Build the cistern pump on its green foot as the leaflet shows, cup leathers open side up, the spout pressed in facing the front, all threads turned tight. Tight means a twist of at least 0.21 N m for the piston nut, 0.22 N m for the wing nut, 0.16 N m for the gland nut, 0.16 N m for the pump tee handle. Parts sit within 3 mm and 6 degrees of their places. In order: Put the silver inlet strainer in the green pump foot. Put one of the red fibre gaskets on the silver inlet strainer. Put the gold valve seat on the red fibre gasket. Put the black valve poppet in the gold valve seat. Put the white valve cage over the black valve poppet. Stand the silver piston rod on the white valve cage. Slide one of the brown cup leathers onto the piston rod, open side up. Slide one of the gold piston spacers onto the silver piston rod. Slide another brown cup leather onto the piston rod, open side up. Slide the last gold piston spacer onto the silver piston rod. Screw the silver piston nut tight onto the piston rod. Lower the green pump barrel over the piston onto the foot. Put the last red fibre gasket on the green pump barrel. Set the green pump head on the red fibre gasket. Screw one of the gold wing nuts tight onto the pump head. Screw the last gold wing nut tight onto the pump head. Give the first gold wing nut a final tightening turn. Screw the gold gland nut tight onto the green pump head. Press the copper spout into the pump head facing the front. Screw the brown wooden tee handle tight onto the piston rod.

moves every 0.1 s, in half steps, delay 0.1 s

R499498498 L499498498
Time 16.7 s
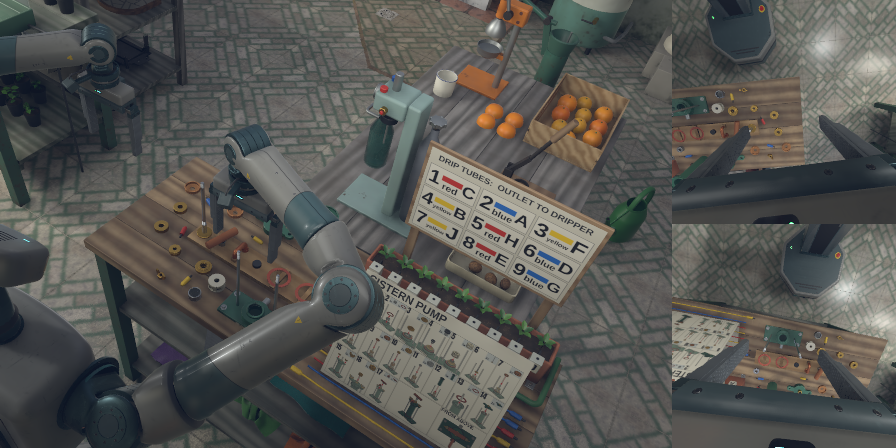C547 R482748461500600500413500550128e529696391 L395755540500600500413500550128e316701512

B501499495
B503496481
B506491463
B509487448
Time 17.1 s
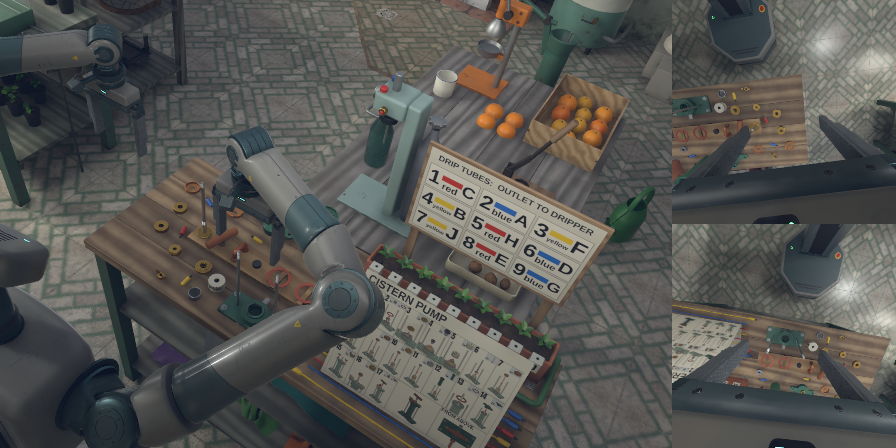C547 R485748458500600499415501553128e530695389 L401755540501600500415501552128e319701514

B511485438
B512484433
B511485435
B509487444
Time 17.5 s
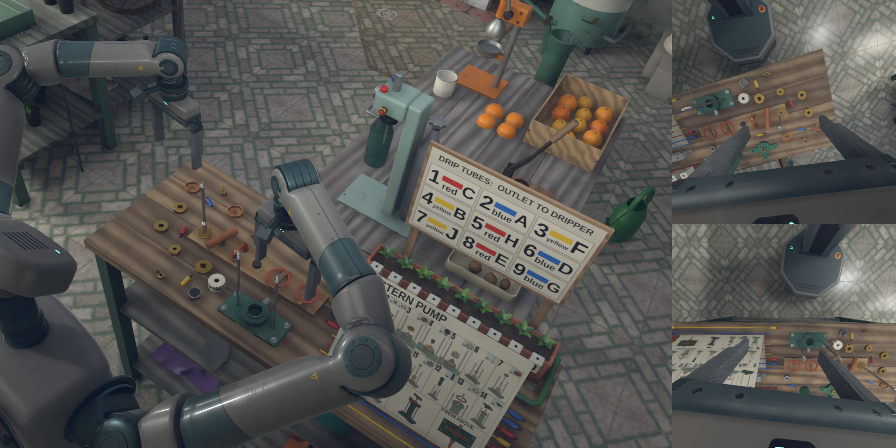C547 R507748439500600500426500567128e537696364 L438755535500600500425500567128e350701523

B506491459
B504495477
hold
hold
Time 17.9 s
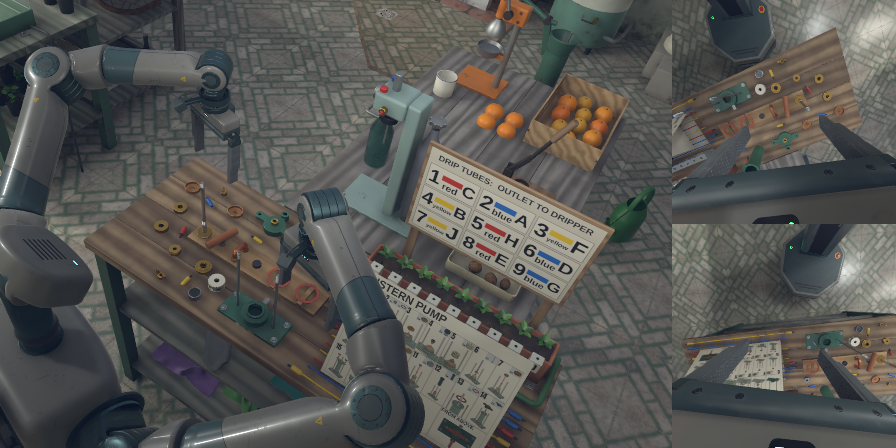C547 R517748425500600500433500574128e540695346 L458755528499600500432500574128e373701526

hold
hold
hold
hold
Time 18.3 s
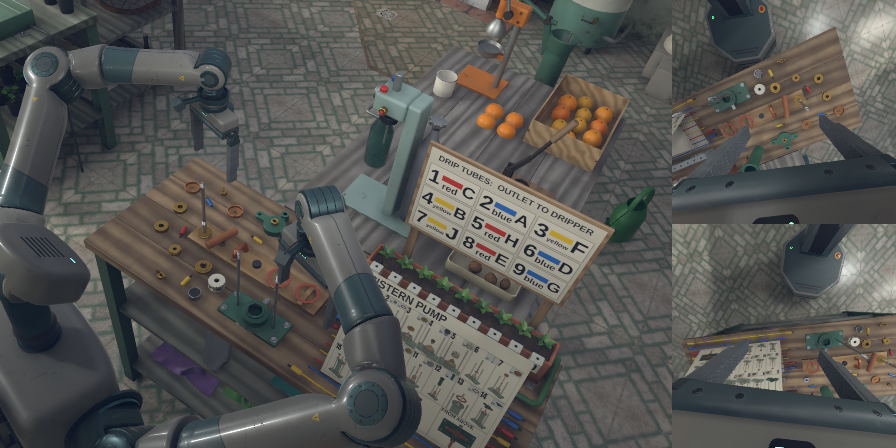C547 R516748426500600500433500574128e540695346 L457755529500600500432500574128e373701526

hold
hold
L505500488496496495500
L514502474491492492500
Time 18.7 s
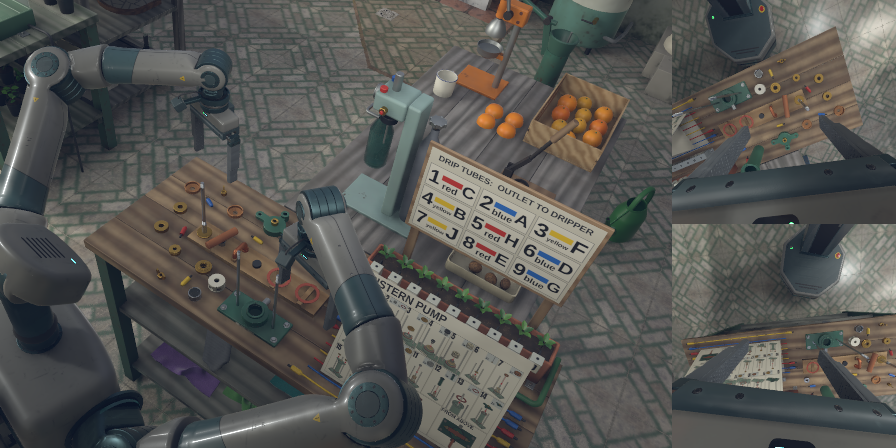C547 R516748426500600500433500574128e540696346 L457755529500600500432500574128e373701526

L532506451480486486500
L547508427469478482500
L563504399455468476500e505528514
L576496378442458473500e500532516
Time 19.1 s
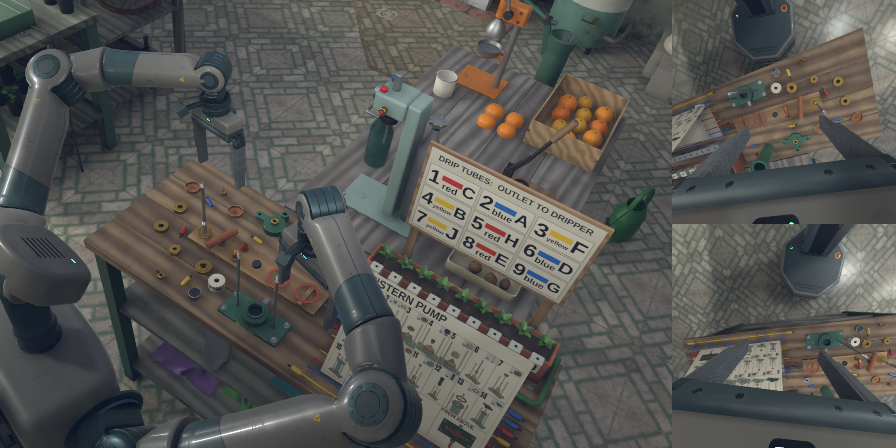C547 R516748426500600500433500574128e540696346 L463756521508599488426514566128e373703528

L582478369432450474500e498534515
L581464371428446478460e499538517
L577450382425446484460e496536517
L572440394423446488460
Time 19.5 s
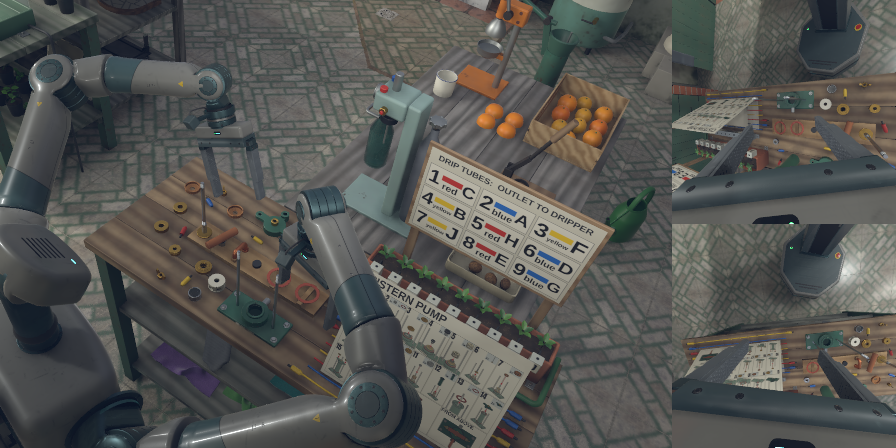C547 R516748426500600500433500574128e540696346 L477753500529586458416544532097e373708530

L567432410422446493462
L563426423422446499500
L559422437420448503500
L557420450420450506500e495526510
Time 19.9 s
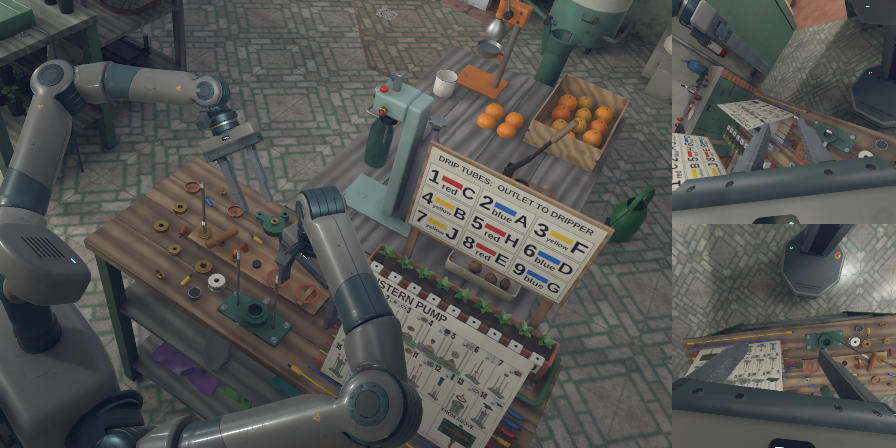C547 R516748426500600500432500574128e540695346 L488742485548562438415550483050e372713532

L556420467419452510500e494524508
L552422481418452513500
L550426496418454516500
L548430506419456517500
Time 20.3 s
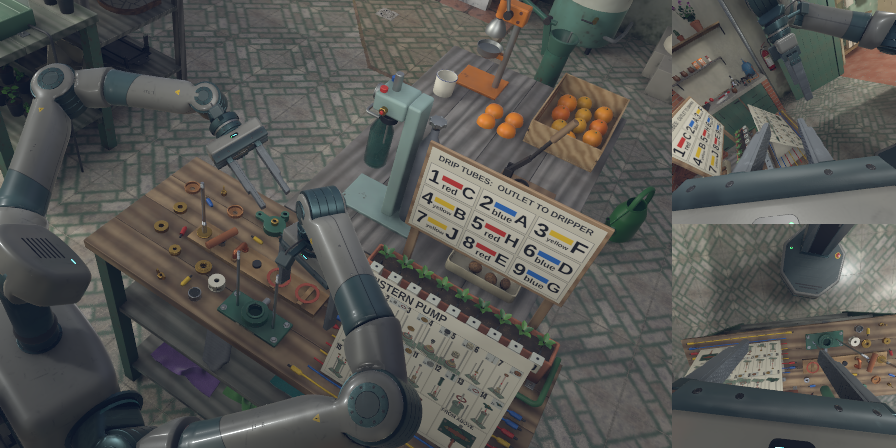C547 R516748426500600500433500574128e540696346 L497731480562538431422530446050e371716533

L546438519419458520500
L542446527421458522500
L539456538420460524500
L537464545420460524500
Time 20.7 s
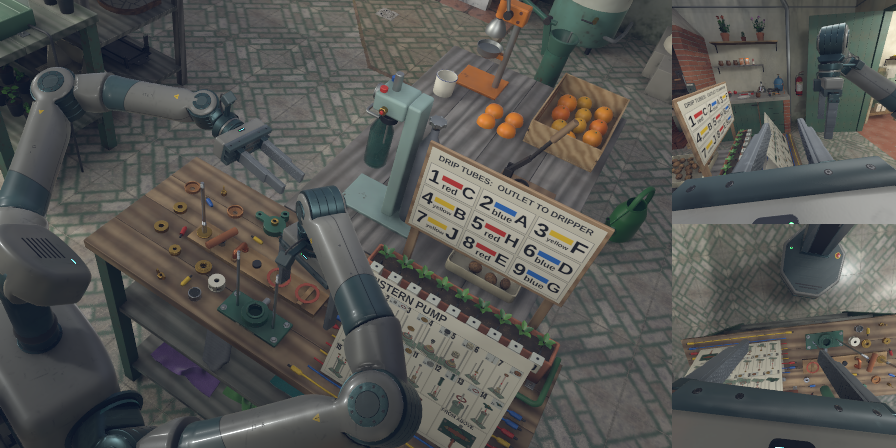C547 R516748426500600500433500574128e540696346 L506719483578512438440484421050e369720535

L533474553419462526500
L532486557420462527500
L528498563420462527500
L525508565422464529500
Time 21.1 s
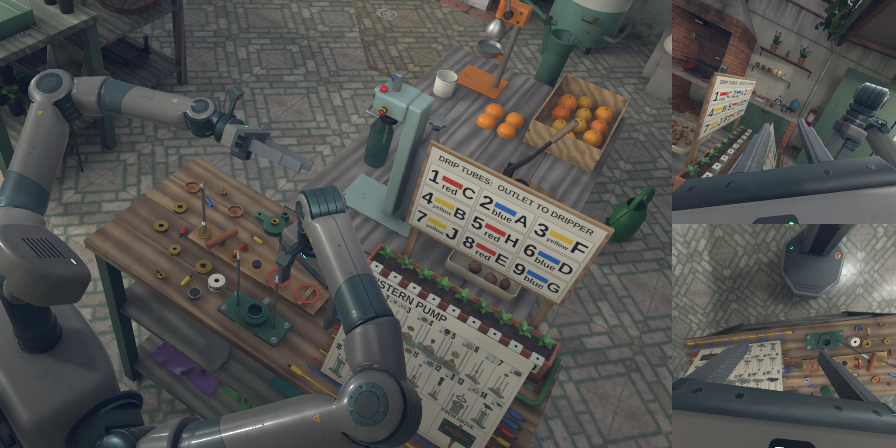C547 R516748426500600500432500574128e540696346 L511716491588501452461445426050e368721535

L521520569422464529500
L515532569420464530500
L510544569421462532500
L504554568421462532500
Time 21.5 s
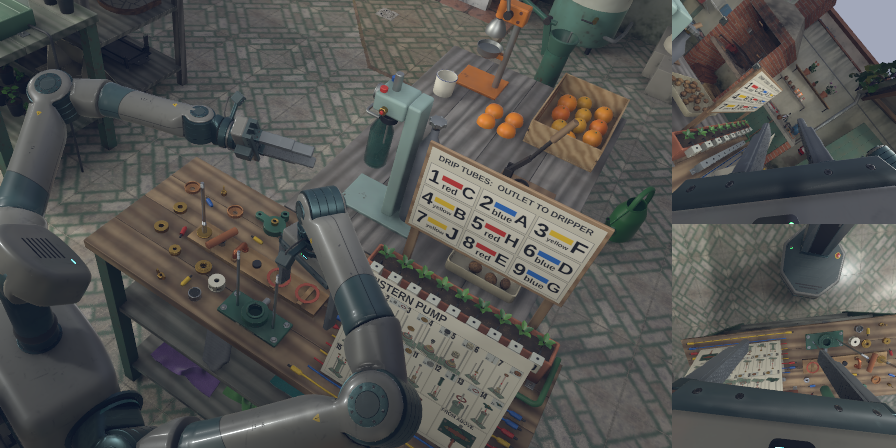C547 R516748426500600500433500574128e540696346 L516719504597500475489409460050e367722535

L497566564424462532500e496502501
L492576560423462533500e497506503
L485586556424462535500
L478596548425462536500
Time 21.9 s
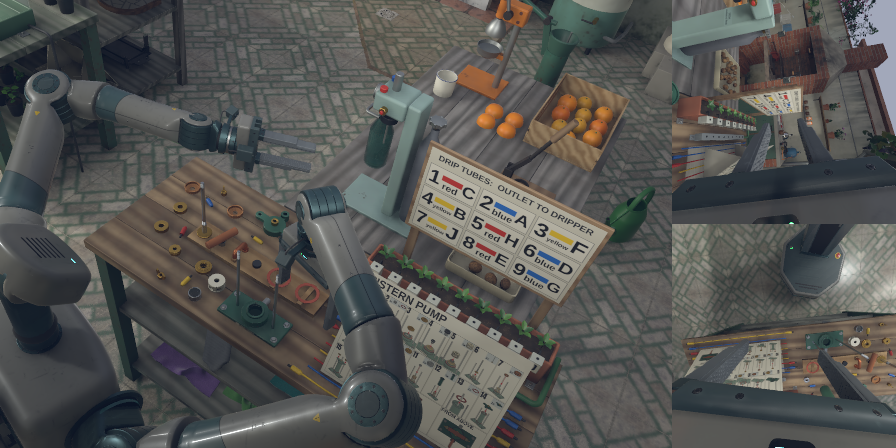C547 R516748426500600500432500574128e540695346 L515731515599511494511401505050e365722535

L470604542427460538500
L462608533428460536500
L457602524438464533500
L457592514448470529500
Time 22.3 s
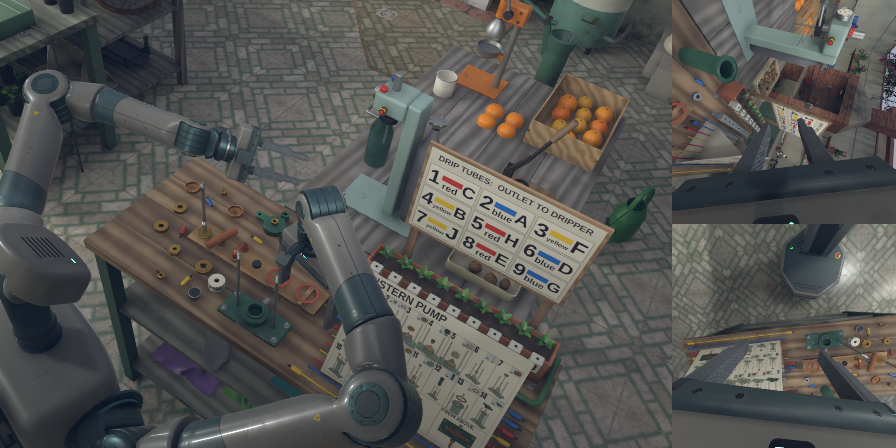C547 R516748426500600500432500574128e540695346 L511748523594532507524417550050e364723536

L455578497457478530500
L452572478457484533500
L440576462450484541500e501466489
L427584450443480550500
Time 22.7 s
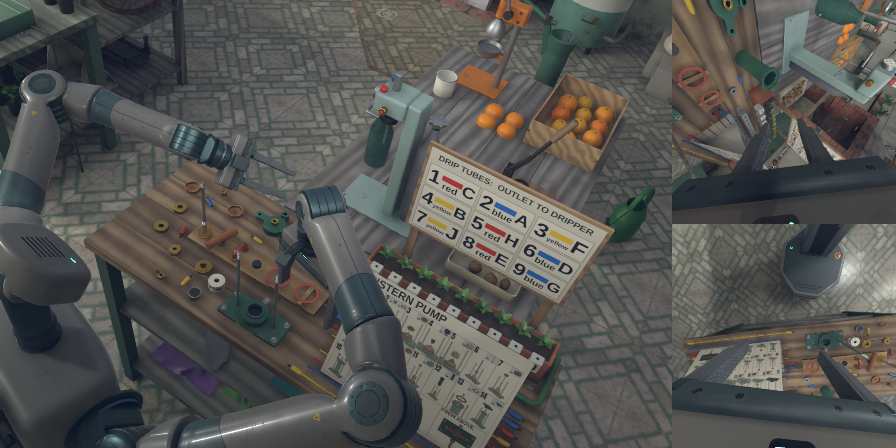C547 R516748426500600500433500574128e540695346 L503763522586550508529439574050e362723536

L416592443439474558500
L409594439439470561500
L405590440442466564500e527482495
L402588440446462566500e533482495
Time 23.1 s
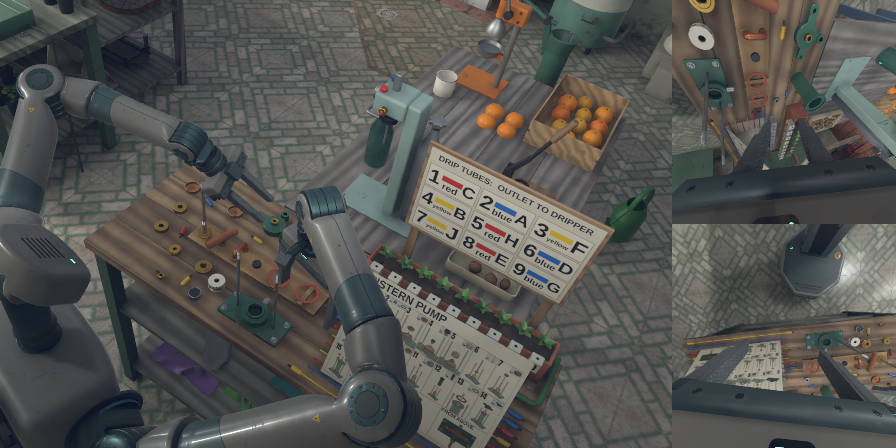C547 R516748426500600500433500574128e540696346 L489778513565576497529479593050e362718534

L399584442451458569500e540480494
L399582442458456571500e551484495
L402584445464454574500e563490496
L406586447469452574500e577492494
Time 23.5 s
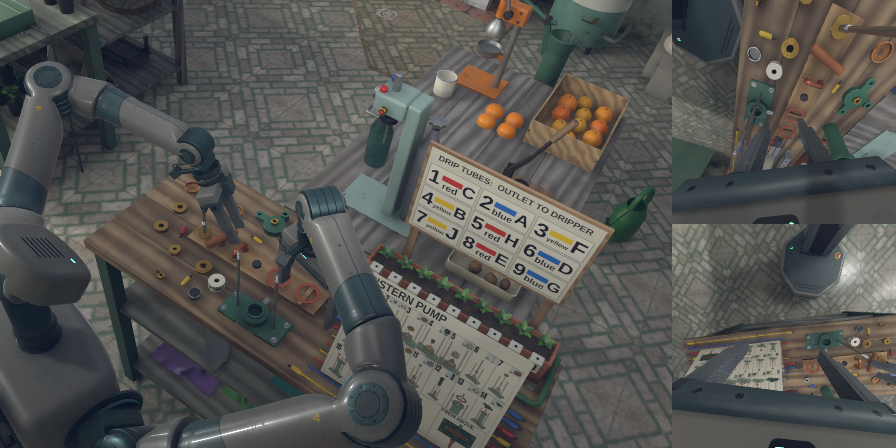C547 R516748426500600500433500574128e540695346 L472793504534593485506514599050e367715533

L411590447476452576500
L417592448482450577500
L424594450489452579500e612530495
L428594451493452578500e614550496
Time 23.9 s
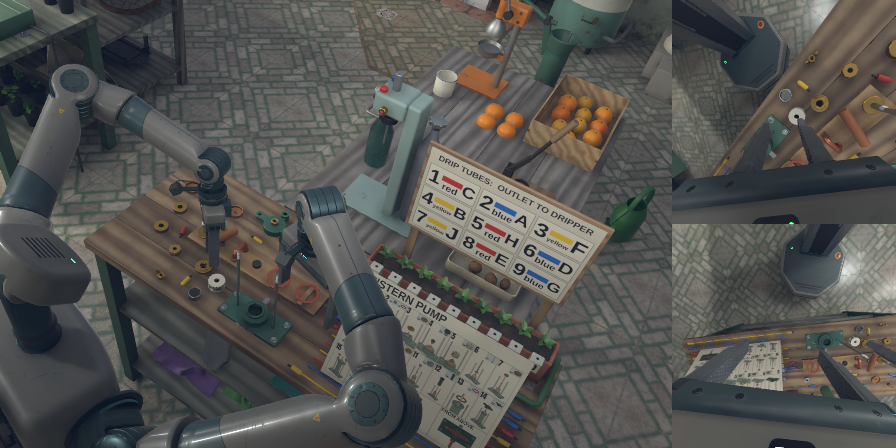C547 R516748426500600500433500574128e540695346 L458808495497597476469522593050e380714532

L438586456499458572500e606564497
L448574465503464561500e589574499
L466558476504478541500e564566500
L481544487501488523500e538548501
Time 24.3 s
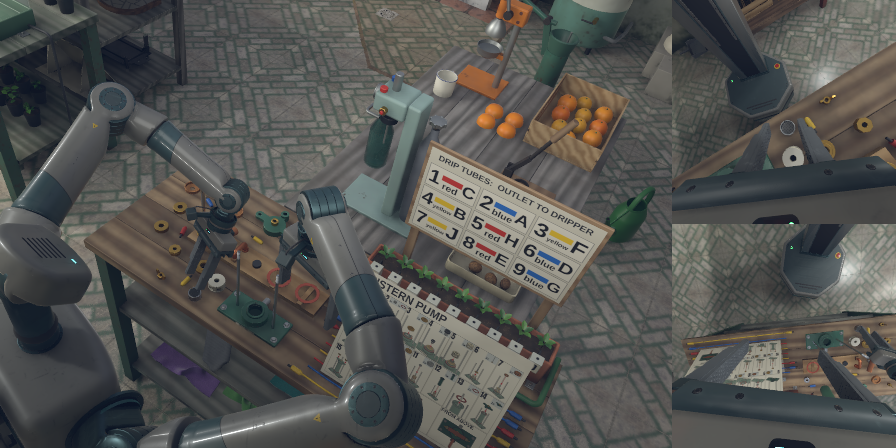C547 R517748426500600500432500574128e540695346 L448823488465589470442504581050e397723532

L492526494e517526501
hold
hold
hold
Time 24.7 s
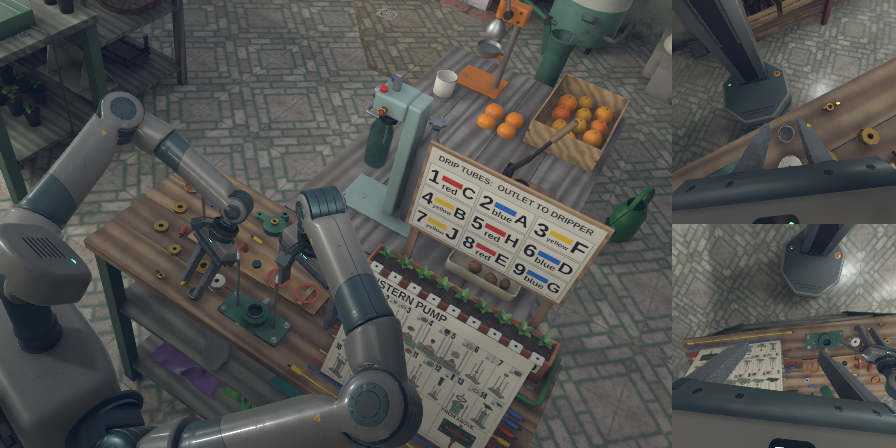C547 R516748426500600500432500574128e540695346 L446827487460586469439500579050e401729532

hold
hold
hold
L499496498
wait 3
L498516501
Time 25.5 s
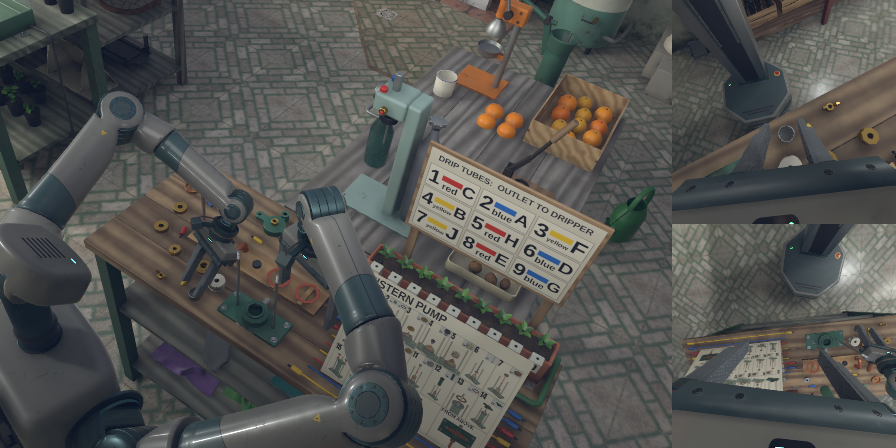C547 R516748426500600500433500574128e540695346 L446827487461587469439500579050e401729532

L498530501501500502500
L498542501
L500538500
L500524500
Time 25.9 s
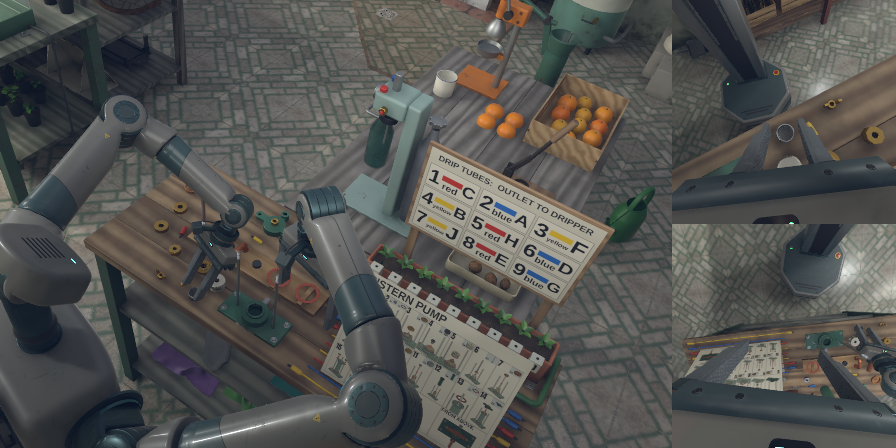C547 R516748426500600500433500574128e540695346 L446831488460586470439500579050e402732532

L497512500
hold
hold
hold
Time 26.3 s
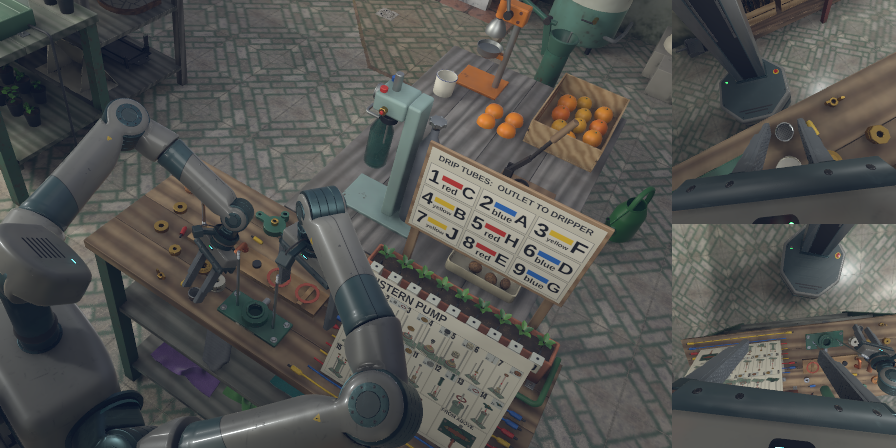C547 R516748426500600500432500574128e540695346 L446834488460586470439500579050e403734532

L499498498502500499482
hold
hold
L499498498500500500496
hold
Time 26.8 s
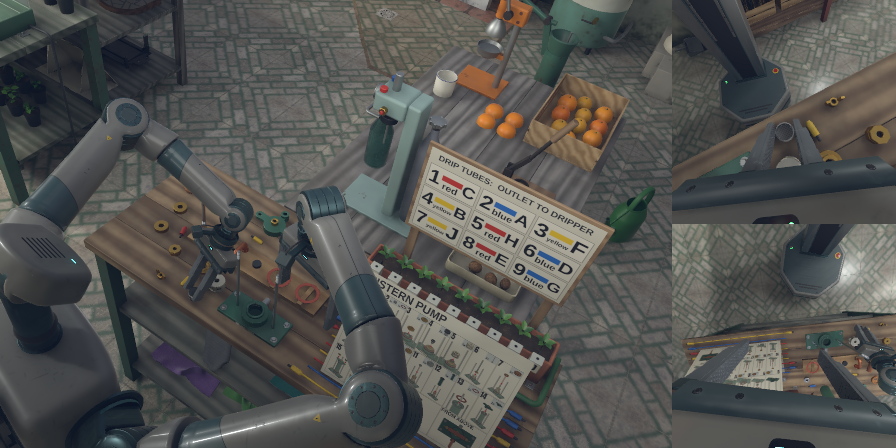C547 R516748426500600500433500574128e540695346 L446834488460587470439500579034e403734532

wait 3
L499482498
L497466503500504500500
L496448520500518497500
L493438538502536496500e496462493
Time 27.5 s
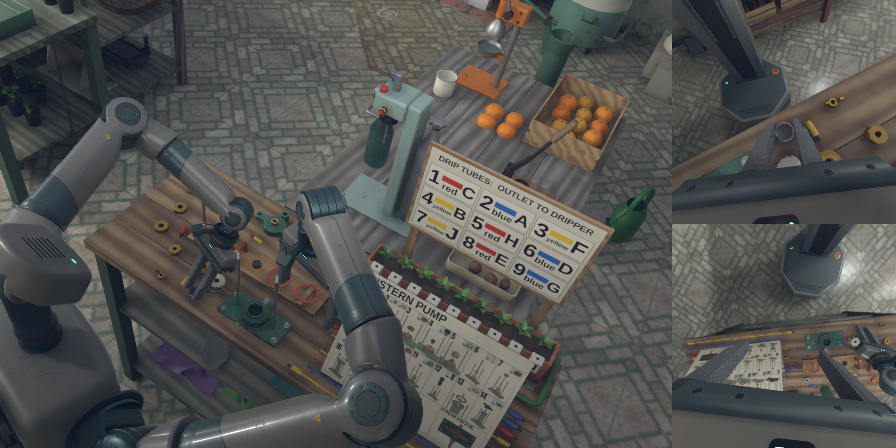C547 R516748426500600500433500574128e540695346 L446832488460587470440500580034e403733532

L493420556503556495500e499448487
L495404561503572495500e501438483
L497396545503574495500e501436480
L499400517503572495500e504436478
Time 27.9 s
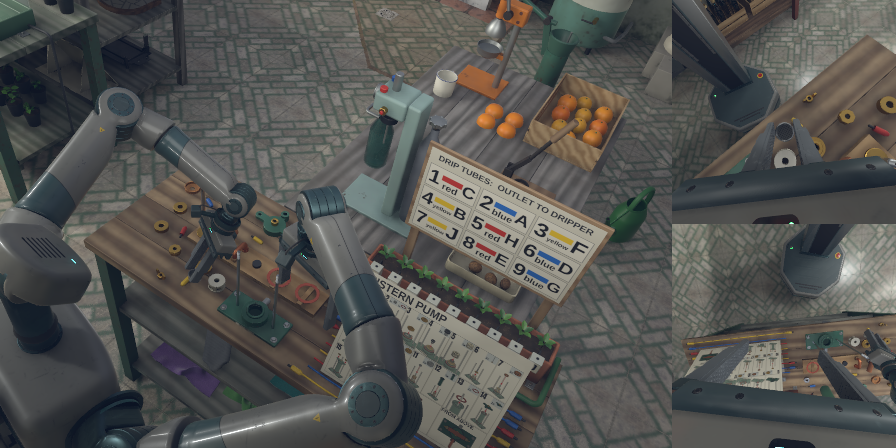C547 R516748426500600500433500574128e540695346 L446820496457588482463501593034e401725531

L502408472503574495500e522438470
L505418432500582494500e541436459
L511432400499588496500e563444450
L516444382499592496500e579452442
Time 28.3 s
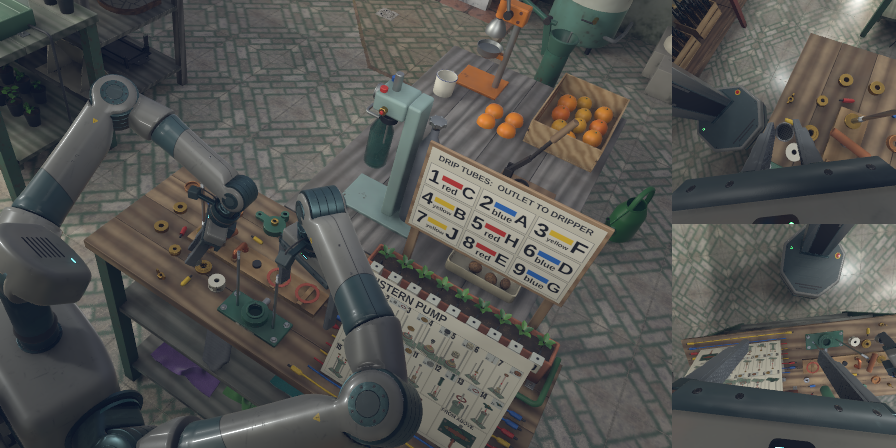C547 R516748426500600500433500574128e540695346 L446804494457590503507500600034e403713526

L524458373499592498500e594460434
L531468372499594498500e603462420
L544480374498592501500
L556488382498592501500
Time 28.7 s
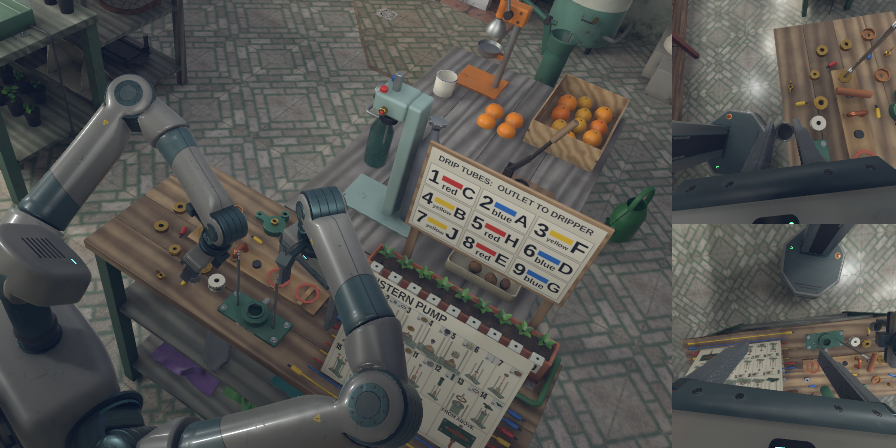C547 R516748426500600500433500574128e540695346 L450796474467591525558499581034e418705515

L575502413498586501500
L591516452501582502500
L605532504503582500500
L610544544504586499500e522546507
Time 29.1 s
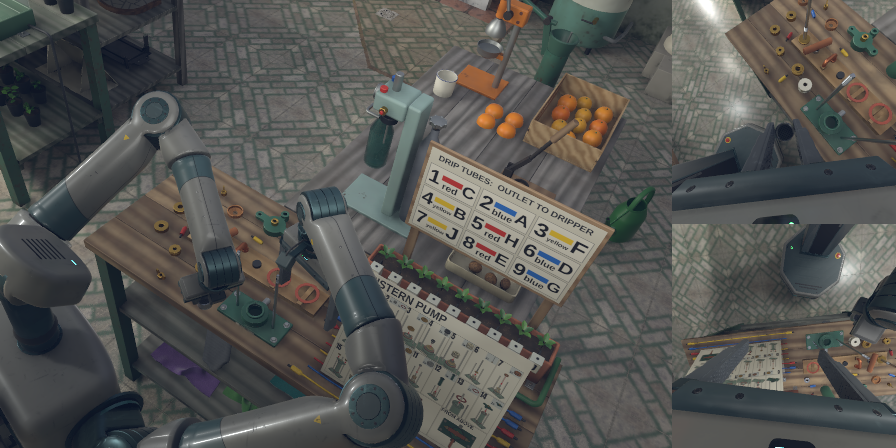C547 R517748426500600500433500574128e540696346 L462796458482590539591500541034e435704501

L609556572506592498500e498550534
L601564585509594498500
L587572581509592495500
L569578570509584495500
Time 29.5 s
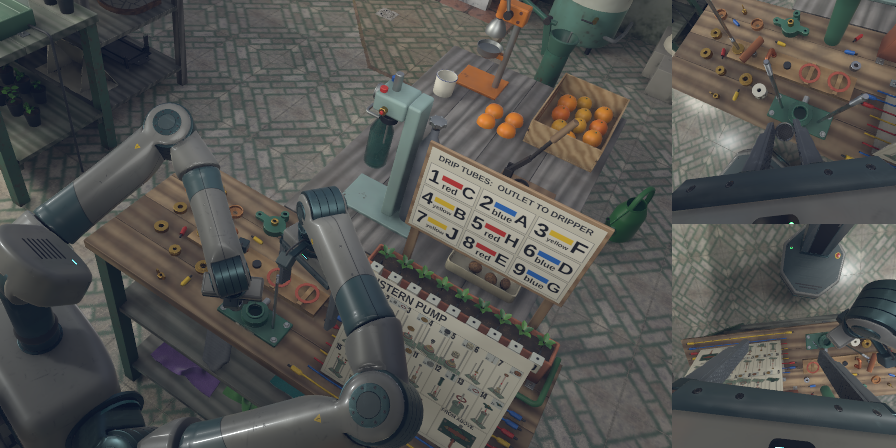C547 R517748426500600500432500574128e540695346 L480805467504589545600501491034e437712504

L545574548506566495500
L524564527505546496500
L508540512503526497500
hold
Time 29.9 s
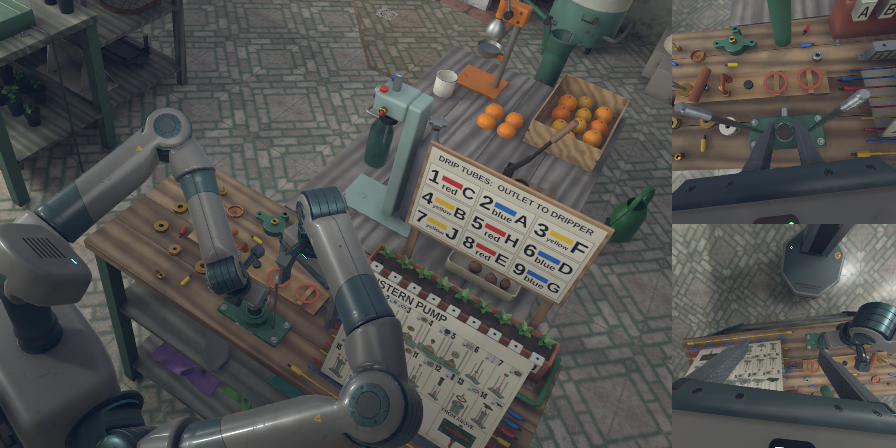C547 R517748426500600500433500574128e540695346 L490817476524587543587500451034e434721512

L498504501
hold
hold
hold
hold
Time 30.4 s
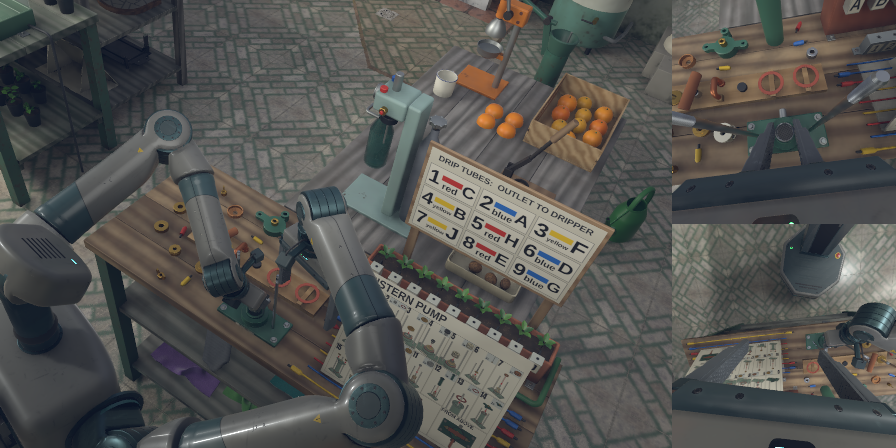C547 R517748426500600500433500574128e540695346 L491820476527587542584500446034e433723513

hold
L496498501
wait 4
L498502501
L500506503
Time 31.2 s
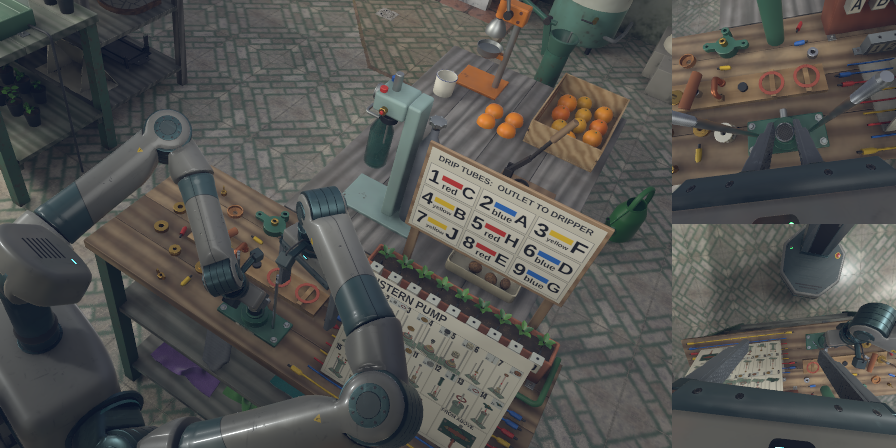C547 R517748426500600500433500574128e540695346 L490820477527587542585500447034e433723513

L500510503
L500512503
L498516501
L497520500
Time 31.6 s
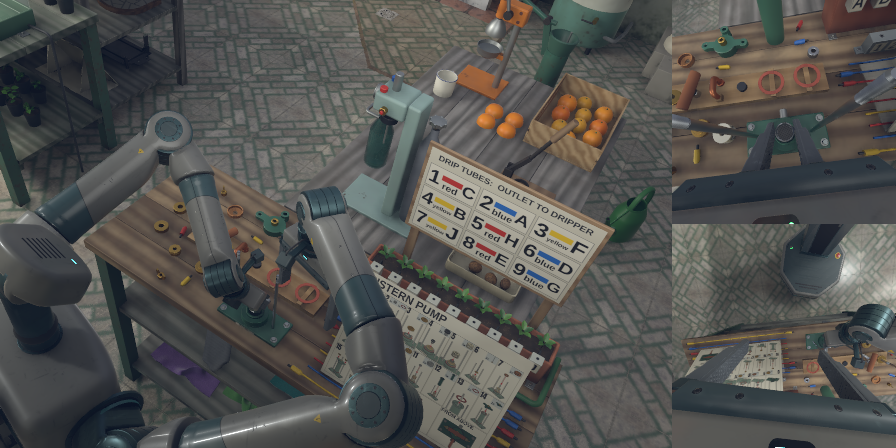C547 R517748426500600500433500574128e540695346 L491821477527587542585500447034e433724513

L497522500
L497522500
L499514498
L499506498500500500511
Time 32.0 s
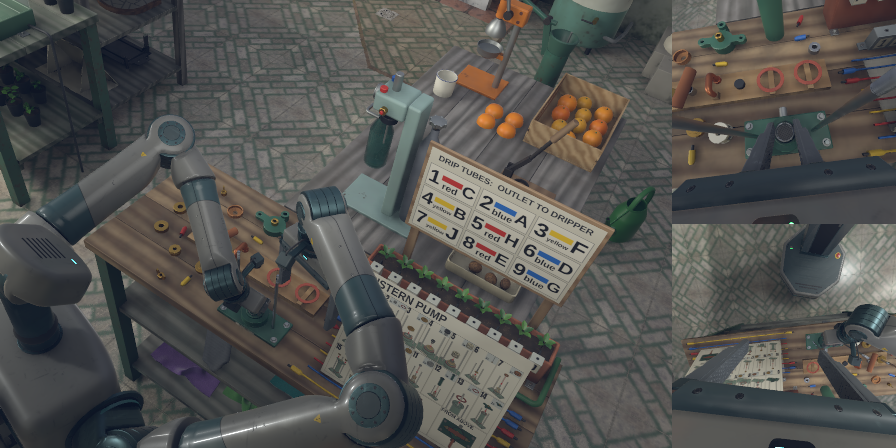C547 R517748426500600500433500574128e540695346 L491825477527587542585500447034e434727513

hold
hold
hold
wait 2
L493480495
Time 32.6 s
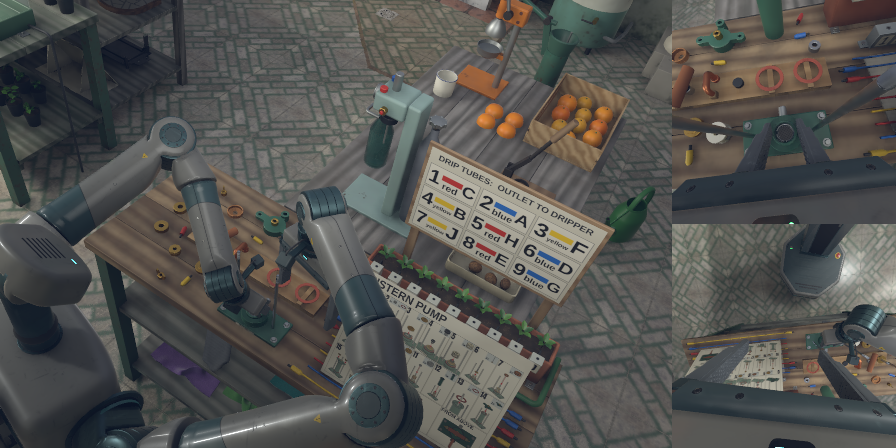C547 R517748426500600500432500574128e540695346 L491826477526587542585500447045e435728513

L489458488499502498500
L486428478499510498500
L482408470500520500500e469428498
L478390463500530500500e455414500
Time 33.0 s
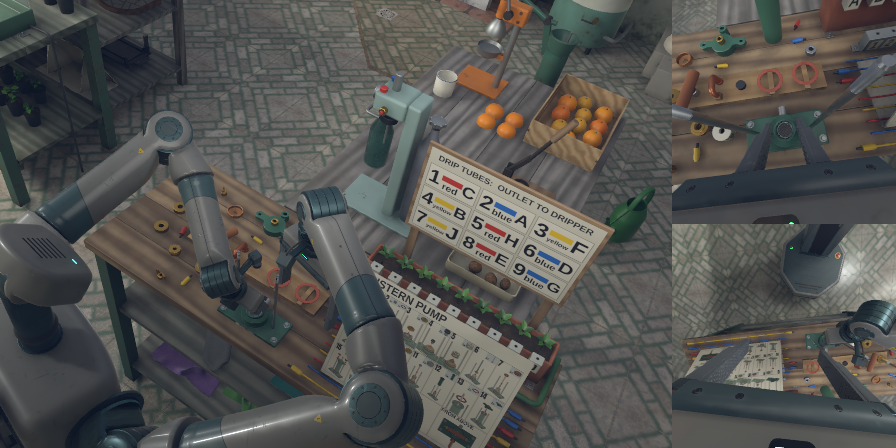C547 R517748426500600500433500574128e540695346 L490819475528587541583500444045e433724513

L474380459500538500535e443408499
L474376459500540500500
L474376461502538499500
L474372467502536499500
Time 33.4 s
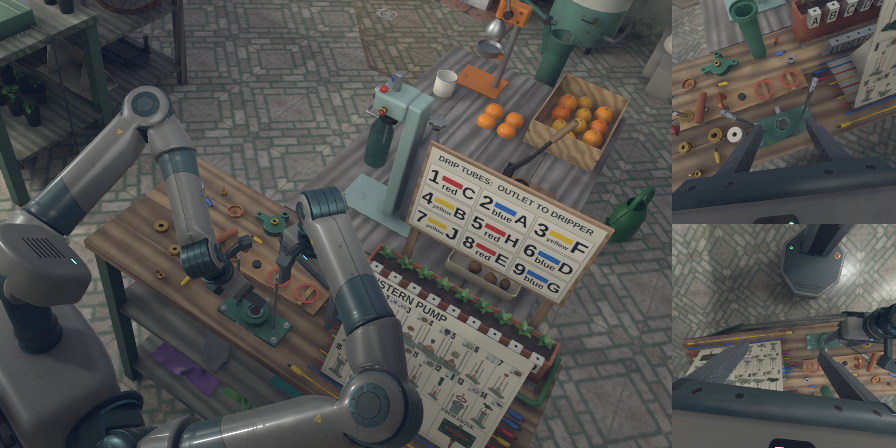C547 R516748426500600500433500574128e540695346 L486799468536586535569500428080e425709513

L472370474502536499500
L473382497502534499500
L477402523502530499500
L487436564500528497500
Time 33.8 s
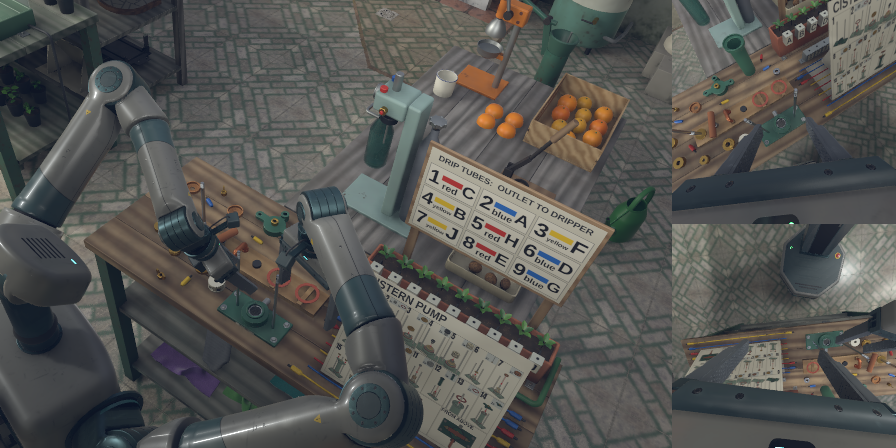C547 R516748426500600500433500574128e540695346 L482778465544586527553500415080e410696514

L499466599502528496500
L511498628502532493500e377578578
L519522643503532492500
L526544645503532492500
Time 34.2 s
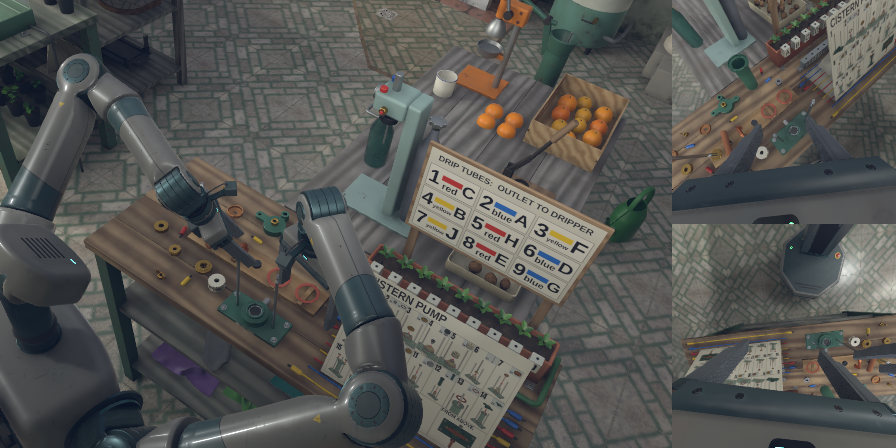C547 R516748426500600500433500574128e540695346 L482773481550585519537499407080e391702524

L530558641505532490500
L537574630504530489500
L543588616504528486500
L552608587504526486500e486596526
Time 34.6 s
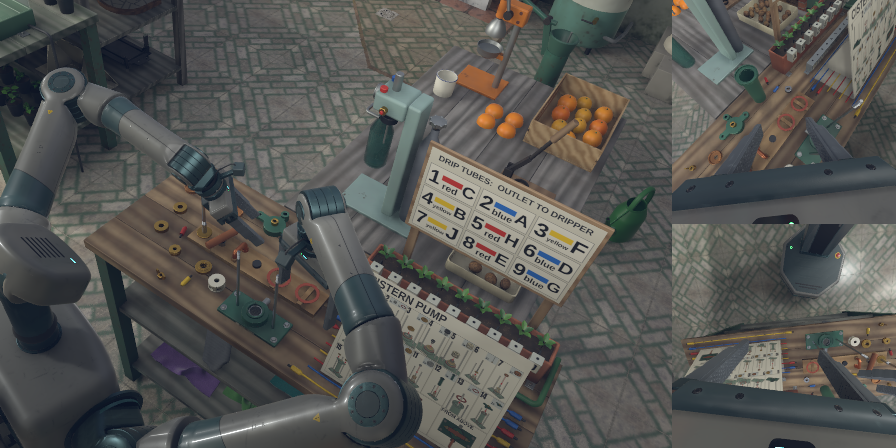C547 R516748426500600500433500574128e540695346 L488783505557582511520499402080e375719534

L560622554504524483500e510594521
L563632508504522483500e539592514
L563632472501520483500
L552620450501518483500
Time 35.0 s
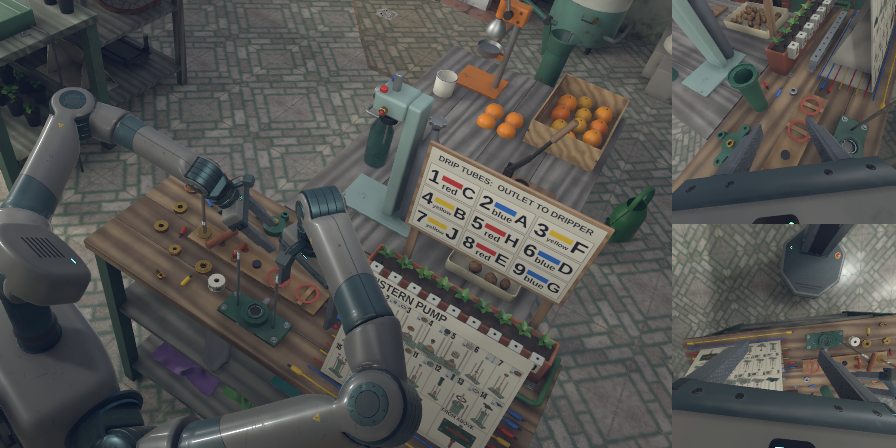C547 R516748426500600500433500574128e540696346 L498804514565576504506500400080e374735538

L540604446501514486500
L524580458501508489500
L512558474
L505532488499502496500
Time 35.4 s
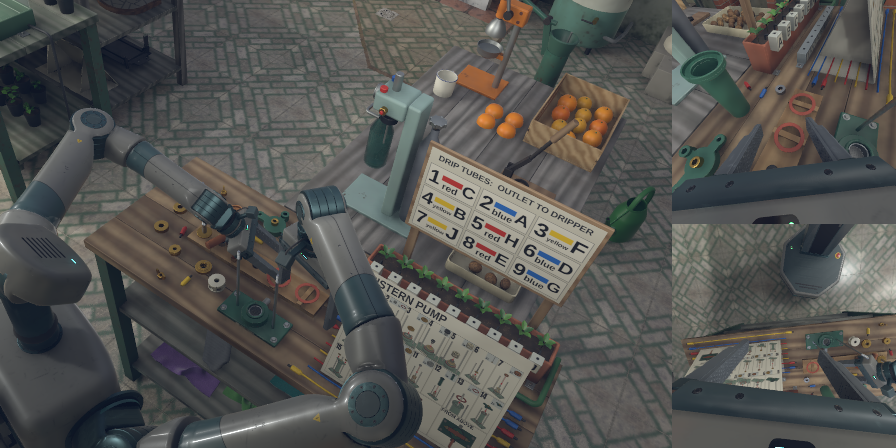C547 R516748426500600500432500574128e540696346 L504821507570571499498500400080e381749539

L500514494
hold
hold
hold
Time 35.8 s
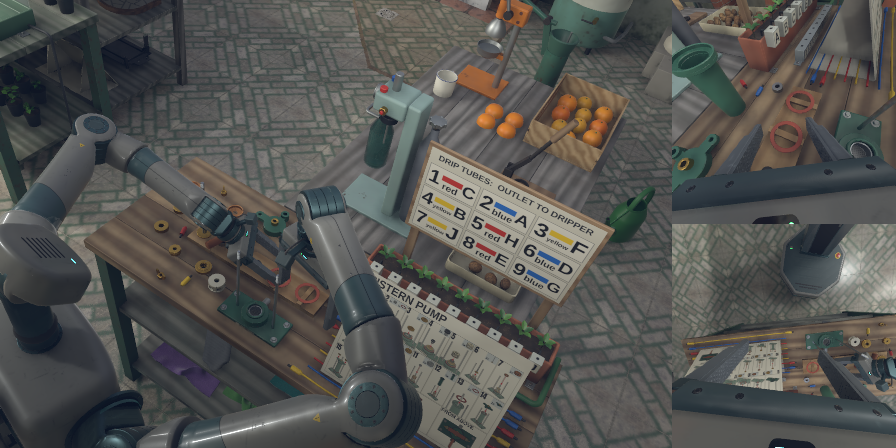C547 R516748426500600500432500574128e540696346 L504824506571571498497500400080e381753539

hold
hold
L500498497
L502496496
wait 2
L499498498
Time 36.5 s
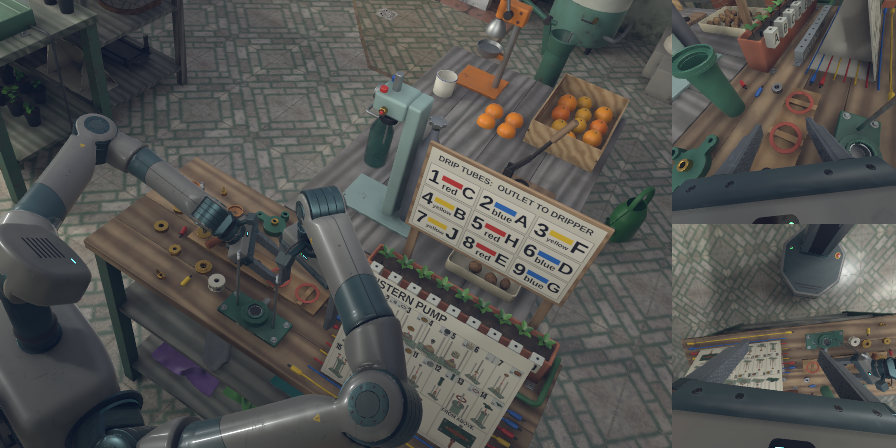C547 R516748426500600500433500574128e540696346 L505824506571571498497500400080e382753539

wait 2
L497516500
L498532501
L498544501
L500540500
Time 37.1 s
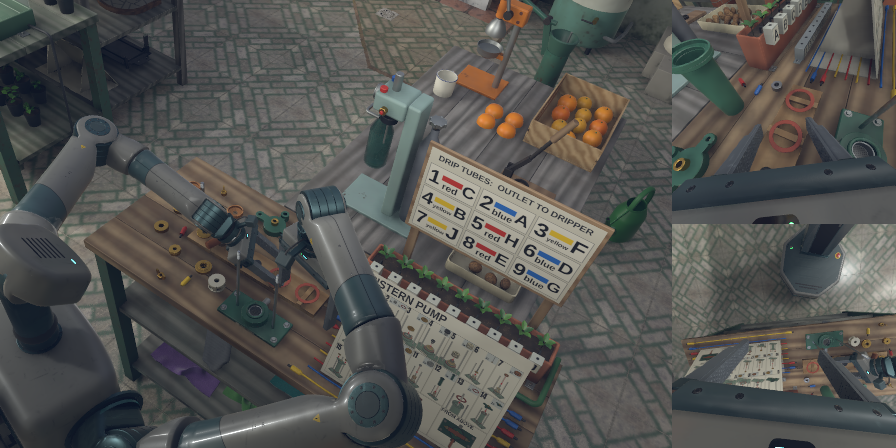C547 R516748426500600500432500574128e540696346 L505827506571571498497500400080e382755539

L499526498
hold
hold
L499498498
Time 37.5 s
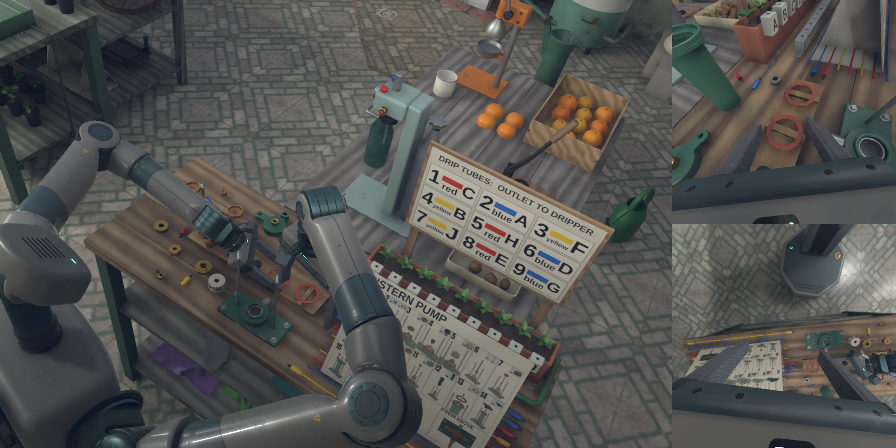C547 R516748426500600500433500574128e540696346 L505832506571571498497500400080e382759539

L499498498500500500486
hold
hold
L499500498500500500497
hold
L499500498500500500496
L499500498500500500509
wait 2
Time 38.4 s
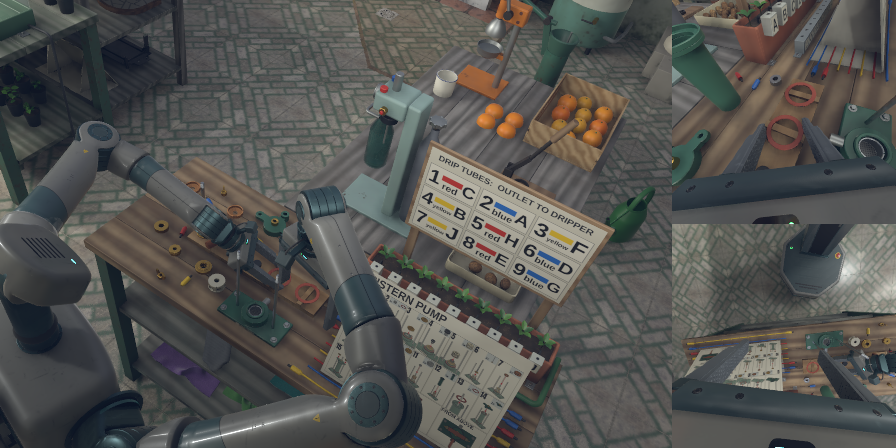C547 R516748426500600500433500574128e540696346 L505832506571570498497500400067e382759539

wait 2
L498478501
L497452503
L494414505
L490388506501496502500
L487366506501492502500
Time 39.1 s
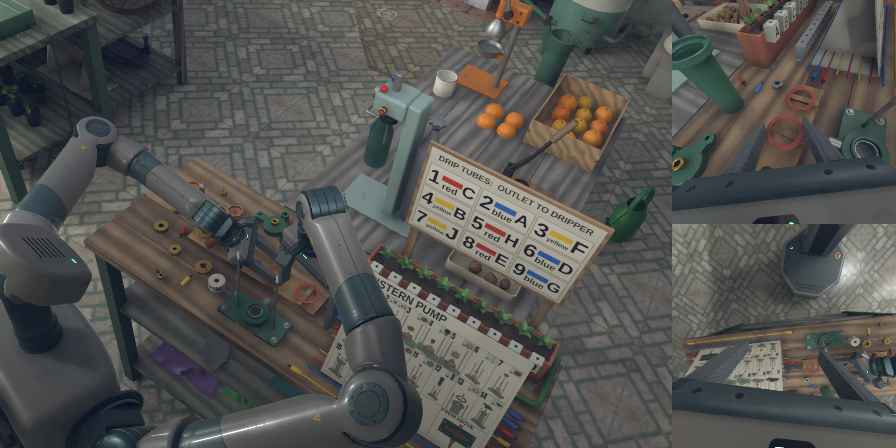C547 R516748426500600500433500574128e540696346 L505826507571571498497500400067e381754539

L489356502500488500500
L489356496500482500500
L489360488500476500500
L488362474500468500500
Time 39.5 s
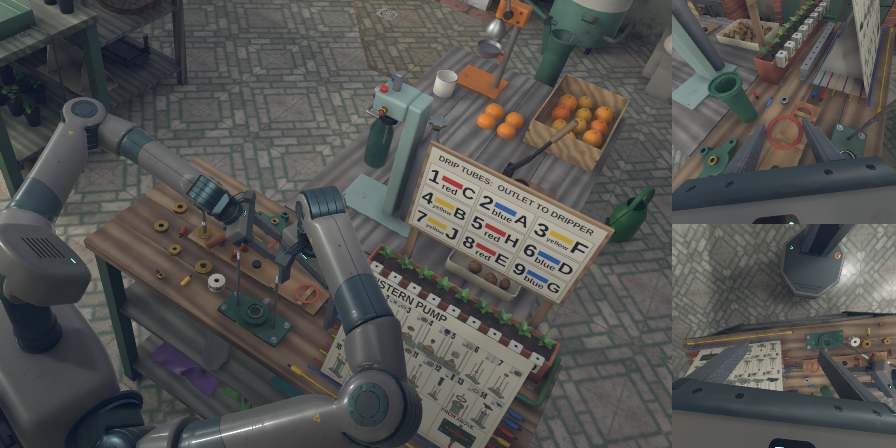C547 R516748426500600500433500574128e540696346 L503803508571571503504500400067e378740539

L484364458500460500500
L479370439500452500500e565400465
L474382422501446502500e585384452
L465404403501440502500
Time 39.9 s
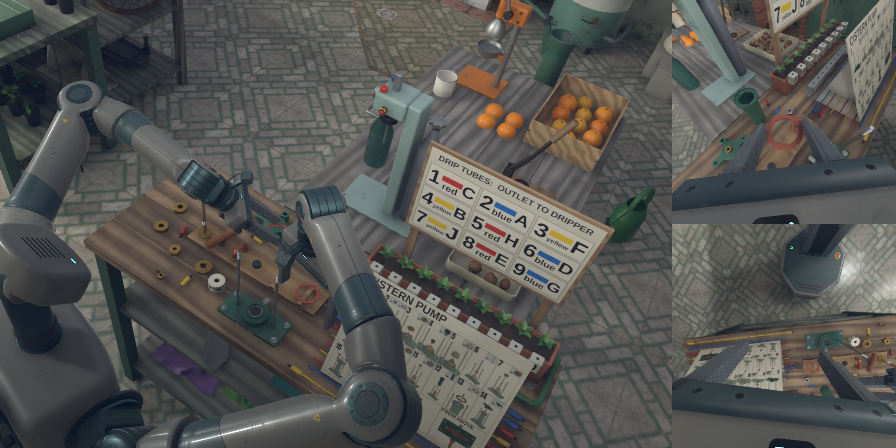C547 R516748426500600500433500574128e540696346 L501783503569570515521499402067e382726535

L458432388501434502500
L451478381501432502500
L450520382501434502500
L454562399500446500500
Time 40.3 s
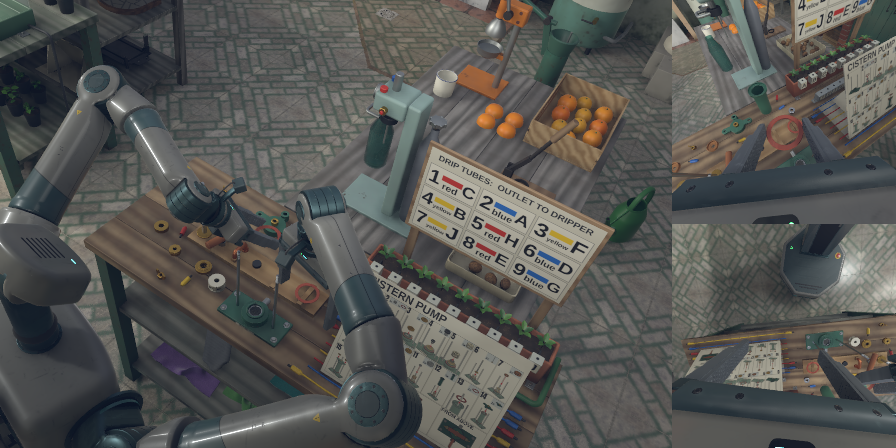C547 R516748426500600500433500574128e540695346 L494767485558571540558499418067e403706523

L461590419500460500500
L472614450500474500500
L482628473500482500500e595552454
L489632494500488500500e573550465
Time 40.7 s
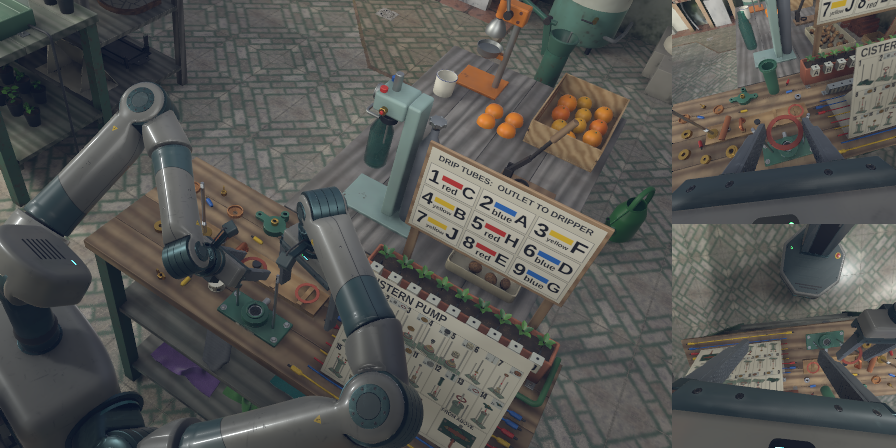C547 R517748426500600500433500574128e540696346 L488780470545570555577500437067e428705508

L497630505498490501500e558558478
L501622513498490501500
L505614517498490501500
L508602525500492500500
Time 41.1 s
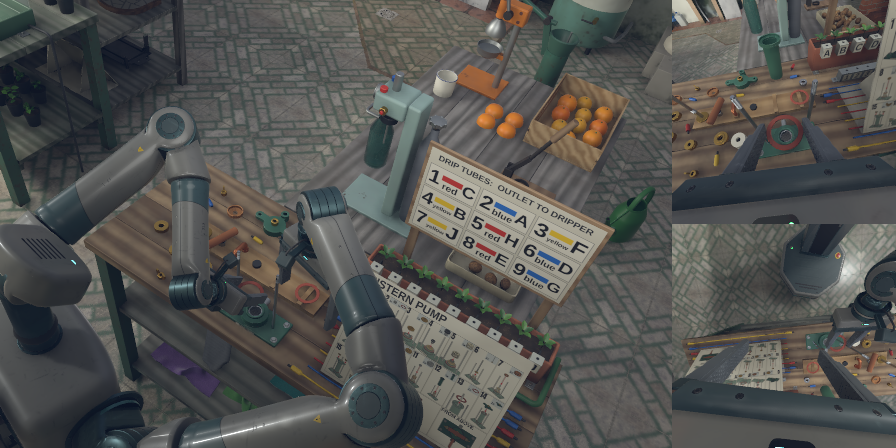C547 R517748426500600500432500574128e540695346 L487802470541571558582500442067e440715503

L514588528499494498500
L514566528
L513546524500498497500
L506524516
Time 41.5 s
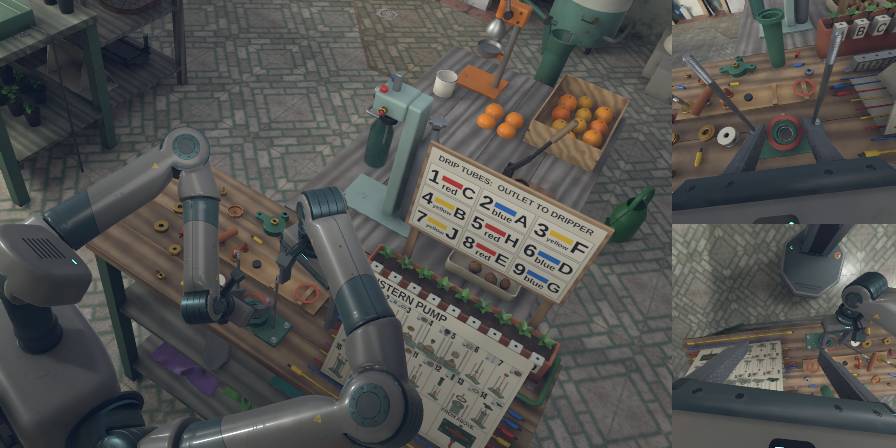C547 R517748426500600500432500574128e540695346 L489818474538571559584500446067e444728504

hold
L498502501500500500500
hold
hold
hold
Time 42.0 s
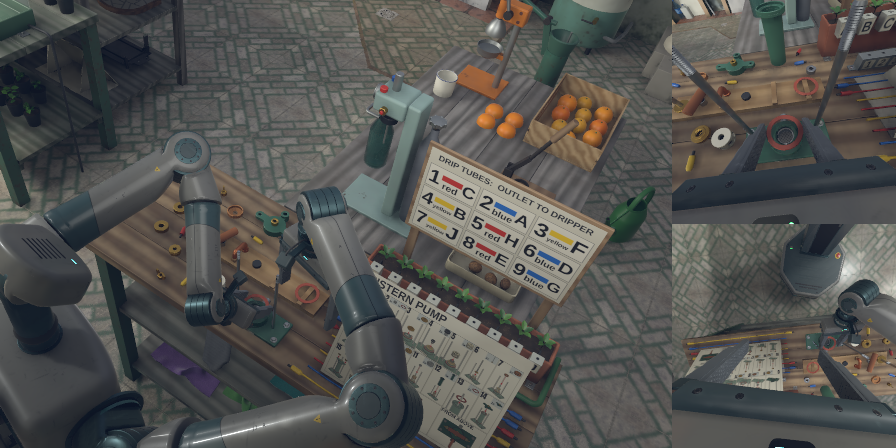C547 R517748426500600500432500574128e540695346 L491822476538570560584499446067e444731505

hold
hold
L497498503
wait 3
L497502500
L497506500
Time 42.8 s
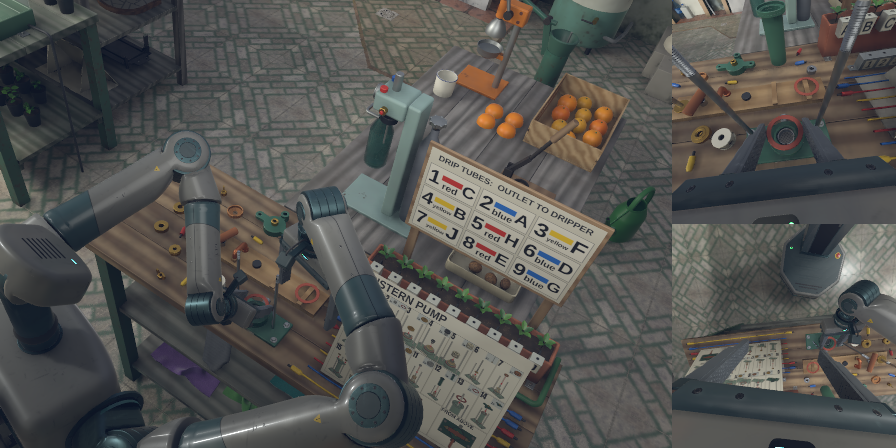C547 R517748426500600500433500574128e540696346 L490822477538570560584500446067e443731506

L497510500
L497512500
L497516500
L497518500
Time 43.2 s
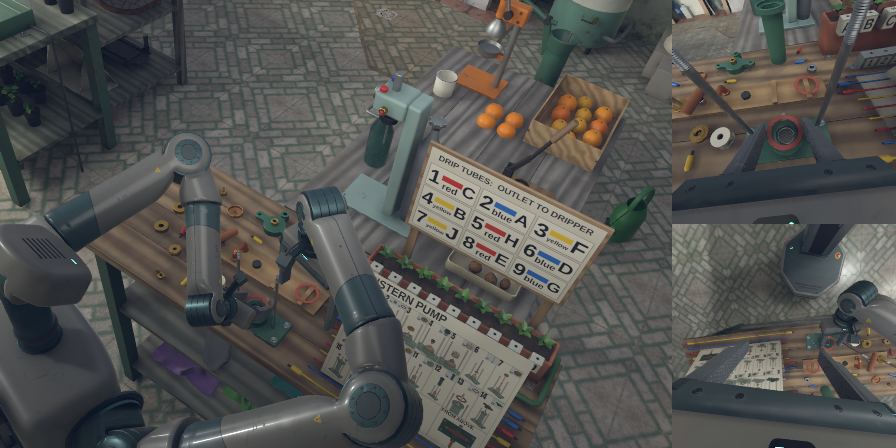C547 R517748426500600500433500574128e540696346 L490823477538570560584500446067e444732506

L497520500
L497518500
L497512500
L497506500500500500510
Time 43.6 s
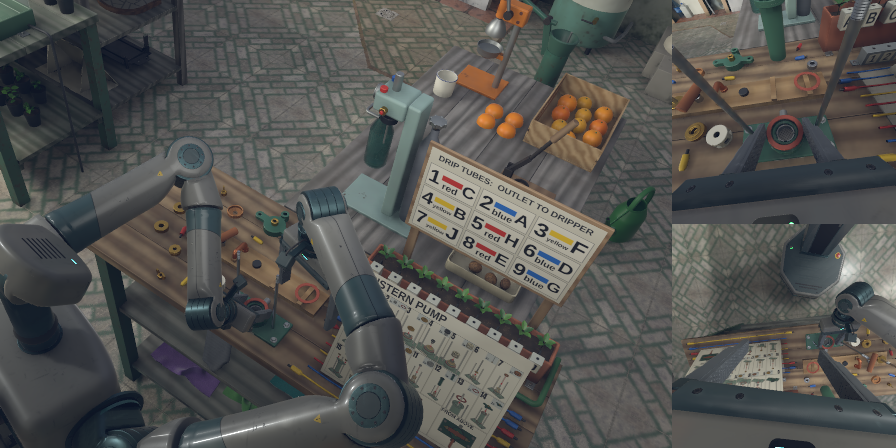C547 R517748426500600500433500574128e540696346 L490826477538570560584500446067e445735505

L497500500500500500507
hold
hold
hold
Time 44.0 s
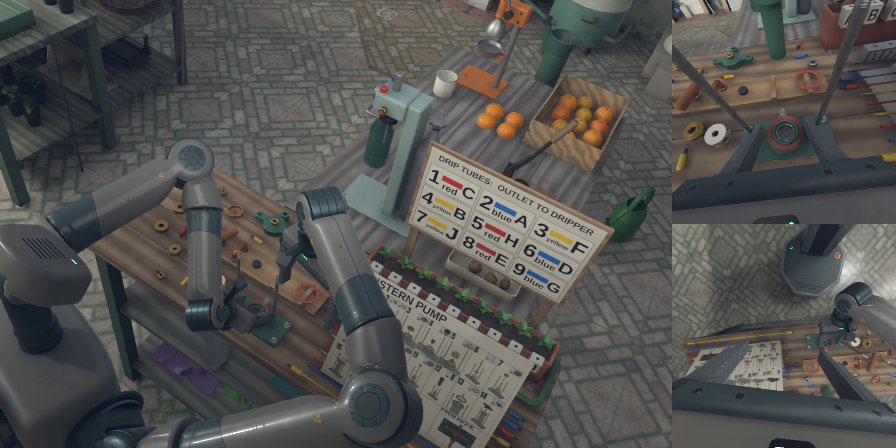C547 R517748426500600500432500574128e540696346 L490828477538570560584500446074e445735505

hold
L492482491
L487464482
L481442472498498501500
L474430467497494503500
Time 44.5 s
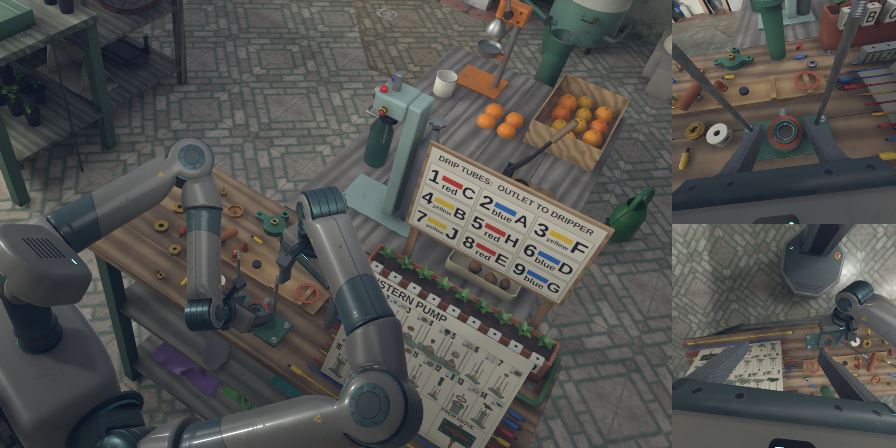C547 R517748426500600500433500574128e540696346 L490826476538571560584500446074e445734505

L467418462494490502500
L460408463493488504485e489418478
L447390467491486505500e474398480
L435376472491484505500e457378484
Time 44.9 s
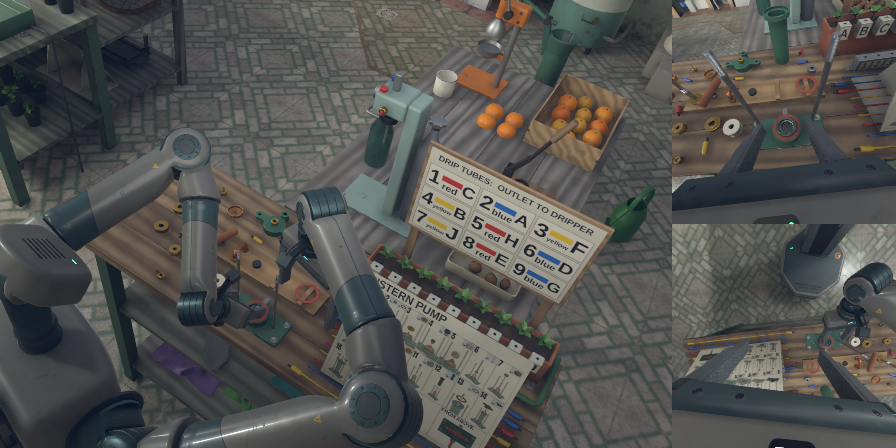C547 R517748426500600500433500574128e540696346 L485813470535573559587499450065e444725502

L420370493491482505500e425362494
L411380520491480505500e397374516
L409408561491480505500e373414550
L415444591491480505500e363464583
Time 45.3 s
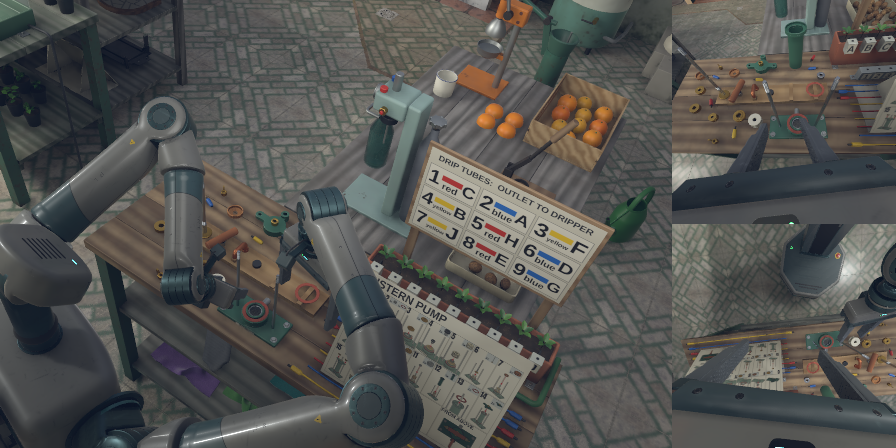C547 R517748426500600500432500574128e540695346 L473792467527576559591499458059e434702501

L424484617491480505500e363508601
L433514630491480505500e366538602
L441540636493478504500e374562599
L450558637494478502500e382574590
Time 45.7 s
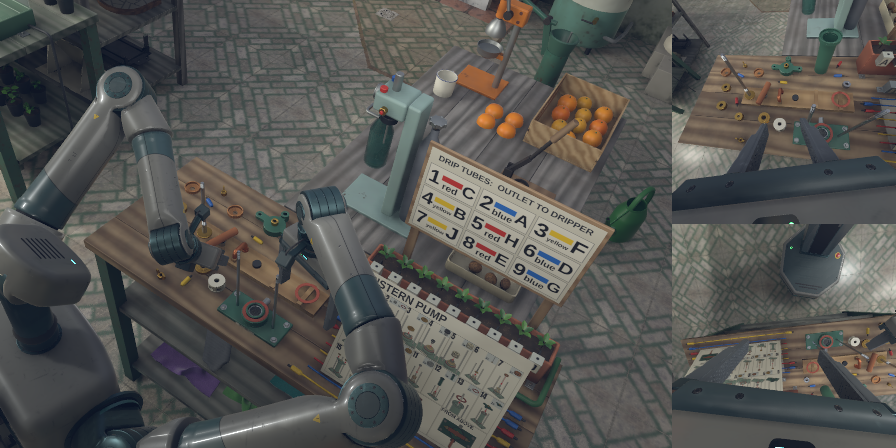C547 R516748426500600500433500574128e540696346 L460787485519580556595500469059e411700515

L457576633493478501500e396582575
L462594624493478501500e413602568
L471614600496478501500e447612557
L478630572496478501500e485616540
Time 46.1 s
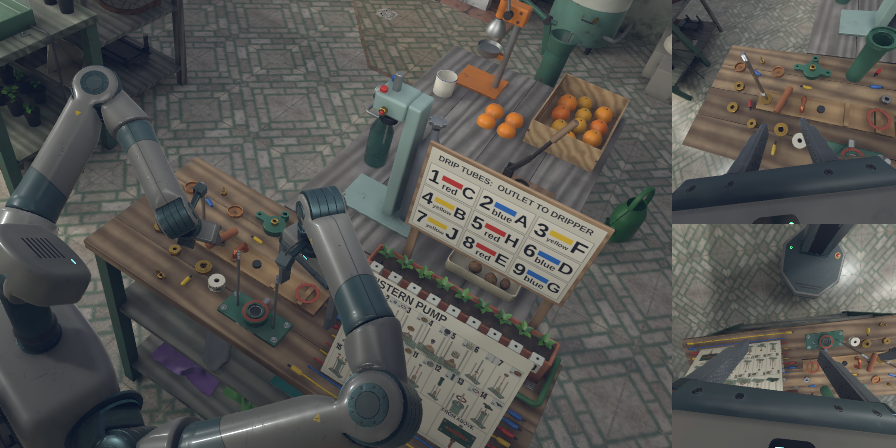C547 R516748426500600500432500574128e540695346 L453798507510583554598500481059e392713529

L489626533497482500500e517598522
L497610503499484498500
L501580489
L502556487500494500500
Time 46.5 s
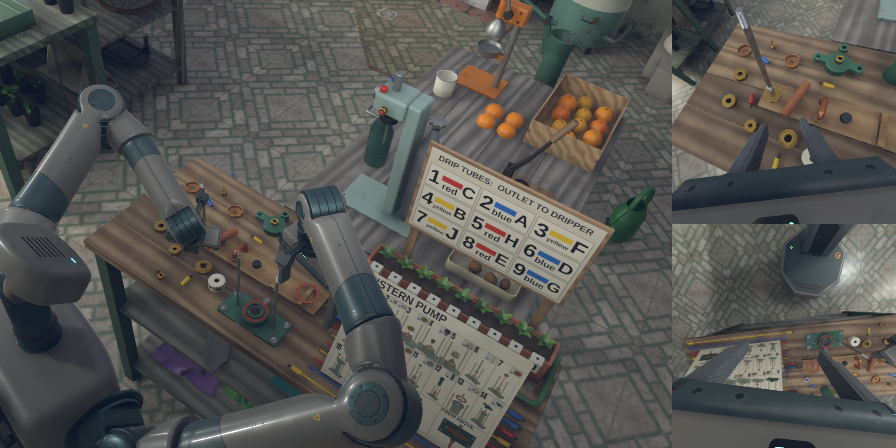C547 R516748426500600500433500574128e540696346 L450819516503585553600500493059e391730535

L499530493500498500500
L499514496
L499502498
hold
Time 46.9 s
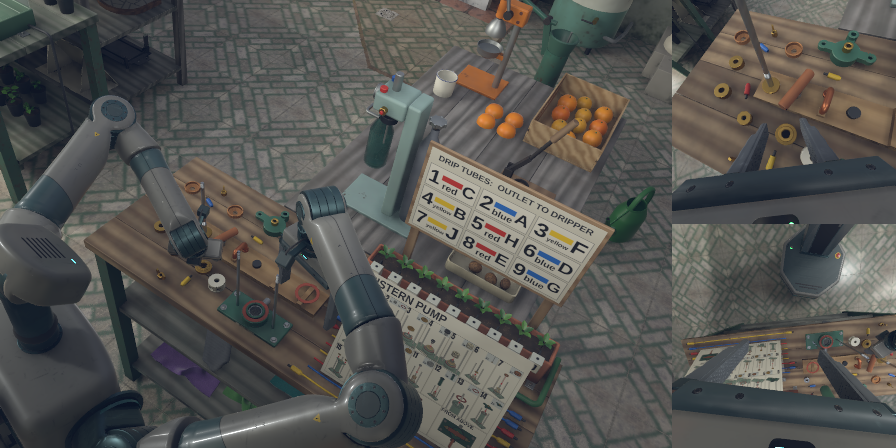C547 R516748426500600500432500574128e540695346 L451827515502585553600500496059e395735535

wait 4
L500498497
hold
hold
hold
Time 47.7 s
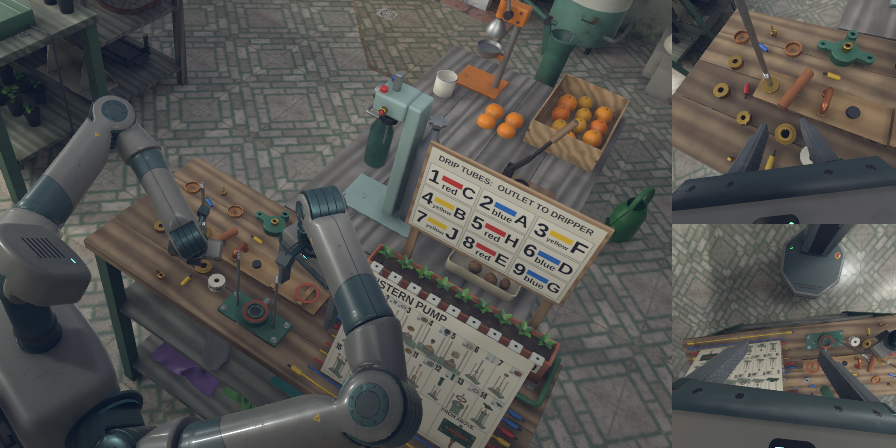C547 R516748426500600500433500574128e540696346 L451827515502585553600500495059e395735535

hold
L497510500
L497522500
L496536498
L499540498
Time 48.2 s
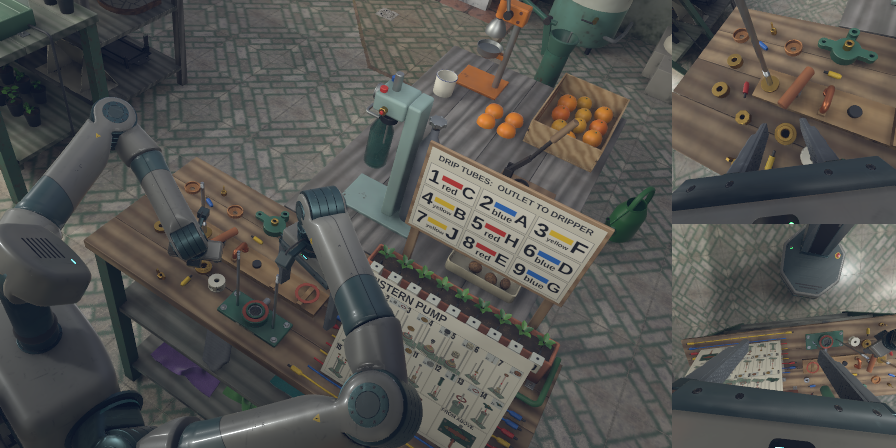C547 R516748426500600500432500574128e540696346 L451829515502585553600500496059e396736535

L499536498
L499530498
hold
hold
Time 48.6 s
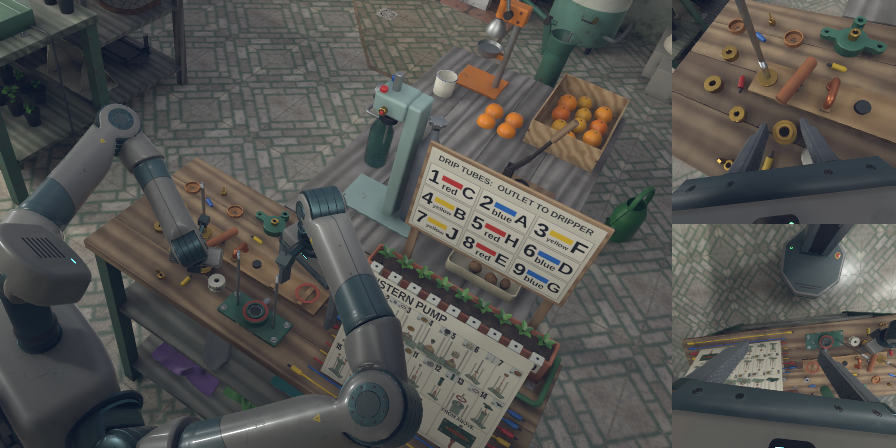C547 R516748426500600500433500574128e540696346 L451835515502585553600500495059e397741535

L499500498
L499500498500500500484
hold
hold
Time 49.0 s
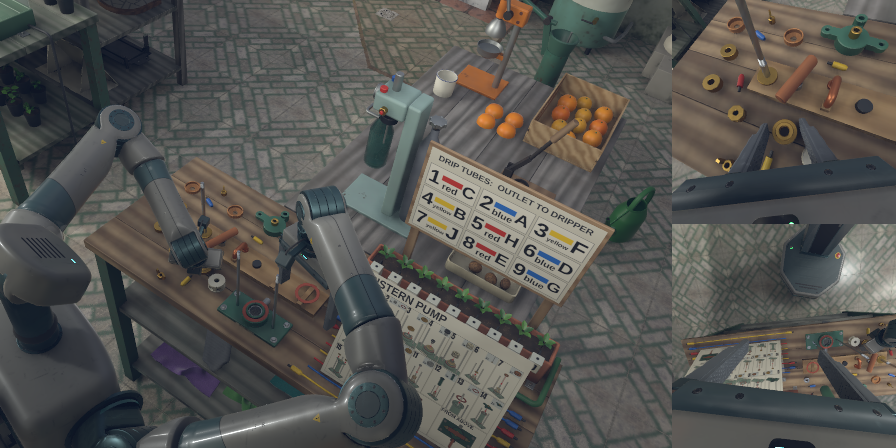C547 R516748426500600500432500574128e540695346 L451836515502585553600500495045e397742535

hold
hold
L499498498500500500496
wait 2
L499478498
L499458496
L501434486502502499500
L505424469500504500500e509446489
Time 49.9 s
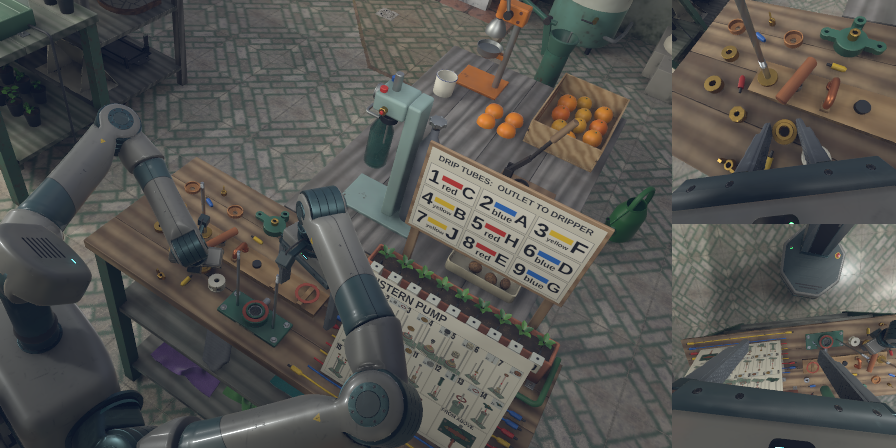C547 R516748426500600500433500574128e540696346 L451834515502585553600500495046e397740535

L513426438500508500500e540446479
L522436409500510500500
L528456386500512500500
L532474376501514502500
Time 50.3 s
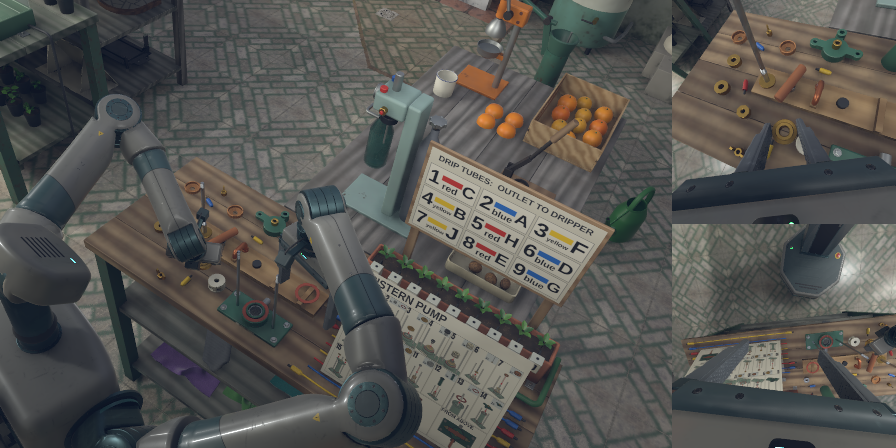C547 R516748426500600500432500574128e540695346 L453822507505585553600500492046e401732532

L541490368501518502500
L547500363500522500500
L562504361500526500500
L574504369500528500500
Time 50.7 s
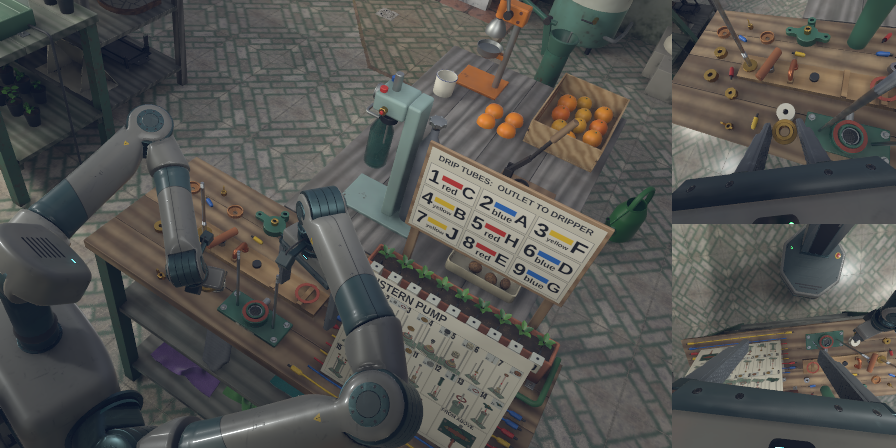C547 R516748426500600500433500574128e540695346 L459819485509584553598500482046e423730522

L588502397500528500500
L595498433497528500500
L597494484497528500500
L593490528499530498500e478484517
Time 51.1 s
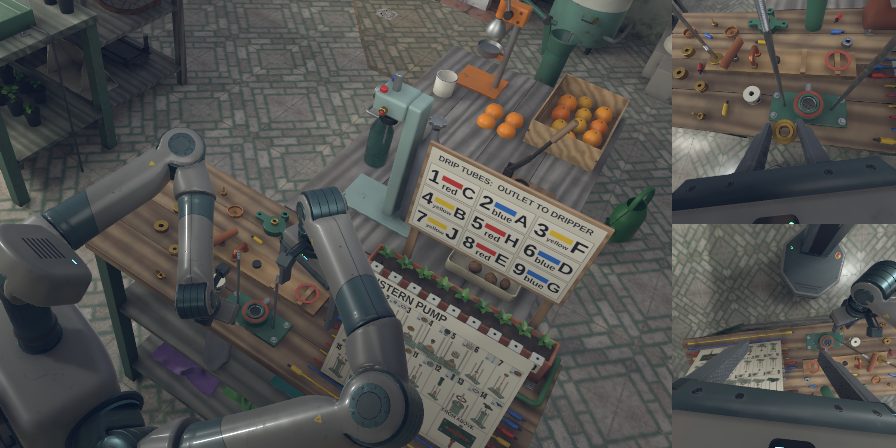C547 R517748426500600500432500574128e540695346 L473820466517584551594501467046e442732508

L578490559500528497500
L562492568500526497500
L539500556500520497500
L522508537499514498500
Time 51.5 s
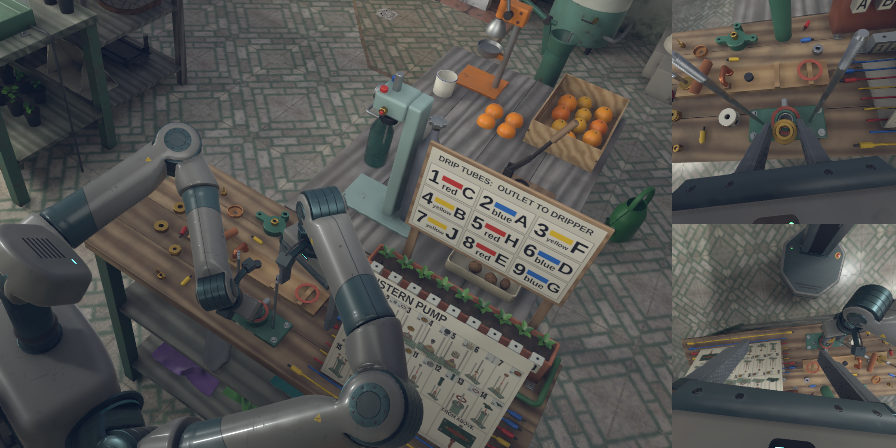C547 R516748426500600500432500574128e540695346 L488819472525585547588501452046e437729511

L507510518
hold
hold
hold
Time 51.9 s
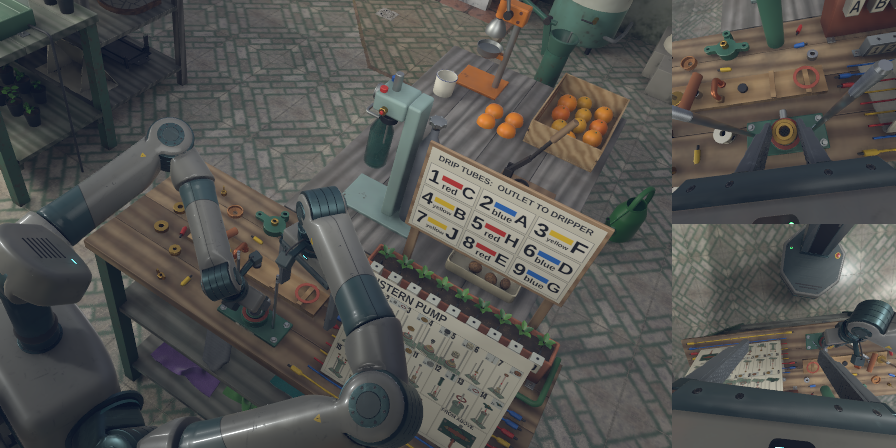C547 R516748426500600500433500574128e540695346 L491820477528585545585500447046e433731515

hold
hold
hold
L496498501
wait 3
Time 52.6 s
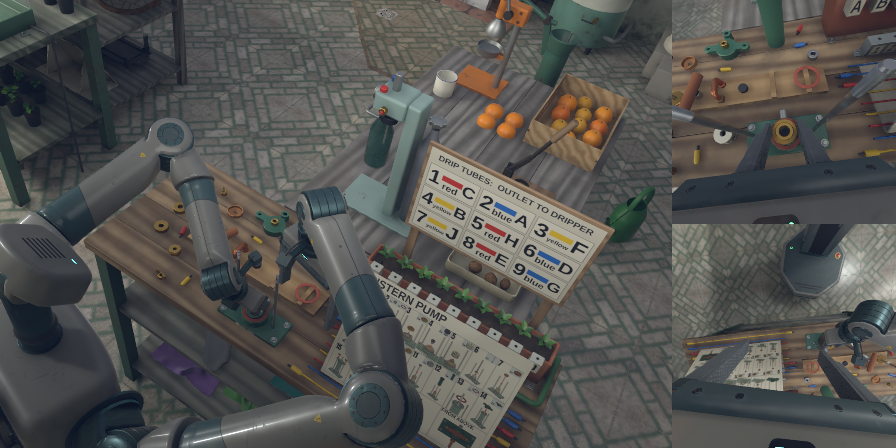C547 R517748426500600500433500574128e540695346 L491821477528585545585500447046e433731515

L497502500
L497508500
L497514500
L497518500
L499522498
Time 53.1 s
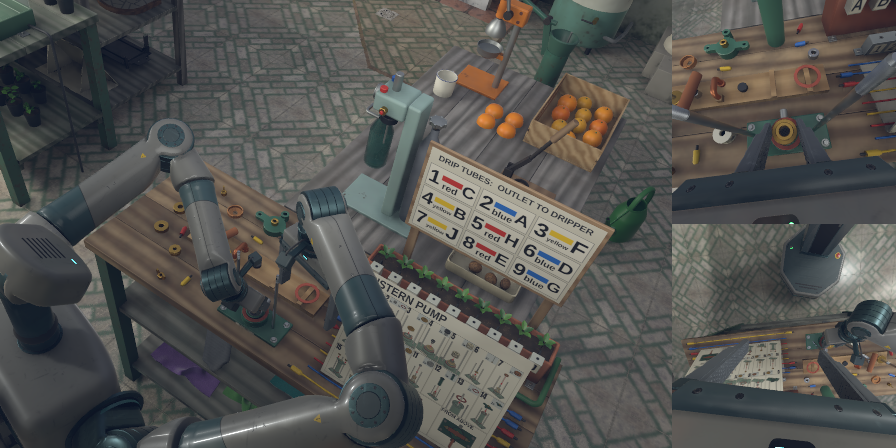C547 R517748426500600500433500574128e540695346 L490822477528585545585500447046e433732515

L499522498
L499514498
L497506500502500499510
L497500500502500499508
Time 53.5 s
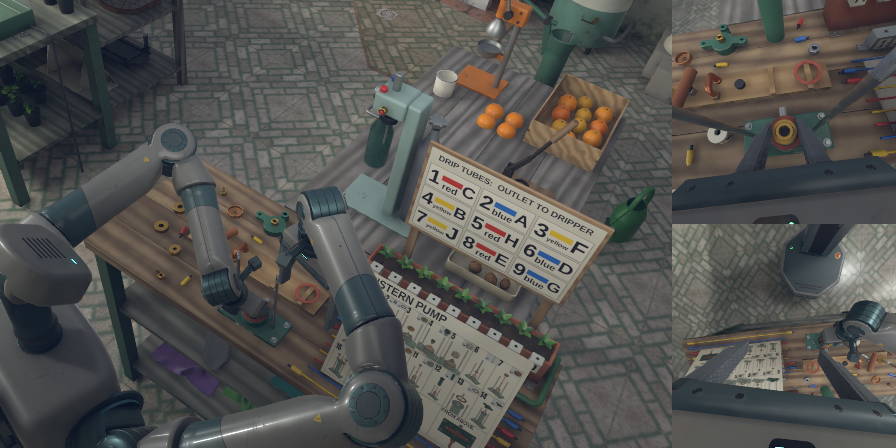C547 R517748426500600500433500574128e540695346 L491826477528585545585500447046e434735515

hold
hold
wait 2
L495480494
L489460488500502500500
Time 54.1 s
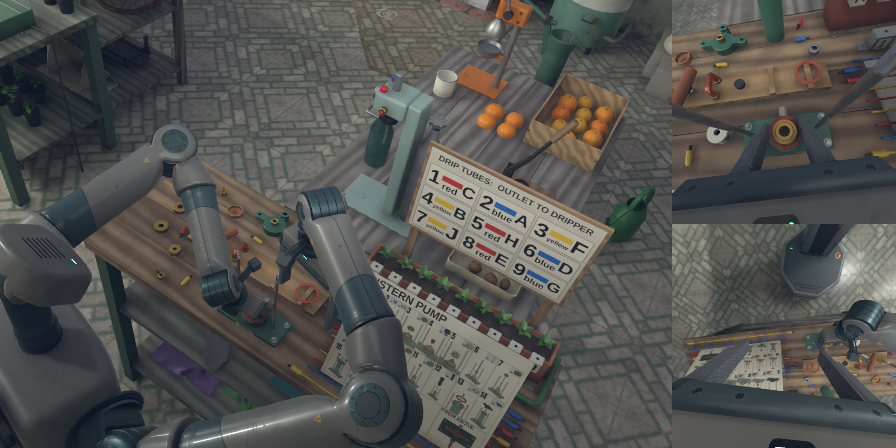C547 R517748426500600500433500574128e540695346 L491826477528585545585500447054e435735515

L483434478500510500500
L478416469500518500500
L470400463500526500500
L462388459500530500485
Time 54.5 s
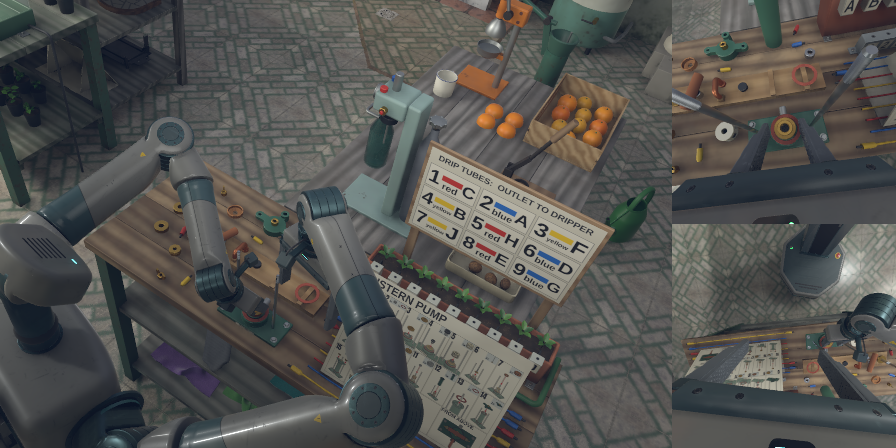C547 R517748426500600500433500574128e540695346 L489817474530585544582500443054e433728514

L451378463500534500500
L442372471498536501500
L442372492498536501500
L448376516498534501500
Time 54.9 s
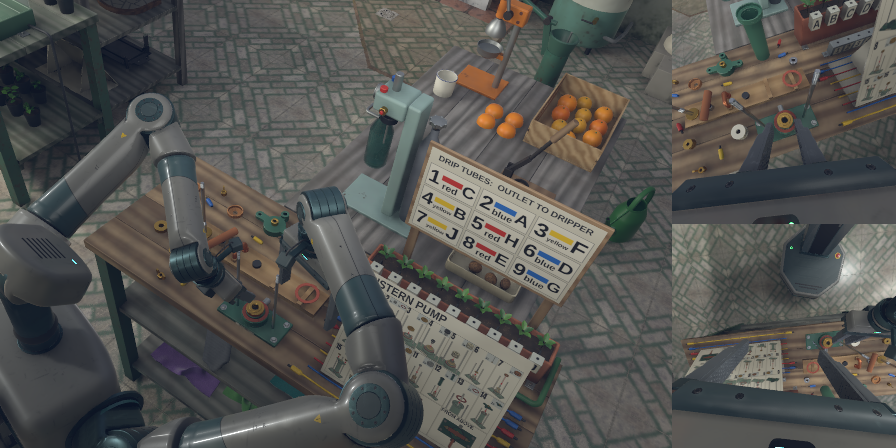C547 R517748426500600500433500574128e540695346 L482798468538584537570500428039e423713516

L466390549500530500500
L483408578500528500500
L503434604500528500500e355520555
L516460616500528500500
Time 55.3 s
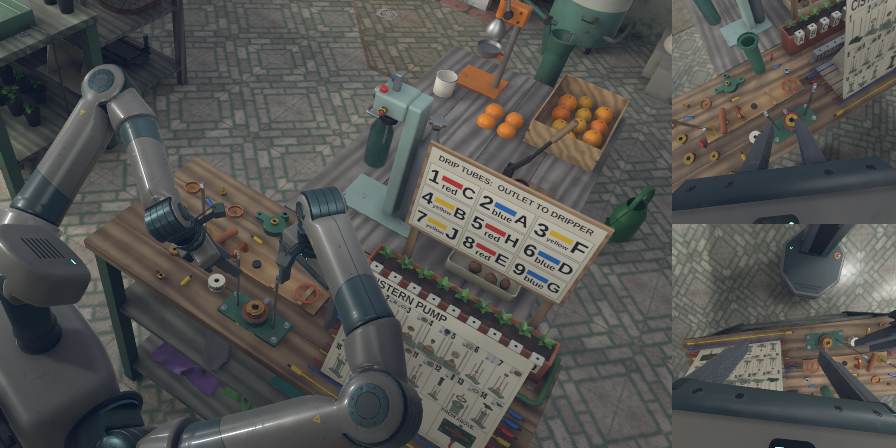C547 R516748426500600500433500574128e540696346 L475779473544585529555500417039e400705523

L525492616500526500500
L528522611500524500500
L530560604502524499500
L532592597502526499500
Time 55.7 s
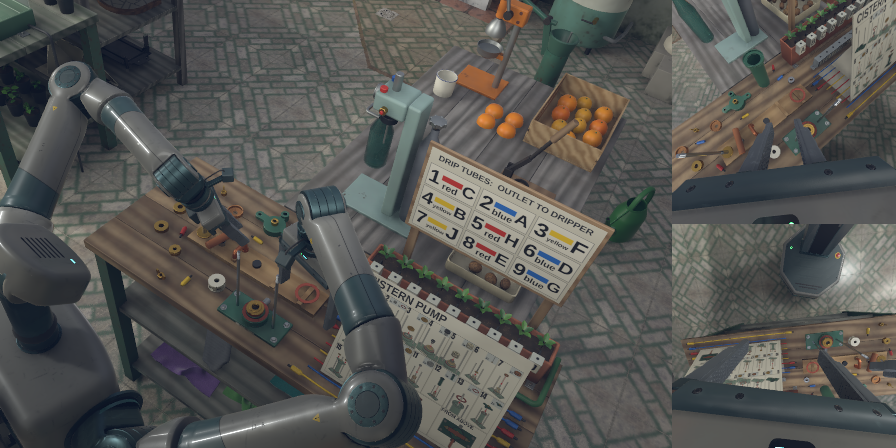C547 R516748426500600500433500574128e540696346 L479775493548585521541500409039e381713532

L531618584502526499500
L528632571502526499500e481594524
L526642557502524499500e489590521
L524644548502522499500e498586515
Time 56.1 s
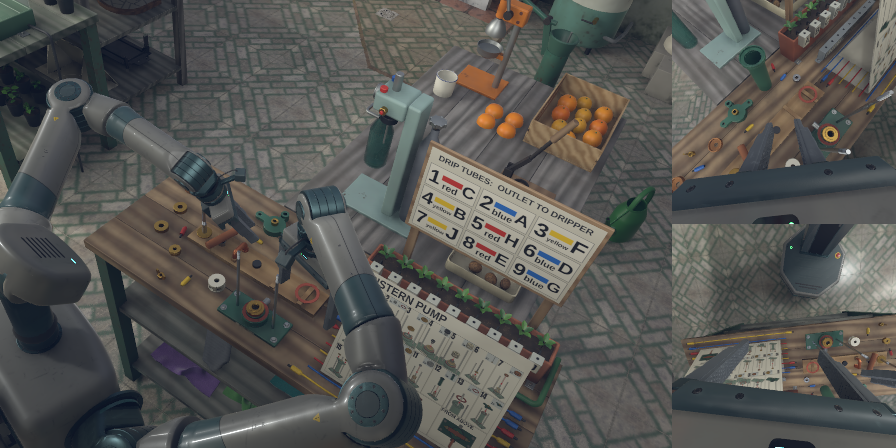C547 R516748426500600500433500574128e540696346 L484793508550585514527500404039e375729537

L520636538502520499500e505582512
L515620529502516499500e507568508
L510592518
L507564508500506497500
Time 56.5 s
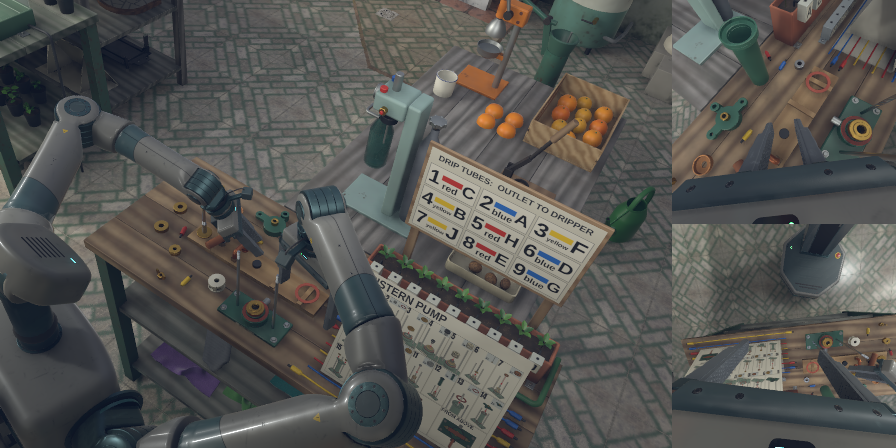C547 R516748426500600500432500574128e540695346 L488816516552585508515500401039e375742539

L503534500
hold
L497502497500500500500
hold
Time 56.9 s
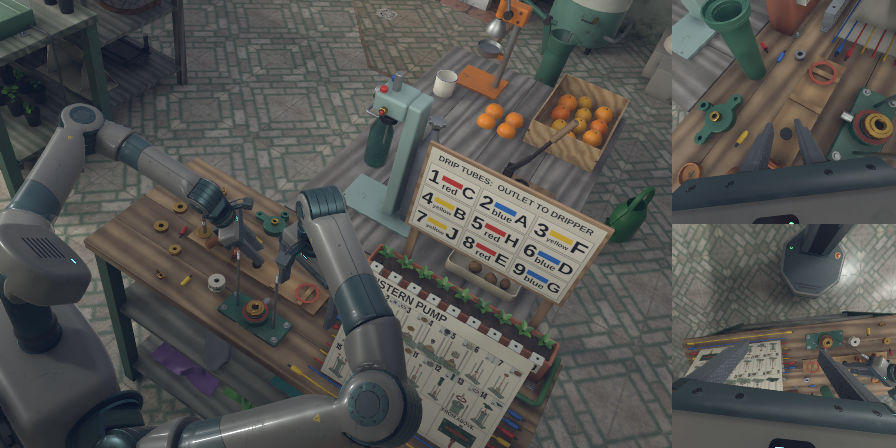C547 R516748426500600500433500574128e540696346 L489825517553585507513500401039e375747540

hold
L500498497
hold
hold
L502498496
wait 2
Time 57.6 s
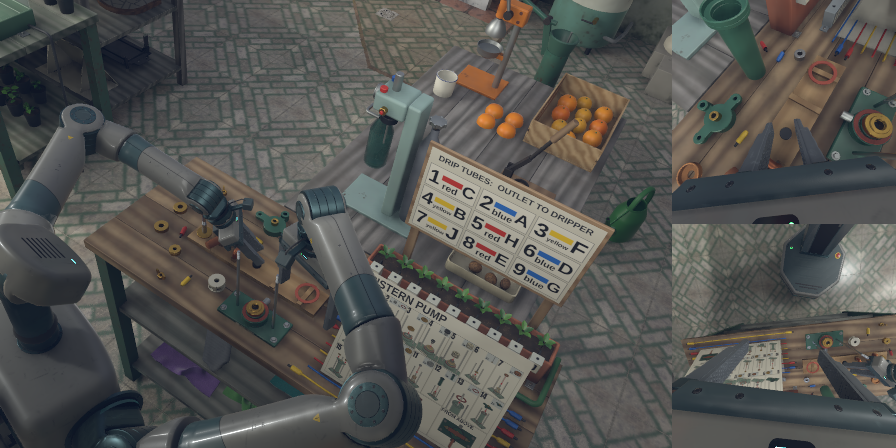C547 R516748426500600500433500574128e540696346 L489825517553585507513500401039e375747540

hold
L500514500
L500530500
L500542500
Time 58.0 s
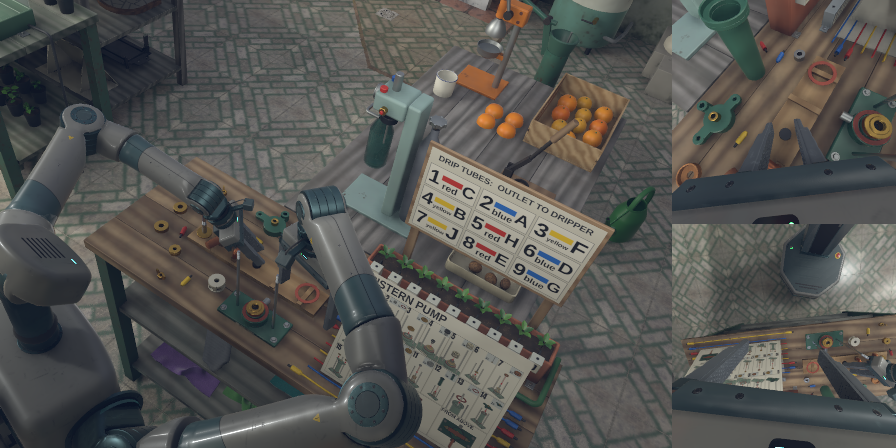C547 R516748426500600500433500574128e540696346 L489825517553585507513500401039e376748540

L500540500
L499526498
L499512498
hold
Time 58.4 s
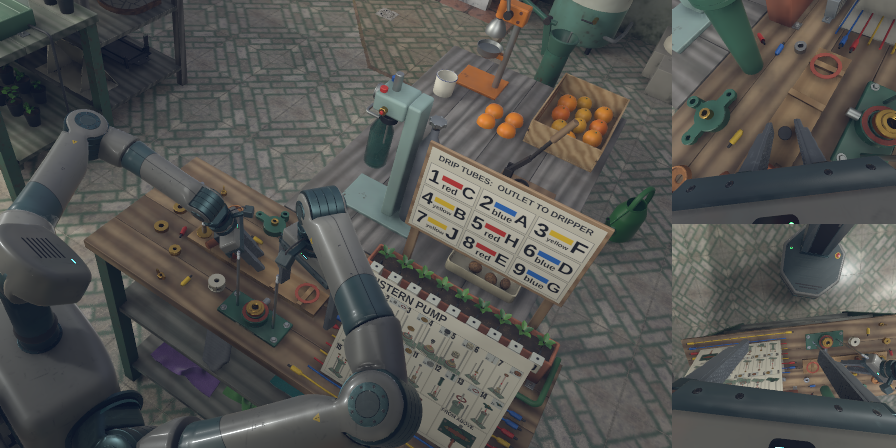C547 R516748426500600500433500574128e540696346 L489832517553585507513500401039e377752540

hold
L499498498500500500484
hold
hold
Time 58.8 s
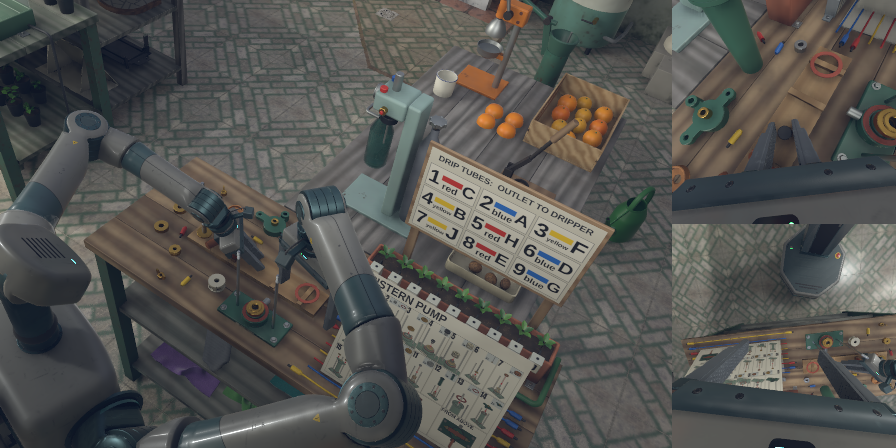C547 R516748426500600500432500574128e540696346 L489833517553585507513500401025e377752540

L499498498500500500496
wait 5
L497498500
hold
hold
L499480498
L499460498
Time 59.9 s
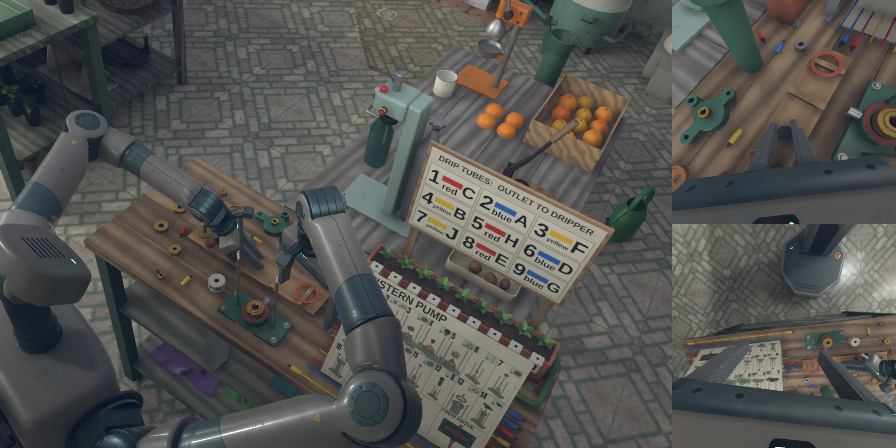C547 R516748426500600500433500574128e540696346 L489833517553585506513500401025e376752540

L499432498502496499500
L500412497500494500500
L505388496500488500500
L510370494500486500500
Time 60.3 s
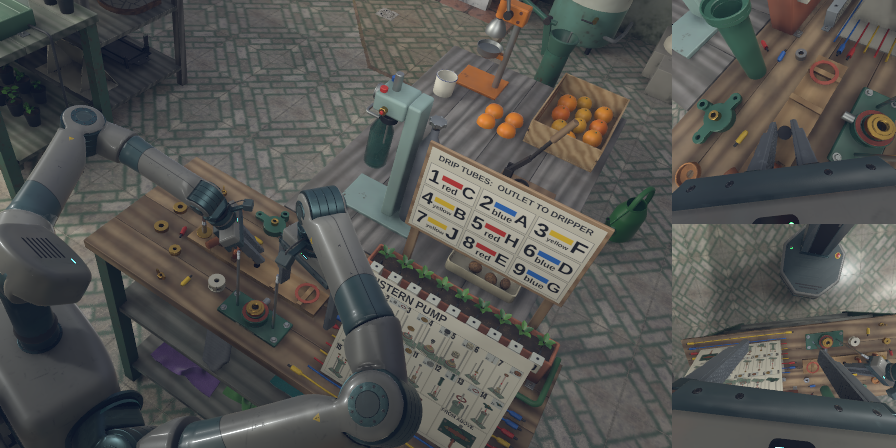C547 R516748426500600500433500574128e540696346 L489824517553585508514500401025e375747540

L516362476500482500500e531418486
L521362455501480502500
L521372426501478502500
L519386406501474502500
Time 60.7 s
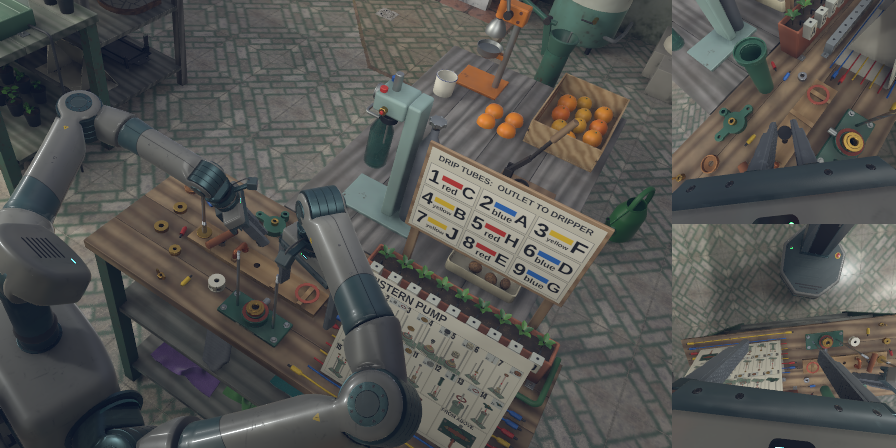C547 R516748426500600500433500574128e540696346 L491805516552585511522500402025e378735538

L513404390500472500500
L512420380500472500500
L505450381500472500500
L502482390500474500500e600448450
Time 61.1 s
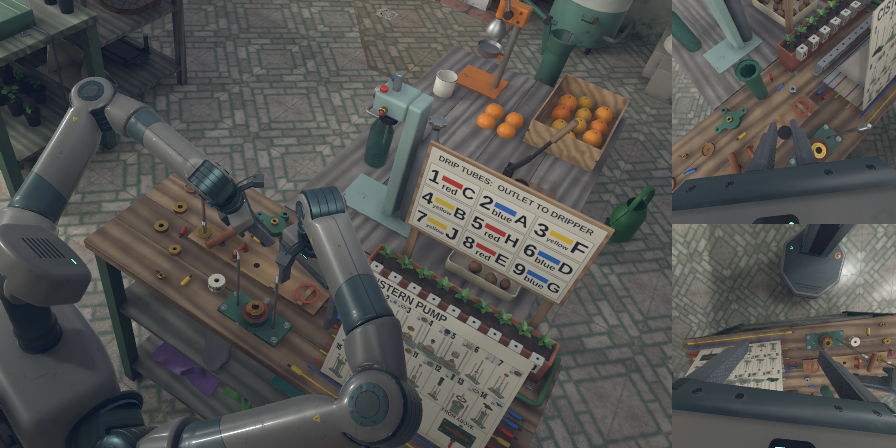C547 R516748426500600500433500574128e540696346 L495785498549585520539500408025e392721532

L495526409500474500500
L492562430500474500500
L485596452498470501500
L482616468498468501500
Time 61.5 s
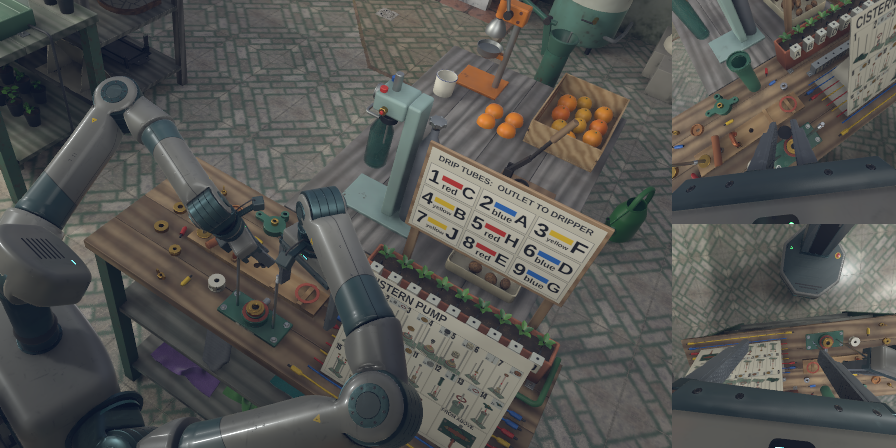C547 R516748426500600500433500574128e540695346 L495786481545585528553500415025e408714524

L481622482499466498500
L484618490500468500500
L486596496500474500500
L492570499500482500500
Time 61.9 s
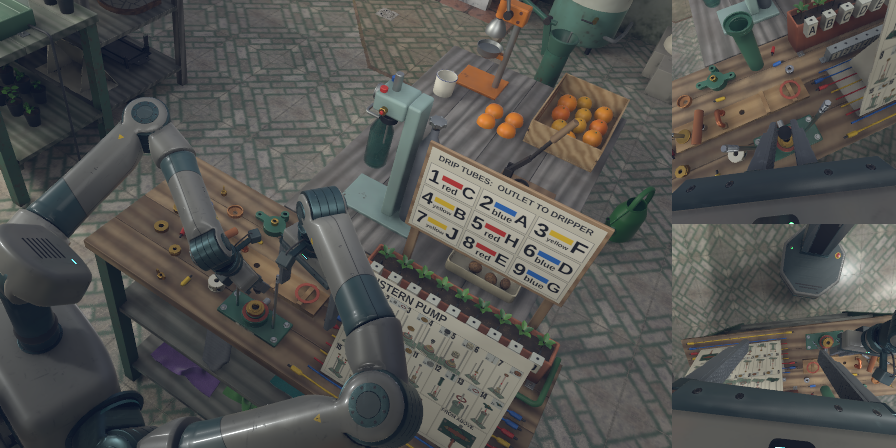C547 R517748426500600500432500574128e540696346 L492806477539585536568500427025e422725521

L494538500
hold
hold
hold
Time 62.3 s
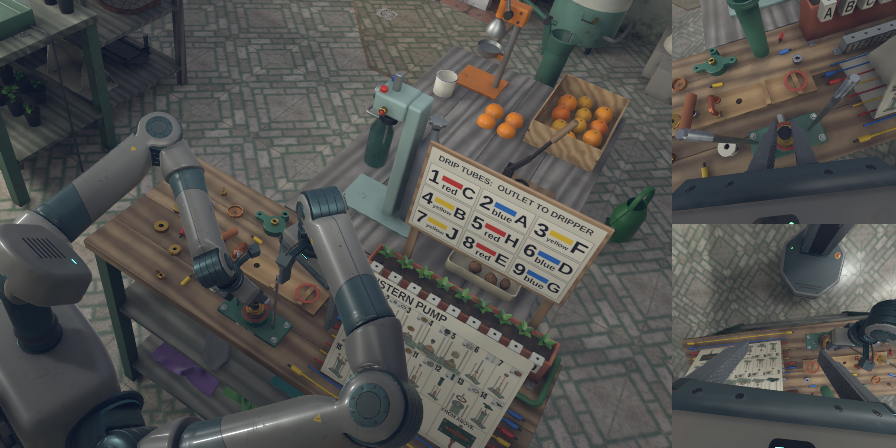C547 R517748426500600500432500574128e540695346 L491815477536585539574500432025e426732520

L497502500
L498508501
L498512501
L497516500
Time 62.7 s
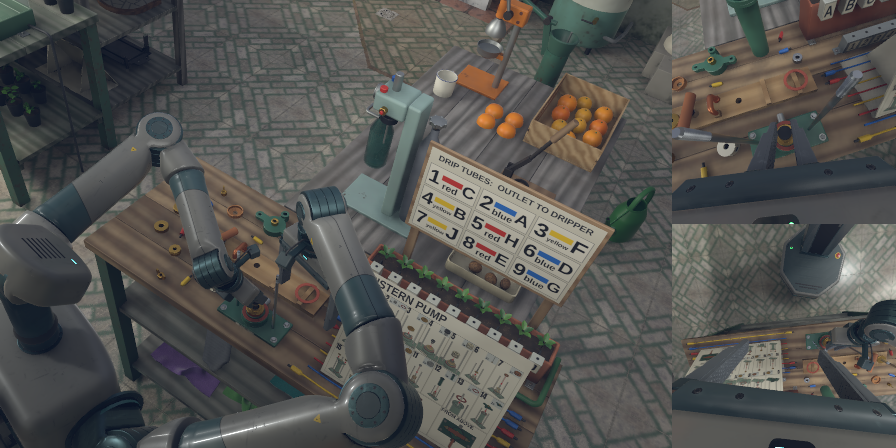C547 R516748426500600500433500574128e540696346 L491816477536585539573500432025e426732520

L497518500
L497522500
L497524500
L497524500
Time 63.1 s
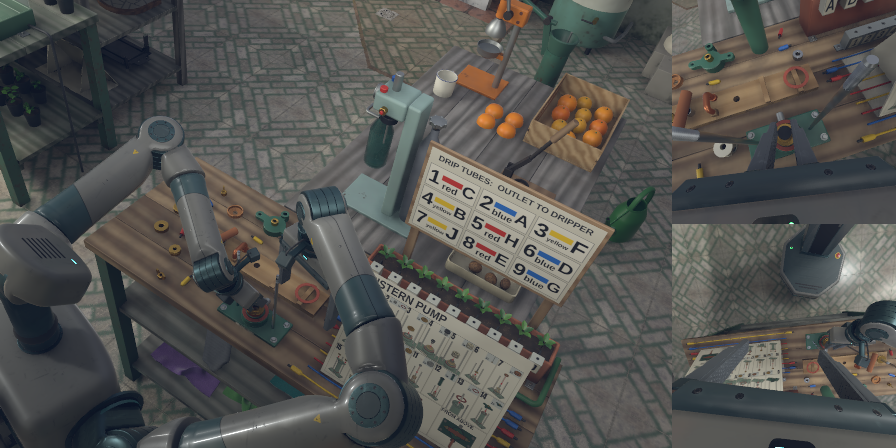C547 R516748426500600500433500574128e540696346 L491820477536585539573500432025e427735520

hold
L499506498502498499510
L499500498502498499509
hold
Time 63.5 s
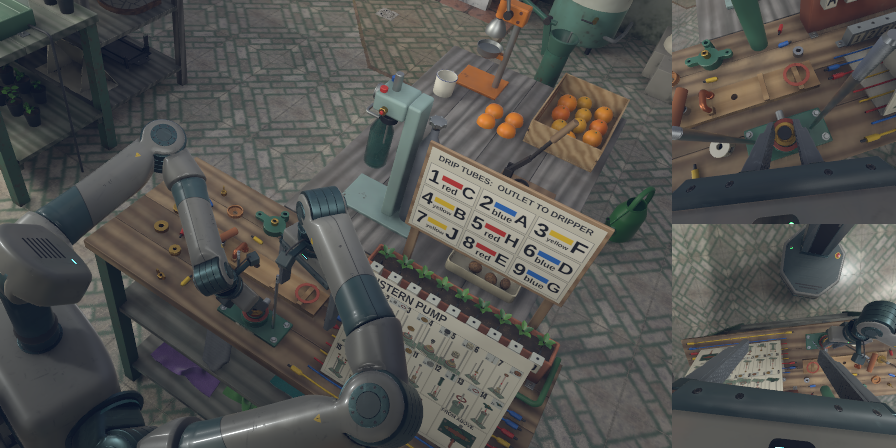C547 R516748426500600500433500574128e540696346 L491822477536585539574500432035e428737520

L497498500500500500500
hold
hold
hold
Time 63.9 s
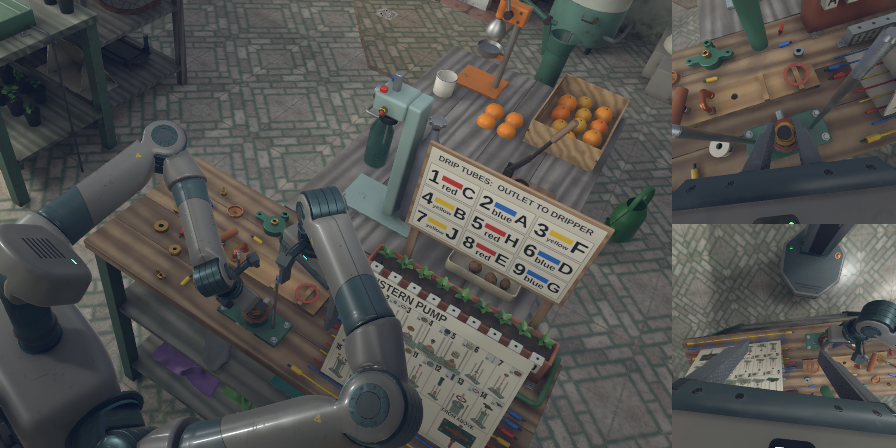C547 R516748426500600500432500574128e540696346 L491822477536585539574500433034e428737520

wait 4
L498498501
hold
hold
L492484494
L487470488500496500500
L475460477498488501500
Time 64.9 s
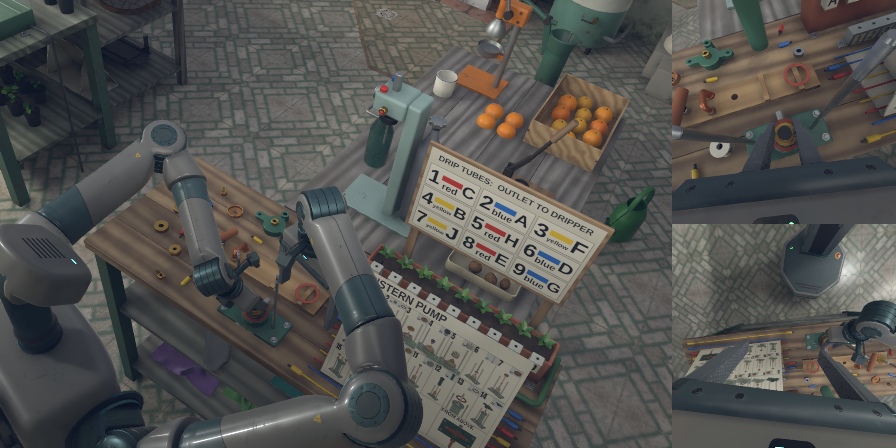C547 R516748426500600500433500574128e540696346 L491822477536585539574500433034e428737520

L463464466497480503500e521470479
L440476459494468505500
L420486461491460505525
L399498485491458505500
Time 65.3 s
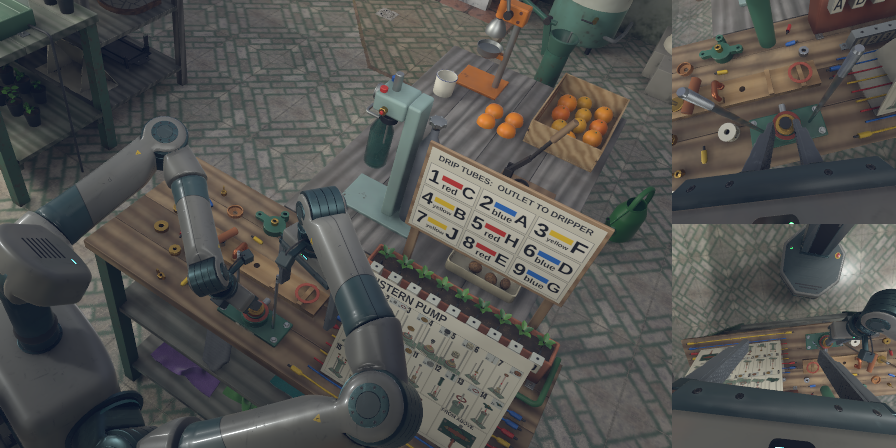C547 R516748426500600500433500574128e540696346 L486816472531586541580500440034e431732517

L387506517494464505500
L390510556498478501500
L405514586503492500500
L434514610507506496500
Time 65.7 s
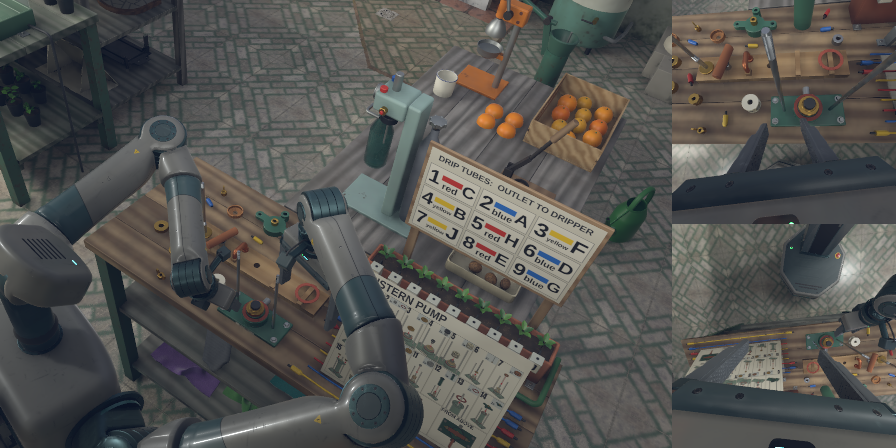C547 R517748426500600500432500574128e540696346 L471816471521588543590499457059e427733520

L462514621510514496500
L490516613513518494500
L505522597513520494500
L511528567512516495500
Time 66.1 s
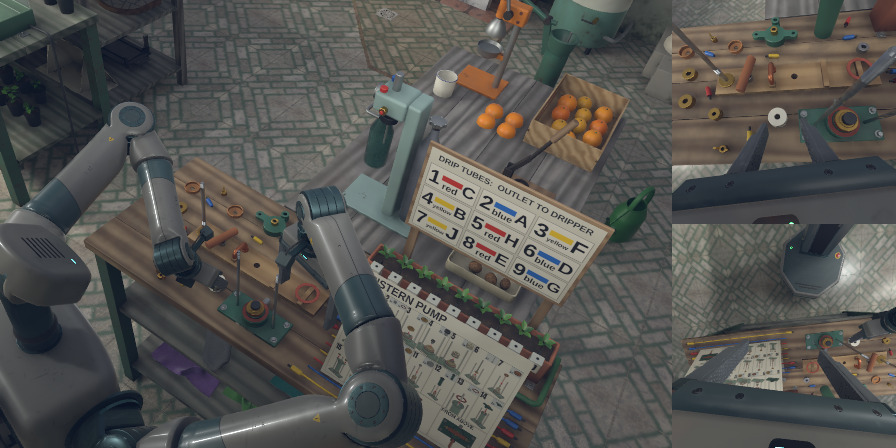C547 R516748426500600500433500574128e540696346 L461819492525585546588499453059e405735532

L511530543509512495500
L506522519506506498500
hold
hold
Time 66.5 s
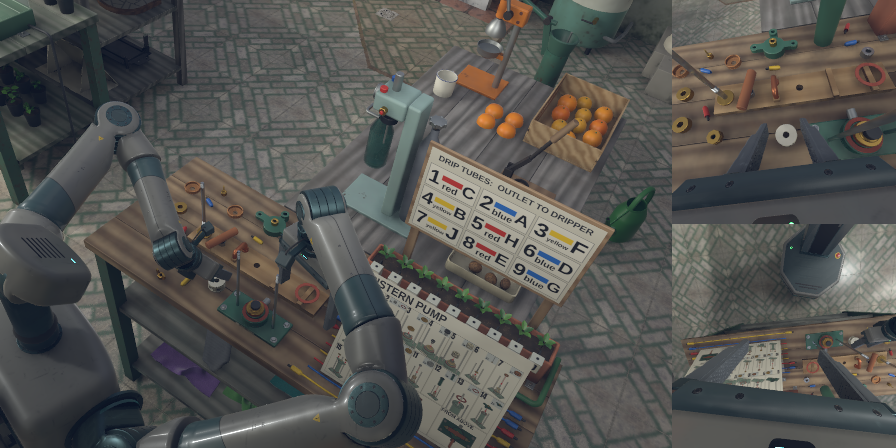C547 R516748426500600500433500574128e540696346 L463824502531582548584500446059e398740535

hold
hold
hold
L499510498
L499524498
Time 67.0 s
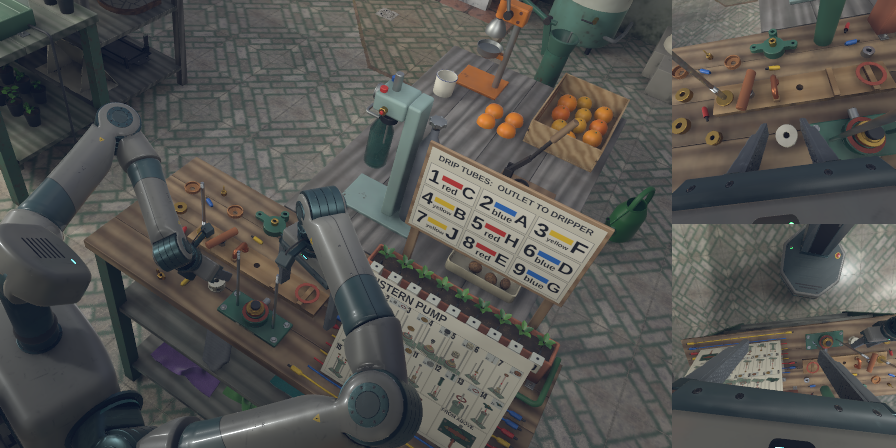C547 R516748426500600500432500574128e540696346 L463825502531582548584500446059e398740535

L499538498
L499544498
L499542498
L497534497
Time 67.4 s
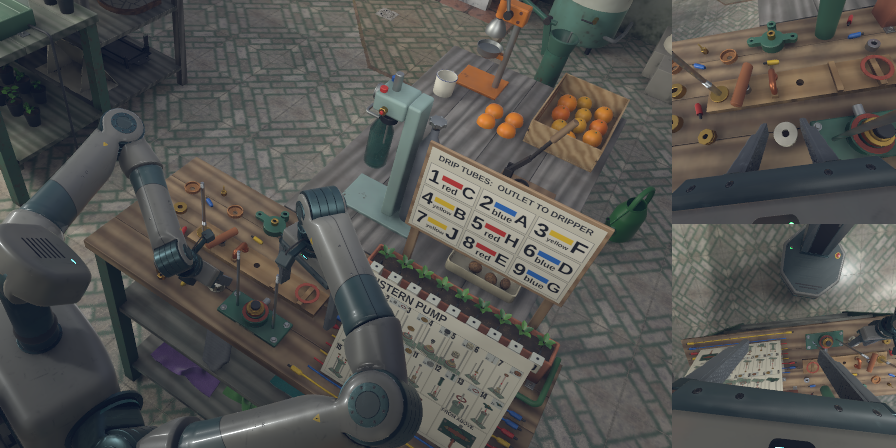C547 R516748426500600500433500574128e540696346 L463831502531582548584500446059e399744535

L497520497
hold
hold
hold
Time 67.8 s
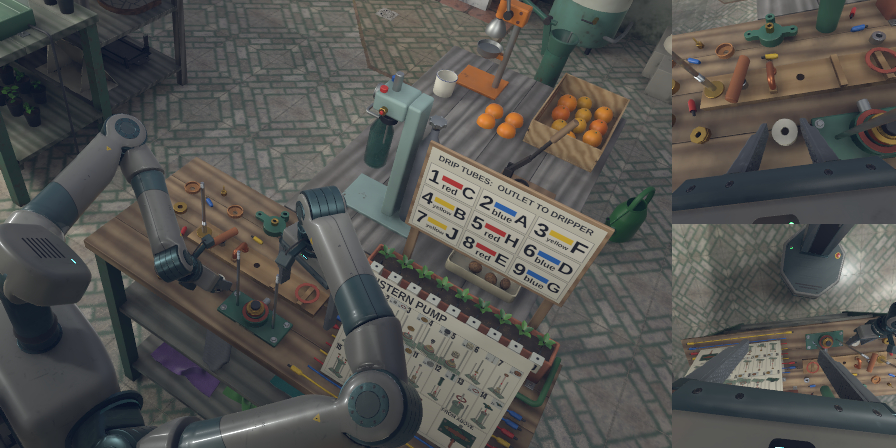C547 R516748426500600500432500574128e540696346 L463835501531582549584500446059e400748535

L499498498500500500484
hold
hold
L499498498500500500496
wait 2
L500480500
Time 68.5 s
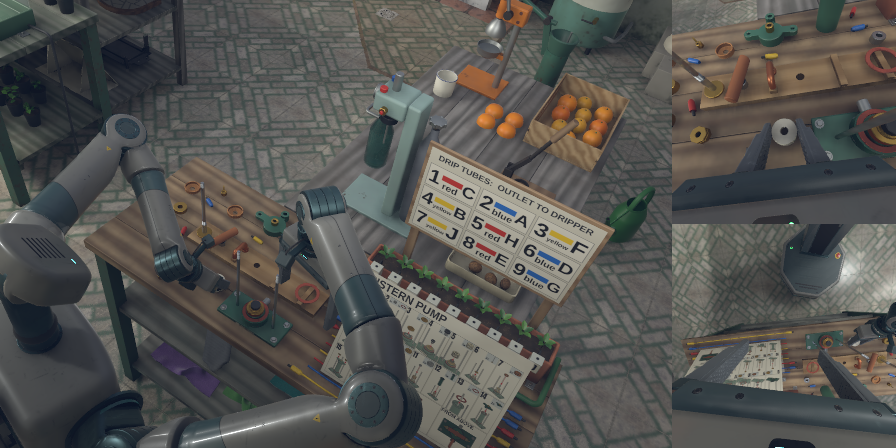C547 R516748426500600500433500574128e540696346 L463835501531582548584500446045e400748535

L500458497
L494436484498494501500e508452493
L488426462496490501500e524442487
L485426431493480504500
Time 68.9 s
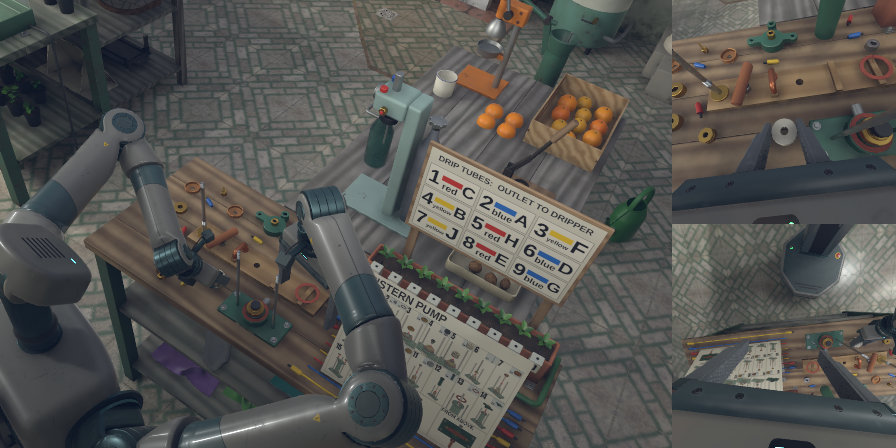C547 R516748426500600500433500574128e540696346 L462828500530582548585500447045e399744535

L488428404491476505500
L505442384490474506500
L528452377492478507500
L562462385495488504500
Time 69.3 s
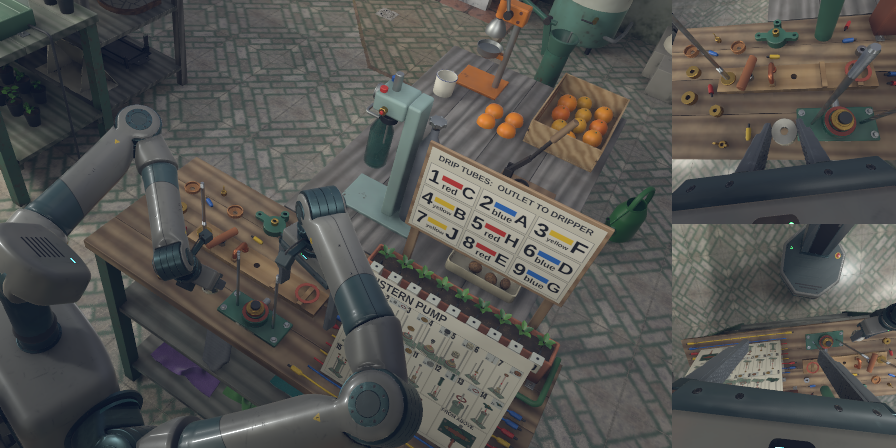C547 R516748426500600500433500574128e540695346 L461817485522585547591499459045e412735529

L587464402498500501500
L602470437503512497500
L604478476506518495500
L593494515510522494500
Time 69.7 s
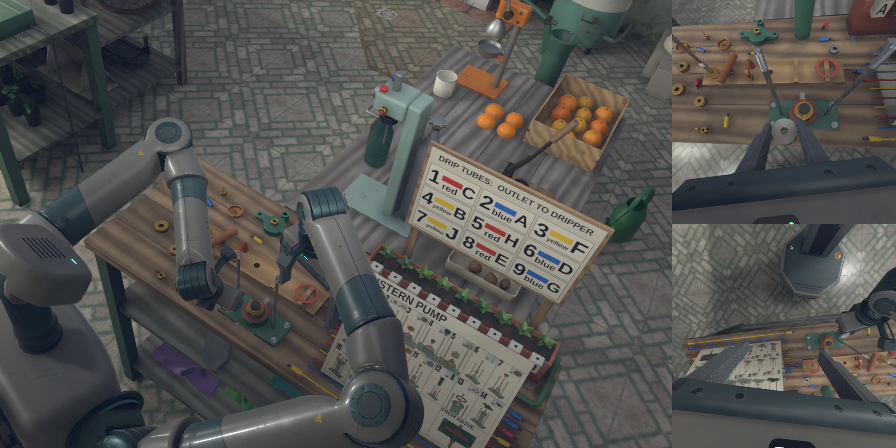C547 R517748426500600500433500574128e540695346 L476811470521586547591501459045e433731515

L580506539512524492500
L556518546508520493500
L537520539505514496500
L518516527
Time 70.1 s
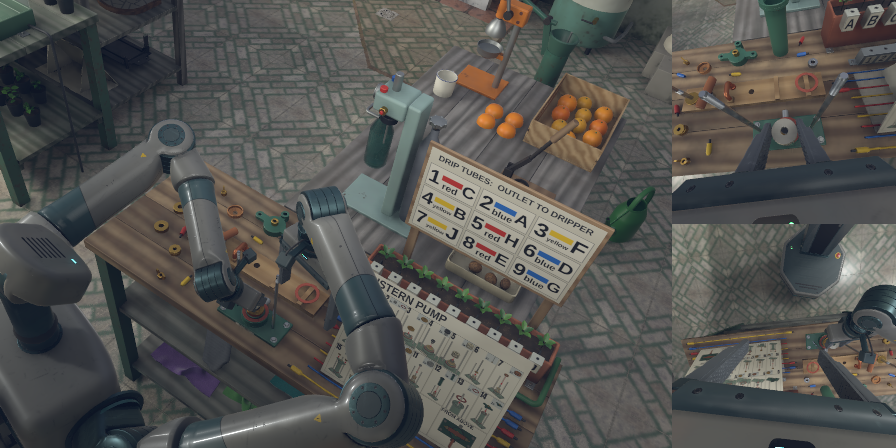C547 R517748426500600500432500574128e540695346 L489813475529582549586501448045e435731514

hold
hold
hold
hold
L496502501
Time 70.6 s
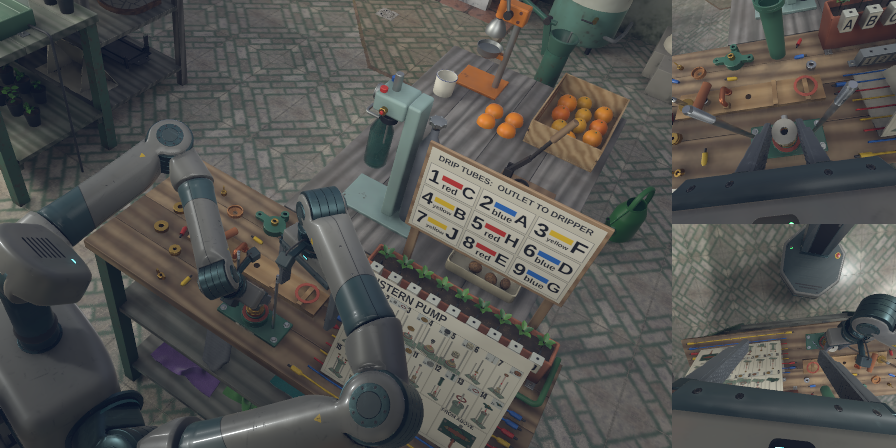C547 R516748426500600500433500574128e540695346 L491814477530582549585501447045e433733516

L497508500
L496512498
L496516498
L496520498
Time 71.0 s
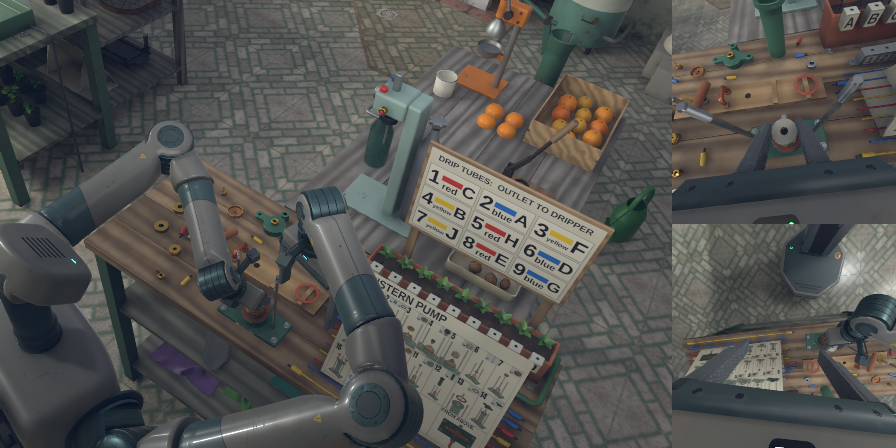C547 R517748426500600500433500574128e540695346 L491816477530582549585501447045e433734516

L497524500
L499524498
L498522501
L497514500
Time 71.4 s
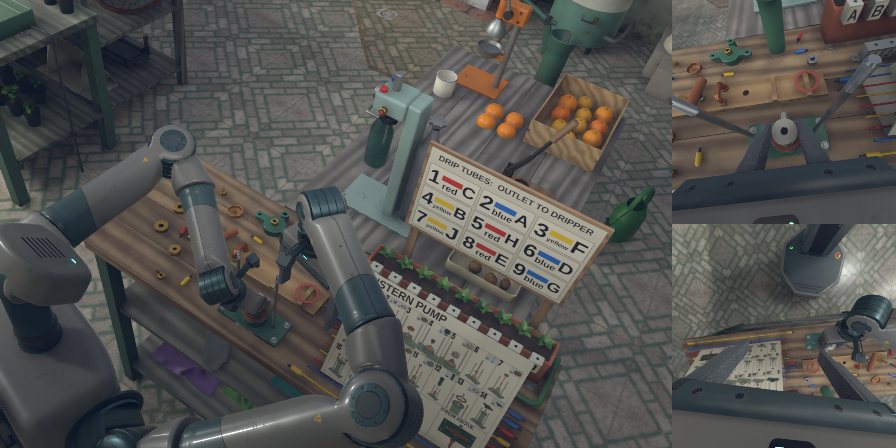C547 R517748426500600500433500574128e540695346 L491820477530582549585501447045e434736516

L497506500499500498510
L499500498499500498509
hold
hold
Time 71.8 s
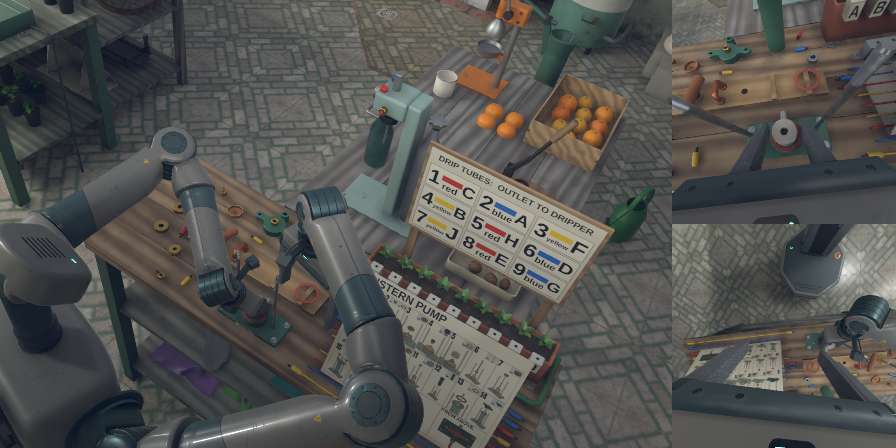C547 R516748426500600500432500574128e540695346 L491821477530582548585500447054e434738516

hold
L497498500
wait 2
L493482495
R494498500 L489466491500498500500
R483500505502500506500 L481456482500496500500
R462500512508498515500 L469462474498490501500
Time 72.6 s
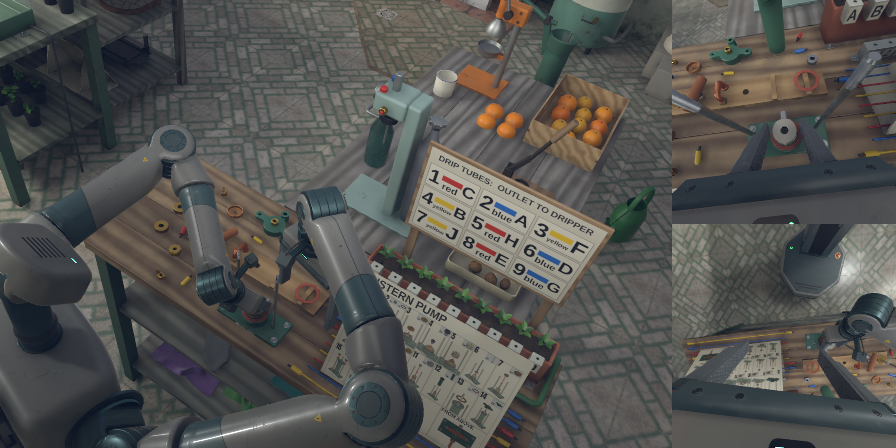C547 R516748426500600500433500574128e540695346 L490818476530582548585500447054e434737516

R432500525515496529500 L453472464493484504500
R401496536523496544500e520536499 L433484463488480508500e502490496
R368482546529498560500e526546496 L409494478485478508500e478494514
R345460556535502573460e529556493 L391498503485478508478e454500535
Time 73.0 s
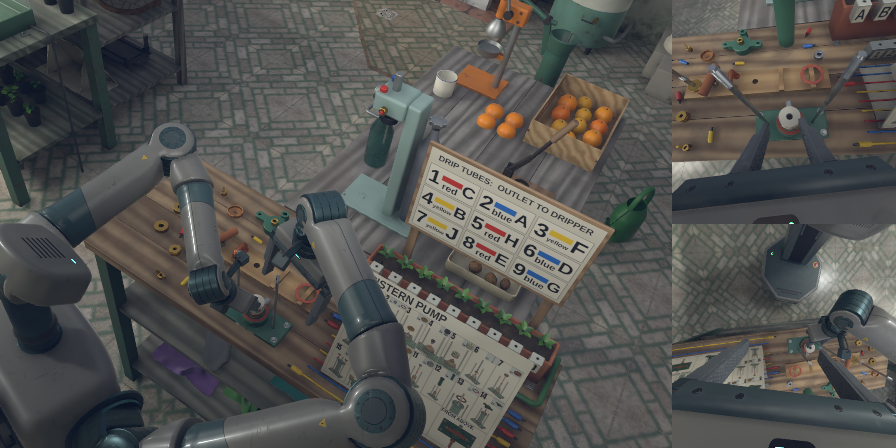C547 R507748429486599507432486572128e542698346 L484814471525584548588500453054e435733514

R336430564538508583460e530564492 L385500542e418504561
R342402572541516589460e532568491 L393500578493492504500e380504578
R366374575540526595460e531568486 L412500609497500503500
R394354579539534596469e528566483 L429496626498504501500
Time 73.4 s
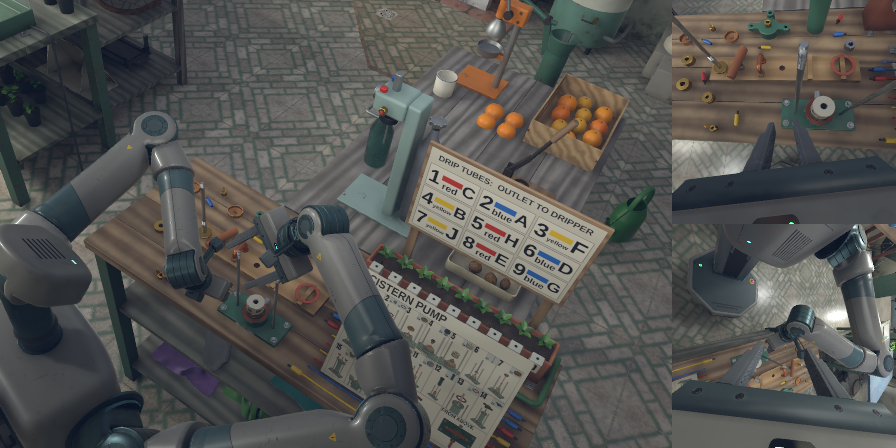C547 R479737441442576530455440566061e546707345 L464814478518588544592500462032e424733522

R437340579535544597500e526566478 L444496634503508500500
R479338582529552597500e520556474 L451498638506510498500
R527348583521560594500 L454502639512514495500
R568368581515566590500 L452504640516514491500
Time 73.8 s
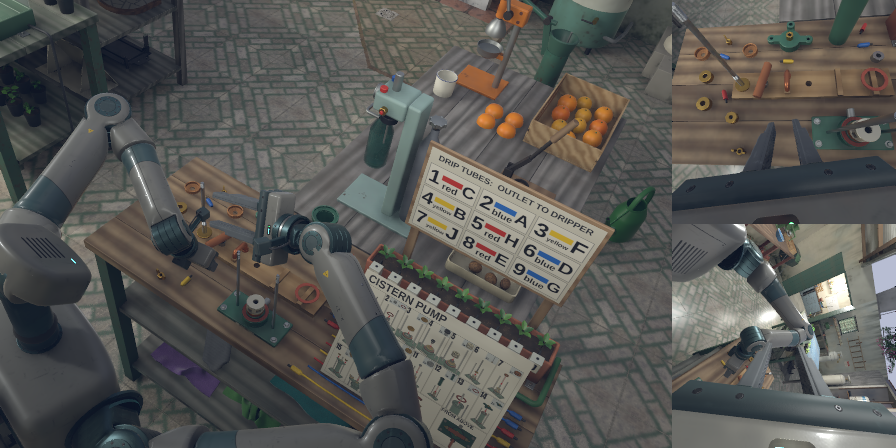C547 R469711455425530559512418556045e550716341 L455814501521588544590500457032e394734535

R607400577504574587500 L447508637524516487500
R636432567497576582500 L444510634529516485500
R655472553488576574500 L451518617531514484500
R663510538481576567500e445400434 L465524600527510485500
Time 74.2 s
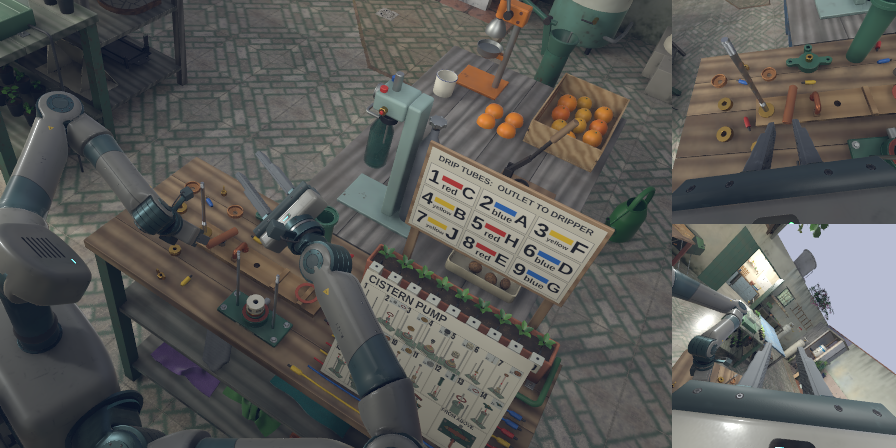C547 R486695468449497586568437538045e549715333 L446816524531580552586500449032e364740539

R666550520470574560500 L482528574521506487500
R667584503464574556500 L495528552
R654612482457570551500 L501520528
R638628464453566544500e413388480 L502510511503500497500
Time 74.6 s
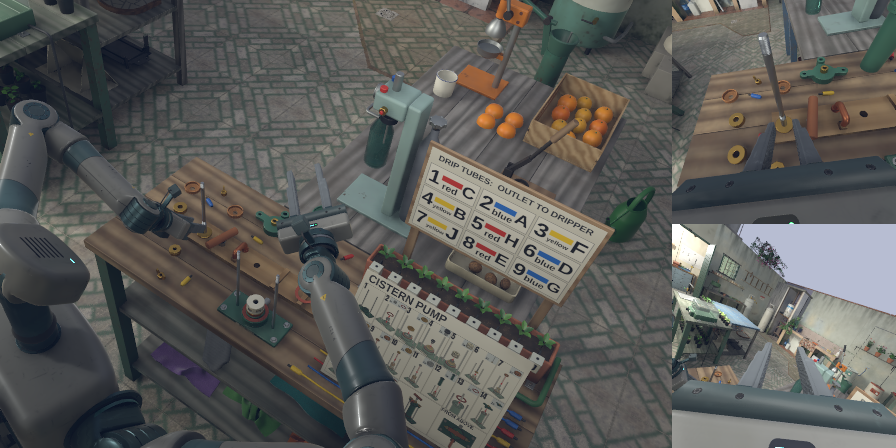C547 R513704472489501599595471511045e539699323 L443821537538572559584500446032e348747538

R619640444449560539500e419400489
R598648430447554536500e425414499
R573638423448546532500e439430503
R552624423453538525500e460458503
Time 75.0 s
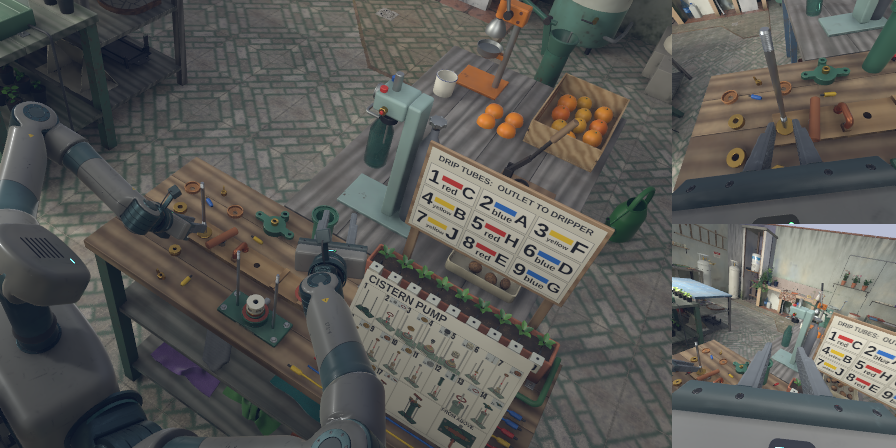C547 R532727464517529594598493484045e527684319 L443822538538571559584500446032e347748538

R536608426457530521500e482480500
R523600426459526517500e494496500
R515588429463520516500e500500497
R507566444471514512500e503504500
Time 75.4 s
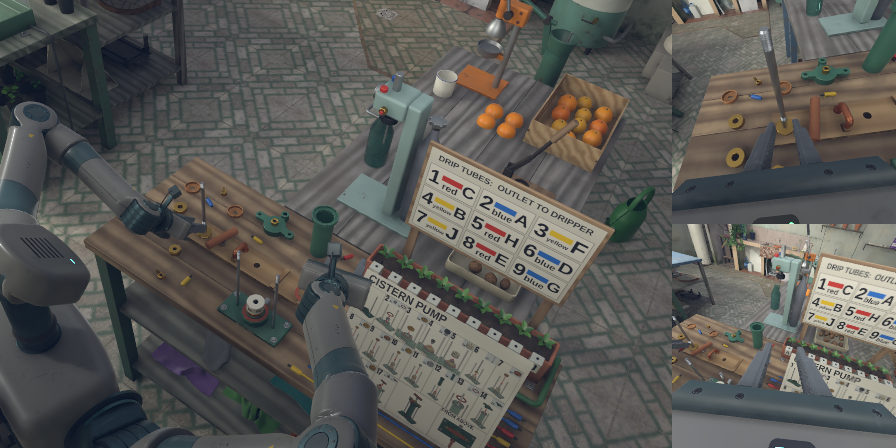C547 R539746452528553580595500467045e523680318 L443822538538571559584500446032e347748538

R503540460481510509500e506506500
R502522477488506505500e510508502 L499498498
R500514484491504502500e510510502
R499508490
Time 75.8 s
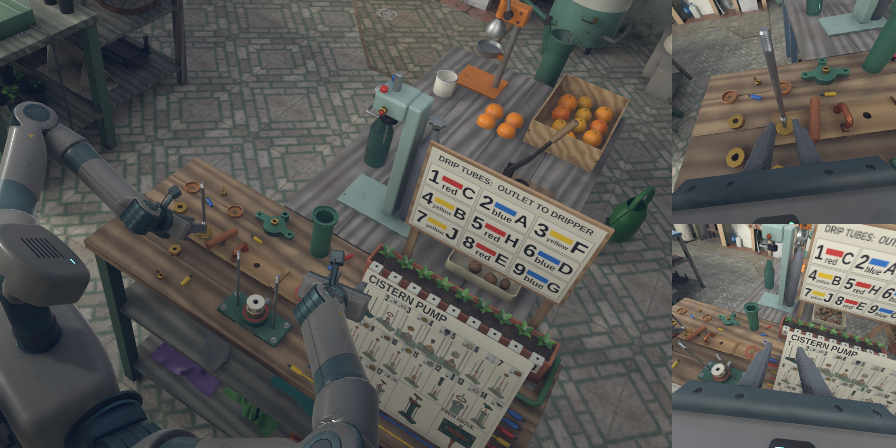C547 R539753445529563572593500462045e524681316 L443821538538571559584500446032e347748538

R499504493
R499500496
hold
hold
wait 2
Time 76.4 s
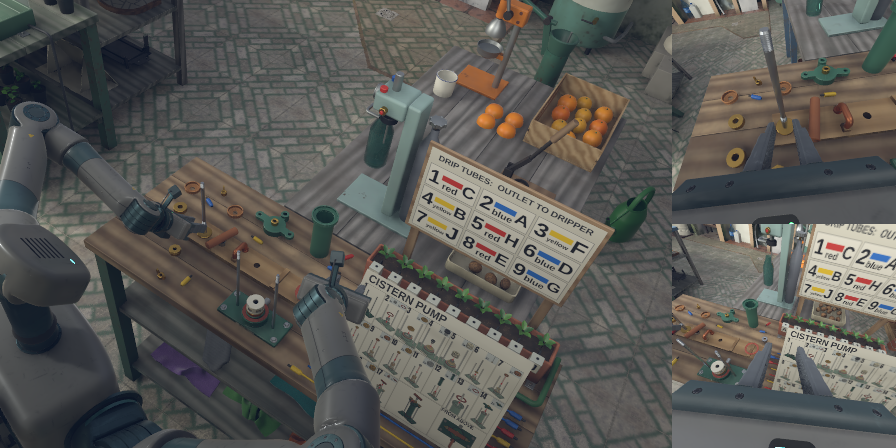C547 R540754444529564571592500462045e525682316 L443822538538571559584500446032e347748538

hold
R497496497 L500498497
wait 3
L504510507
L510522518
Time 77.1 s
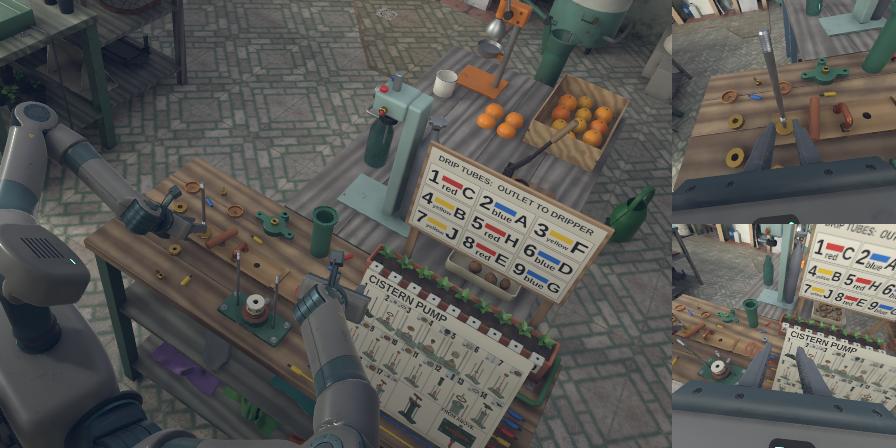C547 R539754444529564571592500462045e525682316 L444822538538571559584500446032e348748538

L517534528e518508503
L519538531
L519534528
L514528522
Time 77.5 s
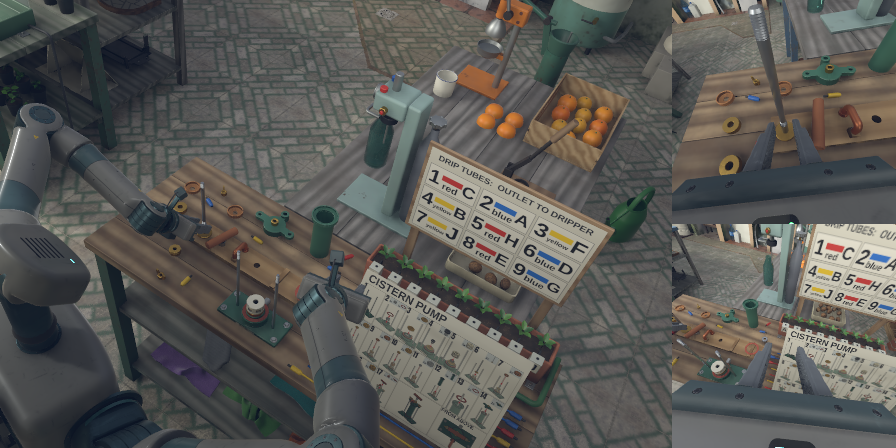C547 R539754444529564571592500462045e525682316 L446826542538571559584500446032e350750538

L509514513
L504506505
hold
hold
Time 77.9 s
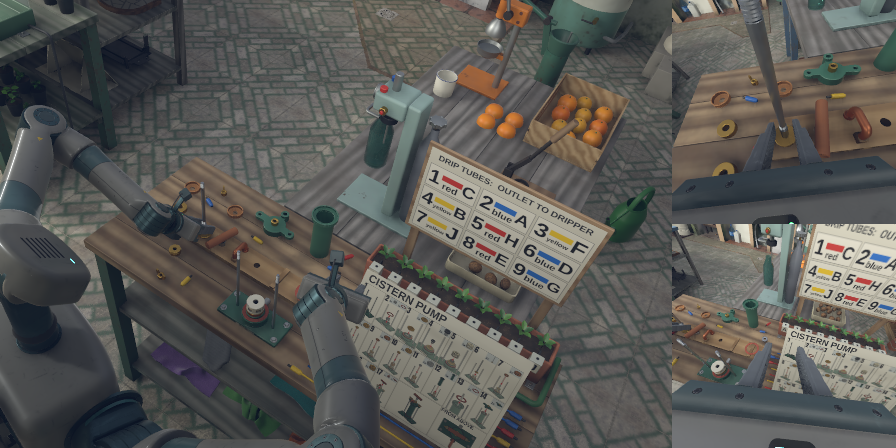C547 R539754444529564571592500462045e525682316 L448830545538571559584500446032e351751539

L499498498500500500468
hold
hold
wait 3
L499478498
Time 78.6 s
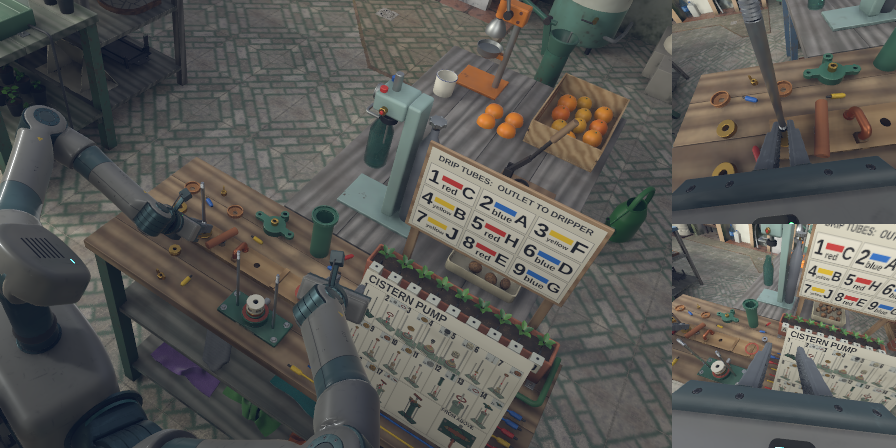C547 R539754444529564571592500462045e525682316 L448830545538571559584500446013e351751539

L500454497
L509424492
R499498496 L520404480
L544392462
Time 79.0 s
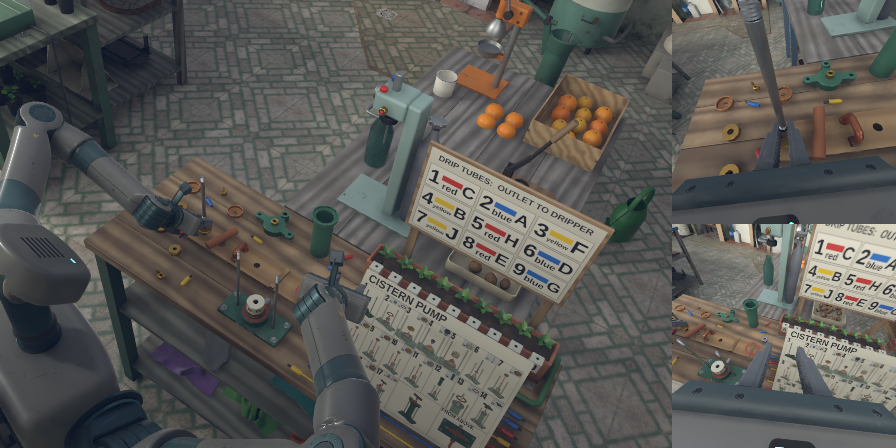C547 R539754444529564571592500462045e525682316 L449823544538571559584499446013e350748538

L566386442e588430503
L589394425e629424499
L601404412e648424493
L609416402e663432483
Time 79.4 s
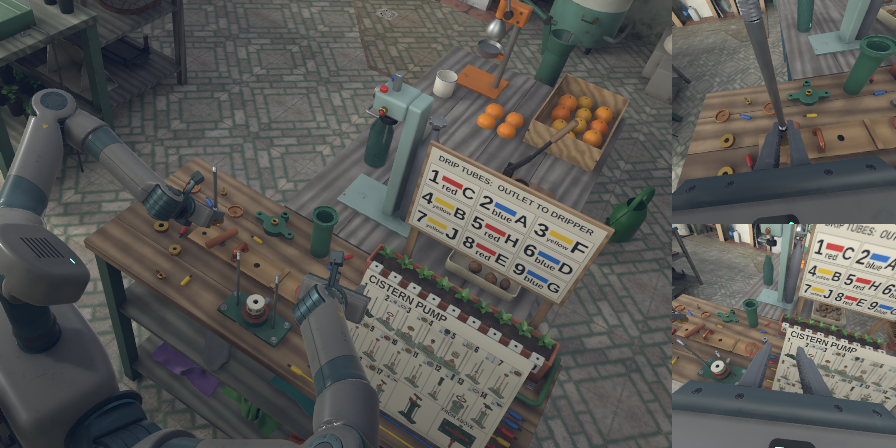C547 R539754444530564571592500462045e525682316 L460805535538571559584499446013e362738539

L609426397e665438470
L609432394
L607440388
L601446382
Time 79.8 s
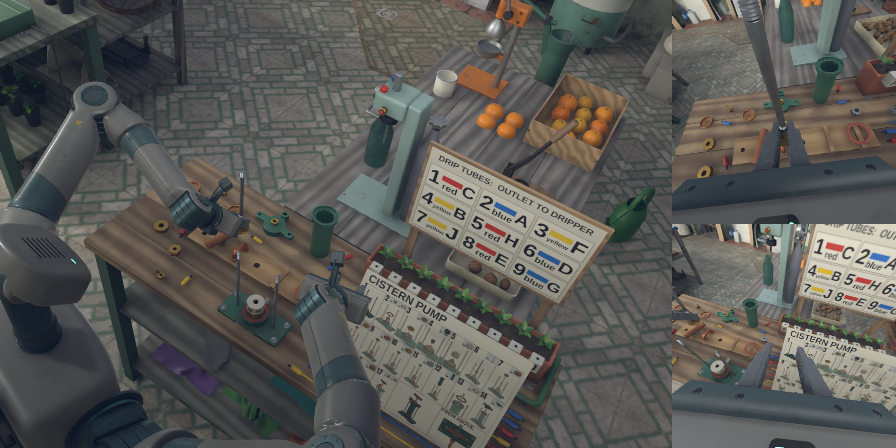C547 R540754444529564571592500462045e525682316 L476794520538571559584500446013e389727535

L591456376
L565476377
L538498382
L507530390e597502441
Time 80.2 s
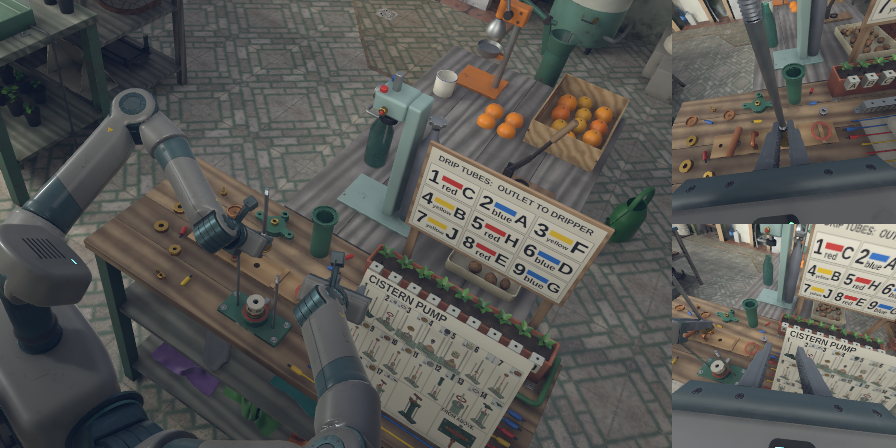C547 R540754444529564571592500462045e525682316 L493787500538571559584500446013e414720524

L489556396e591494437
L477584413e583510443
L477600435
L483596462
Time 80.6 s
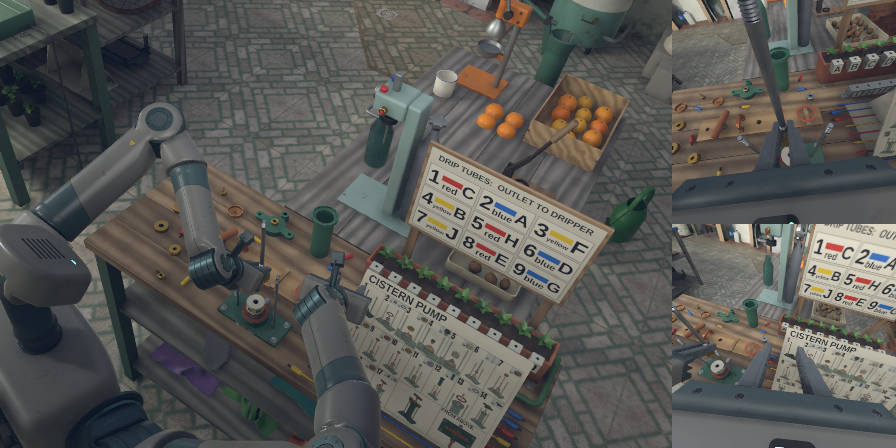C547 R540754444529564571592500462045e525682316 L493795482539570560584500446013e431719513

L488576484
L493542495
hold
hold
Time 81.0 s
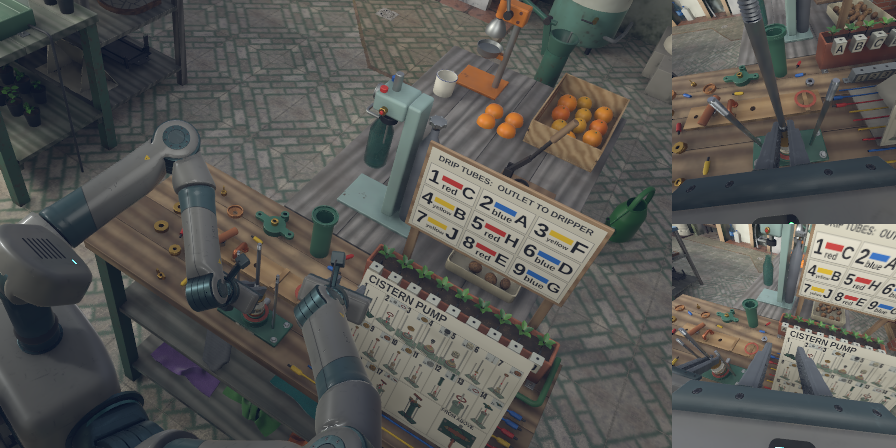C547 R540754444529564571592500462045e525682316 L491809478538571559584500446013e438728510

hold
hold
hold
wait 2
L496498501
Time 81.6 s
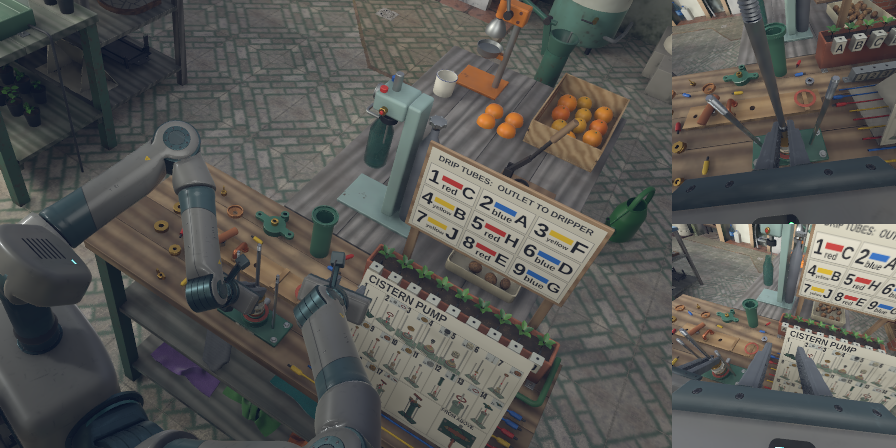C547 R540754444529564571592500462045e525682316 L491810477538571559584500446013e438728510

L494498502
hold
hold
L497496500
hold
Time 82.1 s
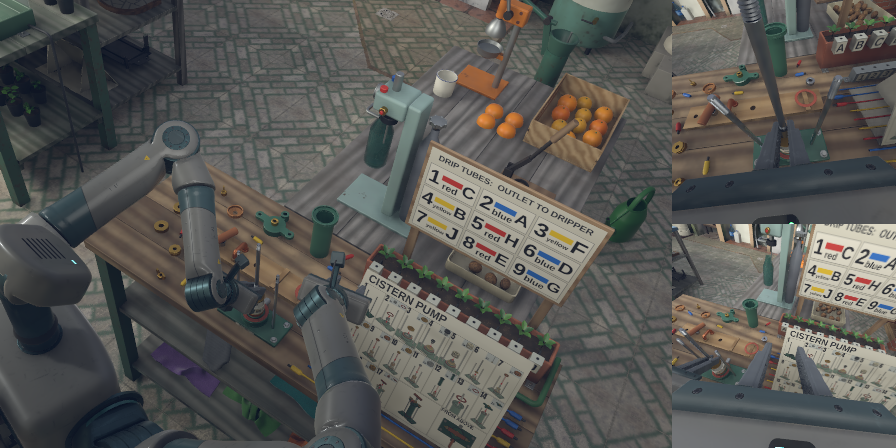C547 R540754444529564571592500462045e525682316 L491810478538571559584500446013e438729510

hold
L499502498
L499508498
L497514500
L497516500
L497518500
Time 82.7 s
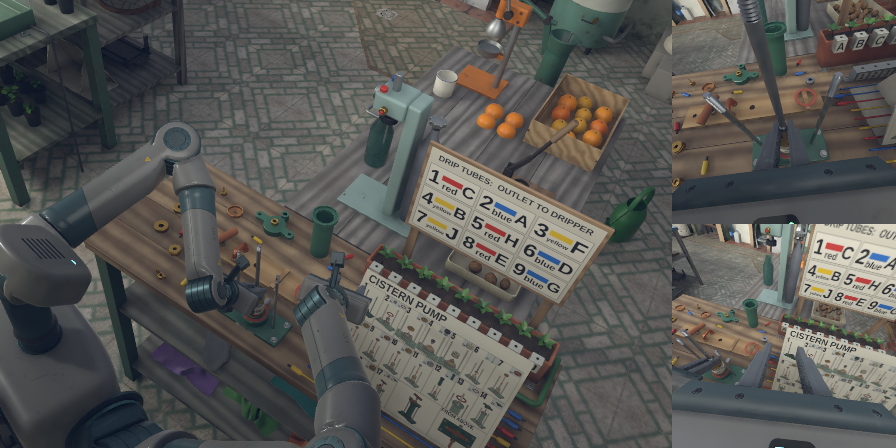C547 R540754444529564571592500462045e525682316 L491811478538571559584500446013e438730510

L497520500
L497514500
L497508500500500500515
hold
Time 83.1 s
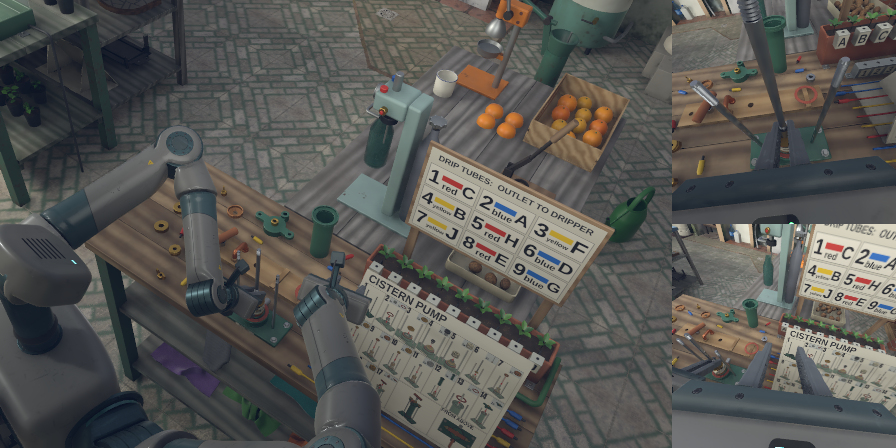C547 R540754444529564571592500462045e525682316 L491815478538571559584500446013e439732510

hold
hold
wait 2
L492482491
L486464483e502456485
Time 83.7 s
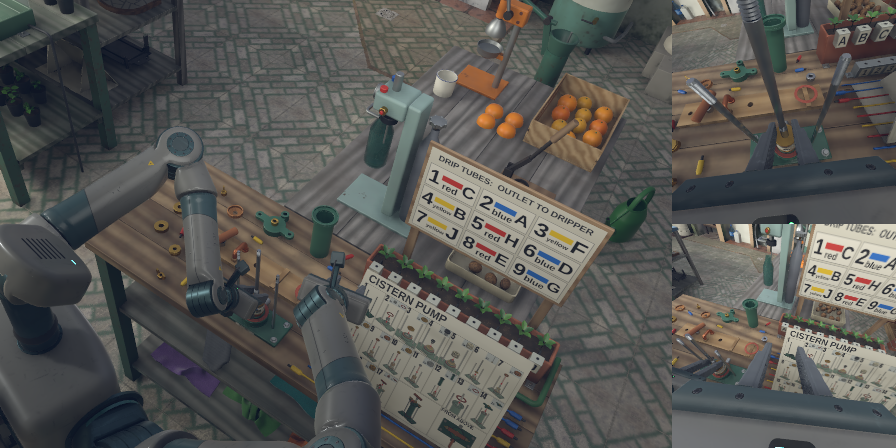C547 R540754444529564571592500462045e525682316 L491815478538571559584500446028e439732510

L479444473e505424469
L477432467e502418469
L471420464e495412467
L467408465e483394462
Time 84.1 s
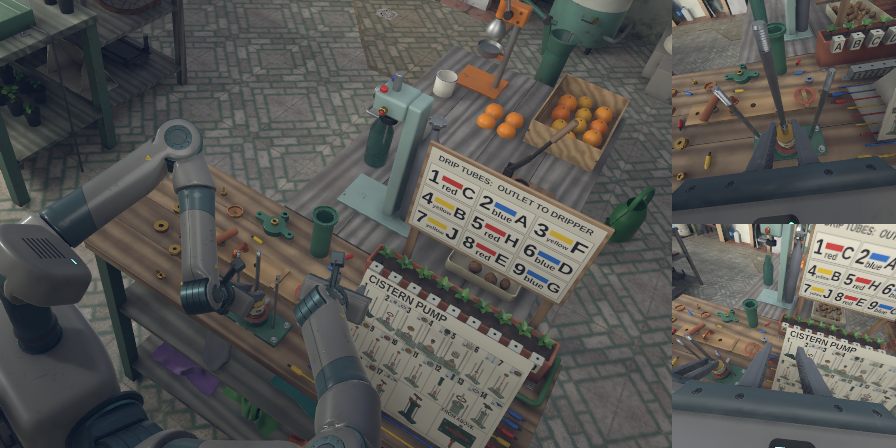C547 R540754444529564571592500462045e525682316 L489807474538571559584500446028e440723506

L459390472e463380466
L450374480498500501534
L444370503
L441376530
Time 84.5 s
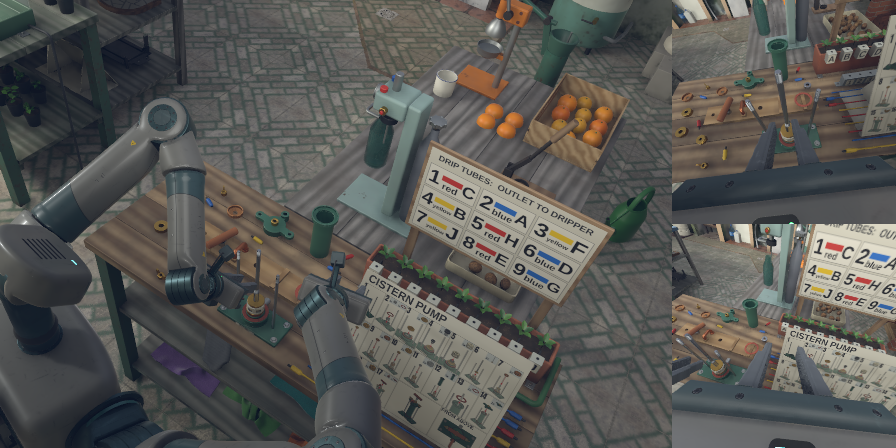C547 R540754444529564571592500462045e525682316 L483790469539571559584500446034e435704501

L445400564
L451426590
L455458619
L457482639
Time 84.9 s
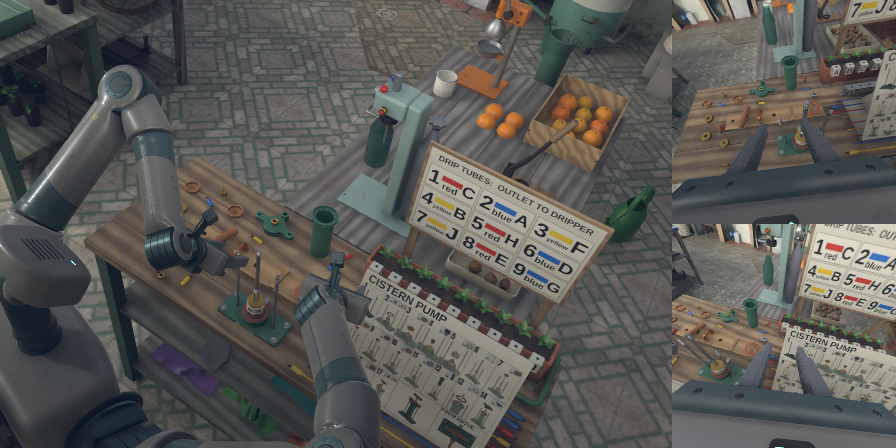C547 R540754444529564571592500462045e525682316 L474772477538571559584500446062e415693509

L456504650
L454522654500498500500
L454536651e353580572
L453548650e360586559
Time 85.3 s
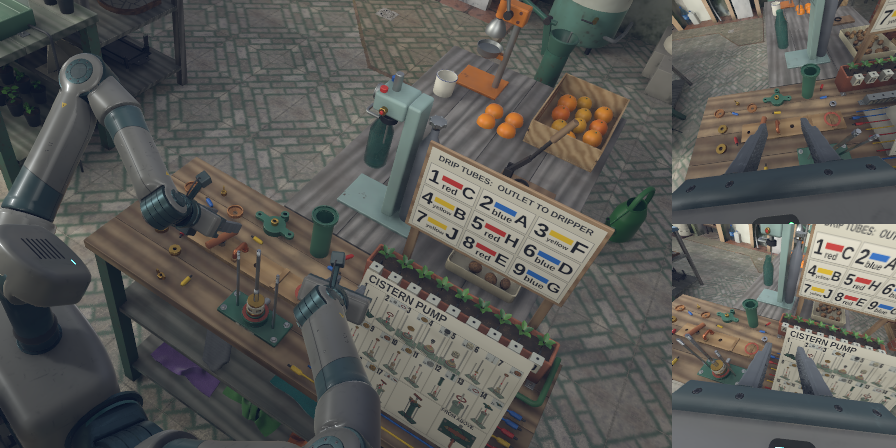C547 R540754444529564571592500462045e525682316 L467771501538572558584500446062e389702525

L452556646500500500500e362588546
L451562641e367590536
L448568638
L446572635
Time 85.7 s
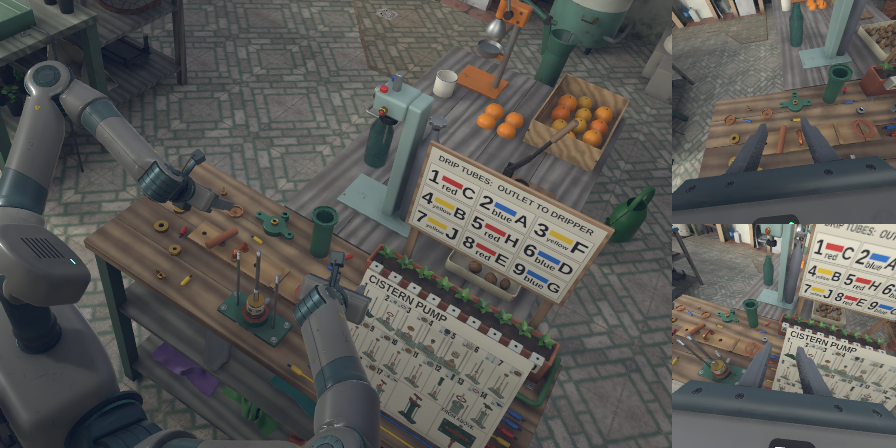C547 R540754444529564571592500462045e525682316 L460780526537572558584500446062e365716533

L446574632
L444576631500500500500
L446578630
L445582628e427556489
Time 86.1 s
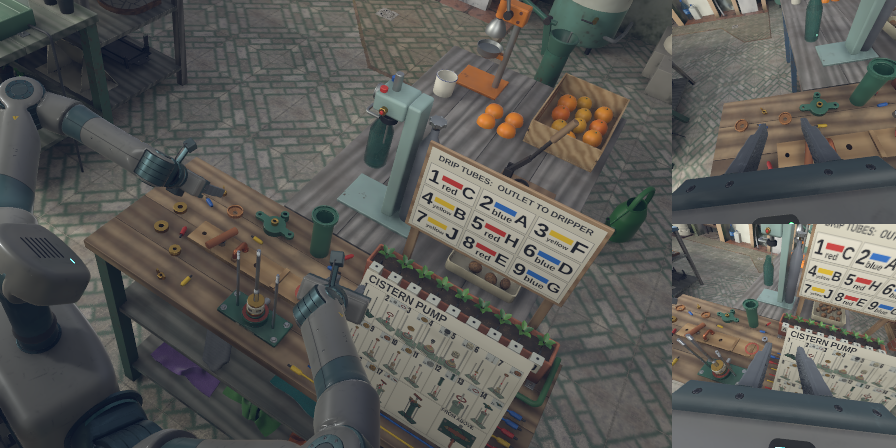C547 R539754444529564571592500462045e525682316 L451793549537573558584500446062e345731535

L443584627
L444586624
L445586622
L447586618500500500500
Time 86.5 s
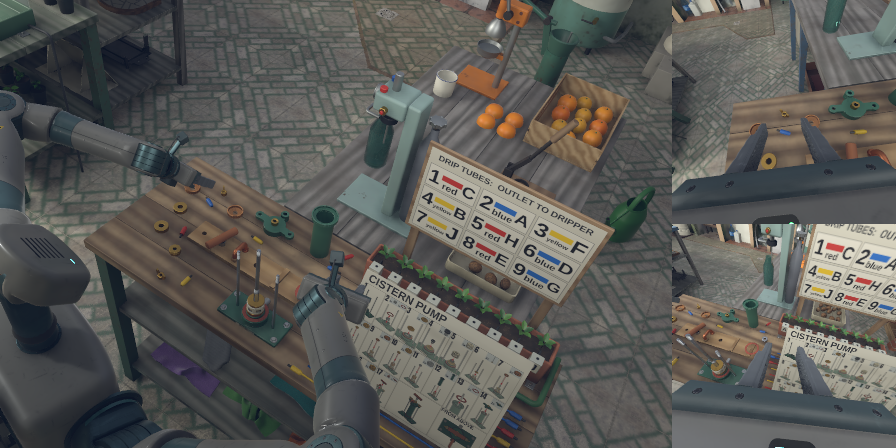C547 R539754444529564571592500462045e525682316 L441808571537573557584500446062e333740533

L453580602
L462570581
L477556549
L488544526
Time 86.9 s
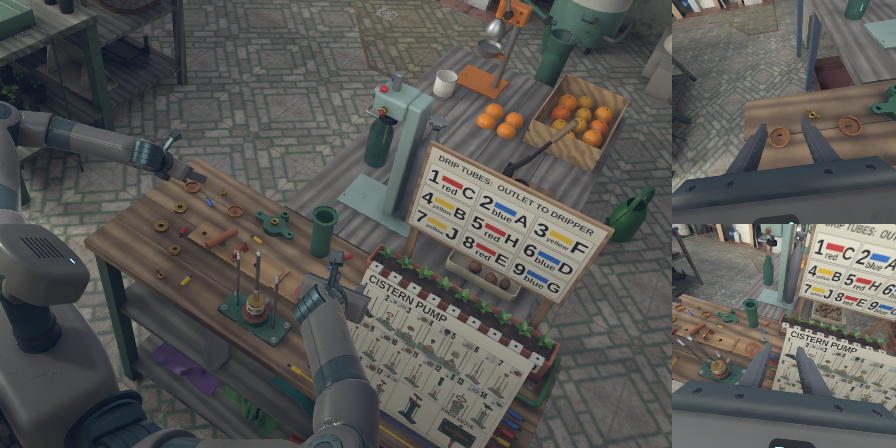C547 R539754444529564571592500462045e525682316 L433822589537573557584500446062e329746532

L498526507
hold
hold
hold
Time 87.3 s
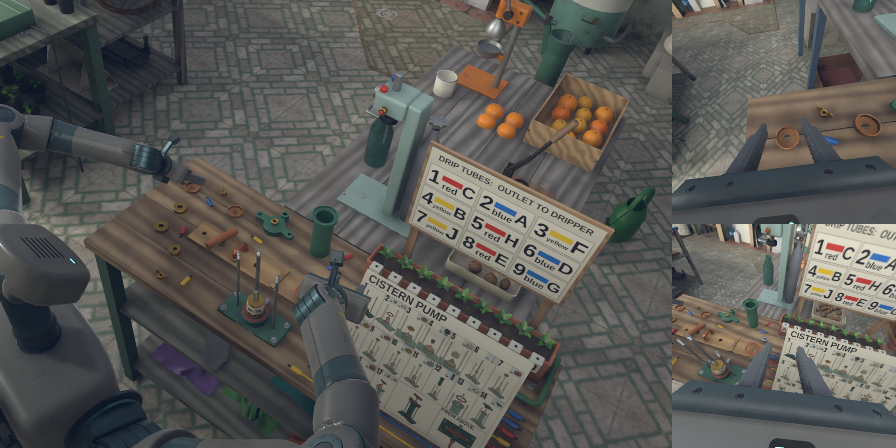C547 R539754444529564571592500462045e525682316 L431828593537573557584500446062e329748533

hold
hold
hold
L502496496
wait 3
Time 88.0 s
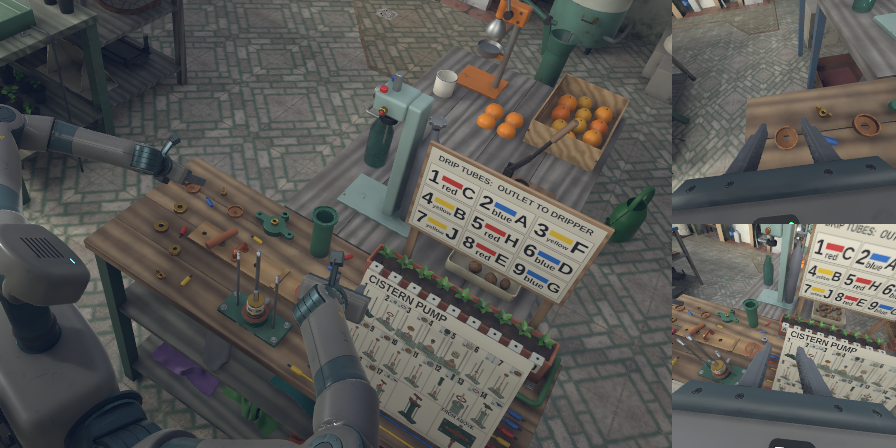C547 R539754444529564571592500462045e525682316 L432828593537573557584500446062e330748533

L500508494
L499520493
L498532494e515502505
L497534497e512506505
L499532498e512506505
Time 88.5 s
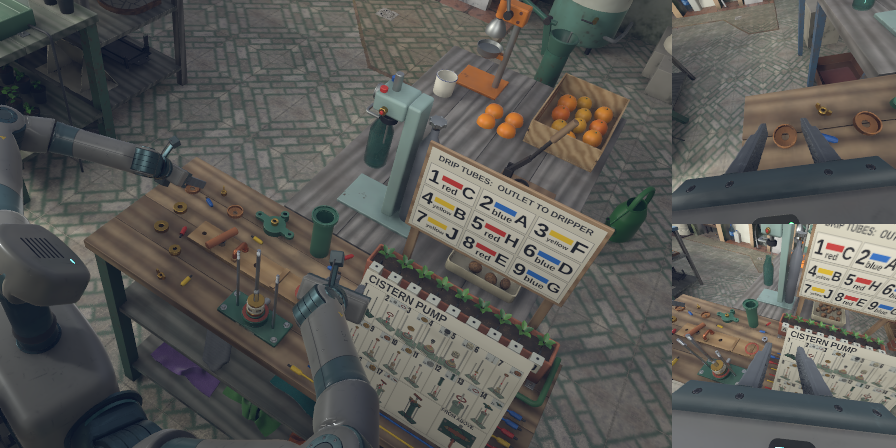C547 R539754444529564571592500462045e525682316 L432831592537573557584500446062e330749533

L499526498
L500516497
hold
hold
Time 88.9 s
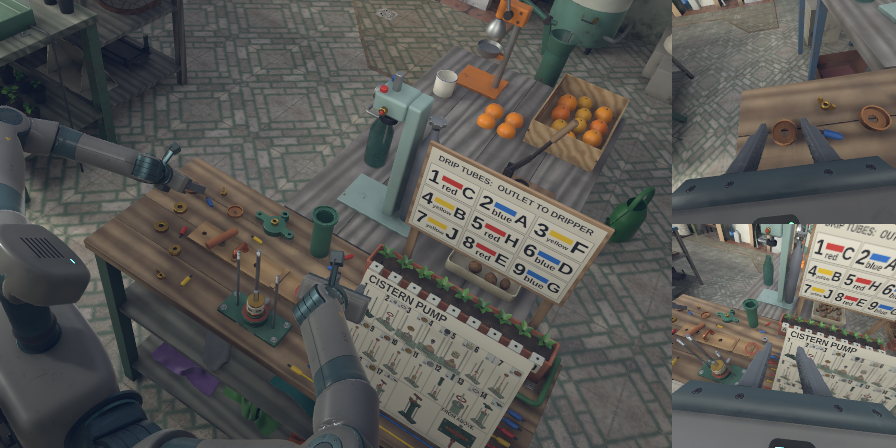C547 R539754444529564571592500462045e525682316 L432836592537573557584499446062e332750534

hold
L499496498500500500484
hold
L499498498
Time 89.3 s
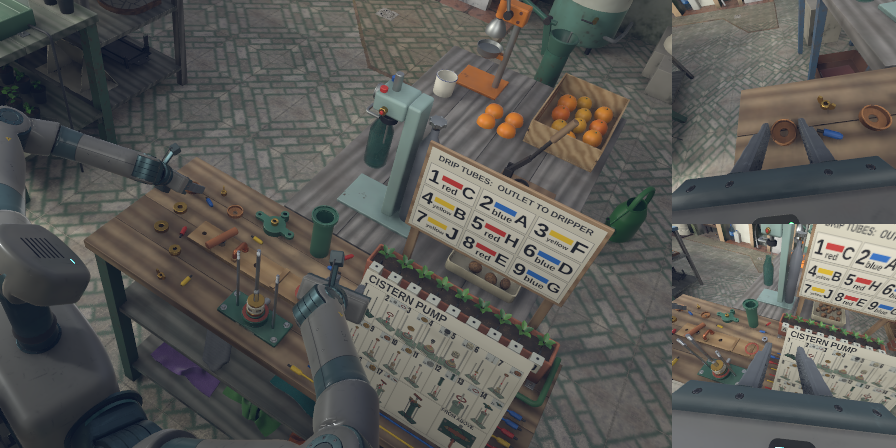C547 R539754444529564571592500462045e525682316 L432836592537573557584500446047e332750534

L499498498501500502497
hold
L500498497
hold
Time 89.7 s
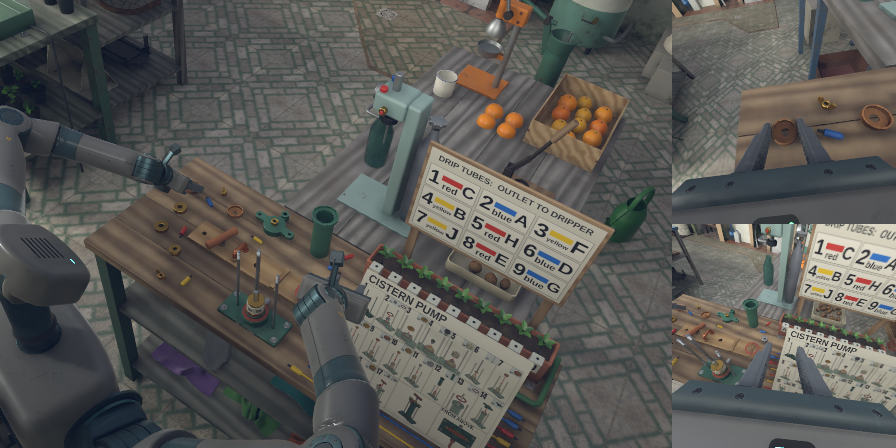C547 R539754444529564571592500462045e525682316 L431836592537573557584500446047e332750534

hold
L500482497
L500466494
L510450481
L520442462
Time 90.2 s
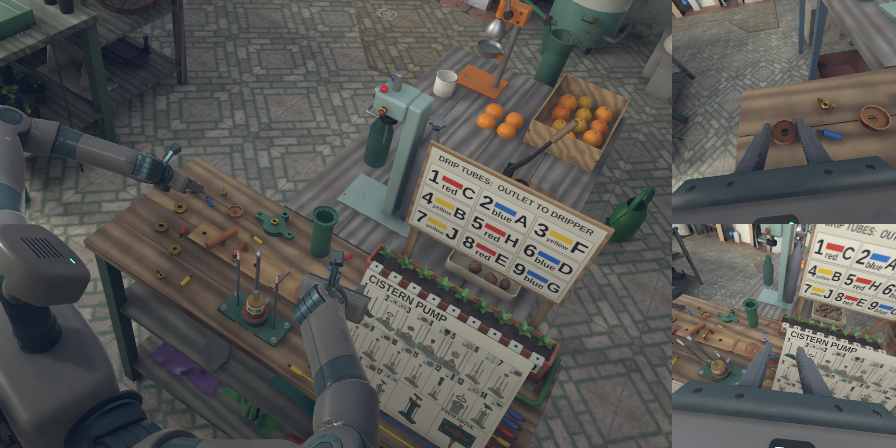C547 R539754444529564571592500462045e525682316 L432835592537573558584500446047e332750534

L536428434
L548412415
L558400399e533460508
L560394392500500500500e543452510
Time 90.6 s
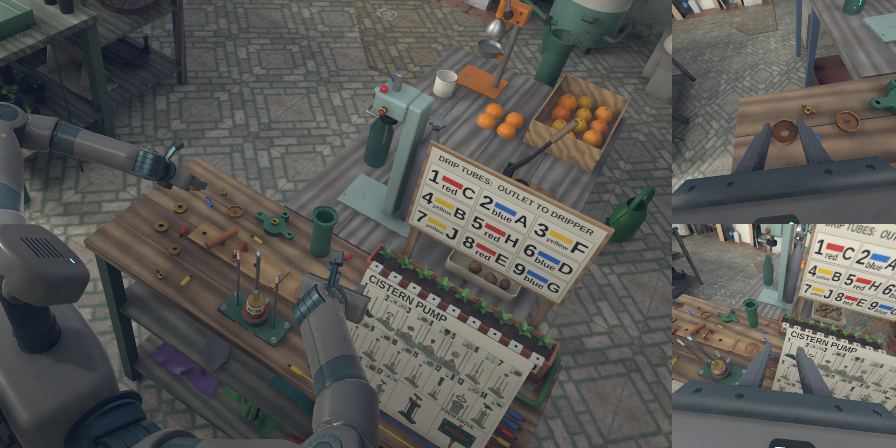C547 R539754444529564571592500462045e525682316 L436824583537573558584500446047e332747533

L558390391e549444510
L557386392
L555384393
L553382393
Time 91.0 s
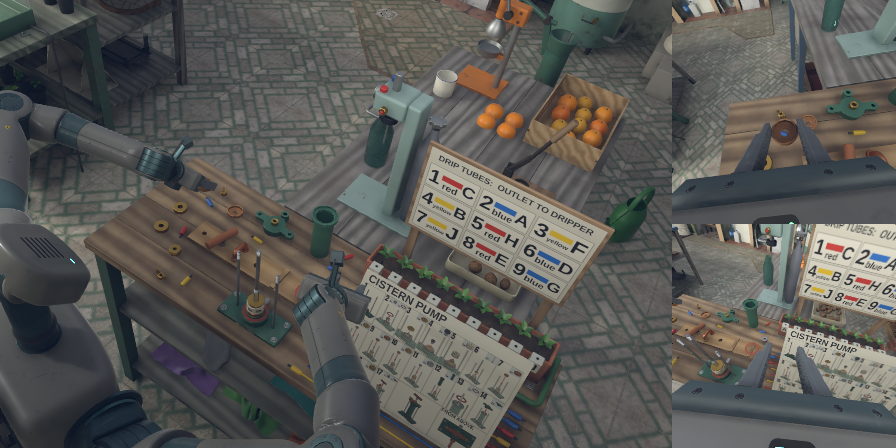C547 R539754444529564571592500462045e525682316 L446806565537573558584500446047e339738535

L548380394
L545378397e573414492
L544380392e578406485
L544384390e585402479
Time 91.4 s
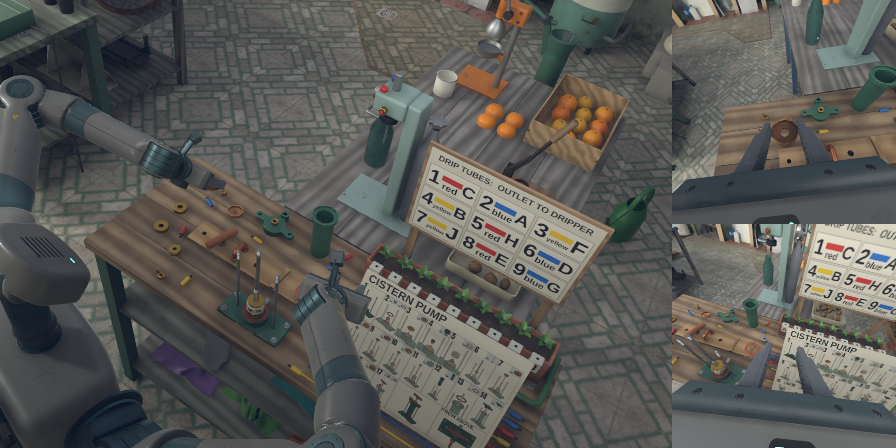C547 R539754444529564571592500462045e525682316 L455786548537573558584500446047e350726535

L549398380e597404474
L555414372
L563434365
L569450360
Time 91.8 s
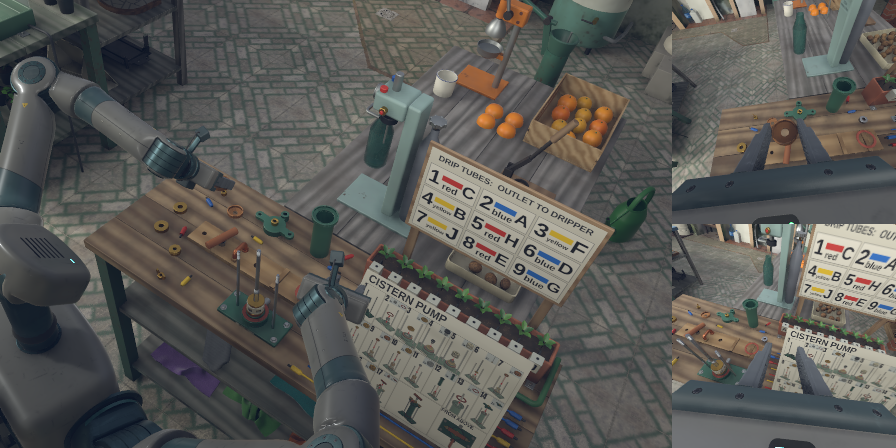C547 R539754444530564571592500462045e525682316 L463768529537573558584500446047e365710531

L572468357e648426442
L575480355e652434431
L576490356e653444422
L575496358e647458416
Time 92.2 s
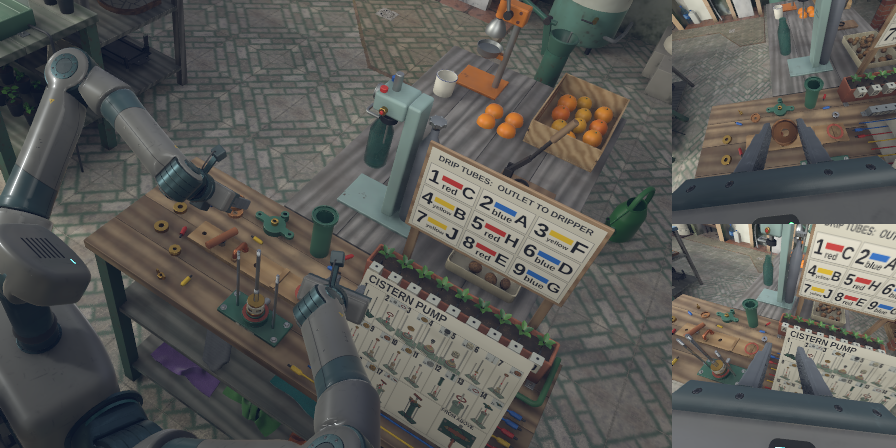C547 R540754444529564571592500462045e525682316 L474762508537573558584500446047e389697522

L567502373e633470418
L558506391
L539510423
L523514453
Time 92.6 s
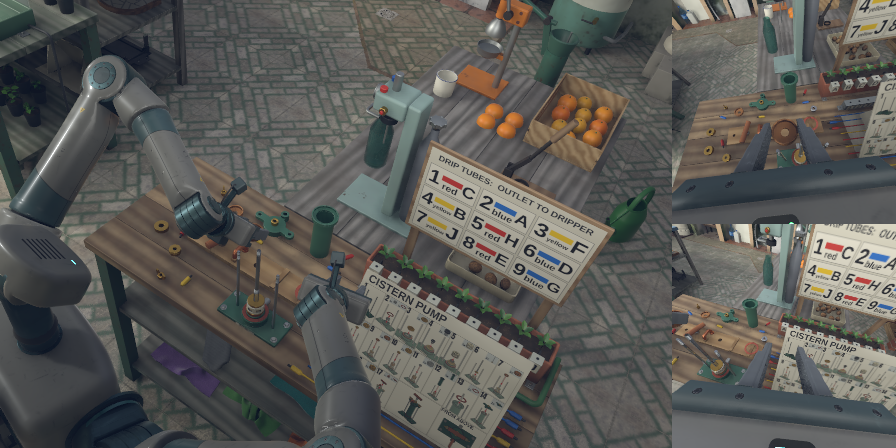C547 R540754444529564571592500462045e525682316 L488762483536573558584501446047e412690508

L508512479
hold
hold
hold
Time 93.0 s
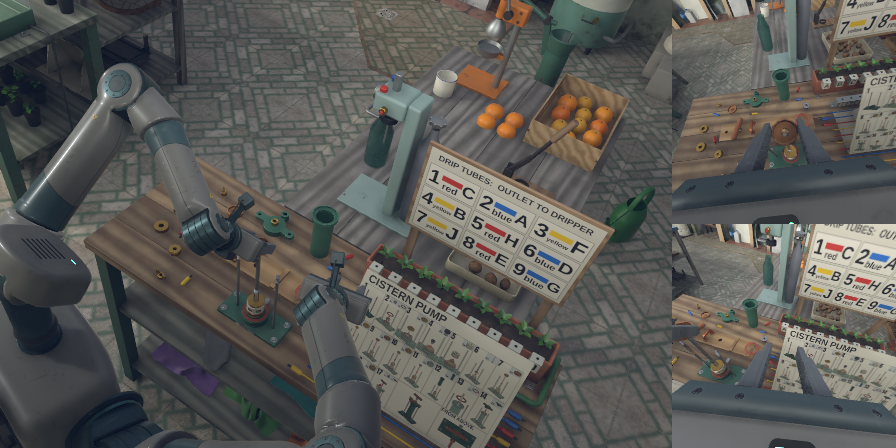C547 R540754444529564571592500462045e525682316 L491764477536573558584500446047e419690504

hold
hold
hold
L494498502
hold
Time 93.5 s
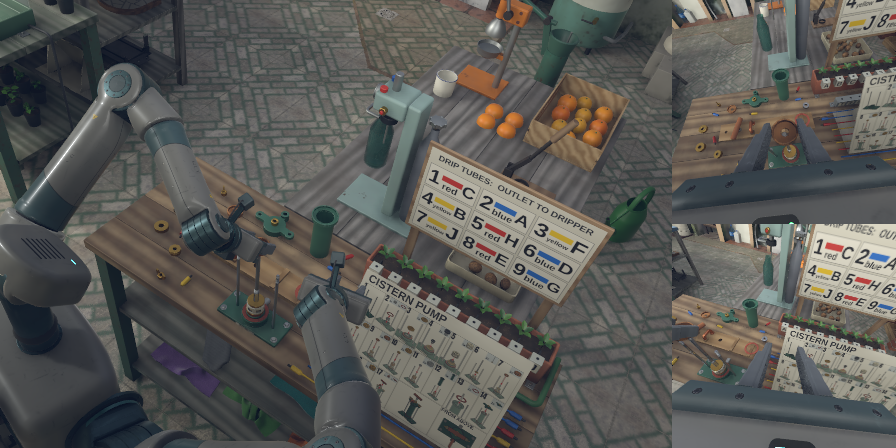C547 R540754444529564571592500462045e525682316 L491764477537573558584500446047e419690504

L494498502
hold
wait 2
L497504500
L496510501
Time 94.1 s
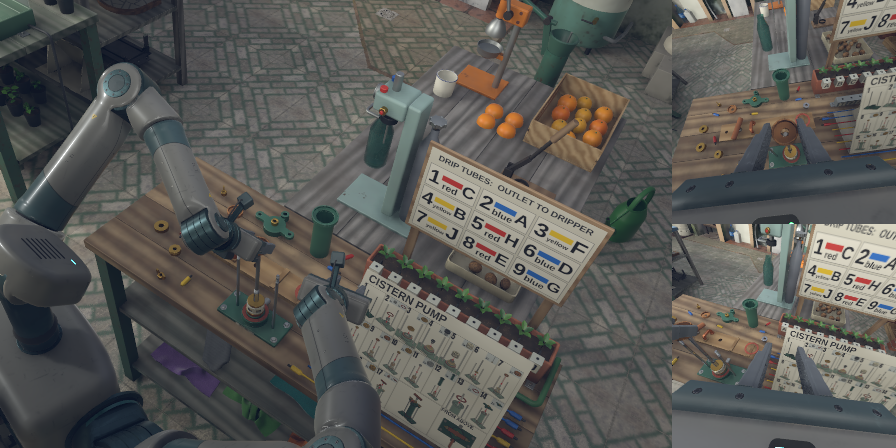C547 R540754444529564571592500462045e525682316 L491764477537573558584500446047e418690504

L496518501
L496524501
L497538500
L497554500
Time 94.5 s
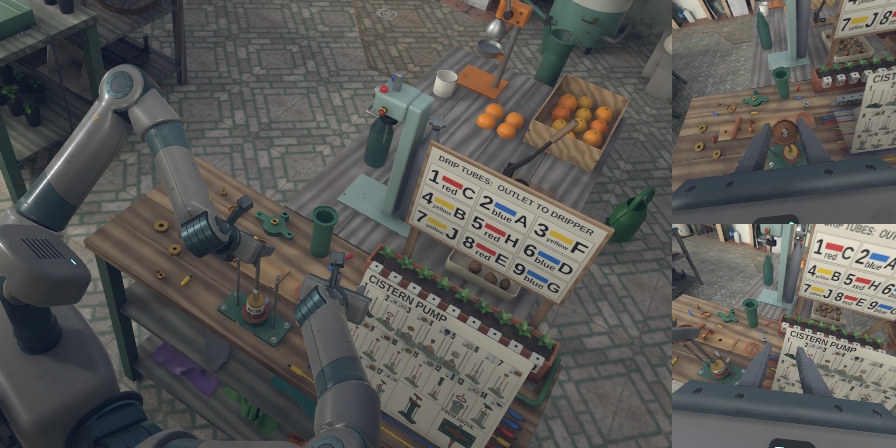C547 R540754444529564571592500462045e525682316 L490766477537573558584500446047e419692504

L497574500
L497588500
L497596500
L496598498
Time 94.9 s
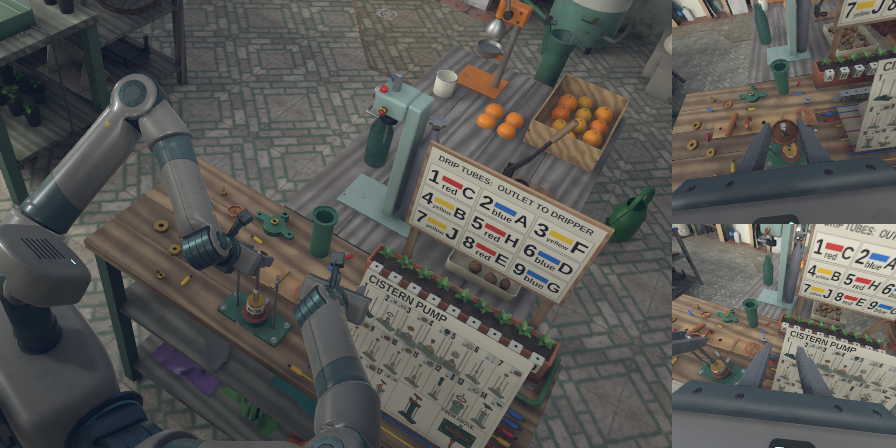C547 R540754444529564571592500462045e525682316 L491778477537573558584500446047e424698506

L497598500e544560504
L497594500
L496580498
L496564498
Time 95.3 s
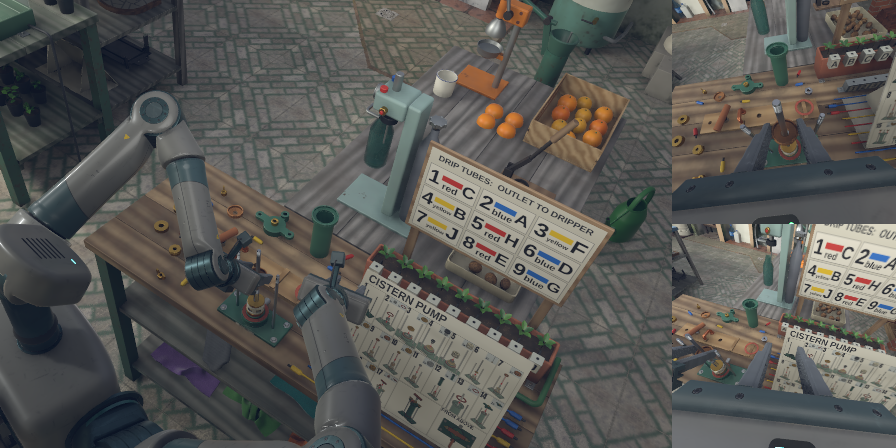C547 R540754444529564571592500462045e525682316 L491795477537573558584500446047e432708506

L497552500
L497548500
L497552500
L497556500
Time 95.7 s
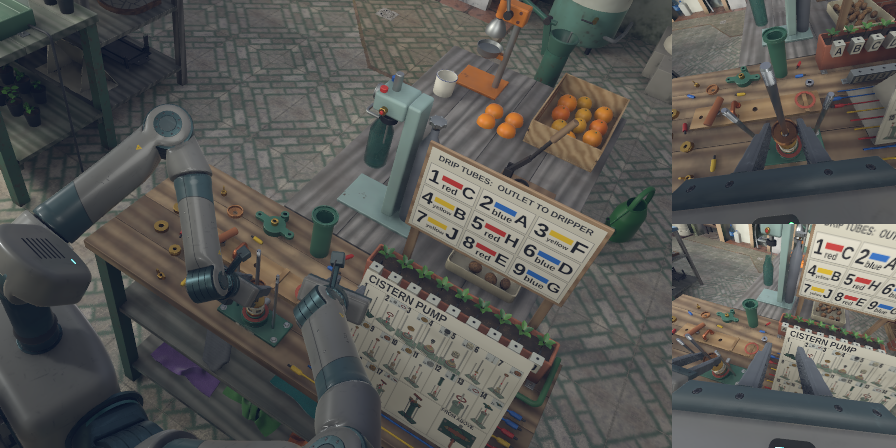C547 R540754444529564571592500462045e525682316 L491805477537573558584500446047e436715506

L497552500
L497538500
L497520500
L496508498500500500510
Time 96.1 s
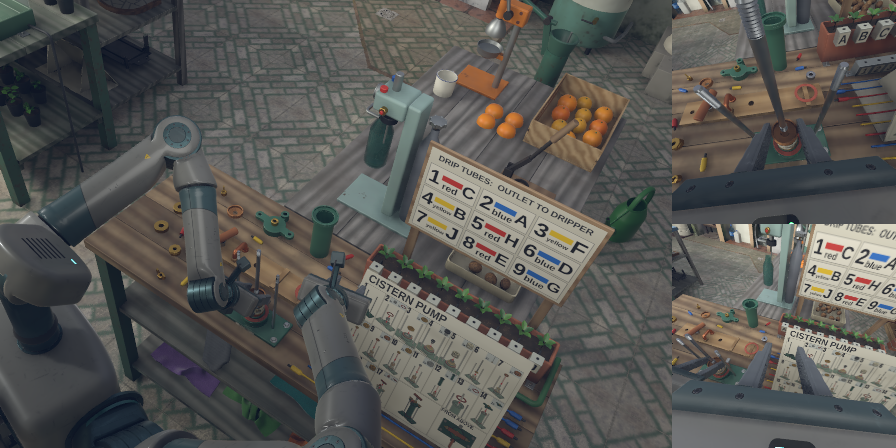C547 R540754444529564571592500462045e525682316 L491814477537573558584500446047e440722507

hold
hold
hold
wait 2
L492482494
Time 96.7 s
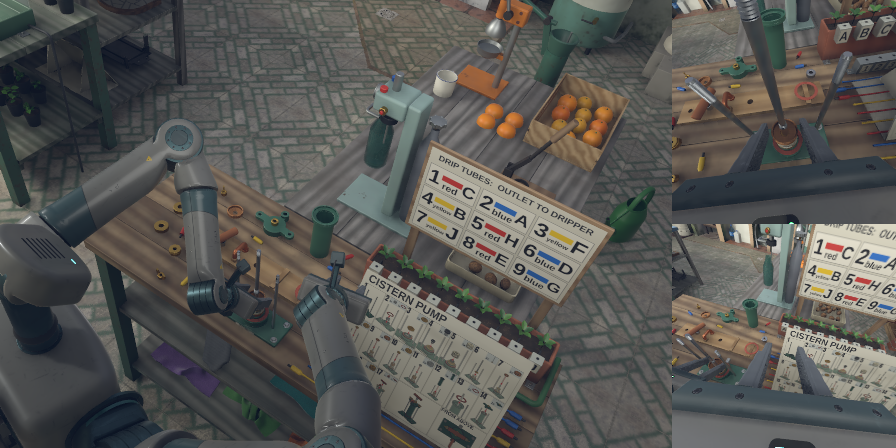C547 R540754444529564571592500462045e525682316 L490815477536573558584500446057e440723506

L487462485
L481438472
L476420463
L472402458
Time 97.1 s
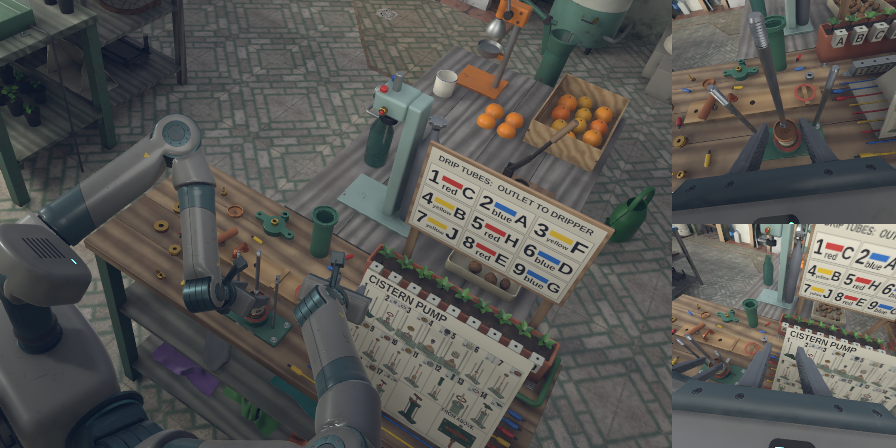C547 R540754444529564571592500462045e525682316 L489809474537573558584500446057e440720506

L470386457500500500497
L471370461
L472360468
L474360488
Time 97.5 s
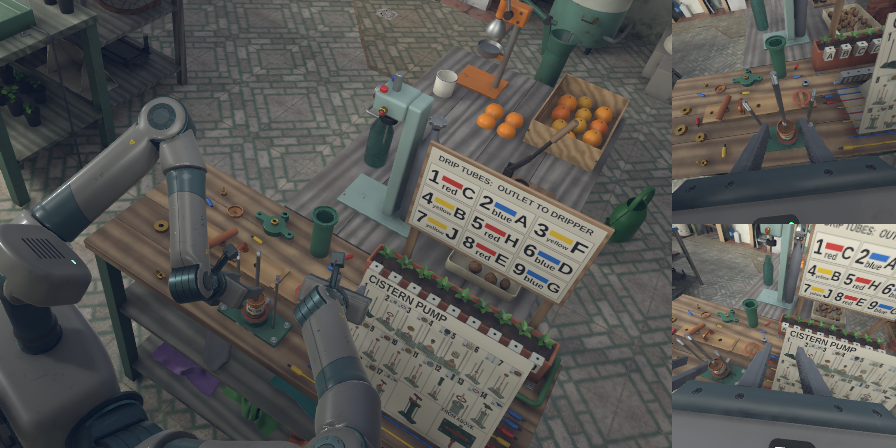C547 R540754444529564571592500462045e525682316 L484790467537573557584500446054e436706501

L475370514502500499500
L471396549
L465424581
L453456607e376500577
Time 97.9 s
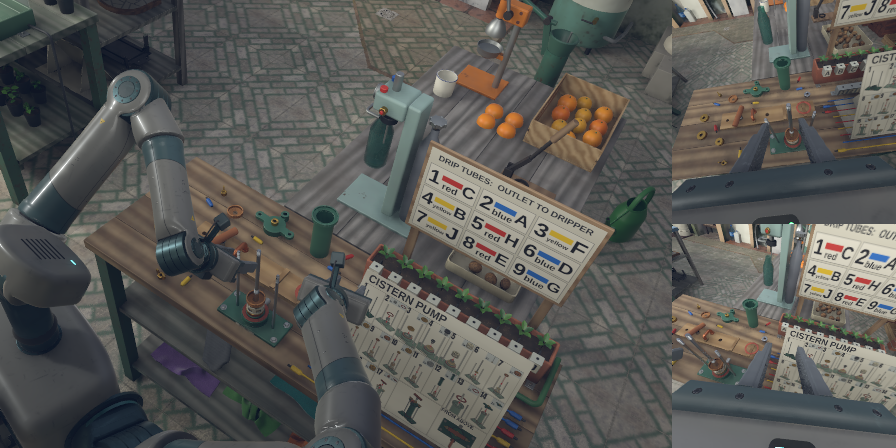C547 R540754444529564571592500462045e525682316 L480769470537573558584500446054e423692502

L445480625
L434500634
L427512635503498500500
L424524635
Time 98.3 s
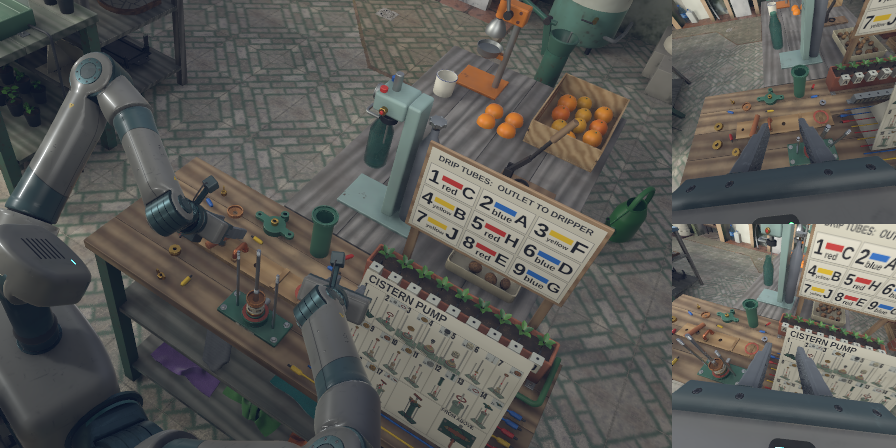C547 R540754444529564571592500462045e525682316 L471766491538573558584500446054e401694516

L424530632
L423538631502500499500e344586559
L425544630e341588546
L423550628
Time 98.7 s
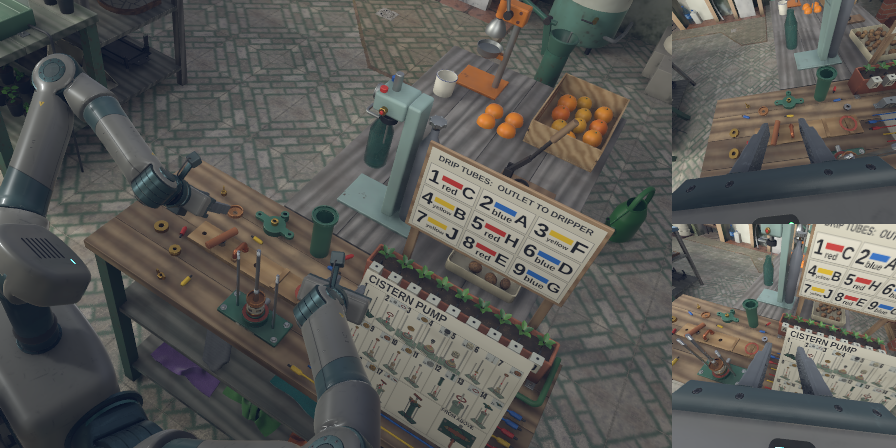C547 R540754444529564571592500462045e525682316 L461770511537572558584500446054e375707529

L425556624
L427562620
L427570617
L431578613
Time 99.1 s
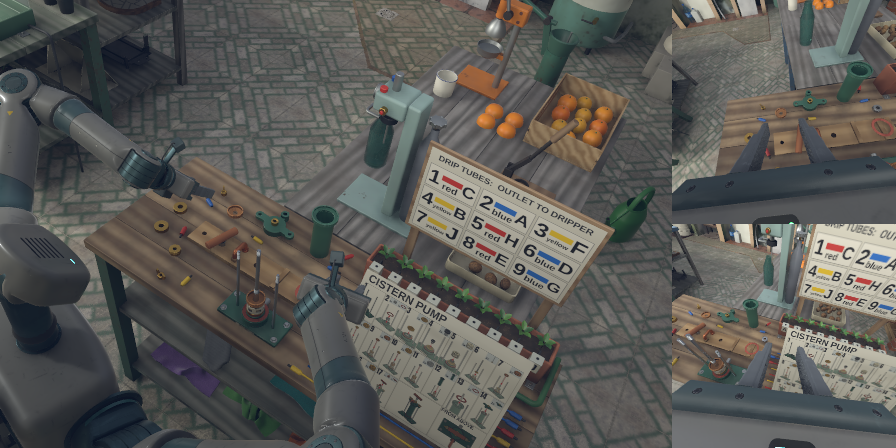C547 R539754444529564571592500462045e525682316 L447781535538572558584500446054e349723534

L433586609503500497500e391584481
L438596602e407576478
L440604595e424566476
L446612587
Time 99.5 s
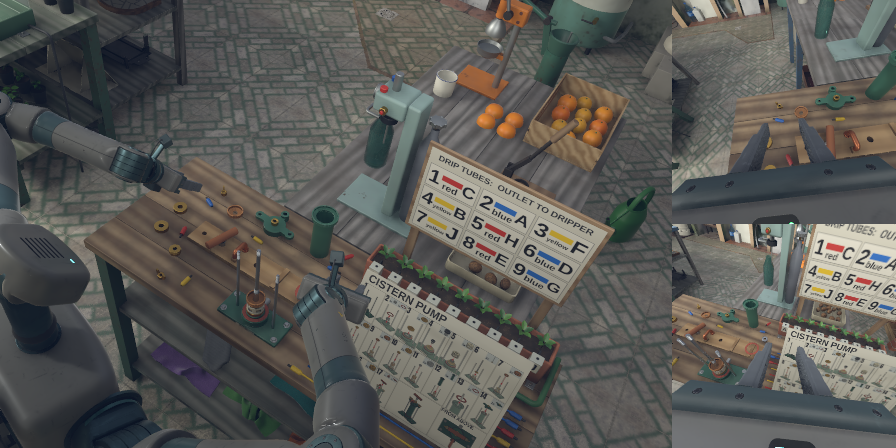C547 R539754444529564571592500462045e525682316 L436796554538571559584500446054e329738531

L451620577
L460618564
L470610548
L482586529
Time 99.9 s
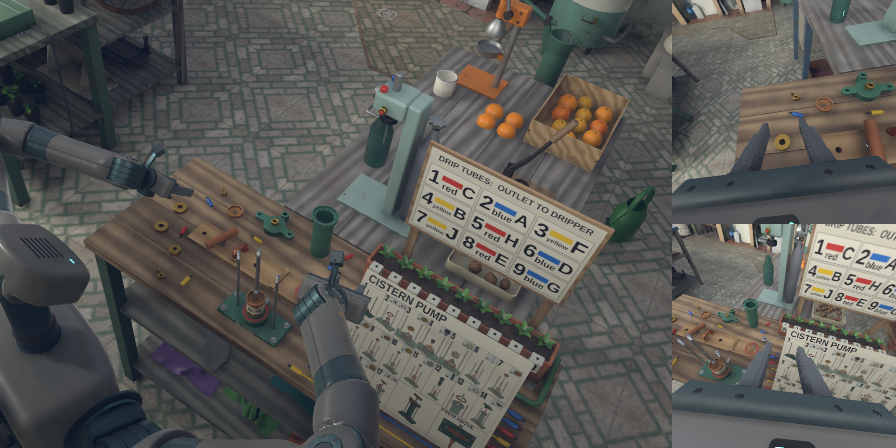C547 R539754444529564571592500462045e525682316 L428817567538571559584500446054e320748528

L491564511
L497534500502500499500
L500514497
hold
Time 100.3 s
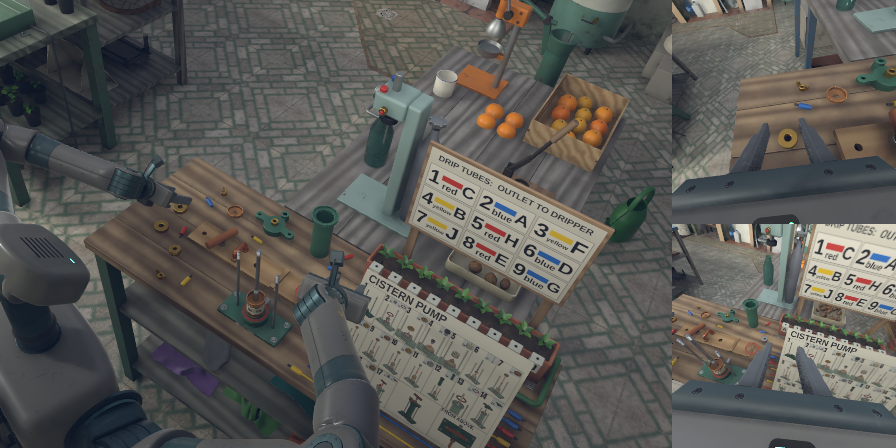C547 R539754444529564571592500462045e525682316 L426827570538571559584500446054e320751528

hold
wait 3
L502496496
hold
hold
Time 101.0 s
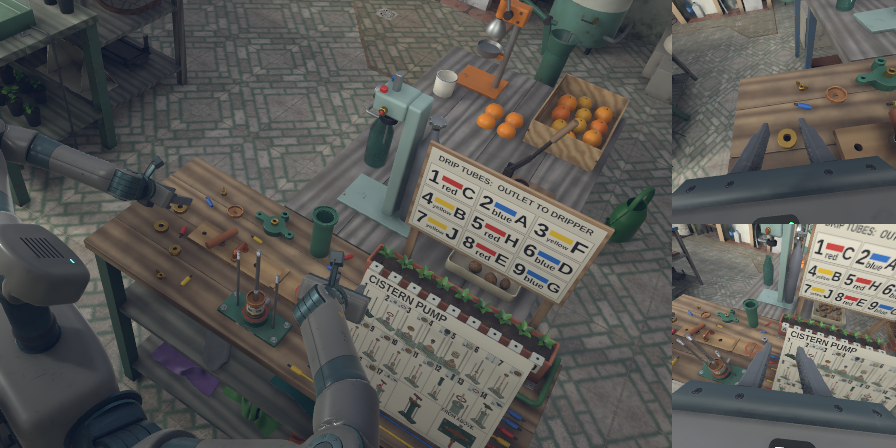C547 R539754444529564571592500462045e525682316 L426828570539571559584500446054e320751529

hold
L499514496
L499530493
L499542493
L499538496
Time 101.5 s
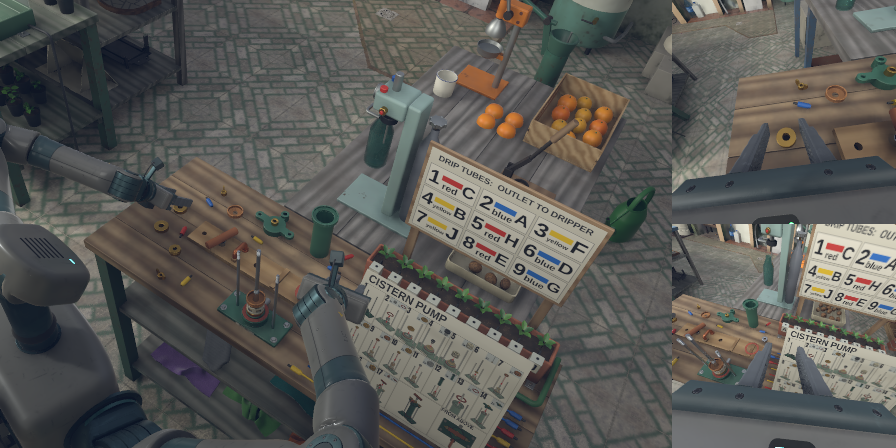C547 R539754444529564571592500462045e525682316 L426830569538571559584500446054e321752529

L497526497
hold
hold
hold
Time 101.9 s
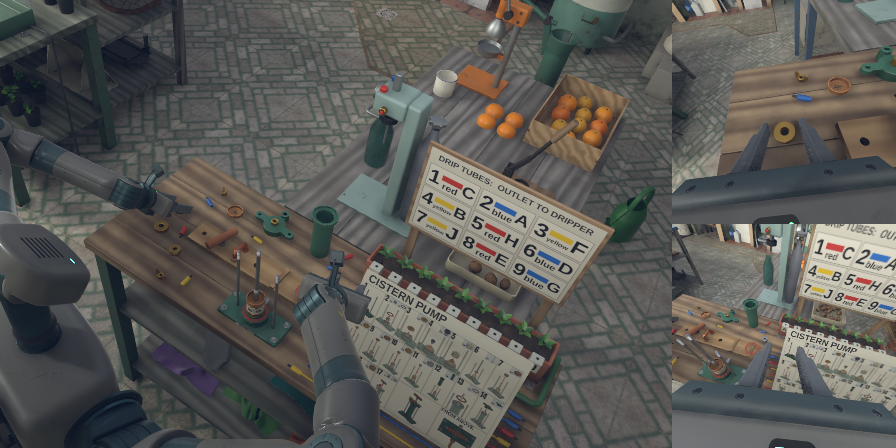C547 R539754444529564571592500462045e525682316 L426835569539571559584500446054e322753530

L502496499500500500484
hold
L502498499
L499498498500500500497
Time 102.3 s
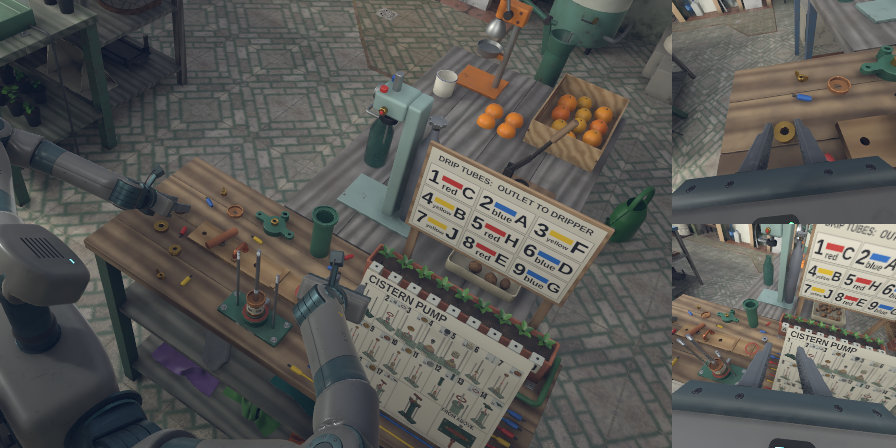C547 R539754444529564571592500462045e525682316 L426835569538571559584500446040e322753530

hold
hold
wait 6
L497482497
L499466496
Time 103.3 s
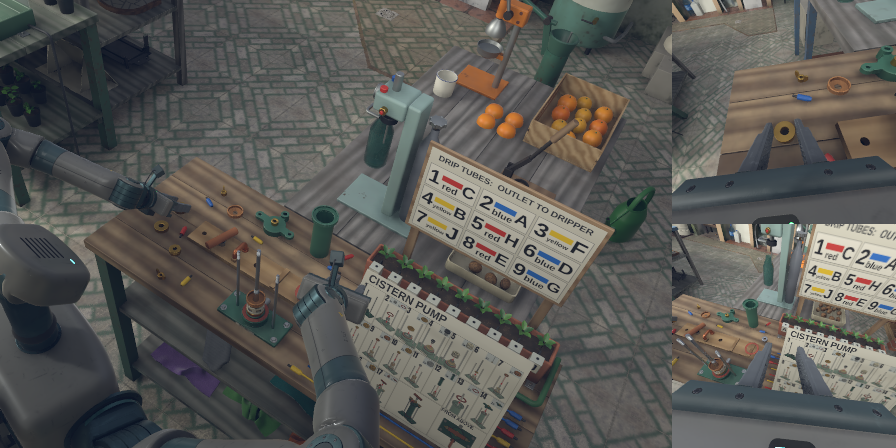C547 R539754444529564571592500462045e525682316 L426835569539571559584500446040e322753530

L510448484
L522440467
L541424443
L553410424
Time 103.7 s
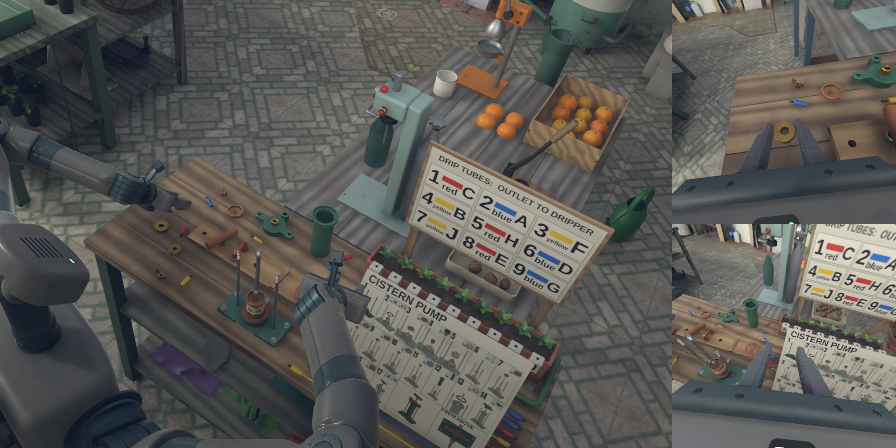C547 R539754444529564571592500462045e525682316 L428827566539571559584499446040e321752529

L563396411e571454526
L565390404
L567384404
L565382404
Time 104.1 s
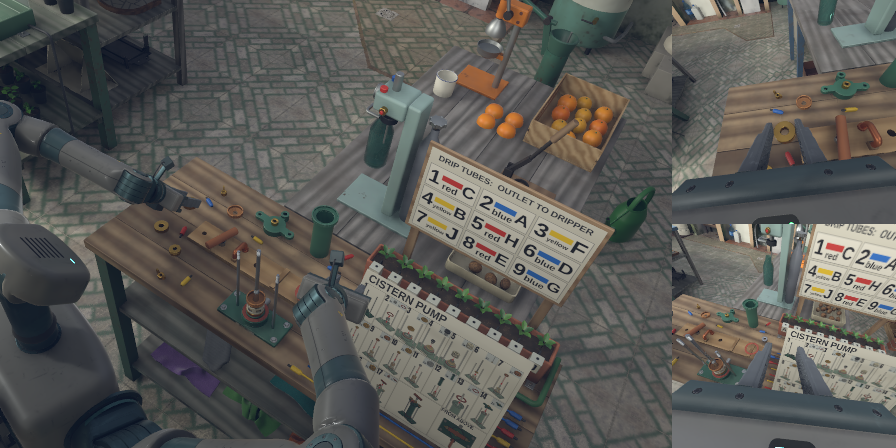C547 R539754444529564571592500462045e525682316 L437813554539571559584499446040e330746533

L564378407
L564376409500498500500
L564374409e615402501
L564376409e616394489
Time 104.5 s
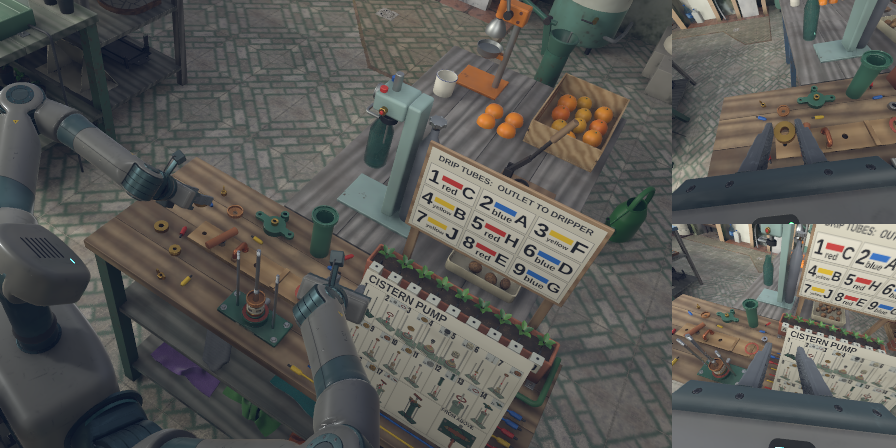C547 R539754444530564571592500462045e525682316 L449791536538571559584499446040e347734536

L567384404e618392480
L572394397
L579412386
L583426379
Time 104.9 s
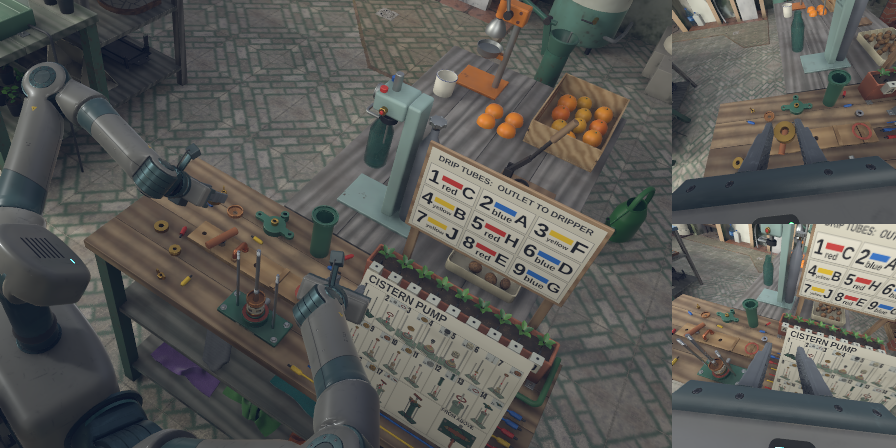C547 R539754444530564571592500462045e525682316 L461772520538571560585500447040e366716533

L586444374
L588456370e655430428
L588468367e653440420
L585476370e646450412
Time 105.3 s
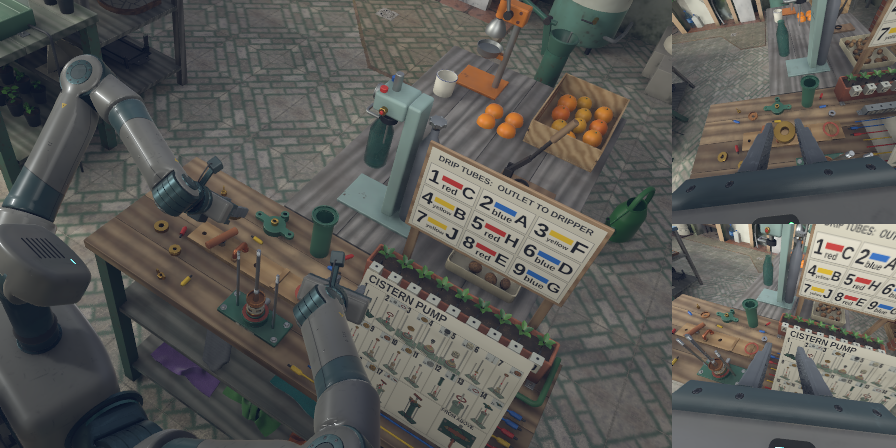C547 R540754444530564571592500462045e525682316 L475763499537571560585500447040e392702524

L576486383e627466418
L562496404
L541506435
L522514462
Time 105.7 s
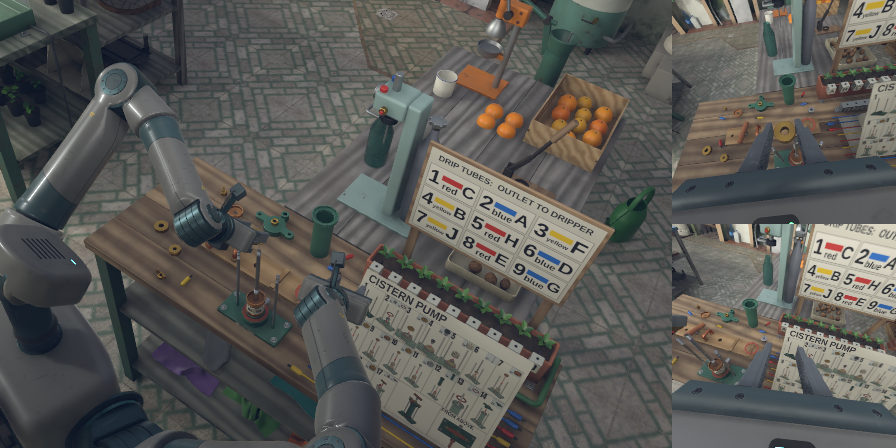C547 R540754444529564571592500462045e525682316 L489761480537571560585500447040e415694509

L508514485
hold
hold
hold
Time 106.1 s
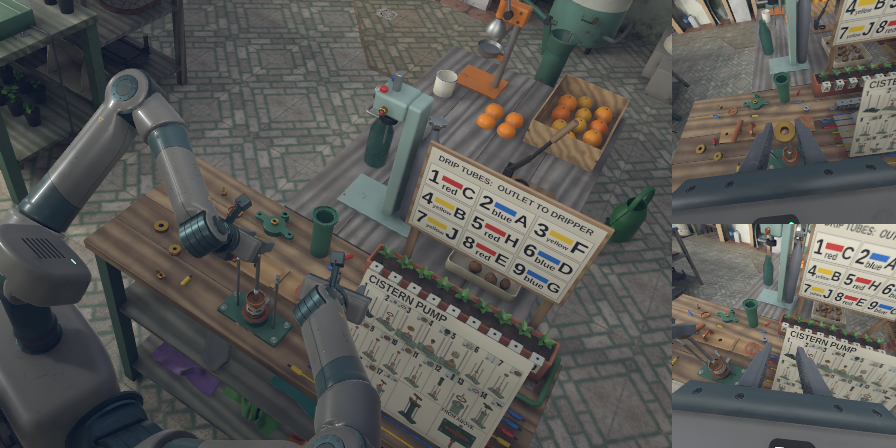C547 R540754444529564571592500462045e525682316 L491763477538571560585500447040e421695506

hold
hold
L496496501
L494496502
hold
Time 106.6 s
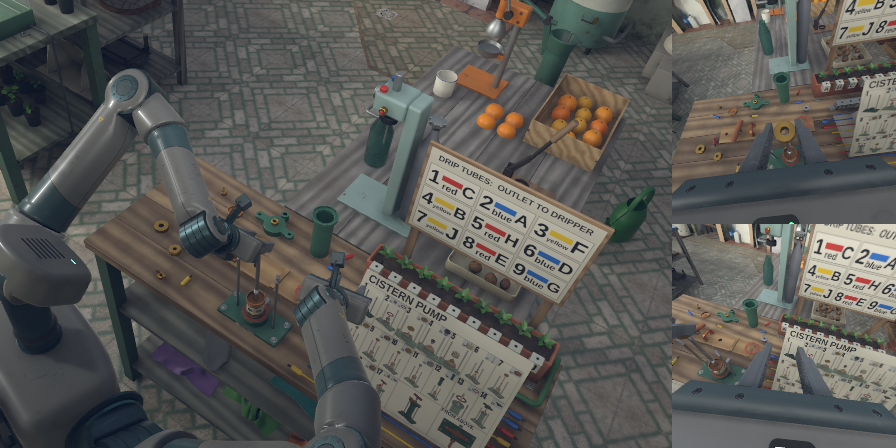C547 R540754444529564571592500462045e525682316 L491763477538571559585500447040e421695506

hold
hold
L497504500
L497510500
L497516500
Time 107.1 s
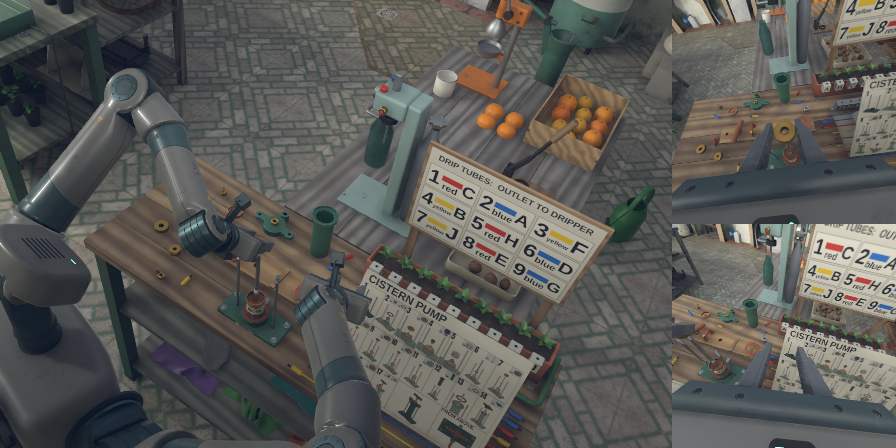C547 R540754444529564571592500462045e525682316 L491763477538571560585500447040e420695506

L497520500
L496532498
L496546498
L496566501
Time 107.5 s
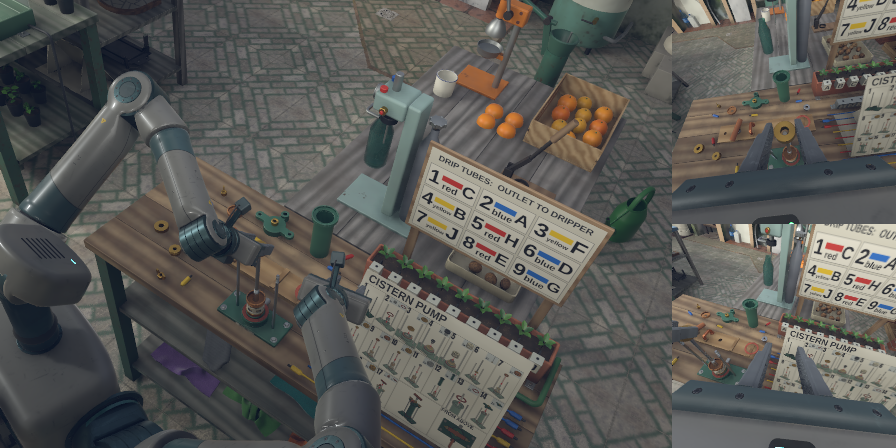C547 R540754444529564571592500462045e525682316 L491766477538571560585499447040e422697507

L496582501
L496594501
L496598498
L497598500
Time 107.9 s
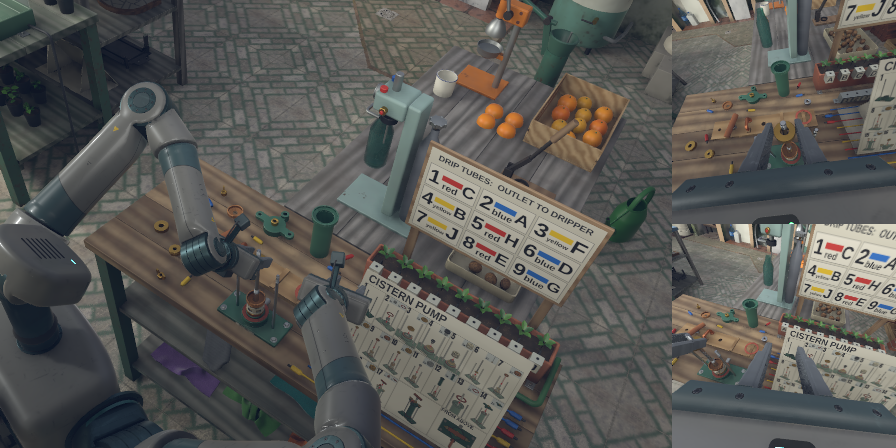C547 R540754444529564571592500462045e525682316 L491779477538571560585499447040e427704508

L496596498
L497584500
L496570498
L497554500
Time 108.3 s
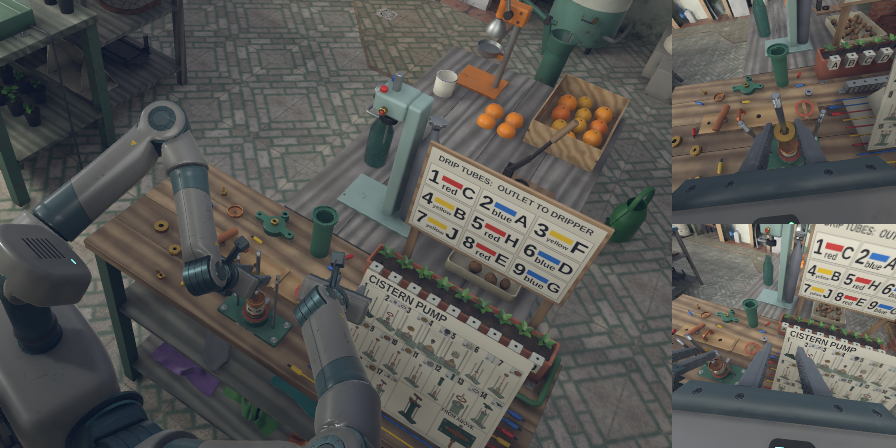C547 R540754444529564571592500462045e525682316 L491794477538571560585500447040e434715509

L497546500
L497548500
L497554500e517536498
L494550500
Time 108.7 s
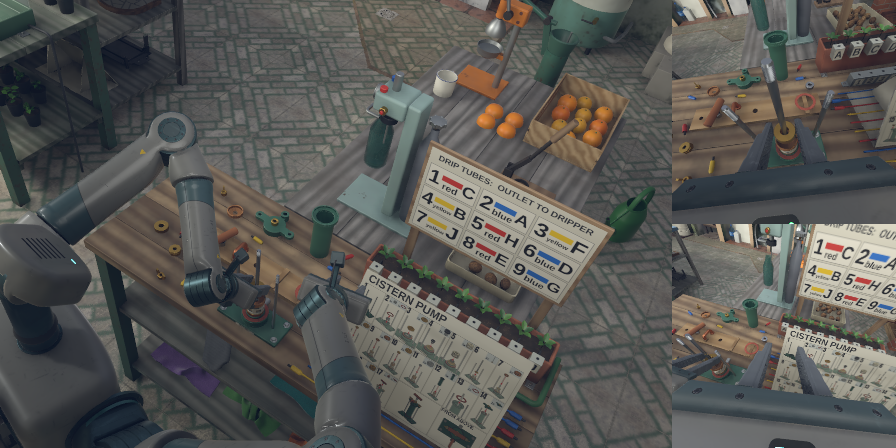C547 R540754444529564571592500462045e525682316 L491805477538571560585500447040e437722509

L497536500
L497520500
L497508500500500500510
hold
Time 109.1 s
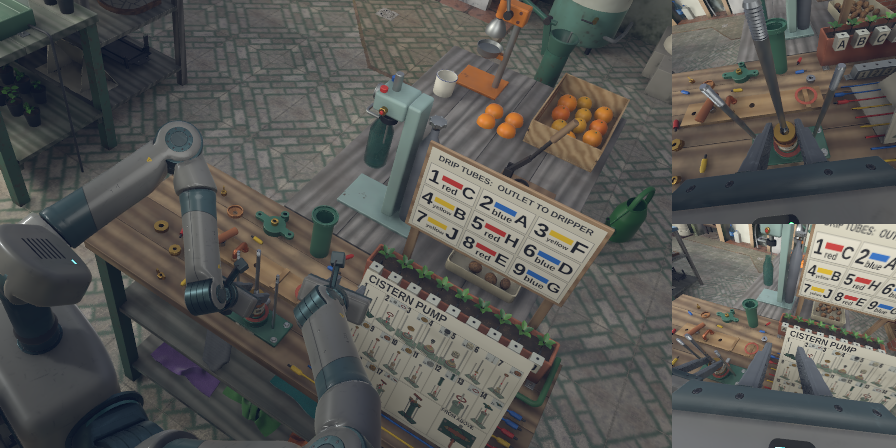C547 R540754444529564571592500462045e525682316 L491813477538571560585500447040e440727508

hold
hold
L492482491
L486462483
L478436472e497446481
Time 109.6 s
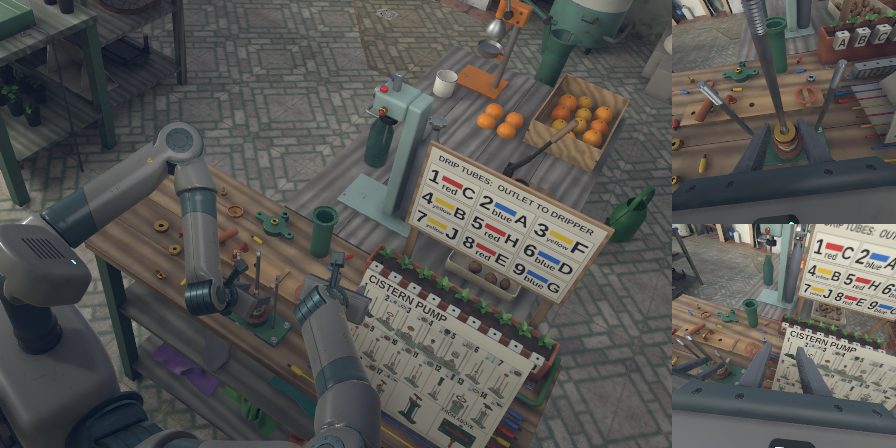C547 R540754444529564571592500462045e525682316 L490813477538571560585500447050e440727508

L473418466e492408467
L463396461e481390463
L456380464500500500512e462386472
L446372484e437396494
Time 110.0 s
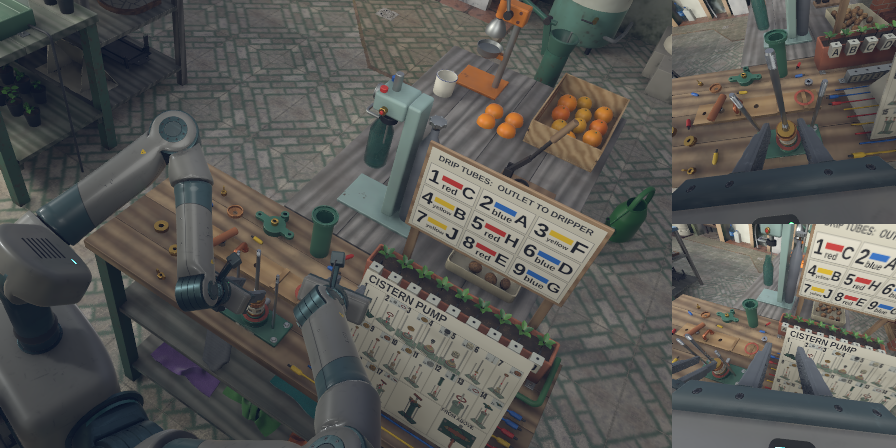C547 R540754444529564571592500462045e525682316 L487800472538571560584499446050e439714503

L443376507
L444396539498498501500
L447420565
L451446593
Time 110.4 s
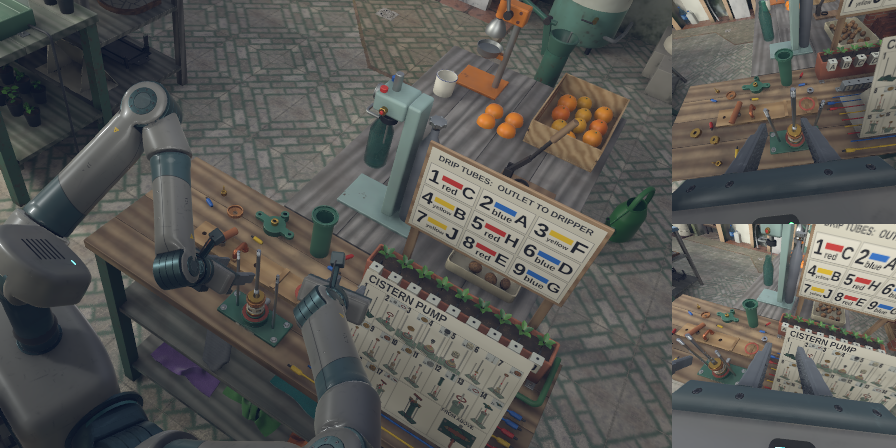C547 R540754444529564571592500462045e525682316 L478780471538571559584499446062e426698504

L454468615
L459488632500500500500
L461502641
L466516647500500500500
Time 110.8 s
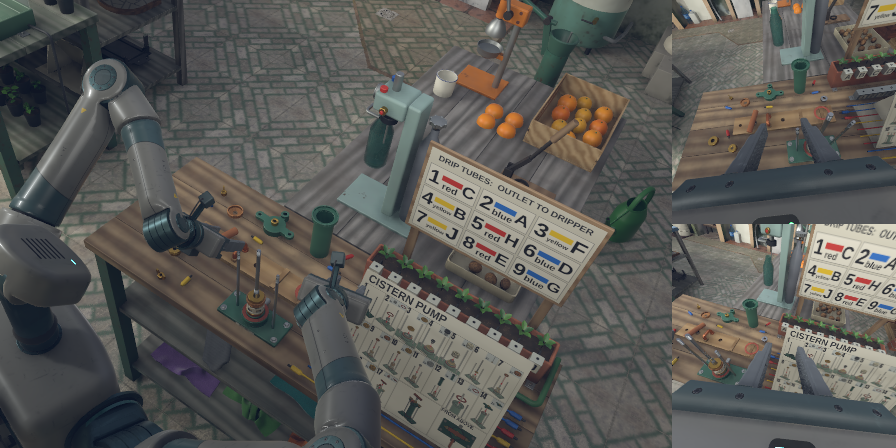C547 R540754444529564571592500462045e525682316 L471773489538572559585499447062e404698518

L469526650
L473538648500500500500e367574555
L477548647e381576543
L483556645
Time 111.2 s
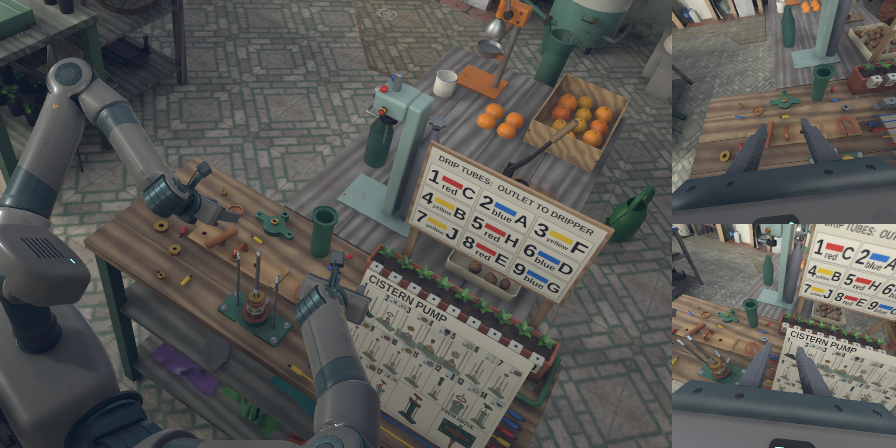C547 R540754444529564571592500462045e525682316 L466777514537572558584499446062e379710530

L488564641500500500500
L492574637
L497584630
L502594623
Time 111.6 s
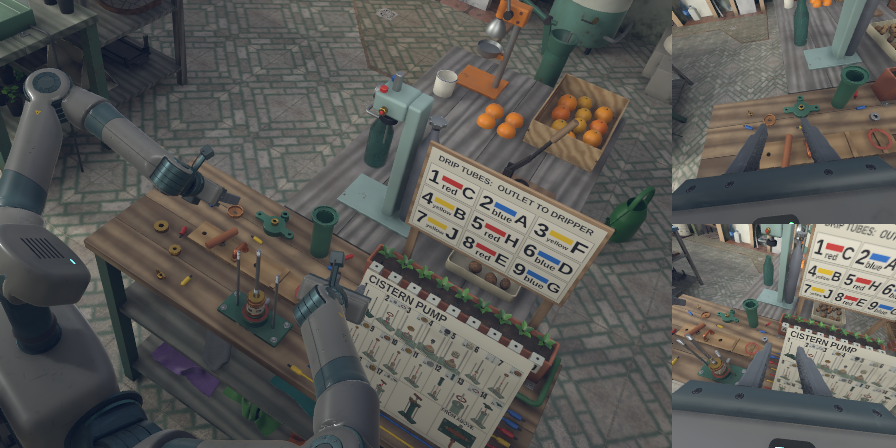C547 R539754444529564571592500462045e525682316 L463788538537573558584500446062e363723535

L506600617500500500500
L513610609e505558512
L516616597
L517616581
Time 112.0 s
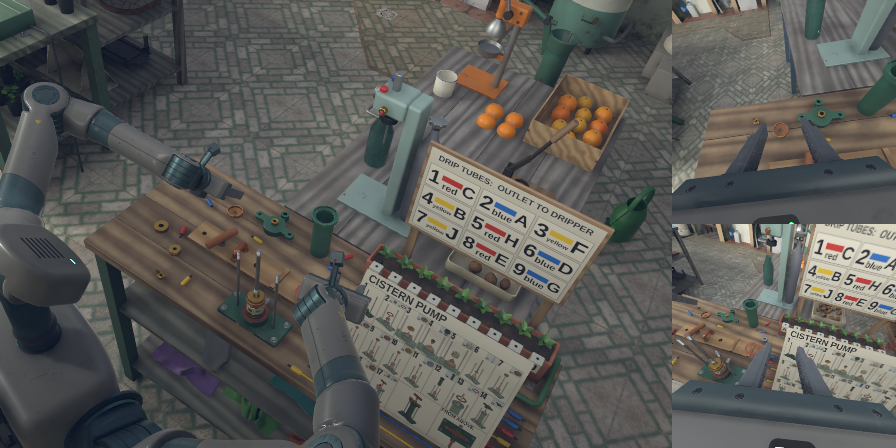C547 R539754444529564571592500462045e525682316 L464804559536573558585500447062e359734538

L516608561
L510588536502502499500
L508566515
L504536502
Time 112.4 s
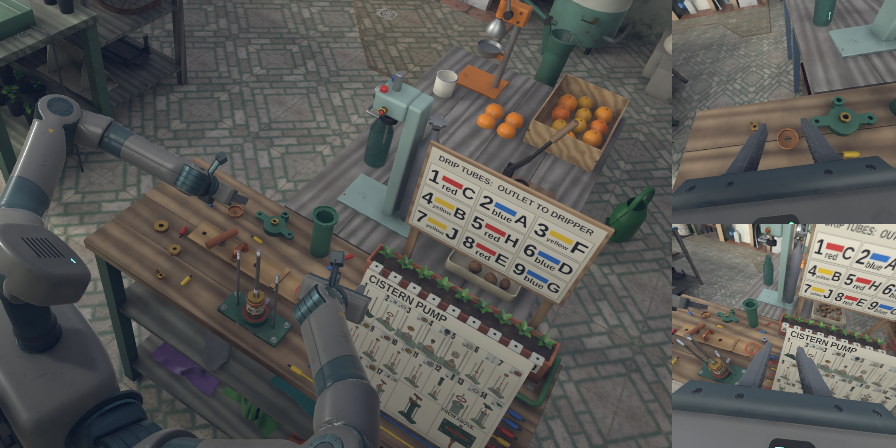C547 R539754444529564571592500462045e525682316 L466823571536573558585500447062e362743539

L503516497500500500500
hold
hold
hold
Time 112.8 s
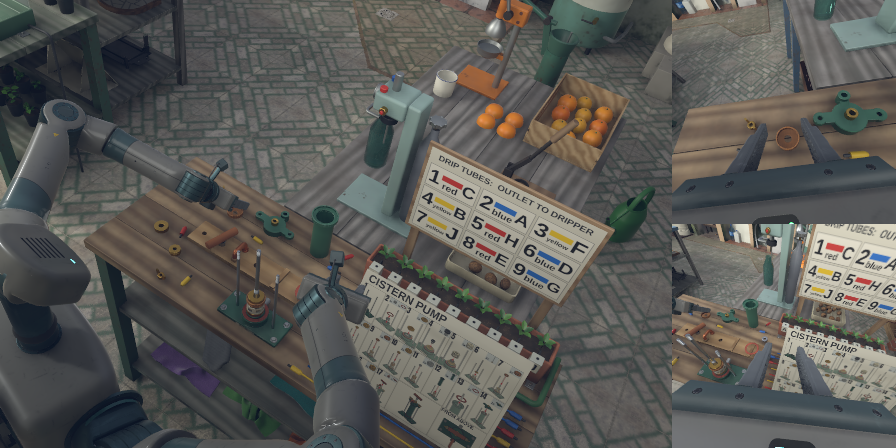C547 R539754444529564571592500462045e525682316 L467828572537573558584500446062e364746540

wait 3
L500496497
L502496496
hold
hold
L499498498
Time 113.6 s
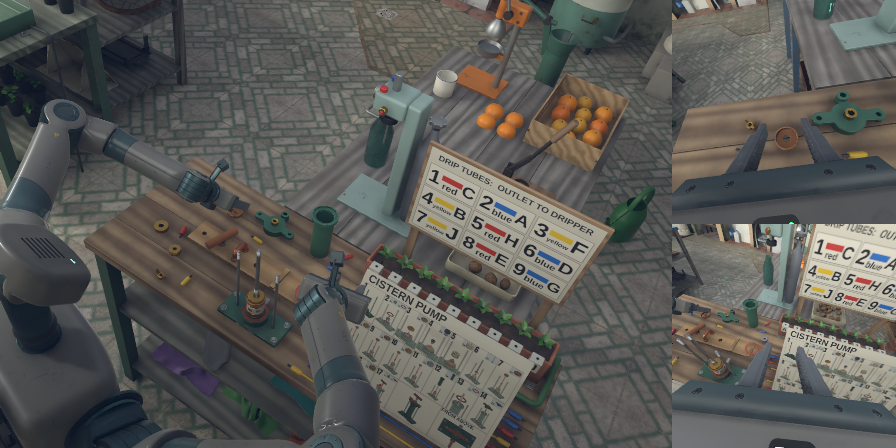C547 R539754444529564571592500462045e525682316 L467828571537573557584500446062e364746540

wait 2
L497508497
L495520494
L495532494
L496534495
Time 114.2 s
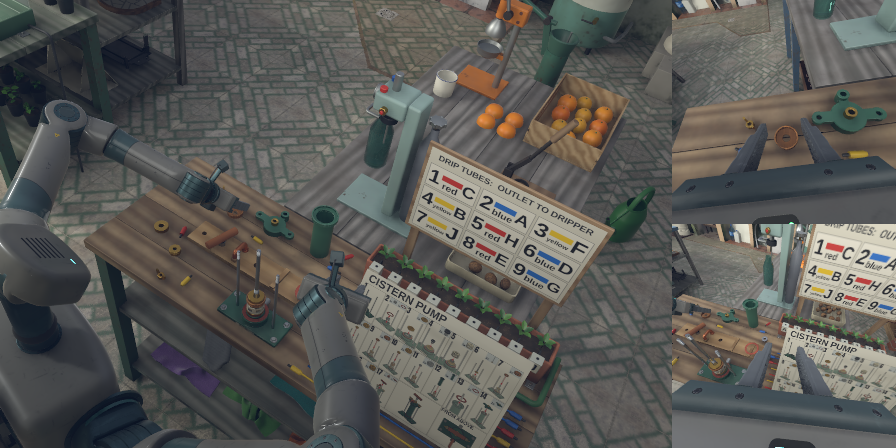C547 R539754444529564571592500462045e525682316 L467829571537573558584500446062e364746540

L499532498
L500526497
L500516497
hold
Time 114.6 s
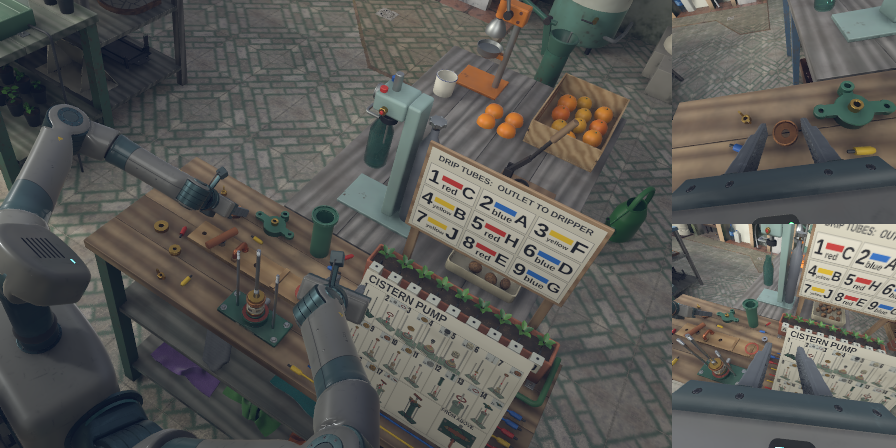C547 R539754444529564571592500462045e525682316 L467835571537573557584500446062e365750540

hold
hold
L499498498500500500484
hold
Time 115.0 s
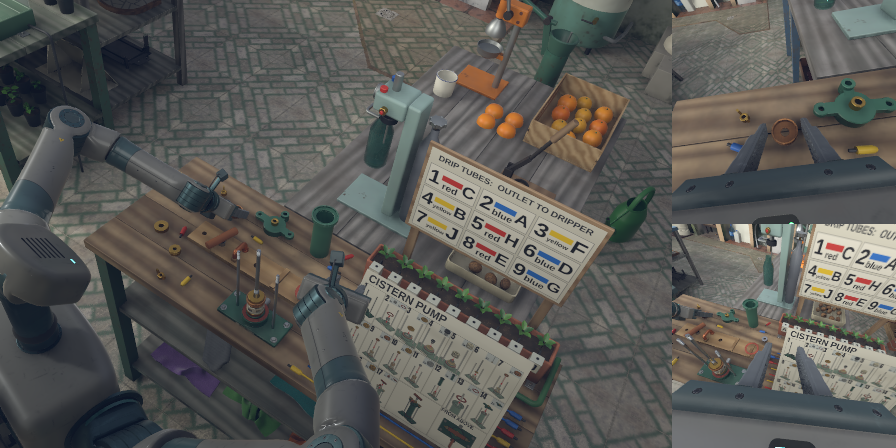C547 R539754444529564571592500462045e525682316 L467836571537573558584500446062e365750540

hold
L499498498500500500497
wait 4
L499482498
L499466496
L503450482e502470499
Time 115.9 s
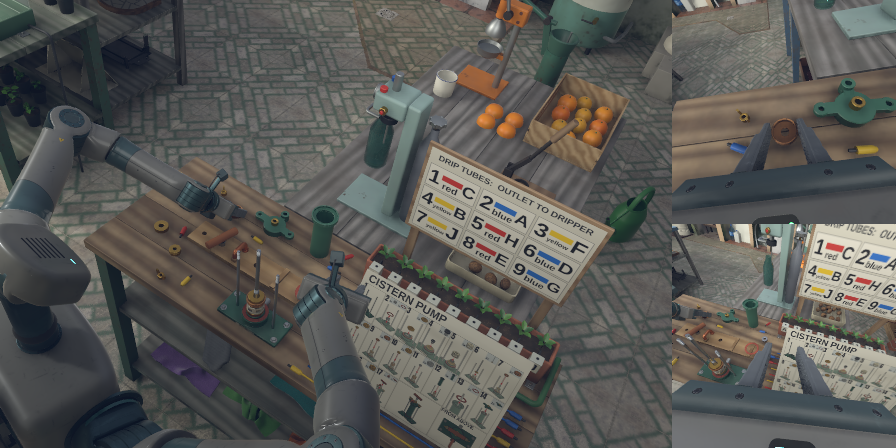C547 R539754444529564571592500462045e525682316 L467836570537573557584500446048e365750540

L508444461
L517430432
L524416410
L529404390
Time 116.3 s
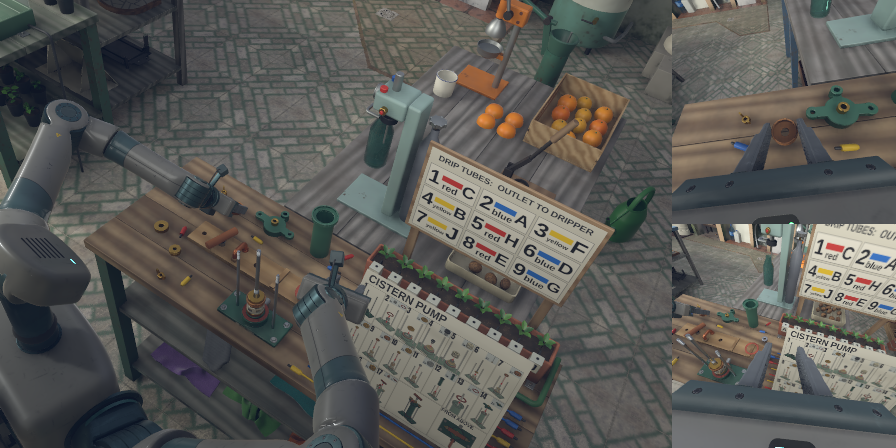C547 R539754444529564571592500462045e524682316 L468827565537573557584500446048e366745540

L529400381
L529396379
L531396377e573430484
L532396379e581424477
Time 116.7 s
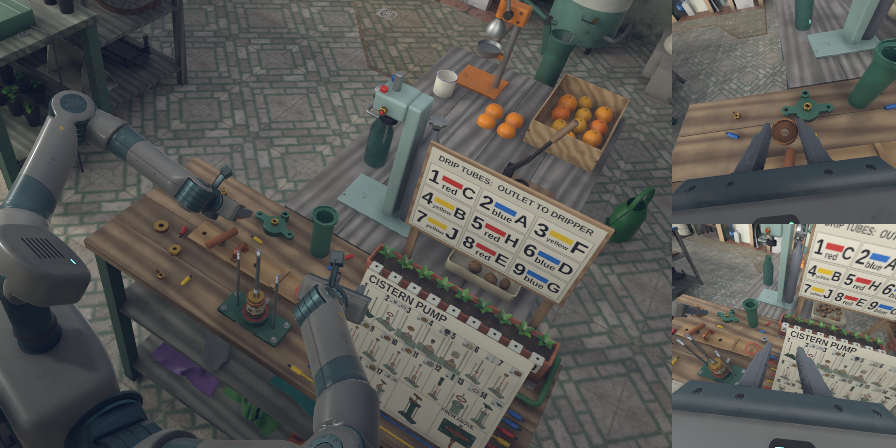C547 R540754444529564571592500462045e524682316 L473811547537573558584500446048e373737539

L532396379500498500500
L531396377
L531394377
L529392379
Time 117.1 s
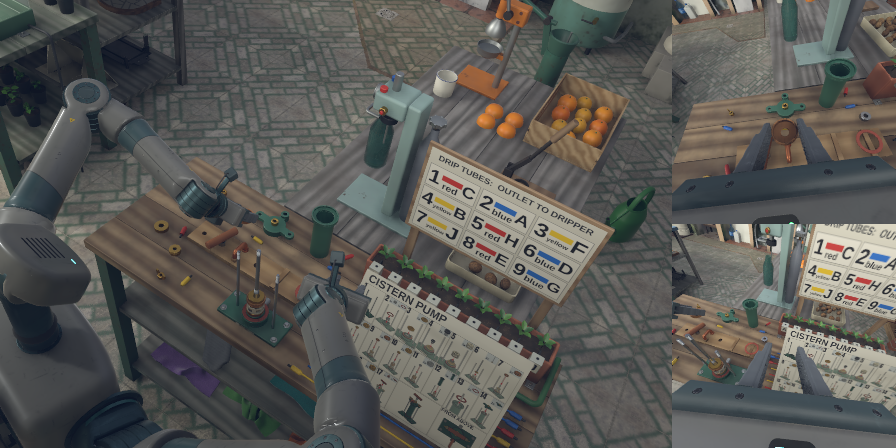C547 R540754444529564571592500462045e525682316 L478794526537573558585500447048e386724534

L531392380
L531394380e581410435
L531396380
L529404379
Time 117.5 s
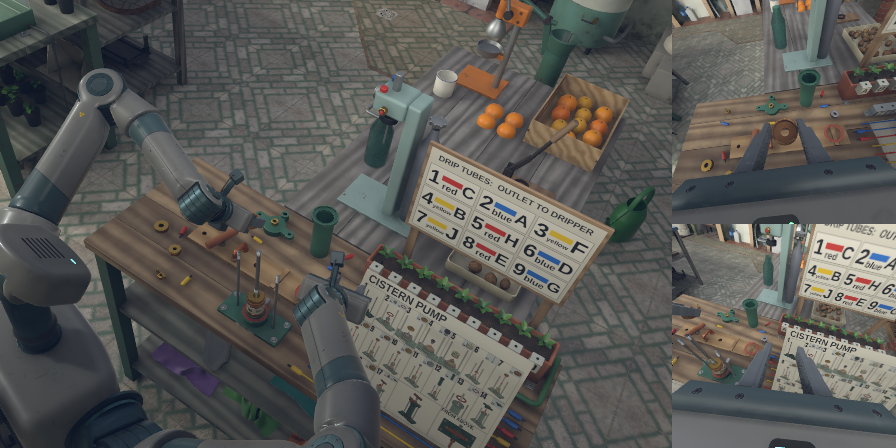C547 R540754444529564571592500462045e525682316 L484776506537573558585500447048e400709525

L525418380
L523448390
L518478405
L512506434
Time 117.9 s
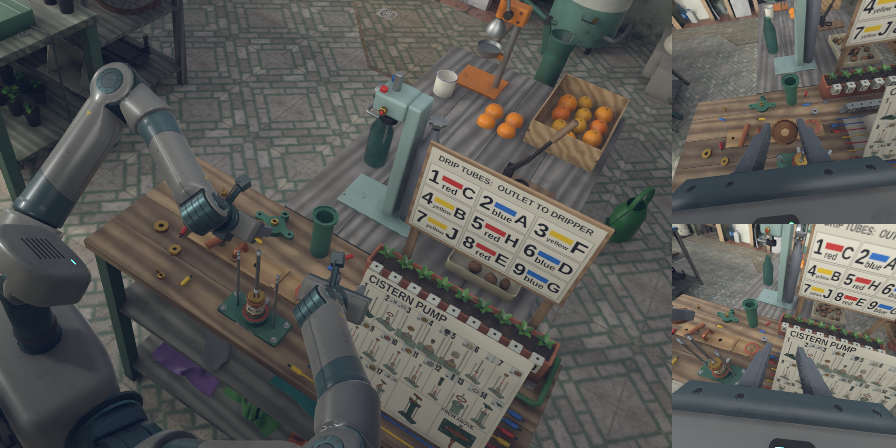C547 R540754444529564571592500462045e525682316 L489762486536573558585500447048e412696512

L504518459
L500518482
hold
hold
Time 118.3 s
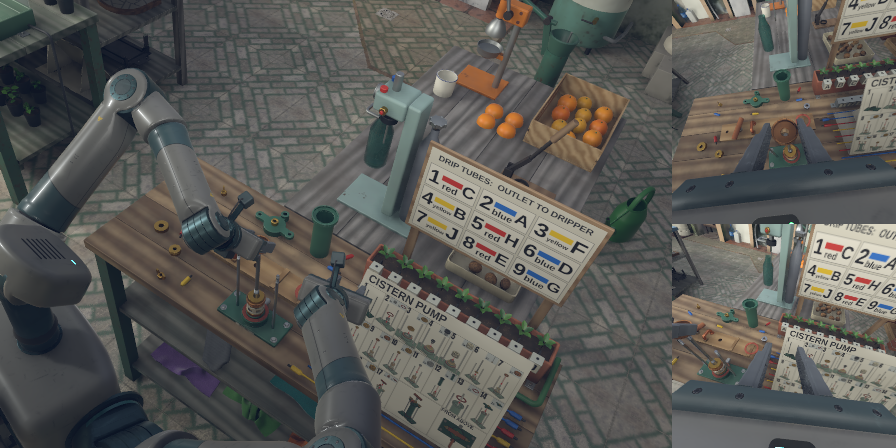C547 R540754444529564571592500462045e525682316 L491764477536573558585500447048e420695507

hold
hold
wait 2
L494500502
hold
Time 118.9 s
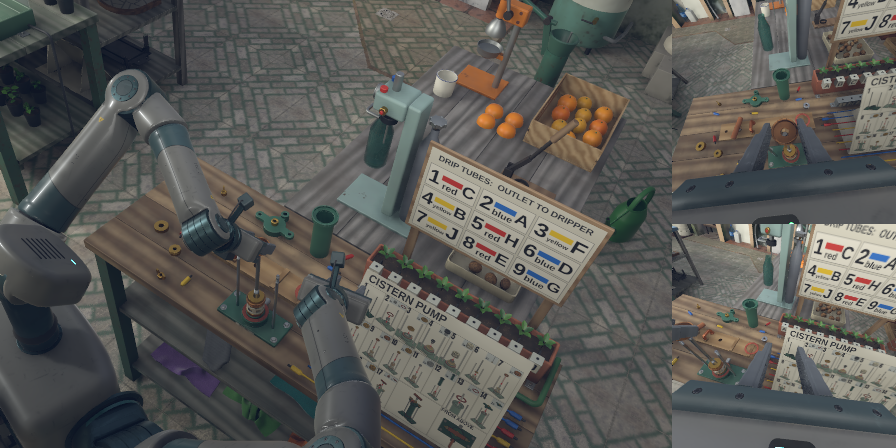C547 R540754444529564571592500462045e525682316 L491764477536573558585500447048e421696507

hold
hold
hold
L498502501
L498508501
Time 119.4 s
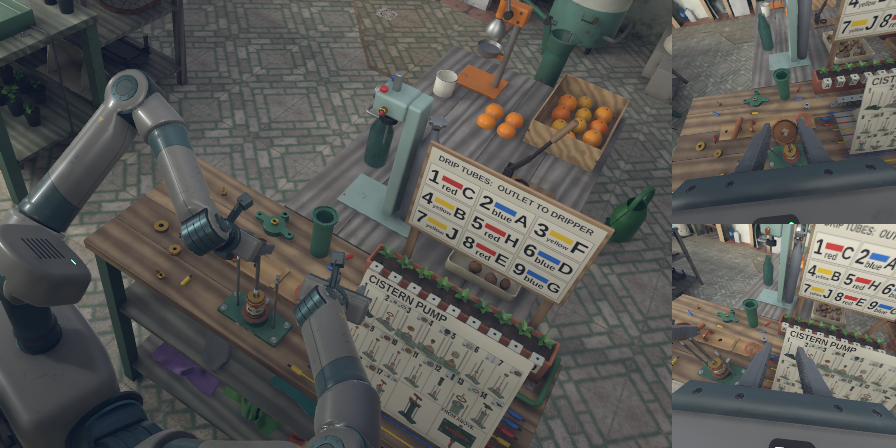C547 R540754444529564571592500462045e525682316 L490764477536573558585500447048e420696507

L497516500
L497524500
L497536500
L497550500
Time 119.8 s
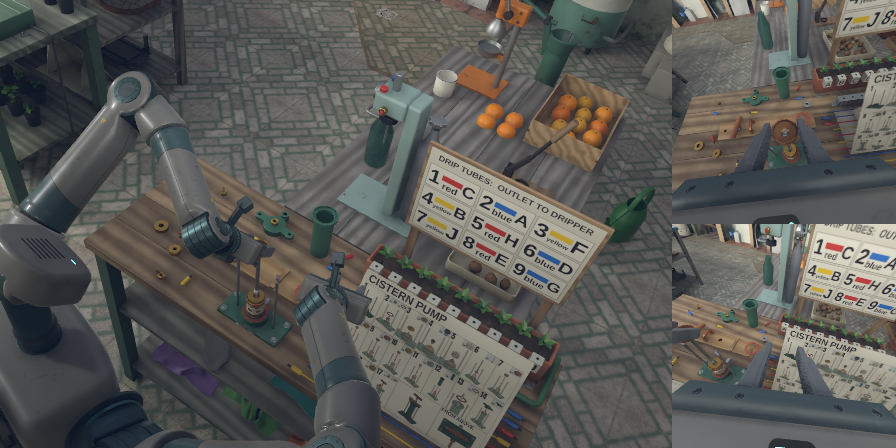C547 R540754444529564571592500462045e525682316 L491767477536573558585500447048e421697507

L497566500
L497580500
L497588500e534550505
L497590500
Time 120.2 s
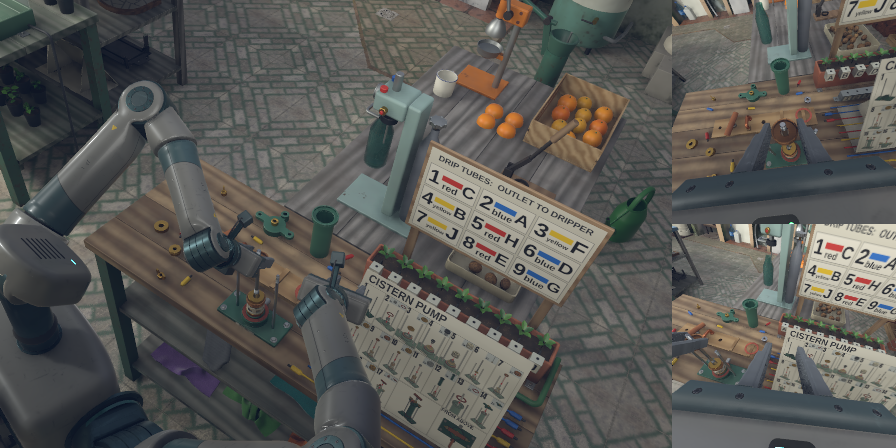C547 R540754444529564571592500462045e525682316 L491779477536573558585500447048e426703508

L496590498
L496588498
L494582500
L497570500
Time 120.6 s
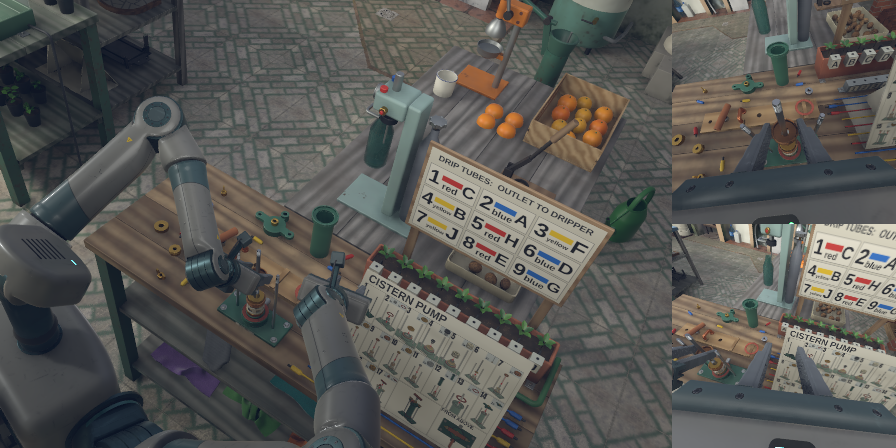C547 R540754444529564571592500462045e524682316 L491793477536573558585500447048e432712509

L497554500
L497542500
L497538500
L497540500
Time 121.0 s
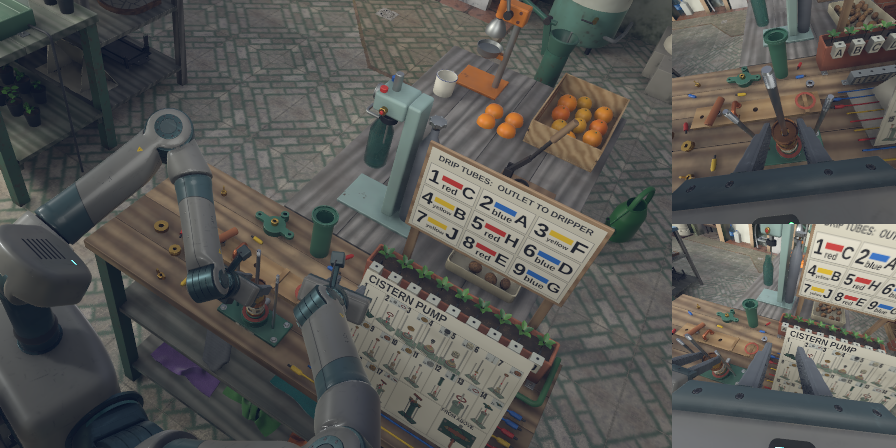C547 R540754444529564571592500462045e524682316 L491804477536573558585500447048e435720509

L497538500
L497530500
L497516500
L497506500500500500509
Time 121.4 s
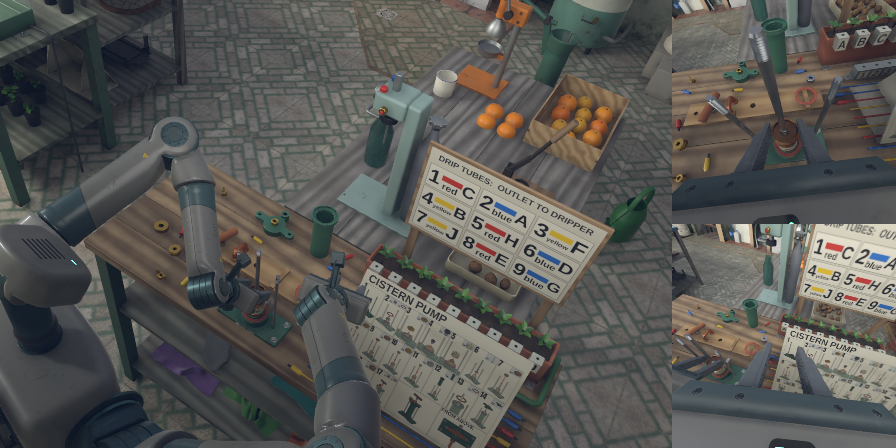C547 R540754444529564571592500462045e524682316 L491810477536573558585500447048e438725509

hold
hold
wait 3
R496510520e522514526 L491482492
R494526542e545530551 L486462483
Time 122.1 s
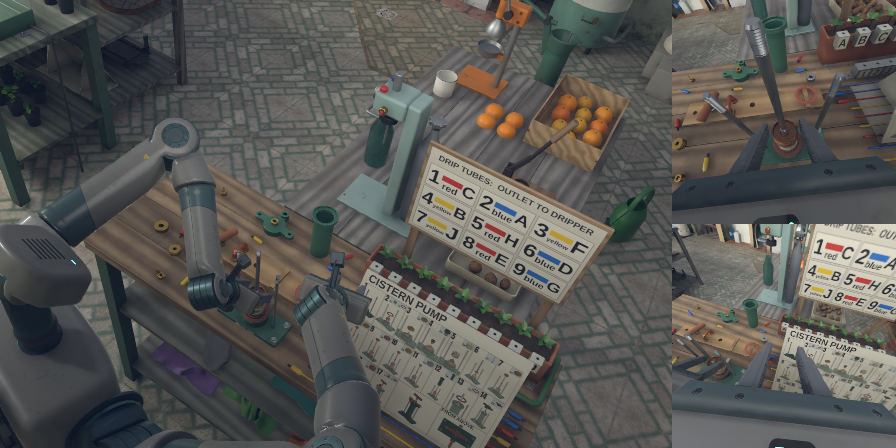C547 R540754444529564571592500462045e524682316 L491811477536573558585500447057e438725509

R491546575e571554587 L481436472500502500500
R489560600e582572615 L477420464500504500500
R488570617e572570637 L472402458
R490576625 L466386455500506500497e472400471
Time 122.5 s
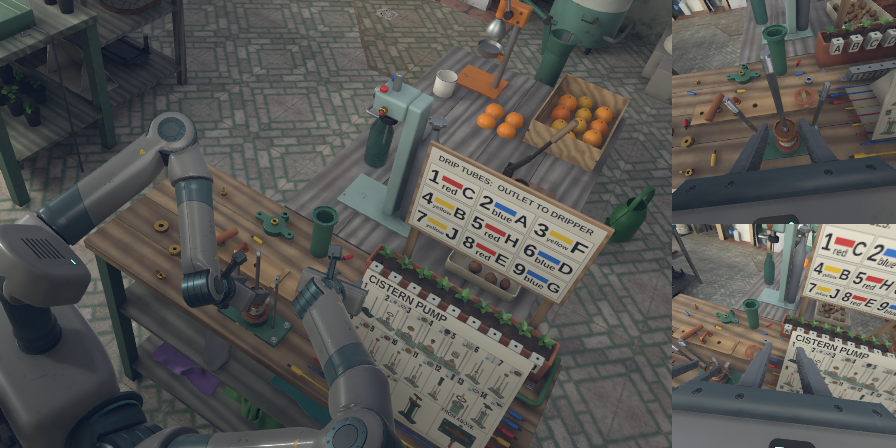C547 R539760454529565571592500462045e534689328 L488802473537573557584500446057e437719507

R487580625 L463370458500506500500e457384466
R488584622 L461358462500508500500
R489588618 L464362483500506500500
R492594619 L468376512500506500500
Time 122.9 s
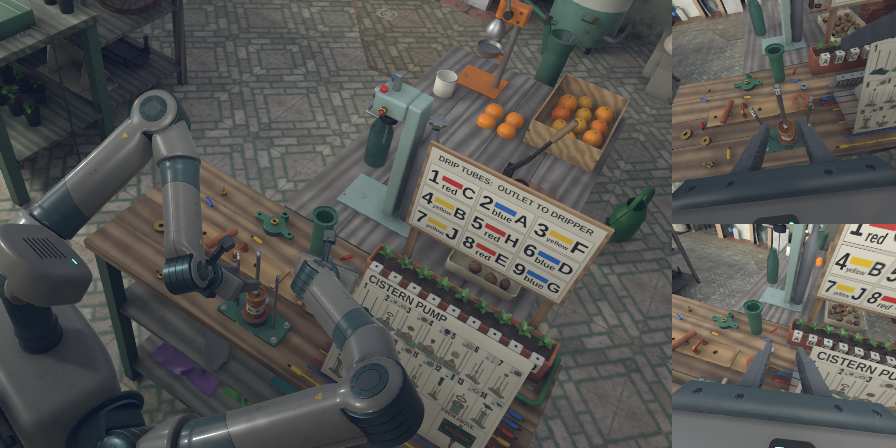C547 R538772472529565570592500462045e541698352 L484785467539573556582500443054e431701502

R495602616 L476408558500506500500
R495606613 L482442595500506500500
R500608606 L488480622500506500500
R502610597 L488506635502508499500
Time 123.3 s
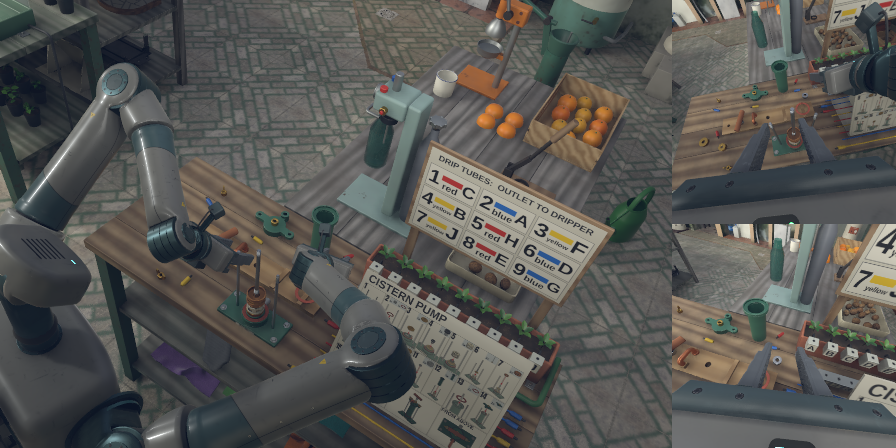C547 R537789492529565570592500462045e543710375 L479766470541573555580500440054e414693508

R509612577 L486528639502508499500
R516612555 L482542641502508499500
R521606524 L476552640502508499500
R524598500 L471558640503508497500e371592565
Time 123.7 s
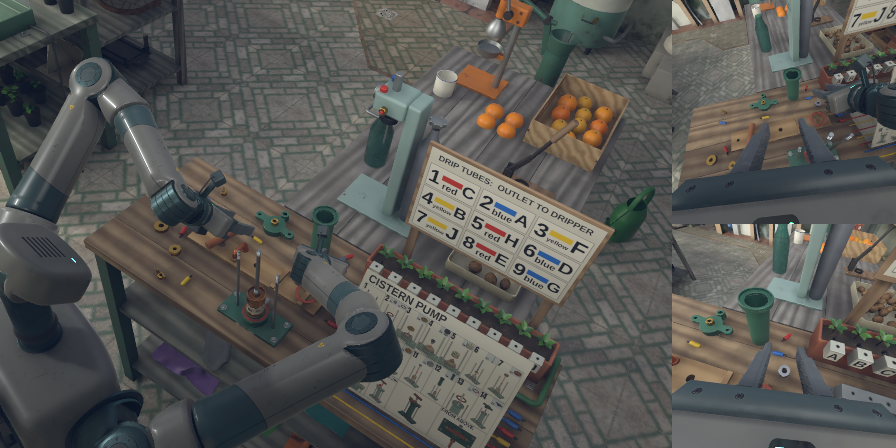C547 R538810509529565570592500462045e542726390 L477768496544573552577500436054e395704524

R518578487 L463566634503508497500e367594555
R511558488 L453572626502508499500e368592541
R502532493 L441578618502510499500e361590529
L430582612502510499500e359592517
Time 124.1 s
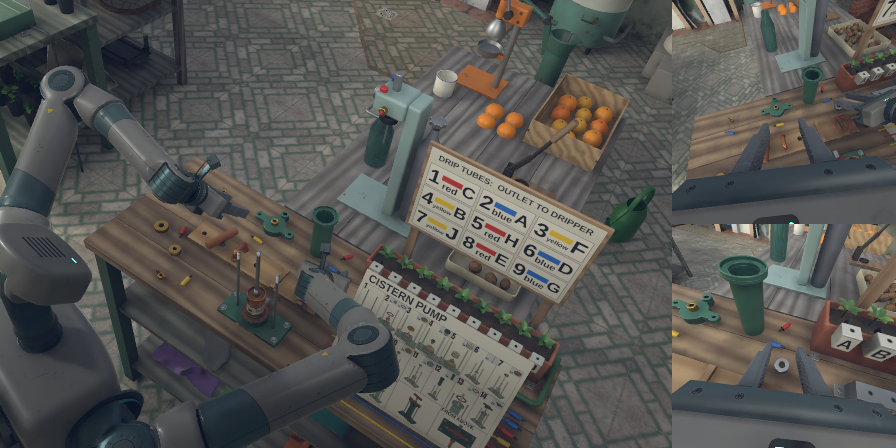C547 R542825509529564571592500462045e545739391 L472779519547572551574500432054e372719535

L418586598502510499500e354590506
L406588584502508499500e353588493
L395590568502508499500
R500498497 L387590556502510499500
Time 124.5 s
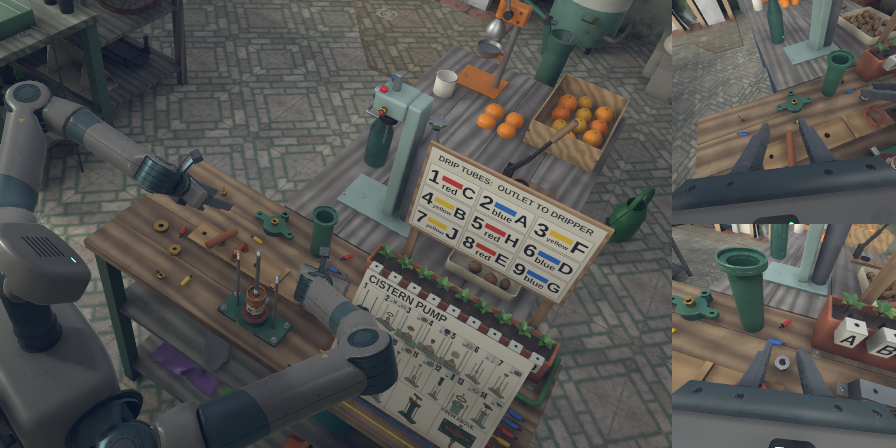C547 R542827509529564571592500462045e545741391 L459794537550572548570500428054e347734536

L382588542502510499500
L377588533502510499500
L375584524502510499500
L377582517502510499500
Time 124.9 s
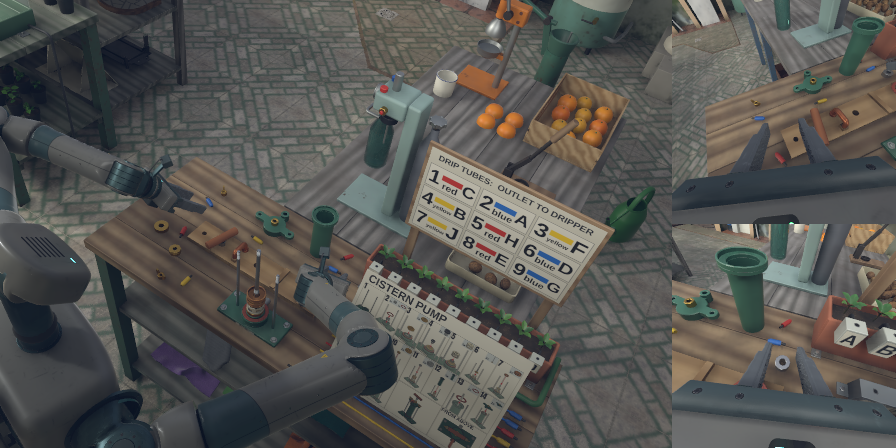C547 R541827509529564571592500462045e545741391 L439809546553571546566500424054e321748529

L392570510502508499500
L412558505500506500500
L443546502500504500500
L469538498
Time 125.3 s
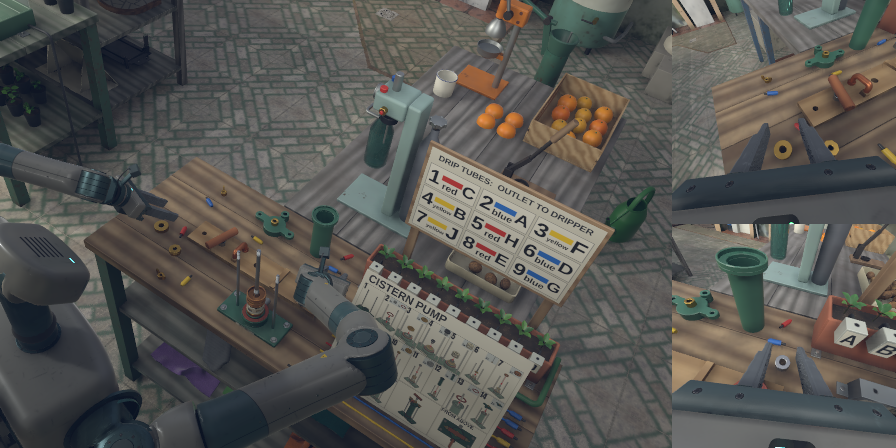C547 R541827509529564571592500462045e545741391 L420822549556571543562500421054e300756516

L489524496
hold
hold
hold
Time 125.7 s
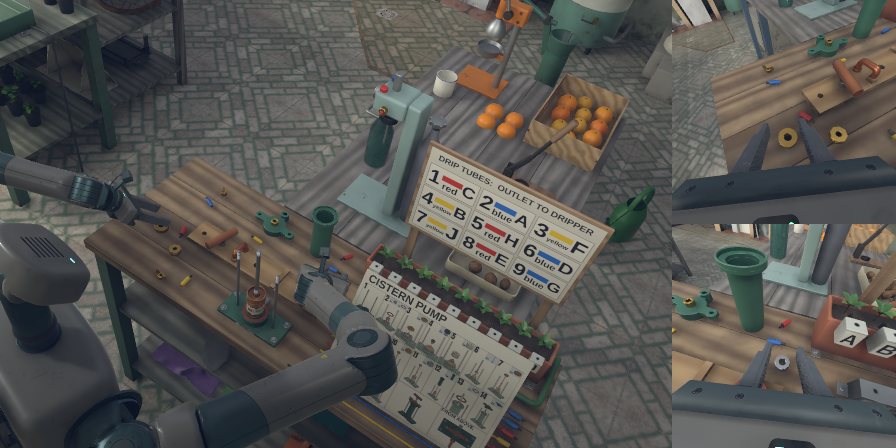C547 R542827509529564571592500462045e545741391 L416828549556571543561500420054e297757513

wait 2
L503496497
hold
L503496497
hold
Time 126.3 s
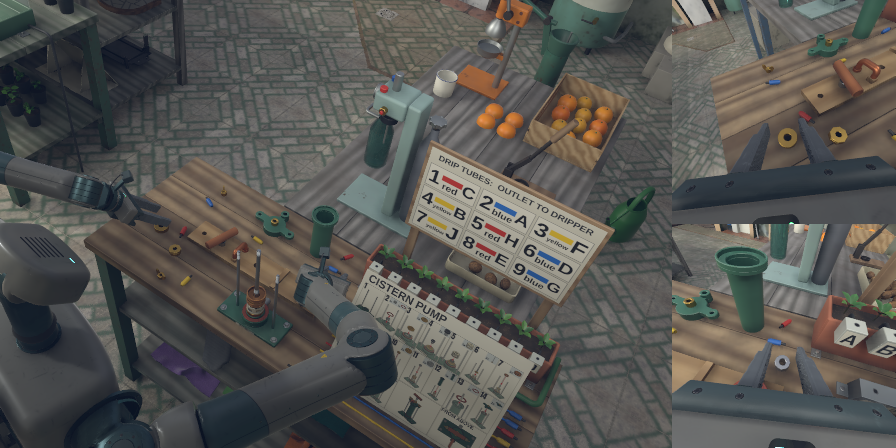C547 R542827509529564571592500462045e545741391 L417828549556571543561500421054e297757513

hold
L499512493
L498528491
L498540491
L499538496
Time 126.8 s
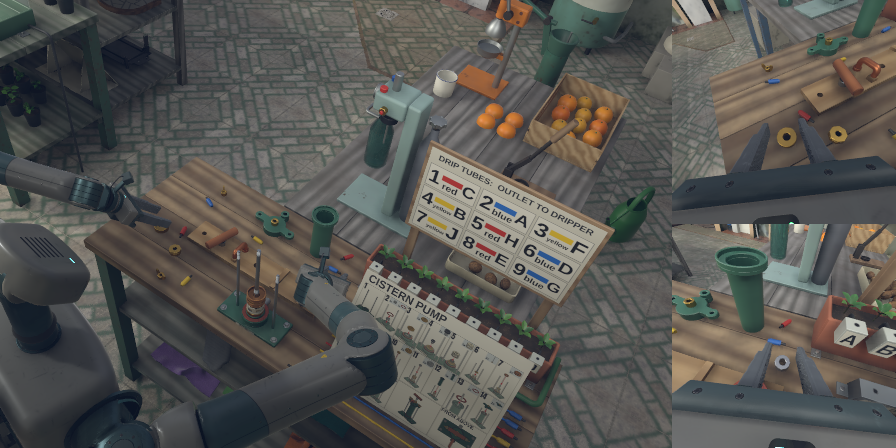C547 R542827509529564571592500462045e545741391 L417830548556571543561500421054e298757514

L500524497
hold
hold
hold
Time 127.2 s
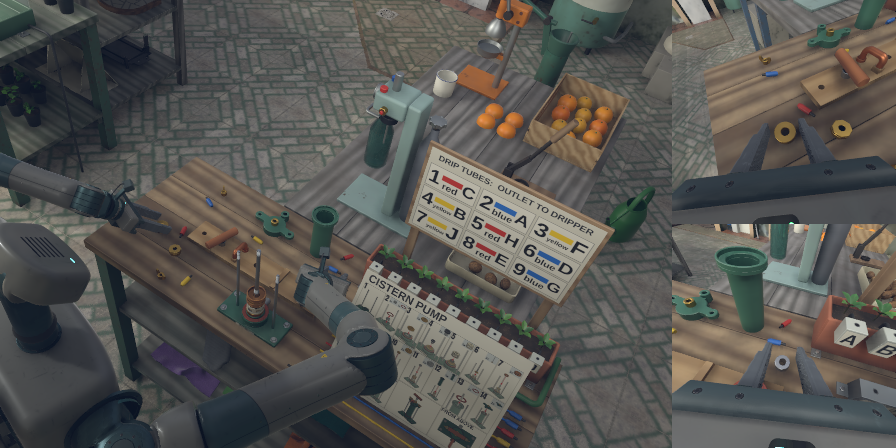C547 R542827509529564571592500462045e545741391 L417835548556571543561500421054e299757515

L500498497500500500484
hold
hold
hold
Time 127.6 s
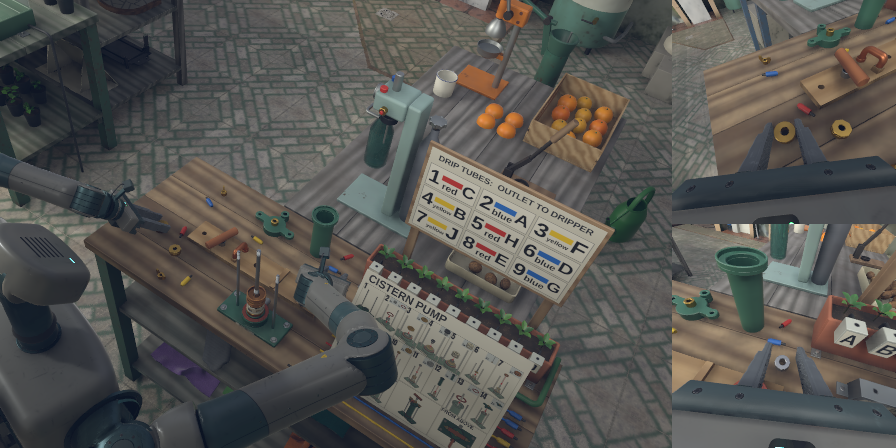C547 R542827509529564571592500462045e545741391 L417835548556571543561500421040e299757515

L500498497500500500497
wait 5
L500500497
hold
hold
L499484496
L503468495
L520450493500498500500
L541442486500496500500
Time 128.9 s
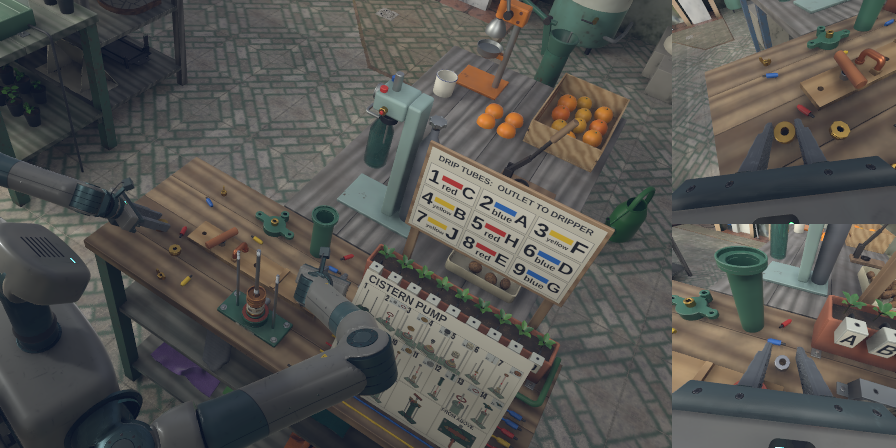C547 R542827509529564571592500462045e545741391 L417832548556571543561500421040e299757514

L571428478500494500500
L593414469500492500500
L610400465503490500500e622456579
L617394461503490500500e646442579
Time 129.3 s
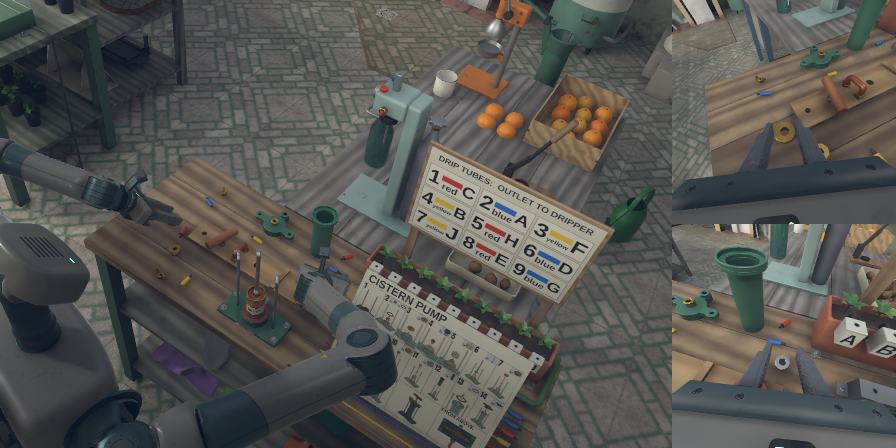C547 R542827509529564571592500462045e545741391 L429820545555571544564499423040e307754521

L617390461502490499500e651430570
L615388458500490500500
L609384458500488500500
L605380456500488500500
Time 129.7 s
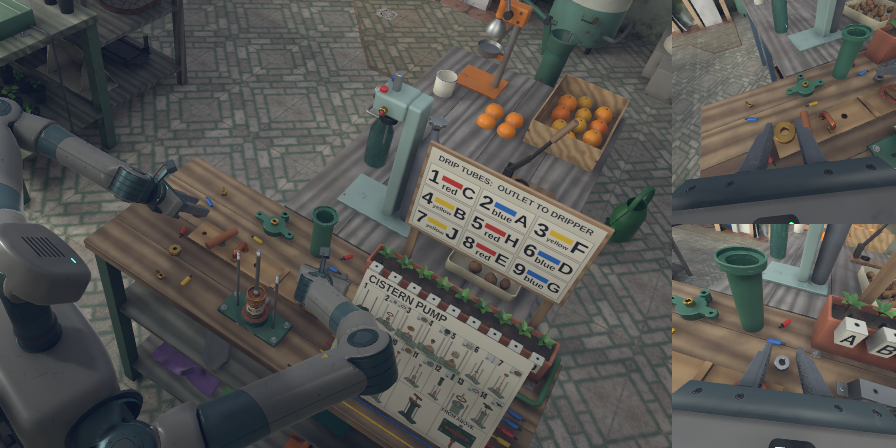C547 R542827509529564571592500462045e545741391 L448803538552571548568500427040e331744533

L598374454502488499500
L588368452502488499500
L572364440502488499500e616396487
L556366427500488500500e605392474
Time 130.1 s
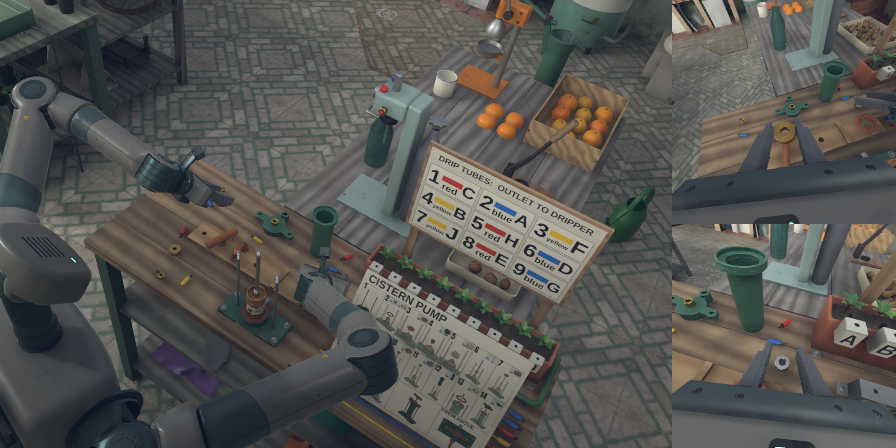C547 R542827509529564571592500462045e545741391 L465782531548571552574500432040e355729537

L546380404500488500500e609392463
L542402381500488500500e621400456
L549434364500488500500e643408444
L556460355500488500500e659418433
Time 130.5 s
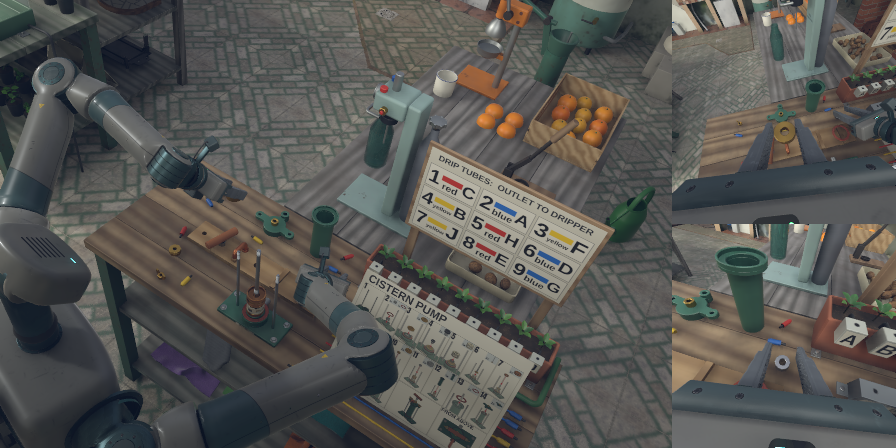C547 R542827509529564571592500462045e545741391 L473763515544571555578499438040e374711531

L565482353500488500500e670432421
L566494354502488499500e672446411
L563504368502490499500e655462410
L554510386500490500500
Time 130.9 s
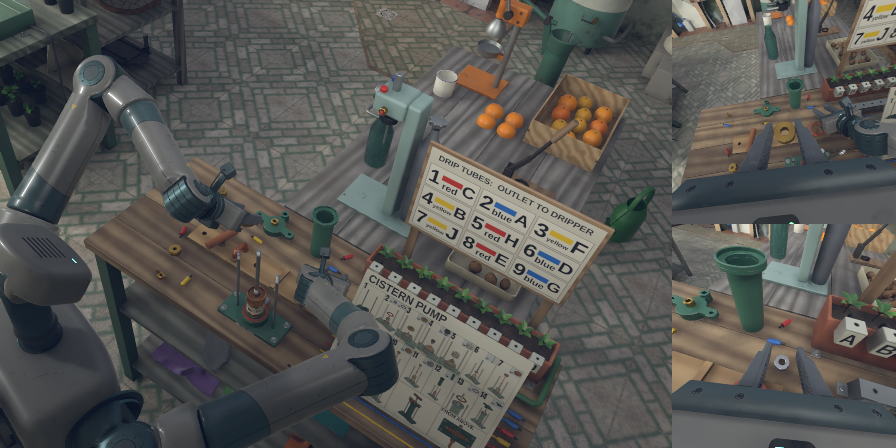C547 R542827509529564571592500462045e545741391 L484759491540571558583500444040e401697518

L539514420
L525516449500496500500
L509512476
hold
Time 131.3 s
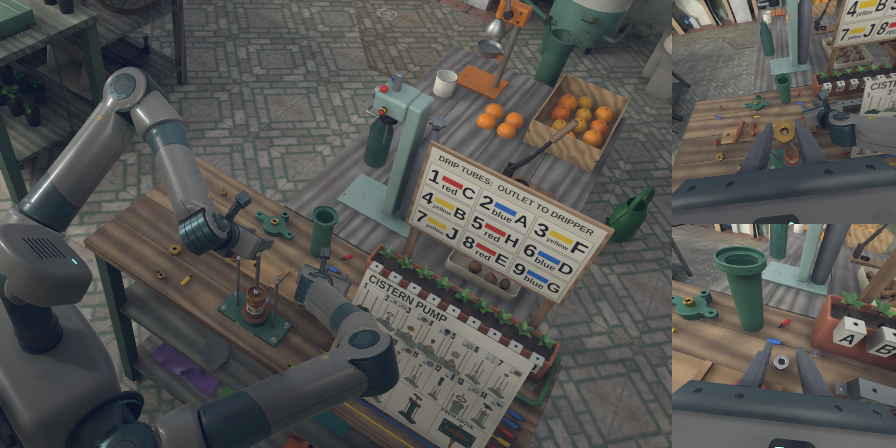C547 R542827509529564571592500462045e545741391 L491762477537571560585500447040e420694506

hold
hold
hold
hold
L497498500
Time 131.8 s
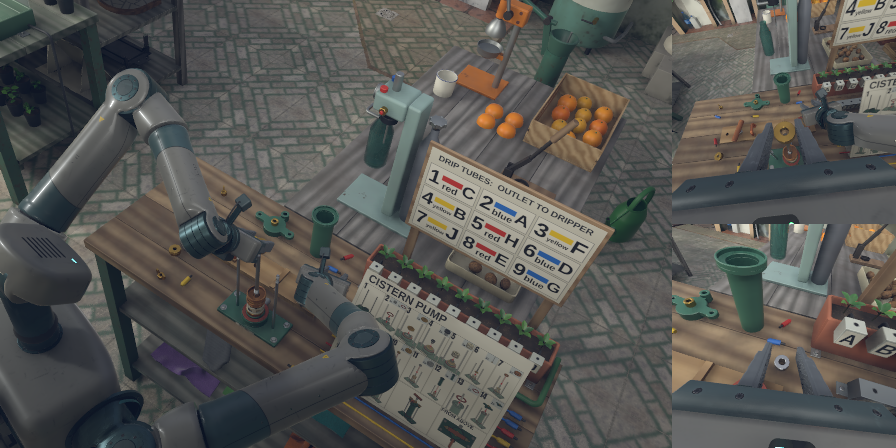C547 R542827509529564571592500462045e545741391 L491763477538571560585500447040e421694505

L496498501
hold
hold
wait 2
R499510498 L499502498
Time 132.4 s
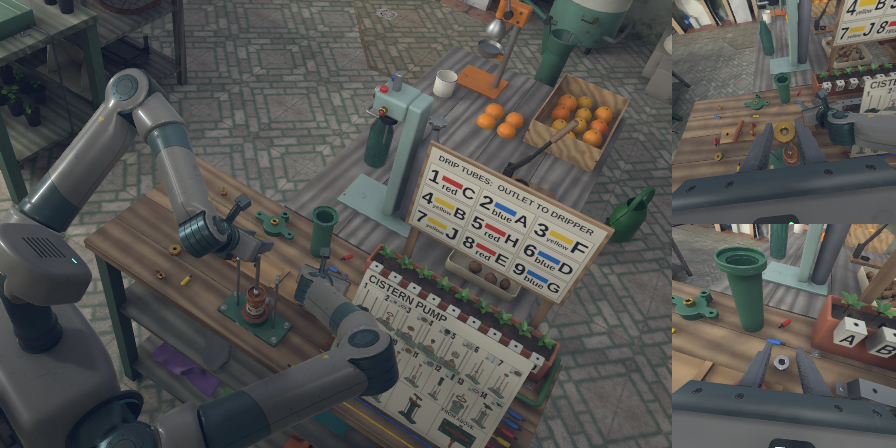C547 R542827509529564571592500462045e545741391 L490763477538571560585500447040e421694506

R499522496500502500500 L499506498
R499534496 L497514500
R499536498 L497520500
R499534498 L497530500
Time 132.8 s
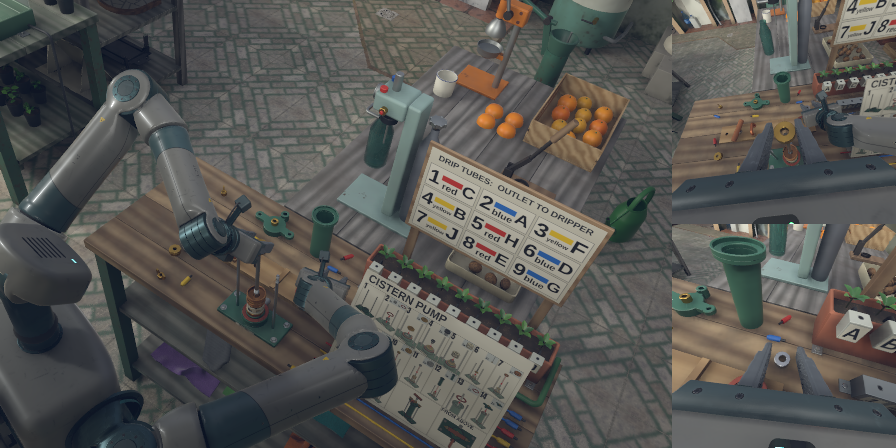C547 R542831509530564571592500461045e545743391 L491764477538571560585500447040e421695506

R499528498 L499542498
R499516498 L497560497
R499508498500500500460 L497574497
R497500500500500500460 L497584497
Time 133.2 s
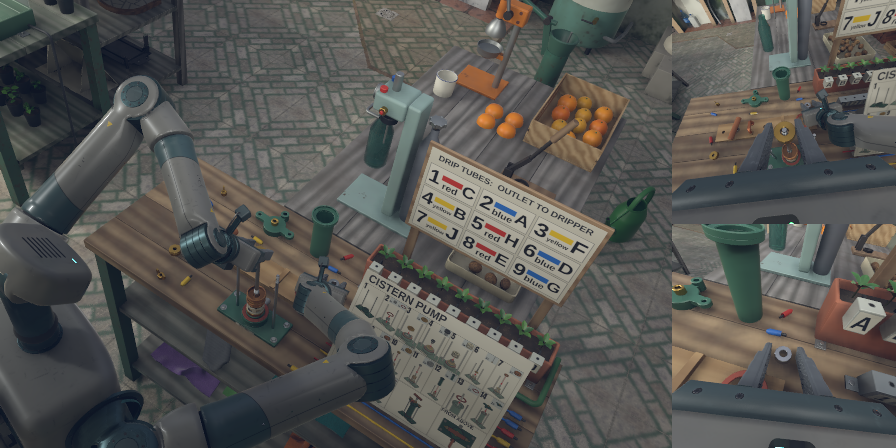C547 R542836509530564571592500461042e545748392 L491772477538571560585500447040e424699507

R499498498500500500469 L497588500
L499590498
L496588498
L497584497
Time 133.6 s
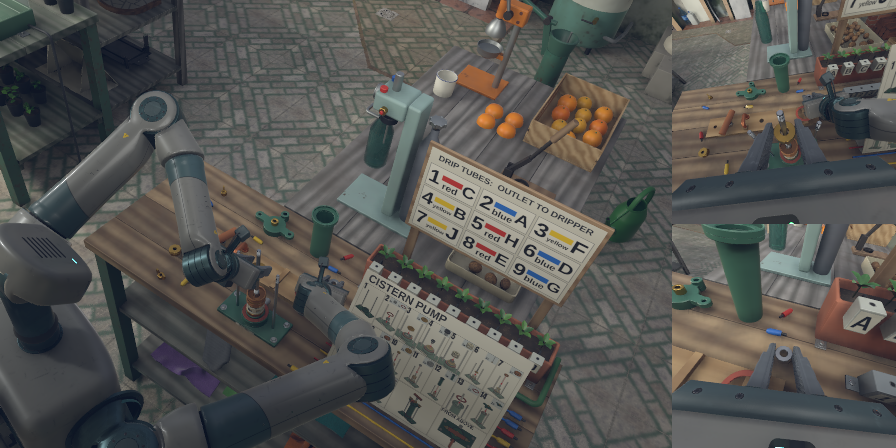C547 R542836509530564571592500461031e545748392 L491788477538570560585500447040e430708508

L497576497
L499560498
L497546497
L497538500
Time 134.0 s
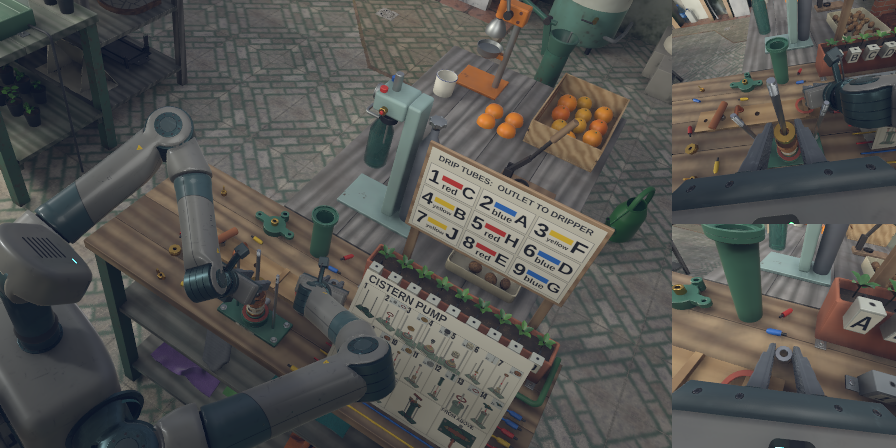C547 R542836509530564571592500461031e545748392 L491800477538570560585500447040e436718508

R497498500 L496536498
L497532500
L499526498
L499516498
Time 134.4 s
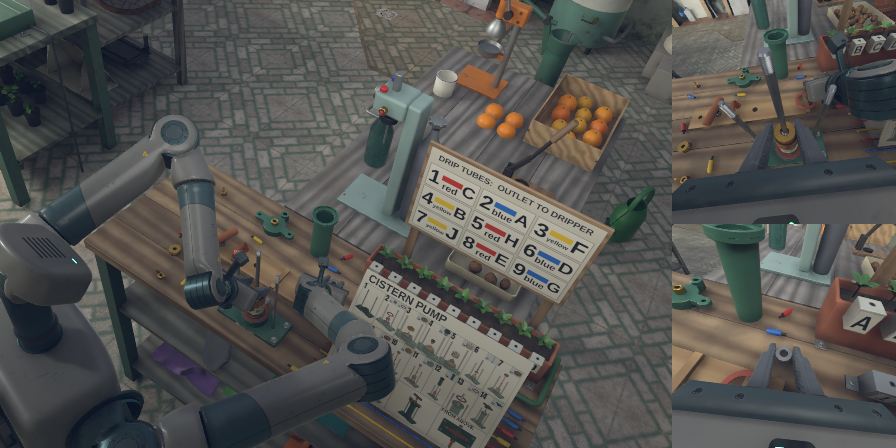C547 R542836509530564571592500461031e545748392 L490807477538571560585500447040e438723508

L499506498500500500510
hold
hold
hold
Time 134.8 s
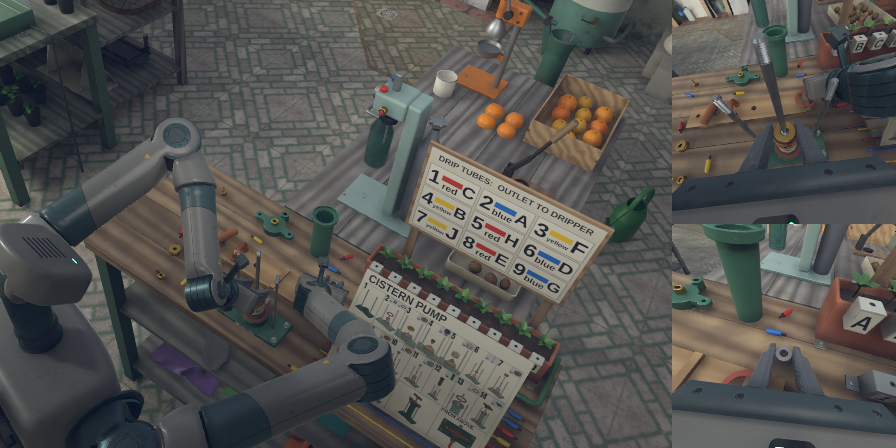C547 R542836509530564571592500461031e545748392 L491808477538571560585500447040e439724508

hold
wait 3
R499478498 L492482491
R497452500 L484464482500498500500e498470491
R493416498 L471440464497500500500e493432474
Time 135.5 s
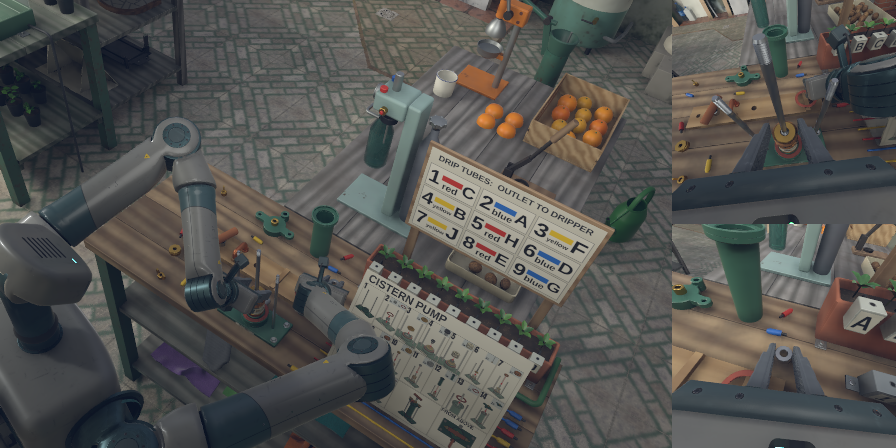C547 R542836509530564571592500461031e545748392 L490808477537571560585500447050e439724508

R483394493 L457424450494500502476e485402465
R475376490 L442410449490504506500e462396480
R468368485 L430400460485506510500
R464362481500498500500 L427396489481512514500
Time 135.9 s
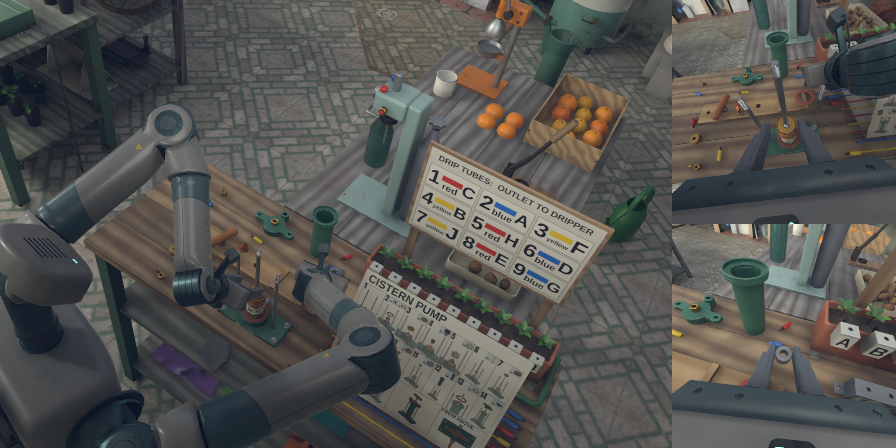C547 R540820508530564571592500461031e544735390 L485797470537573558585499447050e437710503

R461362476500496500500 L426398522478514517500
R455362467498496501500 L432406556473518521500
R450364458498494501500 L439418580472522522500
R444370448498492501500e470390444 L454434599469524525500
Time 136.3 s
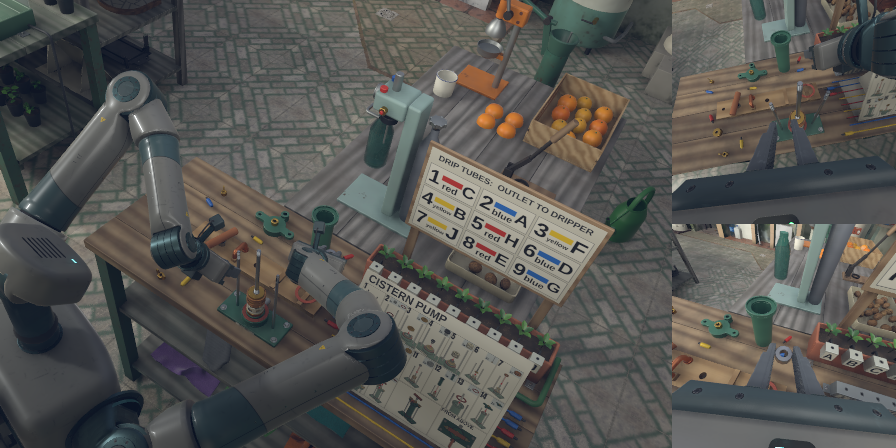C547 R534797504529564571593500462031e542717384 L473780471534582546580500440026e415699513

R436376439499492498500 L464452611471526525500
R429386431500492500500 L479470609474524525500
R418394428500490500500 L488482598479524521500
R410404427500488500500 L495492576485518516500
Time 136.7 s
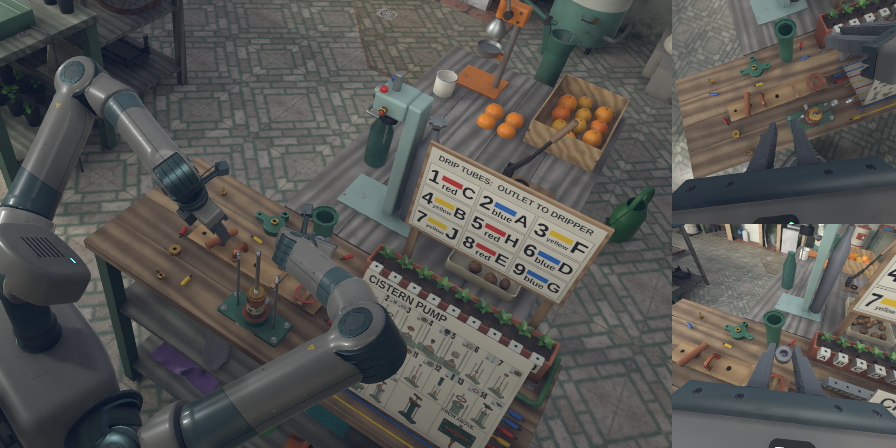C547 R526779496526564572594500466031e537699374 L467771487528592528572500431026e386706528

R400412428500488500500 L499496554489514512500
R391428433498488501500 L499496530
R386446440498486501500
R397482455498486501500
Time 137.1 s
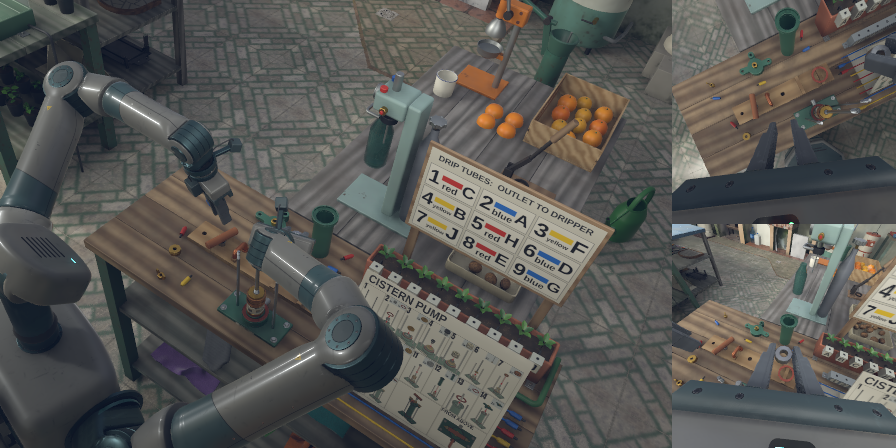C547 R508761483521564574596500472031e531686363 L466770500520597516564499423026e379713532

R413512470500488500500
R437530486500492500500
R458534494500494500500 L502500499
R476522497
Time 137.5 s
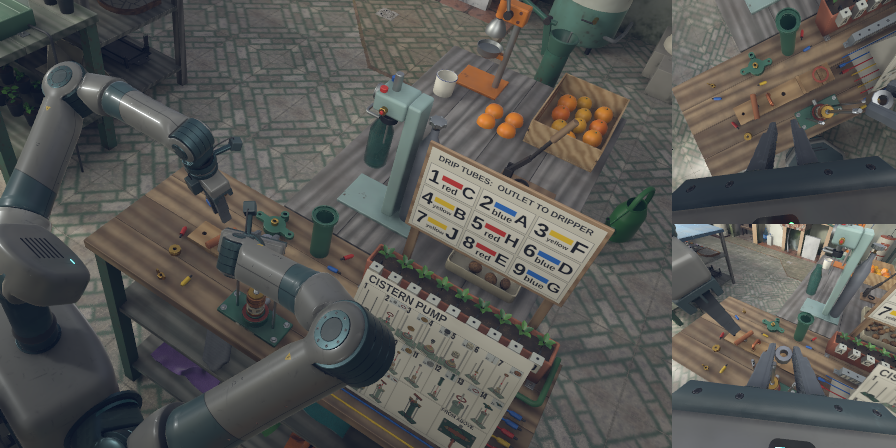C547 R493761477516564575598500479031e528683364 L466769501520597516564499423026e379713532

R487510498
Re500500503
hold
hold
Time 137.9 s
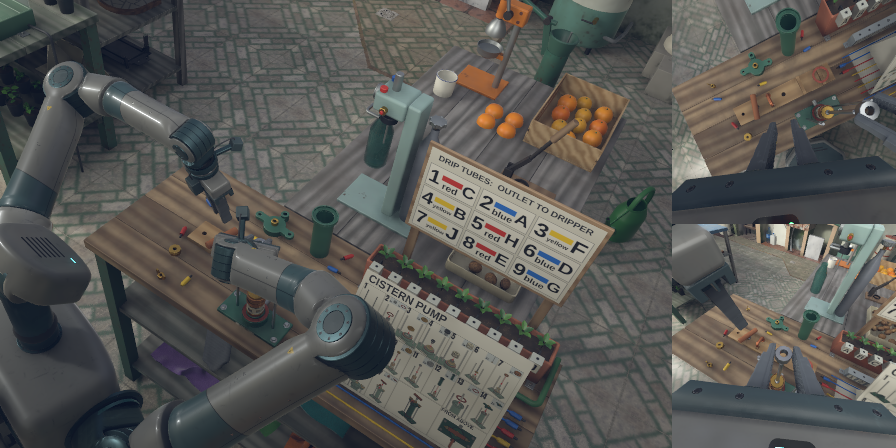C547 R490764477515564575598500481031e528684367 L466770501520597516564500423026e379713532

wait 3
L500498497
hold
hold
R499502496
R499508496
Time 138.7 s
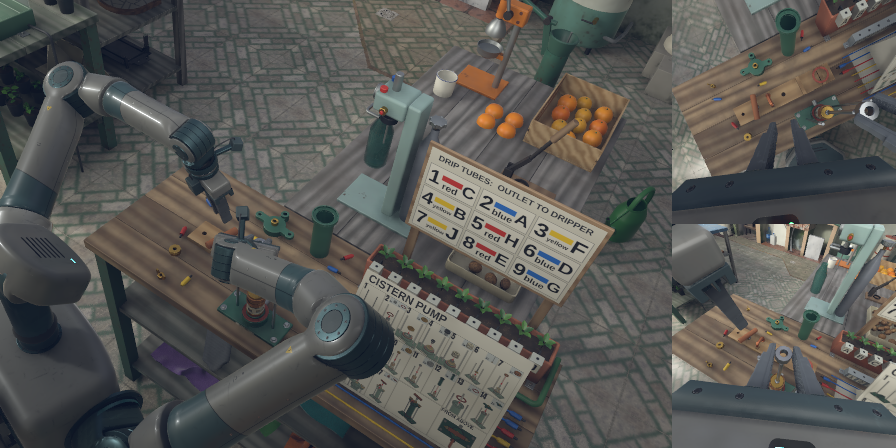C547 R490764477515564575598500481031e528684367 L466770501520597516564500423026e379713532

R499516496 L499498496
R500524497
R500536497
R500550497 L502496496501502502500
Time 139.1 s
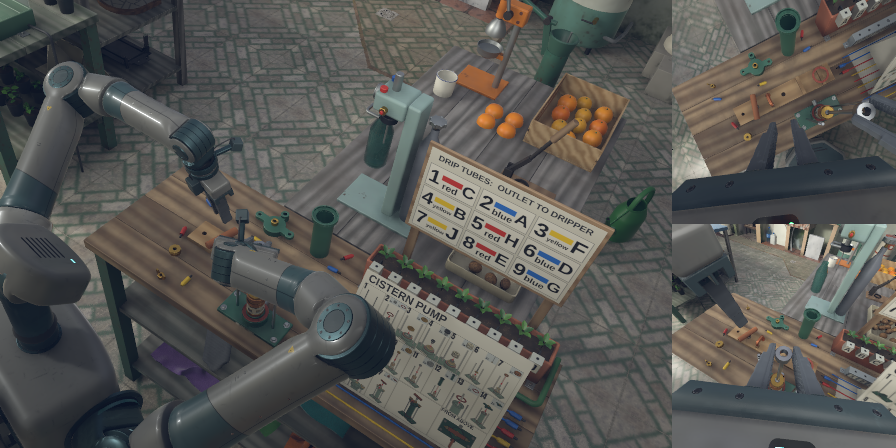C547 R490766477515564575598500481031e529685368 L466770501520597516564500423026e379713532

R499568498 L514492485500512503500
R499582498 L527484471497524505500
R499590498 L546474452494542508500e559490486
R500592497 L558466439492556512500e577484478
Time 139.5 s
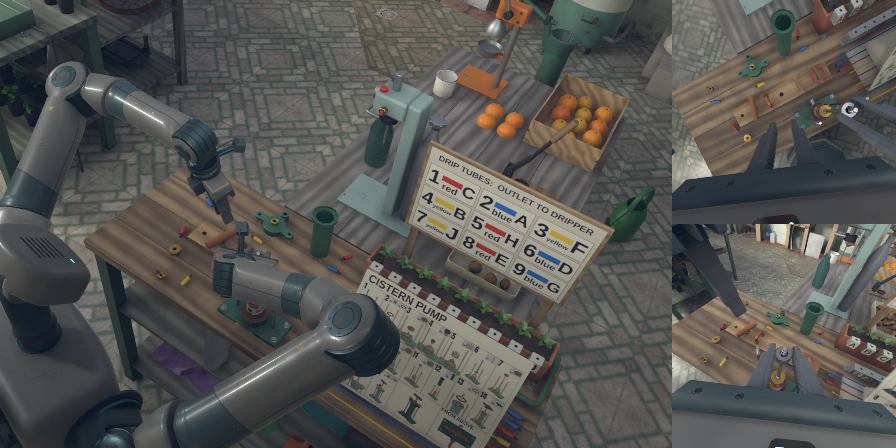C547 R490775477515564575598500481031e533693374 L467769500520597516561500421026e382712531

R499592496 L566460429493568517500
R499592496 L567458425495574518500
R499584496 L567464425496578520500
R499572498 L563474429497576518500
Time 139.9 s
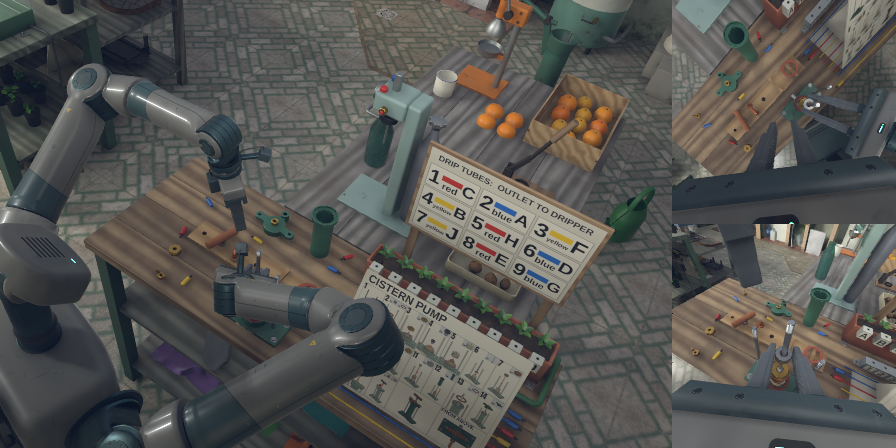C547 R490793477515564575598500481031e538707382 L478763488514599505527501404026e396709527

R499554498 L554494437500570518500e603504457
R497536497 L540512446502562517500e587512463
R497518497 L522526462501546513500e563516474
L510528478501532507500
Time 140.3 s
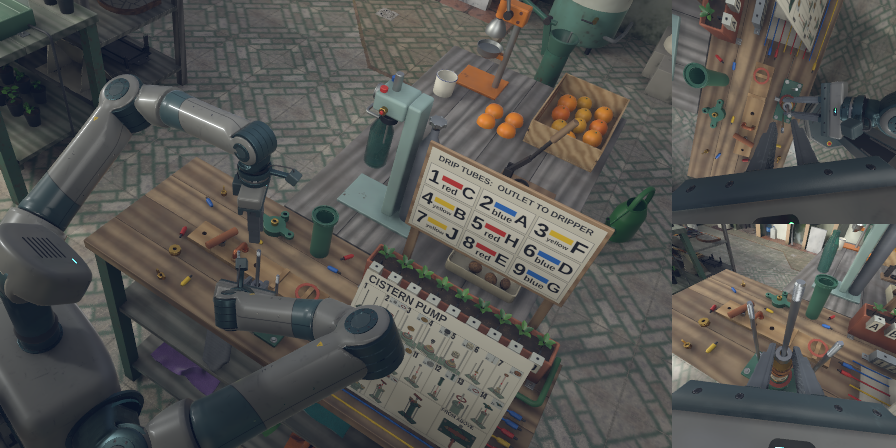C547 R490803477515564575598500481031e541718387 L488761478504600500485500401026e413709520

L501520492
R497498500
hold
L499500498500500500500
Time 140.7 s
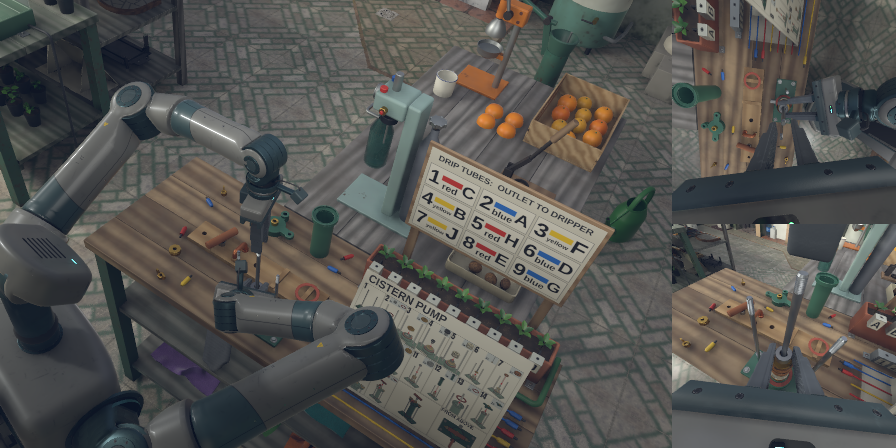C547 R490804477515564575598500481031e541719387 L490765475500600500471500404026e418712518

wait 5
L497498500
hold
hold
L497506500
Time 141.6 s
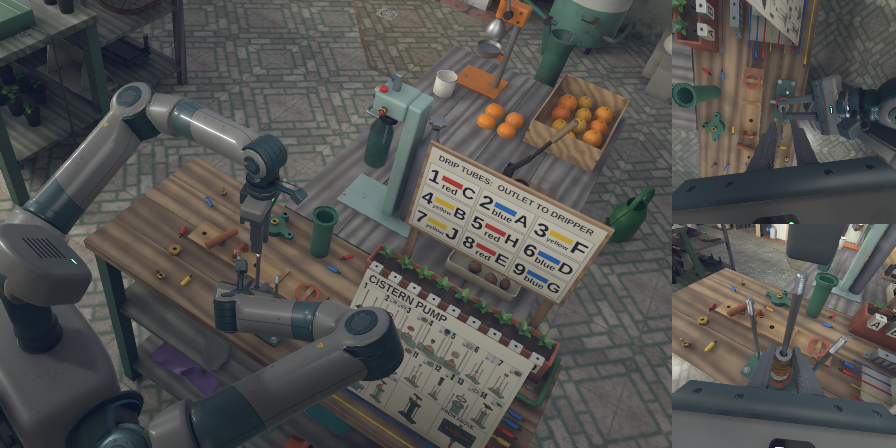C547 R490804477515564575598500481031e541719387 L490765475500600500471500404026e418712518

L499516498
L499524498
L499528498
L499528498
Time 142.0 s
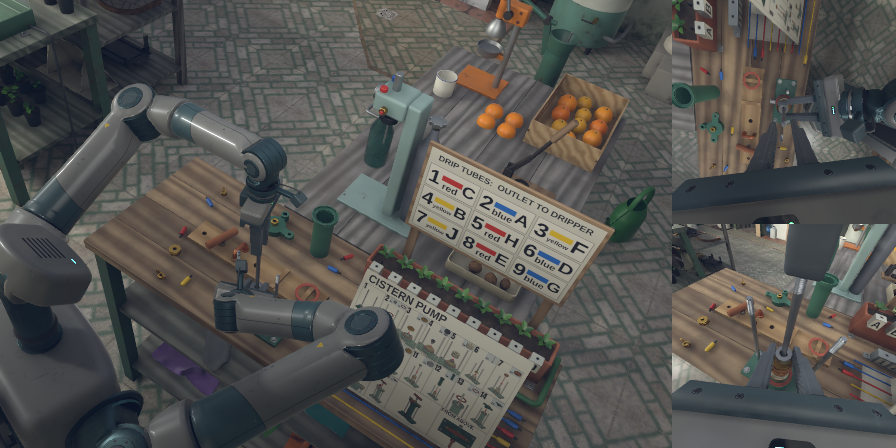C547 R490804477515564575598500481031e541719387 L490768475500600500471500404026e418713519

L499526498
L497516500
hold
hold
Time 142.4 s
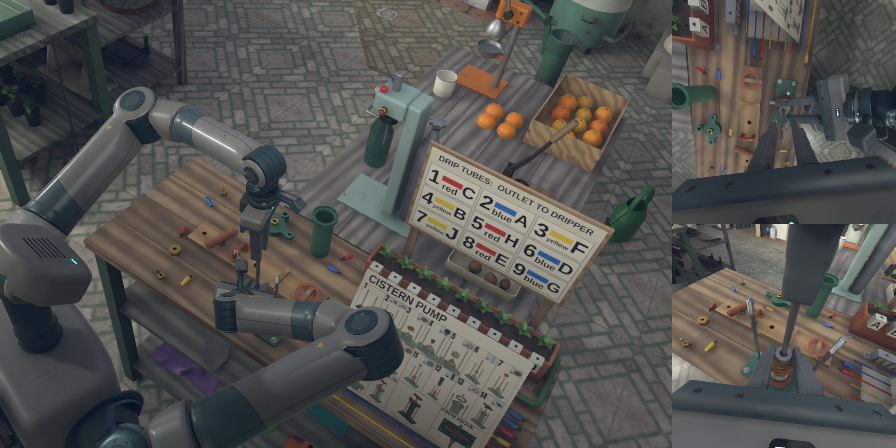C547 R490804477515564575598500481031e541719387 L490772475500600500471500404026e418716520

L499498498
L499498498500500500474
hold
hold
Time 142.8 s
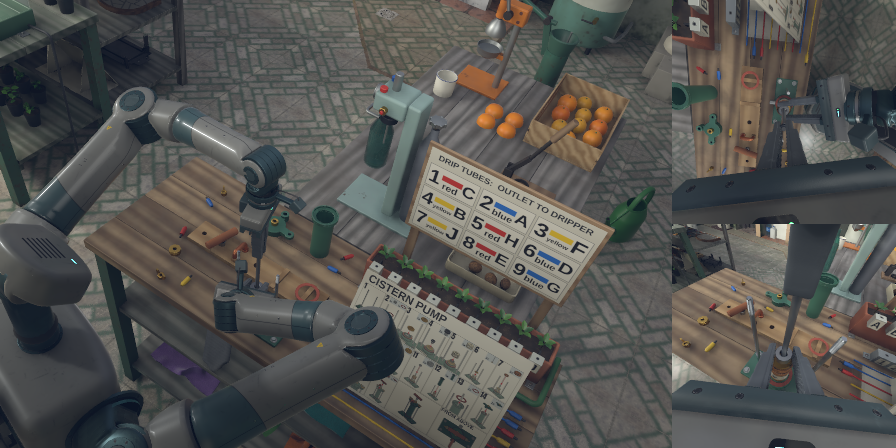C547 R490804477515564575598500481031e541719387 L490772475500600500471500404008e418716520

hold
L499496498
L499492498
L499488498500498500500
L497488497500494500500
L497490497500478500500e499486496
L497492497500454500500
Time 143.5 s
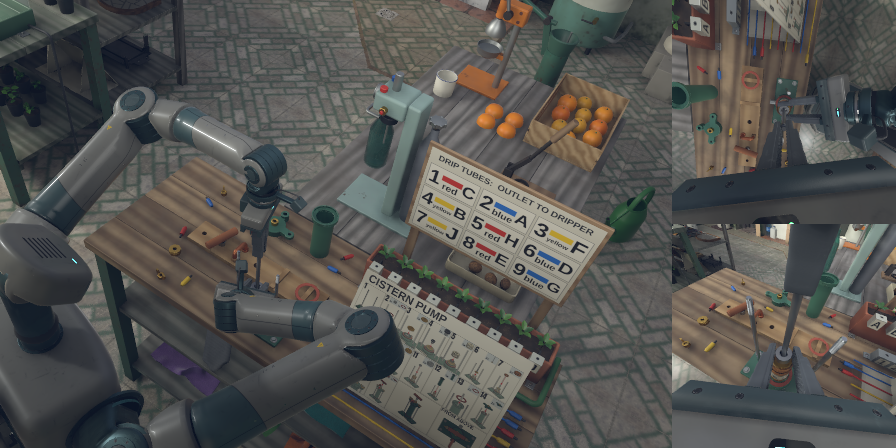C547 R490804477515564575598500481031e541719387 L490771476500600500472500404009e418716520

L497494497500422500500
L499494498500392500500e494472490
L499494498500372500500
L499494498500362500500e491458484
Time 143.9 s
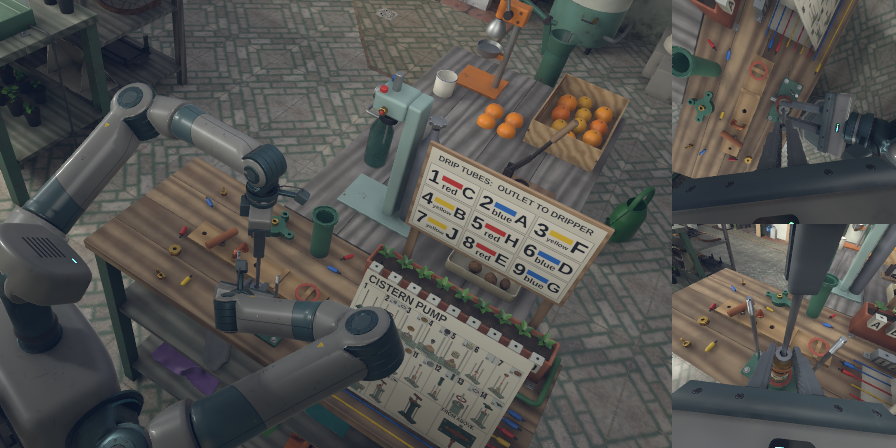C547 R490804477515564575598500481031e541719387 L490771475500600500501500400009e417712519

L497492497502358499500
L497494497503358500500e491456481
L497494497500358500500
L499494498500358500500e493456477
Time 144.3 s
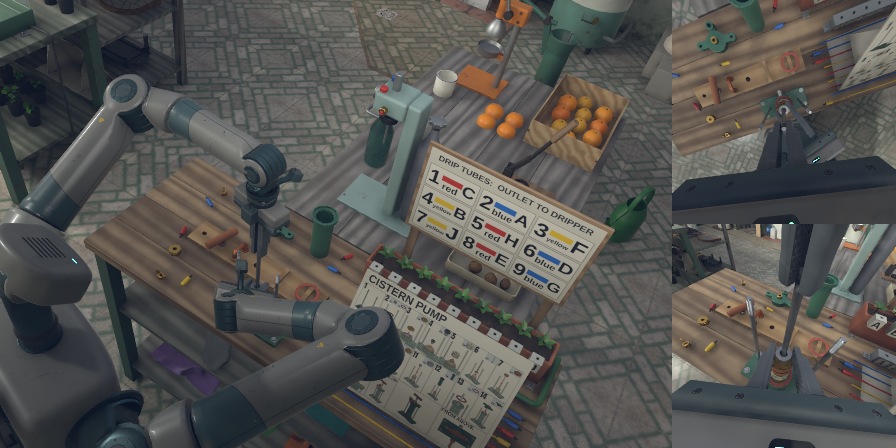C547 R490804477515564575598500481031e541719387 L490771475500600500579500439009e415705517

L499494498500358500500
L497494500501358502500e493450471
L497494497501358502500
L496494498501358502500e495450467
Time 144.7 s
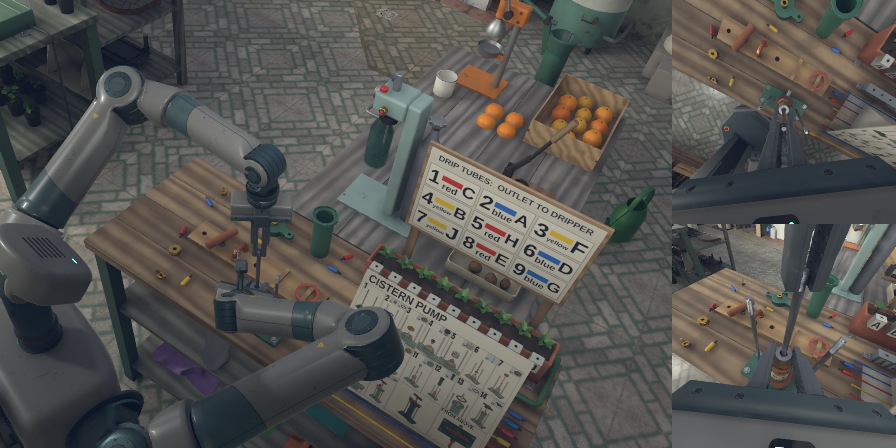C547 R490804477515564575598500481031e541719387 L490771475500600500598500517009e413698513

L496494498501358502500
L497494500500358500500e496450461
L497494500501358502500
L499494498501358502500e500448452
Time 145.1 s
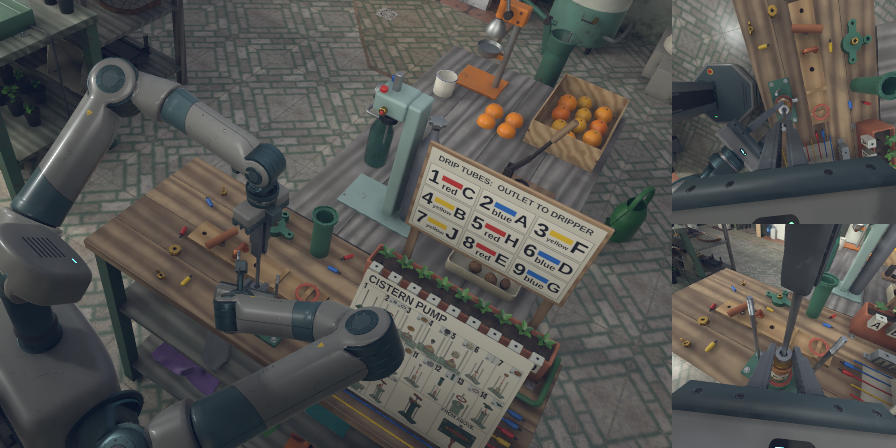C547 R490804477515564575598500481031e541719387 L490771475500600499553500585009e412690508

L497494497501358502500
L497494497501358502500e502448445
L496496498501358502500e504450441
R499498498 L496496498500358500500
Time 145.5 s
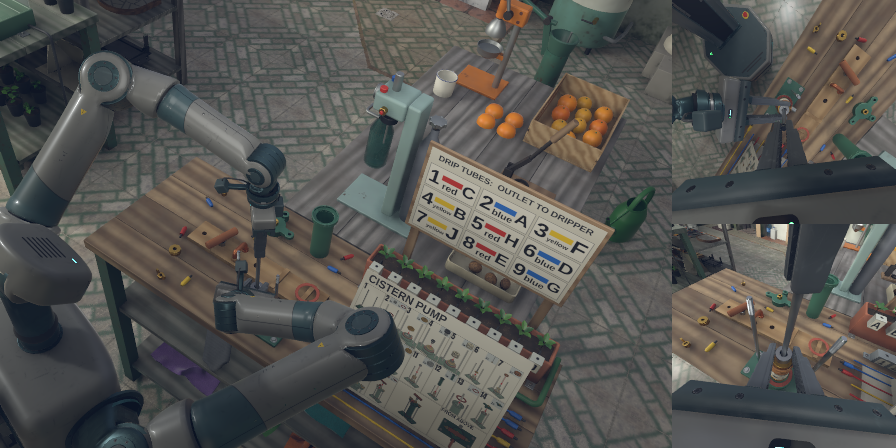C547 R490804477515564575598500481031e541719387 L490771475500600500473500596009e411681500

L496494498500358500500e507452432
L496494498500358500500
L497494500501360502500e511464440
L499494498501364502500e509482465
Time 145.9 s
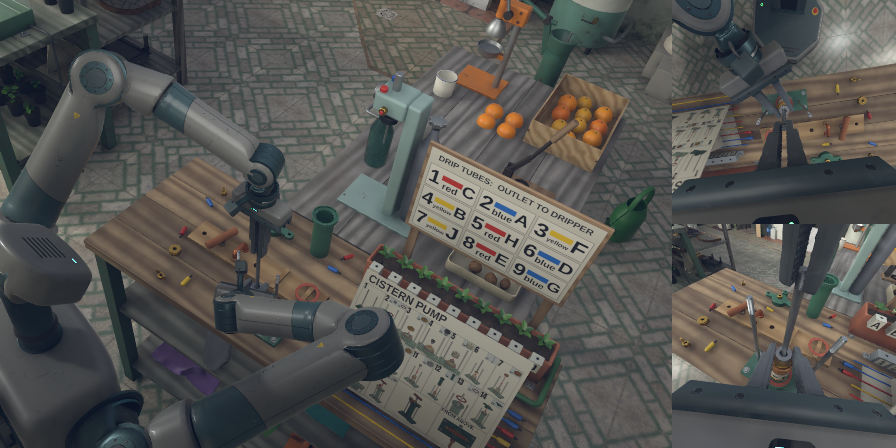C547 R490805477515564575598500481031e541719387 L490771475500600500416501554009e411672489

L497496500501368502500e508496485
L497496500500370500500e506498489
L497496500500380500500e505500496
L496496498501418502500
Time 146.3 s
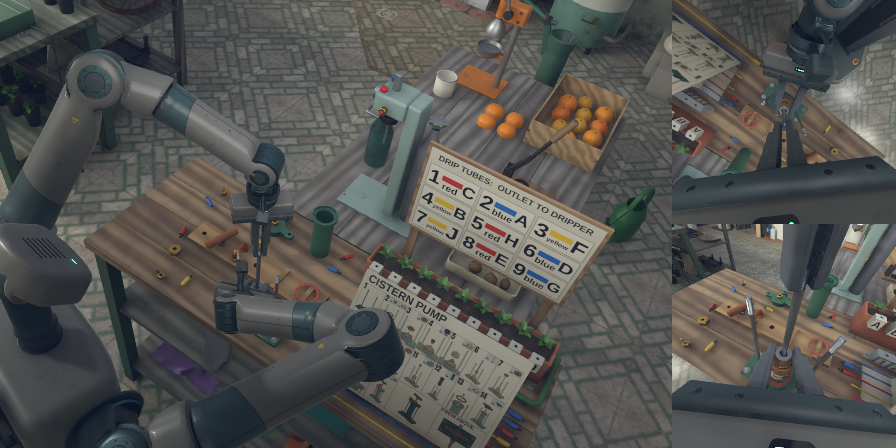C547 R490805477515564575598500481031e541719387 L490771475500600500405500469009e411669484

L497496497501458502500
hold
hold
hold
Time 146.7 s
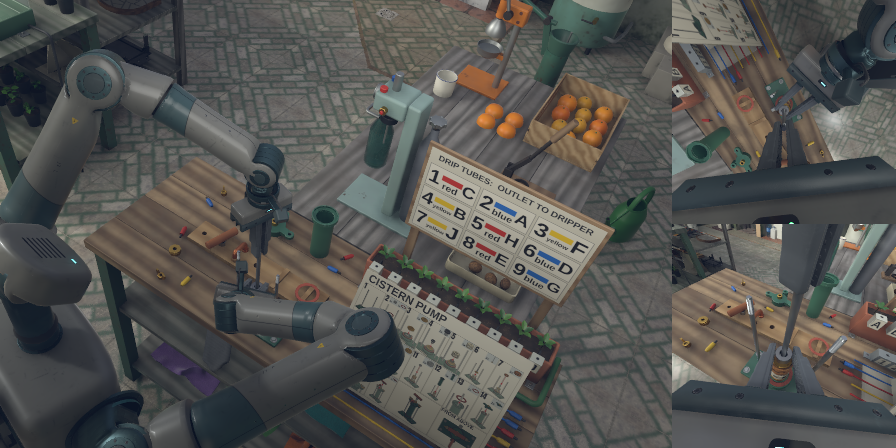C547 R490805477515564575598500481031e542719387 L490771475500600500422500437009e412669483

L496496498500516500510e500524537
L496496498500538500500e498546571
L496496498500574500500e498580610
L497498503500604500500
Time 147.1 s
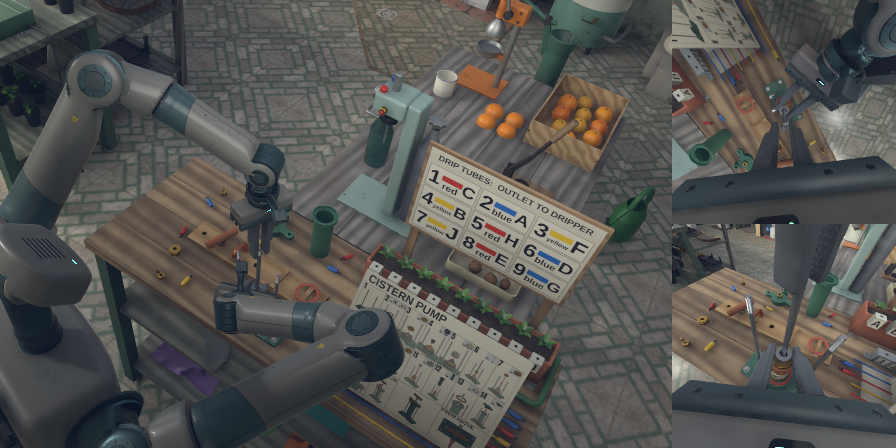C547 R490805477515564575598500480031e541719387 L490771475500600500420500440019e411671487

L498498501500624500500
L498498501500632500500
L497498497500634500500e509560550
L497498497500636500500
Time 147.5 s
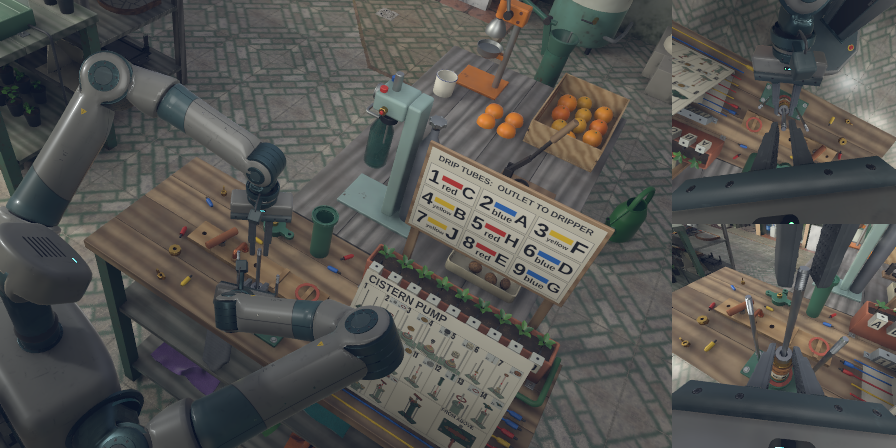C547 R490805477515565575598500481031e541719387 L490771476500600500400500495019e411683502

L497498497500636500500e512552538
L499498498500636500500
L499500498500634500500e514548531
L499500498500634500500
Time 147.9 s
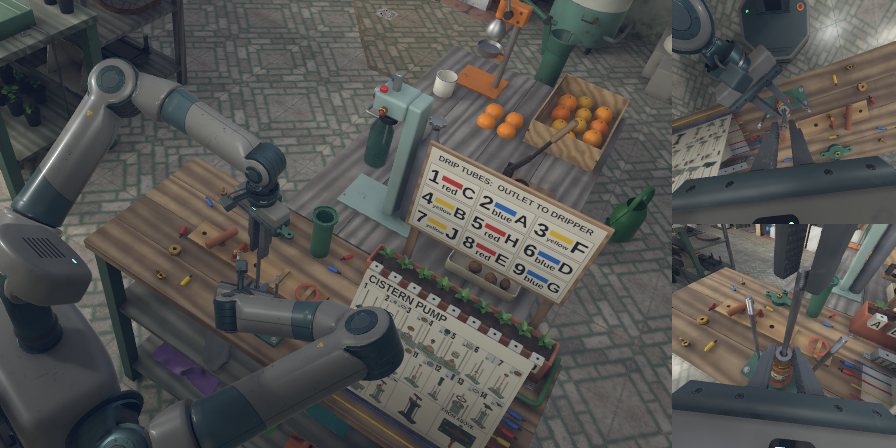C547 R490805477515564575598500481031e541719387 L490771475500600500434500575019e412692509

L499498498500634500500
L497498500500636500500e513548524
L496498498500636500500
L497498497500636500500
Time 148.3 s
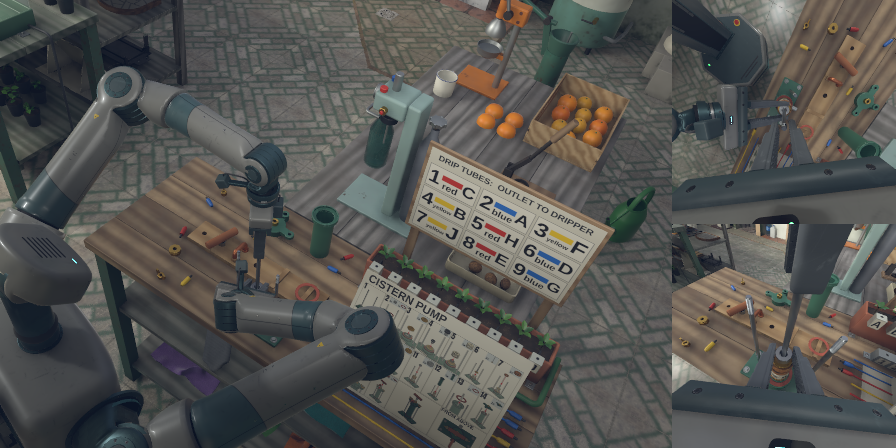C547 R490805477515564575598500481031e541719387 L490771476500600500507500600019e414700514

L497498497502634499500e514542517
L499498498502632499500e512530511
L499498498502630499500e509522508
L497500497500632500500
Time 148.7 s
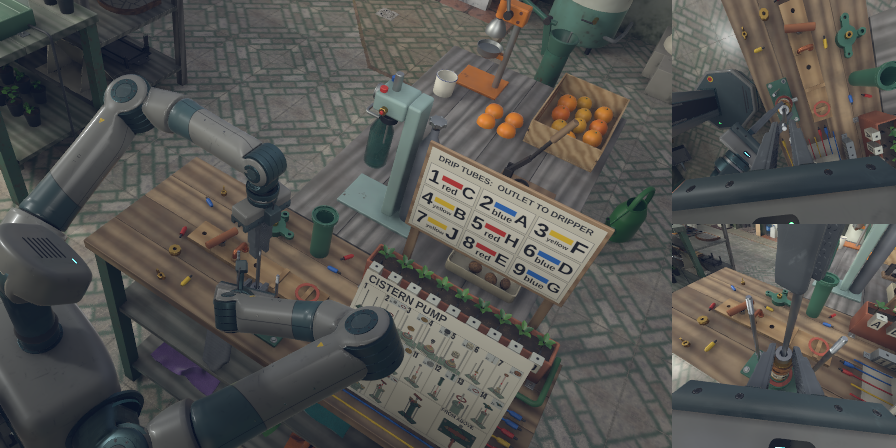C547 R490805477515564575598500481031e541719387 L490771476500600500576500565019e415707517

L497498497500634500500e515538511
L499500498500636500500
L499498498500636500500e514536509
L499498498500636500500
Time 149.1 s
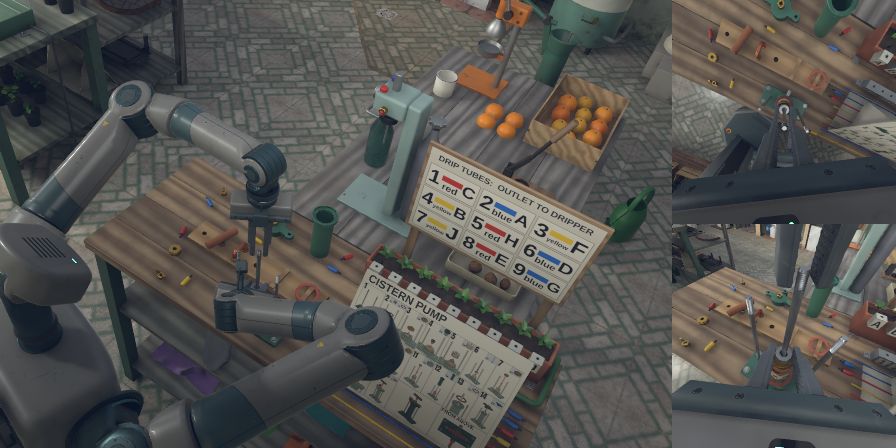C547 R490805477515565575598500481031e541719387 L490771475500600500600500493019e417712519

L497498497500636500500
L497498497500634500500e514536507
L499500498500634500500
L497498500500634500500
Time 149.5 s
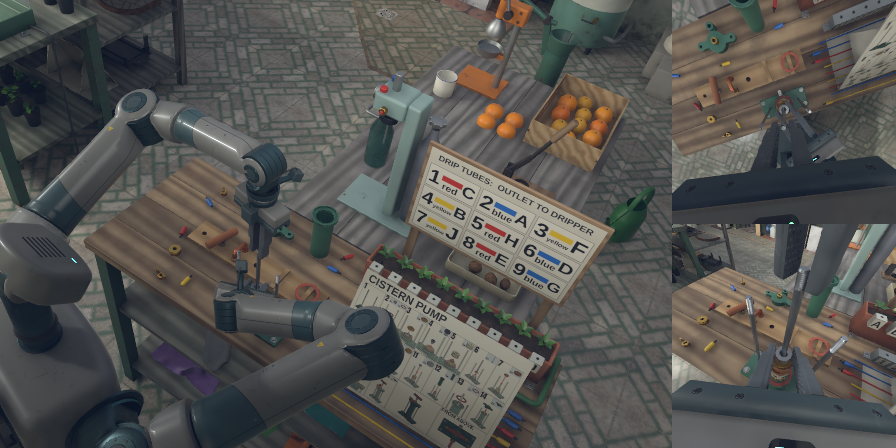C547 R490805477515564575598500481031e541719387 L490771475500600500565500424019e419718520

L499498498500636500500e512536505
L499498498500632500500
L497498497500596500500
L497498497500550500481
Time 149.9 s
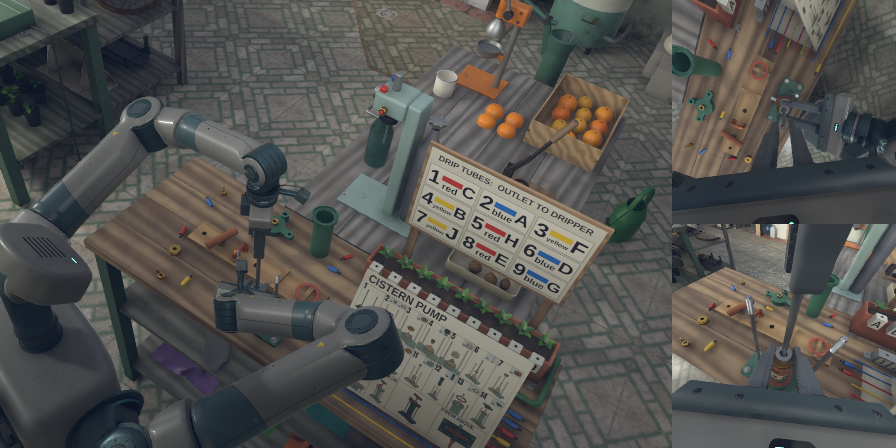C547 R490805477515564575598500481031e541719387 L490771476500600500492500400019e421723521

L497498497500510500500
L497498497500488500500
L497498497500464500500e496488498
L499498498500440500500
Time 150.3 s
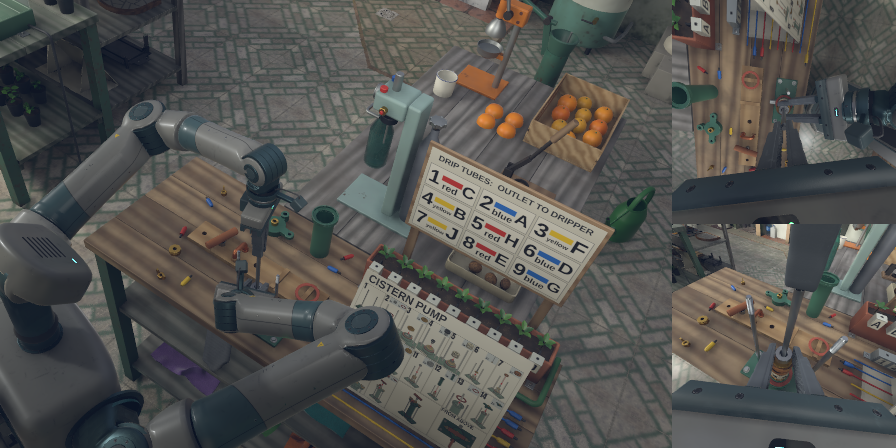C547 R490805477515564575598500481031e541719387 L490771475500600500473500404009e422725521

L499498498500408500500
L499498498502382499500
L497498500502366499500e490470495
L496498498502360499500
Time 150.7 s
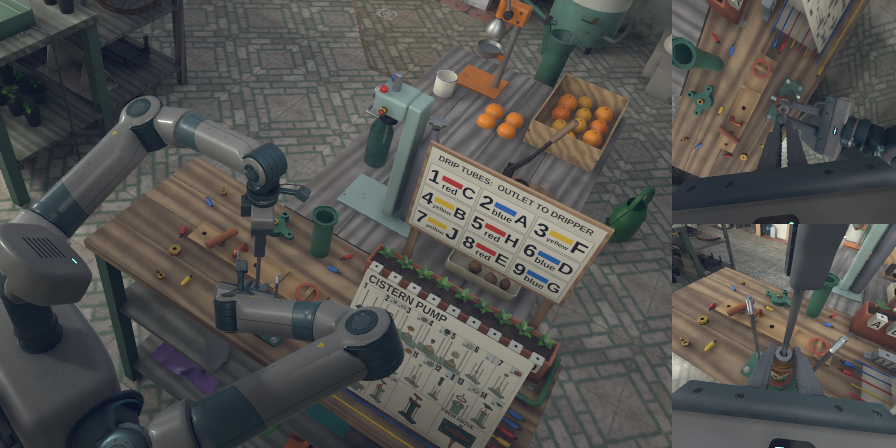C547 R490805477515565575598500481031e541719387 L490771475500600500509500400009e421722521

L497498500500358500500e488462492
L497498497500358500500
R499496498 L499498498500358500500
L499498498501358502500e492466488
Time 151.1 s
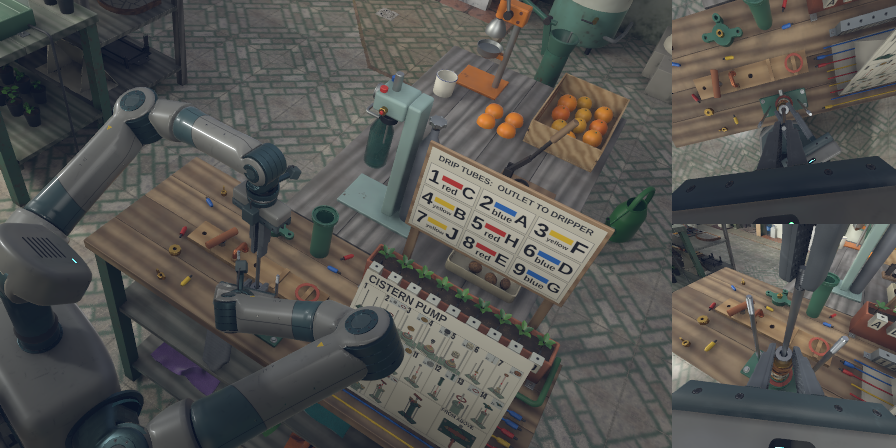C547 R490805477515564575598500481031e541719387 L490771475500600500579500438009e418715520

L499498498501358502500
L496498498501358502500e492460485
L496498498500358500500
L496498498500358500500e491458484
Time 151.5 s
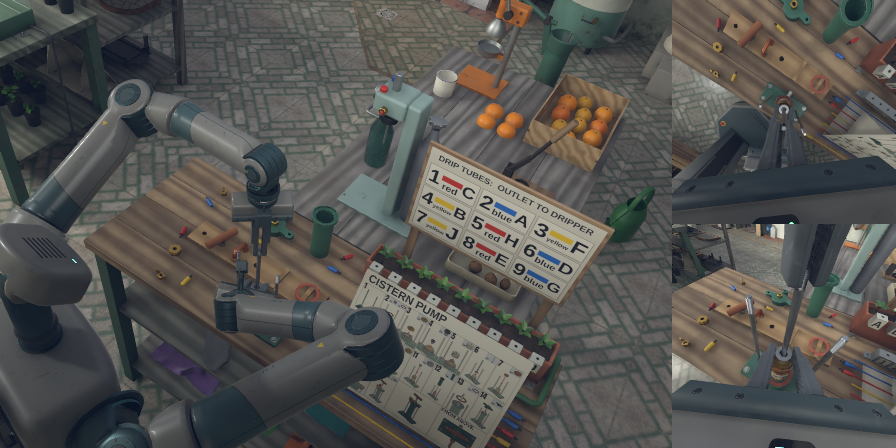C547 R490805477515564575598500481031e541719387 L490771475500600500596500527009e416709518

L496498498500358500500
L497498497501358502500e495456476
L497498497501358502500
L499498498501358502500e495456473
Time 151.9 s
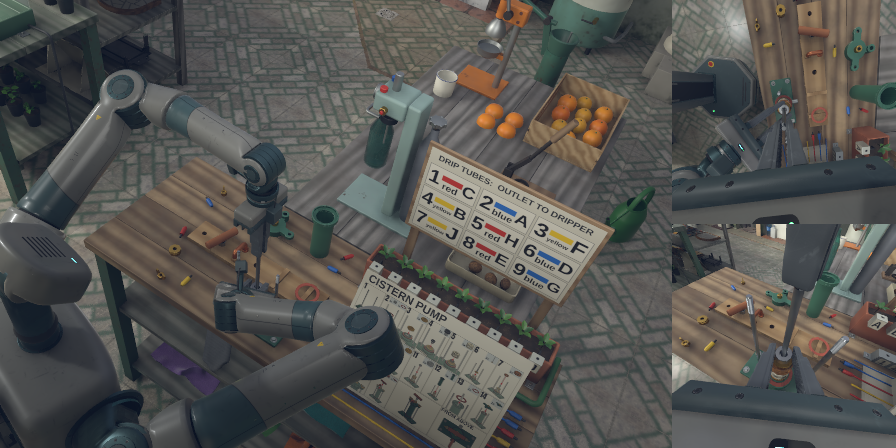C547 R490805477515564575598500481031e541719387 L490771475501600500545500589009e414702515

L499498498500358500500
L497498500500358500500e495454470
L496498498500358500500
L496498498500358500500e497452463
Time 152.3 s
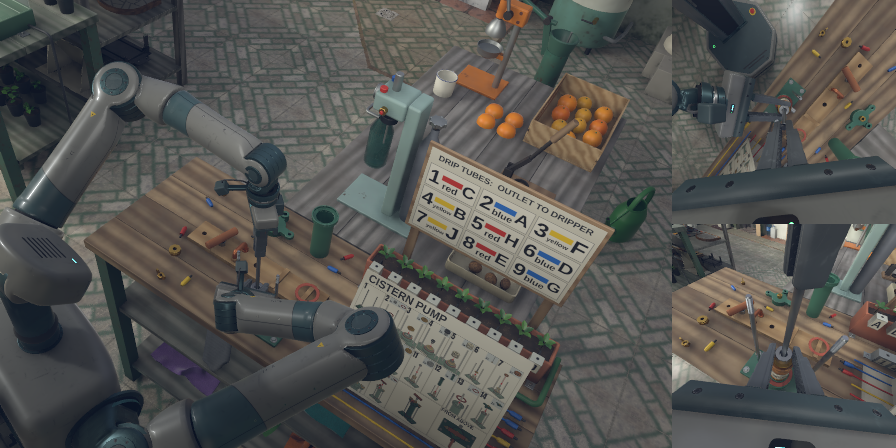C547 R490805477515564575598500481031e541719387 L490771475500600500465500594009e413694511

L497498497500360500500
L497498497501360502500e500450455
L497500497501358502500
R499496498 L496500498500358500500e504450446
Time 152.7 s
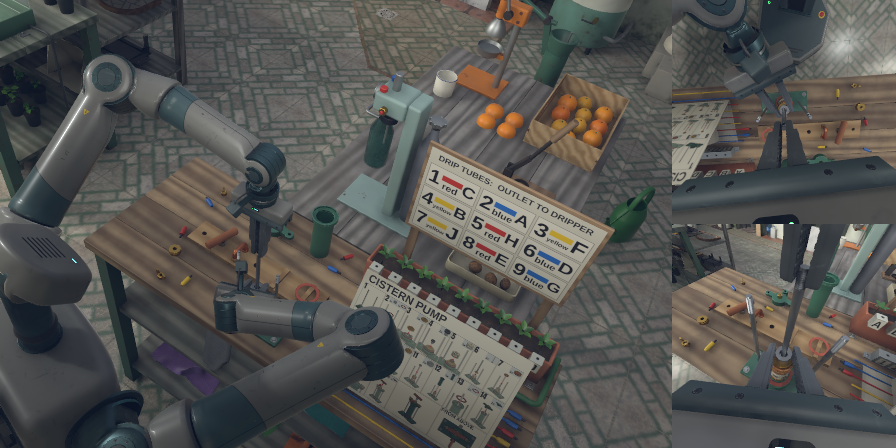C547 R490805477515564575598500481031e541719387 L490771475500600500407500538009e411686504

L496500498500358500500
L497498500500364500500e504452441
L497498500501400502500
L499498498501444502500
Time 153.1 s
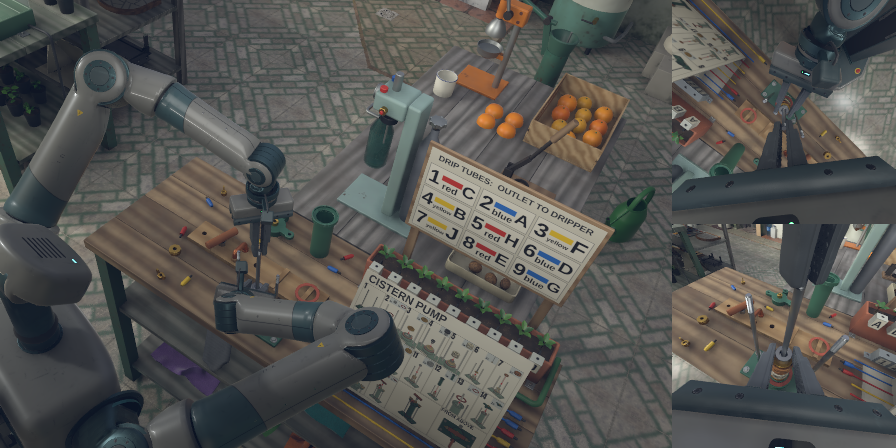C547 R490805477515564575598500481031e541719387 L490771475500600500410500457009e410677495

hold
hold
hold
hold
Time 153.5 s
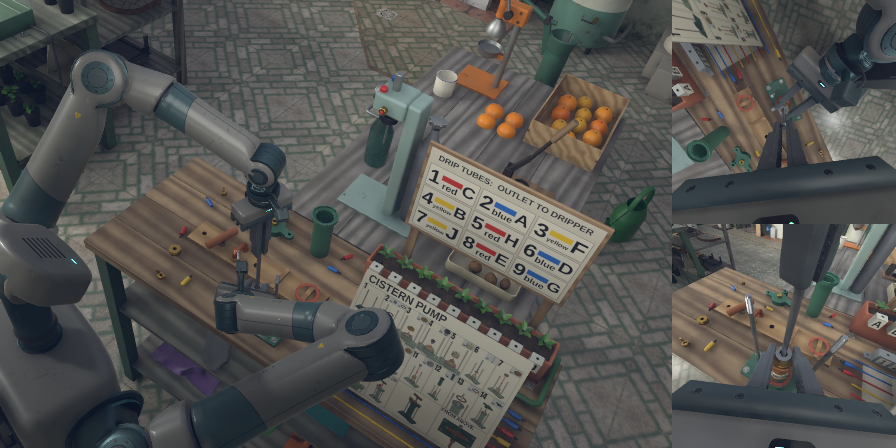C547 R490805477515564575598500481031e542719387 L490771475500600500423500437009e411674491

hold
L496498498500518500510e504524529
L496498498500538500500
L497500500500574500500
L498498501500604500500
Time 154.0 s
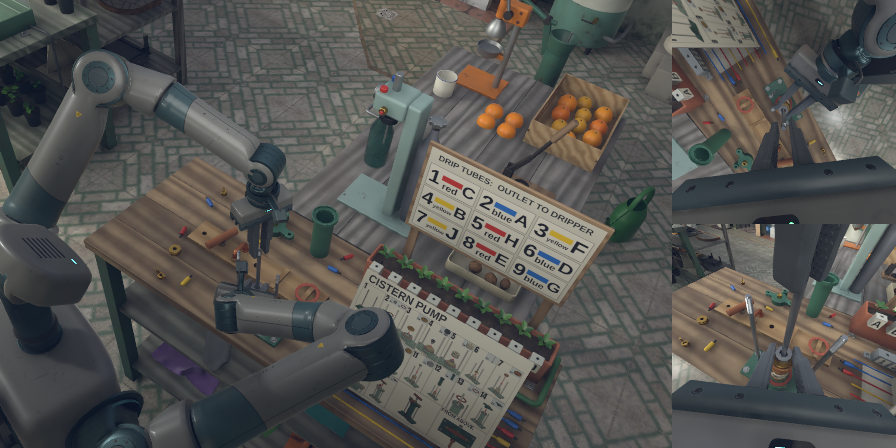C547 R490805477515564575598500481031e541719387 L490771475500600500418500443019e411676494

L499498498500626500500
L499498498500632500500e508558552
L499498498500634500500
L499498498500634500500e509552540
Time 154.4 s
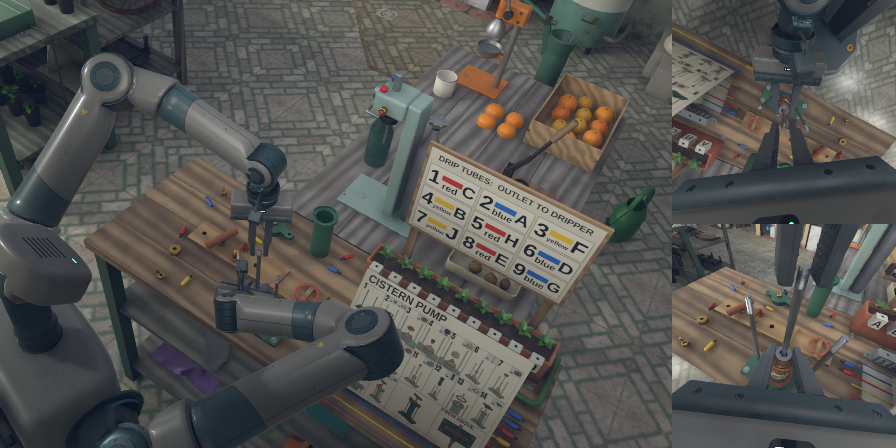C547 R490805477515565575598500481031e541719387 L490771475500600500400500505019e411685503

L497498497500636500500
L496498498500636500500e511550533
L497500497500636500500
L499498498500636500500e514548528
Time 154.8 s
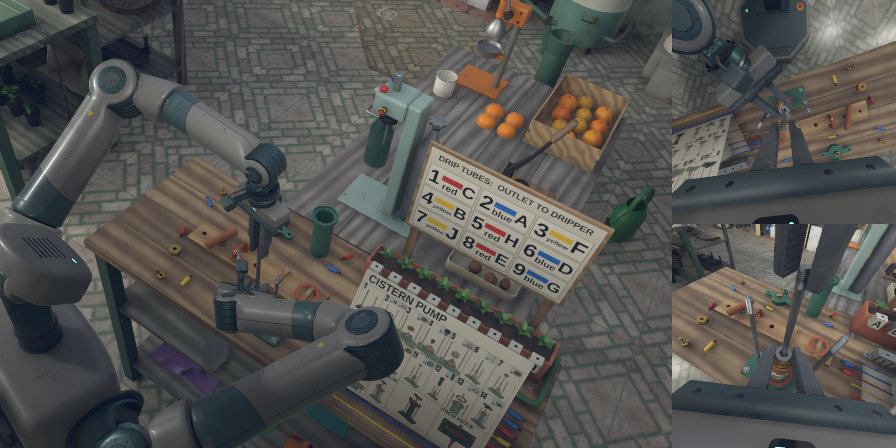C547 R490805477515565575598500481031e541719387 L490771475500600500434500575019e412693510

L499498498500634500500
L499498498500634500500e514544522
L499500498500634500500
L497498497500636500500
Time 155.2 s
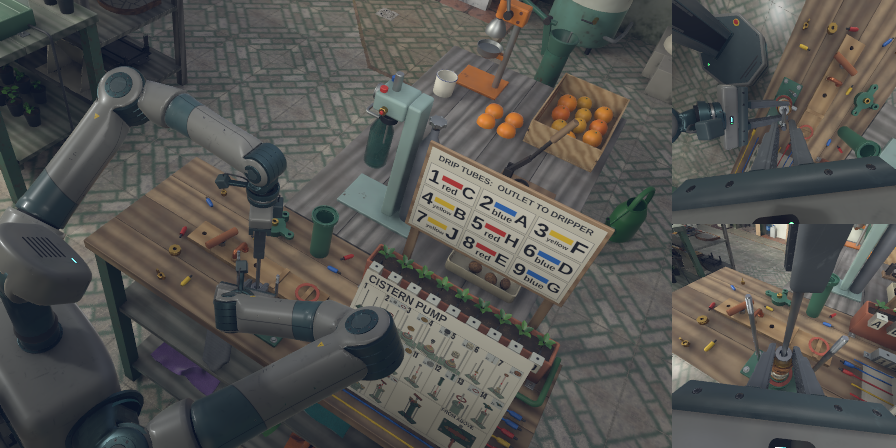C547 R490805477515565575598500481031e541719387 L490771475500600500507500600019e414701515

L499498498500634500500e512538514
L497498500500632500500e509526508
L497498500500632500500
L497498497500632500500e512532511
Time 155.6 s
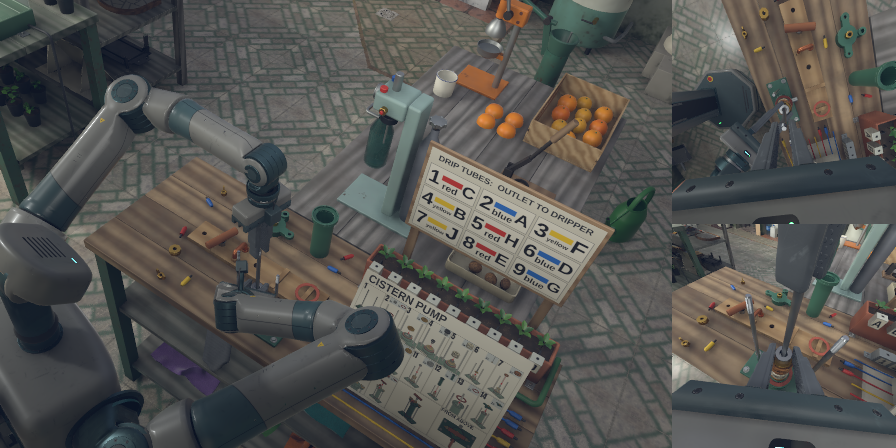C547 R490805477515565575598500481031e541719387 L490771476500600500575500566019e416707517

L497498497502634499500
L499500498502634499500
L499498498500636500500e514538509
L499498498500636500500
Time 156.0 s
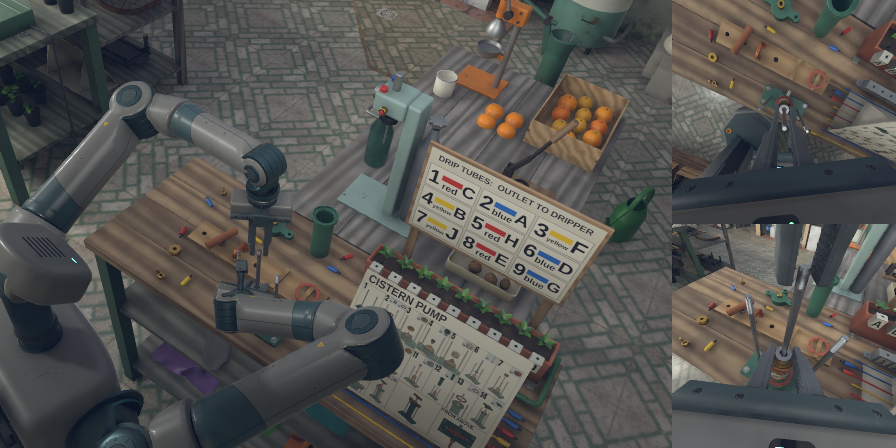C547 R490805477515565575598500481031e541719387 L490771475500600500600500493019e417713519

L497498497500636500500
L497498497500636500500e514536507
L497500497500636500500
L499498498500636500500
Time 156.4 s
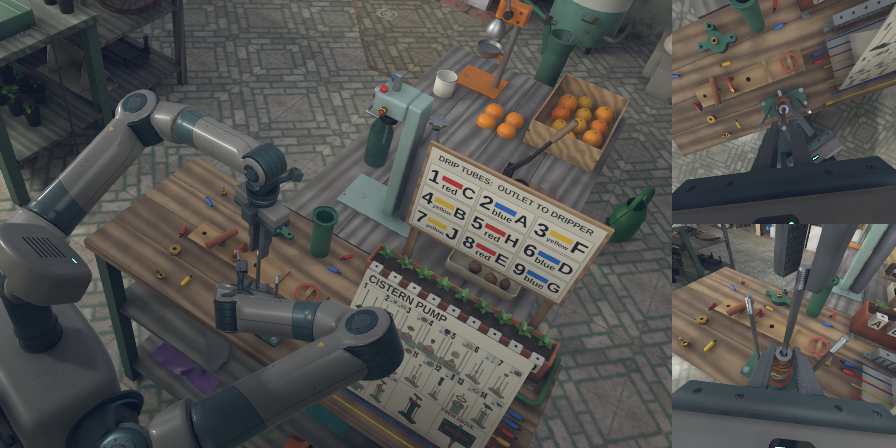C547 R490805477515565575598500481031e541719387 L490771475500600500565500424019e419719520

L499500498500634500500e510532505
L499498498500630500500
L499498498500594500500
L497496497500550500481
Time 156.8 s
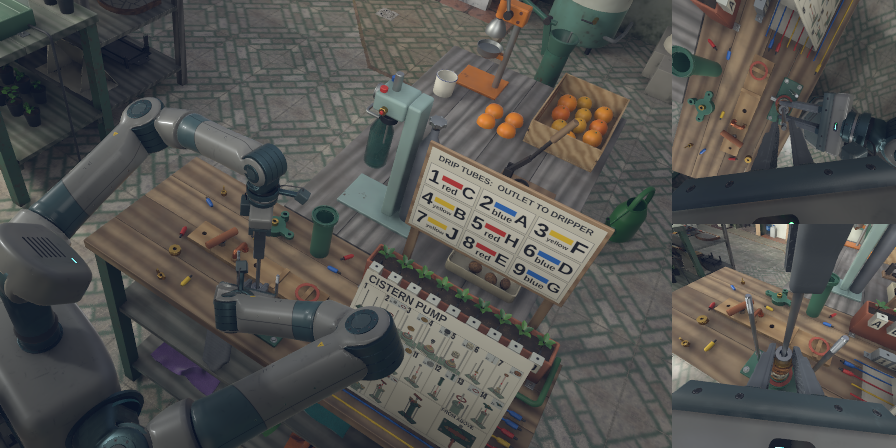C547 R490805477515565575598500481031e541719387 L490771475500600500492500400019e421724521

L496498498500510500500
R497496497 L496498498500490500500
L496498498500464500500
L499498498500440500500e493482498
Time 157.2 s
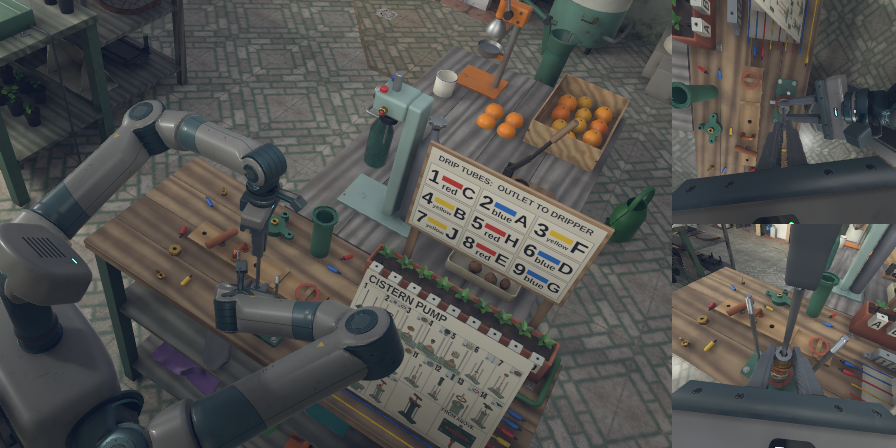C547 R490805477515565575598500481031e541719387 L490771475500600500473500404009e422725521

L499498498500406500500e485452492
L499498498500382500500
L497496497500366500500e482446489
L496498498502360499500
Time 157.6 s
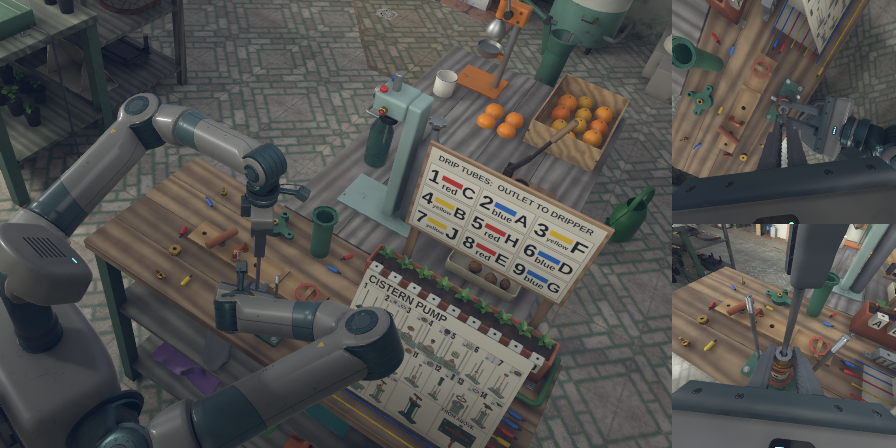C547 R490806477515565575598500481031e541719387 L490771475500600500509500400009e419719520

L497498500501358502500
L497498500501358502500e492464488
L499498498501362502500
L499496498501366502500
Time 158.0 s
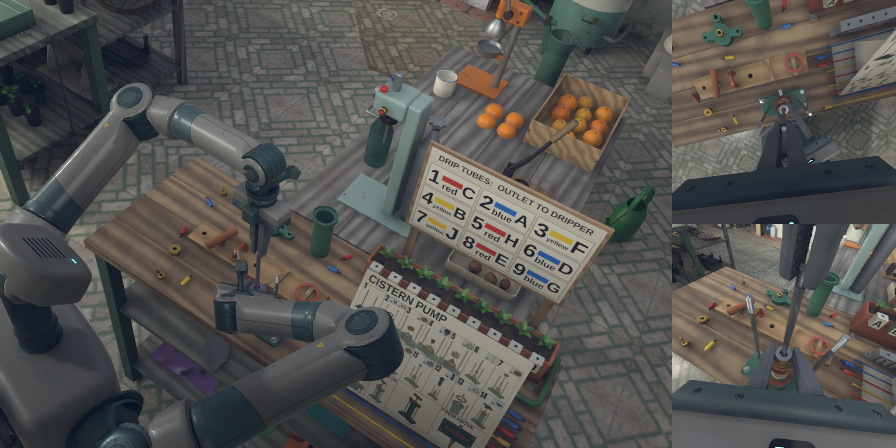C547 R490806477515565575598500481031e541719387 L490771475500600499585500447009e417712519

L497498497500368500500
L497498500500364500500
R499496498 L497498500500360500500
L497498500501358502500e494462481
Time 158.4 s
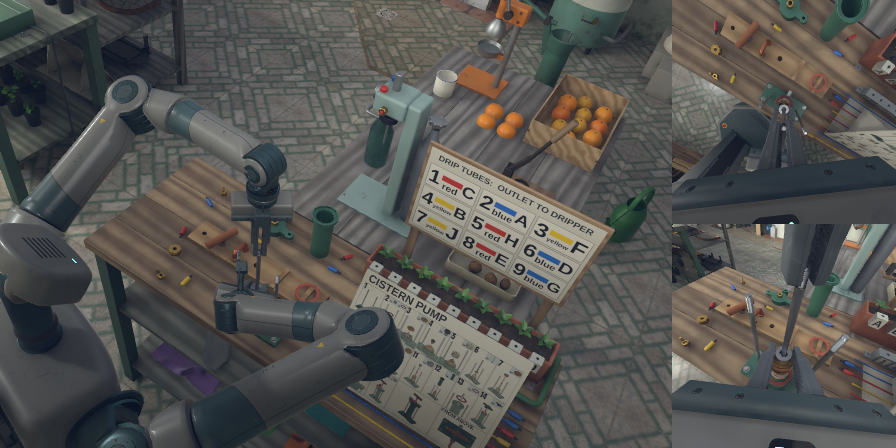C547 R490805477515565575598500481031e541719387 L490771475500600500597500523009e415707517

L497498497501358502500
L497498497501358502500e495454473
L497498497501358502500
L496498498500358500500e495454470
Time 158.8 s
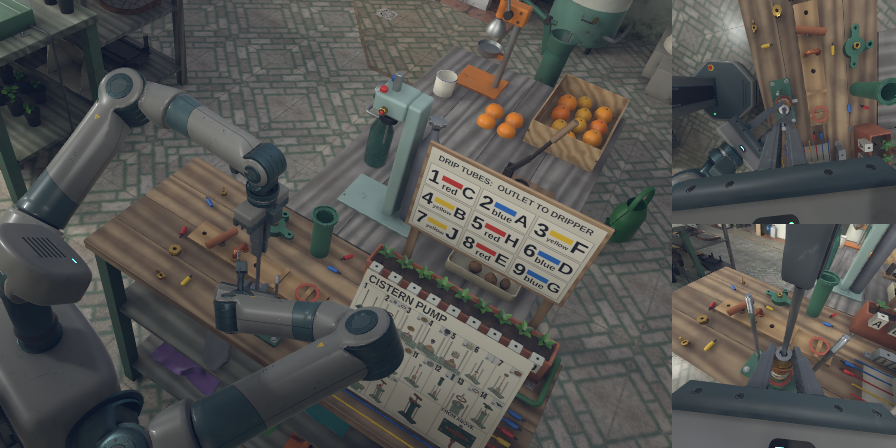C547 R490806477515564575598500481031e541719387 L490771475500600500549500587009e414700514

L497498500500358500500
L497498500500358500500e497452466
L496498498501358502500
L497498497501360502500e500450457
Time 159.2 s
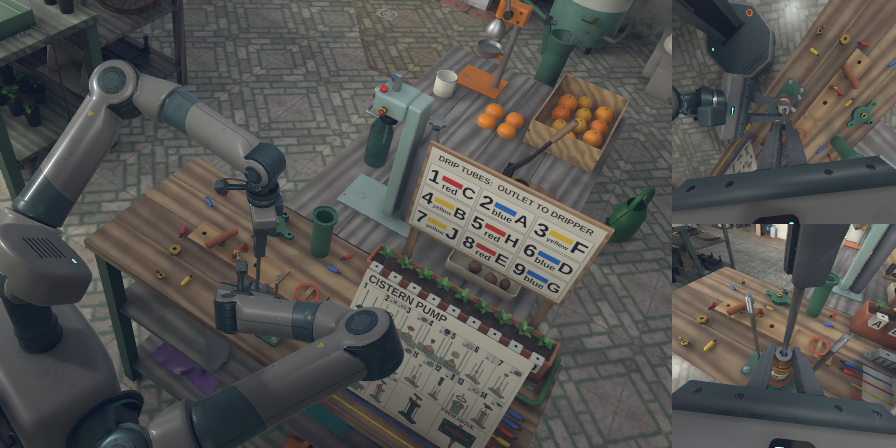C547 R490806477515565575598500481031e541719387 L490771475500600500469500595009e412692509

L497498497501360502500
L497498497500358500500e500452452
L497498500500358500500
L497498500500358500500e502450442
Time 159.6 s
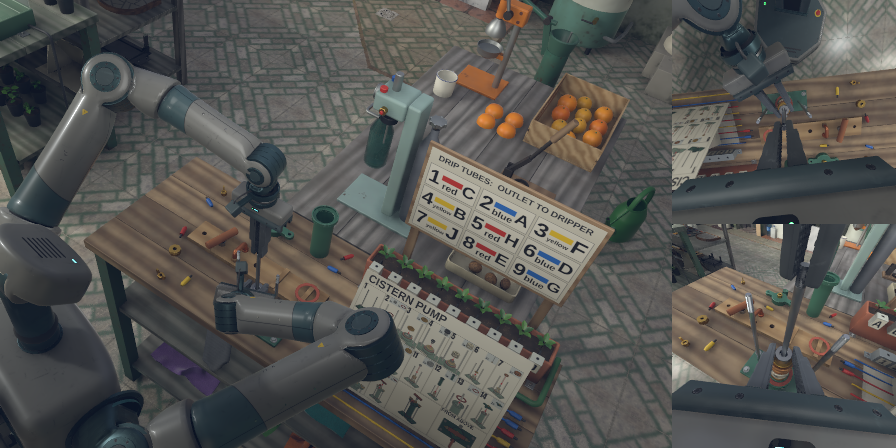C547 R490806477515564575598500481031e542720387 L490771475500600500409500541009e411683502

L497498500501358502500
L496498498501360502500
L497498497501392502500e511464445
R499496498 L497498500503436500500
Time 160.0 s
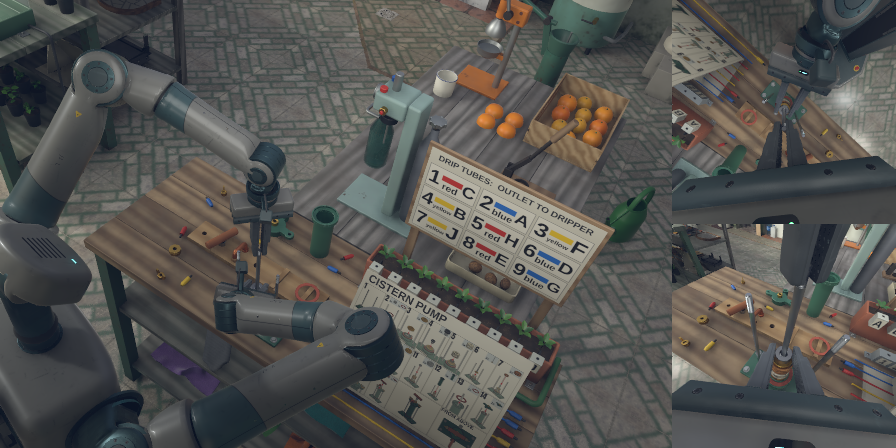C547 R490806477515565575598500481031e541719387 L490771475500600499405500470009e411674492

hold
L497500500
hold
hold
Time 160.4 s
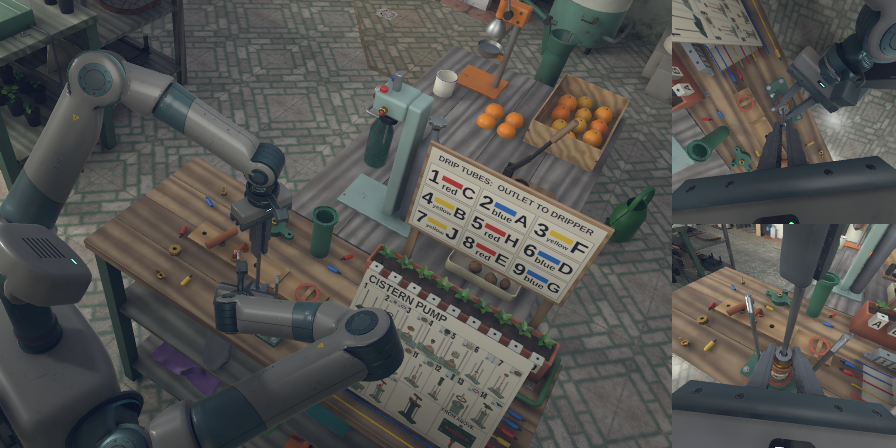C547 R490806477515564575598500481031e541720387 L490771475500600500423500437009e411671487

L496498498500518500510e504524531
L497498497500538500500e503548564
L497498500500574500500
L498498501500604500500
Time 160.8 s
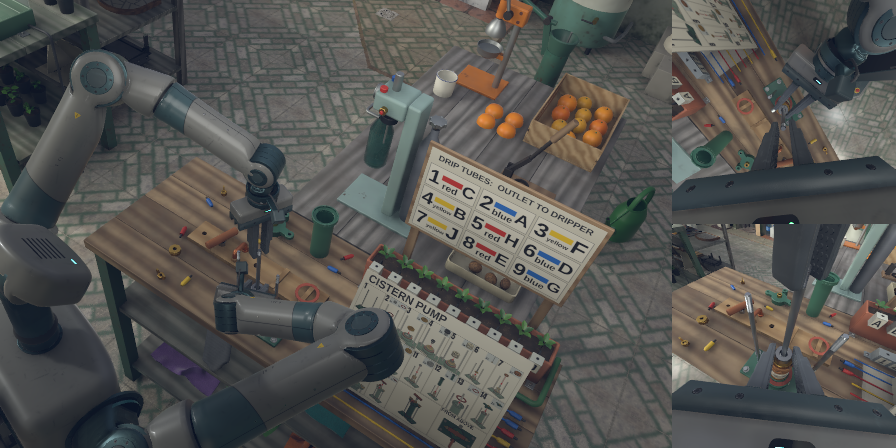C547 R490806477515564575598500481031e541720387 L490771475500600500415500447019e411674491

L498498501500626500500
R497494497 L497498497500634500500
L497498497500634500500e509560550
L497498500500634500500
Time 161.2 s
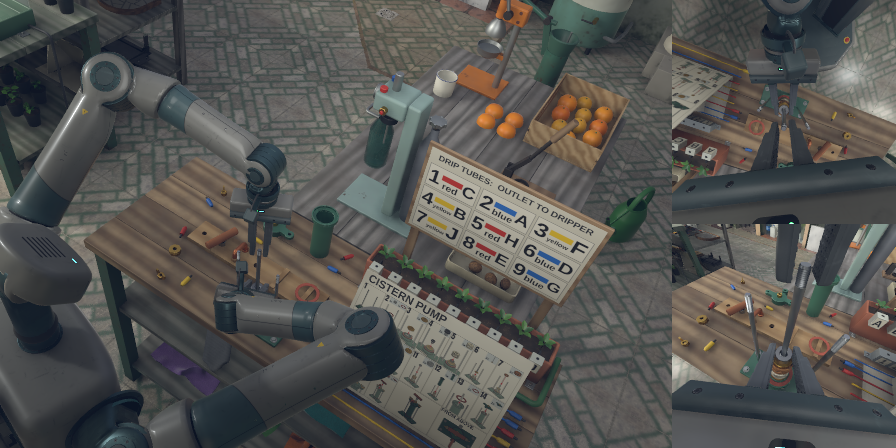C547 R490806477515565575598500481031e541719387 L490771475500600500401500516019e411684503

L499498498500634500500e512552538
L499498498500636500500
L497498497500636500500e514548528
L497498497500636500500
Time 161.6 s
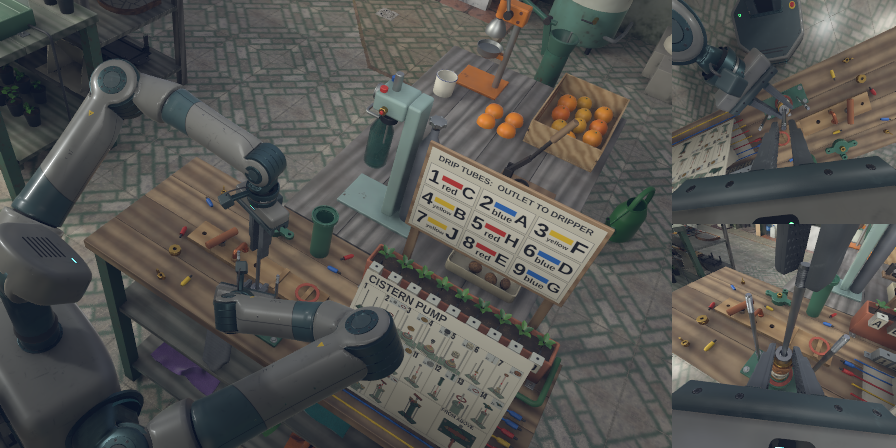C547 R490806477515564575598500481031e541719387 L490771475500600500442500581019e412693510

L499498498500634500500
L499498498500634500500e515548524
L499500498500634500500
L496498498500636500500e514540517
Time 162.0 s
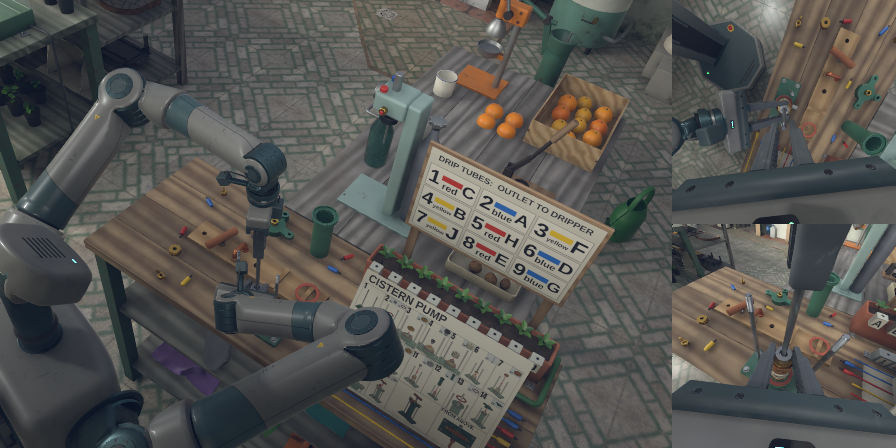C547 R490806477515564575598500481031e541720387 L490771475500600500517500599019e414701514

L497500497502634499500
L497498497502632499500e511528509
L499498498502632499500
L499498498500632500500e512528508
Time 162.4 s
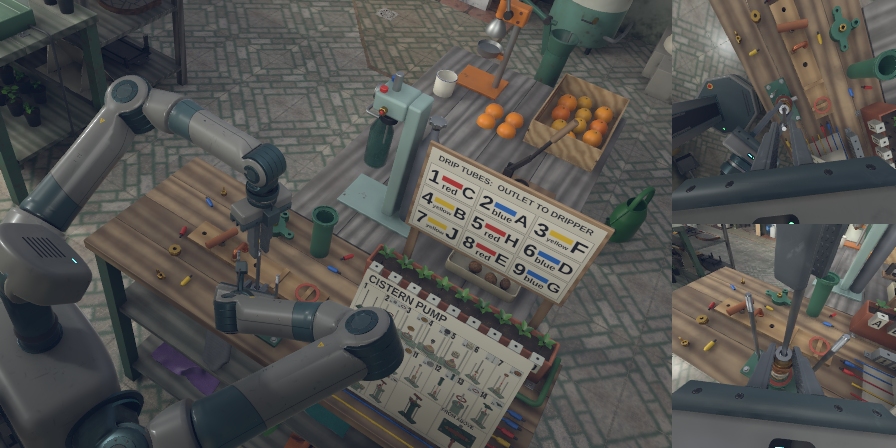C547 R490806477515564575598500481031e541720387 L490771475500600500581500558019e416707517

L497498500500634500500
L499498498500634500500
L497498500500636500500e514538509
L499498498500636500500
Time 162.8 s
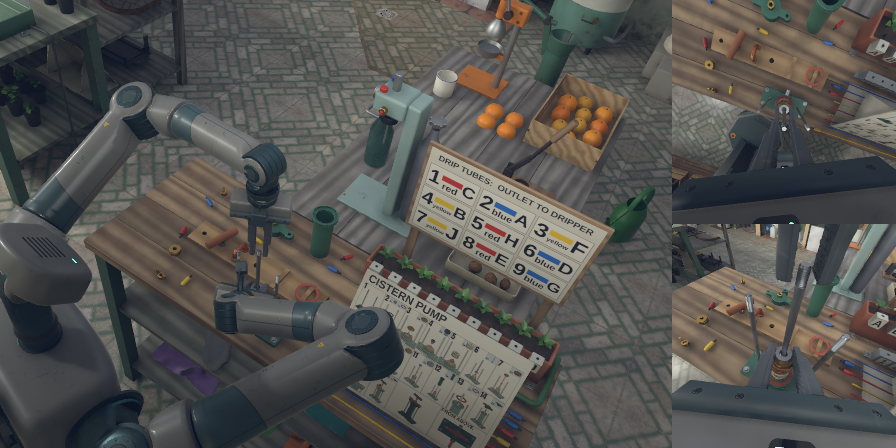C547 R490806477515564575598500481031e541720387 L490771475500600500599500484019e417712519

L497498497500636500500
L497498497502636499500e514536507
L497500497502636499500
L499498498500636500500
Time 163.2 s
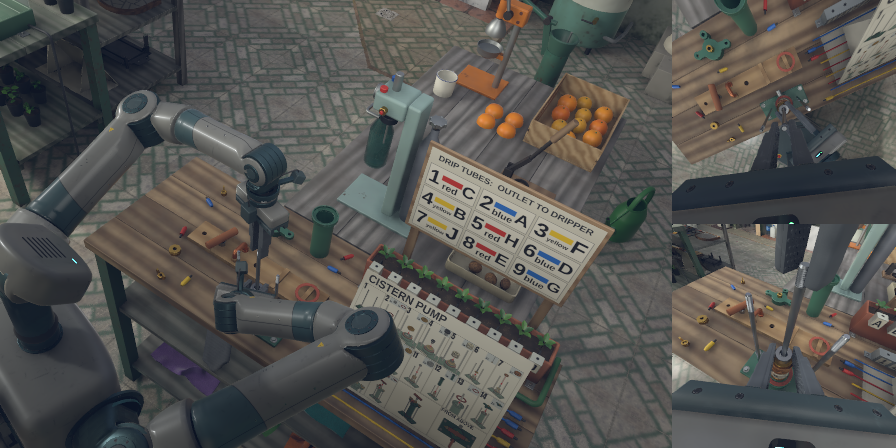C547 R490806477515564575598500481031e541720387 L490771475500600500557500418019e419718520

L499498498500634500500e514534504
L499498498500630500500
L497500497500594500500
L497498497500550500481
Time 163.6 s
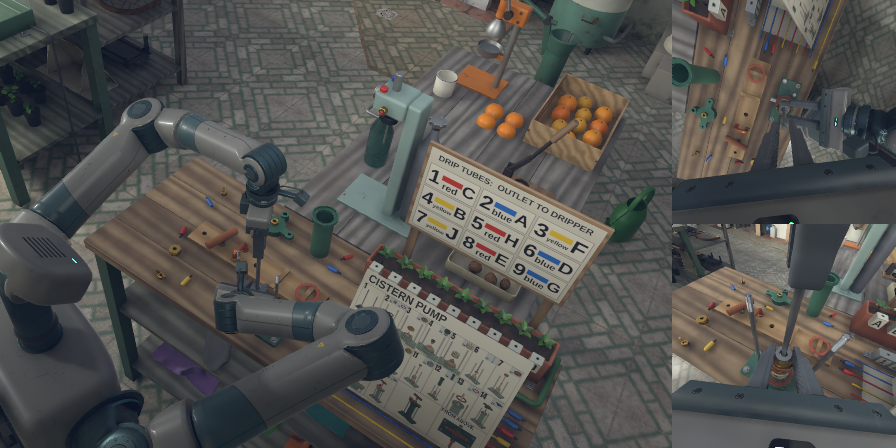C547 R490806477515564575598500481031e541720387 L490771476500600500483500401019e421724521

L497498497500510500500
L499498498500490500500
L499498498500464500500e500492497
L499498498500440500500
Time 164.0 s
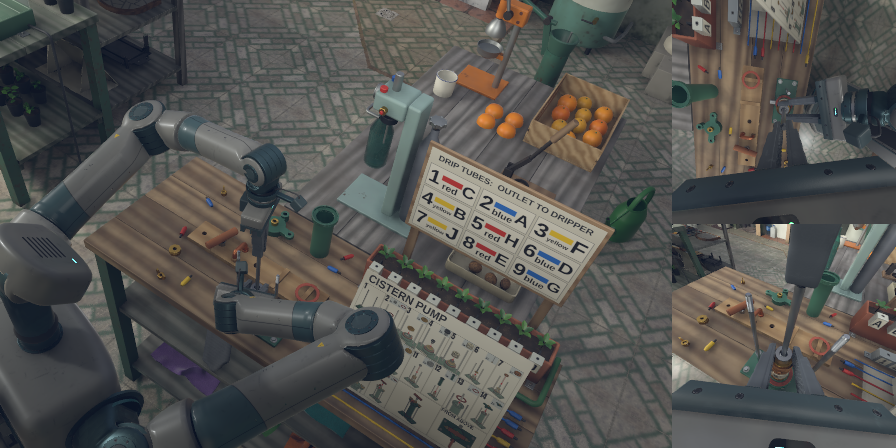C547 R490806477515565575598500481031e541720387 L490771475500600500474500403009e422725521

L497498497500406500500e492476497
L497498497500382500500
L496498498500366500500
L496498498500360500500e492470494
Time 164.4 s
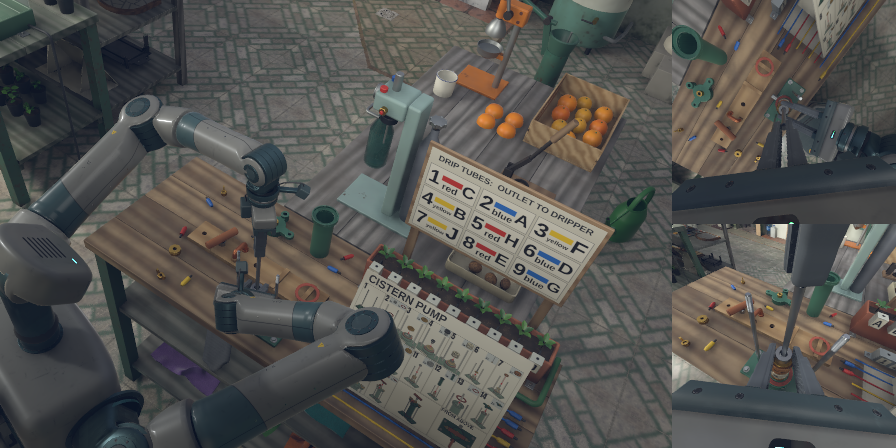C547 R490806477515565575598500481031e542720387 L490771475500600500528500404009e420722521

L497498500500358500500
R499496498 L499498498501358502500e491462489
L499498498501358502500
L499498498501358502500
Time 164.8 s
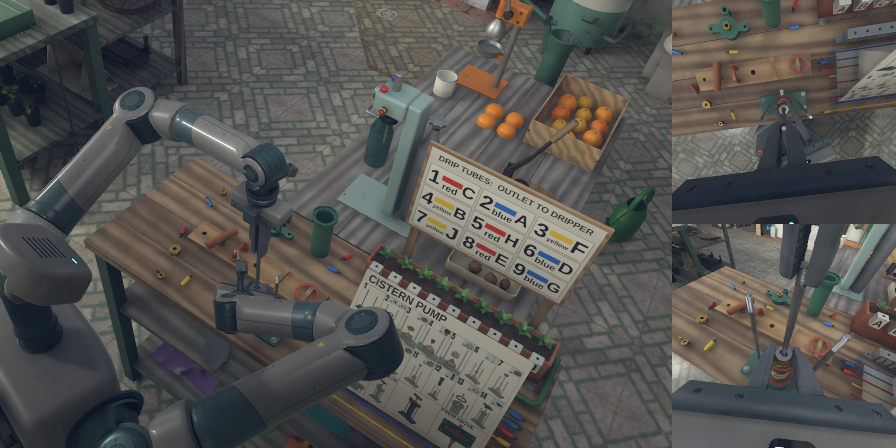C547 R490806477515565575598500481031e541719387 L490771475500600500590500456009e418716520

L497498497500358500500e491464489
L496498498500358500500
L496498498500358500500e491458484
L496498498501358502500
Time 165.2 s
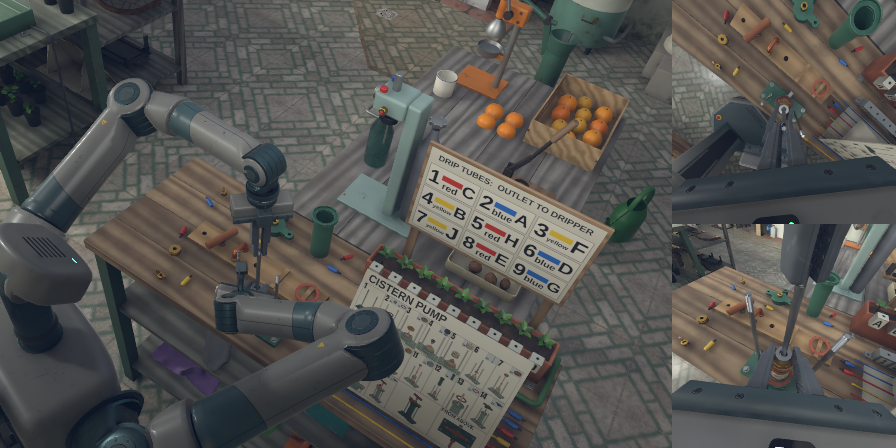C547 R490806477515564575598500481031e542720387 L490771475500600500593500537009e416709518

L499498498501358502500e494458478
L499498498501358502500
L499498498500358500500e493456477
L496498498500358500500
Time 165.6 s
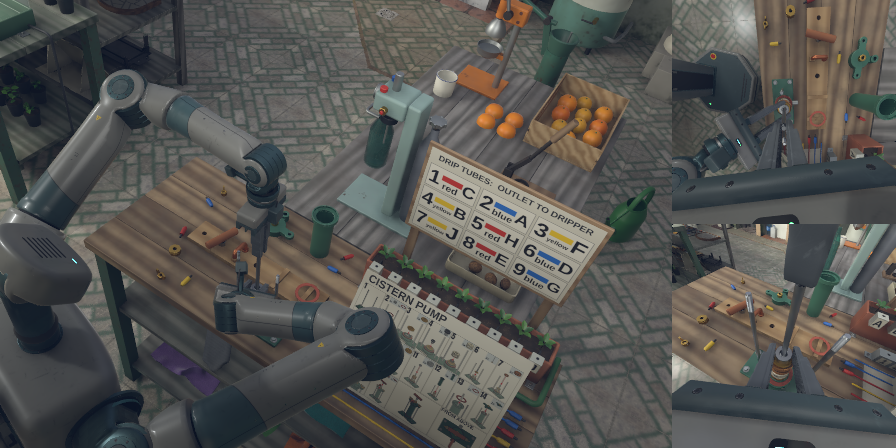C547 R490806477515564575598500481031e542720387 L490771475500600500536500593009e414702515

L496498498500360500500e495454473
L496498498500360500500
L497498497500358500500e497454466
L497498497500358500500
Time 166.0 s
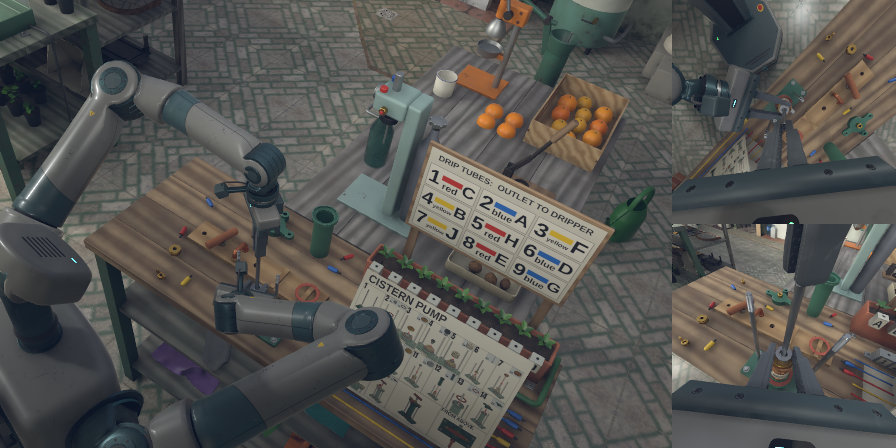C547 R490806477515564575598500481031e542720387 L490771475501600500465500594009e412694511

R499496498 L497498497500358503500e499452459
L497498497498358501500
L497498500500358500500e500450452
L497498500500358500500
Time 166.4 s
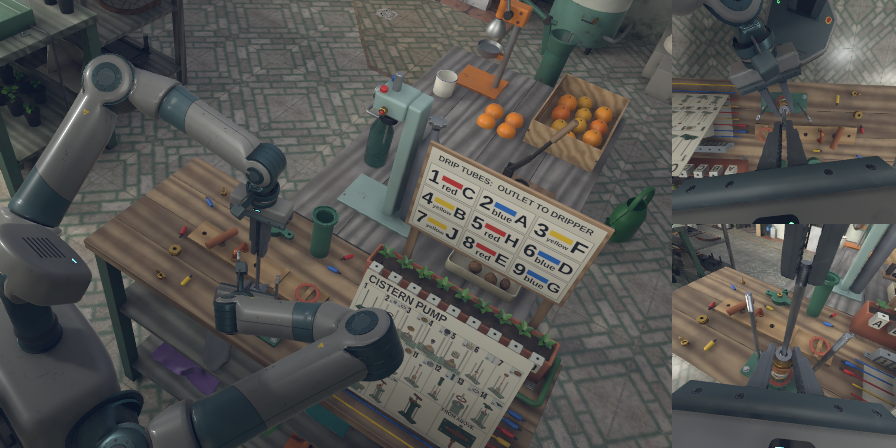C547 R490806477515564575598500481031e542720387 L490771475500600500404500527009e411686504

L497498500501358502500e504450444
L497498500501364502500
L499498498501400502500
hold
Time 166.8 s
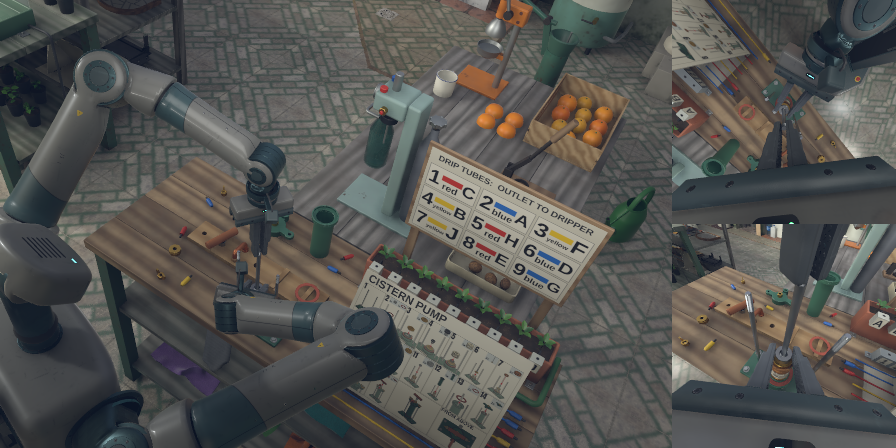C547 R490806477515565575598500481031e542720387 L490771475500600499414500449009e411677496

hold
L497498500500496500500
hold
L496498498
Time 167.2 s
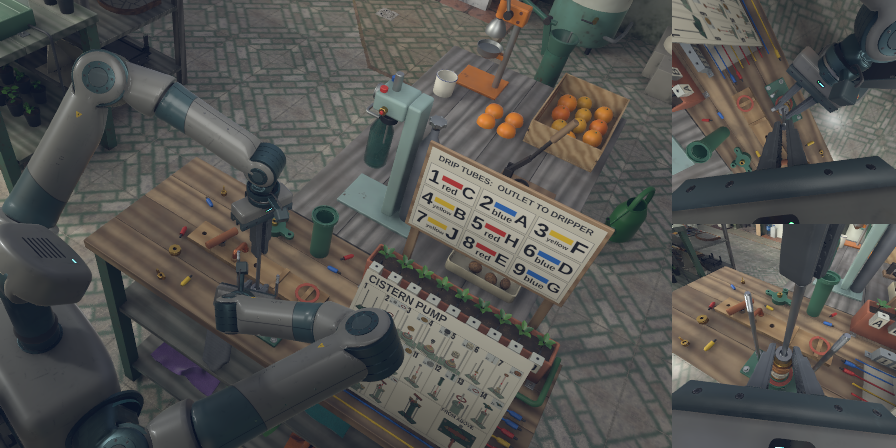C547 R490806477515565575598500481031e542720387 L490771475500600499422500437009e411675493

hold
L496498498501508502510
L496498498501524502500e507526529
L499498498500550500500
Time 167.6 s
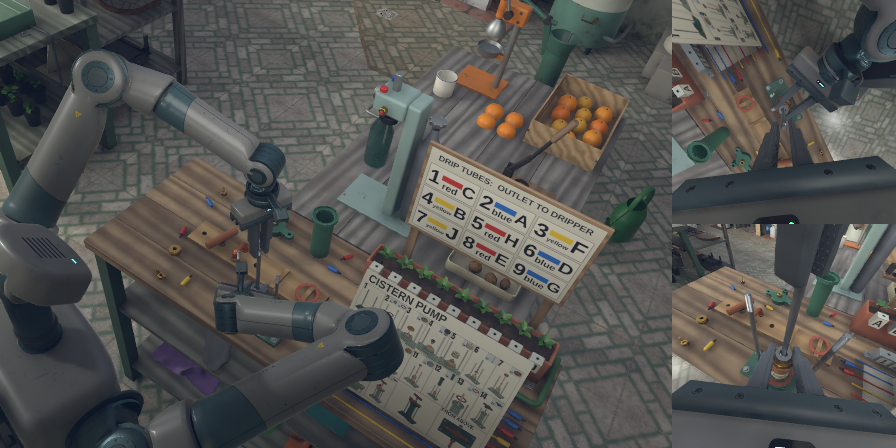C547 R490806477515564575598500481031e542720387 L490771475500600500421500439019e411675493

L499498498500584500500
L497500500500612500500
L497498500500628500500e508554549
L499498498500632500500
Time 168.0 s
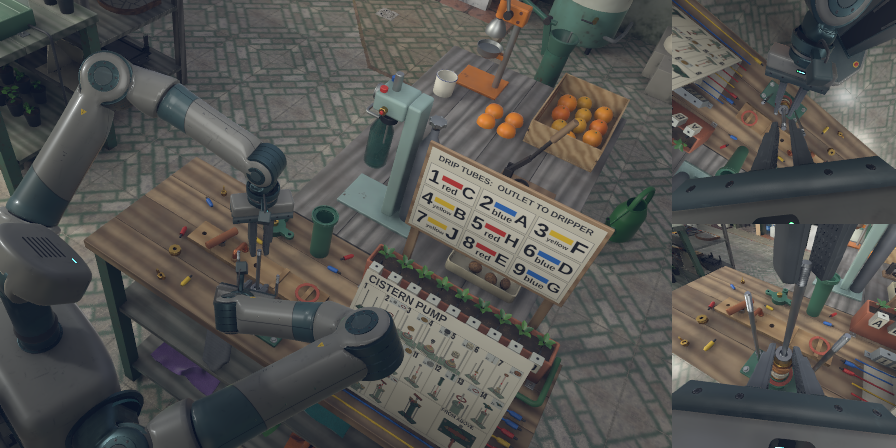C547 R490806477515565575598500481031e542720387 L490771475500600500401500483019e411682501

L499498498500634500500
L499498498500634500500e512552538
L497498500500634500500
L497498500500632500500
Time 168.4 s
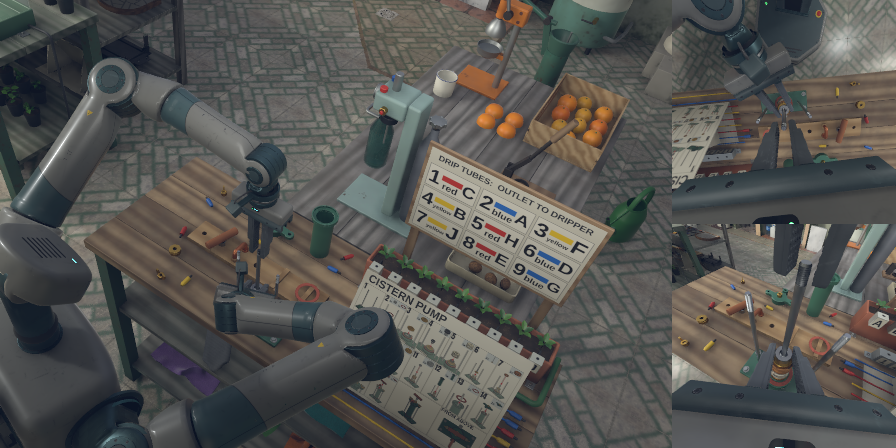C547 R490806477515565575598500481031e542720387 L490771476500600500418500558019e412690508

L497500497500632500500e512548529
L497500497500632500500
L497498497500634500500
L497498497500634500500e514546519
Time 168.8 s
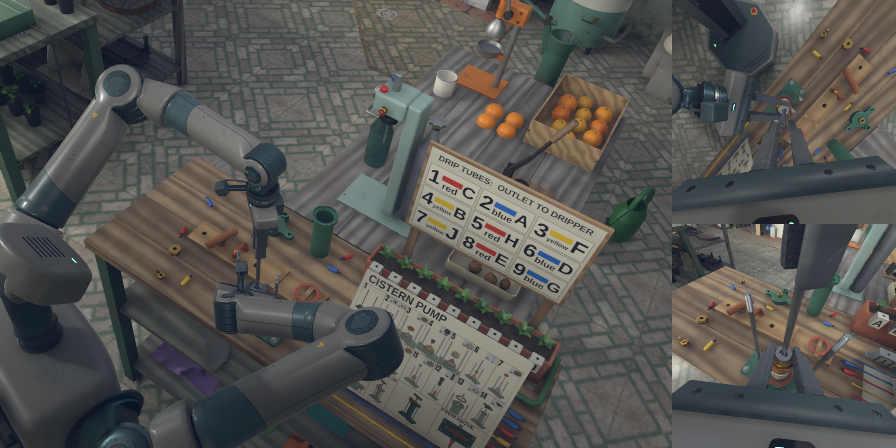C547 R490806477515565575598500481031e542720387 L490771475500600500482500598019e413698513

L499498498500634500500
L499498498500632500500
L499498498500630500500e511530512
L499498498500630500500
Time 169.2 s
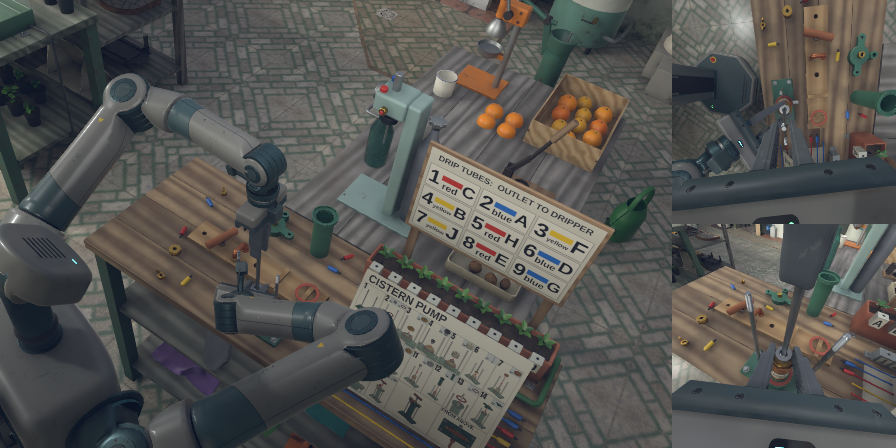C547 R490806477515565575598500481031e541720387 L490771475500600500557500582019e415705516

L499498498500630500500e509524508
L497498497500632500500
L497500500502634499500e512536511
L497498500502618499500
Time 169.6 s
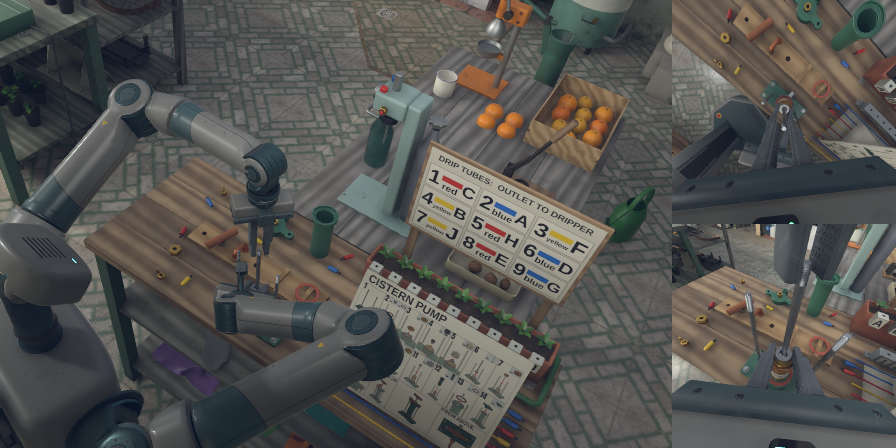C547 R490806477515564575598500481031e542720387 L490771475500600500598500520019e417710518

L499498498500576500500
L497498497500532500481
L497498497500500500500
L497500497500480500500
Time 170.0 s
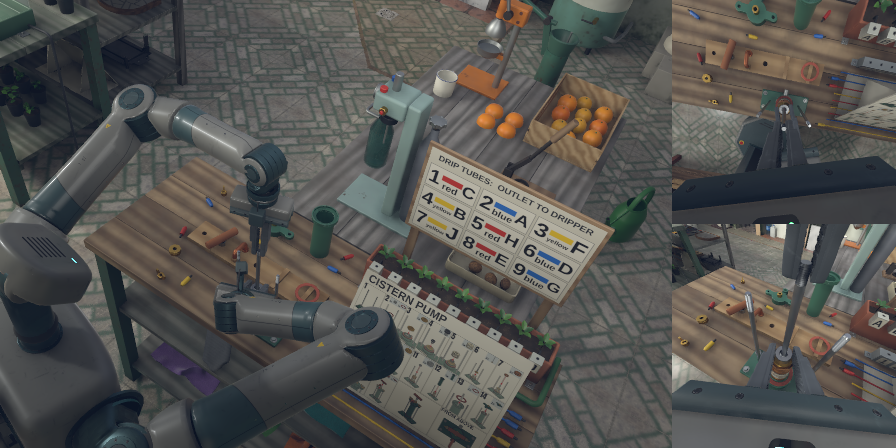C547 R490806477515565575598500481031e542720387 L490771476500600500597500477009e418714519

L497498497500454500500
L499498498500426500500e495480494
L497498497500396500500
L497498497500374500500e491464487
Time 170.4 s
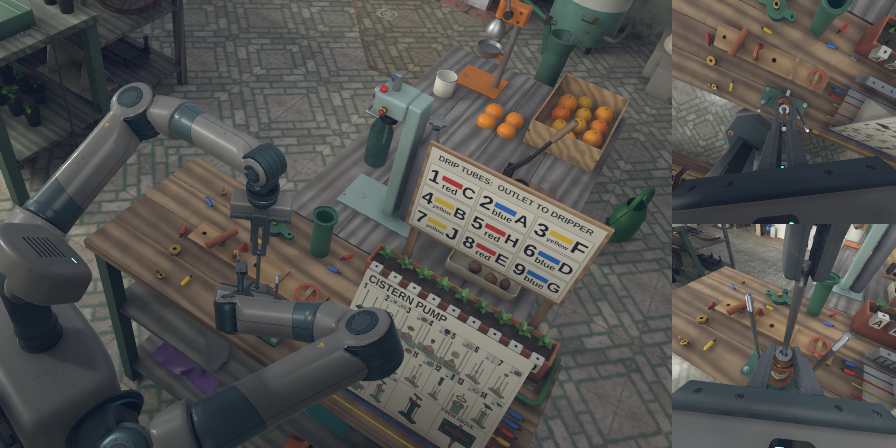C547 R490806477515564575598500481031e542720387 L490771475500600500600500506009e417713519

L497498497500362500500
L499498498500358500500e493460482
R499496498 L497498500500358500500
L499498498500358500500e494456478
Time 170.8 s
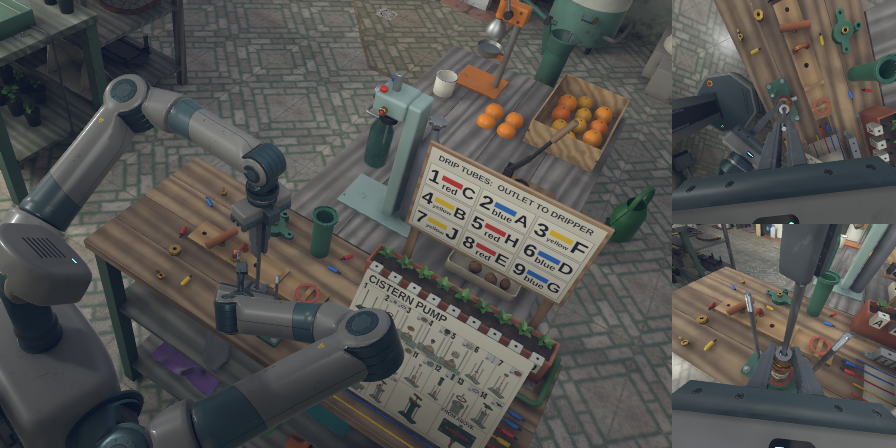C547 R490806477514565575598501481031e542720387 L490771475500600500566500575009e415706517

L496500498501358502500
L497498497501358502500e495454473
L497498497501358502500
L499498498500358500500e494454468
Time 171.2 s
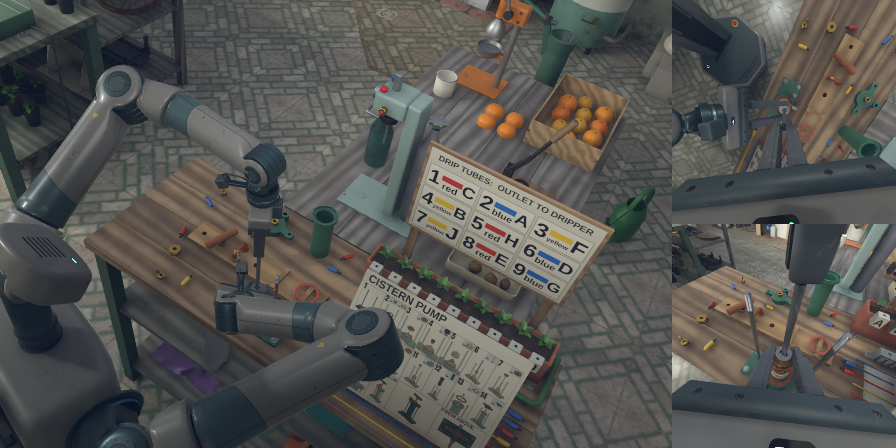C547 R490806477515565575598500481031e542720387 L490771475500600500488500599009e413698513

L497498500500356500500
L497498500500356500500e495452464
L497498500500356500500
L499498498500358500500e499450456
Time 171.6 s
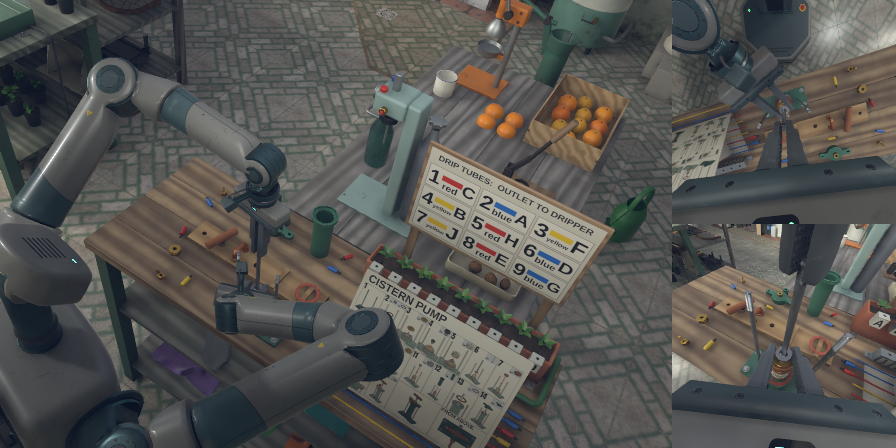C547 R490806477514565575598500481031e542720387 L490771475500600500425500566009e412690508

L499498498500356500500
L499498498500358500500
L497498497503356500500e504450444
L497498500503374500500
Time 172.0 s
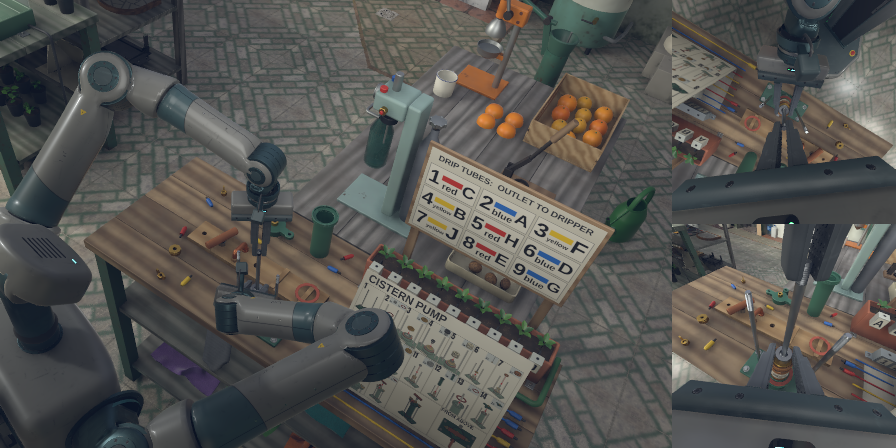C547 R490806477514565575598500481031e542720387 L490771475500600499402500479009e411682500

L496498498502416499500
L497498500500460500500
hold
hold
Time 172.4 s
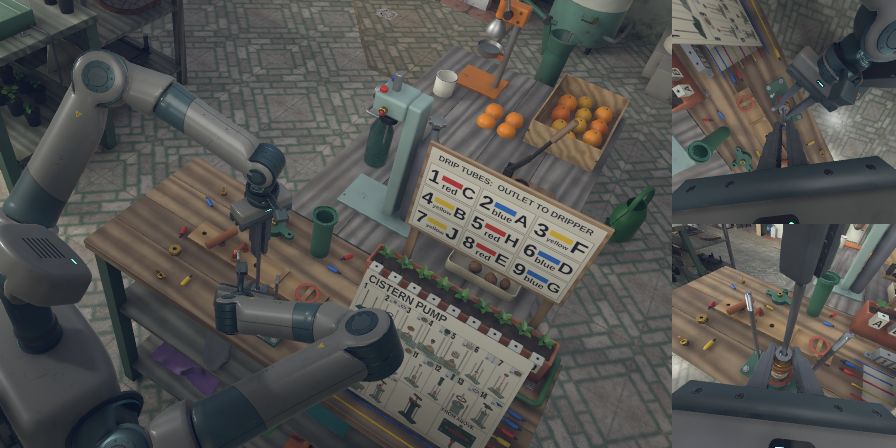C547 R490806477515564575598500481031e542720387 L490771475500600500422500437009e411675494

hold
L497498497500500500510
L497498497500500500507
hold
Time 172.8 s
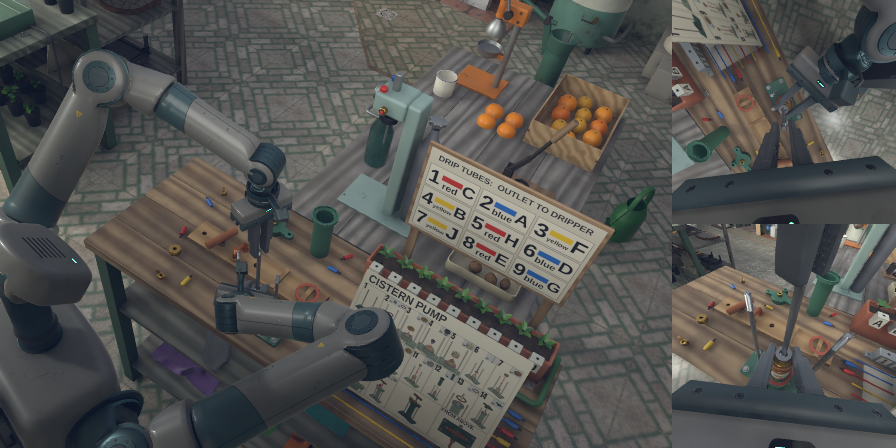C547 R490806477515565575598500481031e542720387 L490771475500600500422500437017e411676494

Le505510509
L499496498
L497486500e500512516
L497474500e498508513
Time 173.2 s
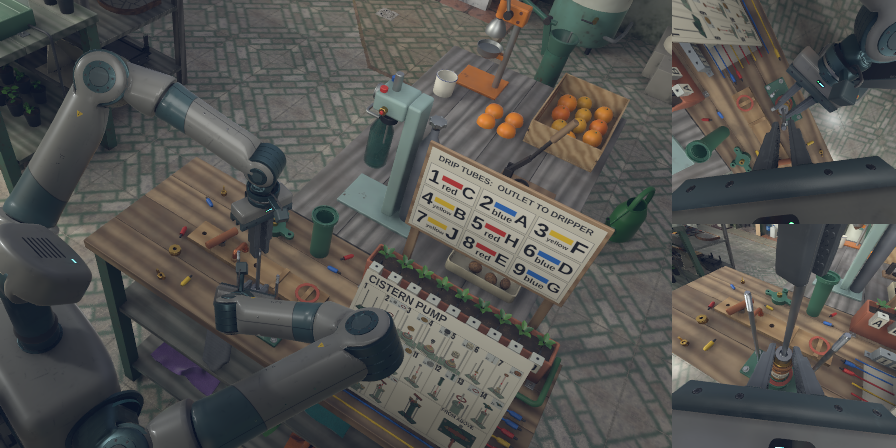C547 R490806477515565575598500481031e542720387 L490771475500600500422500437016e411676494

L497472497e497506508
L497480497
hold
hold
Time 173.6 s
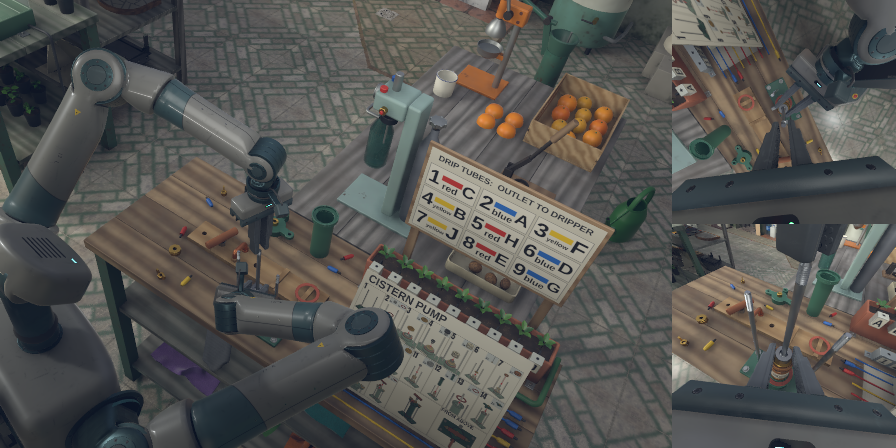C547 R490806477515565575598500481031e542720387 L490767475500600500422500437016e410677496

hold
L497500500500500500484
hold
L499502498
L499500498
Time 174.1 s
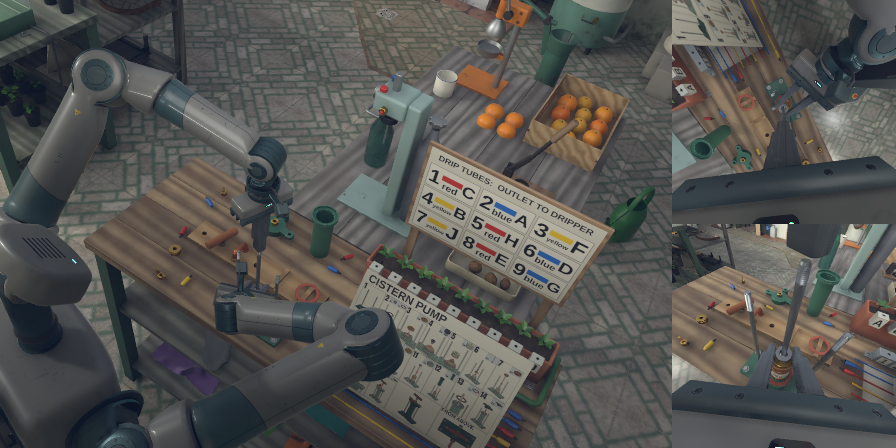C547 R490806477515565575598500481031e542720387 L490767475500600500422500437000e410677496

hold
L499500498
L497506497
L497516497
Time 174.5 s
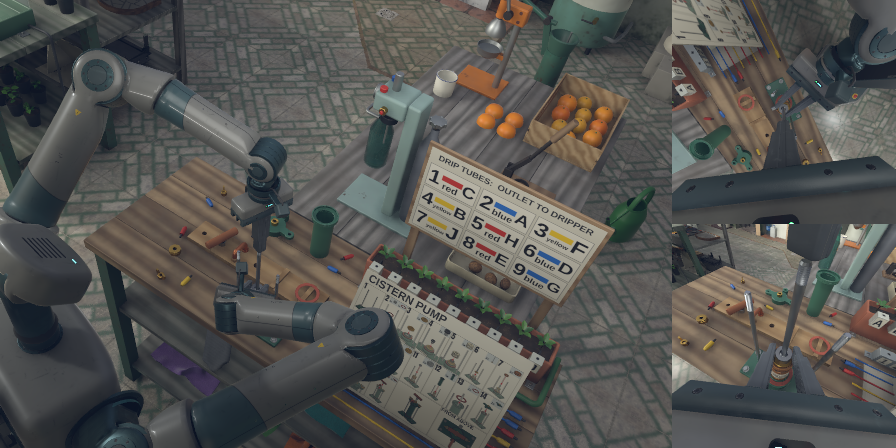C547 R490806477515565575598500481031e542720387 L490768475500600500422500437000e410677496

L496524498
L497526500
R499492498502506499500 L497530500
R499492498503520500500
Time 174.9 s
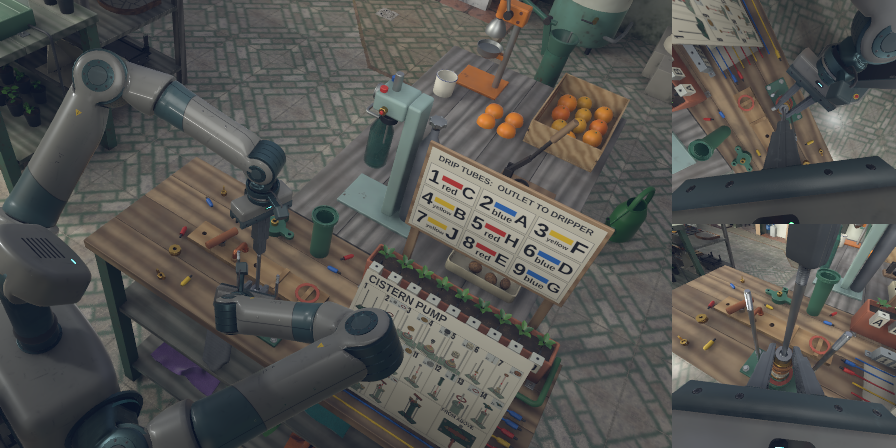C547 R490807477515565575598500480031e542720387 L490769475500600500422500437000e410677496

R499492498503536500500
R502492499503546500500
R502494499500548500500
R502494499500548500500
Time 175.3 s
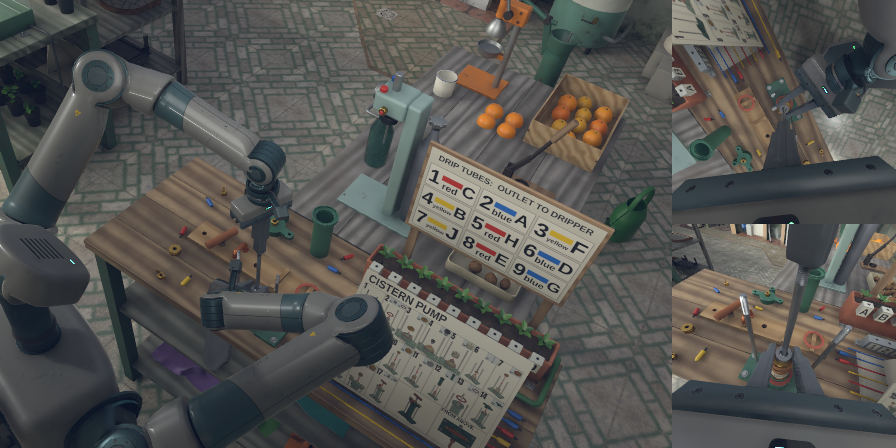C547 R490807477526564572594500466031e538721395 L490769475500600500422500437000e411678496

R502494499502548499500
R502494499502550499500
R500494497502550499500 L496532498
R500494497502550499500
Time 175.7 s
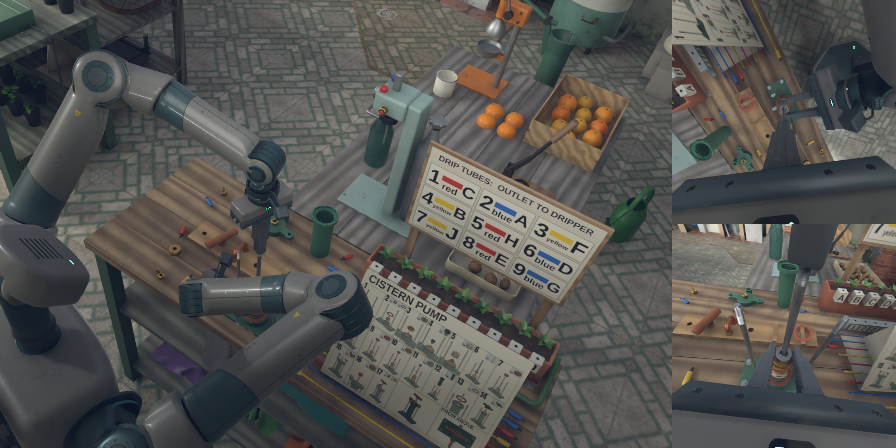C547 R491806477547565560579500439030e530722408 L490769475500600500422500437000e411678496

R500494497503544500500
R500494497503530500500
hold
hold
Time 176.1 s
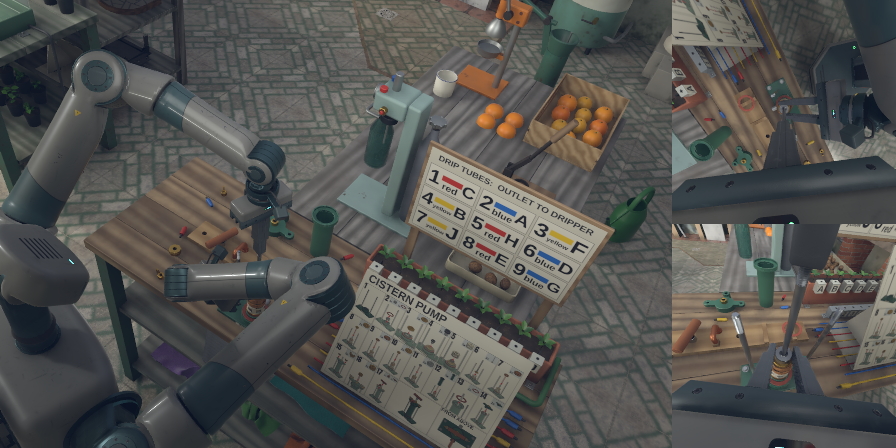C547 R491806476559565549564499423030e522725417 L490769475501600500422501437000e411678496

hold
R498496501503504500512 L497516500
L497504500
R499498498 L497496500
L496492498
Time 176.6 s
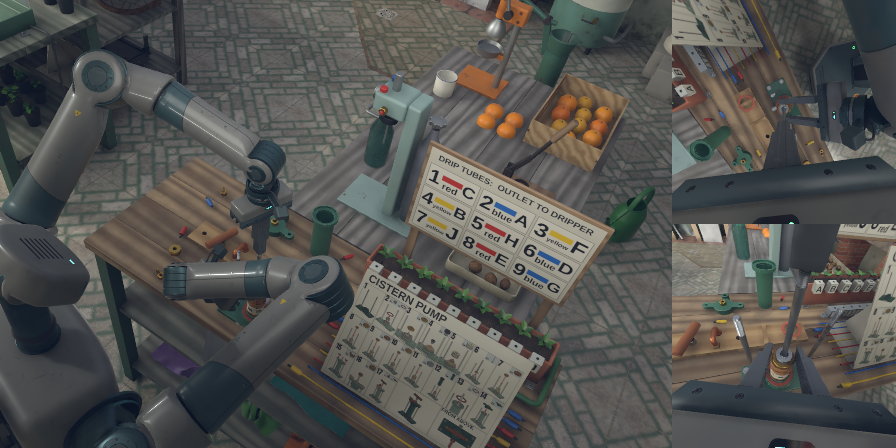C547 R491806476560564548563500422042e522725418 L490769475500600500422500437000e411678496

R499498496500500500500 L496490498
hold
hold
hold
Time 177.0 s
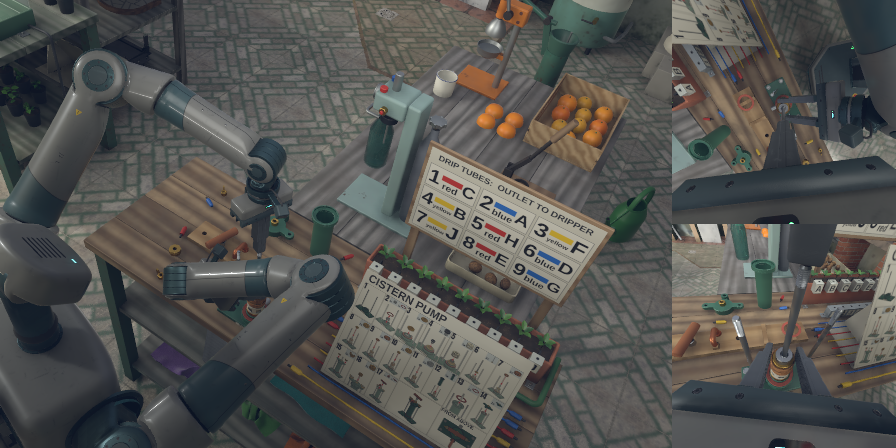C547 R491806477560564548562500422042e521725418 L489768476500600500422500437000e410677496

hold
hold
hold
R491484492 L499488498502504499500
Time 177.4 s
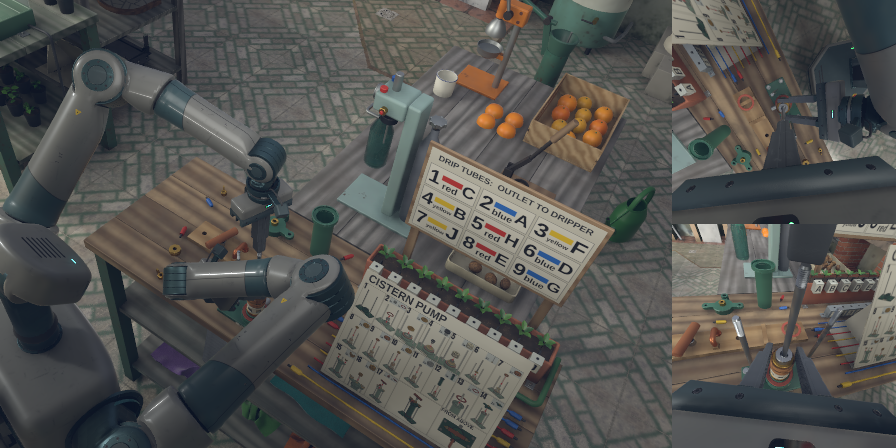C547 R491806476560564548562500422042e522725418 L489768476500600500422500437000e410677496

R483472486 L500478503503510500500
R476464479498502501500 L503474516503530500500
R473468473497504503500 L505480527504550502500e507520518
R470478460492508509500e489468496 L510488539505570503500e511530528
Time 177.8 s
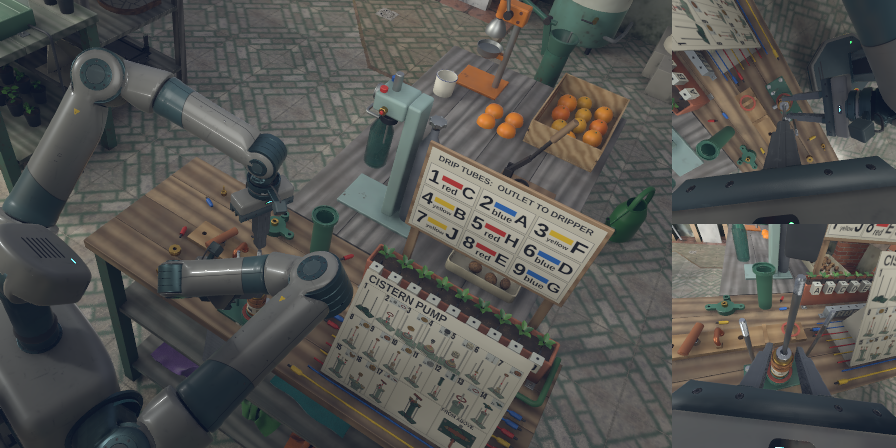C547 R489802474560565548562500422042e520722418 L490765477500600501417500445000e410677496

R470486444489512515500e485448489 L512492548505582503500e514534531
R485490425486516520500e505448469 L515494551507588502500
R507494411484518524540 L515494551507590502500
R545498402479520531500 L517496549507590499500
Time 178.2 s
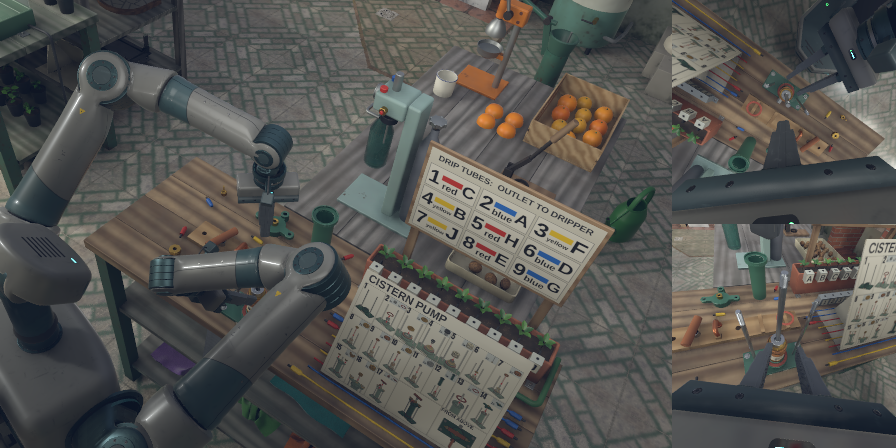C547 R485799465557572540557501418042e518715417 L492763485500600504401500489000e410682501

R578502397478522538500 L518500548507590499500
R602504398474524544500 L520506547504592499500e502544538
R609504400474524549500 L520508547503592500540e503544537
R607500404474524552500 L518512542503592500540e506548534
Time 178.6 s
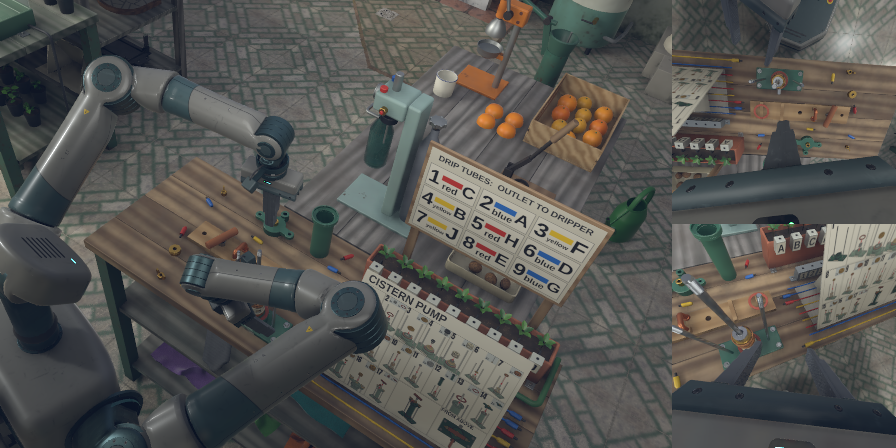C547 R497800448543587523546500411082e534714396 L495764494503600506409500541000e410689508

R604496406476522555500 L517516541500590500540e509552535
R594490410479518552500 L516524537498590501540e514556531
R582486418481516548500 L516528537498590504536e519558528
R561486433488512537500 L515532532497592505500e525558523
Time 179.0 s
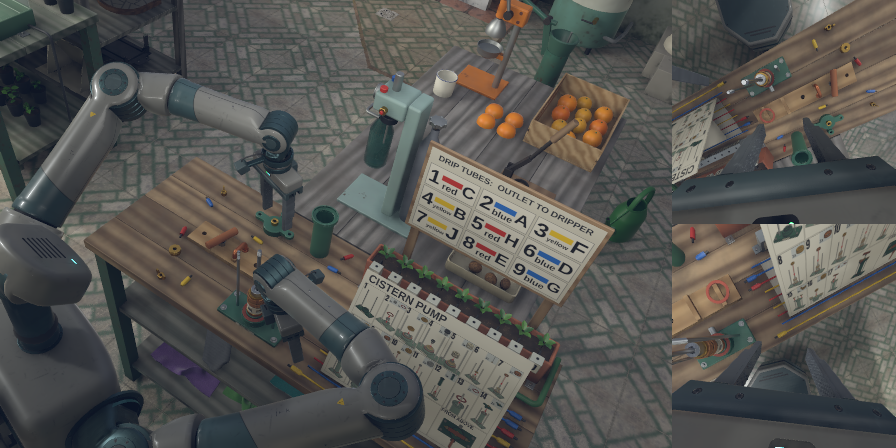C547 R513799435519598508535500406082e550721362 L498766500505600504437500578070e411697514

R541488453491508526500 L515532529498592507500e531556518
R522492473 L511536528498590510500e538552510
R508494488497502505500 L510536523499590511500e542550503
L508540525502590514500e544546496
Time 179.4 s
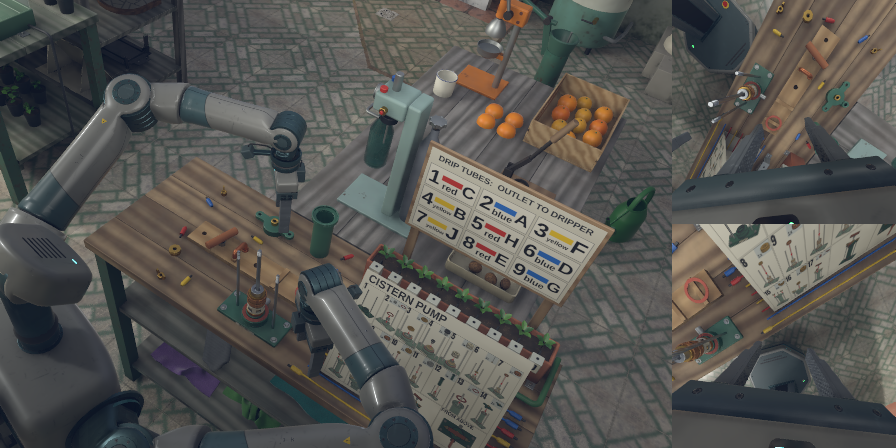C547 R522798425500600501530501405082e553726346 L501773506501600500492500600076e415706517

L507540523503590516500e547542490
L507538523507590518500e549536486
L505538524510588518500e548532485
L507538526513588518500e544526483
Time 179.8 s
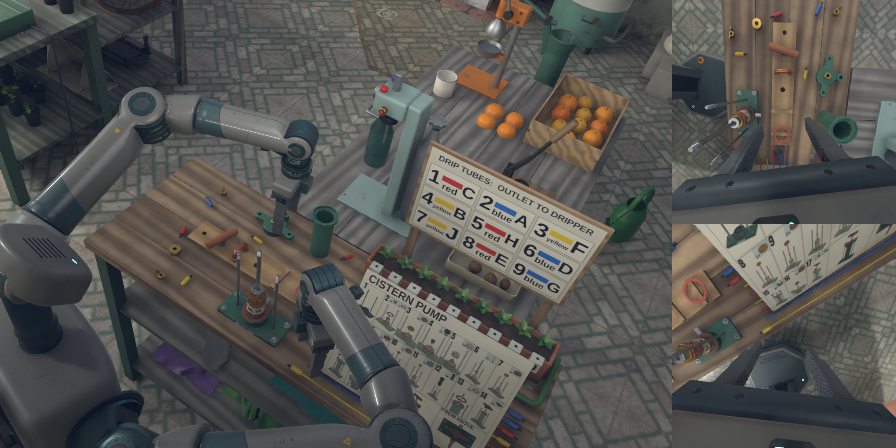C547 R522797425500600500530500404082e553726345 L503780510493600503544500590076e422713516

R496500498 L507538529516588518500
L507536529520588517500
L509534529523586514500
L511534530526586512500e512508495
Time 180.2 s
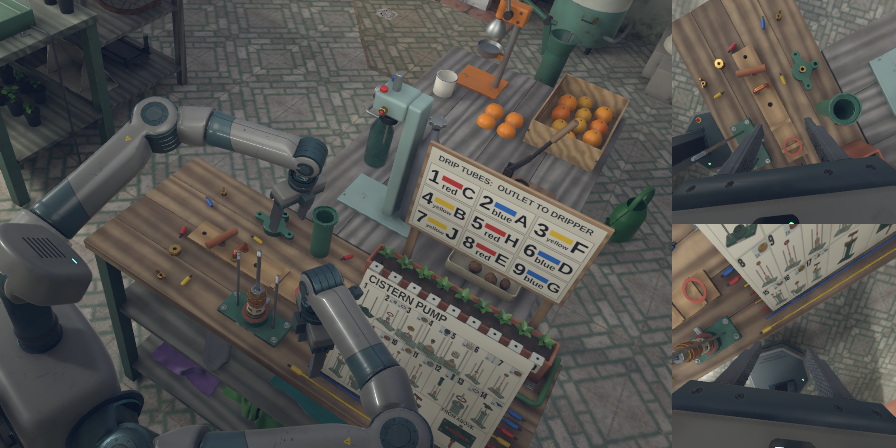C547 R522798425500600500530500404082e553726345 L505786515487598518582500557076e428717514

L514534531529586509500e503504500
L516532531532586506500e492502507
L518530530532586504500e483506514
L522528528533584498500e472506522
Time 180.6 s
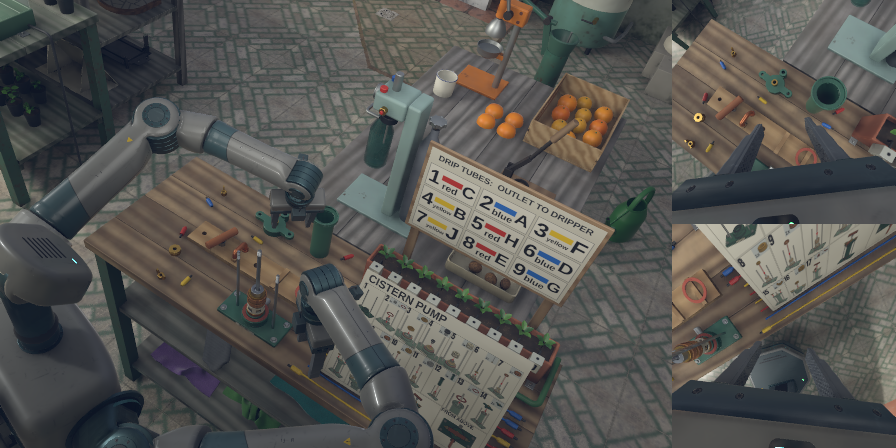C547 R522798425500600500530500404082e553726345 L508792520497592539600500509076e428717514

L524528527533584495500
L528526526533584489500
L531524523532582485500
L531522518530580482500
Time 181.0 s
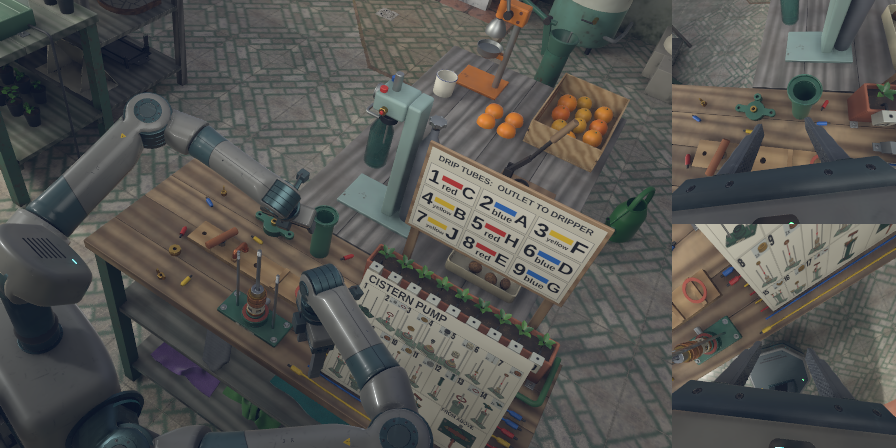C547 R522798425500600500530501404082e553726345 L512797525522583552592500461076e422718519

L530522513525574480500
L526522512518556484500
L521522511511536491500
L514512509
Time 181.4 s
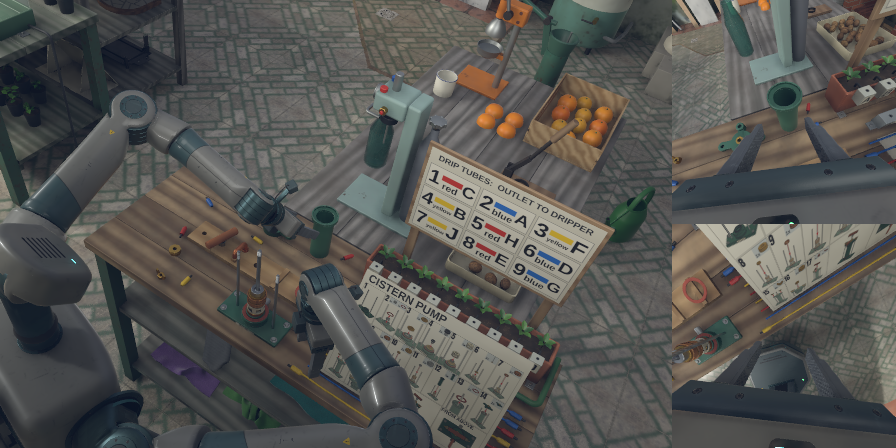C547 R522797425500600500530500404082e553726345 L518802528550572548569500428076e411723526

L507506505
hold
R499498498
hold
hold
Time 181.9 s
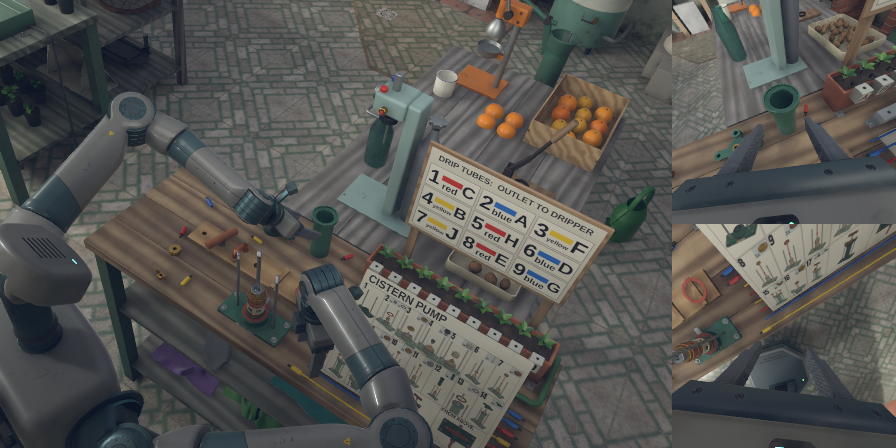C547 R522798425500600500530500404082e553726345 L519803529553571547566501425076e410725528

L507508505
L516518512e517514495
L528532523e523524496
L535542531e532534494
L537550534e534542494
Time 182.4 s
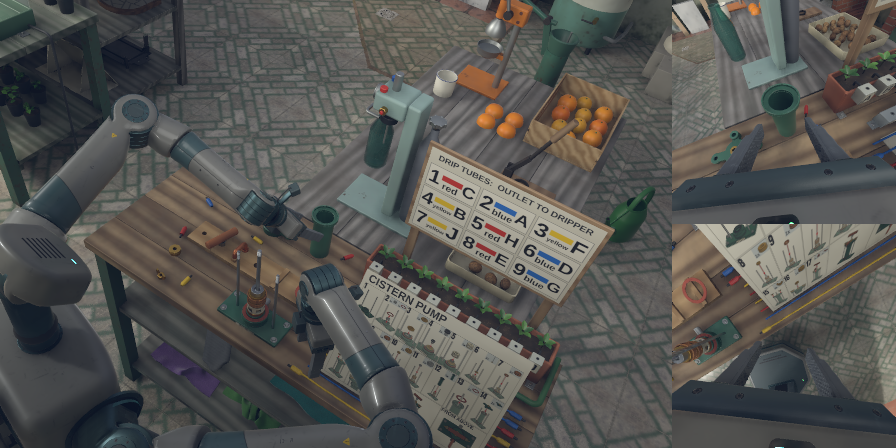C547 R522798425500600500530500404082e553726345 L522806530553571547566501425076e412727527

L539552535e534548494
L537548534500500497500e532546494
L533546532
L527538524
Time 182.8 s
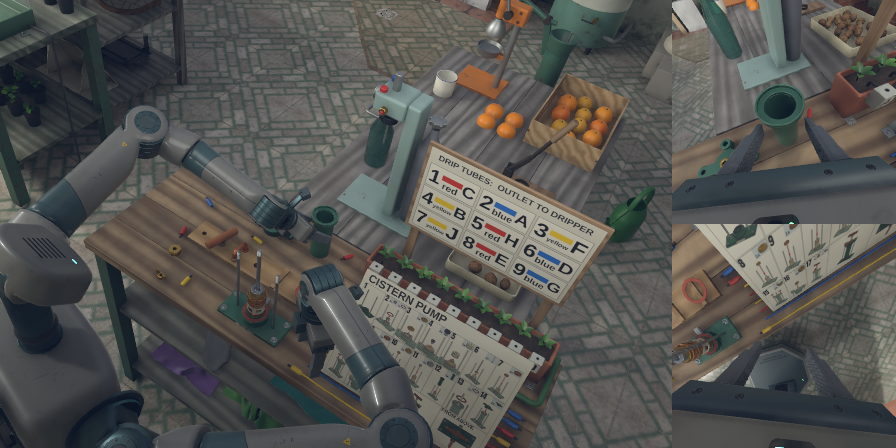C547 R522798425500600500530500404082e553726345 L528815536552571547566501425076e417734526

L520528520
hold
L504504505
hold
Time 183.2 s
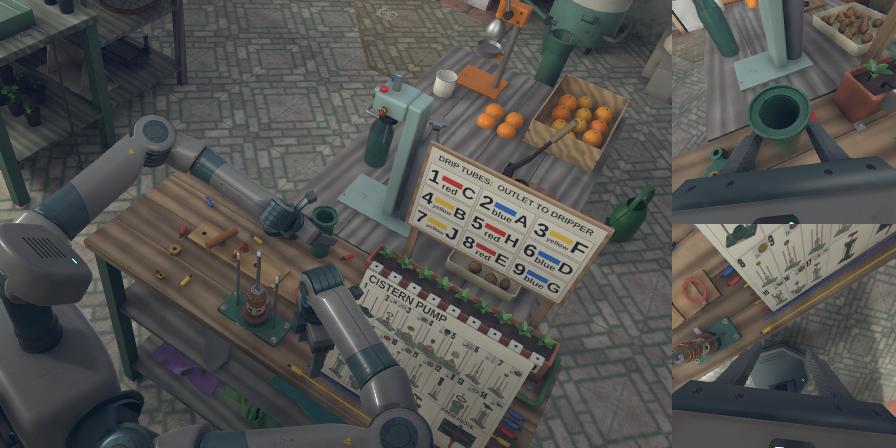C547 R522798425500600500530500404082e553726345 L533820540553571547566500425076e420739525

hold
L499498498500500500460
L497498500500500500460
L497498500500500500460
L497498500500500500490
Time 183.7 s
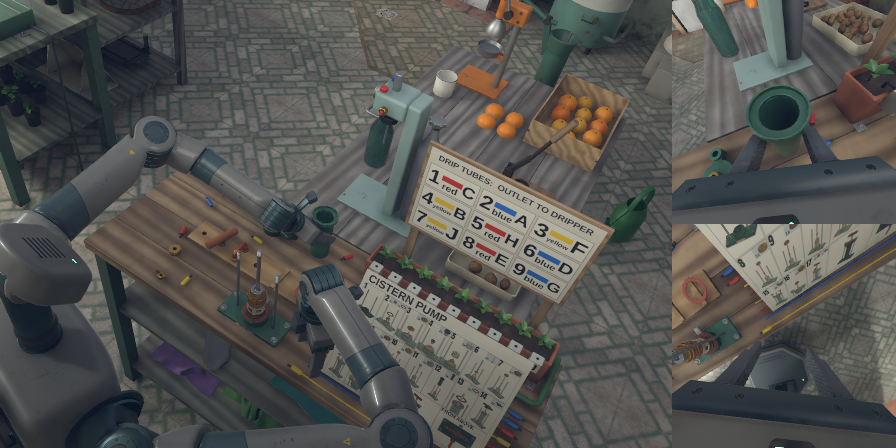C547 R522798425500600500530500404082e553726345 L533820540553571547566500425057e420739525

L497498500500500500490
L497498500500500500490
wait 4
L497482500
L496466498
L489444488
L481424472
L462402451
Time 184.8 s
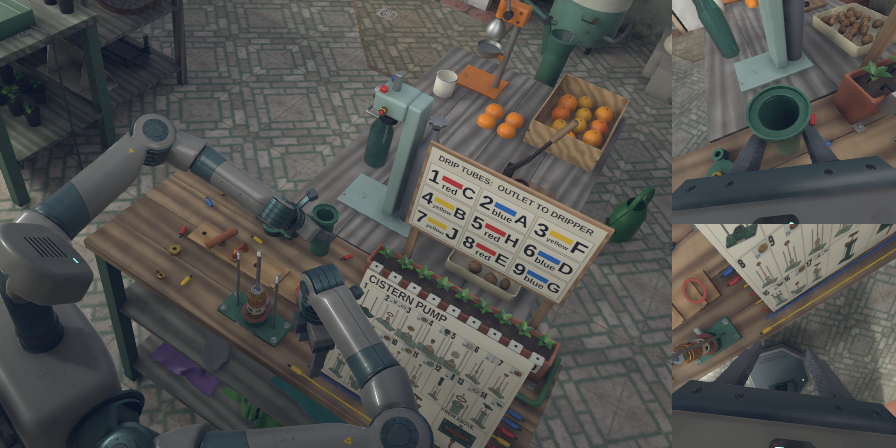C547 R522798425500600500530500404082e553726345 L533819540553571546566500425057e420737525

L449386436502498499500
L443372425502496499500e468412491
L440368419500494500500e470406484
L438366416500492500500e472406480
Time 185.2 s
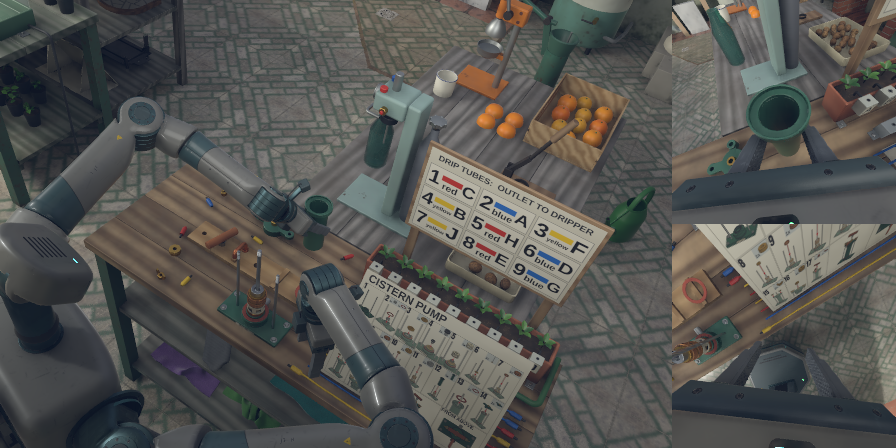C547 R522798425500600500530500404082e553726345 L526801531553571547567500426057e414725526

L435366416500492500500e472408474
L435368416500490500500e474408470
L435368416502490499500e476408463
L435370413500488500500e480408456
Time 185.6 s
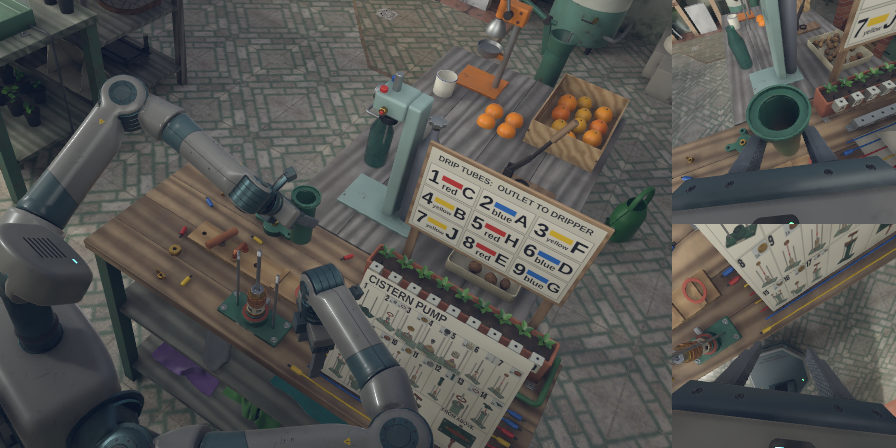C547 R522798425500600500530500404082e553726345 L517782519551571549570500428057e408709522

L434372412502486499500e483410451
L432374408500484500500e485410444
L433380405502482499500e490412437
L433396399500482500500e498416430
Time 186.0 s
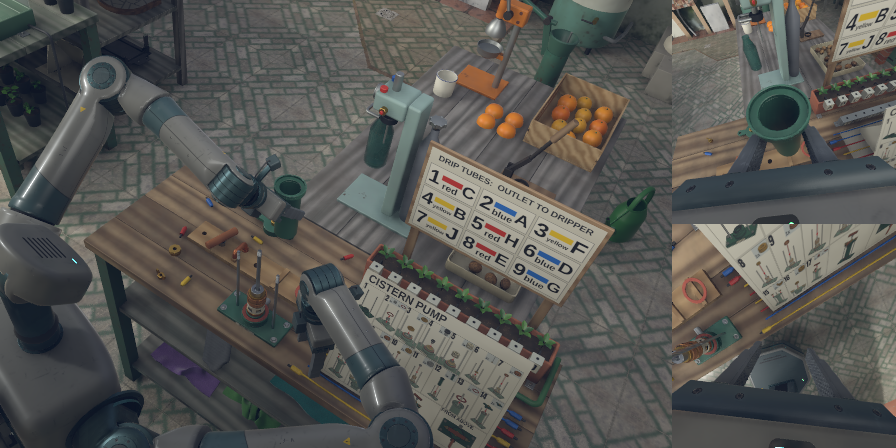C547 R522798425500600500530500404082e553726345 L505759503546571553575500434057e405693514

L439418397502482499500e506426428
L447452400500484500500e520442432
L459484411502486499500e532460440
L472508437500490500500e533478458
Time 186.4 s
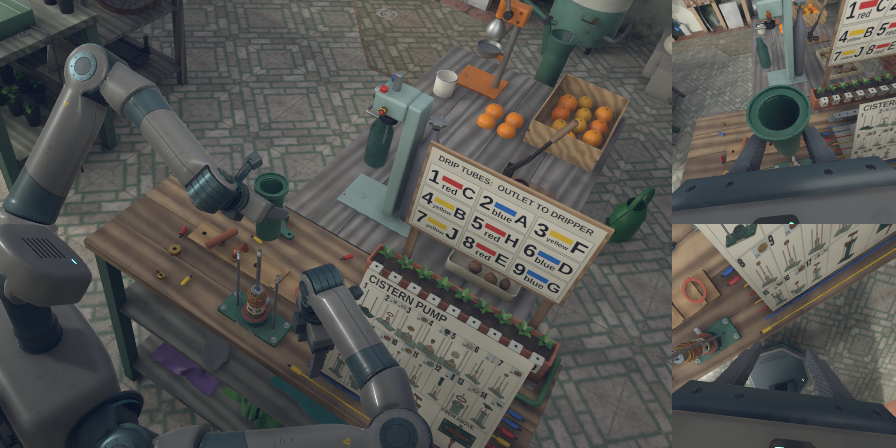C547 R522798425500600500530500404082e553726345 L494745486541571558582500442057e405680502

L483520462500494500500e529494475
L491516484500496500500
hold
hold
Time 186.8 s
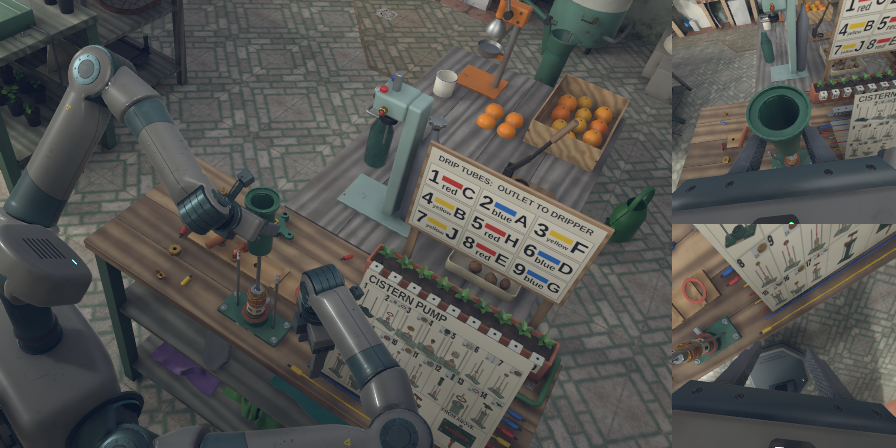C547 R522798425500600500530500404082e553726345 L491748478538571559584500446057e409677497

hold
hold
hold
L494500500
L496508501
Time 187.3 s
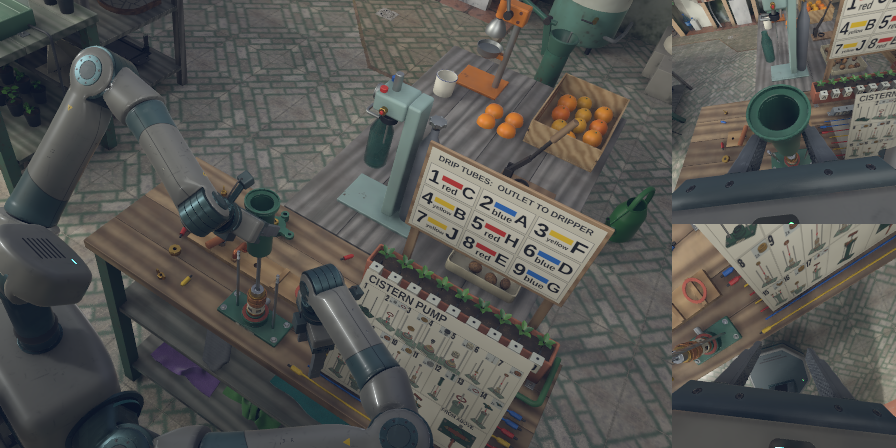C547 R522798425500600500530500404082e553726345 L491748477538571560585500447057e410677496

L496528501
L496548501
L496570498
L496584498
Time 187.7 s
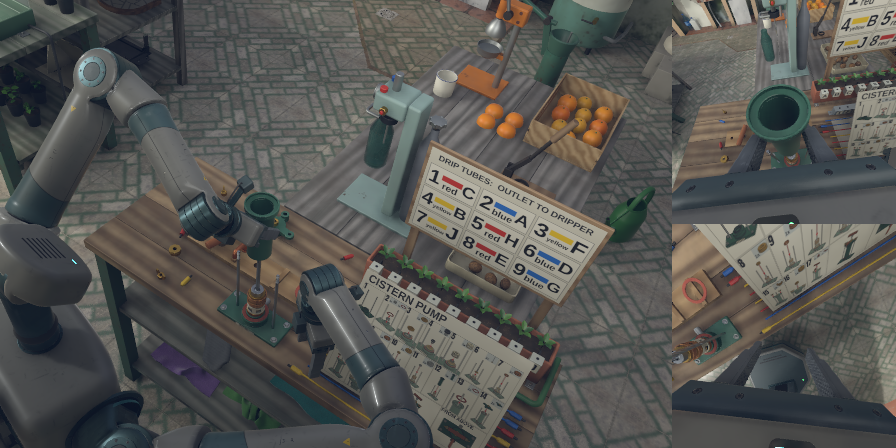C547 R522798425500600500530500404082e553726345 L491751478538571560584500446057e411679497

L496592498e548542509
L494596500e550546509
L495596497e552548508
L495594497e552552508
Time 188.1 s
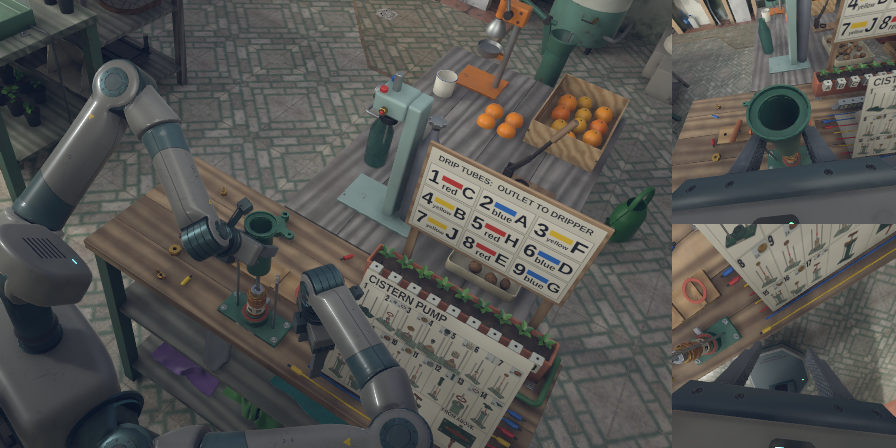C547 R522798425500600500530500404082e553726345 L491768478538571560585500447057e419686499

L495590497e551554506
L496584498e546554507
L494566500e538546504
L494550500e528538505
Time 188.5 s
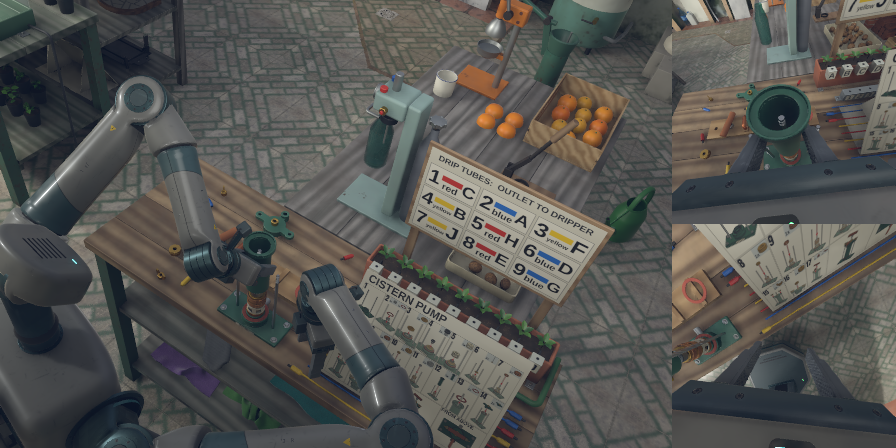C547 R522798425500600500530500404082e553726345 L491785478538571560585500447057e428694500

L493538498e522530504
L496538498e522532504
L496550498e528540502
L496564498e534550502
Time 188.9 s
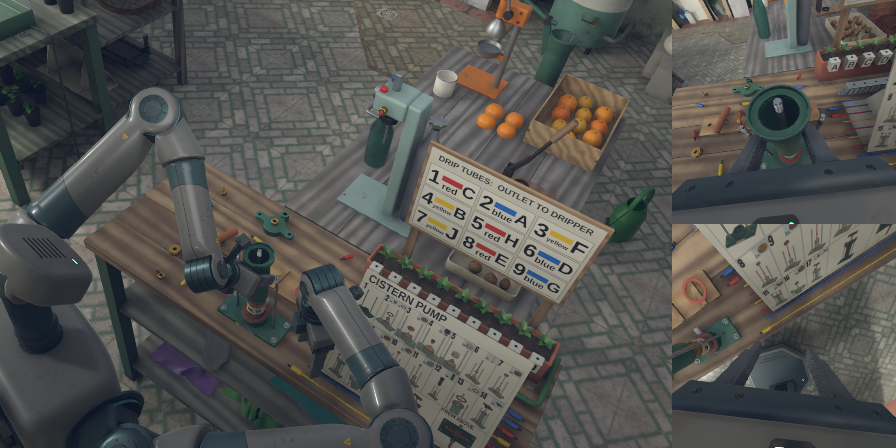C547 R522798425500600500530500404082e553726345 L491793478538571560585500447057e432700501

L496572498e537556502
L496566498e534554499
L496552498e525544502
L496534498e517532501
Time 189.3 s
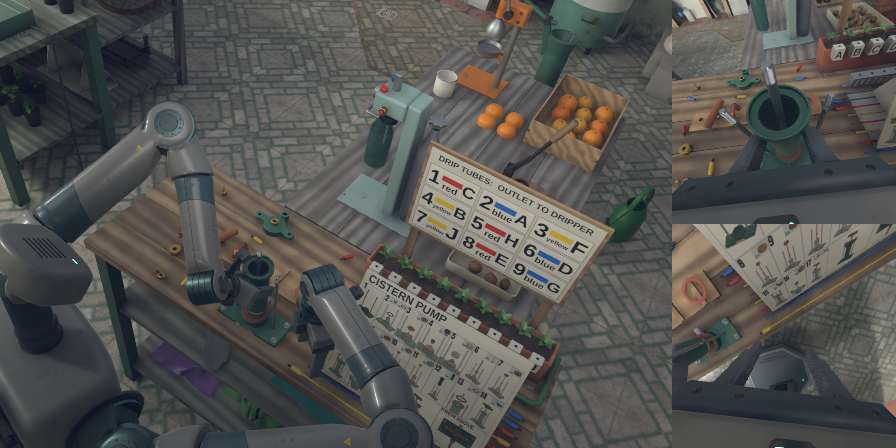C547 R523798425500600500530500404082e553726345 L491806478538571560585500447057e438709501

L496516498e507518505
Le503508500
hold
hold
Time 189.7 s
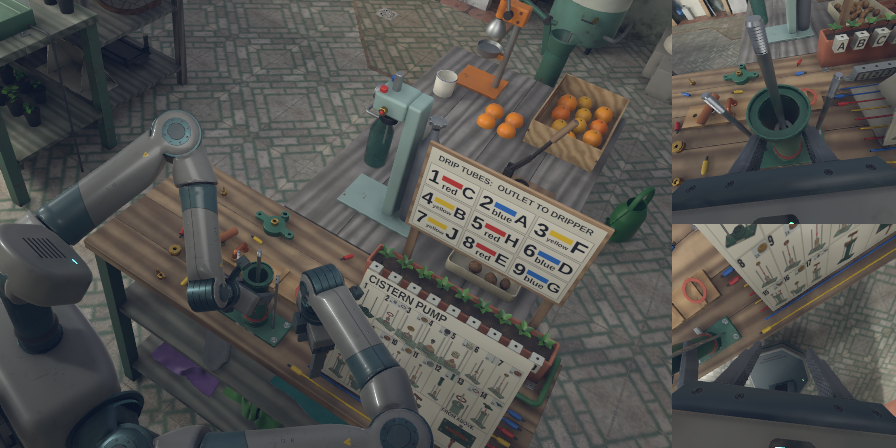C547 R522798425500600500530500404082e553726345 L491811478538571560585500447057e441713501

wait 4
L494494500
hold
hold
L496496501500500500510
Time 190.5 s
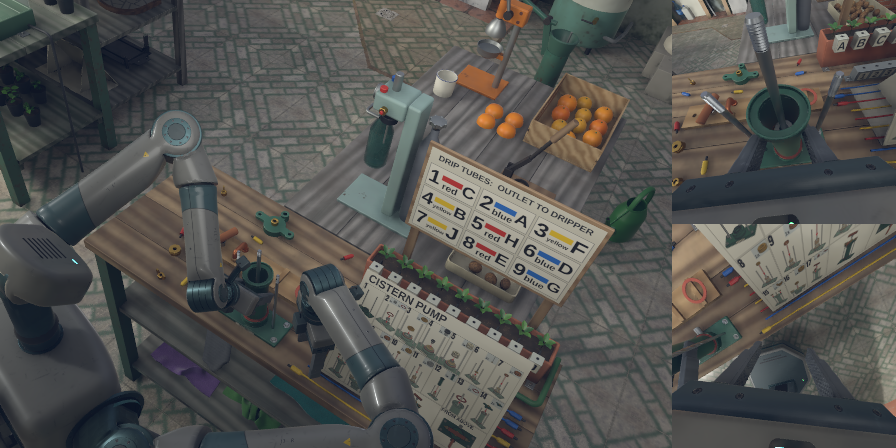C547 R522798425500600500530500404082e553726345 L491811478538571560584500446057e440713501

L496496501500500500509
hold
hold
hold
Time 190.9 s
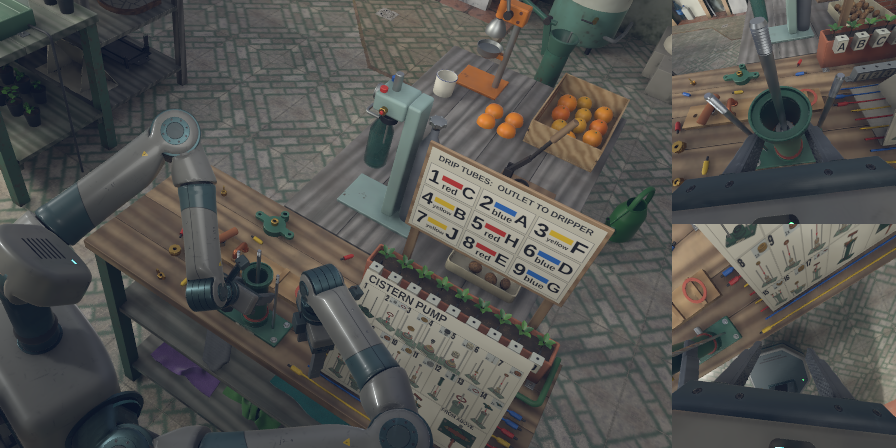C547 R522798425500600500530500404082e553726345 L491811478538571560584500446066e440713501

hold
L497500500
hold
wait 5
R497506521 L488492486
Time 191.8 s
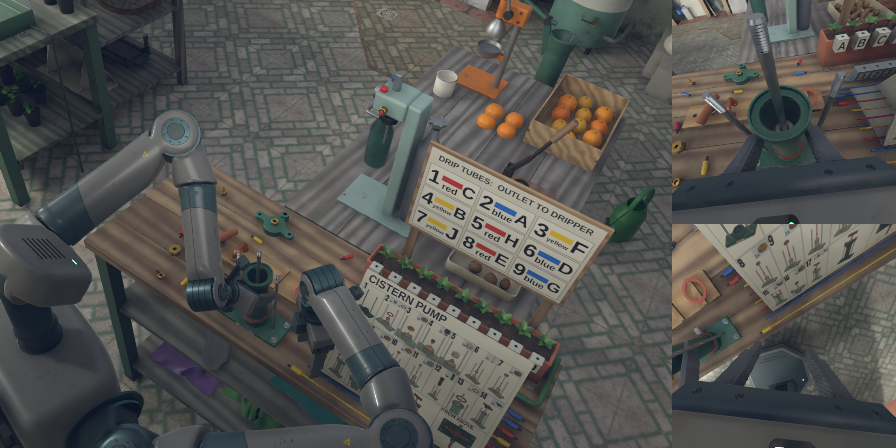C547 R522798425500600500530500404082e553726345 L491811478538571560584500446066e440713501

R497518545 L479484470
R498534579 L469476453
R499546605 L464470447
R499554623 L459466441498496501500
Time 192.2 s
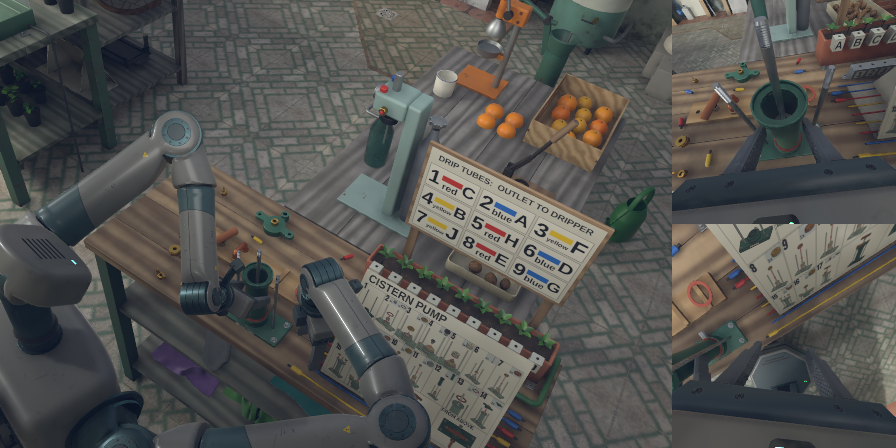C547 R522801433500600500530500404082e553727352 L488809473538571559584500446066e441712499

R497558633e481532631 L456460443495492504500
R495558637e473532633 L454446450490486506500
R492554640 L454426469484480509500
R495546643 L459406499478474511500
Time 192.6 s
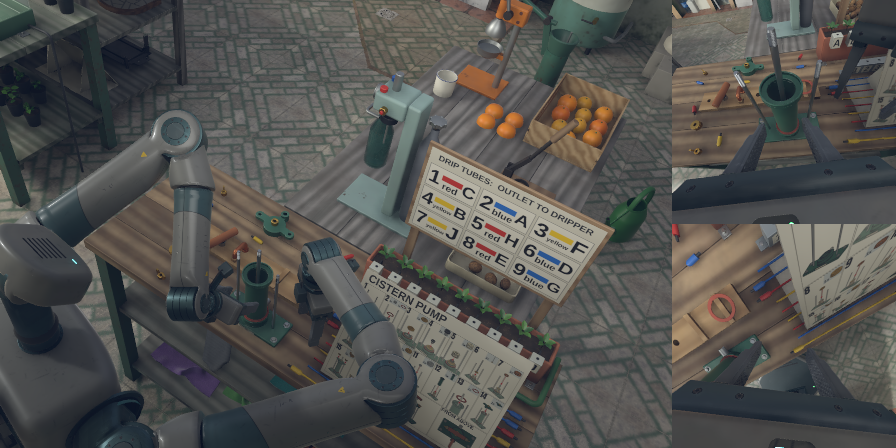C547 R522811455499600499530500404082e550732373 L481801464533574559587500451066e444707493

R496540644 L465392530474470512473
R499536644 L473386563471466512500
R502536639 L477390586470466511500
R503534619e438532605 L485410604470468508500
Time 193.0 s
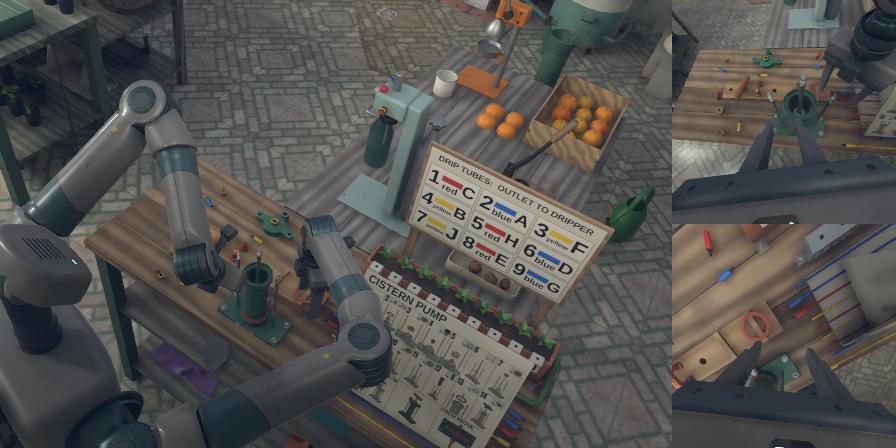C547 R522819479499600499530500404082e543739395 L476784469518584552594500466039e429697501

R504530592e444528588 L491438614471470507500
R502528557 L500478625473470505500
R501528528 L510512632474470504500e430558569
R502520509 L519544635476470503500
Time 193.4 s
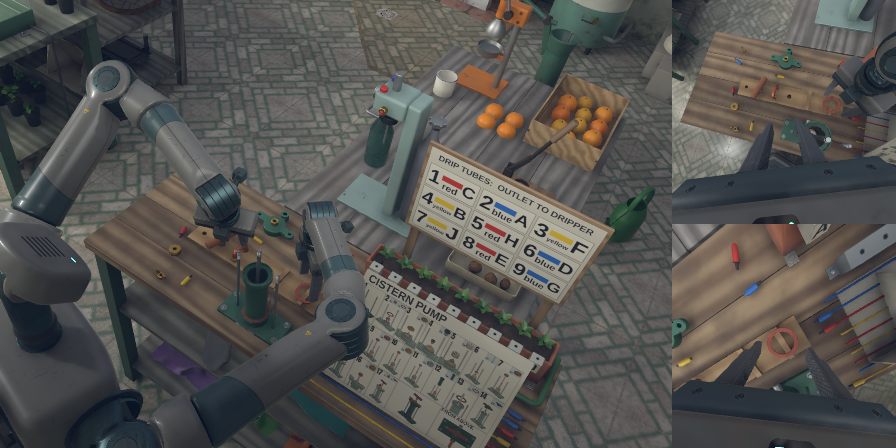C547 R523824494499600499530499404082e533744410 L475775489506592538599500484039e408698516

L527564634477472501500
L532578631477472501500
R500498497 L537586627477472498500
L540590625479474497500e508584530
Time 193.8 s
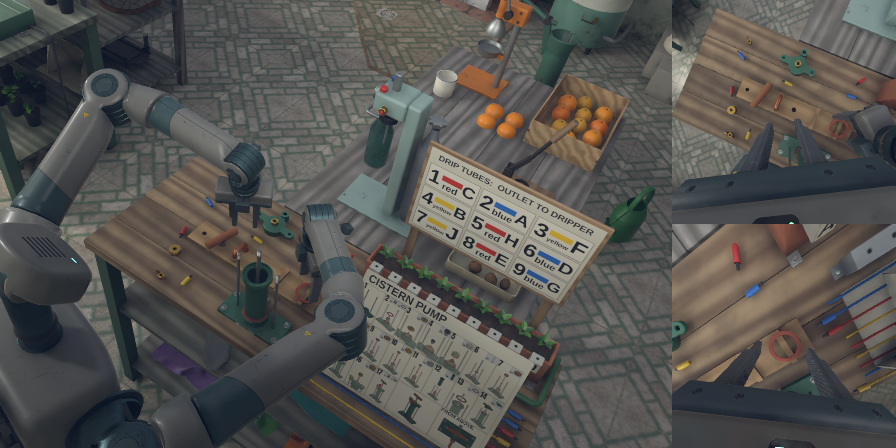C547 R523826495500600500530500404082e533746411 L479785512499597524600501501039e401710526

L543594622480474496500e517582522
L544594621483476496500e529580515
L547596618483476496500e539586508
L548596615485478495500e549586502
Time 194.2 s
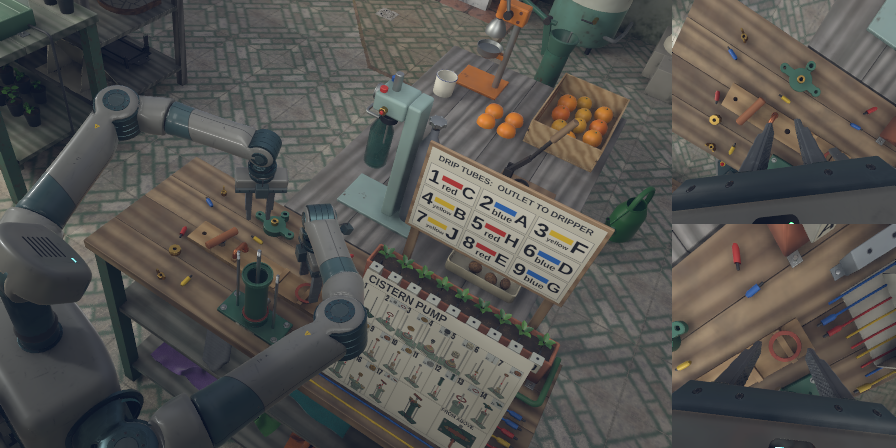C547 R523826495500600500530500404082e533746411 L486801533497599510599501516039e402724530

L548596612488480495500e560588493
L542586596490484495500e565578486
L536574578493488495500
L524556548
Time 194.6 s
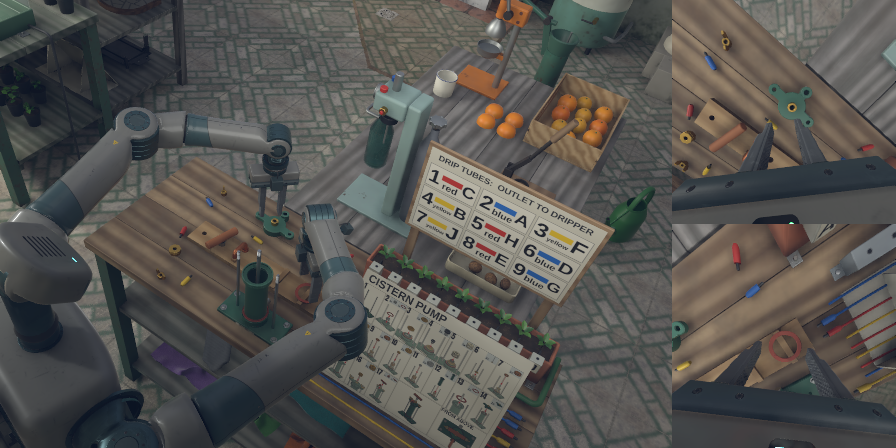C547 R523827495500600500530500404082e533746411 L493817551498600501596501527039e411738530

L515542524500496497500
L507524505
L504510499
hold
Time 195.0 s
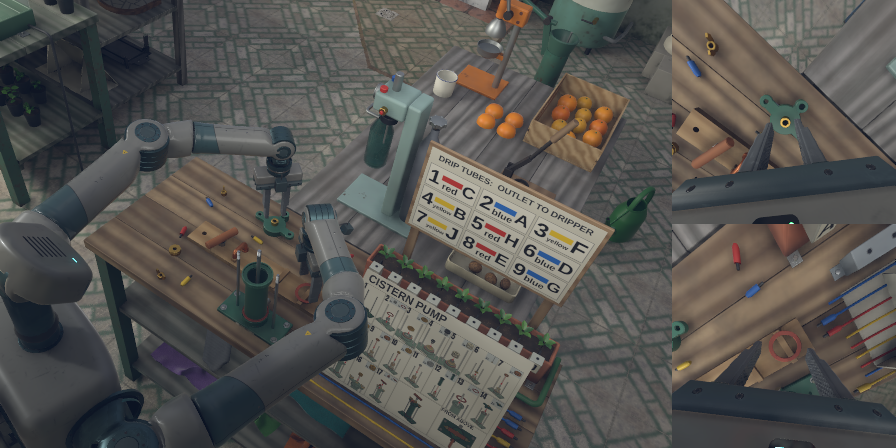C547 R523826495500600500530500404082e533746411 L496824557500600499595501530039e416745528

hold
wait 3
L500496494
hold
L500496494
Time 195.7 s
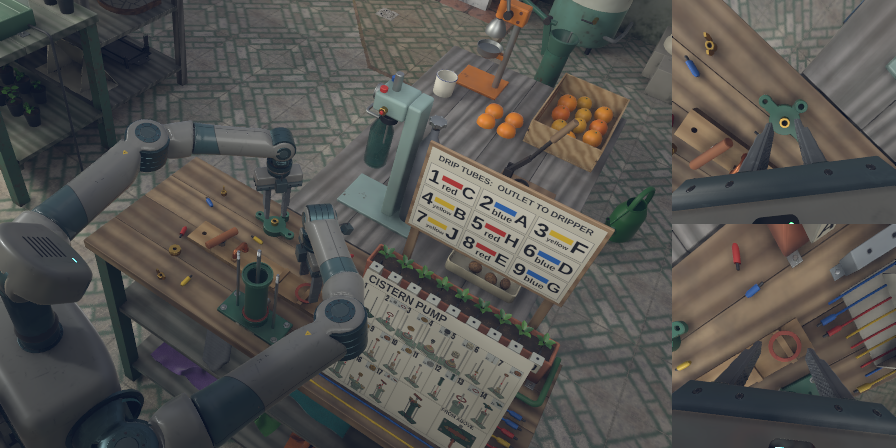C547 R523826495500600500530500404082e533746411 L496824557500600500595500530039e416745528

L500496494
hold
hold
hold
R499514496
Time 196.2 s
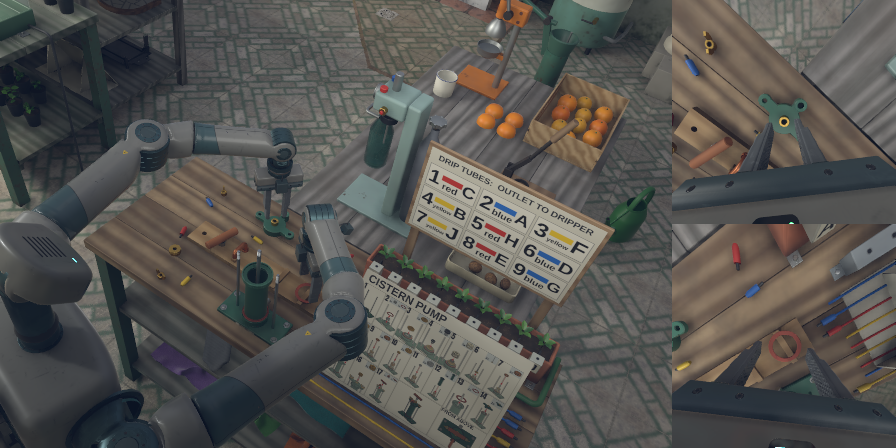C547 R523826495500600500530500404082e533746411 L496824556500600500595500530039e416745528

R499530496
R500540494
R500538497
R500524497
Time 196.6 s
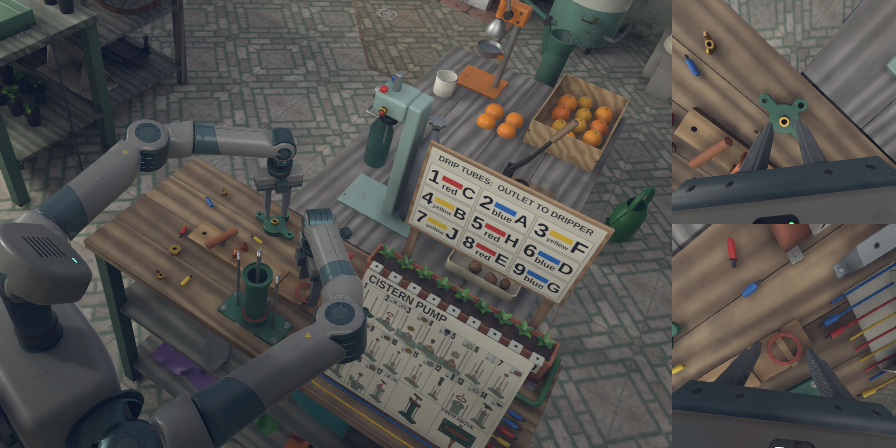C547 R523831495500600500530500404082e533748411 L496824556500600500595500530039e416745528

hold
hold
hold
R499498496500500500484
hold
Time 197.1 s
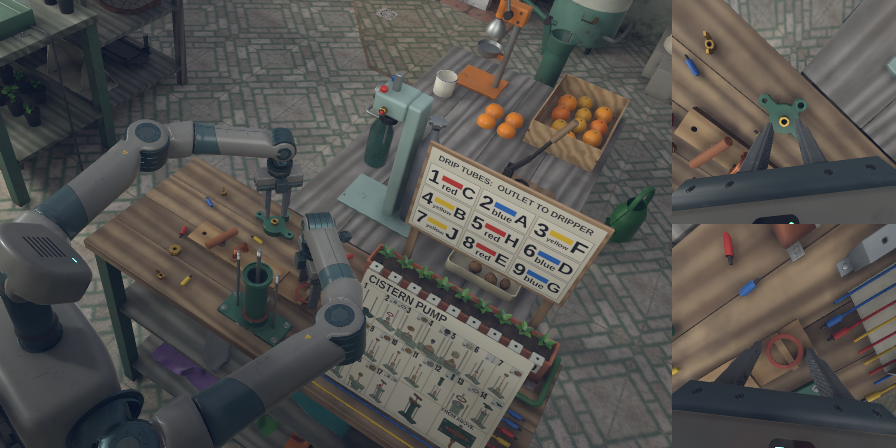C547 R523834495500600500530500404082e533750411 L496824556500600500595500530039e416745528

hold
R499500498500500500497
hold
hold
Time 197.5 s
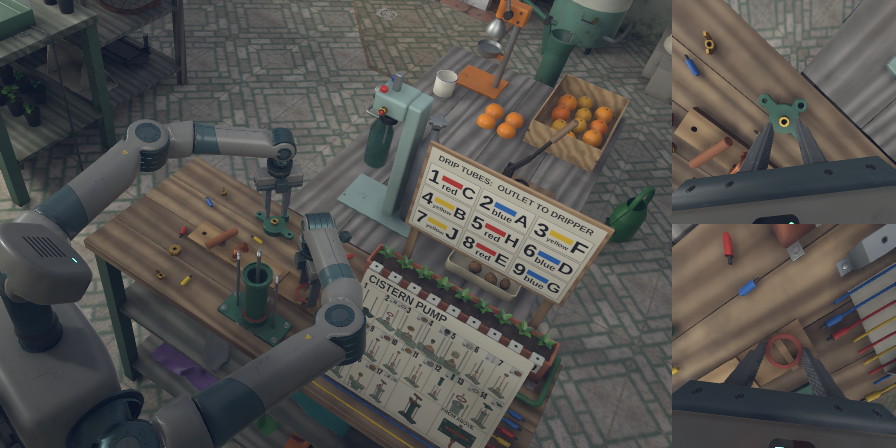C547 R523834495500600500530500404067e533750411 L496824556500600500595500530039e416745528

hold
hold
R499478496
R496456495
R491420492e500456497
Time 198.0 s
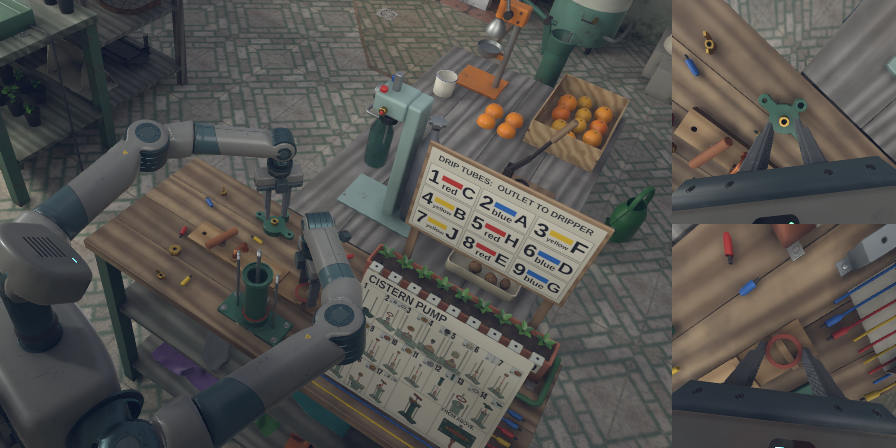C547 R523832495500600500530500405067e533750411 L496824556500600500595500530039e416745528

R481396487e499438496
R470372481e499426490
R462358478500498500500e497420487
R455350473e492416488
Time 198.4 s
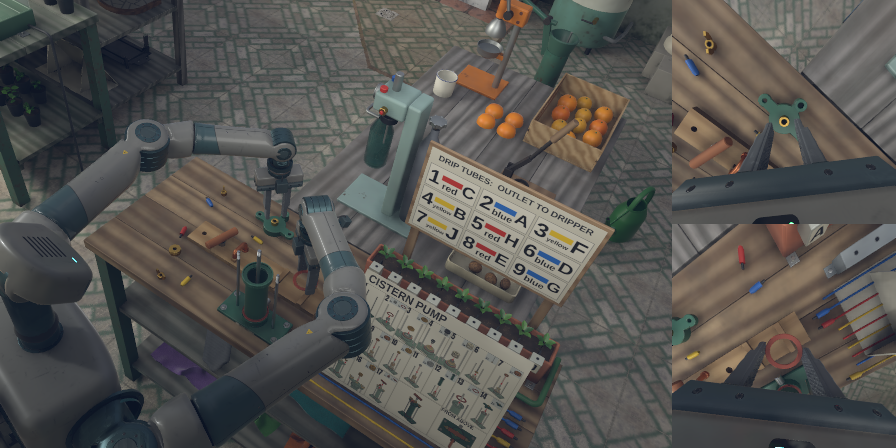C547 R520815493500600500530500404067e534740409 L496824556500600500595500530039e416745528

R452348473e487414488
R448348471e484416488
R445350471e479418489
R440354468e475420490
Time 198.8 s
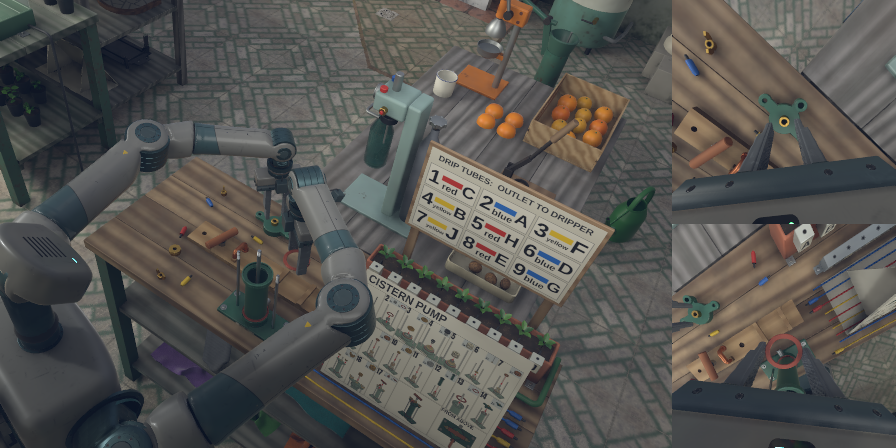C547 R512790489500600501530501405067e532725406 L496824556500600500595500530039e416745528

R436364463e474426491
R430386460498498501500e477436489
R431414457
R431452454
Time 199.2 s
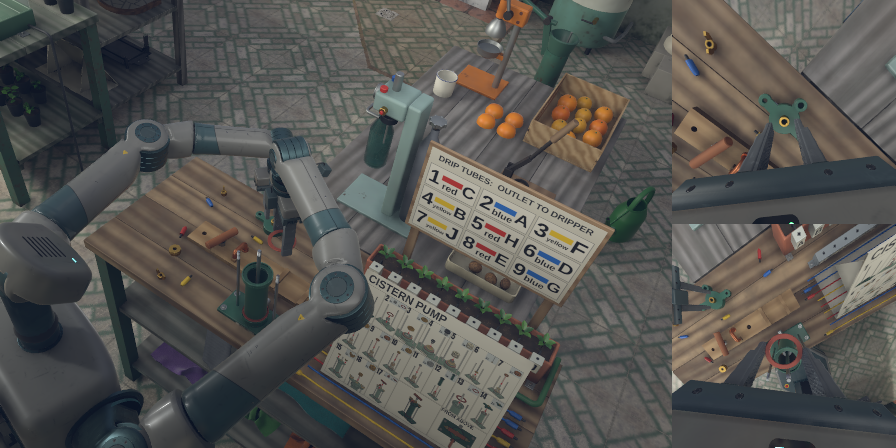C547 R501768483500600501531500405067e529711403 L496824556500600500595500530039e416745528

R437484452
R452508460
R468520472
R484518485
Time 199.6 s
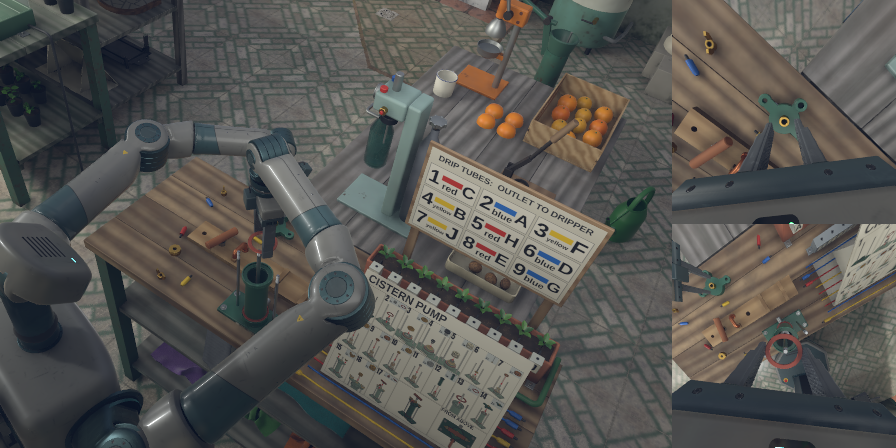C547 R491765476500600500531500405067e528707400 L496824556500600500595500530039e416745528

hold
hold
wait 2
R499502496 L499510498
R500508494 L499522498
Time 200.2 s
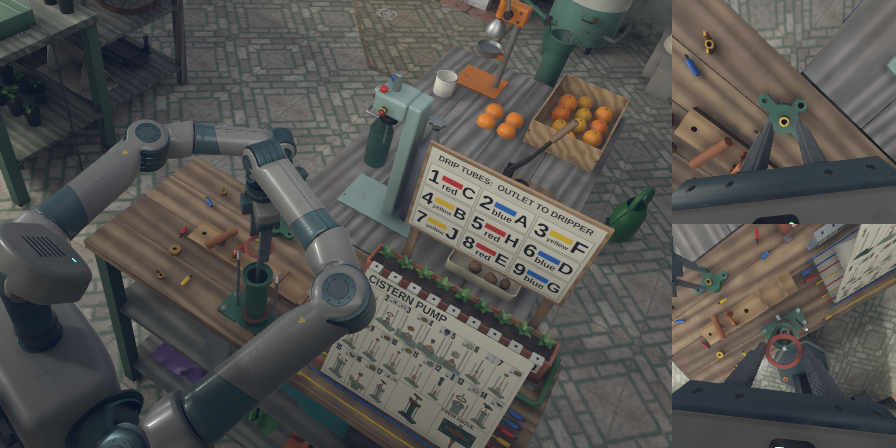C547 R489767475500600500531500405067e529708400 L496824556500600500595500530039e416745528

R502518496e503506500 L499534498
R502530496e505514503 L499538498
R500546497e510522502 L499534498
R499560496 L499530498
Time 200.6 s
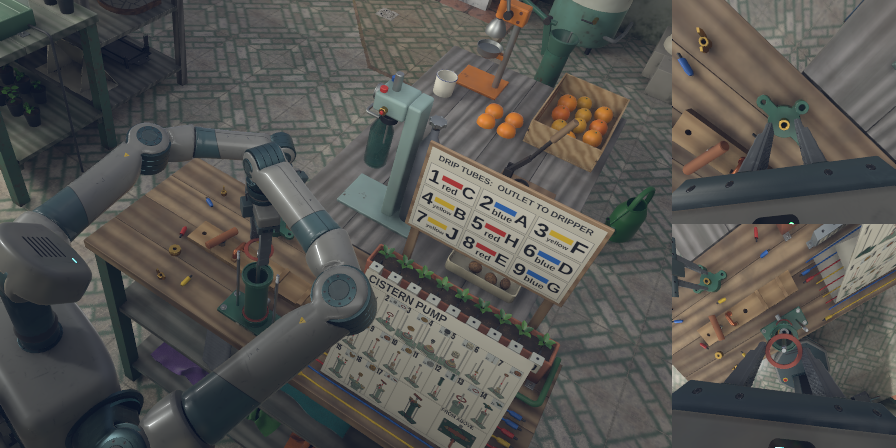C547 R490770475500600500531500405067e529708400 L496829556500600500595500530039e416748528

R500570497
R500572497 L500506497502500499461
R500566497
R499558496 L497498497
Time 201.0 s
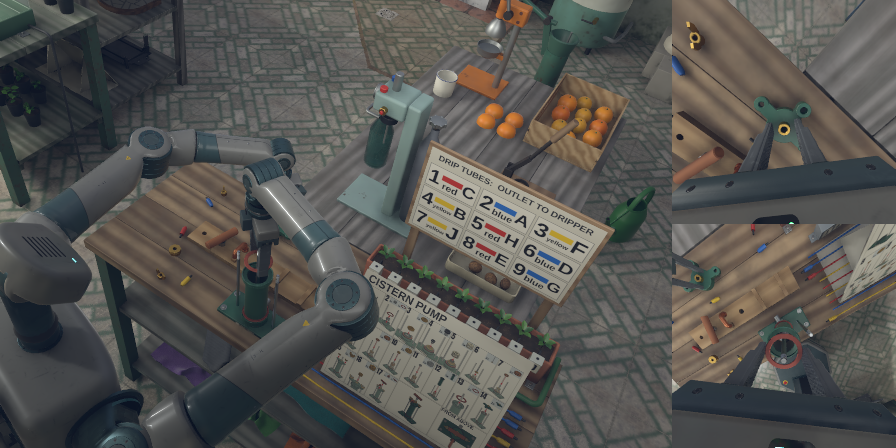C547 R490781475500600500531500405067e531714401 L496833556500600500595500530039e417750528

R499544496 L497498497500500500500
R500530497
R499516498
R499506498500500500508
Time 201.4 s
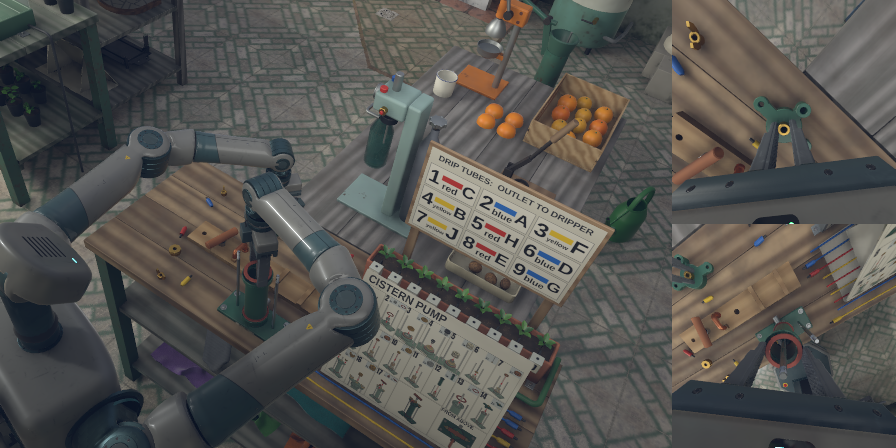C547 R490789475500600500531500405067e533719402 L496833556500600500595500530021e416750528

hold
hold
hold
R499476496e496486498 L500478497500496500500
R499452496e492472494 L499456496500490500500
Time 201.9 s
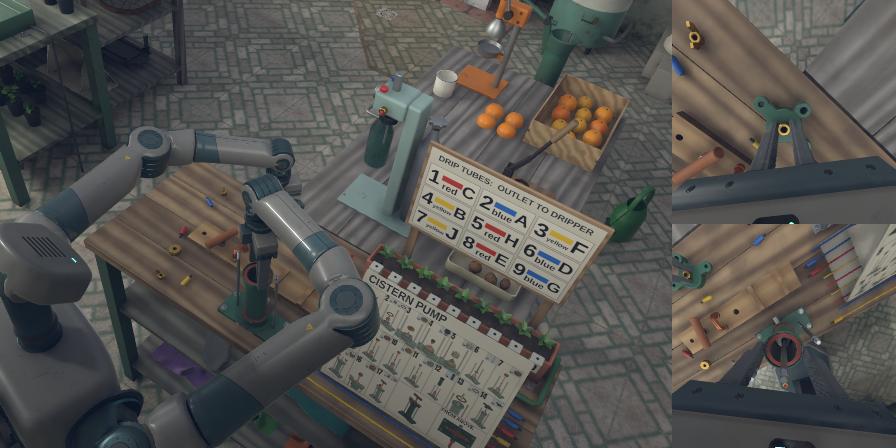C547 R490791475500600500531500405075e533720402 L496833556500600500595500530021e416750528

R501416492e488454489 L499426490500468500500
R500392484e487448482 L500402479500446500500
R505382472e492446473 L500386463500426500500
R510392462500500500475e497452466 L499382453500416500500
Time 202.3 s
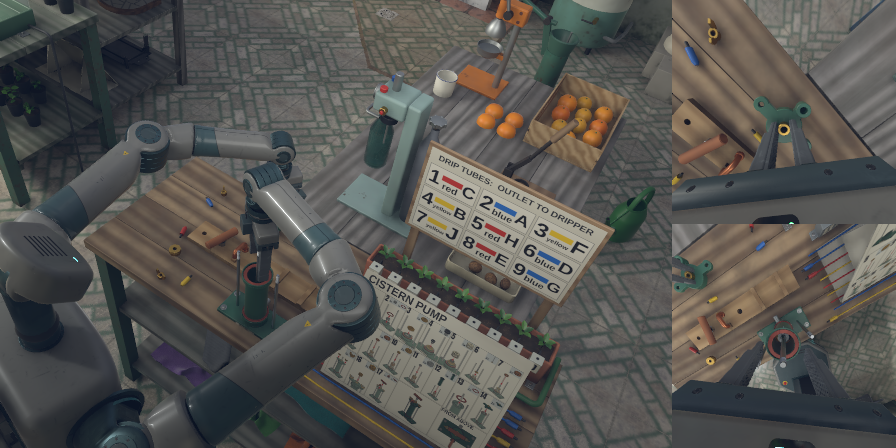C547 R490780475500600500531500405075e532713400 L496825555500600500590500544021e415745529

R516420451 L499382445500412500500e493430492
R521450442 L500388439500410500500e495428488
R529488424500500500500 L500390436500408500500e498428486
R537518406 L502392432500408500500e500430482
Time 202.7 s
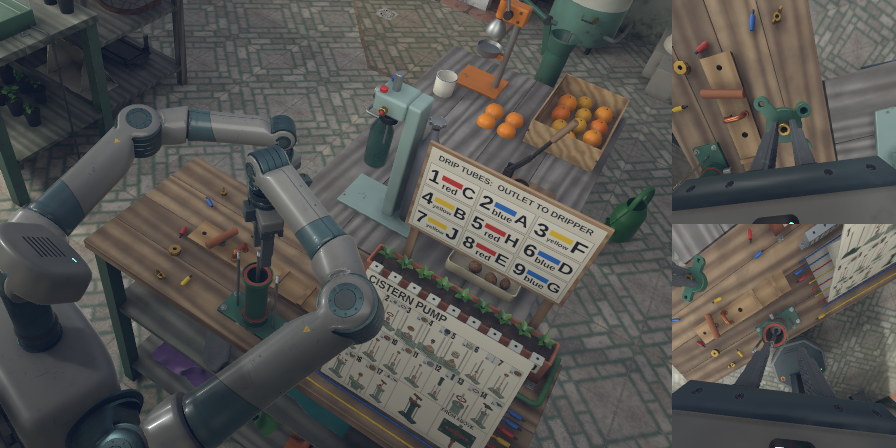C547 R492765468500600500531500405050e532705393 L496806547500600500558500582021e413733528

R543552391 L502392429500408500500e503432479
R545576384 L502396426500408500500e506434476
R542594384 L502398424500408500500e508434472
R536604386 L502400424500408500500e511434470
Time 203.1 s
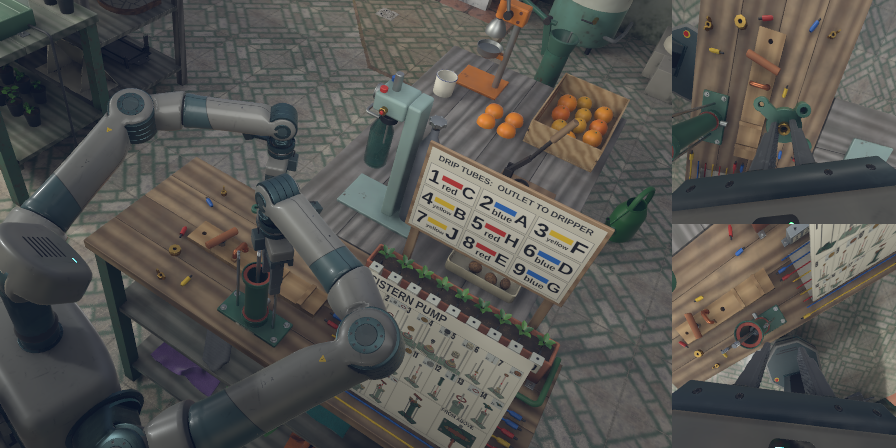C547 R499771451500600501531501405050e541709377 L497789536500600500507500600021e411720525

R530612391 L502404421500410500500e515434466
R525616395 L504406419500410500500e514434461
R520618398 L504412414500408500500e514434458
R515620402 L503418410500408500500e514436456
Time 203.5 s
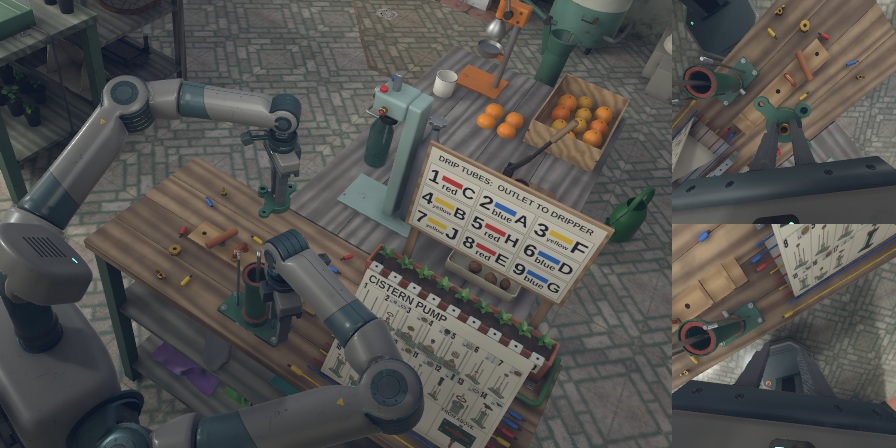C547 R505790433500600501531501405050e550720361 L497774523500600500455500589021e411709520

R509616410 L499428402500408500500e512436455
R505606421 L494438396500408500500e507438454
R503582436 L487452391500408500500e503438455
R502556453 L480466390500408500500e497440454
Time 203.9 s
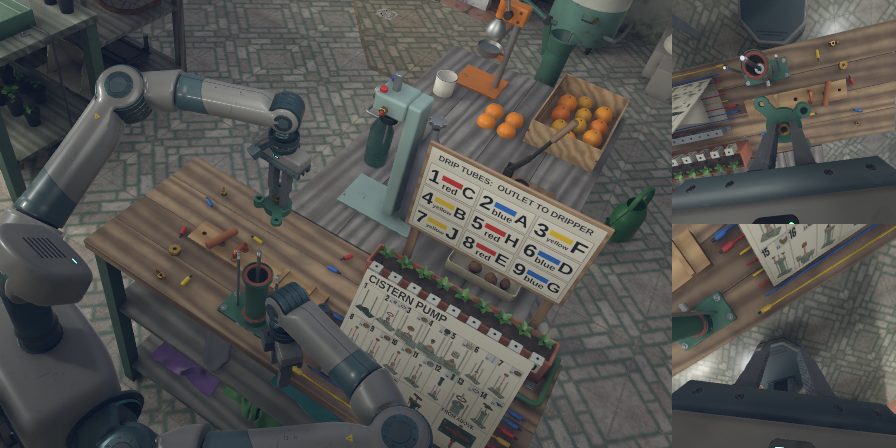C547 R507810418500600500531500405050e554733347 L498762508500600501415500553021e412697513

R500528473 L472480389499410498500e493440456
L468488390499410498500e490442455
R497500497 L466496397497414500500e490446455
L467500407498422501500e493452456
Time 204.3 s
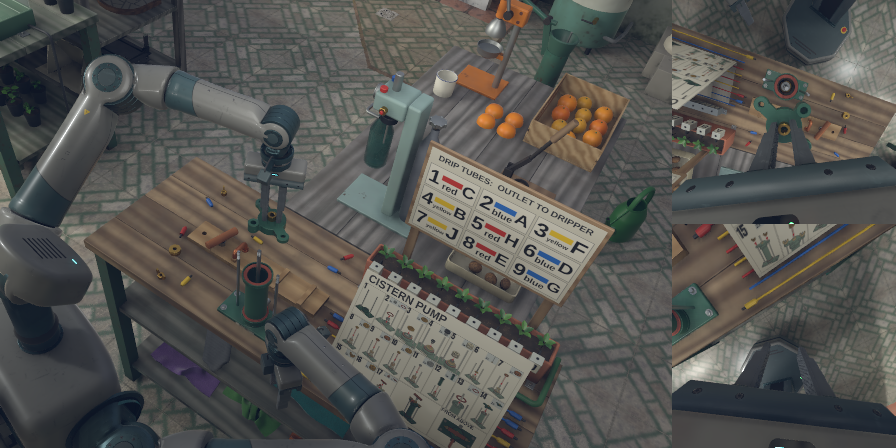C547 R508818411500600500531500405050e555738342 L494758489500600500400500503021e410686505

L473508433498440501500e498466467
L482510455500462500500e502482477
L490508479500480500500e503494492
Le503502497
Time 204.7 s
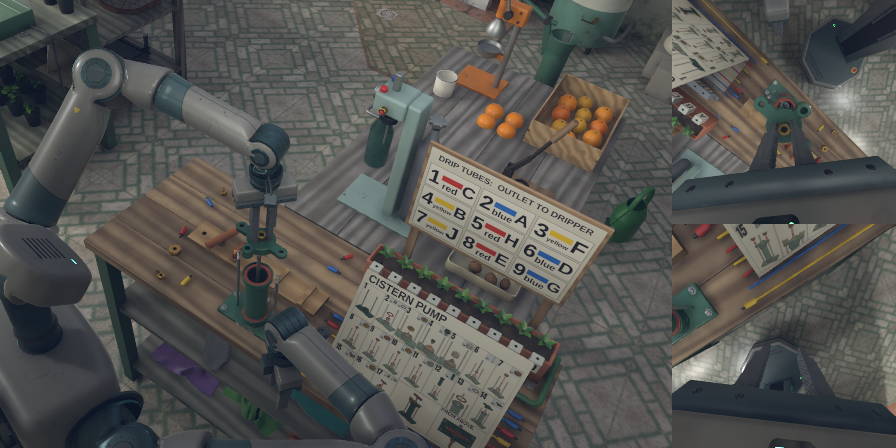C547 R508817411500600500531500405050e555738342 L490759476500600500406500467021e409679499

hold
hold
hold
hold
hold
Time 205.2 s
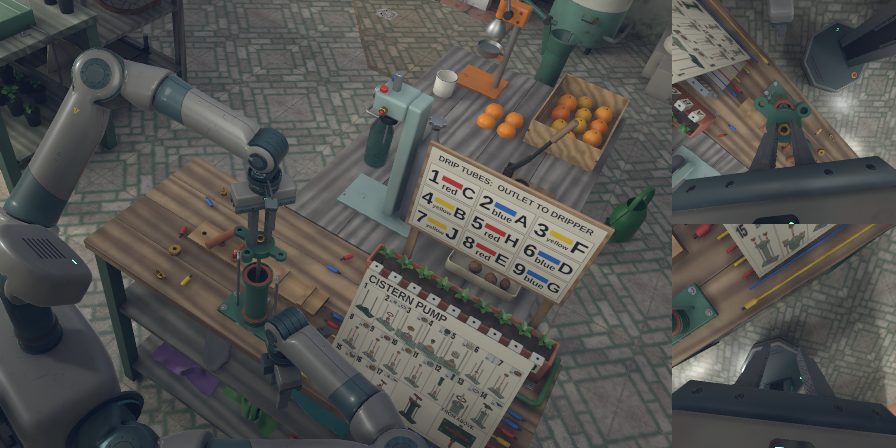C547 R508817411500600500531500405050e555738342 L490761475500600500408500462021e409679498

hold
R496498501 L494496502
hold
L494496502
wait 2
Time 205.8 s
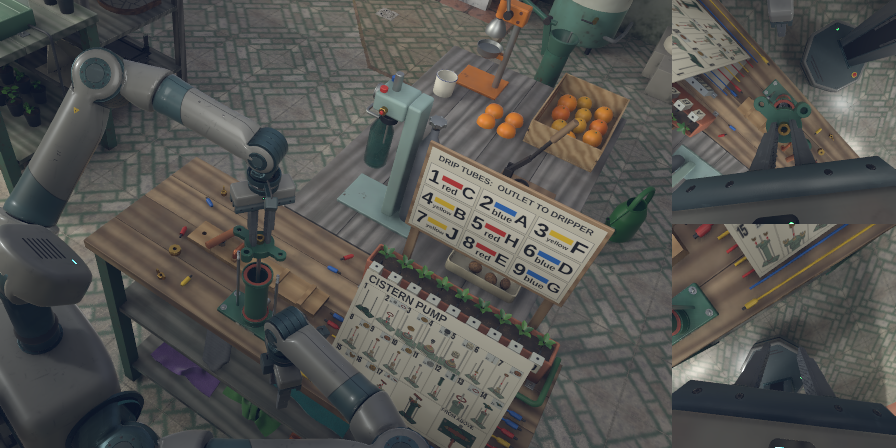C547 R508817412500600500531500405050e555738342 L490761475500600500408500462021e409679499

hold
L496500498
L497506497
L497514497499502498500
L499520498
L497534500
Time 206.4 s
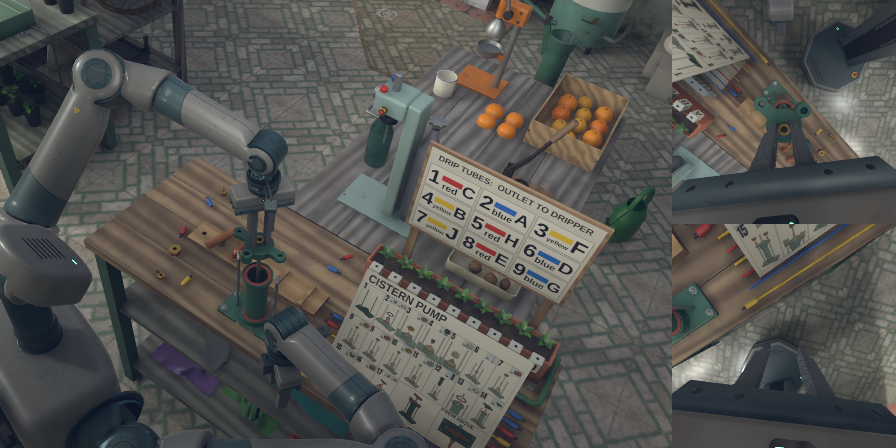C547 R508817412500600500531500405050e555738342 L490762475500600500408500462021e409679499

L497546500500500500500e518516508
L494550500e518516508
L497544500e518516505
L497536500e515516508
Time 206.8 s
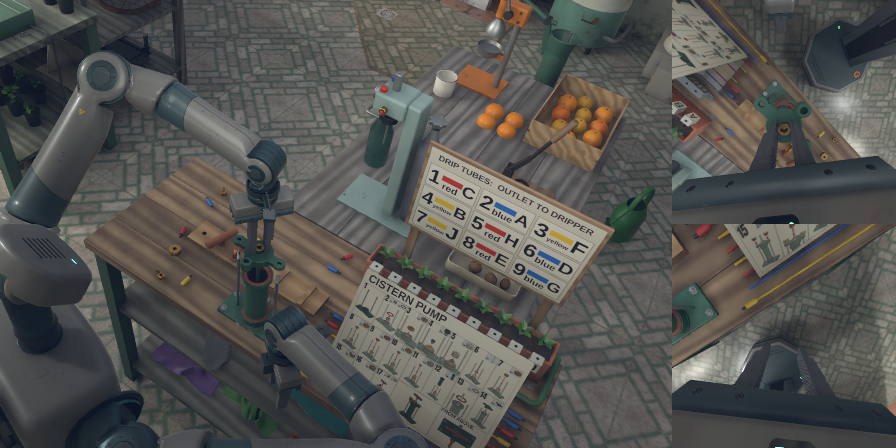C547 R508817412500600500531500405050e555738342 L490770475500600500407500462021e411682501

L496532498e514516507
L496530498e514516507
L496528498e514516507
L497530500e514516507
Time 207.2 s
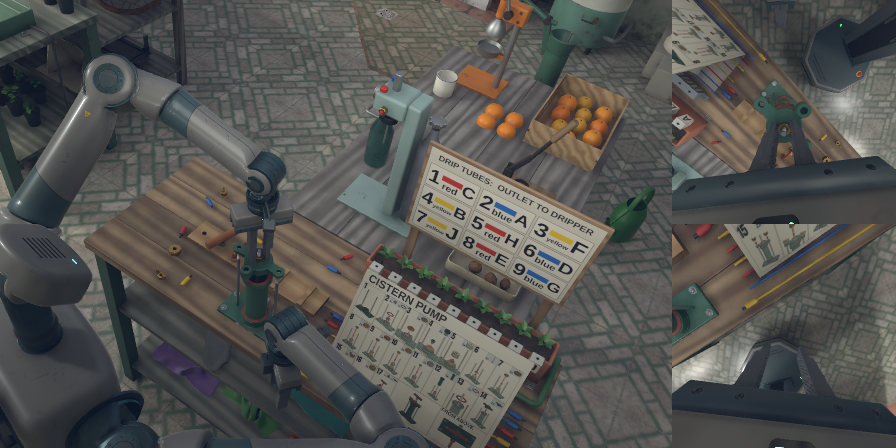C547 R508817412500600500531500405050e555738342 L490777475500600500407500462021e413684502

L497532500e517518507
L497530500e515518505
L497526500e512516505
Le510510505
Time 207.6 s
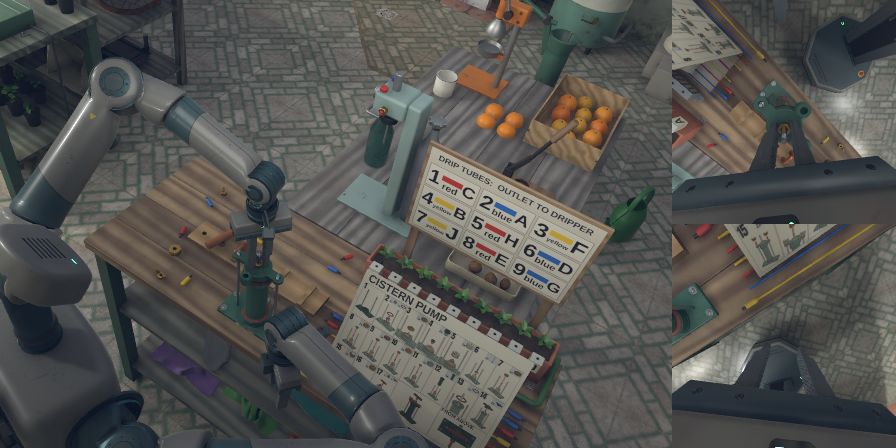C547 R508817412500600500531500405050e555738342 L490783475500600500407500462021e414686503

L497504500
hold
hold
hold
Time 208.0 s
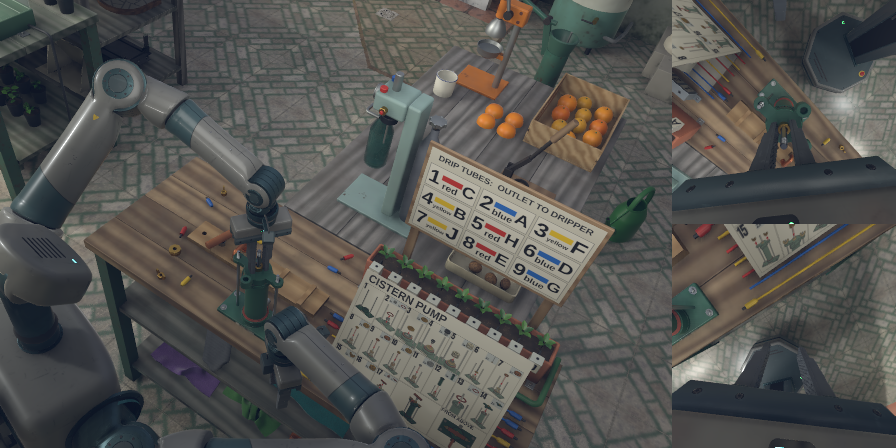C547 R508817412500600500531500405050e555738342 L490786475500600500407500462021e415687503

L497498500500500500513
hold
hold
hold
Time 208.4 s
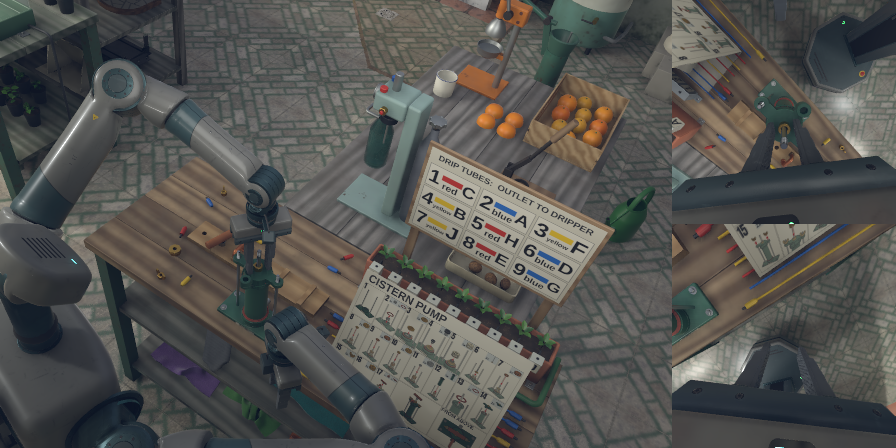C547 R508817412500600500531500405050e555738342 L490785475500600500407500462034e415687503

hold
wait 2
L496482498
L496464501
L494454511500502500500
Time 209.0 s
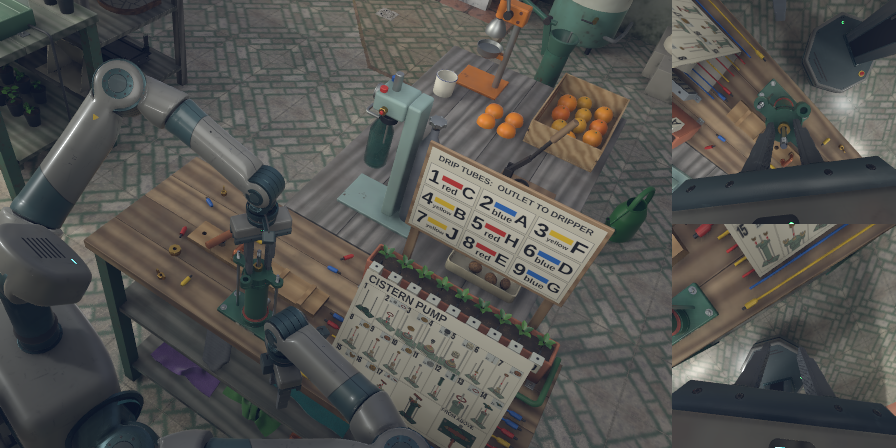C547 R508818412500600500531500405050e555738342 L490785475500600500407500462034e415687503

L487456527500506500500
L478460554500512500500
L469460583500516500515e447508536
L459460611500520500500e435516547
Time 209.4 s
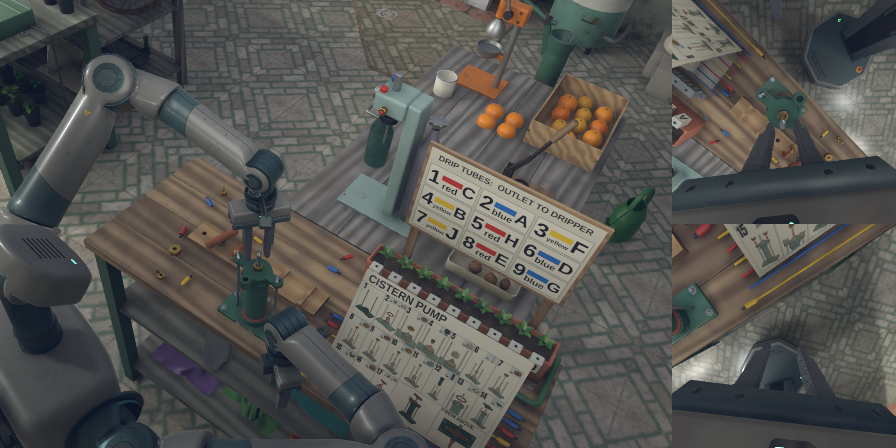C547 R508817411500600500531500405050e555738342 L488777480500600500406500466034e411686505

L452462630500522500500e427522550
L448466644500522500500e427532556
L446474648500522500500e431536552
L446486651500522500500e438542551
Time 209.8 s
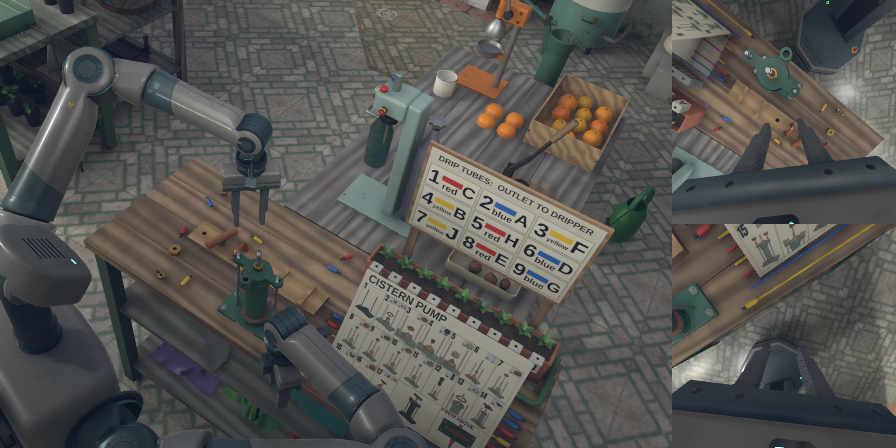C547 R508817412500600500531500405050e555738342 L480771502500600499402500479049e398689513

L447496652503522500500e447544546
L449508651503520500500e456548544
L450518650503520500500e465550539
L452530648503518500500e473554536
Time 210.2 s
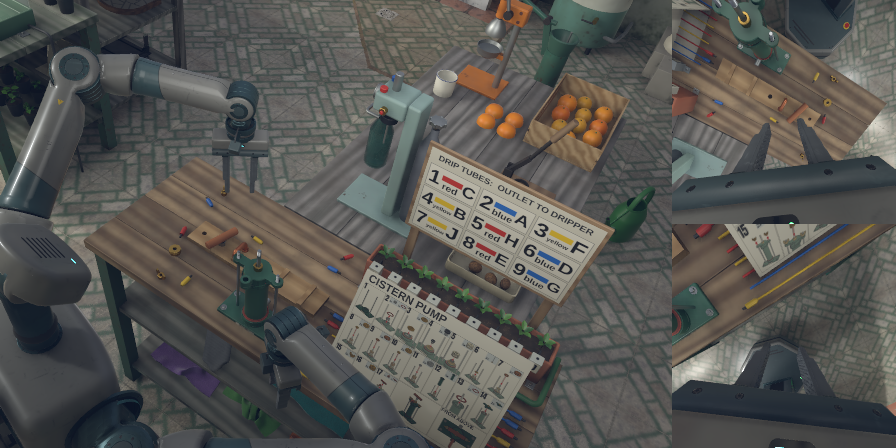C547 R508817412500600500531500405050e555738342 L472771528500600499400500491049e388696521

L452542646503518500500e480570541
L455554643503516500500e487580543
L457566636501516502500
L460580631501514502500
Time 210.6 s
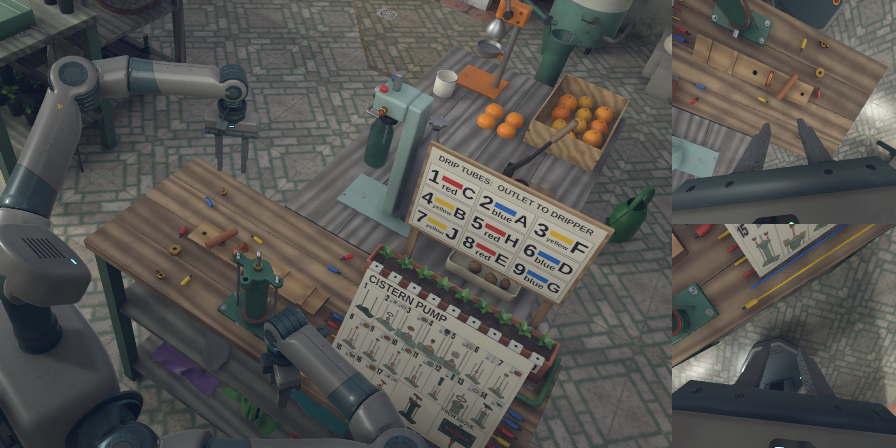C547 R508817412500600500531500405050e555738342 L464778553500600499400500502049e382706528

L463592622502512499500
L470606611502512499500
L473618600503510497500e521576521
L479630585503510500500e533578516
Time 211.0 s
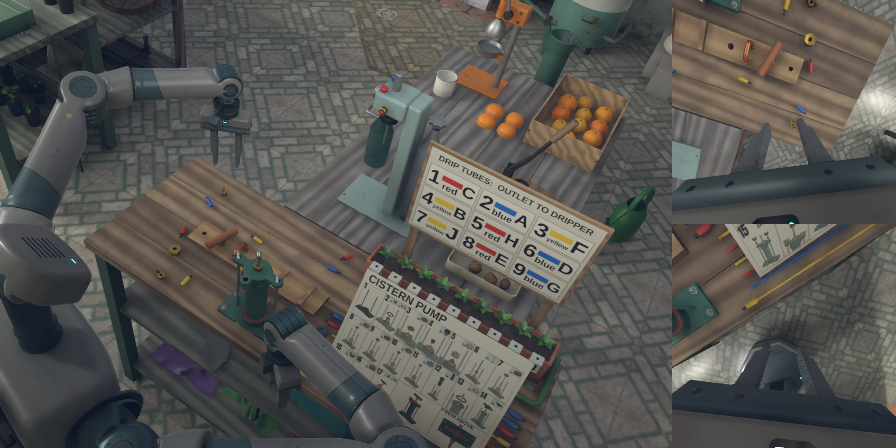C547 R507817412500600500531500405050e555738342 L458794573500600498400500509049e382719534

L484636573504510499500e534580515
L491630556503508500500
L492618542503506500500
L497592524
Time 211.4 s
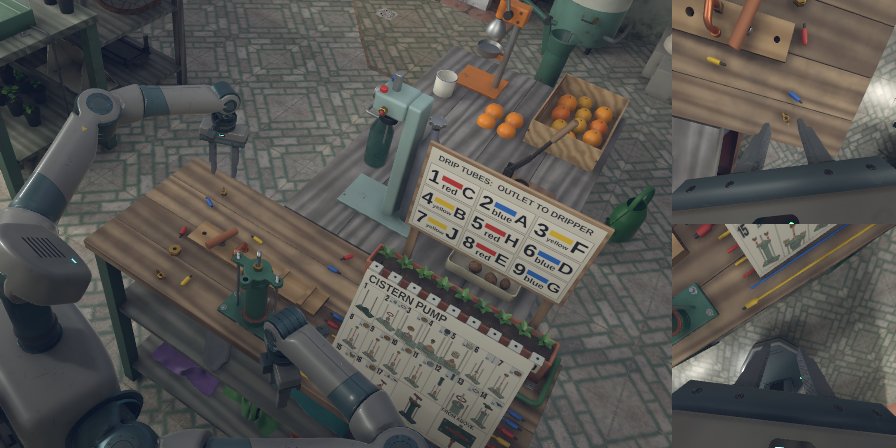C547 R507817412500600500531500405050e555738342 L455814585500600499401500514049e387733536

L498566510
L501536502503502497500
hold
hold
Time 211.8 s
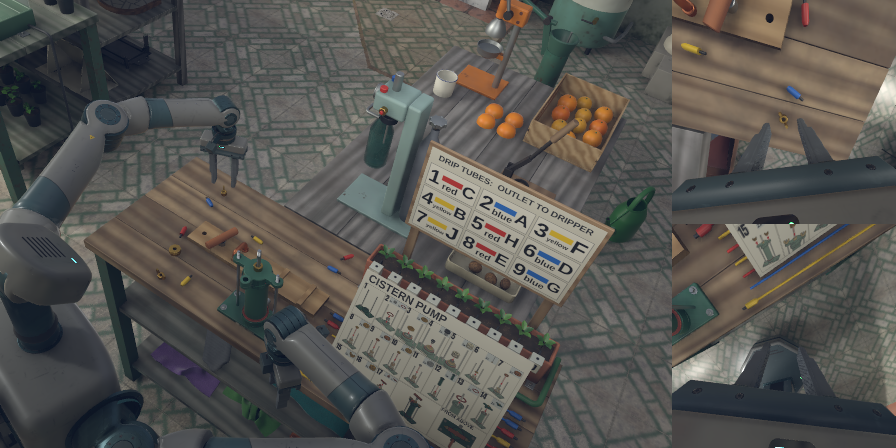C547 R507817412500600500531500405050e555738342 L455827588499600499401500516049e389741537

hold
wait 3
L502496496
hold
hold
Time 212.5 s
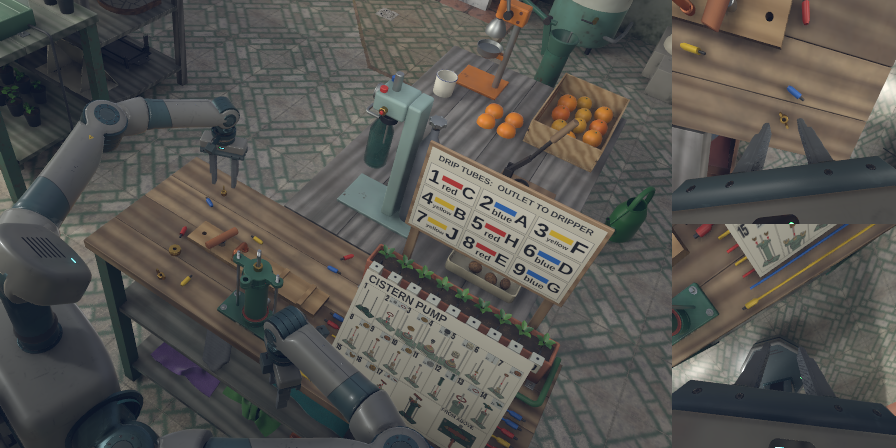C547 R507817412500600500531500405050e555738342 L455828588500600500401500516049e389741537

L499510496500502500500
L496524493500506500500
L496538493
L498544494e513524499
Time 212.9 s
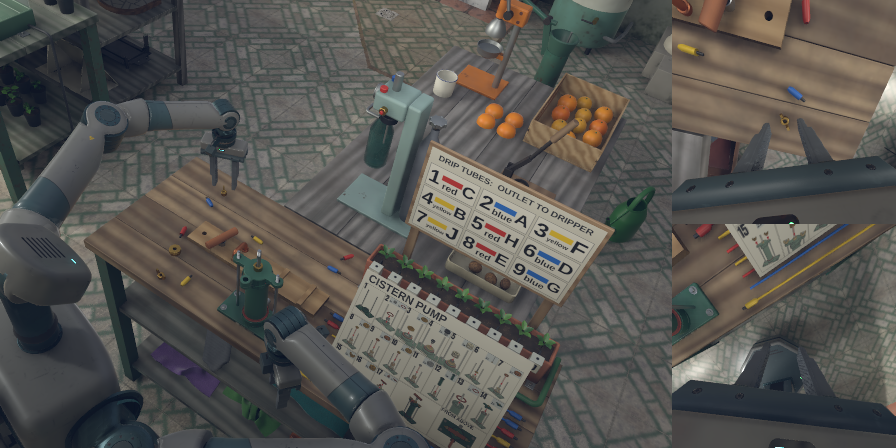C547 R507817412500600500531500405050e555738342 L455830588500600500402500518049e389742537

L499540496e517520498
L500532497
L499518498
hold
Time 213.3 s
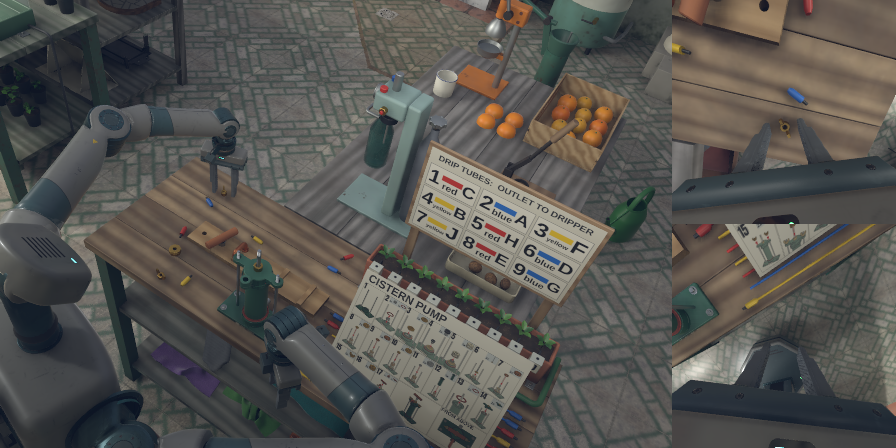C547 R507817412500600500531500405050e555738342 L455837588500600500402500519049e390745537

hold
hold
L500498497500500500460
L500498497500500500460
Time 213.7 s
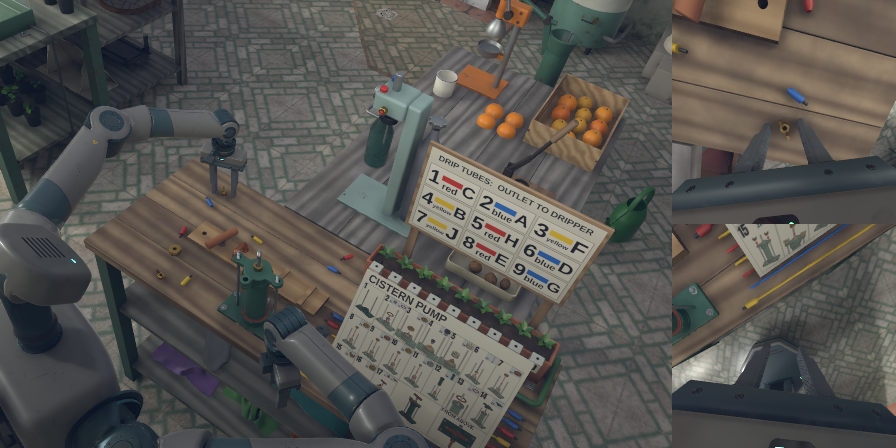C547 R507817412500600500531500405050e555738342 L455838588500600500402500519049e390746537

L500498497500500500460
L497498497500500500484
hold
hold
L499498498
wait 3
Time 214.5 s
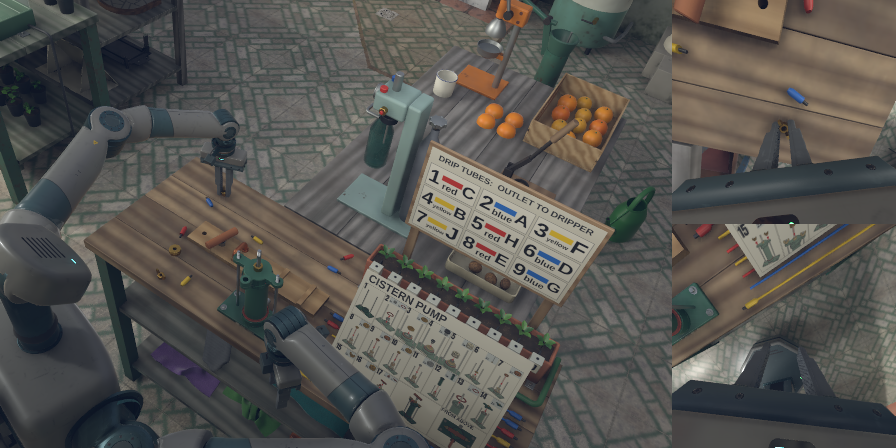C547 R507817412500600500531500405050e555738342 L455838588500600500402500519016e390746537

L500482497
L500466494
L503452476500494500500
L507446454500486500500
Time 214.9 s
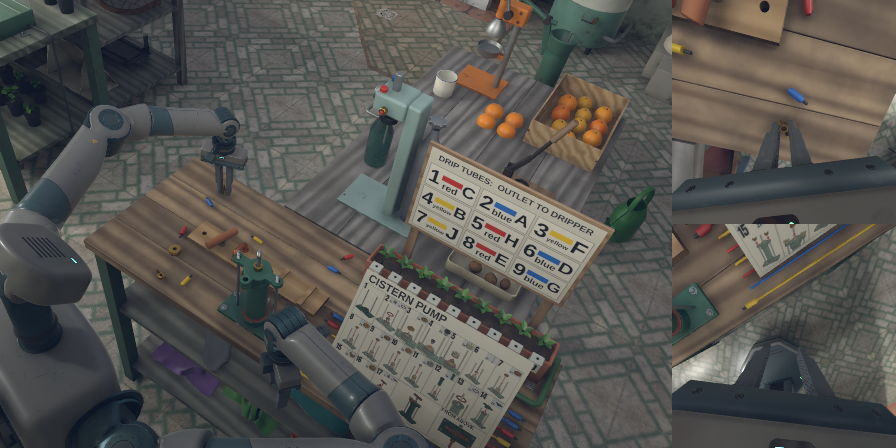C547 R508817412500600500531500405050e555738342 L455835587500600500402500519016e390745537

L515436423500476500500
L521426399500468500500e476434494
L525416380498464501500e472440492
L526408371498464501500e476444491
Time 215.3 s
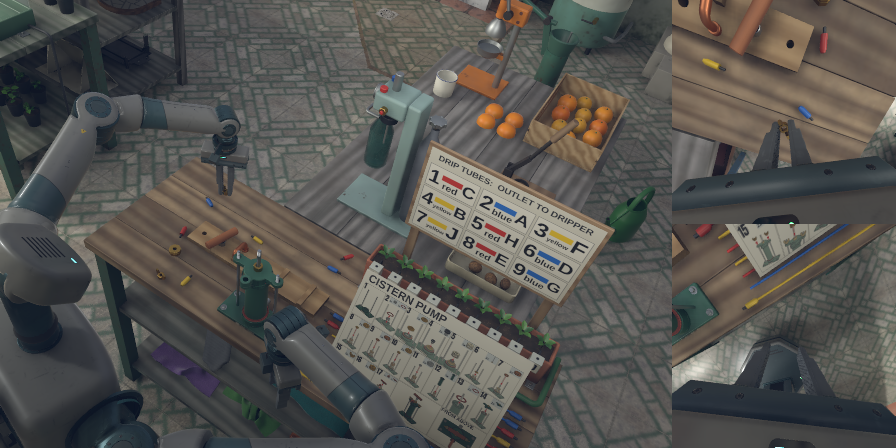C547 R507817412500600500531500405050e555738342 L458825575500600501400500505016e384736537

L526404368497464500500e486448491
L526400371497464500500e495440486
L524398373497466500500e504432480
L524394373498468501500
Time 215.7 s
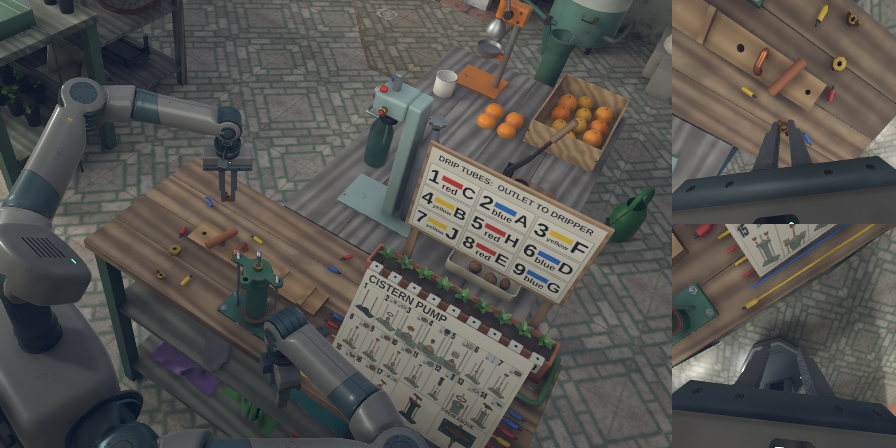C547 R507817412500600500531500405050e555738342 L462809553500600501401501484016e380726536

L522392377498470501500
L524390378498470501500
L522394377497472500500
L524400373497472500500e531428462
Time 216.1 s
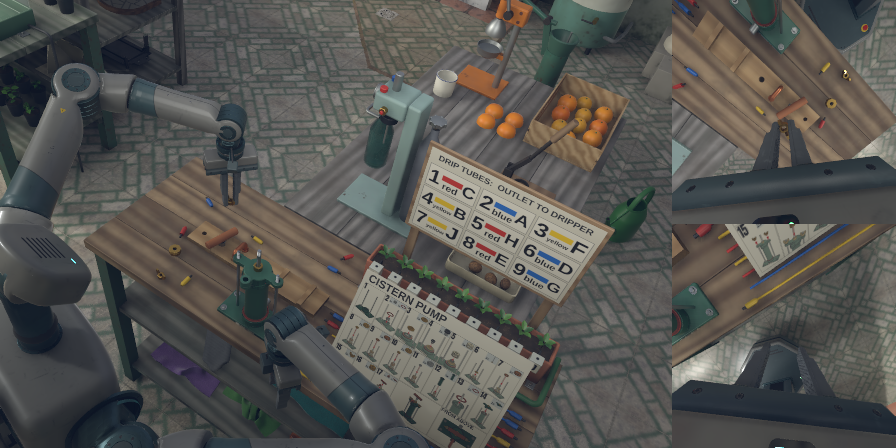C547 R508817412500600500531500405050e555738342 L466792533500600501406500466016e381713531

L526416363497474500500
L530434355498476501500
L533456346500478500500
L533470346500480500500e566446451
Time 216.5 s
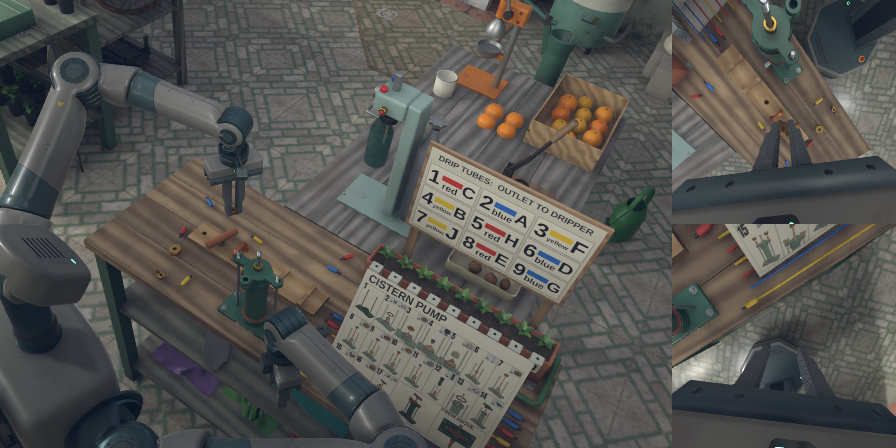C547 R507817412500600500531500405050e555738343 L471778510500600500412500452016e386701525

L531484359499484498500e565448446
L525492380497486500500e559452449
L517504413497490500500e545470463
L509512447
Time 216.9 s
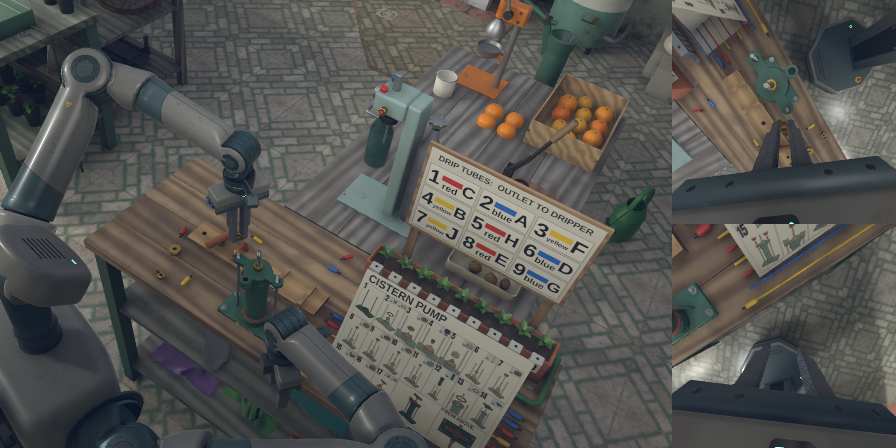C547 R508817412500600500531500405050e555738343 L476775487500600501417500444016e397692516

L503512476
L501506492
L499500498
hold
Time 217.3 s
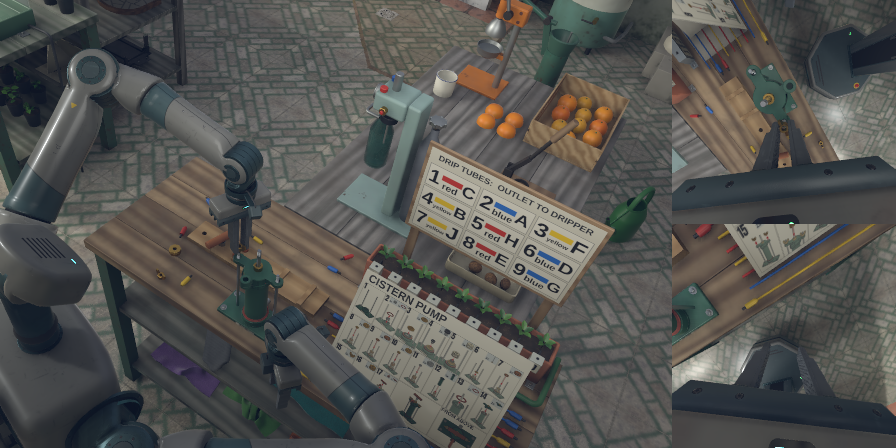C547 R508817412500600500531500405050e555738343 L478777483500600500418500443016e401690513

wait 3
L497500503
hold
L496500501
hold
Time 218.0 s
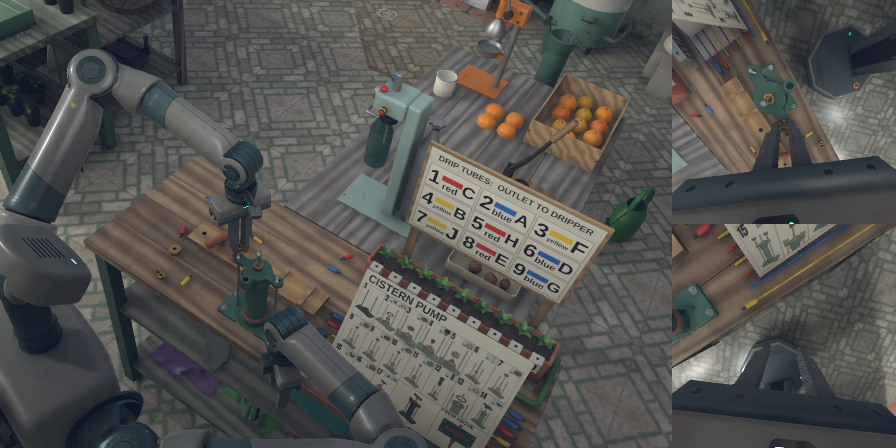C547 R508817412500600500531500405050e555738342 L478777483500600500418500443016e400690513

hold
L497502500
L497506500
L497512500
L497516500
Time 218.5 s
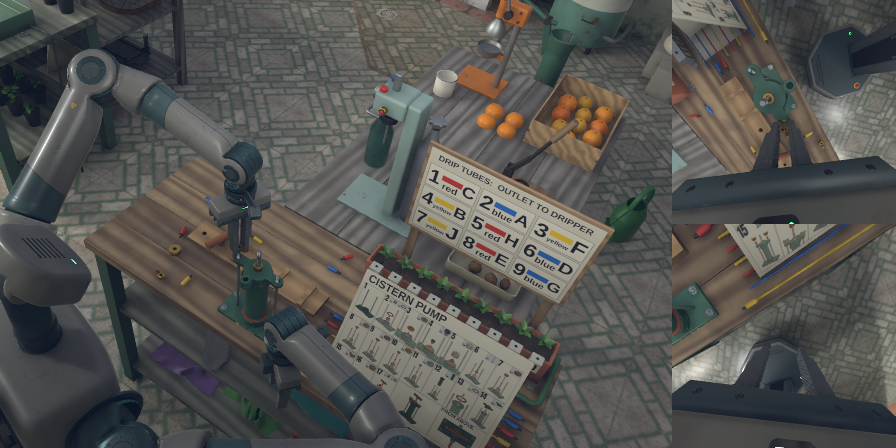C547 R508817412500600500531500405050e555738342 L478778483500600500418500443016e400690514

L496520498
L496522498
L497524500
L499522498
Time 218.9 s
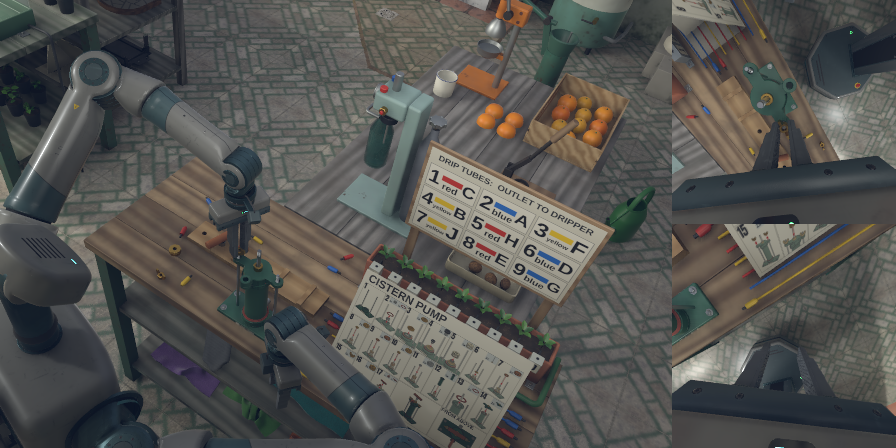C547 R508817412500600500531500405050e555738342 L477782483500600500418500443016e401692514

L499514498
hold
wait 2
L497502500500504500500
L497502500500512500500
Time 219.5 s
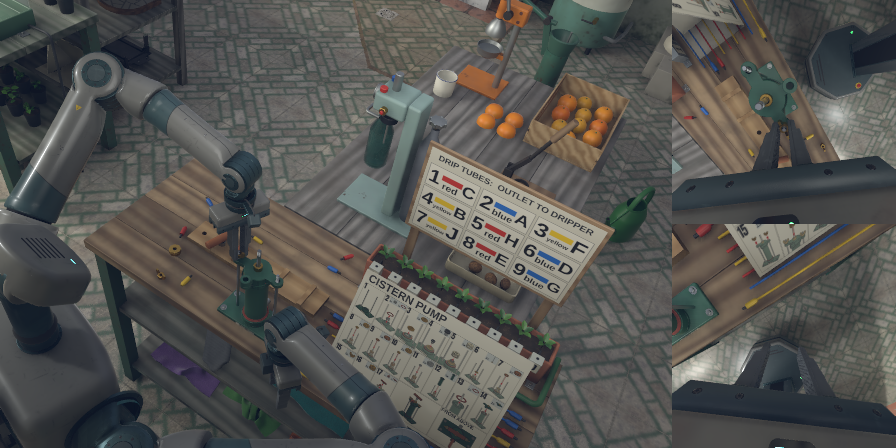C547 R508817412500600500531500405050e555738343 L477784483500600500418500443016e402693515

L497502500500534500500
L497502500502560499500e503522513
L499502498500592500500
L499502498500618500500e505542524
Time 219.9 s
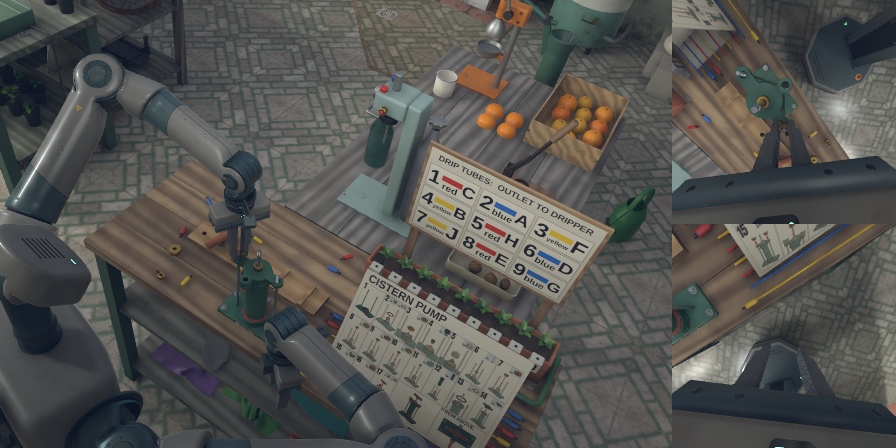C547 R508817412500600500531500405050e555738342 L477784483500600500412500452016e402694516

L500502500500634500500
L500502500499640498500e505548527
L500502500499642498500
L500502500499642498500
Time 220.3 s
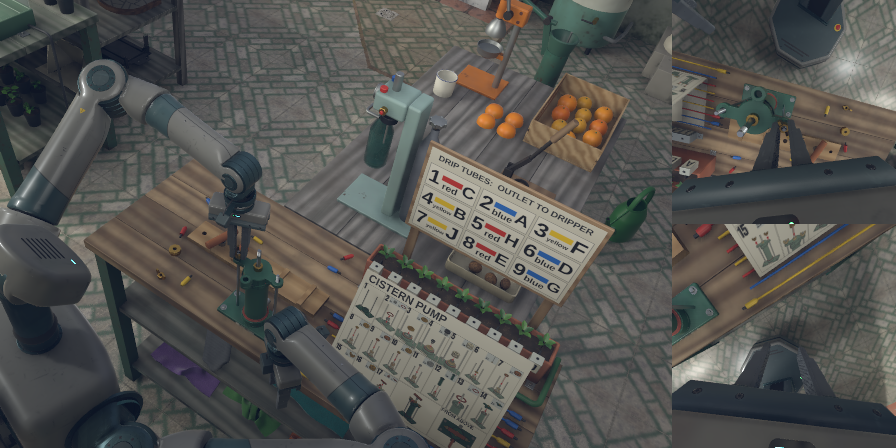C547 R508817412500600500531500405050e555738342 L477784483500600500403500526016e402701520

L500502500500642500500e508546522
L500502500500642500500
L500502500502642499500
L500502500500642500500e506542516
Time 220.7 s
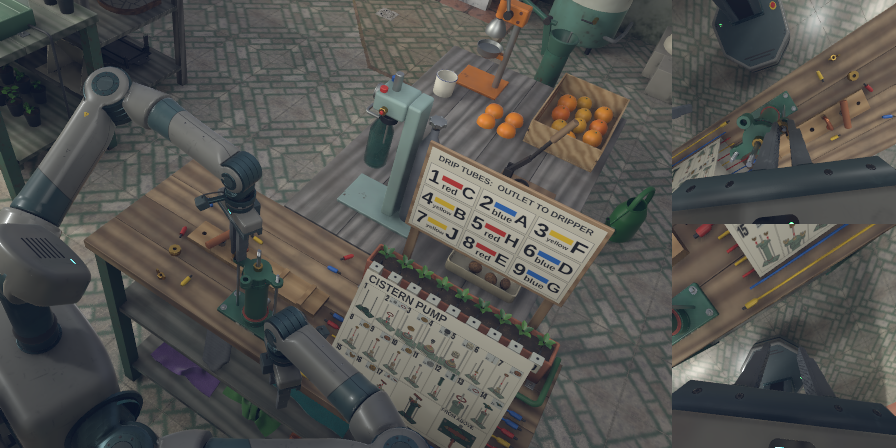C547 R508817412500600500531500405050e555738342 L477784483500600500445500583016e403708524

L500502500500642500500
L500502500500642500500
L500502500500642500500e506536513
L500502500499642498500
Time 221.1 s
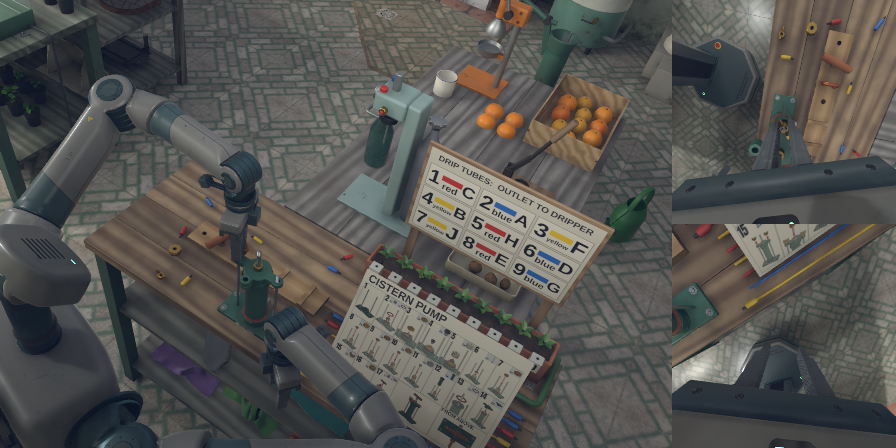C547 R508817412500600500531500405050e555738342 L477784483500600500533500594016e404715526

L500502500499642498500
L499502498500642500500e509538511
L499502498502642499500
L499502498502642499500
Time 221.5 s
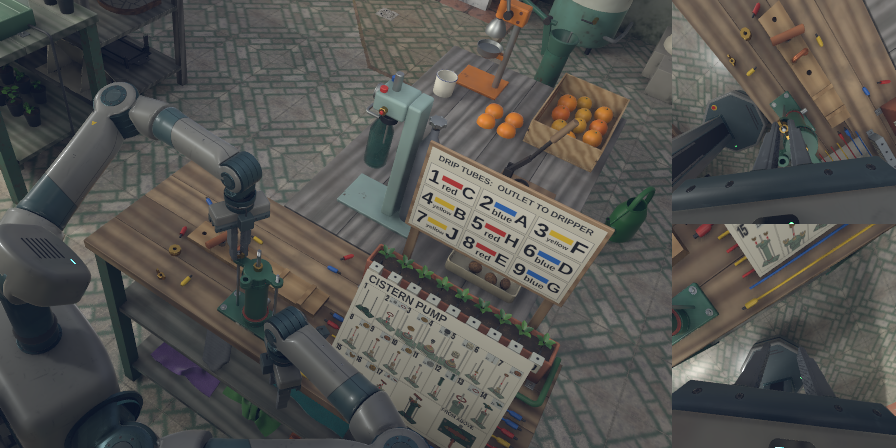C547 R508817412500600500531500405050e555738342 L477784483500600500587500549016e405721528

L499502498499642498500e508534506
L499502498500642500500
L499502498500642500500
L499502498500642500500e510532505
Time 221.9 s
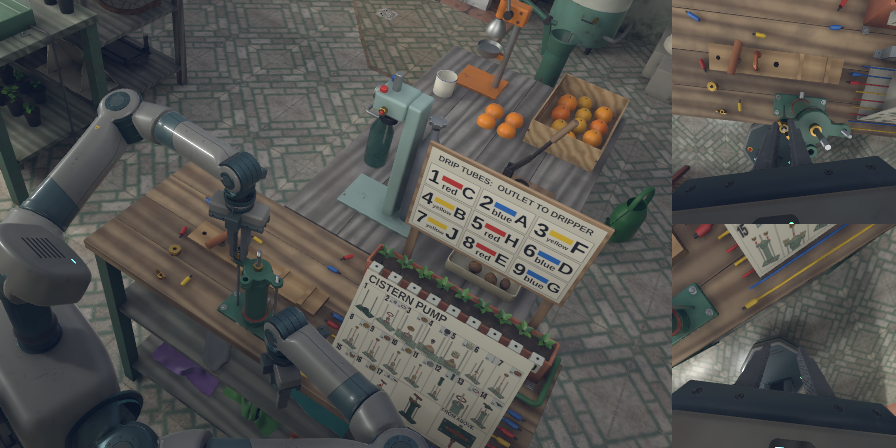C547 R508817412500600500531500405050e555738342 L477784483500600500592500460016e407725529

L499502498500642500500
L499502498500642500500
L499502498500642500500e508532503
L499502498500634500500
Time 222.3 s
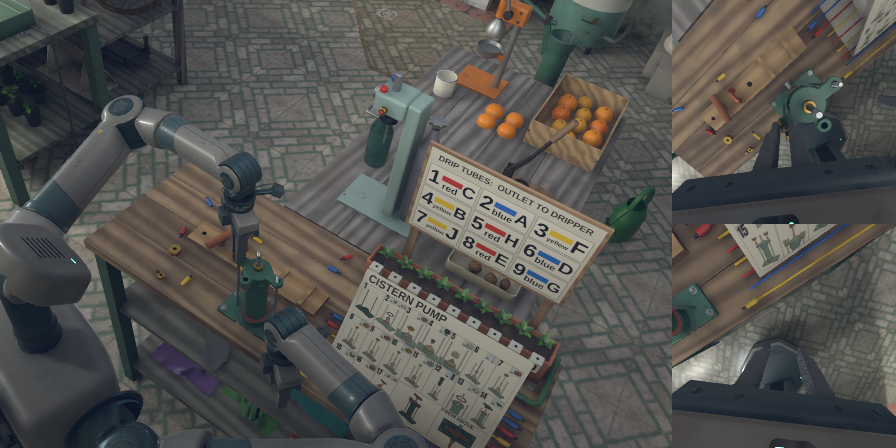C547 R508817412500600500531500405050e555738342 L477784483500600500533500406016e408730530

L499502498500596500500
L499502498500552500500
hold
hold
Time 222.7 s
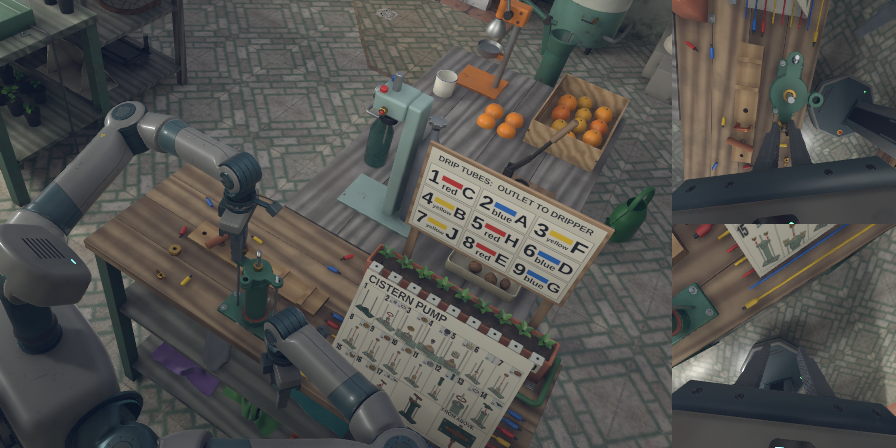C547 R508817412500600500531500405050e555738342 L477784483500600500473500404016e409734530

hold
L497498500
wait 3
L499500498500484500532
L499502498500464500500
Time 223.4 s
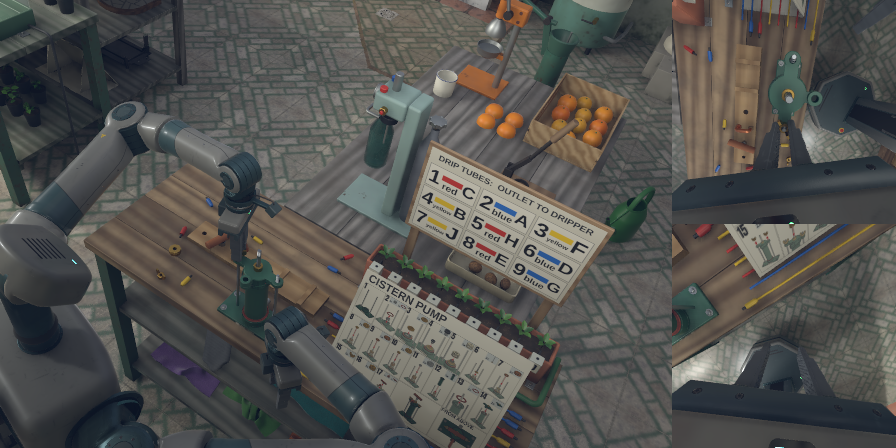C547 R508817412500600500531500405050e555738342 L477784483500600500471500404016e409734530

L499502498500426500500
L499500498500396500500e496484498
L497498500500374500500
L497498500500368500500
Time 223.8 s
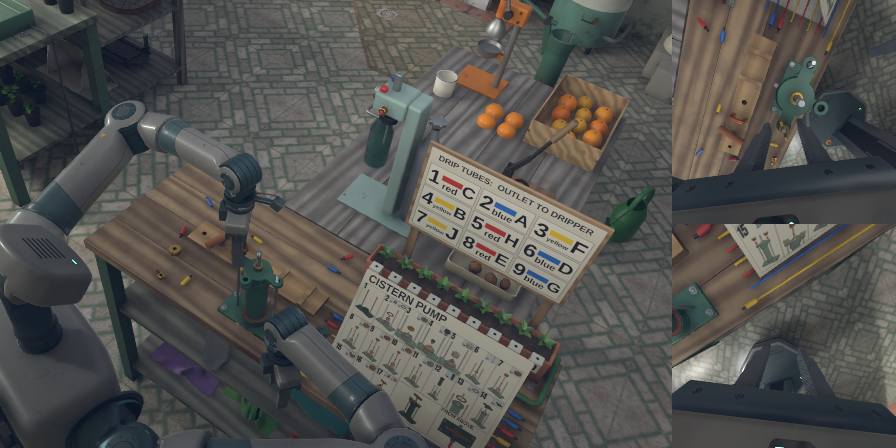C547 R508817412500600500531500405050e555738342 L478785483500600500506500400048e409733530

L497498500500366500500e493476498
L497498500500366500500
L499498498500364500500
L499498498500364500500e493474495
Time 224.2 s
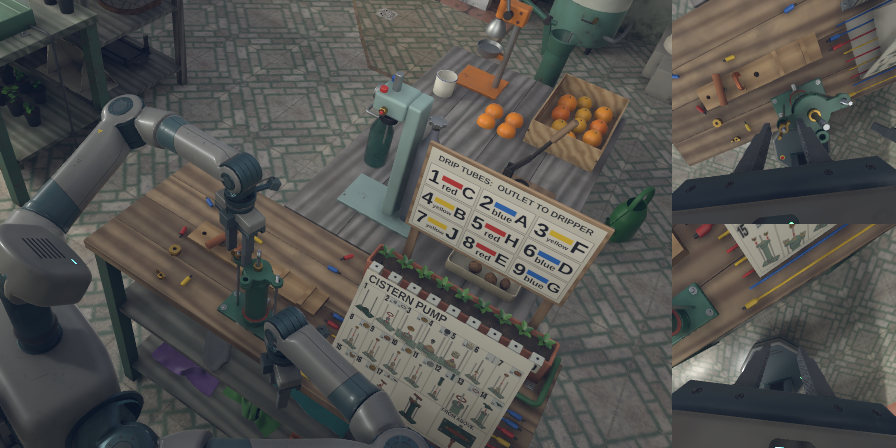C547 R508817412500600500531500405050e555738342 L477785483500600500574500433048e407728529

L499498498500364500500
L497498500500364500500
L497498500500364500500e492468494
L497498500500364500500
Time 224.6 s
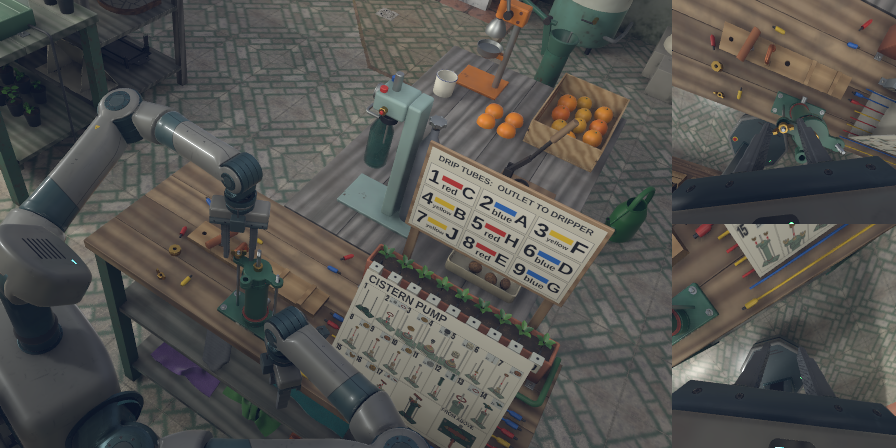C547 R508817412500600500531500405050e555738342 L478785483500600500600500496048e406724529

L497498500500366500500
L496498498500366500500
L499498498500366500500e496470490
L497498500500364500500
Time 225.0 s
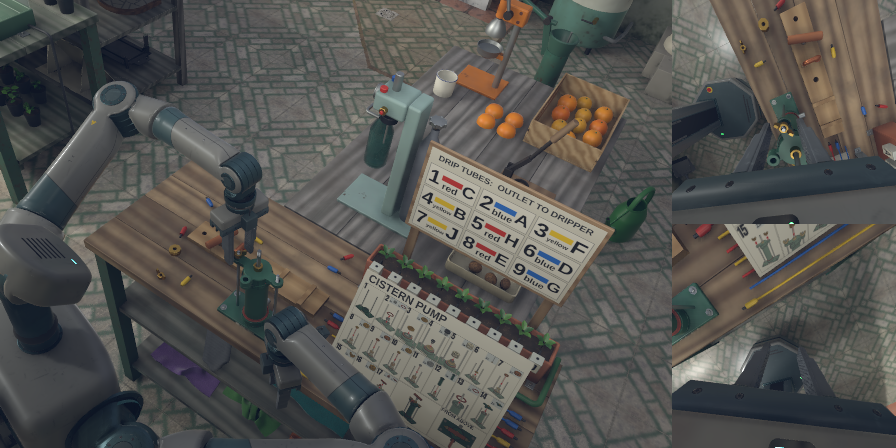C547 R508817412500600500531500405050e555738342 L477785483500600500566500575048e405719527

L499498498500364500500
L497498500500364500500e497468487
L499500498500364500500
L497498500500364500500
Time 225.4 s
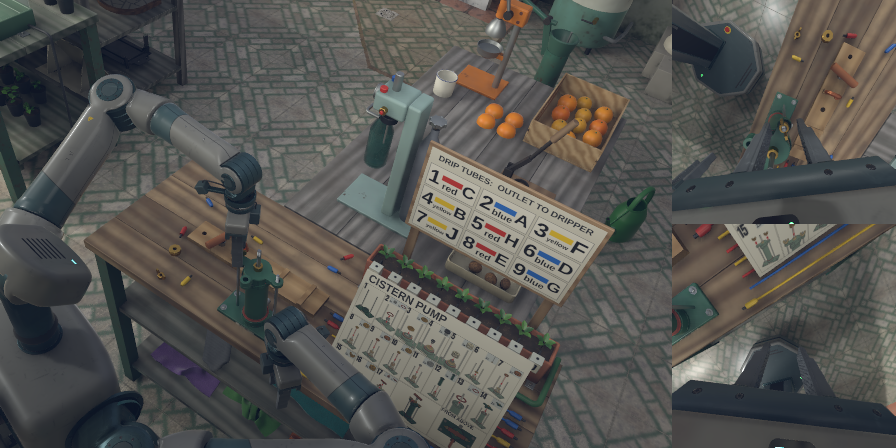C547 R508817412500600500531500405050e555738342 L477785483500600500492500600048e404713525

L497498500499364498500e497464484
L497498500499366498500
L497498500500366500500
L497498497500364500500e500462479
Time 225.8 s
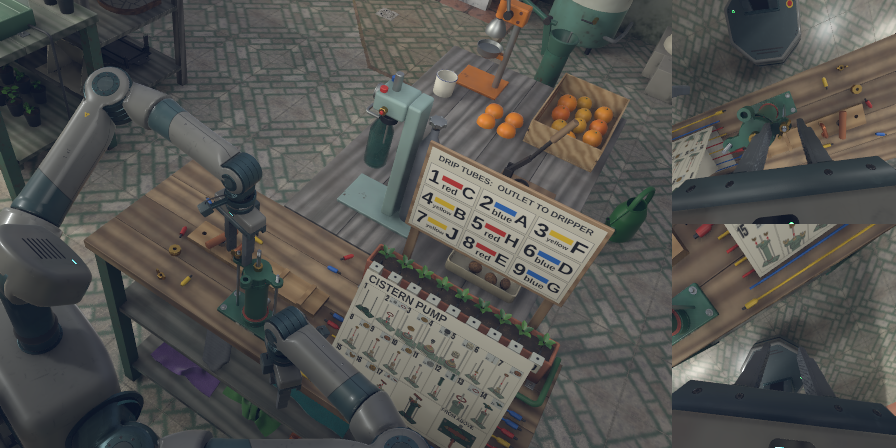C547 R508817412500600500531500405050e555738342 L478785483500600500423500564048e403706523

L499498498500364500500
L499498498500364500500e499456474
L497498500500366500500
L497498500500372500500
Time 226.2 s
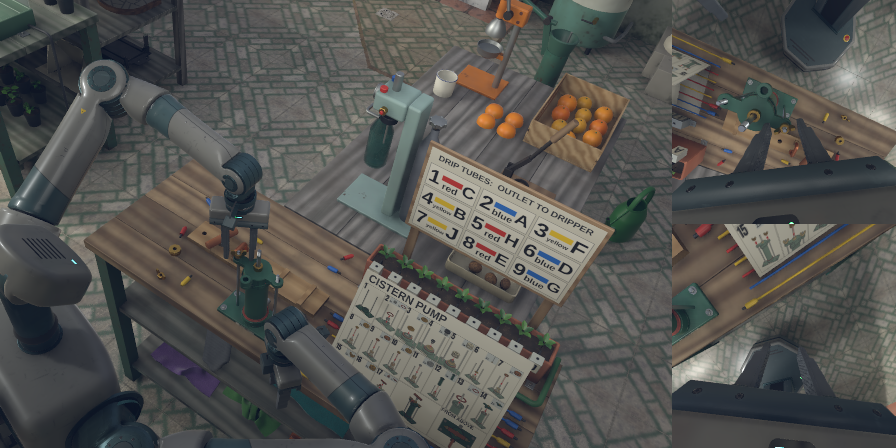C547 R508817412500600500531500405050e555738342 L477785483500600500400500490048e403700519

L497498500500410500500
L497498500499454498460
L498498501500492497460
L497498500502512499460
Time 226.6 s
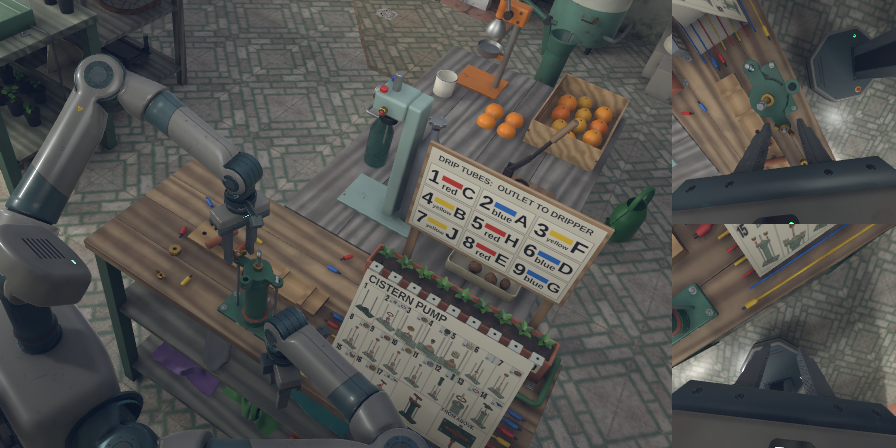C547 R508817412500600500531500405050e555738342 L477785483500600500421500439048e402694516

L498500501502538499484e505512506
L498500501500564500500
L498500501500598500500
L498500501500622500500e505542524
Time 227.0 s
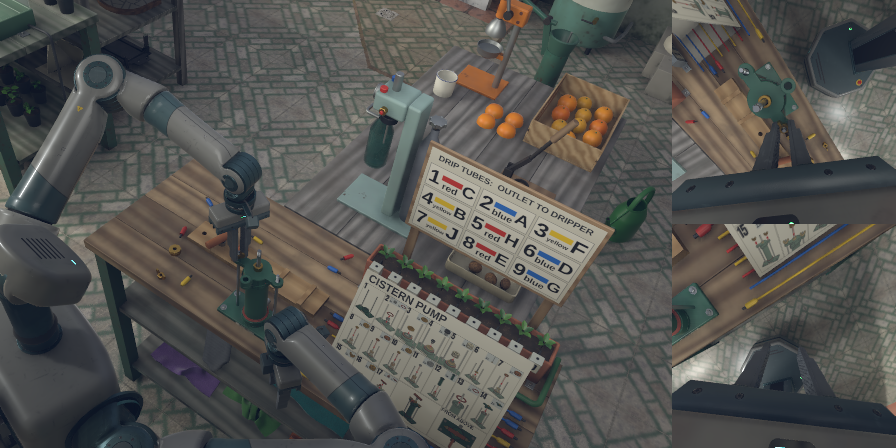C547 R508817412500600500531500405050e555738342 L477785483500600500413500451016e402696517

L498500501500636500500
L498500501500640500500
L500500500500642500500e507546523
L500500500502644499500
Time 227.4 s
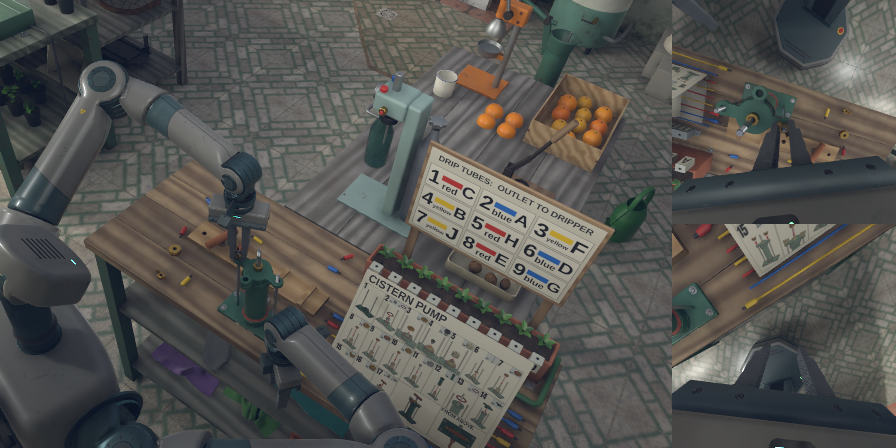C547 R508817412500600500531500405050e555738342 L477785483500600500402500522016e402703521

L500500500502644499500
L500500500500644500500e510544518
L500500500500644500500
L500500500500644500500
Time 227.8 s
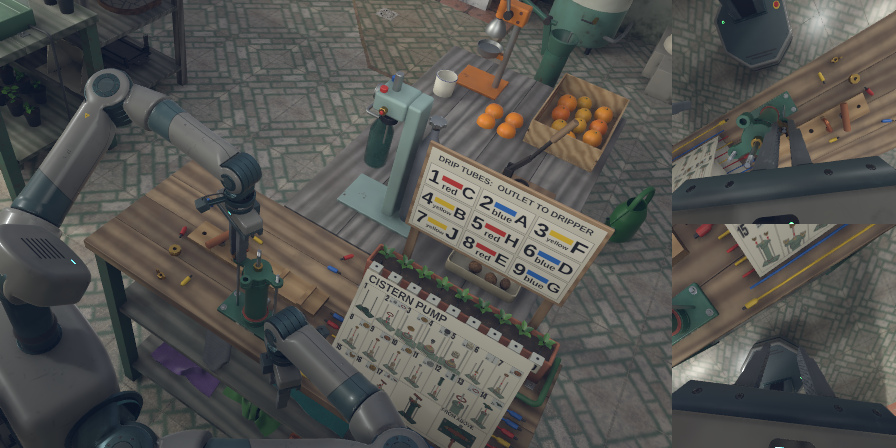C547 R508817412500600500531500405050e555738342 L477785483500600500450500587016e403710524

L500500500500644500500e509540513
L502500499500642500500
L502500499499642498500
L502500499499644498500e511538509
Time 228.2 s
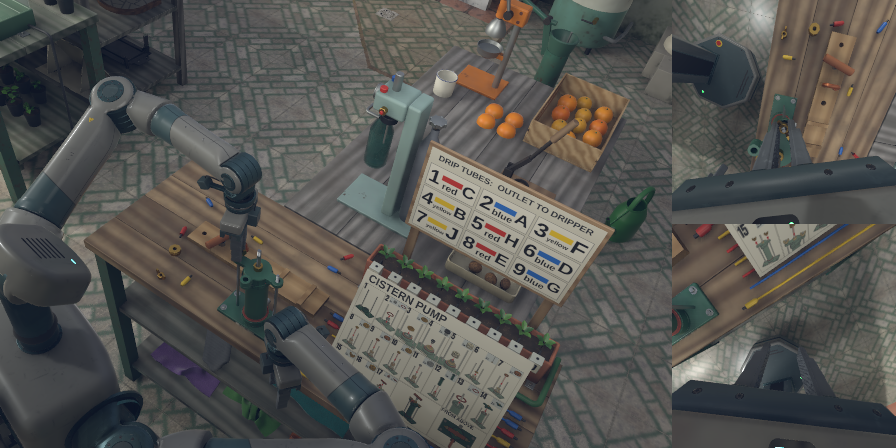C547 R508817412500600500531500405050e555738342 L477785483500600500530500595016e404716526

L502500499499644498500
L500500497499644498500
L500500497499644498500e509536508
L500500497499644498500
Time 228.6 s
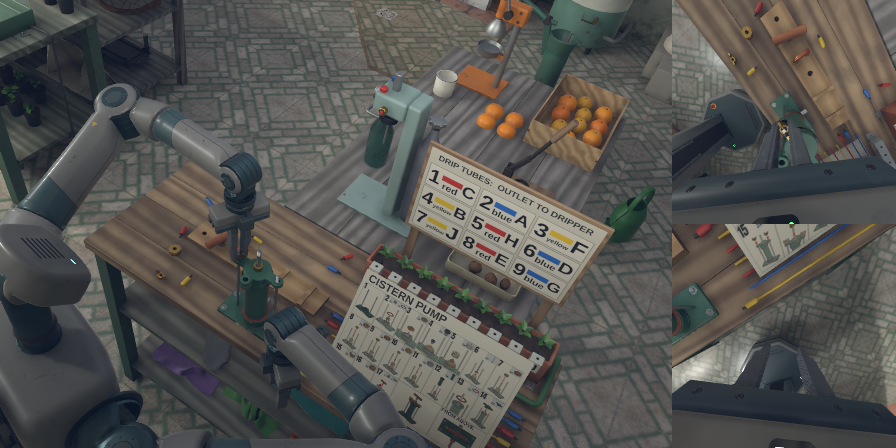C547 R508817412500600500531500405050e555738342 L477785483500600500586500551016e406722528

L500500497500644500500
L500500497500642500500e508532506
L500500497499644498500
L499500498499644498500
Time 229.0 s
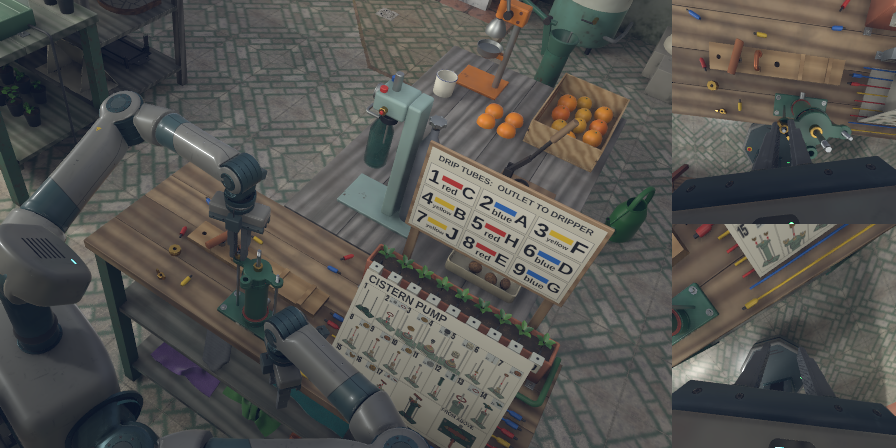C547 R508817412500600500531500405050e555738342 L477785483500600500592500461016e407727529

L499500498500644500500e508528503
L499500498500642500500
L499500498500642500500
L499500498500634500500
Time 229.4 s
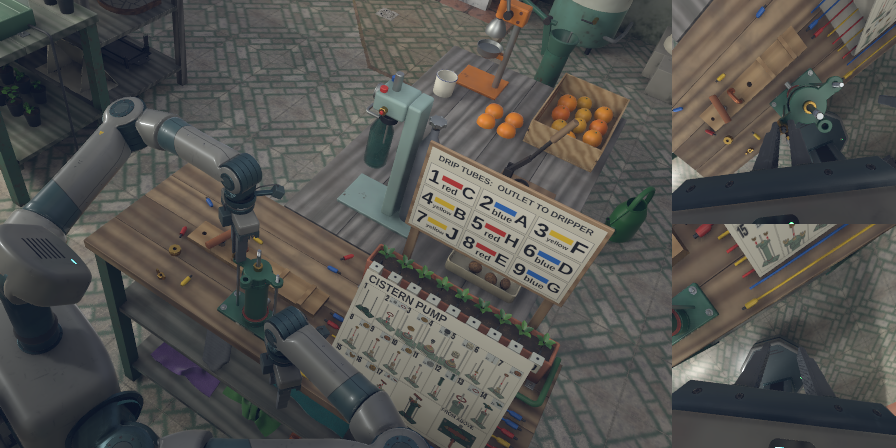C547 R508817412500600500531500405050e555738342 L477785483500600500533500406016e408731530

L499498498500596500500
hold
hold
L497498500500504500500
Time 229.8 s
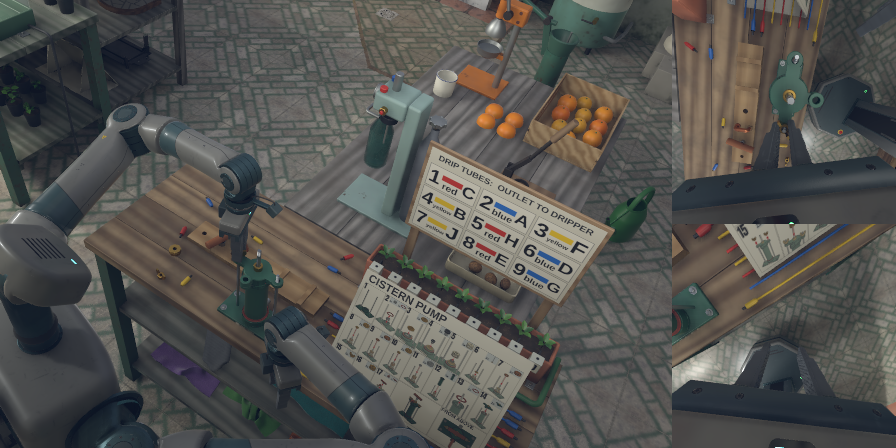C547 R508817412500600500531500405050e555738342 L477785483500600500474500403016e409735530

hold
hold
hold
L497498500500484500532e497492500
L497498500500462500500
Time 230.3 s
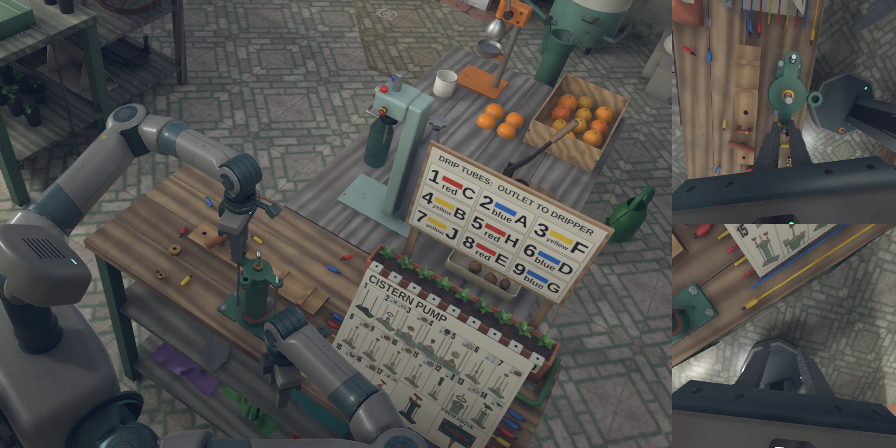C547 R508817412500600500531500405050e555738342 L477785483500600500471500404016e409735530

L497498500500426500500
L499498498500396500500
L499498498500374500500e493476498
L499500498500366500500
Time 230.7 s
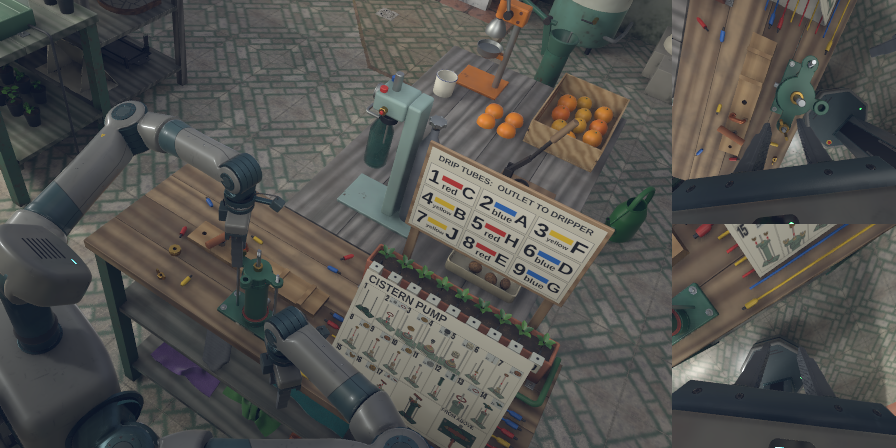C547 R508817412500600500531500405050e555738342 L477785483500600500505500400048e409733530

L497498500499364498500
L497498500500364500500
L497498500500366500500e495476497
L499498498500366500500
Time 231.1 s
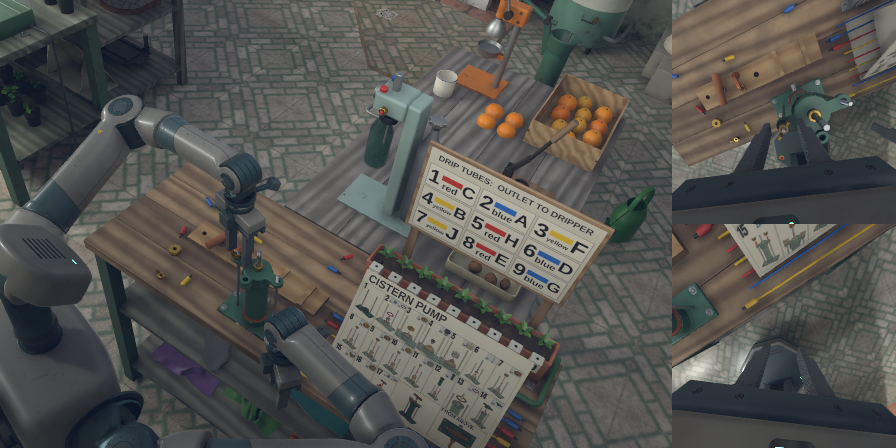C547 R508817412500600500531500405050e555738342 L477785483500600500574500433048e407729530

L499498498500366500500
L497498497500364500500e495472494
L497498500500364500500
L497498500500364500500
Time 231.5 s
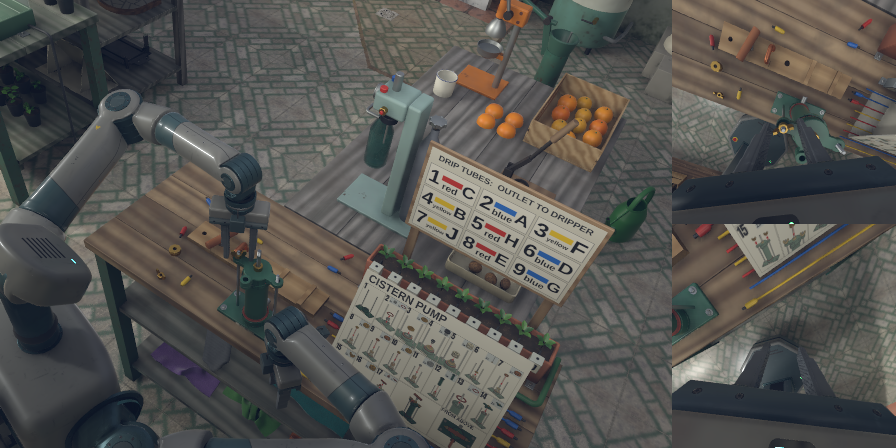C547 R508817412500600500531500405050e555738342 L477785483500600500600500506048e406725529

L497498500500364500500e495470491
L497498500500364500500
L497498500500364500500
L499498498500366500500e496470490
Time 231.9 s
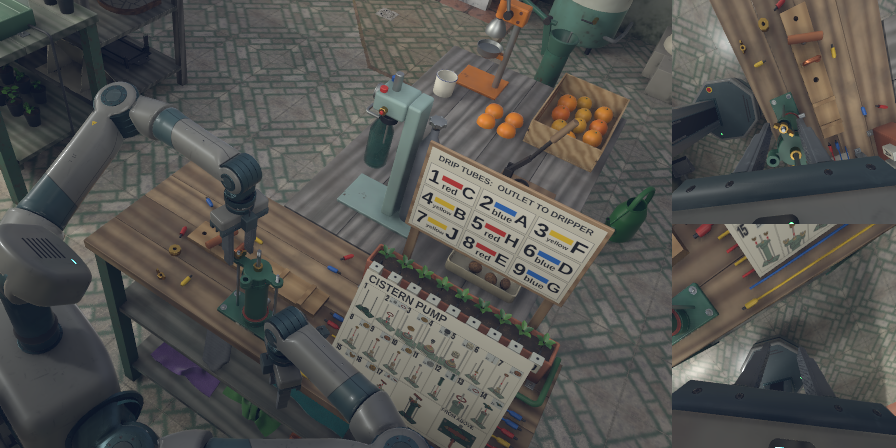C547 R508817412500600500531500405050e555738342 L477785483500600500566500576048e405719527

L499498498500366500500
L499498498500364500500
L497498500500364500500e497466487
L497498500500364500500
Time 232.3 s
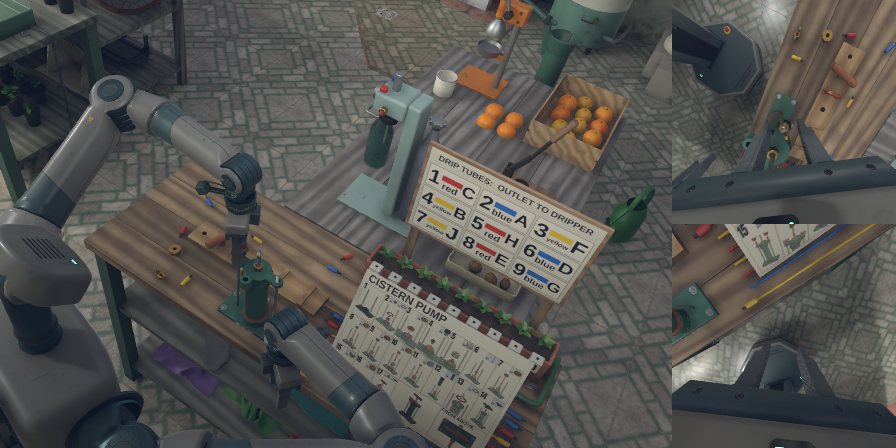C547 R508817412500600500531500405050e555738342 L477785483500600500502500600048e404714526

L497498500499364498500
L497498500499364498500e495464483
L497498500499366498500
L497498500500366500500
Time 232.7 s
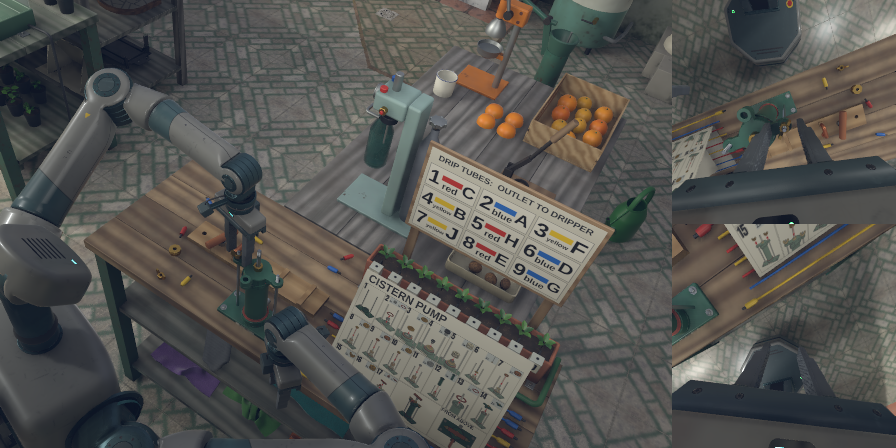C547 R508817412500600500531500405050e555738342 L478785483500600500430500571048e403707523

L499498498500366500500e500460479
L499498498500364500500
L499496498500364500500
L496498498500372500500e499460474
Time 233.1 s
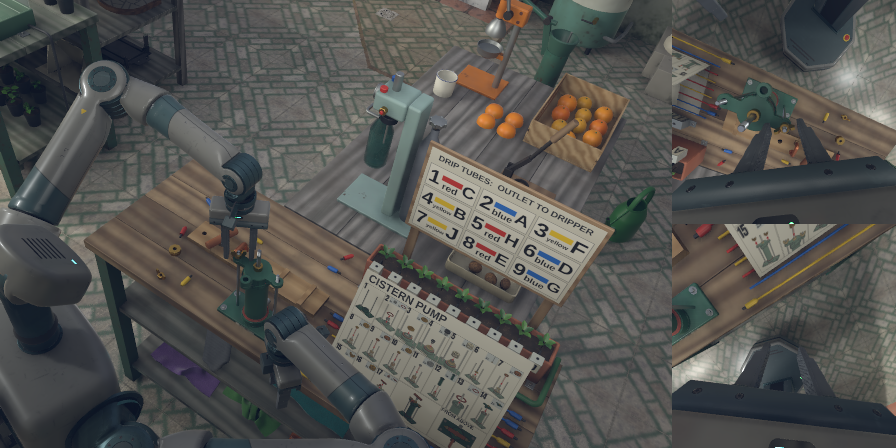C547 R508817412500600500531500405050e555738342 L478785483500600500400500491048e403700519

L497498500500410500500
L497498500499454498460
L499498498499492498460
L497498500500512500460
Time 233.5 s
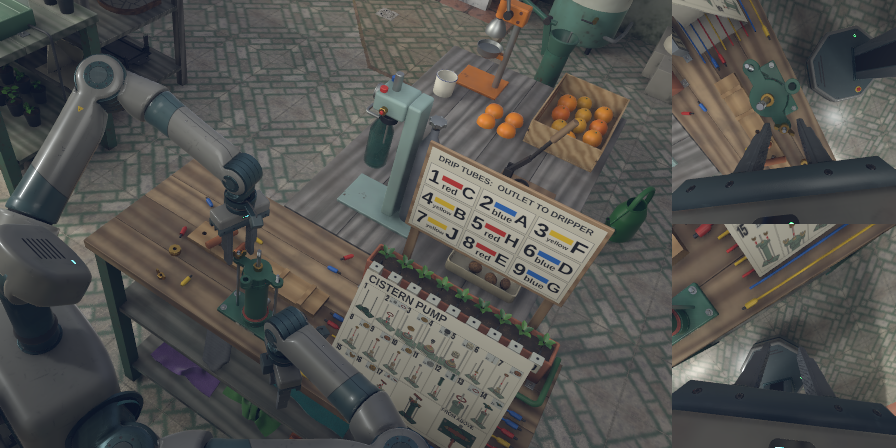C547 R508817412500600500531500405050e555738342 L478785483500600500422500437042e402694516

L498498501502538499492
L498498501502564499492
L498498501502598499492e503534521
L498498501500622500500
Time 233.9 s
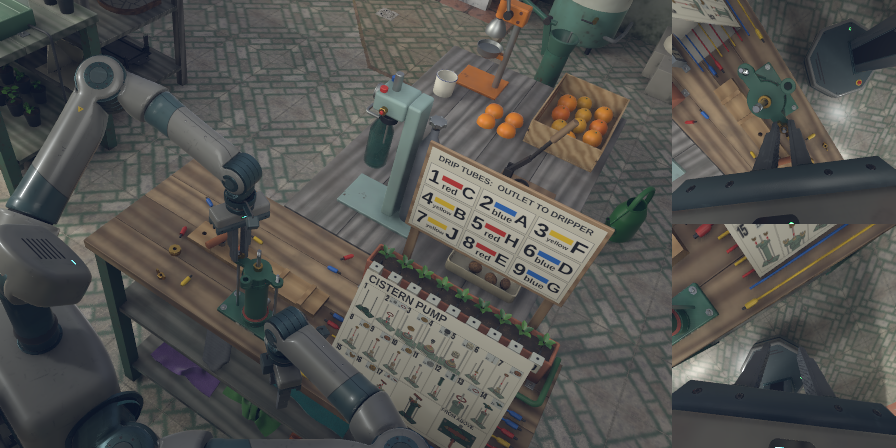C547 R508817412500600500531500405050e555738342 L477785483500600500413500451016e402696517

L498498501502636499500
L498498501502640499500e505546524
L498498501502642499500
L498498501500642500500e506540519
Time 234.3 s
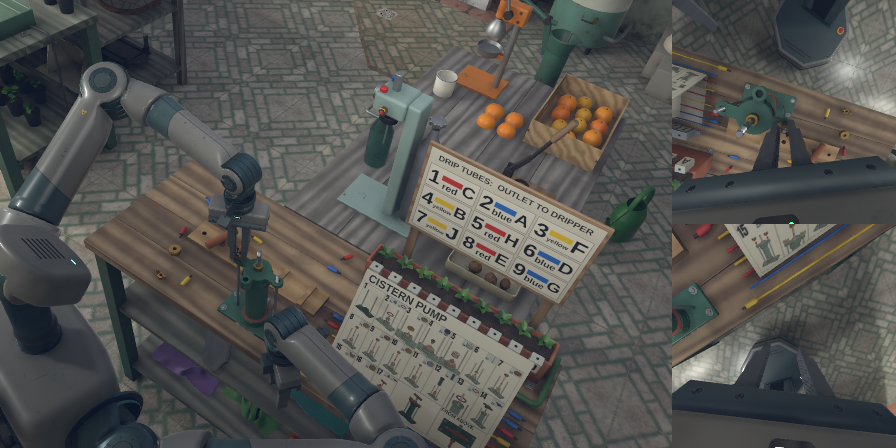C547 R508817412500600500531500405050e555738342 L477785483500600500402500522016e403703521

L501498502500644500500
L501498502500644500500
L501498502500644500500e509542516
L501498502499642498500
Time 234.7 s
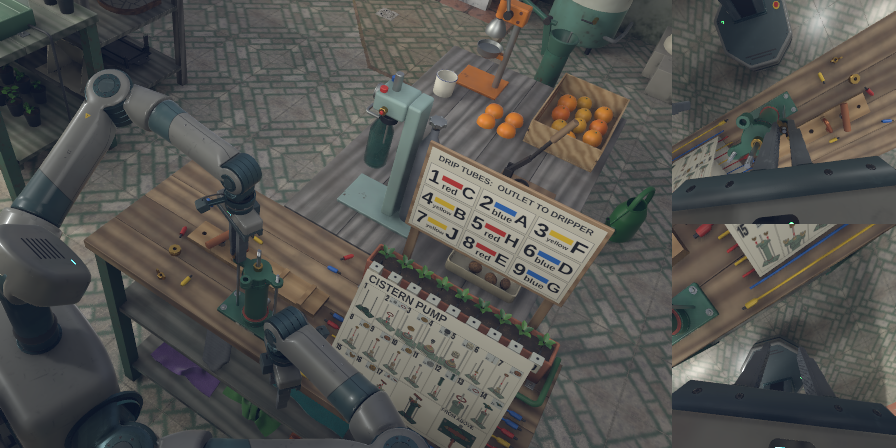C547 R507817412500600500531500405050e555738342 L477785483500600500450500587016e404710524

L502498499499642498500
L502498499499642498500e508538512
L502498499499644498500
L502498499499644498500
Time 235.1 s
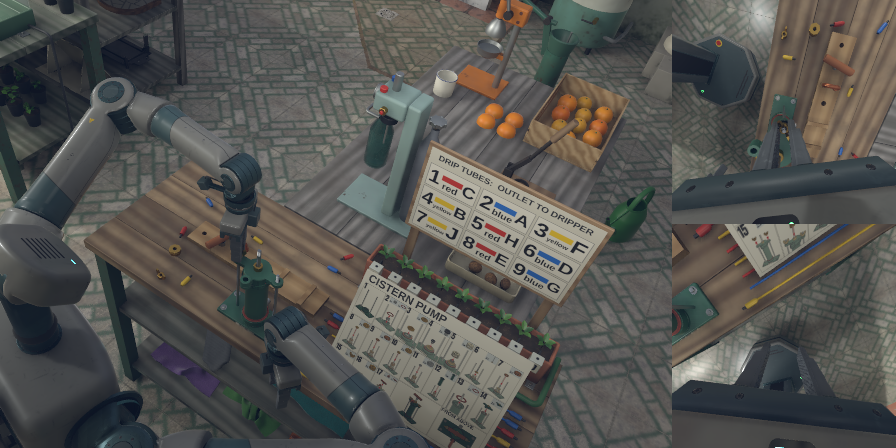C547 R508817412500600500531500405050e555738342 L477785483500600500530500595016e405717527

L502498499499644498500e508536509
L500498497499644498500
L500498497499642498500
L500498497499642498500e508532506
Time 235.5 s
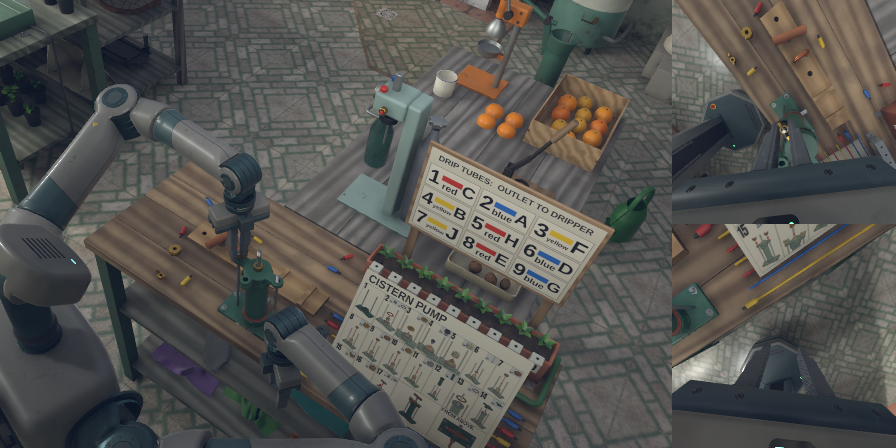C547 R508817412500600500531500405050e555738342 L477785483500600500586500551016e406722528

L500498497499642498500
L500498497500644500500
L500498497500644500500e510532505
L499498496500642500500
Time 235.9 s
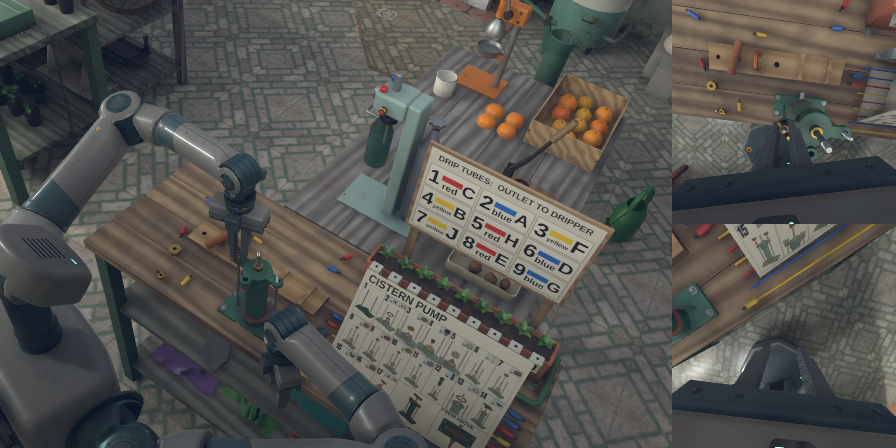C547 R508817412500600500531500405050e555738342 L477785483500600500592500461016e407727529

L497498497500642500500
L497498497500642500500e508528503
L497498497500642500500
L499498498500634500500
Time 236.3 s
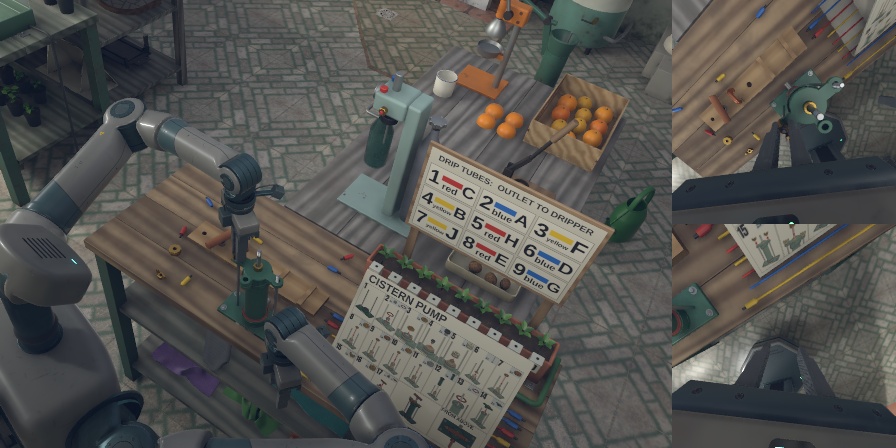C547 R508817412500600500531500405050e555738342 L478785483500600500533500406016e408732530

L497498500500596500500
L497498500500552500500
hold
hold
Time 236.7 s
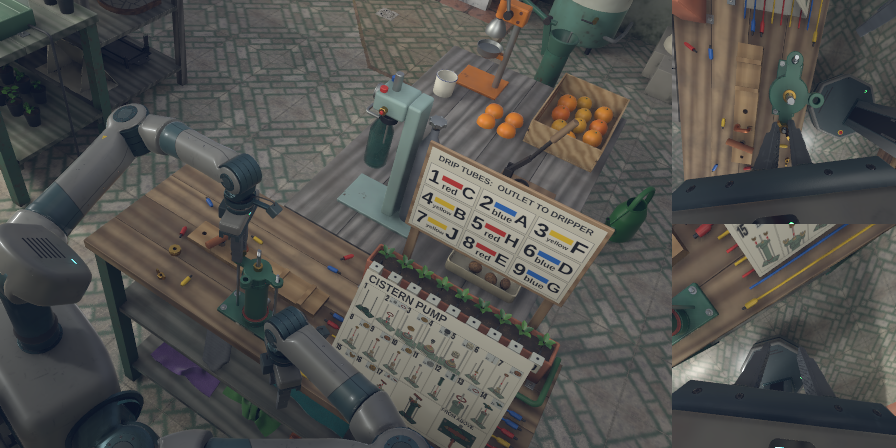C547 R508817412500600500531500405050e555738342 L478785483500600500474500403016e409736530

hold
L497498500500482500532
L497498500500462500500e499490498
L497498500500426500500
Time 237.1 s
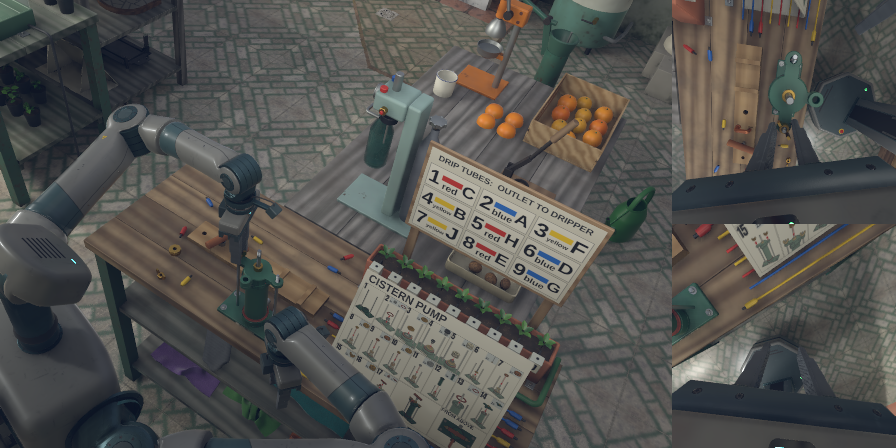C547 R508817412500600500531500405050e555738342 L478785483500600500472500404028e409736530

L497498500500396500500
L499498498500374500500e493476498
L499498498500366500500
L499498498500364500500
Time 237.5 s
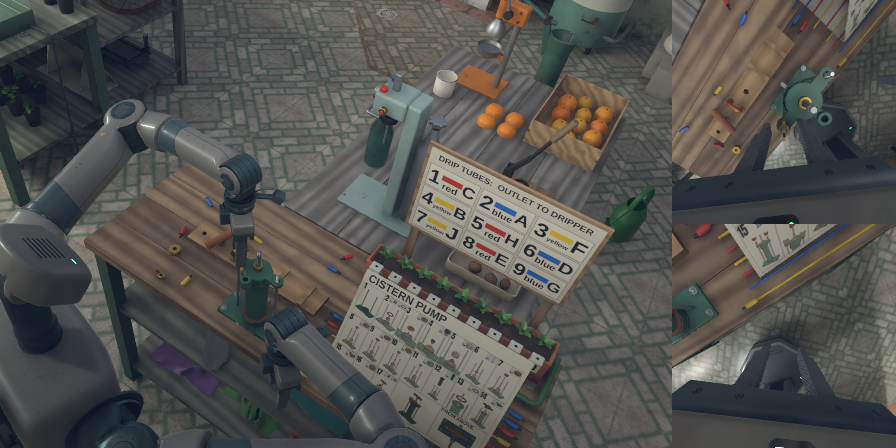C547 R508817412500600500531500405050e555738342 L477785483500600500534500406048e408733530

L497498500500366500500
L497498500499366498500e492476497
L497500500500364500500
L497498500500364500500
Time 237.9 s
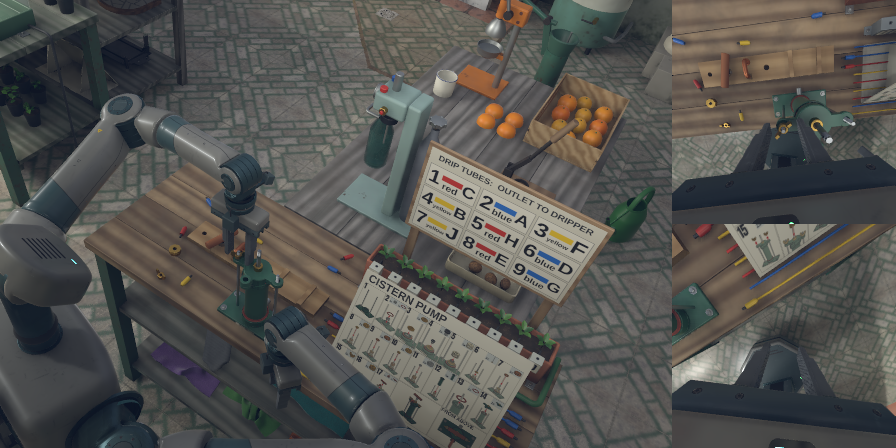C547 R508817412500600500531500405050e555738342 L478785483500600500591500458048e407729529

L496498498500364500500e495472494
L499498498500366500500
L499498498500364500500
L497498500500364500500e496472493
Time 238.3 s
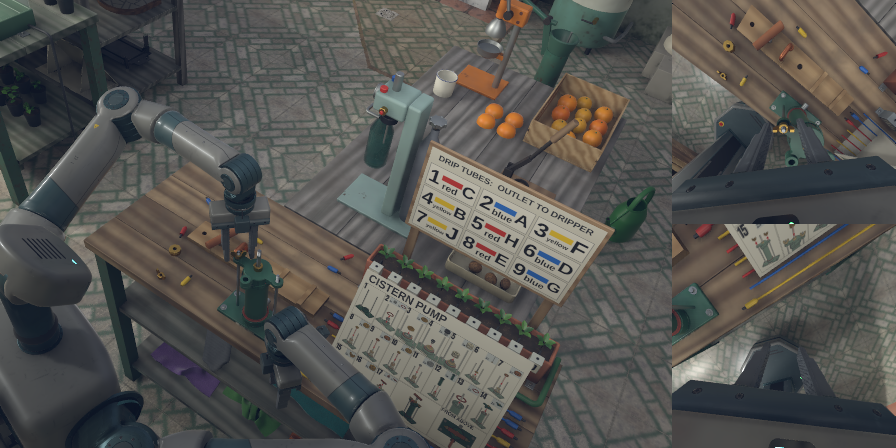C547 R508817412500600500531500405050e555738342 L477785483500600500597500526048e406723528

L497498500500364500500
L497498500500366500500
L497498497500366500500e495468491
L499498498500364500500
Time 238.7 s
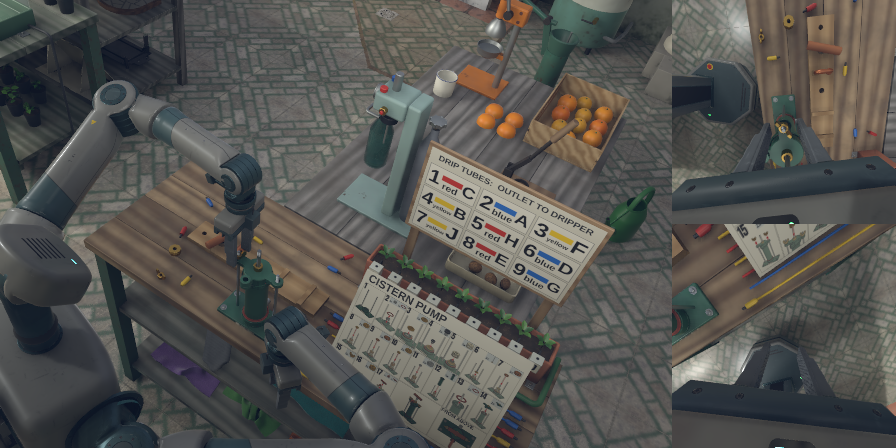C547 R508817412500600500531500405050e555738342 L477785483500600500541500591048e405718527

L499498498500364500500
L497498500499364498500e494466487
L497498500499364498500
L497498500499364498500
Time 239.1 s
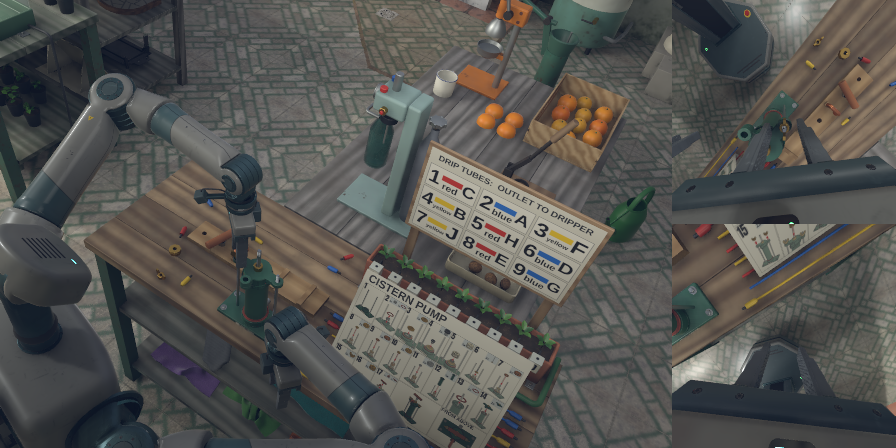C547 R508818412500600500531500405050e555738342 L478785483500600500463500593048e404713525

L496498498500366500500e498464483
L497498500500366500500
L497496500500366500500
L497498500500364500500e499462480
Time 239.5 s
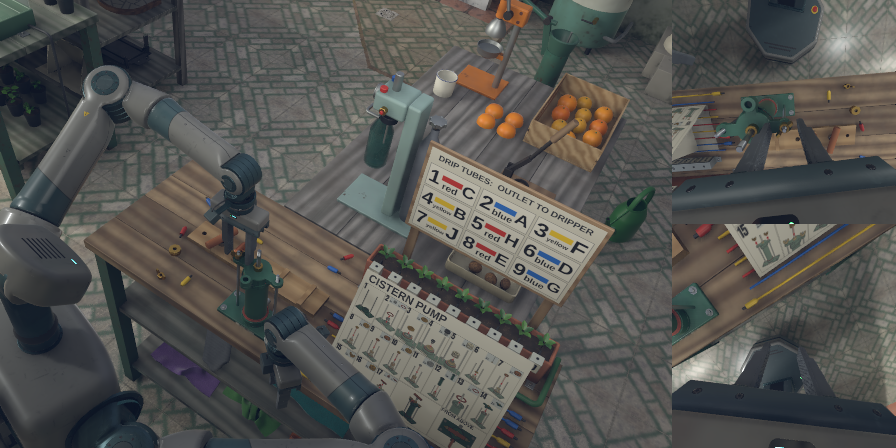C547 R508817412500600500531500405050e555738342 L477785483500600500408500539048e403706522

L499498498500364500500
L499498498500364500500
L499498498499372498500e499460474
L497498500499410498500
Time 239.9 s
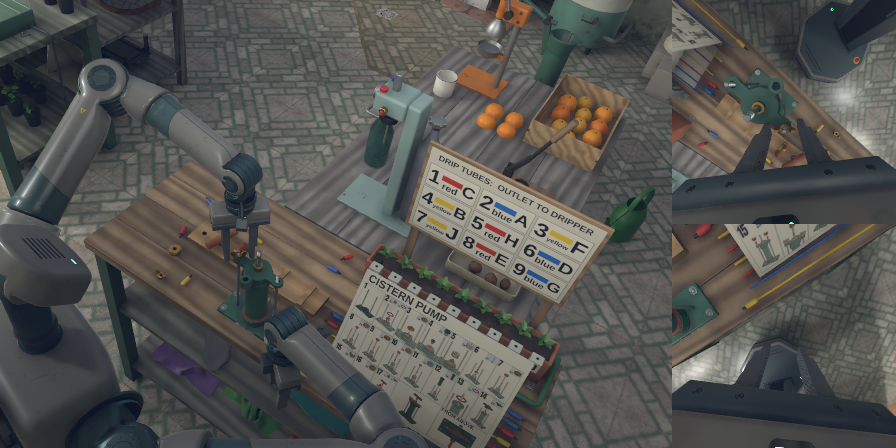C547 R508817412500600500531500405050e555738342 L477785483500600500404500471048e403699519

L497498500499454498460
L497498500500492500460
L497498500500514500464
L498498501502538499500
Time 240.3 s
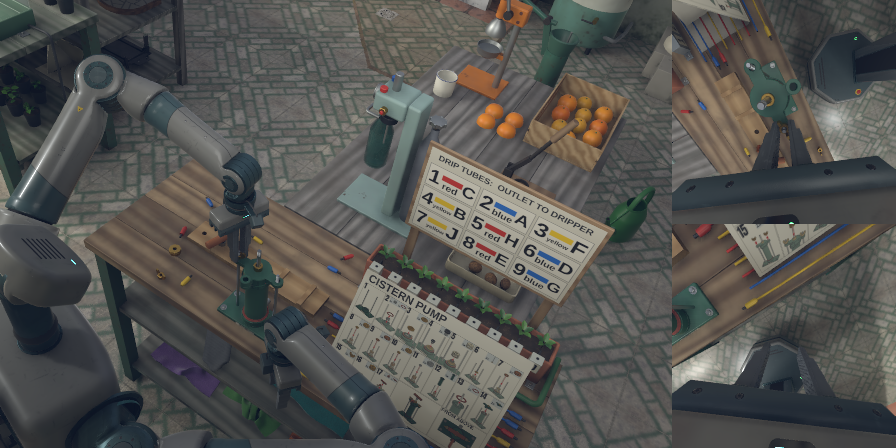C547 R508817412500600500531500405050e555738342 L477785483500600500422500437016e402695516

L498498501502564499500
L498498501502596499500
L498498501500620500500e507542523
L498498501500636500500
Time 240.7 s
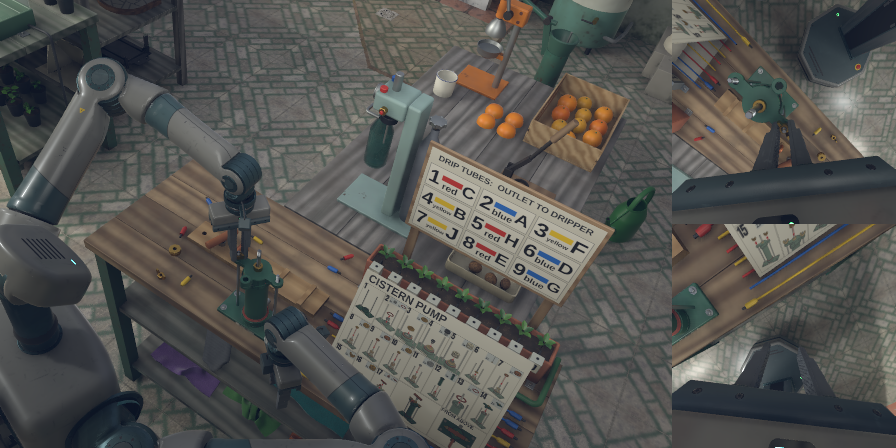C547 R508817412500600500531500405050e555738342 L477785483500600500404500472016e402699519

L498498501502642499500
L498498501502642499500e506544522
L500498500502642499500
L500498500502642499500
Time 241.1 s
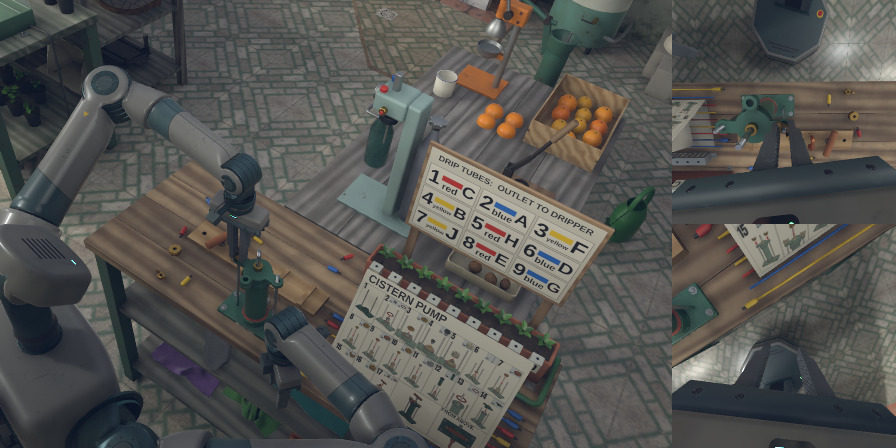C547 R508817412500600500531500405050e555738342 L477785483500600500414500551016e403706523

L500498500502644499500e509542516
L500498500500644500500
L500498500500644500500e506536513
L500498500499642498500
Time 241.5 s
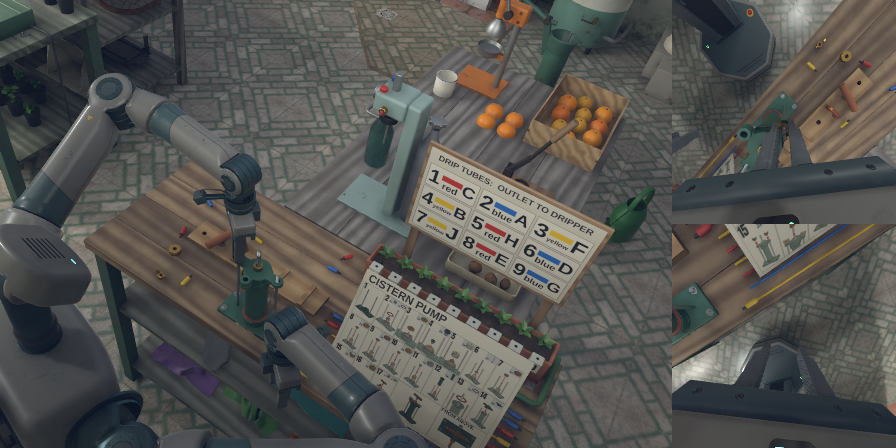C547 R508817412500600500531500405050e555738342 L477785483500600500479500598016e404713525

L502498499499642498500
L502498499499642498500e509536511
L502498499499644498500
L502498499499644498500
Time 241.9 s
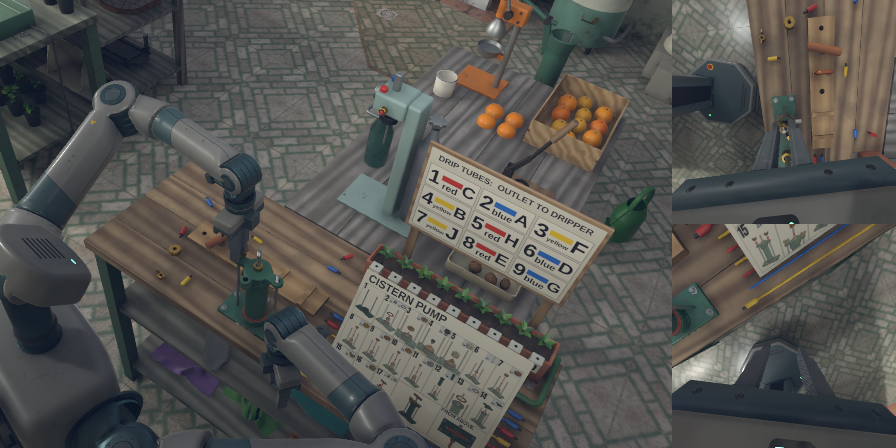C547 R508817412500600500531500405050e555738342 L477785483500600500558500582016e405719527

L500498497499644498500e508538509
L500498497499644498500
L500498497499644498500e510532505
L500498497500642500500
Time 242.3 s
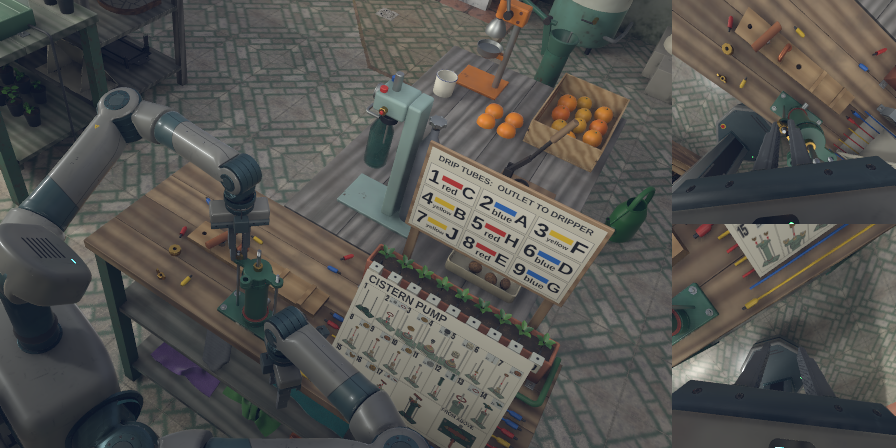C547 R508817412500600500531500405050e555738342 L477785483500600500599500512016e406724529

L500498497500642500500
L500498497500642500500e507528505
L499498498500644500500
L499498498500644500500
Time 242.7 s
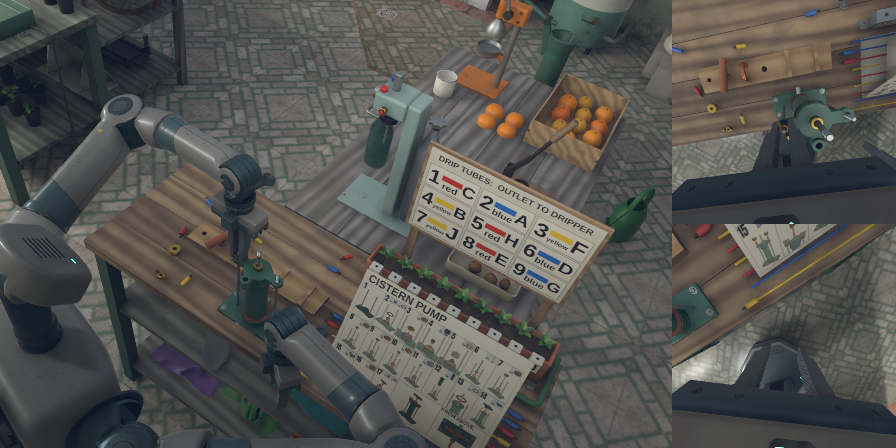C547 R508817412500600500531500405050e555738342 L477786483500600500576500435016e407729530

L499498498500642500500
L499498498500642500500e510528502
L499498498500634500500
L499498498500596500500
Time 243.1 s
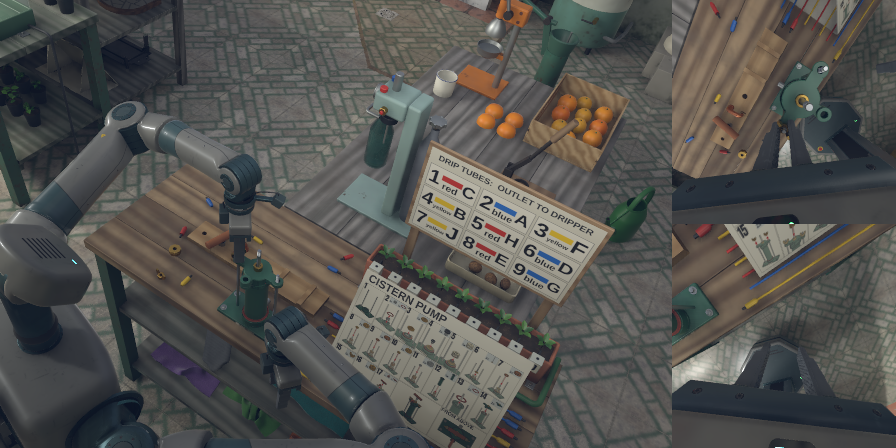C547 R508817412500600500531500405050e555738342 L477786483500600500503500400016e409734530

hold
L497498500500516500500
hold
hold
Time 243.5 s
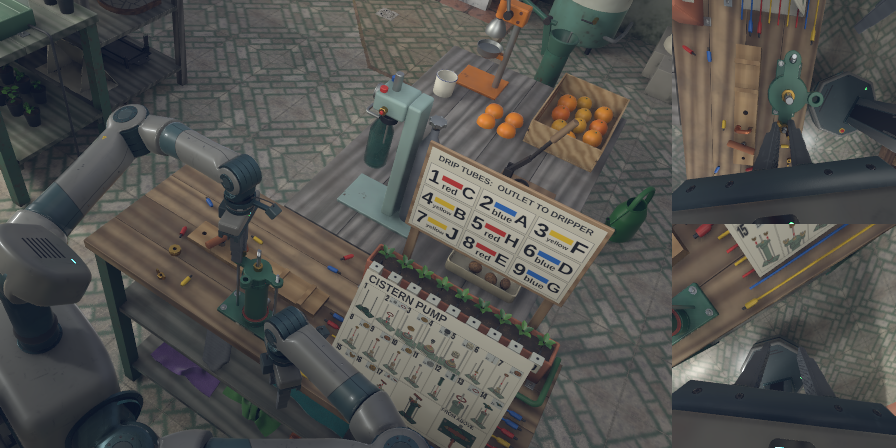C547 R508817412500600500531500405050e555738342 L477786483500600500471500404016e409736530

hold
L497498500500500500520
hold
hold
hold
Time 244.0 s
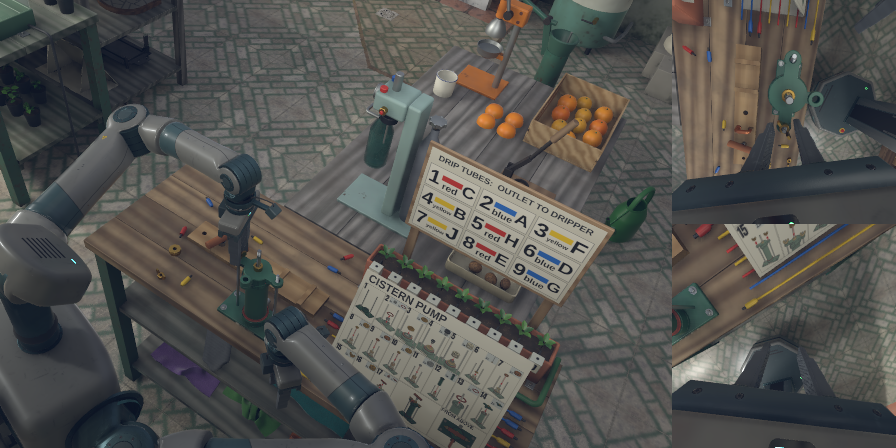C547 R508817412500600500531500405050e555738342 L477786483500600500471500404036e409736530

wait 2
L499480498
L497462500500498500500
L488452505500488500500
L475458511500474500500
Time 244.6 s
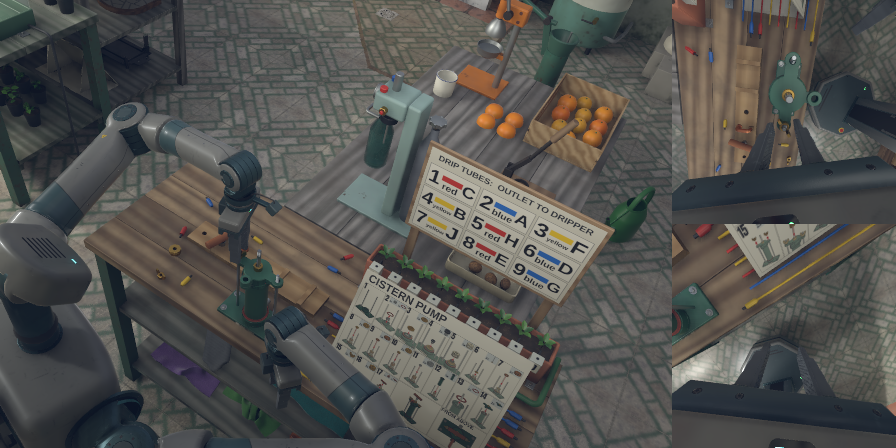C547 R508817412500600500531500405050e555738342 L477782483500600500472500404036e409735530

L453464522500450500500e452472512
L433472532500430500500e424456516
L415482540500416500500e398450520
L406496542500408500513e388464521
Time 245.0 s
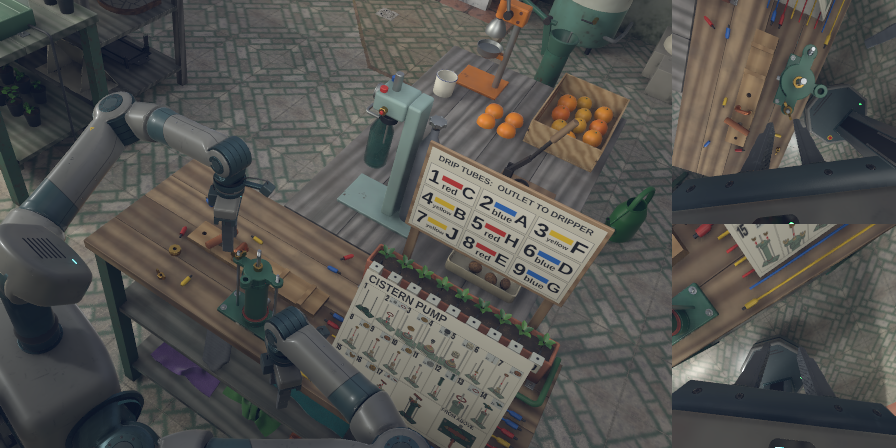C547 R508818412500600500531500405050e555738342 L470777487500600500501500400036e402729531

L402518540500406500500e389490522
L405538538500404500500e392512523
L409556532498406501500e402524519
L413568528498406501500
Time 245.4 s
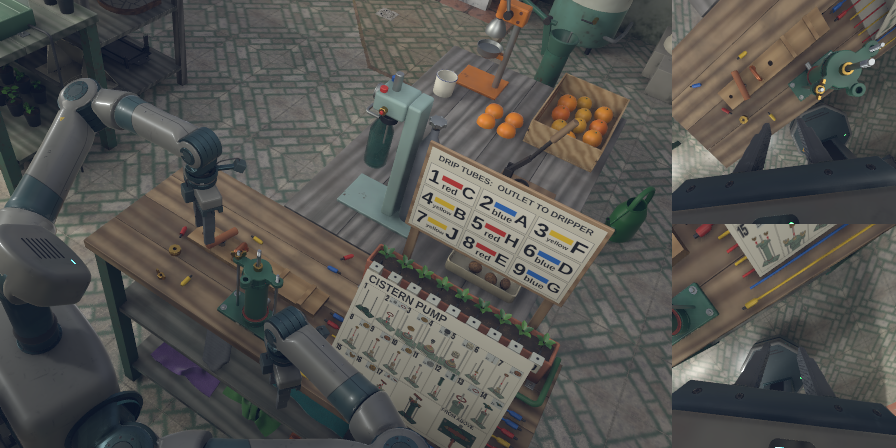C547 R508817412500600500531500405050e555738342 L454780494501600500553500415049e383725535

L416578526498406501500
L419584523500404500500
L421590522500404500500
L425596520500404500500e422550502
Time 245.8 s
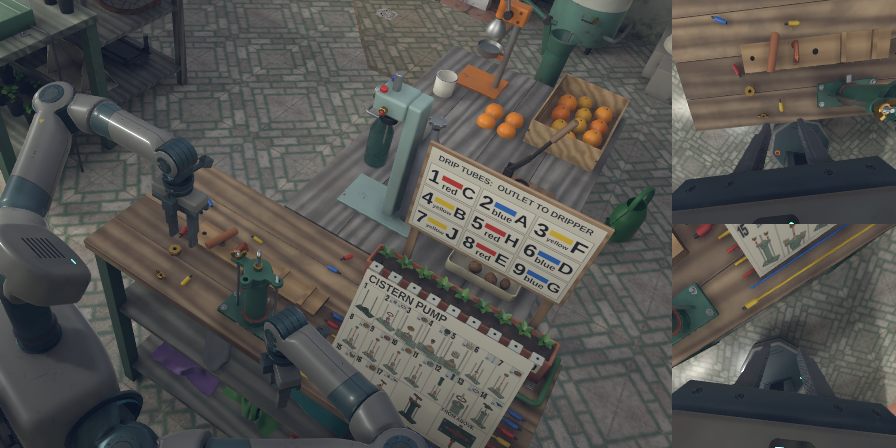C547 R508817412500600500531500405050e555738342 L440793498501600500590499456049e367732538

L429602519500406500500e421550500
L434608515498406501500
L442612513500408500500
L454610508500416500500
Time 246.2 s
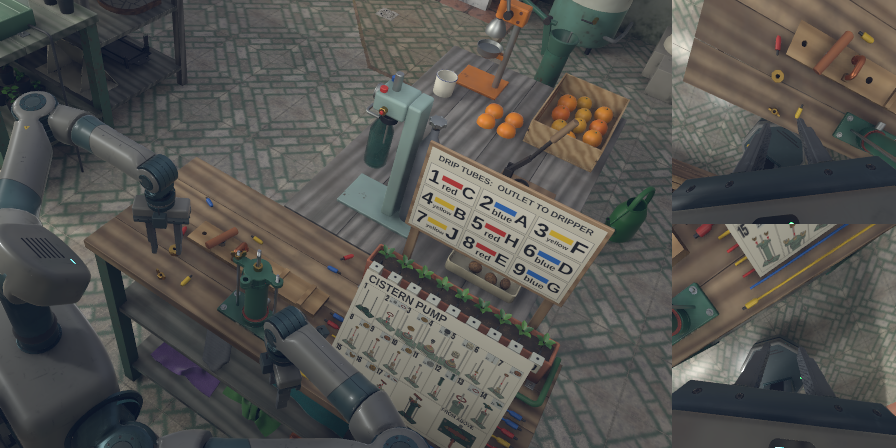C547 R507817412500600500531500405050e555738342 L428811502500600500599500511049e353740538

L471592507501436502500
L486568502500462500500
L494540500500482500500
hold
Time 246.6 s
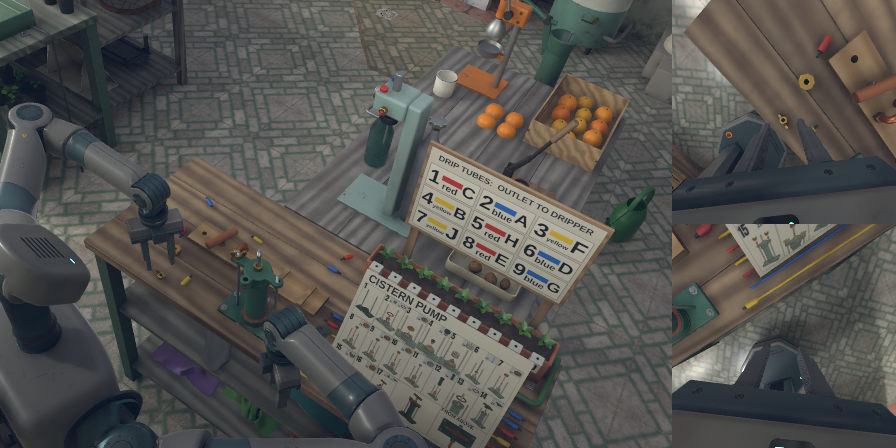C547 R507817412500600500531500405050e555738342 L424827503500600500590500545049e347749538

hold
L500498497
hold
hold
hold
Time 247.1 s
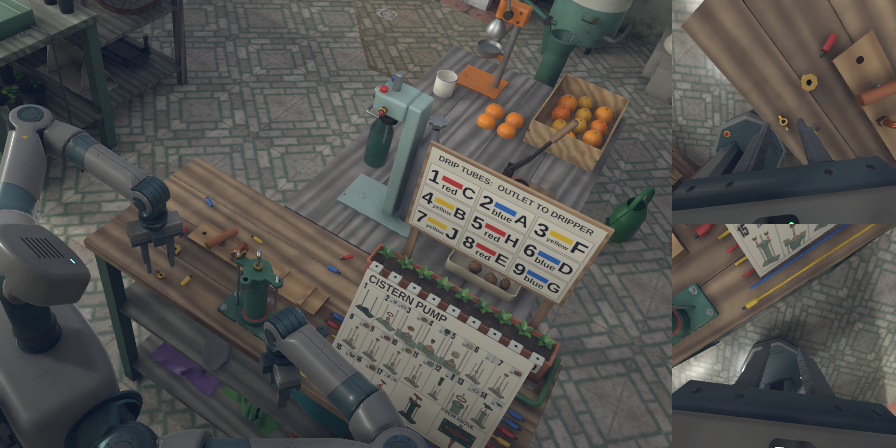C547 R507817412500600500531500405050e555738343 L424828503500600500589500546049e347750538

hold
L500498497
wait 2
L497510497
L497524497
L497538497
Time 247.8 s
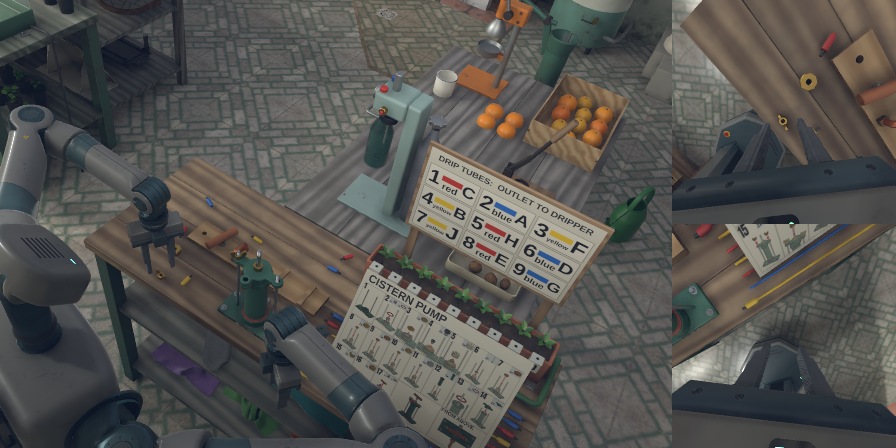C547 R507817412500600500531500405050e555738343 L424829503500600500589500546049e347750538

L497544497
L499540498e511512501
L499534498e508510501
L499520498
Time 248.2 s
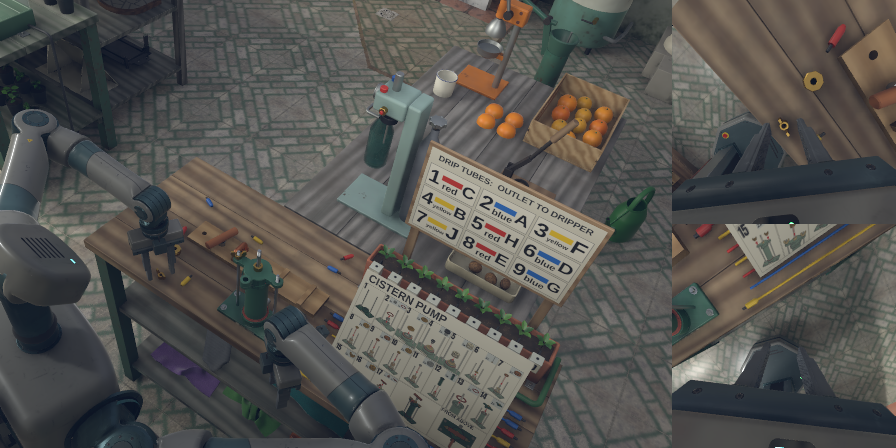C547 R507817412500600500531500405050e555738342 L423836503500600500589500546049e347754538

hold
hold
hold
L499498498500500500460
L500498497500500500460
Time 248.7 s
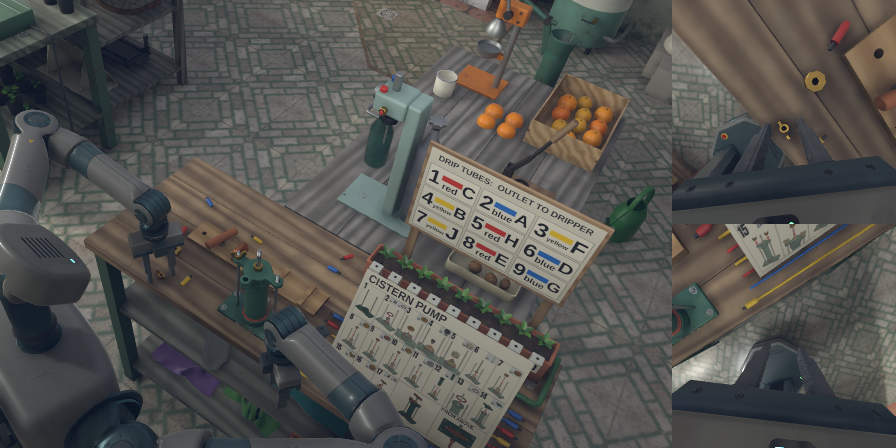C547 R507817412500600500531500405050e555738343 L423838503500600500589500546049e348754538

L502498499500500500460
hold
hold
L499498498
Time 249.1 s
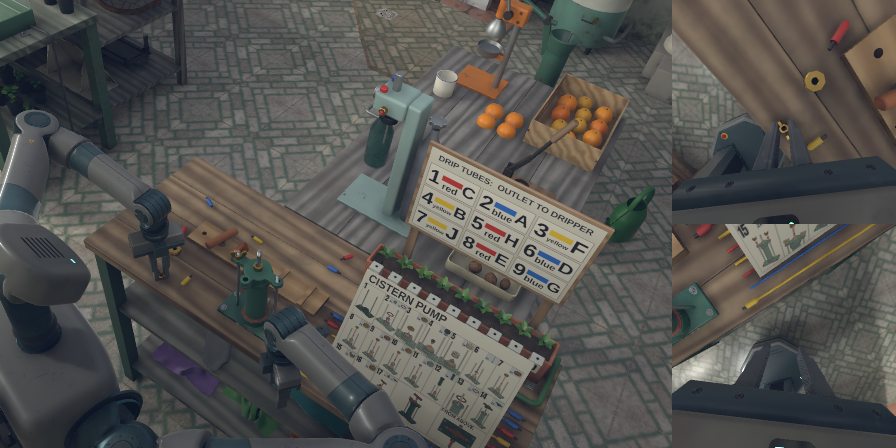C547 R507817412500600500531500405050e555738343 L424838503500600500589500546016e348754538

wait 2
L499482498500498500500
L500464497500494500500
L510442494500478500500
L522430489501460502500
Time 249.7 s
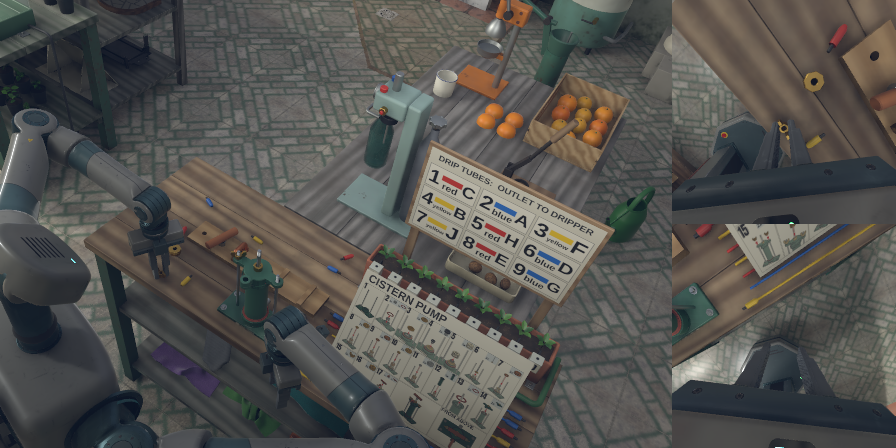C547 R507817412500600500531500405050e555738343 L424835503500600500588500548016e347753538

L541414483501438502500
L554400480501424502500
L563392474500414500500e578436504
L566388472500410500500
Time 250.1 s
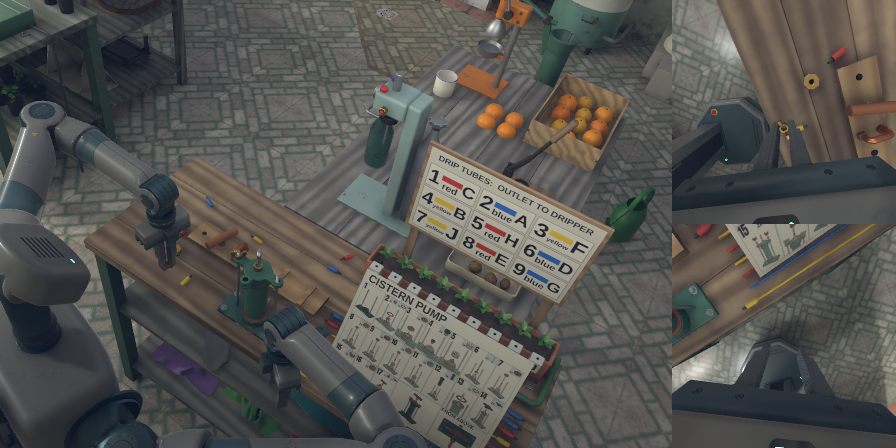C547 R507817412500600500531500405050e555738343 L429823501500600500570500571016e354748539

L567388470500408500500
L569390469500408500500
L570392468499408498500
L573394468499408498500e578420480
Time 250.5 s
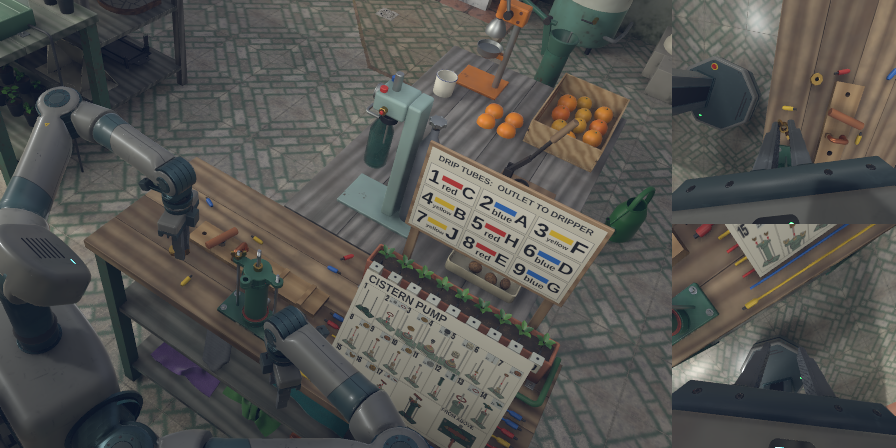C547 R508817412500600500531500405050e555738343 L442802496500600501518500598016e367735538

L575396467499406498500
L575398464500406500500
L578400461500408500500
L579404460500408500500
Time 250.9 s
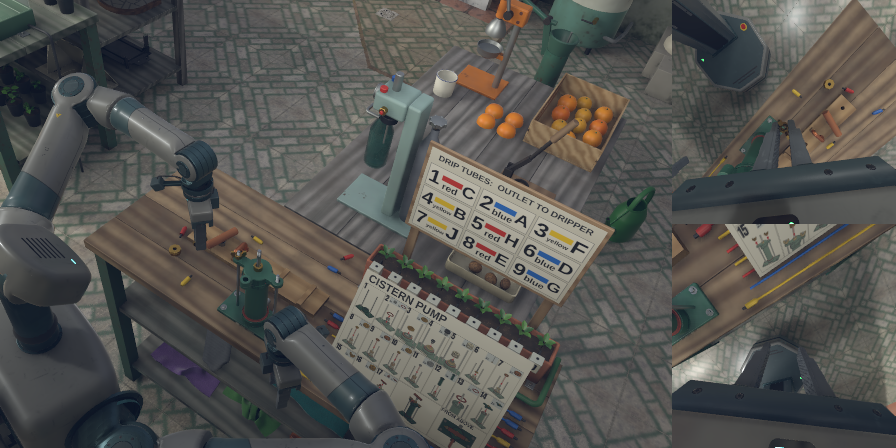C547 R508817412500600500531500405050e555738343 L455785490500600500464500593016e381722535

L584408459502408499500
L587414456502408499500e580420443
L594422452502408499500e585422436
L598432448500408497500e585430431
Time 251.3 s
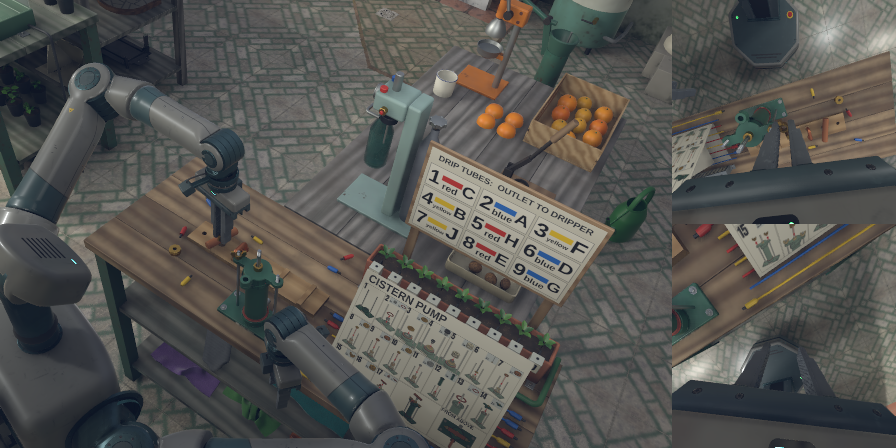C547 R508817412500600500531500405050e555738343 L467771484499600500425499567016e394708526

L604450446500408497500e593442427
L606470445500408497500
L603500447502412499500
L597526453502416499500
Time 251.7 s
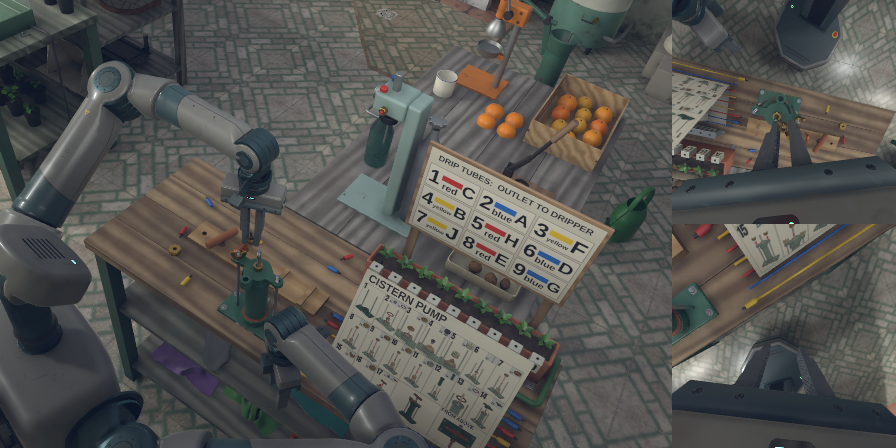C547 R508817412500600500531500405050e555738343 L487761474499600500401499512016e410697514

L578556461500420497500
L559574473500424497500
L534576484500438497500e538516483
L515564492500456497500
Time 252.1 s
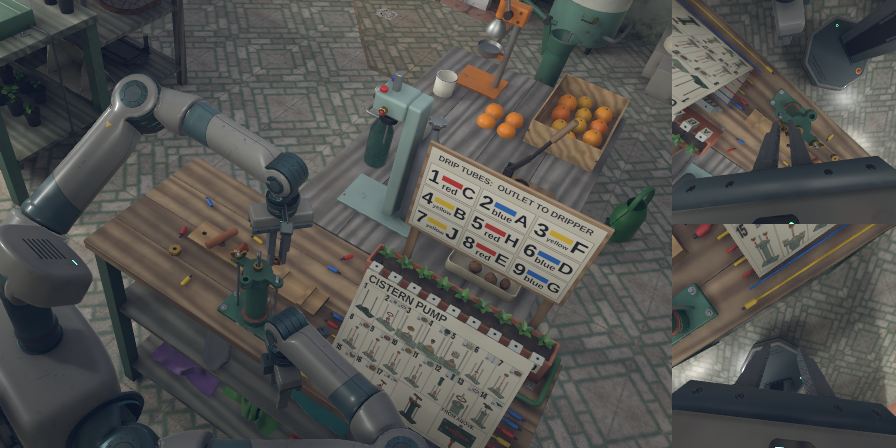C547 R508818412500600500531500405050e555738343 L501770468499600501406499466016e424696505

L503538497500476497500
L497518500
hold
hold
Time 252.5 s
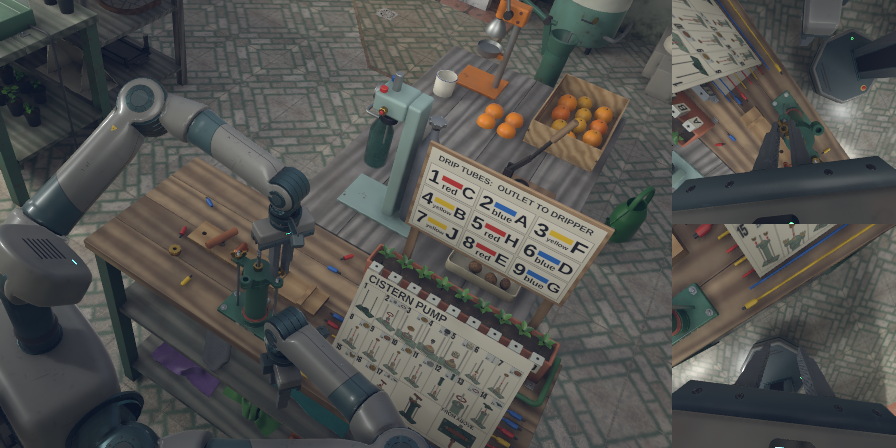C547 R508817412500600500531500405050e555738343 L502777467500600501412500452016e426697504

L497498500
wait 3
L494498500
L493498501
hold
L496498501
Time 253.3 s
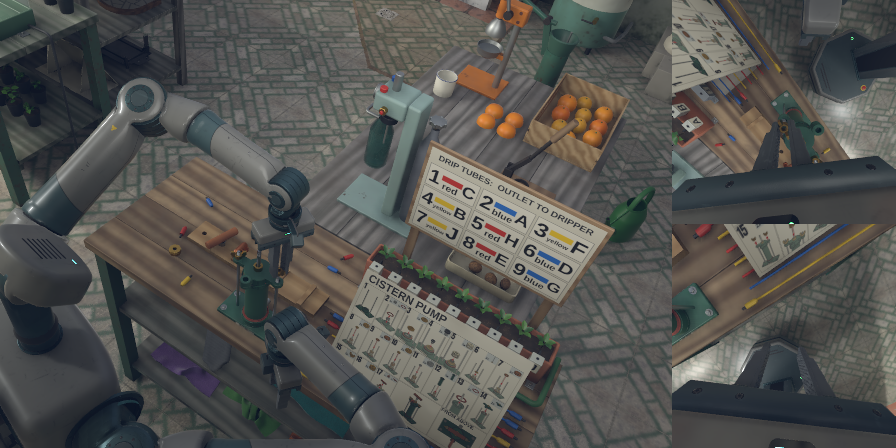C547 R508817412500600500531500405050e555738342 L502777467500600501412500452016e426698504

hold
hold
L497502500
L498508501
L498512501
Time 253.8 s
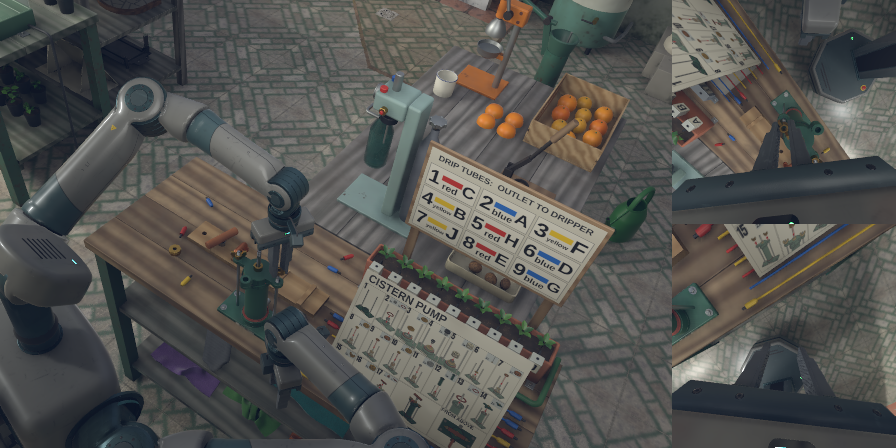C547 R508817412500600500531500405050e555738342 L502777467500600501412500452016e426698504

L497516500
L497520500
L496524498
L497524500
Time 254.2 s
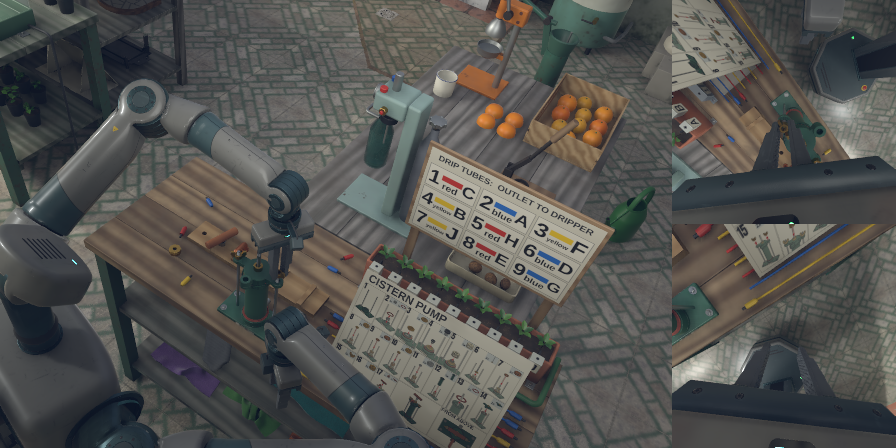C547 R508817412500600500531500405050e555738342 L502780467500600501412500452016e427699505

L497522500
L497514500
hold
hold
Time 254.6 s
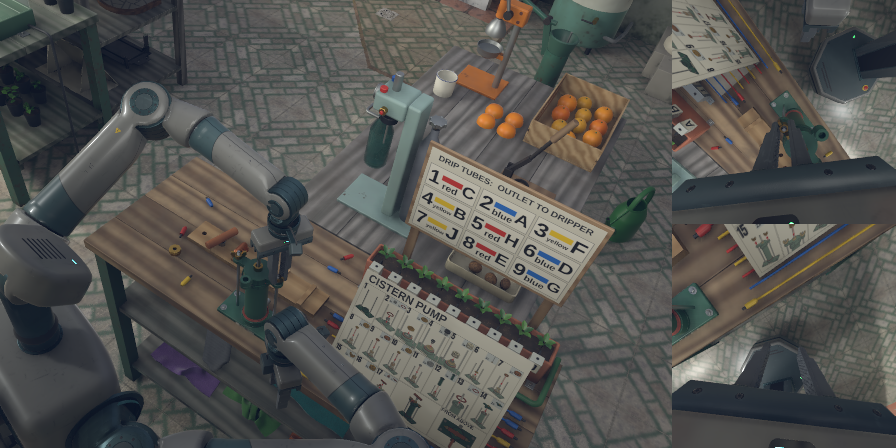C547 R508817412500600500531500405050e555738342 L502784467500600501412500452016e427701505

L498504501500504500500
L498504501500512500500
L498504501500534500500
L498504501500560500500e505522512
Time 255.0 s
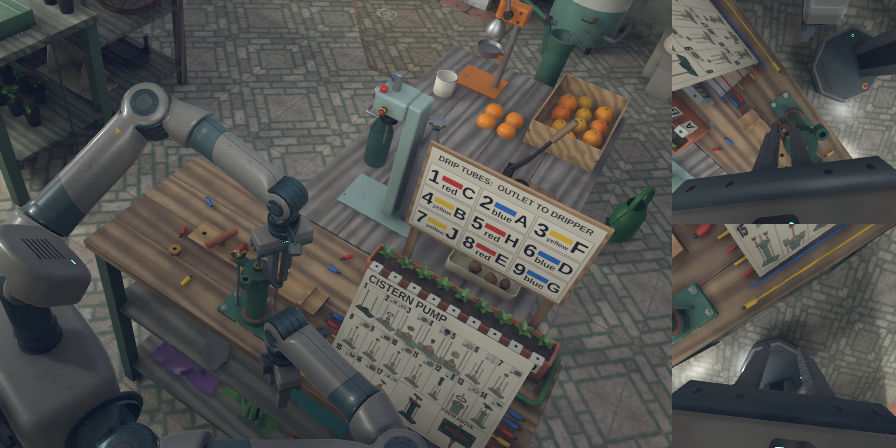C547 R508817412500600500531500405050e555738342 L502784467500600501411500455016e427701505

L498504501500594500500
L498504501500618500500
L498504501500634500500e507544520
L498504501500638500500
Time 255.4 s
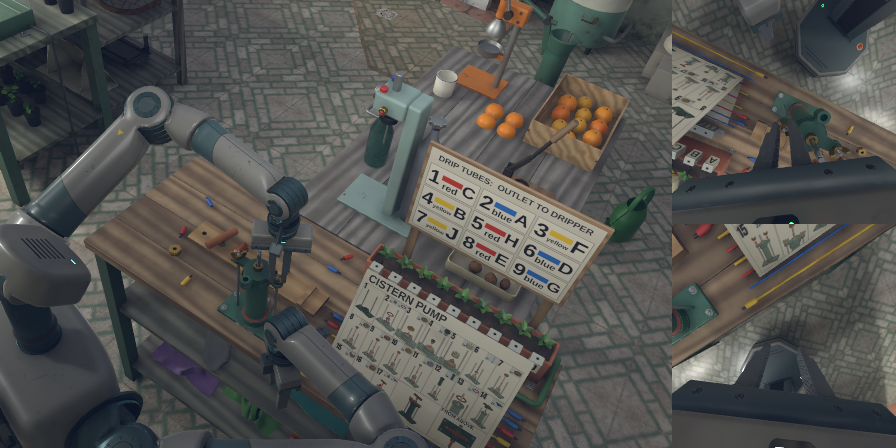C547 R508817412500600500531500405050e555738342 L502784467500600501400500508016e428705508

L498504501498640501500
L498504501498640501500e509542516
L498504501498642501500
L498504501500642500500
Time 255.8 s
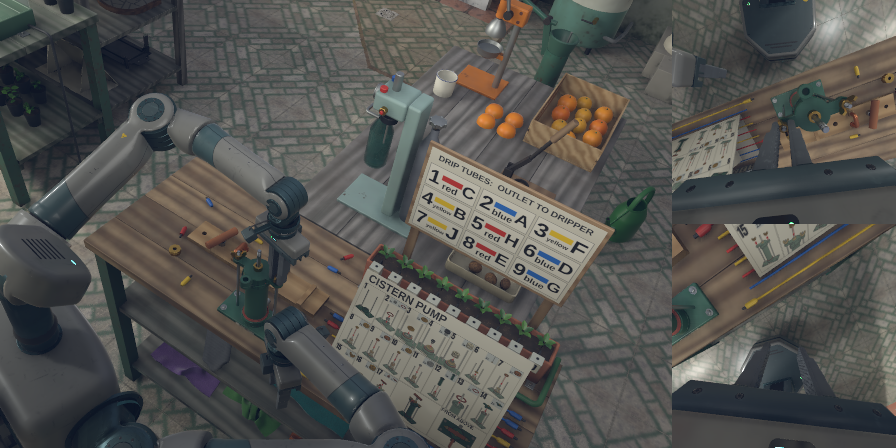C547 R508817412500600500531500405050e555738342 L502784467500600500437500577016e429712511

L498504501500642500500
L498504501500640500500e509540511
L498504501500640500500
L498504501500640500500
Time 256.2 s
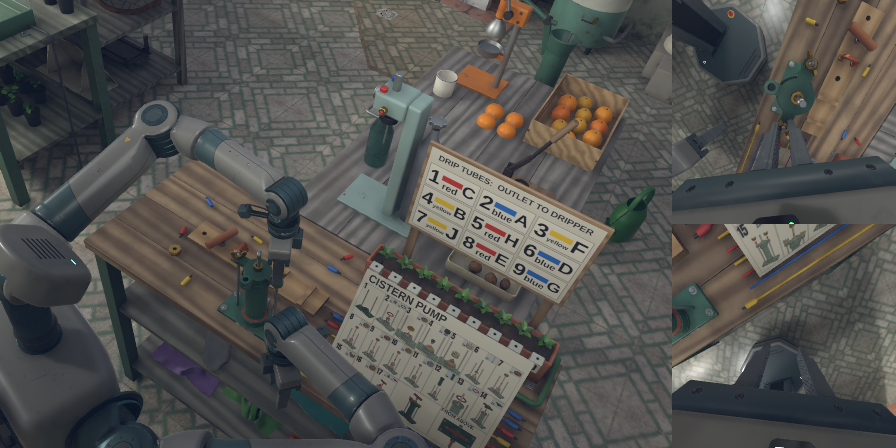C547 R508817412500600500531500405050e555738342 L502784467500600500513500599016e430718513

L498504501500642500500e512536505
L498504501500642500500
L498504501500640500500
L498504501500640500500e508530503
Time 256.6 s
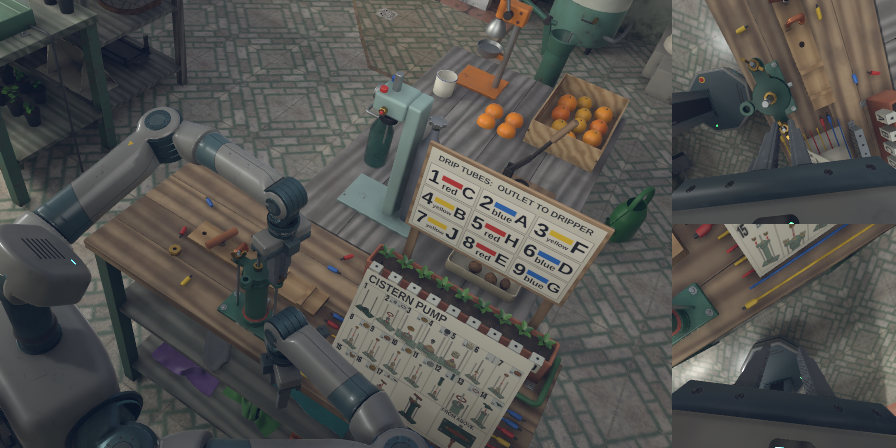C547 R508817412500600500531500405050e555738342 L502784467500600500581500558016e431723514

L497504500500640500500
L497504500500642500500
L497504500500642500500e511530501
L497504500501642502500
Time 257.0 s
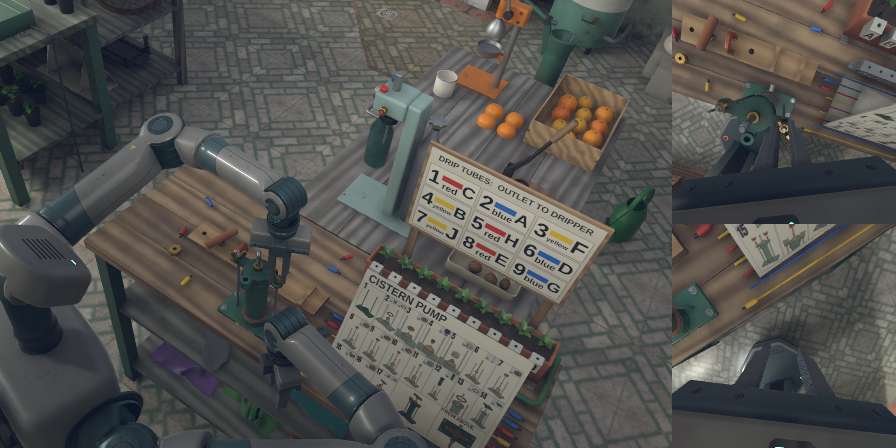C547 R508817412500600500531500405050e555738342 L502784467500600500598500481016e432728515

L497504500501640502500
L497504500501640502500e508528501
L497504500498640501500
L497504500498642501500e506522500
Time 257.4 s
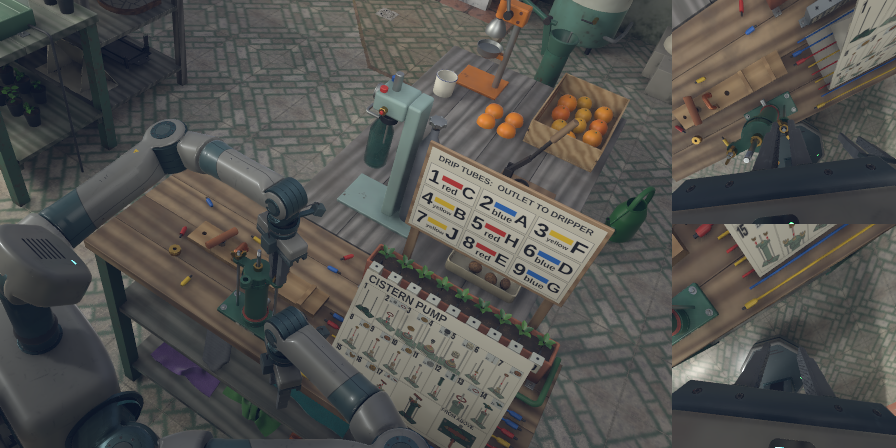C547 R508817412500600500531500405050e555738342 L502784467500600501553501415016e433732515

L497504500498642501500
L497504500500634500500
L497504500500596500500
hold
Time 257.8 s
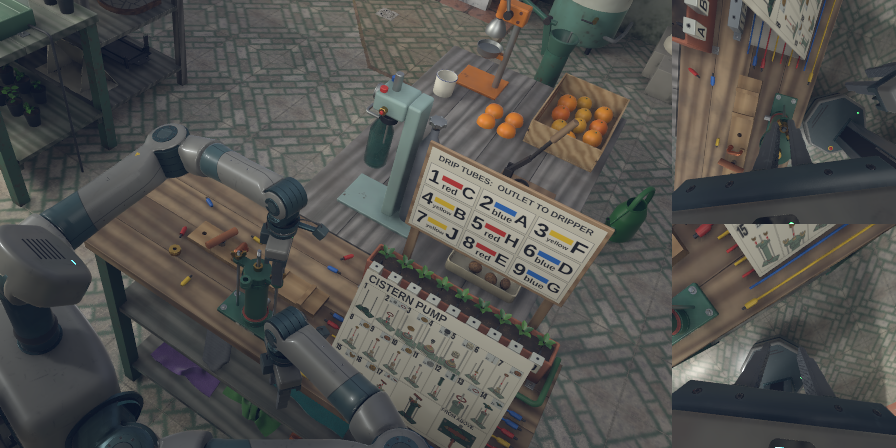C547 R508817412500600500531500405050e555738342 L502784467500600500477500403016e434735515

hold
hold
hold
L497498500
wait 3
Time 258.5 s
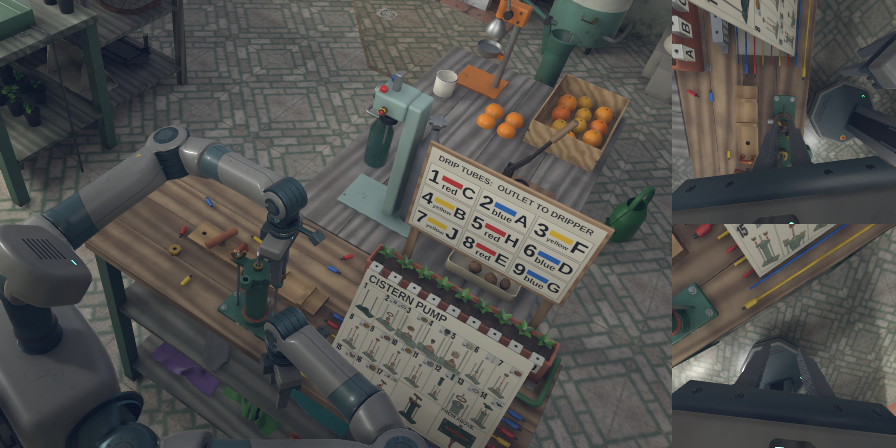C547 R508817412500600500531500405050e555738342 L502784467500600500464500407016e434736515

L497500500500484500532e496478498
L497502500500464500500e493468498
L498502501500428500500
L497500500500396500500e497478497
L496500501500374500500
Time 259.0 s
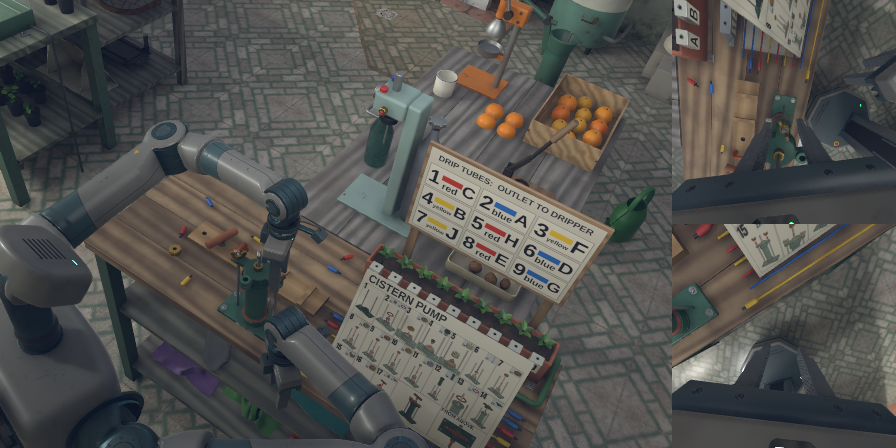C547 R508817412500600500531500405050e555738342 L502785467500600500481500402048e433732515

L496498501500366500500e493474498
L496498501502366499500
L497496500502366499500
L497498500502366499500
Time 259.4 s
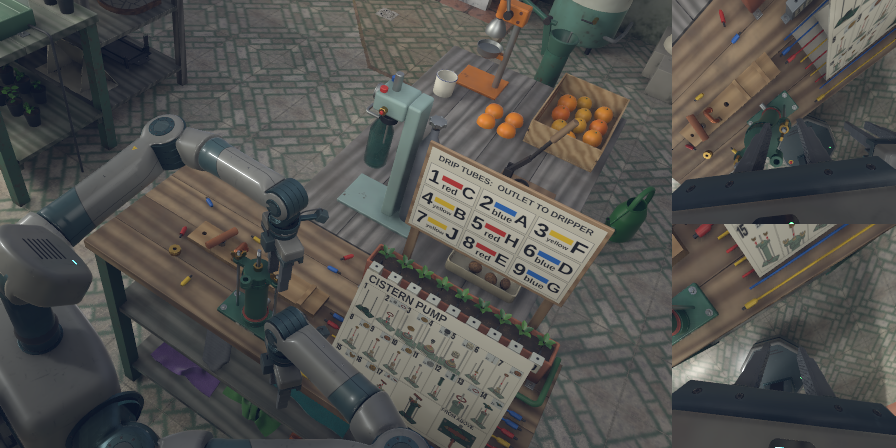C547 R508817412500600500531500405050e555738342 L502785467500600500553501415048e432728515

L497498500500366500500e496478495
L497500500499364498500
L497498500499364498500
L497498500502364499500e495472494
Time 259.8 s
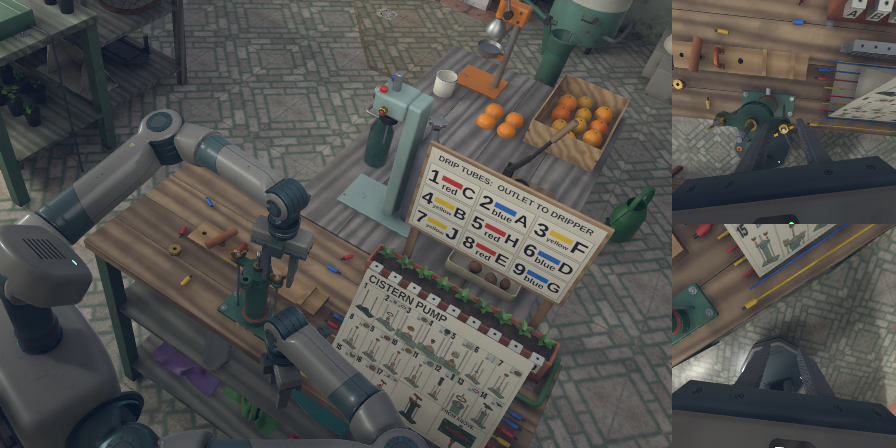C547 R508817412500600500531500405050e555738342 L502785467499600500598501478048e431724514

L497498500500366500500
L497498500500368500500e499486496
L497498500500370500500
L496498501500368500500
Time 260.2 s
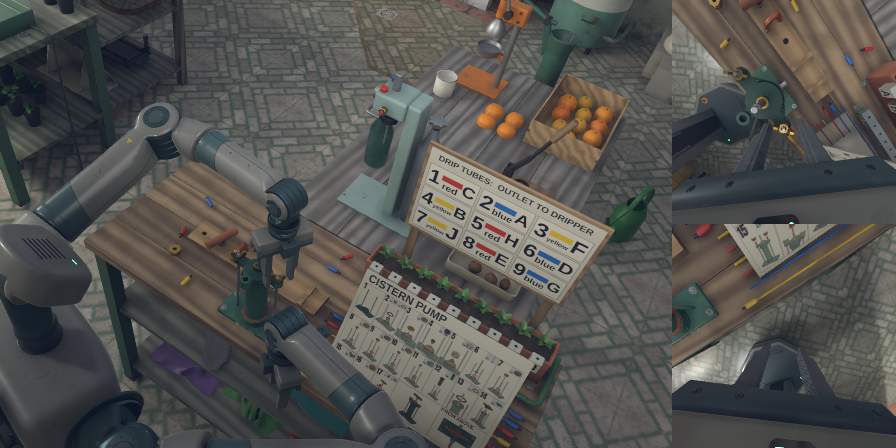C547 R508817412500600500531500405050e555738342 L502785467500600500584500554048e431719513

L497498500502368499500e496472490
L497498500502366499500
L497498500502366499500
L497498500499364498500e495468488
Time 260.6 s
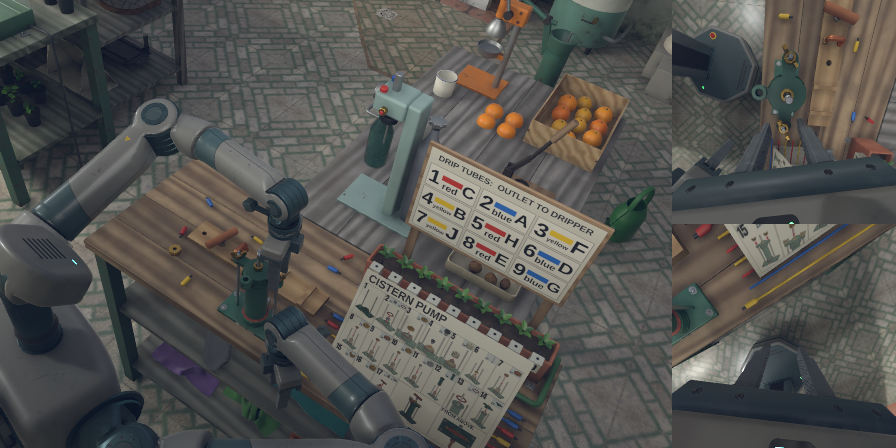C547 R508817412500600500531500405050e555738342 L502785467500600501523499597048e430716512

L497498500499366498500
L497498500499366498500
L497498500500366500500e497464481
L497498500500364500500
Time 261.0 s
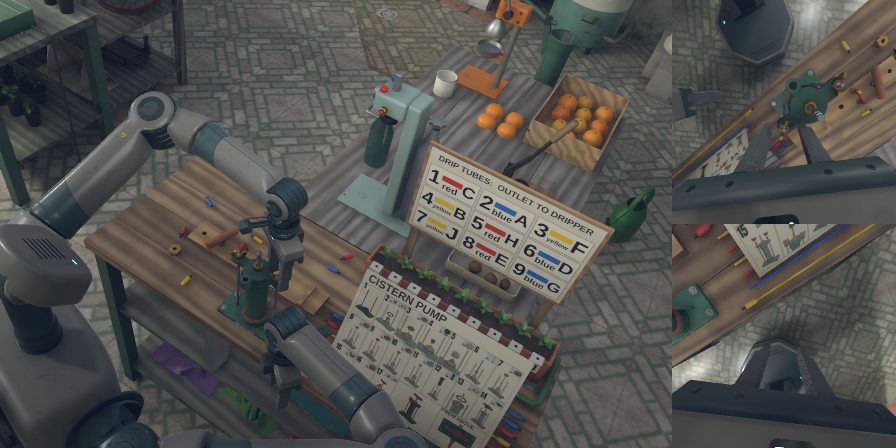C547 R508817412500600500531500405050e555738342 L502785467500600500447500585048e429710510

L497498500500364500500
L497498500502364499500e496460477
L496498501502366499500
L496498501502366499500e495448464
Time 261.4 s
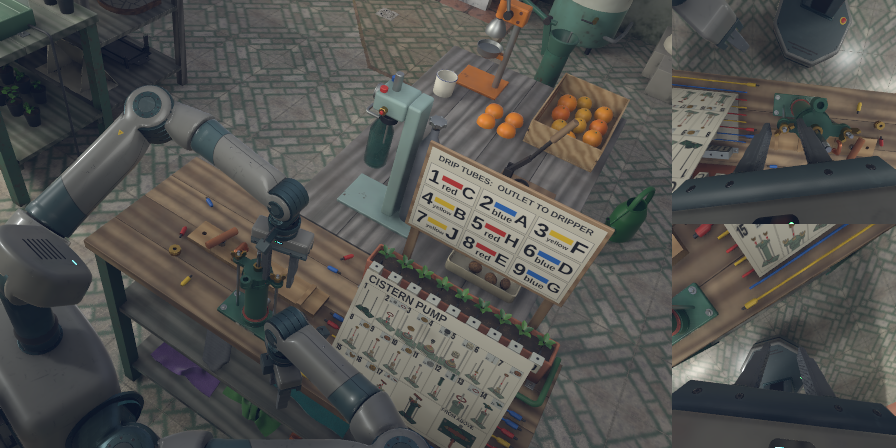C547 R508817412500600500531500405050e555738342 L502785467499600500402499522048e428703506

L496498498500370497500e496448461
L497496500500406497500
L497496500499450498460
L497498500500490500460
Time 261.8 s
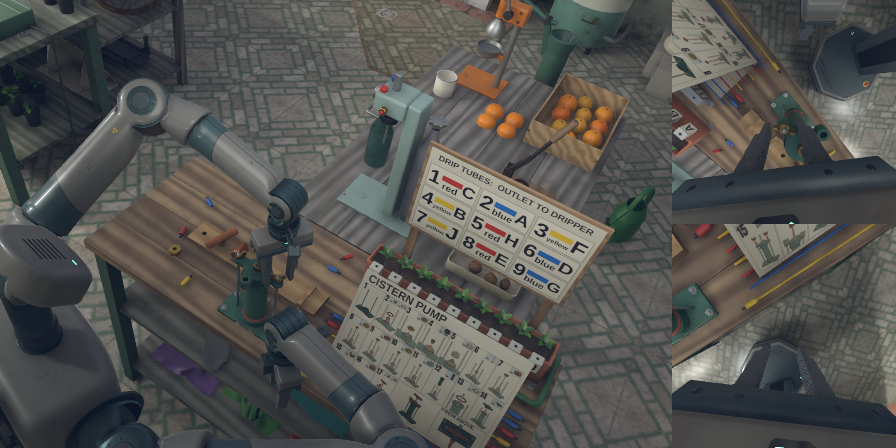C547 R508817412500600500531500405050e555738342 L502785467500600501413500450048e427694500

L498498501500512500462
L497498500500536500500
L497498500500562500500e505524517
L497498500500592500500
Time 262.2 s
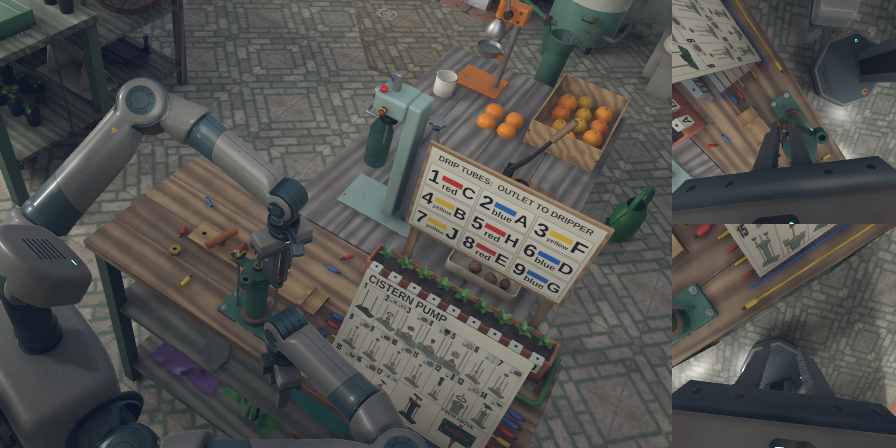C547 R508817412500600500531500405050e555738342 L502785467500600501413500451016e427694500

L497498500500618500500e507540526
L497498500498632501500
L497498500498640501500e508548527
L497498500498640501500
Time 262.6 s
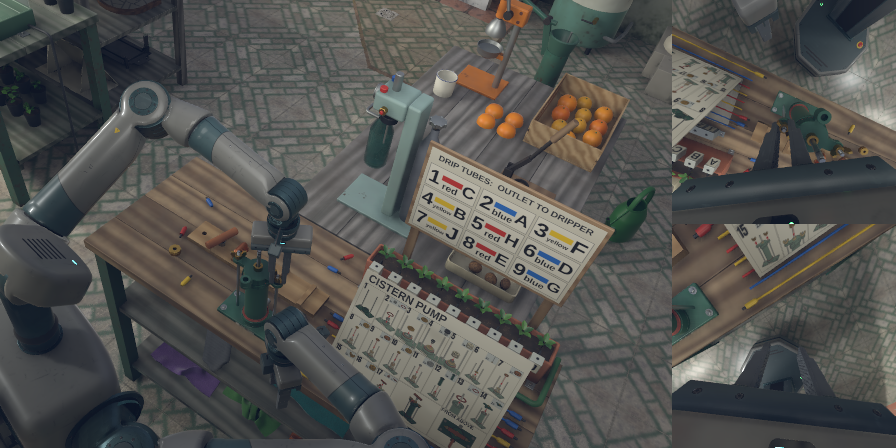C547 R508817412500600500531500405050e555738342 L502785467500600501400500510016e427700505

L498498501498642501500
L498498501498640501500e510548521
L498498501500642500500
L498498501500640500500
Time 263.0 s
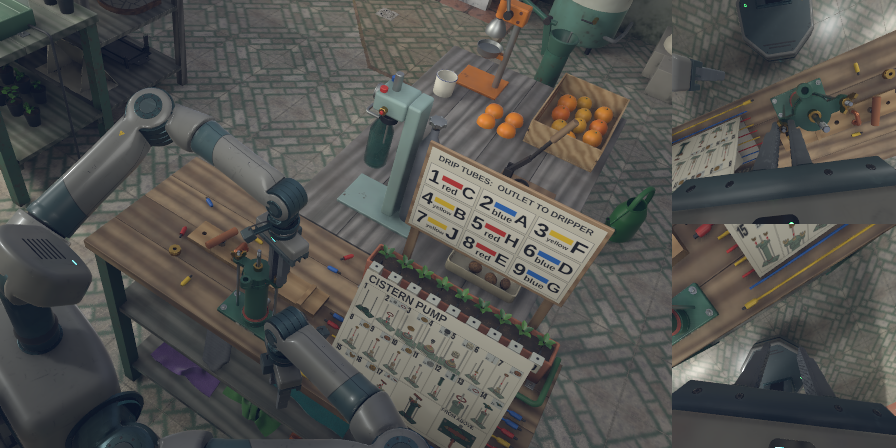C547 R508817412500600500531500405050e555738342 L502785467500600500440500580016e428708509

L498498501500642500500e510542515
L498498501500642500500
L498498501500642500500e511536509
L498498501500640500500
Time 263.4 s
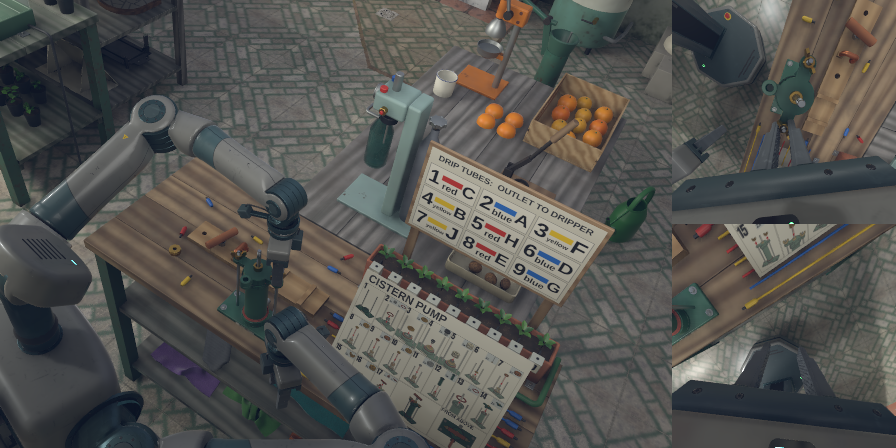C547 R508817412500600500531500405050e555738342 L502785467500600500518500598016e429715512

L498498501500640500500e511534506
R497498500 L497498500501640502500
L497498500501642502500
L497498500501642502500e511532504
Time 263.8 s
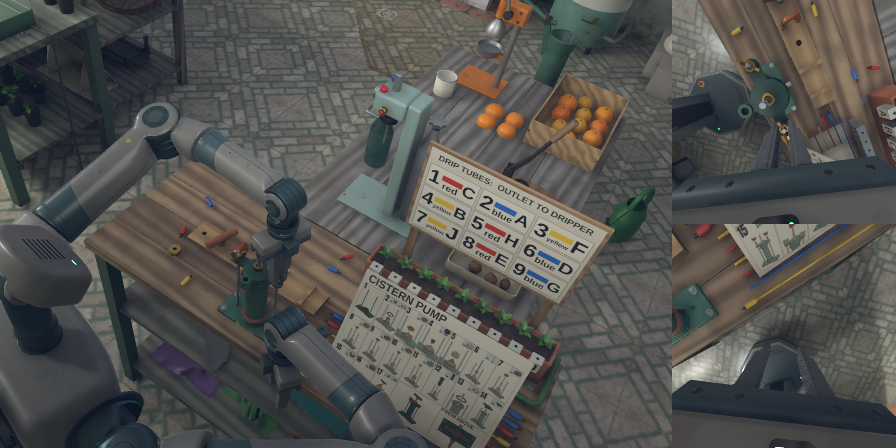C547 R508817412500600500531500405050e555738342 L502785467500600500584500554016e430720514

L497498500501642502500
L497498500501642502500e510526502
L498498501501642502500
L498498501501642502500
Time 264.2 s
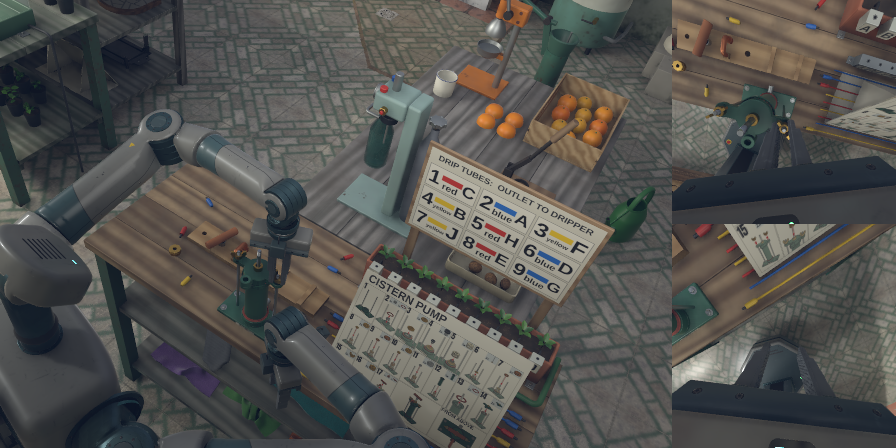C547 R508817412500600500531500405050e555738342 L502785467500600500597500474016e432726515

L498498501501640502500e510526499
L498498501501640502500
L498498501501640502500e507520499
L498498501501642502500
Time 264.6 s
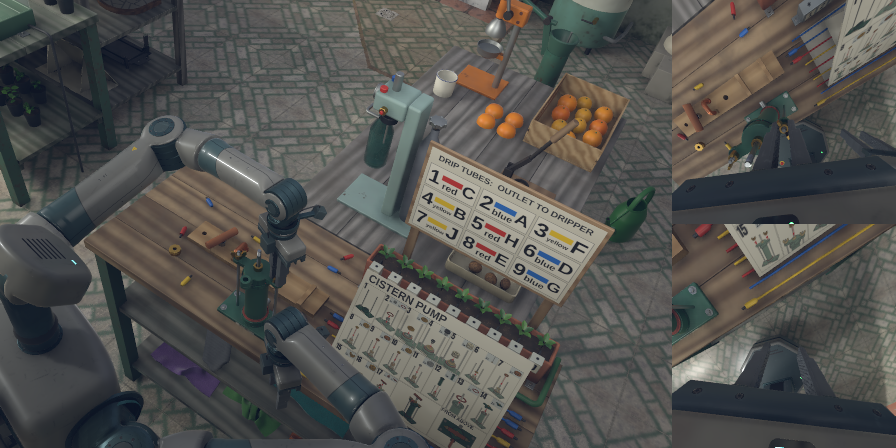C547 R508818411500600500531500405050e555738342 L502785467500600500547500412016e433730515

L498498501501636502500
L498498501500600500500
L498498501500556500500
hold
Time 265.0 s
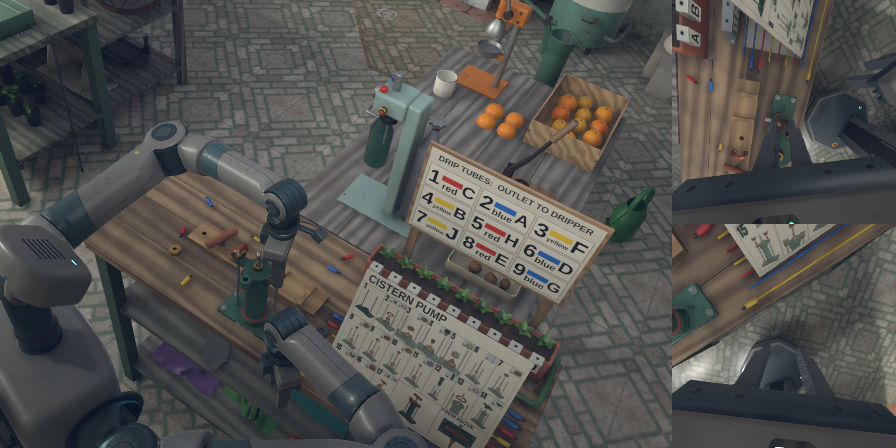C547 R508817412500600500531500405050e555738342 L502785467500600500472500404016e434734515

hold
hold
L497498500500500500500
hold
hold
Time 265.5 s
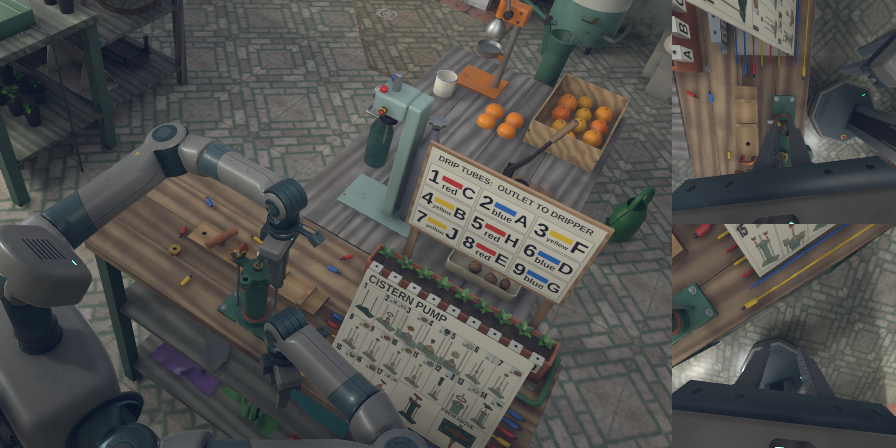C547 R508817412500600500531500405050e555738342 L502785467500600500463500407016e434735515

hold
L497498500500482500532
L498498501500460500500
L497498500500424500500
L497498500500396500500
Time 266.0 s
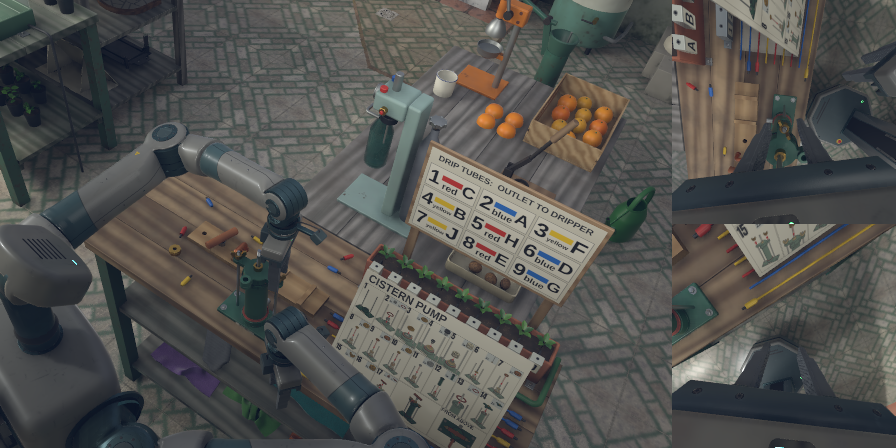C547 R508818412500600500531500405050e555738342 L502785467500600500475500403048e434734515

L497498500500376500500e496482498
L497498500500368500500
L496498501502364499500
L497498500502364499500e497480497
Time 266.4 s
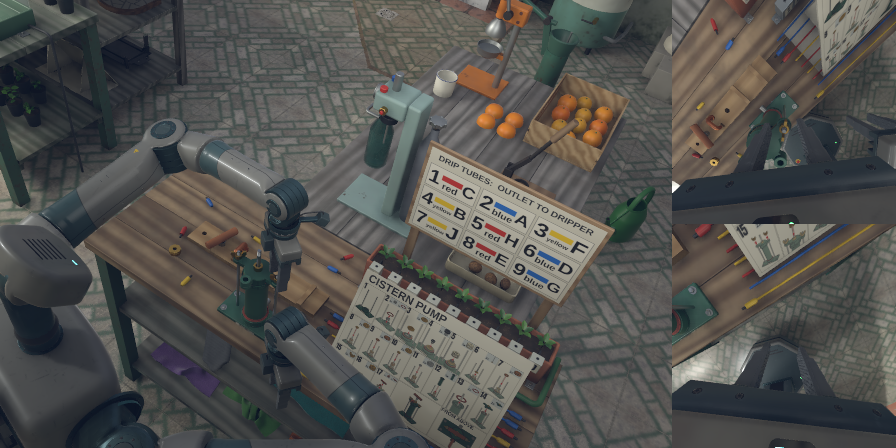C547 R508818412500600500531500405050e555738342 L502785467500600500544500410048e433732515

L497498500502364499500
L497498500500366500500e495474497
L497498500499366498500
L496498501500366500500
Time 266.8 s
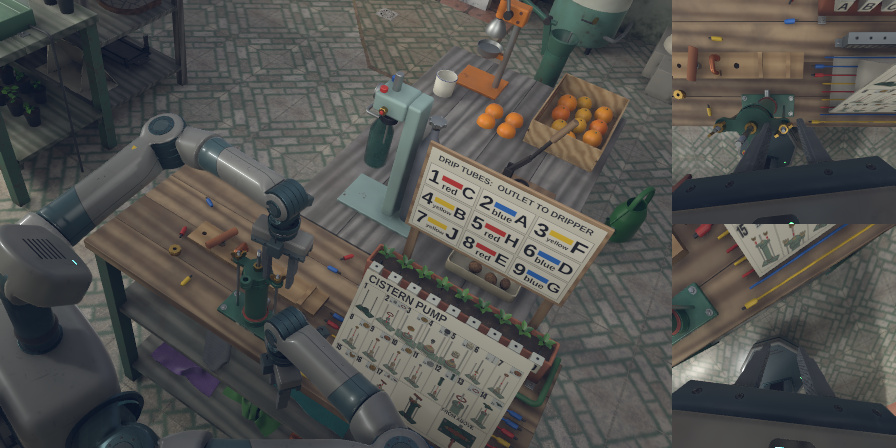C547 R508817412500600500531500405050e555738342 L502785467500600501595501468048e432728515

L497498500502364499500e496478495
L496498498500364500500
L497498500502364499500e495472494
L497498500499366498500
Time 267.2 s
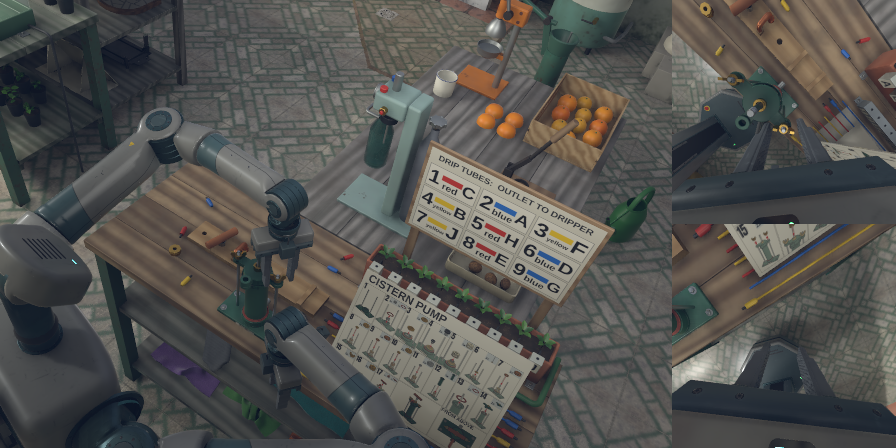C547 R508817412500600500531500405050e555738342 L502785467500600501589500546048e431723514

L496498501500366500500e493470492
L497498500500366500500
L497498500502366499500
L497498500502364499500e495468488
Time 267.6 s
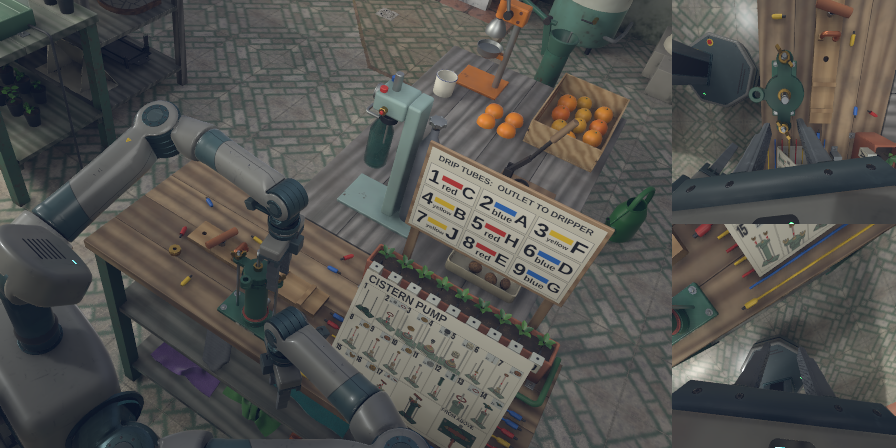C547 R508818412500600500531500405050e555738342 L502785467500600500540500592048e430718513

L497498500500364497500
L496498501499364498500
L497498500499366498500e495466486
L497496500500366500500
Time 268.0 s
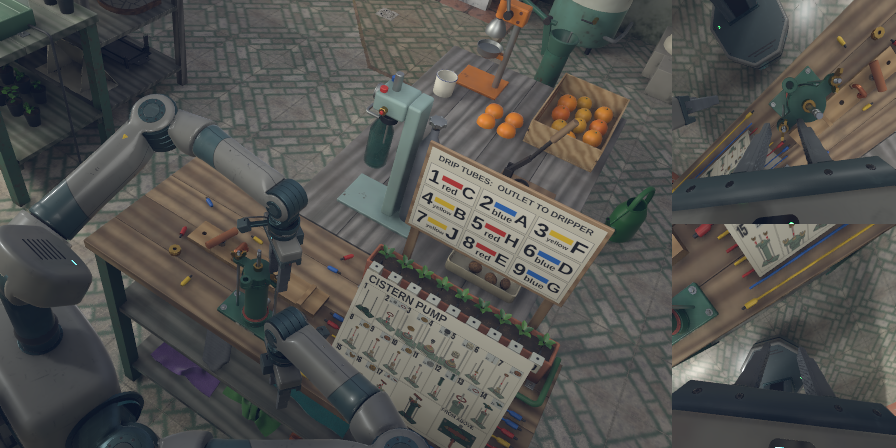C547 R508817411500600500531500405050e555738342 L502785467500600501453499588048e429713511

L497496500500366500500
L496498498500366500500e494462481
L497498500500366497500
L497498500502364499500
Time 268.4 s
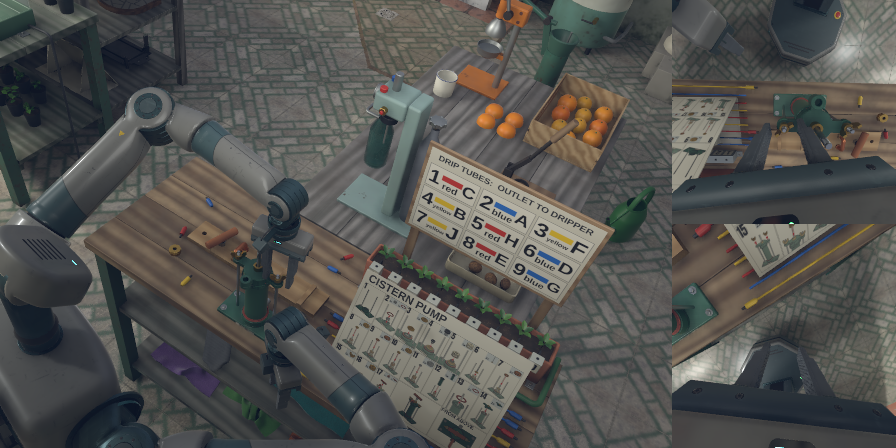C547 R508817411500600500531500405050e555738342 L502785467499600500408499539048e428706508

L497498500502364499500e497462476
L497498500500372500500
L497498500499410498500
L497498500499456498460
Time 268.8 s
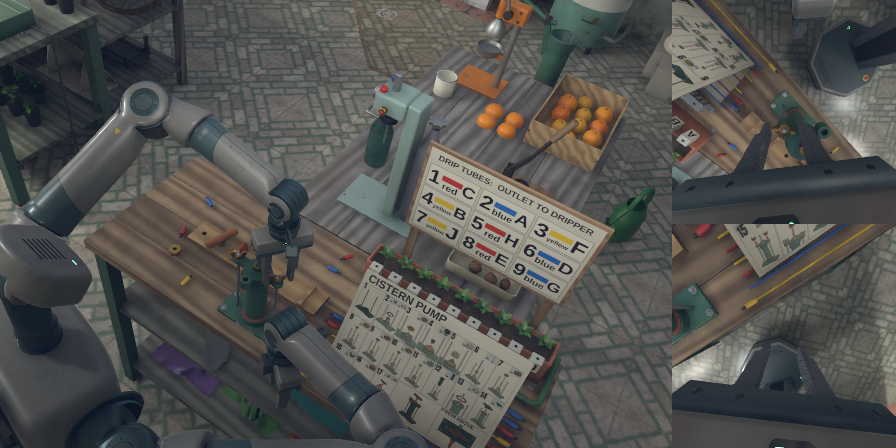C547 R508817411500600500531500405050e555738342 L502785467499600501411500455048e428699503

L496498501499492498460
L497498503500514500466
L498498501500538500500e504510505
L498498501500564500500
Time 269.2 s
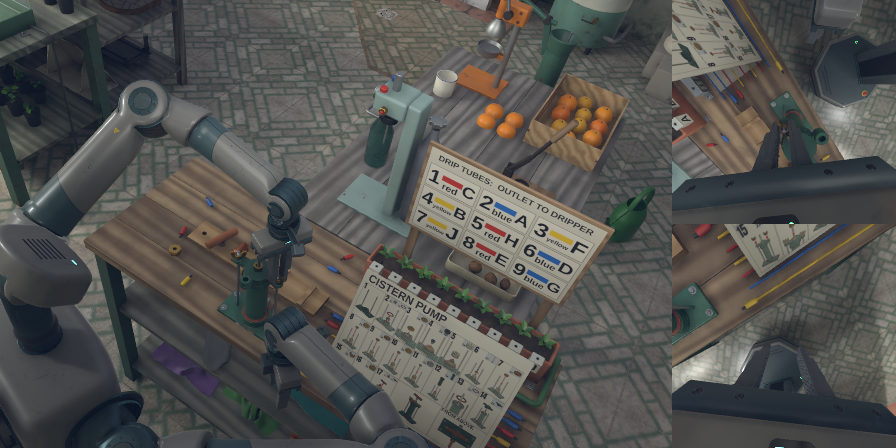C547 R508817412500600500531500405050e555738342 L502785467500600500414500448016e427698503

L498498501500596500500
L498498501500620500500
L498498501500636500500e508546525
L498498501500640500500
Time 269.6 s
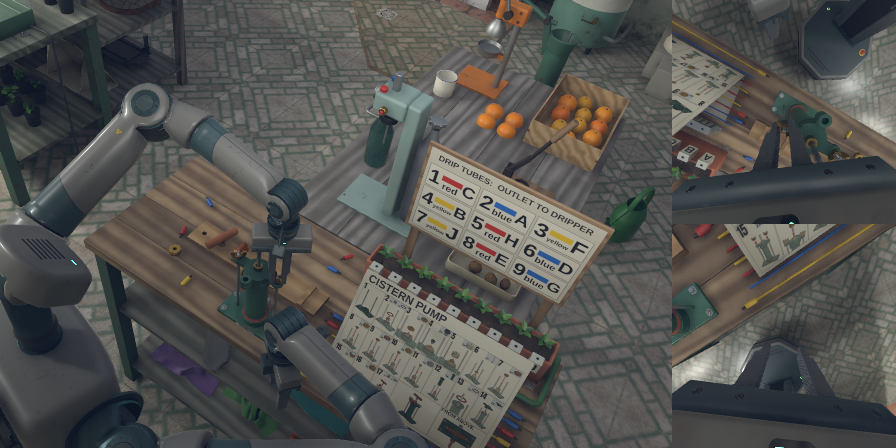C547 R508817412500600500531500405050e555738342 L502785467500600500400500501016e428702506

L498498501500642500500
L498498501500642500500e509546519
L498498501500642500500
L498498501500642500500
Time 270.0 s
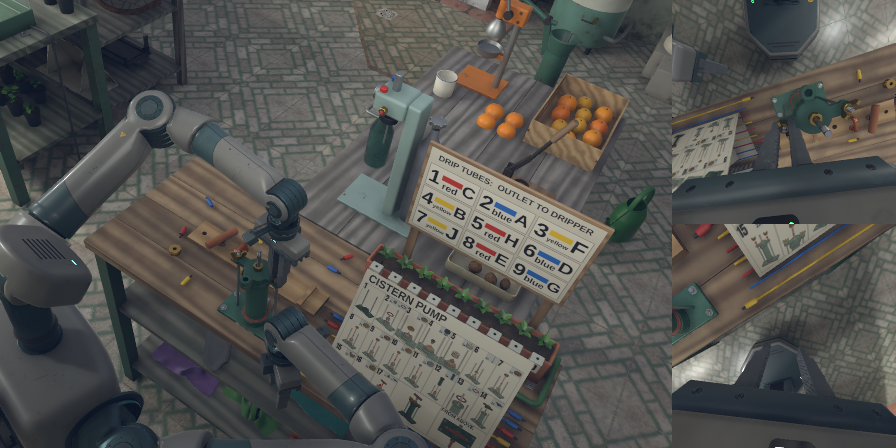C547 R508817412500600500531500405050e555738342 L502785467500600501426500567016e428709510

L498498501500642500500e511538512
L498498501500642500500
L498498501501642502500
L498498501501642502500
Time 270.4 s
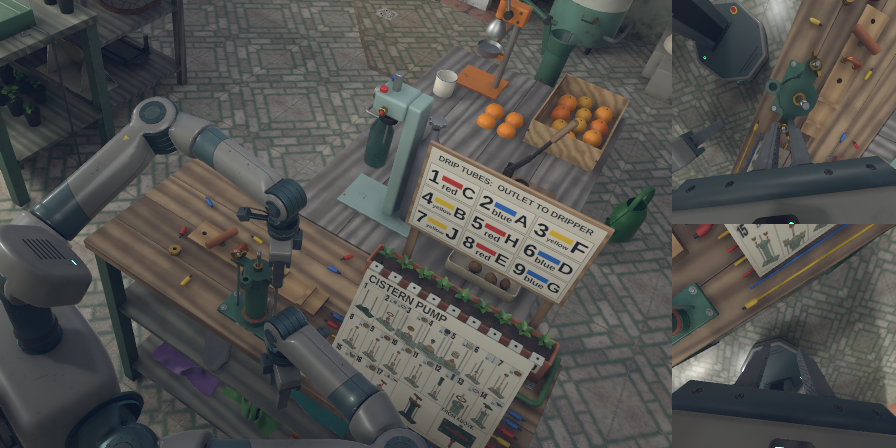C547 R508817412500600500531500405050e555738342 L502785467500600500509500600016e429715512

L498498501501642502500e511536506
L498498501500642500500
L498498501500642500500e510530505
L498498501501642502500
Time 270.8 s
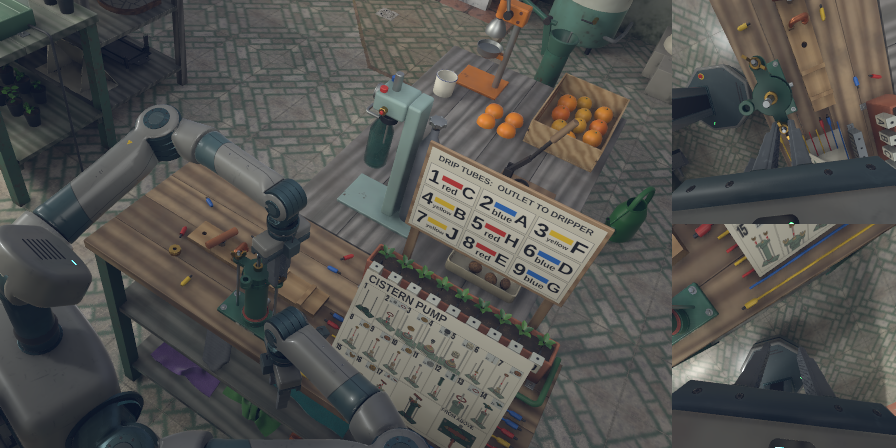C547 R508817412500600500531500405050e555738342 L502785467500600500579499561016e431721514

L498498501501642502500
L498498501501642502500e510528502
L497498500501642502500
L497498500501642502500
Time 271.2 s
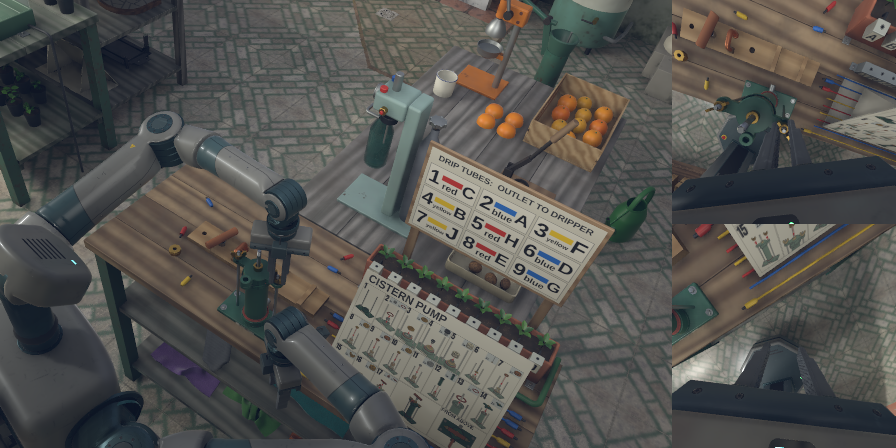C547 R508817412500600500531500405050e555738342 L502785467500600500599500483016e432727515

L497498500501642502500e510526499
L497498500501642502500
L498498501501642502500
L498498501501642502500e507520499
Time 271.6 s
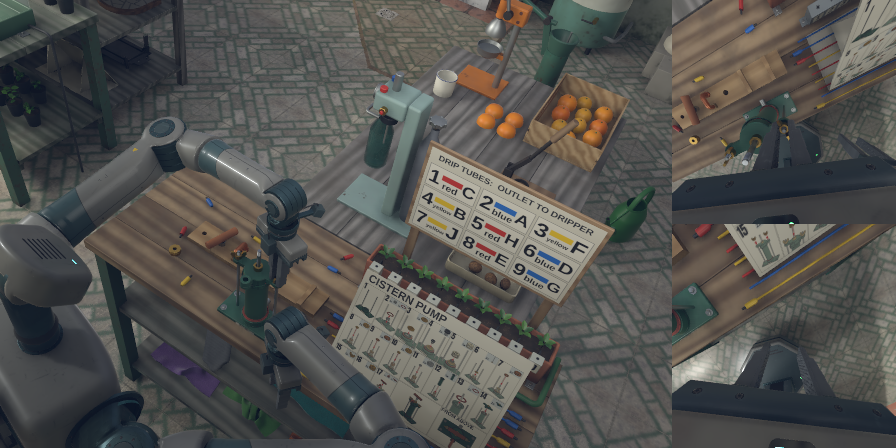C547 R508818412500600500531500405050e555738342 L502785467500600500554500416016e433731515

L498498501501642502500
L498498501501634502500
L498498501501596502500
hold
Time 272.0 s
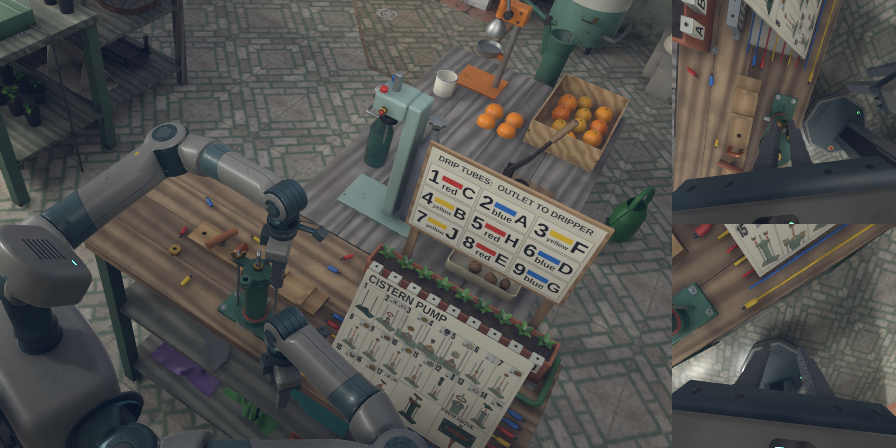C547 R508817411500600500531500405050e555738342 L502785467500600500476500403016e434734515

L498498501500516500500
hold
hold
L498498501500500500500
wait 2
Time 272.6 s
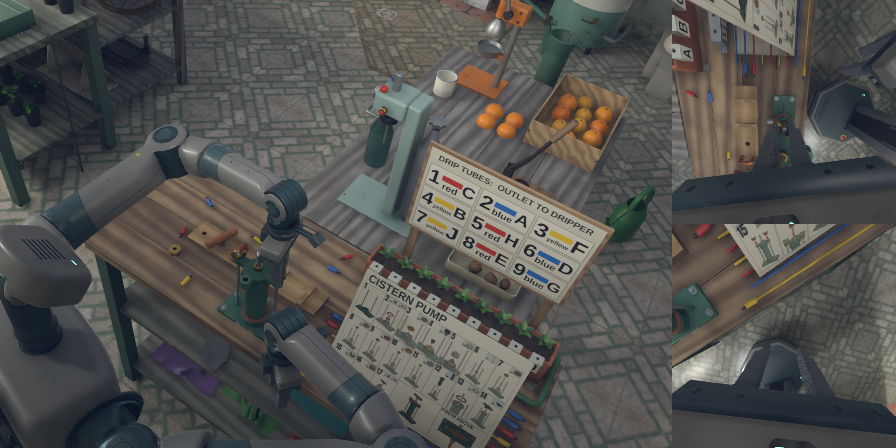C547 R508817411500600500531500405050e555738342 L502785467500600500463500407016e434736515

L497498500
hold
hold
hold
L497498500500500500500
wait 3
L497498500500482500532
L498498501500462500500
L497498500500426500500
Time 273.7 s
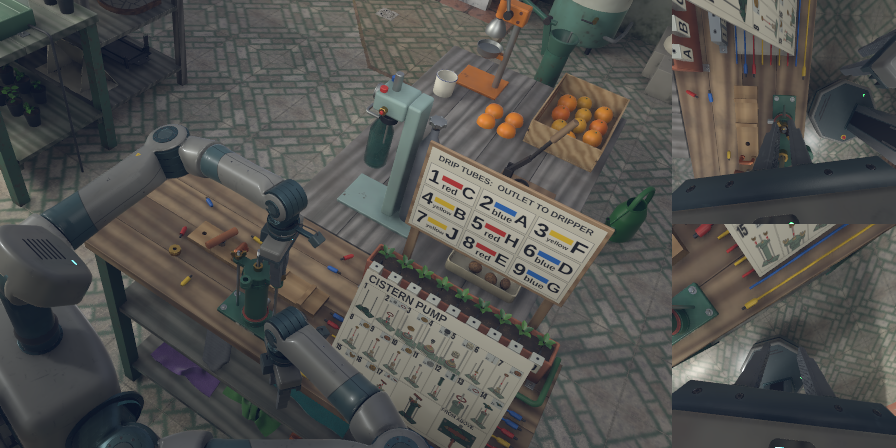C547 R508817412500600500531500405050e555738342 L502785467500600501465500406028e434735515

L497498500500396500500
L497498500500374500500e494480500
L497498500502368499500
L497498500502366499500
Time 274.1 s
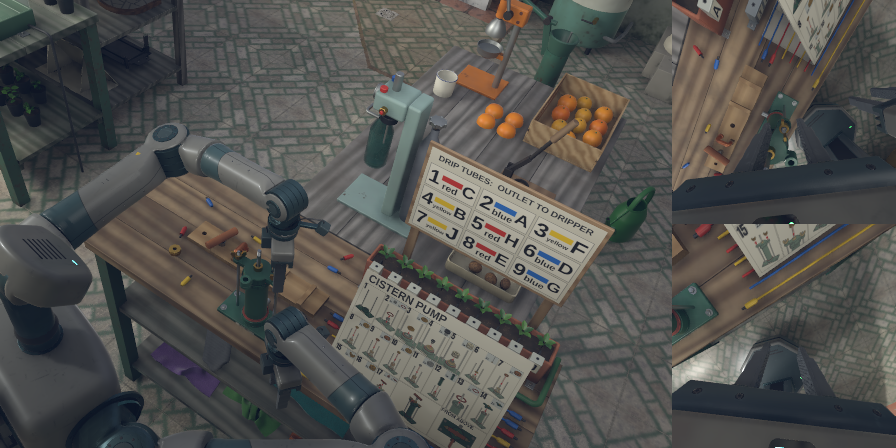C547 R508817412500600500531500405050e555738342 L502786467499600500516501401048e434734515

L497496500500366497500
L497498500500364497500e494482500
L496498501499364498500
L496498501500364500500
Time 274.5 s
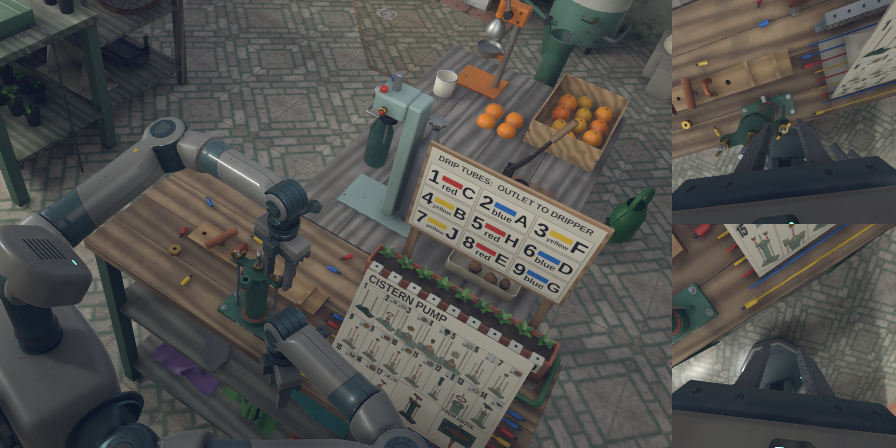C547 R508817411500600500531500405050e555738342 L502785467500600501581500442048e433730515

L497498500500366500500e496478495
L497498500500366500500
L497498500502366499500
L497498500500364500500e493472495
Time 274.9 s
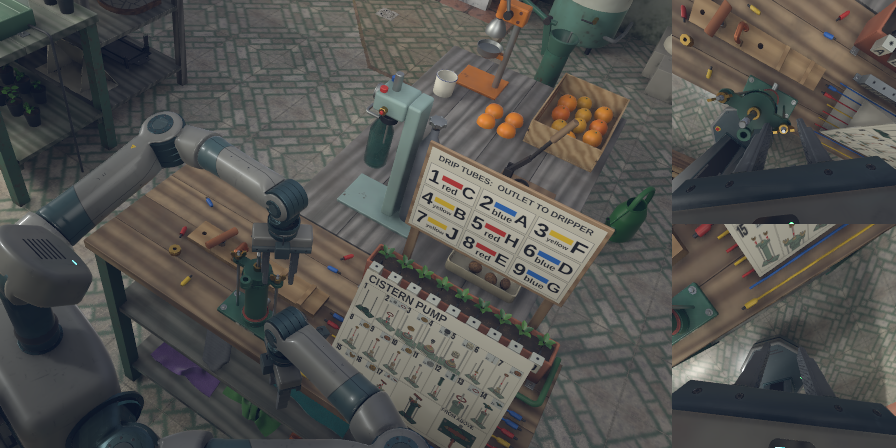C547 R508818412500600500531500405050e555738342 L502785467500600501599500517048e432726514

L496498501500364500500
L497496500499364498500
L497498500502366499500
L497498500502366499500e495472491
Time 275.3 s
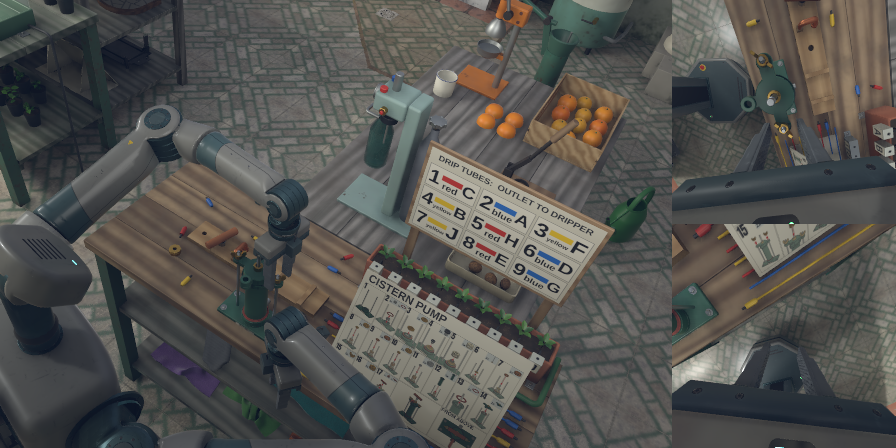C547 R508817412500600500531500405050e555738342 L502785467500600500557500582048e431721513

L497498500500366500500
L497498500499364498500
L497498500499364498500e495468488
L497498500500366500500
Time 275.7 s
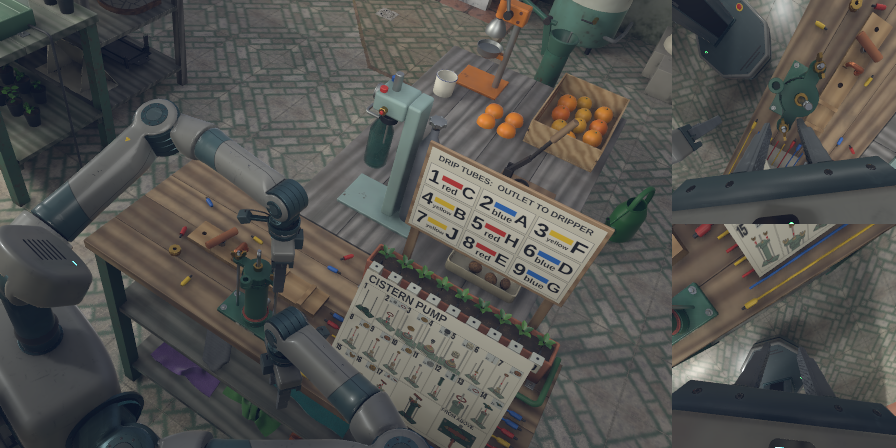C547 R508817411500600500531500405050e555738342 L502785467500600501482499598048e430716512

L497496500502366499500
L497496500502366499500e497464484
L497498500500364497500
L497498500499364498500e494462481
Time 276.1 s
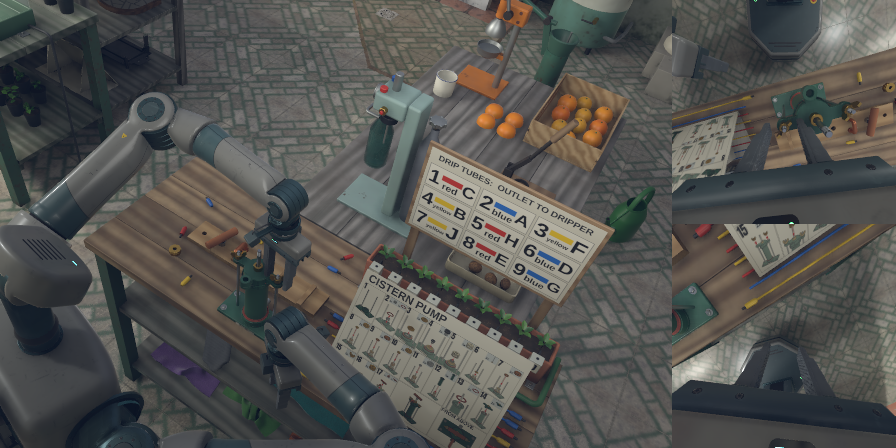C547 R508817412500600500531500405050e555738342 L502785467500600501417499556048e429710509

L496500501499366498500
L497498500500366500500
L497498500500372500500e497462476
L497498500500410500500
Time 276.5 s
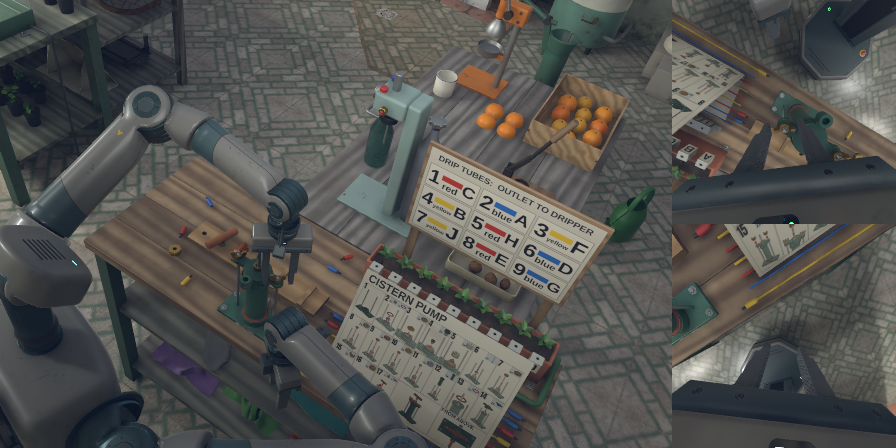C547 R508818412500600500531500405050e555738342 L502786467500600500400500490048e428703506

L497496500502454499460
L497498500502492499460
L496498501500514500461
L498498501499538498500
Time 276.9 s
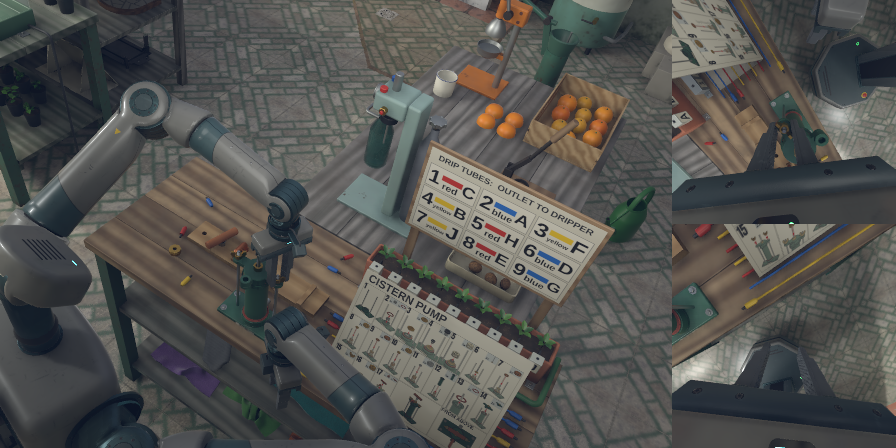C547 R508817411500600500531500405050e555738342 L502785467499600501417500445016e428699503

L498498501499564498500
L498498501499596498500
L498498501500620500500e507542523
L498498501500636500500
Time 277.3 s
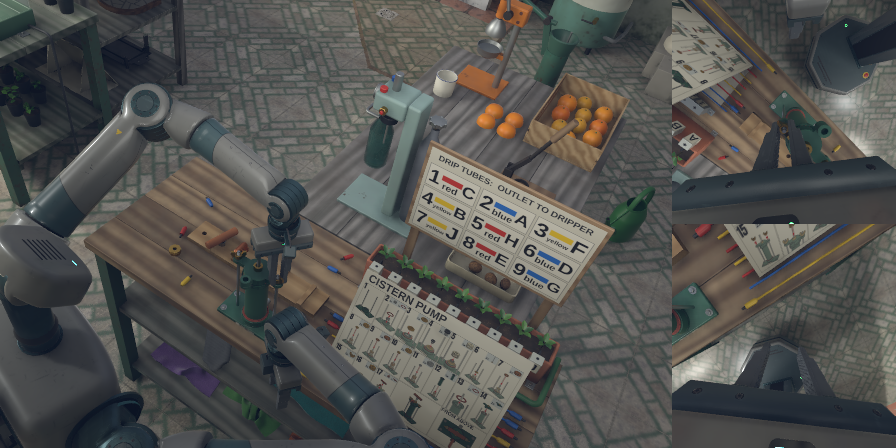C547 R508817411500600500531500405050e555738342 L502785467499600500406500466016e428702506

L498498501500642500500e507542520
L498498501500642500500
L498498501500642500500
L498498501498642501500e509544516
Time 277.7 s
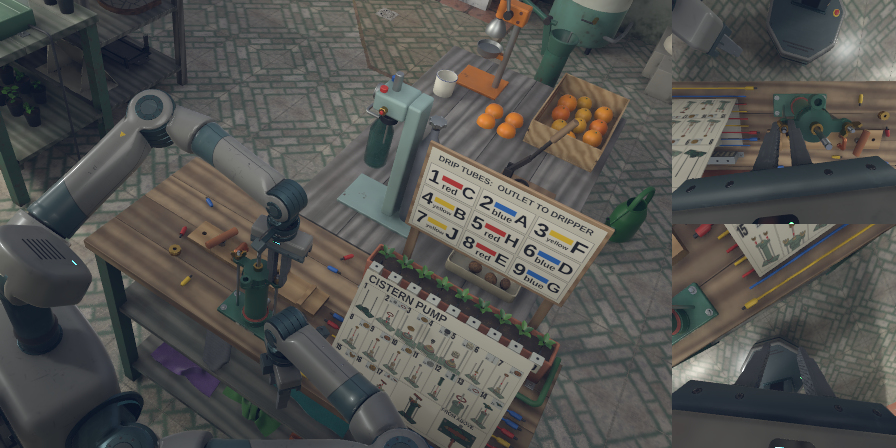C547 R508817412500600500531500405050e555738342 L502785467500600501413500550016e429709509

L498498501498642501500
L498498501498642501500
L498498501500644500500e509538511
L498498501500644500500
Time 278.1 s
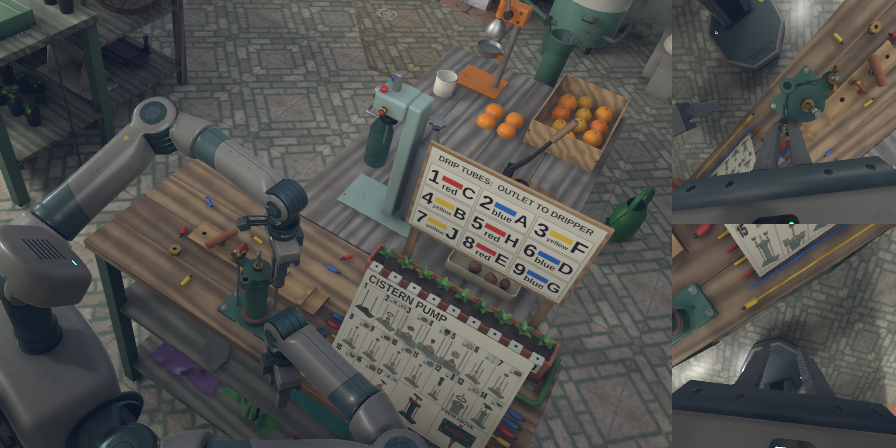C547 R508817412500600500531500405050e555738342 L502785467500600500478499597016e430716512

L498498501500644500500
L498498501500642500500e511536506
L500498500498642501500
L500498500498642501500e507528505
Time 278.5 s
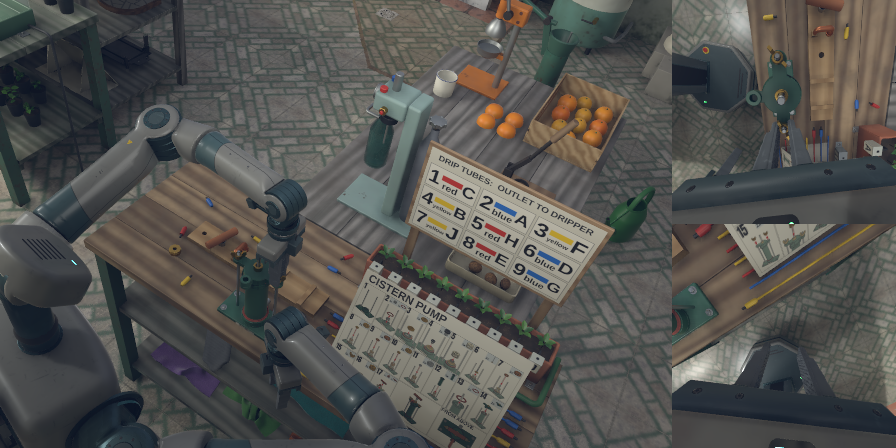C547 R508817412500600500531500405050e555738342 L502786467500600501557499582016e431722514

L500498500498642501500
L499498498500642500500
L497498500500642500500
L497498500500644500500e505526503
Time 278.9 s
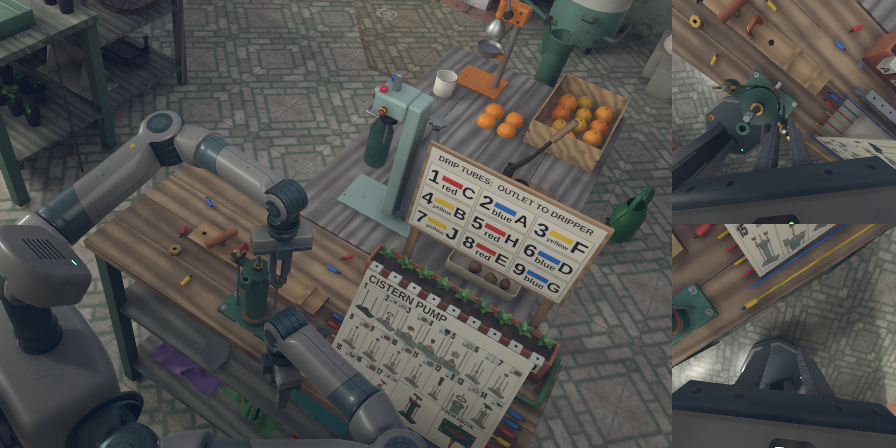C547 R508817412500600500531500405050e555738342 L502786467500600501599500514016e432726514

L497498500500644500500
L497498500500642500500
L497498500498640501500
L497498500498640501500e511524498
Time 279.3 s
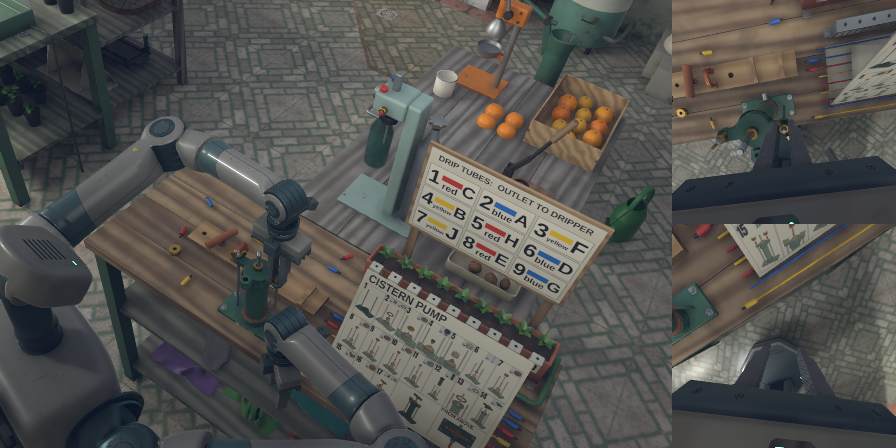C547 R508817412500600500531500405050e555738342 L502786467500600501577500436016e433731515

L497498500501642502500
L497498500500642500500
L497498500500634500500e507520499
L497498500500596500500
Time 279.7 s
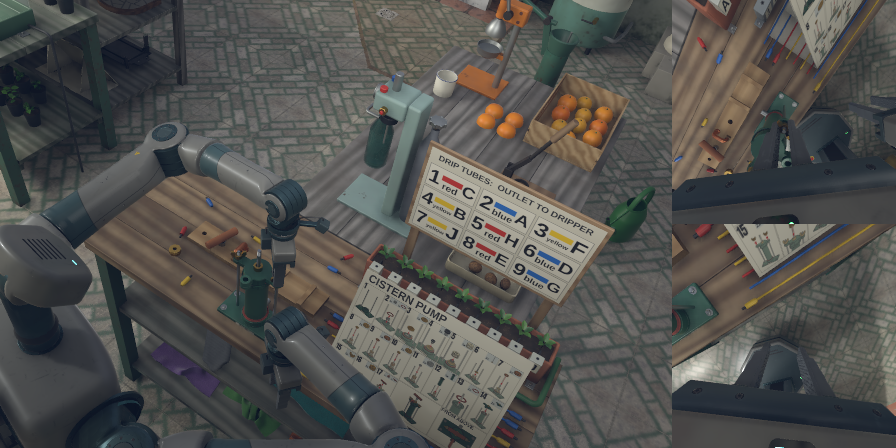C547 R508817412500600500531500405050e555738342 L502786467500600500505500400016e434735515

hold
hold
hold
hold
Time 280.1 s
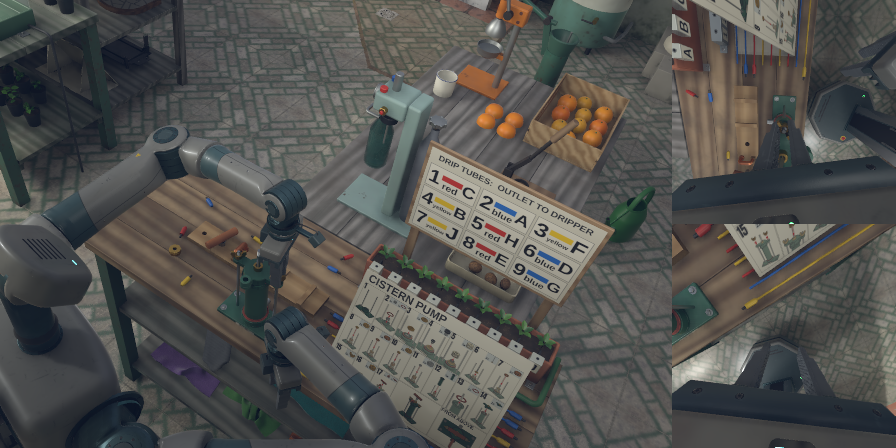C547 R508817411500600500531500405050e555738342 L502786467500600500464500407016e434736515

L497498500500484500532
L497498500500462500500
L497498500500426500500
L497498500500396500500e500486497
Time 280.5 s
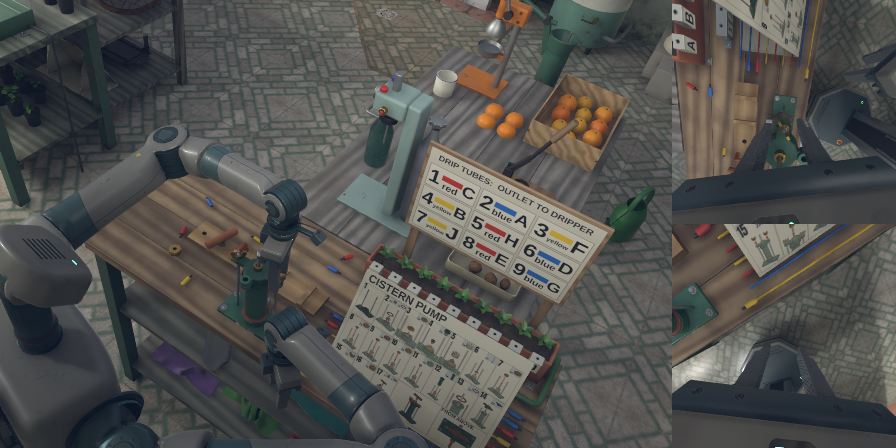C547 R508817412500600500531500405050e555738342 L502786467500600500471500404048e434736515

L497498500500376500500
L496498501500366500500e496478498
L496498501500364500500
L496498501500364500500
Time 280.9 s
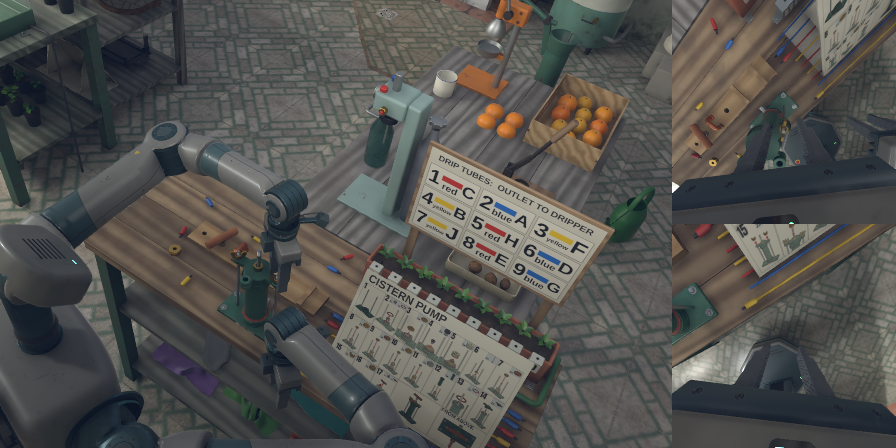C547 R508818412500600500531500405050e555738342 L502786467500600500545501411048e434733515

L497498500502364499500e495476497
L497498500502364499500
L497498500502364499500
L497496500499364498500
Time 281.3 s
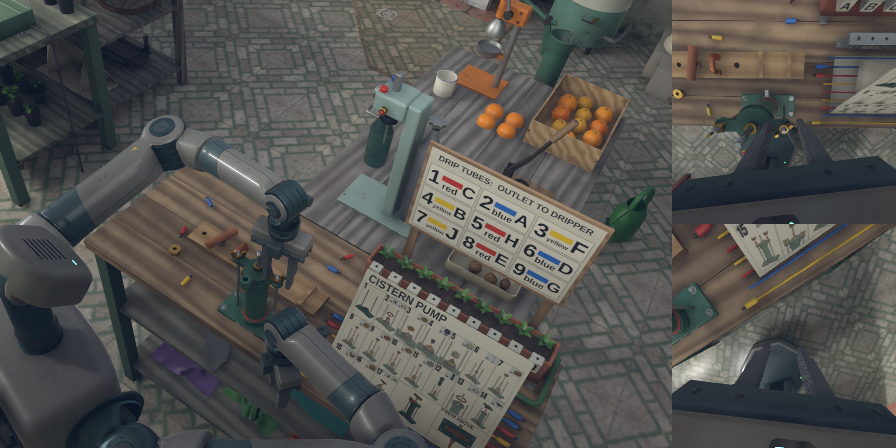C547 R508818412500600500531500405050e555738342 L502786467500600501595501470048e433729515

L497498500499364498500e493476498
L498498501500372500500
L497498500500410500500
L497498500500454500460
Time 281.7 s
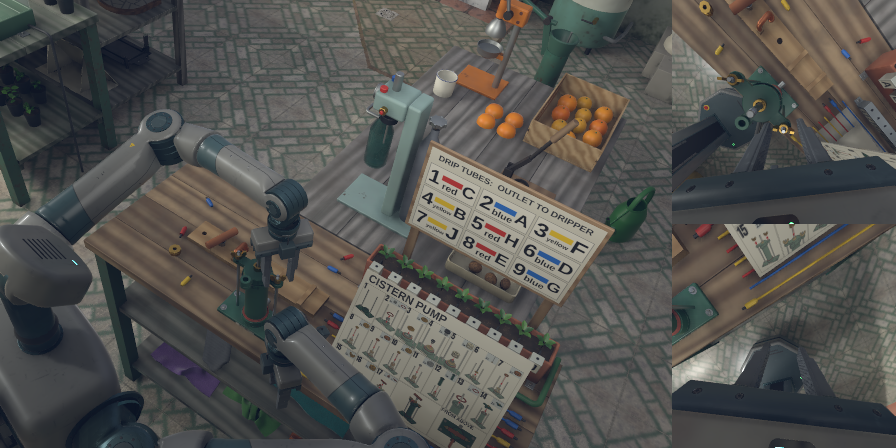C547 R508817412500600500531500405050e555738342 L502786467500600500589500545048e431725514

L497498500500492500460
L496498501500512500460
L498498501500538500484
L498498501500558500500
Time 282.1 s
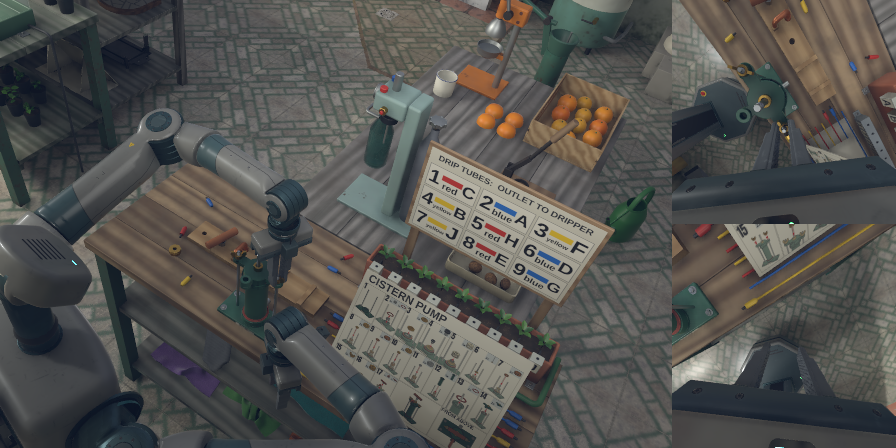C547 R508817411500600500531500405050e555738342 L502786467500600500586500551016e431724514

L498498501500554500500
L498498501500540500500
L498498501500536500500
L498498501500544500500
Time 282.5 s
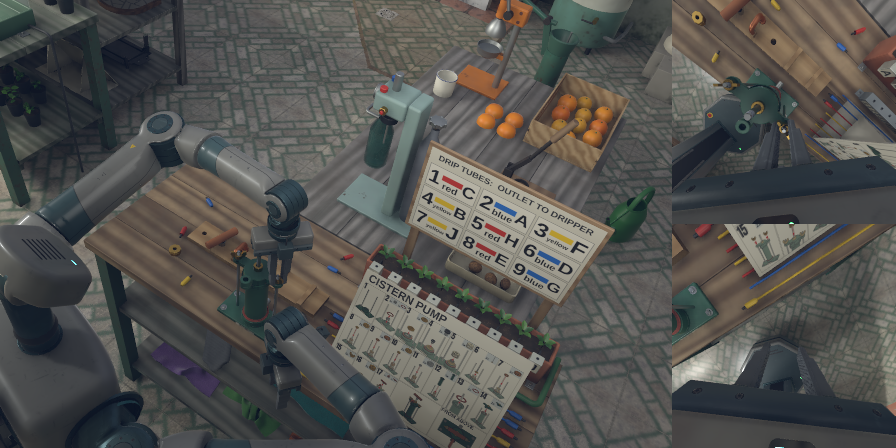C547 R508817411500600500531500405050e555738342 L502786467500600500597500526016e432726514

L498498501500554500500e503508500
L498498501500558500500
L498498501500558500500
L498498501500554500500
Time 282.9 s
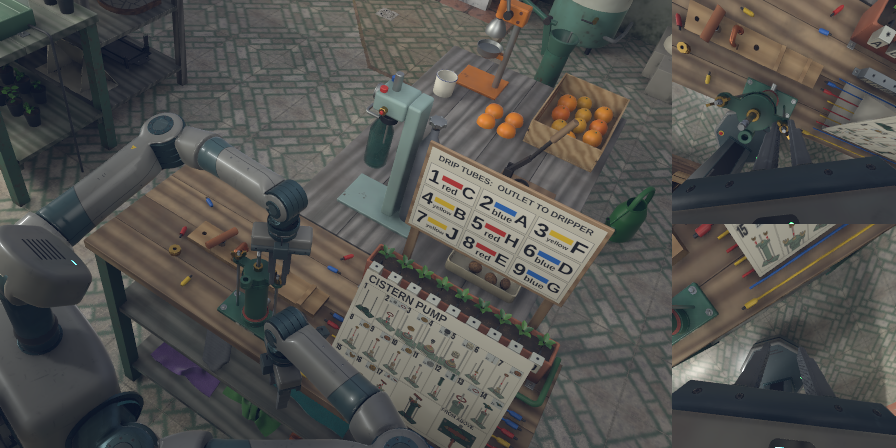C547 R508817412500600500531500405050e555738342 L502786467500600500600500500016e432727515

L498498501500540500500
hold
hold
hold
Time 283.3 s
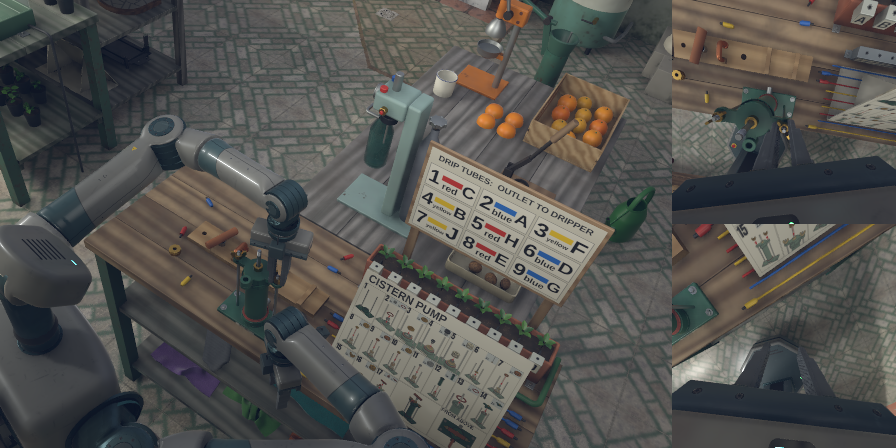C547 R508817412500600500531500405050e555738342 L502786467500600500597500476016e433729515

hold
L498498501500520500500
L498498501500534500500
L498498501500534500500
hold
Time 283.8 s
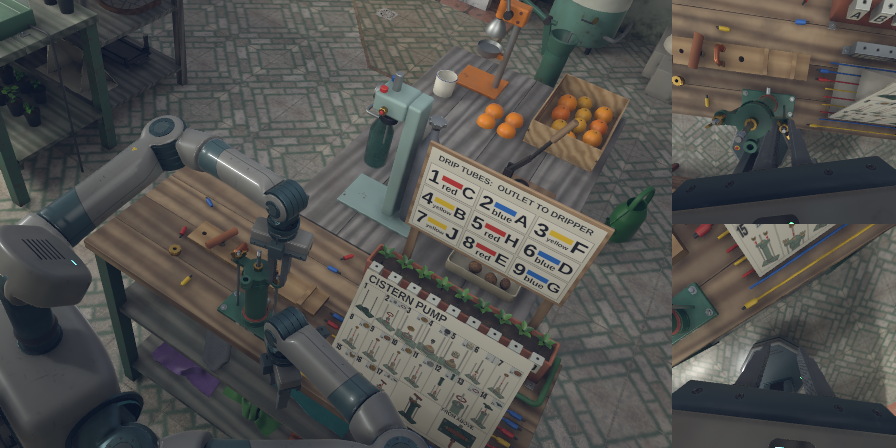C547 R508817411500600500531500405050e555738342 L502786467500600500595500468016e433730515

hold
hold
hold
L497498500500500500500
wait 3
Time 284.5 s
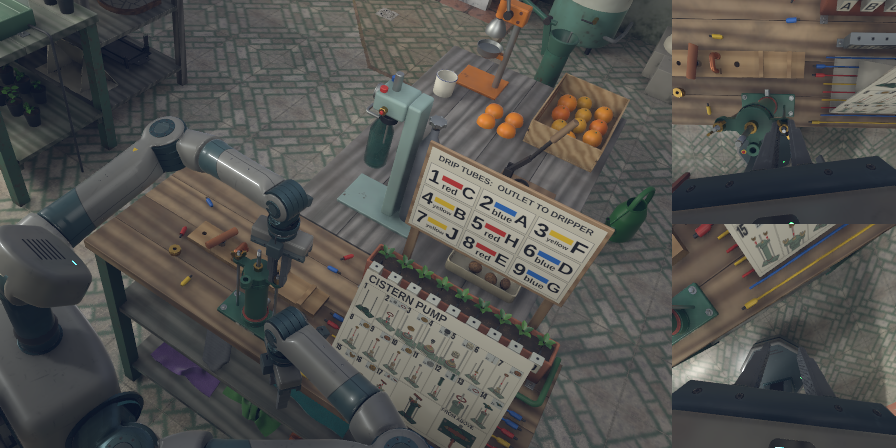C547 R508817412500600500531500405050e555738342 L502786467499600500592501461016e433730515

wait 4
L497498500500500500520
hold
hold
hold
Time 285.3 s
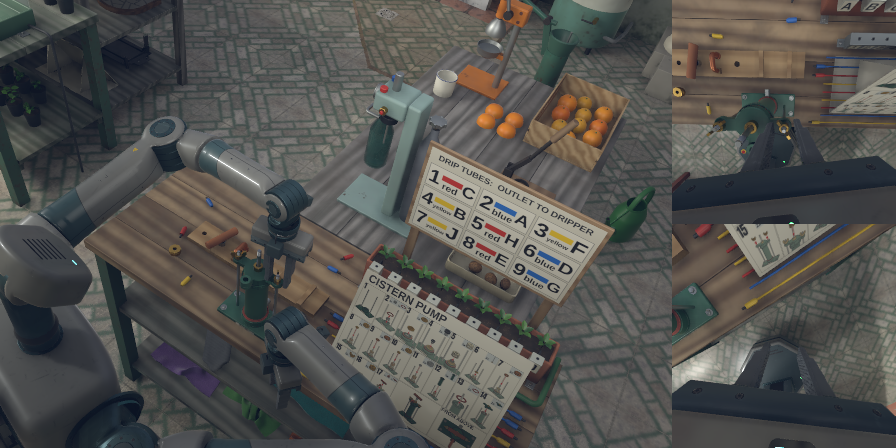C547 R508817412500600500531500405050e555738342 L502786467499600500592501461036e433730515

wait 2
L497478500502504499500
L498458501502500499500
L496438501500482500500
L493430501500456500500
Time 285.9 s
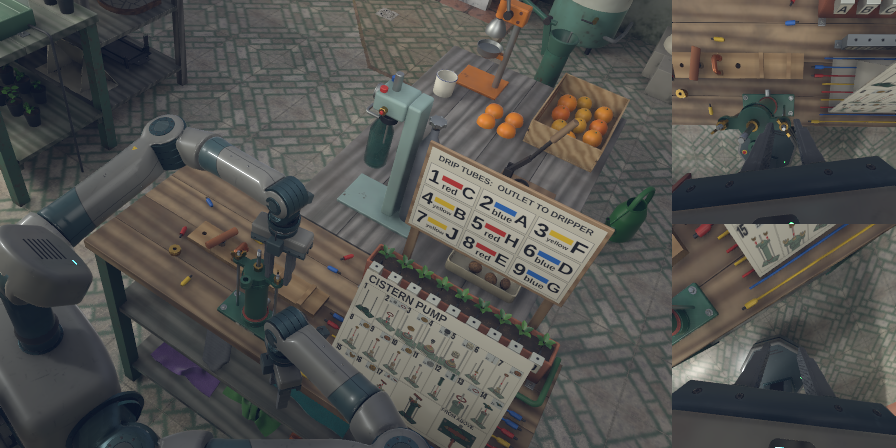C547 R508817412500600500531500405050e555738342 L502782467500600501592501461036e433729514

L486424502499434498500
L476420505500420500500e476440494
L460426511500412500500e463440503
L448436519500410500500e451444511
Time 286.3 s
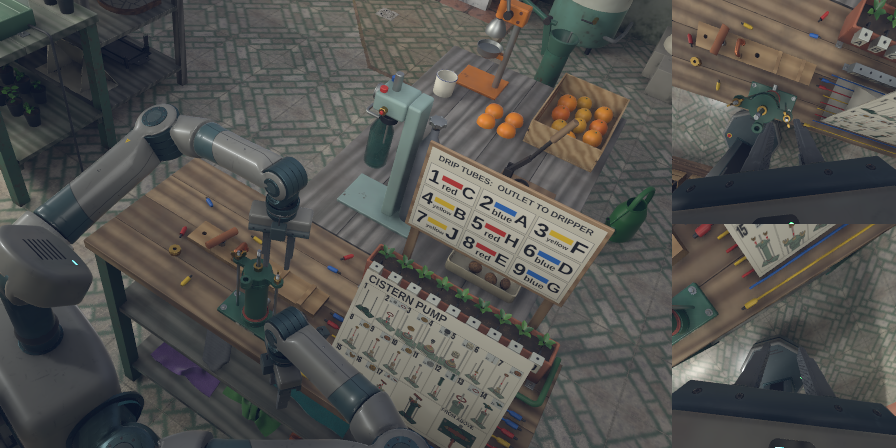C547 R508818412500600500531500405050e555738342 L500769468500600500600500497036e431721513

L437456528500410500500e439460524
L431476536500410500500e431472531
L432500544500410500500e428484536
L436518545500410500500e429496538
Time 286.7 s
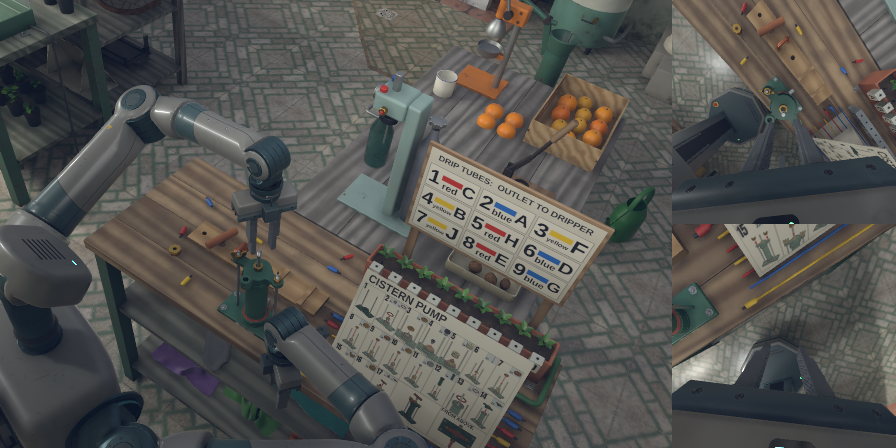C547 R508817412500600500531500405050e555738342 L490762473500600500587500548036e421712516

L443536544498410501500e435504535
L449548539498410501500
L460558533500412500500
L470560526500418500500
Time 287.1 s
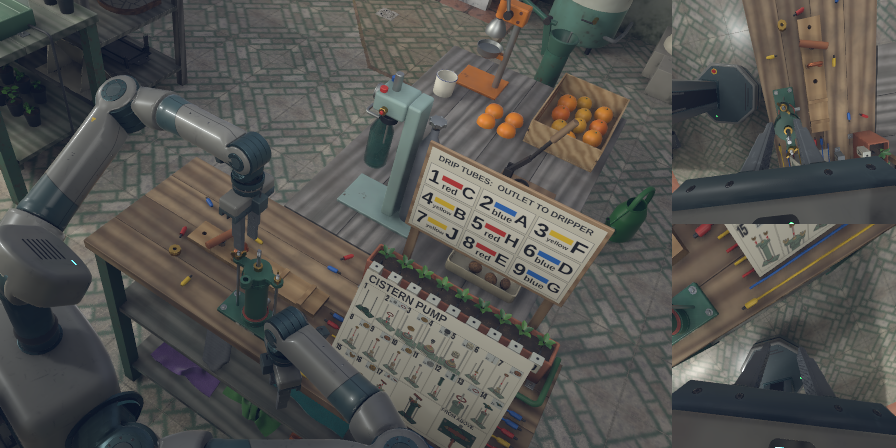C547 R508817412500600500531500405050e555738342 L481769480500600500551500586036e409711522

L479554518500436500500
L488542508500456500500
L494526502500478500500
hold
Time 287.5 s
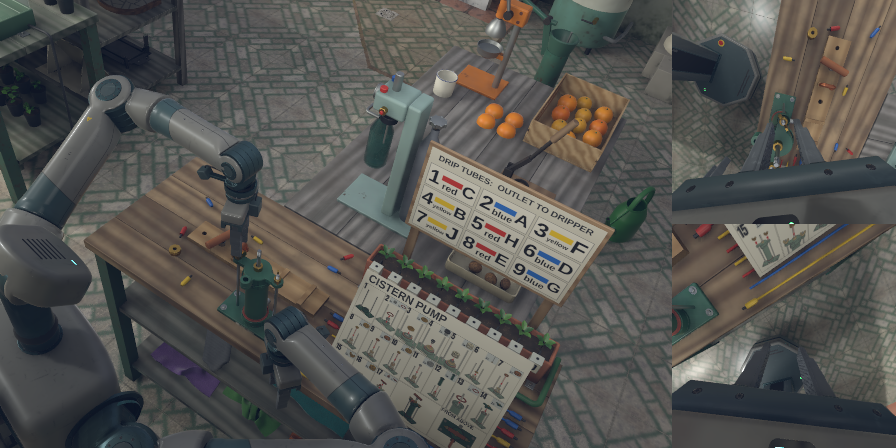C547 R508817412500600500531500405050e555738342 L478778483500600500517500599036e404714526

hold
hold
hold
L496512498
L496524498500502500500
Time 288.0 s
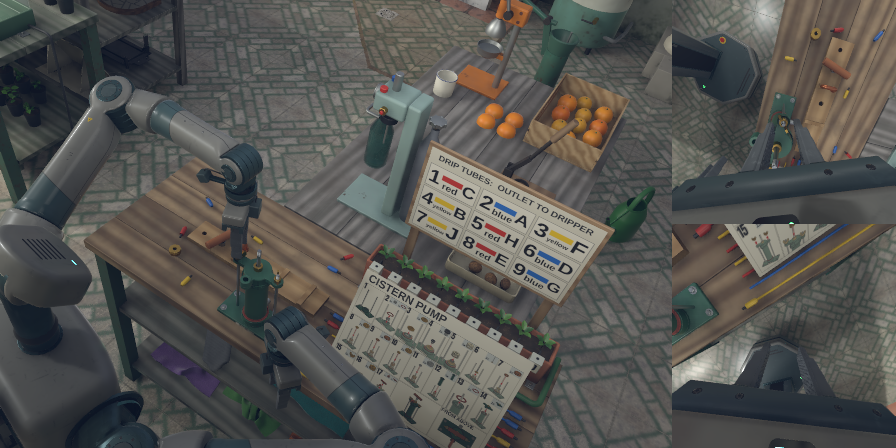C547 R508817412500600500531500405050e555738342 L477779483500600500515500599036e404715526

L496534498e502516506
L496532498500504500500
L497522500
L496510498500502500464
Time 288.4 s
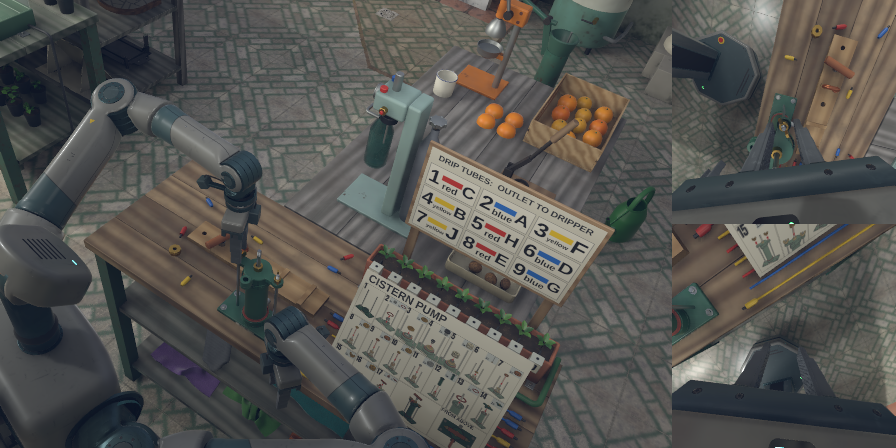C547 R508817412500600500531500405050e555738342 L477784483500600500517500599036e404717527

L497502500500502500500
L499500498500508500500
L499498498500524500500
L499498498500540500500
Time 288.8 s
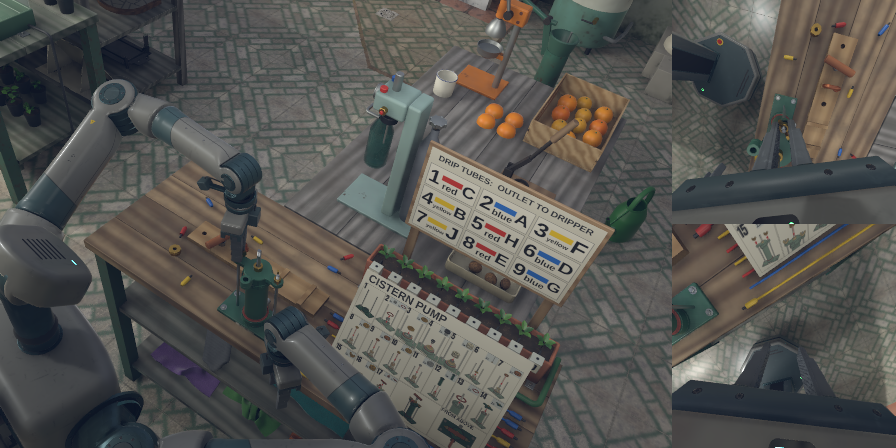C547 R508817412500600500531500405050e555738342 L477785483500600500519500598016e405718527

L497498500500552500500
L497498500500558500500
L497498500499560498500e501514504
L497498500499560498500
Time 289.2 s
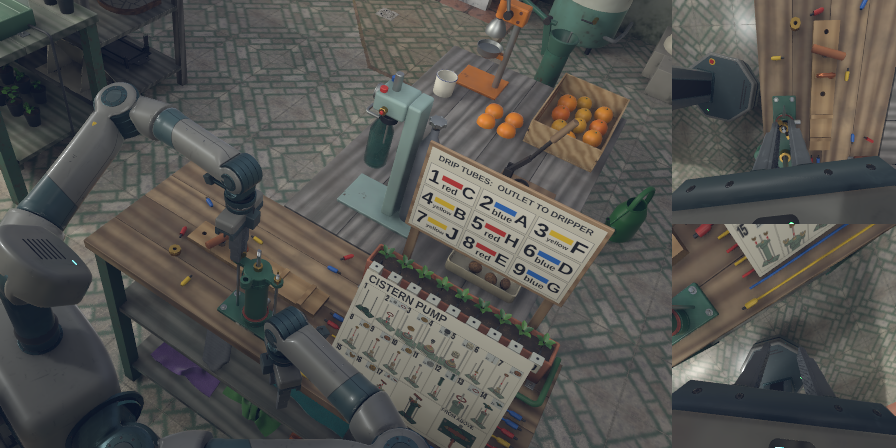C547 R508817412500600500531500405050e555738342 L477785483499600500547500588016e405720528

L497498500499560498500
L497498500500558500500
L497498500500542500500
hold
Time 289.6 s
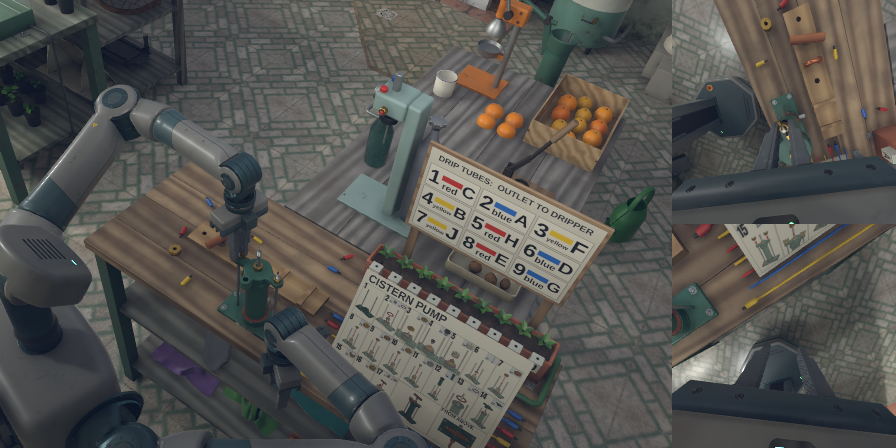C547 R508817412500600500531500405050e555738342 L477785483500600500574500568016e405722528

hold
hold
hold
L499498498502514499500
L499498498500522500500
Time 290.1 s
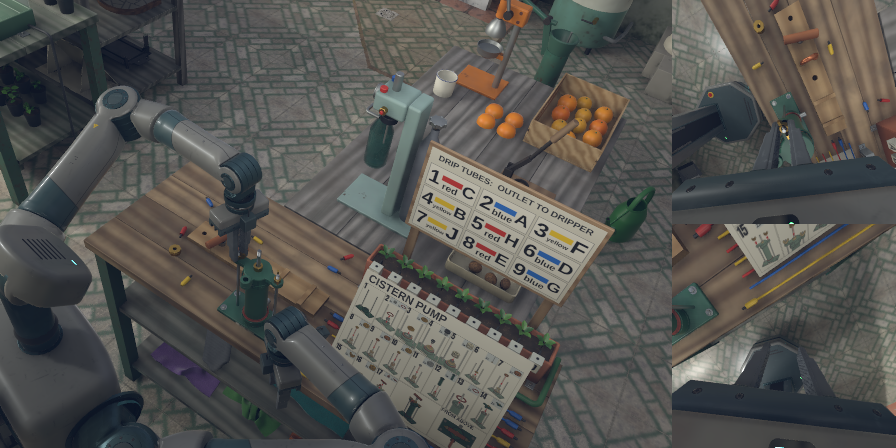C547 R508817412500600500531500405050e555738342 L477785483500600500577500564016e405723528

L497498500500522500500
L497498500500514500500
hold
hold
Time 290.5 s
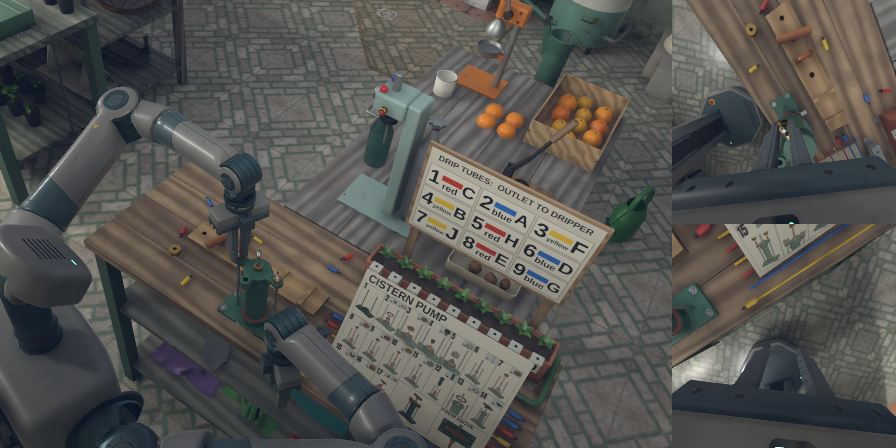C547 R508817412500600500531500405050e555738342 L477785483500600500583500556016e406723529

hold
L497498500500502500520
hold
hold
hold
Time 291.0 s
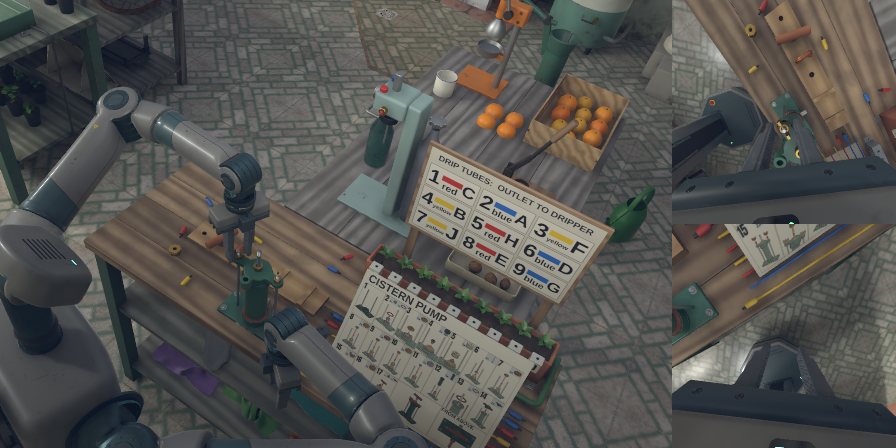C547 R508817412500600500531500405050e555738342 L477785483500600500583500555036e406724529

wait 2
L499482498
L497466500
L491456502502494499500
L482458510500486500500
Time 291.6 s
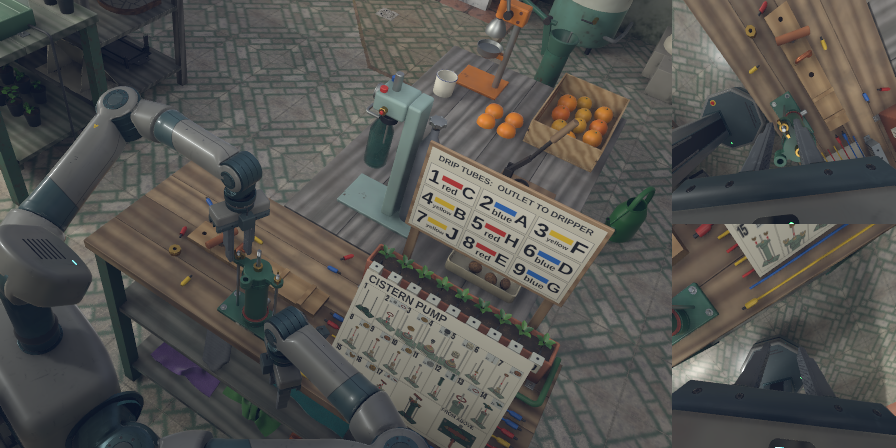C547 R508817412500600500531500405050e555738342 L477783483500600500584500555036e406723528

L463468527500470500500e455480510
L440480547500456500500e429486519
L419504568500440500500e400500529
L405528583500428500513
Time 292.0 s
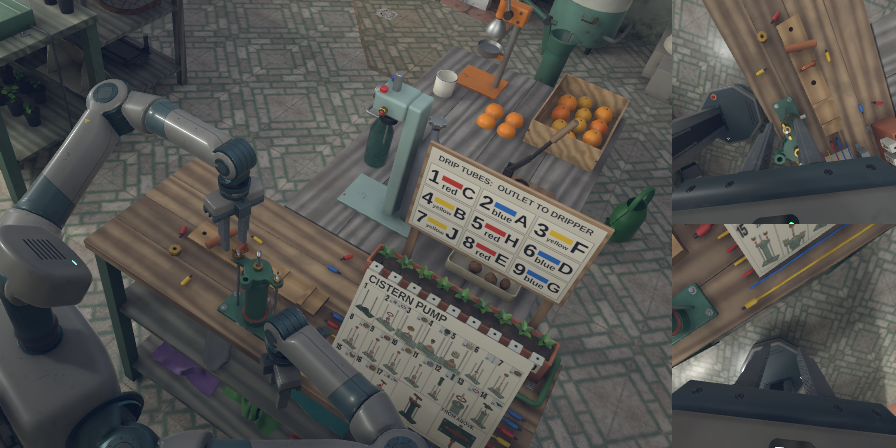C547 R508817412500600500531500405050e555738342 L472777487500600500575500566036e399719529

L400554590500422500500
L403574590500420500500
L408588583500422500500
L412598579500424500500e394558518
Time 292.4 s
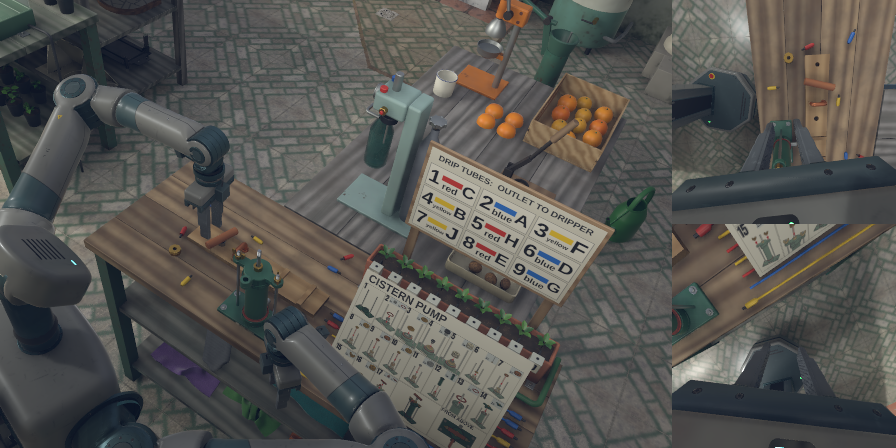C547 R507817412500600500531500405050e555738342 L457784501501600500540500591036e379724535

L416602574500426500500e401558512
L417608570501428502500e406558508
L420612567501432502500e410562504
L425614563500434500500e419562499
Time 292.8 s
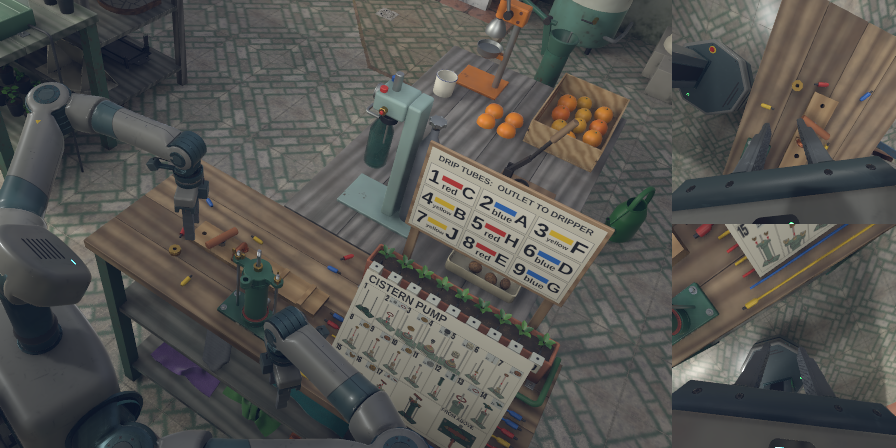C547 R507817412500600500531500405050e555738342 L442802515500600500497500600049e360734538

L434610552500442500500
L446600542500450500500
L464580526501466502500
L482560513503480500500
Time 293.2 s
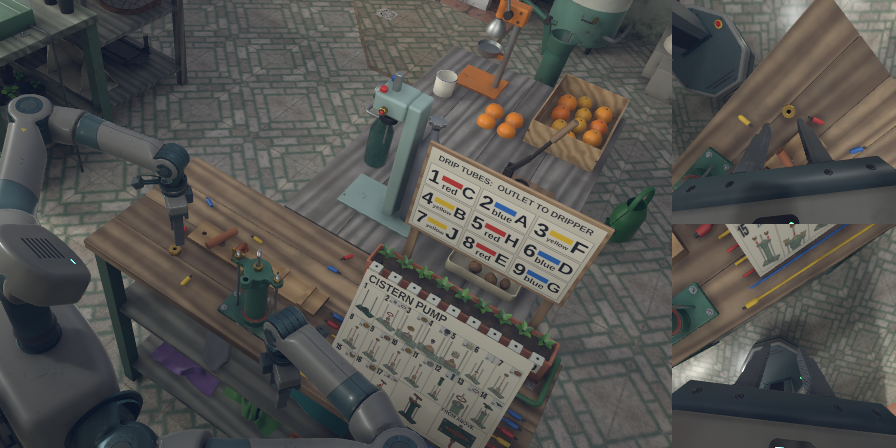C547 R507817412500600500531500405050e555738342 L432819524500600499465501594049e347744538

L495534504
hold
hold
L499498498500500500500
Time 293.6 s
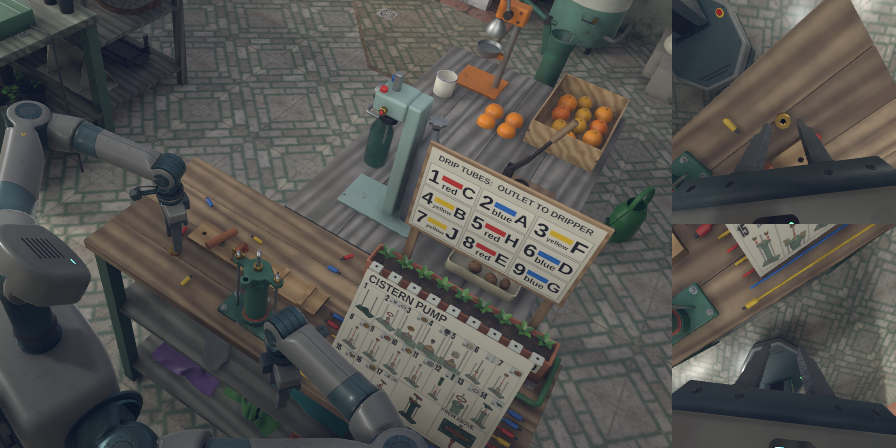C547 R507817412500600500531500405050e555738342 L429829526500600500454500589049e346748537

hold
hold
L498508494
L496520493
L496532493
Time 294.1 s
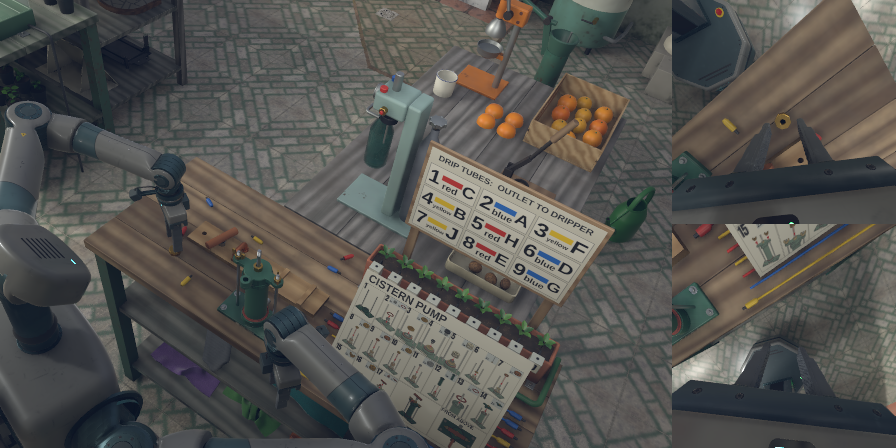C547 R507817412500600500531500405050e555738342 L429830526500600500454500589049e346748537

L496536495
L497532497
L499526498
L500516497
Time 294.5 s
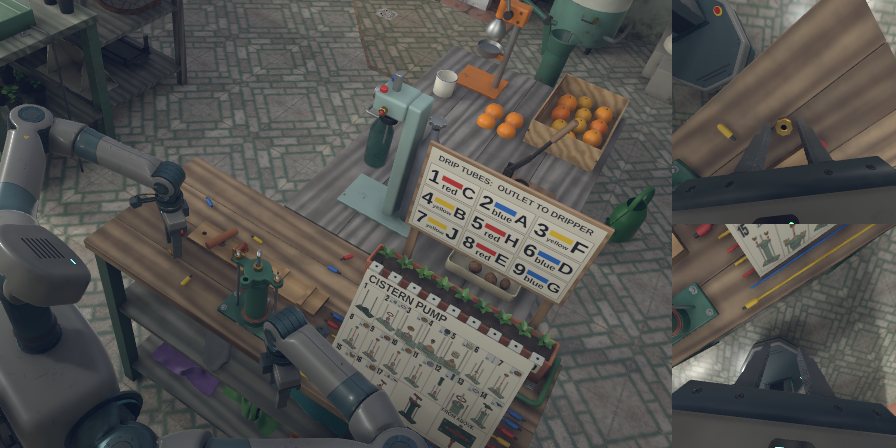C547 R507817412500600500531500405050e555738342 L428836526500600500454500589049e346750538

hold
hold
L499498498
L499498498500500500460
L499498498500500500460
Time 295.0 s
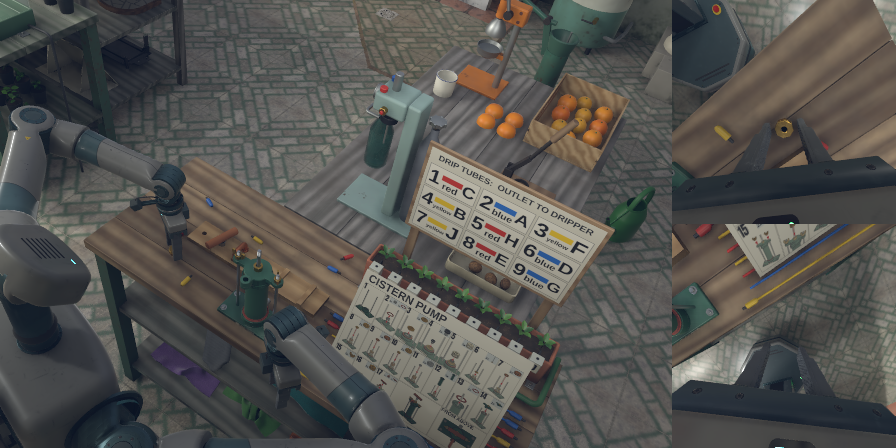C547 R507817412500600500531500405050e555738342 L428838526500600500454500589049e346751538

L499498498500500500460
L499498498500500500490
L499498498500500500490
L500498497500500500490
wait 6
L502498499
hold
hold
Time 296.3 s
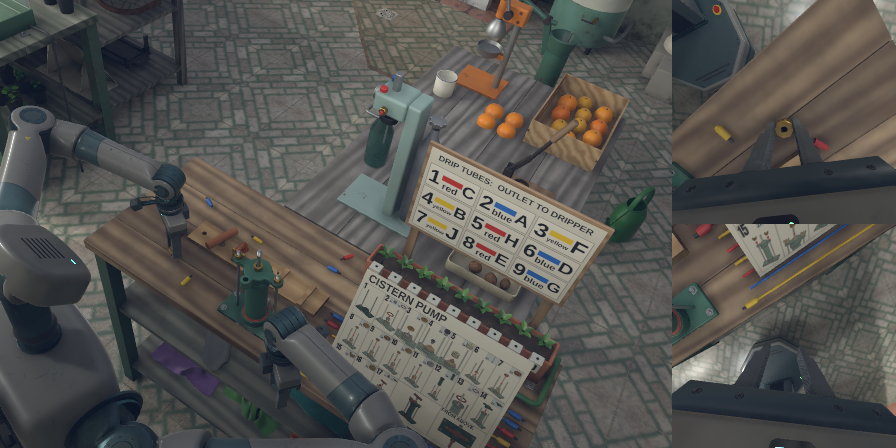C547 R507817412500600500531500405050e555738342 L428838525500600500454500589033e346751538

L500498497
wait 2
L500476497500496500500e503484500
L502452496500488500500
L516416491500466500500
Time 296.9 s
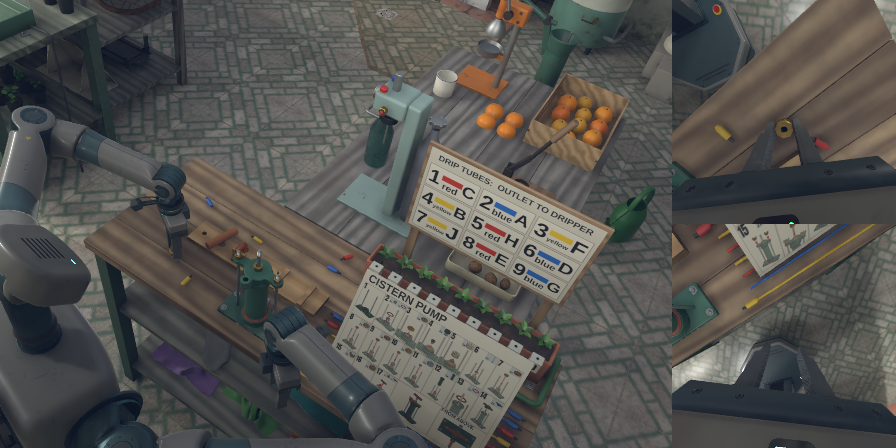C547 R507817412500600500531500405050e555738342 L429837525500600500454500589033e347751538

L531392484500444500500
L553374472500426500500
L568366465500416500500e572432503
L579364457500414500500e588424500
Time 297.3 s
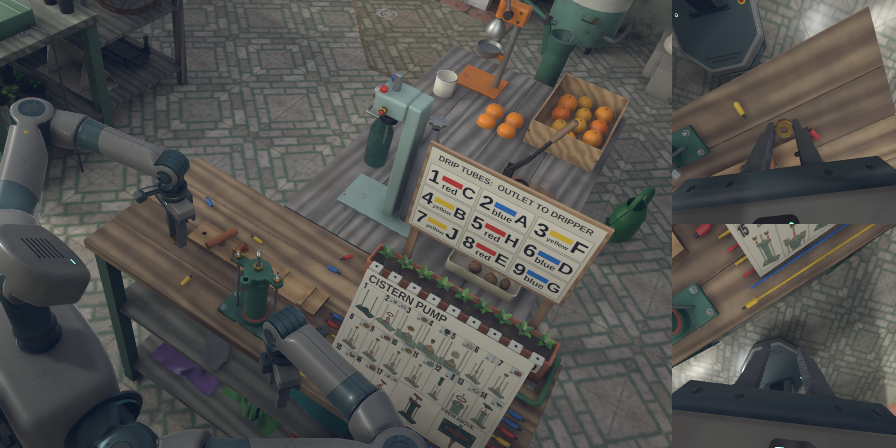C547 R507817412500600500531500405050e555738342 L433821523500600500432500573033e350744538

L585364455500416500500e597418495
L587368448500420500500e597418489
L588370442500424500500e603416481
L590382429500428500500e605416474
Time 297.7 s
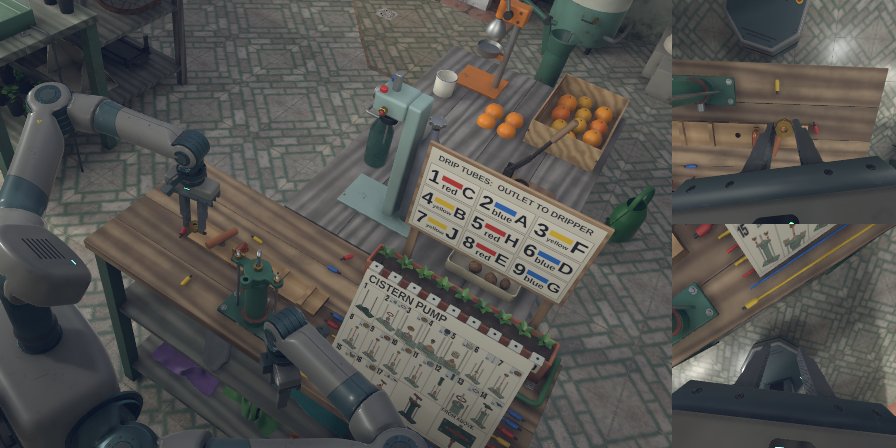C547 R508817412500600500531500405050e555738342 L447799516500600500405500532033e365731537

L592392417500432500500e611418466
L594404404499436498500e615420458
L598412399499438498500e618424450
L601420396499442498500e619428441
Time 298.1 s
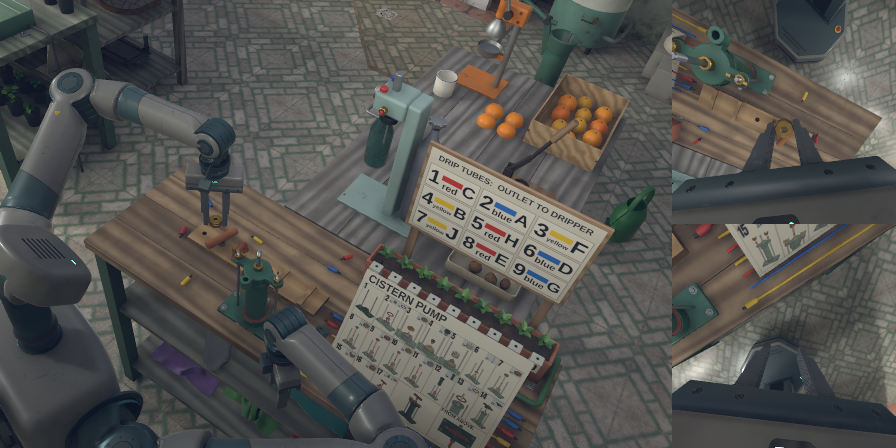C547 R507817412500600500531500405050e555738342 L463780504499600500400499491033e383716532

L599424398500446500500e616432433
L593432406500454500500e607440431
L581444416502464499500
L558466439500476497500
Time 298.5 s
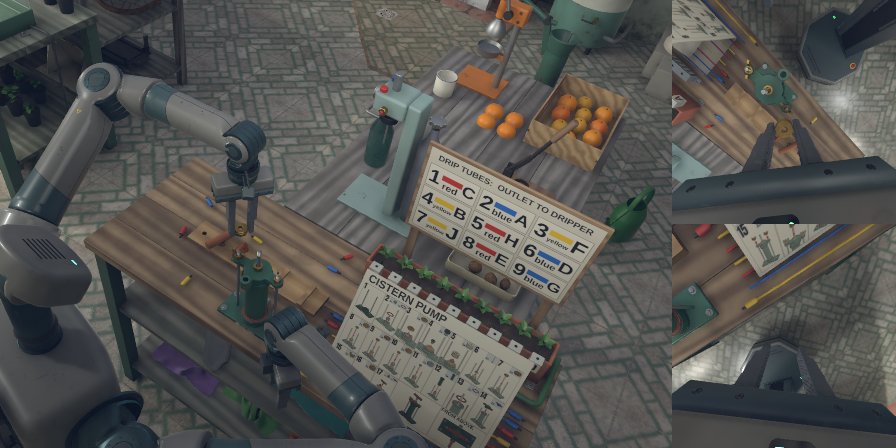C547 R508818412500600500531500405050e555738342 L480767486499600500408499460033e403704521

L535486461500484497500
L515498481
hold
hold
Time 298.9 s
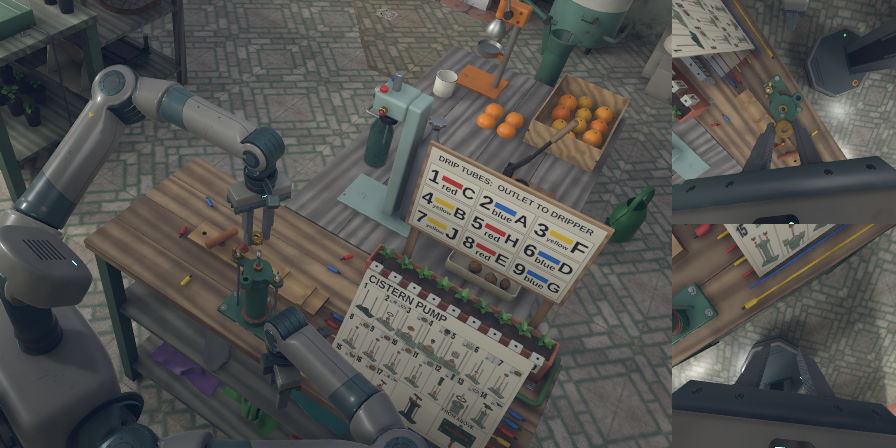C547 R508817411500600500531500405050e555738342 L488763478499600500414500450033e411699515

L497498500
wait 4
L496498501
L494498502
hold
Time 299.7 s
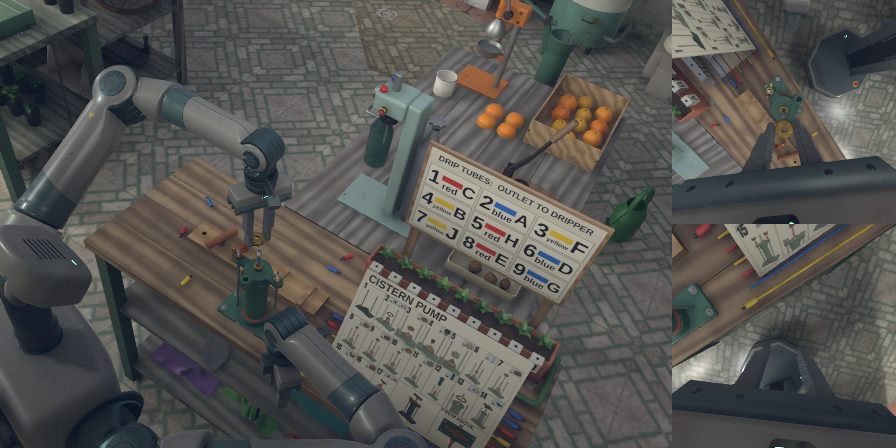C547 R508817412500600500531500405050e555738342 L488763478500600500414500449033e411700515

hold
hold
hold
L504504489
L510510481
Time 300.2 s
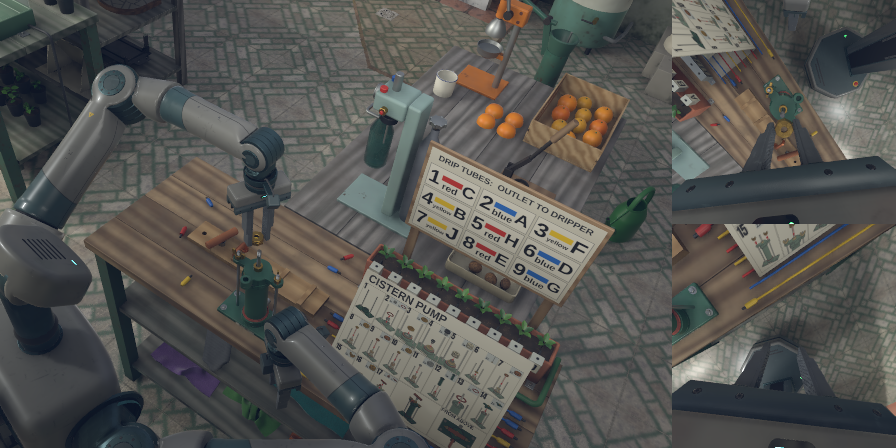C547 R508817412500600500531500405050e555738342 L488763478500600500414500449033e411700515

L511514479
L510514484
L504516489
L500518494
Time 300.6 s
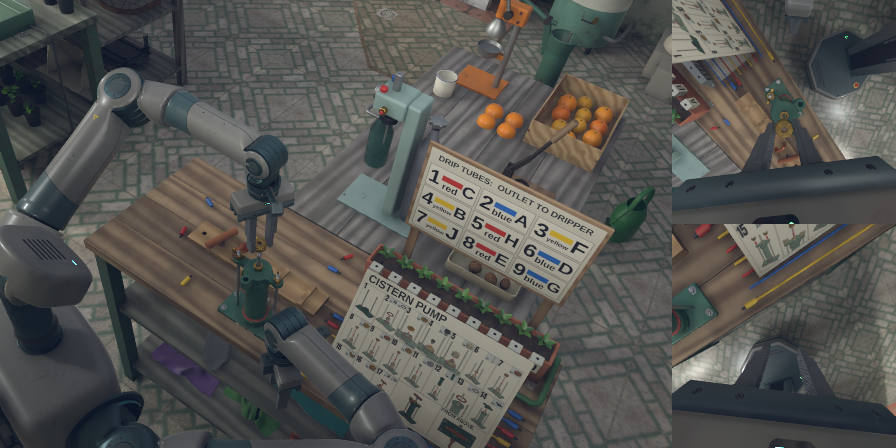C547 R508818412500600500531500405050e555738342 L490766475500600500414500449033e414700514

L496520498
L497518500
L497512500
hold
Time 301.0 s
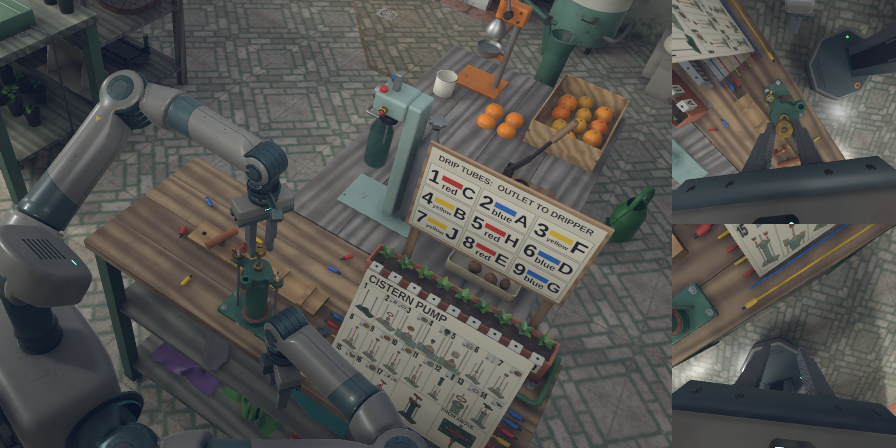C547 R508817412500600500531500405050e555738342 L490769475500600500414500449033e415702514

L497500500
hold
hold
L497508500
L497518500
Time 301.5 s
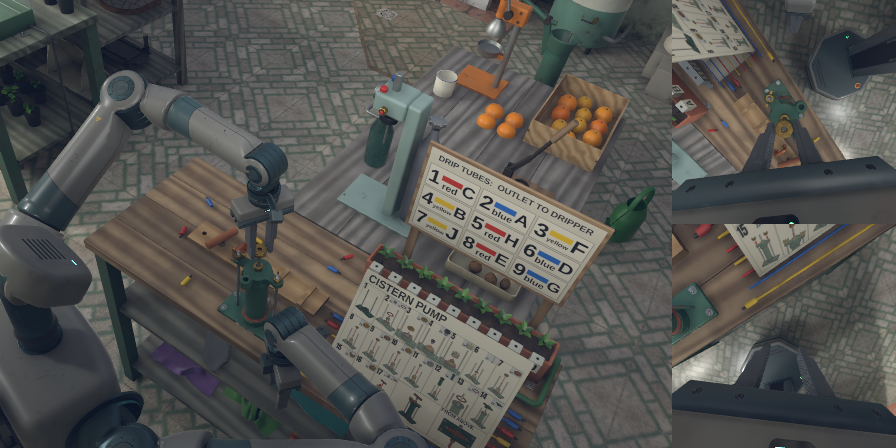C547 R508817412500600500531500405050e555738342 L490770475500600500414500449033e415702515

L496530501
L496538501
L496546498
L496548498e508522509
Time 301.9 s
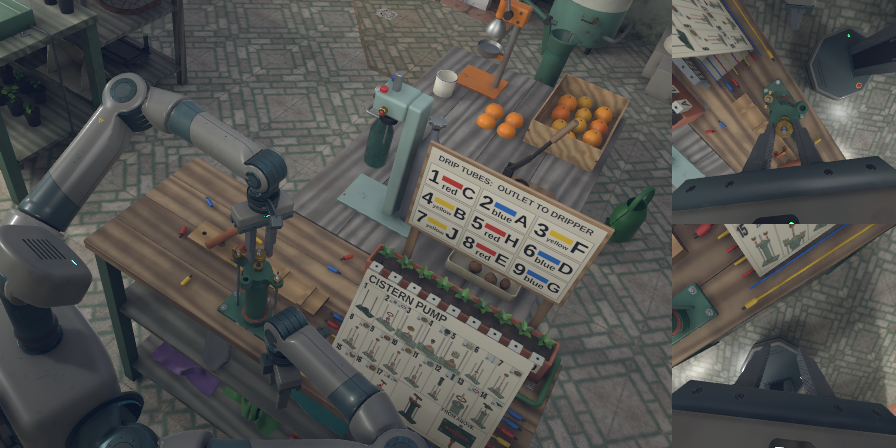C547 R508817412500600500531500405050e555738342 L490775475500600500414500449033e415704516

L497542500e507518508
L496532498
L497518500
hold
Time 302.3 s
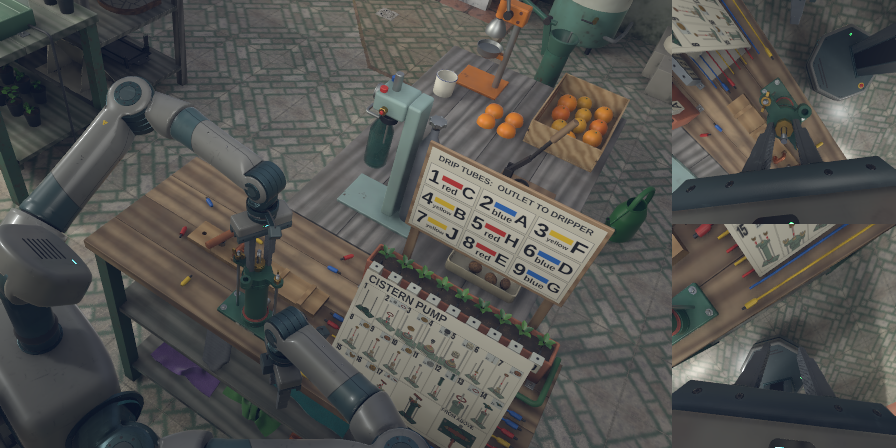C547 R508817412500600500531500405050e555738342 L490782475500600500414500449033e416707517

hold
L497502500500504500500
L497502500500512500500
L497502500499536498500
L497502500499562498500
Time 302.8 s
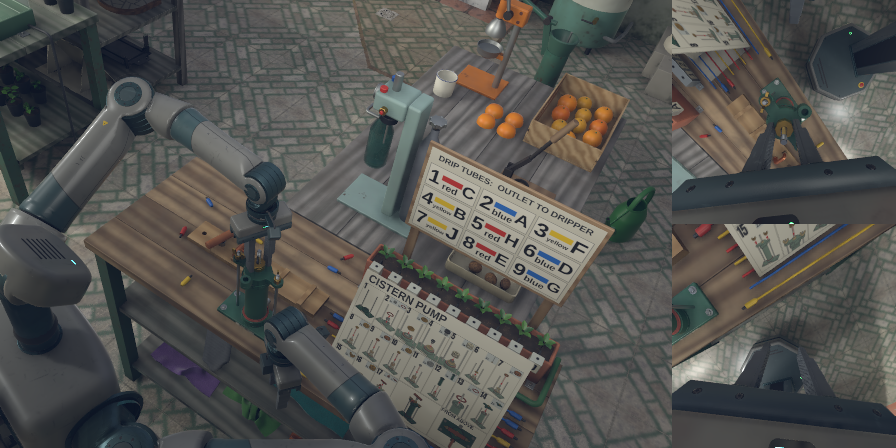C547 R508817412500600500531500405050e555738342 L490783475500600500413500451033e416708517

L497502500499594498500
L497502500500618500500e508536512
L500502500500634500500
L500502500499640498500
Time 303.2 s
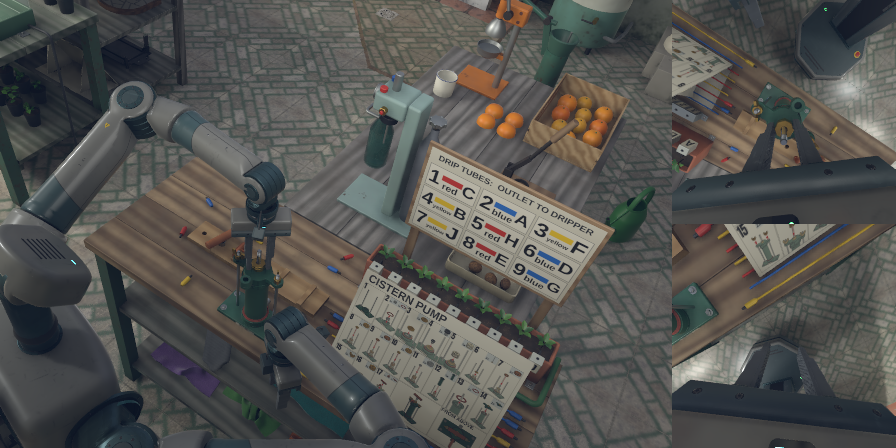C547 R508817412500600500531500405050e555738342 L490783475500600500400500495033e417712519

L500502500499642498500e509542513
L500502500499644498500
L500502500499644498500
L502502499499644498500e509538508
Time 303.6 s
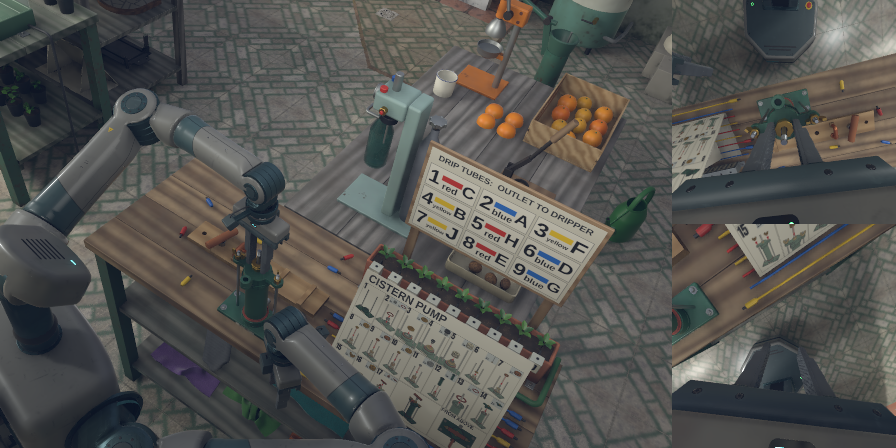C547 R507817412500600500531500405050e555738342 L489783475499600500428500569033e418718521

L502502499499642498500
L502502499499642498500
L503502497499642498500
L503502497499644498500e508534506
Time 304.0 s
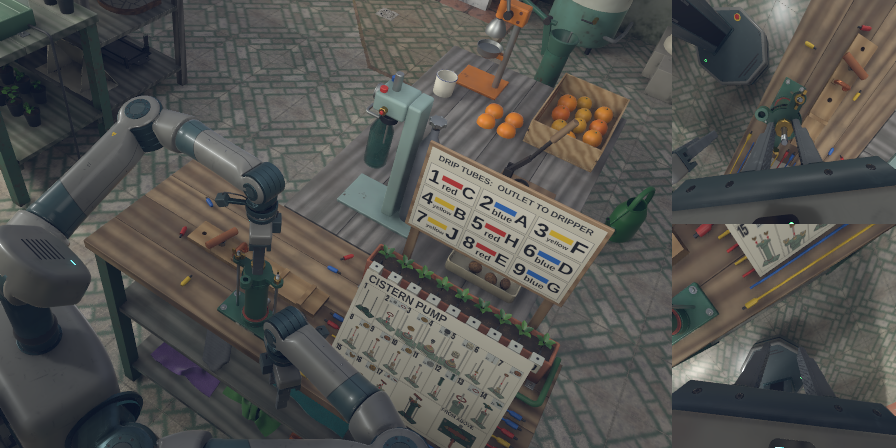C547 R507817412500600500531500405050e555738342 L489783475499600500502500600033e420724522

L502502496499644498500
L502502496499644498500
L502502496499644498500
L502502496497644500500e508532503
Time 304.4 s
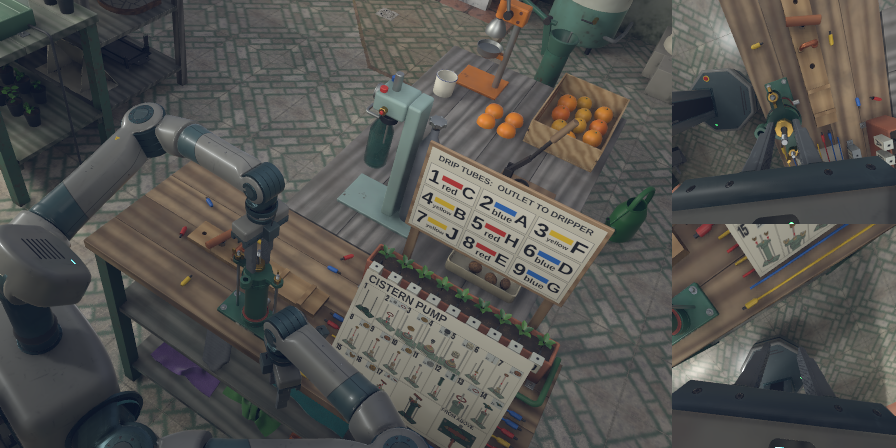C547 R507817412500600500531500405050e555738342 L489783475500600501568500573033e421729523

L500502494497644500500
L500502494497642500500
L500502494497642500500
L500502494498644501500e510526499
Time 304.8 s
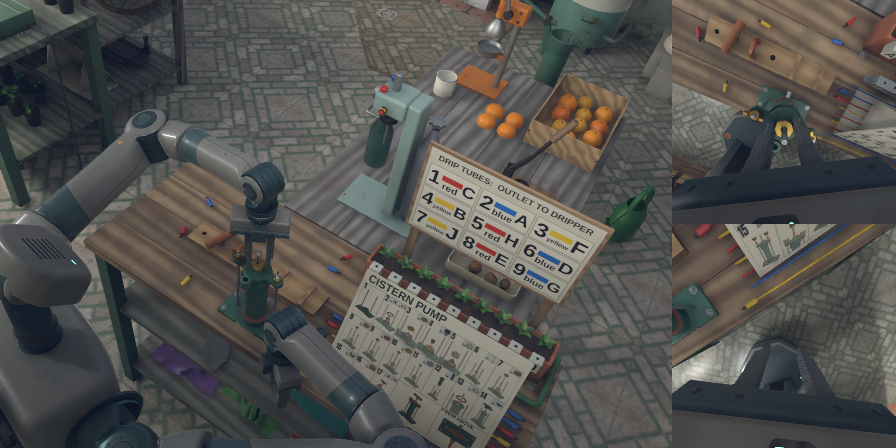C547 R507817412500600500531500405050e555738342 L490783475500600500599500489033e422733523

L499502496500644500500
L499502496500644500500
L499502496500642500500
L499502496500644500500e507524499
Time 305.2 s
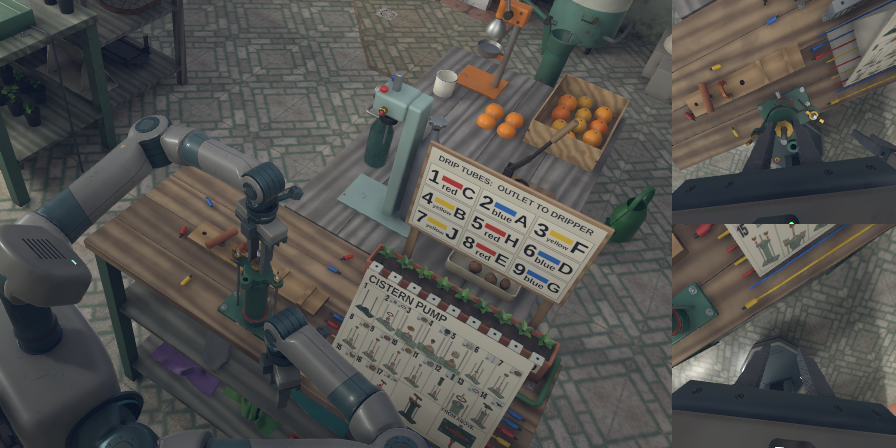C547 R508817412500600500531500405050e555738342 L490783475500600500559500419033e423737523

L497502497500644500500
L497502497500636500500
L497502497500596500500
L497502497500552500500
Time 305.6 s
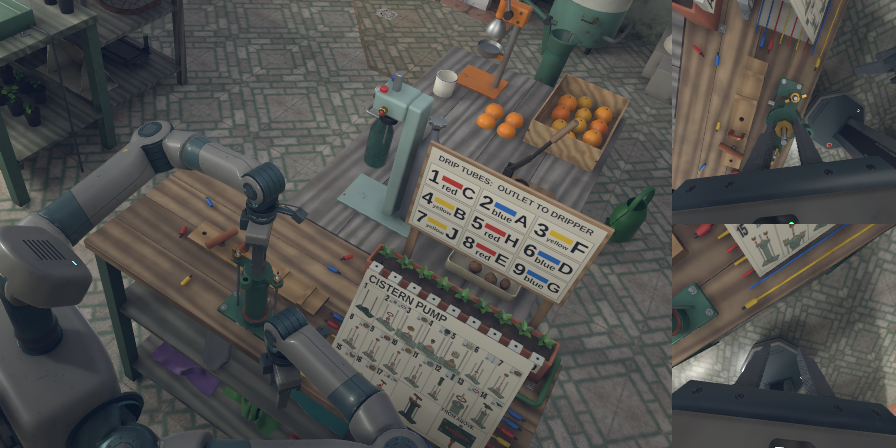C547 R508817412500600500531500405050e555738342 L490783475500600500491500400033e424740523

hold
hold
hold
L497498500
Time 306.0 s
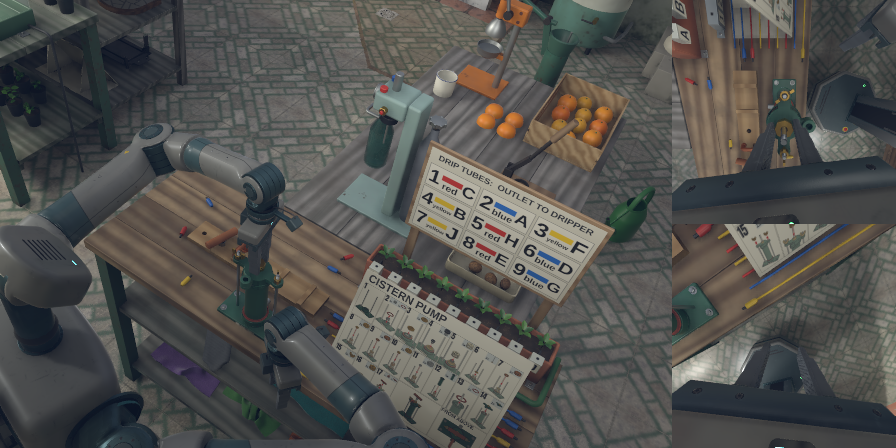C547 R508817412500600500531500405050e555738342 L490783475500600500460500409033e425742523

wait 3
L497500500500484500510e493478501
L497502497500464500500e483448502
L497502500500426500500e479432500
L496500498500396500500
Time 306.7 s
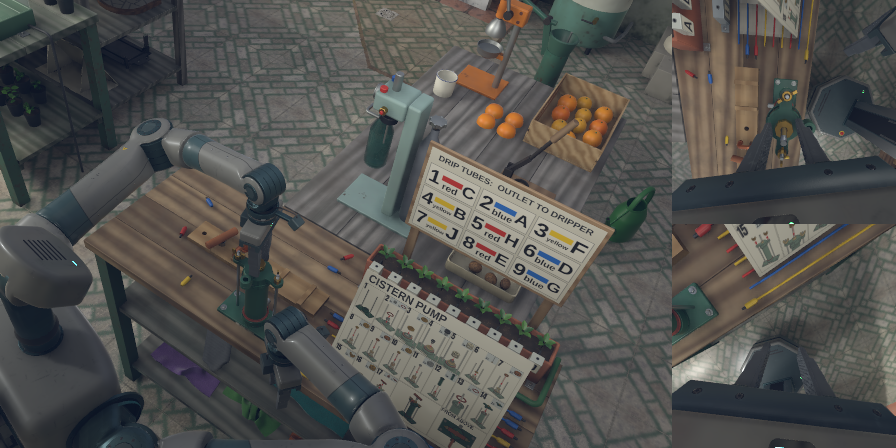C547 R508817412500600500531500405050e555738342 L490784475500600500471500404043e424738523

L497498500500374500500
L497498500500368500500e493476498
L498498501500366500500
L497498500500364500500e492470497
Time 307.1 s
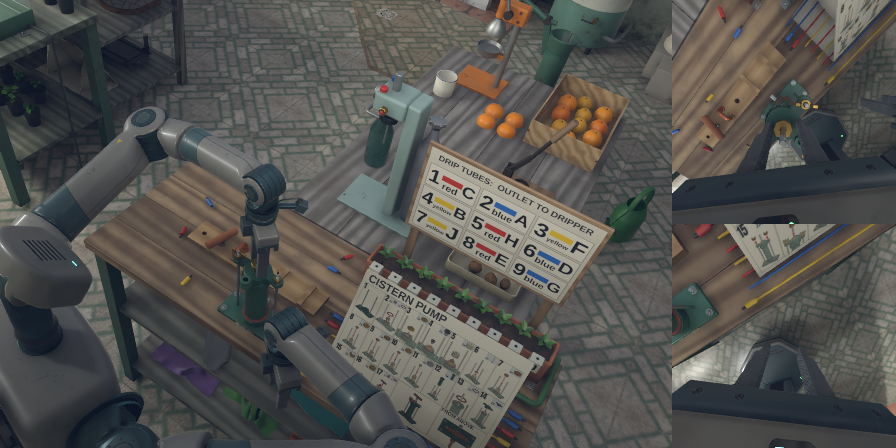C547 R508817412500600500531500405050e555738342 L490784475500600500540500408043e421731523

L497498500500364500500
L497498500502364499500
L497498500500364500500e493474495
L497498500500364500500
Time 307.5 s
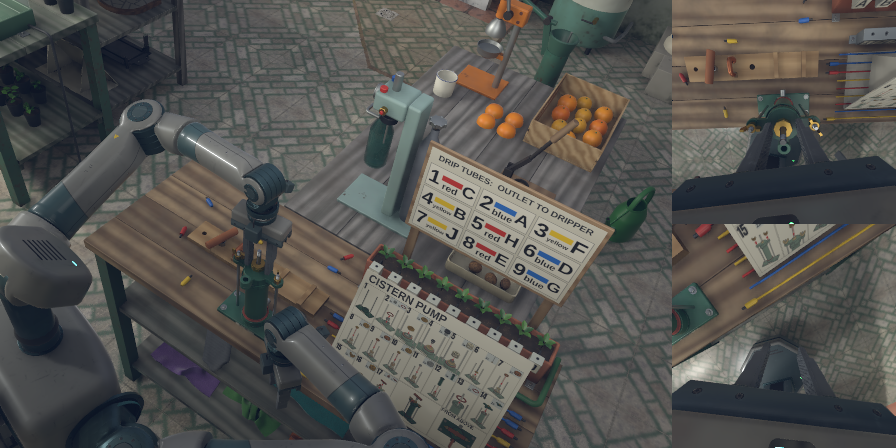C547 R508817412500600500531500405050e555738342 L490784475500600500594500465043e420726522

L497498500500364500500
L497498500500366500500e495468491
L496498498500368500500e498480494
L499498498500370500500
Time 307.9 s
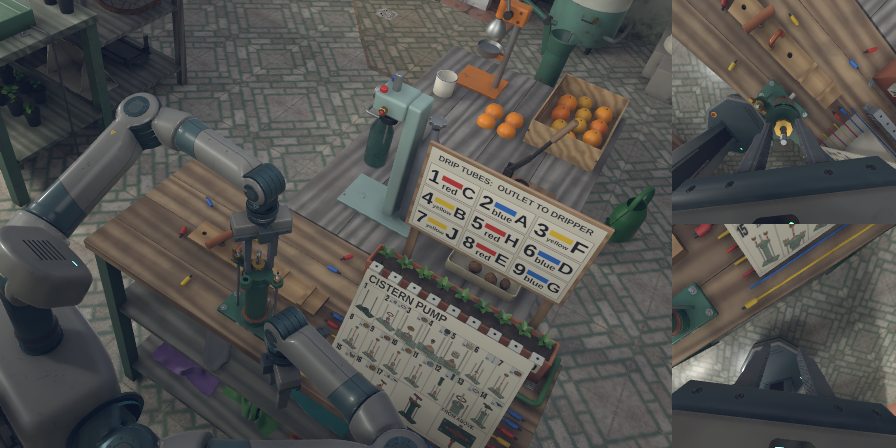C547 R508817412500600500531500405050e555738342 L490784475500600500591500542043e419721521

L497498500500368500500
L497498500500366500500
L497498500500364500500e494468490
L496498498500364500500
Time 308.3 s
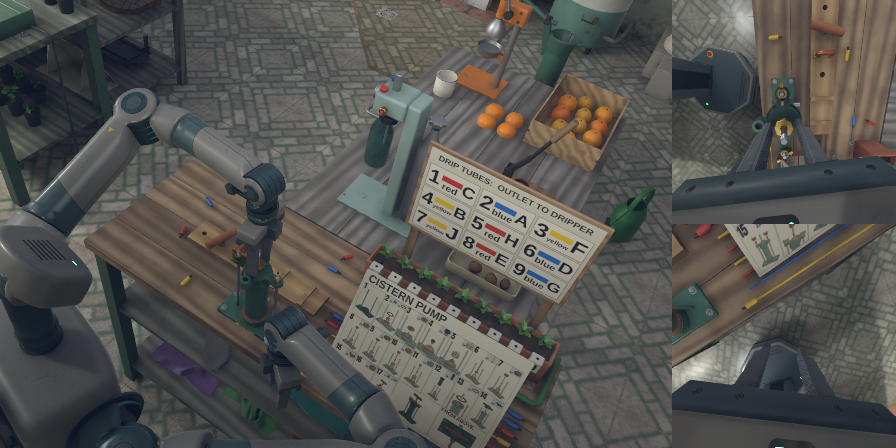C547 R508817412500600500531500405050e555738342 L490784475500600500535500593043e418717520

L497498500500366500500
L497498500500366500500e495466486
L497498500500366500500
L497498500500364500500e497460481
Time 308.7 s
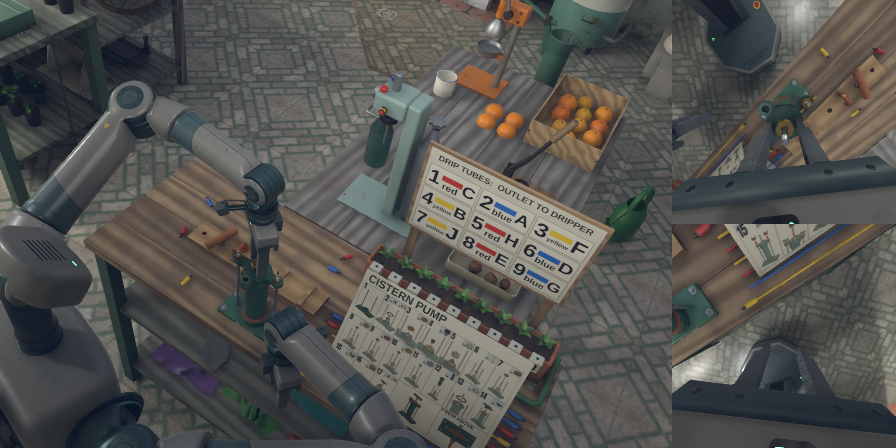C547 R508817412500600500531500405050e555738342 L490784475500600500459500591043e417711518

L497498500500364500500
L497498500500364500500e497460479
L499498498499364498500
L497498500499364498500e496458474
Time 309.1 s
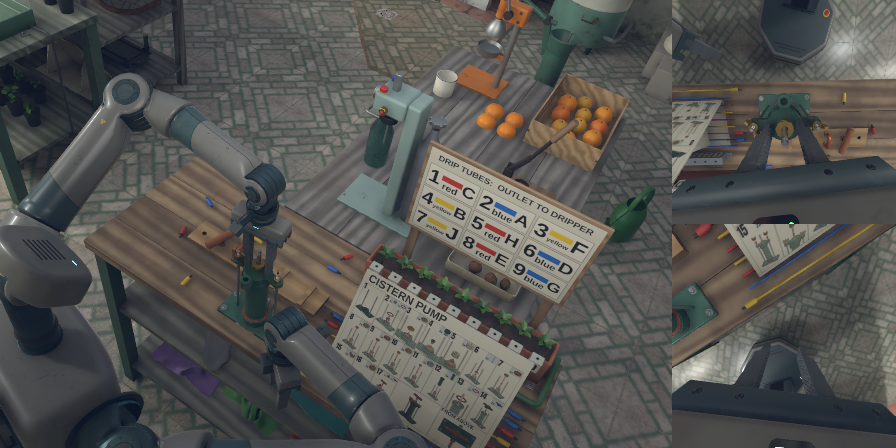C547 R508817412500600500531500405050e555738342 L490784475500600500406500534043e416704515

L497498500500364500500
L497498500500370500500e500446460
L497498500500406500500
L497498500500450500460
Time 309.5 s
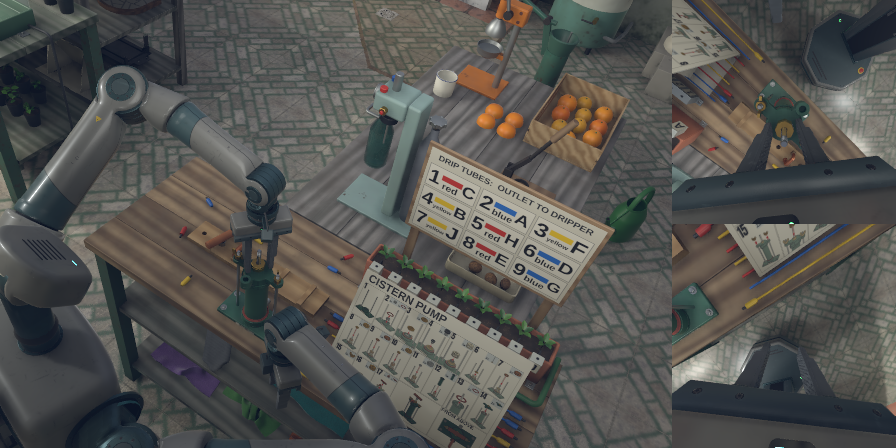C547 R508817412500600500531500405050e555738342 L490784475500600500409500458043e415696510

L497498500500490500460
L497498500500512500460
L497498500500536500500
L497498500500562500500e503522516
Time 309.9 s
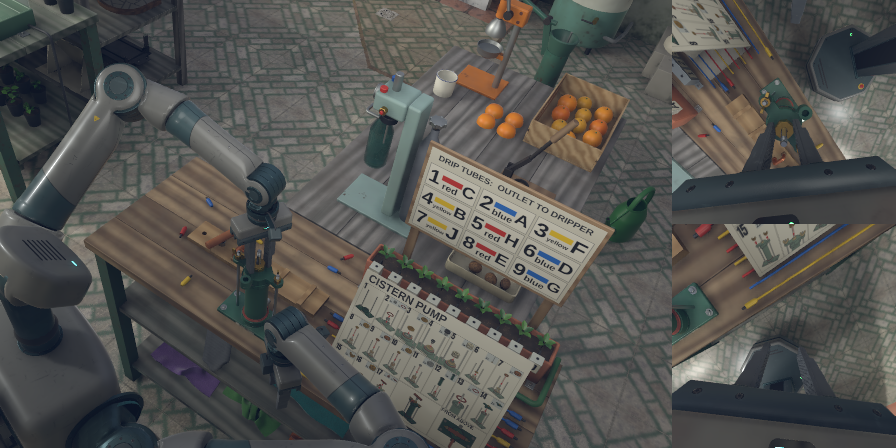C547 R508817412500600500531500405050e555738342 L490784475500600500413500450033e415693507

L497498500499594498500
L498498501499618498500
L498498501499634498500e505548530
L498498501499638498500
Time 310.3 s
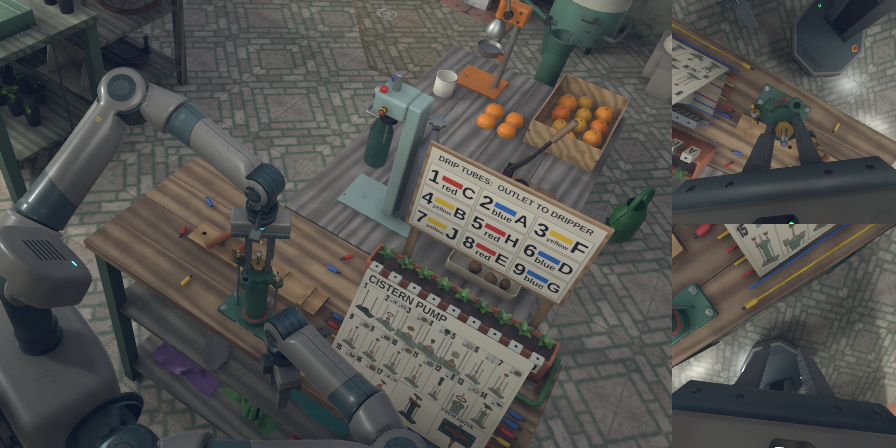C547 R508817412500600500531500405050e555738342 L490784475499600500400499503033e415697511

L501498502499640498500
L501498502499642498500e508550525
L501498502499642498500
L503498500500642497500
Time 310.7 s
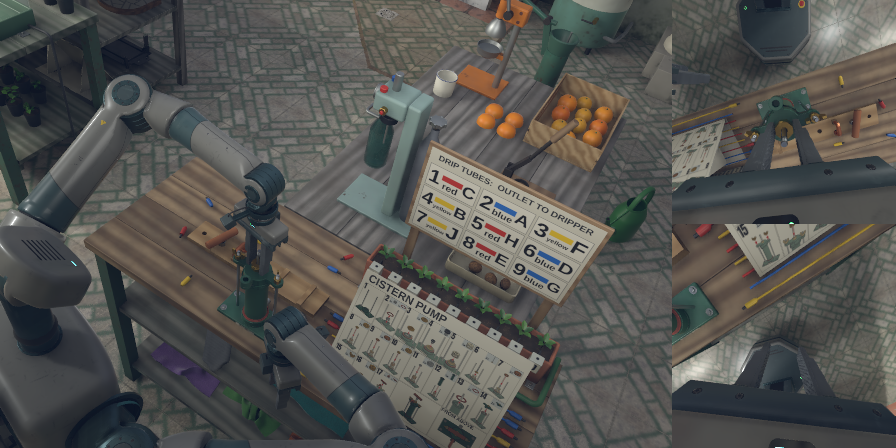C547 R507817412500600500531500405050e555738342 L489784475499600500434500575033e416705515

L503498500500642497500e509544519
L504498499499642498500
L503498497497642497500
L503498497497642497500e508542515
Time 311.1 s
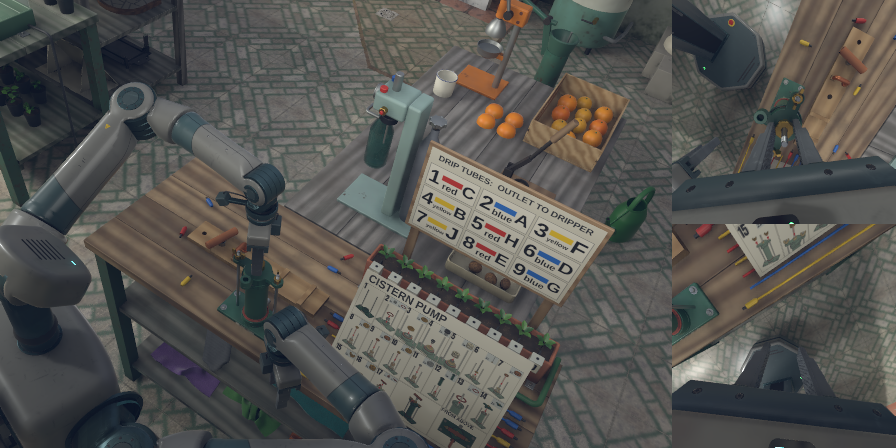C547 R507817412500600500531500405050e555738342 L489784475499600500511500599033e417712518

L503498497497642497500
L503498495497642497500
L503498495497642500500e511540509
L503498495497642500500
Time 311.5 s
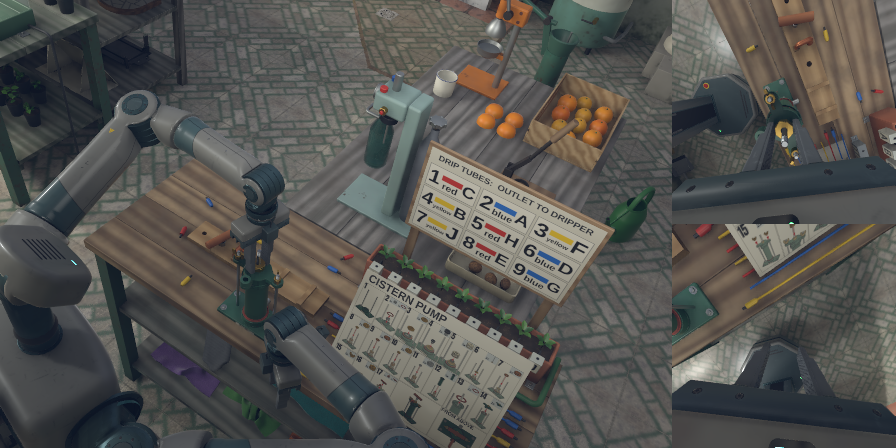C547 R507817412500600500531500405050e555738342 L489784476500600501580500559033e418719521

L502498493497642500500e508532506
L502498493497642500500
L499498493497642500500
L499498493497642500500e510534505
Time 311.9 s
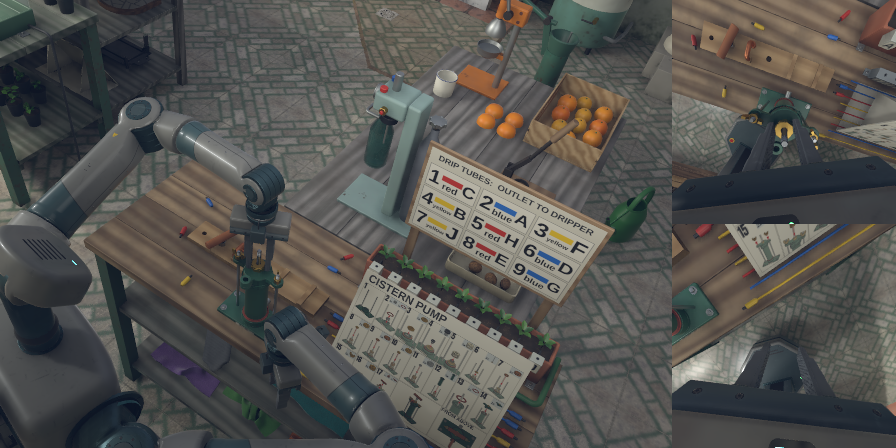C547 R508817412500600500531500405050e555738342 L490784476500600501598500481033e419724522

L499498493498642501500
L498498494498644501500
L498498494498644501500e510530502
L498498494498642501500
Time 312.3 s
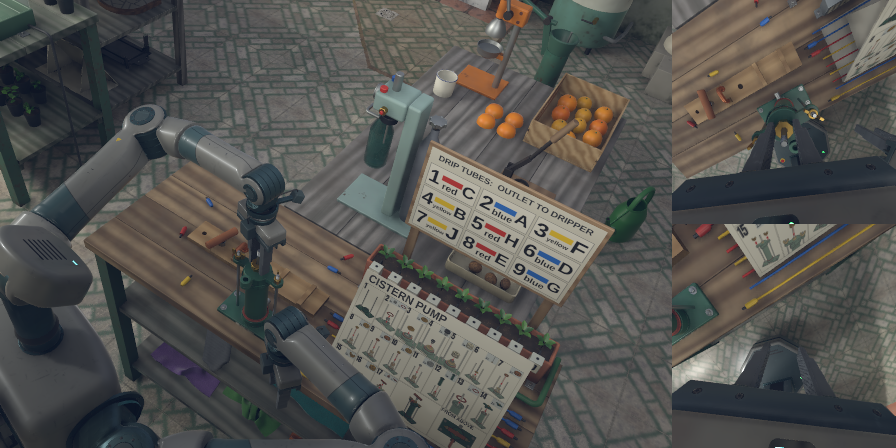C547 R508817412500600500531500405050e555738342 L490784475500600500552500415033e421729523

L496498495500642500500
L496498495500638500500
L495498497500602500500
L496498498500556500500
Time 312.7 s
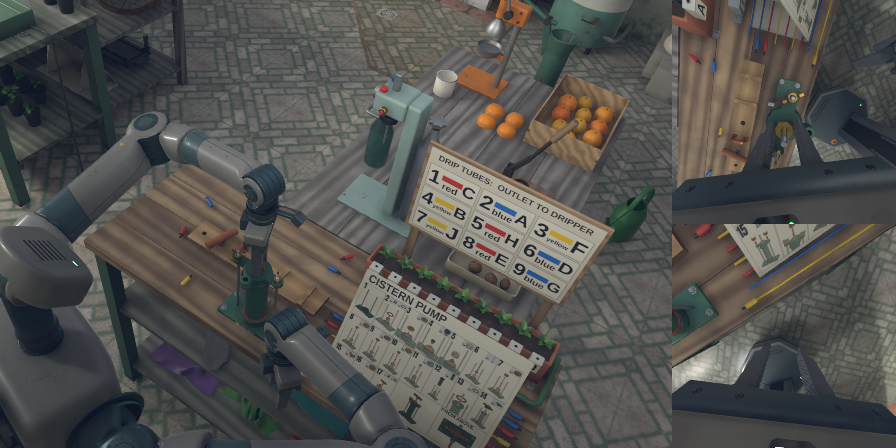C547 R508817412500600500531500405050e555738342 L490784475500600500482500402033e422734523

hold
hold
hold
L496498498500482500510e497490500
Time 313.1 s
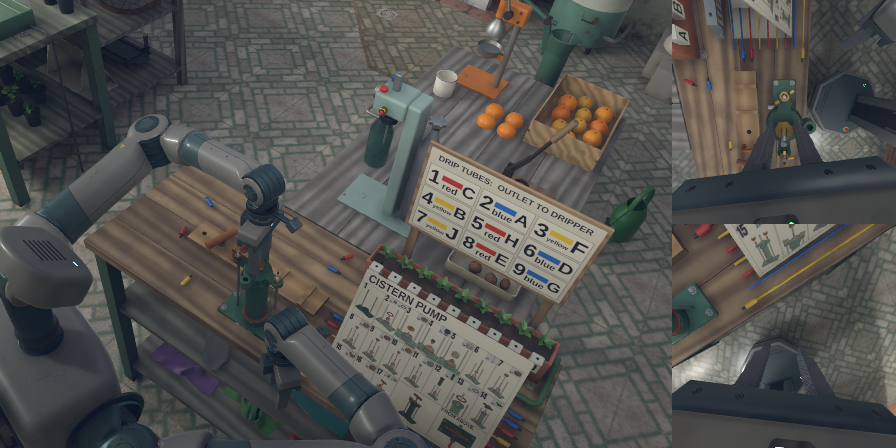C547 R508817411500600500531500405050e555738342 L490784475500600500459500409033e423736523

L496498498500462500500
L496498498500426500500
L497498500500396500500
L497498500500374500500e496480498
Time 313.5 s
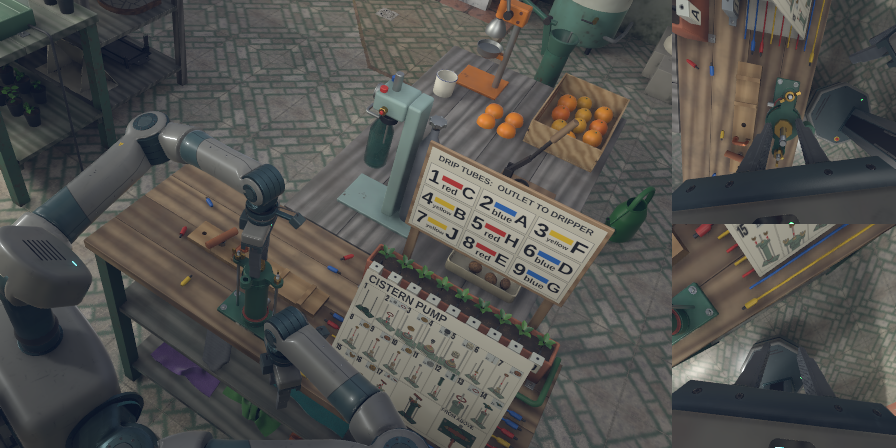C547 R507817412500600500531500405050e555738342 L490784475500600500484500401043e422734523

L497498500500366500500
L497498500500364500500
L497498500500364500500e495476497
L497498500500366500500
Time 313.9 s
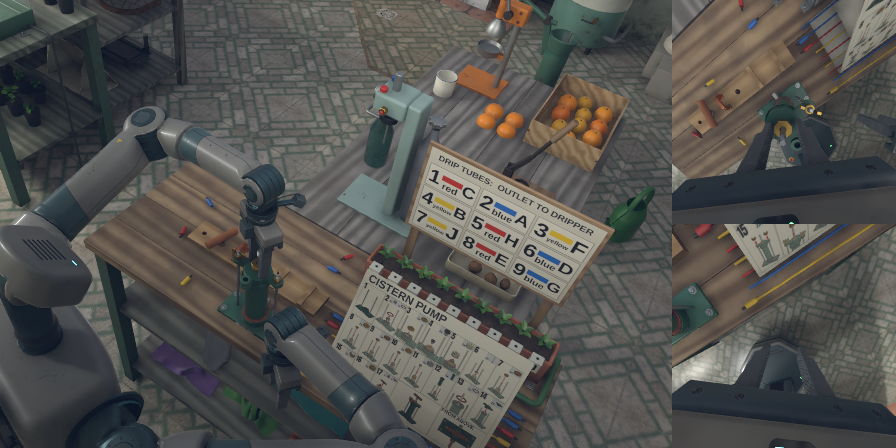C547 R508817412500600500531500405050e555738342 L490784475500600500558500418043e421730523

L497498500500366500500
L497498500500366500500e493472495
L497498500500364500500
L497498500500364500500
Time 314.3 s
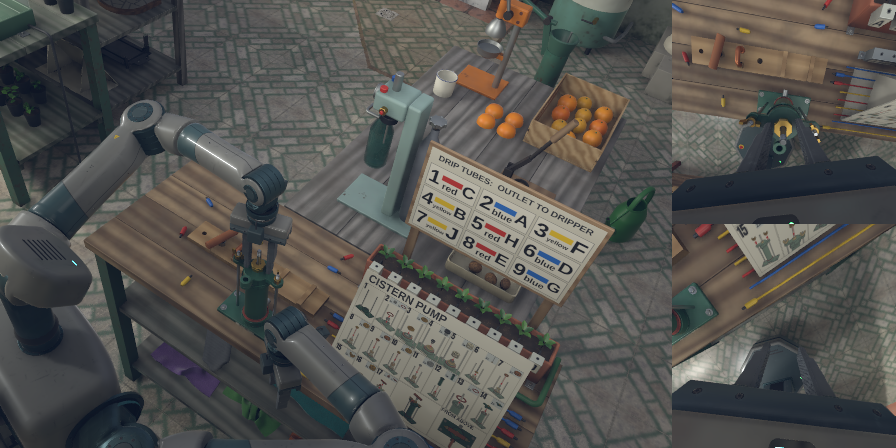C547 R508817412500600500531500405050e555738342 L490784475500600500596500474043e420726522

L497498500500364500500e493470492
L497498500500364500500
L497498500500364500500
L499498498500364500500e495468491
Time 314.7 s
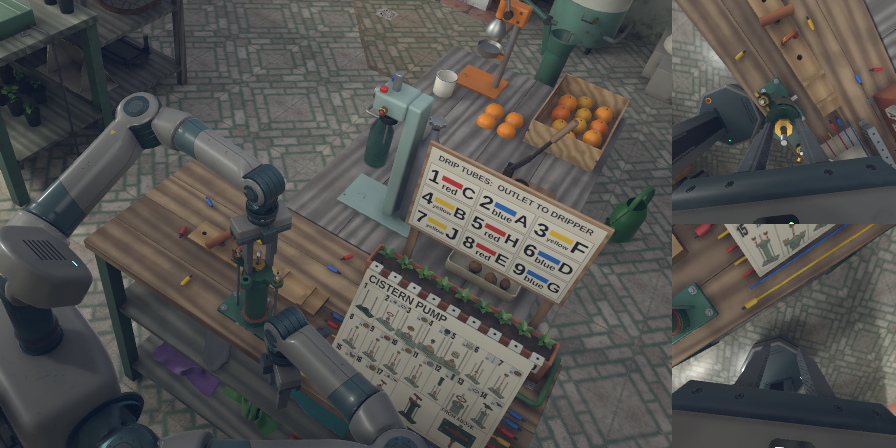C547 R508817412500600500531500405050e555738342 L490784475500600500581500559043e418720521

L499498498500364500500
L499498498500364500500
L497498500500366500500e494466487
L497498500500366500500
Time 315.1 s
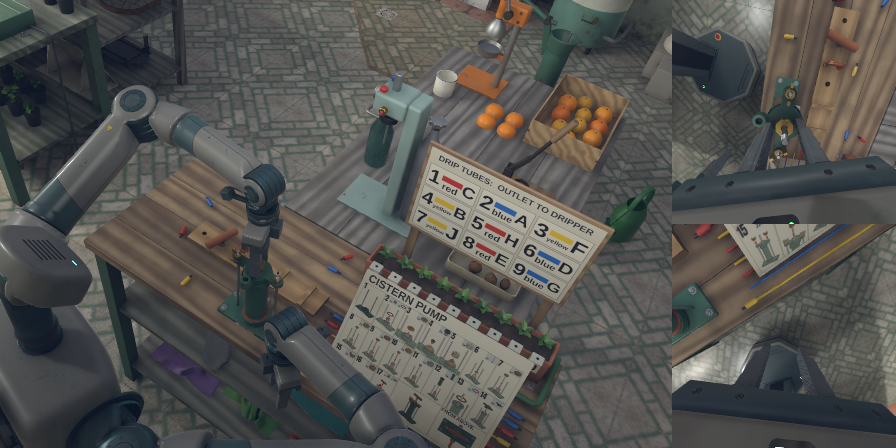C547 R508817412500600500531500405050e555738342 L490784475500600500524500597043e418715519

L497498500500366500500
L497496500500364500500e495462483
L497498500500364500500
L497496500499364498500
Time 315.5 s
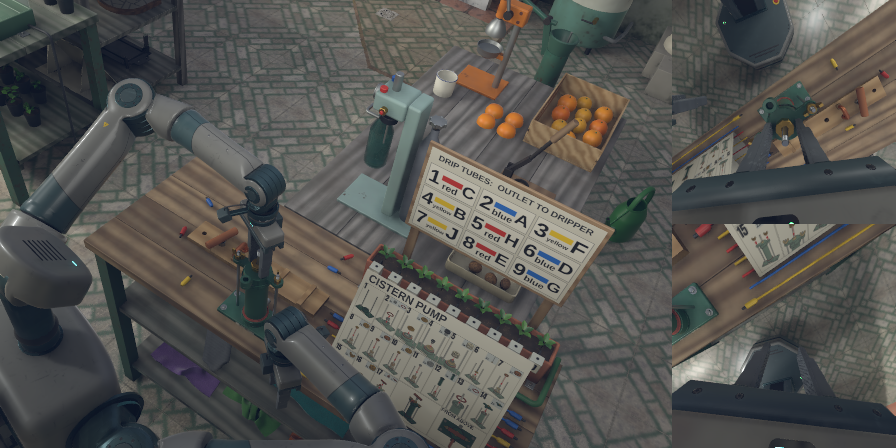C547 R508817412500600500531500405050e555738342 L490784475500600500448500585043e416708517

L496498498499364498500e497460479
L497498500500364500500
L497498500500364500500
L497498500500366500500e499458469
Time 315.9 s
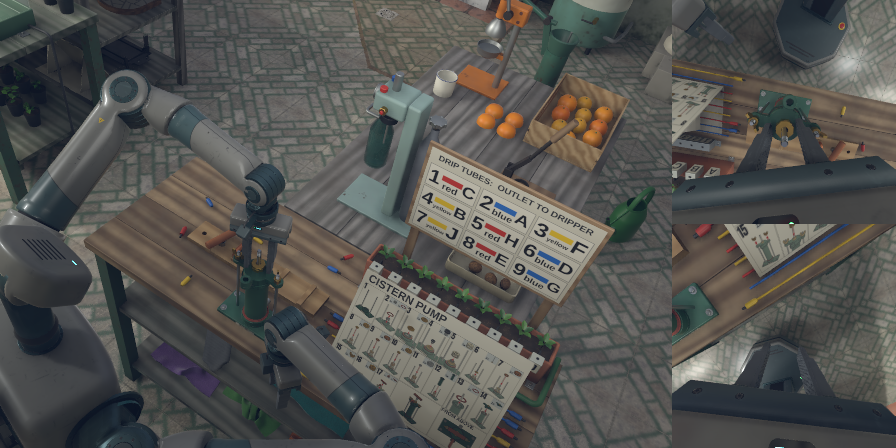C547 R508817412500600500531500405050e555738342 L490784475500600500401500513043e415701513

L497498500500372500500
L497498500500410500500
L497498500500454500460
L497498500499492498460
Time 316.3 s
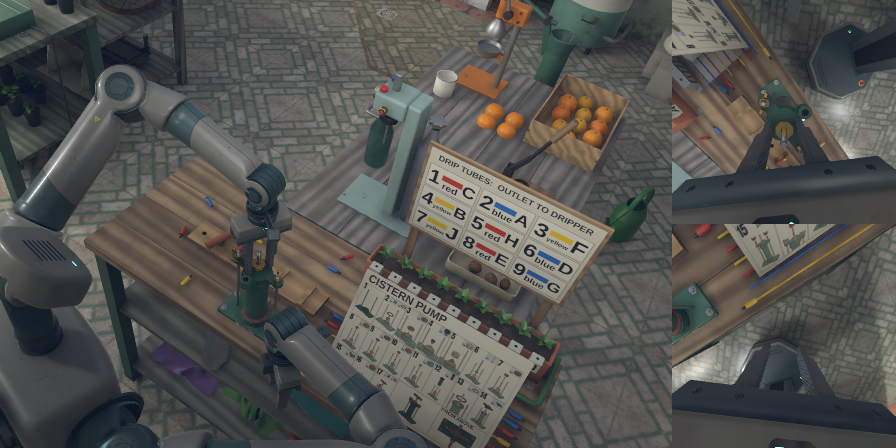C547 R508817411500600500531500405050e555738342 L490784475500600500414500449043e415694508

L498498501500514500463
L497498500500538500500
L497498500502564499500e505524517
L497498500499596498500
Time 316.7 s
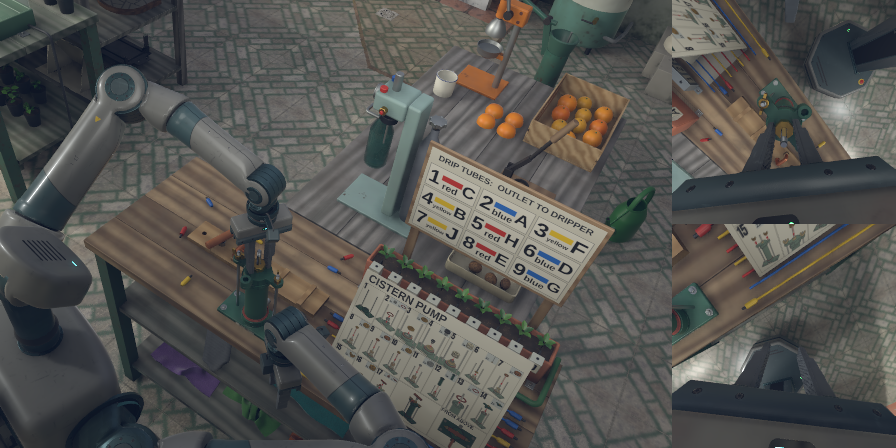C547 R508817412500600500531500405050e555738342 L490784475499600500410499457033e415694508

L498498501499620498500e505542527
L498498501499636498500
L498498501500640497500
L500498500500642497500e507550526
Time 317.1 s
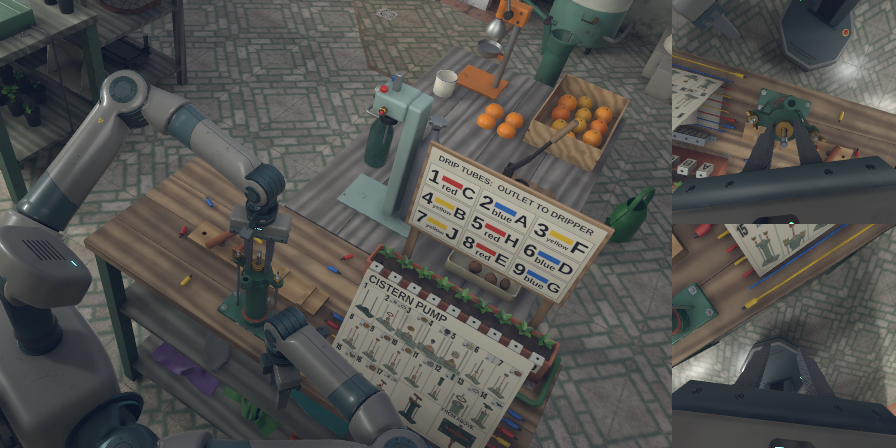C547 R507817412500600500531500405050e555738342 L490784475499600500403499524033e415700513

L501498502499642498500
L501498502499642498500e509544519
L503498500499642498500
L503498500500642497500
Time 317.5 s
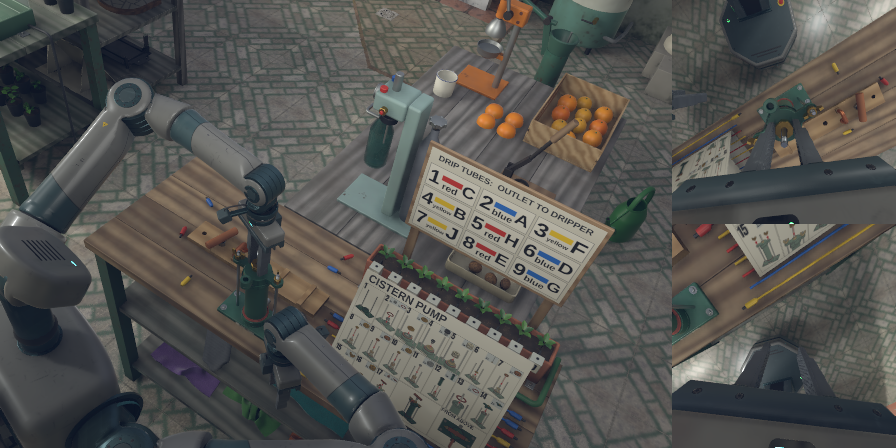C547 R507817412500600500531500405050e555738342 L489784475499600500452500588033e416708517

L504498499499642496500e509542516
L503498497497642497500
L503498497499642498500
L502498496499642498500e508540512
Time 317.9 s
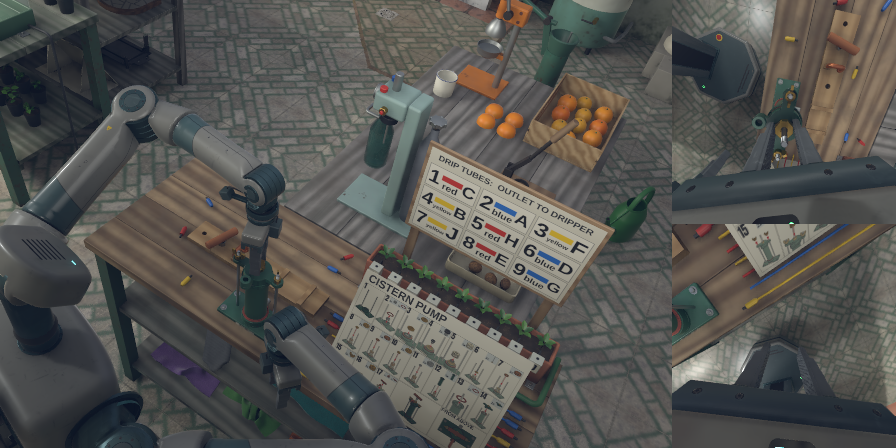C547 R507817412500600500531500405050e555738342 L489784475499600500532500595032e417715519

L502498496497642497500
L502498496497644497500e508536509
L502498496499644498500
L500498494499644498500
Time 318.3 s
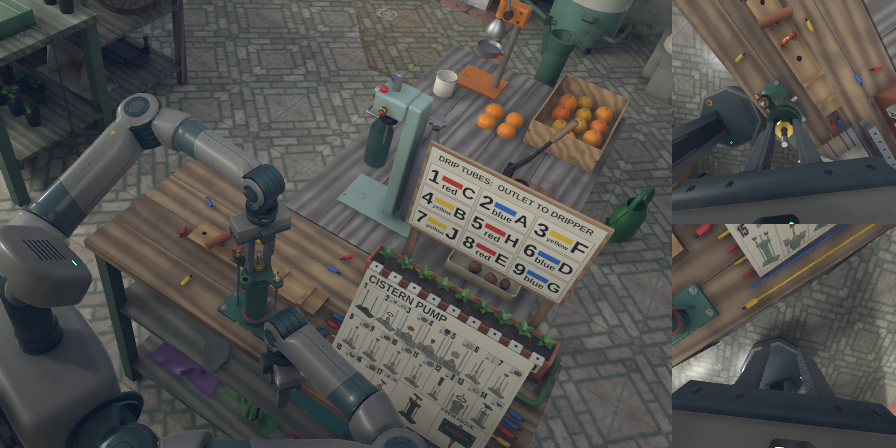C547 R508817412500600500531500405050e555738342 L489784475500600501592500540032e419721521

L500498494497642500500e508534506
L500498494497642500500
L500498494497642500500
L499498496497642500500e511534504
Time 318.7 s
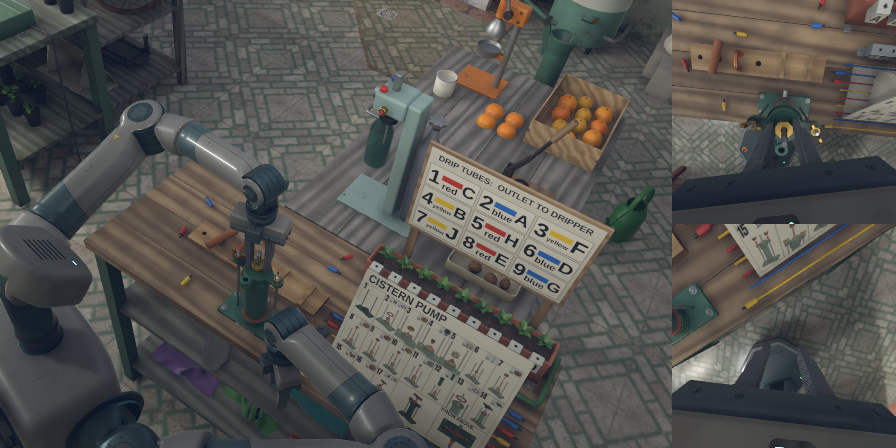C547 R508817412500600500531500405050e555738342 L490784475500600500591500459032e420726522

L499498496497642500500
L499498496500642500500
L499498496500642500500e511530501
L497498497500642500500
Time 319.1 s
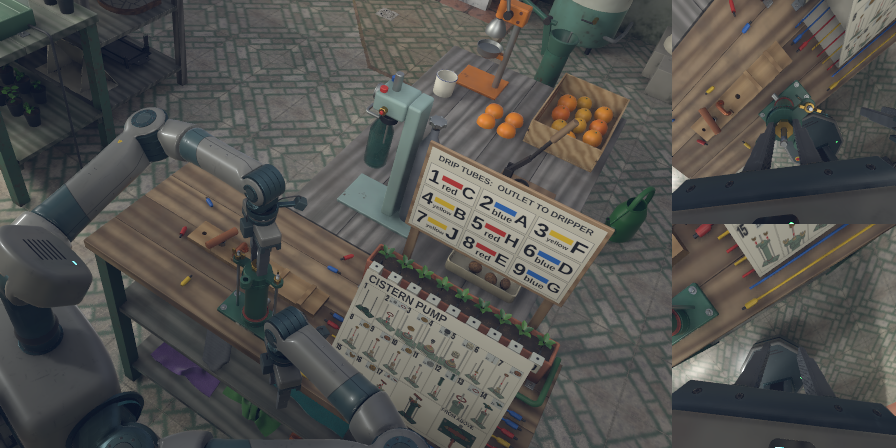C547 R508817412500600500531500405050e555738342 L490784475500600500531500405032e421731523

L497498497500636500500
L497498497500596500500e506518500
L497498497500552500500
hold
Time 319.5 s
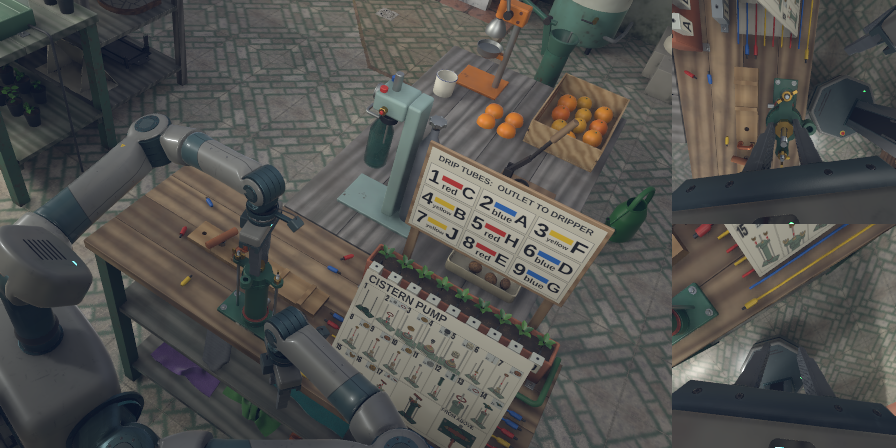C547 R508817412500600500531500405050e555738342 L490784475500600500463500407032e423736523

hold
hold
L497498500500484500511
L497498500500464500500
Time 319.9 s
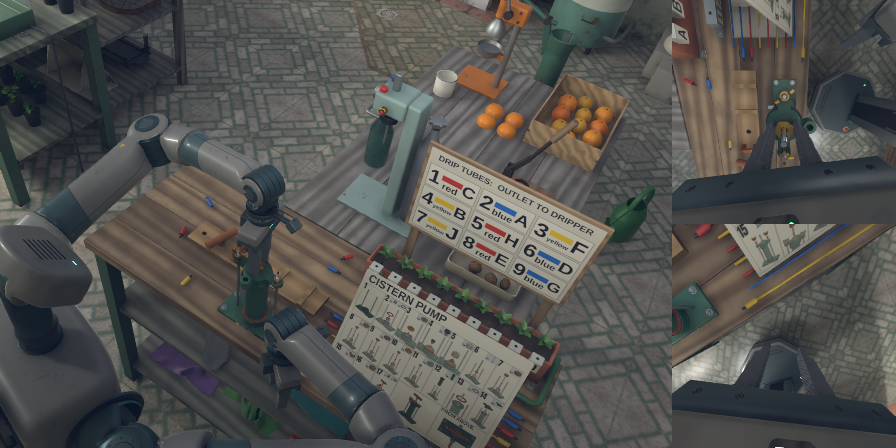C547 R508817412500600500531500405050e555738342 L490784475500600500459500409034e423735523

L497498500500430500500
L499498498500402500500e494484500
L499498496499384498500
L499498498500376500500
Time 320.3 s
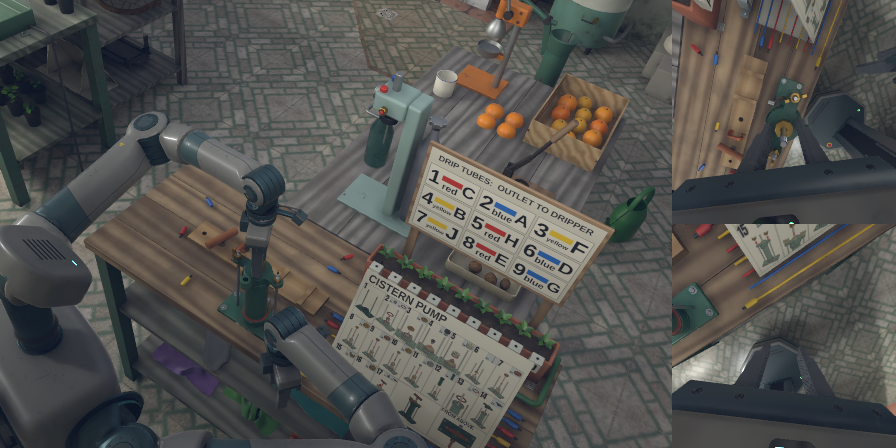C547 R508817412500600500531500405050e555738342 L490784475500600500499500400043e422734523

L497498500500376500500e492476499
L496498501500376500500
L497498500500376500500
L496498498500376500500
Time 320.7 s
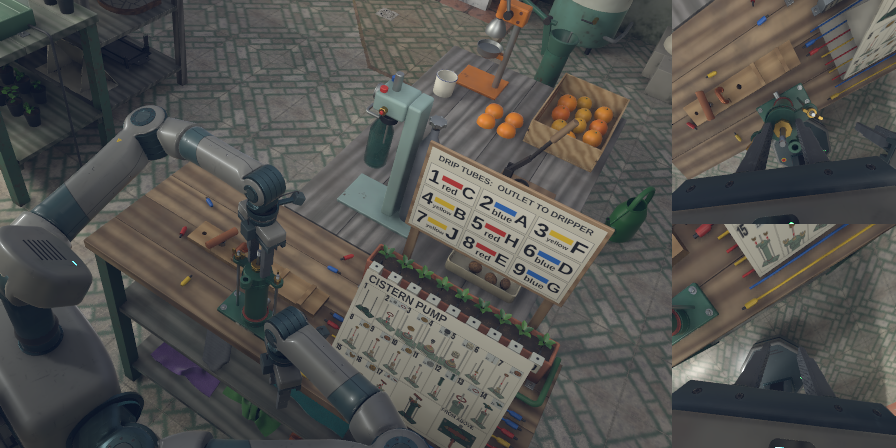C547 R508817412500600500531500405050e555738342 L490784475500600500566500425043e421730523

L497498500500376500500e495478497
L497498500500376500500
L497498500500376500500
L497498500500376500500e495474494
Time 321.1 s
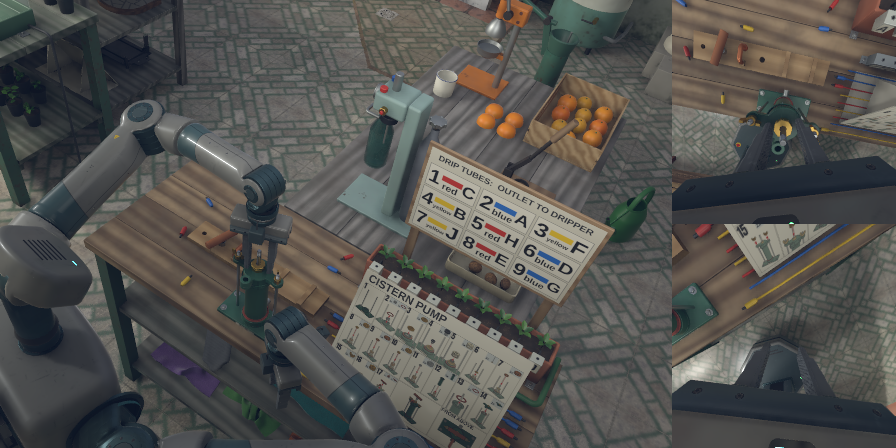C547 R508817412500600500531500405050e555738342 L490784475500600500599500488043e420726522

L497498500500376500500
L497498500500382500500
L497498500500418500500
L497498500500458500460
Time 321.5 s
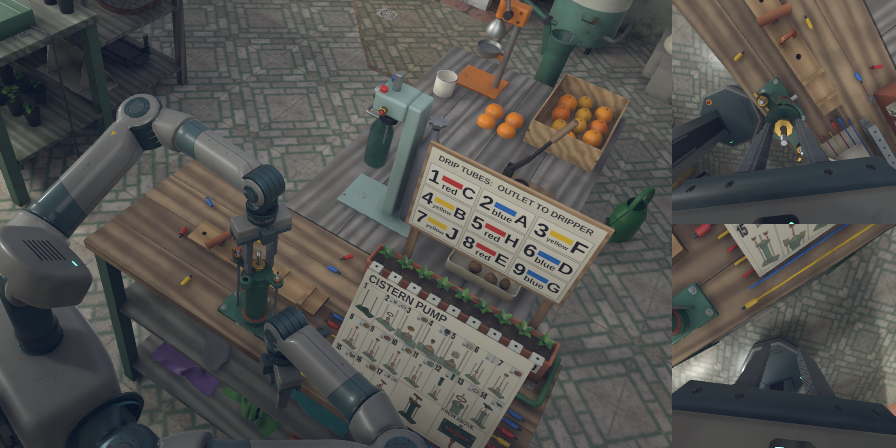C547 R508817412500600500531500405050e555738342 L490784475500600500583500555043e419721521

L500498497500494500460
L499498496500514500460
L500498497500538500490e503504500
L500498497499564498490
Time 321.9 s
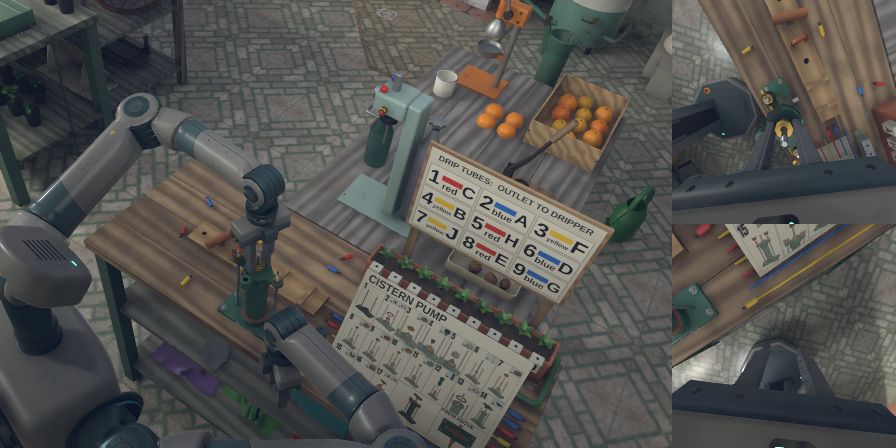C547 R507817412500600500531500405050e555738342 L490784475500600500580500560033e419721521

L500498497499588498490
L500498497499604498500
L500498497499614498500e508530506
L500498497499616498500
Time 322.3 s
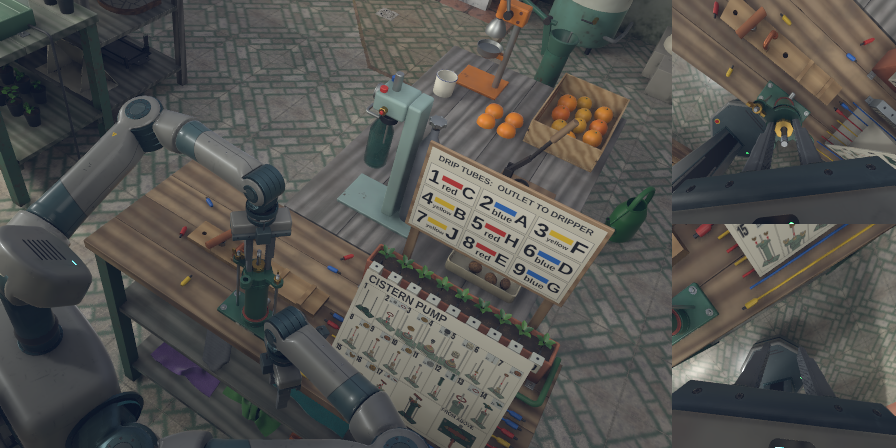C547 R508817412500600500531500405050e555738342 L490784475500600500599500516033e419723522

L500498497499618498500
L500498497499618498500
L500498497499618498500e505524503
L500498497499618498500
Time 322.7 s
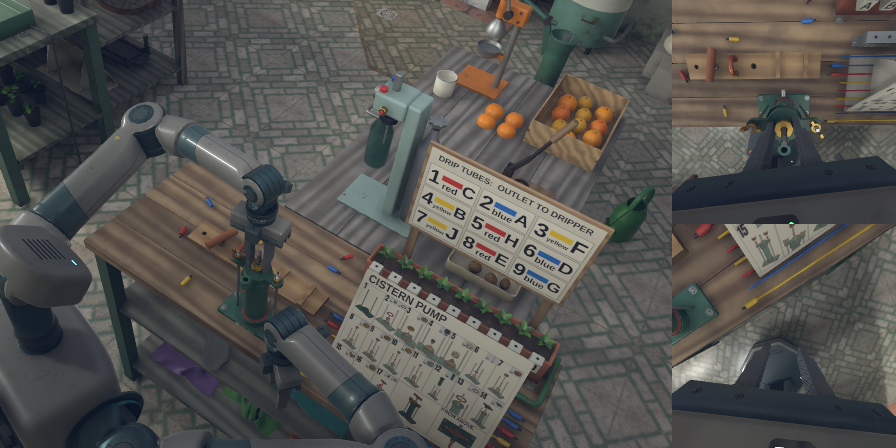C547 R508817412500600500531500405050e555738342 L490784475500600500591500458033e420728523

L500498497499618498500
L500498497499612498500
L500498497499580498500
L500498497499544498500
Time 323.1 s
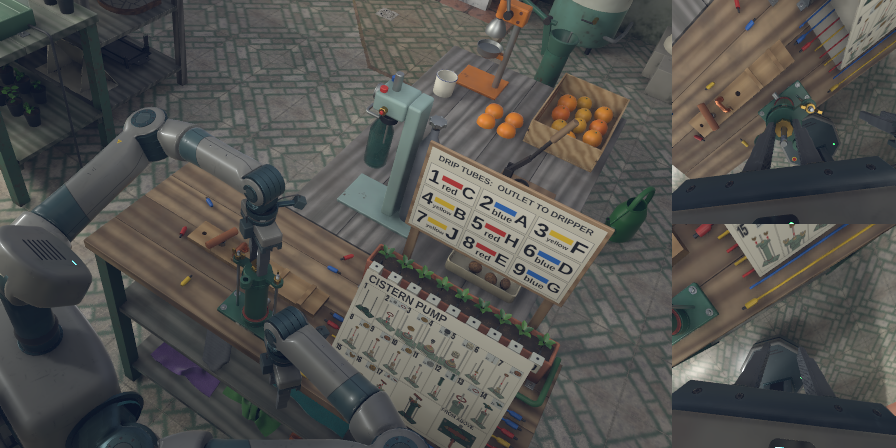C547 R508817412500600500531500405050e555738342 L490784475500600500539500408032e421731523

hold
hold
hold
L500498497499504498511
hold
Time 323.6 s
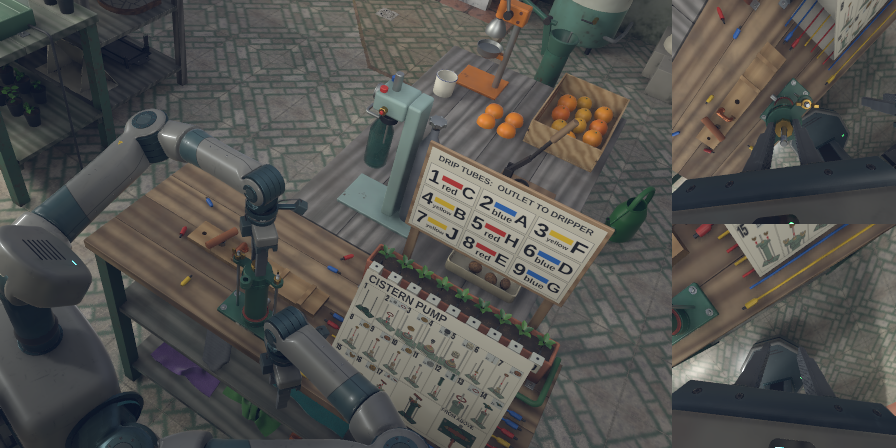C547 R508817412500600500531500405050e555738342 L490784475500600500529500404032e422732523

hold
hold
L496498501500502500500
hold
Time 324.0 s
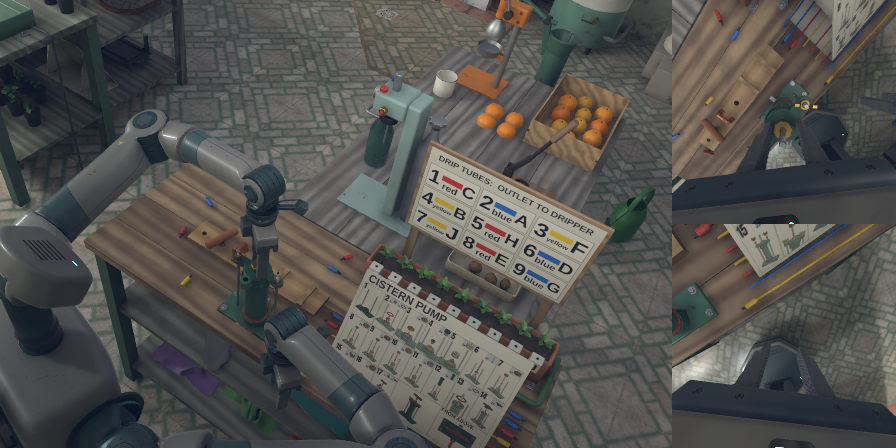C547 R508817412500600500531500405050e555738342 L490784475500600499528499404043e422733523

hold
hold
L497480500
L497458500
L496428498500492500500e497446487
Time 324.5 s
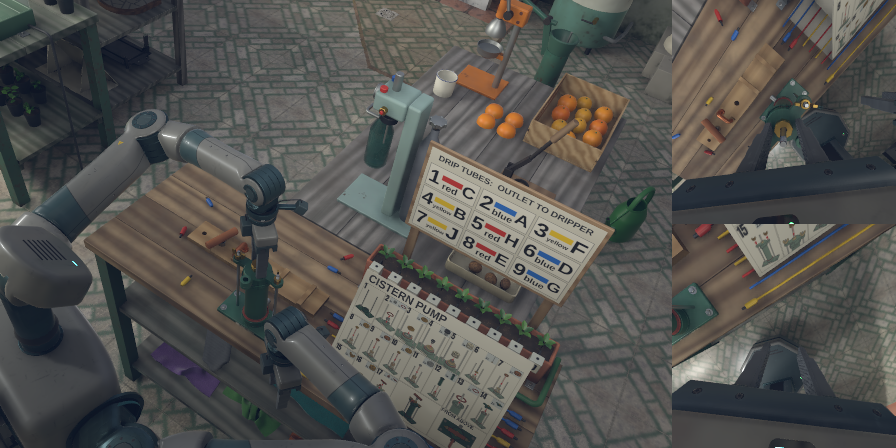C547 R508817412500600500531500405050e555738342 L490784475500600500528500404043e422732523

L494408502500486500500e487416482
L491402508500482500500e480414483
L486412517500482500500e477432489
L481438533500484500500e472462501
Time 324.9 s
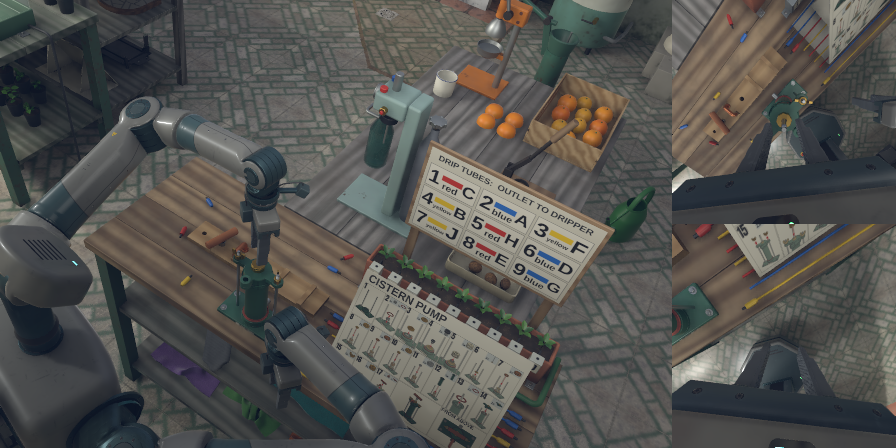C547 R508817412500600500531500405050e555738342 L490771475500600500533500406043e420721521

L478466551500484500489e461474510
L475504575500482500500e450500525
L471536594500476500500e444522536
L470566609500472500500e443548544
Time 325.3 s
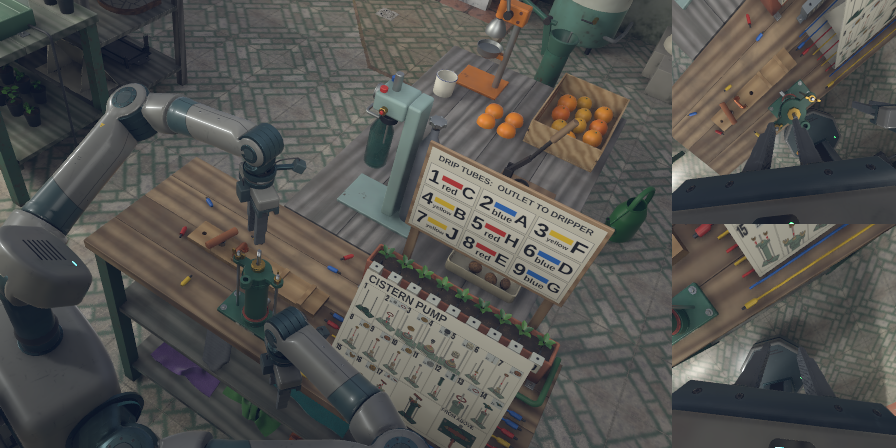C547 R508818412500600500531500405050e555738342 L487763483500600500542500409032e413715522

L471588613500468500500e442560546
L474602610502468499500e445566543
L475610605502468499500e451568538
L477616595503468500500e457570533
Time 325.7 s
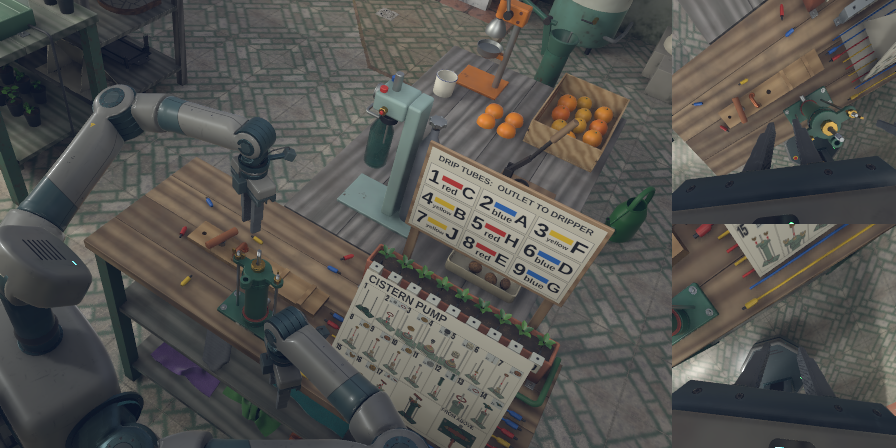C547 R508817412500600500531500405050e555738342 L483774499500600499556499417032e403724529

L478620591503466500500e463570527
L480626587503466500500e467572523
L482626580502466499500e472568519
L483622568502468499500
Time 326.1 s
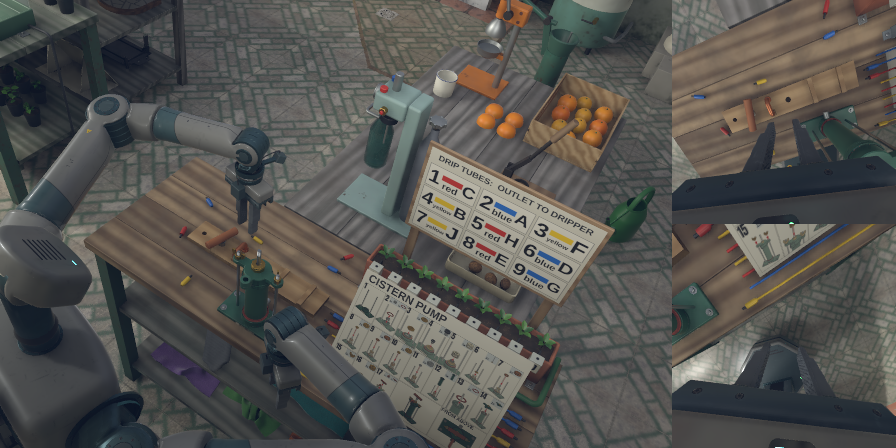C547 R507817412500600500531500405050e555738342 L479797517500600500572500431032e396735535

L486608554502472499500
L491586535502480499500
L496562517
L498534504
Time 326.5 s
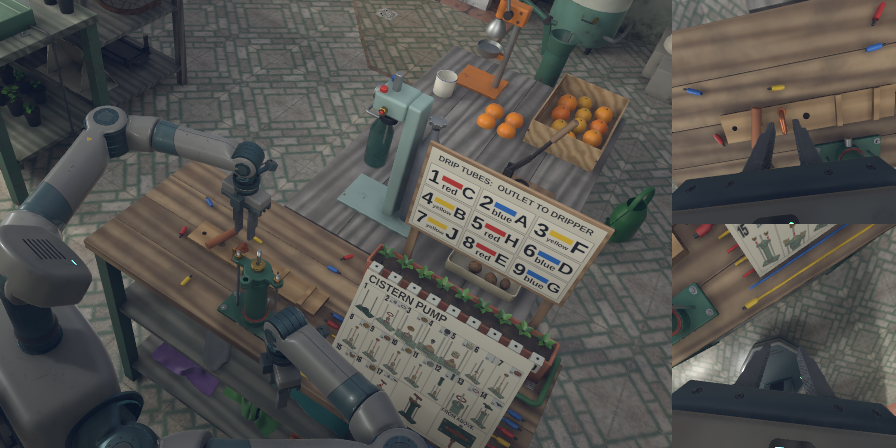C547 R507817412500600500531500405050e555738342 L477816528500600500583500444032e392745537

L499514498500498500500
hold
hold
hold
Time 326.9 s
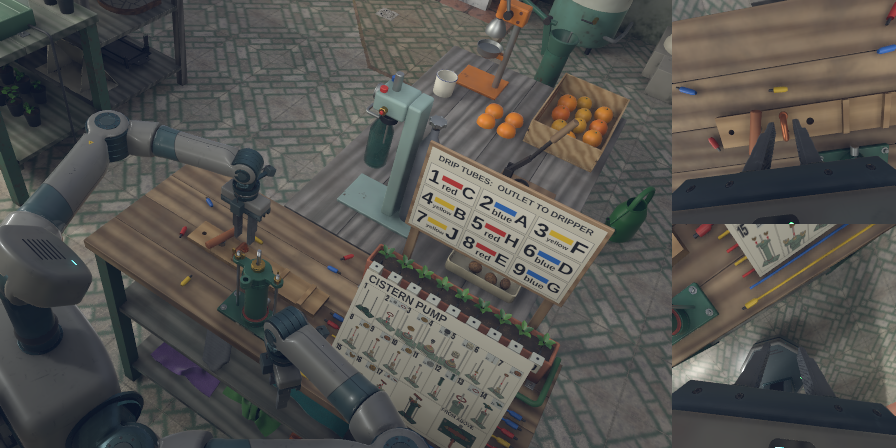C547 R507817412500600500531500405050e555738342 L477821528500600500584500446032e392748537

hold
hold
L500496497
hold
hold
L499498498
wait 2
L498512501
L498528504
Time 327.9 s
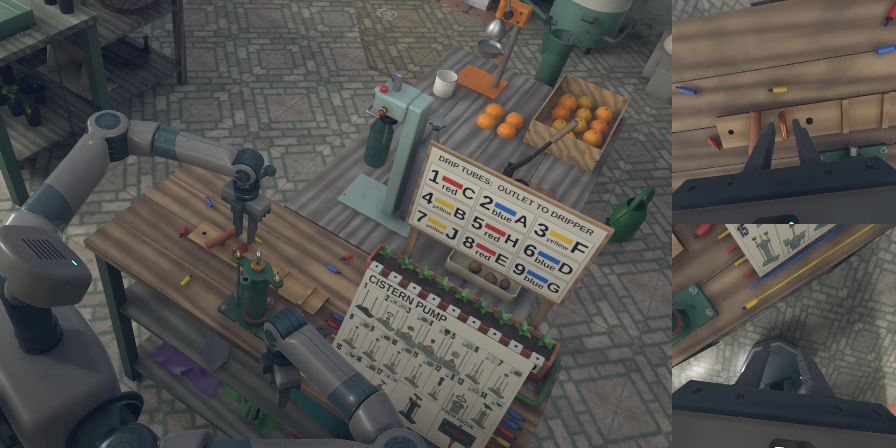C547 R507817412500600500531500405050e555738342 L477821528500600500584500446032e392748537

L498546504
L497552503
L497548500e504522499
L499540498
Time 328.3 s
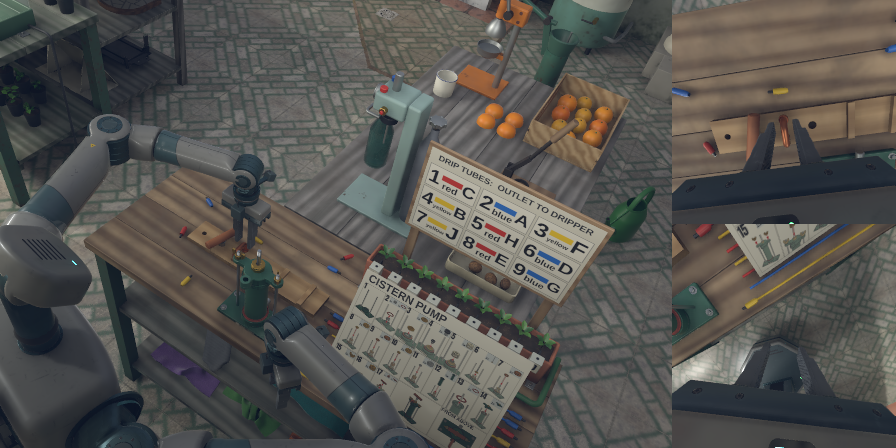C547 R507817412500600500531500405050e555738342 L477827529500600500584500446032e392751537

L499522498
L499510498
hold
hold
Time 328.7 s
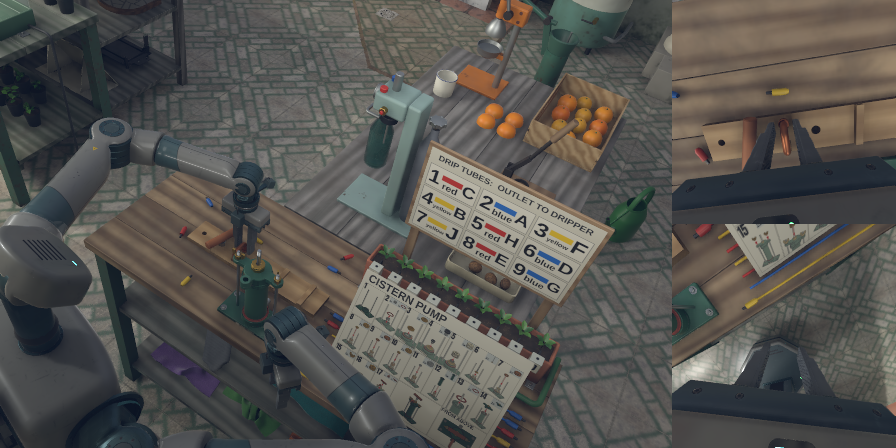C547 R507817412500600500531500405050e555738342 L477833529500600500584500446032e393753537

L499498498500500500468
hold
hold
hold
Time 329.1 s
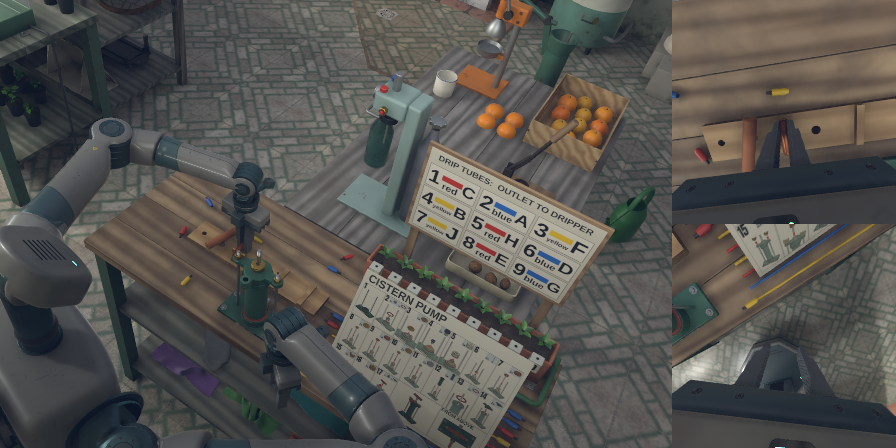C547 R507817412500600500531500405050e555738342 L477833529500600500584500446013e393754537

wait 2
L499480498
L499458498
L499428496
L499408490
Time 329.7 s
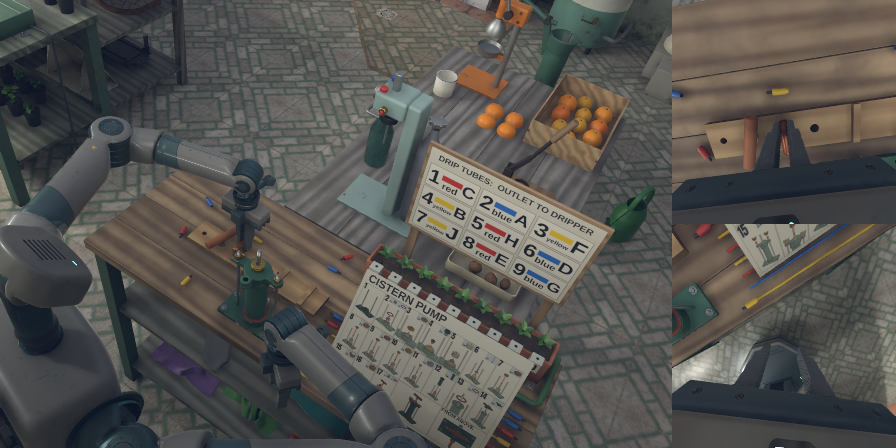C547 R508817412500600500531500405050e555738342 L477829529500600500584500446013e393752537

L499386480e502442496
L499368469e509430492
L497358457e509424489
L496356447e512426487
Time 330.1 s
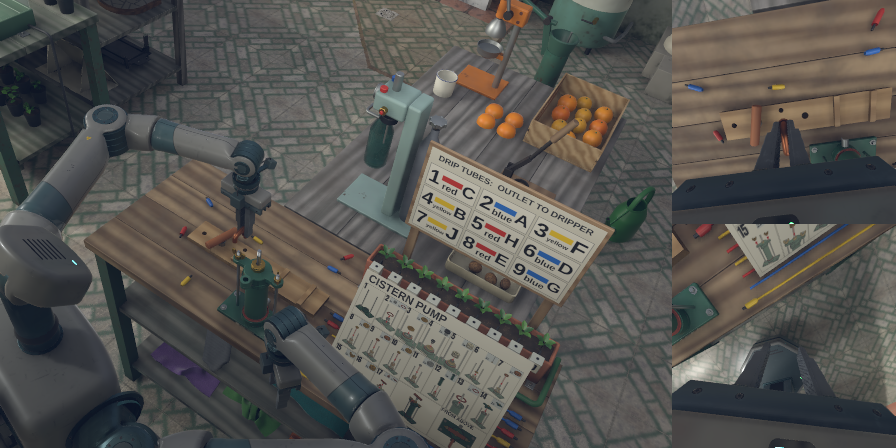C547 R507817412500600500531500405050e555738342 L477810526500600500584500446013e392743537

L497358439e517426483
L495362430
L491372417
L488382404
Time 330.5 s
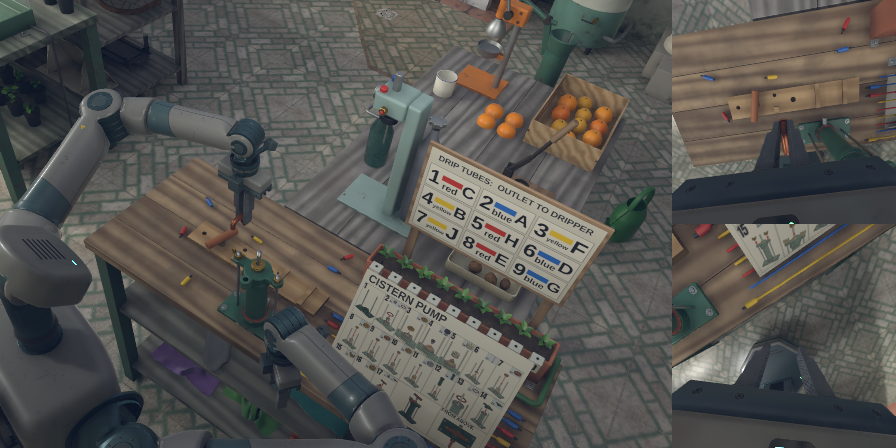C547 R507817412500600500531500405050e555738342 L477786515500600500584500446013e394731534

L489400387
L491418375e536438468
L499446362e549446465
L507470356e561454460
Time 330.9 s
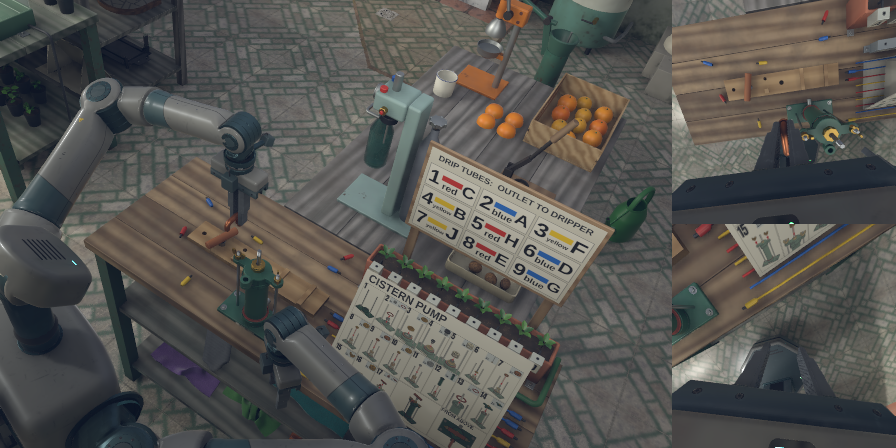C547 R507817412500600500531500405050e555738342 L475771499500600500584500446013e397720530

L521494357e576472460
L530512367e584482456
L534528388
L530536413
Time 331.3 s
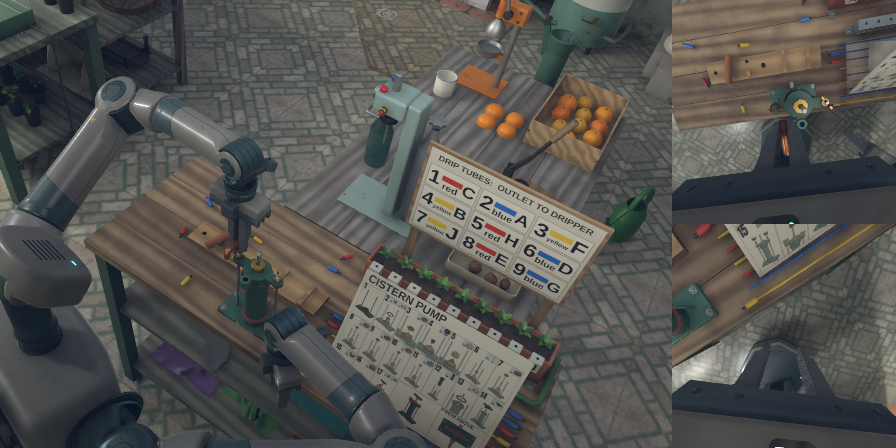C547 R508817412500600500531500405050e555738342 L479769473499600501584501446013e409713523

L521538445
L509534471
L502522487
hold
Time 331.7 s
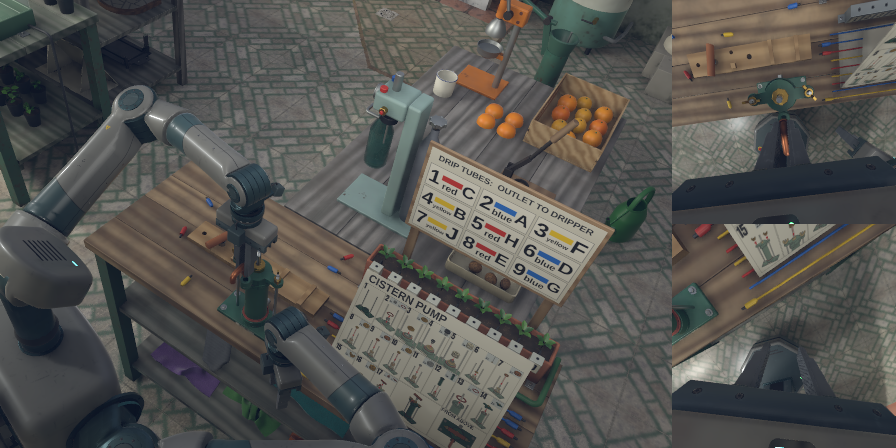C547 R508818412500600500531500405050e555738342 L483775464499600500584501446013e418714519

hold
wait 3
L497498503
hold
hold
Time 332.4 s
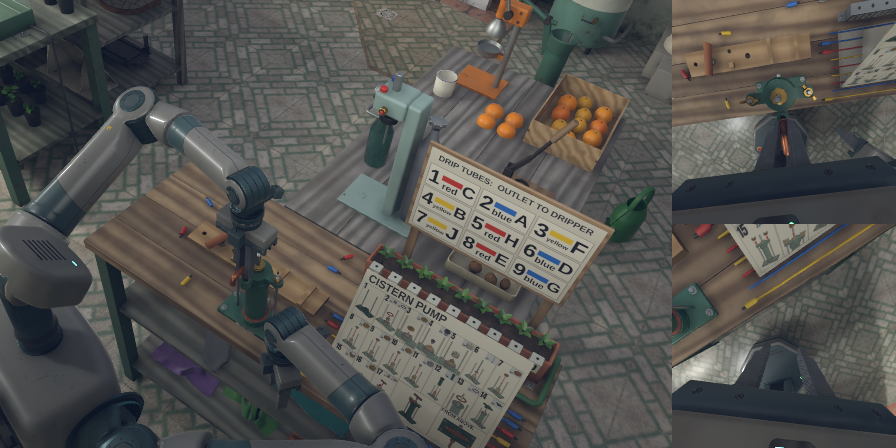C547 R508817412500600500531500405050e555738342 L483776464500600500584500446013e419715519

L496500501
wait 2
L497498500
L497498500500498500500
L497500500500496500500
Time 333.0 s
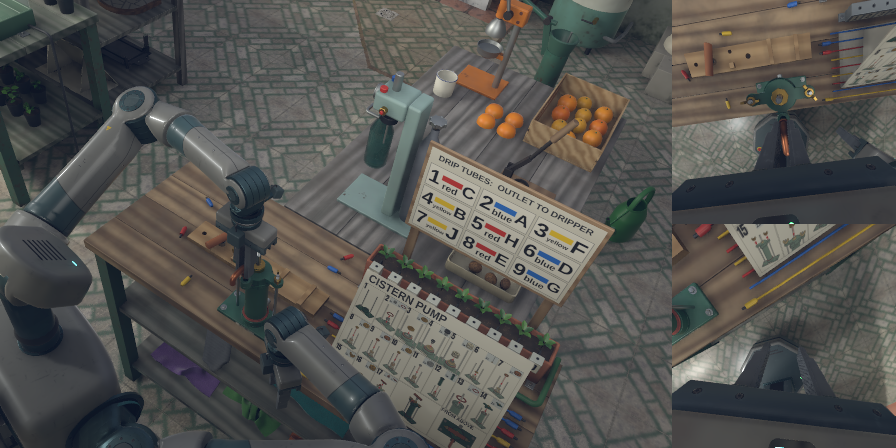C547 R508817412500600500531500405050e555738342 L483776464500600500584500446013e418715519

L496504501500494500500
L496508501
L497510500
L497514500
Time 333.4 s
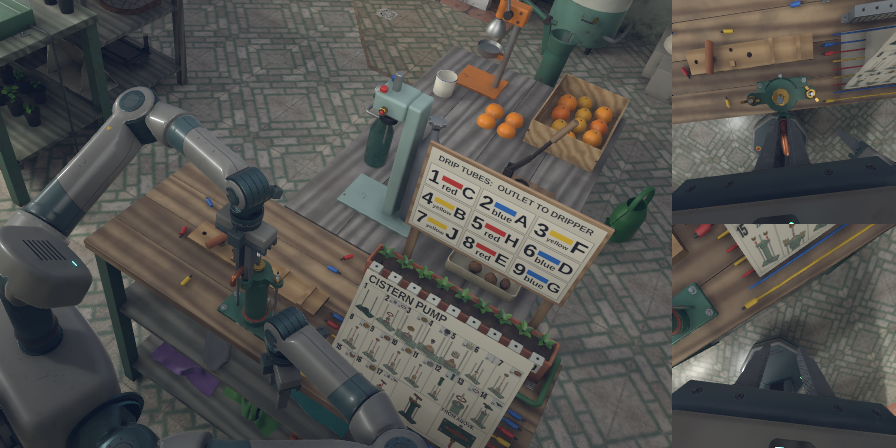C547 R508817412500600500531500405050e555738342 L482777464499600500586500448013e418715519

L497516500
L496512498
L496506498
hold
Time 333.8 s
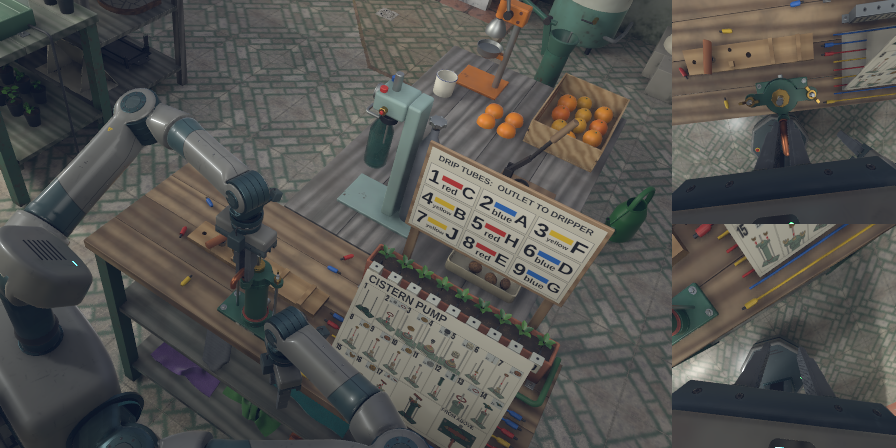C547 R508817412500600500531500405050e555738342 L483780464500600500586500449013e418717520

hold
hold
L496504498
L496510498
L496516498
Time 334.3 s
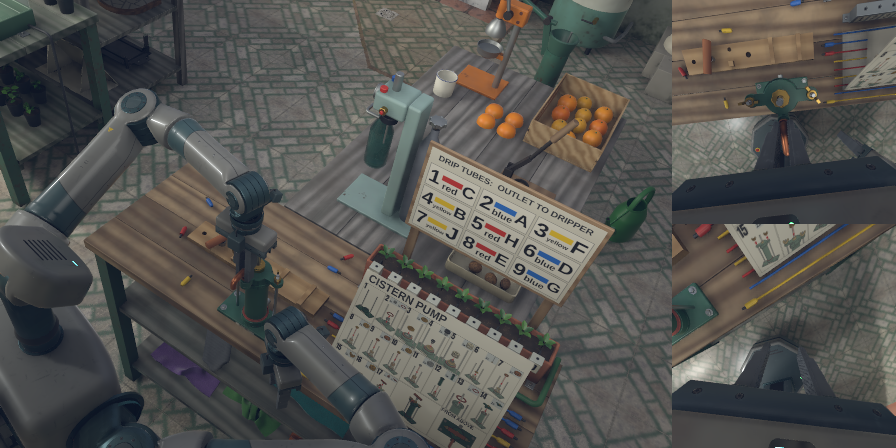C547 R508817412500600500531500405050e555738342 L483780464500600500586500449013e419717520

L496518498e503510503
L495518497e501506502
L495524497e503512503
hold
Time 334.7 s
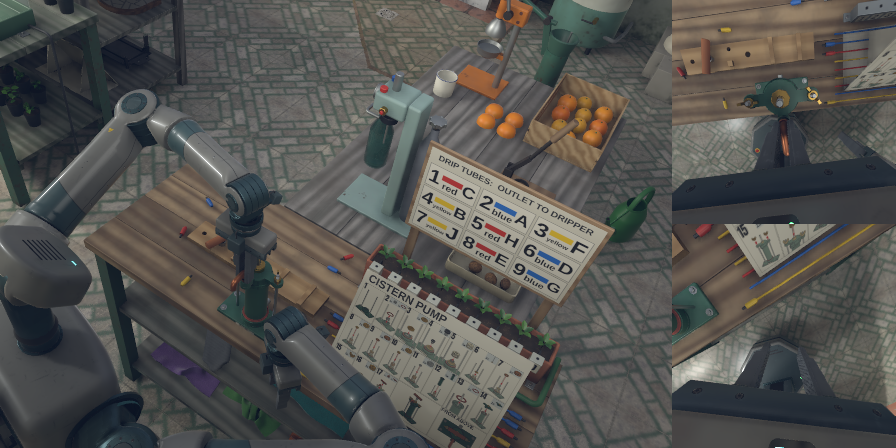C547 R507817412500600500531500405050e555738342 L483782464500600500586500449013e419717520

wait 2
L495512497
L495502497
L495498497
L495496497
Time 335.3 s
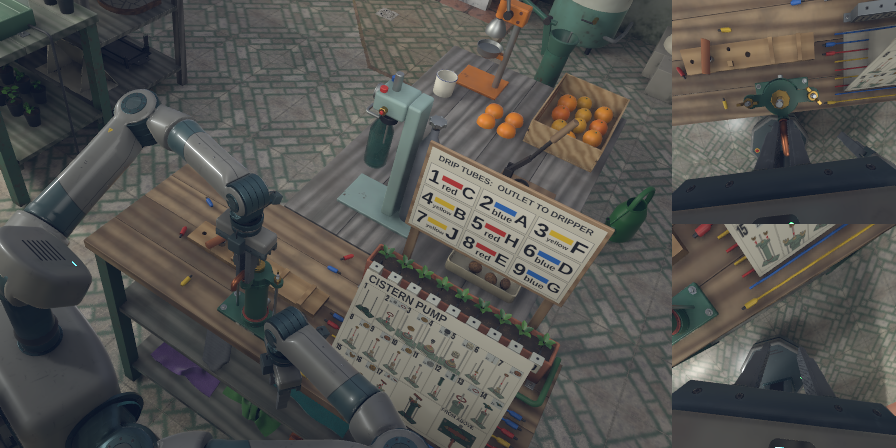C547 R508818412500600500531500405050e555739342 L483782464500600500586500449013e419717520

hold
hold
hold
L495498497498500501515
hold
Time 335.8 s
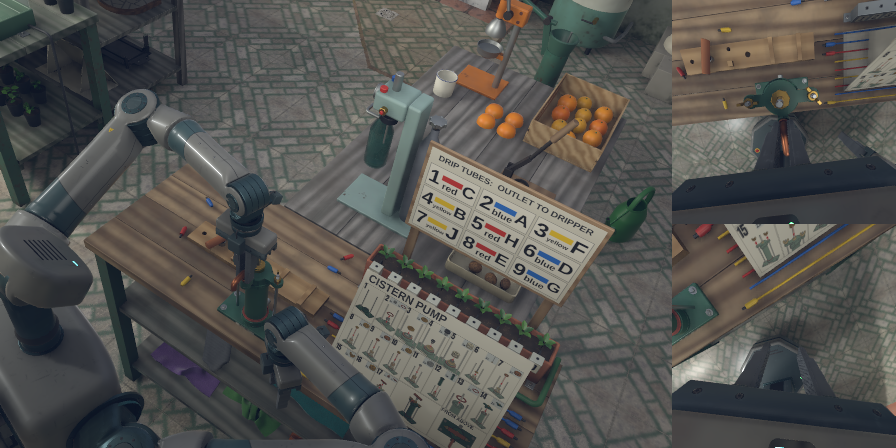C547 R508817412500600500531500405050e555738342 L483782464500600500586500449016e419717520

hold
L497500500500500500500
hold
hold
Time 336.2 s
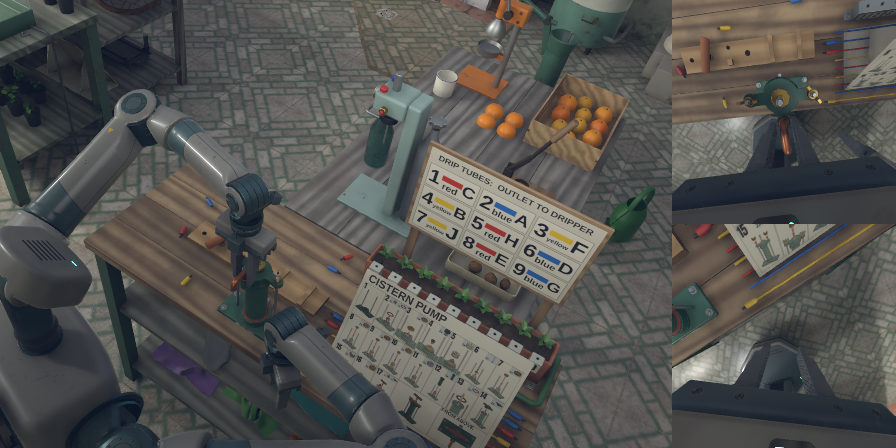C547 R508817412500600500531500405050e555738342 L483782464500600500586500449028e419717520

L497498500
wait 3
L497480500
L497460500
L497446500
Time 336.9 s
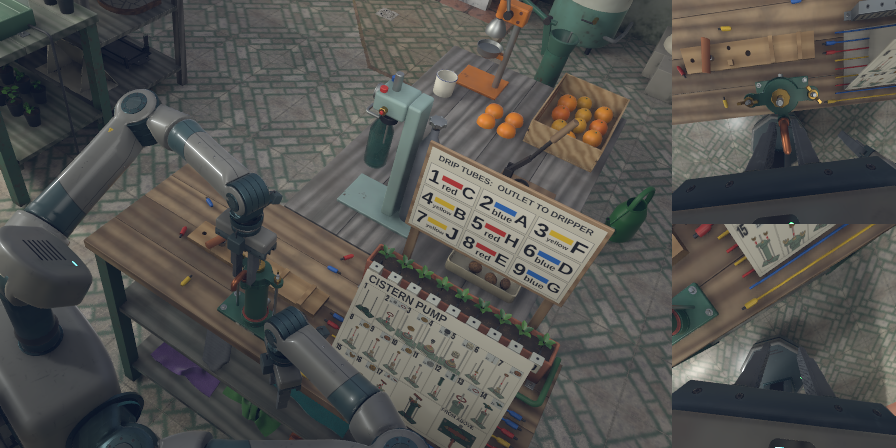C547 R508817412500600500531500405050e555738342 L483780464500600500586500449028e419717520

L496444501500496500500
L489450509500478500500e482466495
L481452524500458500500
L473454545500436500500
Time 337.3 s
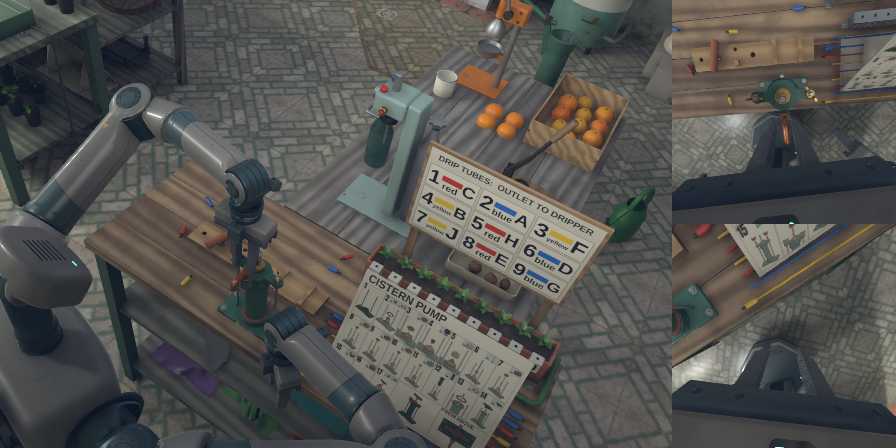C547 R508817412500600500531500405050e555738342 L482772465500600500589500454028e417713519

L466460564500420500500
L466474580500412500500
L469492589500408500512e430490524
L472512593500408500500e436498524
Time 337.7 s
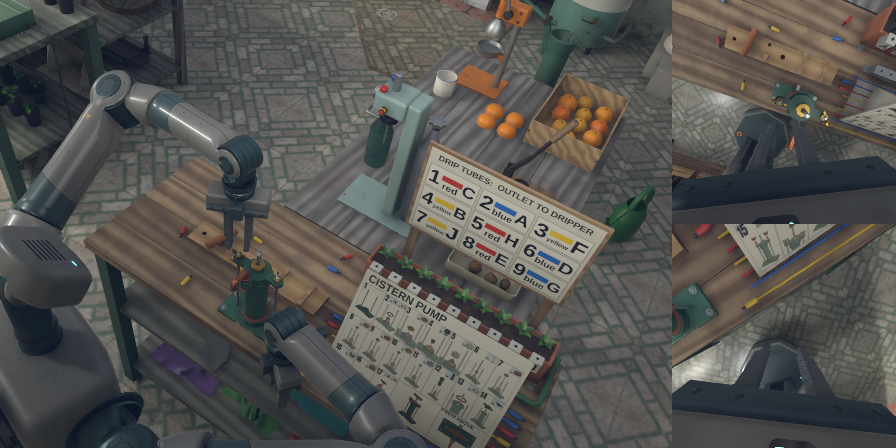C547 R508817412500600500531500405050e555738342 L477766476500600500600500498029e407707521

L477524595500408500500e440504523
L477534595501408502500
L478542593501408502500
L478550591503408500500
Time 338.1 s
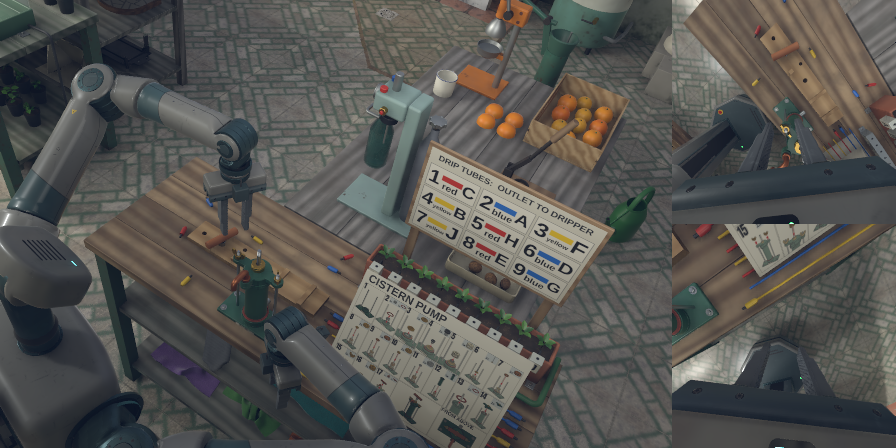C547 R508817412500600500531500405050e555738342 L473770492500600499586501550040e396708525

L480558589502408499500e460524521
L479566585502408499500e462526520
L479570582502408499500e466528519
L478576578500408500500e467534520
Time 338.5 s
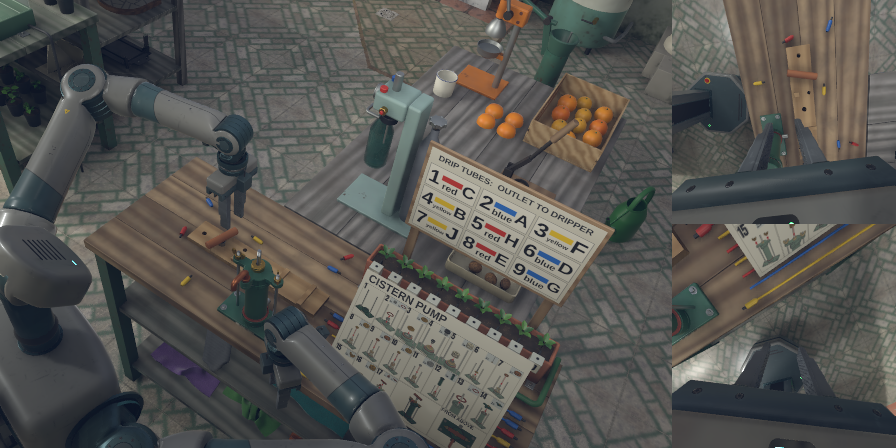C547 R508817412500600500531500405050e555738342 L471779505500600500554500584040e389711529

L475580578500406500500e472536519
L474588573500406500500e475540520
L472592572503408500500e476540518
L471598568503408500500e480544517
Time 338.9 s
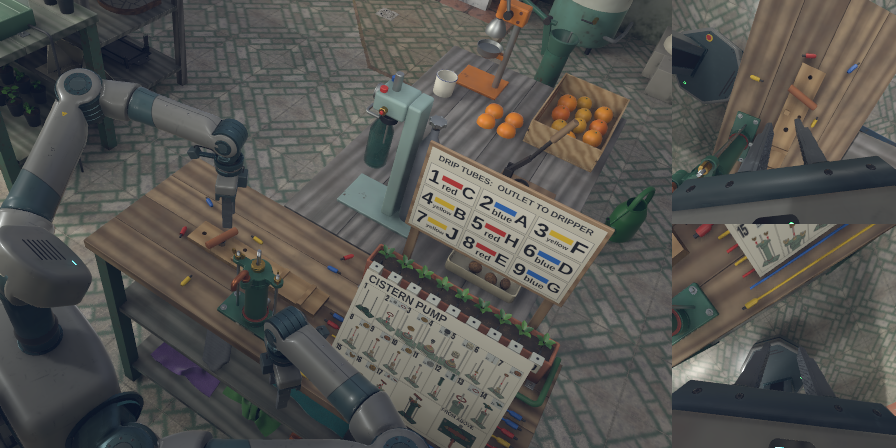C547 R507817412500600500531500405050e555738342 L466794520500600499495501600040e383717532

L472598565502410499500e482544516
L472596556500416500500e486544515
L476584545500428500500
L482568529500452500500
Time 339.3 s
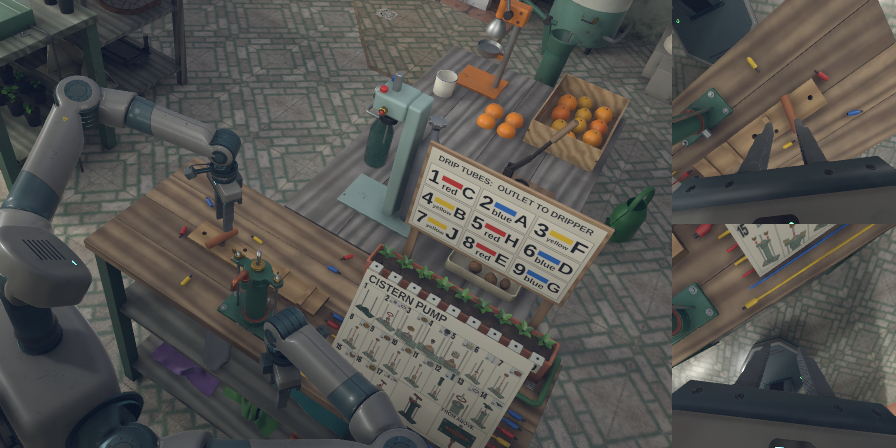C547 R507817412500600500531500405050e555738342 L462811531500600500446500584040e379724535

L492548515502472499500
L497528505
hold
hold
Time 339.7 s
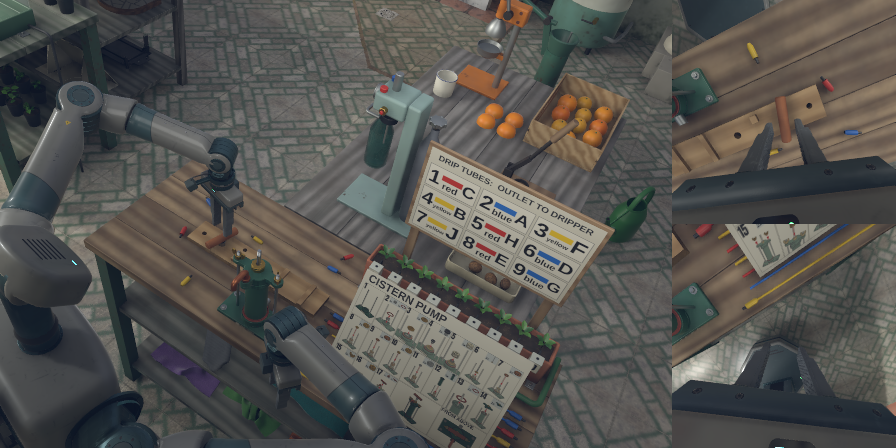C547 R507817412500600500531500405050e555738342 L461819534500600500432500574040e378729536

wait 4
L499498496
hold
hold
hold
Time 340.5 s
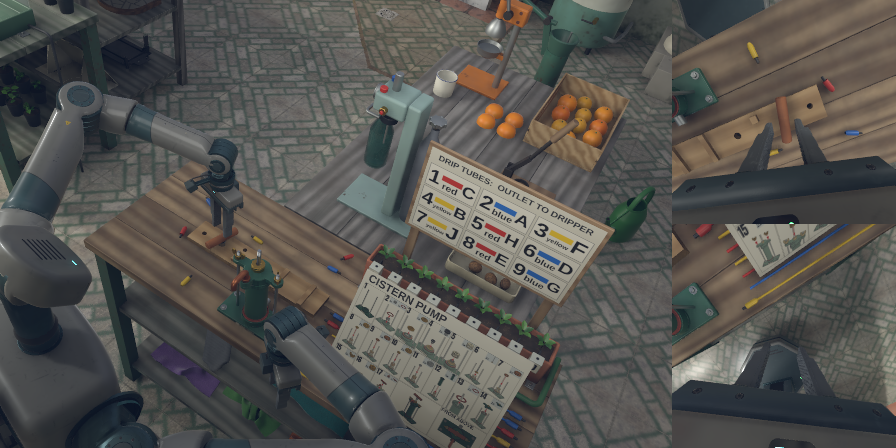C547 R507817412500600500531500405050e555738342 L461820534500600500432500574040e378729537

L499510498
L497526497
L497542497
L499550498
L499544498e515520502
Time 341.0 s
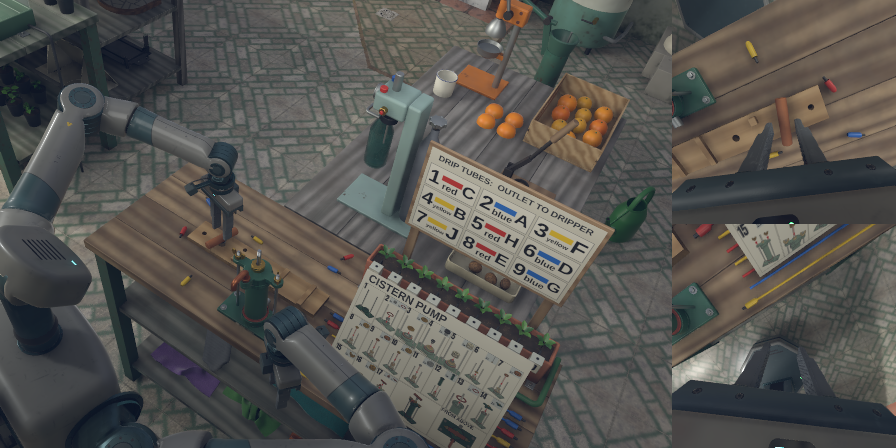C547 R507817412500600500531500405050e555738342 L460822534500600500432500574040e379731537

L499536498
L499520498
hold
hold
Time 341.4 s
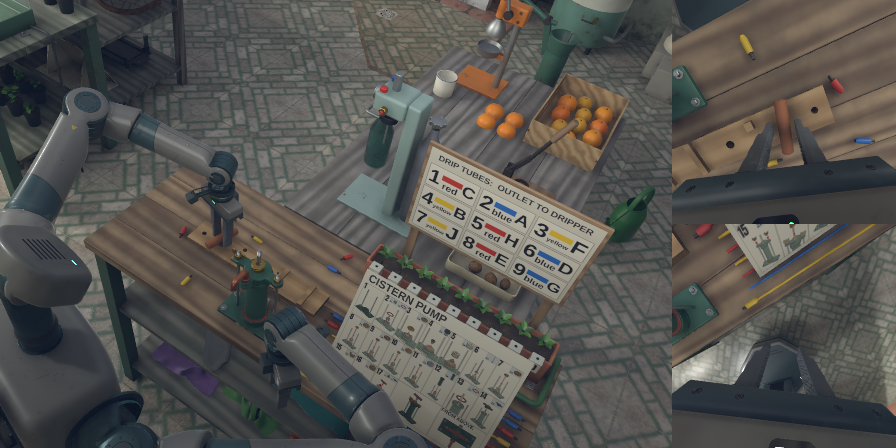C547 R507817412500600500531500405050e555738342 L461830534500600500432500574040e380734537

hold
L499498498500500500460
hold
hold
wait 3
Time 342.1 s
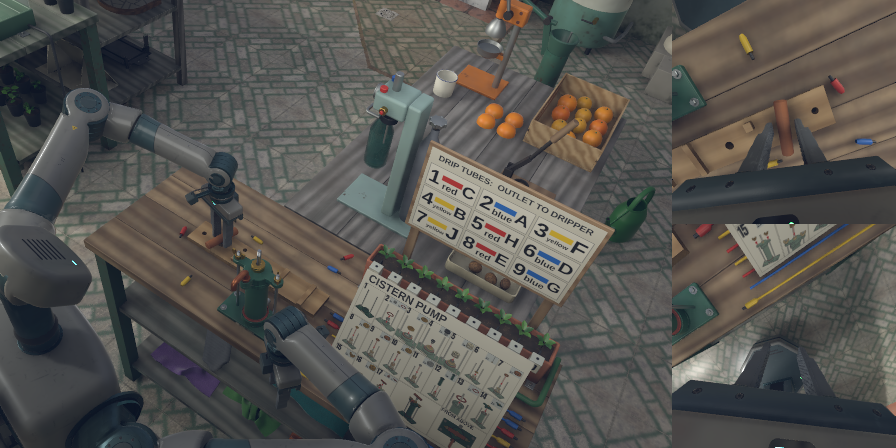C547 R507817412500600500531500405050e555738342 L460831534500600500432500574025e380734537

hold
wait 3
L499484498
L500468497
L505450488500490500500
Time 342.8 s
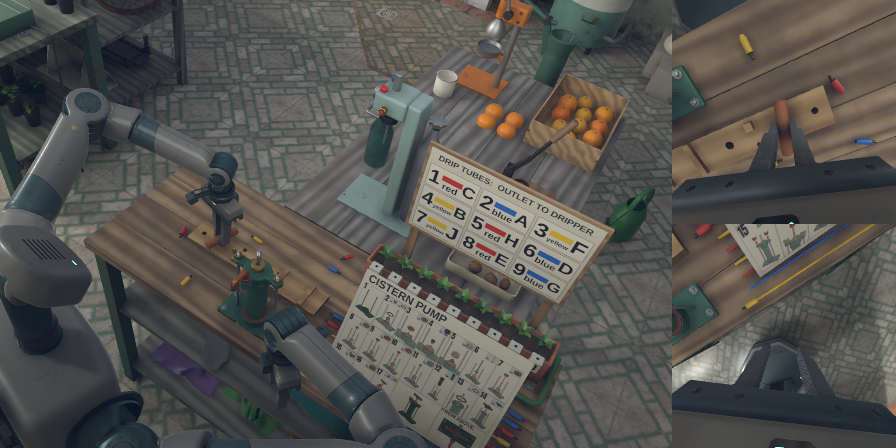C547 R507817412500600500531500405050e555738342 L460830534500600500432500574022e380734537

L512440474500478500500
L523422456500460500500e525454486
L532404440500448500500e533438480
L539386429500440500500e540426473
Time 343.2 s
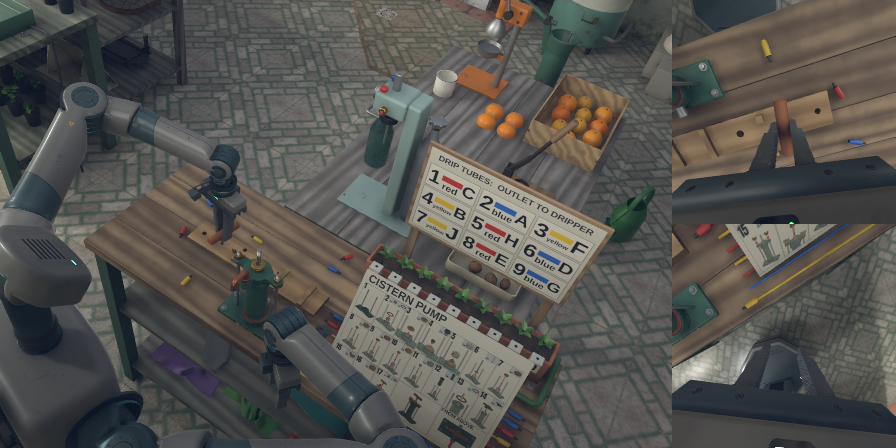C547 R507817412500600500531500405050e555738342 L463819529500600500422500563022e380729536

L541378422500436500500e543422467
L542374421498434501500e545420463
L542374421498434501500e548420458
L543372425498434501500e546418452
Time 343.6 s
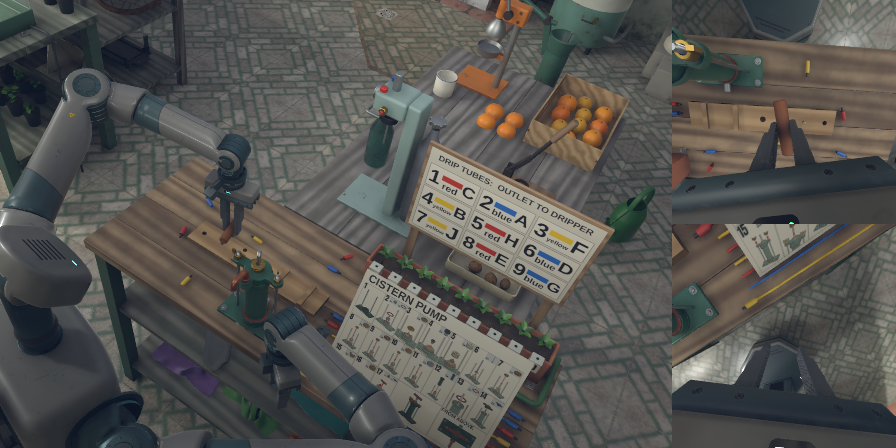C547 R507817412500600500531500405050e555738342 L470799517500600500405500530022e387716531

L542370426500436500500e545418448
L542368429500436500500e541418443
L540370428500438500500e541420440
L540380425500442500500e543424436
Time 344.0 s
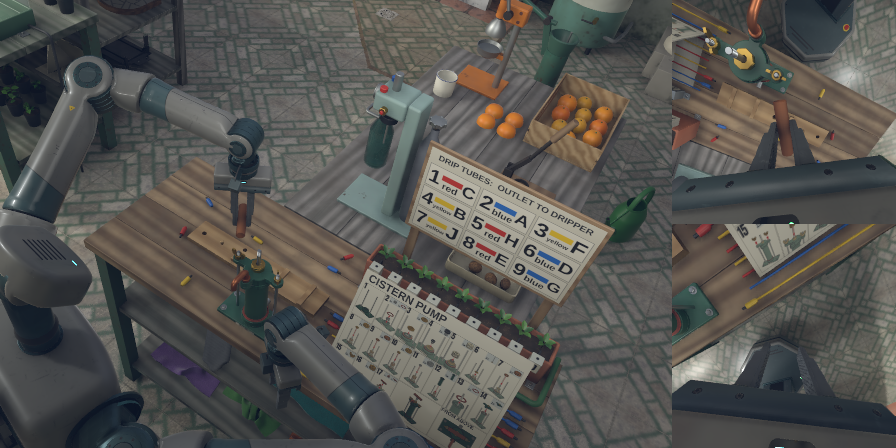C547 R508817412500600500531500405050e555738342 L478777504500600500400500492022e394701522

L540394418500446500500e544430432
L537422412500452500500e546442434
L535448406500456500500e547452438
L532478406499460498500e548464445
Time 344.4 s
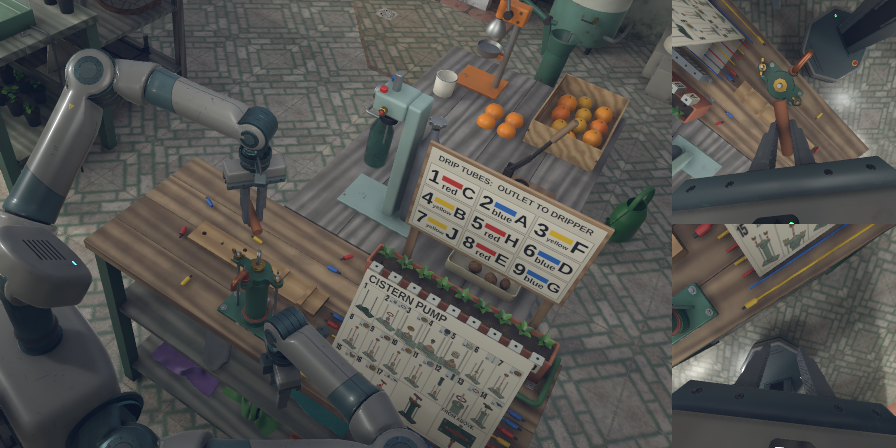C547 R508818412500600500531500405050e555738342 L485761491500600500408500462022e401688511

L527498410500464497500
L519514433499474498500
L510518457499484498500
L503514482
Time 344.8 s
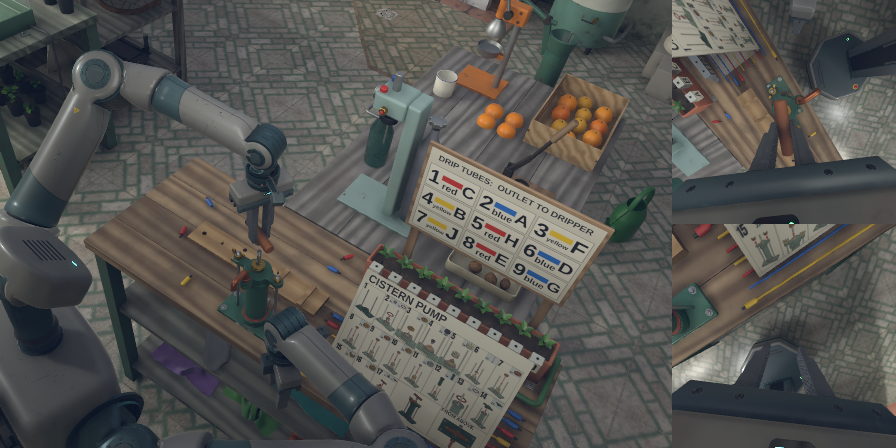C547 R508817411500600500531500405050e555738342 L489760476500600501417500445022e408682502

hold
hold
hold
hold
hold
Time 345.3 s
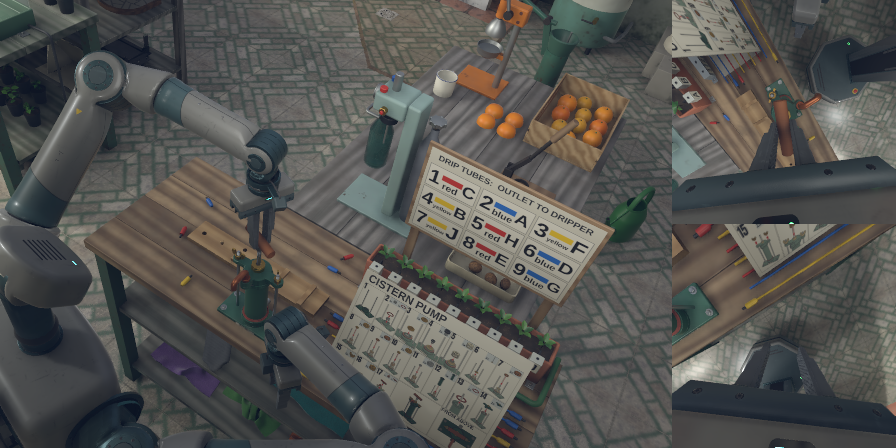C547 R508817412500600500531500405050e555738342 L490762475500600500418500443022e409683502

hold
L496498501
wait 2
L496502498
L496508498
L497514500
L497518500
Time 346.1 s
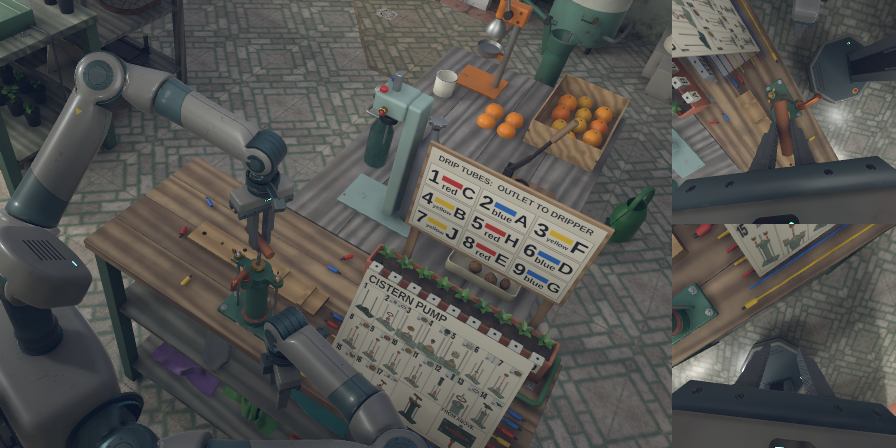C547 R508817412500600500531500405050e555738342 L489763475500600500418500443022e409683502

L497518500
L497518500
L497512500
hold
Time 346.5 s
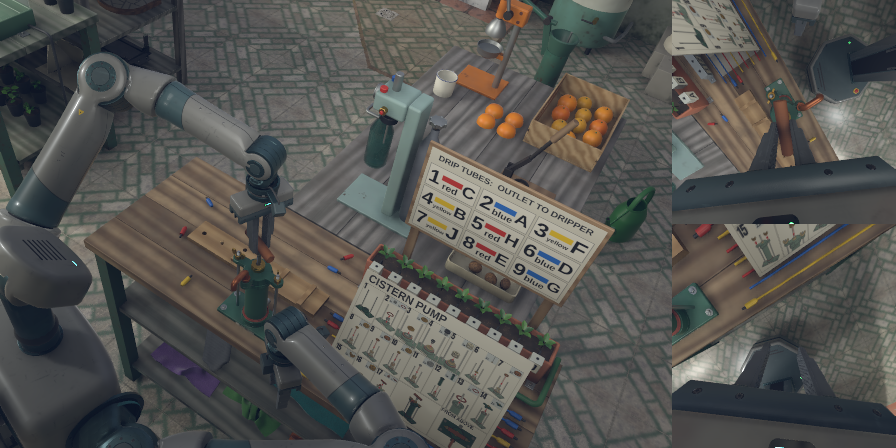C547 R508817412500600500531500405050e555738342 L490766475500600500418500443022e410684503

hold
L497502500500504500500
L497502500500512500500
L497504500500534500500
L497504500500560500500
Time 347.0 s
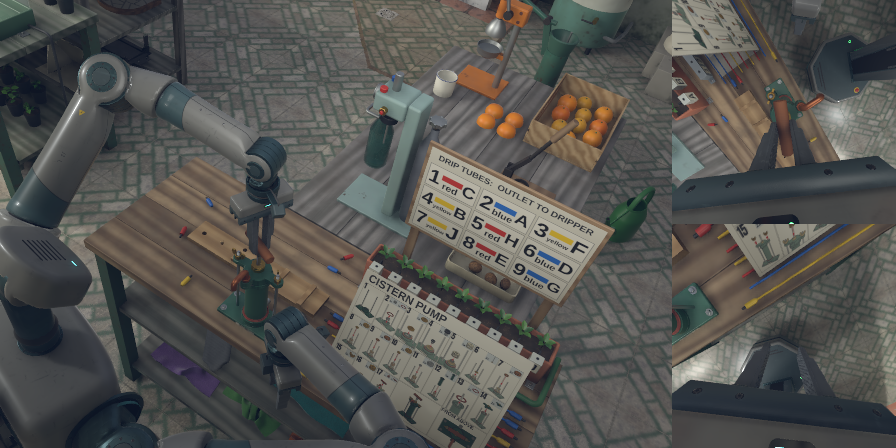C547 R508817411500600500531500405050e555738342 L490767475500600500417500445022e410684503

L497504500500592500500e510536526
L497504500500616500500
L497504500500632500500
L497504500500638500500e515552535
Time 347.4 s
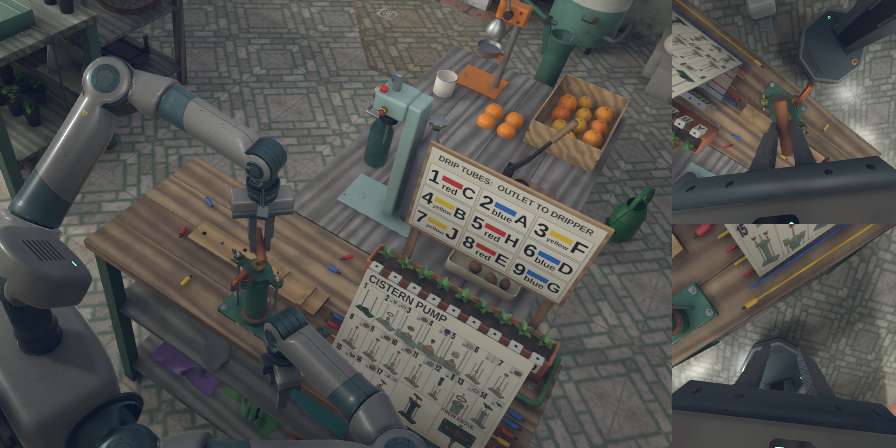C547 R508818412500600500531500405050e555739342 L490767475500600500401500487022e411689506

L496504501500638500500
L496504501500638500500
L496504501500640500500e515552527
L497504500500640500500
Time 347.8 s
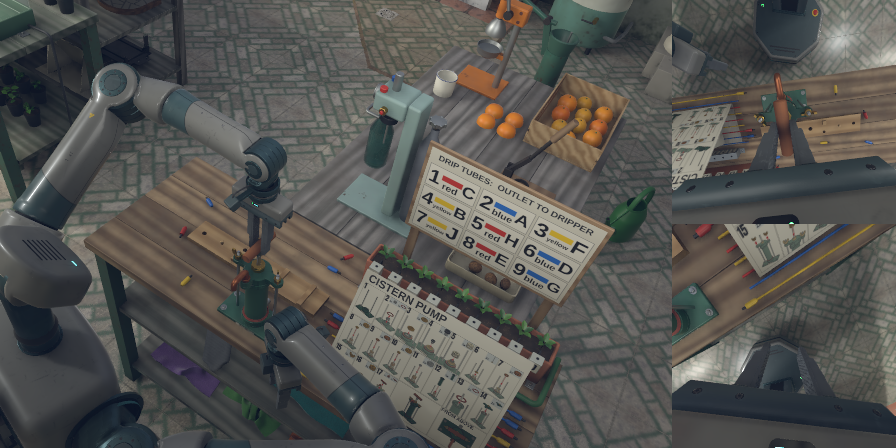C547 R508817412500600500531500405050e555738342 L490767475500600500421500562022e413697512

L497504500500640500500
L497504500500638500500e517546520
L497504500500640500500
L496504501500640500500
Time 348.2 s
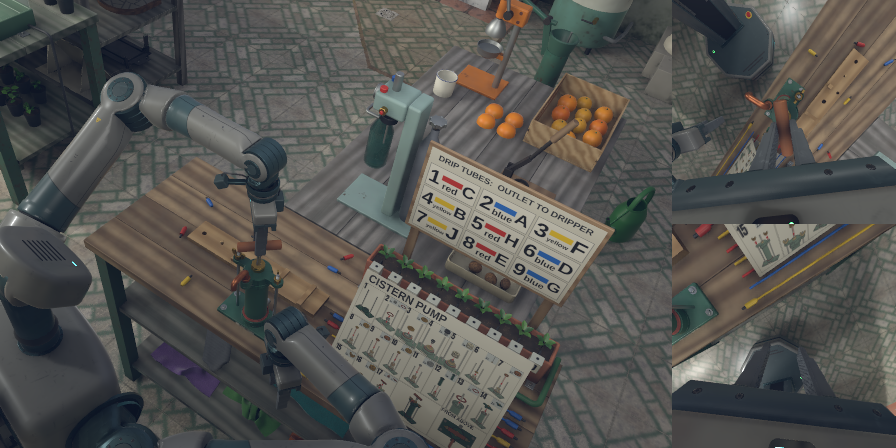C547 R508817412500600500531500405050e555738342 L490767475500600500480500598022e415705516

L496504501500640500500e515544514
L496504501500638500500
L497504500500638500500
L497504500500640500500e516542510
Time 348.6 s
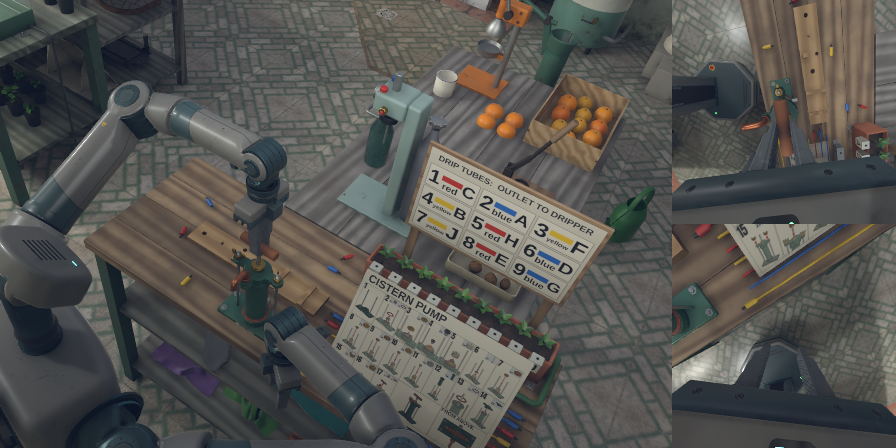C547 R508818412500600500531500405050e555738342 L490767475500600500565500576022e417711518

L497504500500640500500
L496504501500640500500
L496504501502638499500e517540507
L497504500500640500500
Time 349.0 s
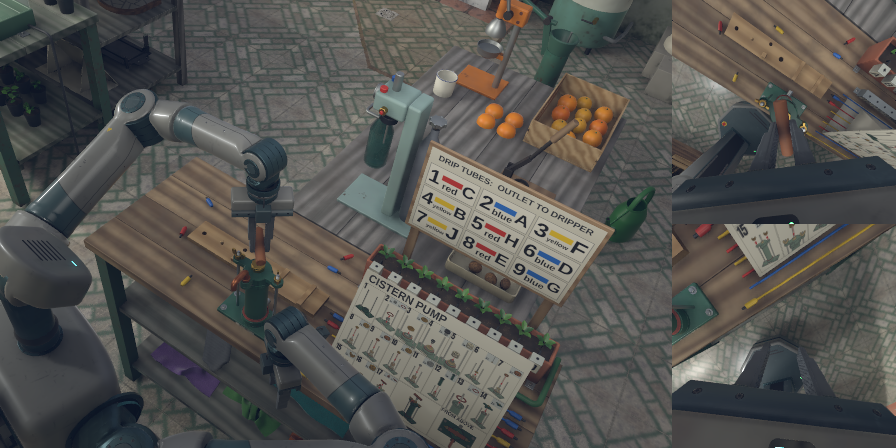C547 R508817412500600500531500405050e555738342 L490767475500600500600500505022e419718520

L497504500500640500500
L497504500500640500500e515534502
L497504500500638500500
L496504501500638500500
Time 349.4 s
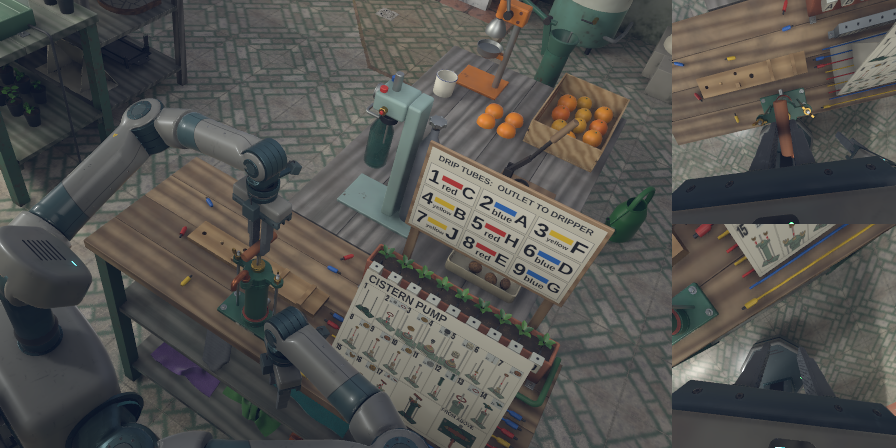C547 R508817412500600500531500405050e555738342 L490767475500600500573500431022e422724520

L496504501500640500500
L496504501500632500500e513532502
L497504500500596500500
hold
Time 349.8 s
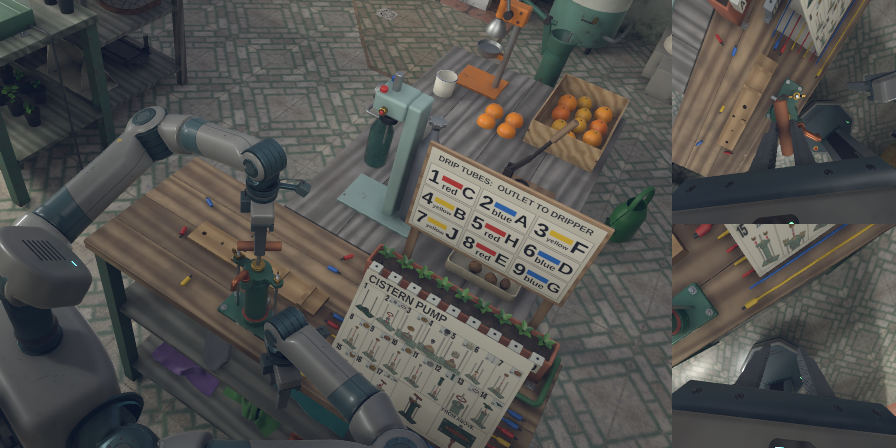C547 R508817412500600500531500405050e555738342 L490767475500600500501500400022e424729521

hold
hold
hold
L497500500500486500540e494486500
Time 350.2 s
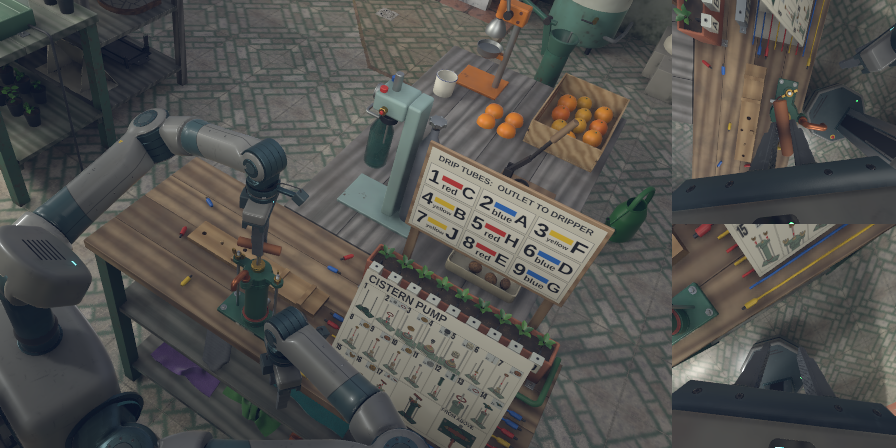C547 R508817411500600500531500405050e555738342 L490767475500600500479500402022e425730521

L497498500500466500540
L496496501500428500540
L496494501500398500540e489476499
L497496500500376500537
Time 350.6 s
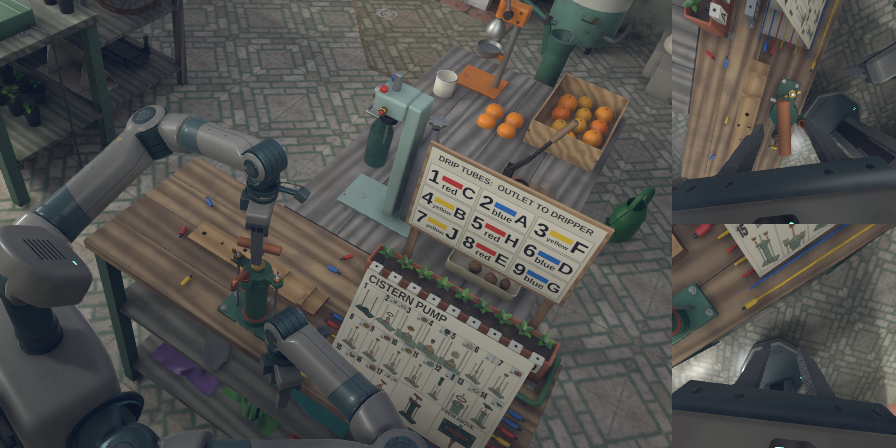C547 R508818412500600500531500405050e555738342 L490767475500600500496500400077e424727520

L497496500502368499500e486466496
L497498500502366499500
L497498500502366499500
L497498500499368498500e488468495
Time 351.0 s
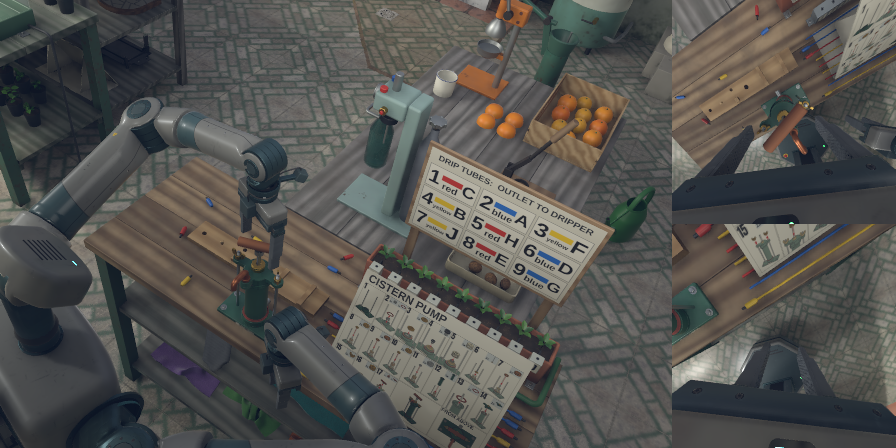C547 R508817412500600500531500405050e555738342 L490767475500600501565500424114e421721520

L497498500499368498500
L497498500499366498500
L496498498500366500500
L497498500500366500500e489466491
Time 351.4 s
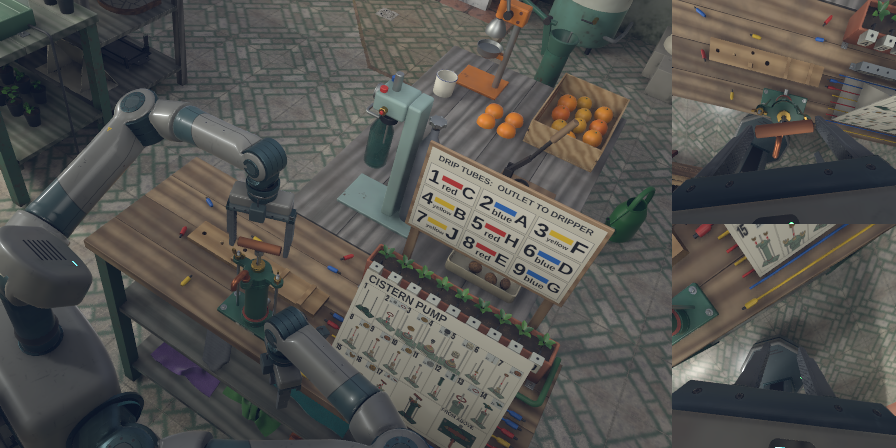C547 R508817412500600500531500405050e555738342 L490767475500600500600500492114e419716519

L497498500500366500500
L497498500500366500500
L496498498500366500500e489464488
L497498500499368498500
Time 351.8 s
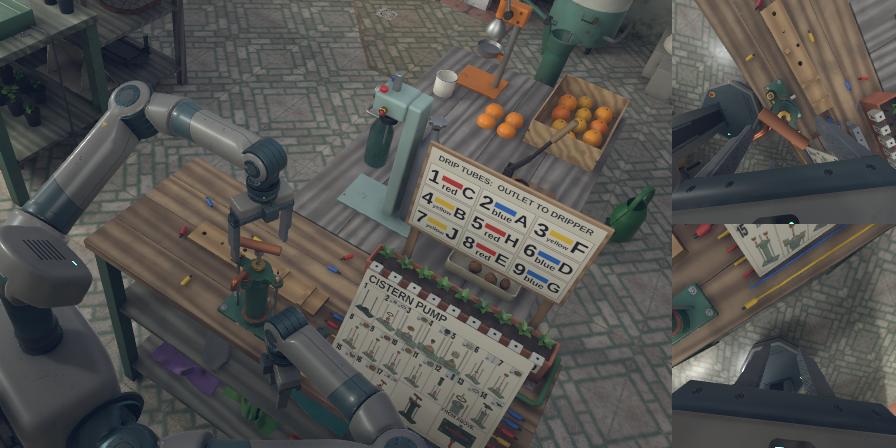C547 R508817412500600500531500405050e555738342 L490767475500600500576500565114e417710518

L497498500500368500500e488460484
L497498500500366500500
L497498500500366500500
L497498500500366500500e490460479
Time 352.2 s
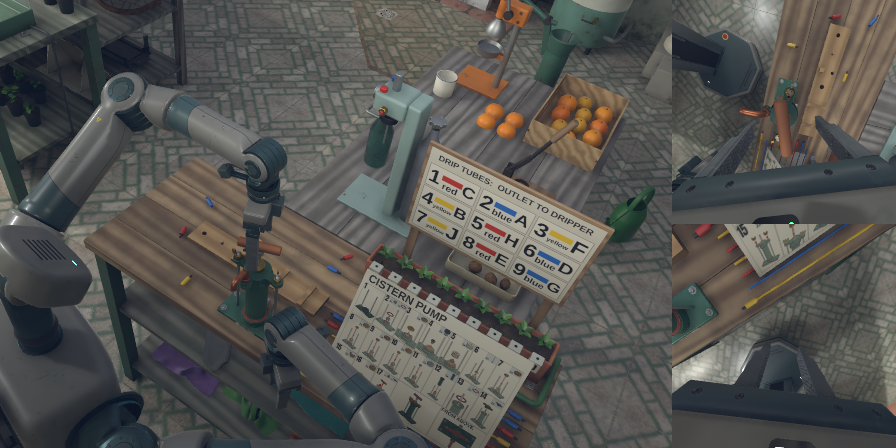C547 R508818412500600500531500405050e555738342 L490767475500600500508500600114e415703515

L497498500499368498500
L497498500502366499500
L496498498502366499500e492458473
L497498500500366500500
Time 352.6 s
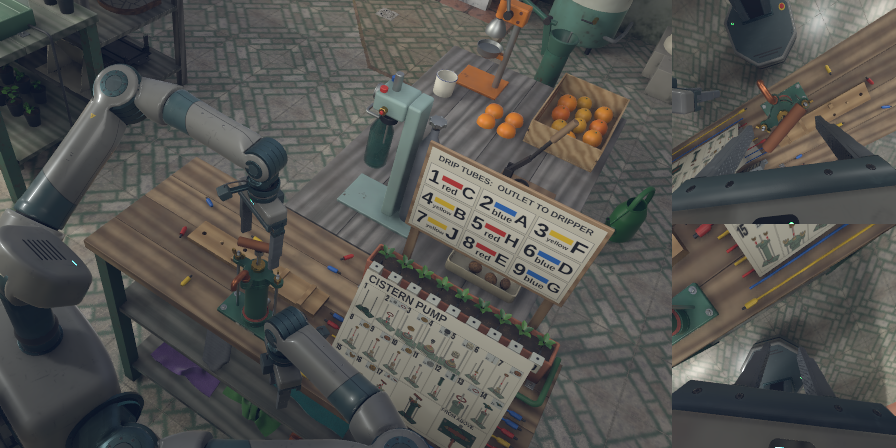C547 R508817412500600500531500405050e555738342 L490767475500600500435500576114e413696511

L497498500499366498500e491454465
L497498500499368498500
L497498500500368500500
L497498500500368500500e497454457
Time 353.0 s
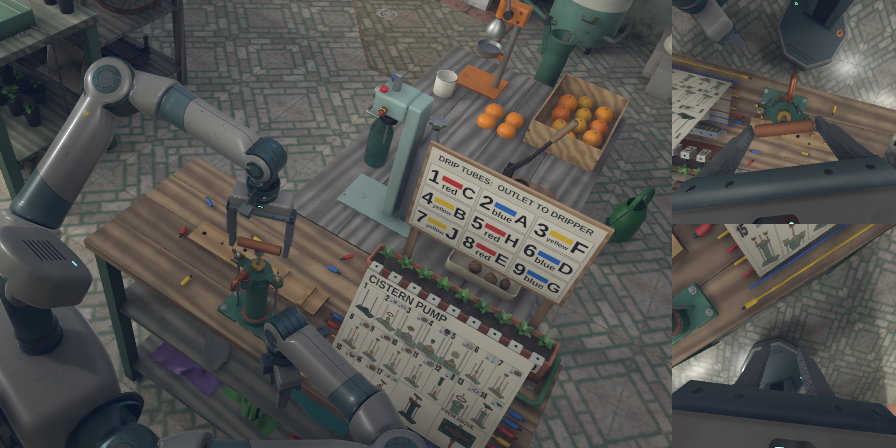C547 R508818412500600500531500405050e555738342 L490767475500600500400500508114e411688506

L497498500502374499500
L497498500502410499500
L497498500502454499460
L497498500499488498460
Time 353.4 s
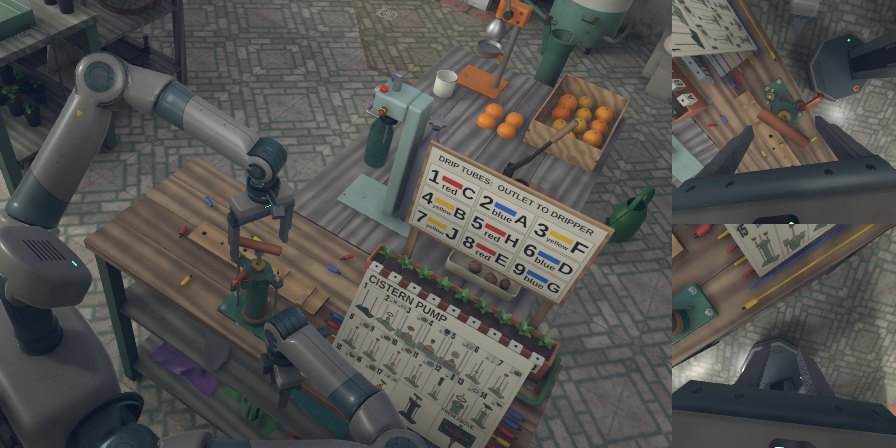C547 R508817412500600500531500405050e555738342 L490767475500600500420500440114e410680498

L498500501499504498460
L497502500500516500460
L497504500500532500460
L496504498500566500460
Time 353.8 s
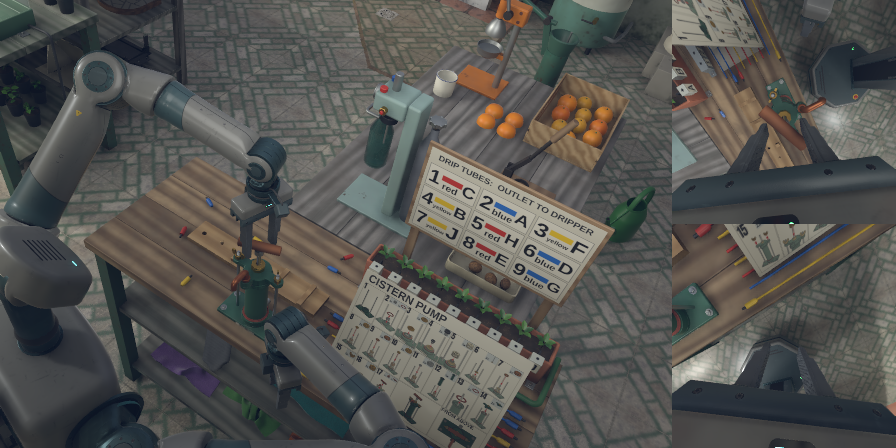C547 R508817412500600500531500405050e555738342 L490767475500600500422500438045e410680499

L497502500500600500466e508540536
L497500500500624500500
L497500500500632500500
L497500500500634500500e511552540
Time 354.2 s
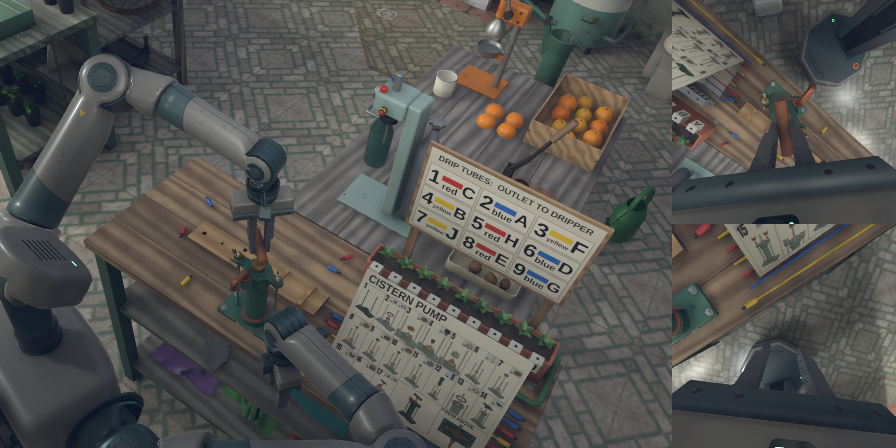C547 R508817412500600500531500405050e555738342 L490767475500600500402500481022e410685503

L497500500500634500500
L497500500500634500500e512548532
L497500500500634500500
L497500500500634500500e514548528
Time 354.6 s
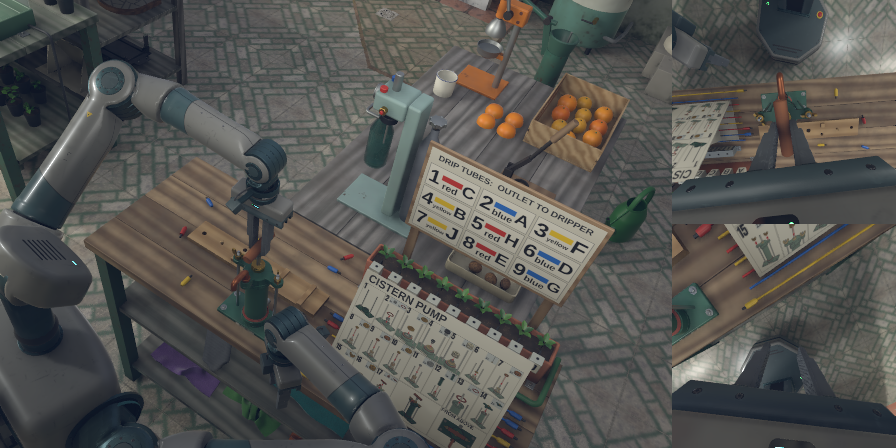C547 R508817412500600500531500405050e555738342 L490768475500600500417500556022e412694510

L497500500500634500500
L497500500500634500500e514546522
L497500500500634500500
L497500500500634500500
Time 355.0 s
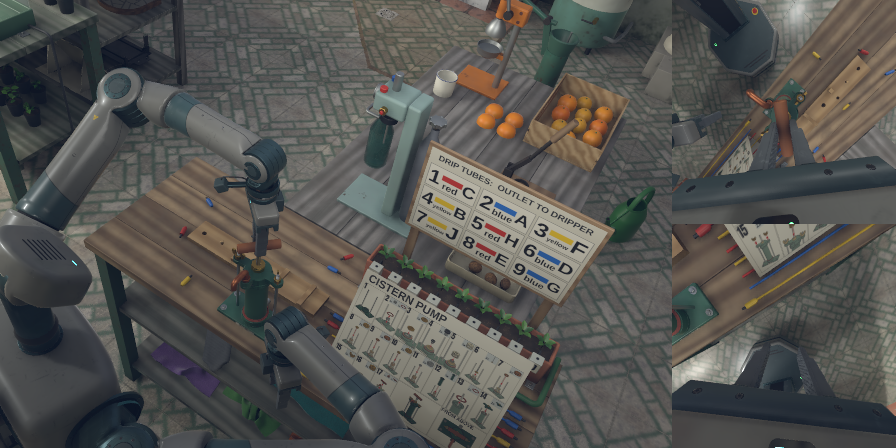C547 R508817412500600500531500405050e555738342 L490768475500600500481500598022e414701514

L497500500500634500500e516544515
L497500500500634500500
L497500500500634500500
L497500500500634500500e516542512
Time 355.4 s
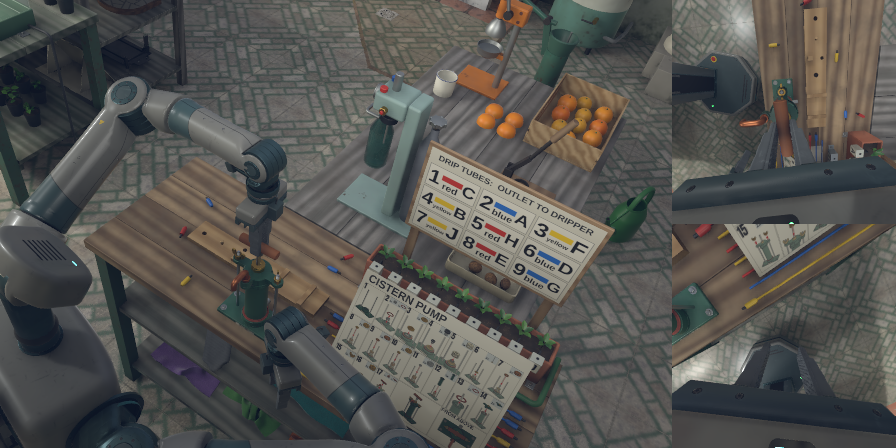C547 R508817412500600500531500405050e555738342 L490768475500600500556500583022e416708517

L497500500500634500500
L497500500500634500500e515534508
L497500500500634500500
L497500500500634500500
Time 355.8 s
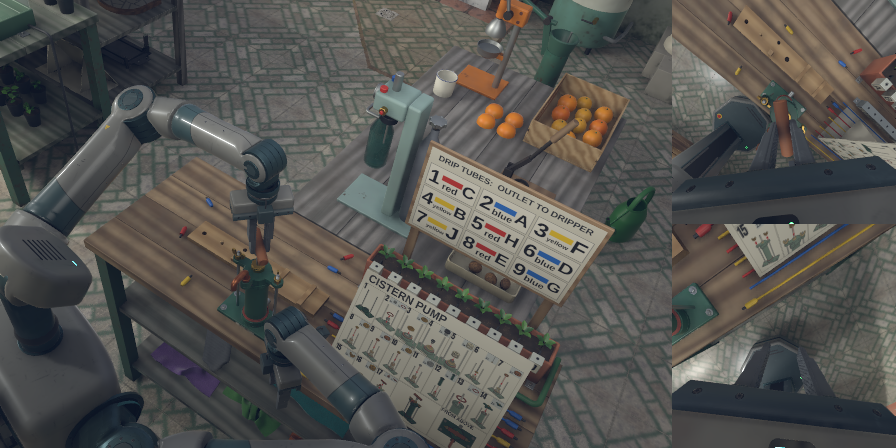C547 R508817412500600500531500405050e555738342 L490768475500600500596500528022e418715519

L497500500500634500500e515536505
L497500500500634500500
L497500500500634500500
L497500500500632500500e513528502
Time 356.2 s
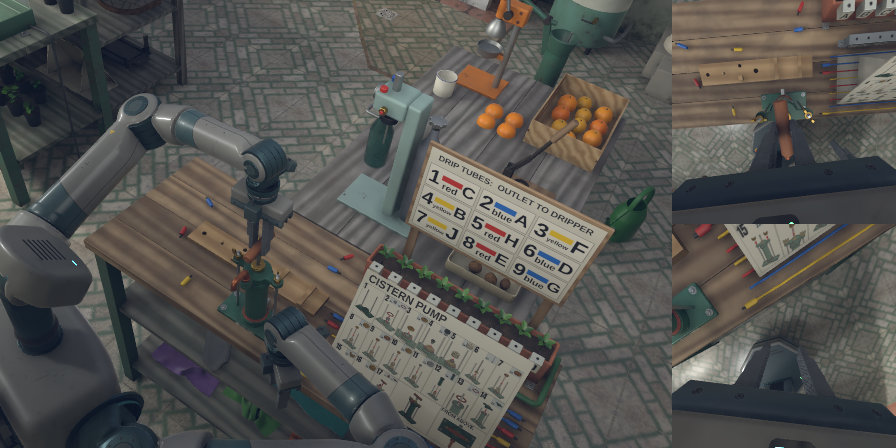C547 R508818412500600500531500405050e555738342 L490768475500600500583500444022e420721520

L497500500500630500500e503504500
L499500498500630500500e502500499
L497500500502626499500
L497500500502594499500
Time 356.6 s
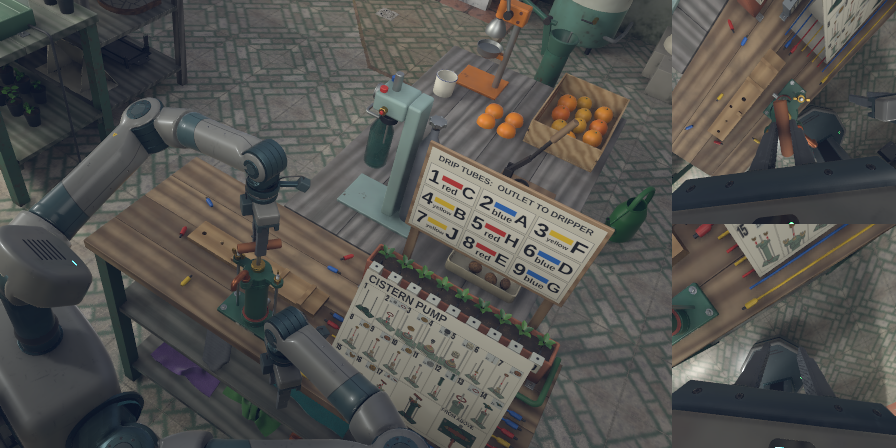C547 R508817412500600500531500405050e555738342 L490768475500600500529500404022e421723520

L497500500500552500500
hold
hold
hold
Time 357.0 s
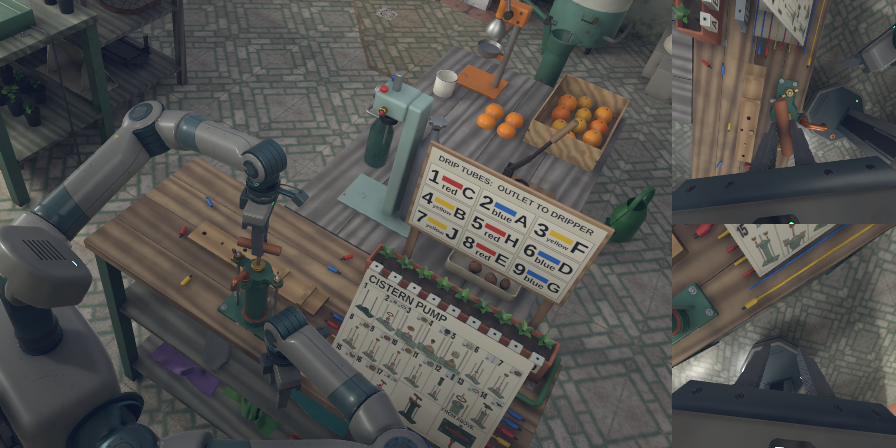C547 R508817412500600500531500405050e555738342 L490768475500600500479500402022e422725521

L499498498500484500540e495480497
L499496498500464500540e485460495
L497494500502428499540
L496494498502398499540e483458493
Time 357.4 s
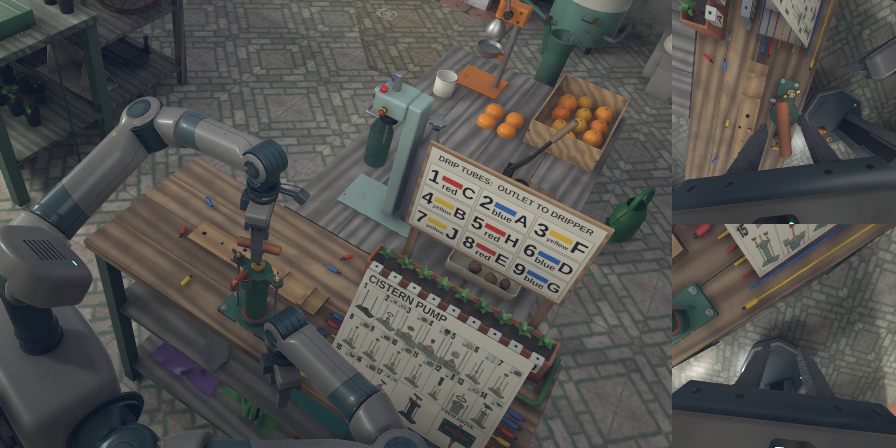C547 R508818412500600500531500405050e555738342 L490768475500600500490500400062e421722520

L496496498499376498540
L497496500499368498515e486464493
L498498501499366498500
L497498500500366500500e488462489
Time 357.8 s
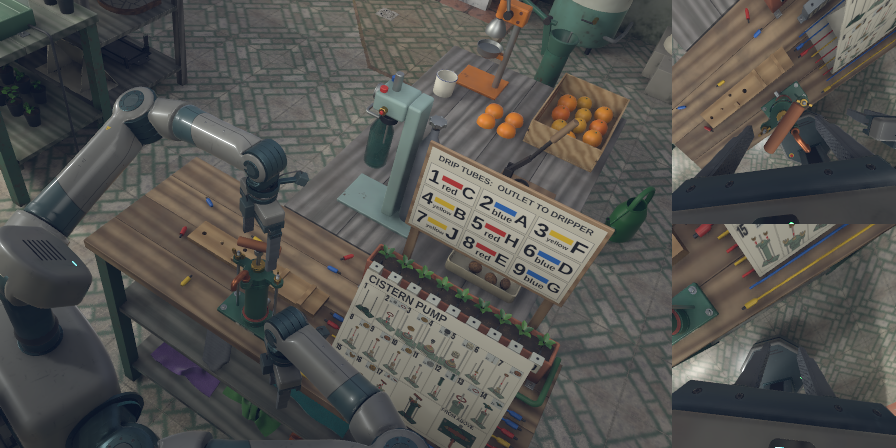C547 R508817412500600500531500405050e555738342 L490767475500600500557500418114e419715519

L497498500500366500500
L497498500500366500500
L497498500500368500500e490464485
L497498500500370500500
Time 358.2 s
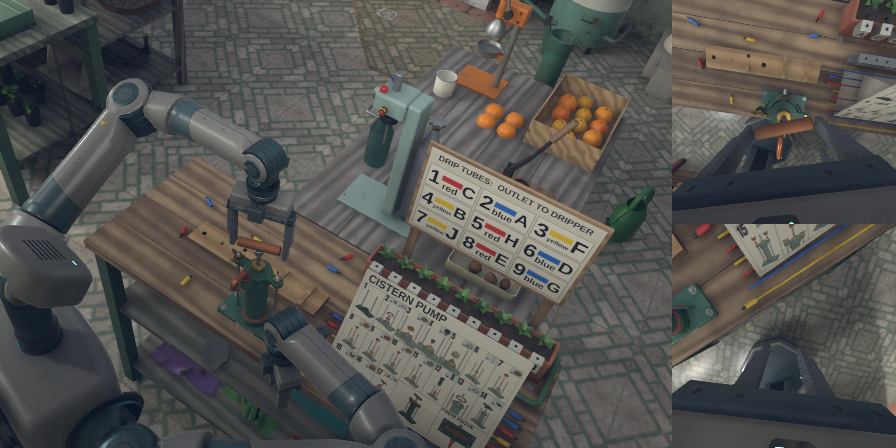C547 R508817412500600500531500405050e555738342 L490767475500600500598500483114e416709517

L497498500500372500500e492474488
L497498500500370500500
L497498500500368500500
L497498500500366500500e494464481
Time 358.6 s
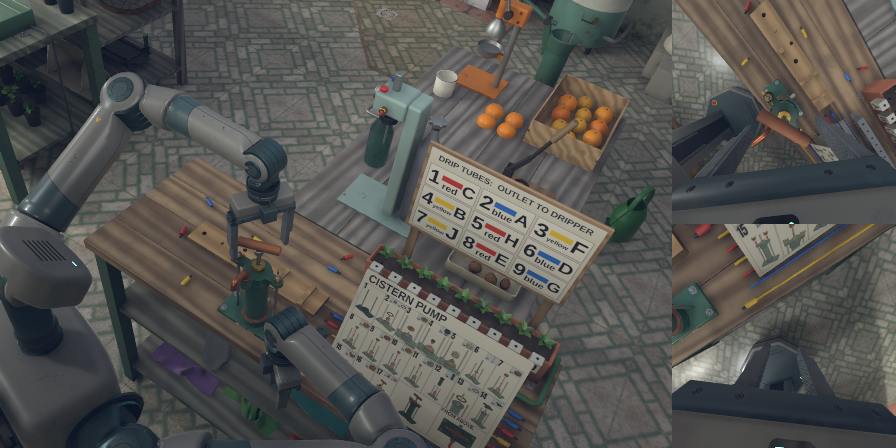C547 R508817412500600500531500405050e555738342 L490767475500600500583500555114e415704515

L496498498502366499500
L496498498502366499500e489454475
L496498498500366500500
L497498500499366498500e491456471
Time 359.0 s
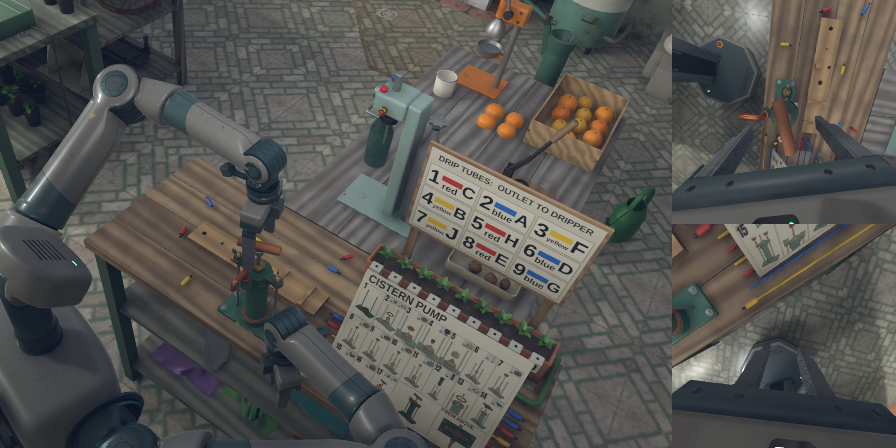C547 R508817412500600500531500405050e555738342 L490768475500600501529499596114e413697512

L497498500499368498500
L498498501500368500500e492454464
L497496500500368500500
L497496500500366500500e496454459
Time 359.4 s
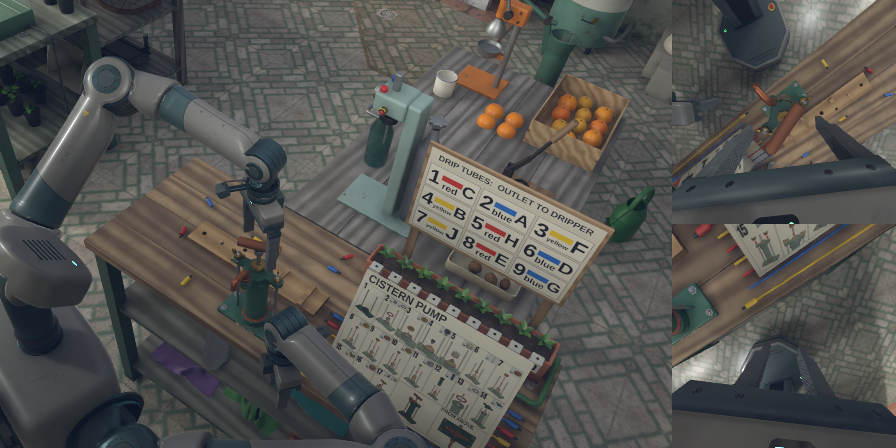C547 R508817412500600500531500405050e555738342 L490767475500600500445500583114e411689506

L497498500500366500500
L497498500500366500500e498454452
L497498500500366500500
L497498500502366499500e501452443
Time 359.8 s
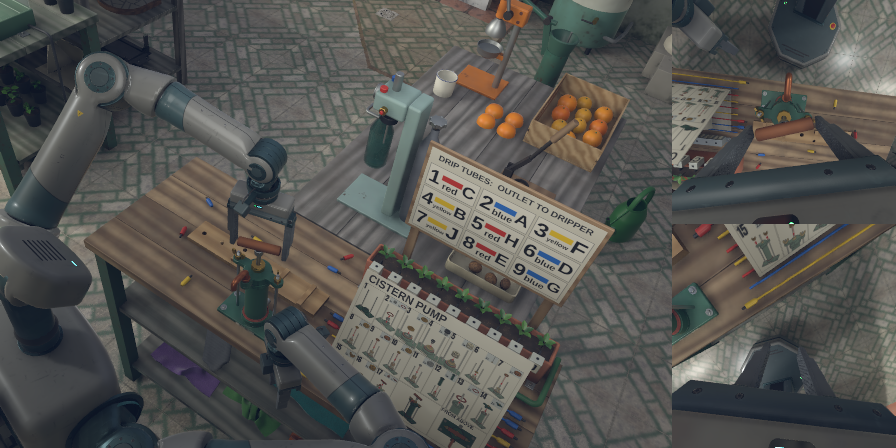C547 R508817412500600500531500405050e555738342 L490767475500600500402500520114e410681499

L497498500502368499500
L497498500502372499500e503456439
L497498500499408498500
L496498501499450498460e504492486
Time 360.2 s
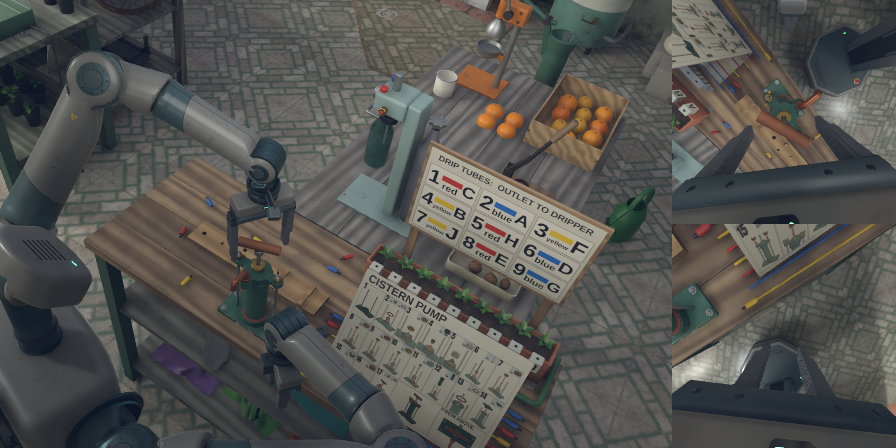C547 R508817412500600500531500405050e555738342 L490767475500600500411500453114e410673489

L496498501500486500460e502510511
L496498501502502499460e503518524
L497502500500516500460e505528536
L497504500500530500460e504540553
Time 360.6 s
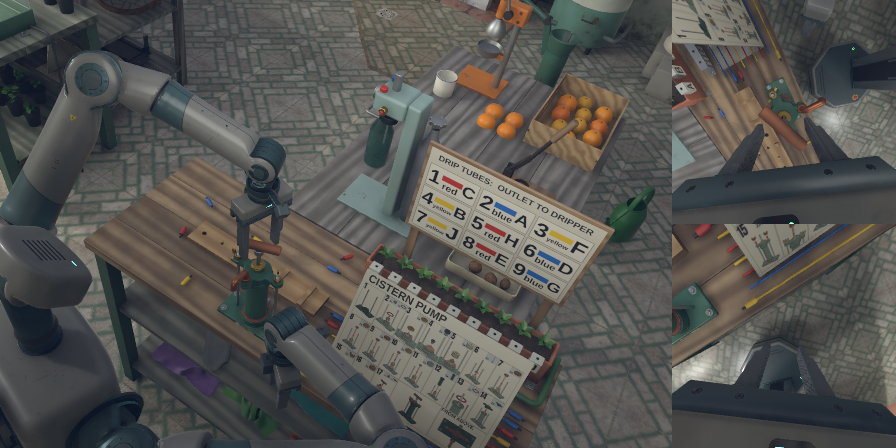C547 R508818412500600500531500405050e555738342 L490767475500600500423500436074e410672488

L497504500500564500460e505556567
L497502500500596500466
L497502503500622500500
L497502500500632500500e511558555
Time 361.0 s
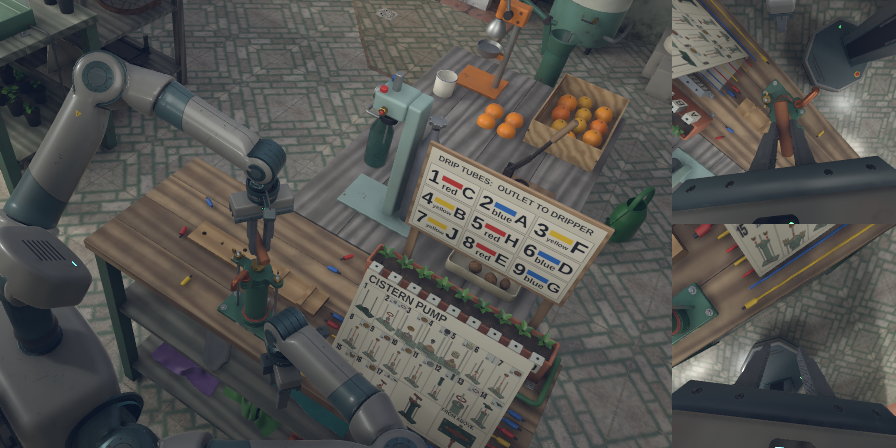C547 R508817411500600500531500405050e555738342 L490768475500600500408500462022e410679497

L497502500500634500500
L497502500500636500500e511552540
L497502500500636500500
L497502500500636500500
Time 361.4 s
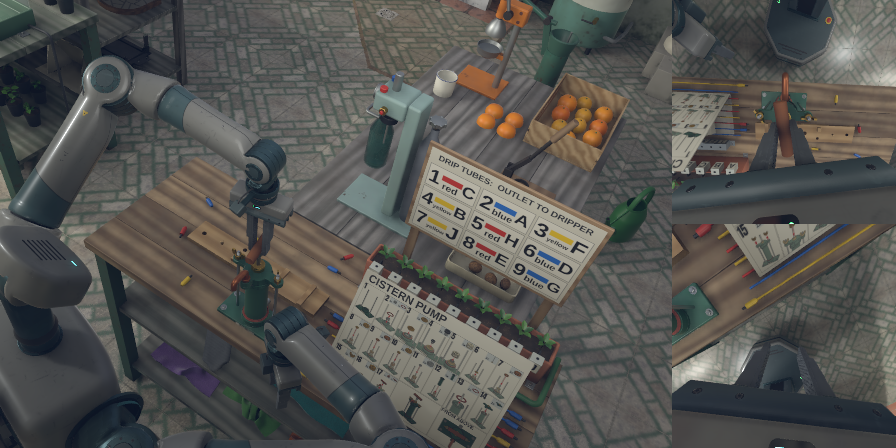C547 R508817412500600500531500405050e555738342 L490768475500600501411500546022e411688506

L497502500500634500500e515552532
L497502500500634500500
L497502500500636500500e515548527
L497502500500636500500
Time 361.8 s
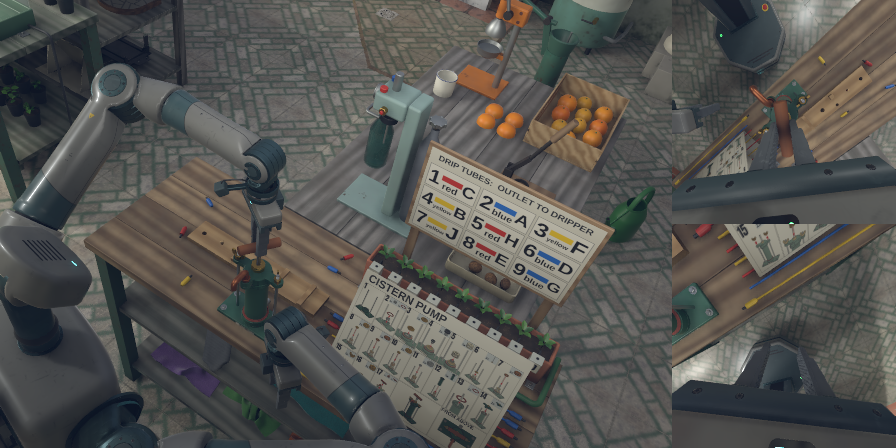C547 R508817412500600500531500405050e555738342 L489768475500600500469500595022e412696511

L499502498500636500500e517544520
L499502498500634500500
L499502498500634500500e513532512
L499502498500632500500
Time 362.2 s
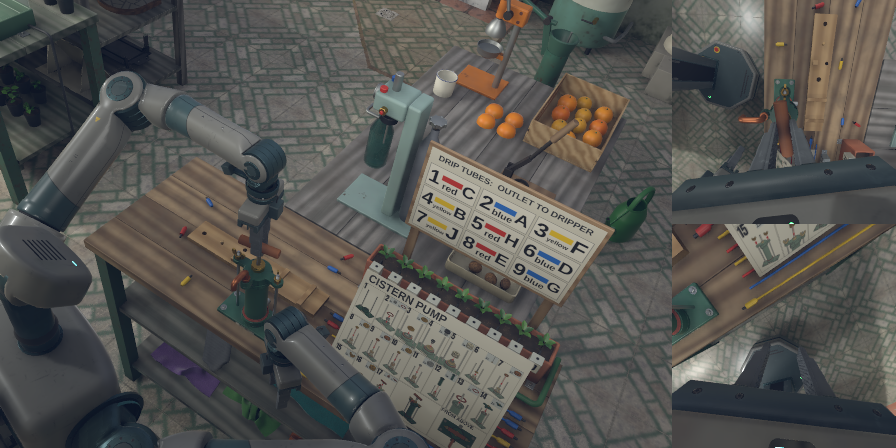C547 R508817412500600500531500405050e555738342 L490768475500600500545500589022e414703515

L497502500500632500500e512530511
L497502500500632500500
L497502500500634500500
L499502498500634500500e515540511
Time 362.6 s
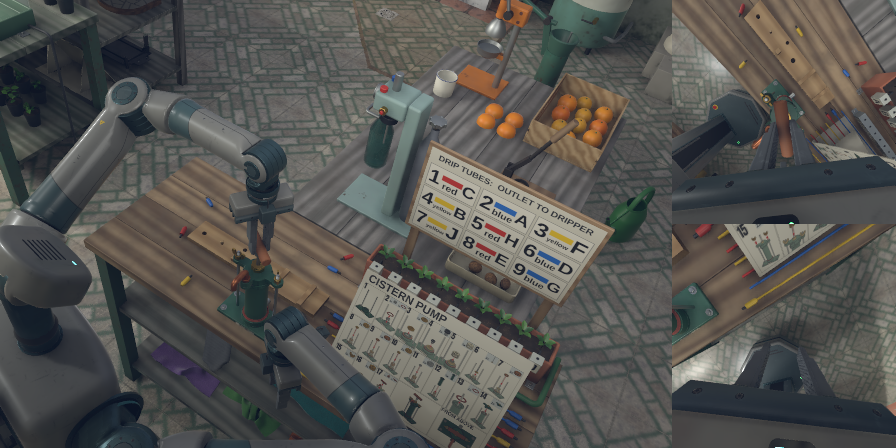C547 R508817412500600500531500405050e555738342 L490768475500600500591500541022e416708517

L499502498500636500500
L497502497500636500500
L496502498500636500500e515538508
L496502498500636500500
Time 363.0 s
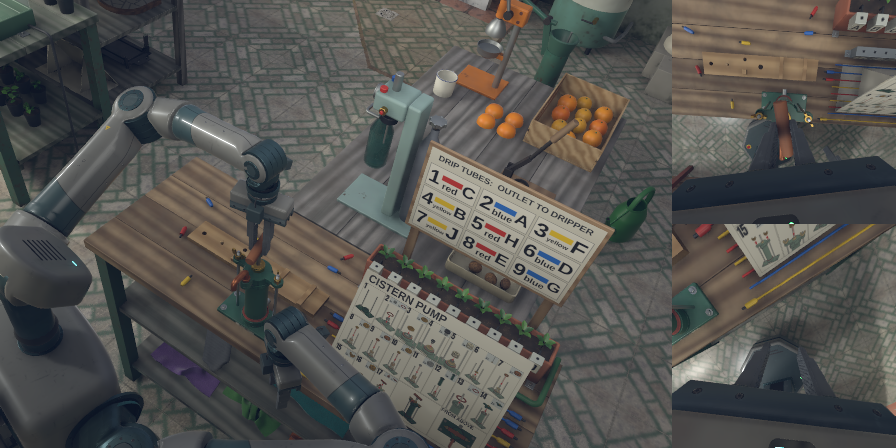C547 R508817412500600500531500405050e555738342 L490768475500600500590500456022e418715519

L497502500500636500500
L497502500500636500500e515538505
L499502498500634500500
L499502498500632500500
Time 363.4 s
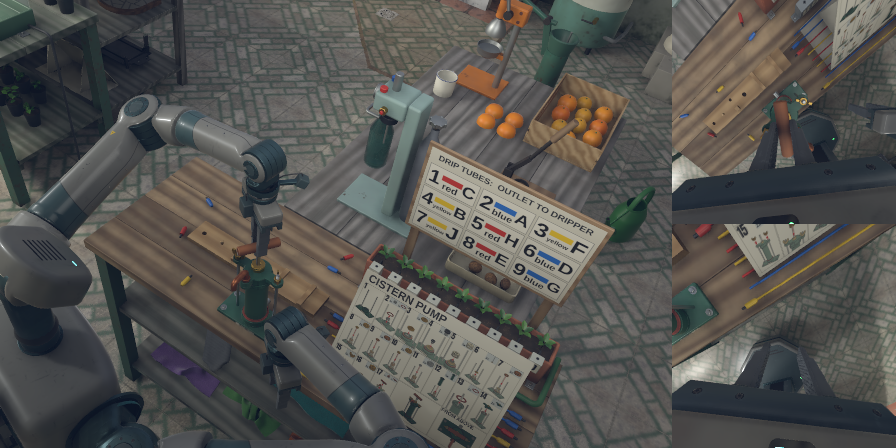C547 R508817412500600500531500405050e555738342 L490768475500600500532500405022e420721520

L496502498500600500500
L496502498500558500500
hold
hold
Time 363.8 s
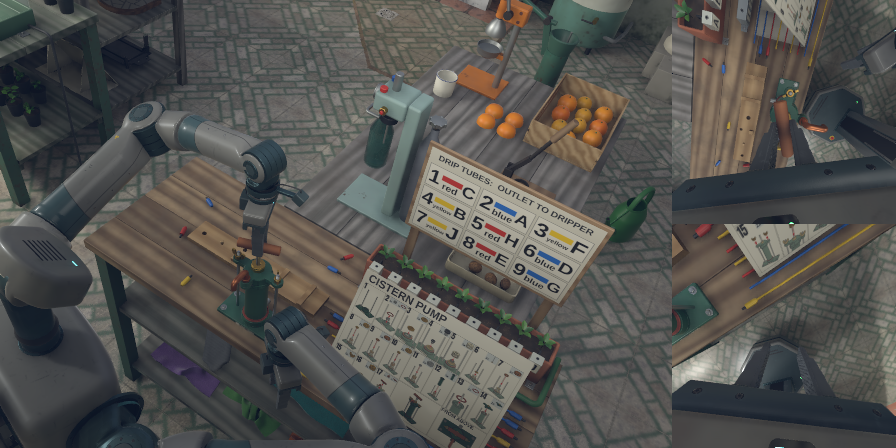C547 R508817412500600500531500405050e555738342 L490768475500600500480500402022e422725521

hold
L497498500500486500540e492474497
L497496500500466500540e485458495
L497496500500428500540
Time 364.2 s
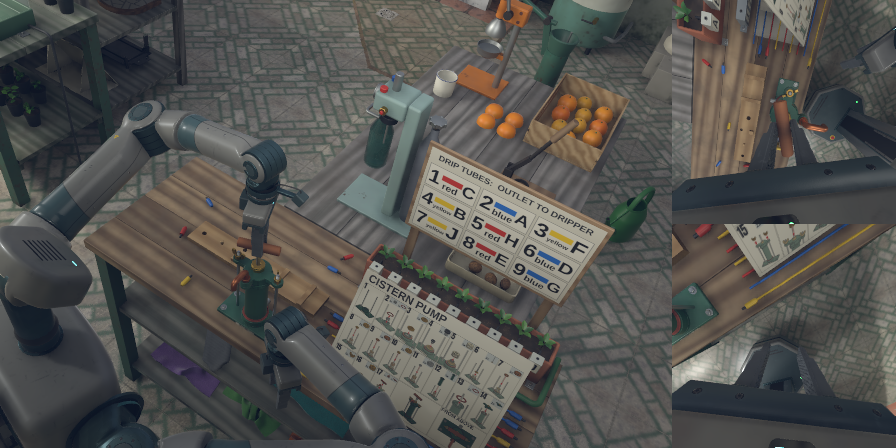C547 R508817412500600500531500405050e555738342 L490768475500600500483500401040e422725521

L496494498500398500540e486460493
L499496498499376498540
L497498500499368498520e488464492
L497498500500366500500
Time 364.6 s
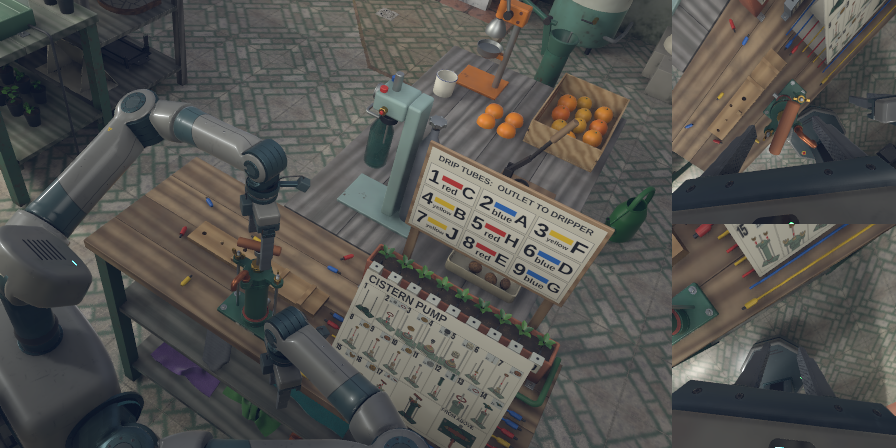C547 R508817412500600500531500405050e555738342 L490768475500600500540500408113e419717519

L497498500500366500500e488462489
L497498500500366500500
L497498500502368499500
L496498498500370500500e488464486
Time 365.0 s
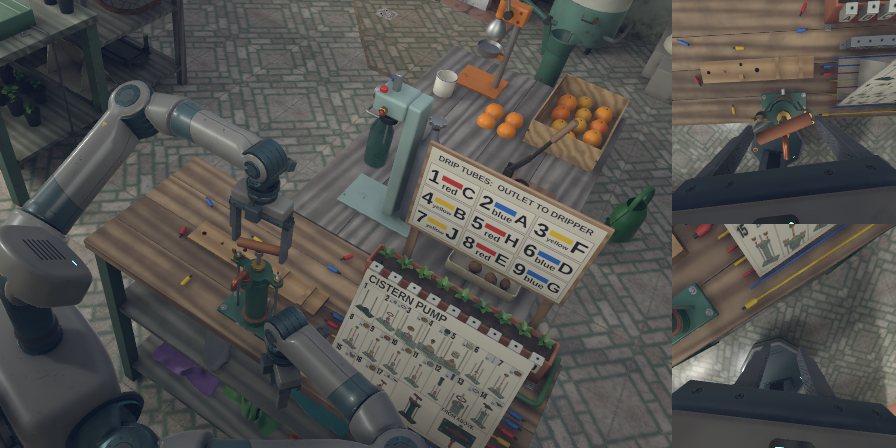C547 R508817412500600500531500405050e555738342 L490768475500600500593500464114e417711518

L497498500500370500500
L497498500499370498500e492474488
L497498500500368500500
L497498500500368500500
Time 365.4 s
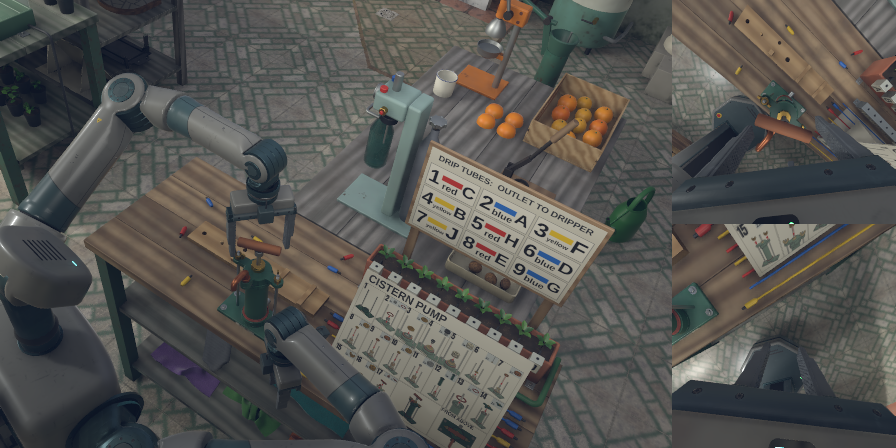C547 R508817412500600500531500405050e555738342 L490768475500600500592500538114e415705516

L497498500500366500500e494464481
L497498500502366499500
L496498498500366500500e492456475
L496498498500368500500
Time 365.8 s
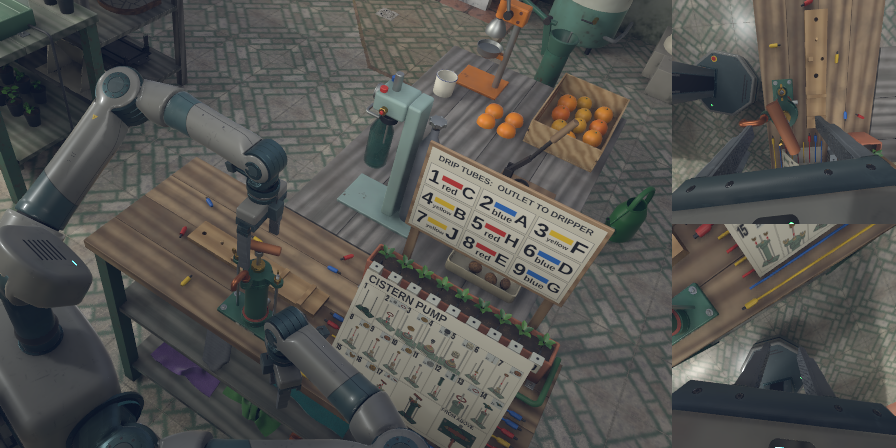C547 R508817412500600500531500405050e555738342 L490768475500600500538500592114e413699513

L497498500499368498500e493456471
L497498500499366498500
L497498500500366500500e494454466
L497498500500366500500
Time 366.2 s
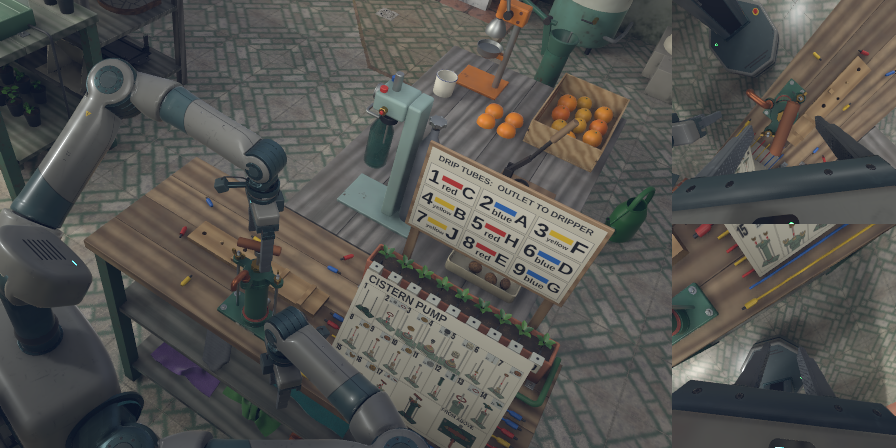C547 R508817412500600500531500405050e555738342 L490768475500600500471500596114e411691508

L497498500500368500500e497454457
L497498500502366499500
L497498500502366499500
L497498500500366500500e501454449
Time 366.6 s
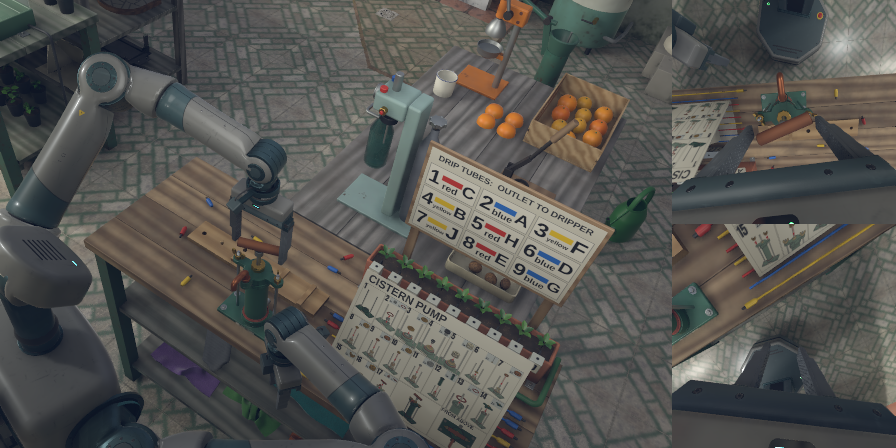C547 R508818412500600500531500405050e555738342 L490768475500600500408500538114e410683501

L497498500499368498500
L497496500499368498500e503454439
L497496500502372499500
L497496500502406499500
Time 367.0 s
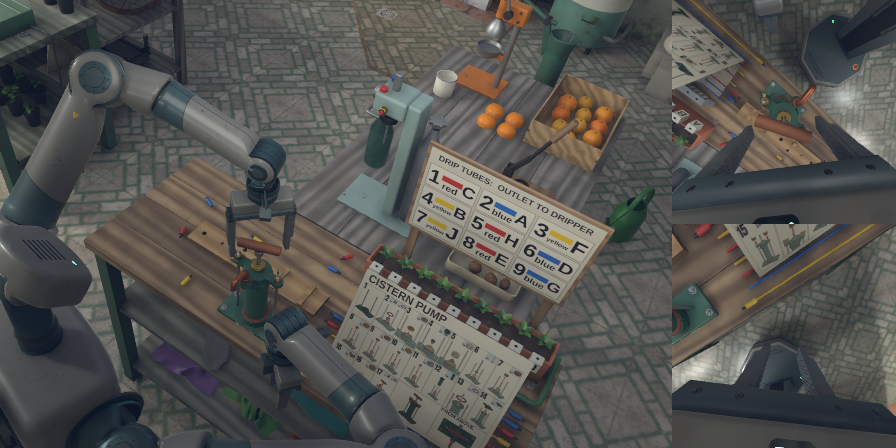C547 R508817412500600500531500405050e555738342 L490768475500600500404500471114e410675492

L497498500500450500460e504494489
L496500501500486500460e503512516
L496500501500502500460
L497502503500516500460e503528537
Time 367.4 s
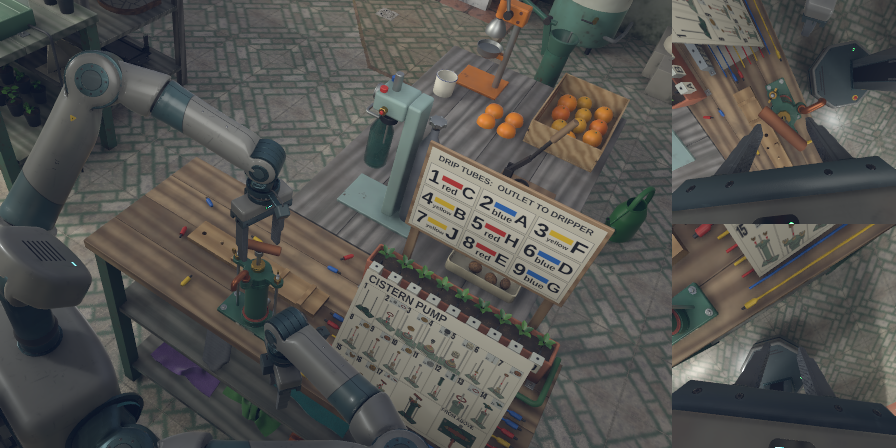C547 R508817411500600500531500405050e555738342 L490768475500600500424500435071e410672488

L497504500500530500460e504542553
L499504498500564500490e507560571
L497502500499596498469
L497500500500622500500
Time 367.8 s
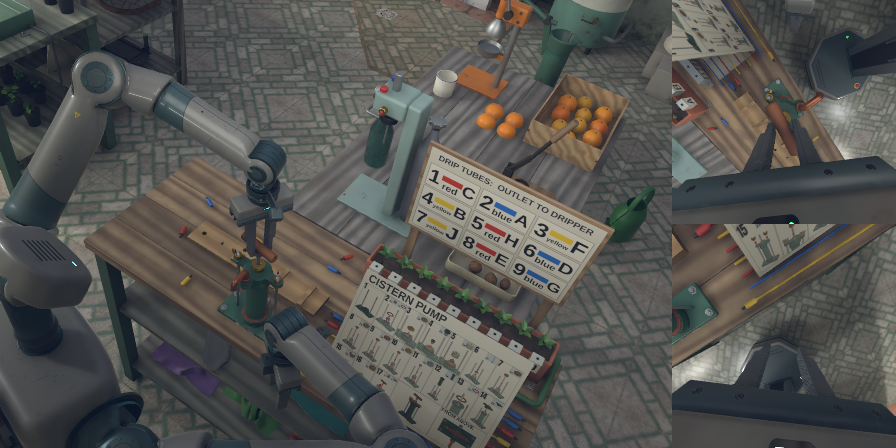C547 R508817411500600500531500405050e555738342 L490768475500600500411500455032e410677495

L496500501500630500500e508556552
L497500500500634500500
L497500500500634500500e511552540
L497500500500634500500
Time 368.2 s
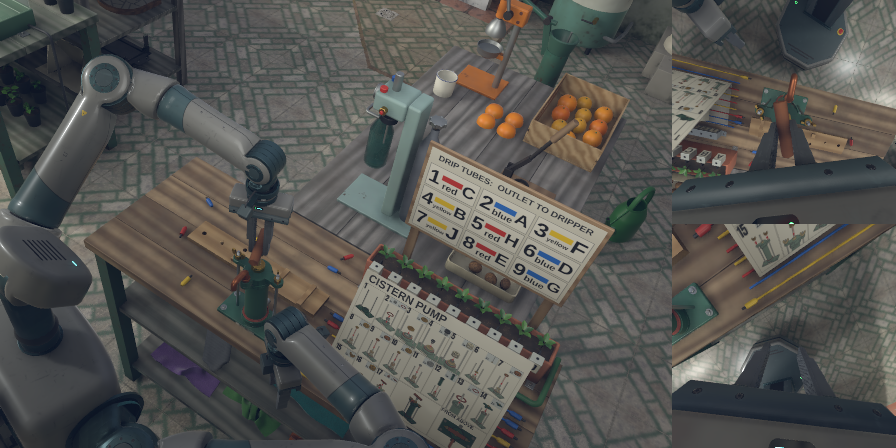C547 R508817412500600500531500405050e555738342 L490768475500600500404500528022e411686504

L497500500500634500500e513550533
L497500500500634500500
L497500500500634500500e515548527
L497500500500634500500
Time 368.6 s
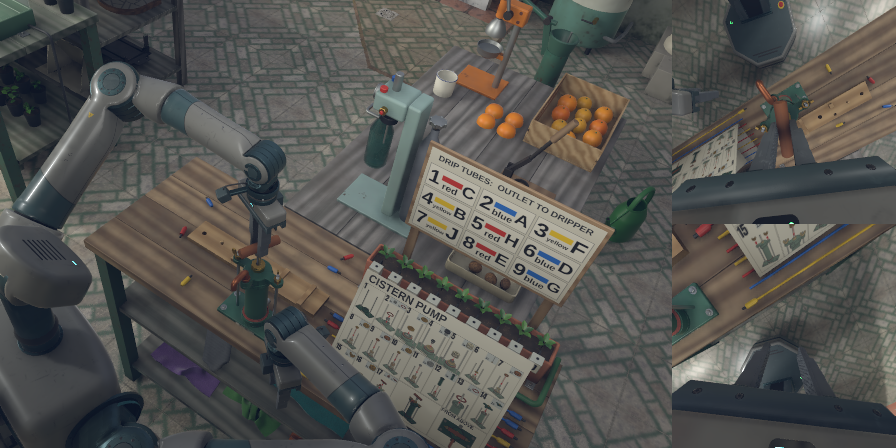C547 R508817412500600500531500405050e555738342 L490768475500600500452500588022e412695511

L499500498500634500500e516546521
L499500498500634500500
L499500498500634500500e517544517
L497500500500632500500e512532514
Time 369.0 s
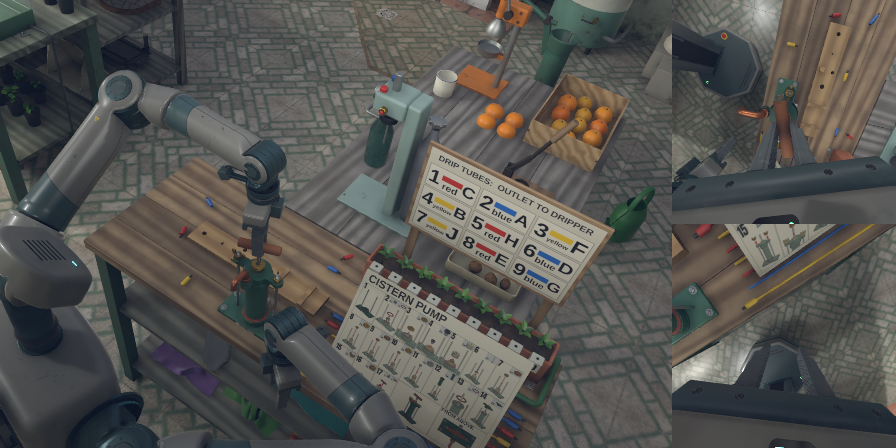C547 R508817412500600500531500405050e555738342 L490768475500600500518500598022e414702515

L497500500500630500500
L496500498500630500500e512530511
L497500497500632500500
L497500497500632500500e515538511
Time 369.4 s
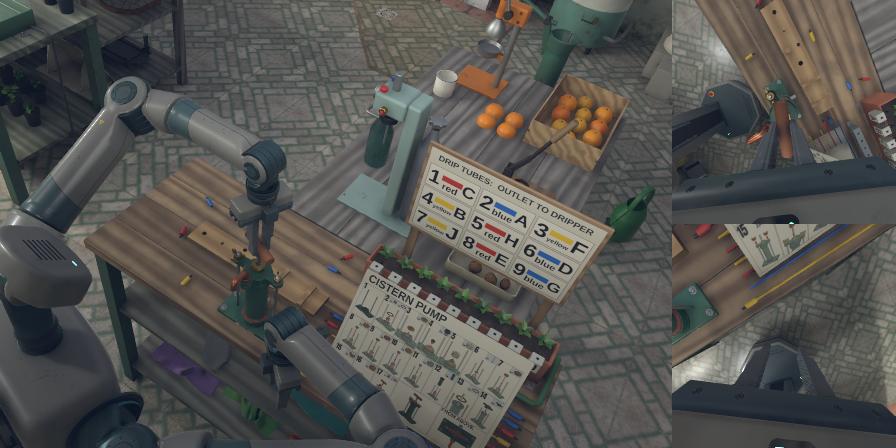C547 R508817412500600500531500405050e555738342 L490768475500600500587500550022e416708517

L497500500500634500500
L497500500500634500500e514538509
L497500500500634500500
L497500500500634500500
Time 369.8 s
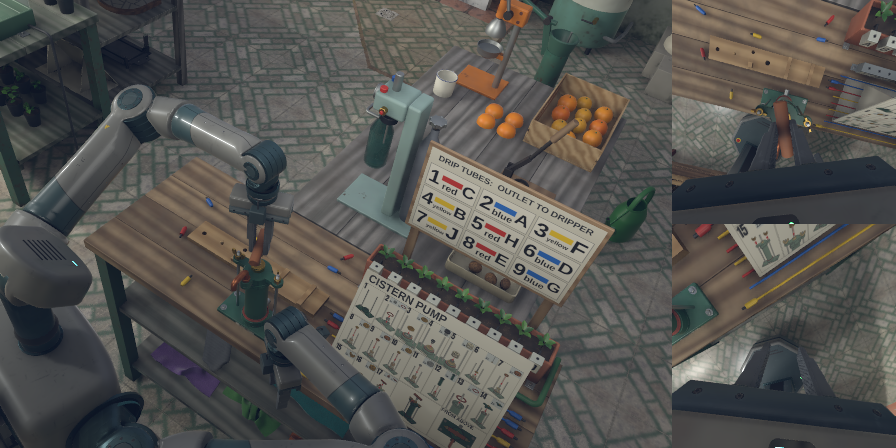C547 R508817412500600500531500405050e555738342 L490768475500600500596500474022e418714519

L496500498500634500500e517538507
L497500500500634500500
L496500498500634500500e514530504
L497500500500634500500
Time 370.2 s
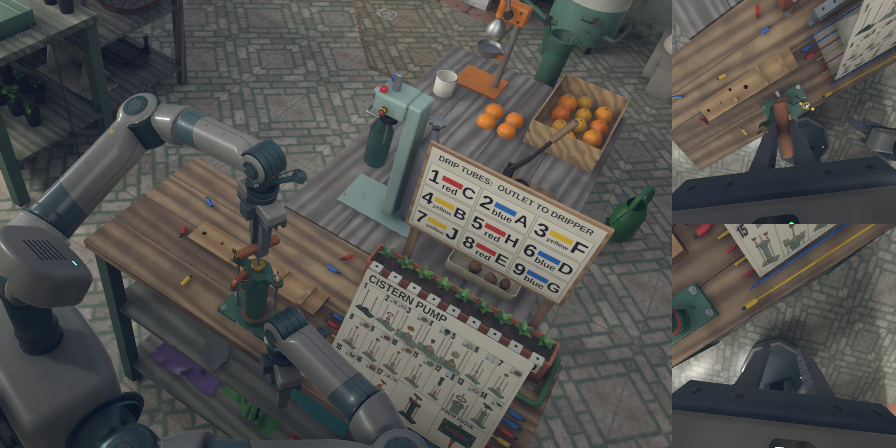C547 R508817412500600500531500405050e555738342 L490769475500600500550500413022e420720520

L497500500500630500500
L497500500500598500500
L497500500500556500500
hold
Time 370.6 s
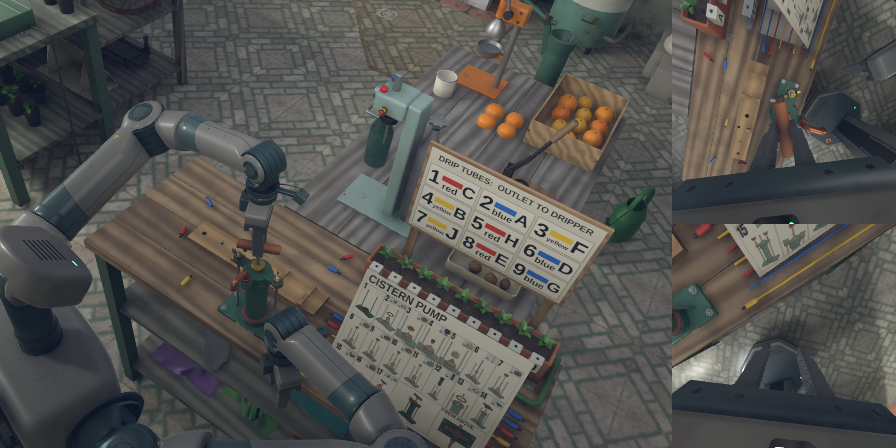C547 R508817412500600500531500405050e555738342 L490769475500600500484500401022e422725521

hold
hold
L497484500500484500540e492468494
L497470500500464500540e485444489
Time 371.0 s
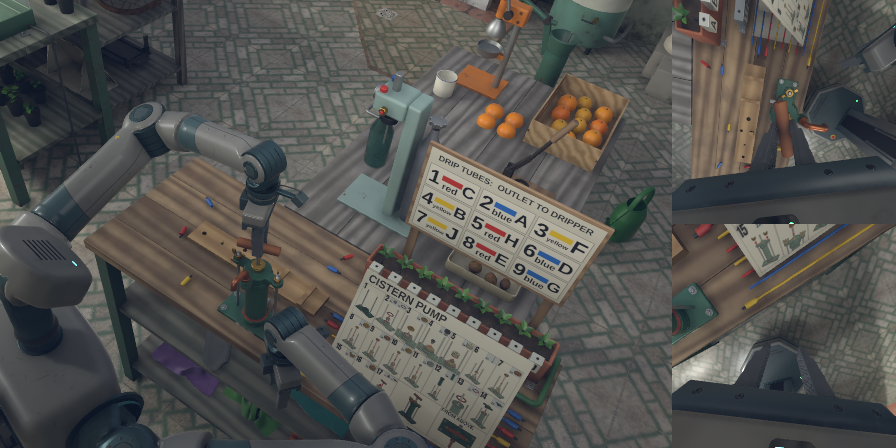C547 R508817412500600500531500405050e555738342 L490769475500600500479500402025e422726521

L497468500502428499540e483434486
L496478498502398499540e485450489
L496492498500376500535e486462491
L497498500500368500500e488466492
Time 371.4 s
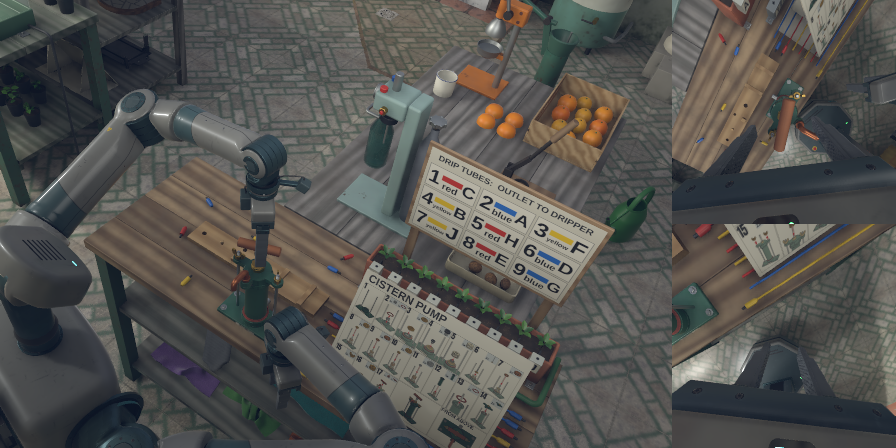C547 R508817411500600500531500405050e555738342 L490765475500600501522500402113e420717519

L497498500499368498500
L497498500500368500500e488464489
L497498500500366500500
L497498500500366500500
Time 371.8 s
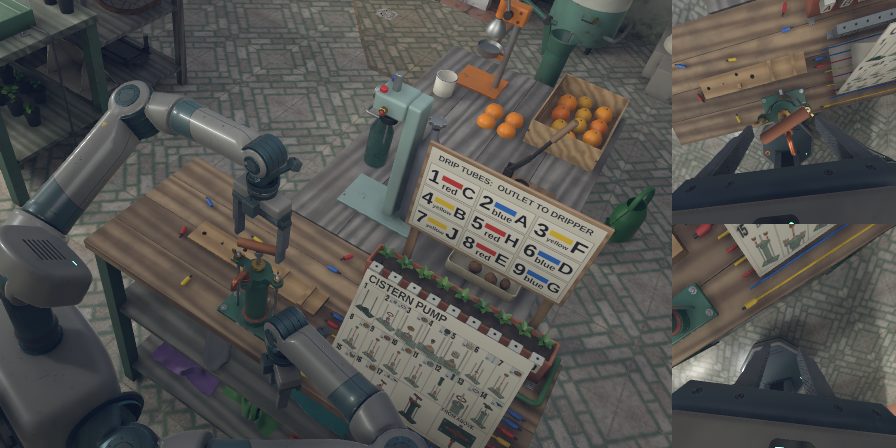C547 R508818412500600500531500405050e555738342 L490765475500600500584500446114e417710518

L497498500502366499500e488464486
L497498500502368499500
L497498500500368500500
L496498498499370498500
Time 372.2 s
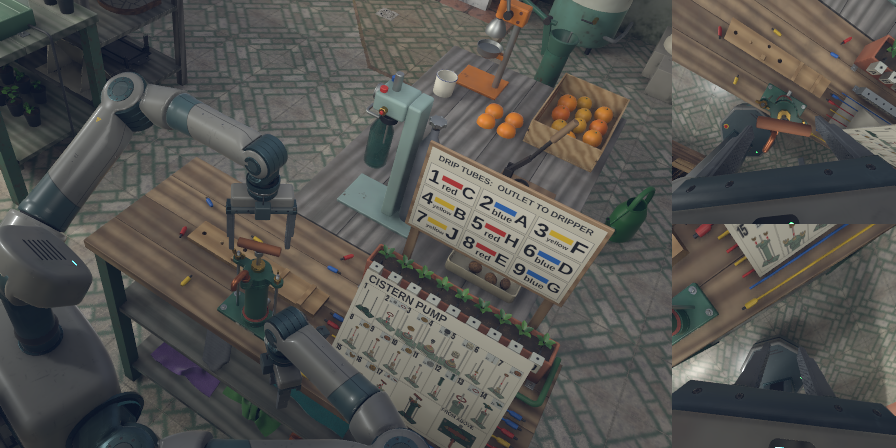C547 R508817412500600500531500405050e555738342 L490765475500600501598500521114e415704515

L497498500499370498500
L497498500500370500500
L497498500500368500500e493462477
L499498498500366500500
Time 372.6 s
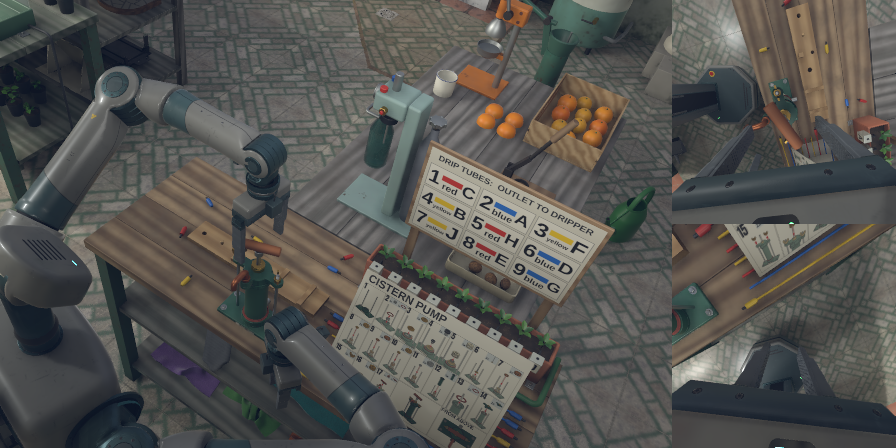C547 R508817412500600500531500405050e555738342 L490765475500600500556500583114e413699513

L497498500500366500500e489454470
L496498498500366500500
L497498500500366500500
L497496500502368499500e494456466
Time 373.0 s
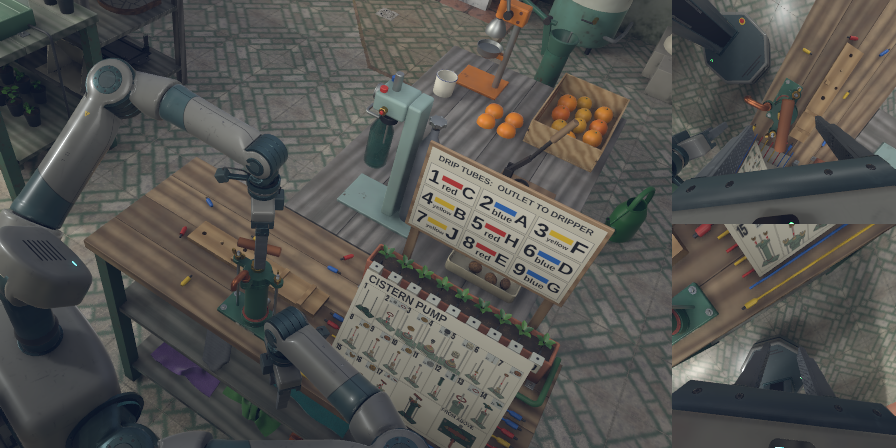C547 R508817412500600500531500405050e555738342 L490765475500600500480500598114e411691508

L497496500502368499500
L497498500500368497500e493450456
L497498500499366498500
L497498500499366498500e498454449
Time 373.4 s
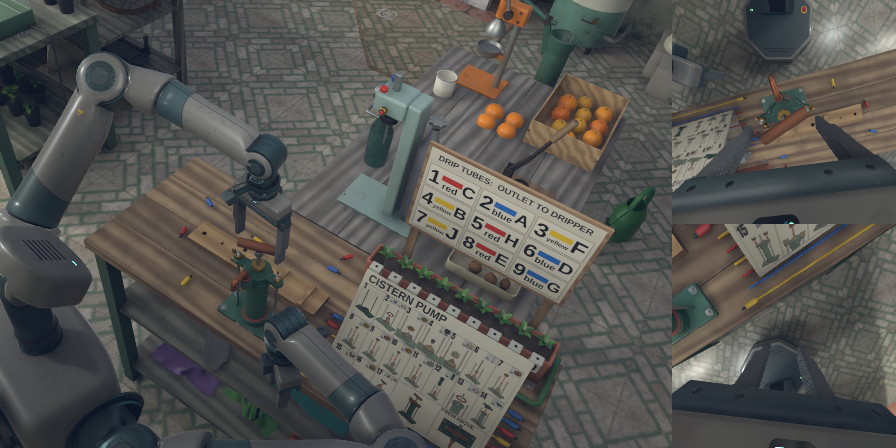C547 R508817412500600500531500405050e555738342 L490765475500600501417500556114e410683502

L497498500500366500500
L497498500500366500500e501454441
L497498500500368500500
L497496500502374499500
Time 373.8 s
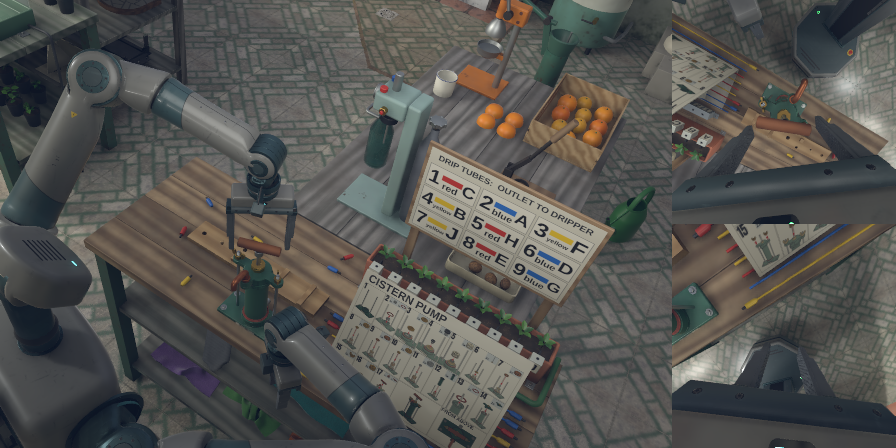C547 R508817412500600500531500405050e555738342 L490765475500600500402500481114e409675493

L497498500502408499500e503484473
L497498500502450499460
L496500501499484498460e501514520
L497500503499500498460e503518524
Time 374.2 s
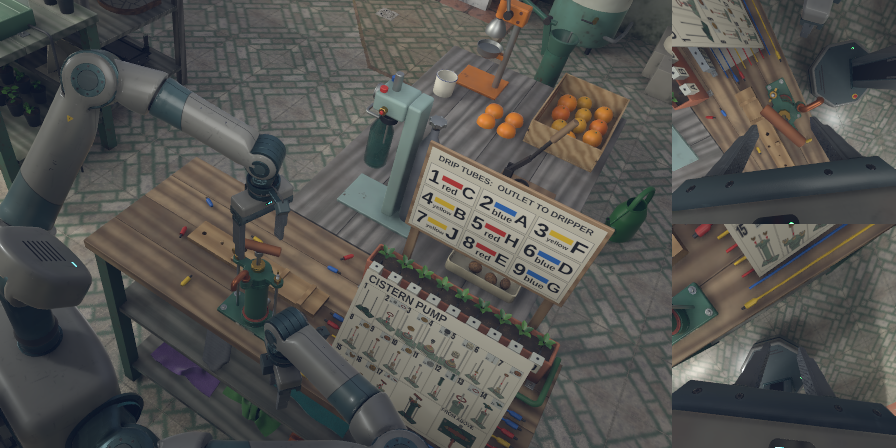C547 R508817411500600500531500405050e555738342 L490764475500600501423500436095e409670486

L496498501500504500460e504520529
L497498500500504500460e504520526
L497498500500504500479e505518524
L497500500500504500500e505520524
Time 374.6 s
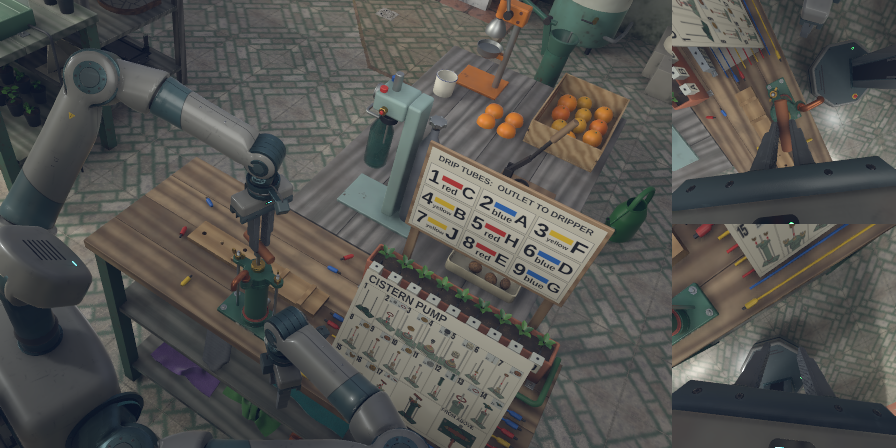C547 R508817412500600500531500405050e555738342 L490764475500600500423500437019e409672489

L496512501500508500500e506528532
L497526500500516500500e511534533
L497530500500540500490e512538538
L497530500500568500500e513542542
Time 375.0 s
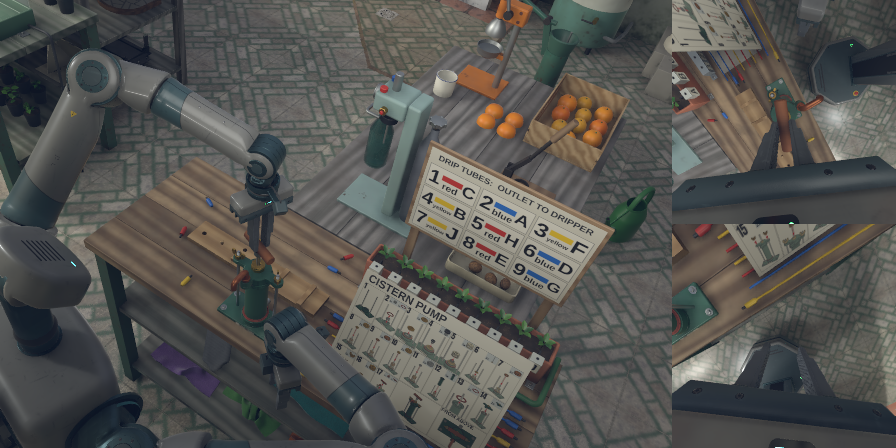C547 R507817411500600500531500405050e555738342 L490764475500600501419501441019e409676494

L497530503498600501500e512552550
L497530503498622501500e513558555
L497530503498636501500e513564555
L496530501498642501500e516566552
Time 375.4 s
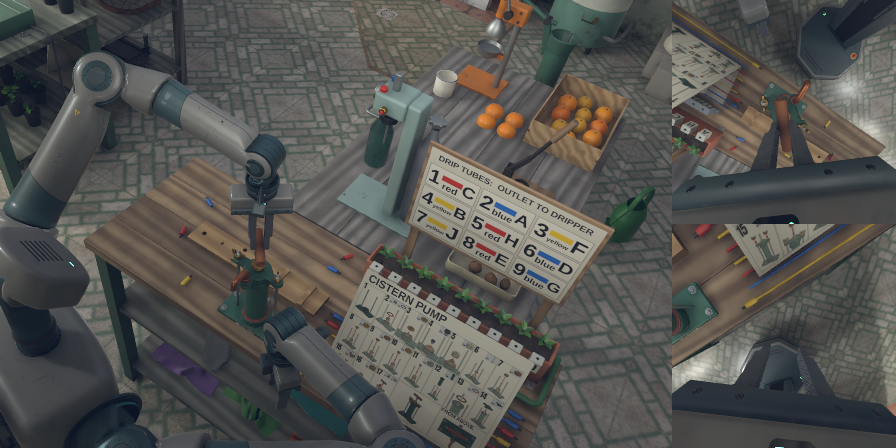C547 R507817411500600500531500405050e555739342 L490765475501600501401501485019e410681500

L496530501500644503500e518566548
L498530501501644502500e518564545
L498530501501642502500e520564541
L498530501501642502500e519562537
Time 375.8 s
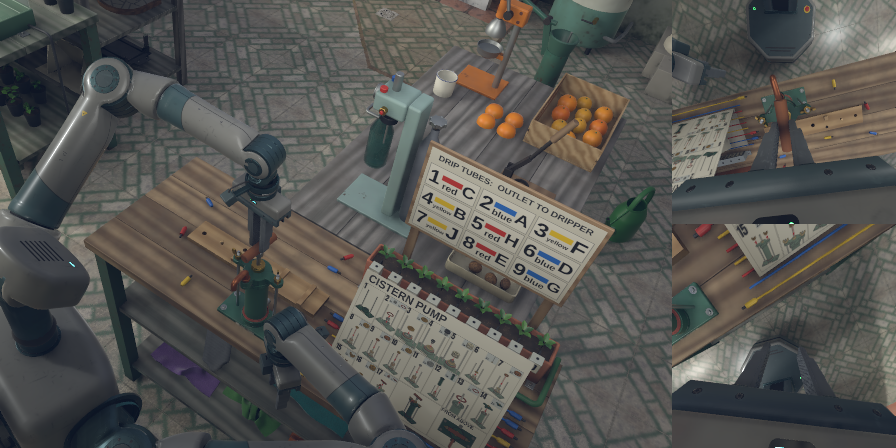C547 R507817411500600500531500405050e555739342 L490765475501600500428500570019e411690508

L498530501501642502500e519562534
L498530501501644502500e518560532
L498530501501644502500e518560530
L498530501501640502500e518558527
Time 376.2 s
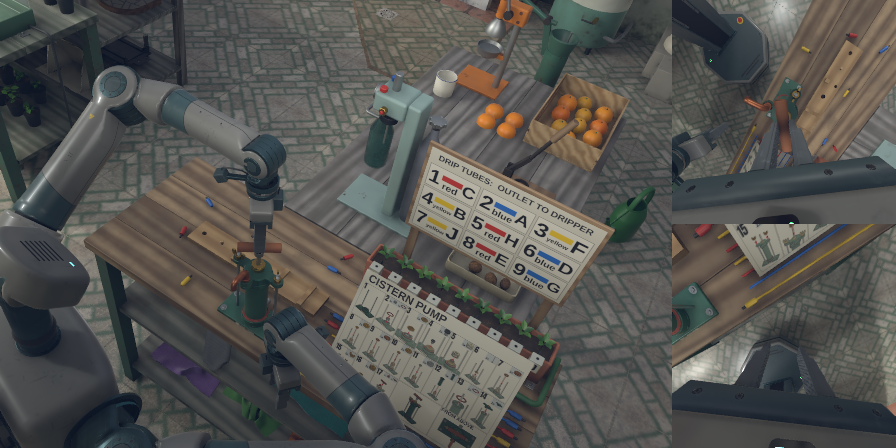C547 R507817411500600500531500405050e555739342 L490765475501600500503500600019e413698513

L498530501501606502500e514546519
L498530501498562501500
hold
hold
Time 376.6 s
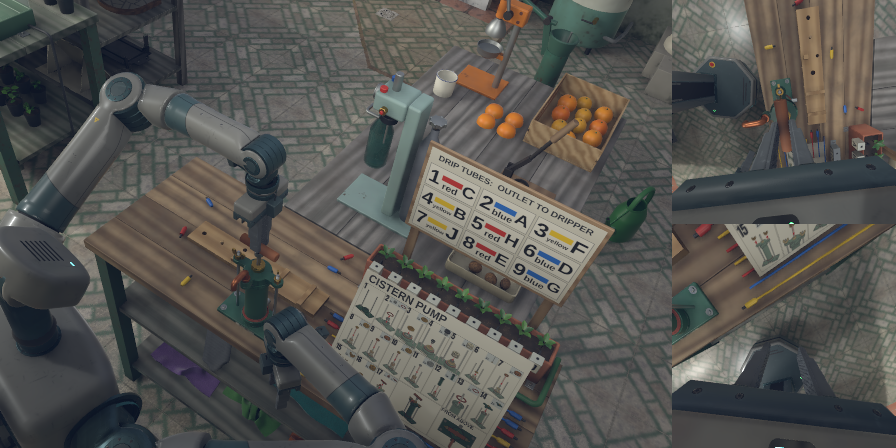C547 R507817411500600500531500405050e555739342 L490765475501600500555499583019e415704515

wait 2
L497520500
L497512500
L497504500
L497498500501498502540
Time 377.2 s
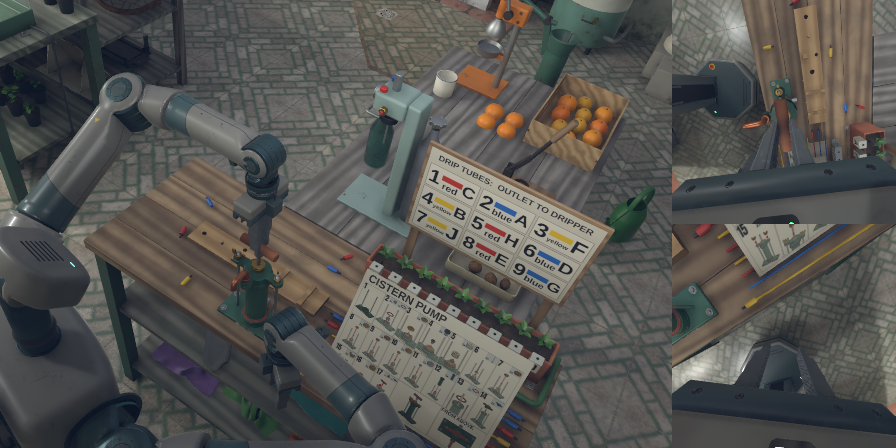C547 R507817411500600500531500405050e555739342 L490765475501600500557500582019e415704516

L496496498501484502540
L497492497500464500540
L496492495500430500540e495474488
L496494498500400500540e491466484
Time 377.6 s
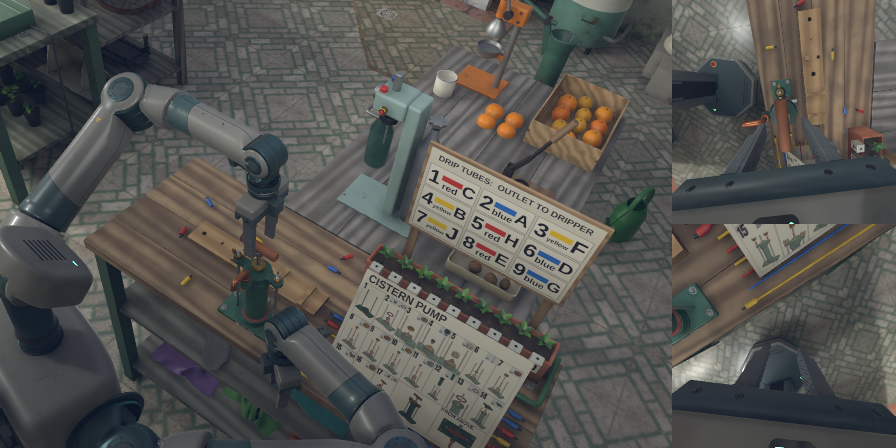C547 R508817412500600500531500405050e555738342 L490764475500600500550500587065e415704515

L497498500500378500519
L497498500500370500500e490460477
L497498500500366500500
L497498500502366499500
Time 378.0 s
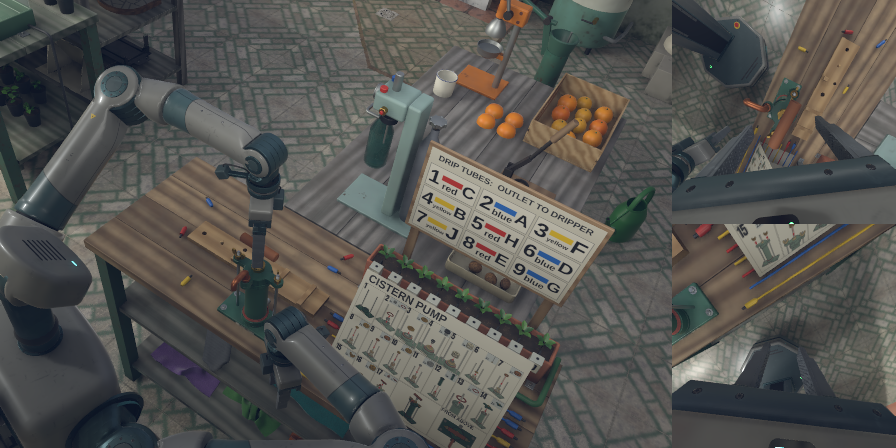C547 R508817412500600500531500405050e555738342 L490764475500600500489500599114e413697512

L497498500502366499500e491456471
L497500500499366498500
L497498500499366498500e492454464
L497500500499366498500
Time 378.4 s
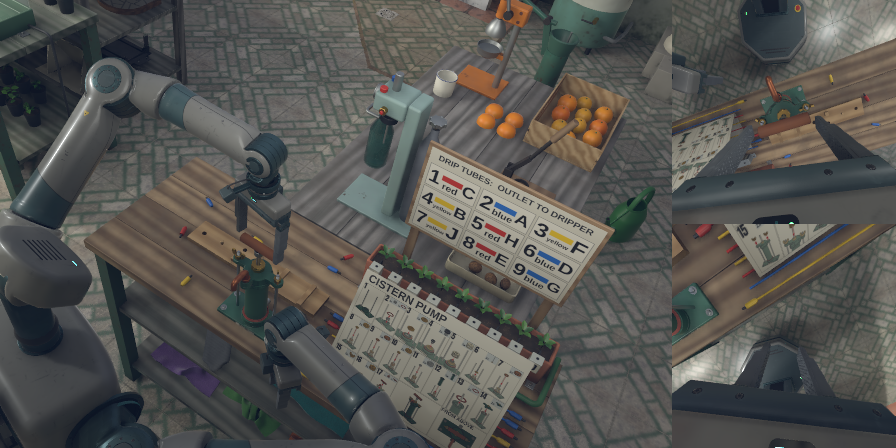C547 R508817412500600500531500405050e555738342 L490764475500600501421500562114e411689507

L497498500500368500500e496452456
L497498500500368500500
L497498500500368500500
L497498500502374499500e499458450
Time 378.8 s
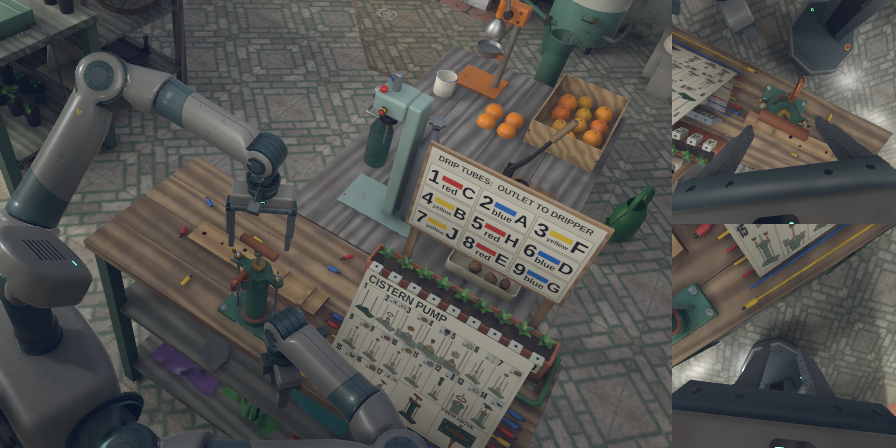C547 R508817412500600500531500405050e555738342 L490764475500600500401500489114e409681500

L497498500502410499500
L497498500502454499460
L497498500499488498460
L497500500499502498460
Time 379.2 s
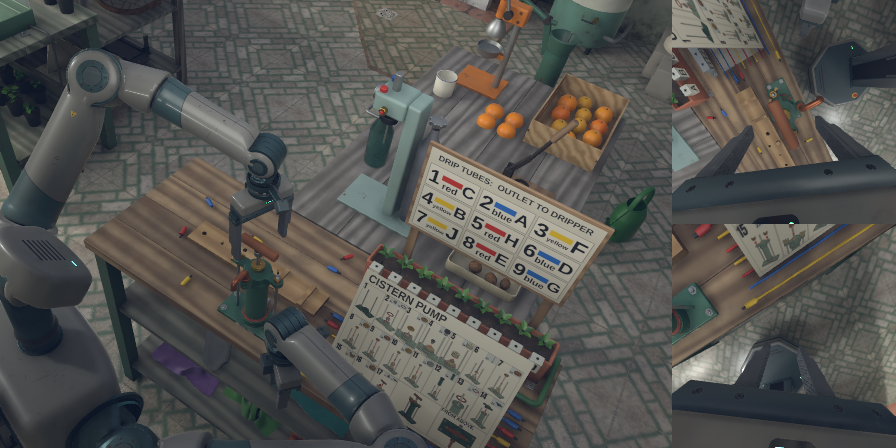C547 R508817411500600500531500405050e555738342 L490764475500600501423500436104e409675493

L496500501500504500460
L497500500500504500460
L496498498500504500474
L497502500500504500500
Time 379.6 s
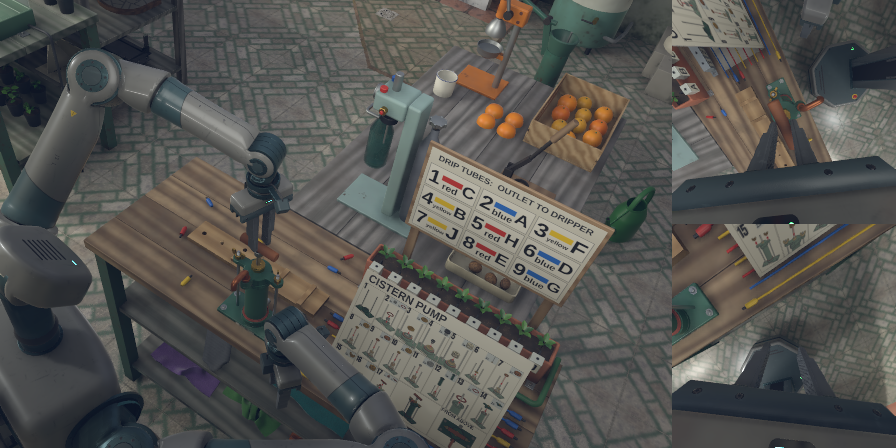C547 R508817412500600500531500405050e555738342 L490764475500600500423500436025e409675493

L497522500500510500500
L497538500500520500500
L497540500500546500500e515530527
L496540501500574503500e516540537
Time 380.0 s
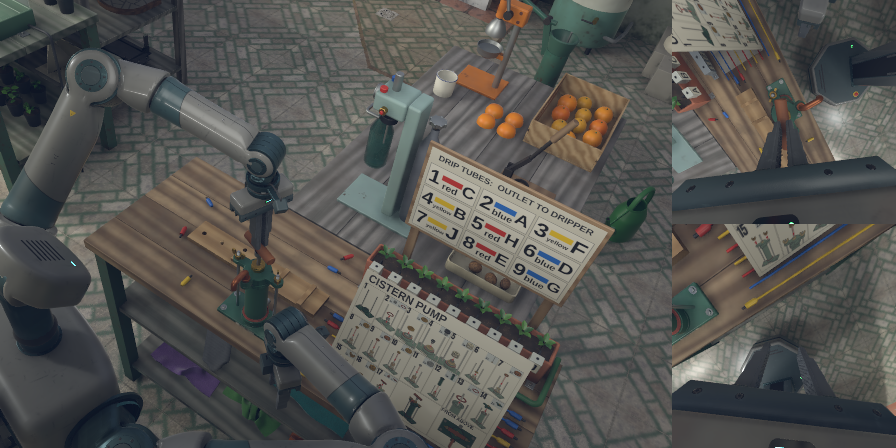C547 R507817411500600500531500405050e555738342 L490763475501600501420501440009e409676494

L497540503498602504500e515552548
L497540503498620504500e515562553
L496540501498630504500e516566555
L496540501500634503500e516566552
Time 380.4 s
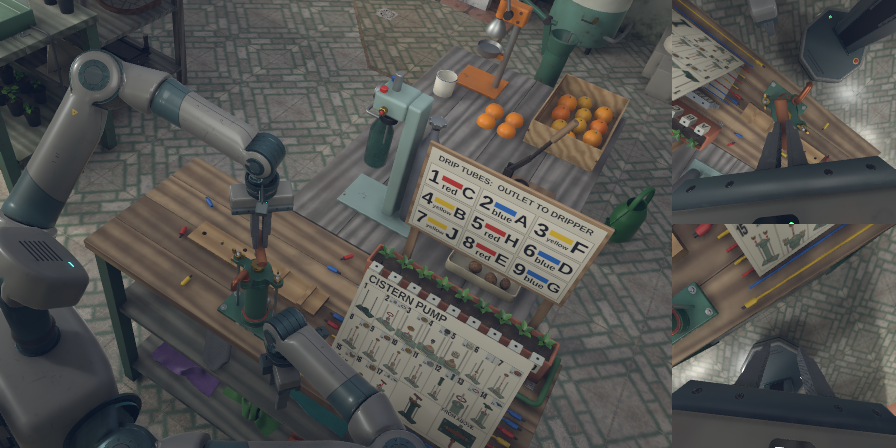C547 R507818411500600500531500405050e555739342 L490763475501600501401501487009e409681500

L496540501500634503500e519564549
L496540501500634503500e520564547
L496540501500634503500e520564544
L497540503500634503500e520564538
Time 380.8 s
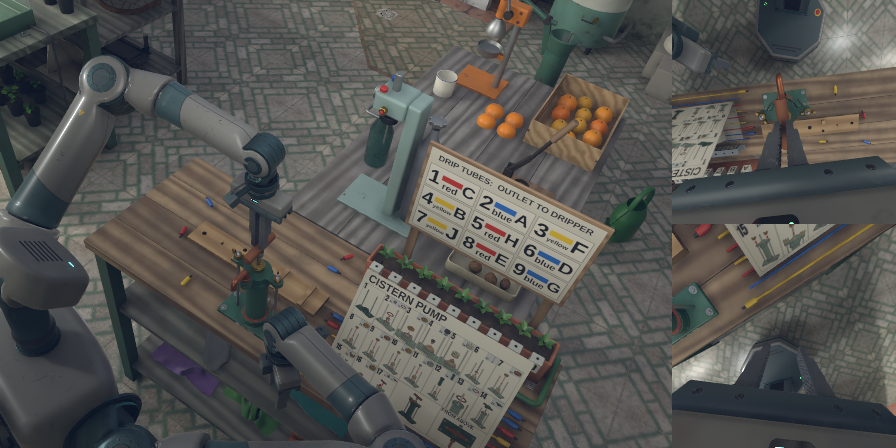C547 R507817411500600500531500405050e555739342 L490763475501600501420501560009e410689507

L497540503500634503500e520564535
L497540503500634503500e520562533
L496540501501634502500e520562533
L496540501501634502500e521562530
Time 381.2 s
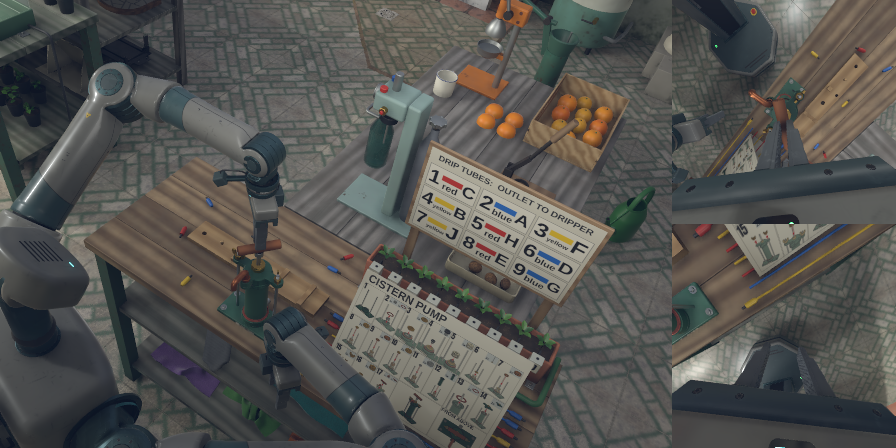C547 R507817411500600500531500405050e555739342 L490763475501600500484500599011e412696512

L496540501503636503500e521562527
L496540501501630504500e520558523
L497540503500594503500
hold
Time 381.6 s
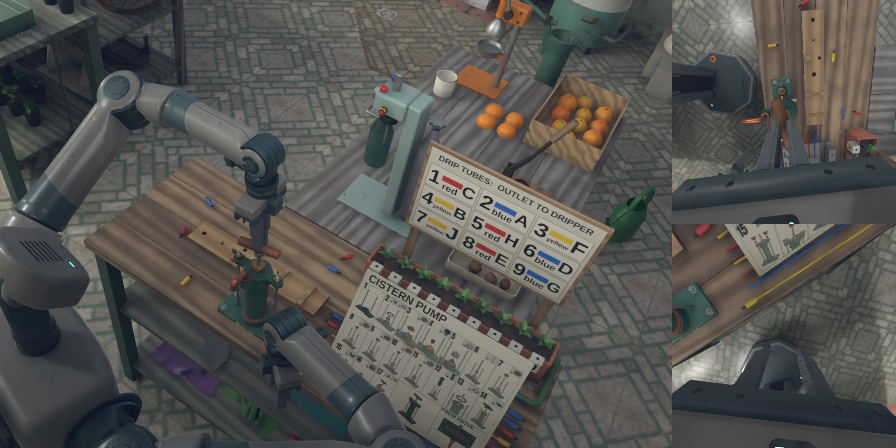C547 R507817411500600500531500405050e555739342 L490764475501600501556499583011e415703515

hold
L496540501500506503500
hold
hold
L497520503
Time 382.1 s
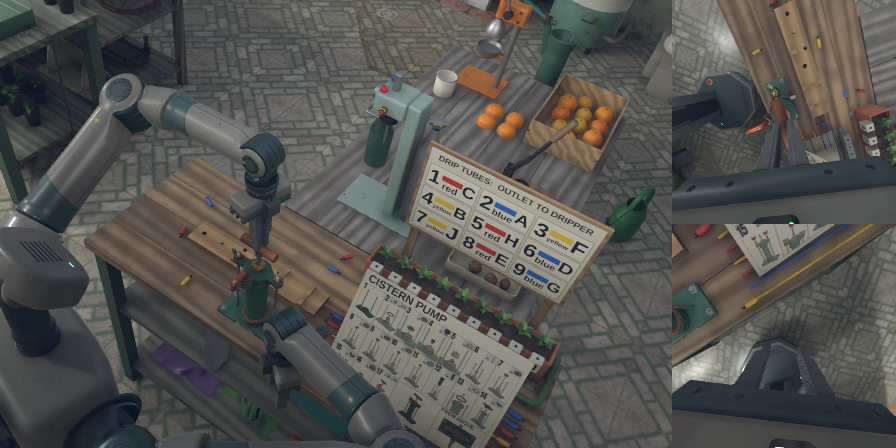C547 R507817411500600500531500405050e555739342 L490764475502600500572499569012e415705516

L496502501
L496498501
L496498501498504501535
L496498498500502500500
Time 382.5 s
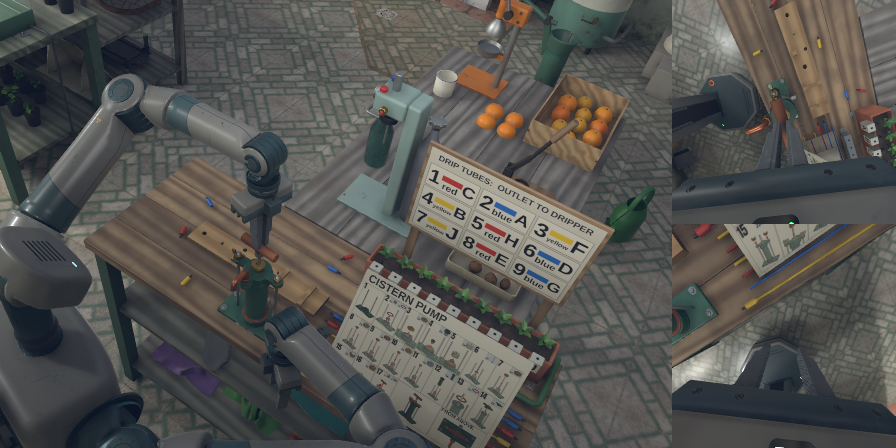C547 R508818412500600500531500405050e555739342 L490763475500600500573500569009e415705516

hold
L496498498
hold
hold
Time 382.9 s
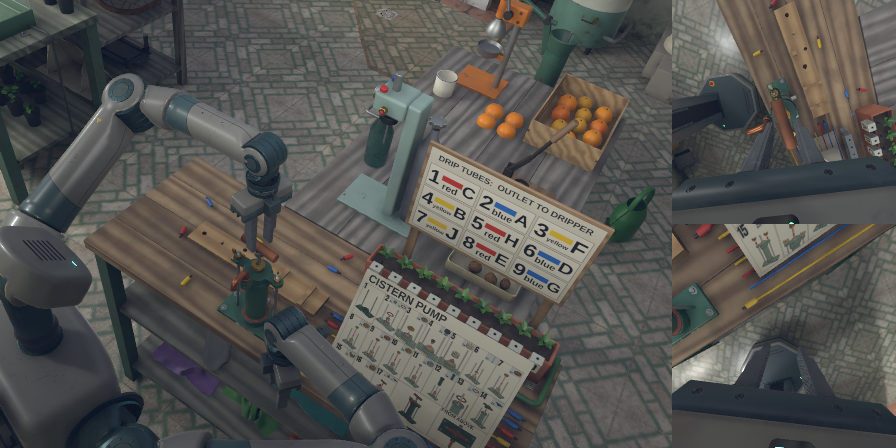C547 R508817412500600500531500405050e555738342 L490763475500600500573500568045e415705516

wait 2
L497480500
L496462501
L490450504
L480454507
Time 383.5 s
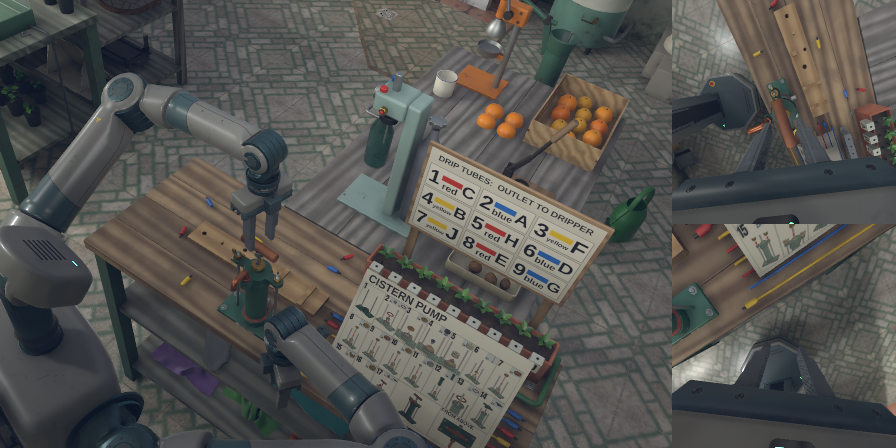C547 R508817412500600500531500405050e555738342 L490760475500600500573500568045e415704515

L456454520e460480509
L428452536500500500515e433480521
L399452554e404488536
L379458568e388500545
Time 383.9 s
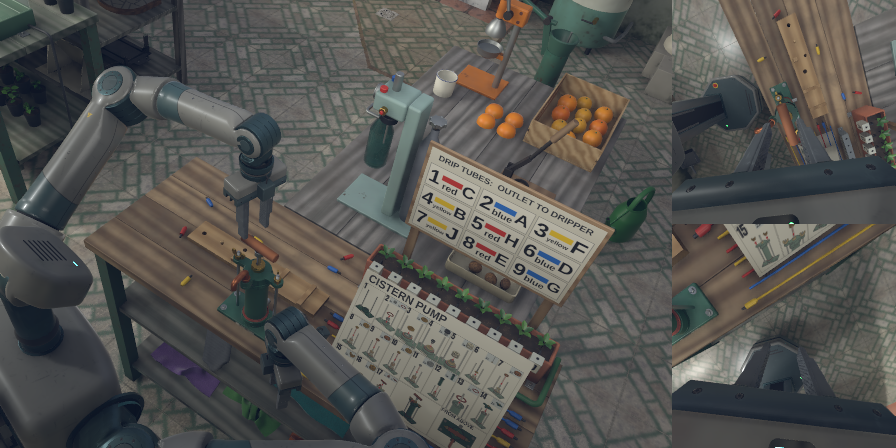C547 R508817411500600500531500405050e555738342 L484753478500600500573500568059e409700516

L375464572e382508545
L384470567e390512538
L406474550e413510525
L432478535
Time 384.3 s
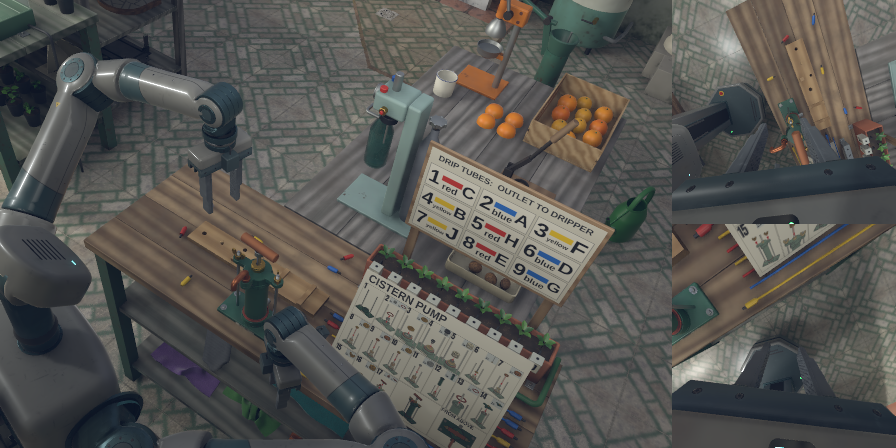C547 R507817412500600500531500405050e555738342 L464746489501600500573499568060e389700523

L462484517
hold
hold
hold
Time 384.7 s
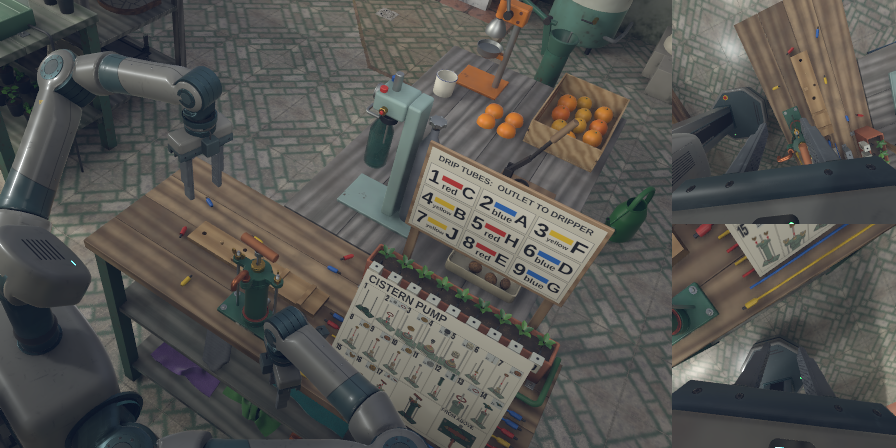C547 R507817412500600500531500405050e555738342 L456743494501600500573500568060e381701525

hold
hold
hold
hold
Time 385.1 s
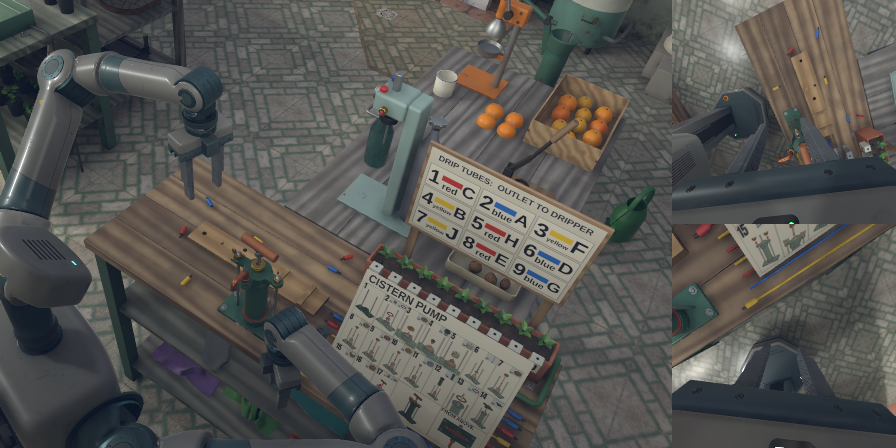C547 R508817412500600500531500405050e555738342 L456743494500600500573500568060e381701525

hold
hold
hold
hold
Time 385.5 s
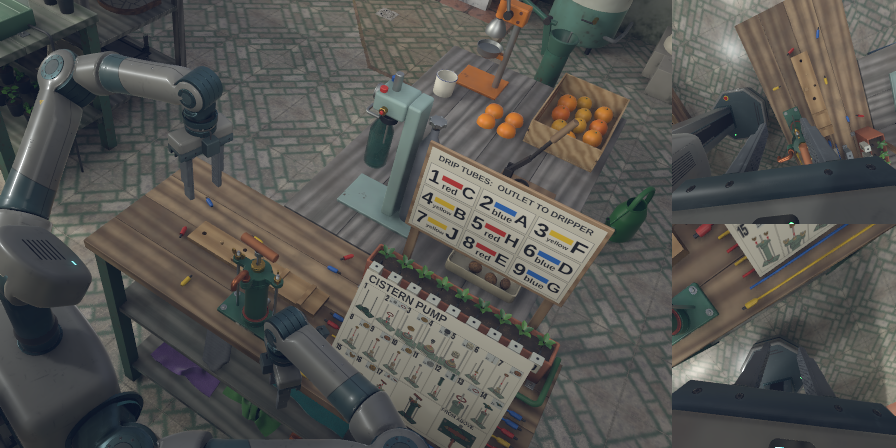C547 R508817412500600500531500405050e555738342 L456743494500600500573500568060e381701525

hold
hold
hold
hold
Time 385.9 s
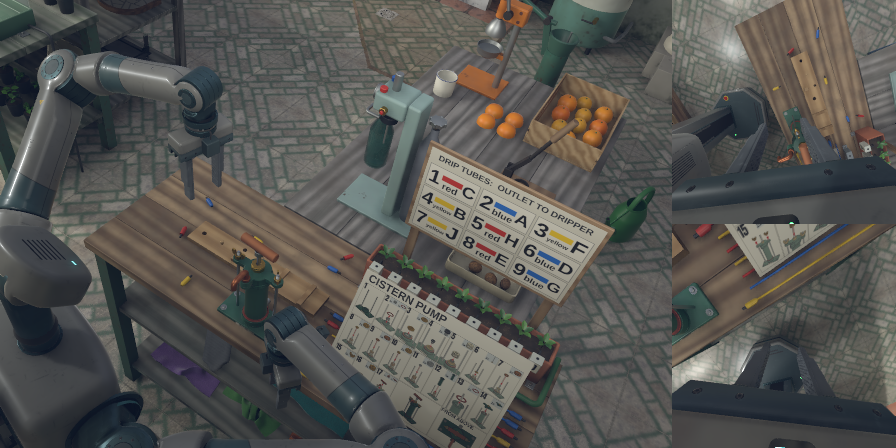C547 R508817412500600500531500405050e555738342 L456743494500600500573500568060e381701525

done
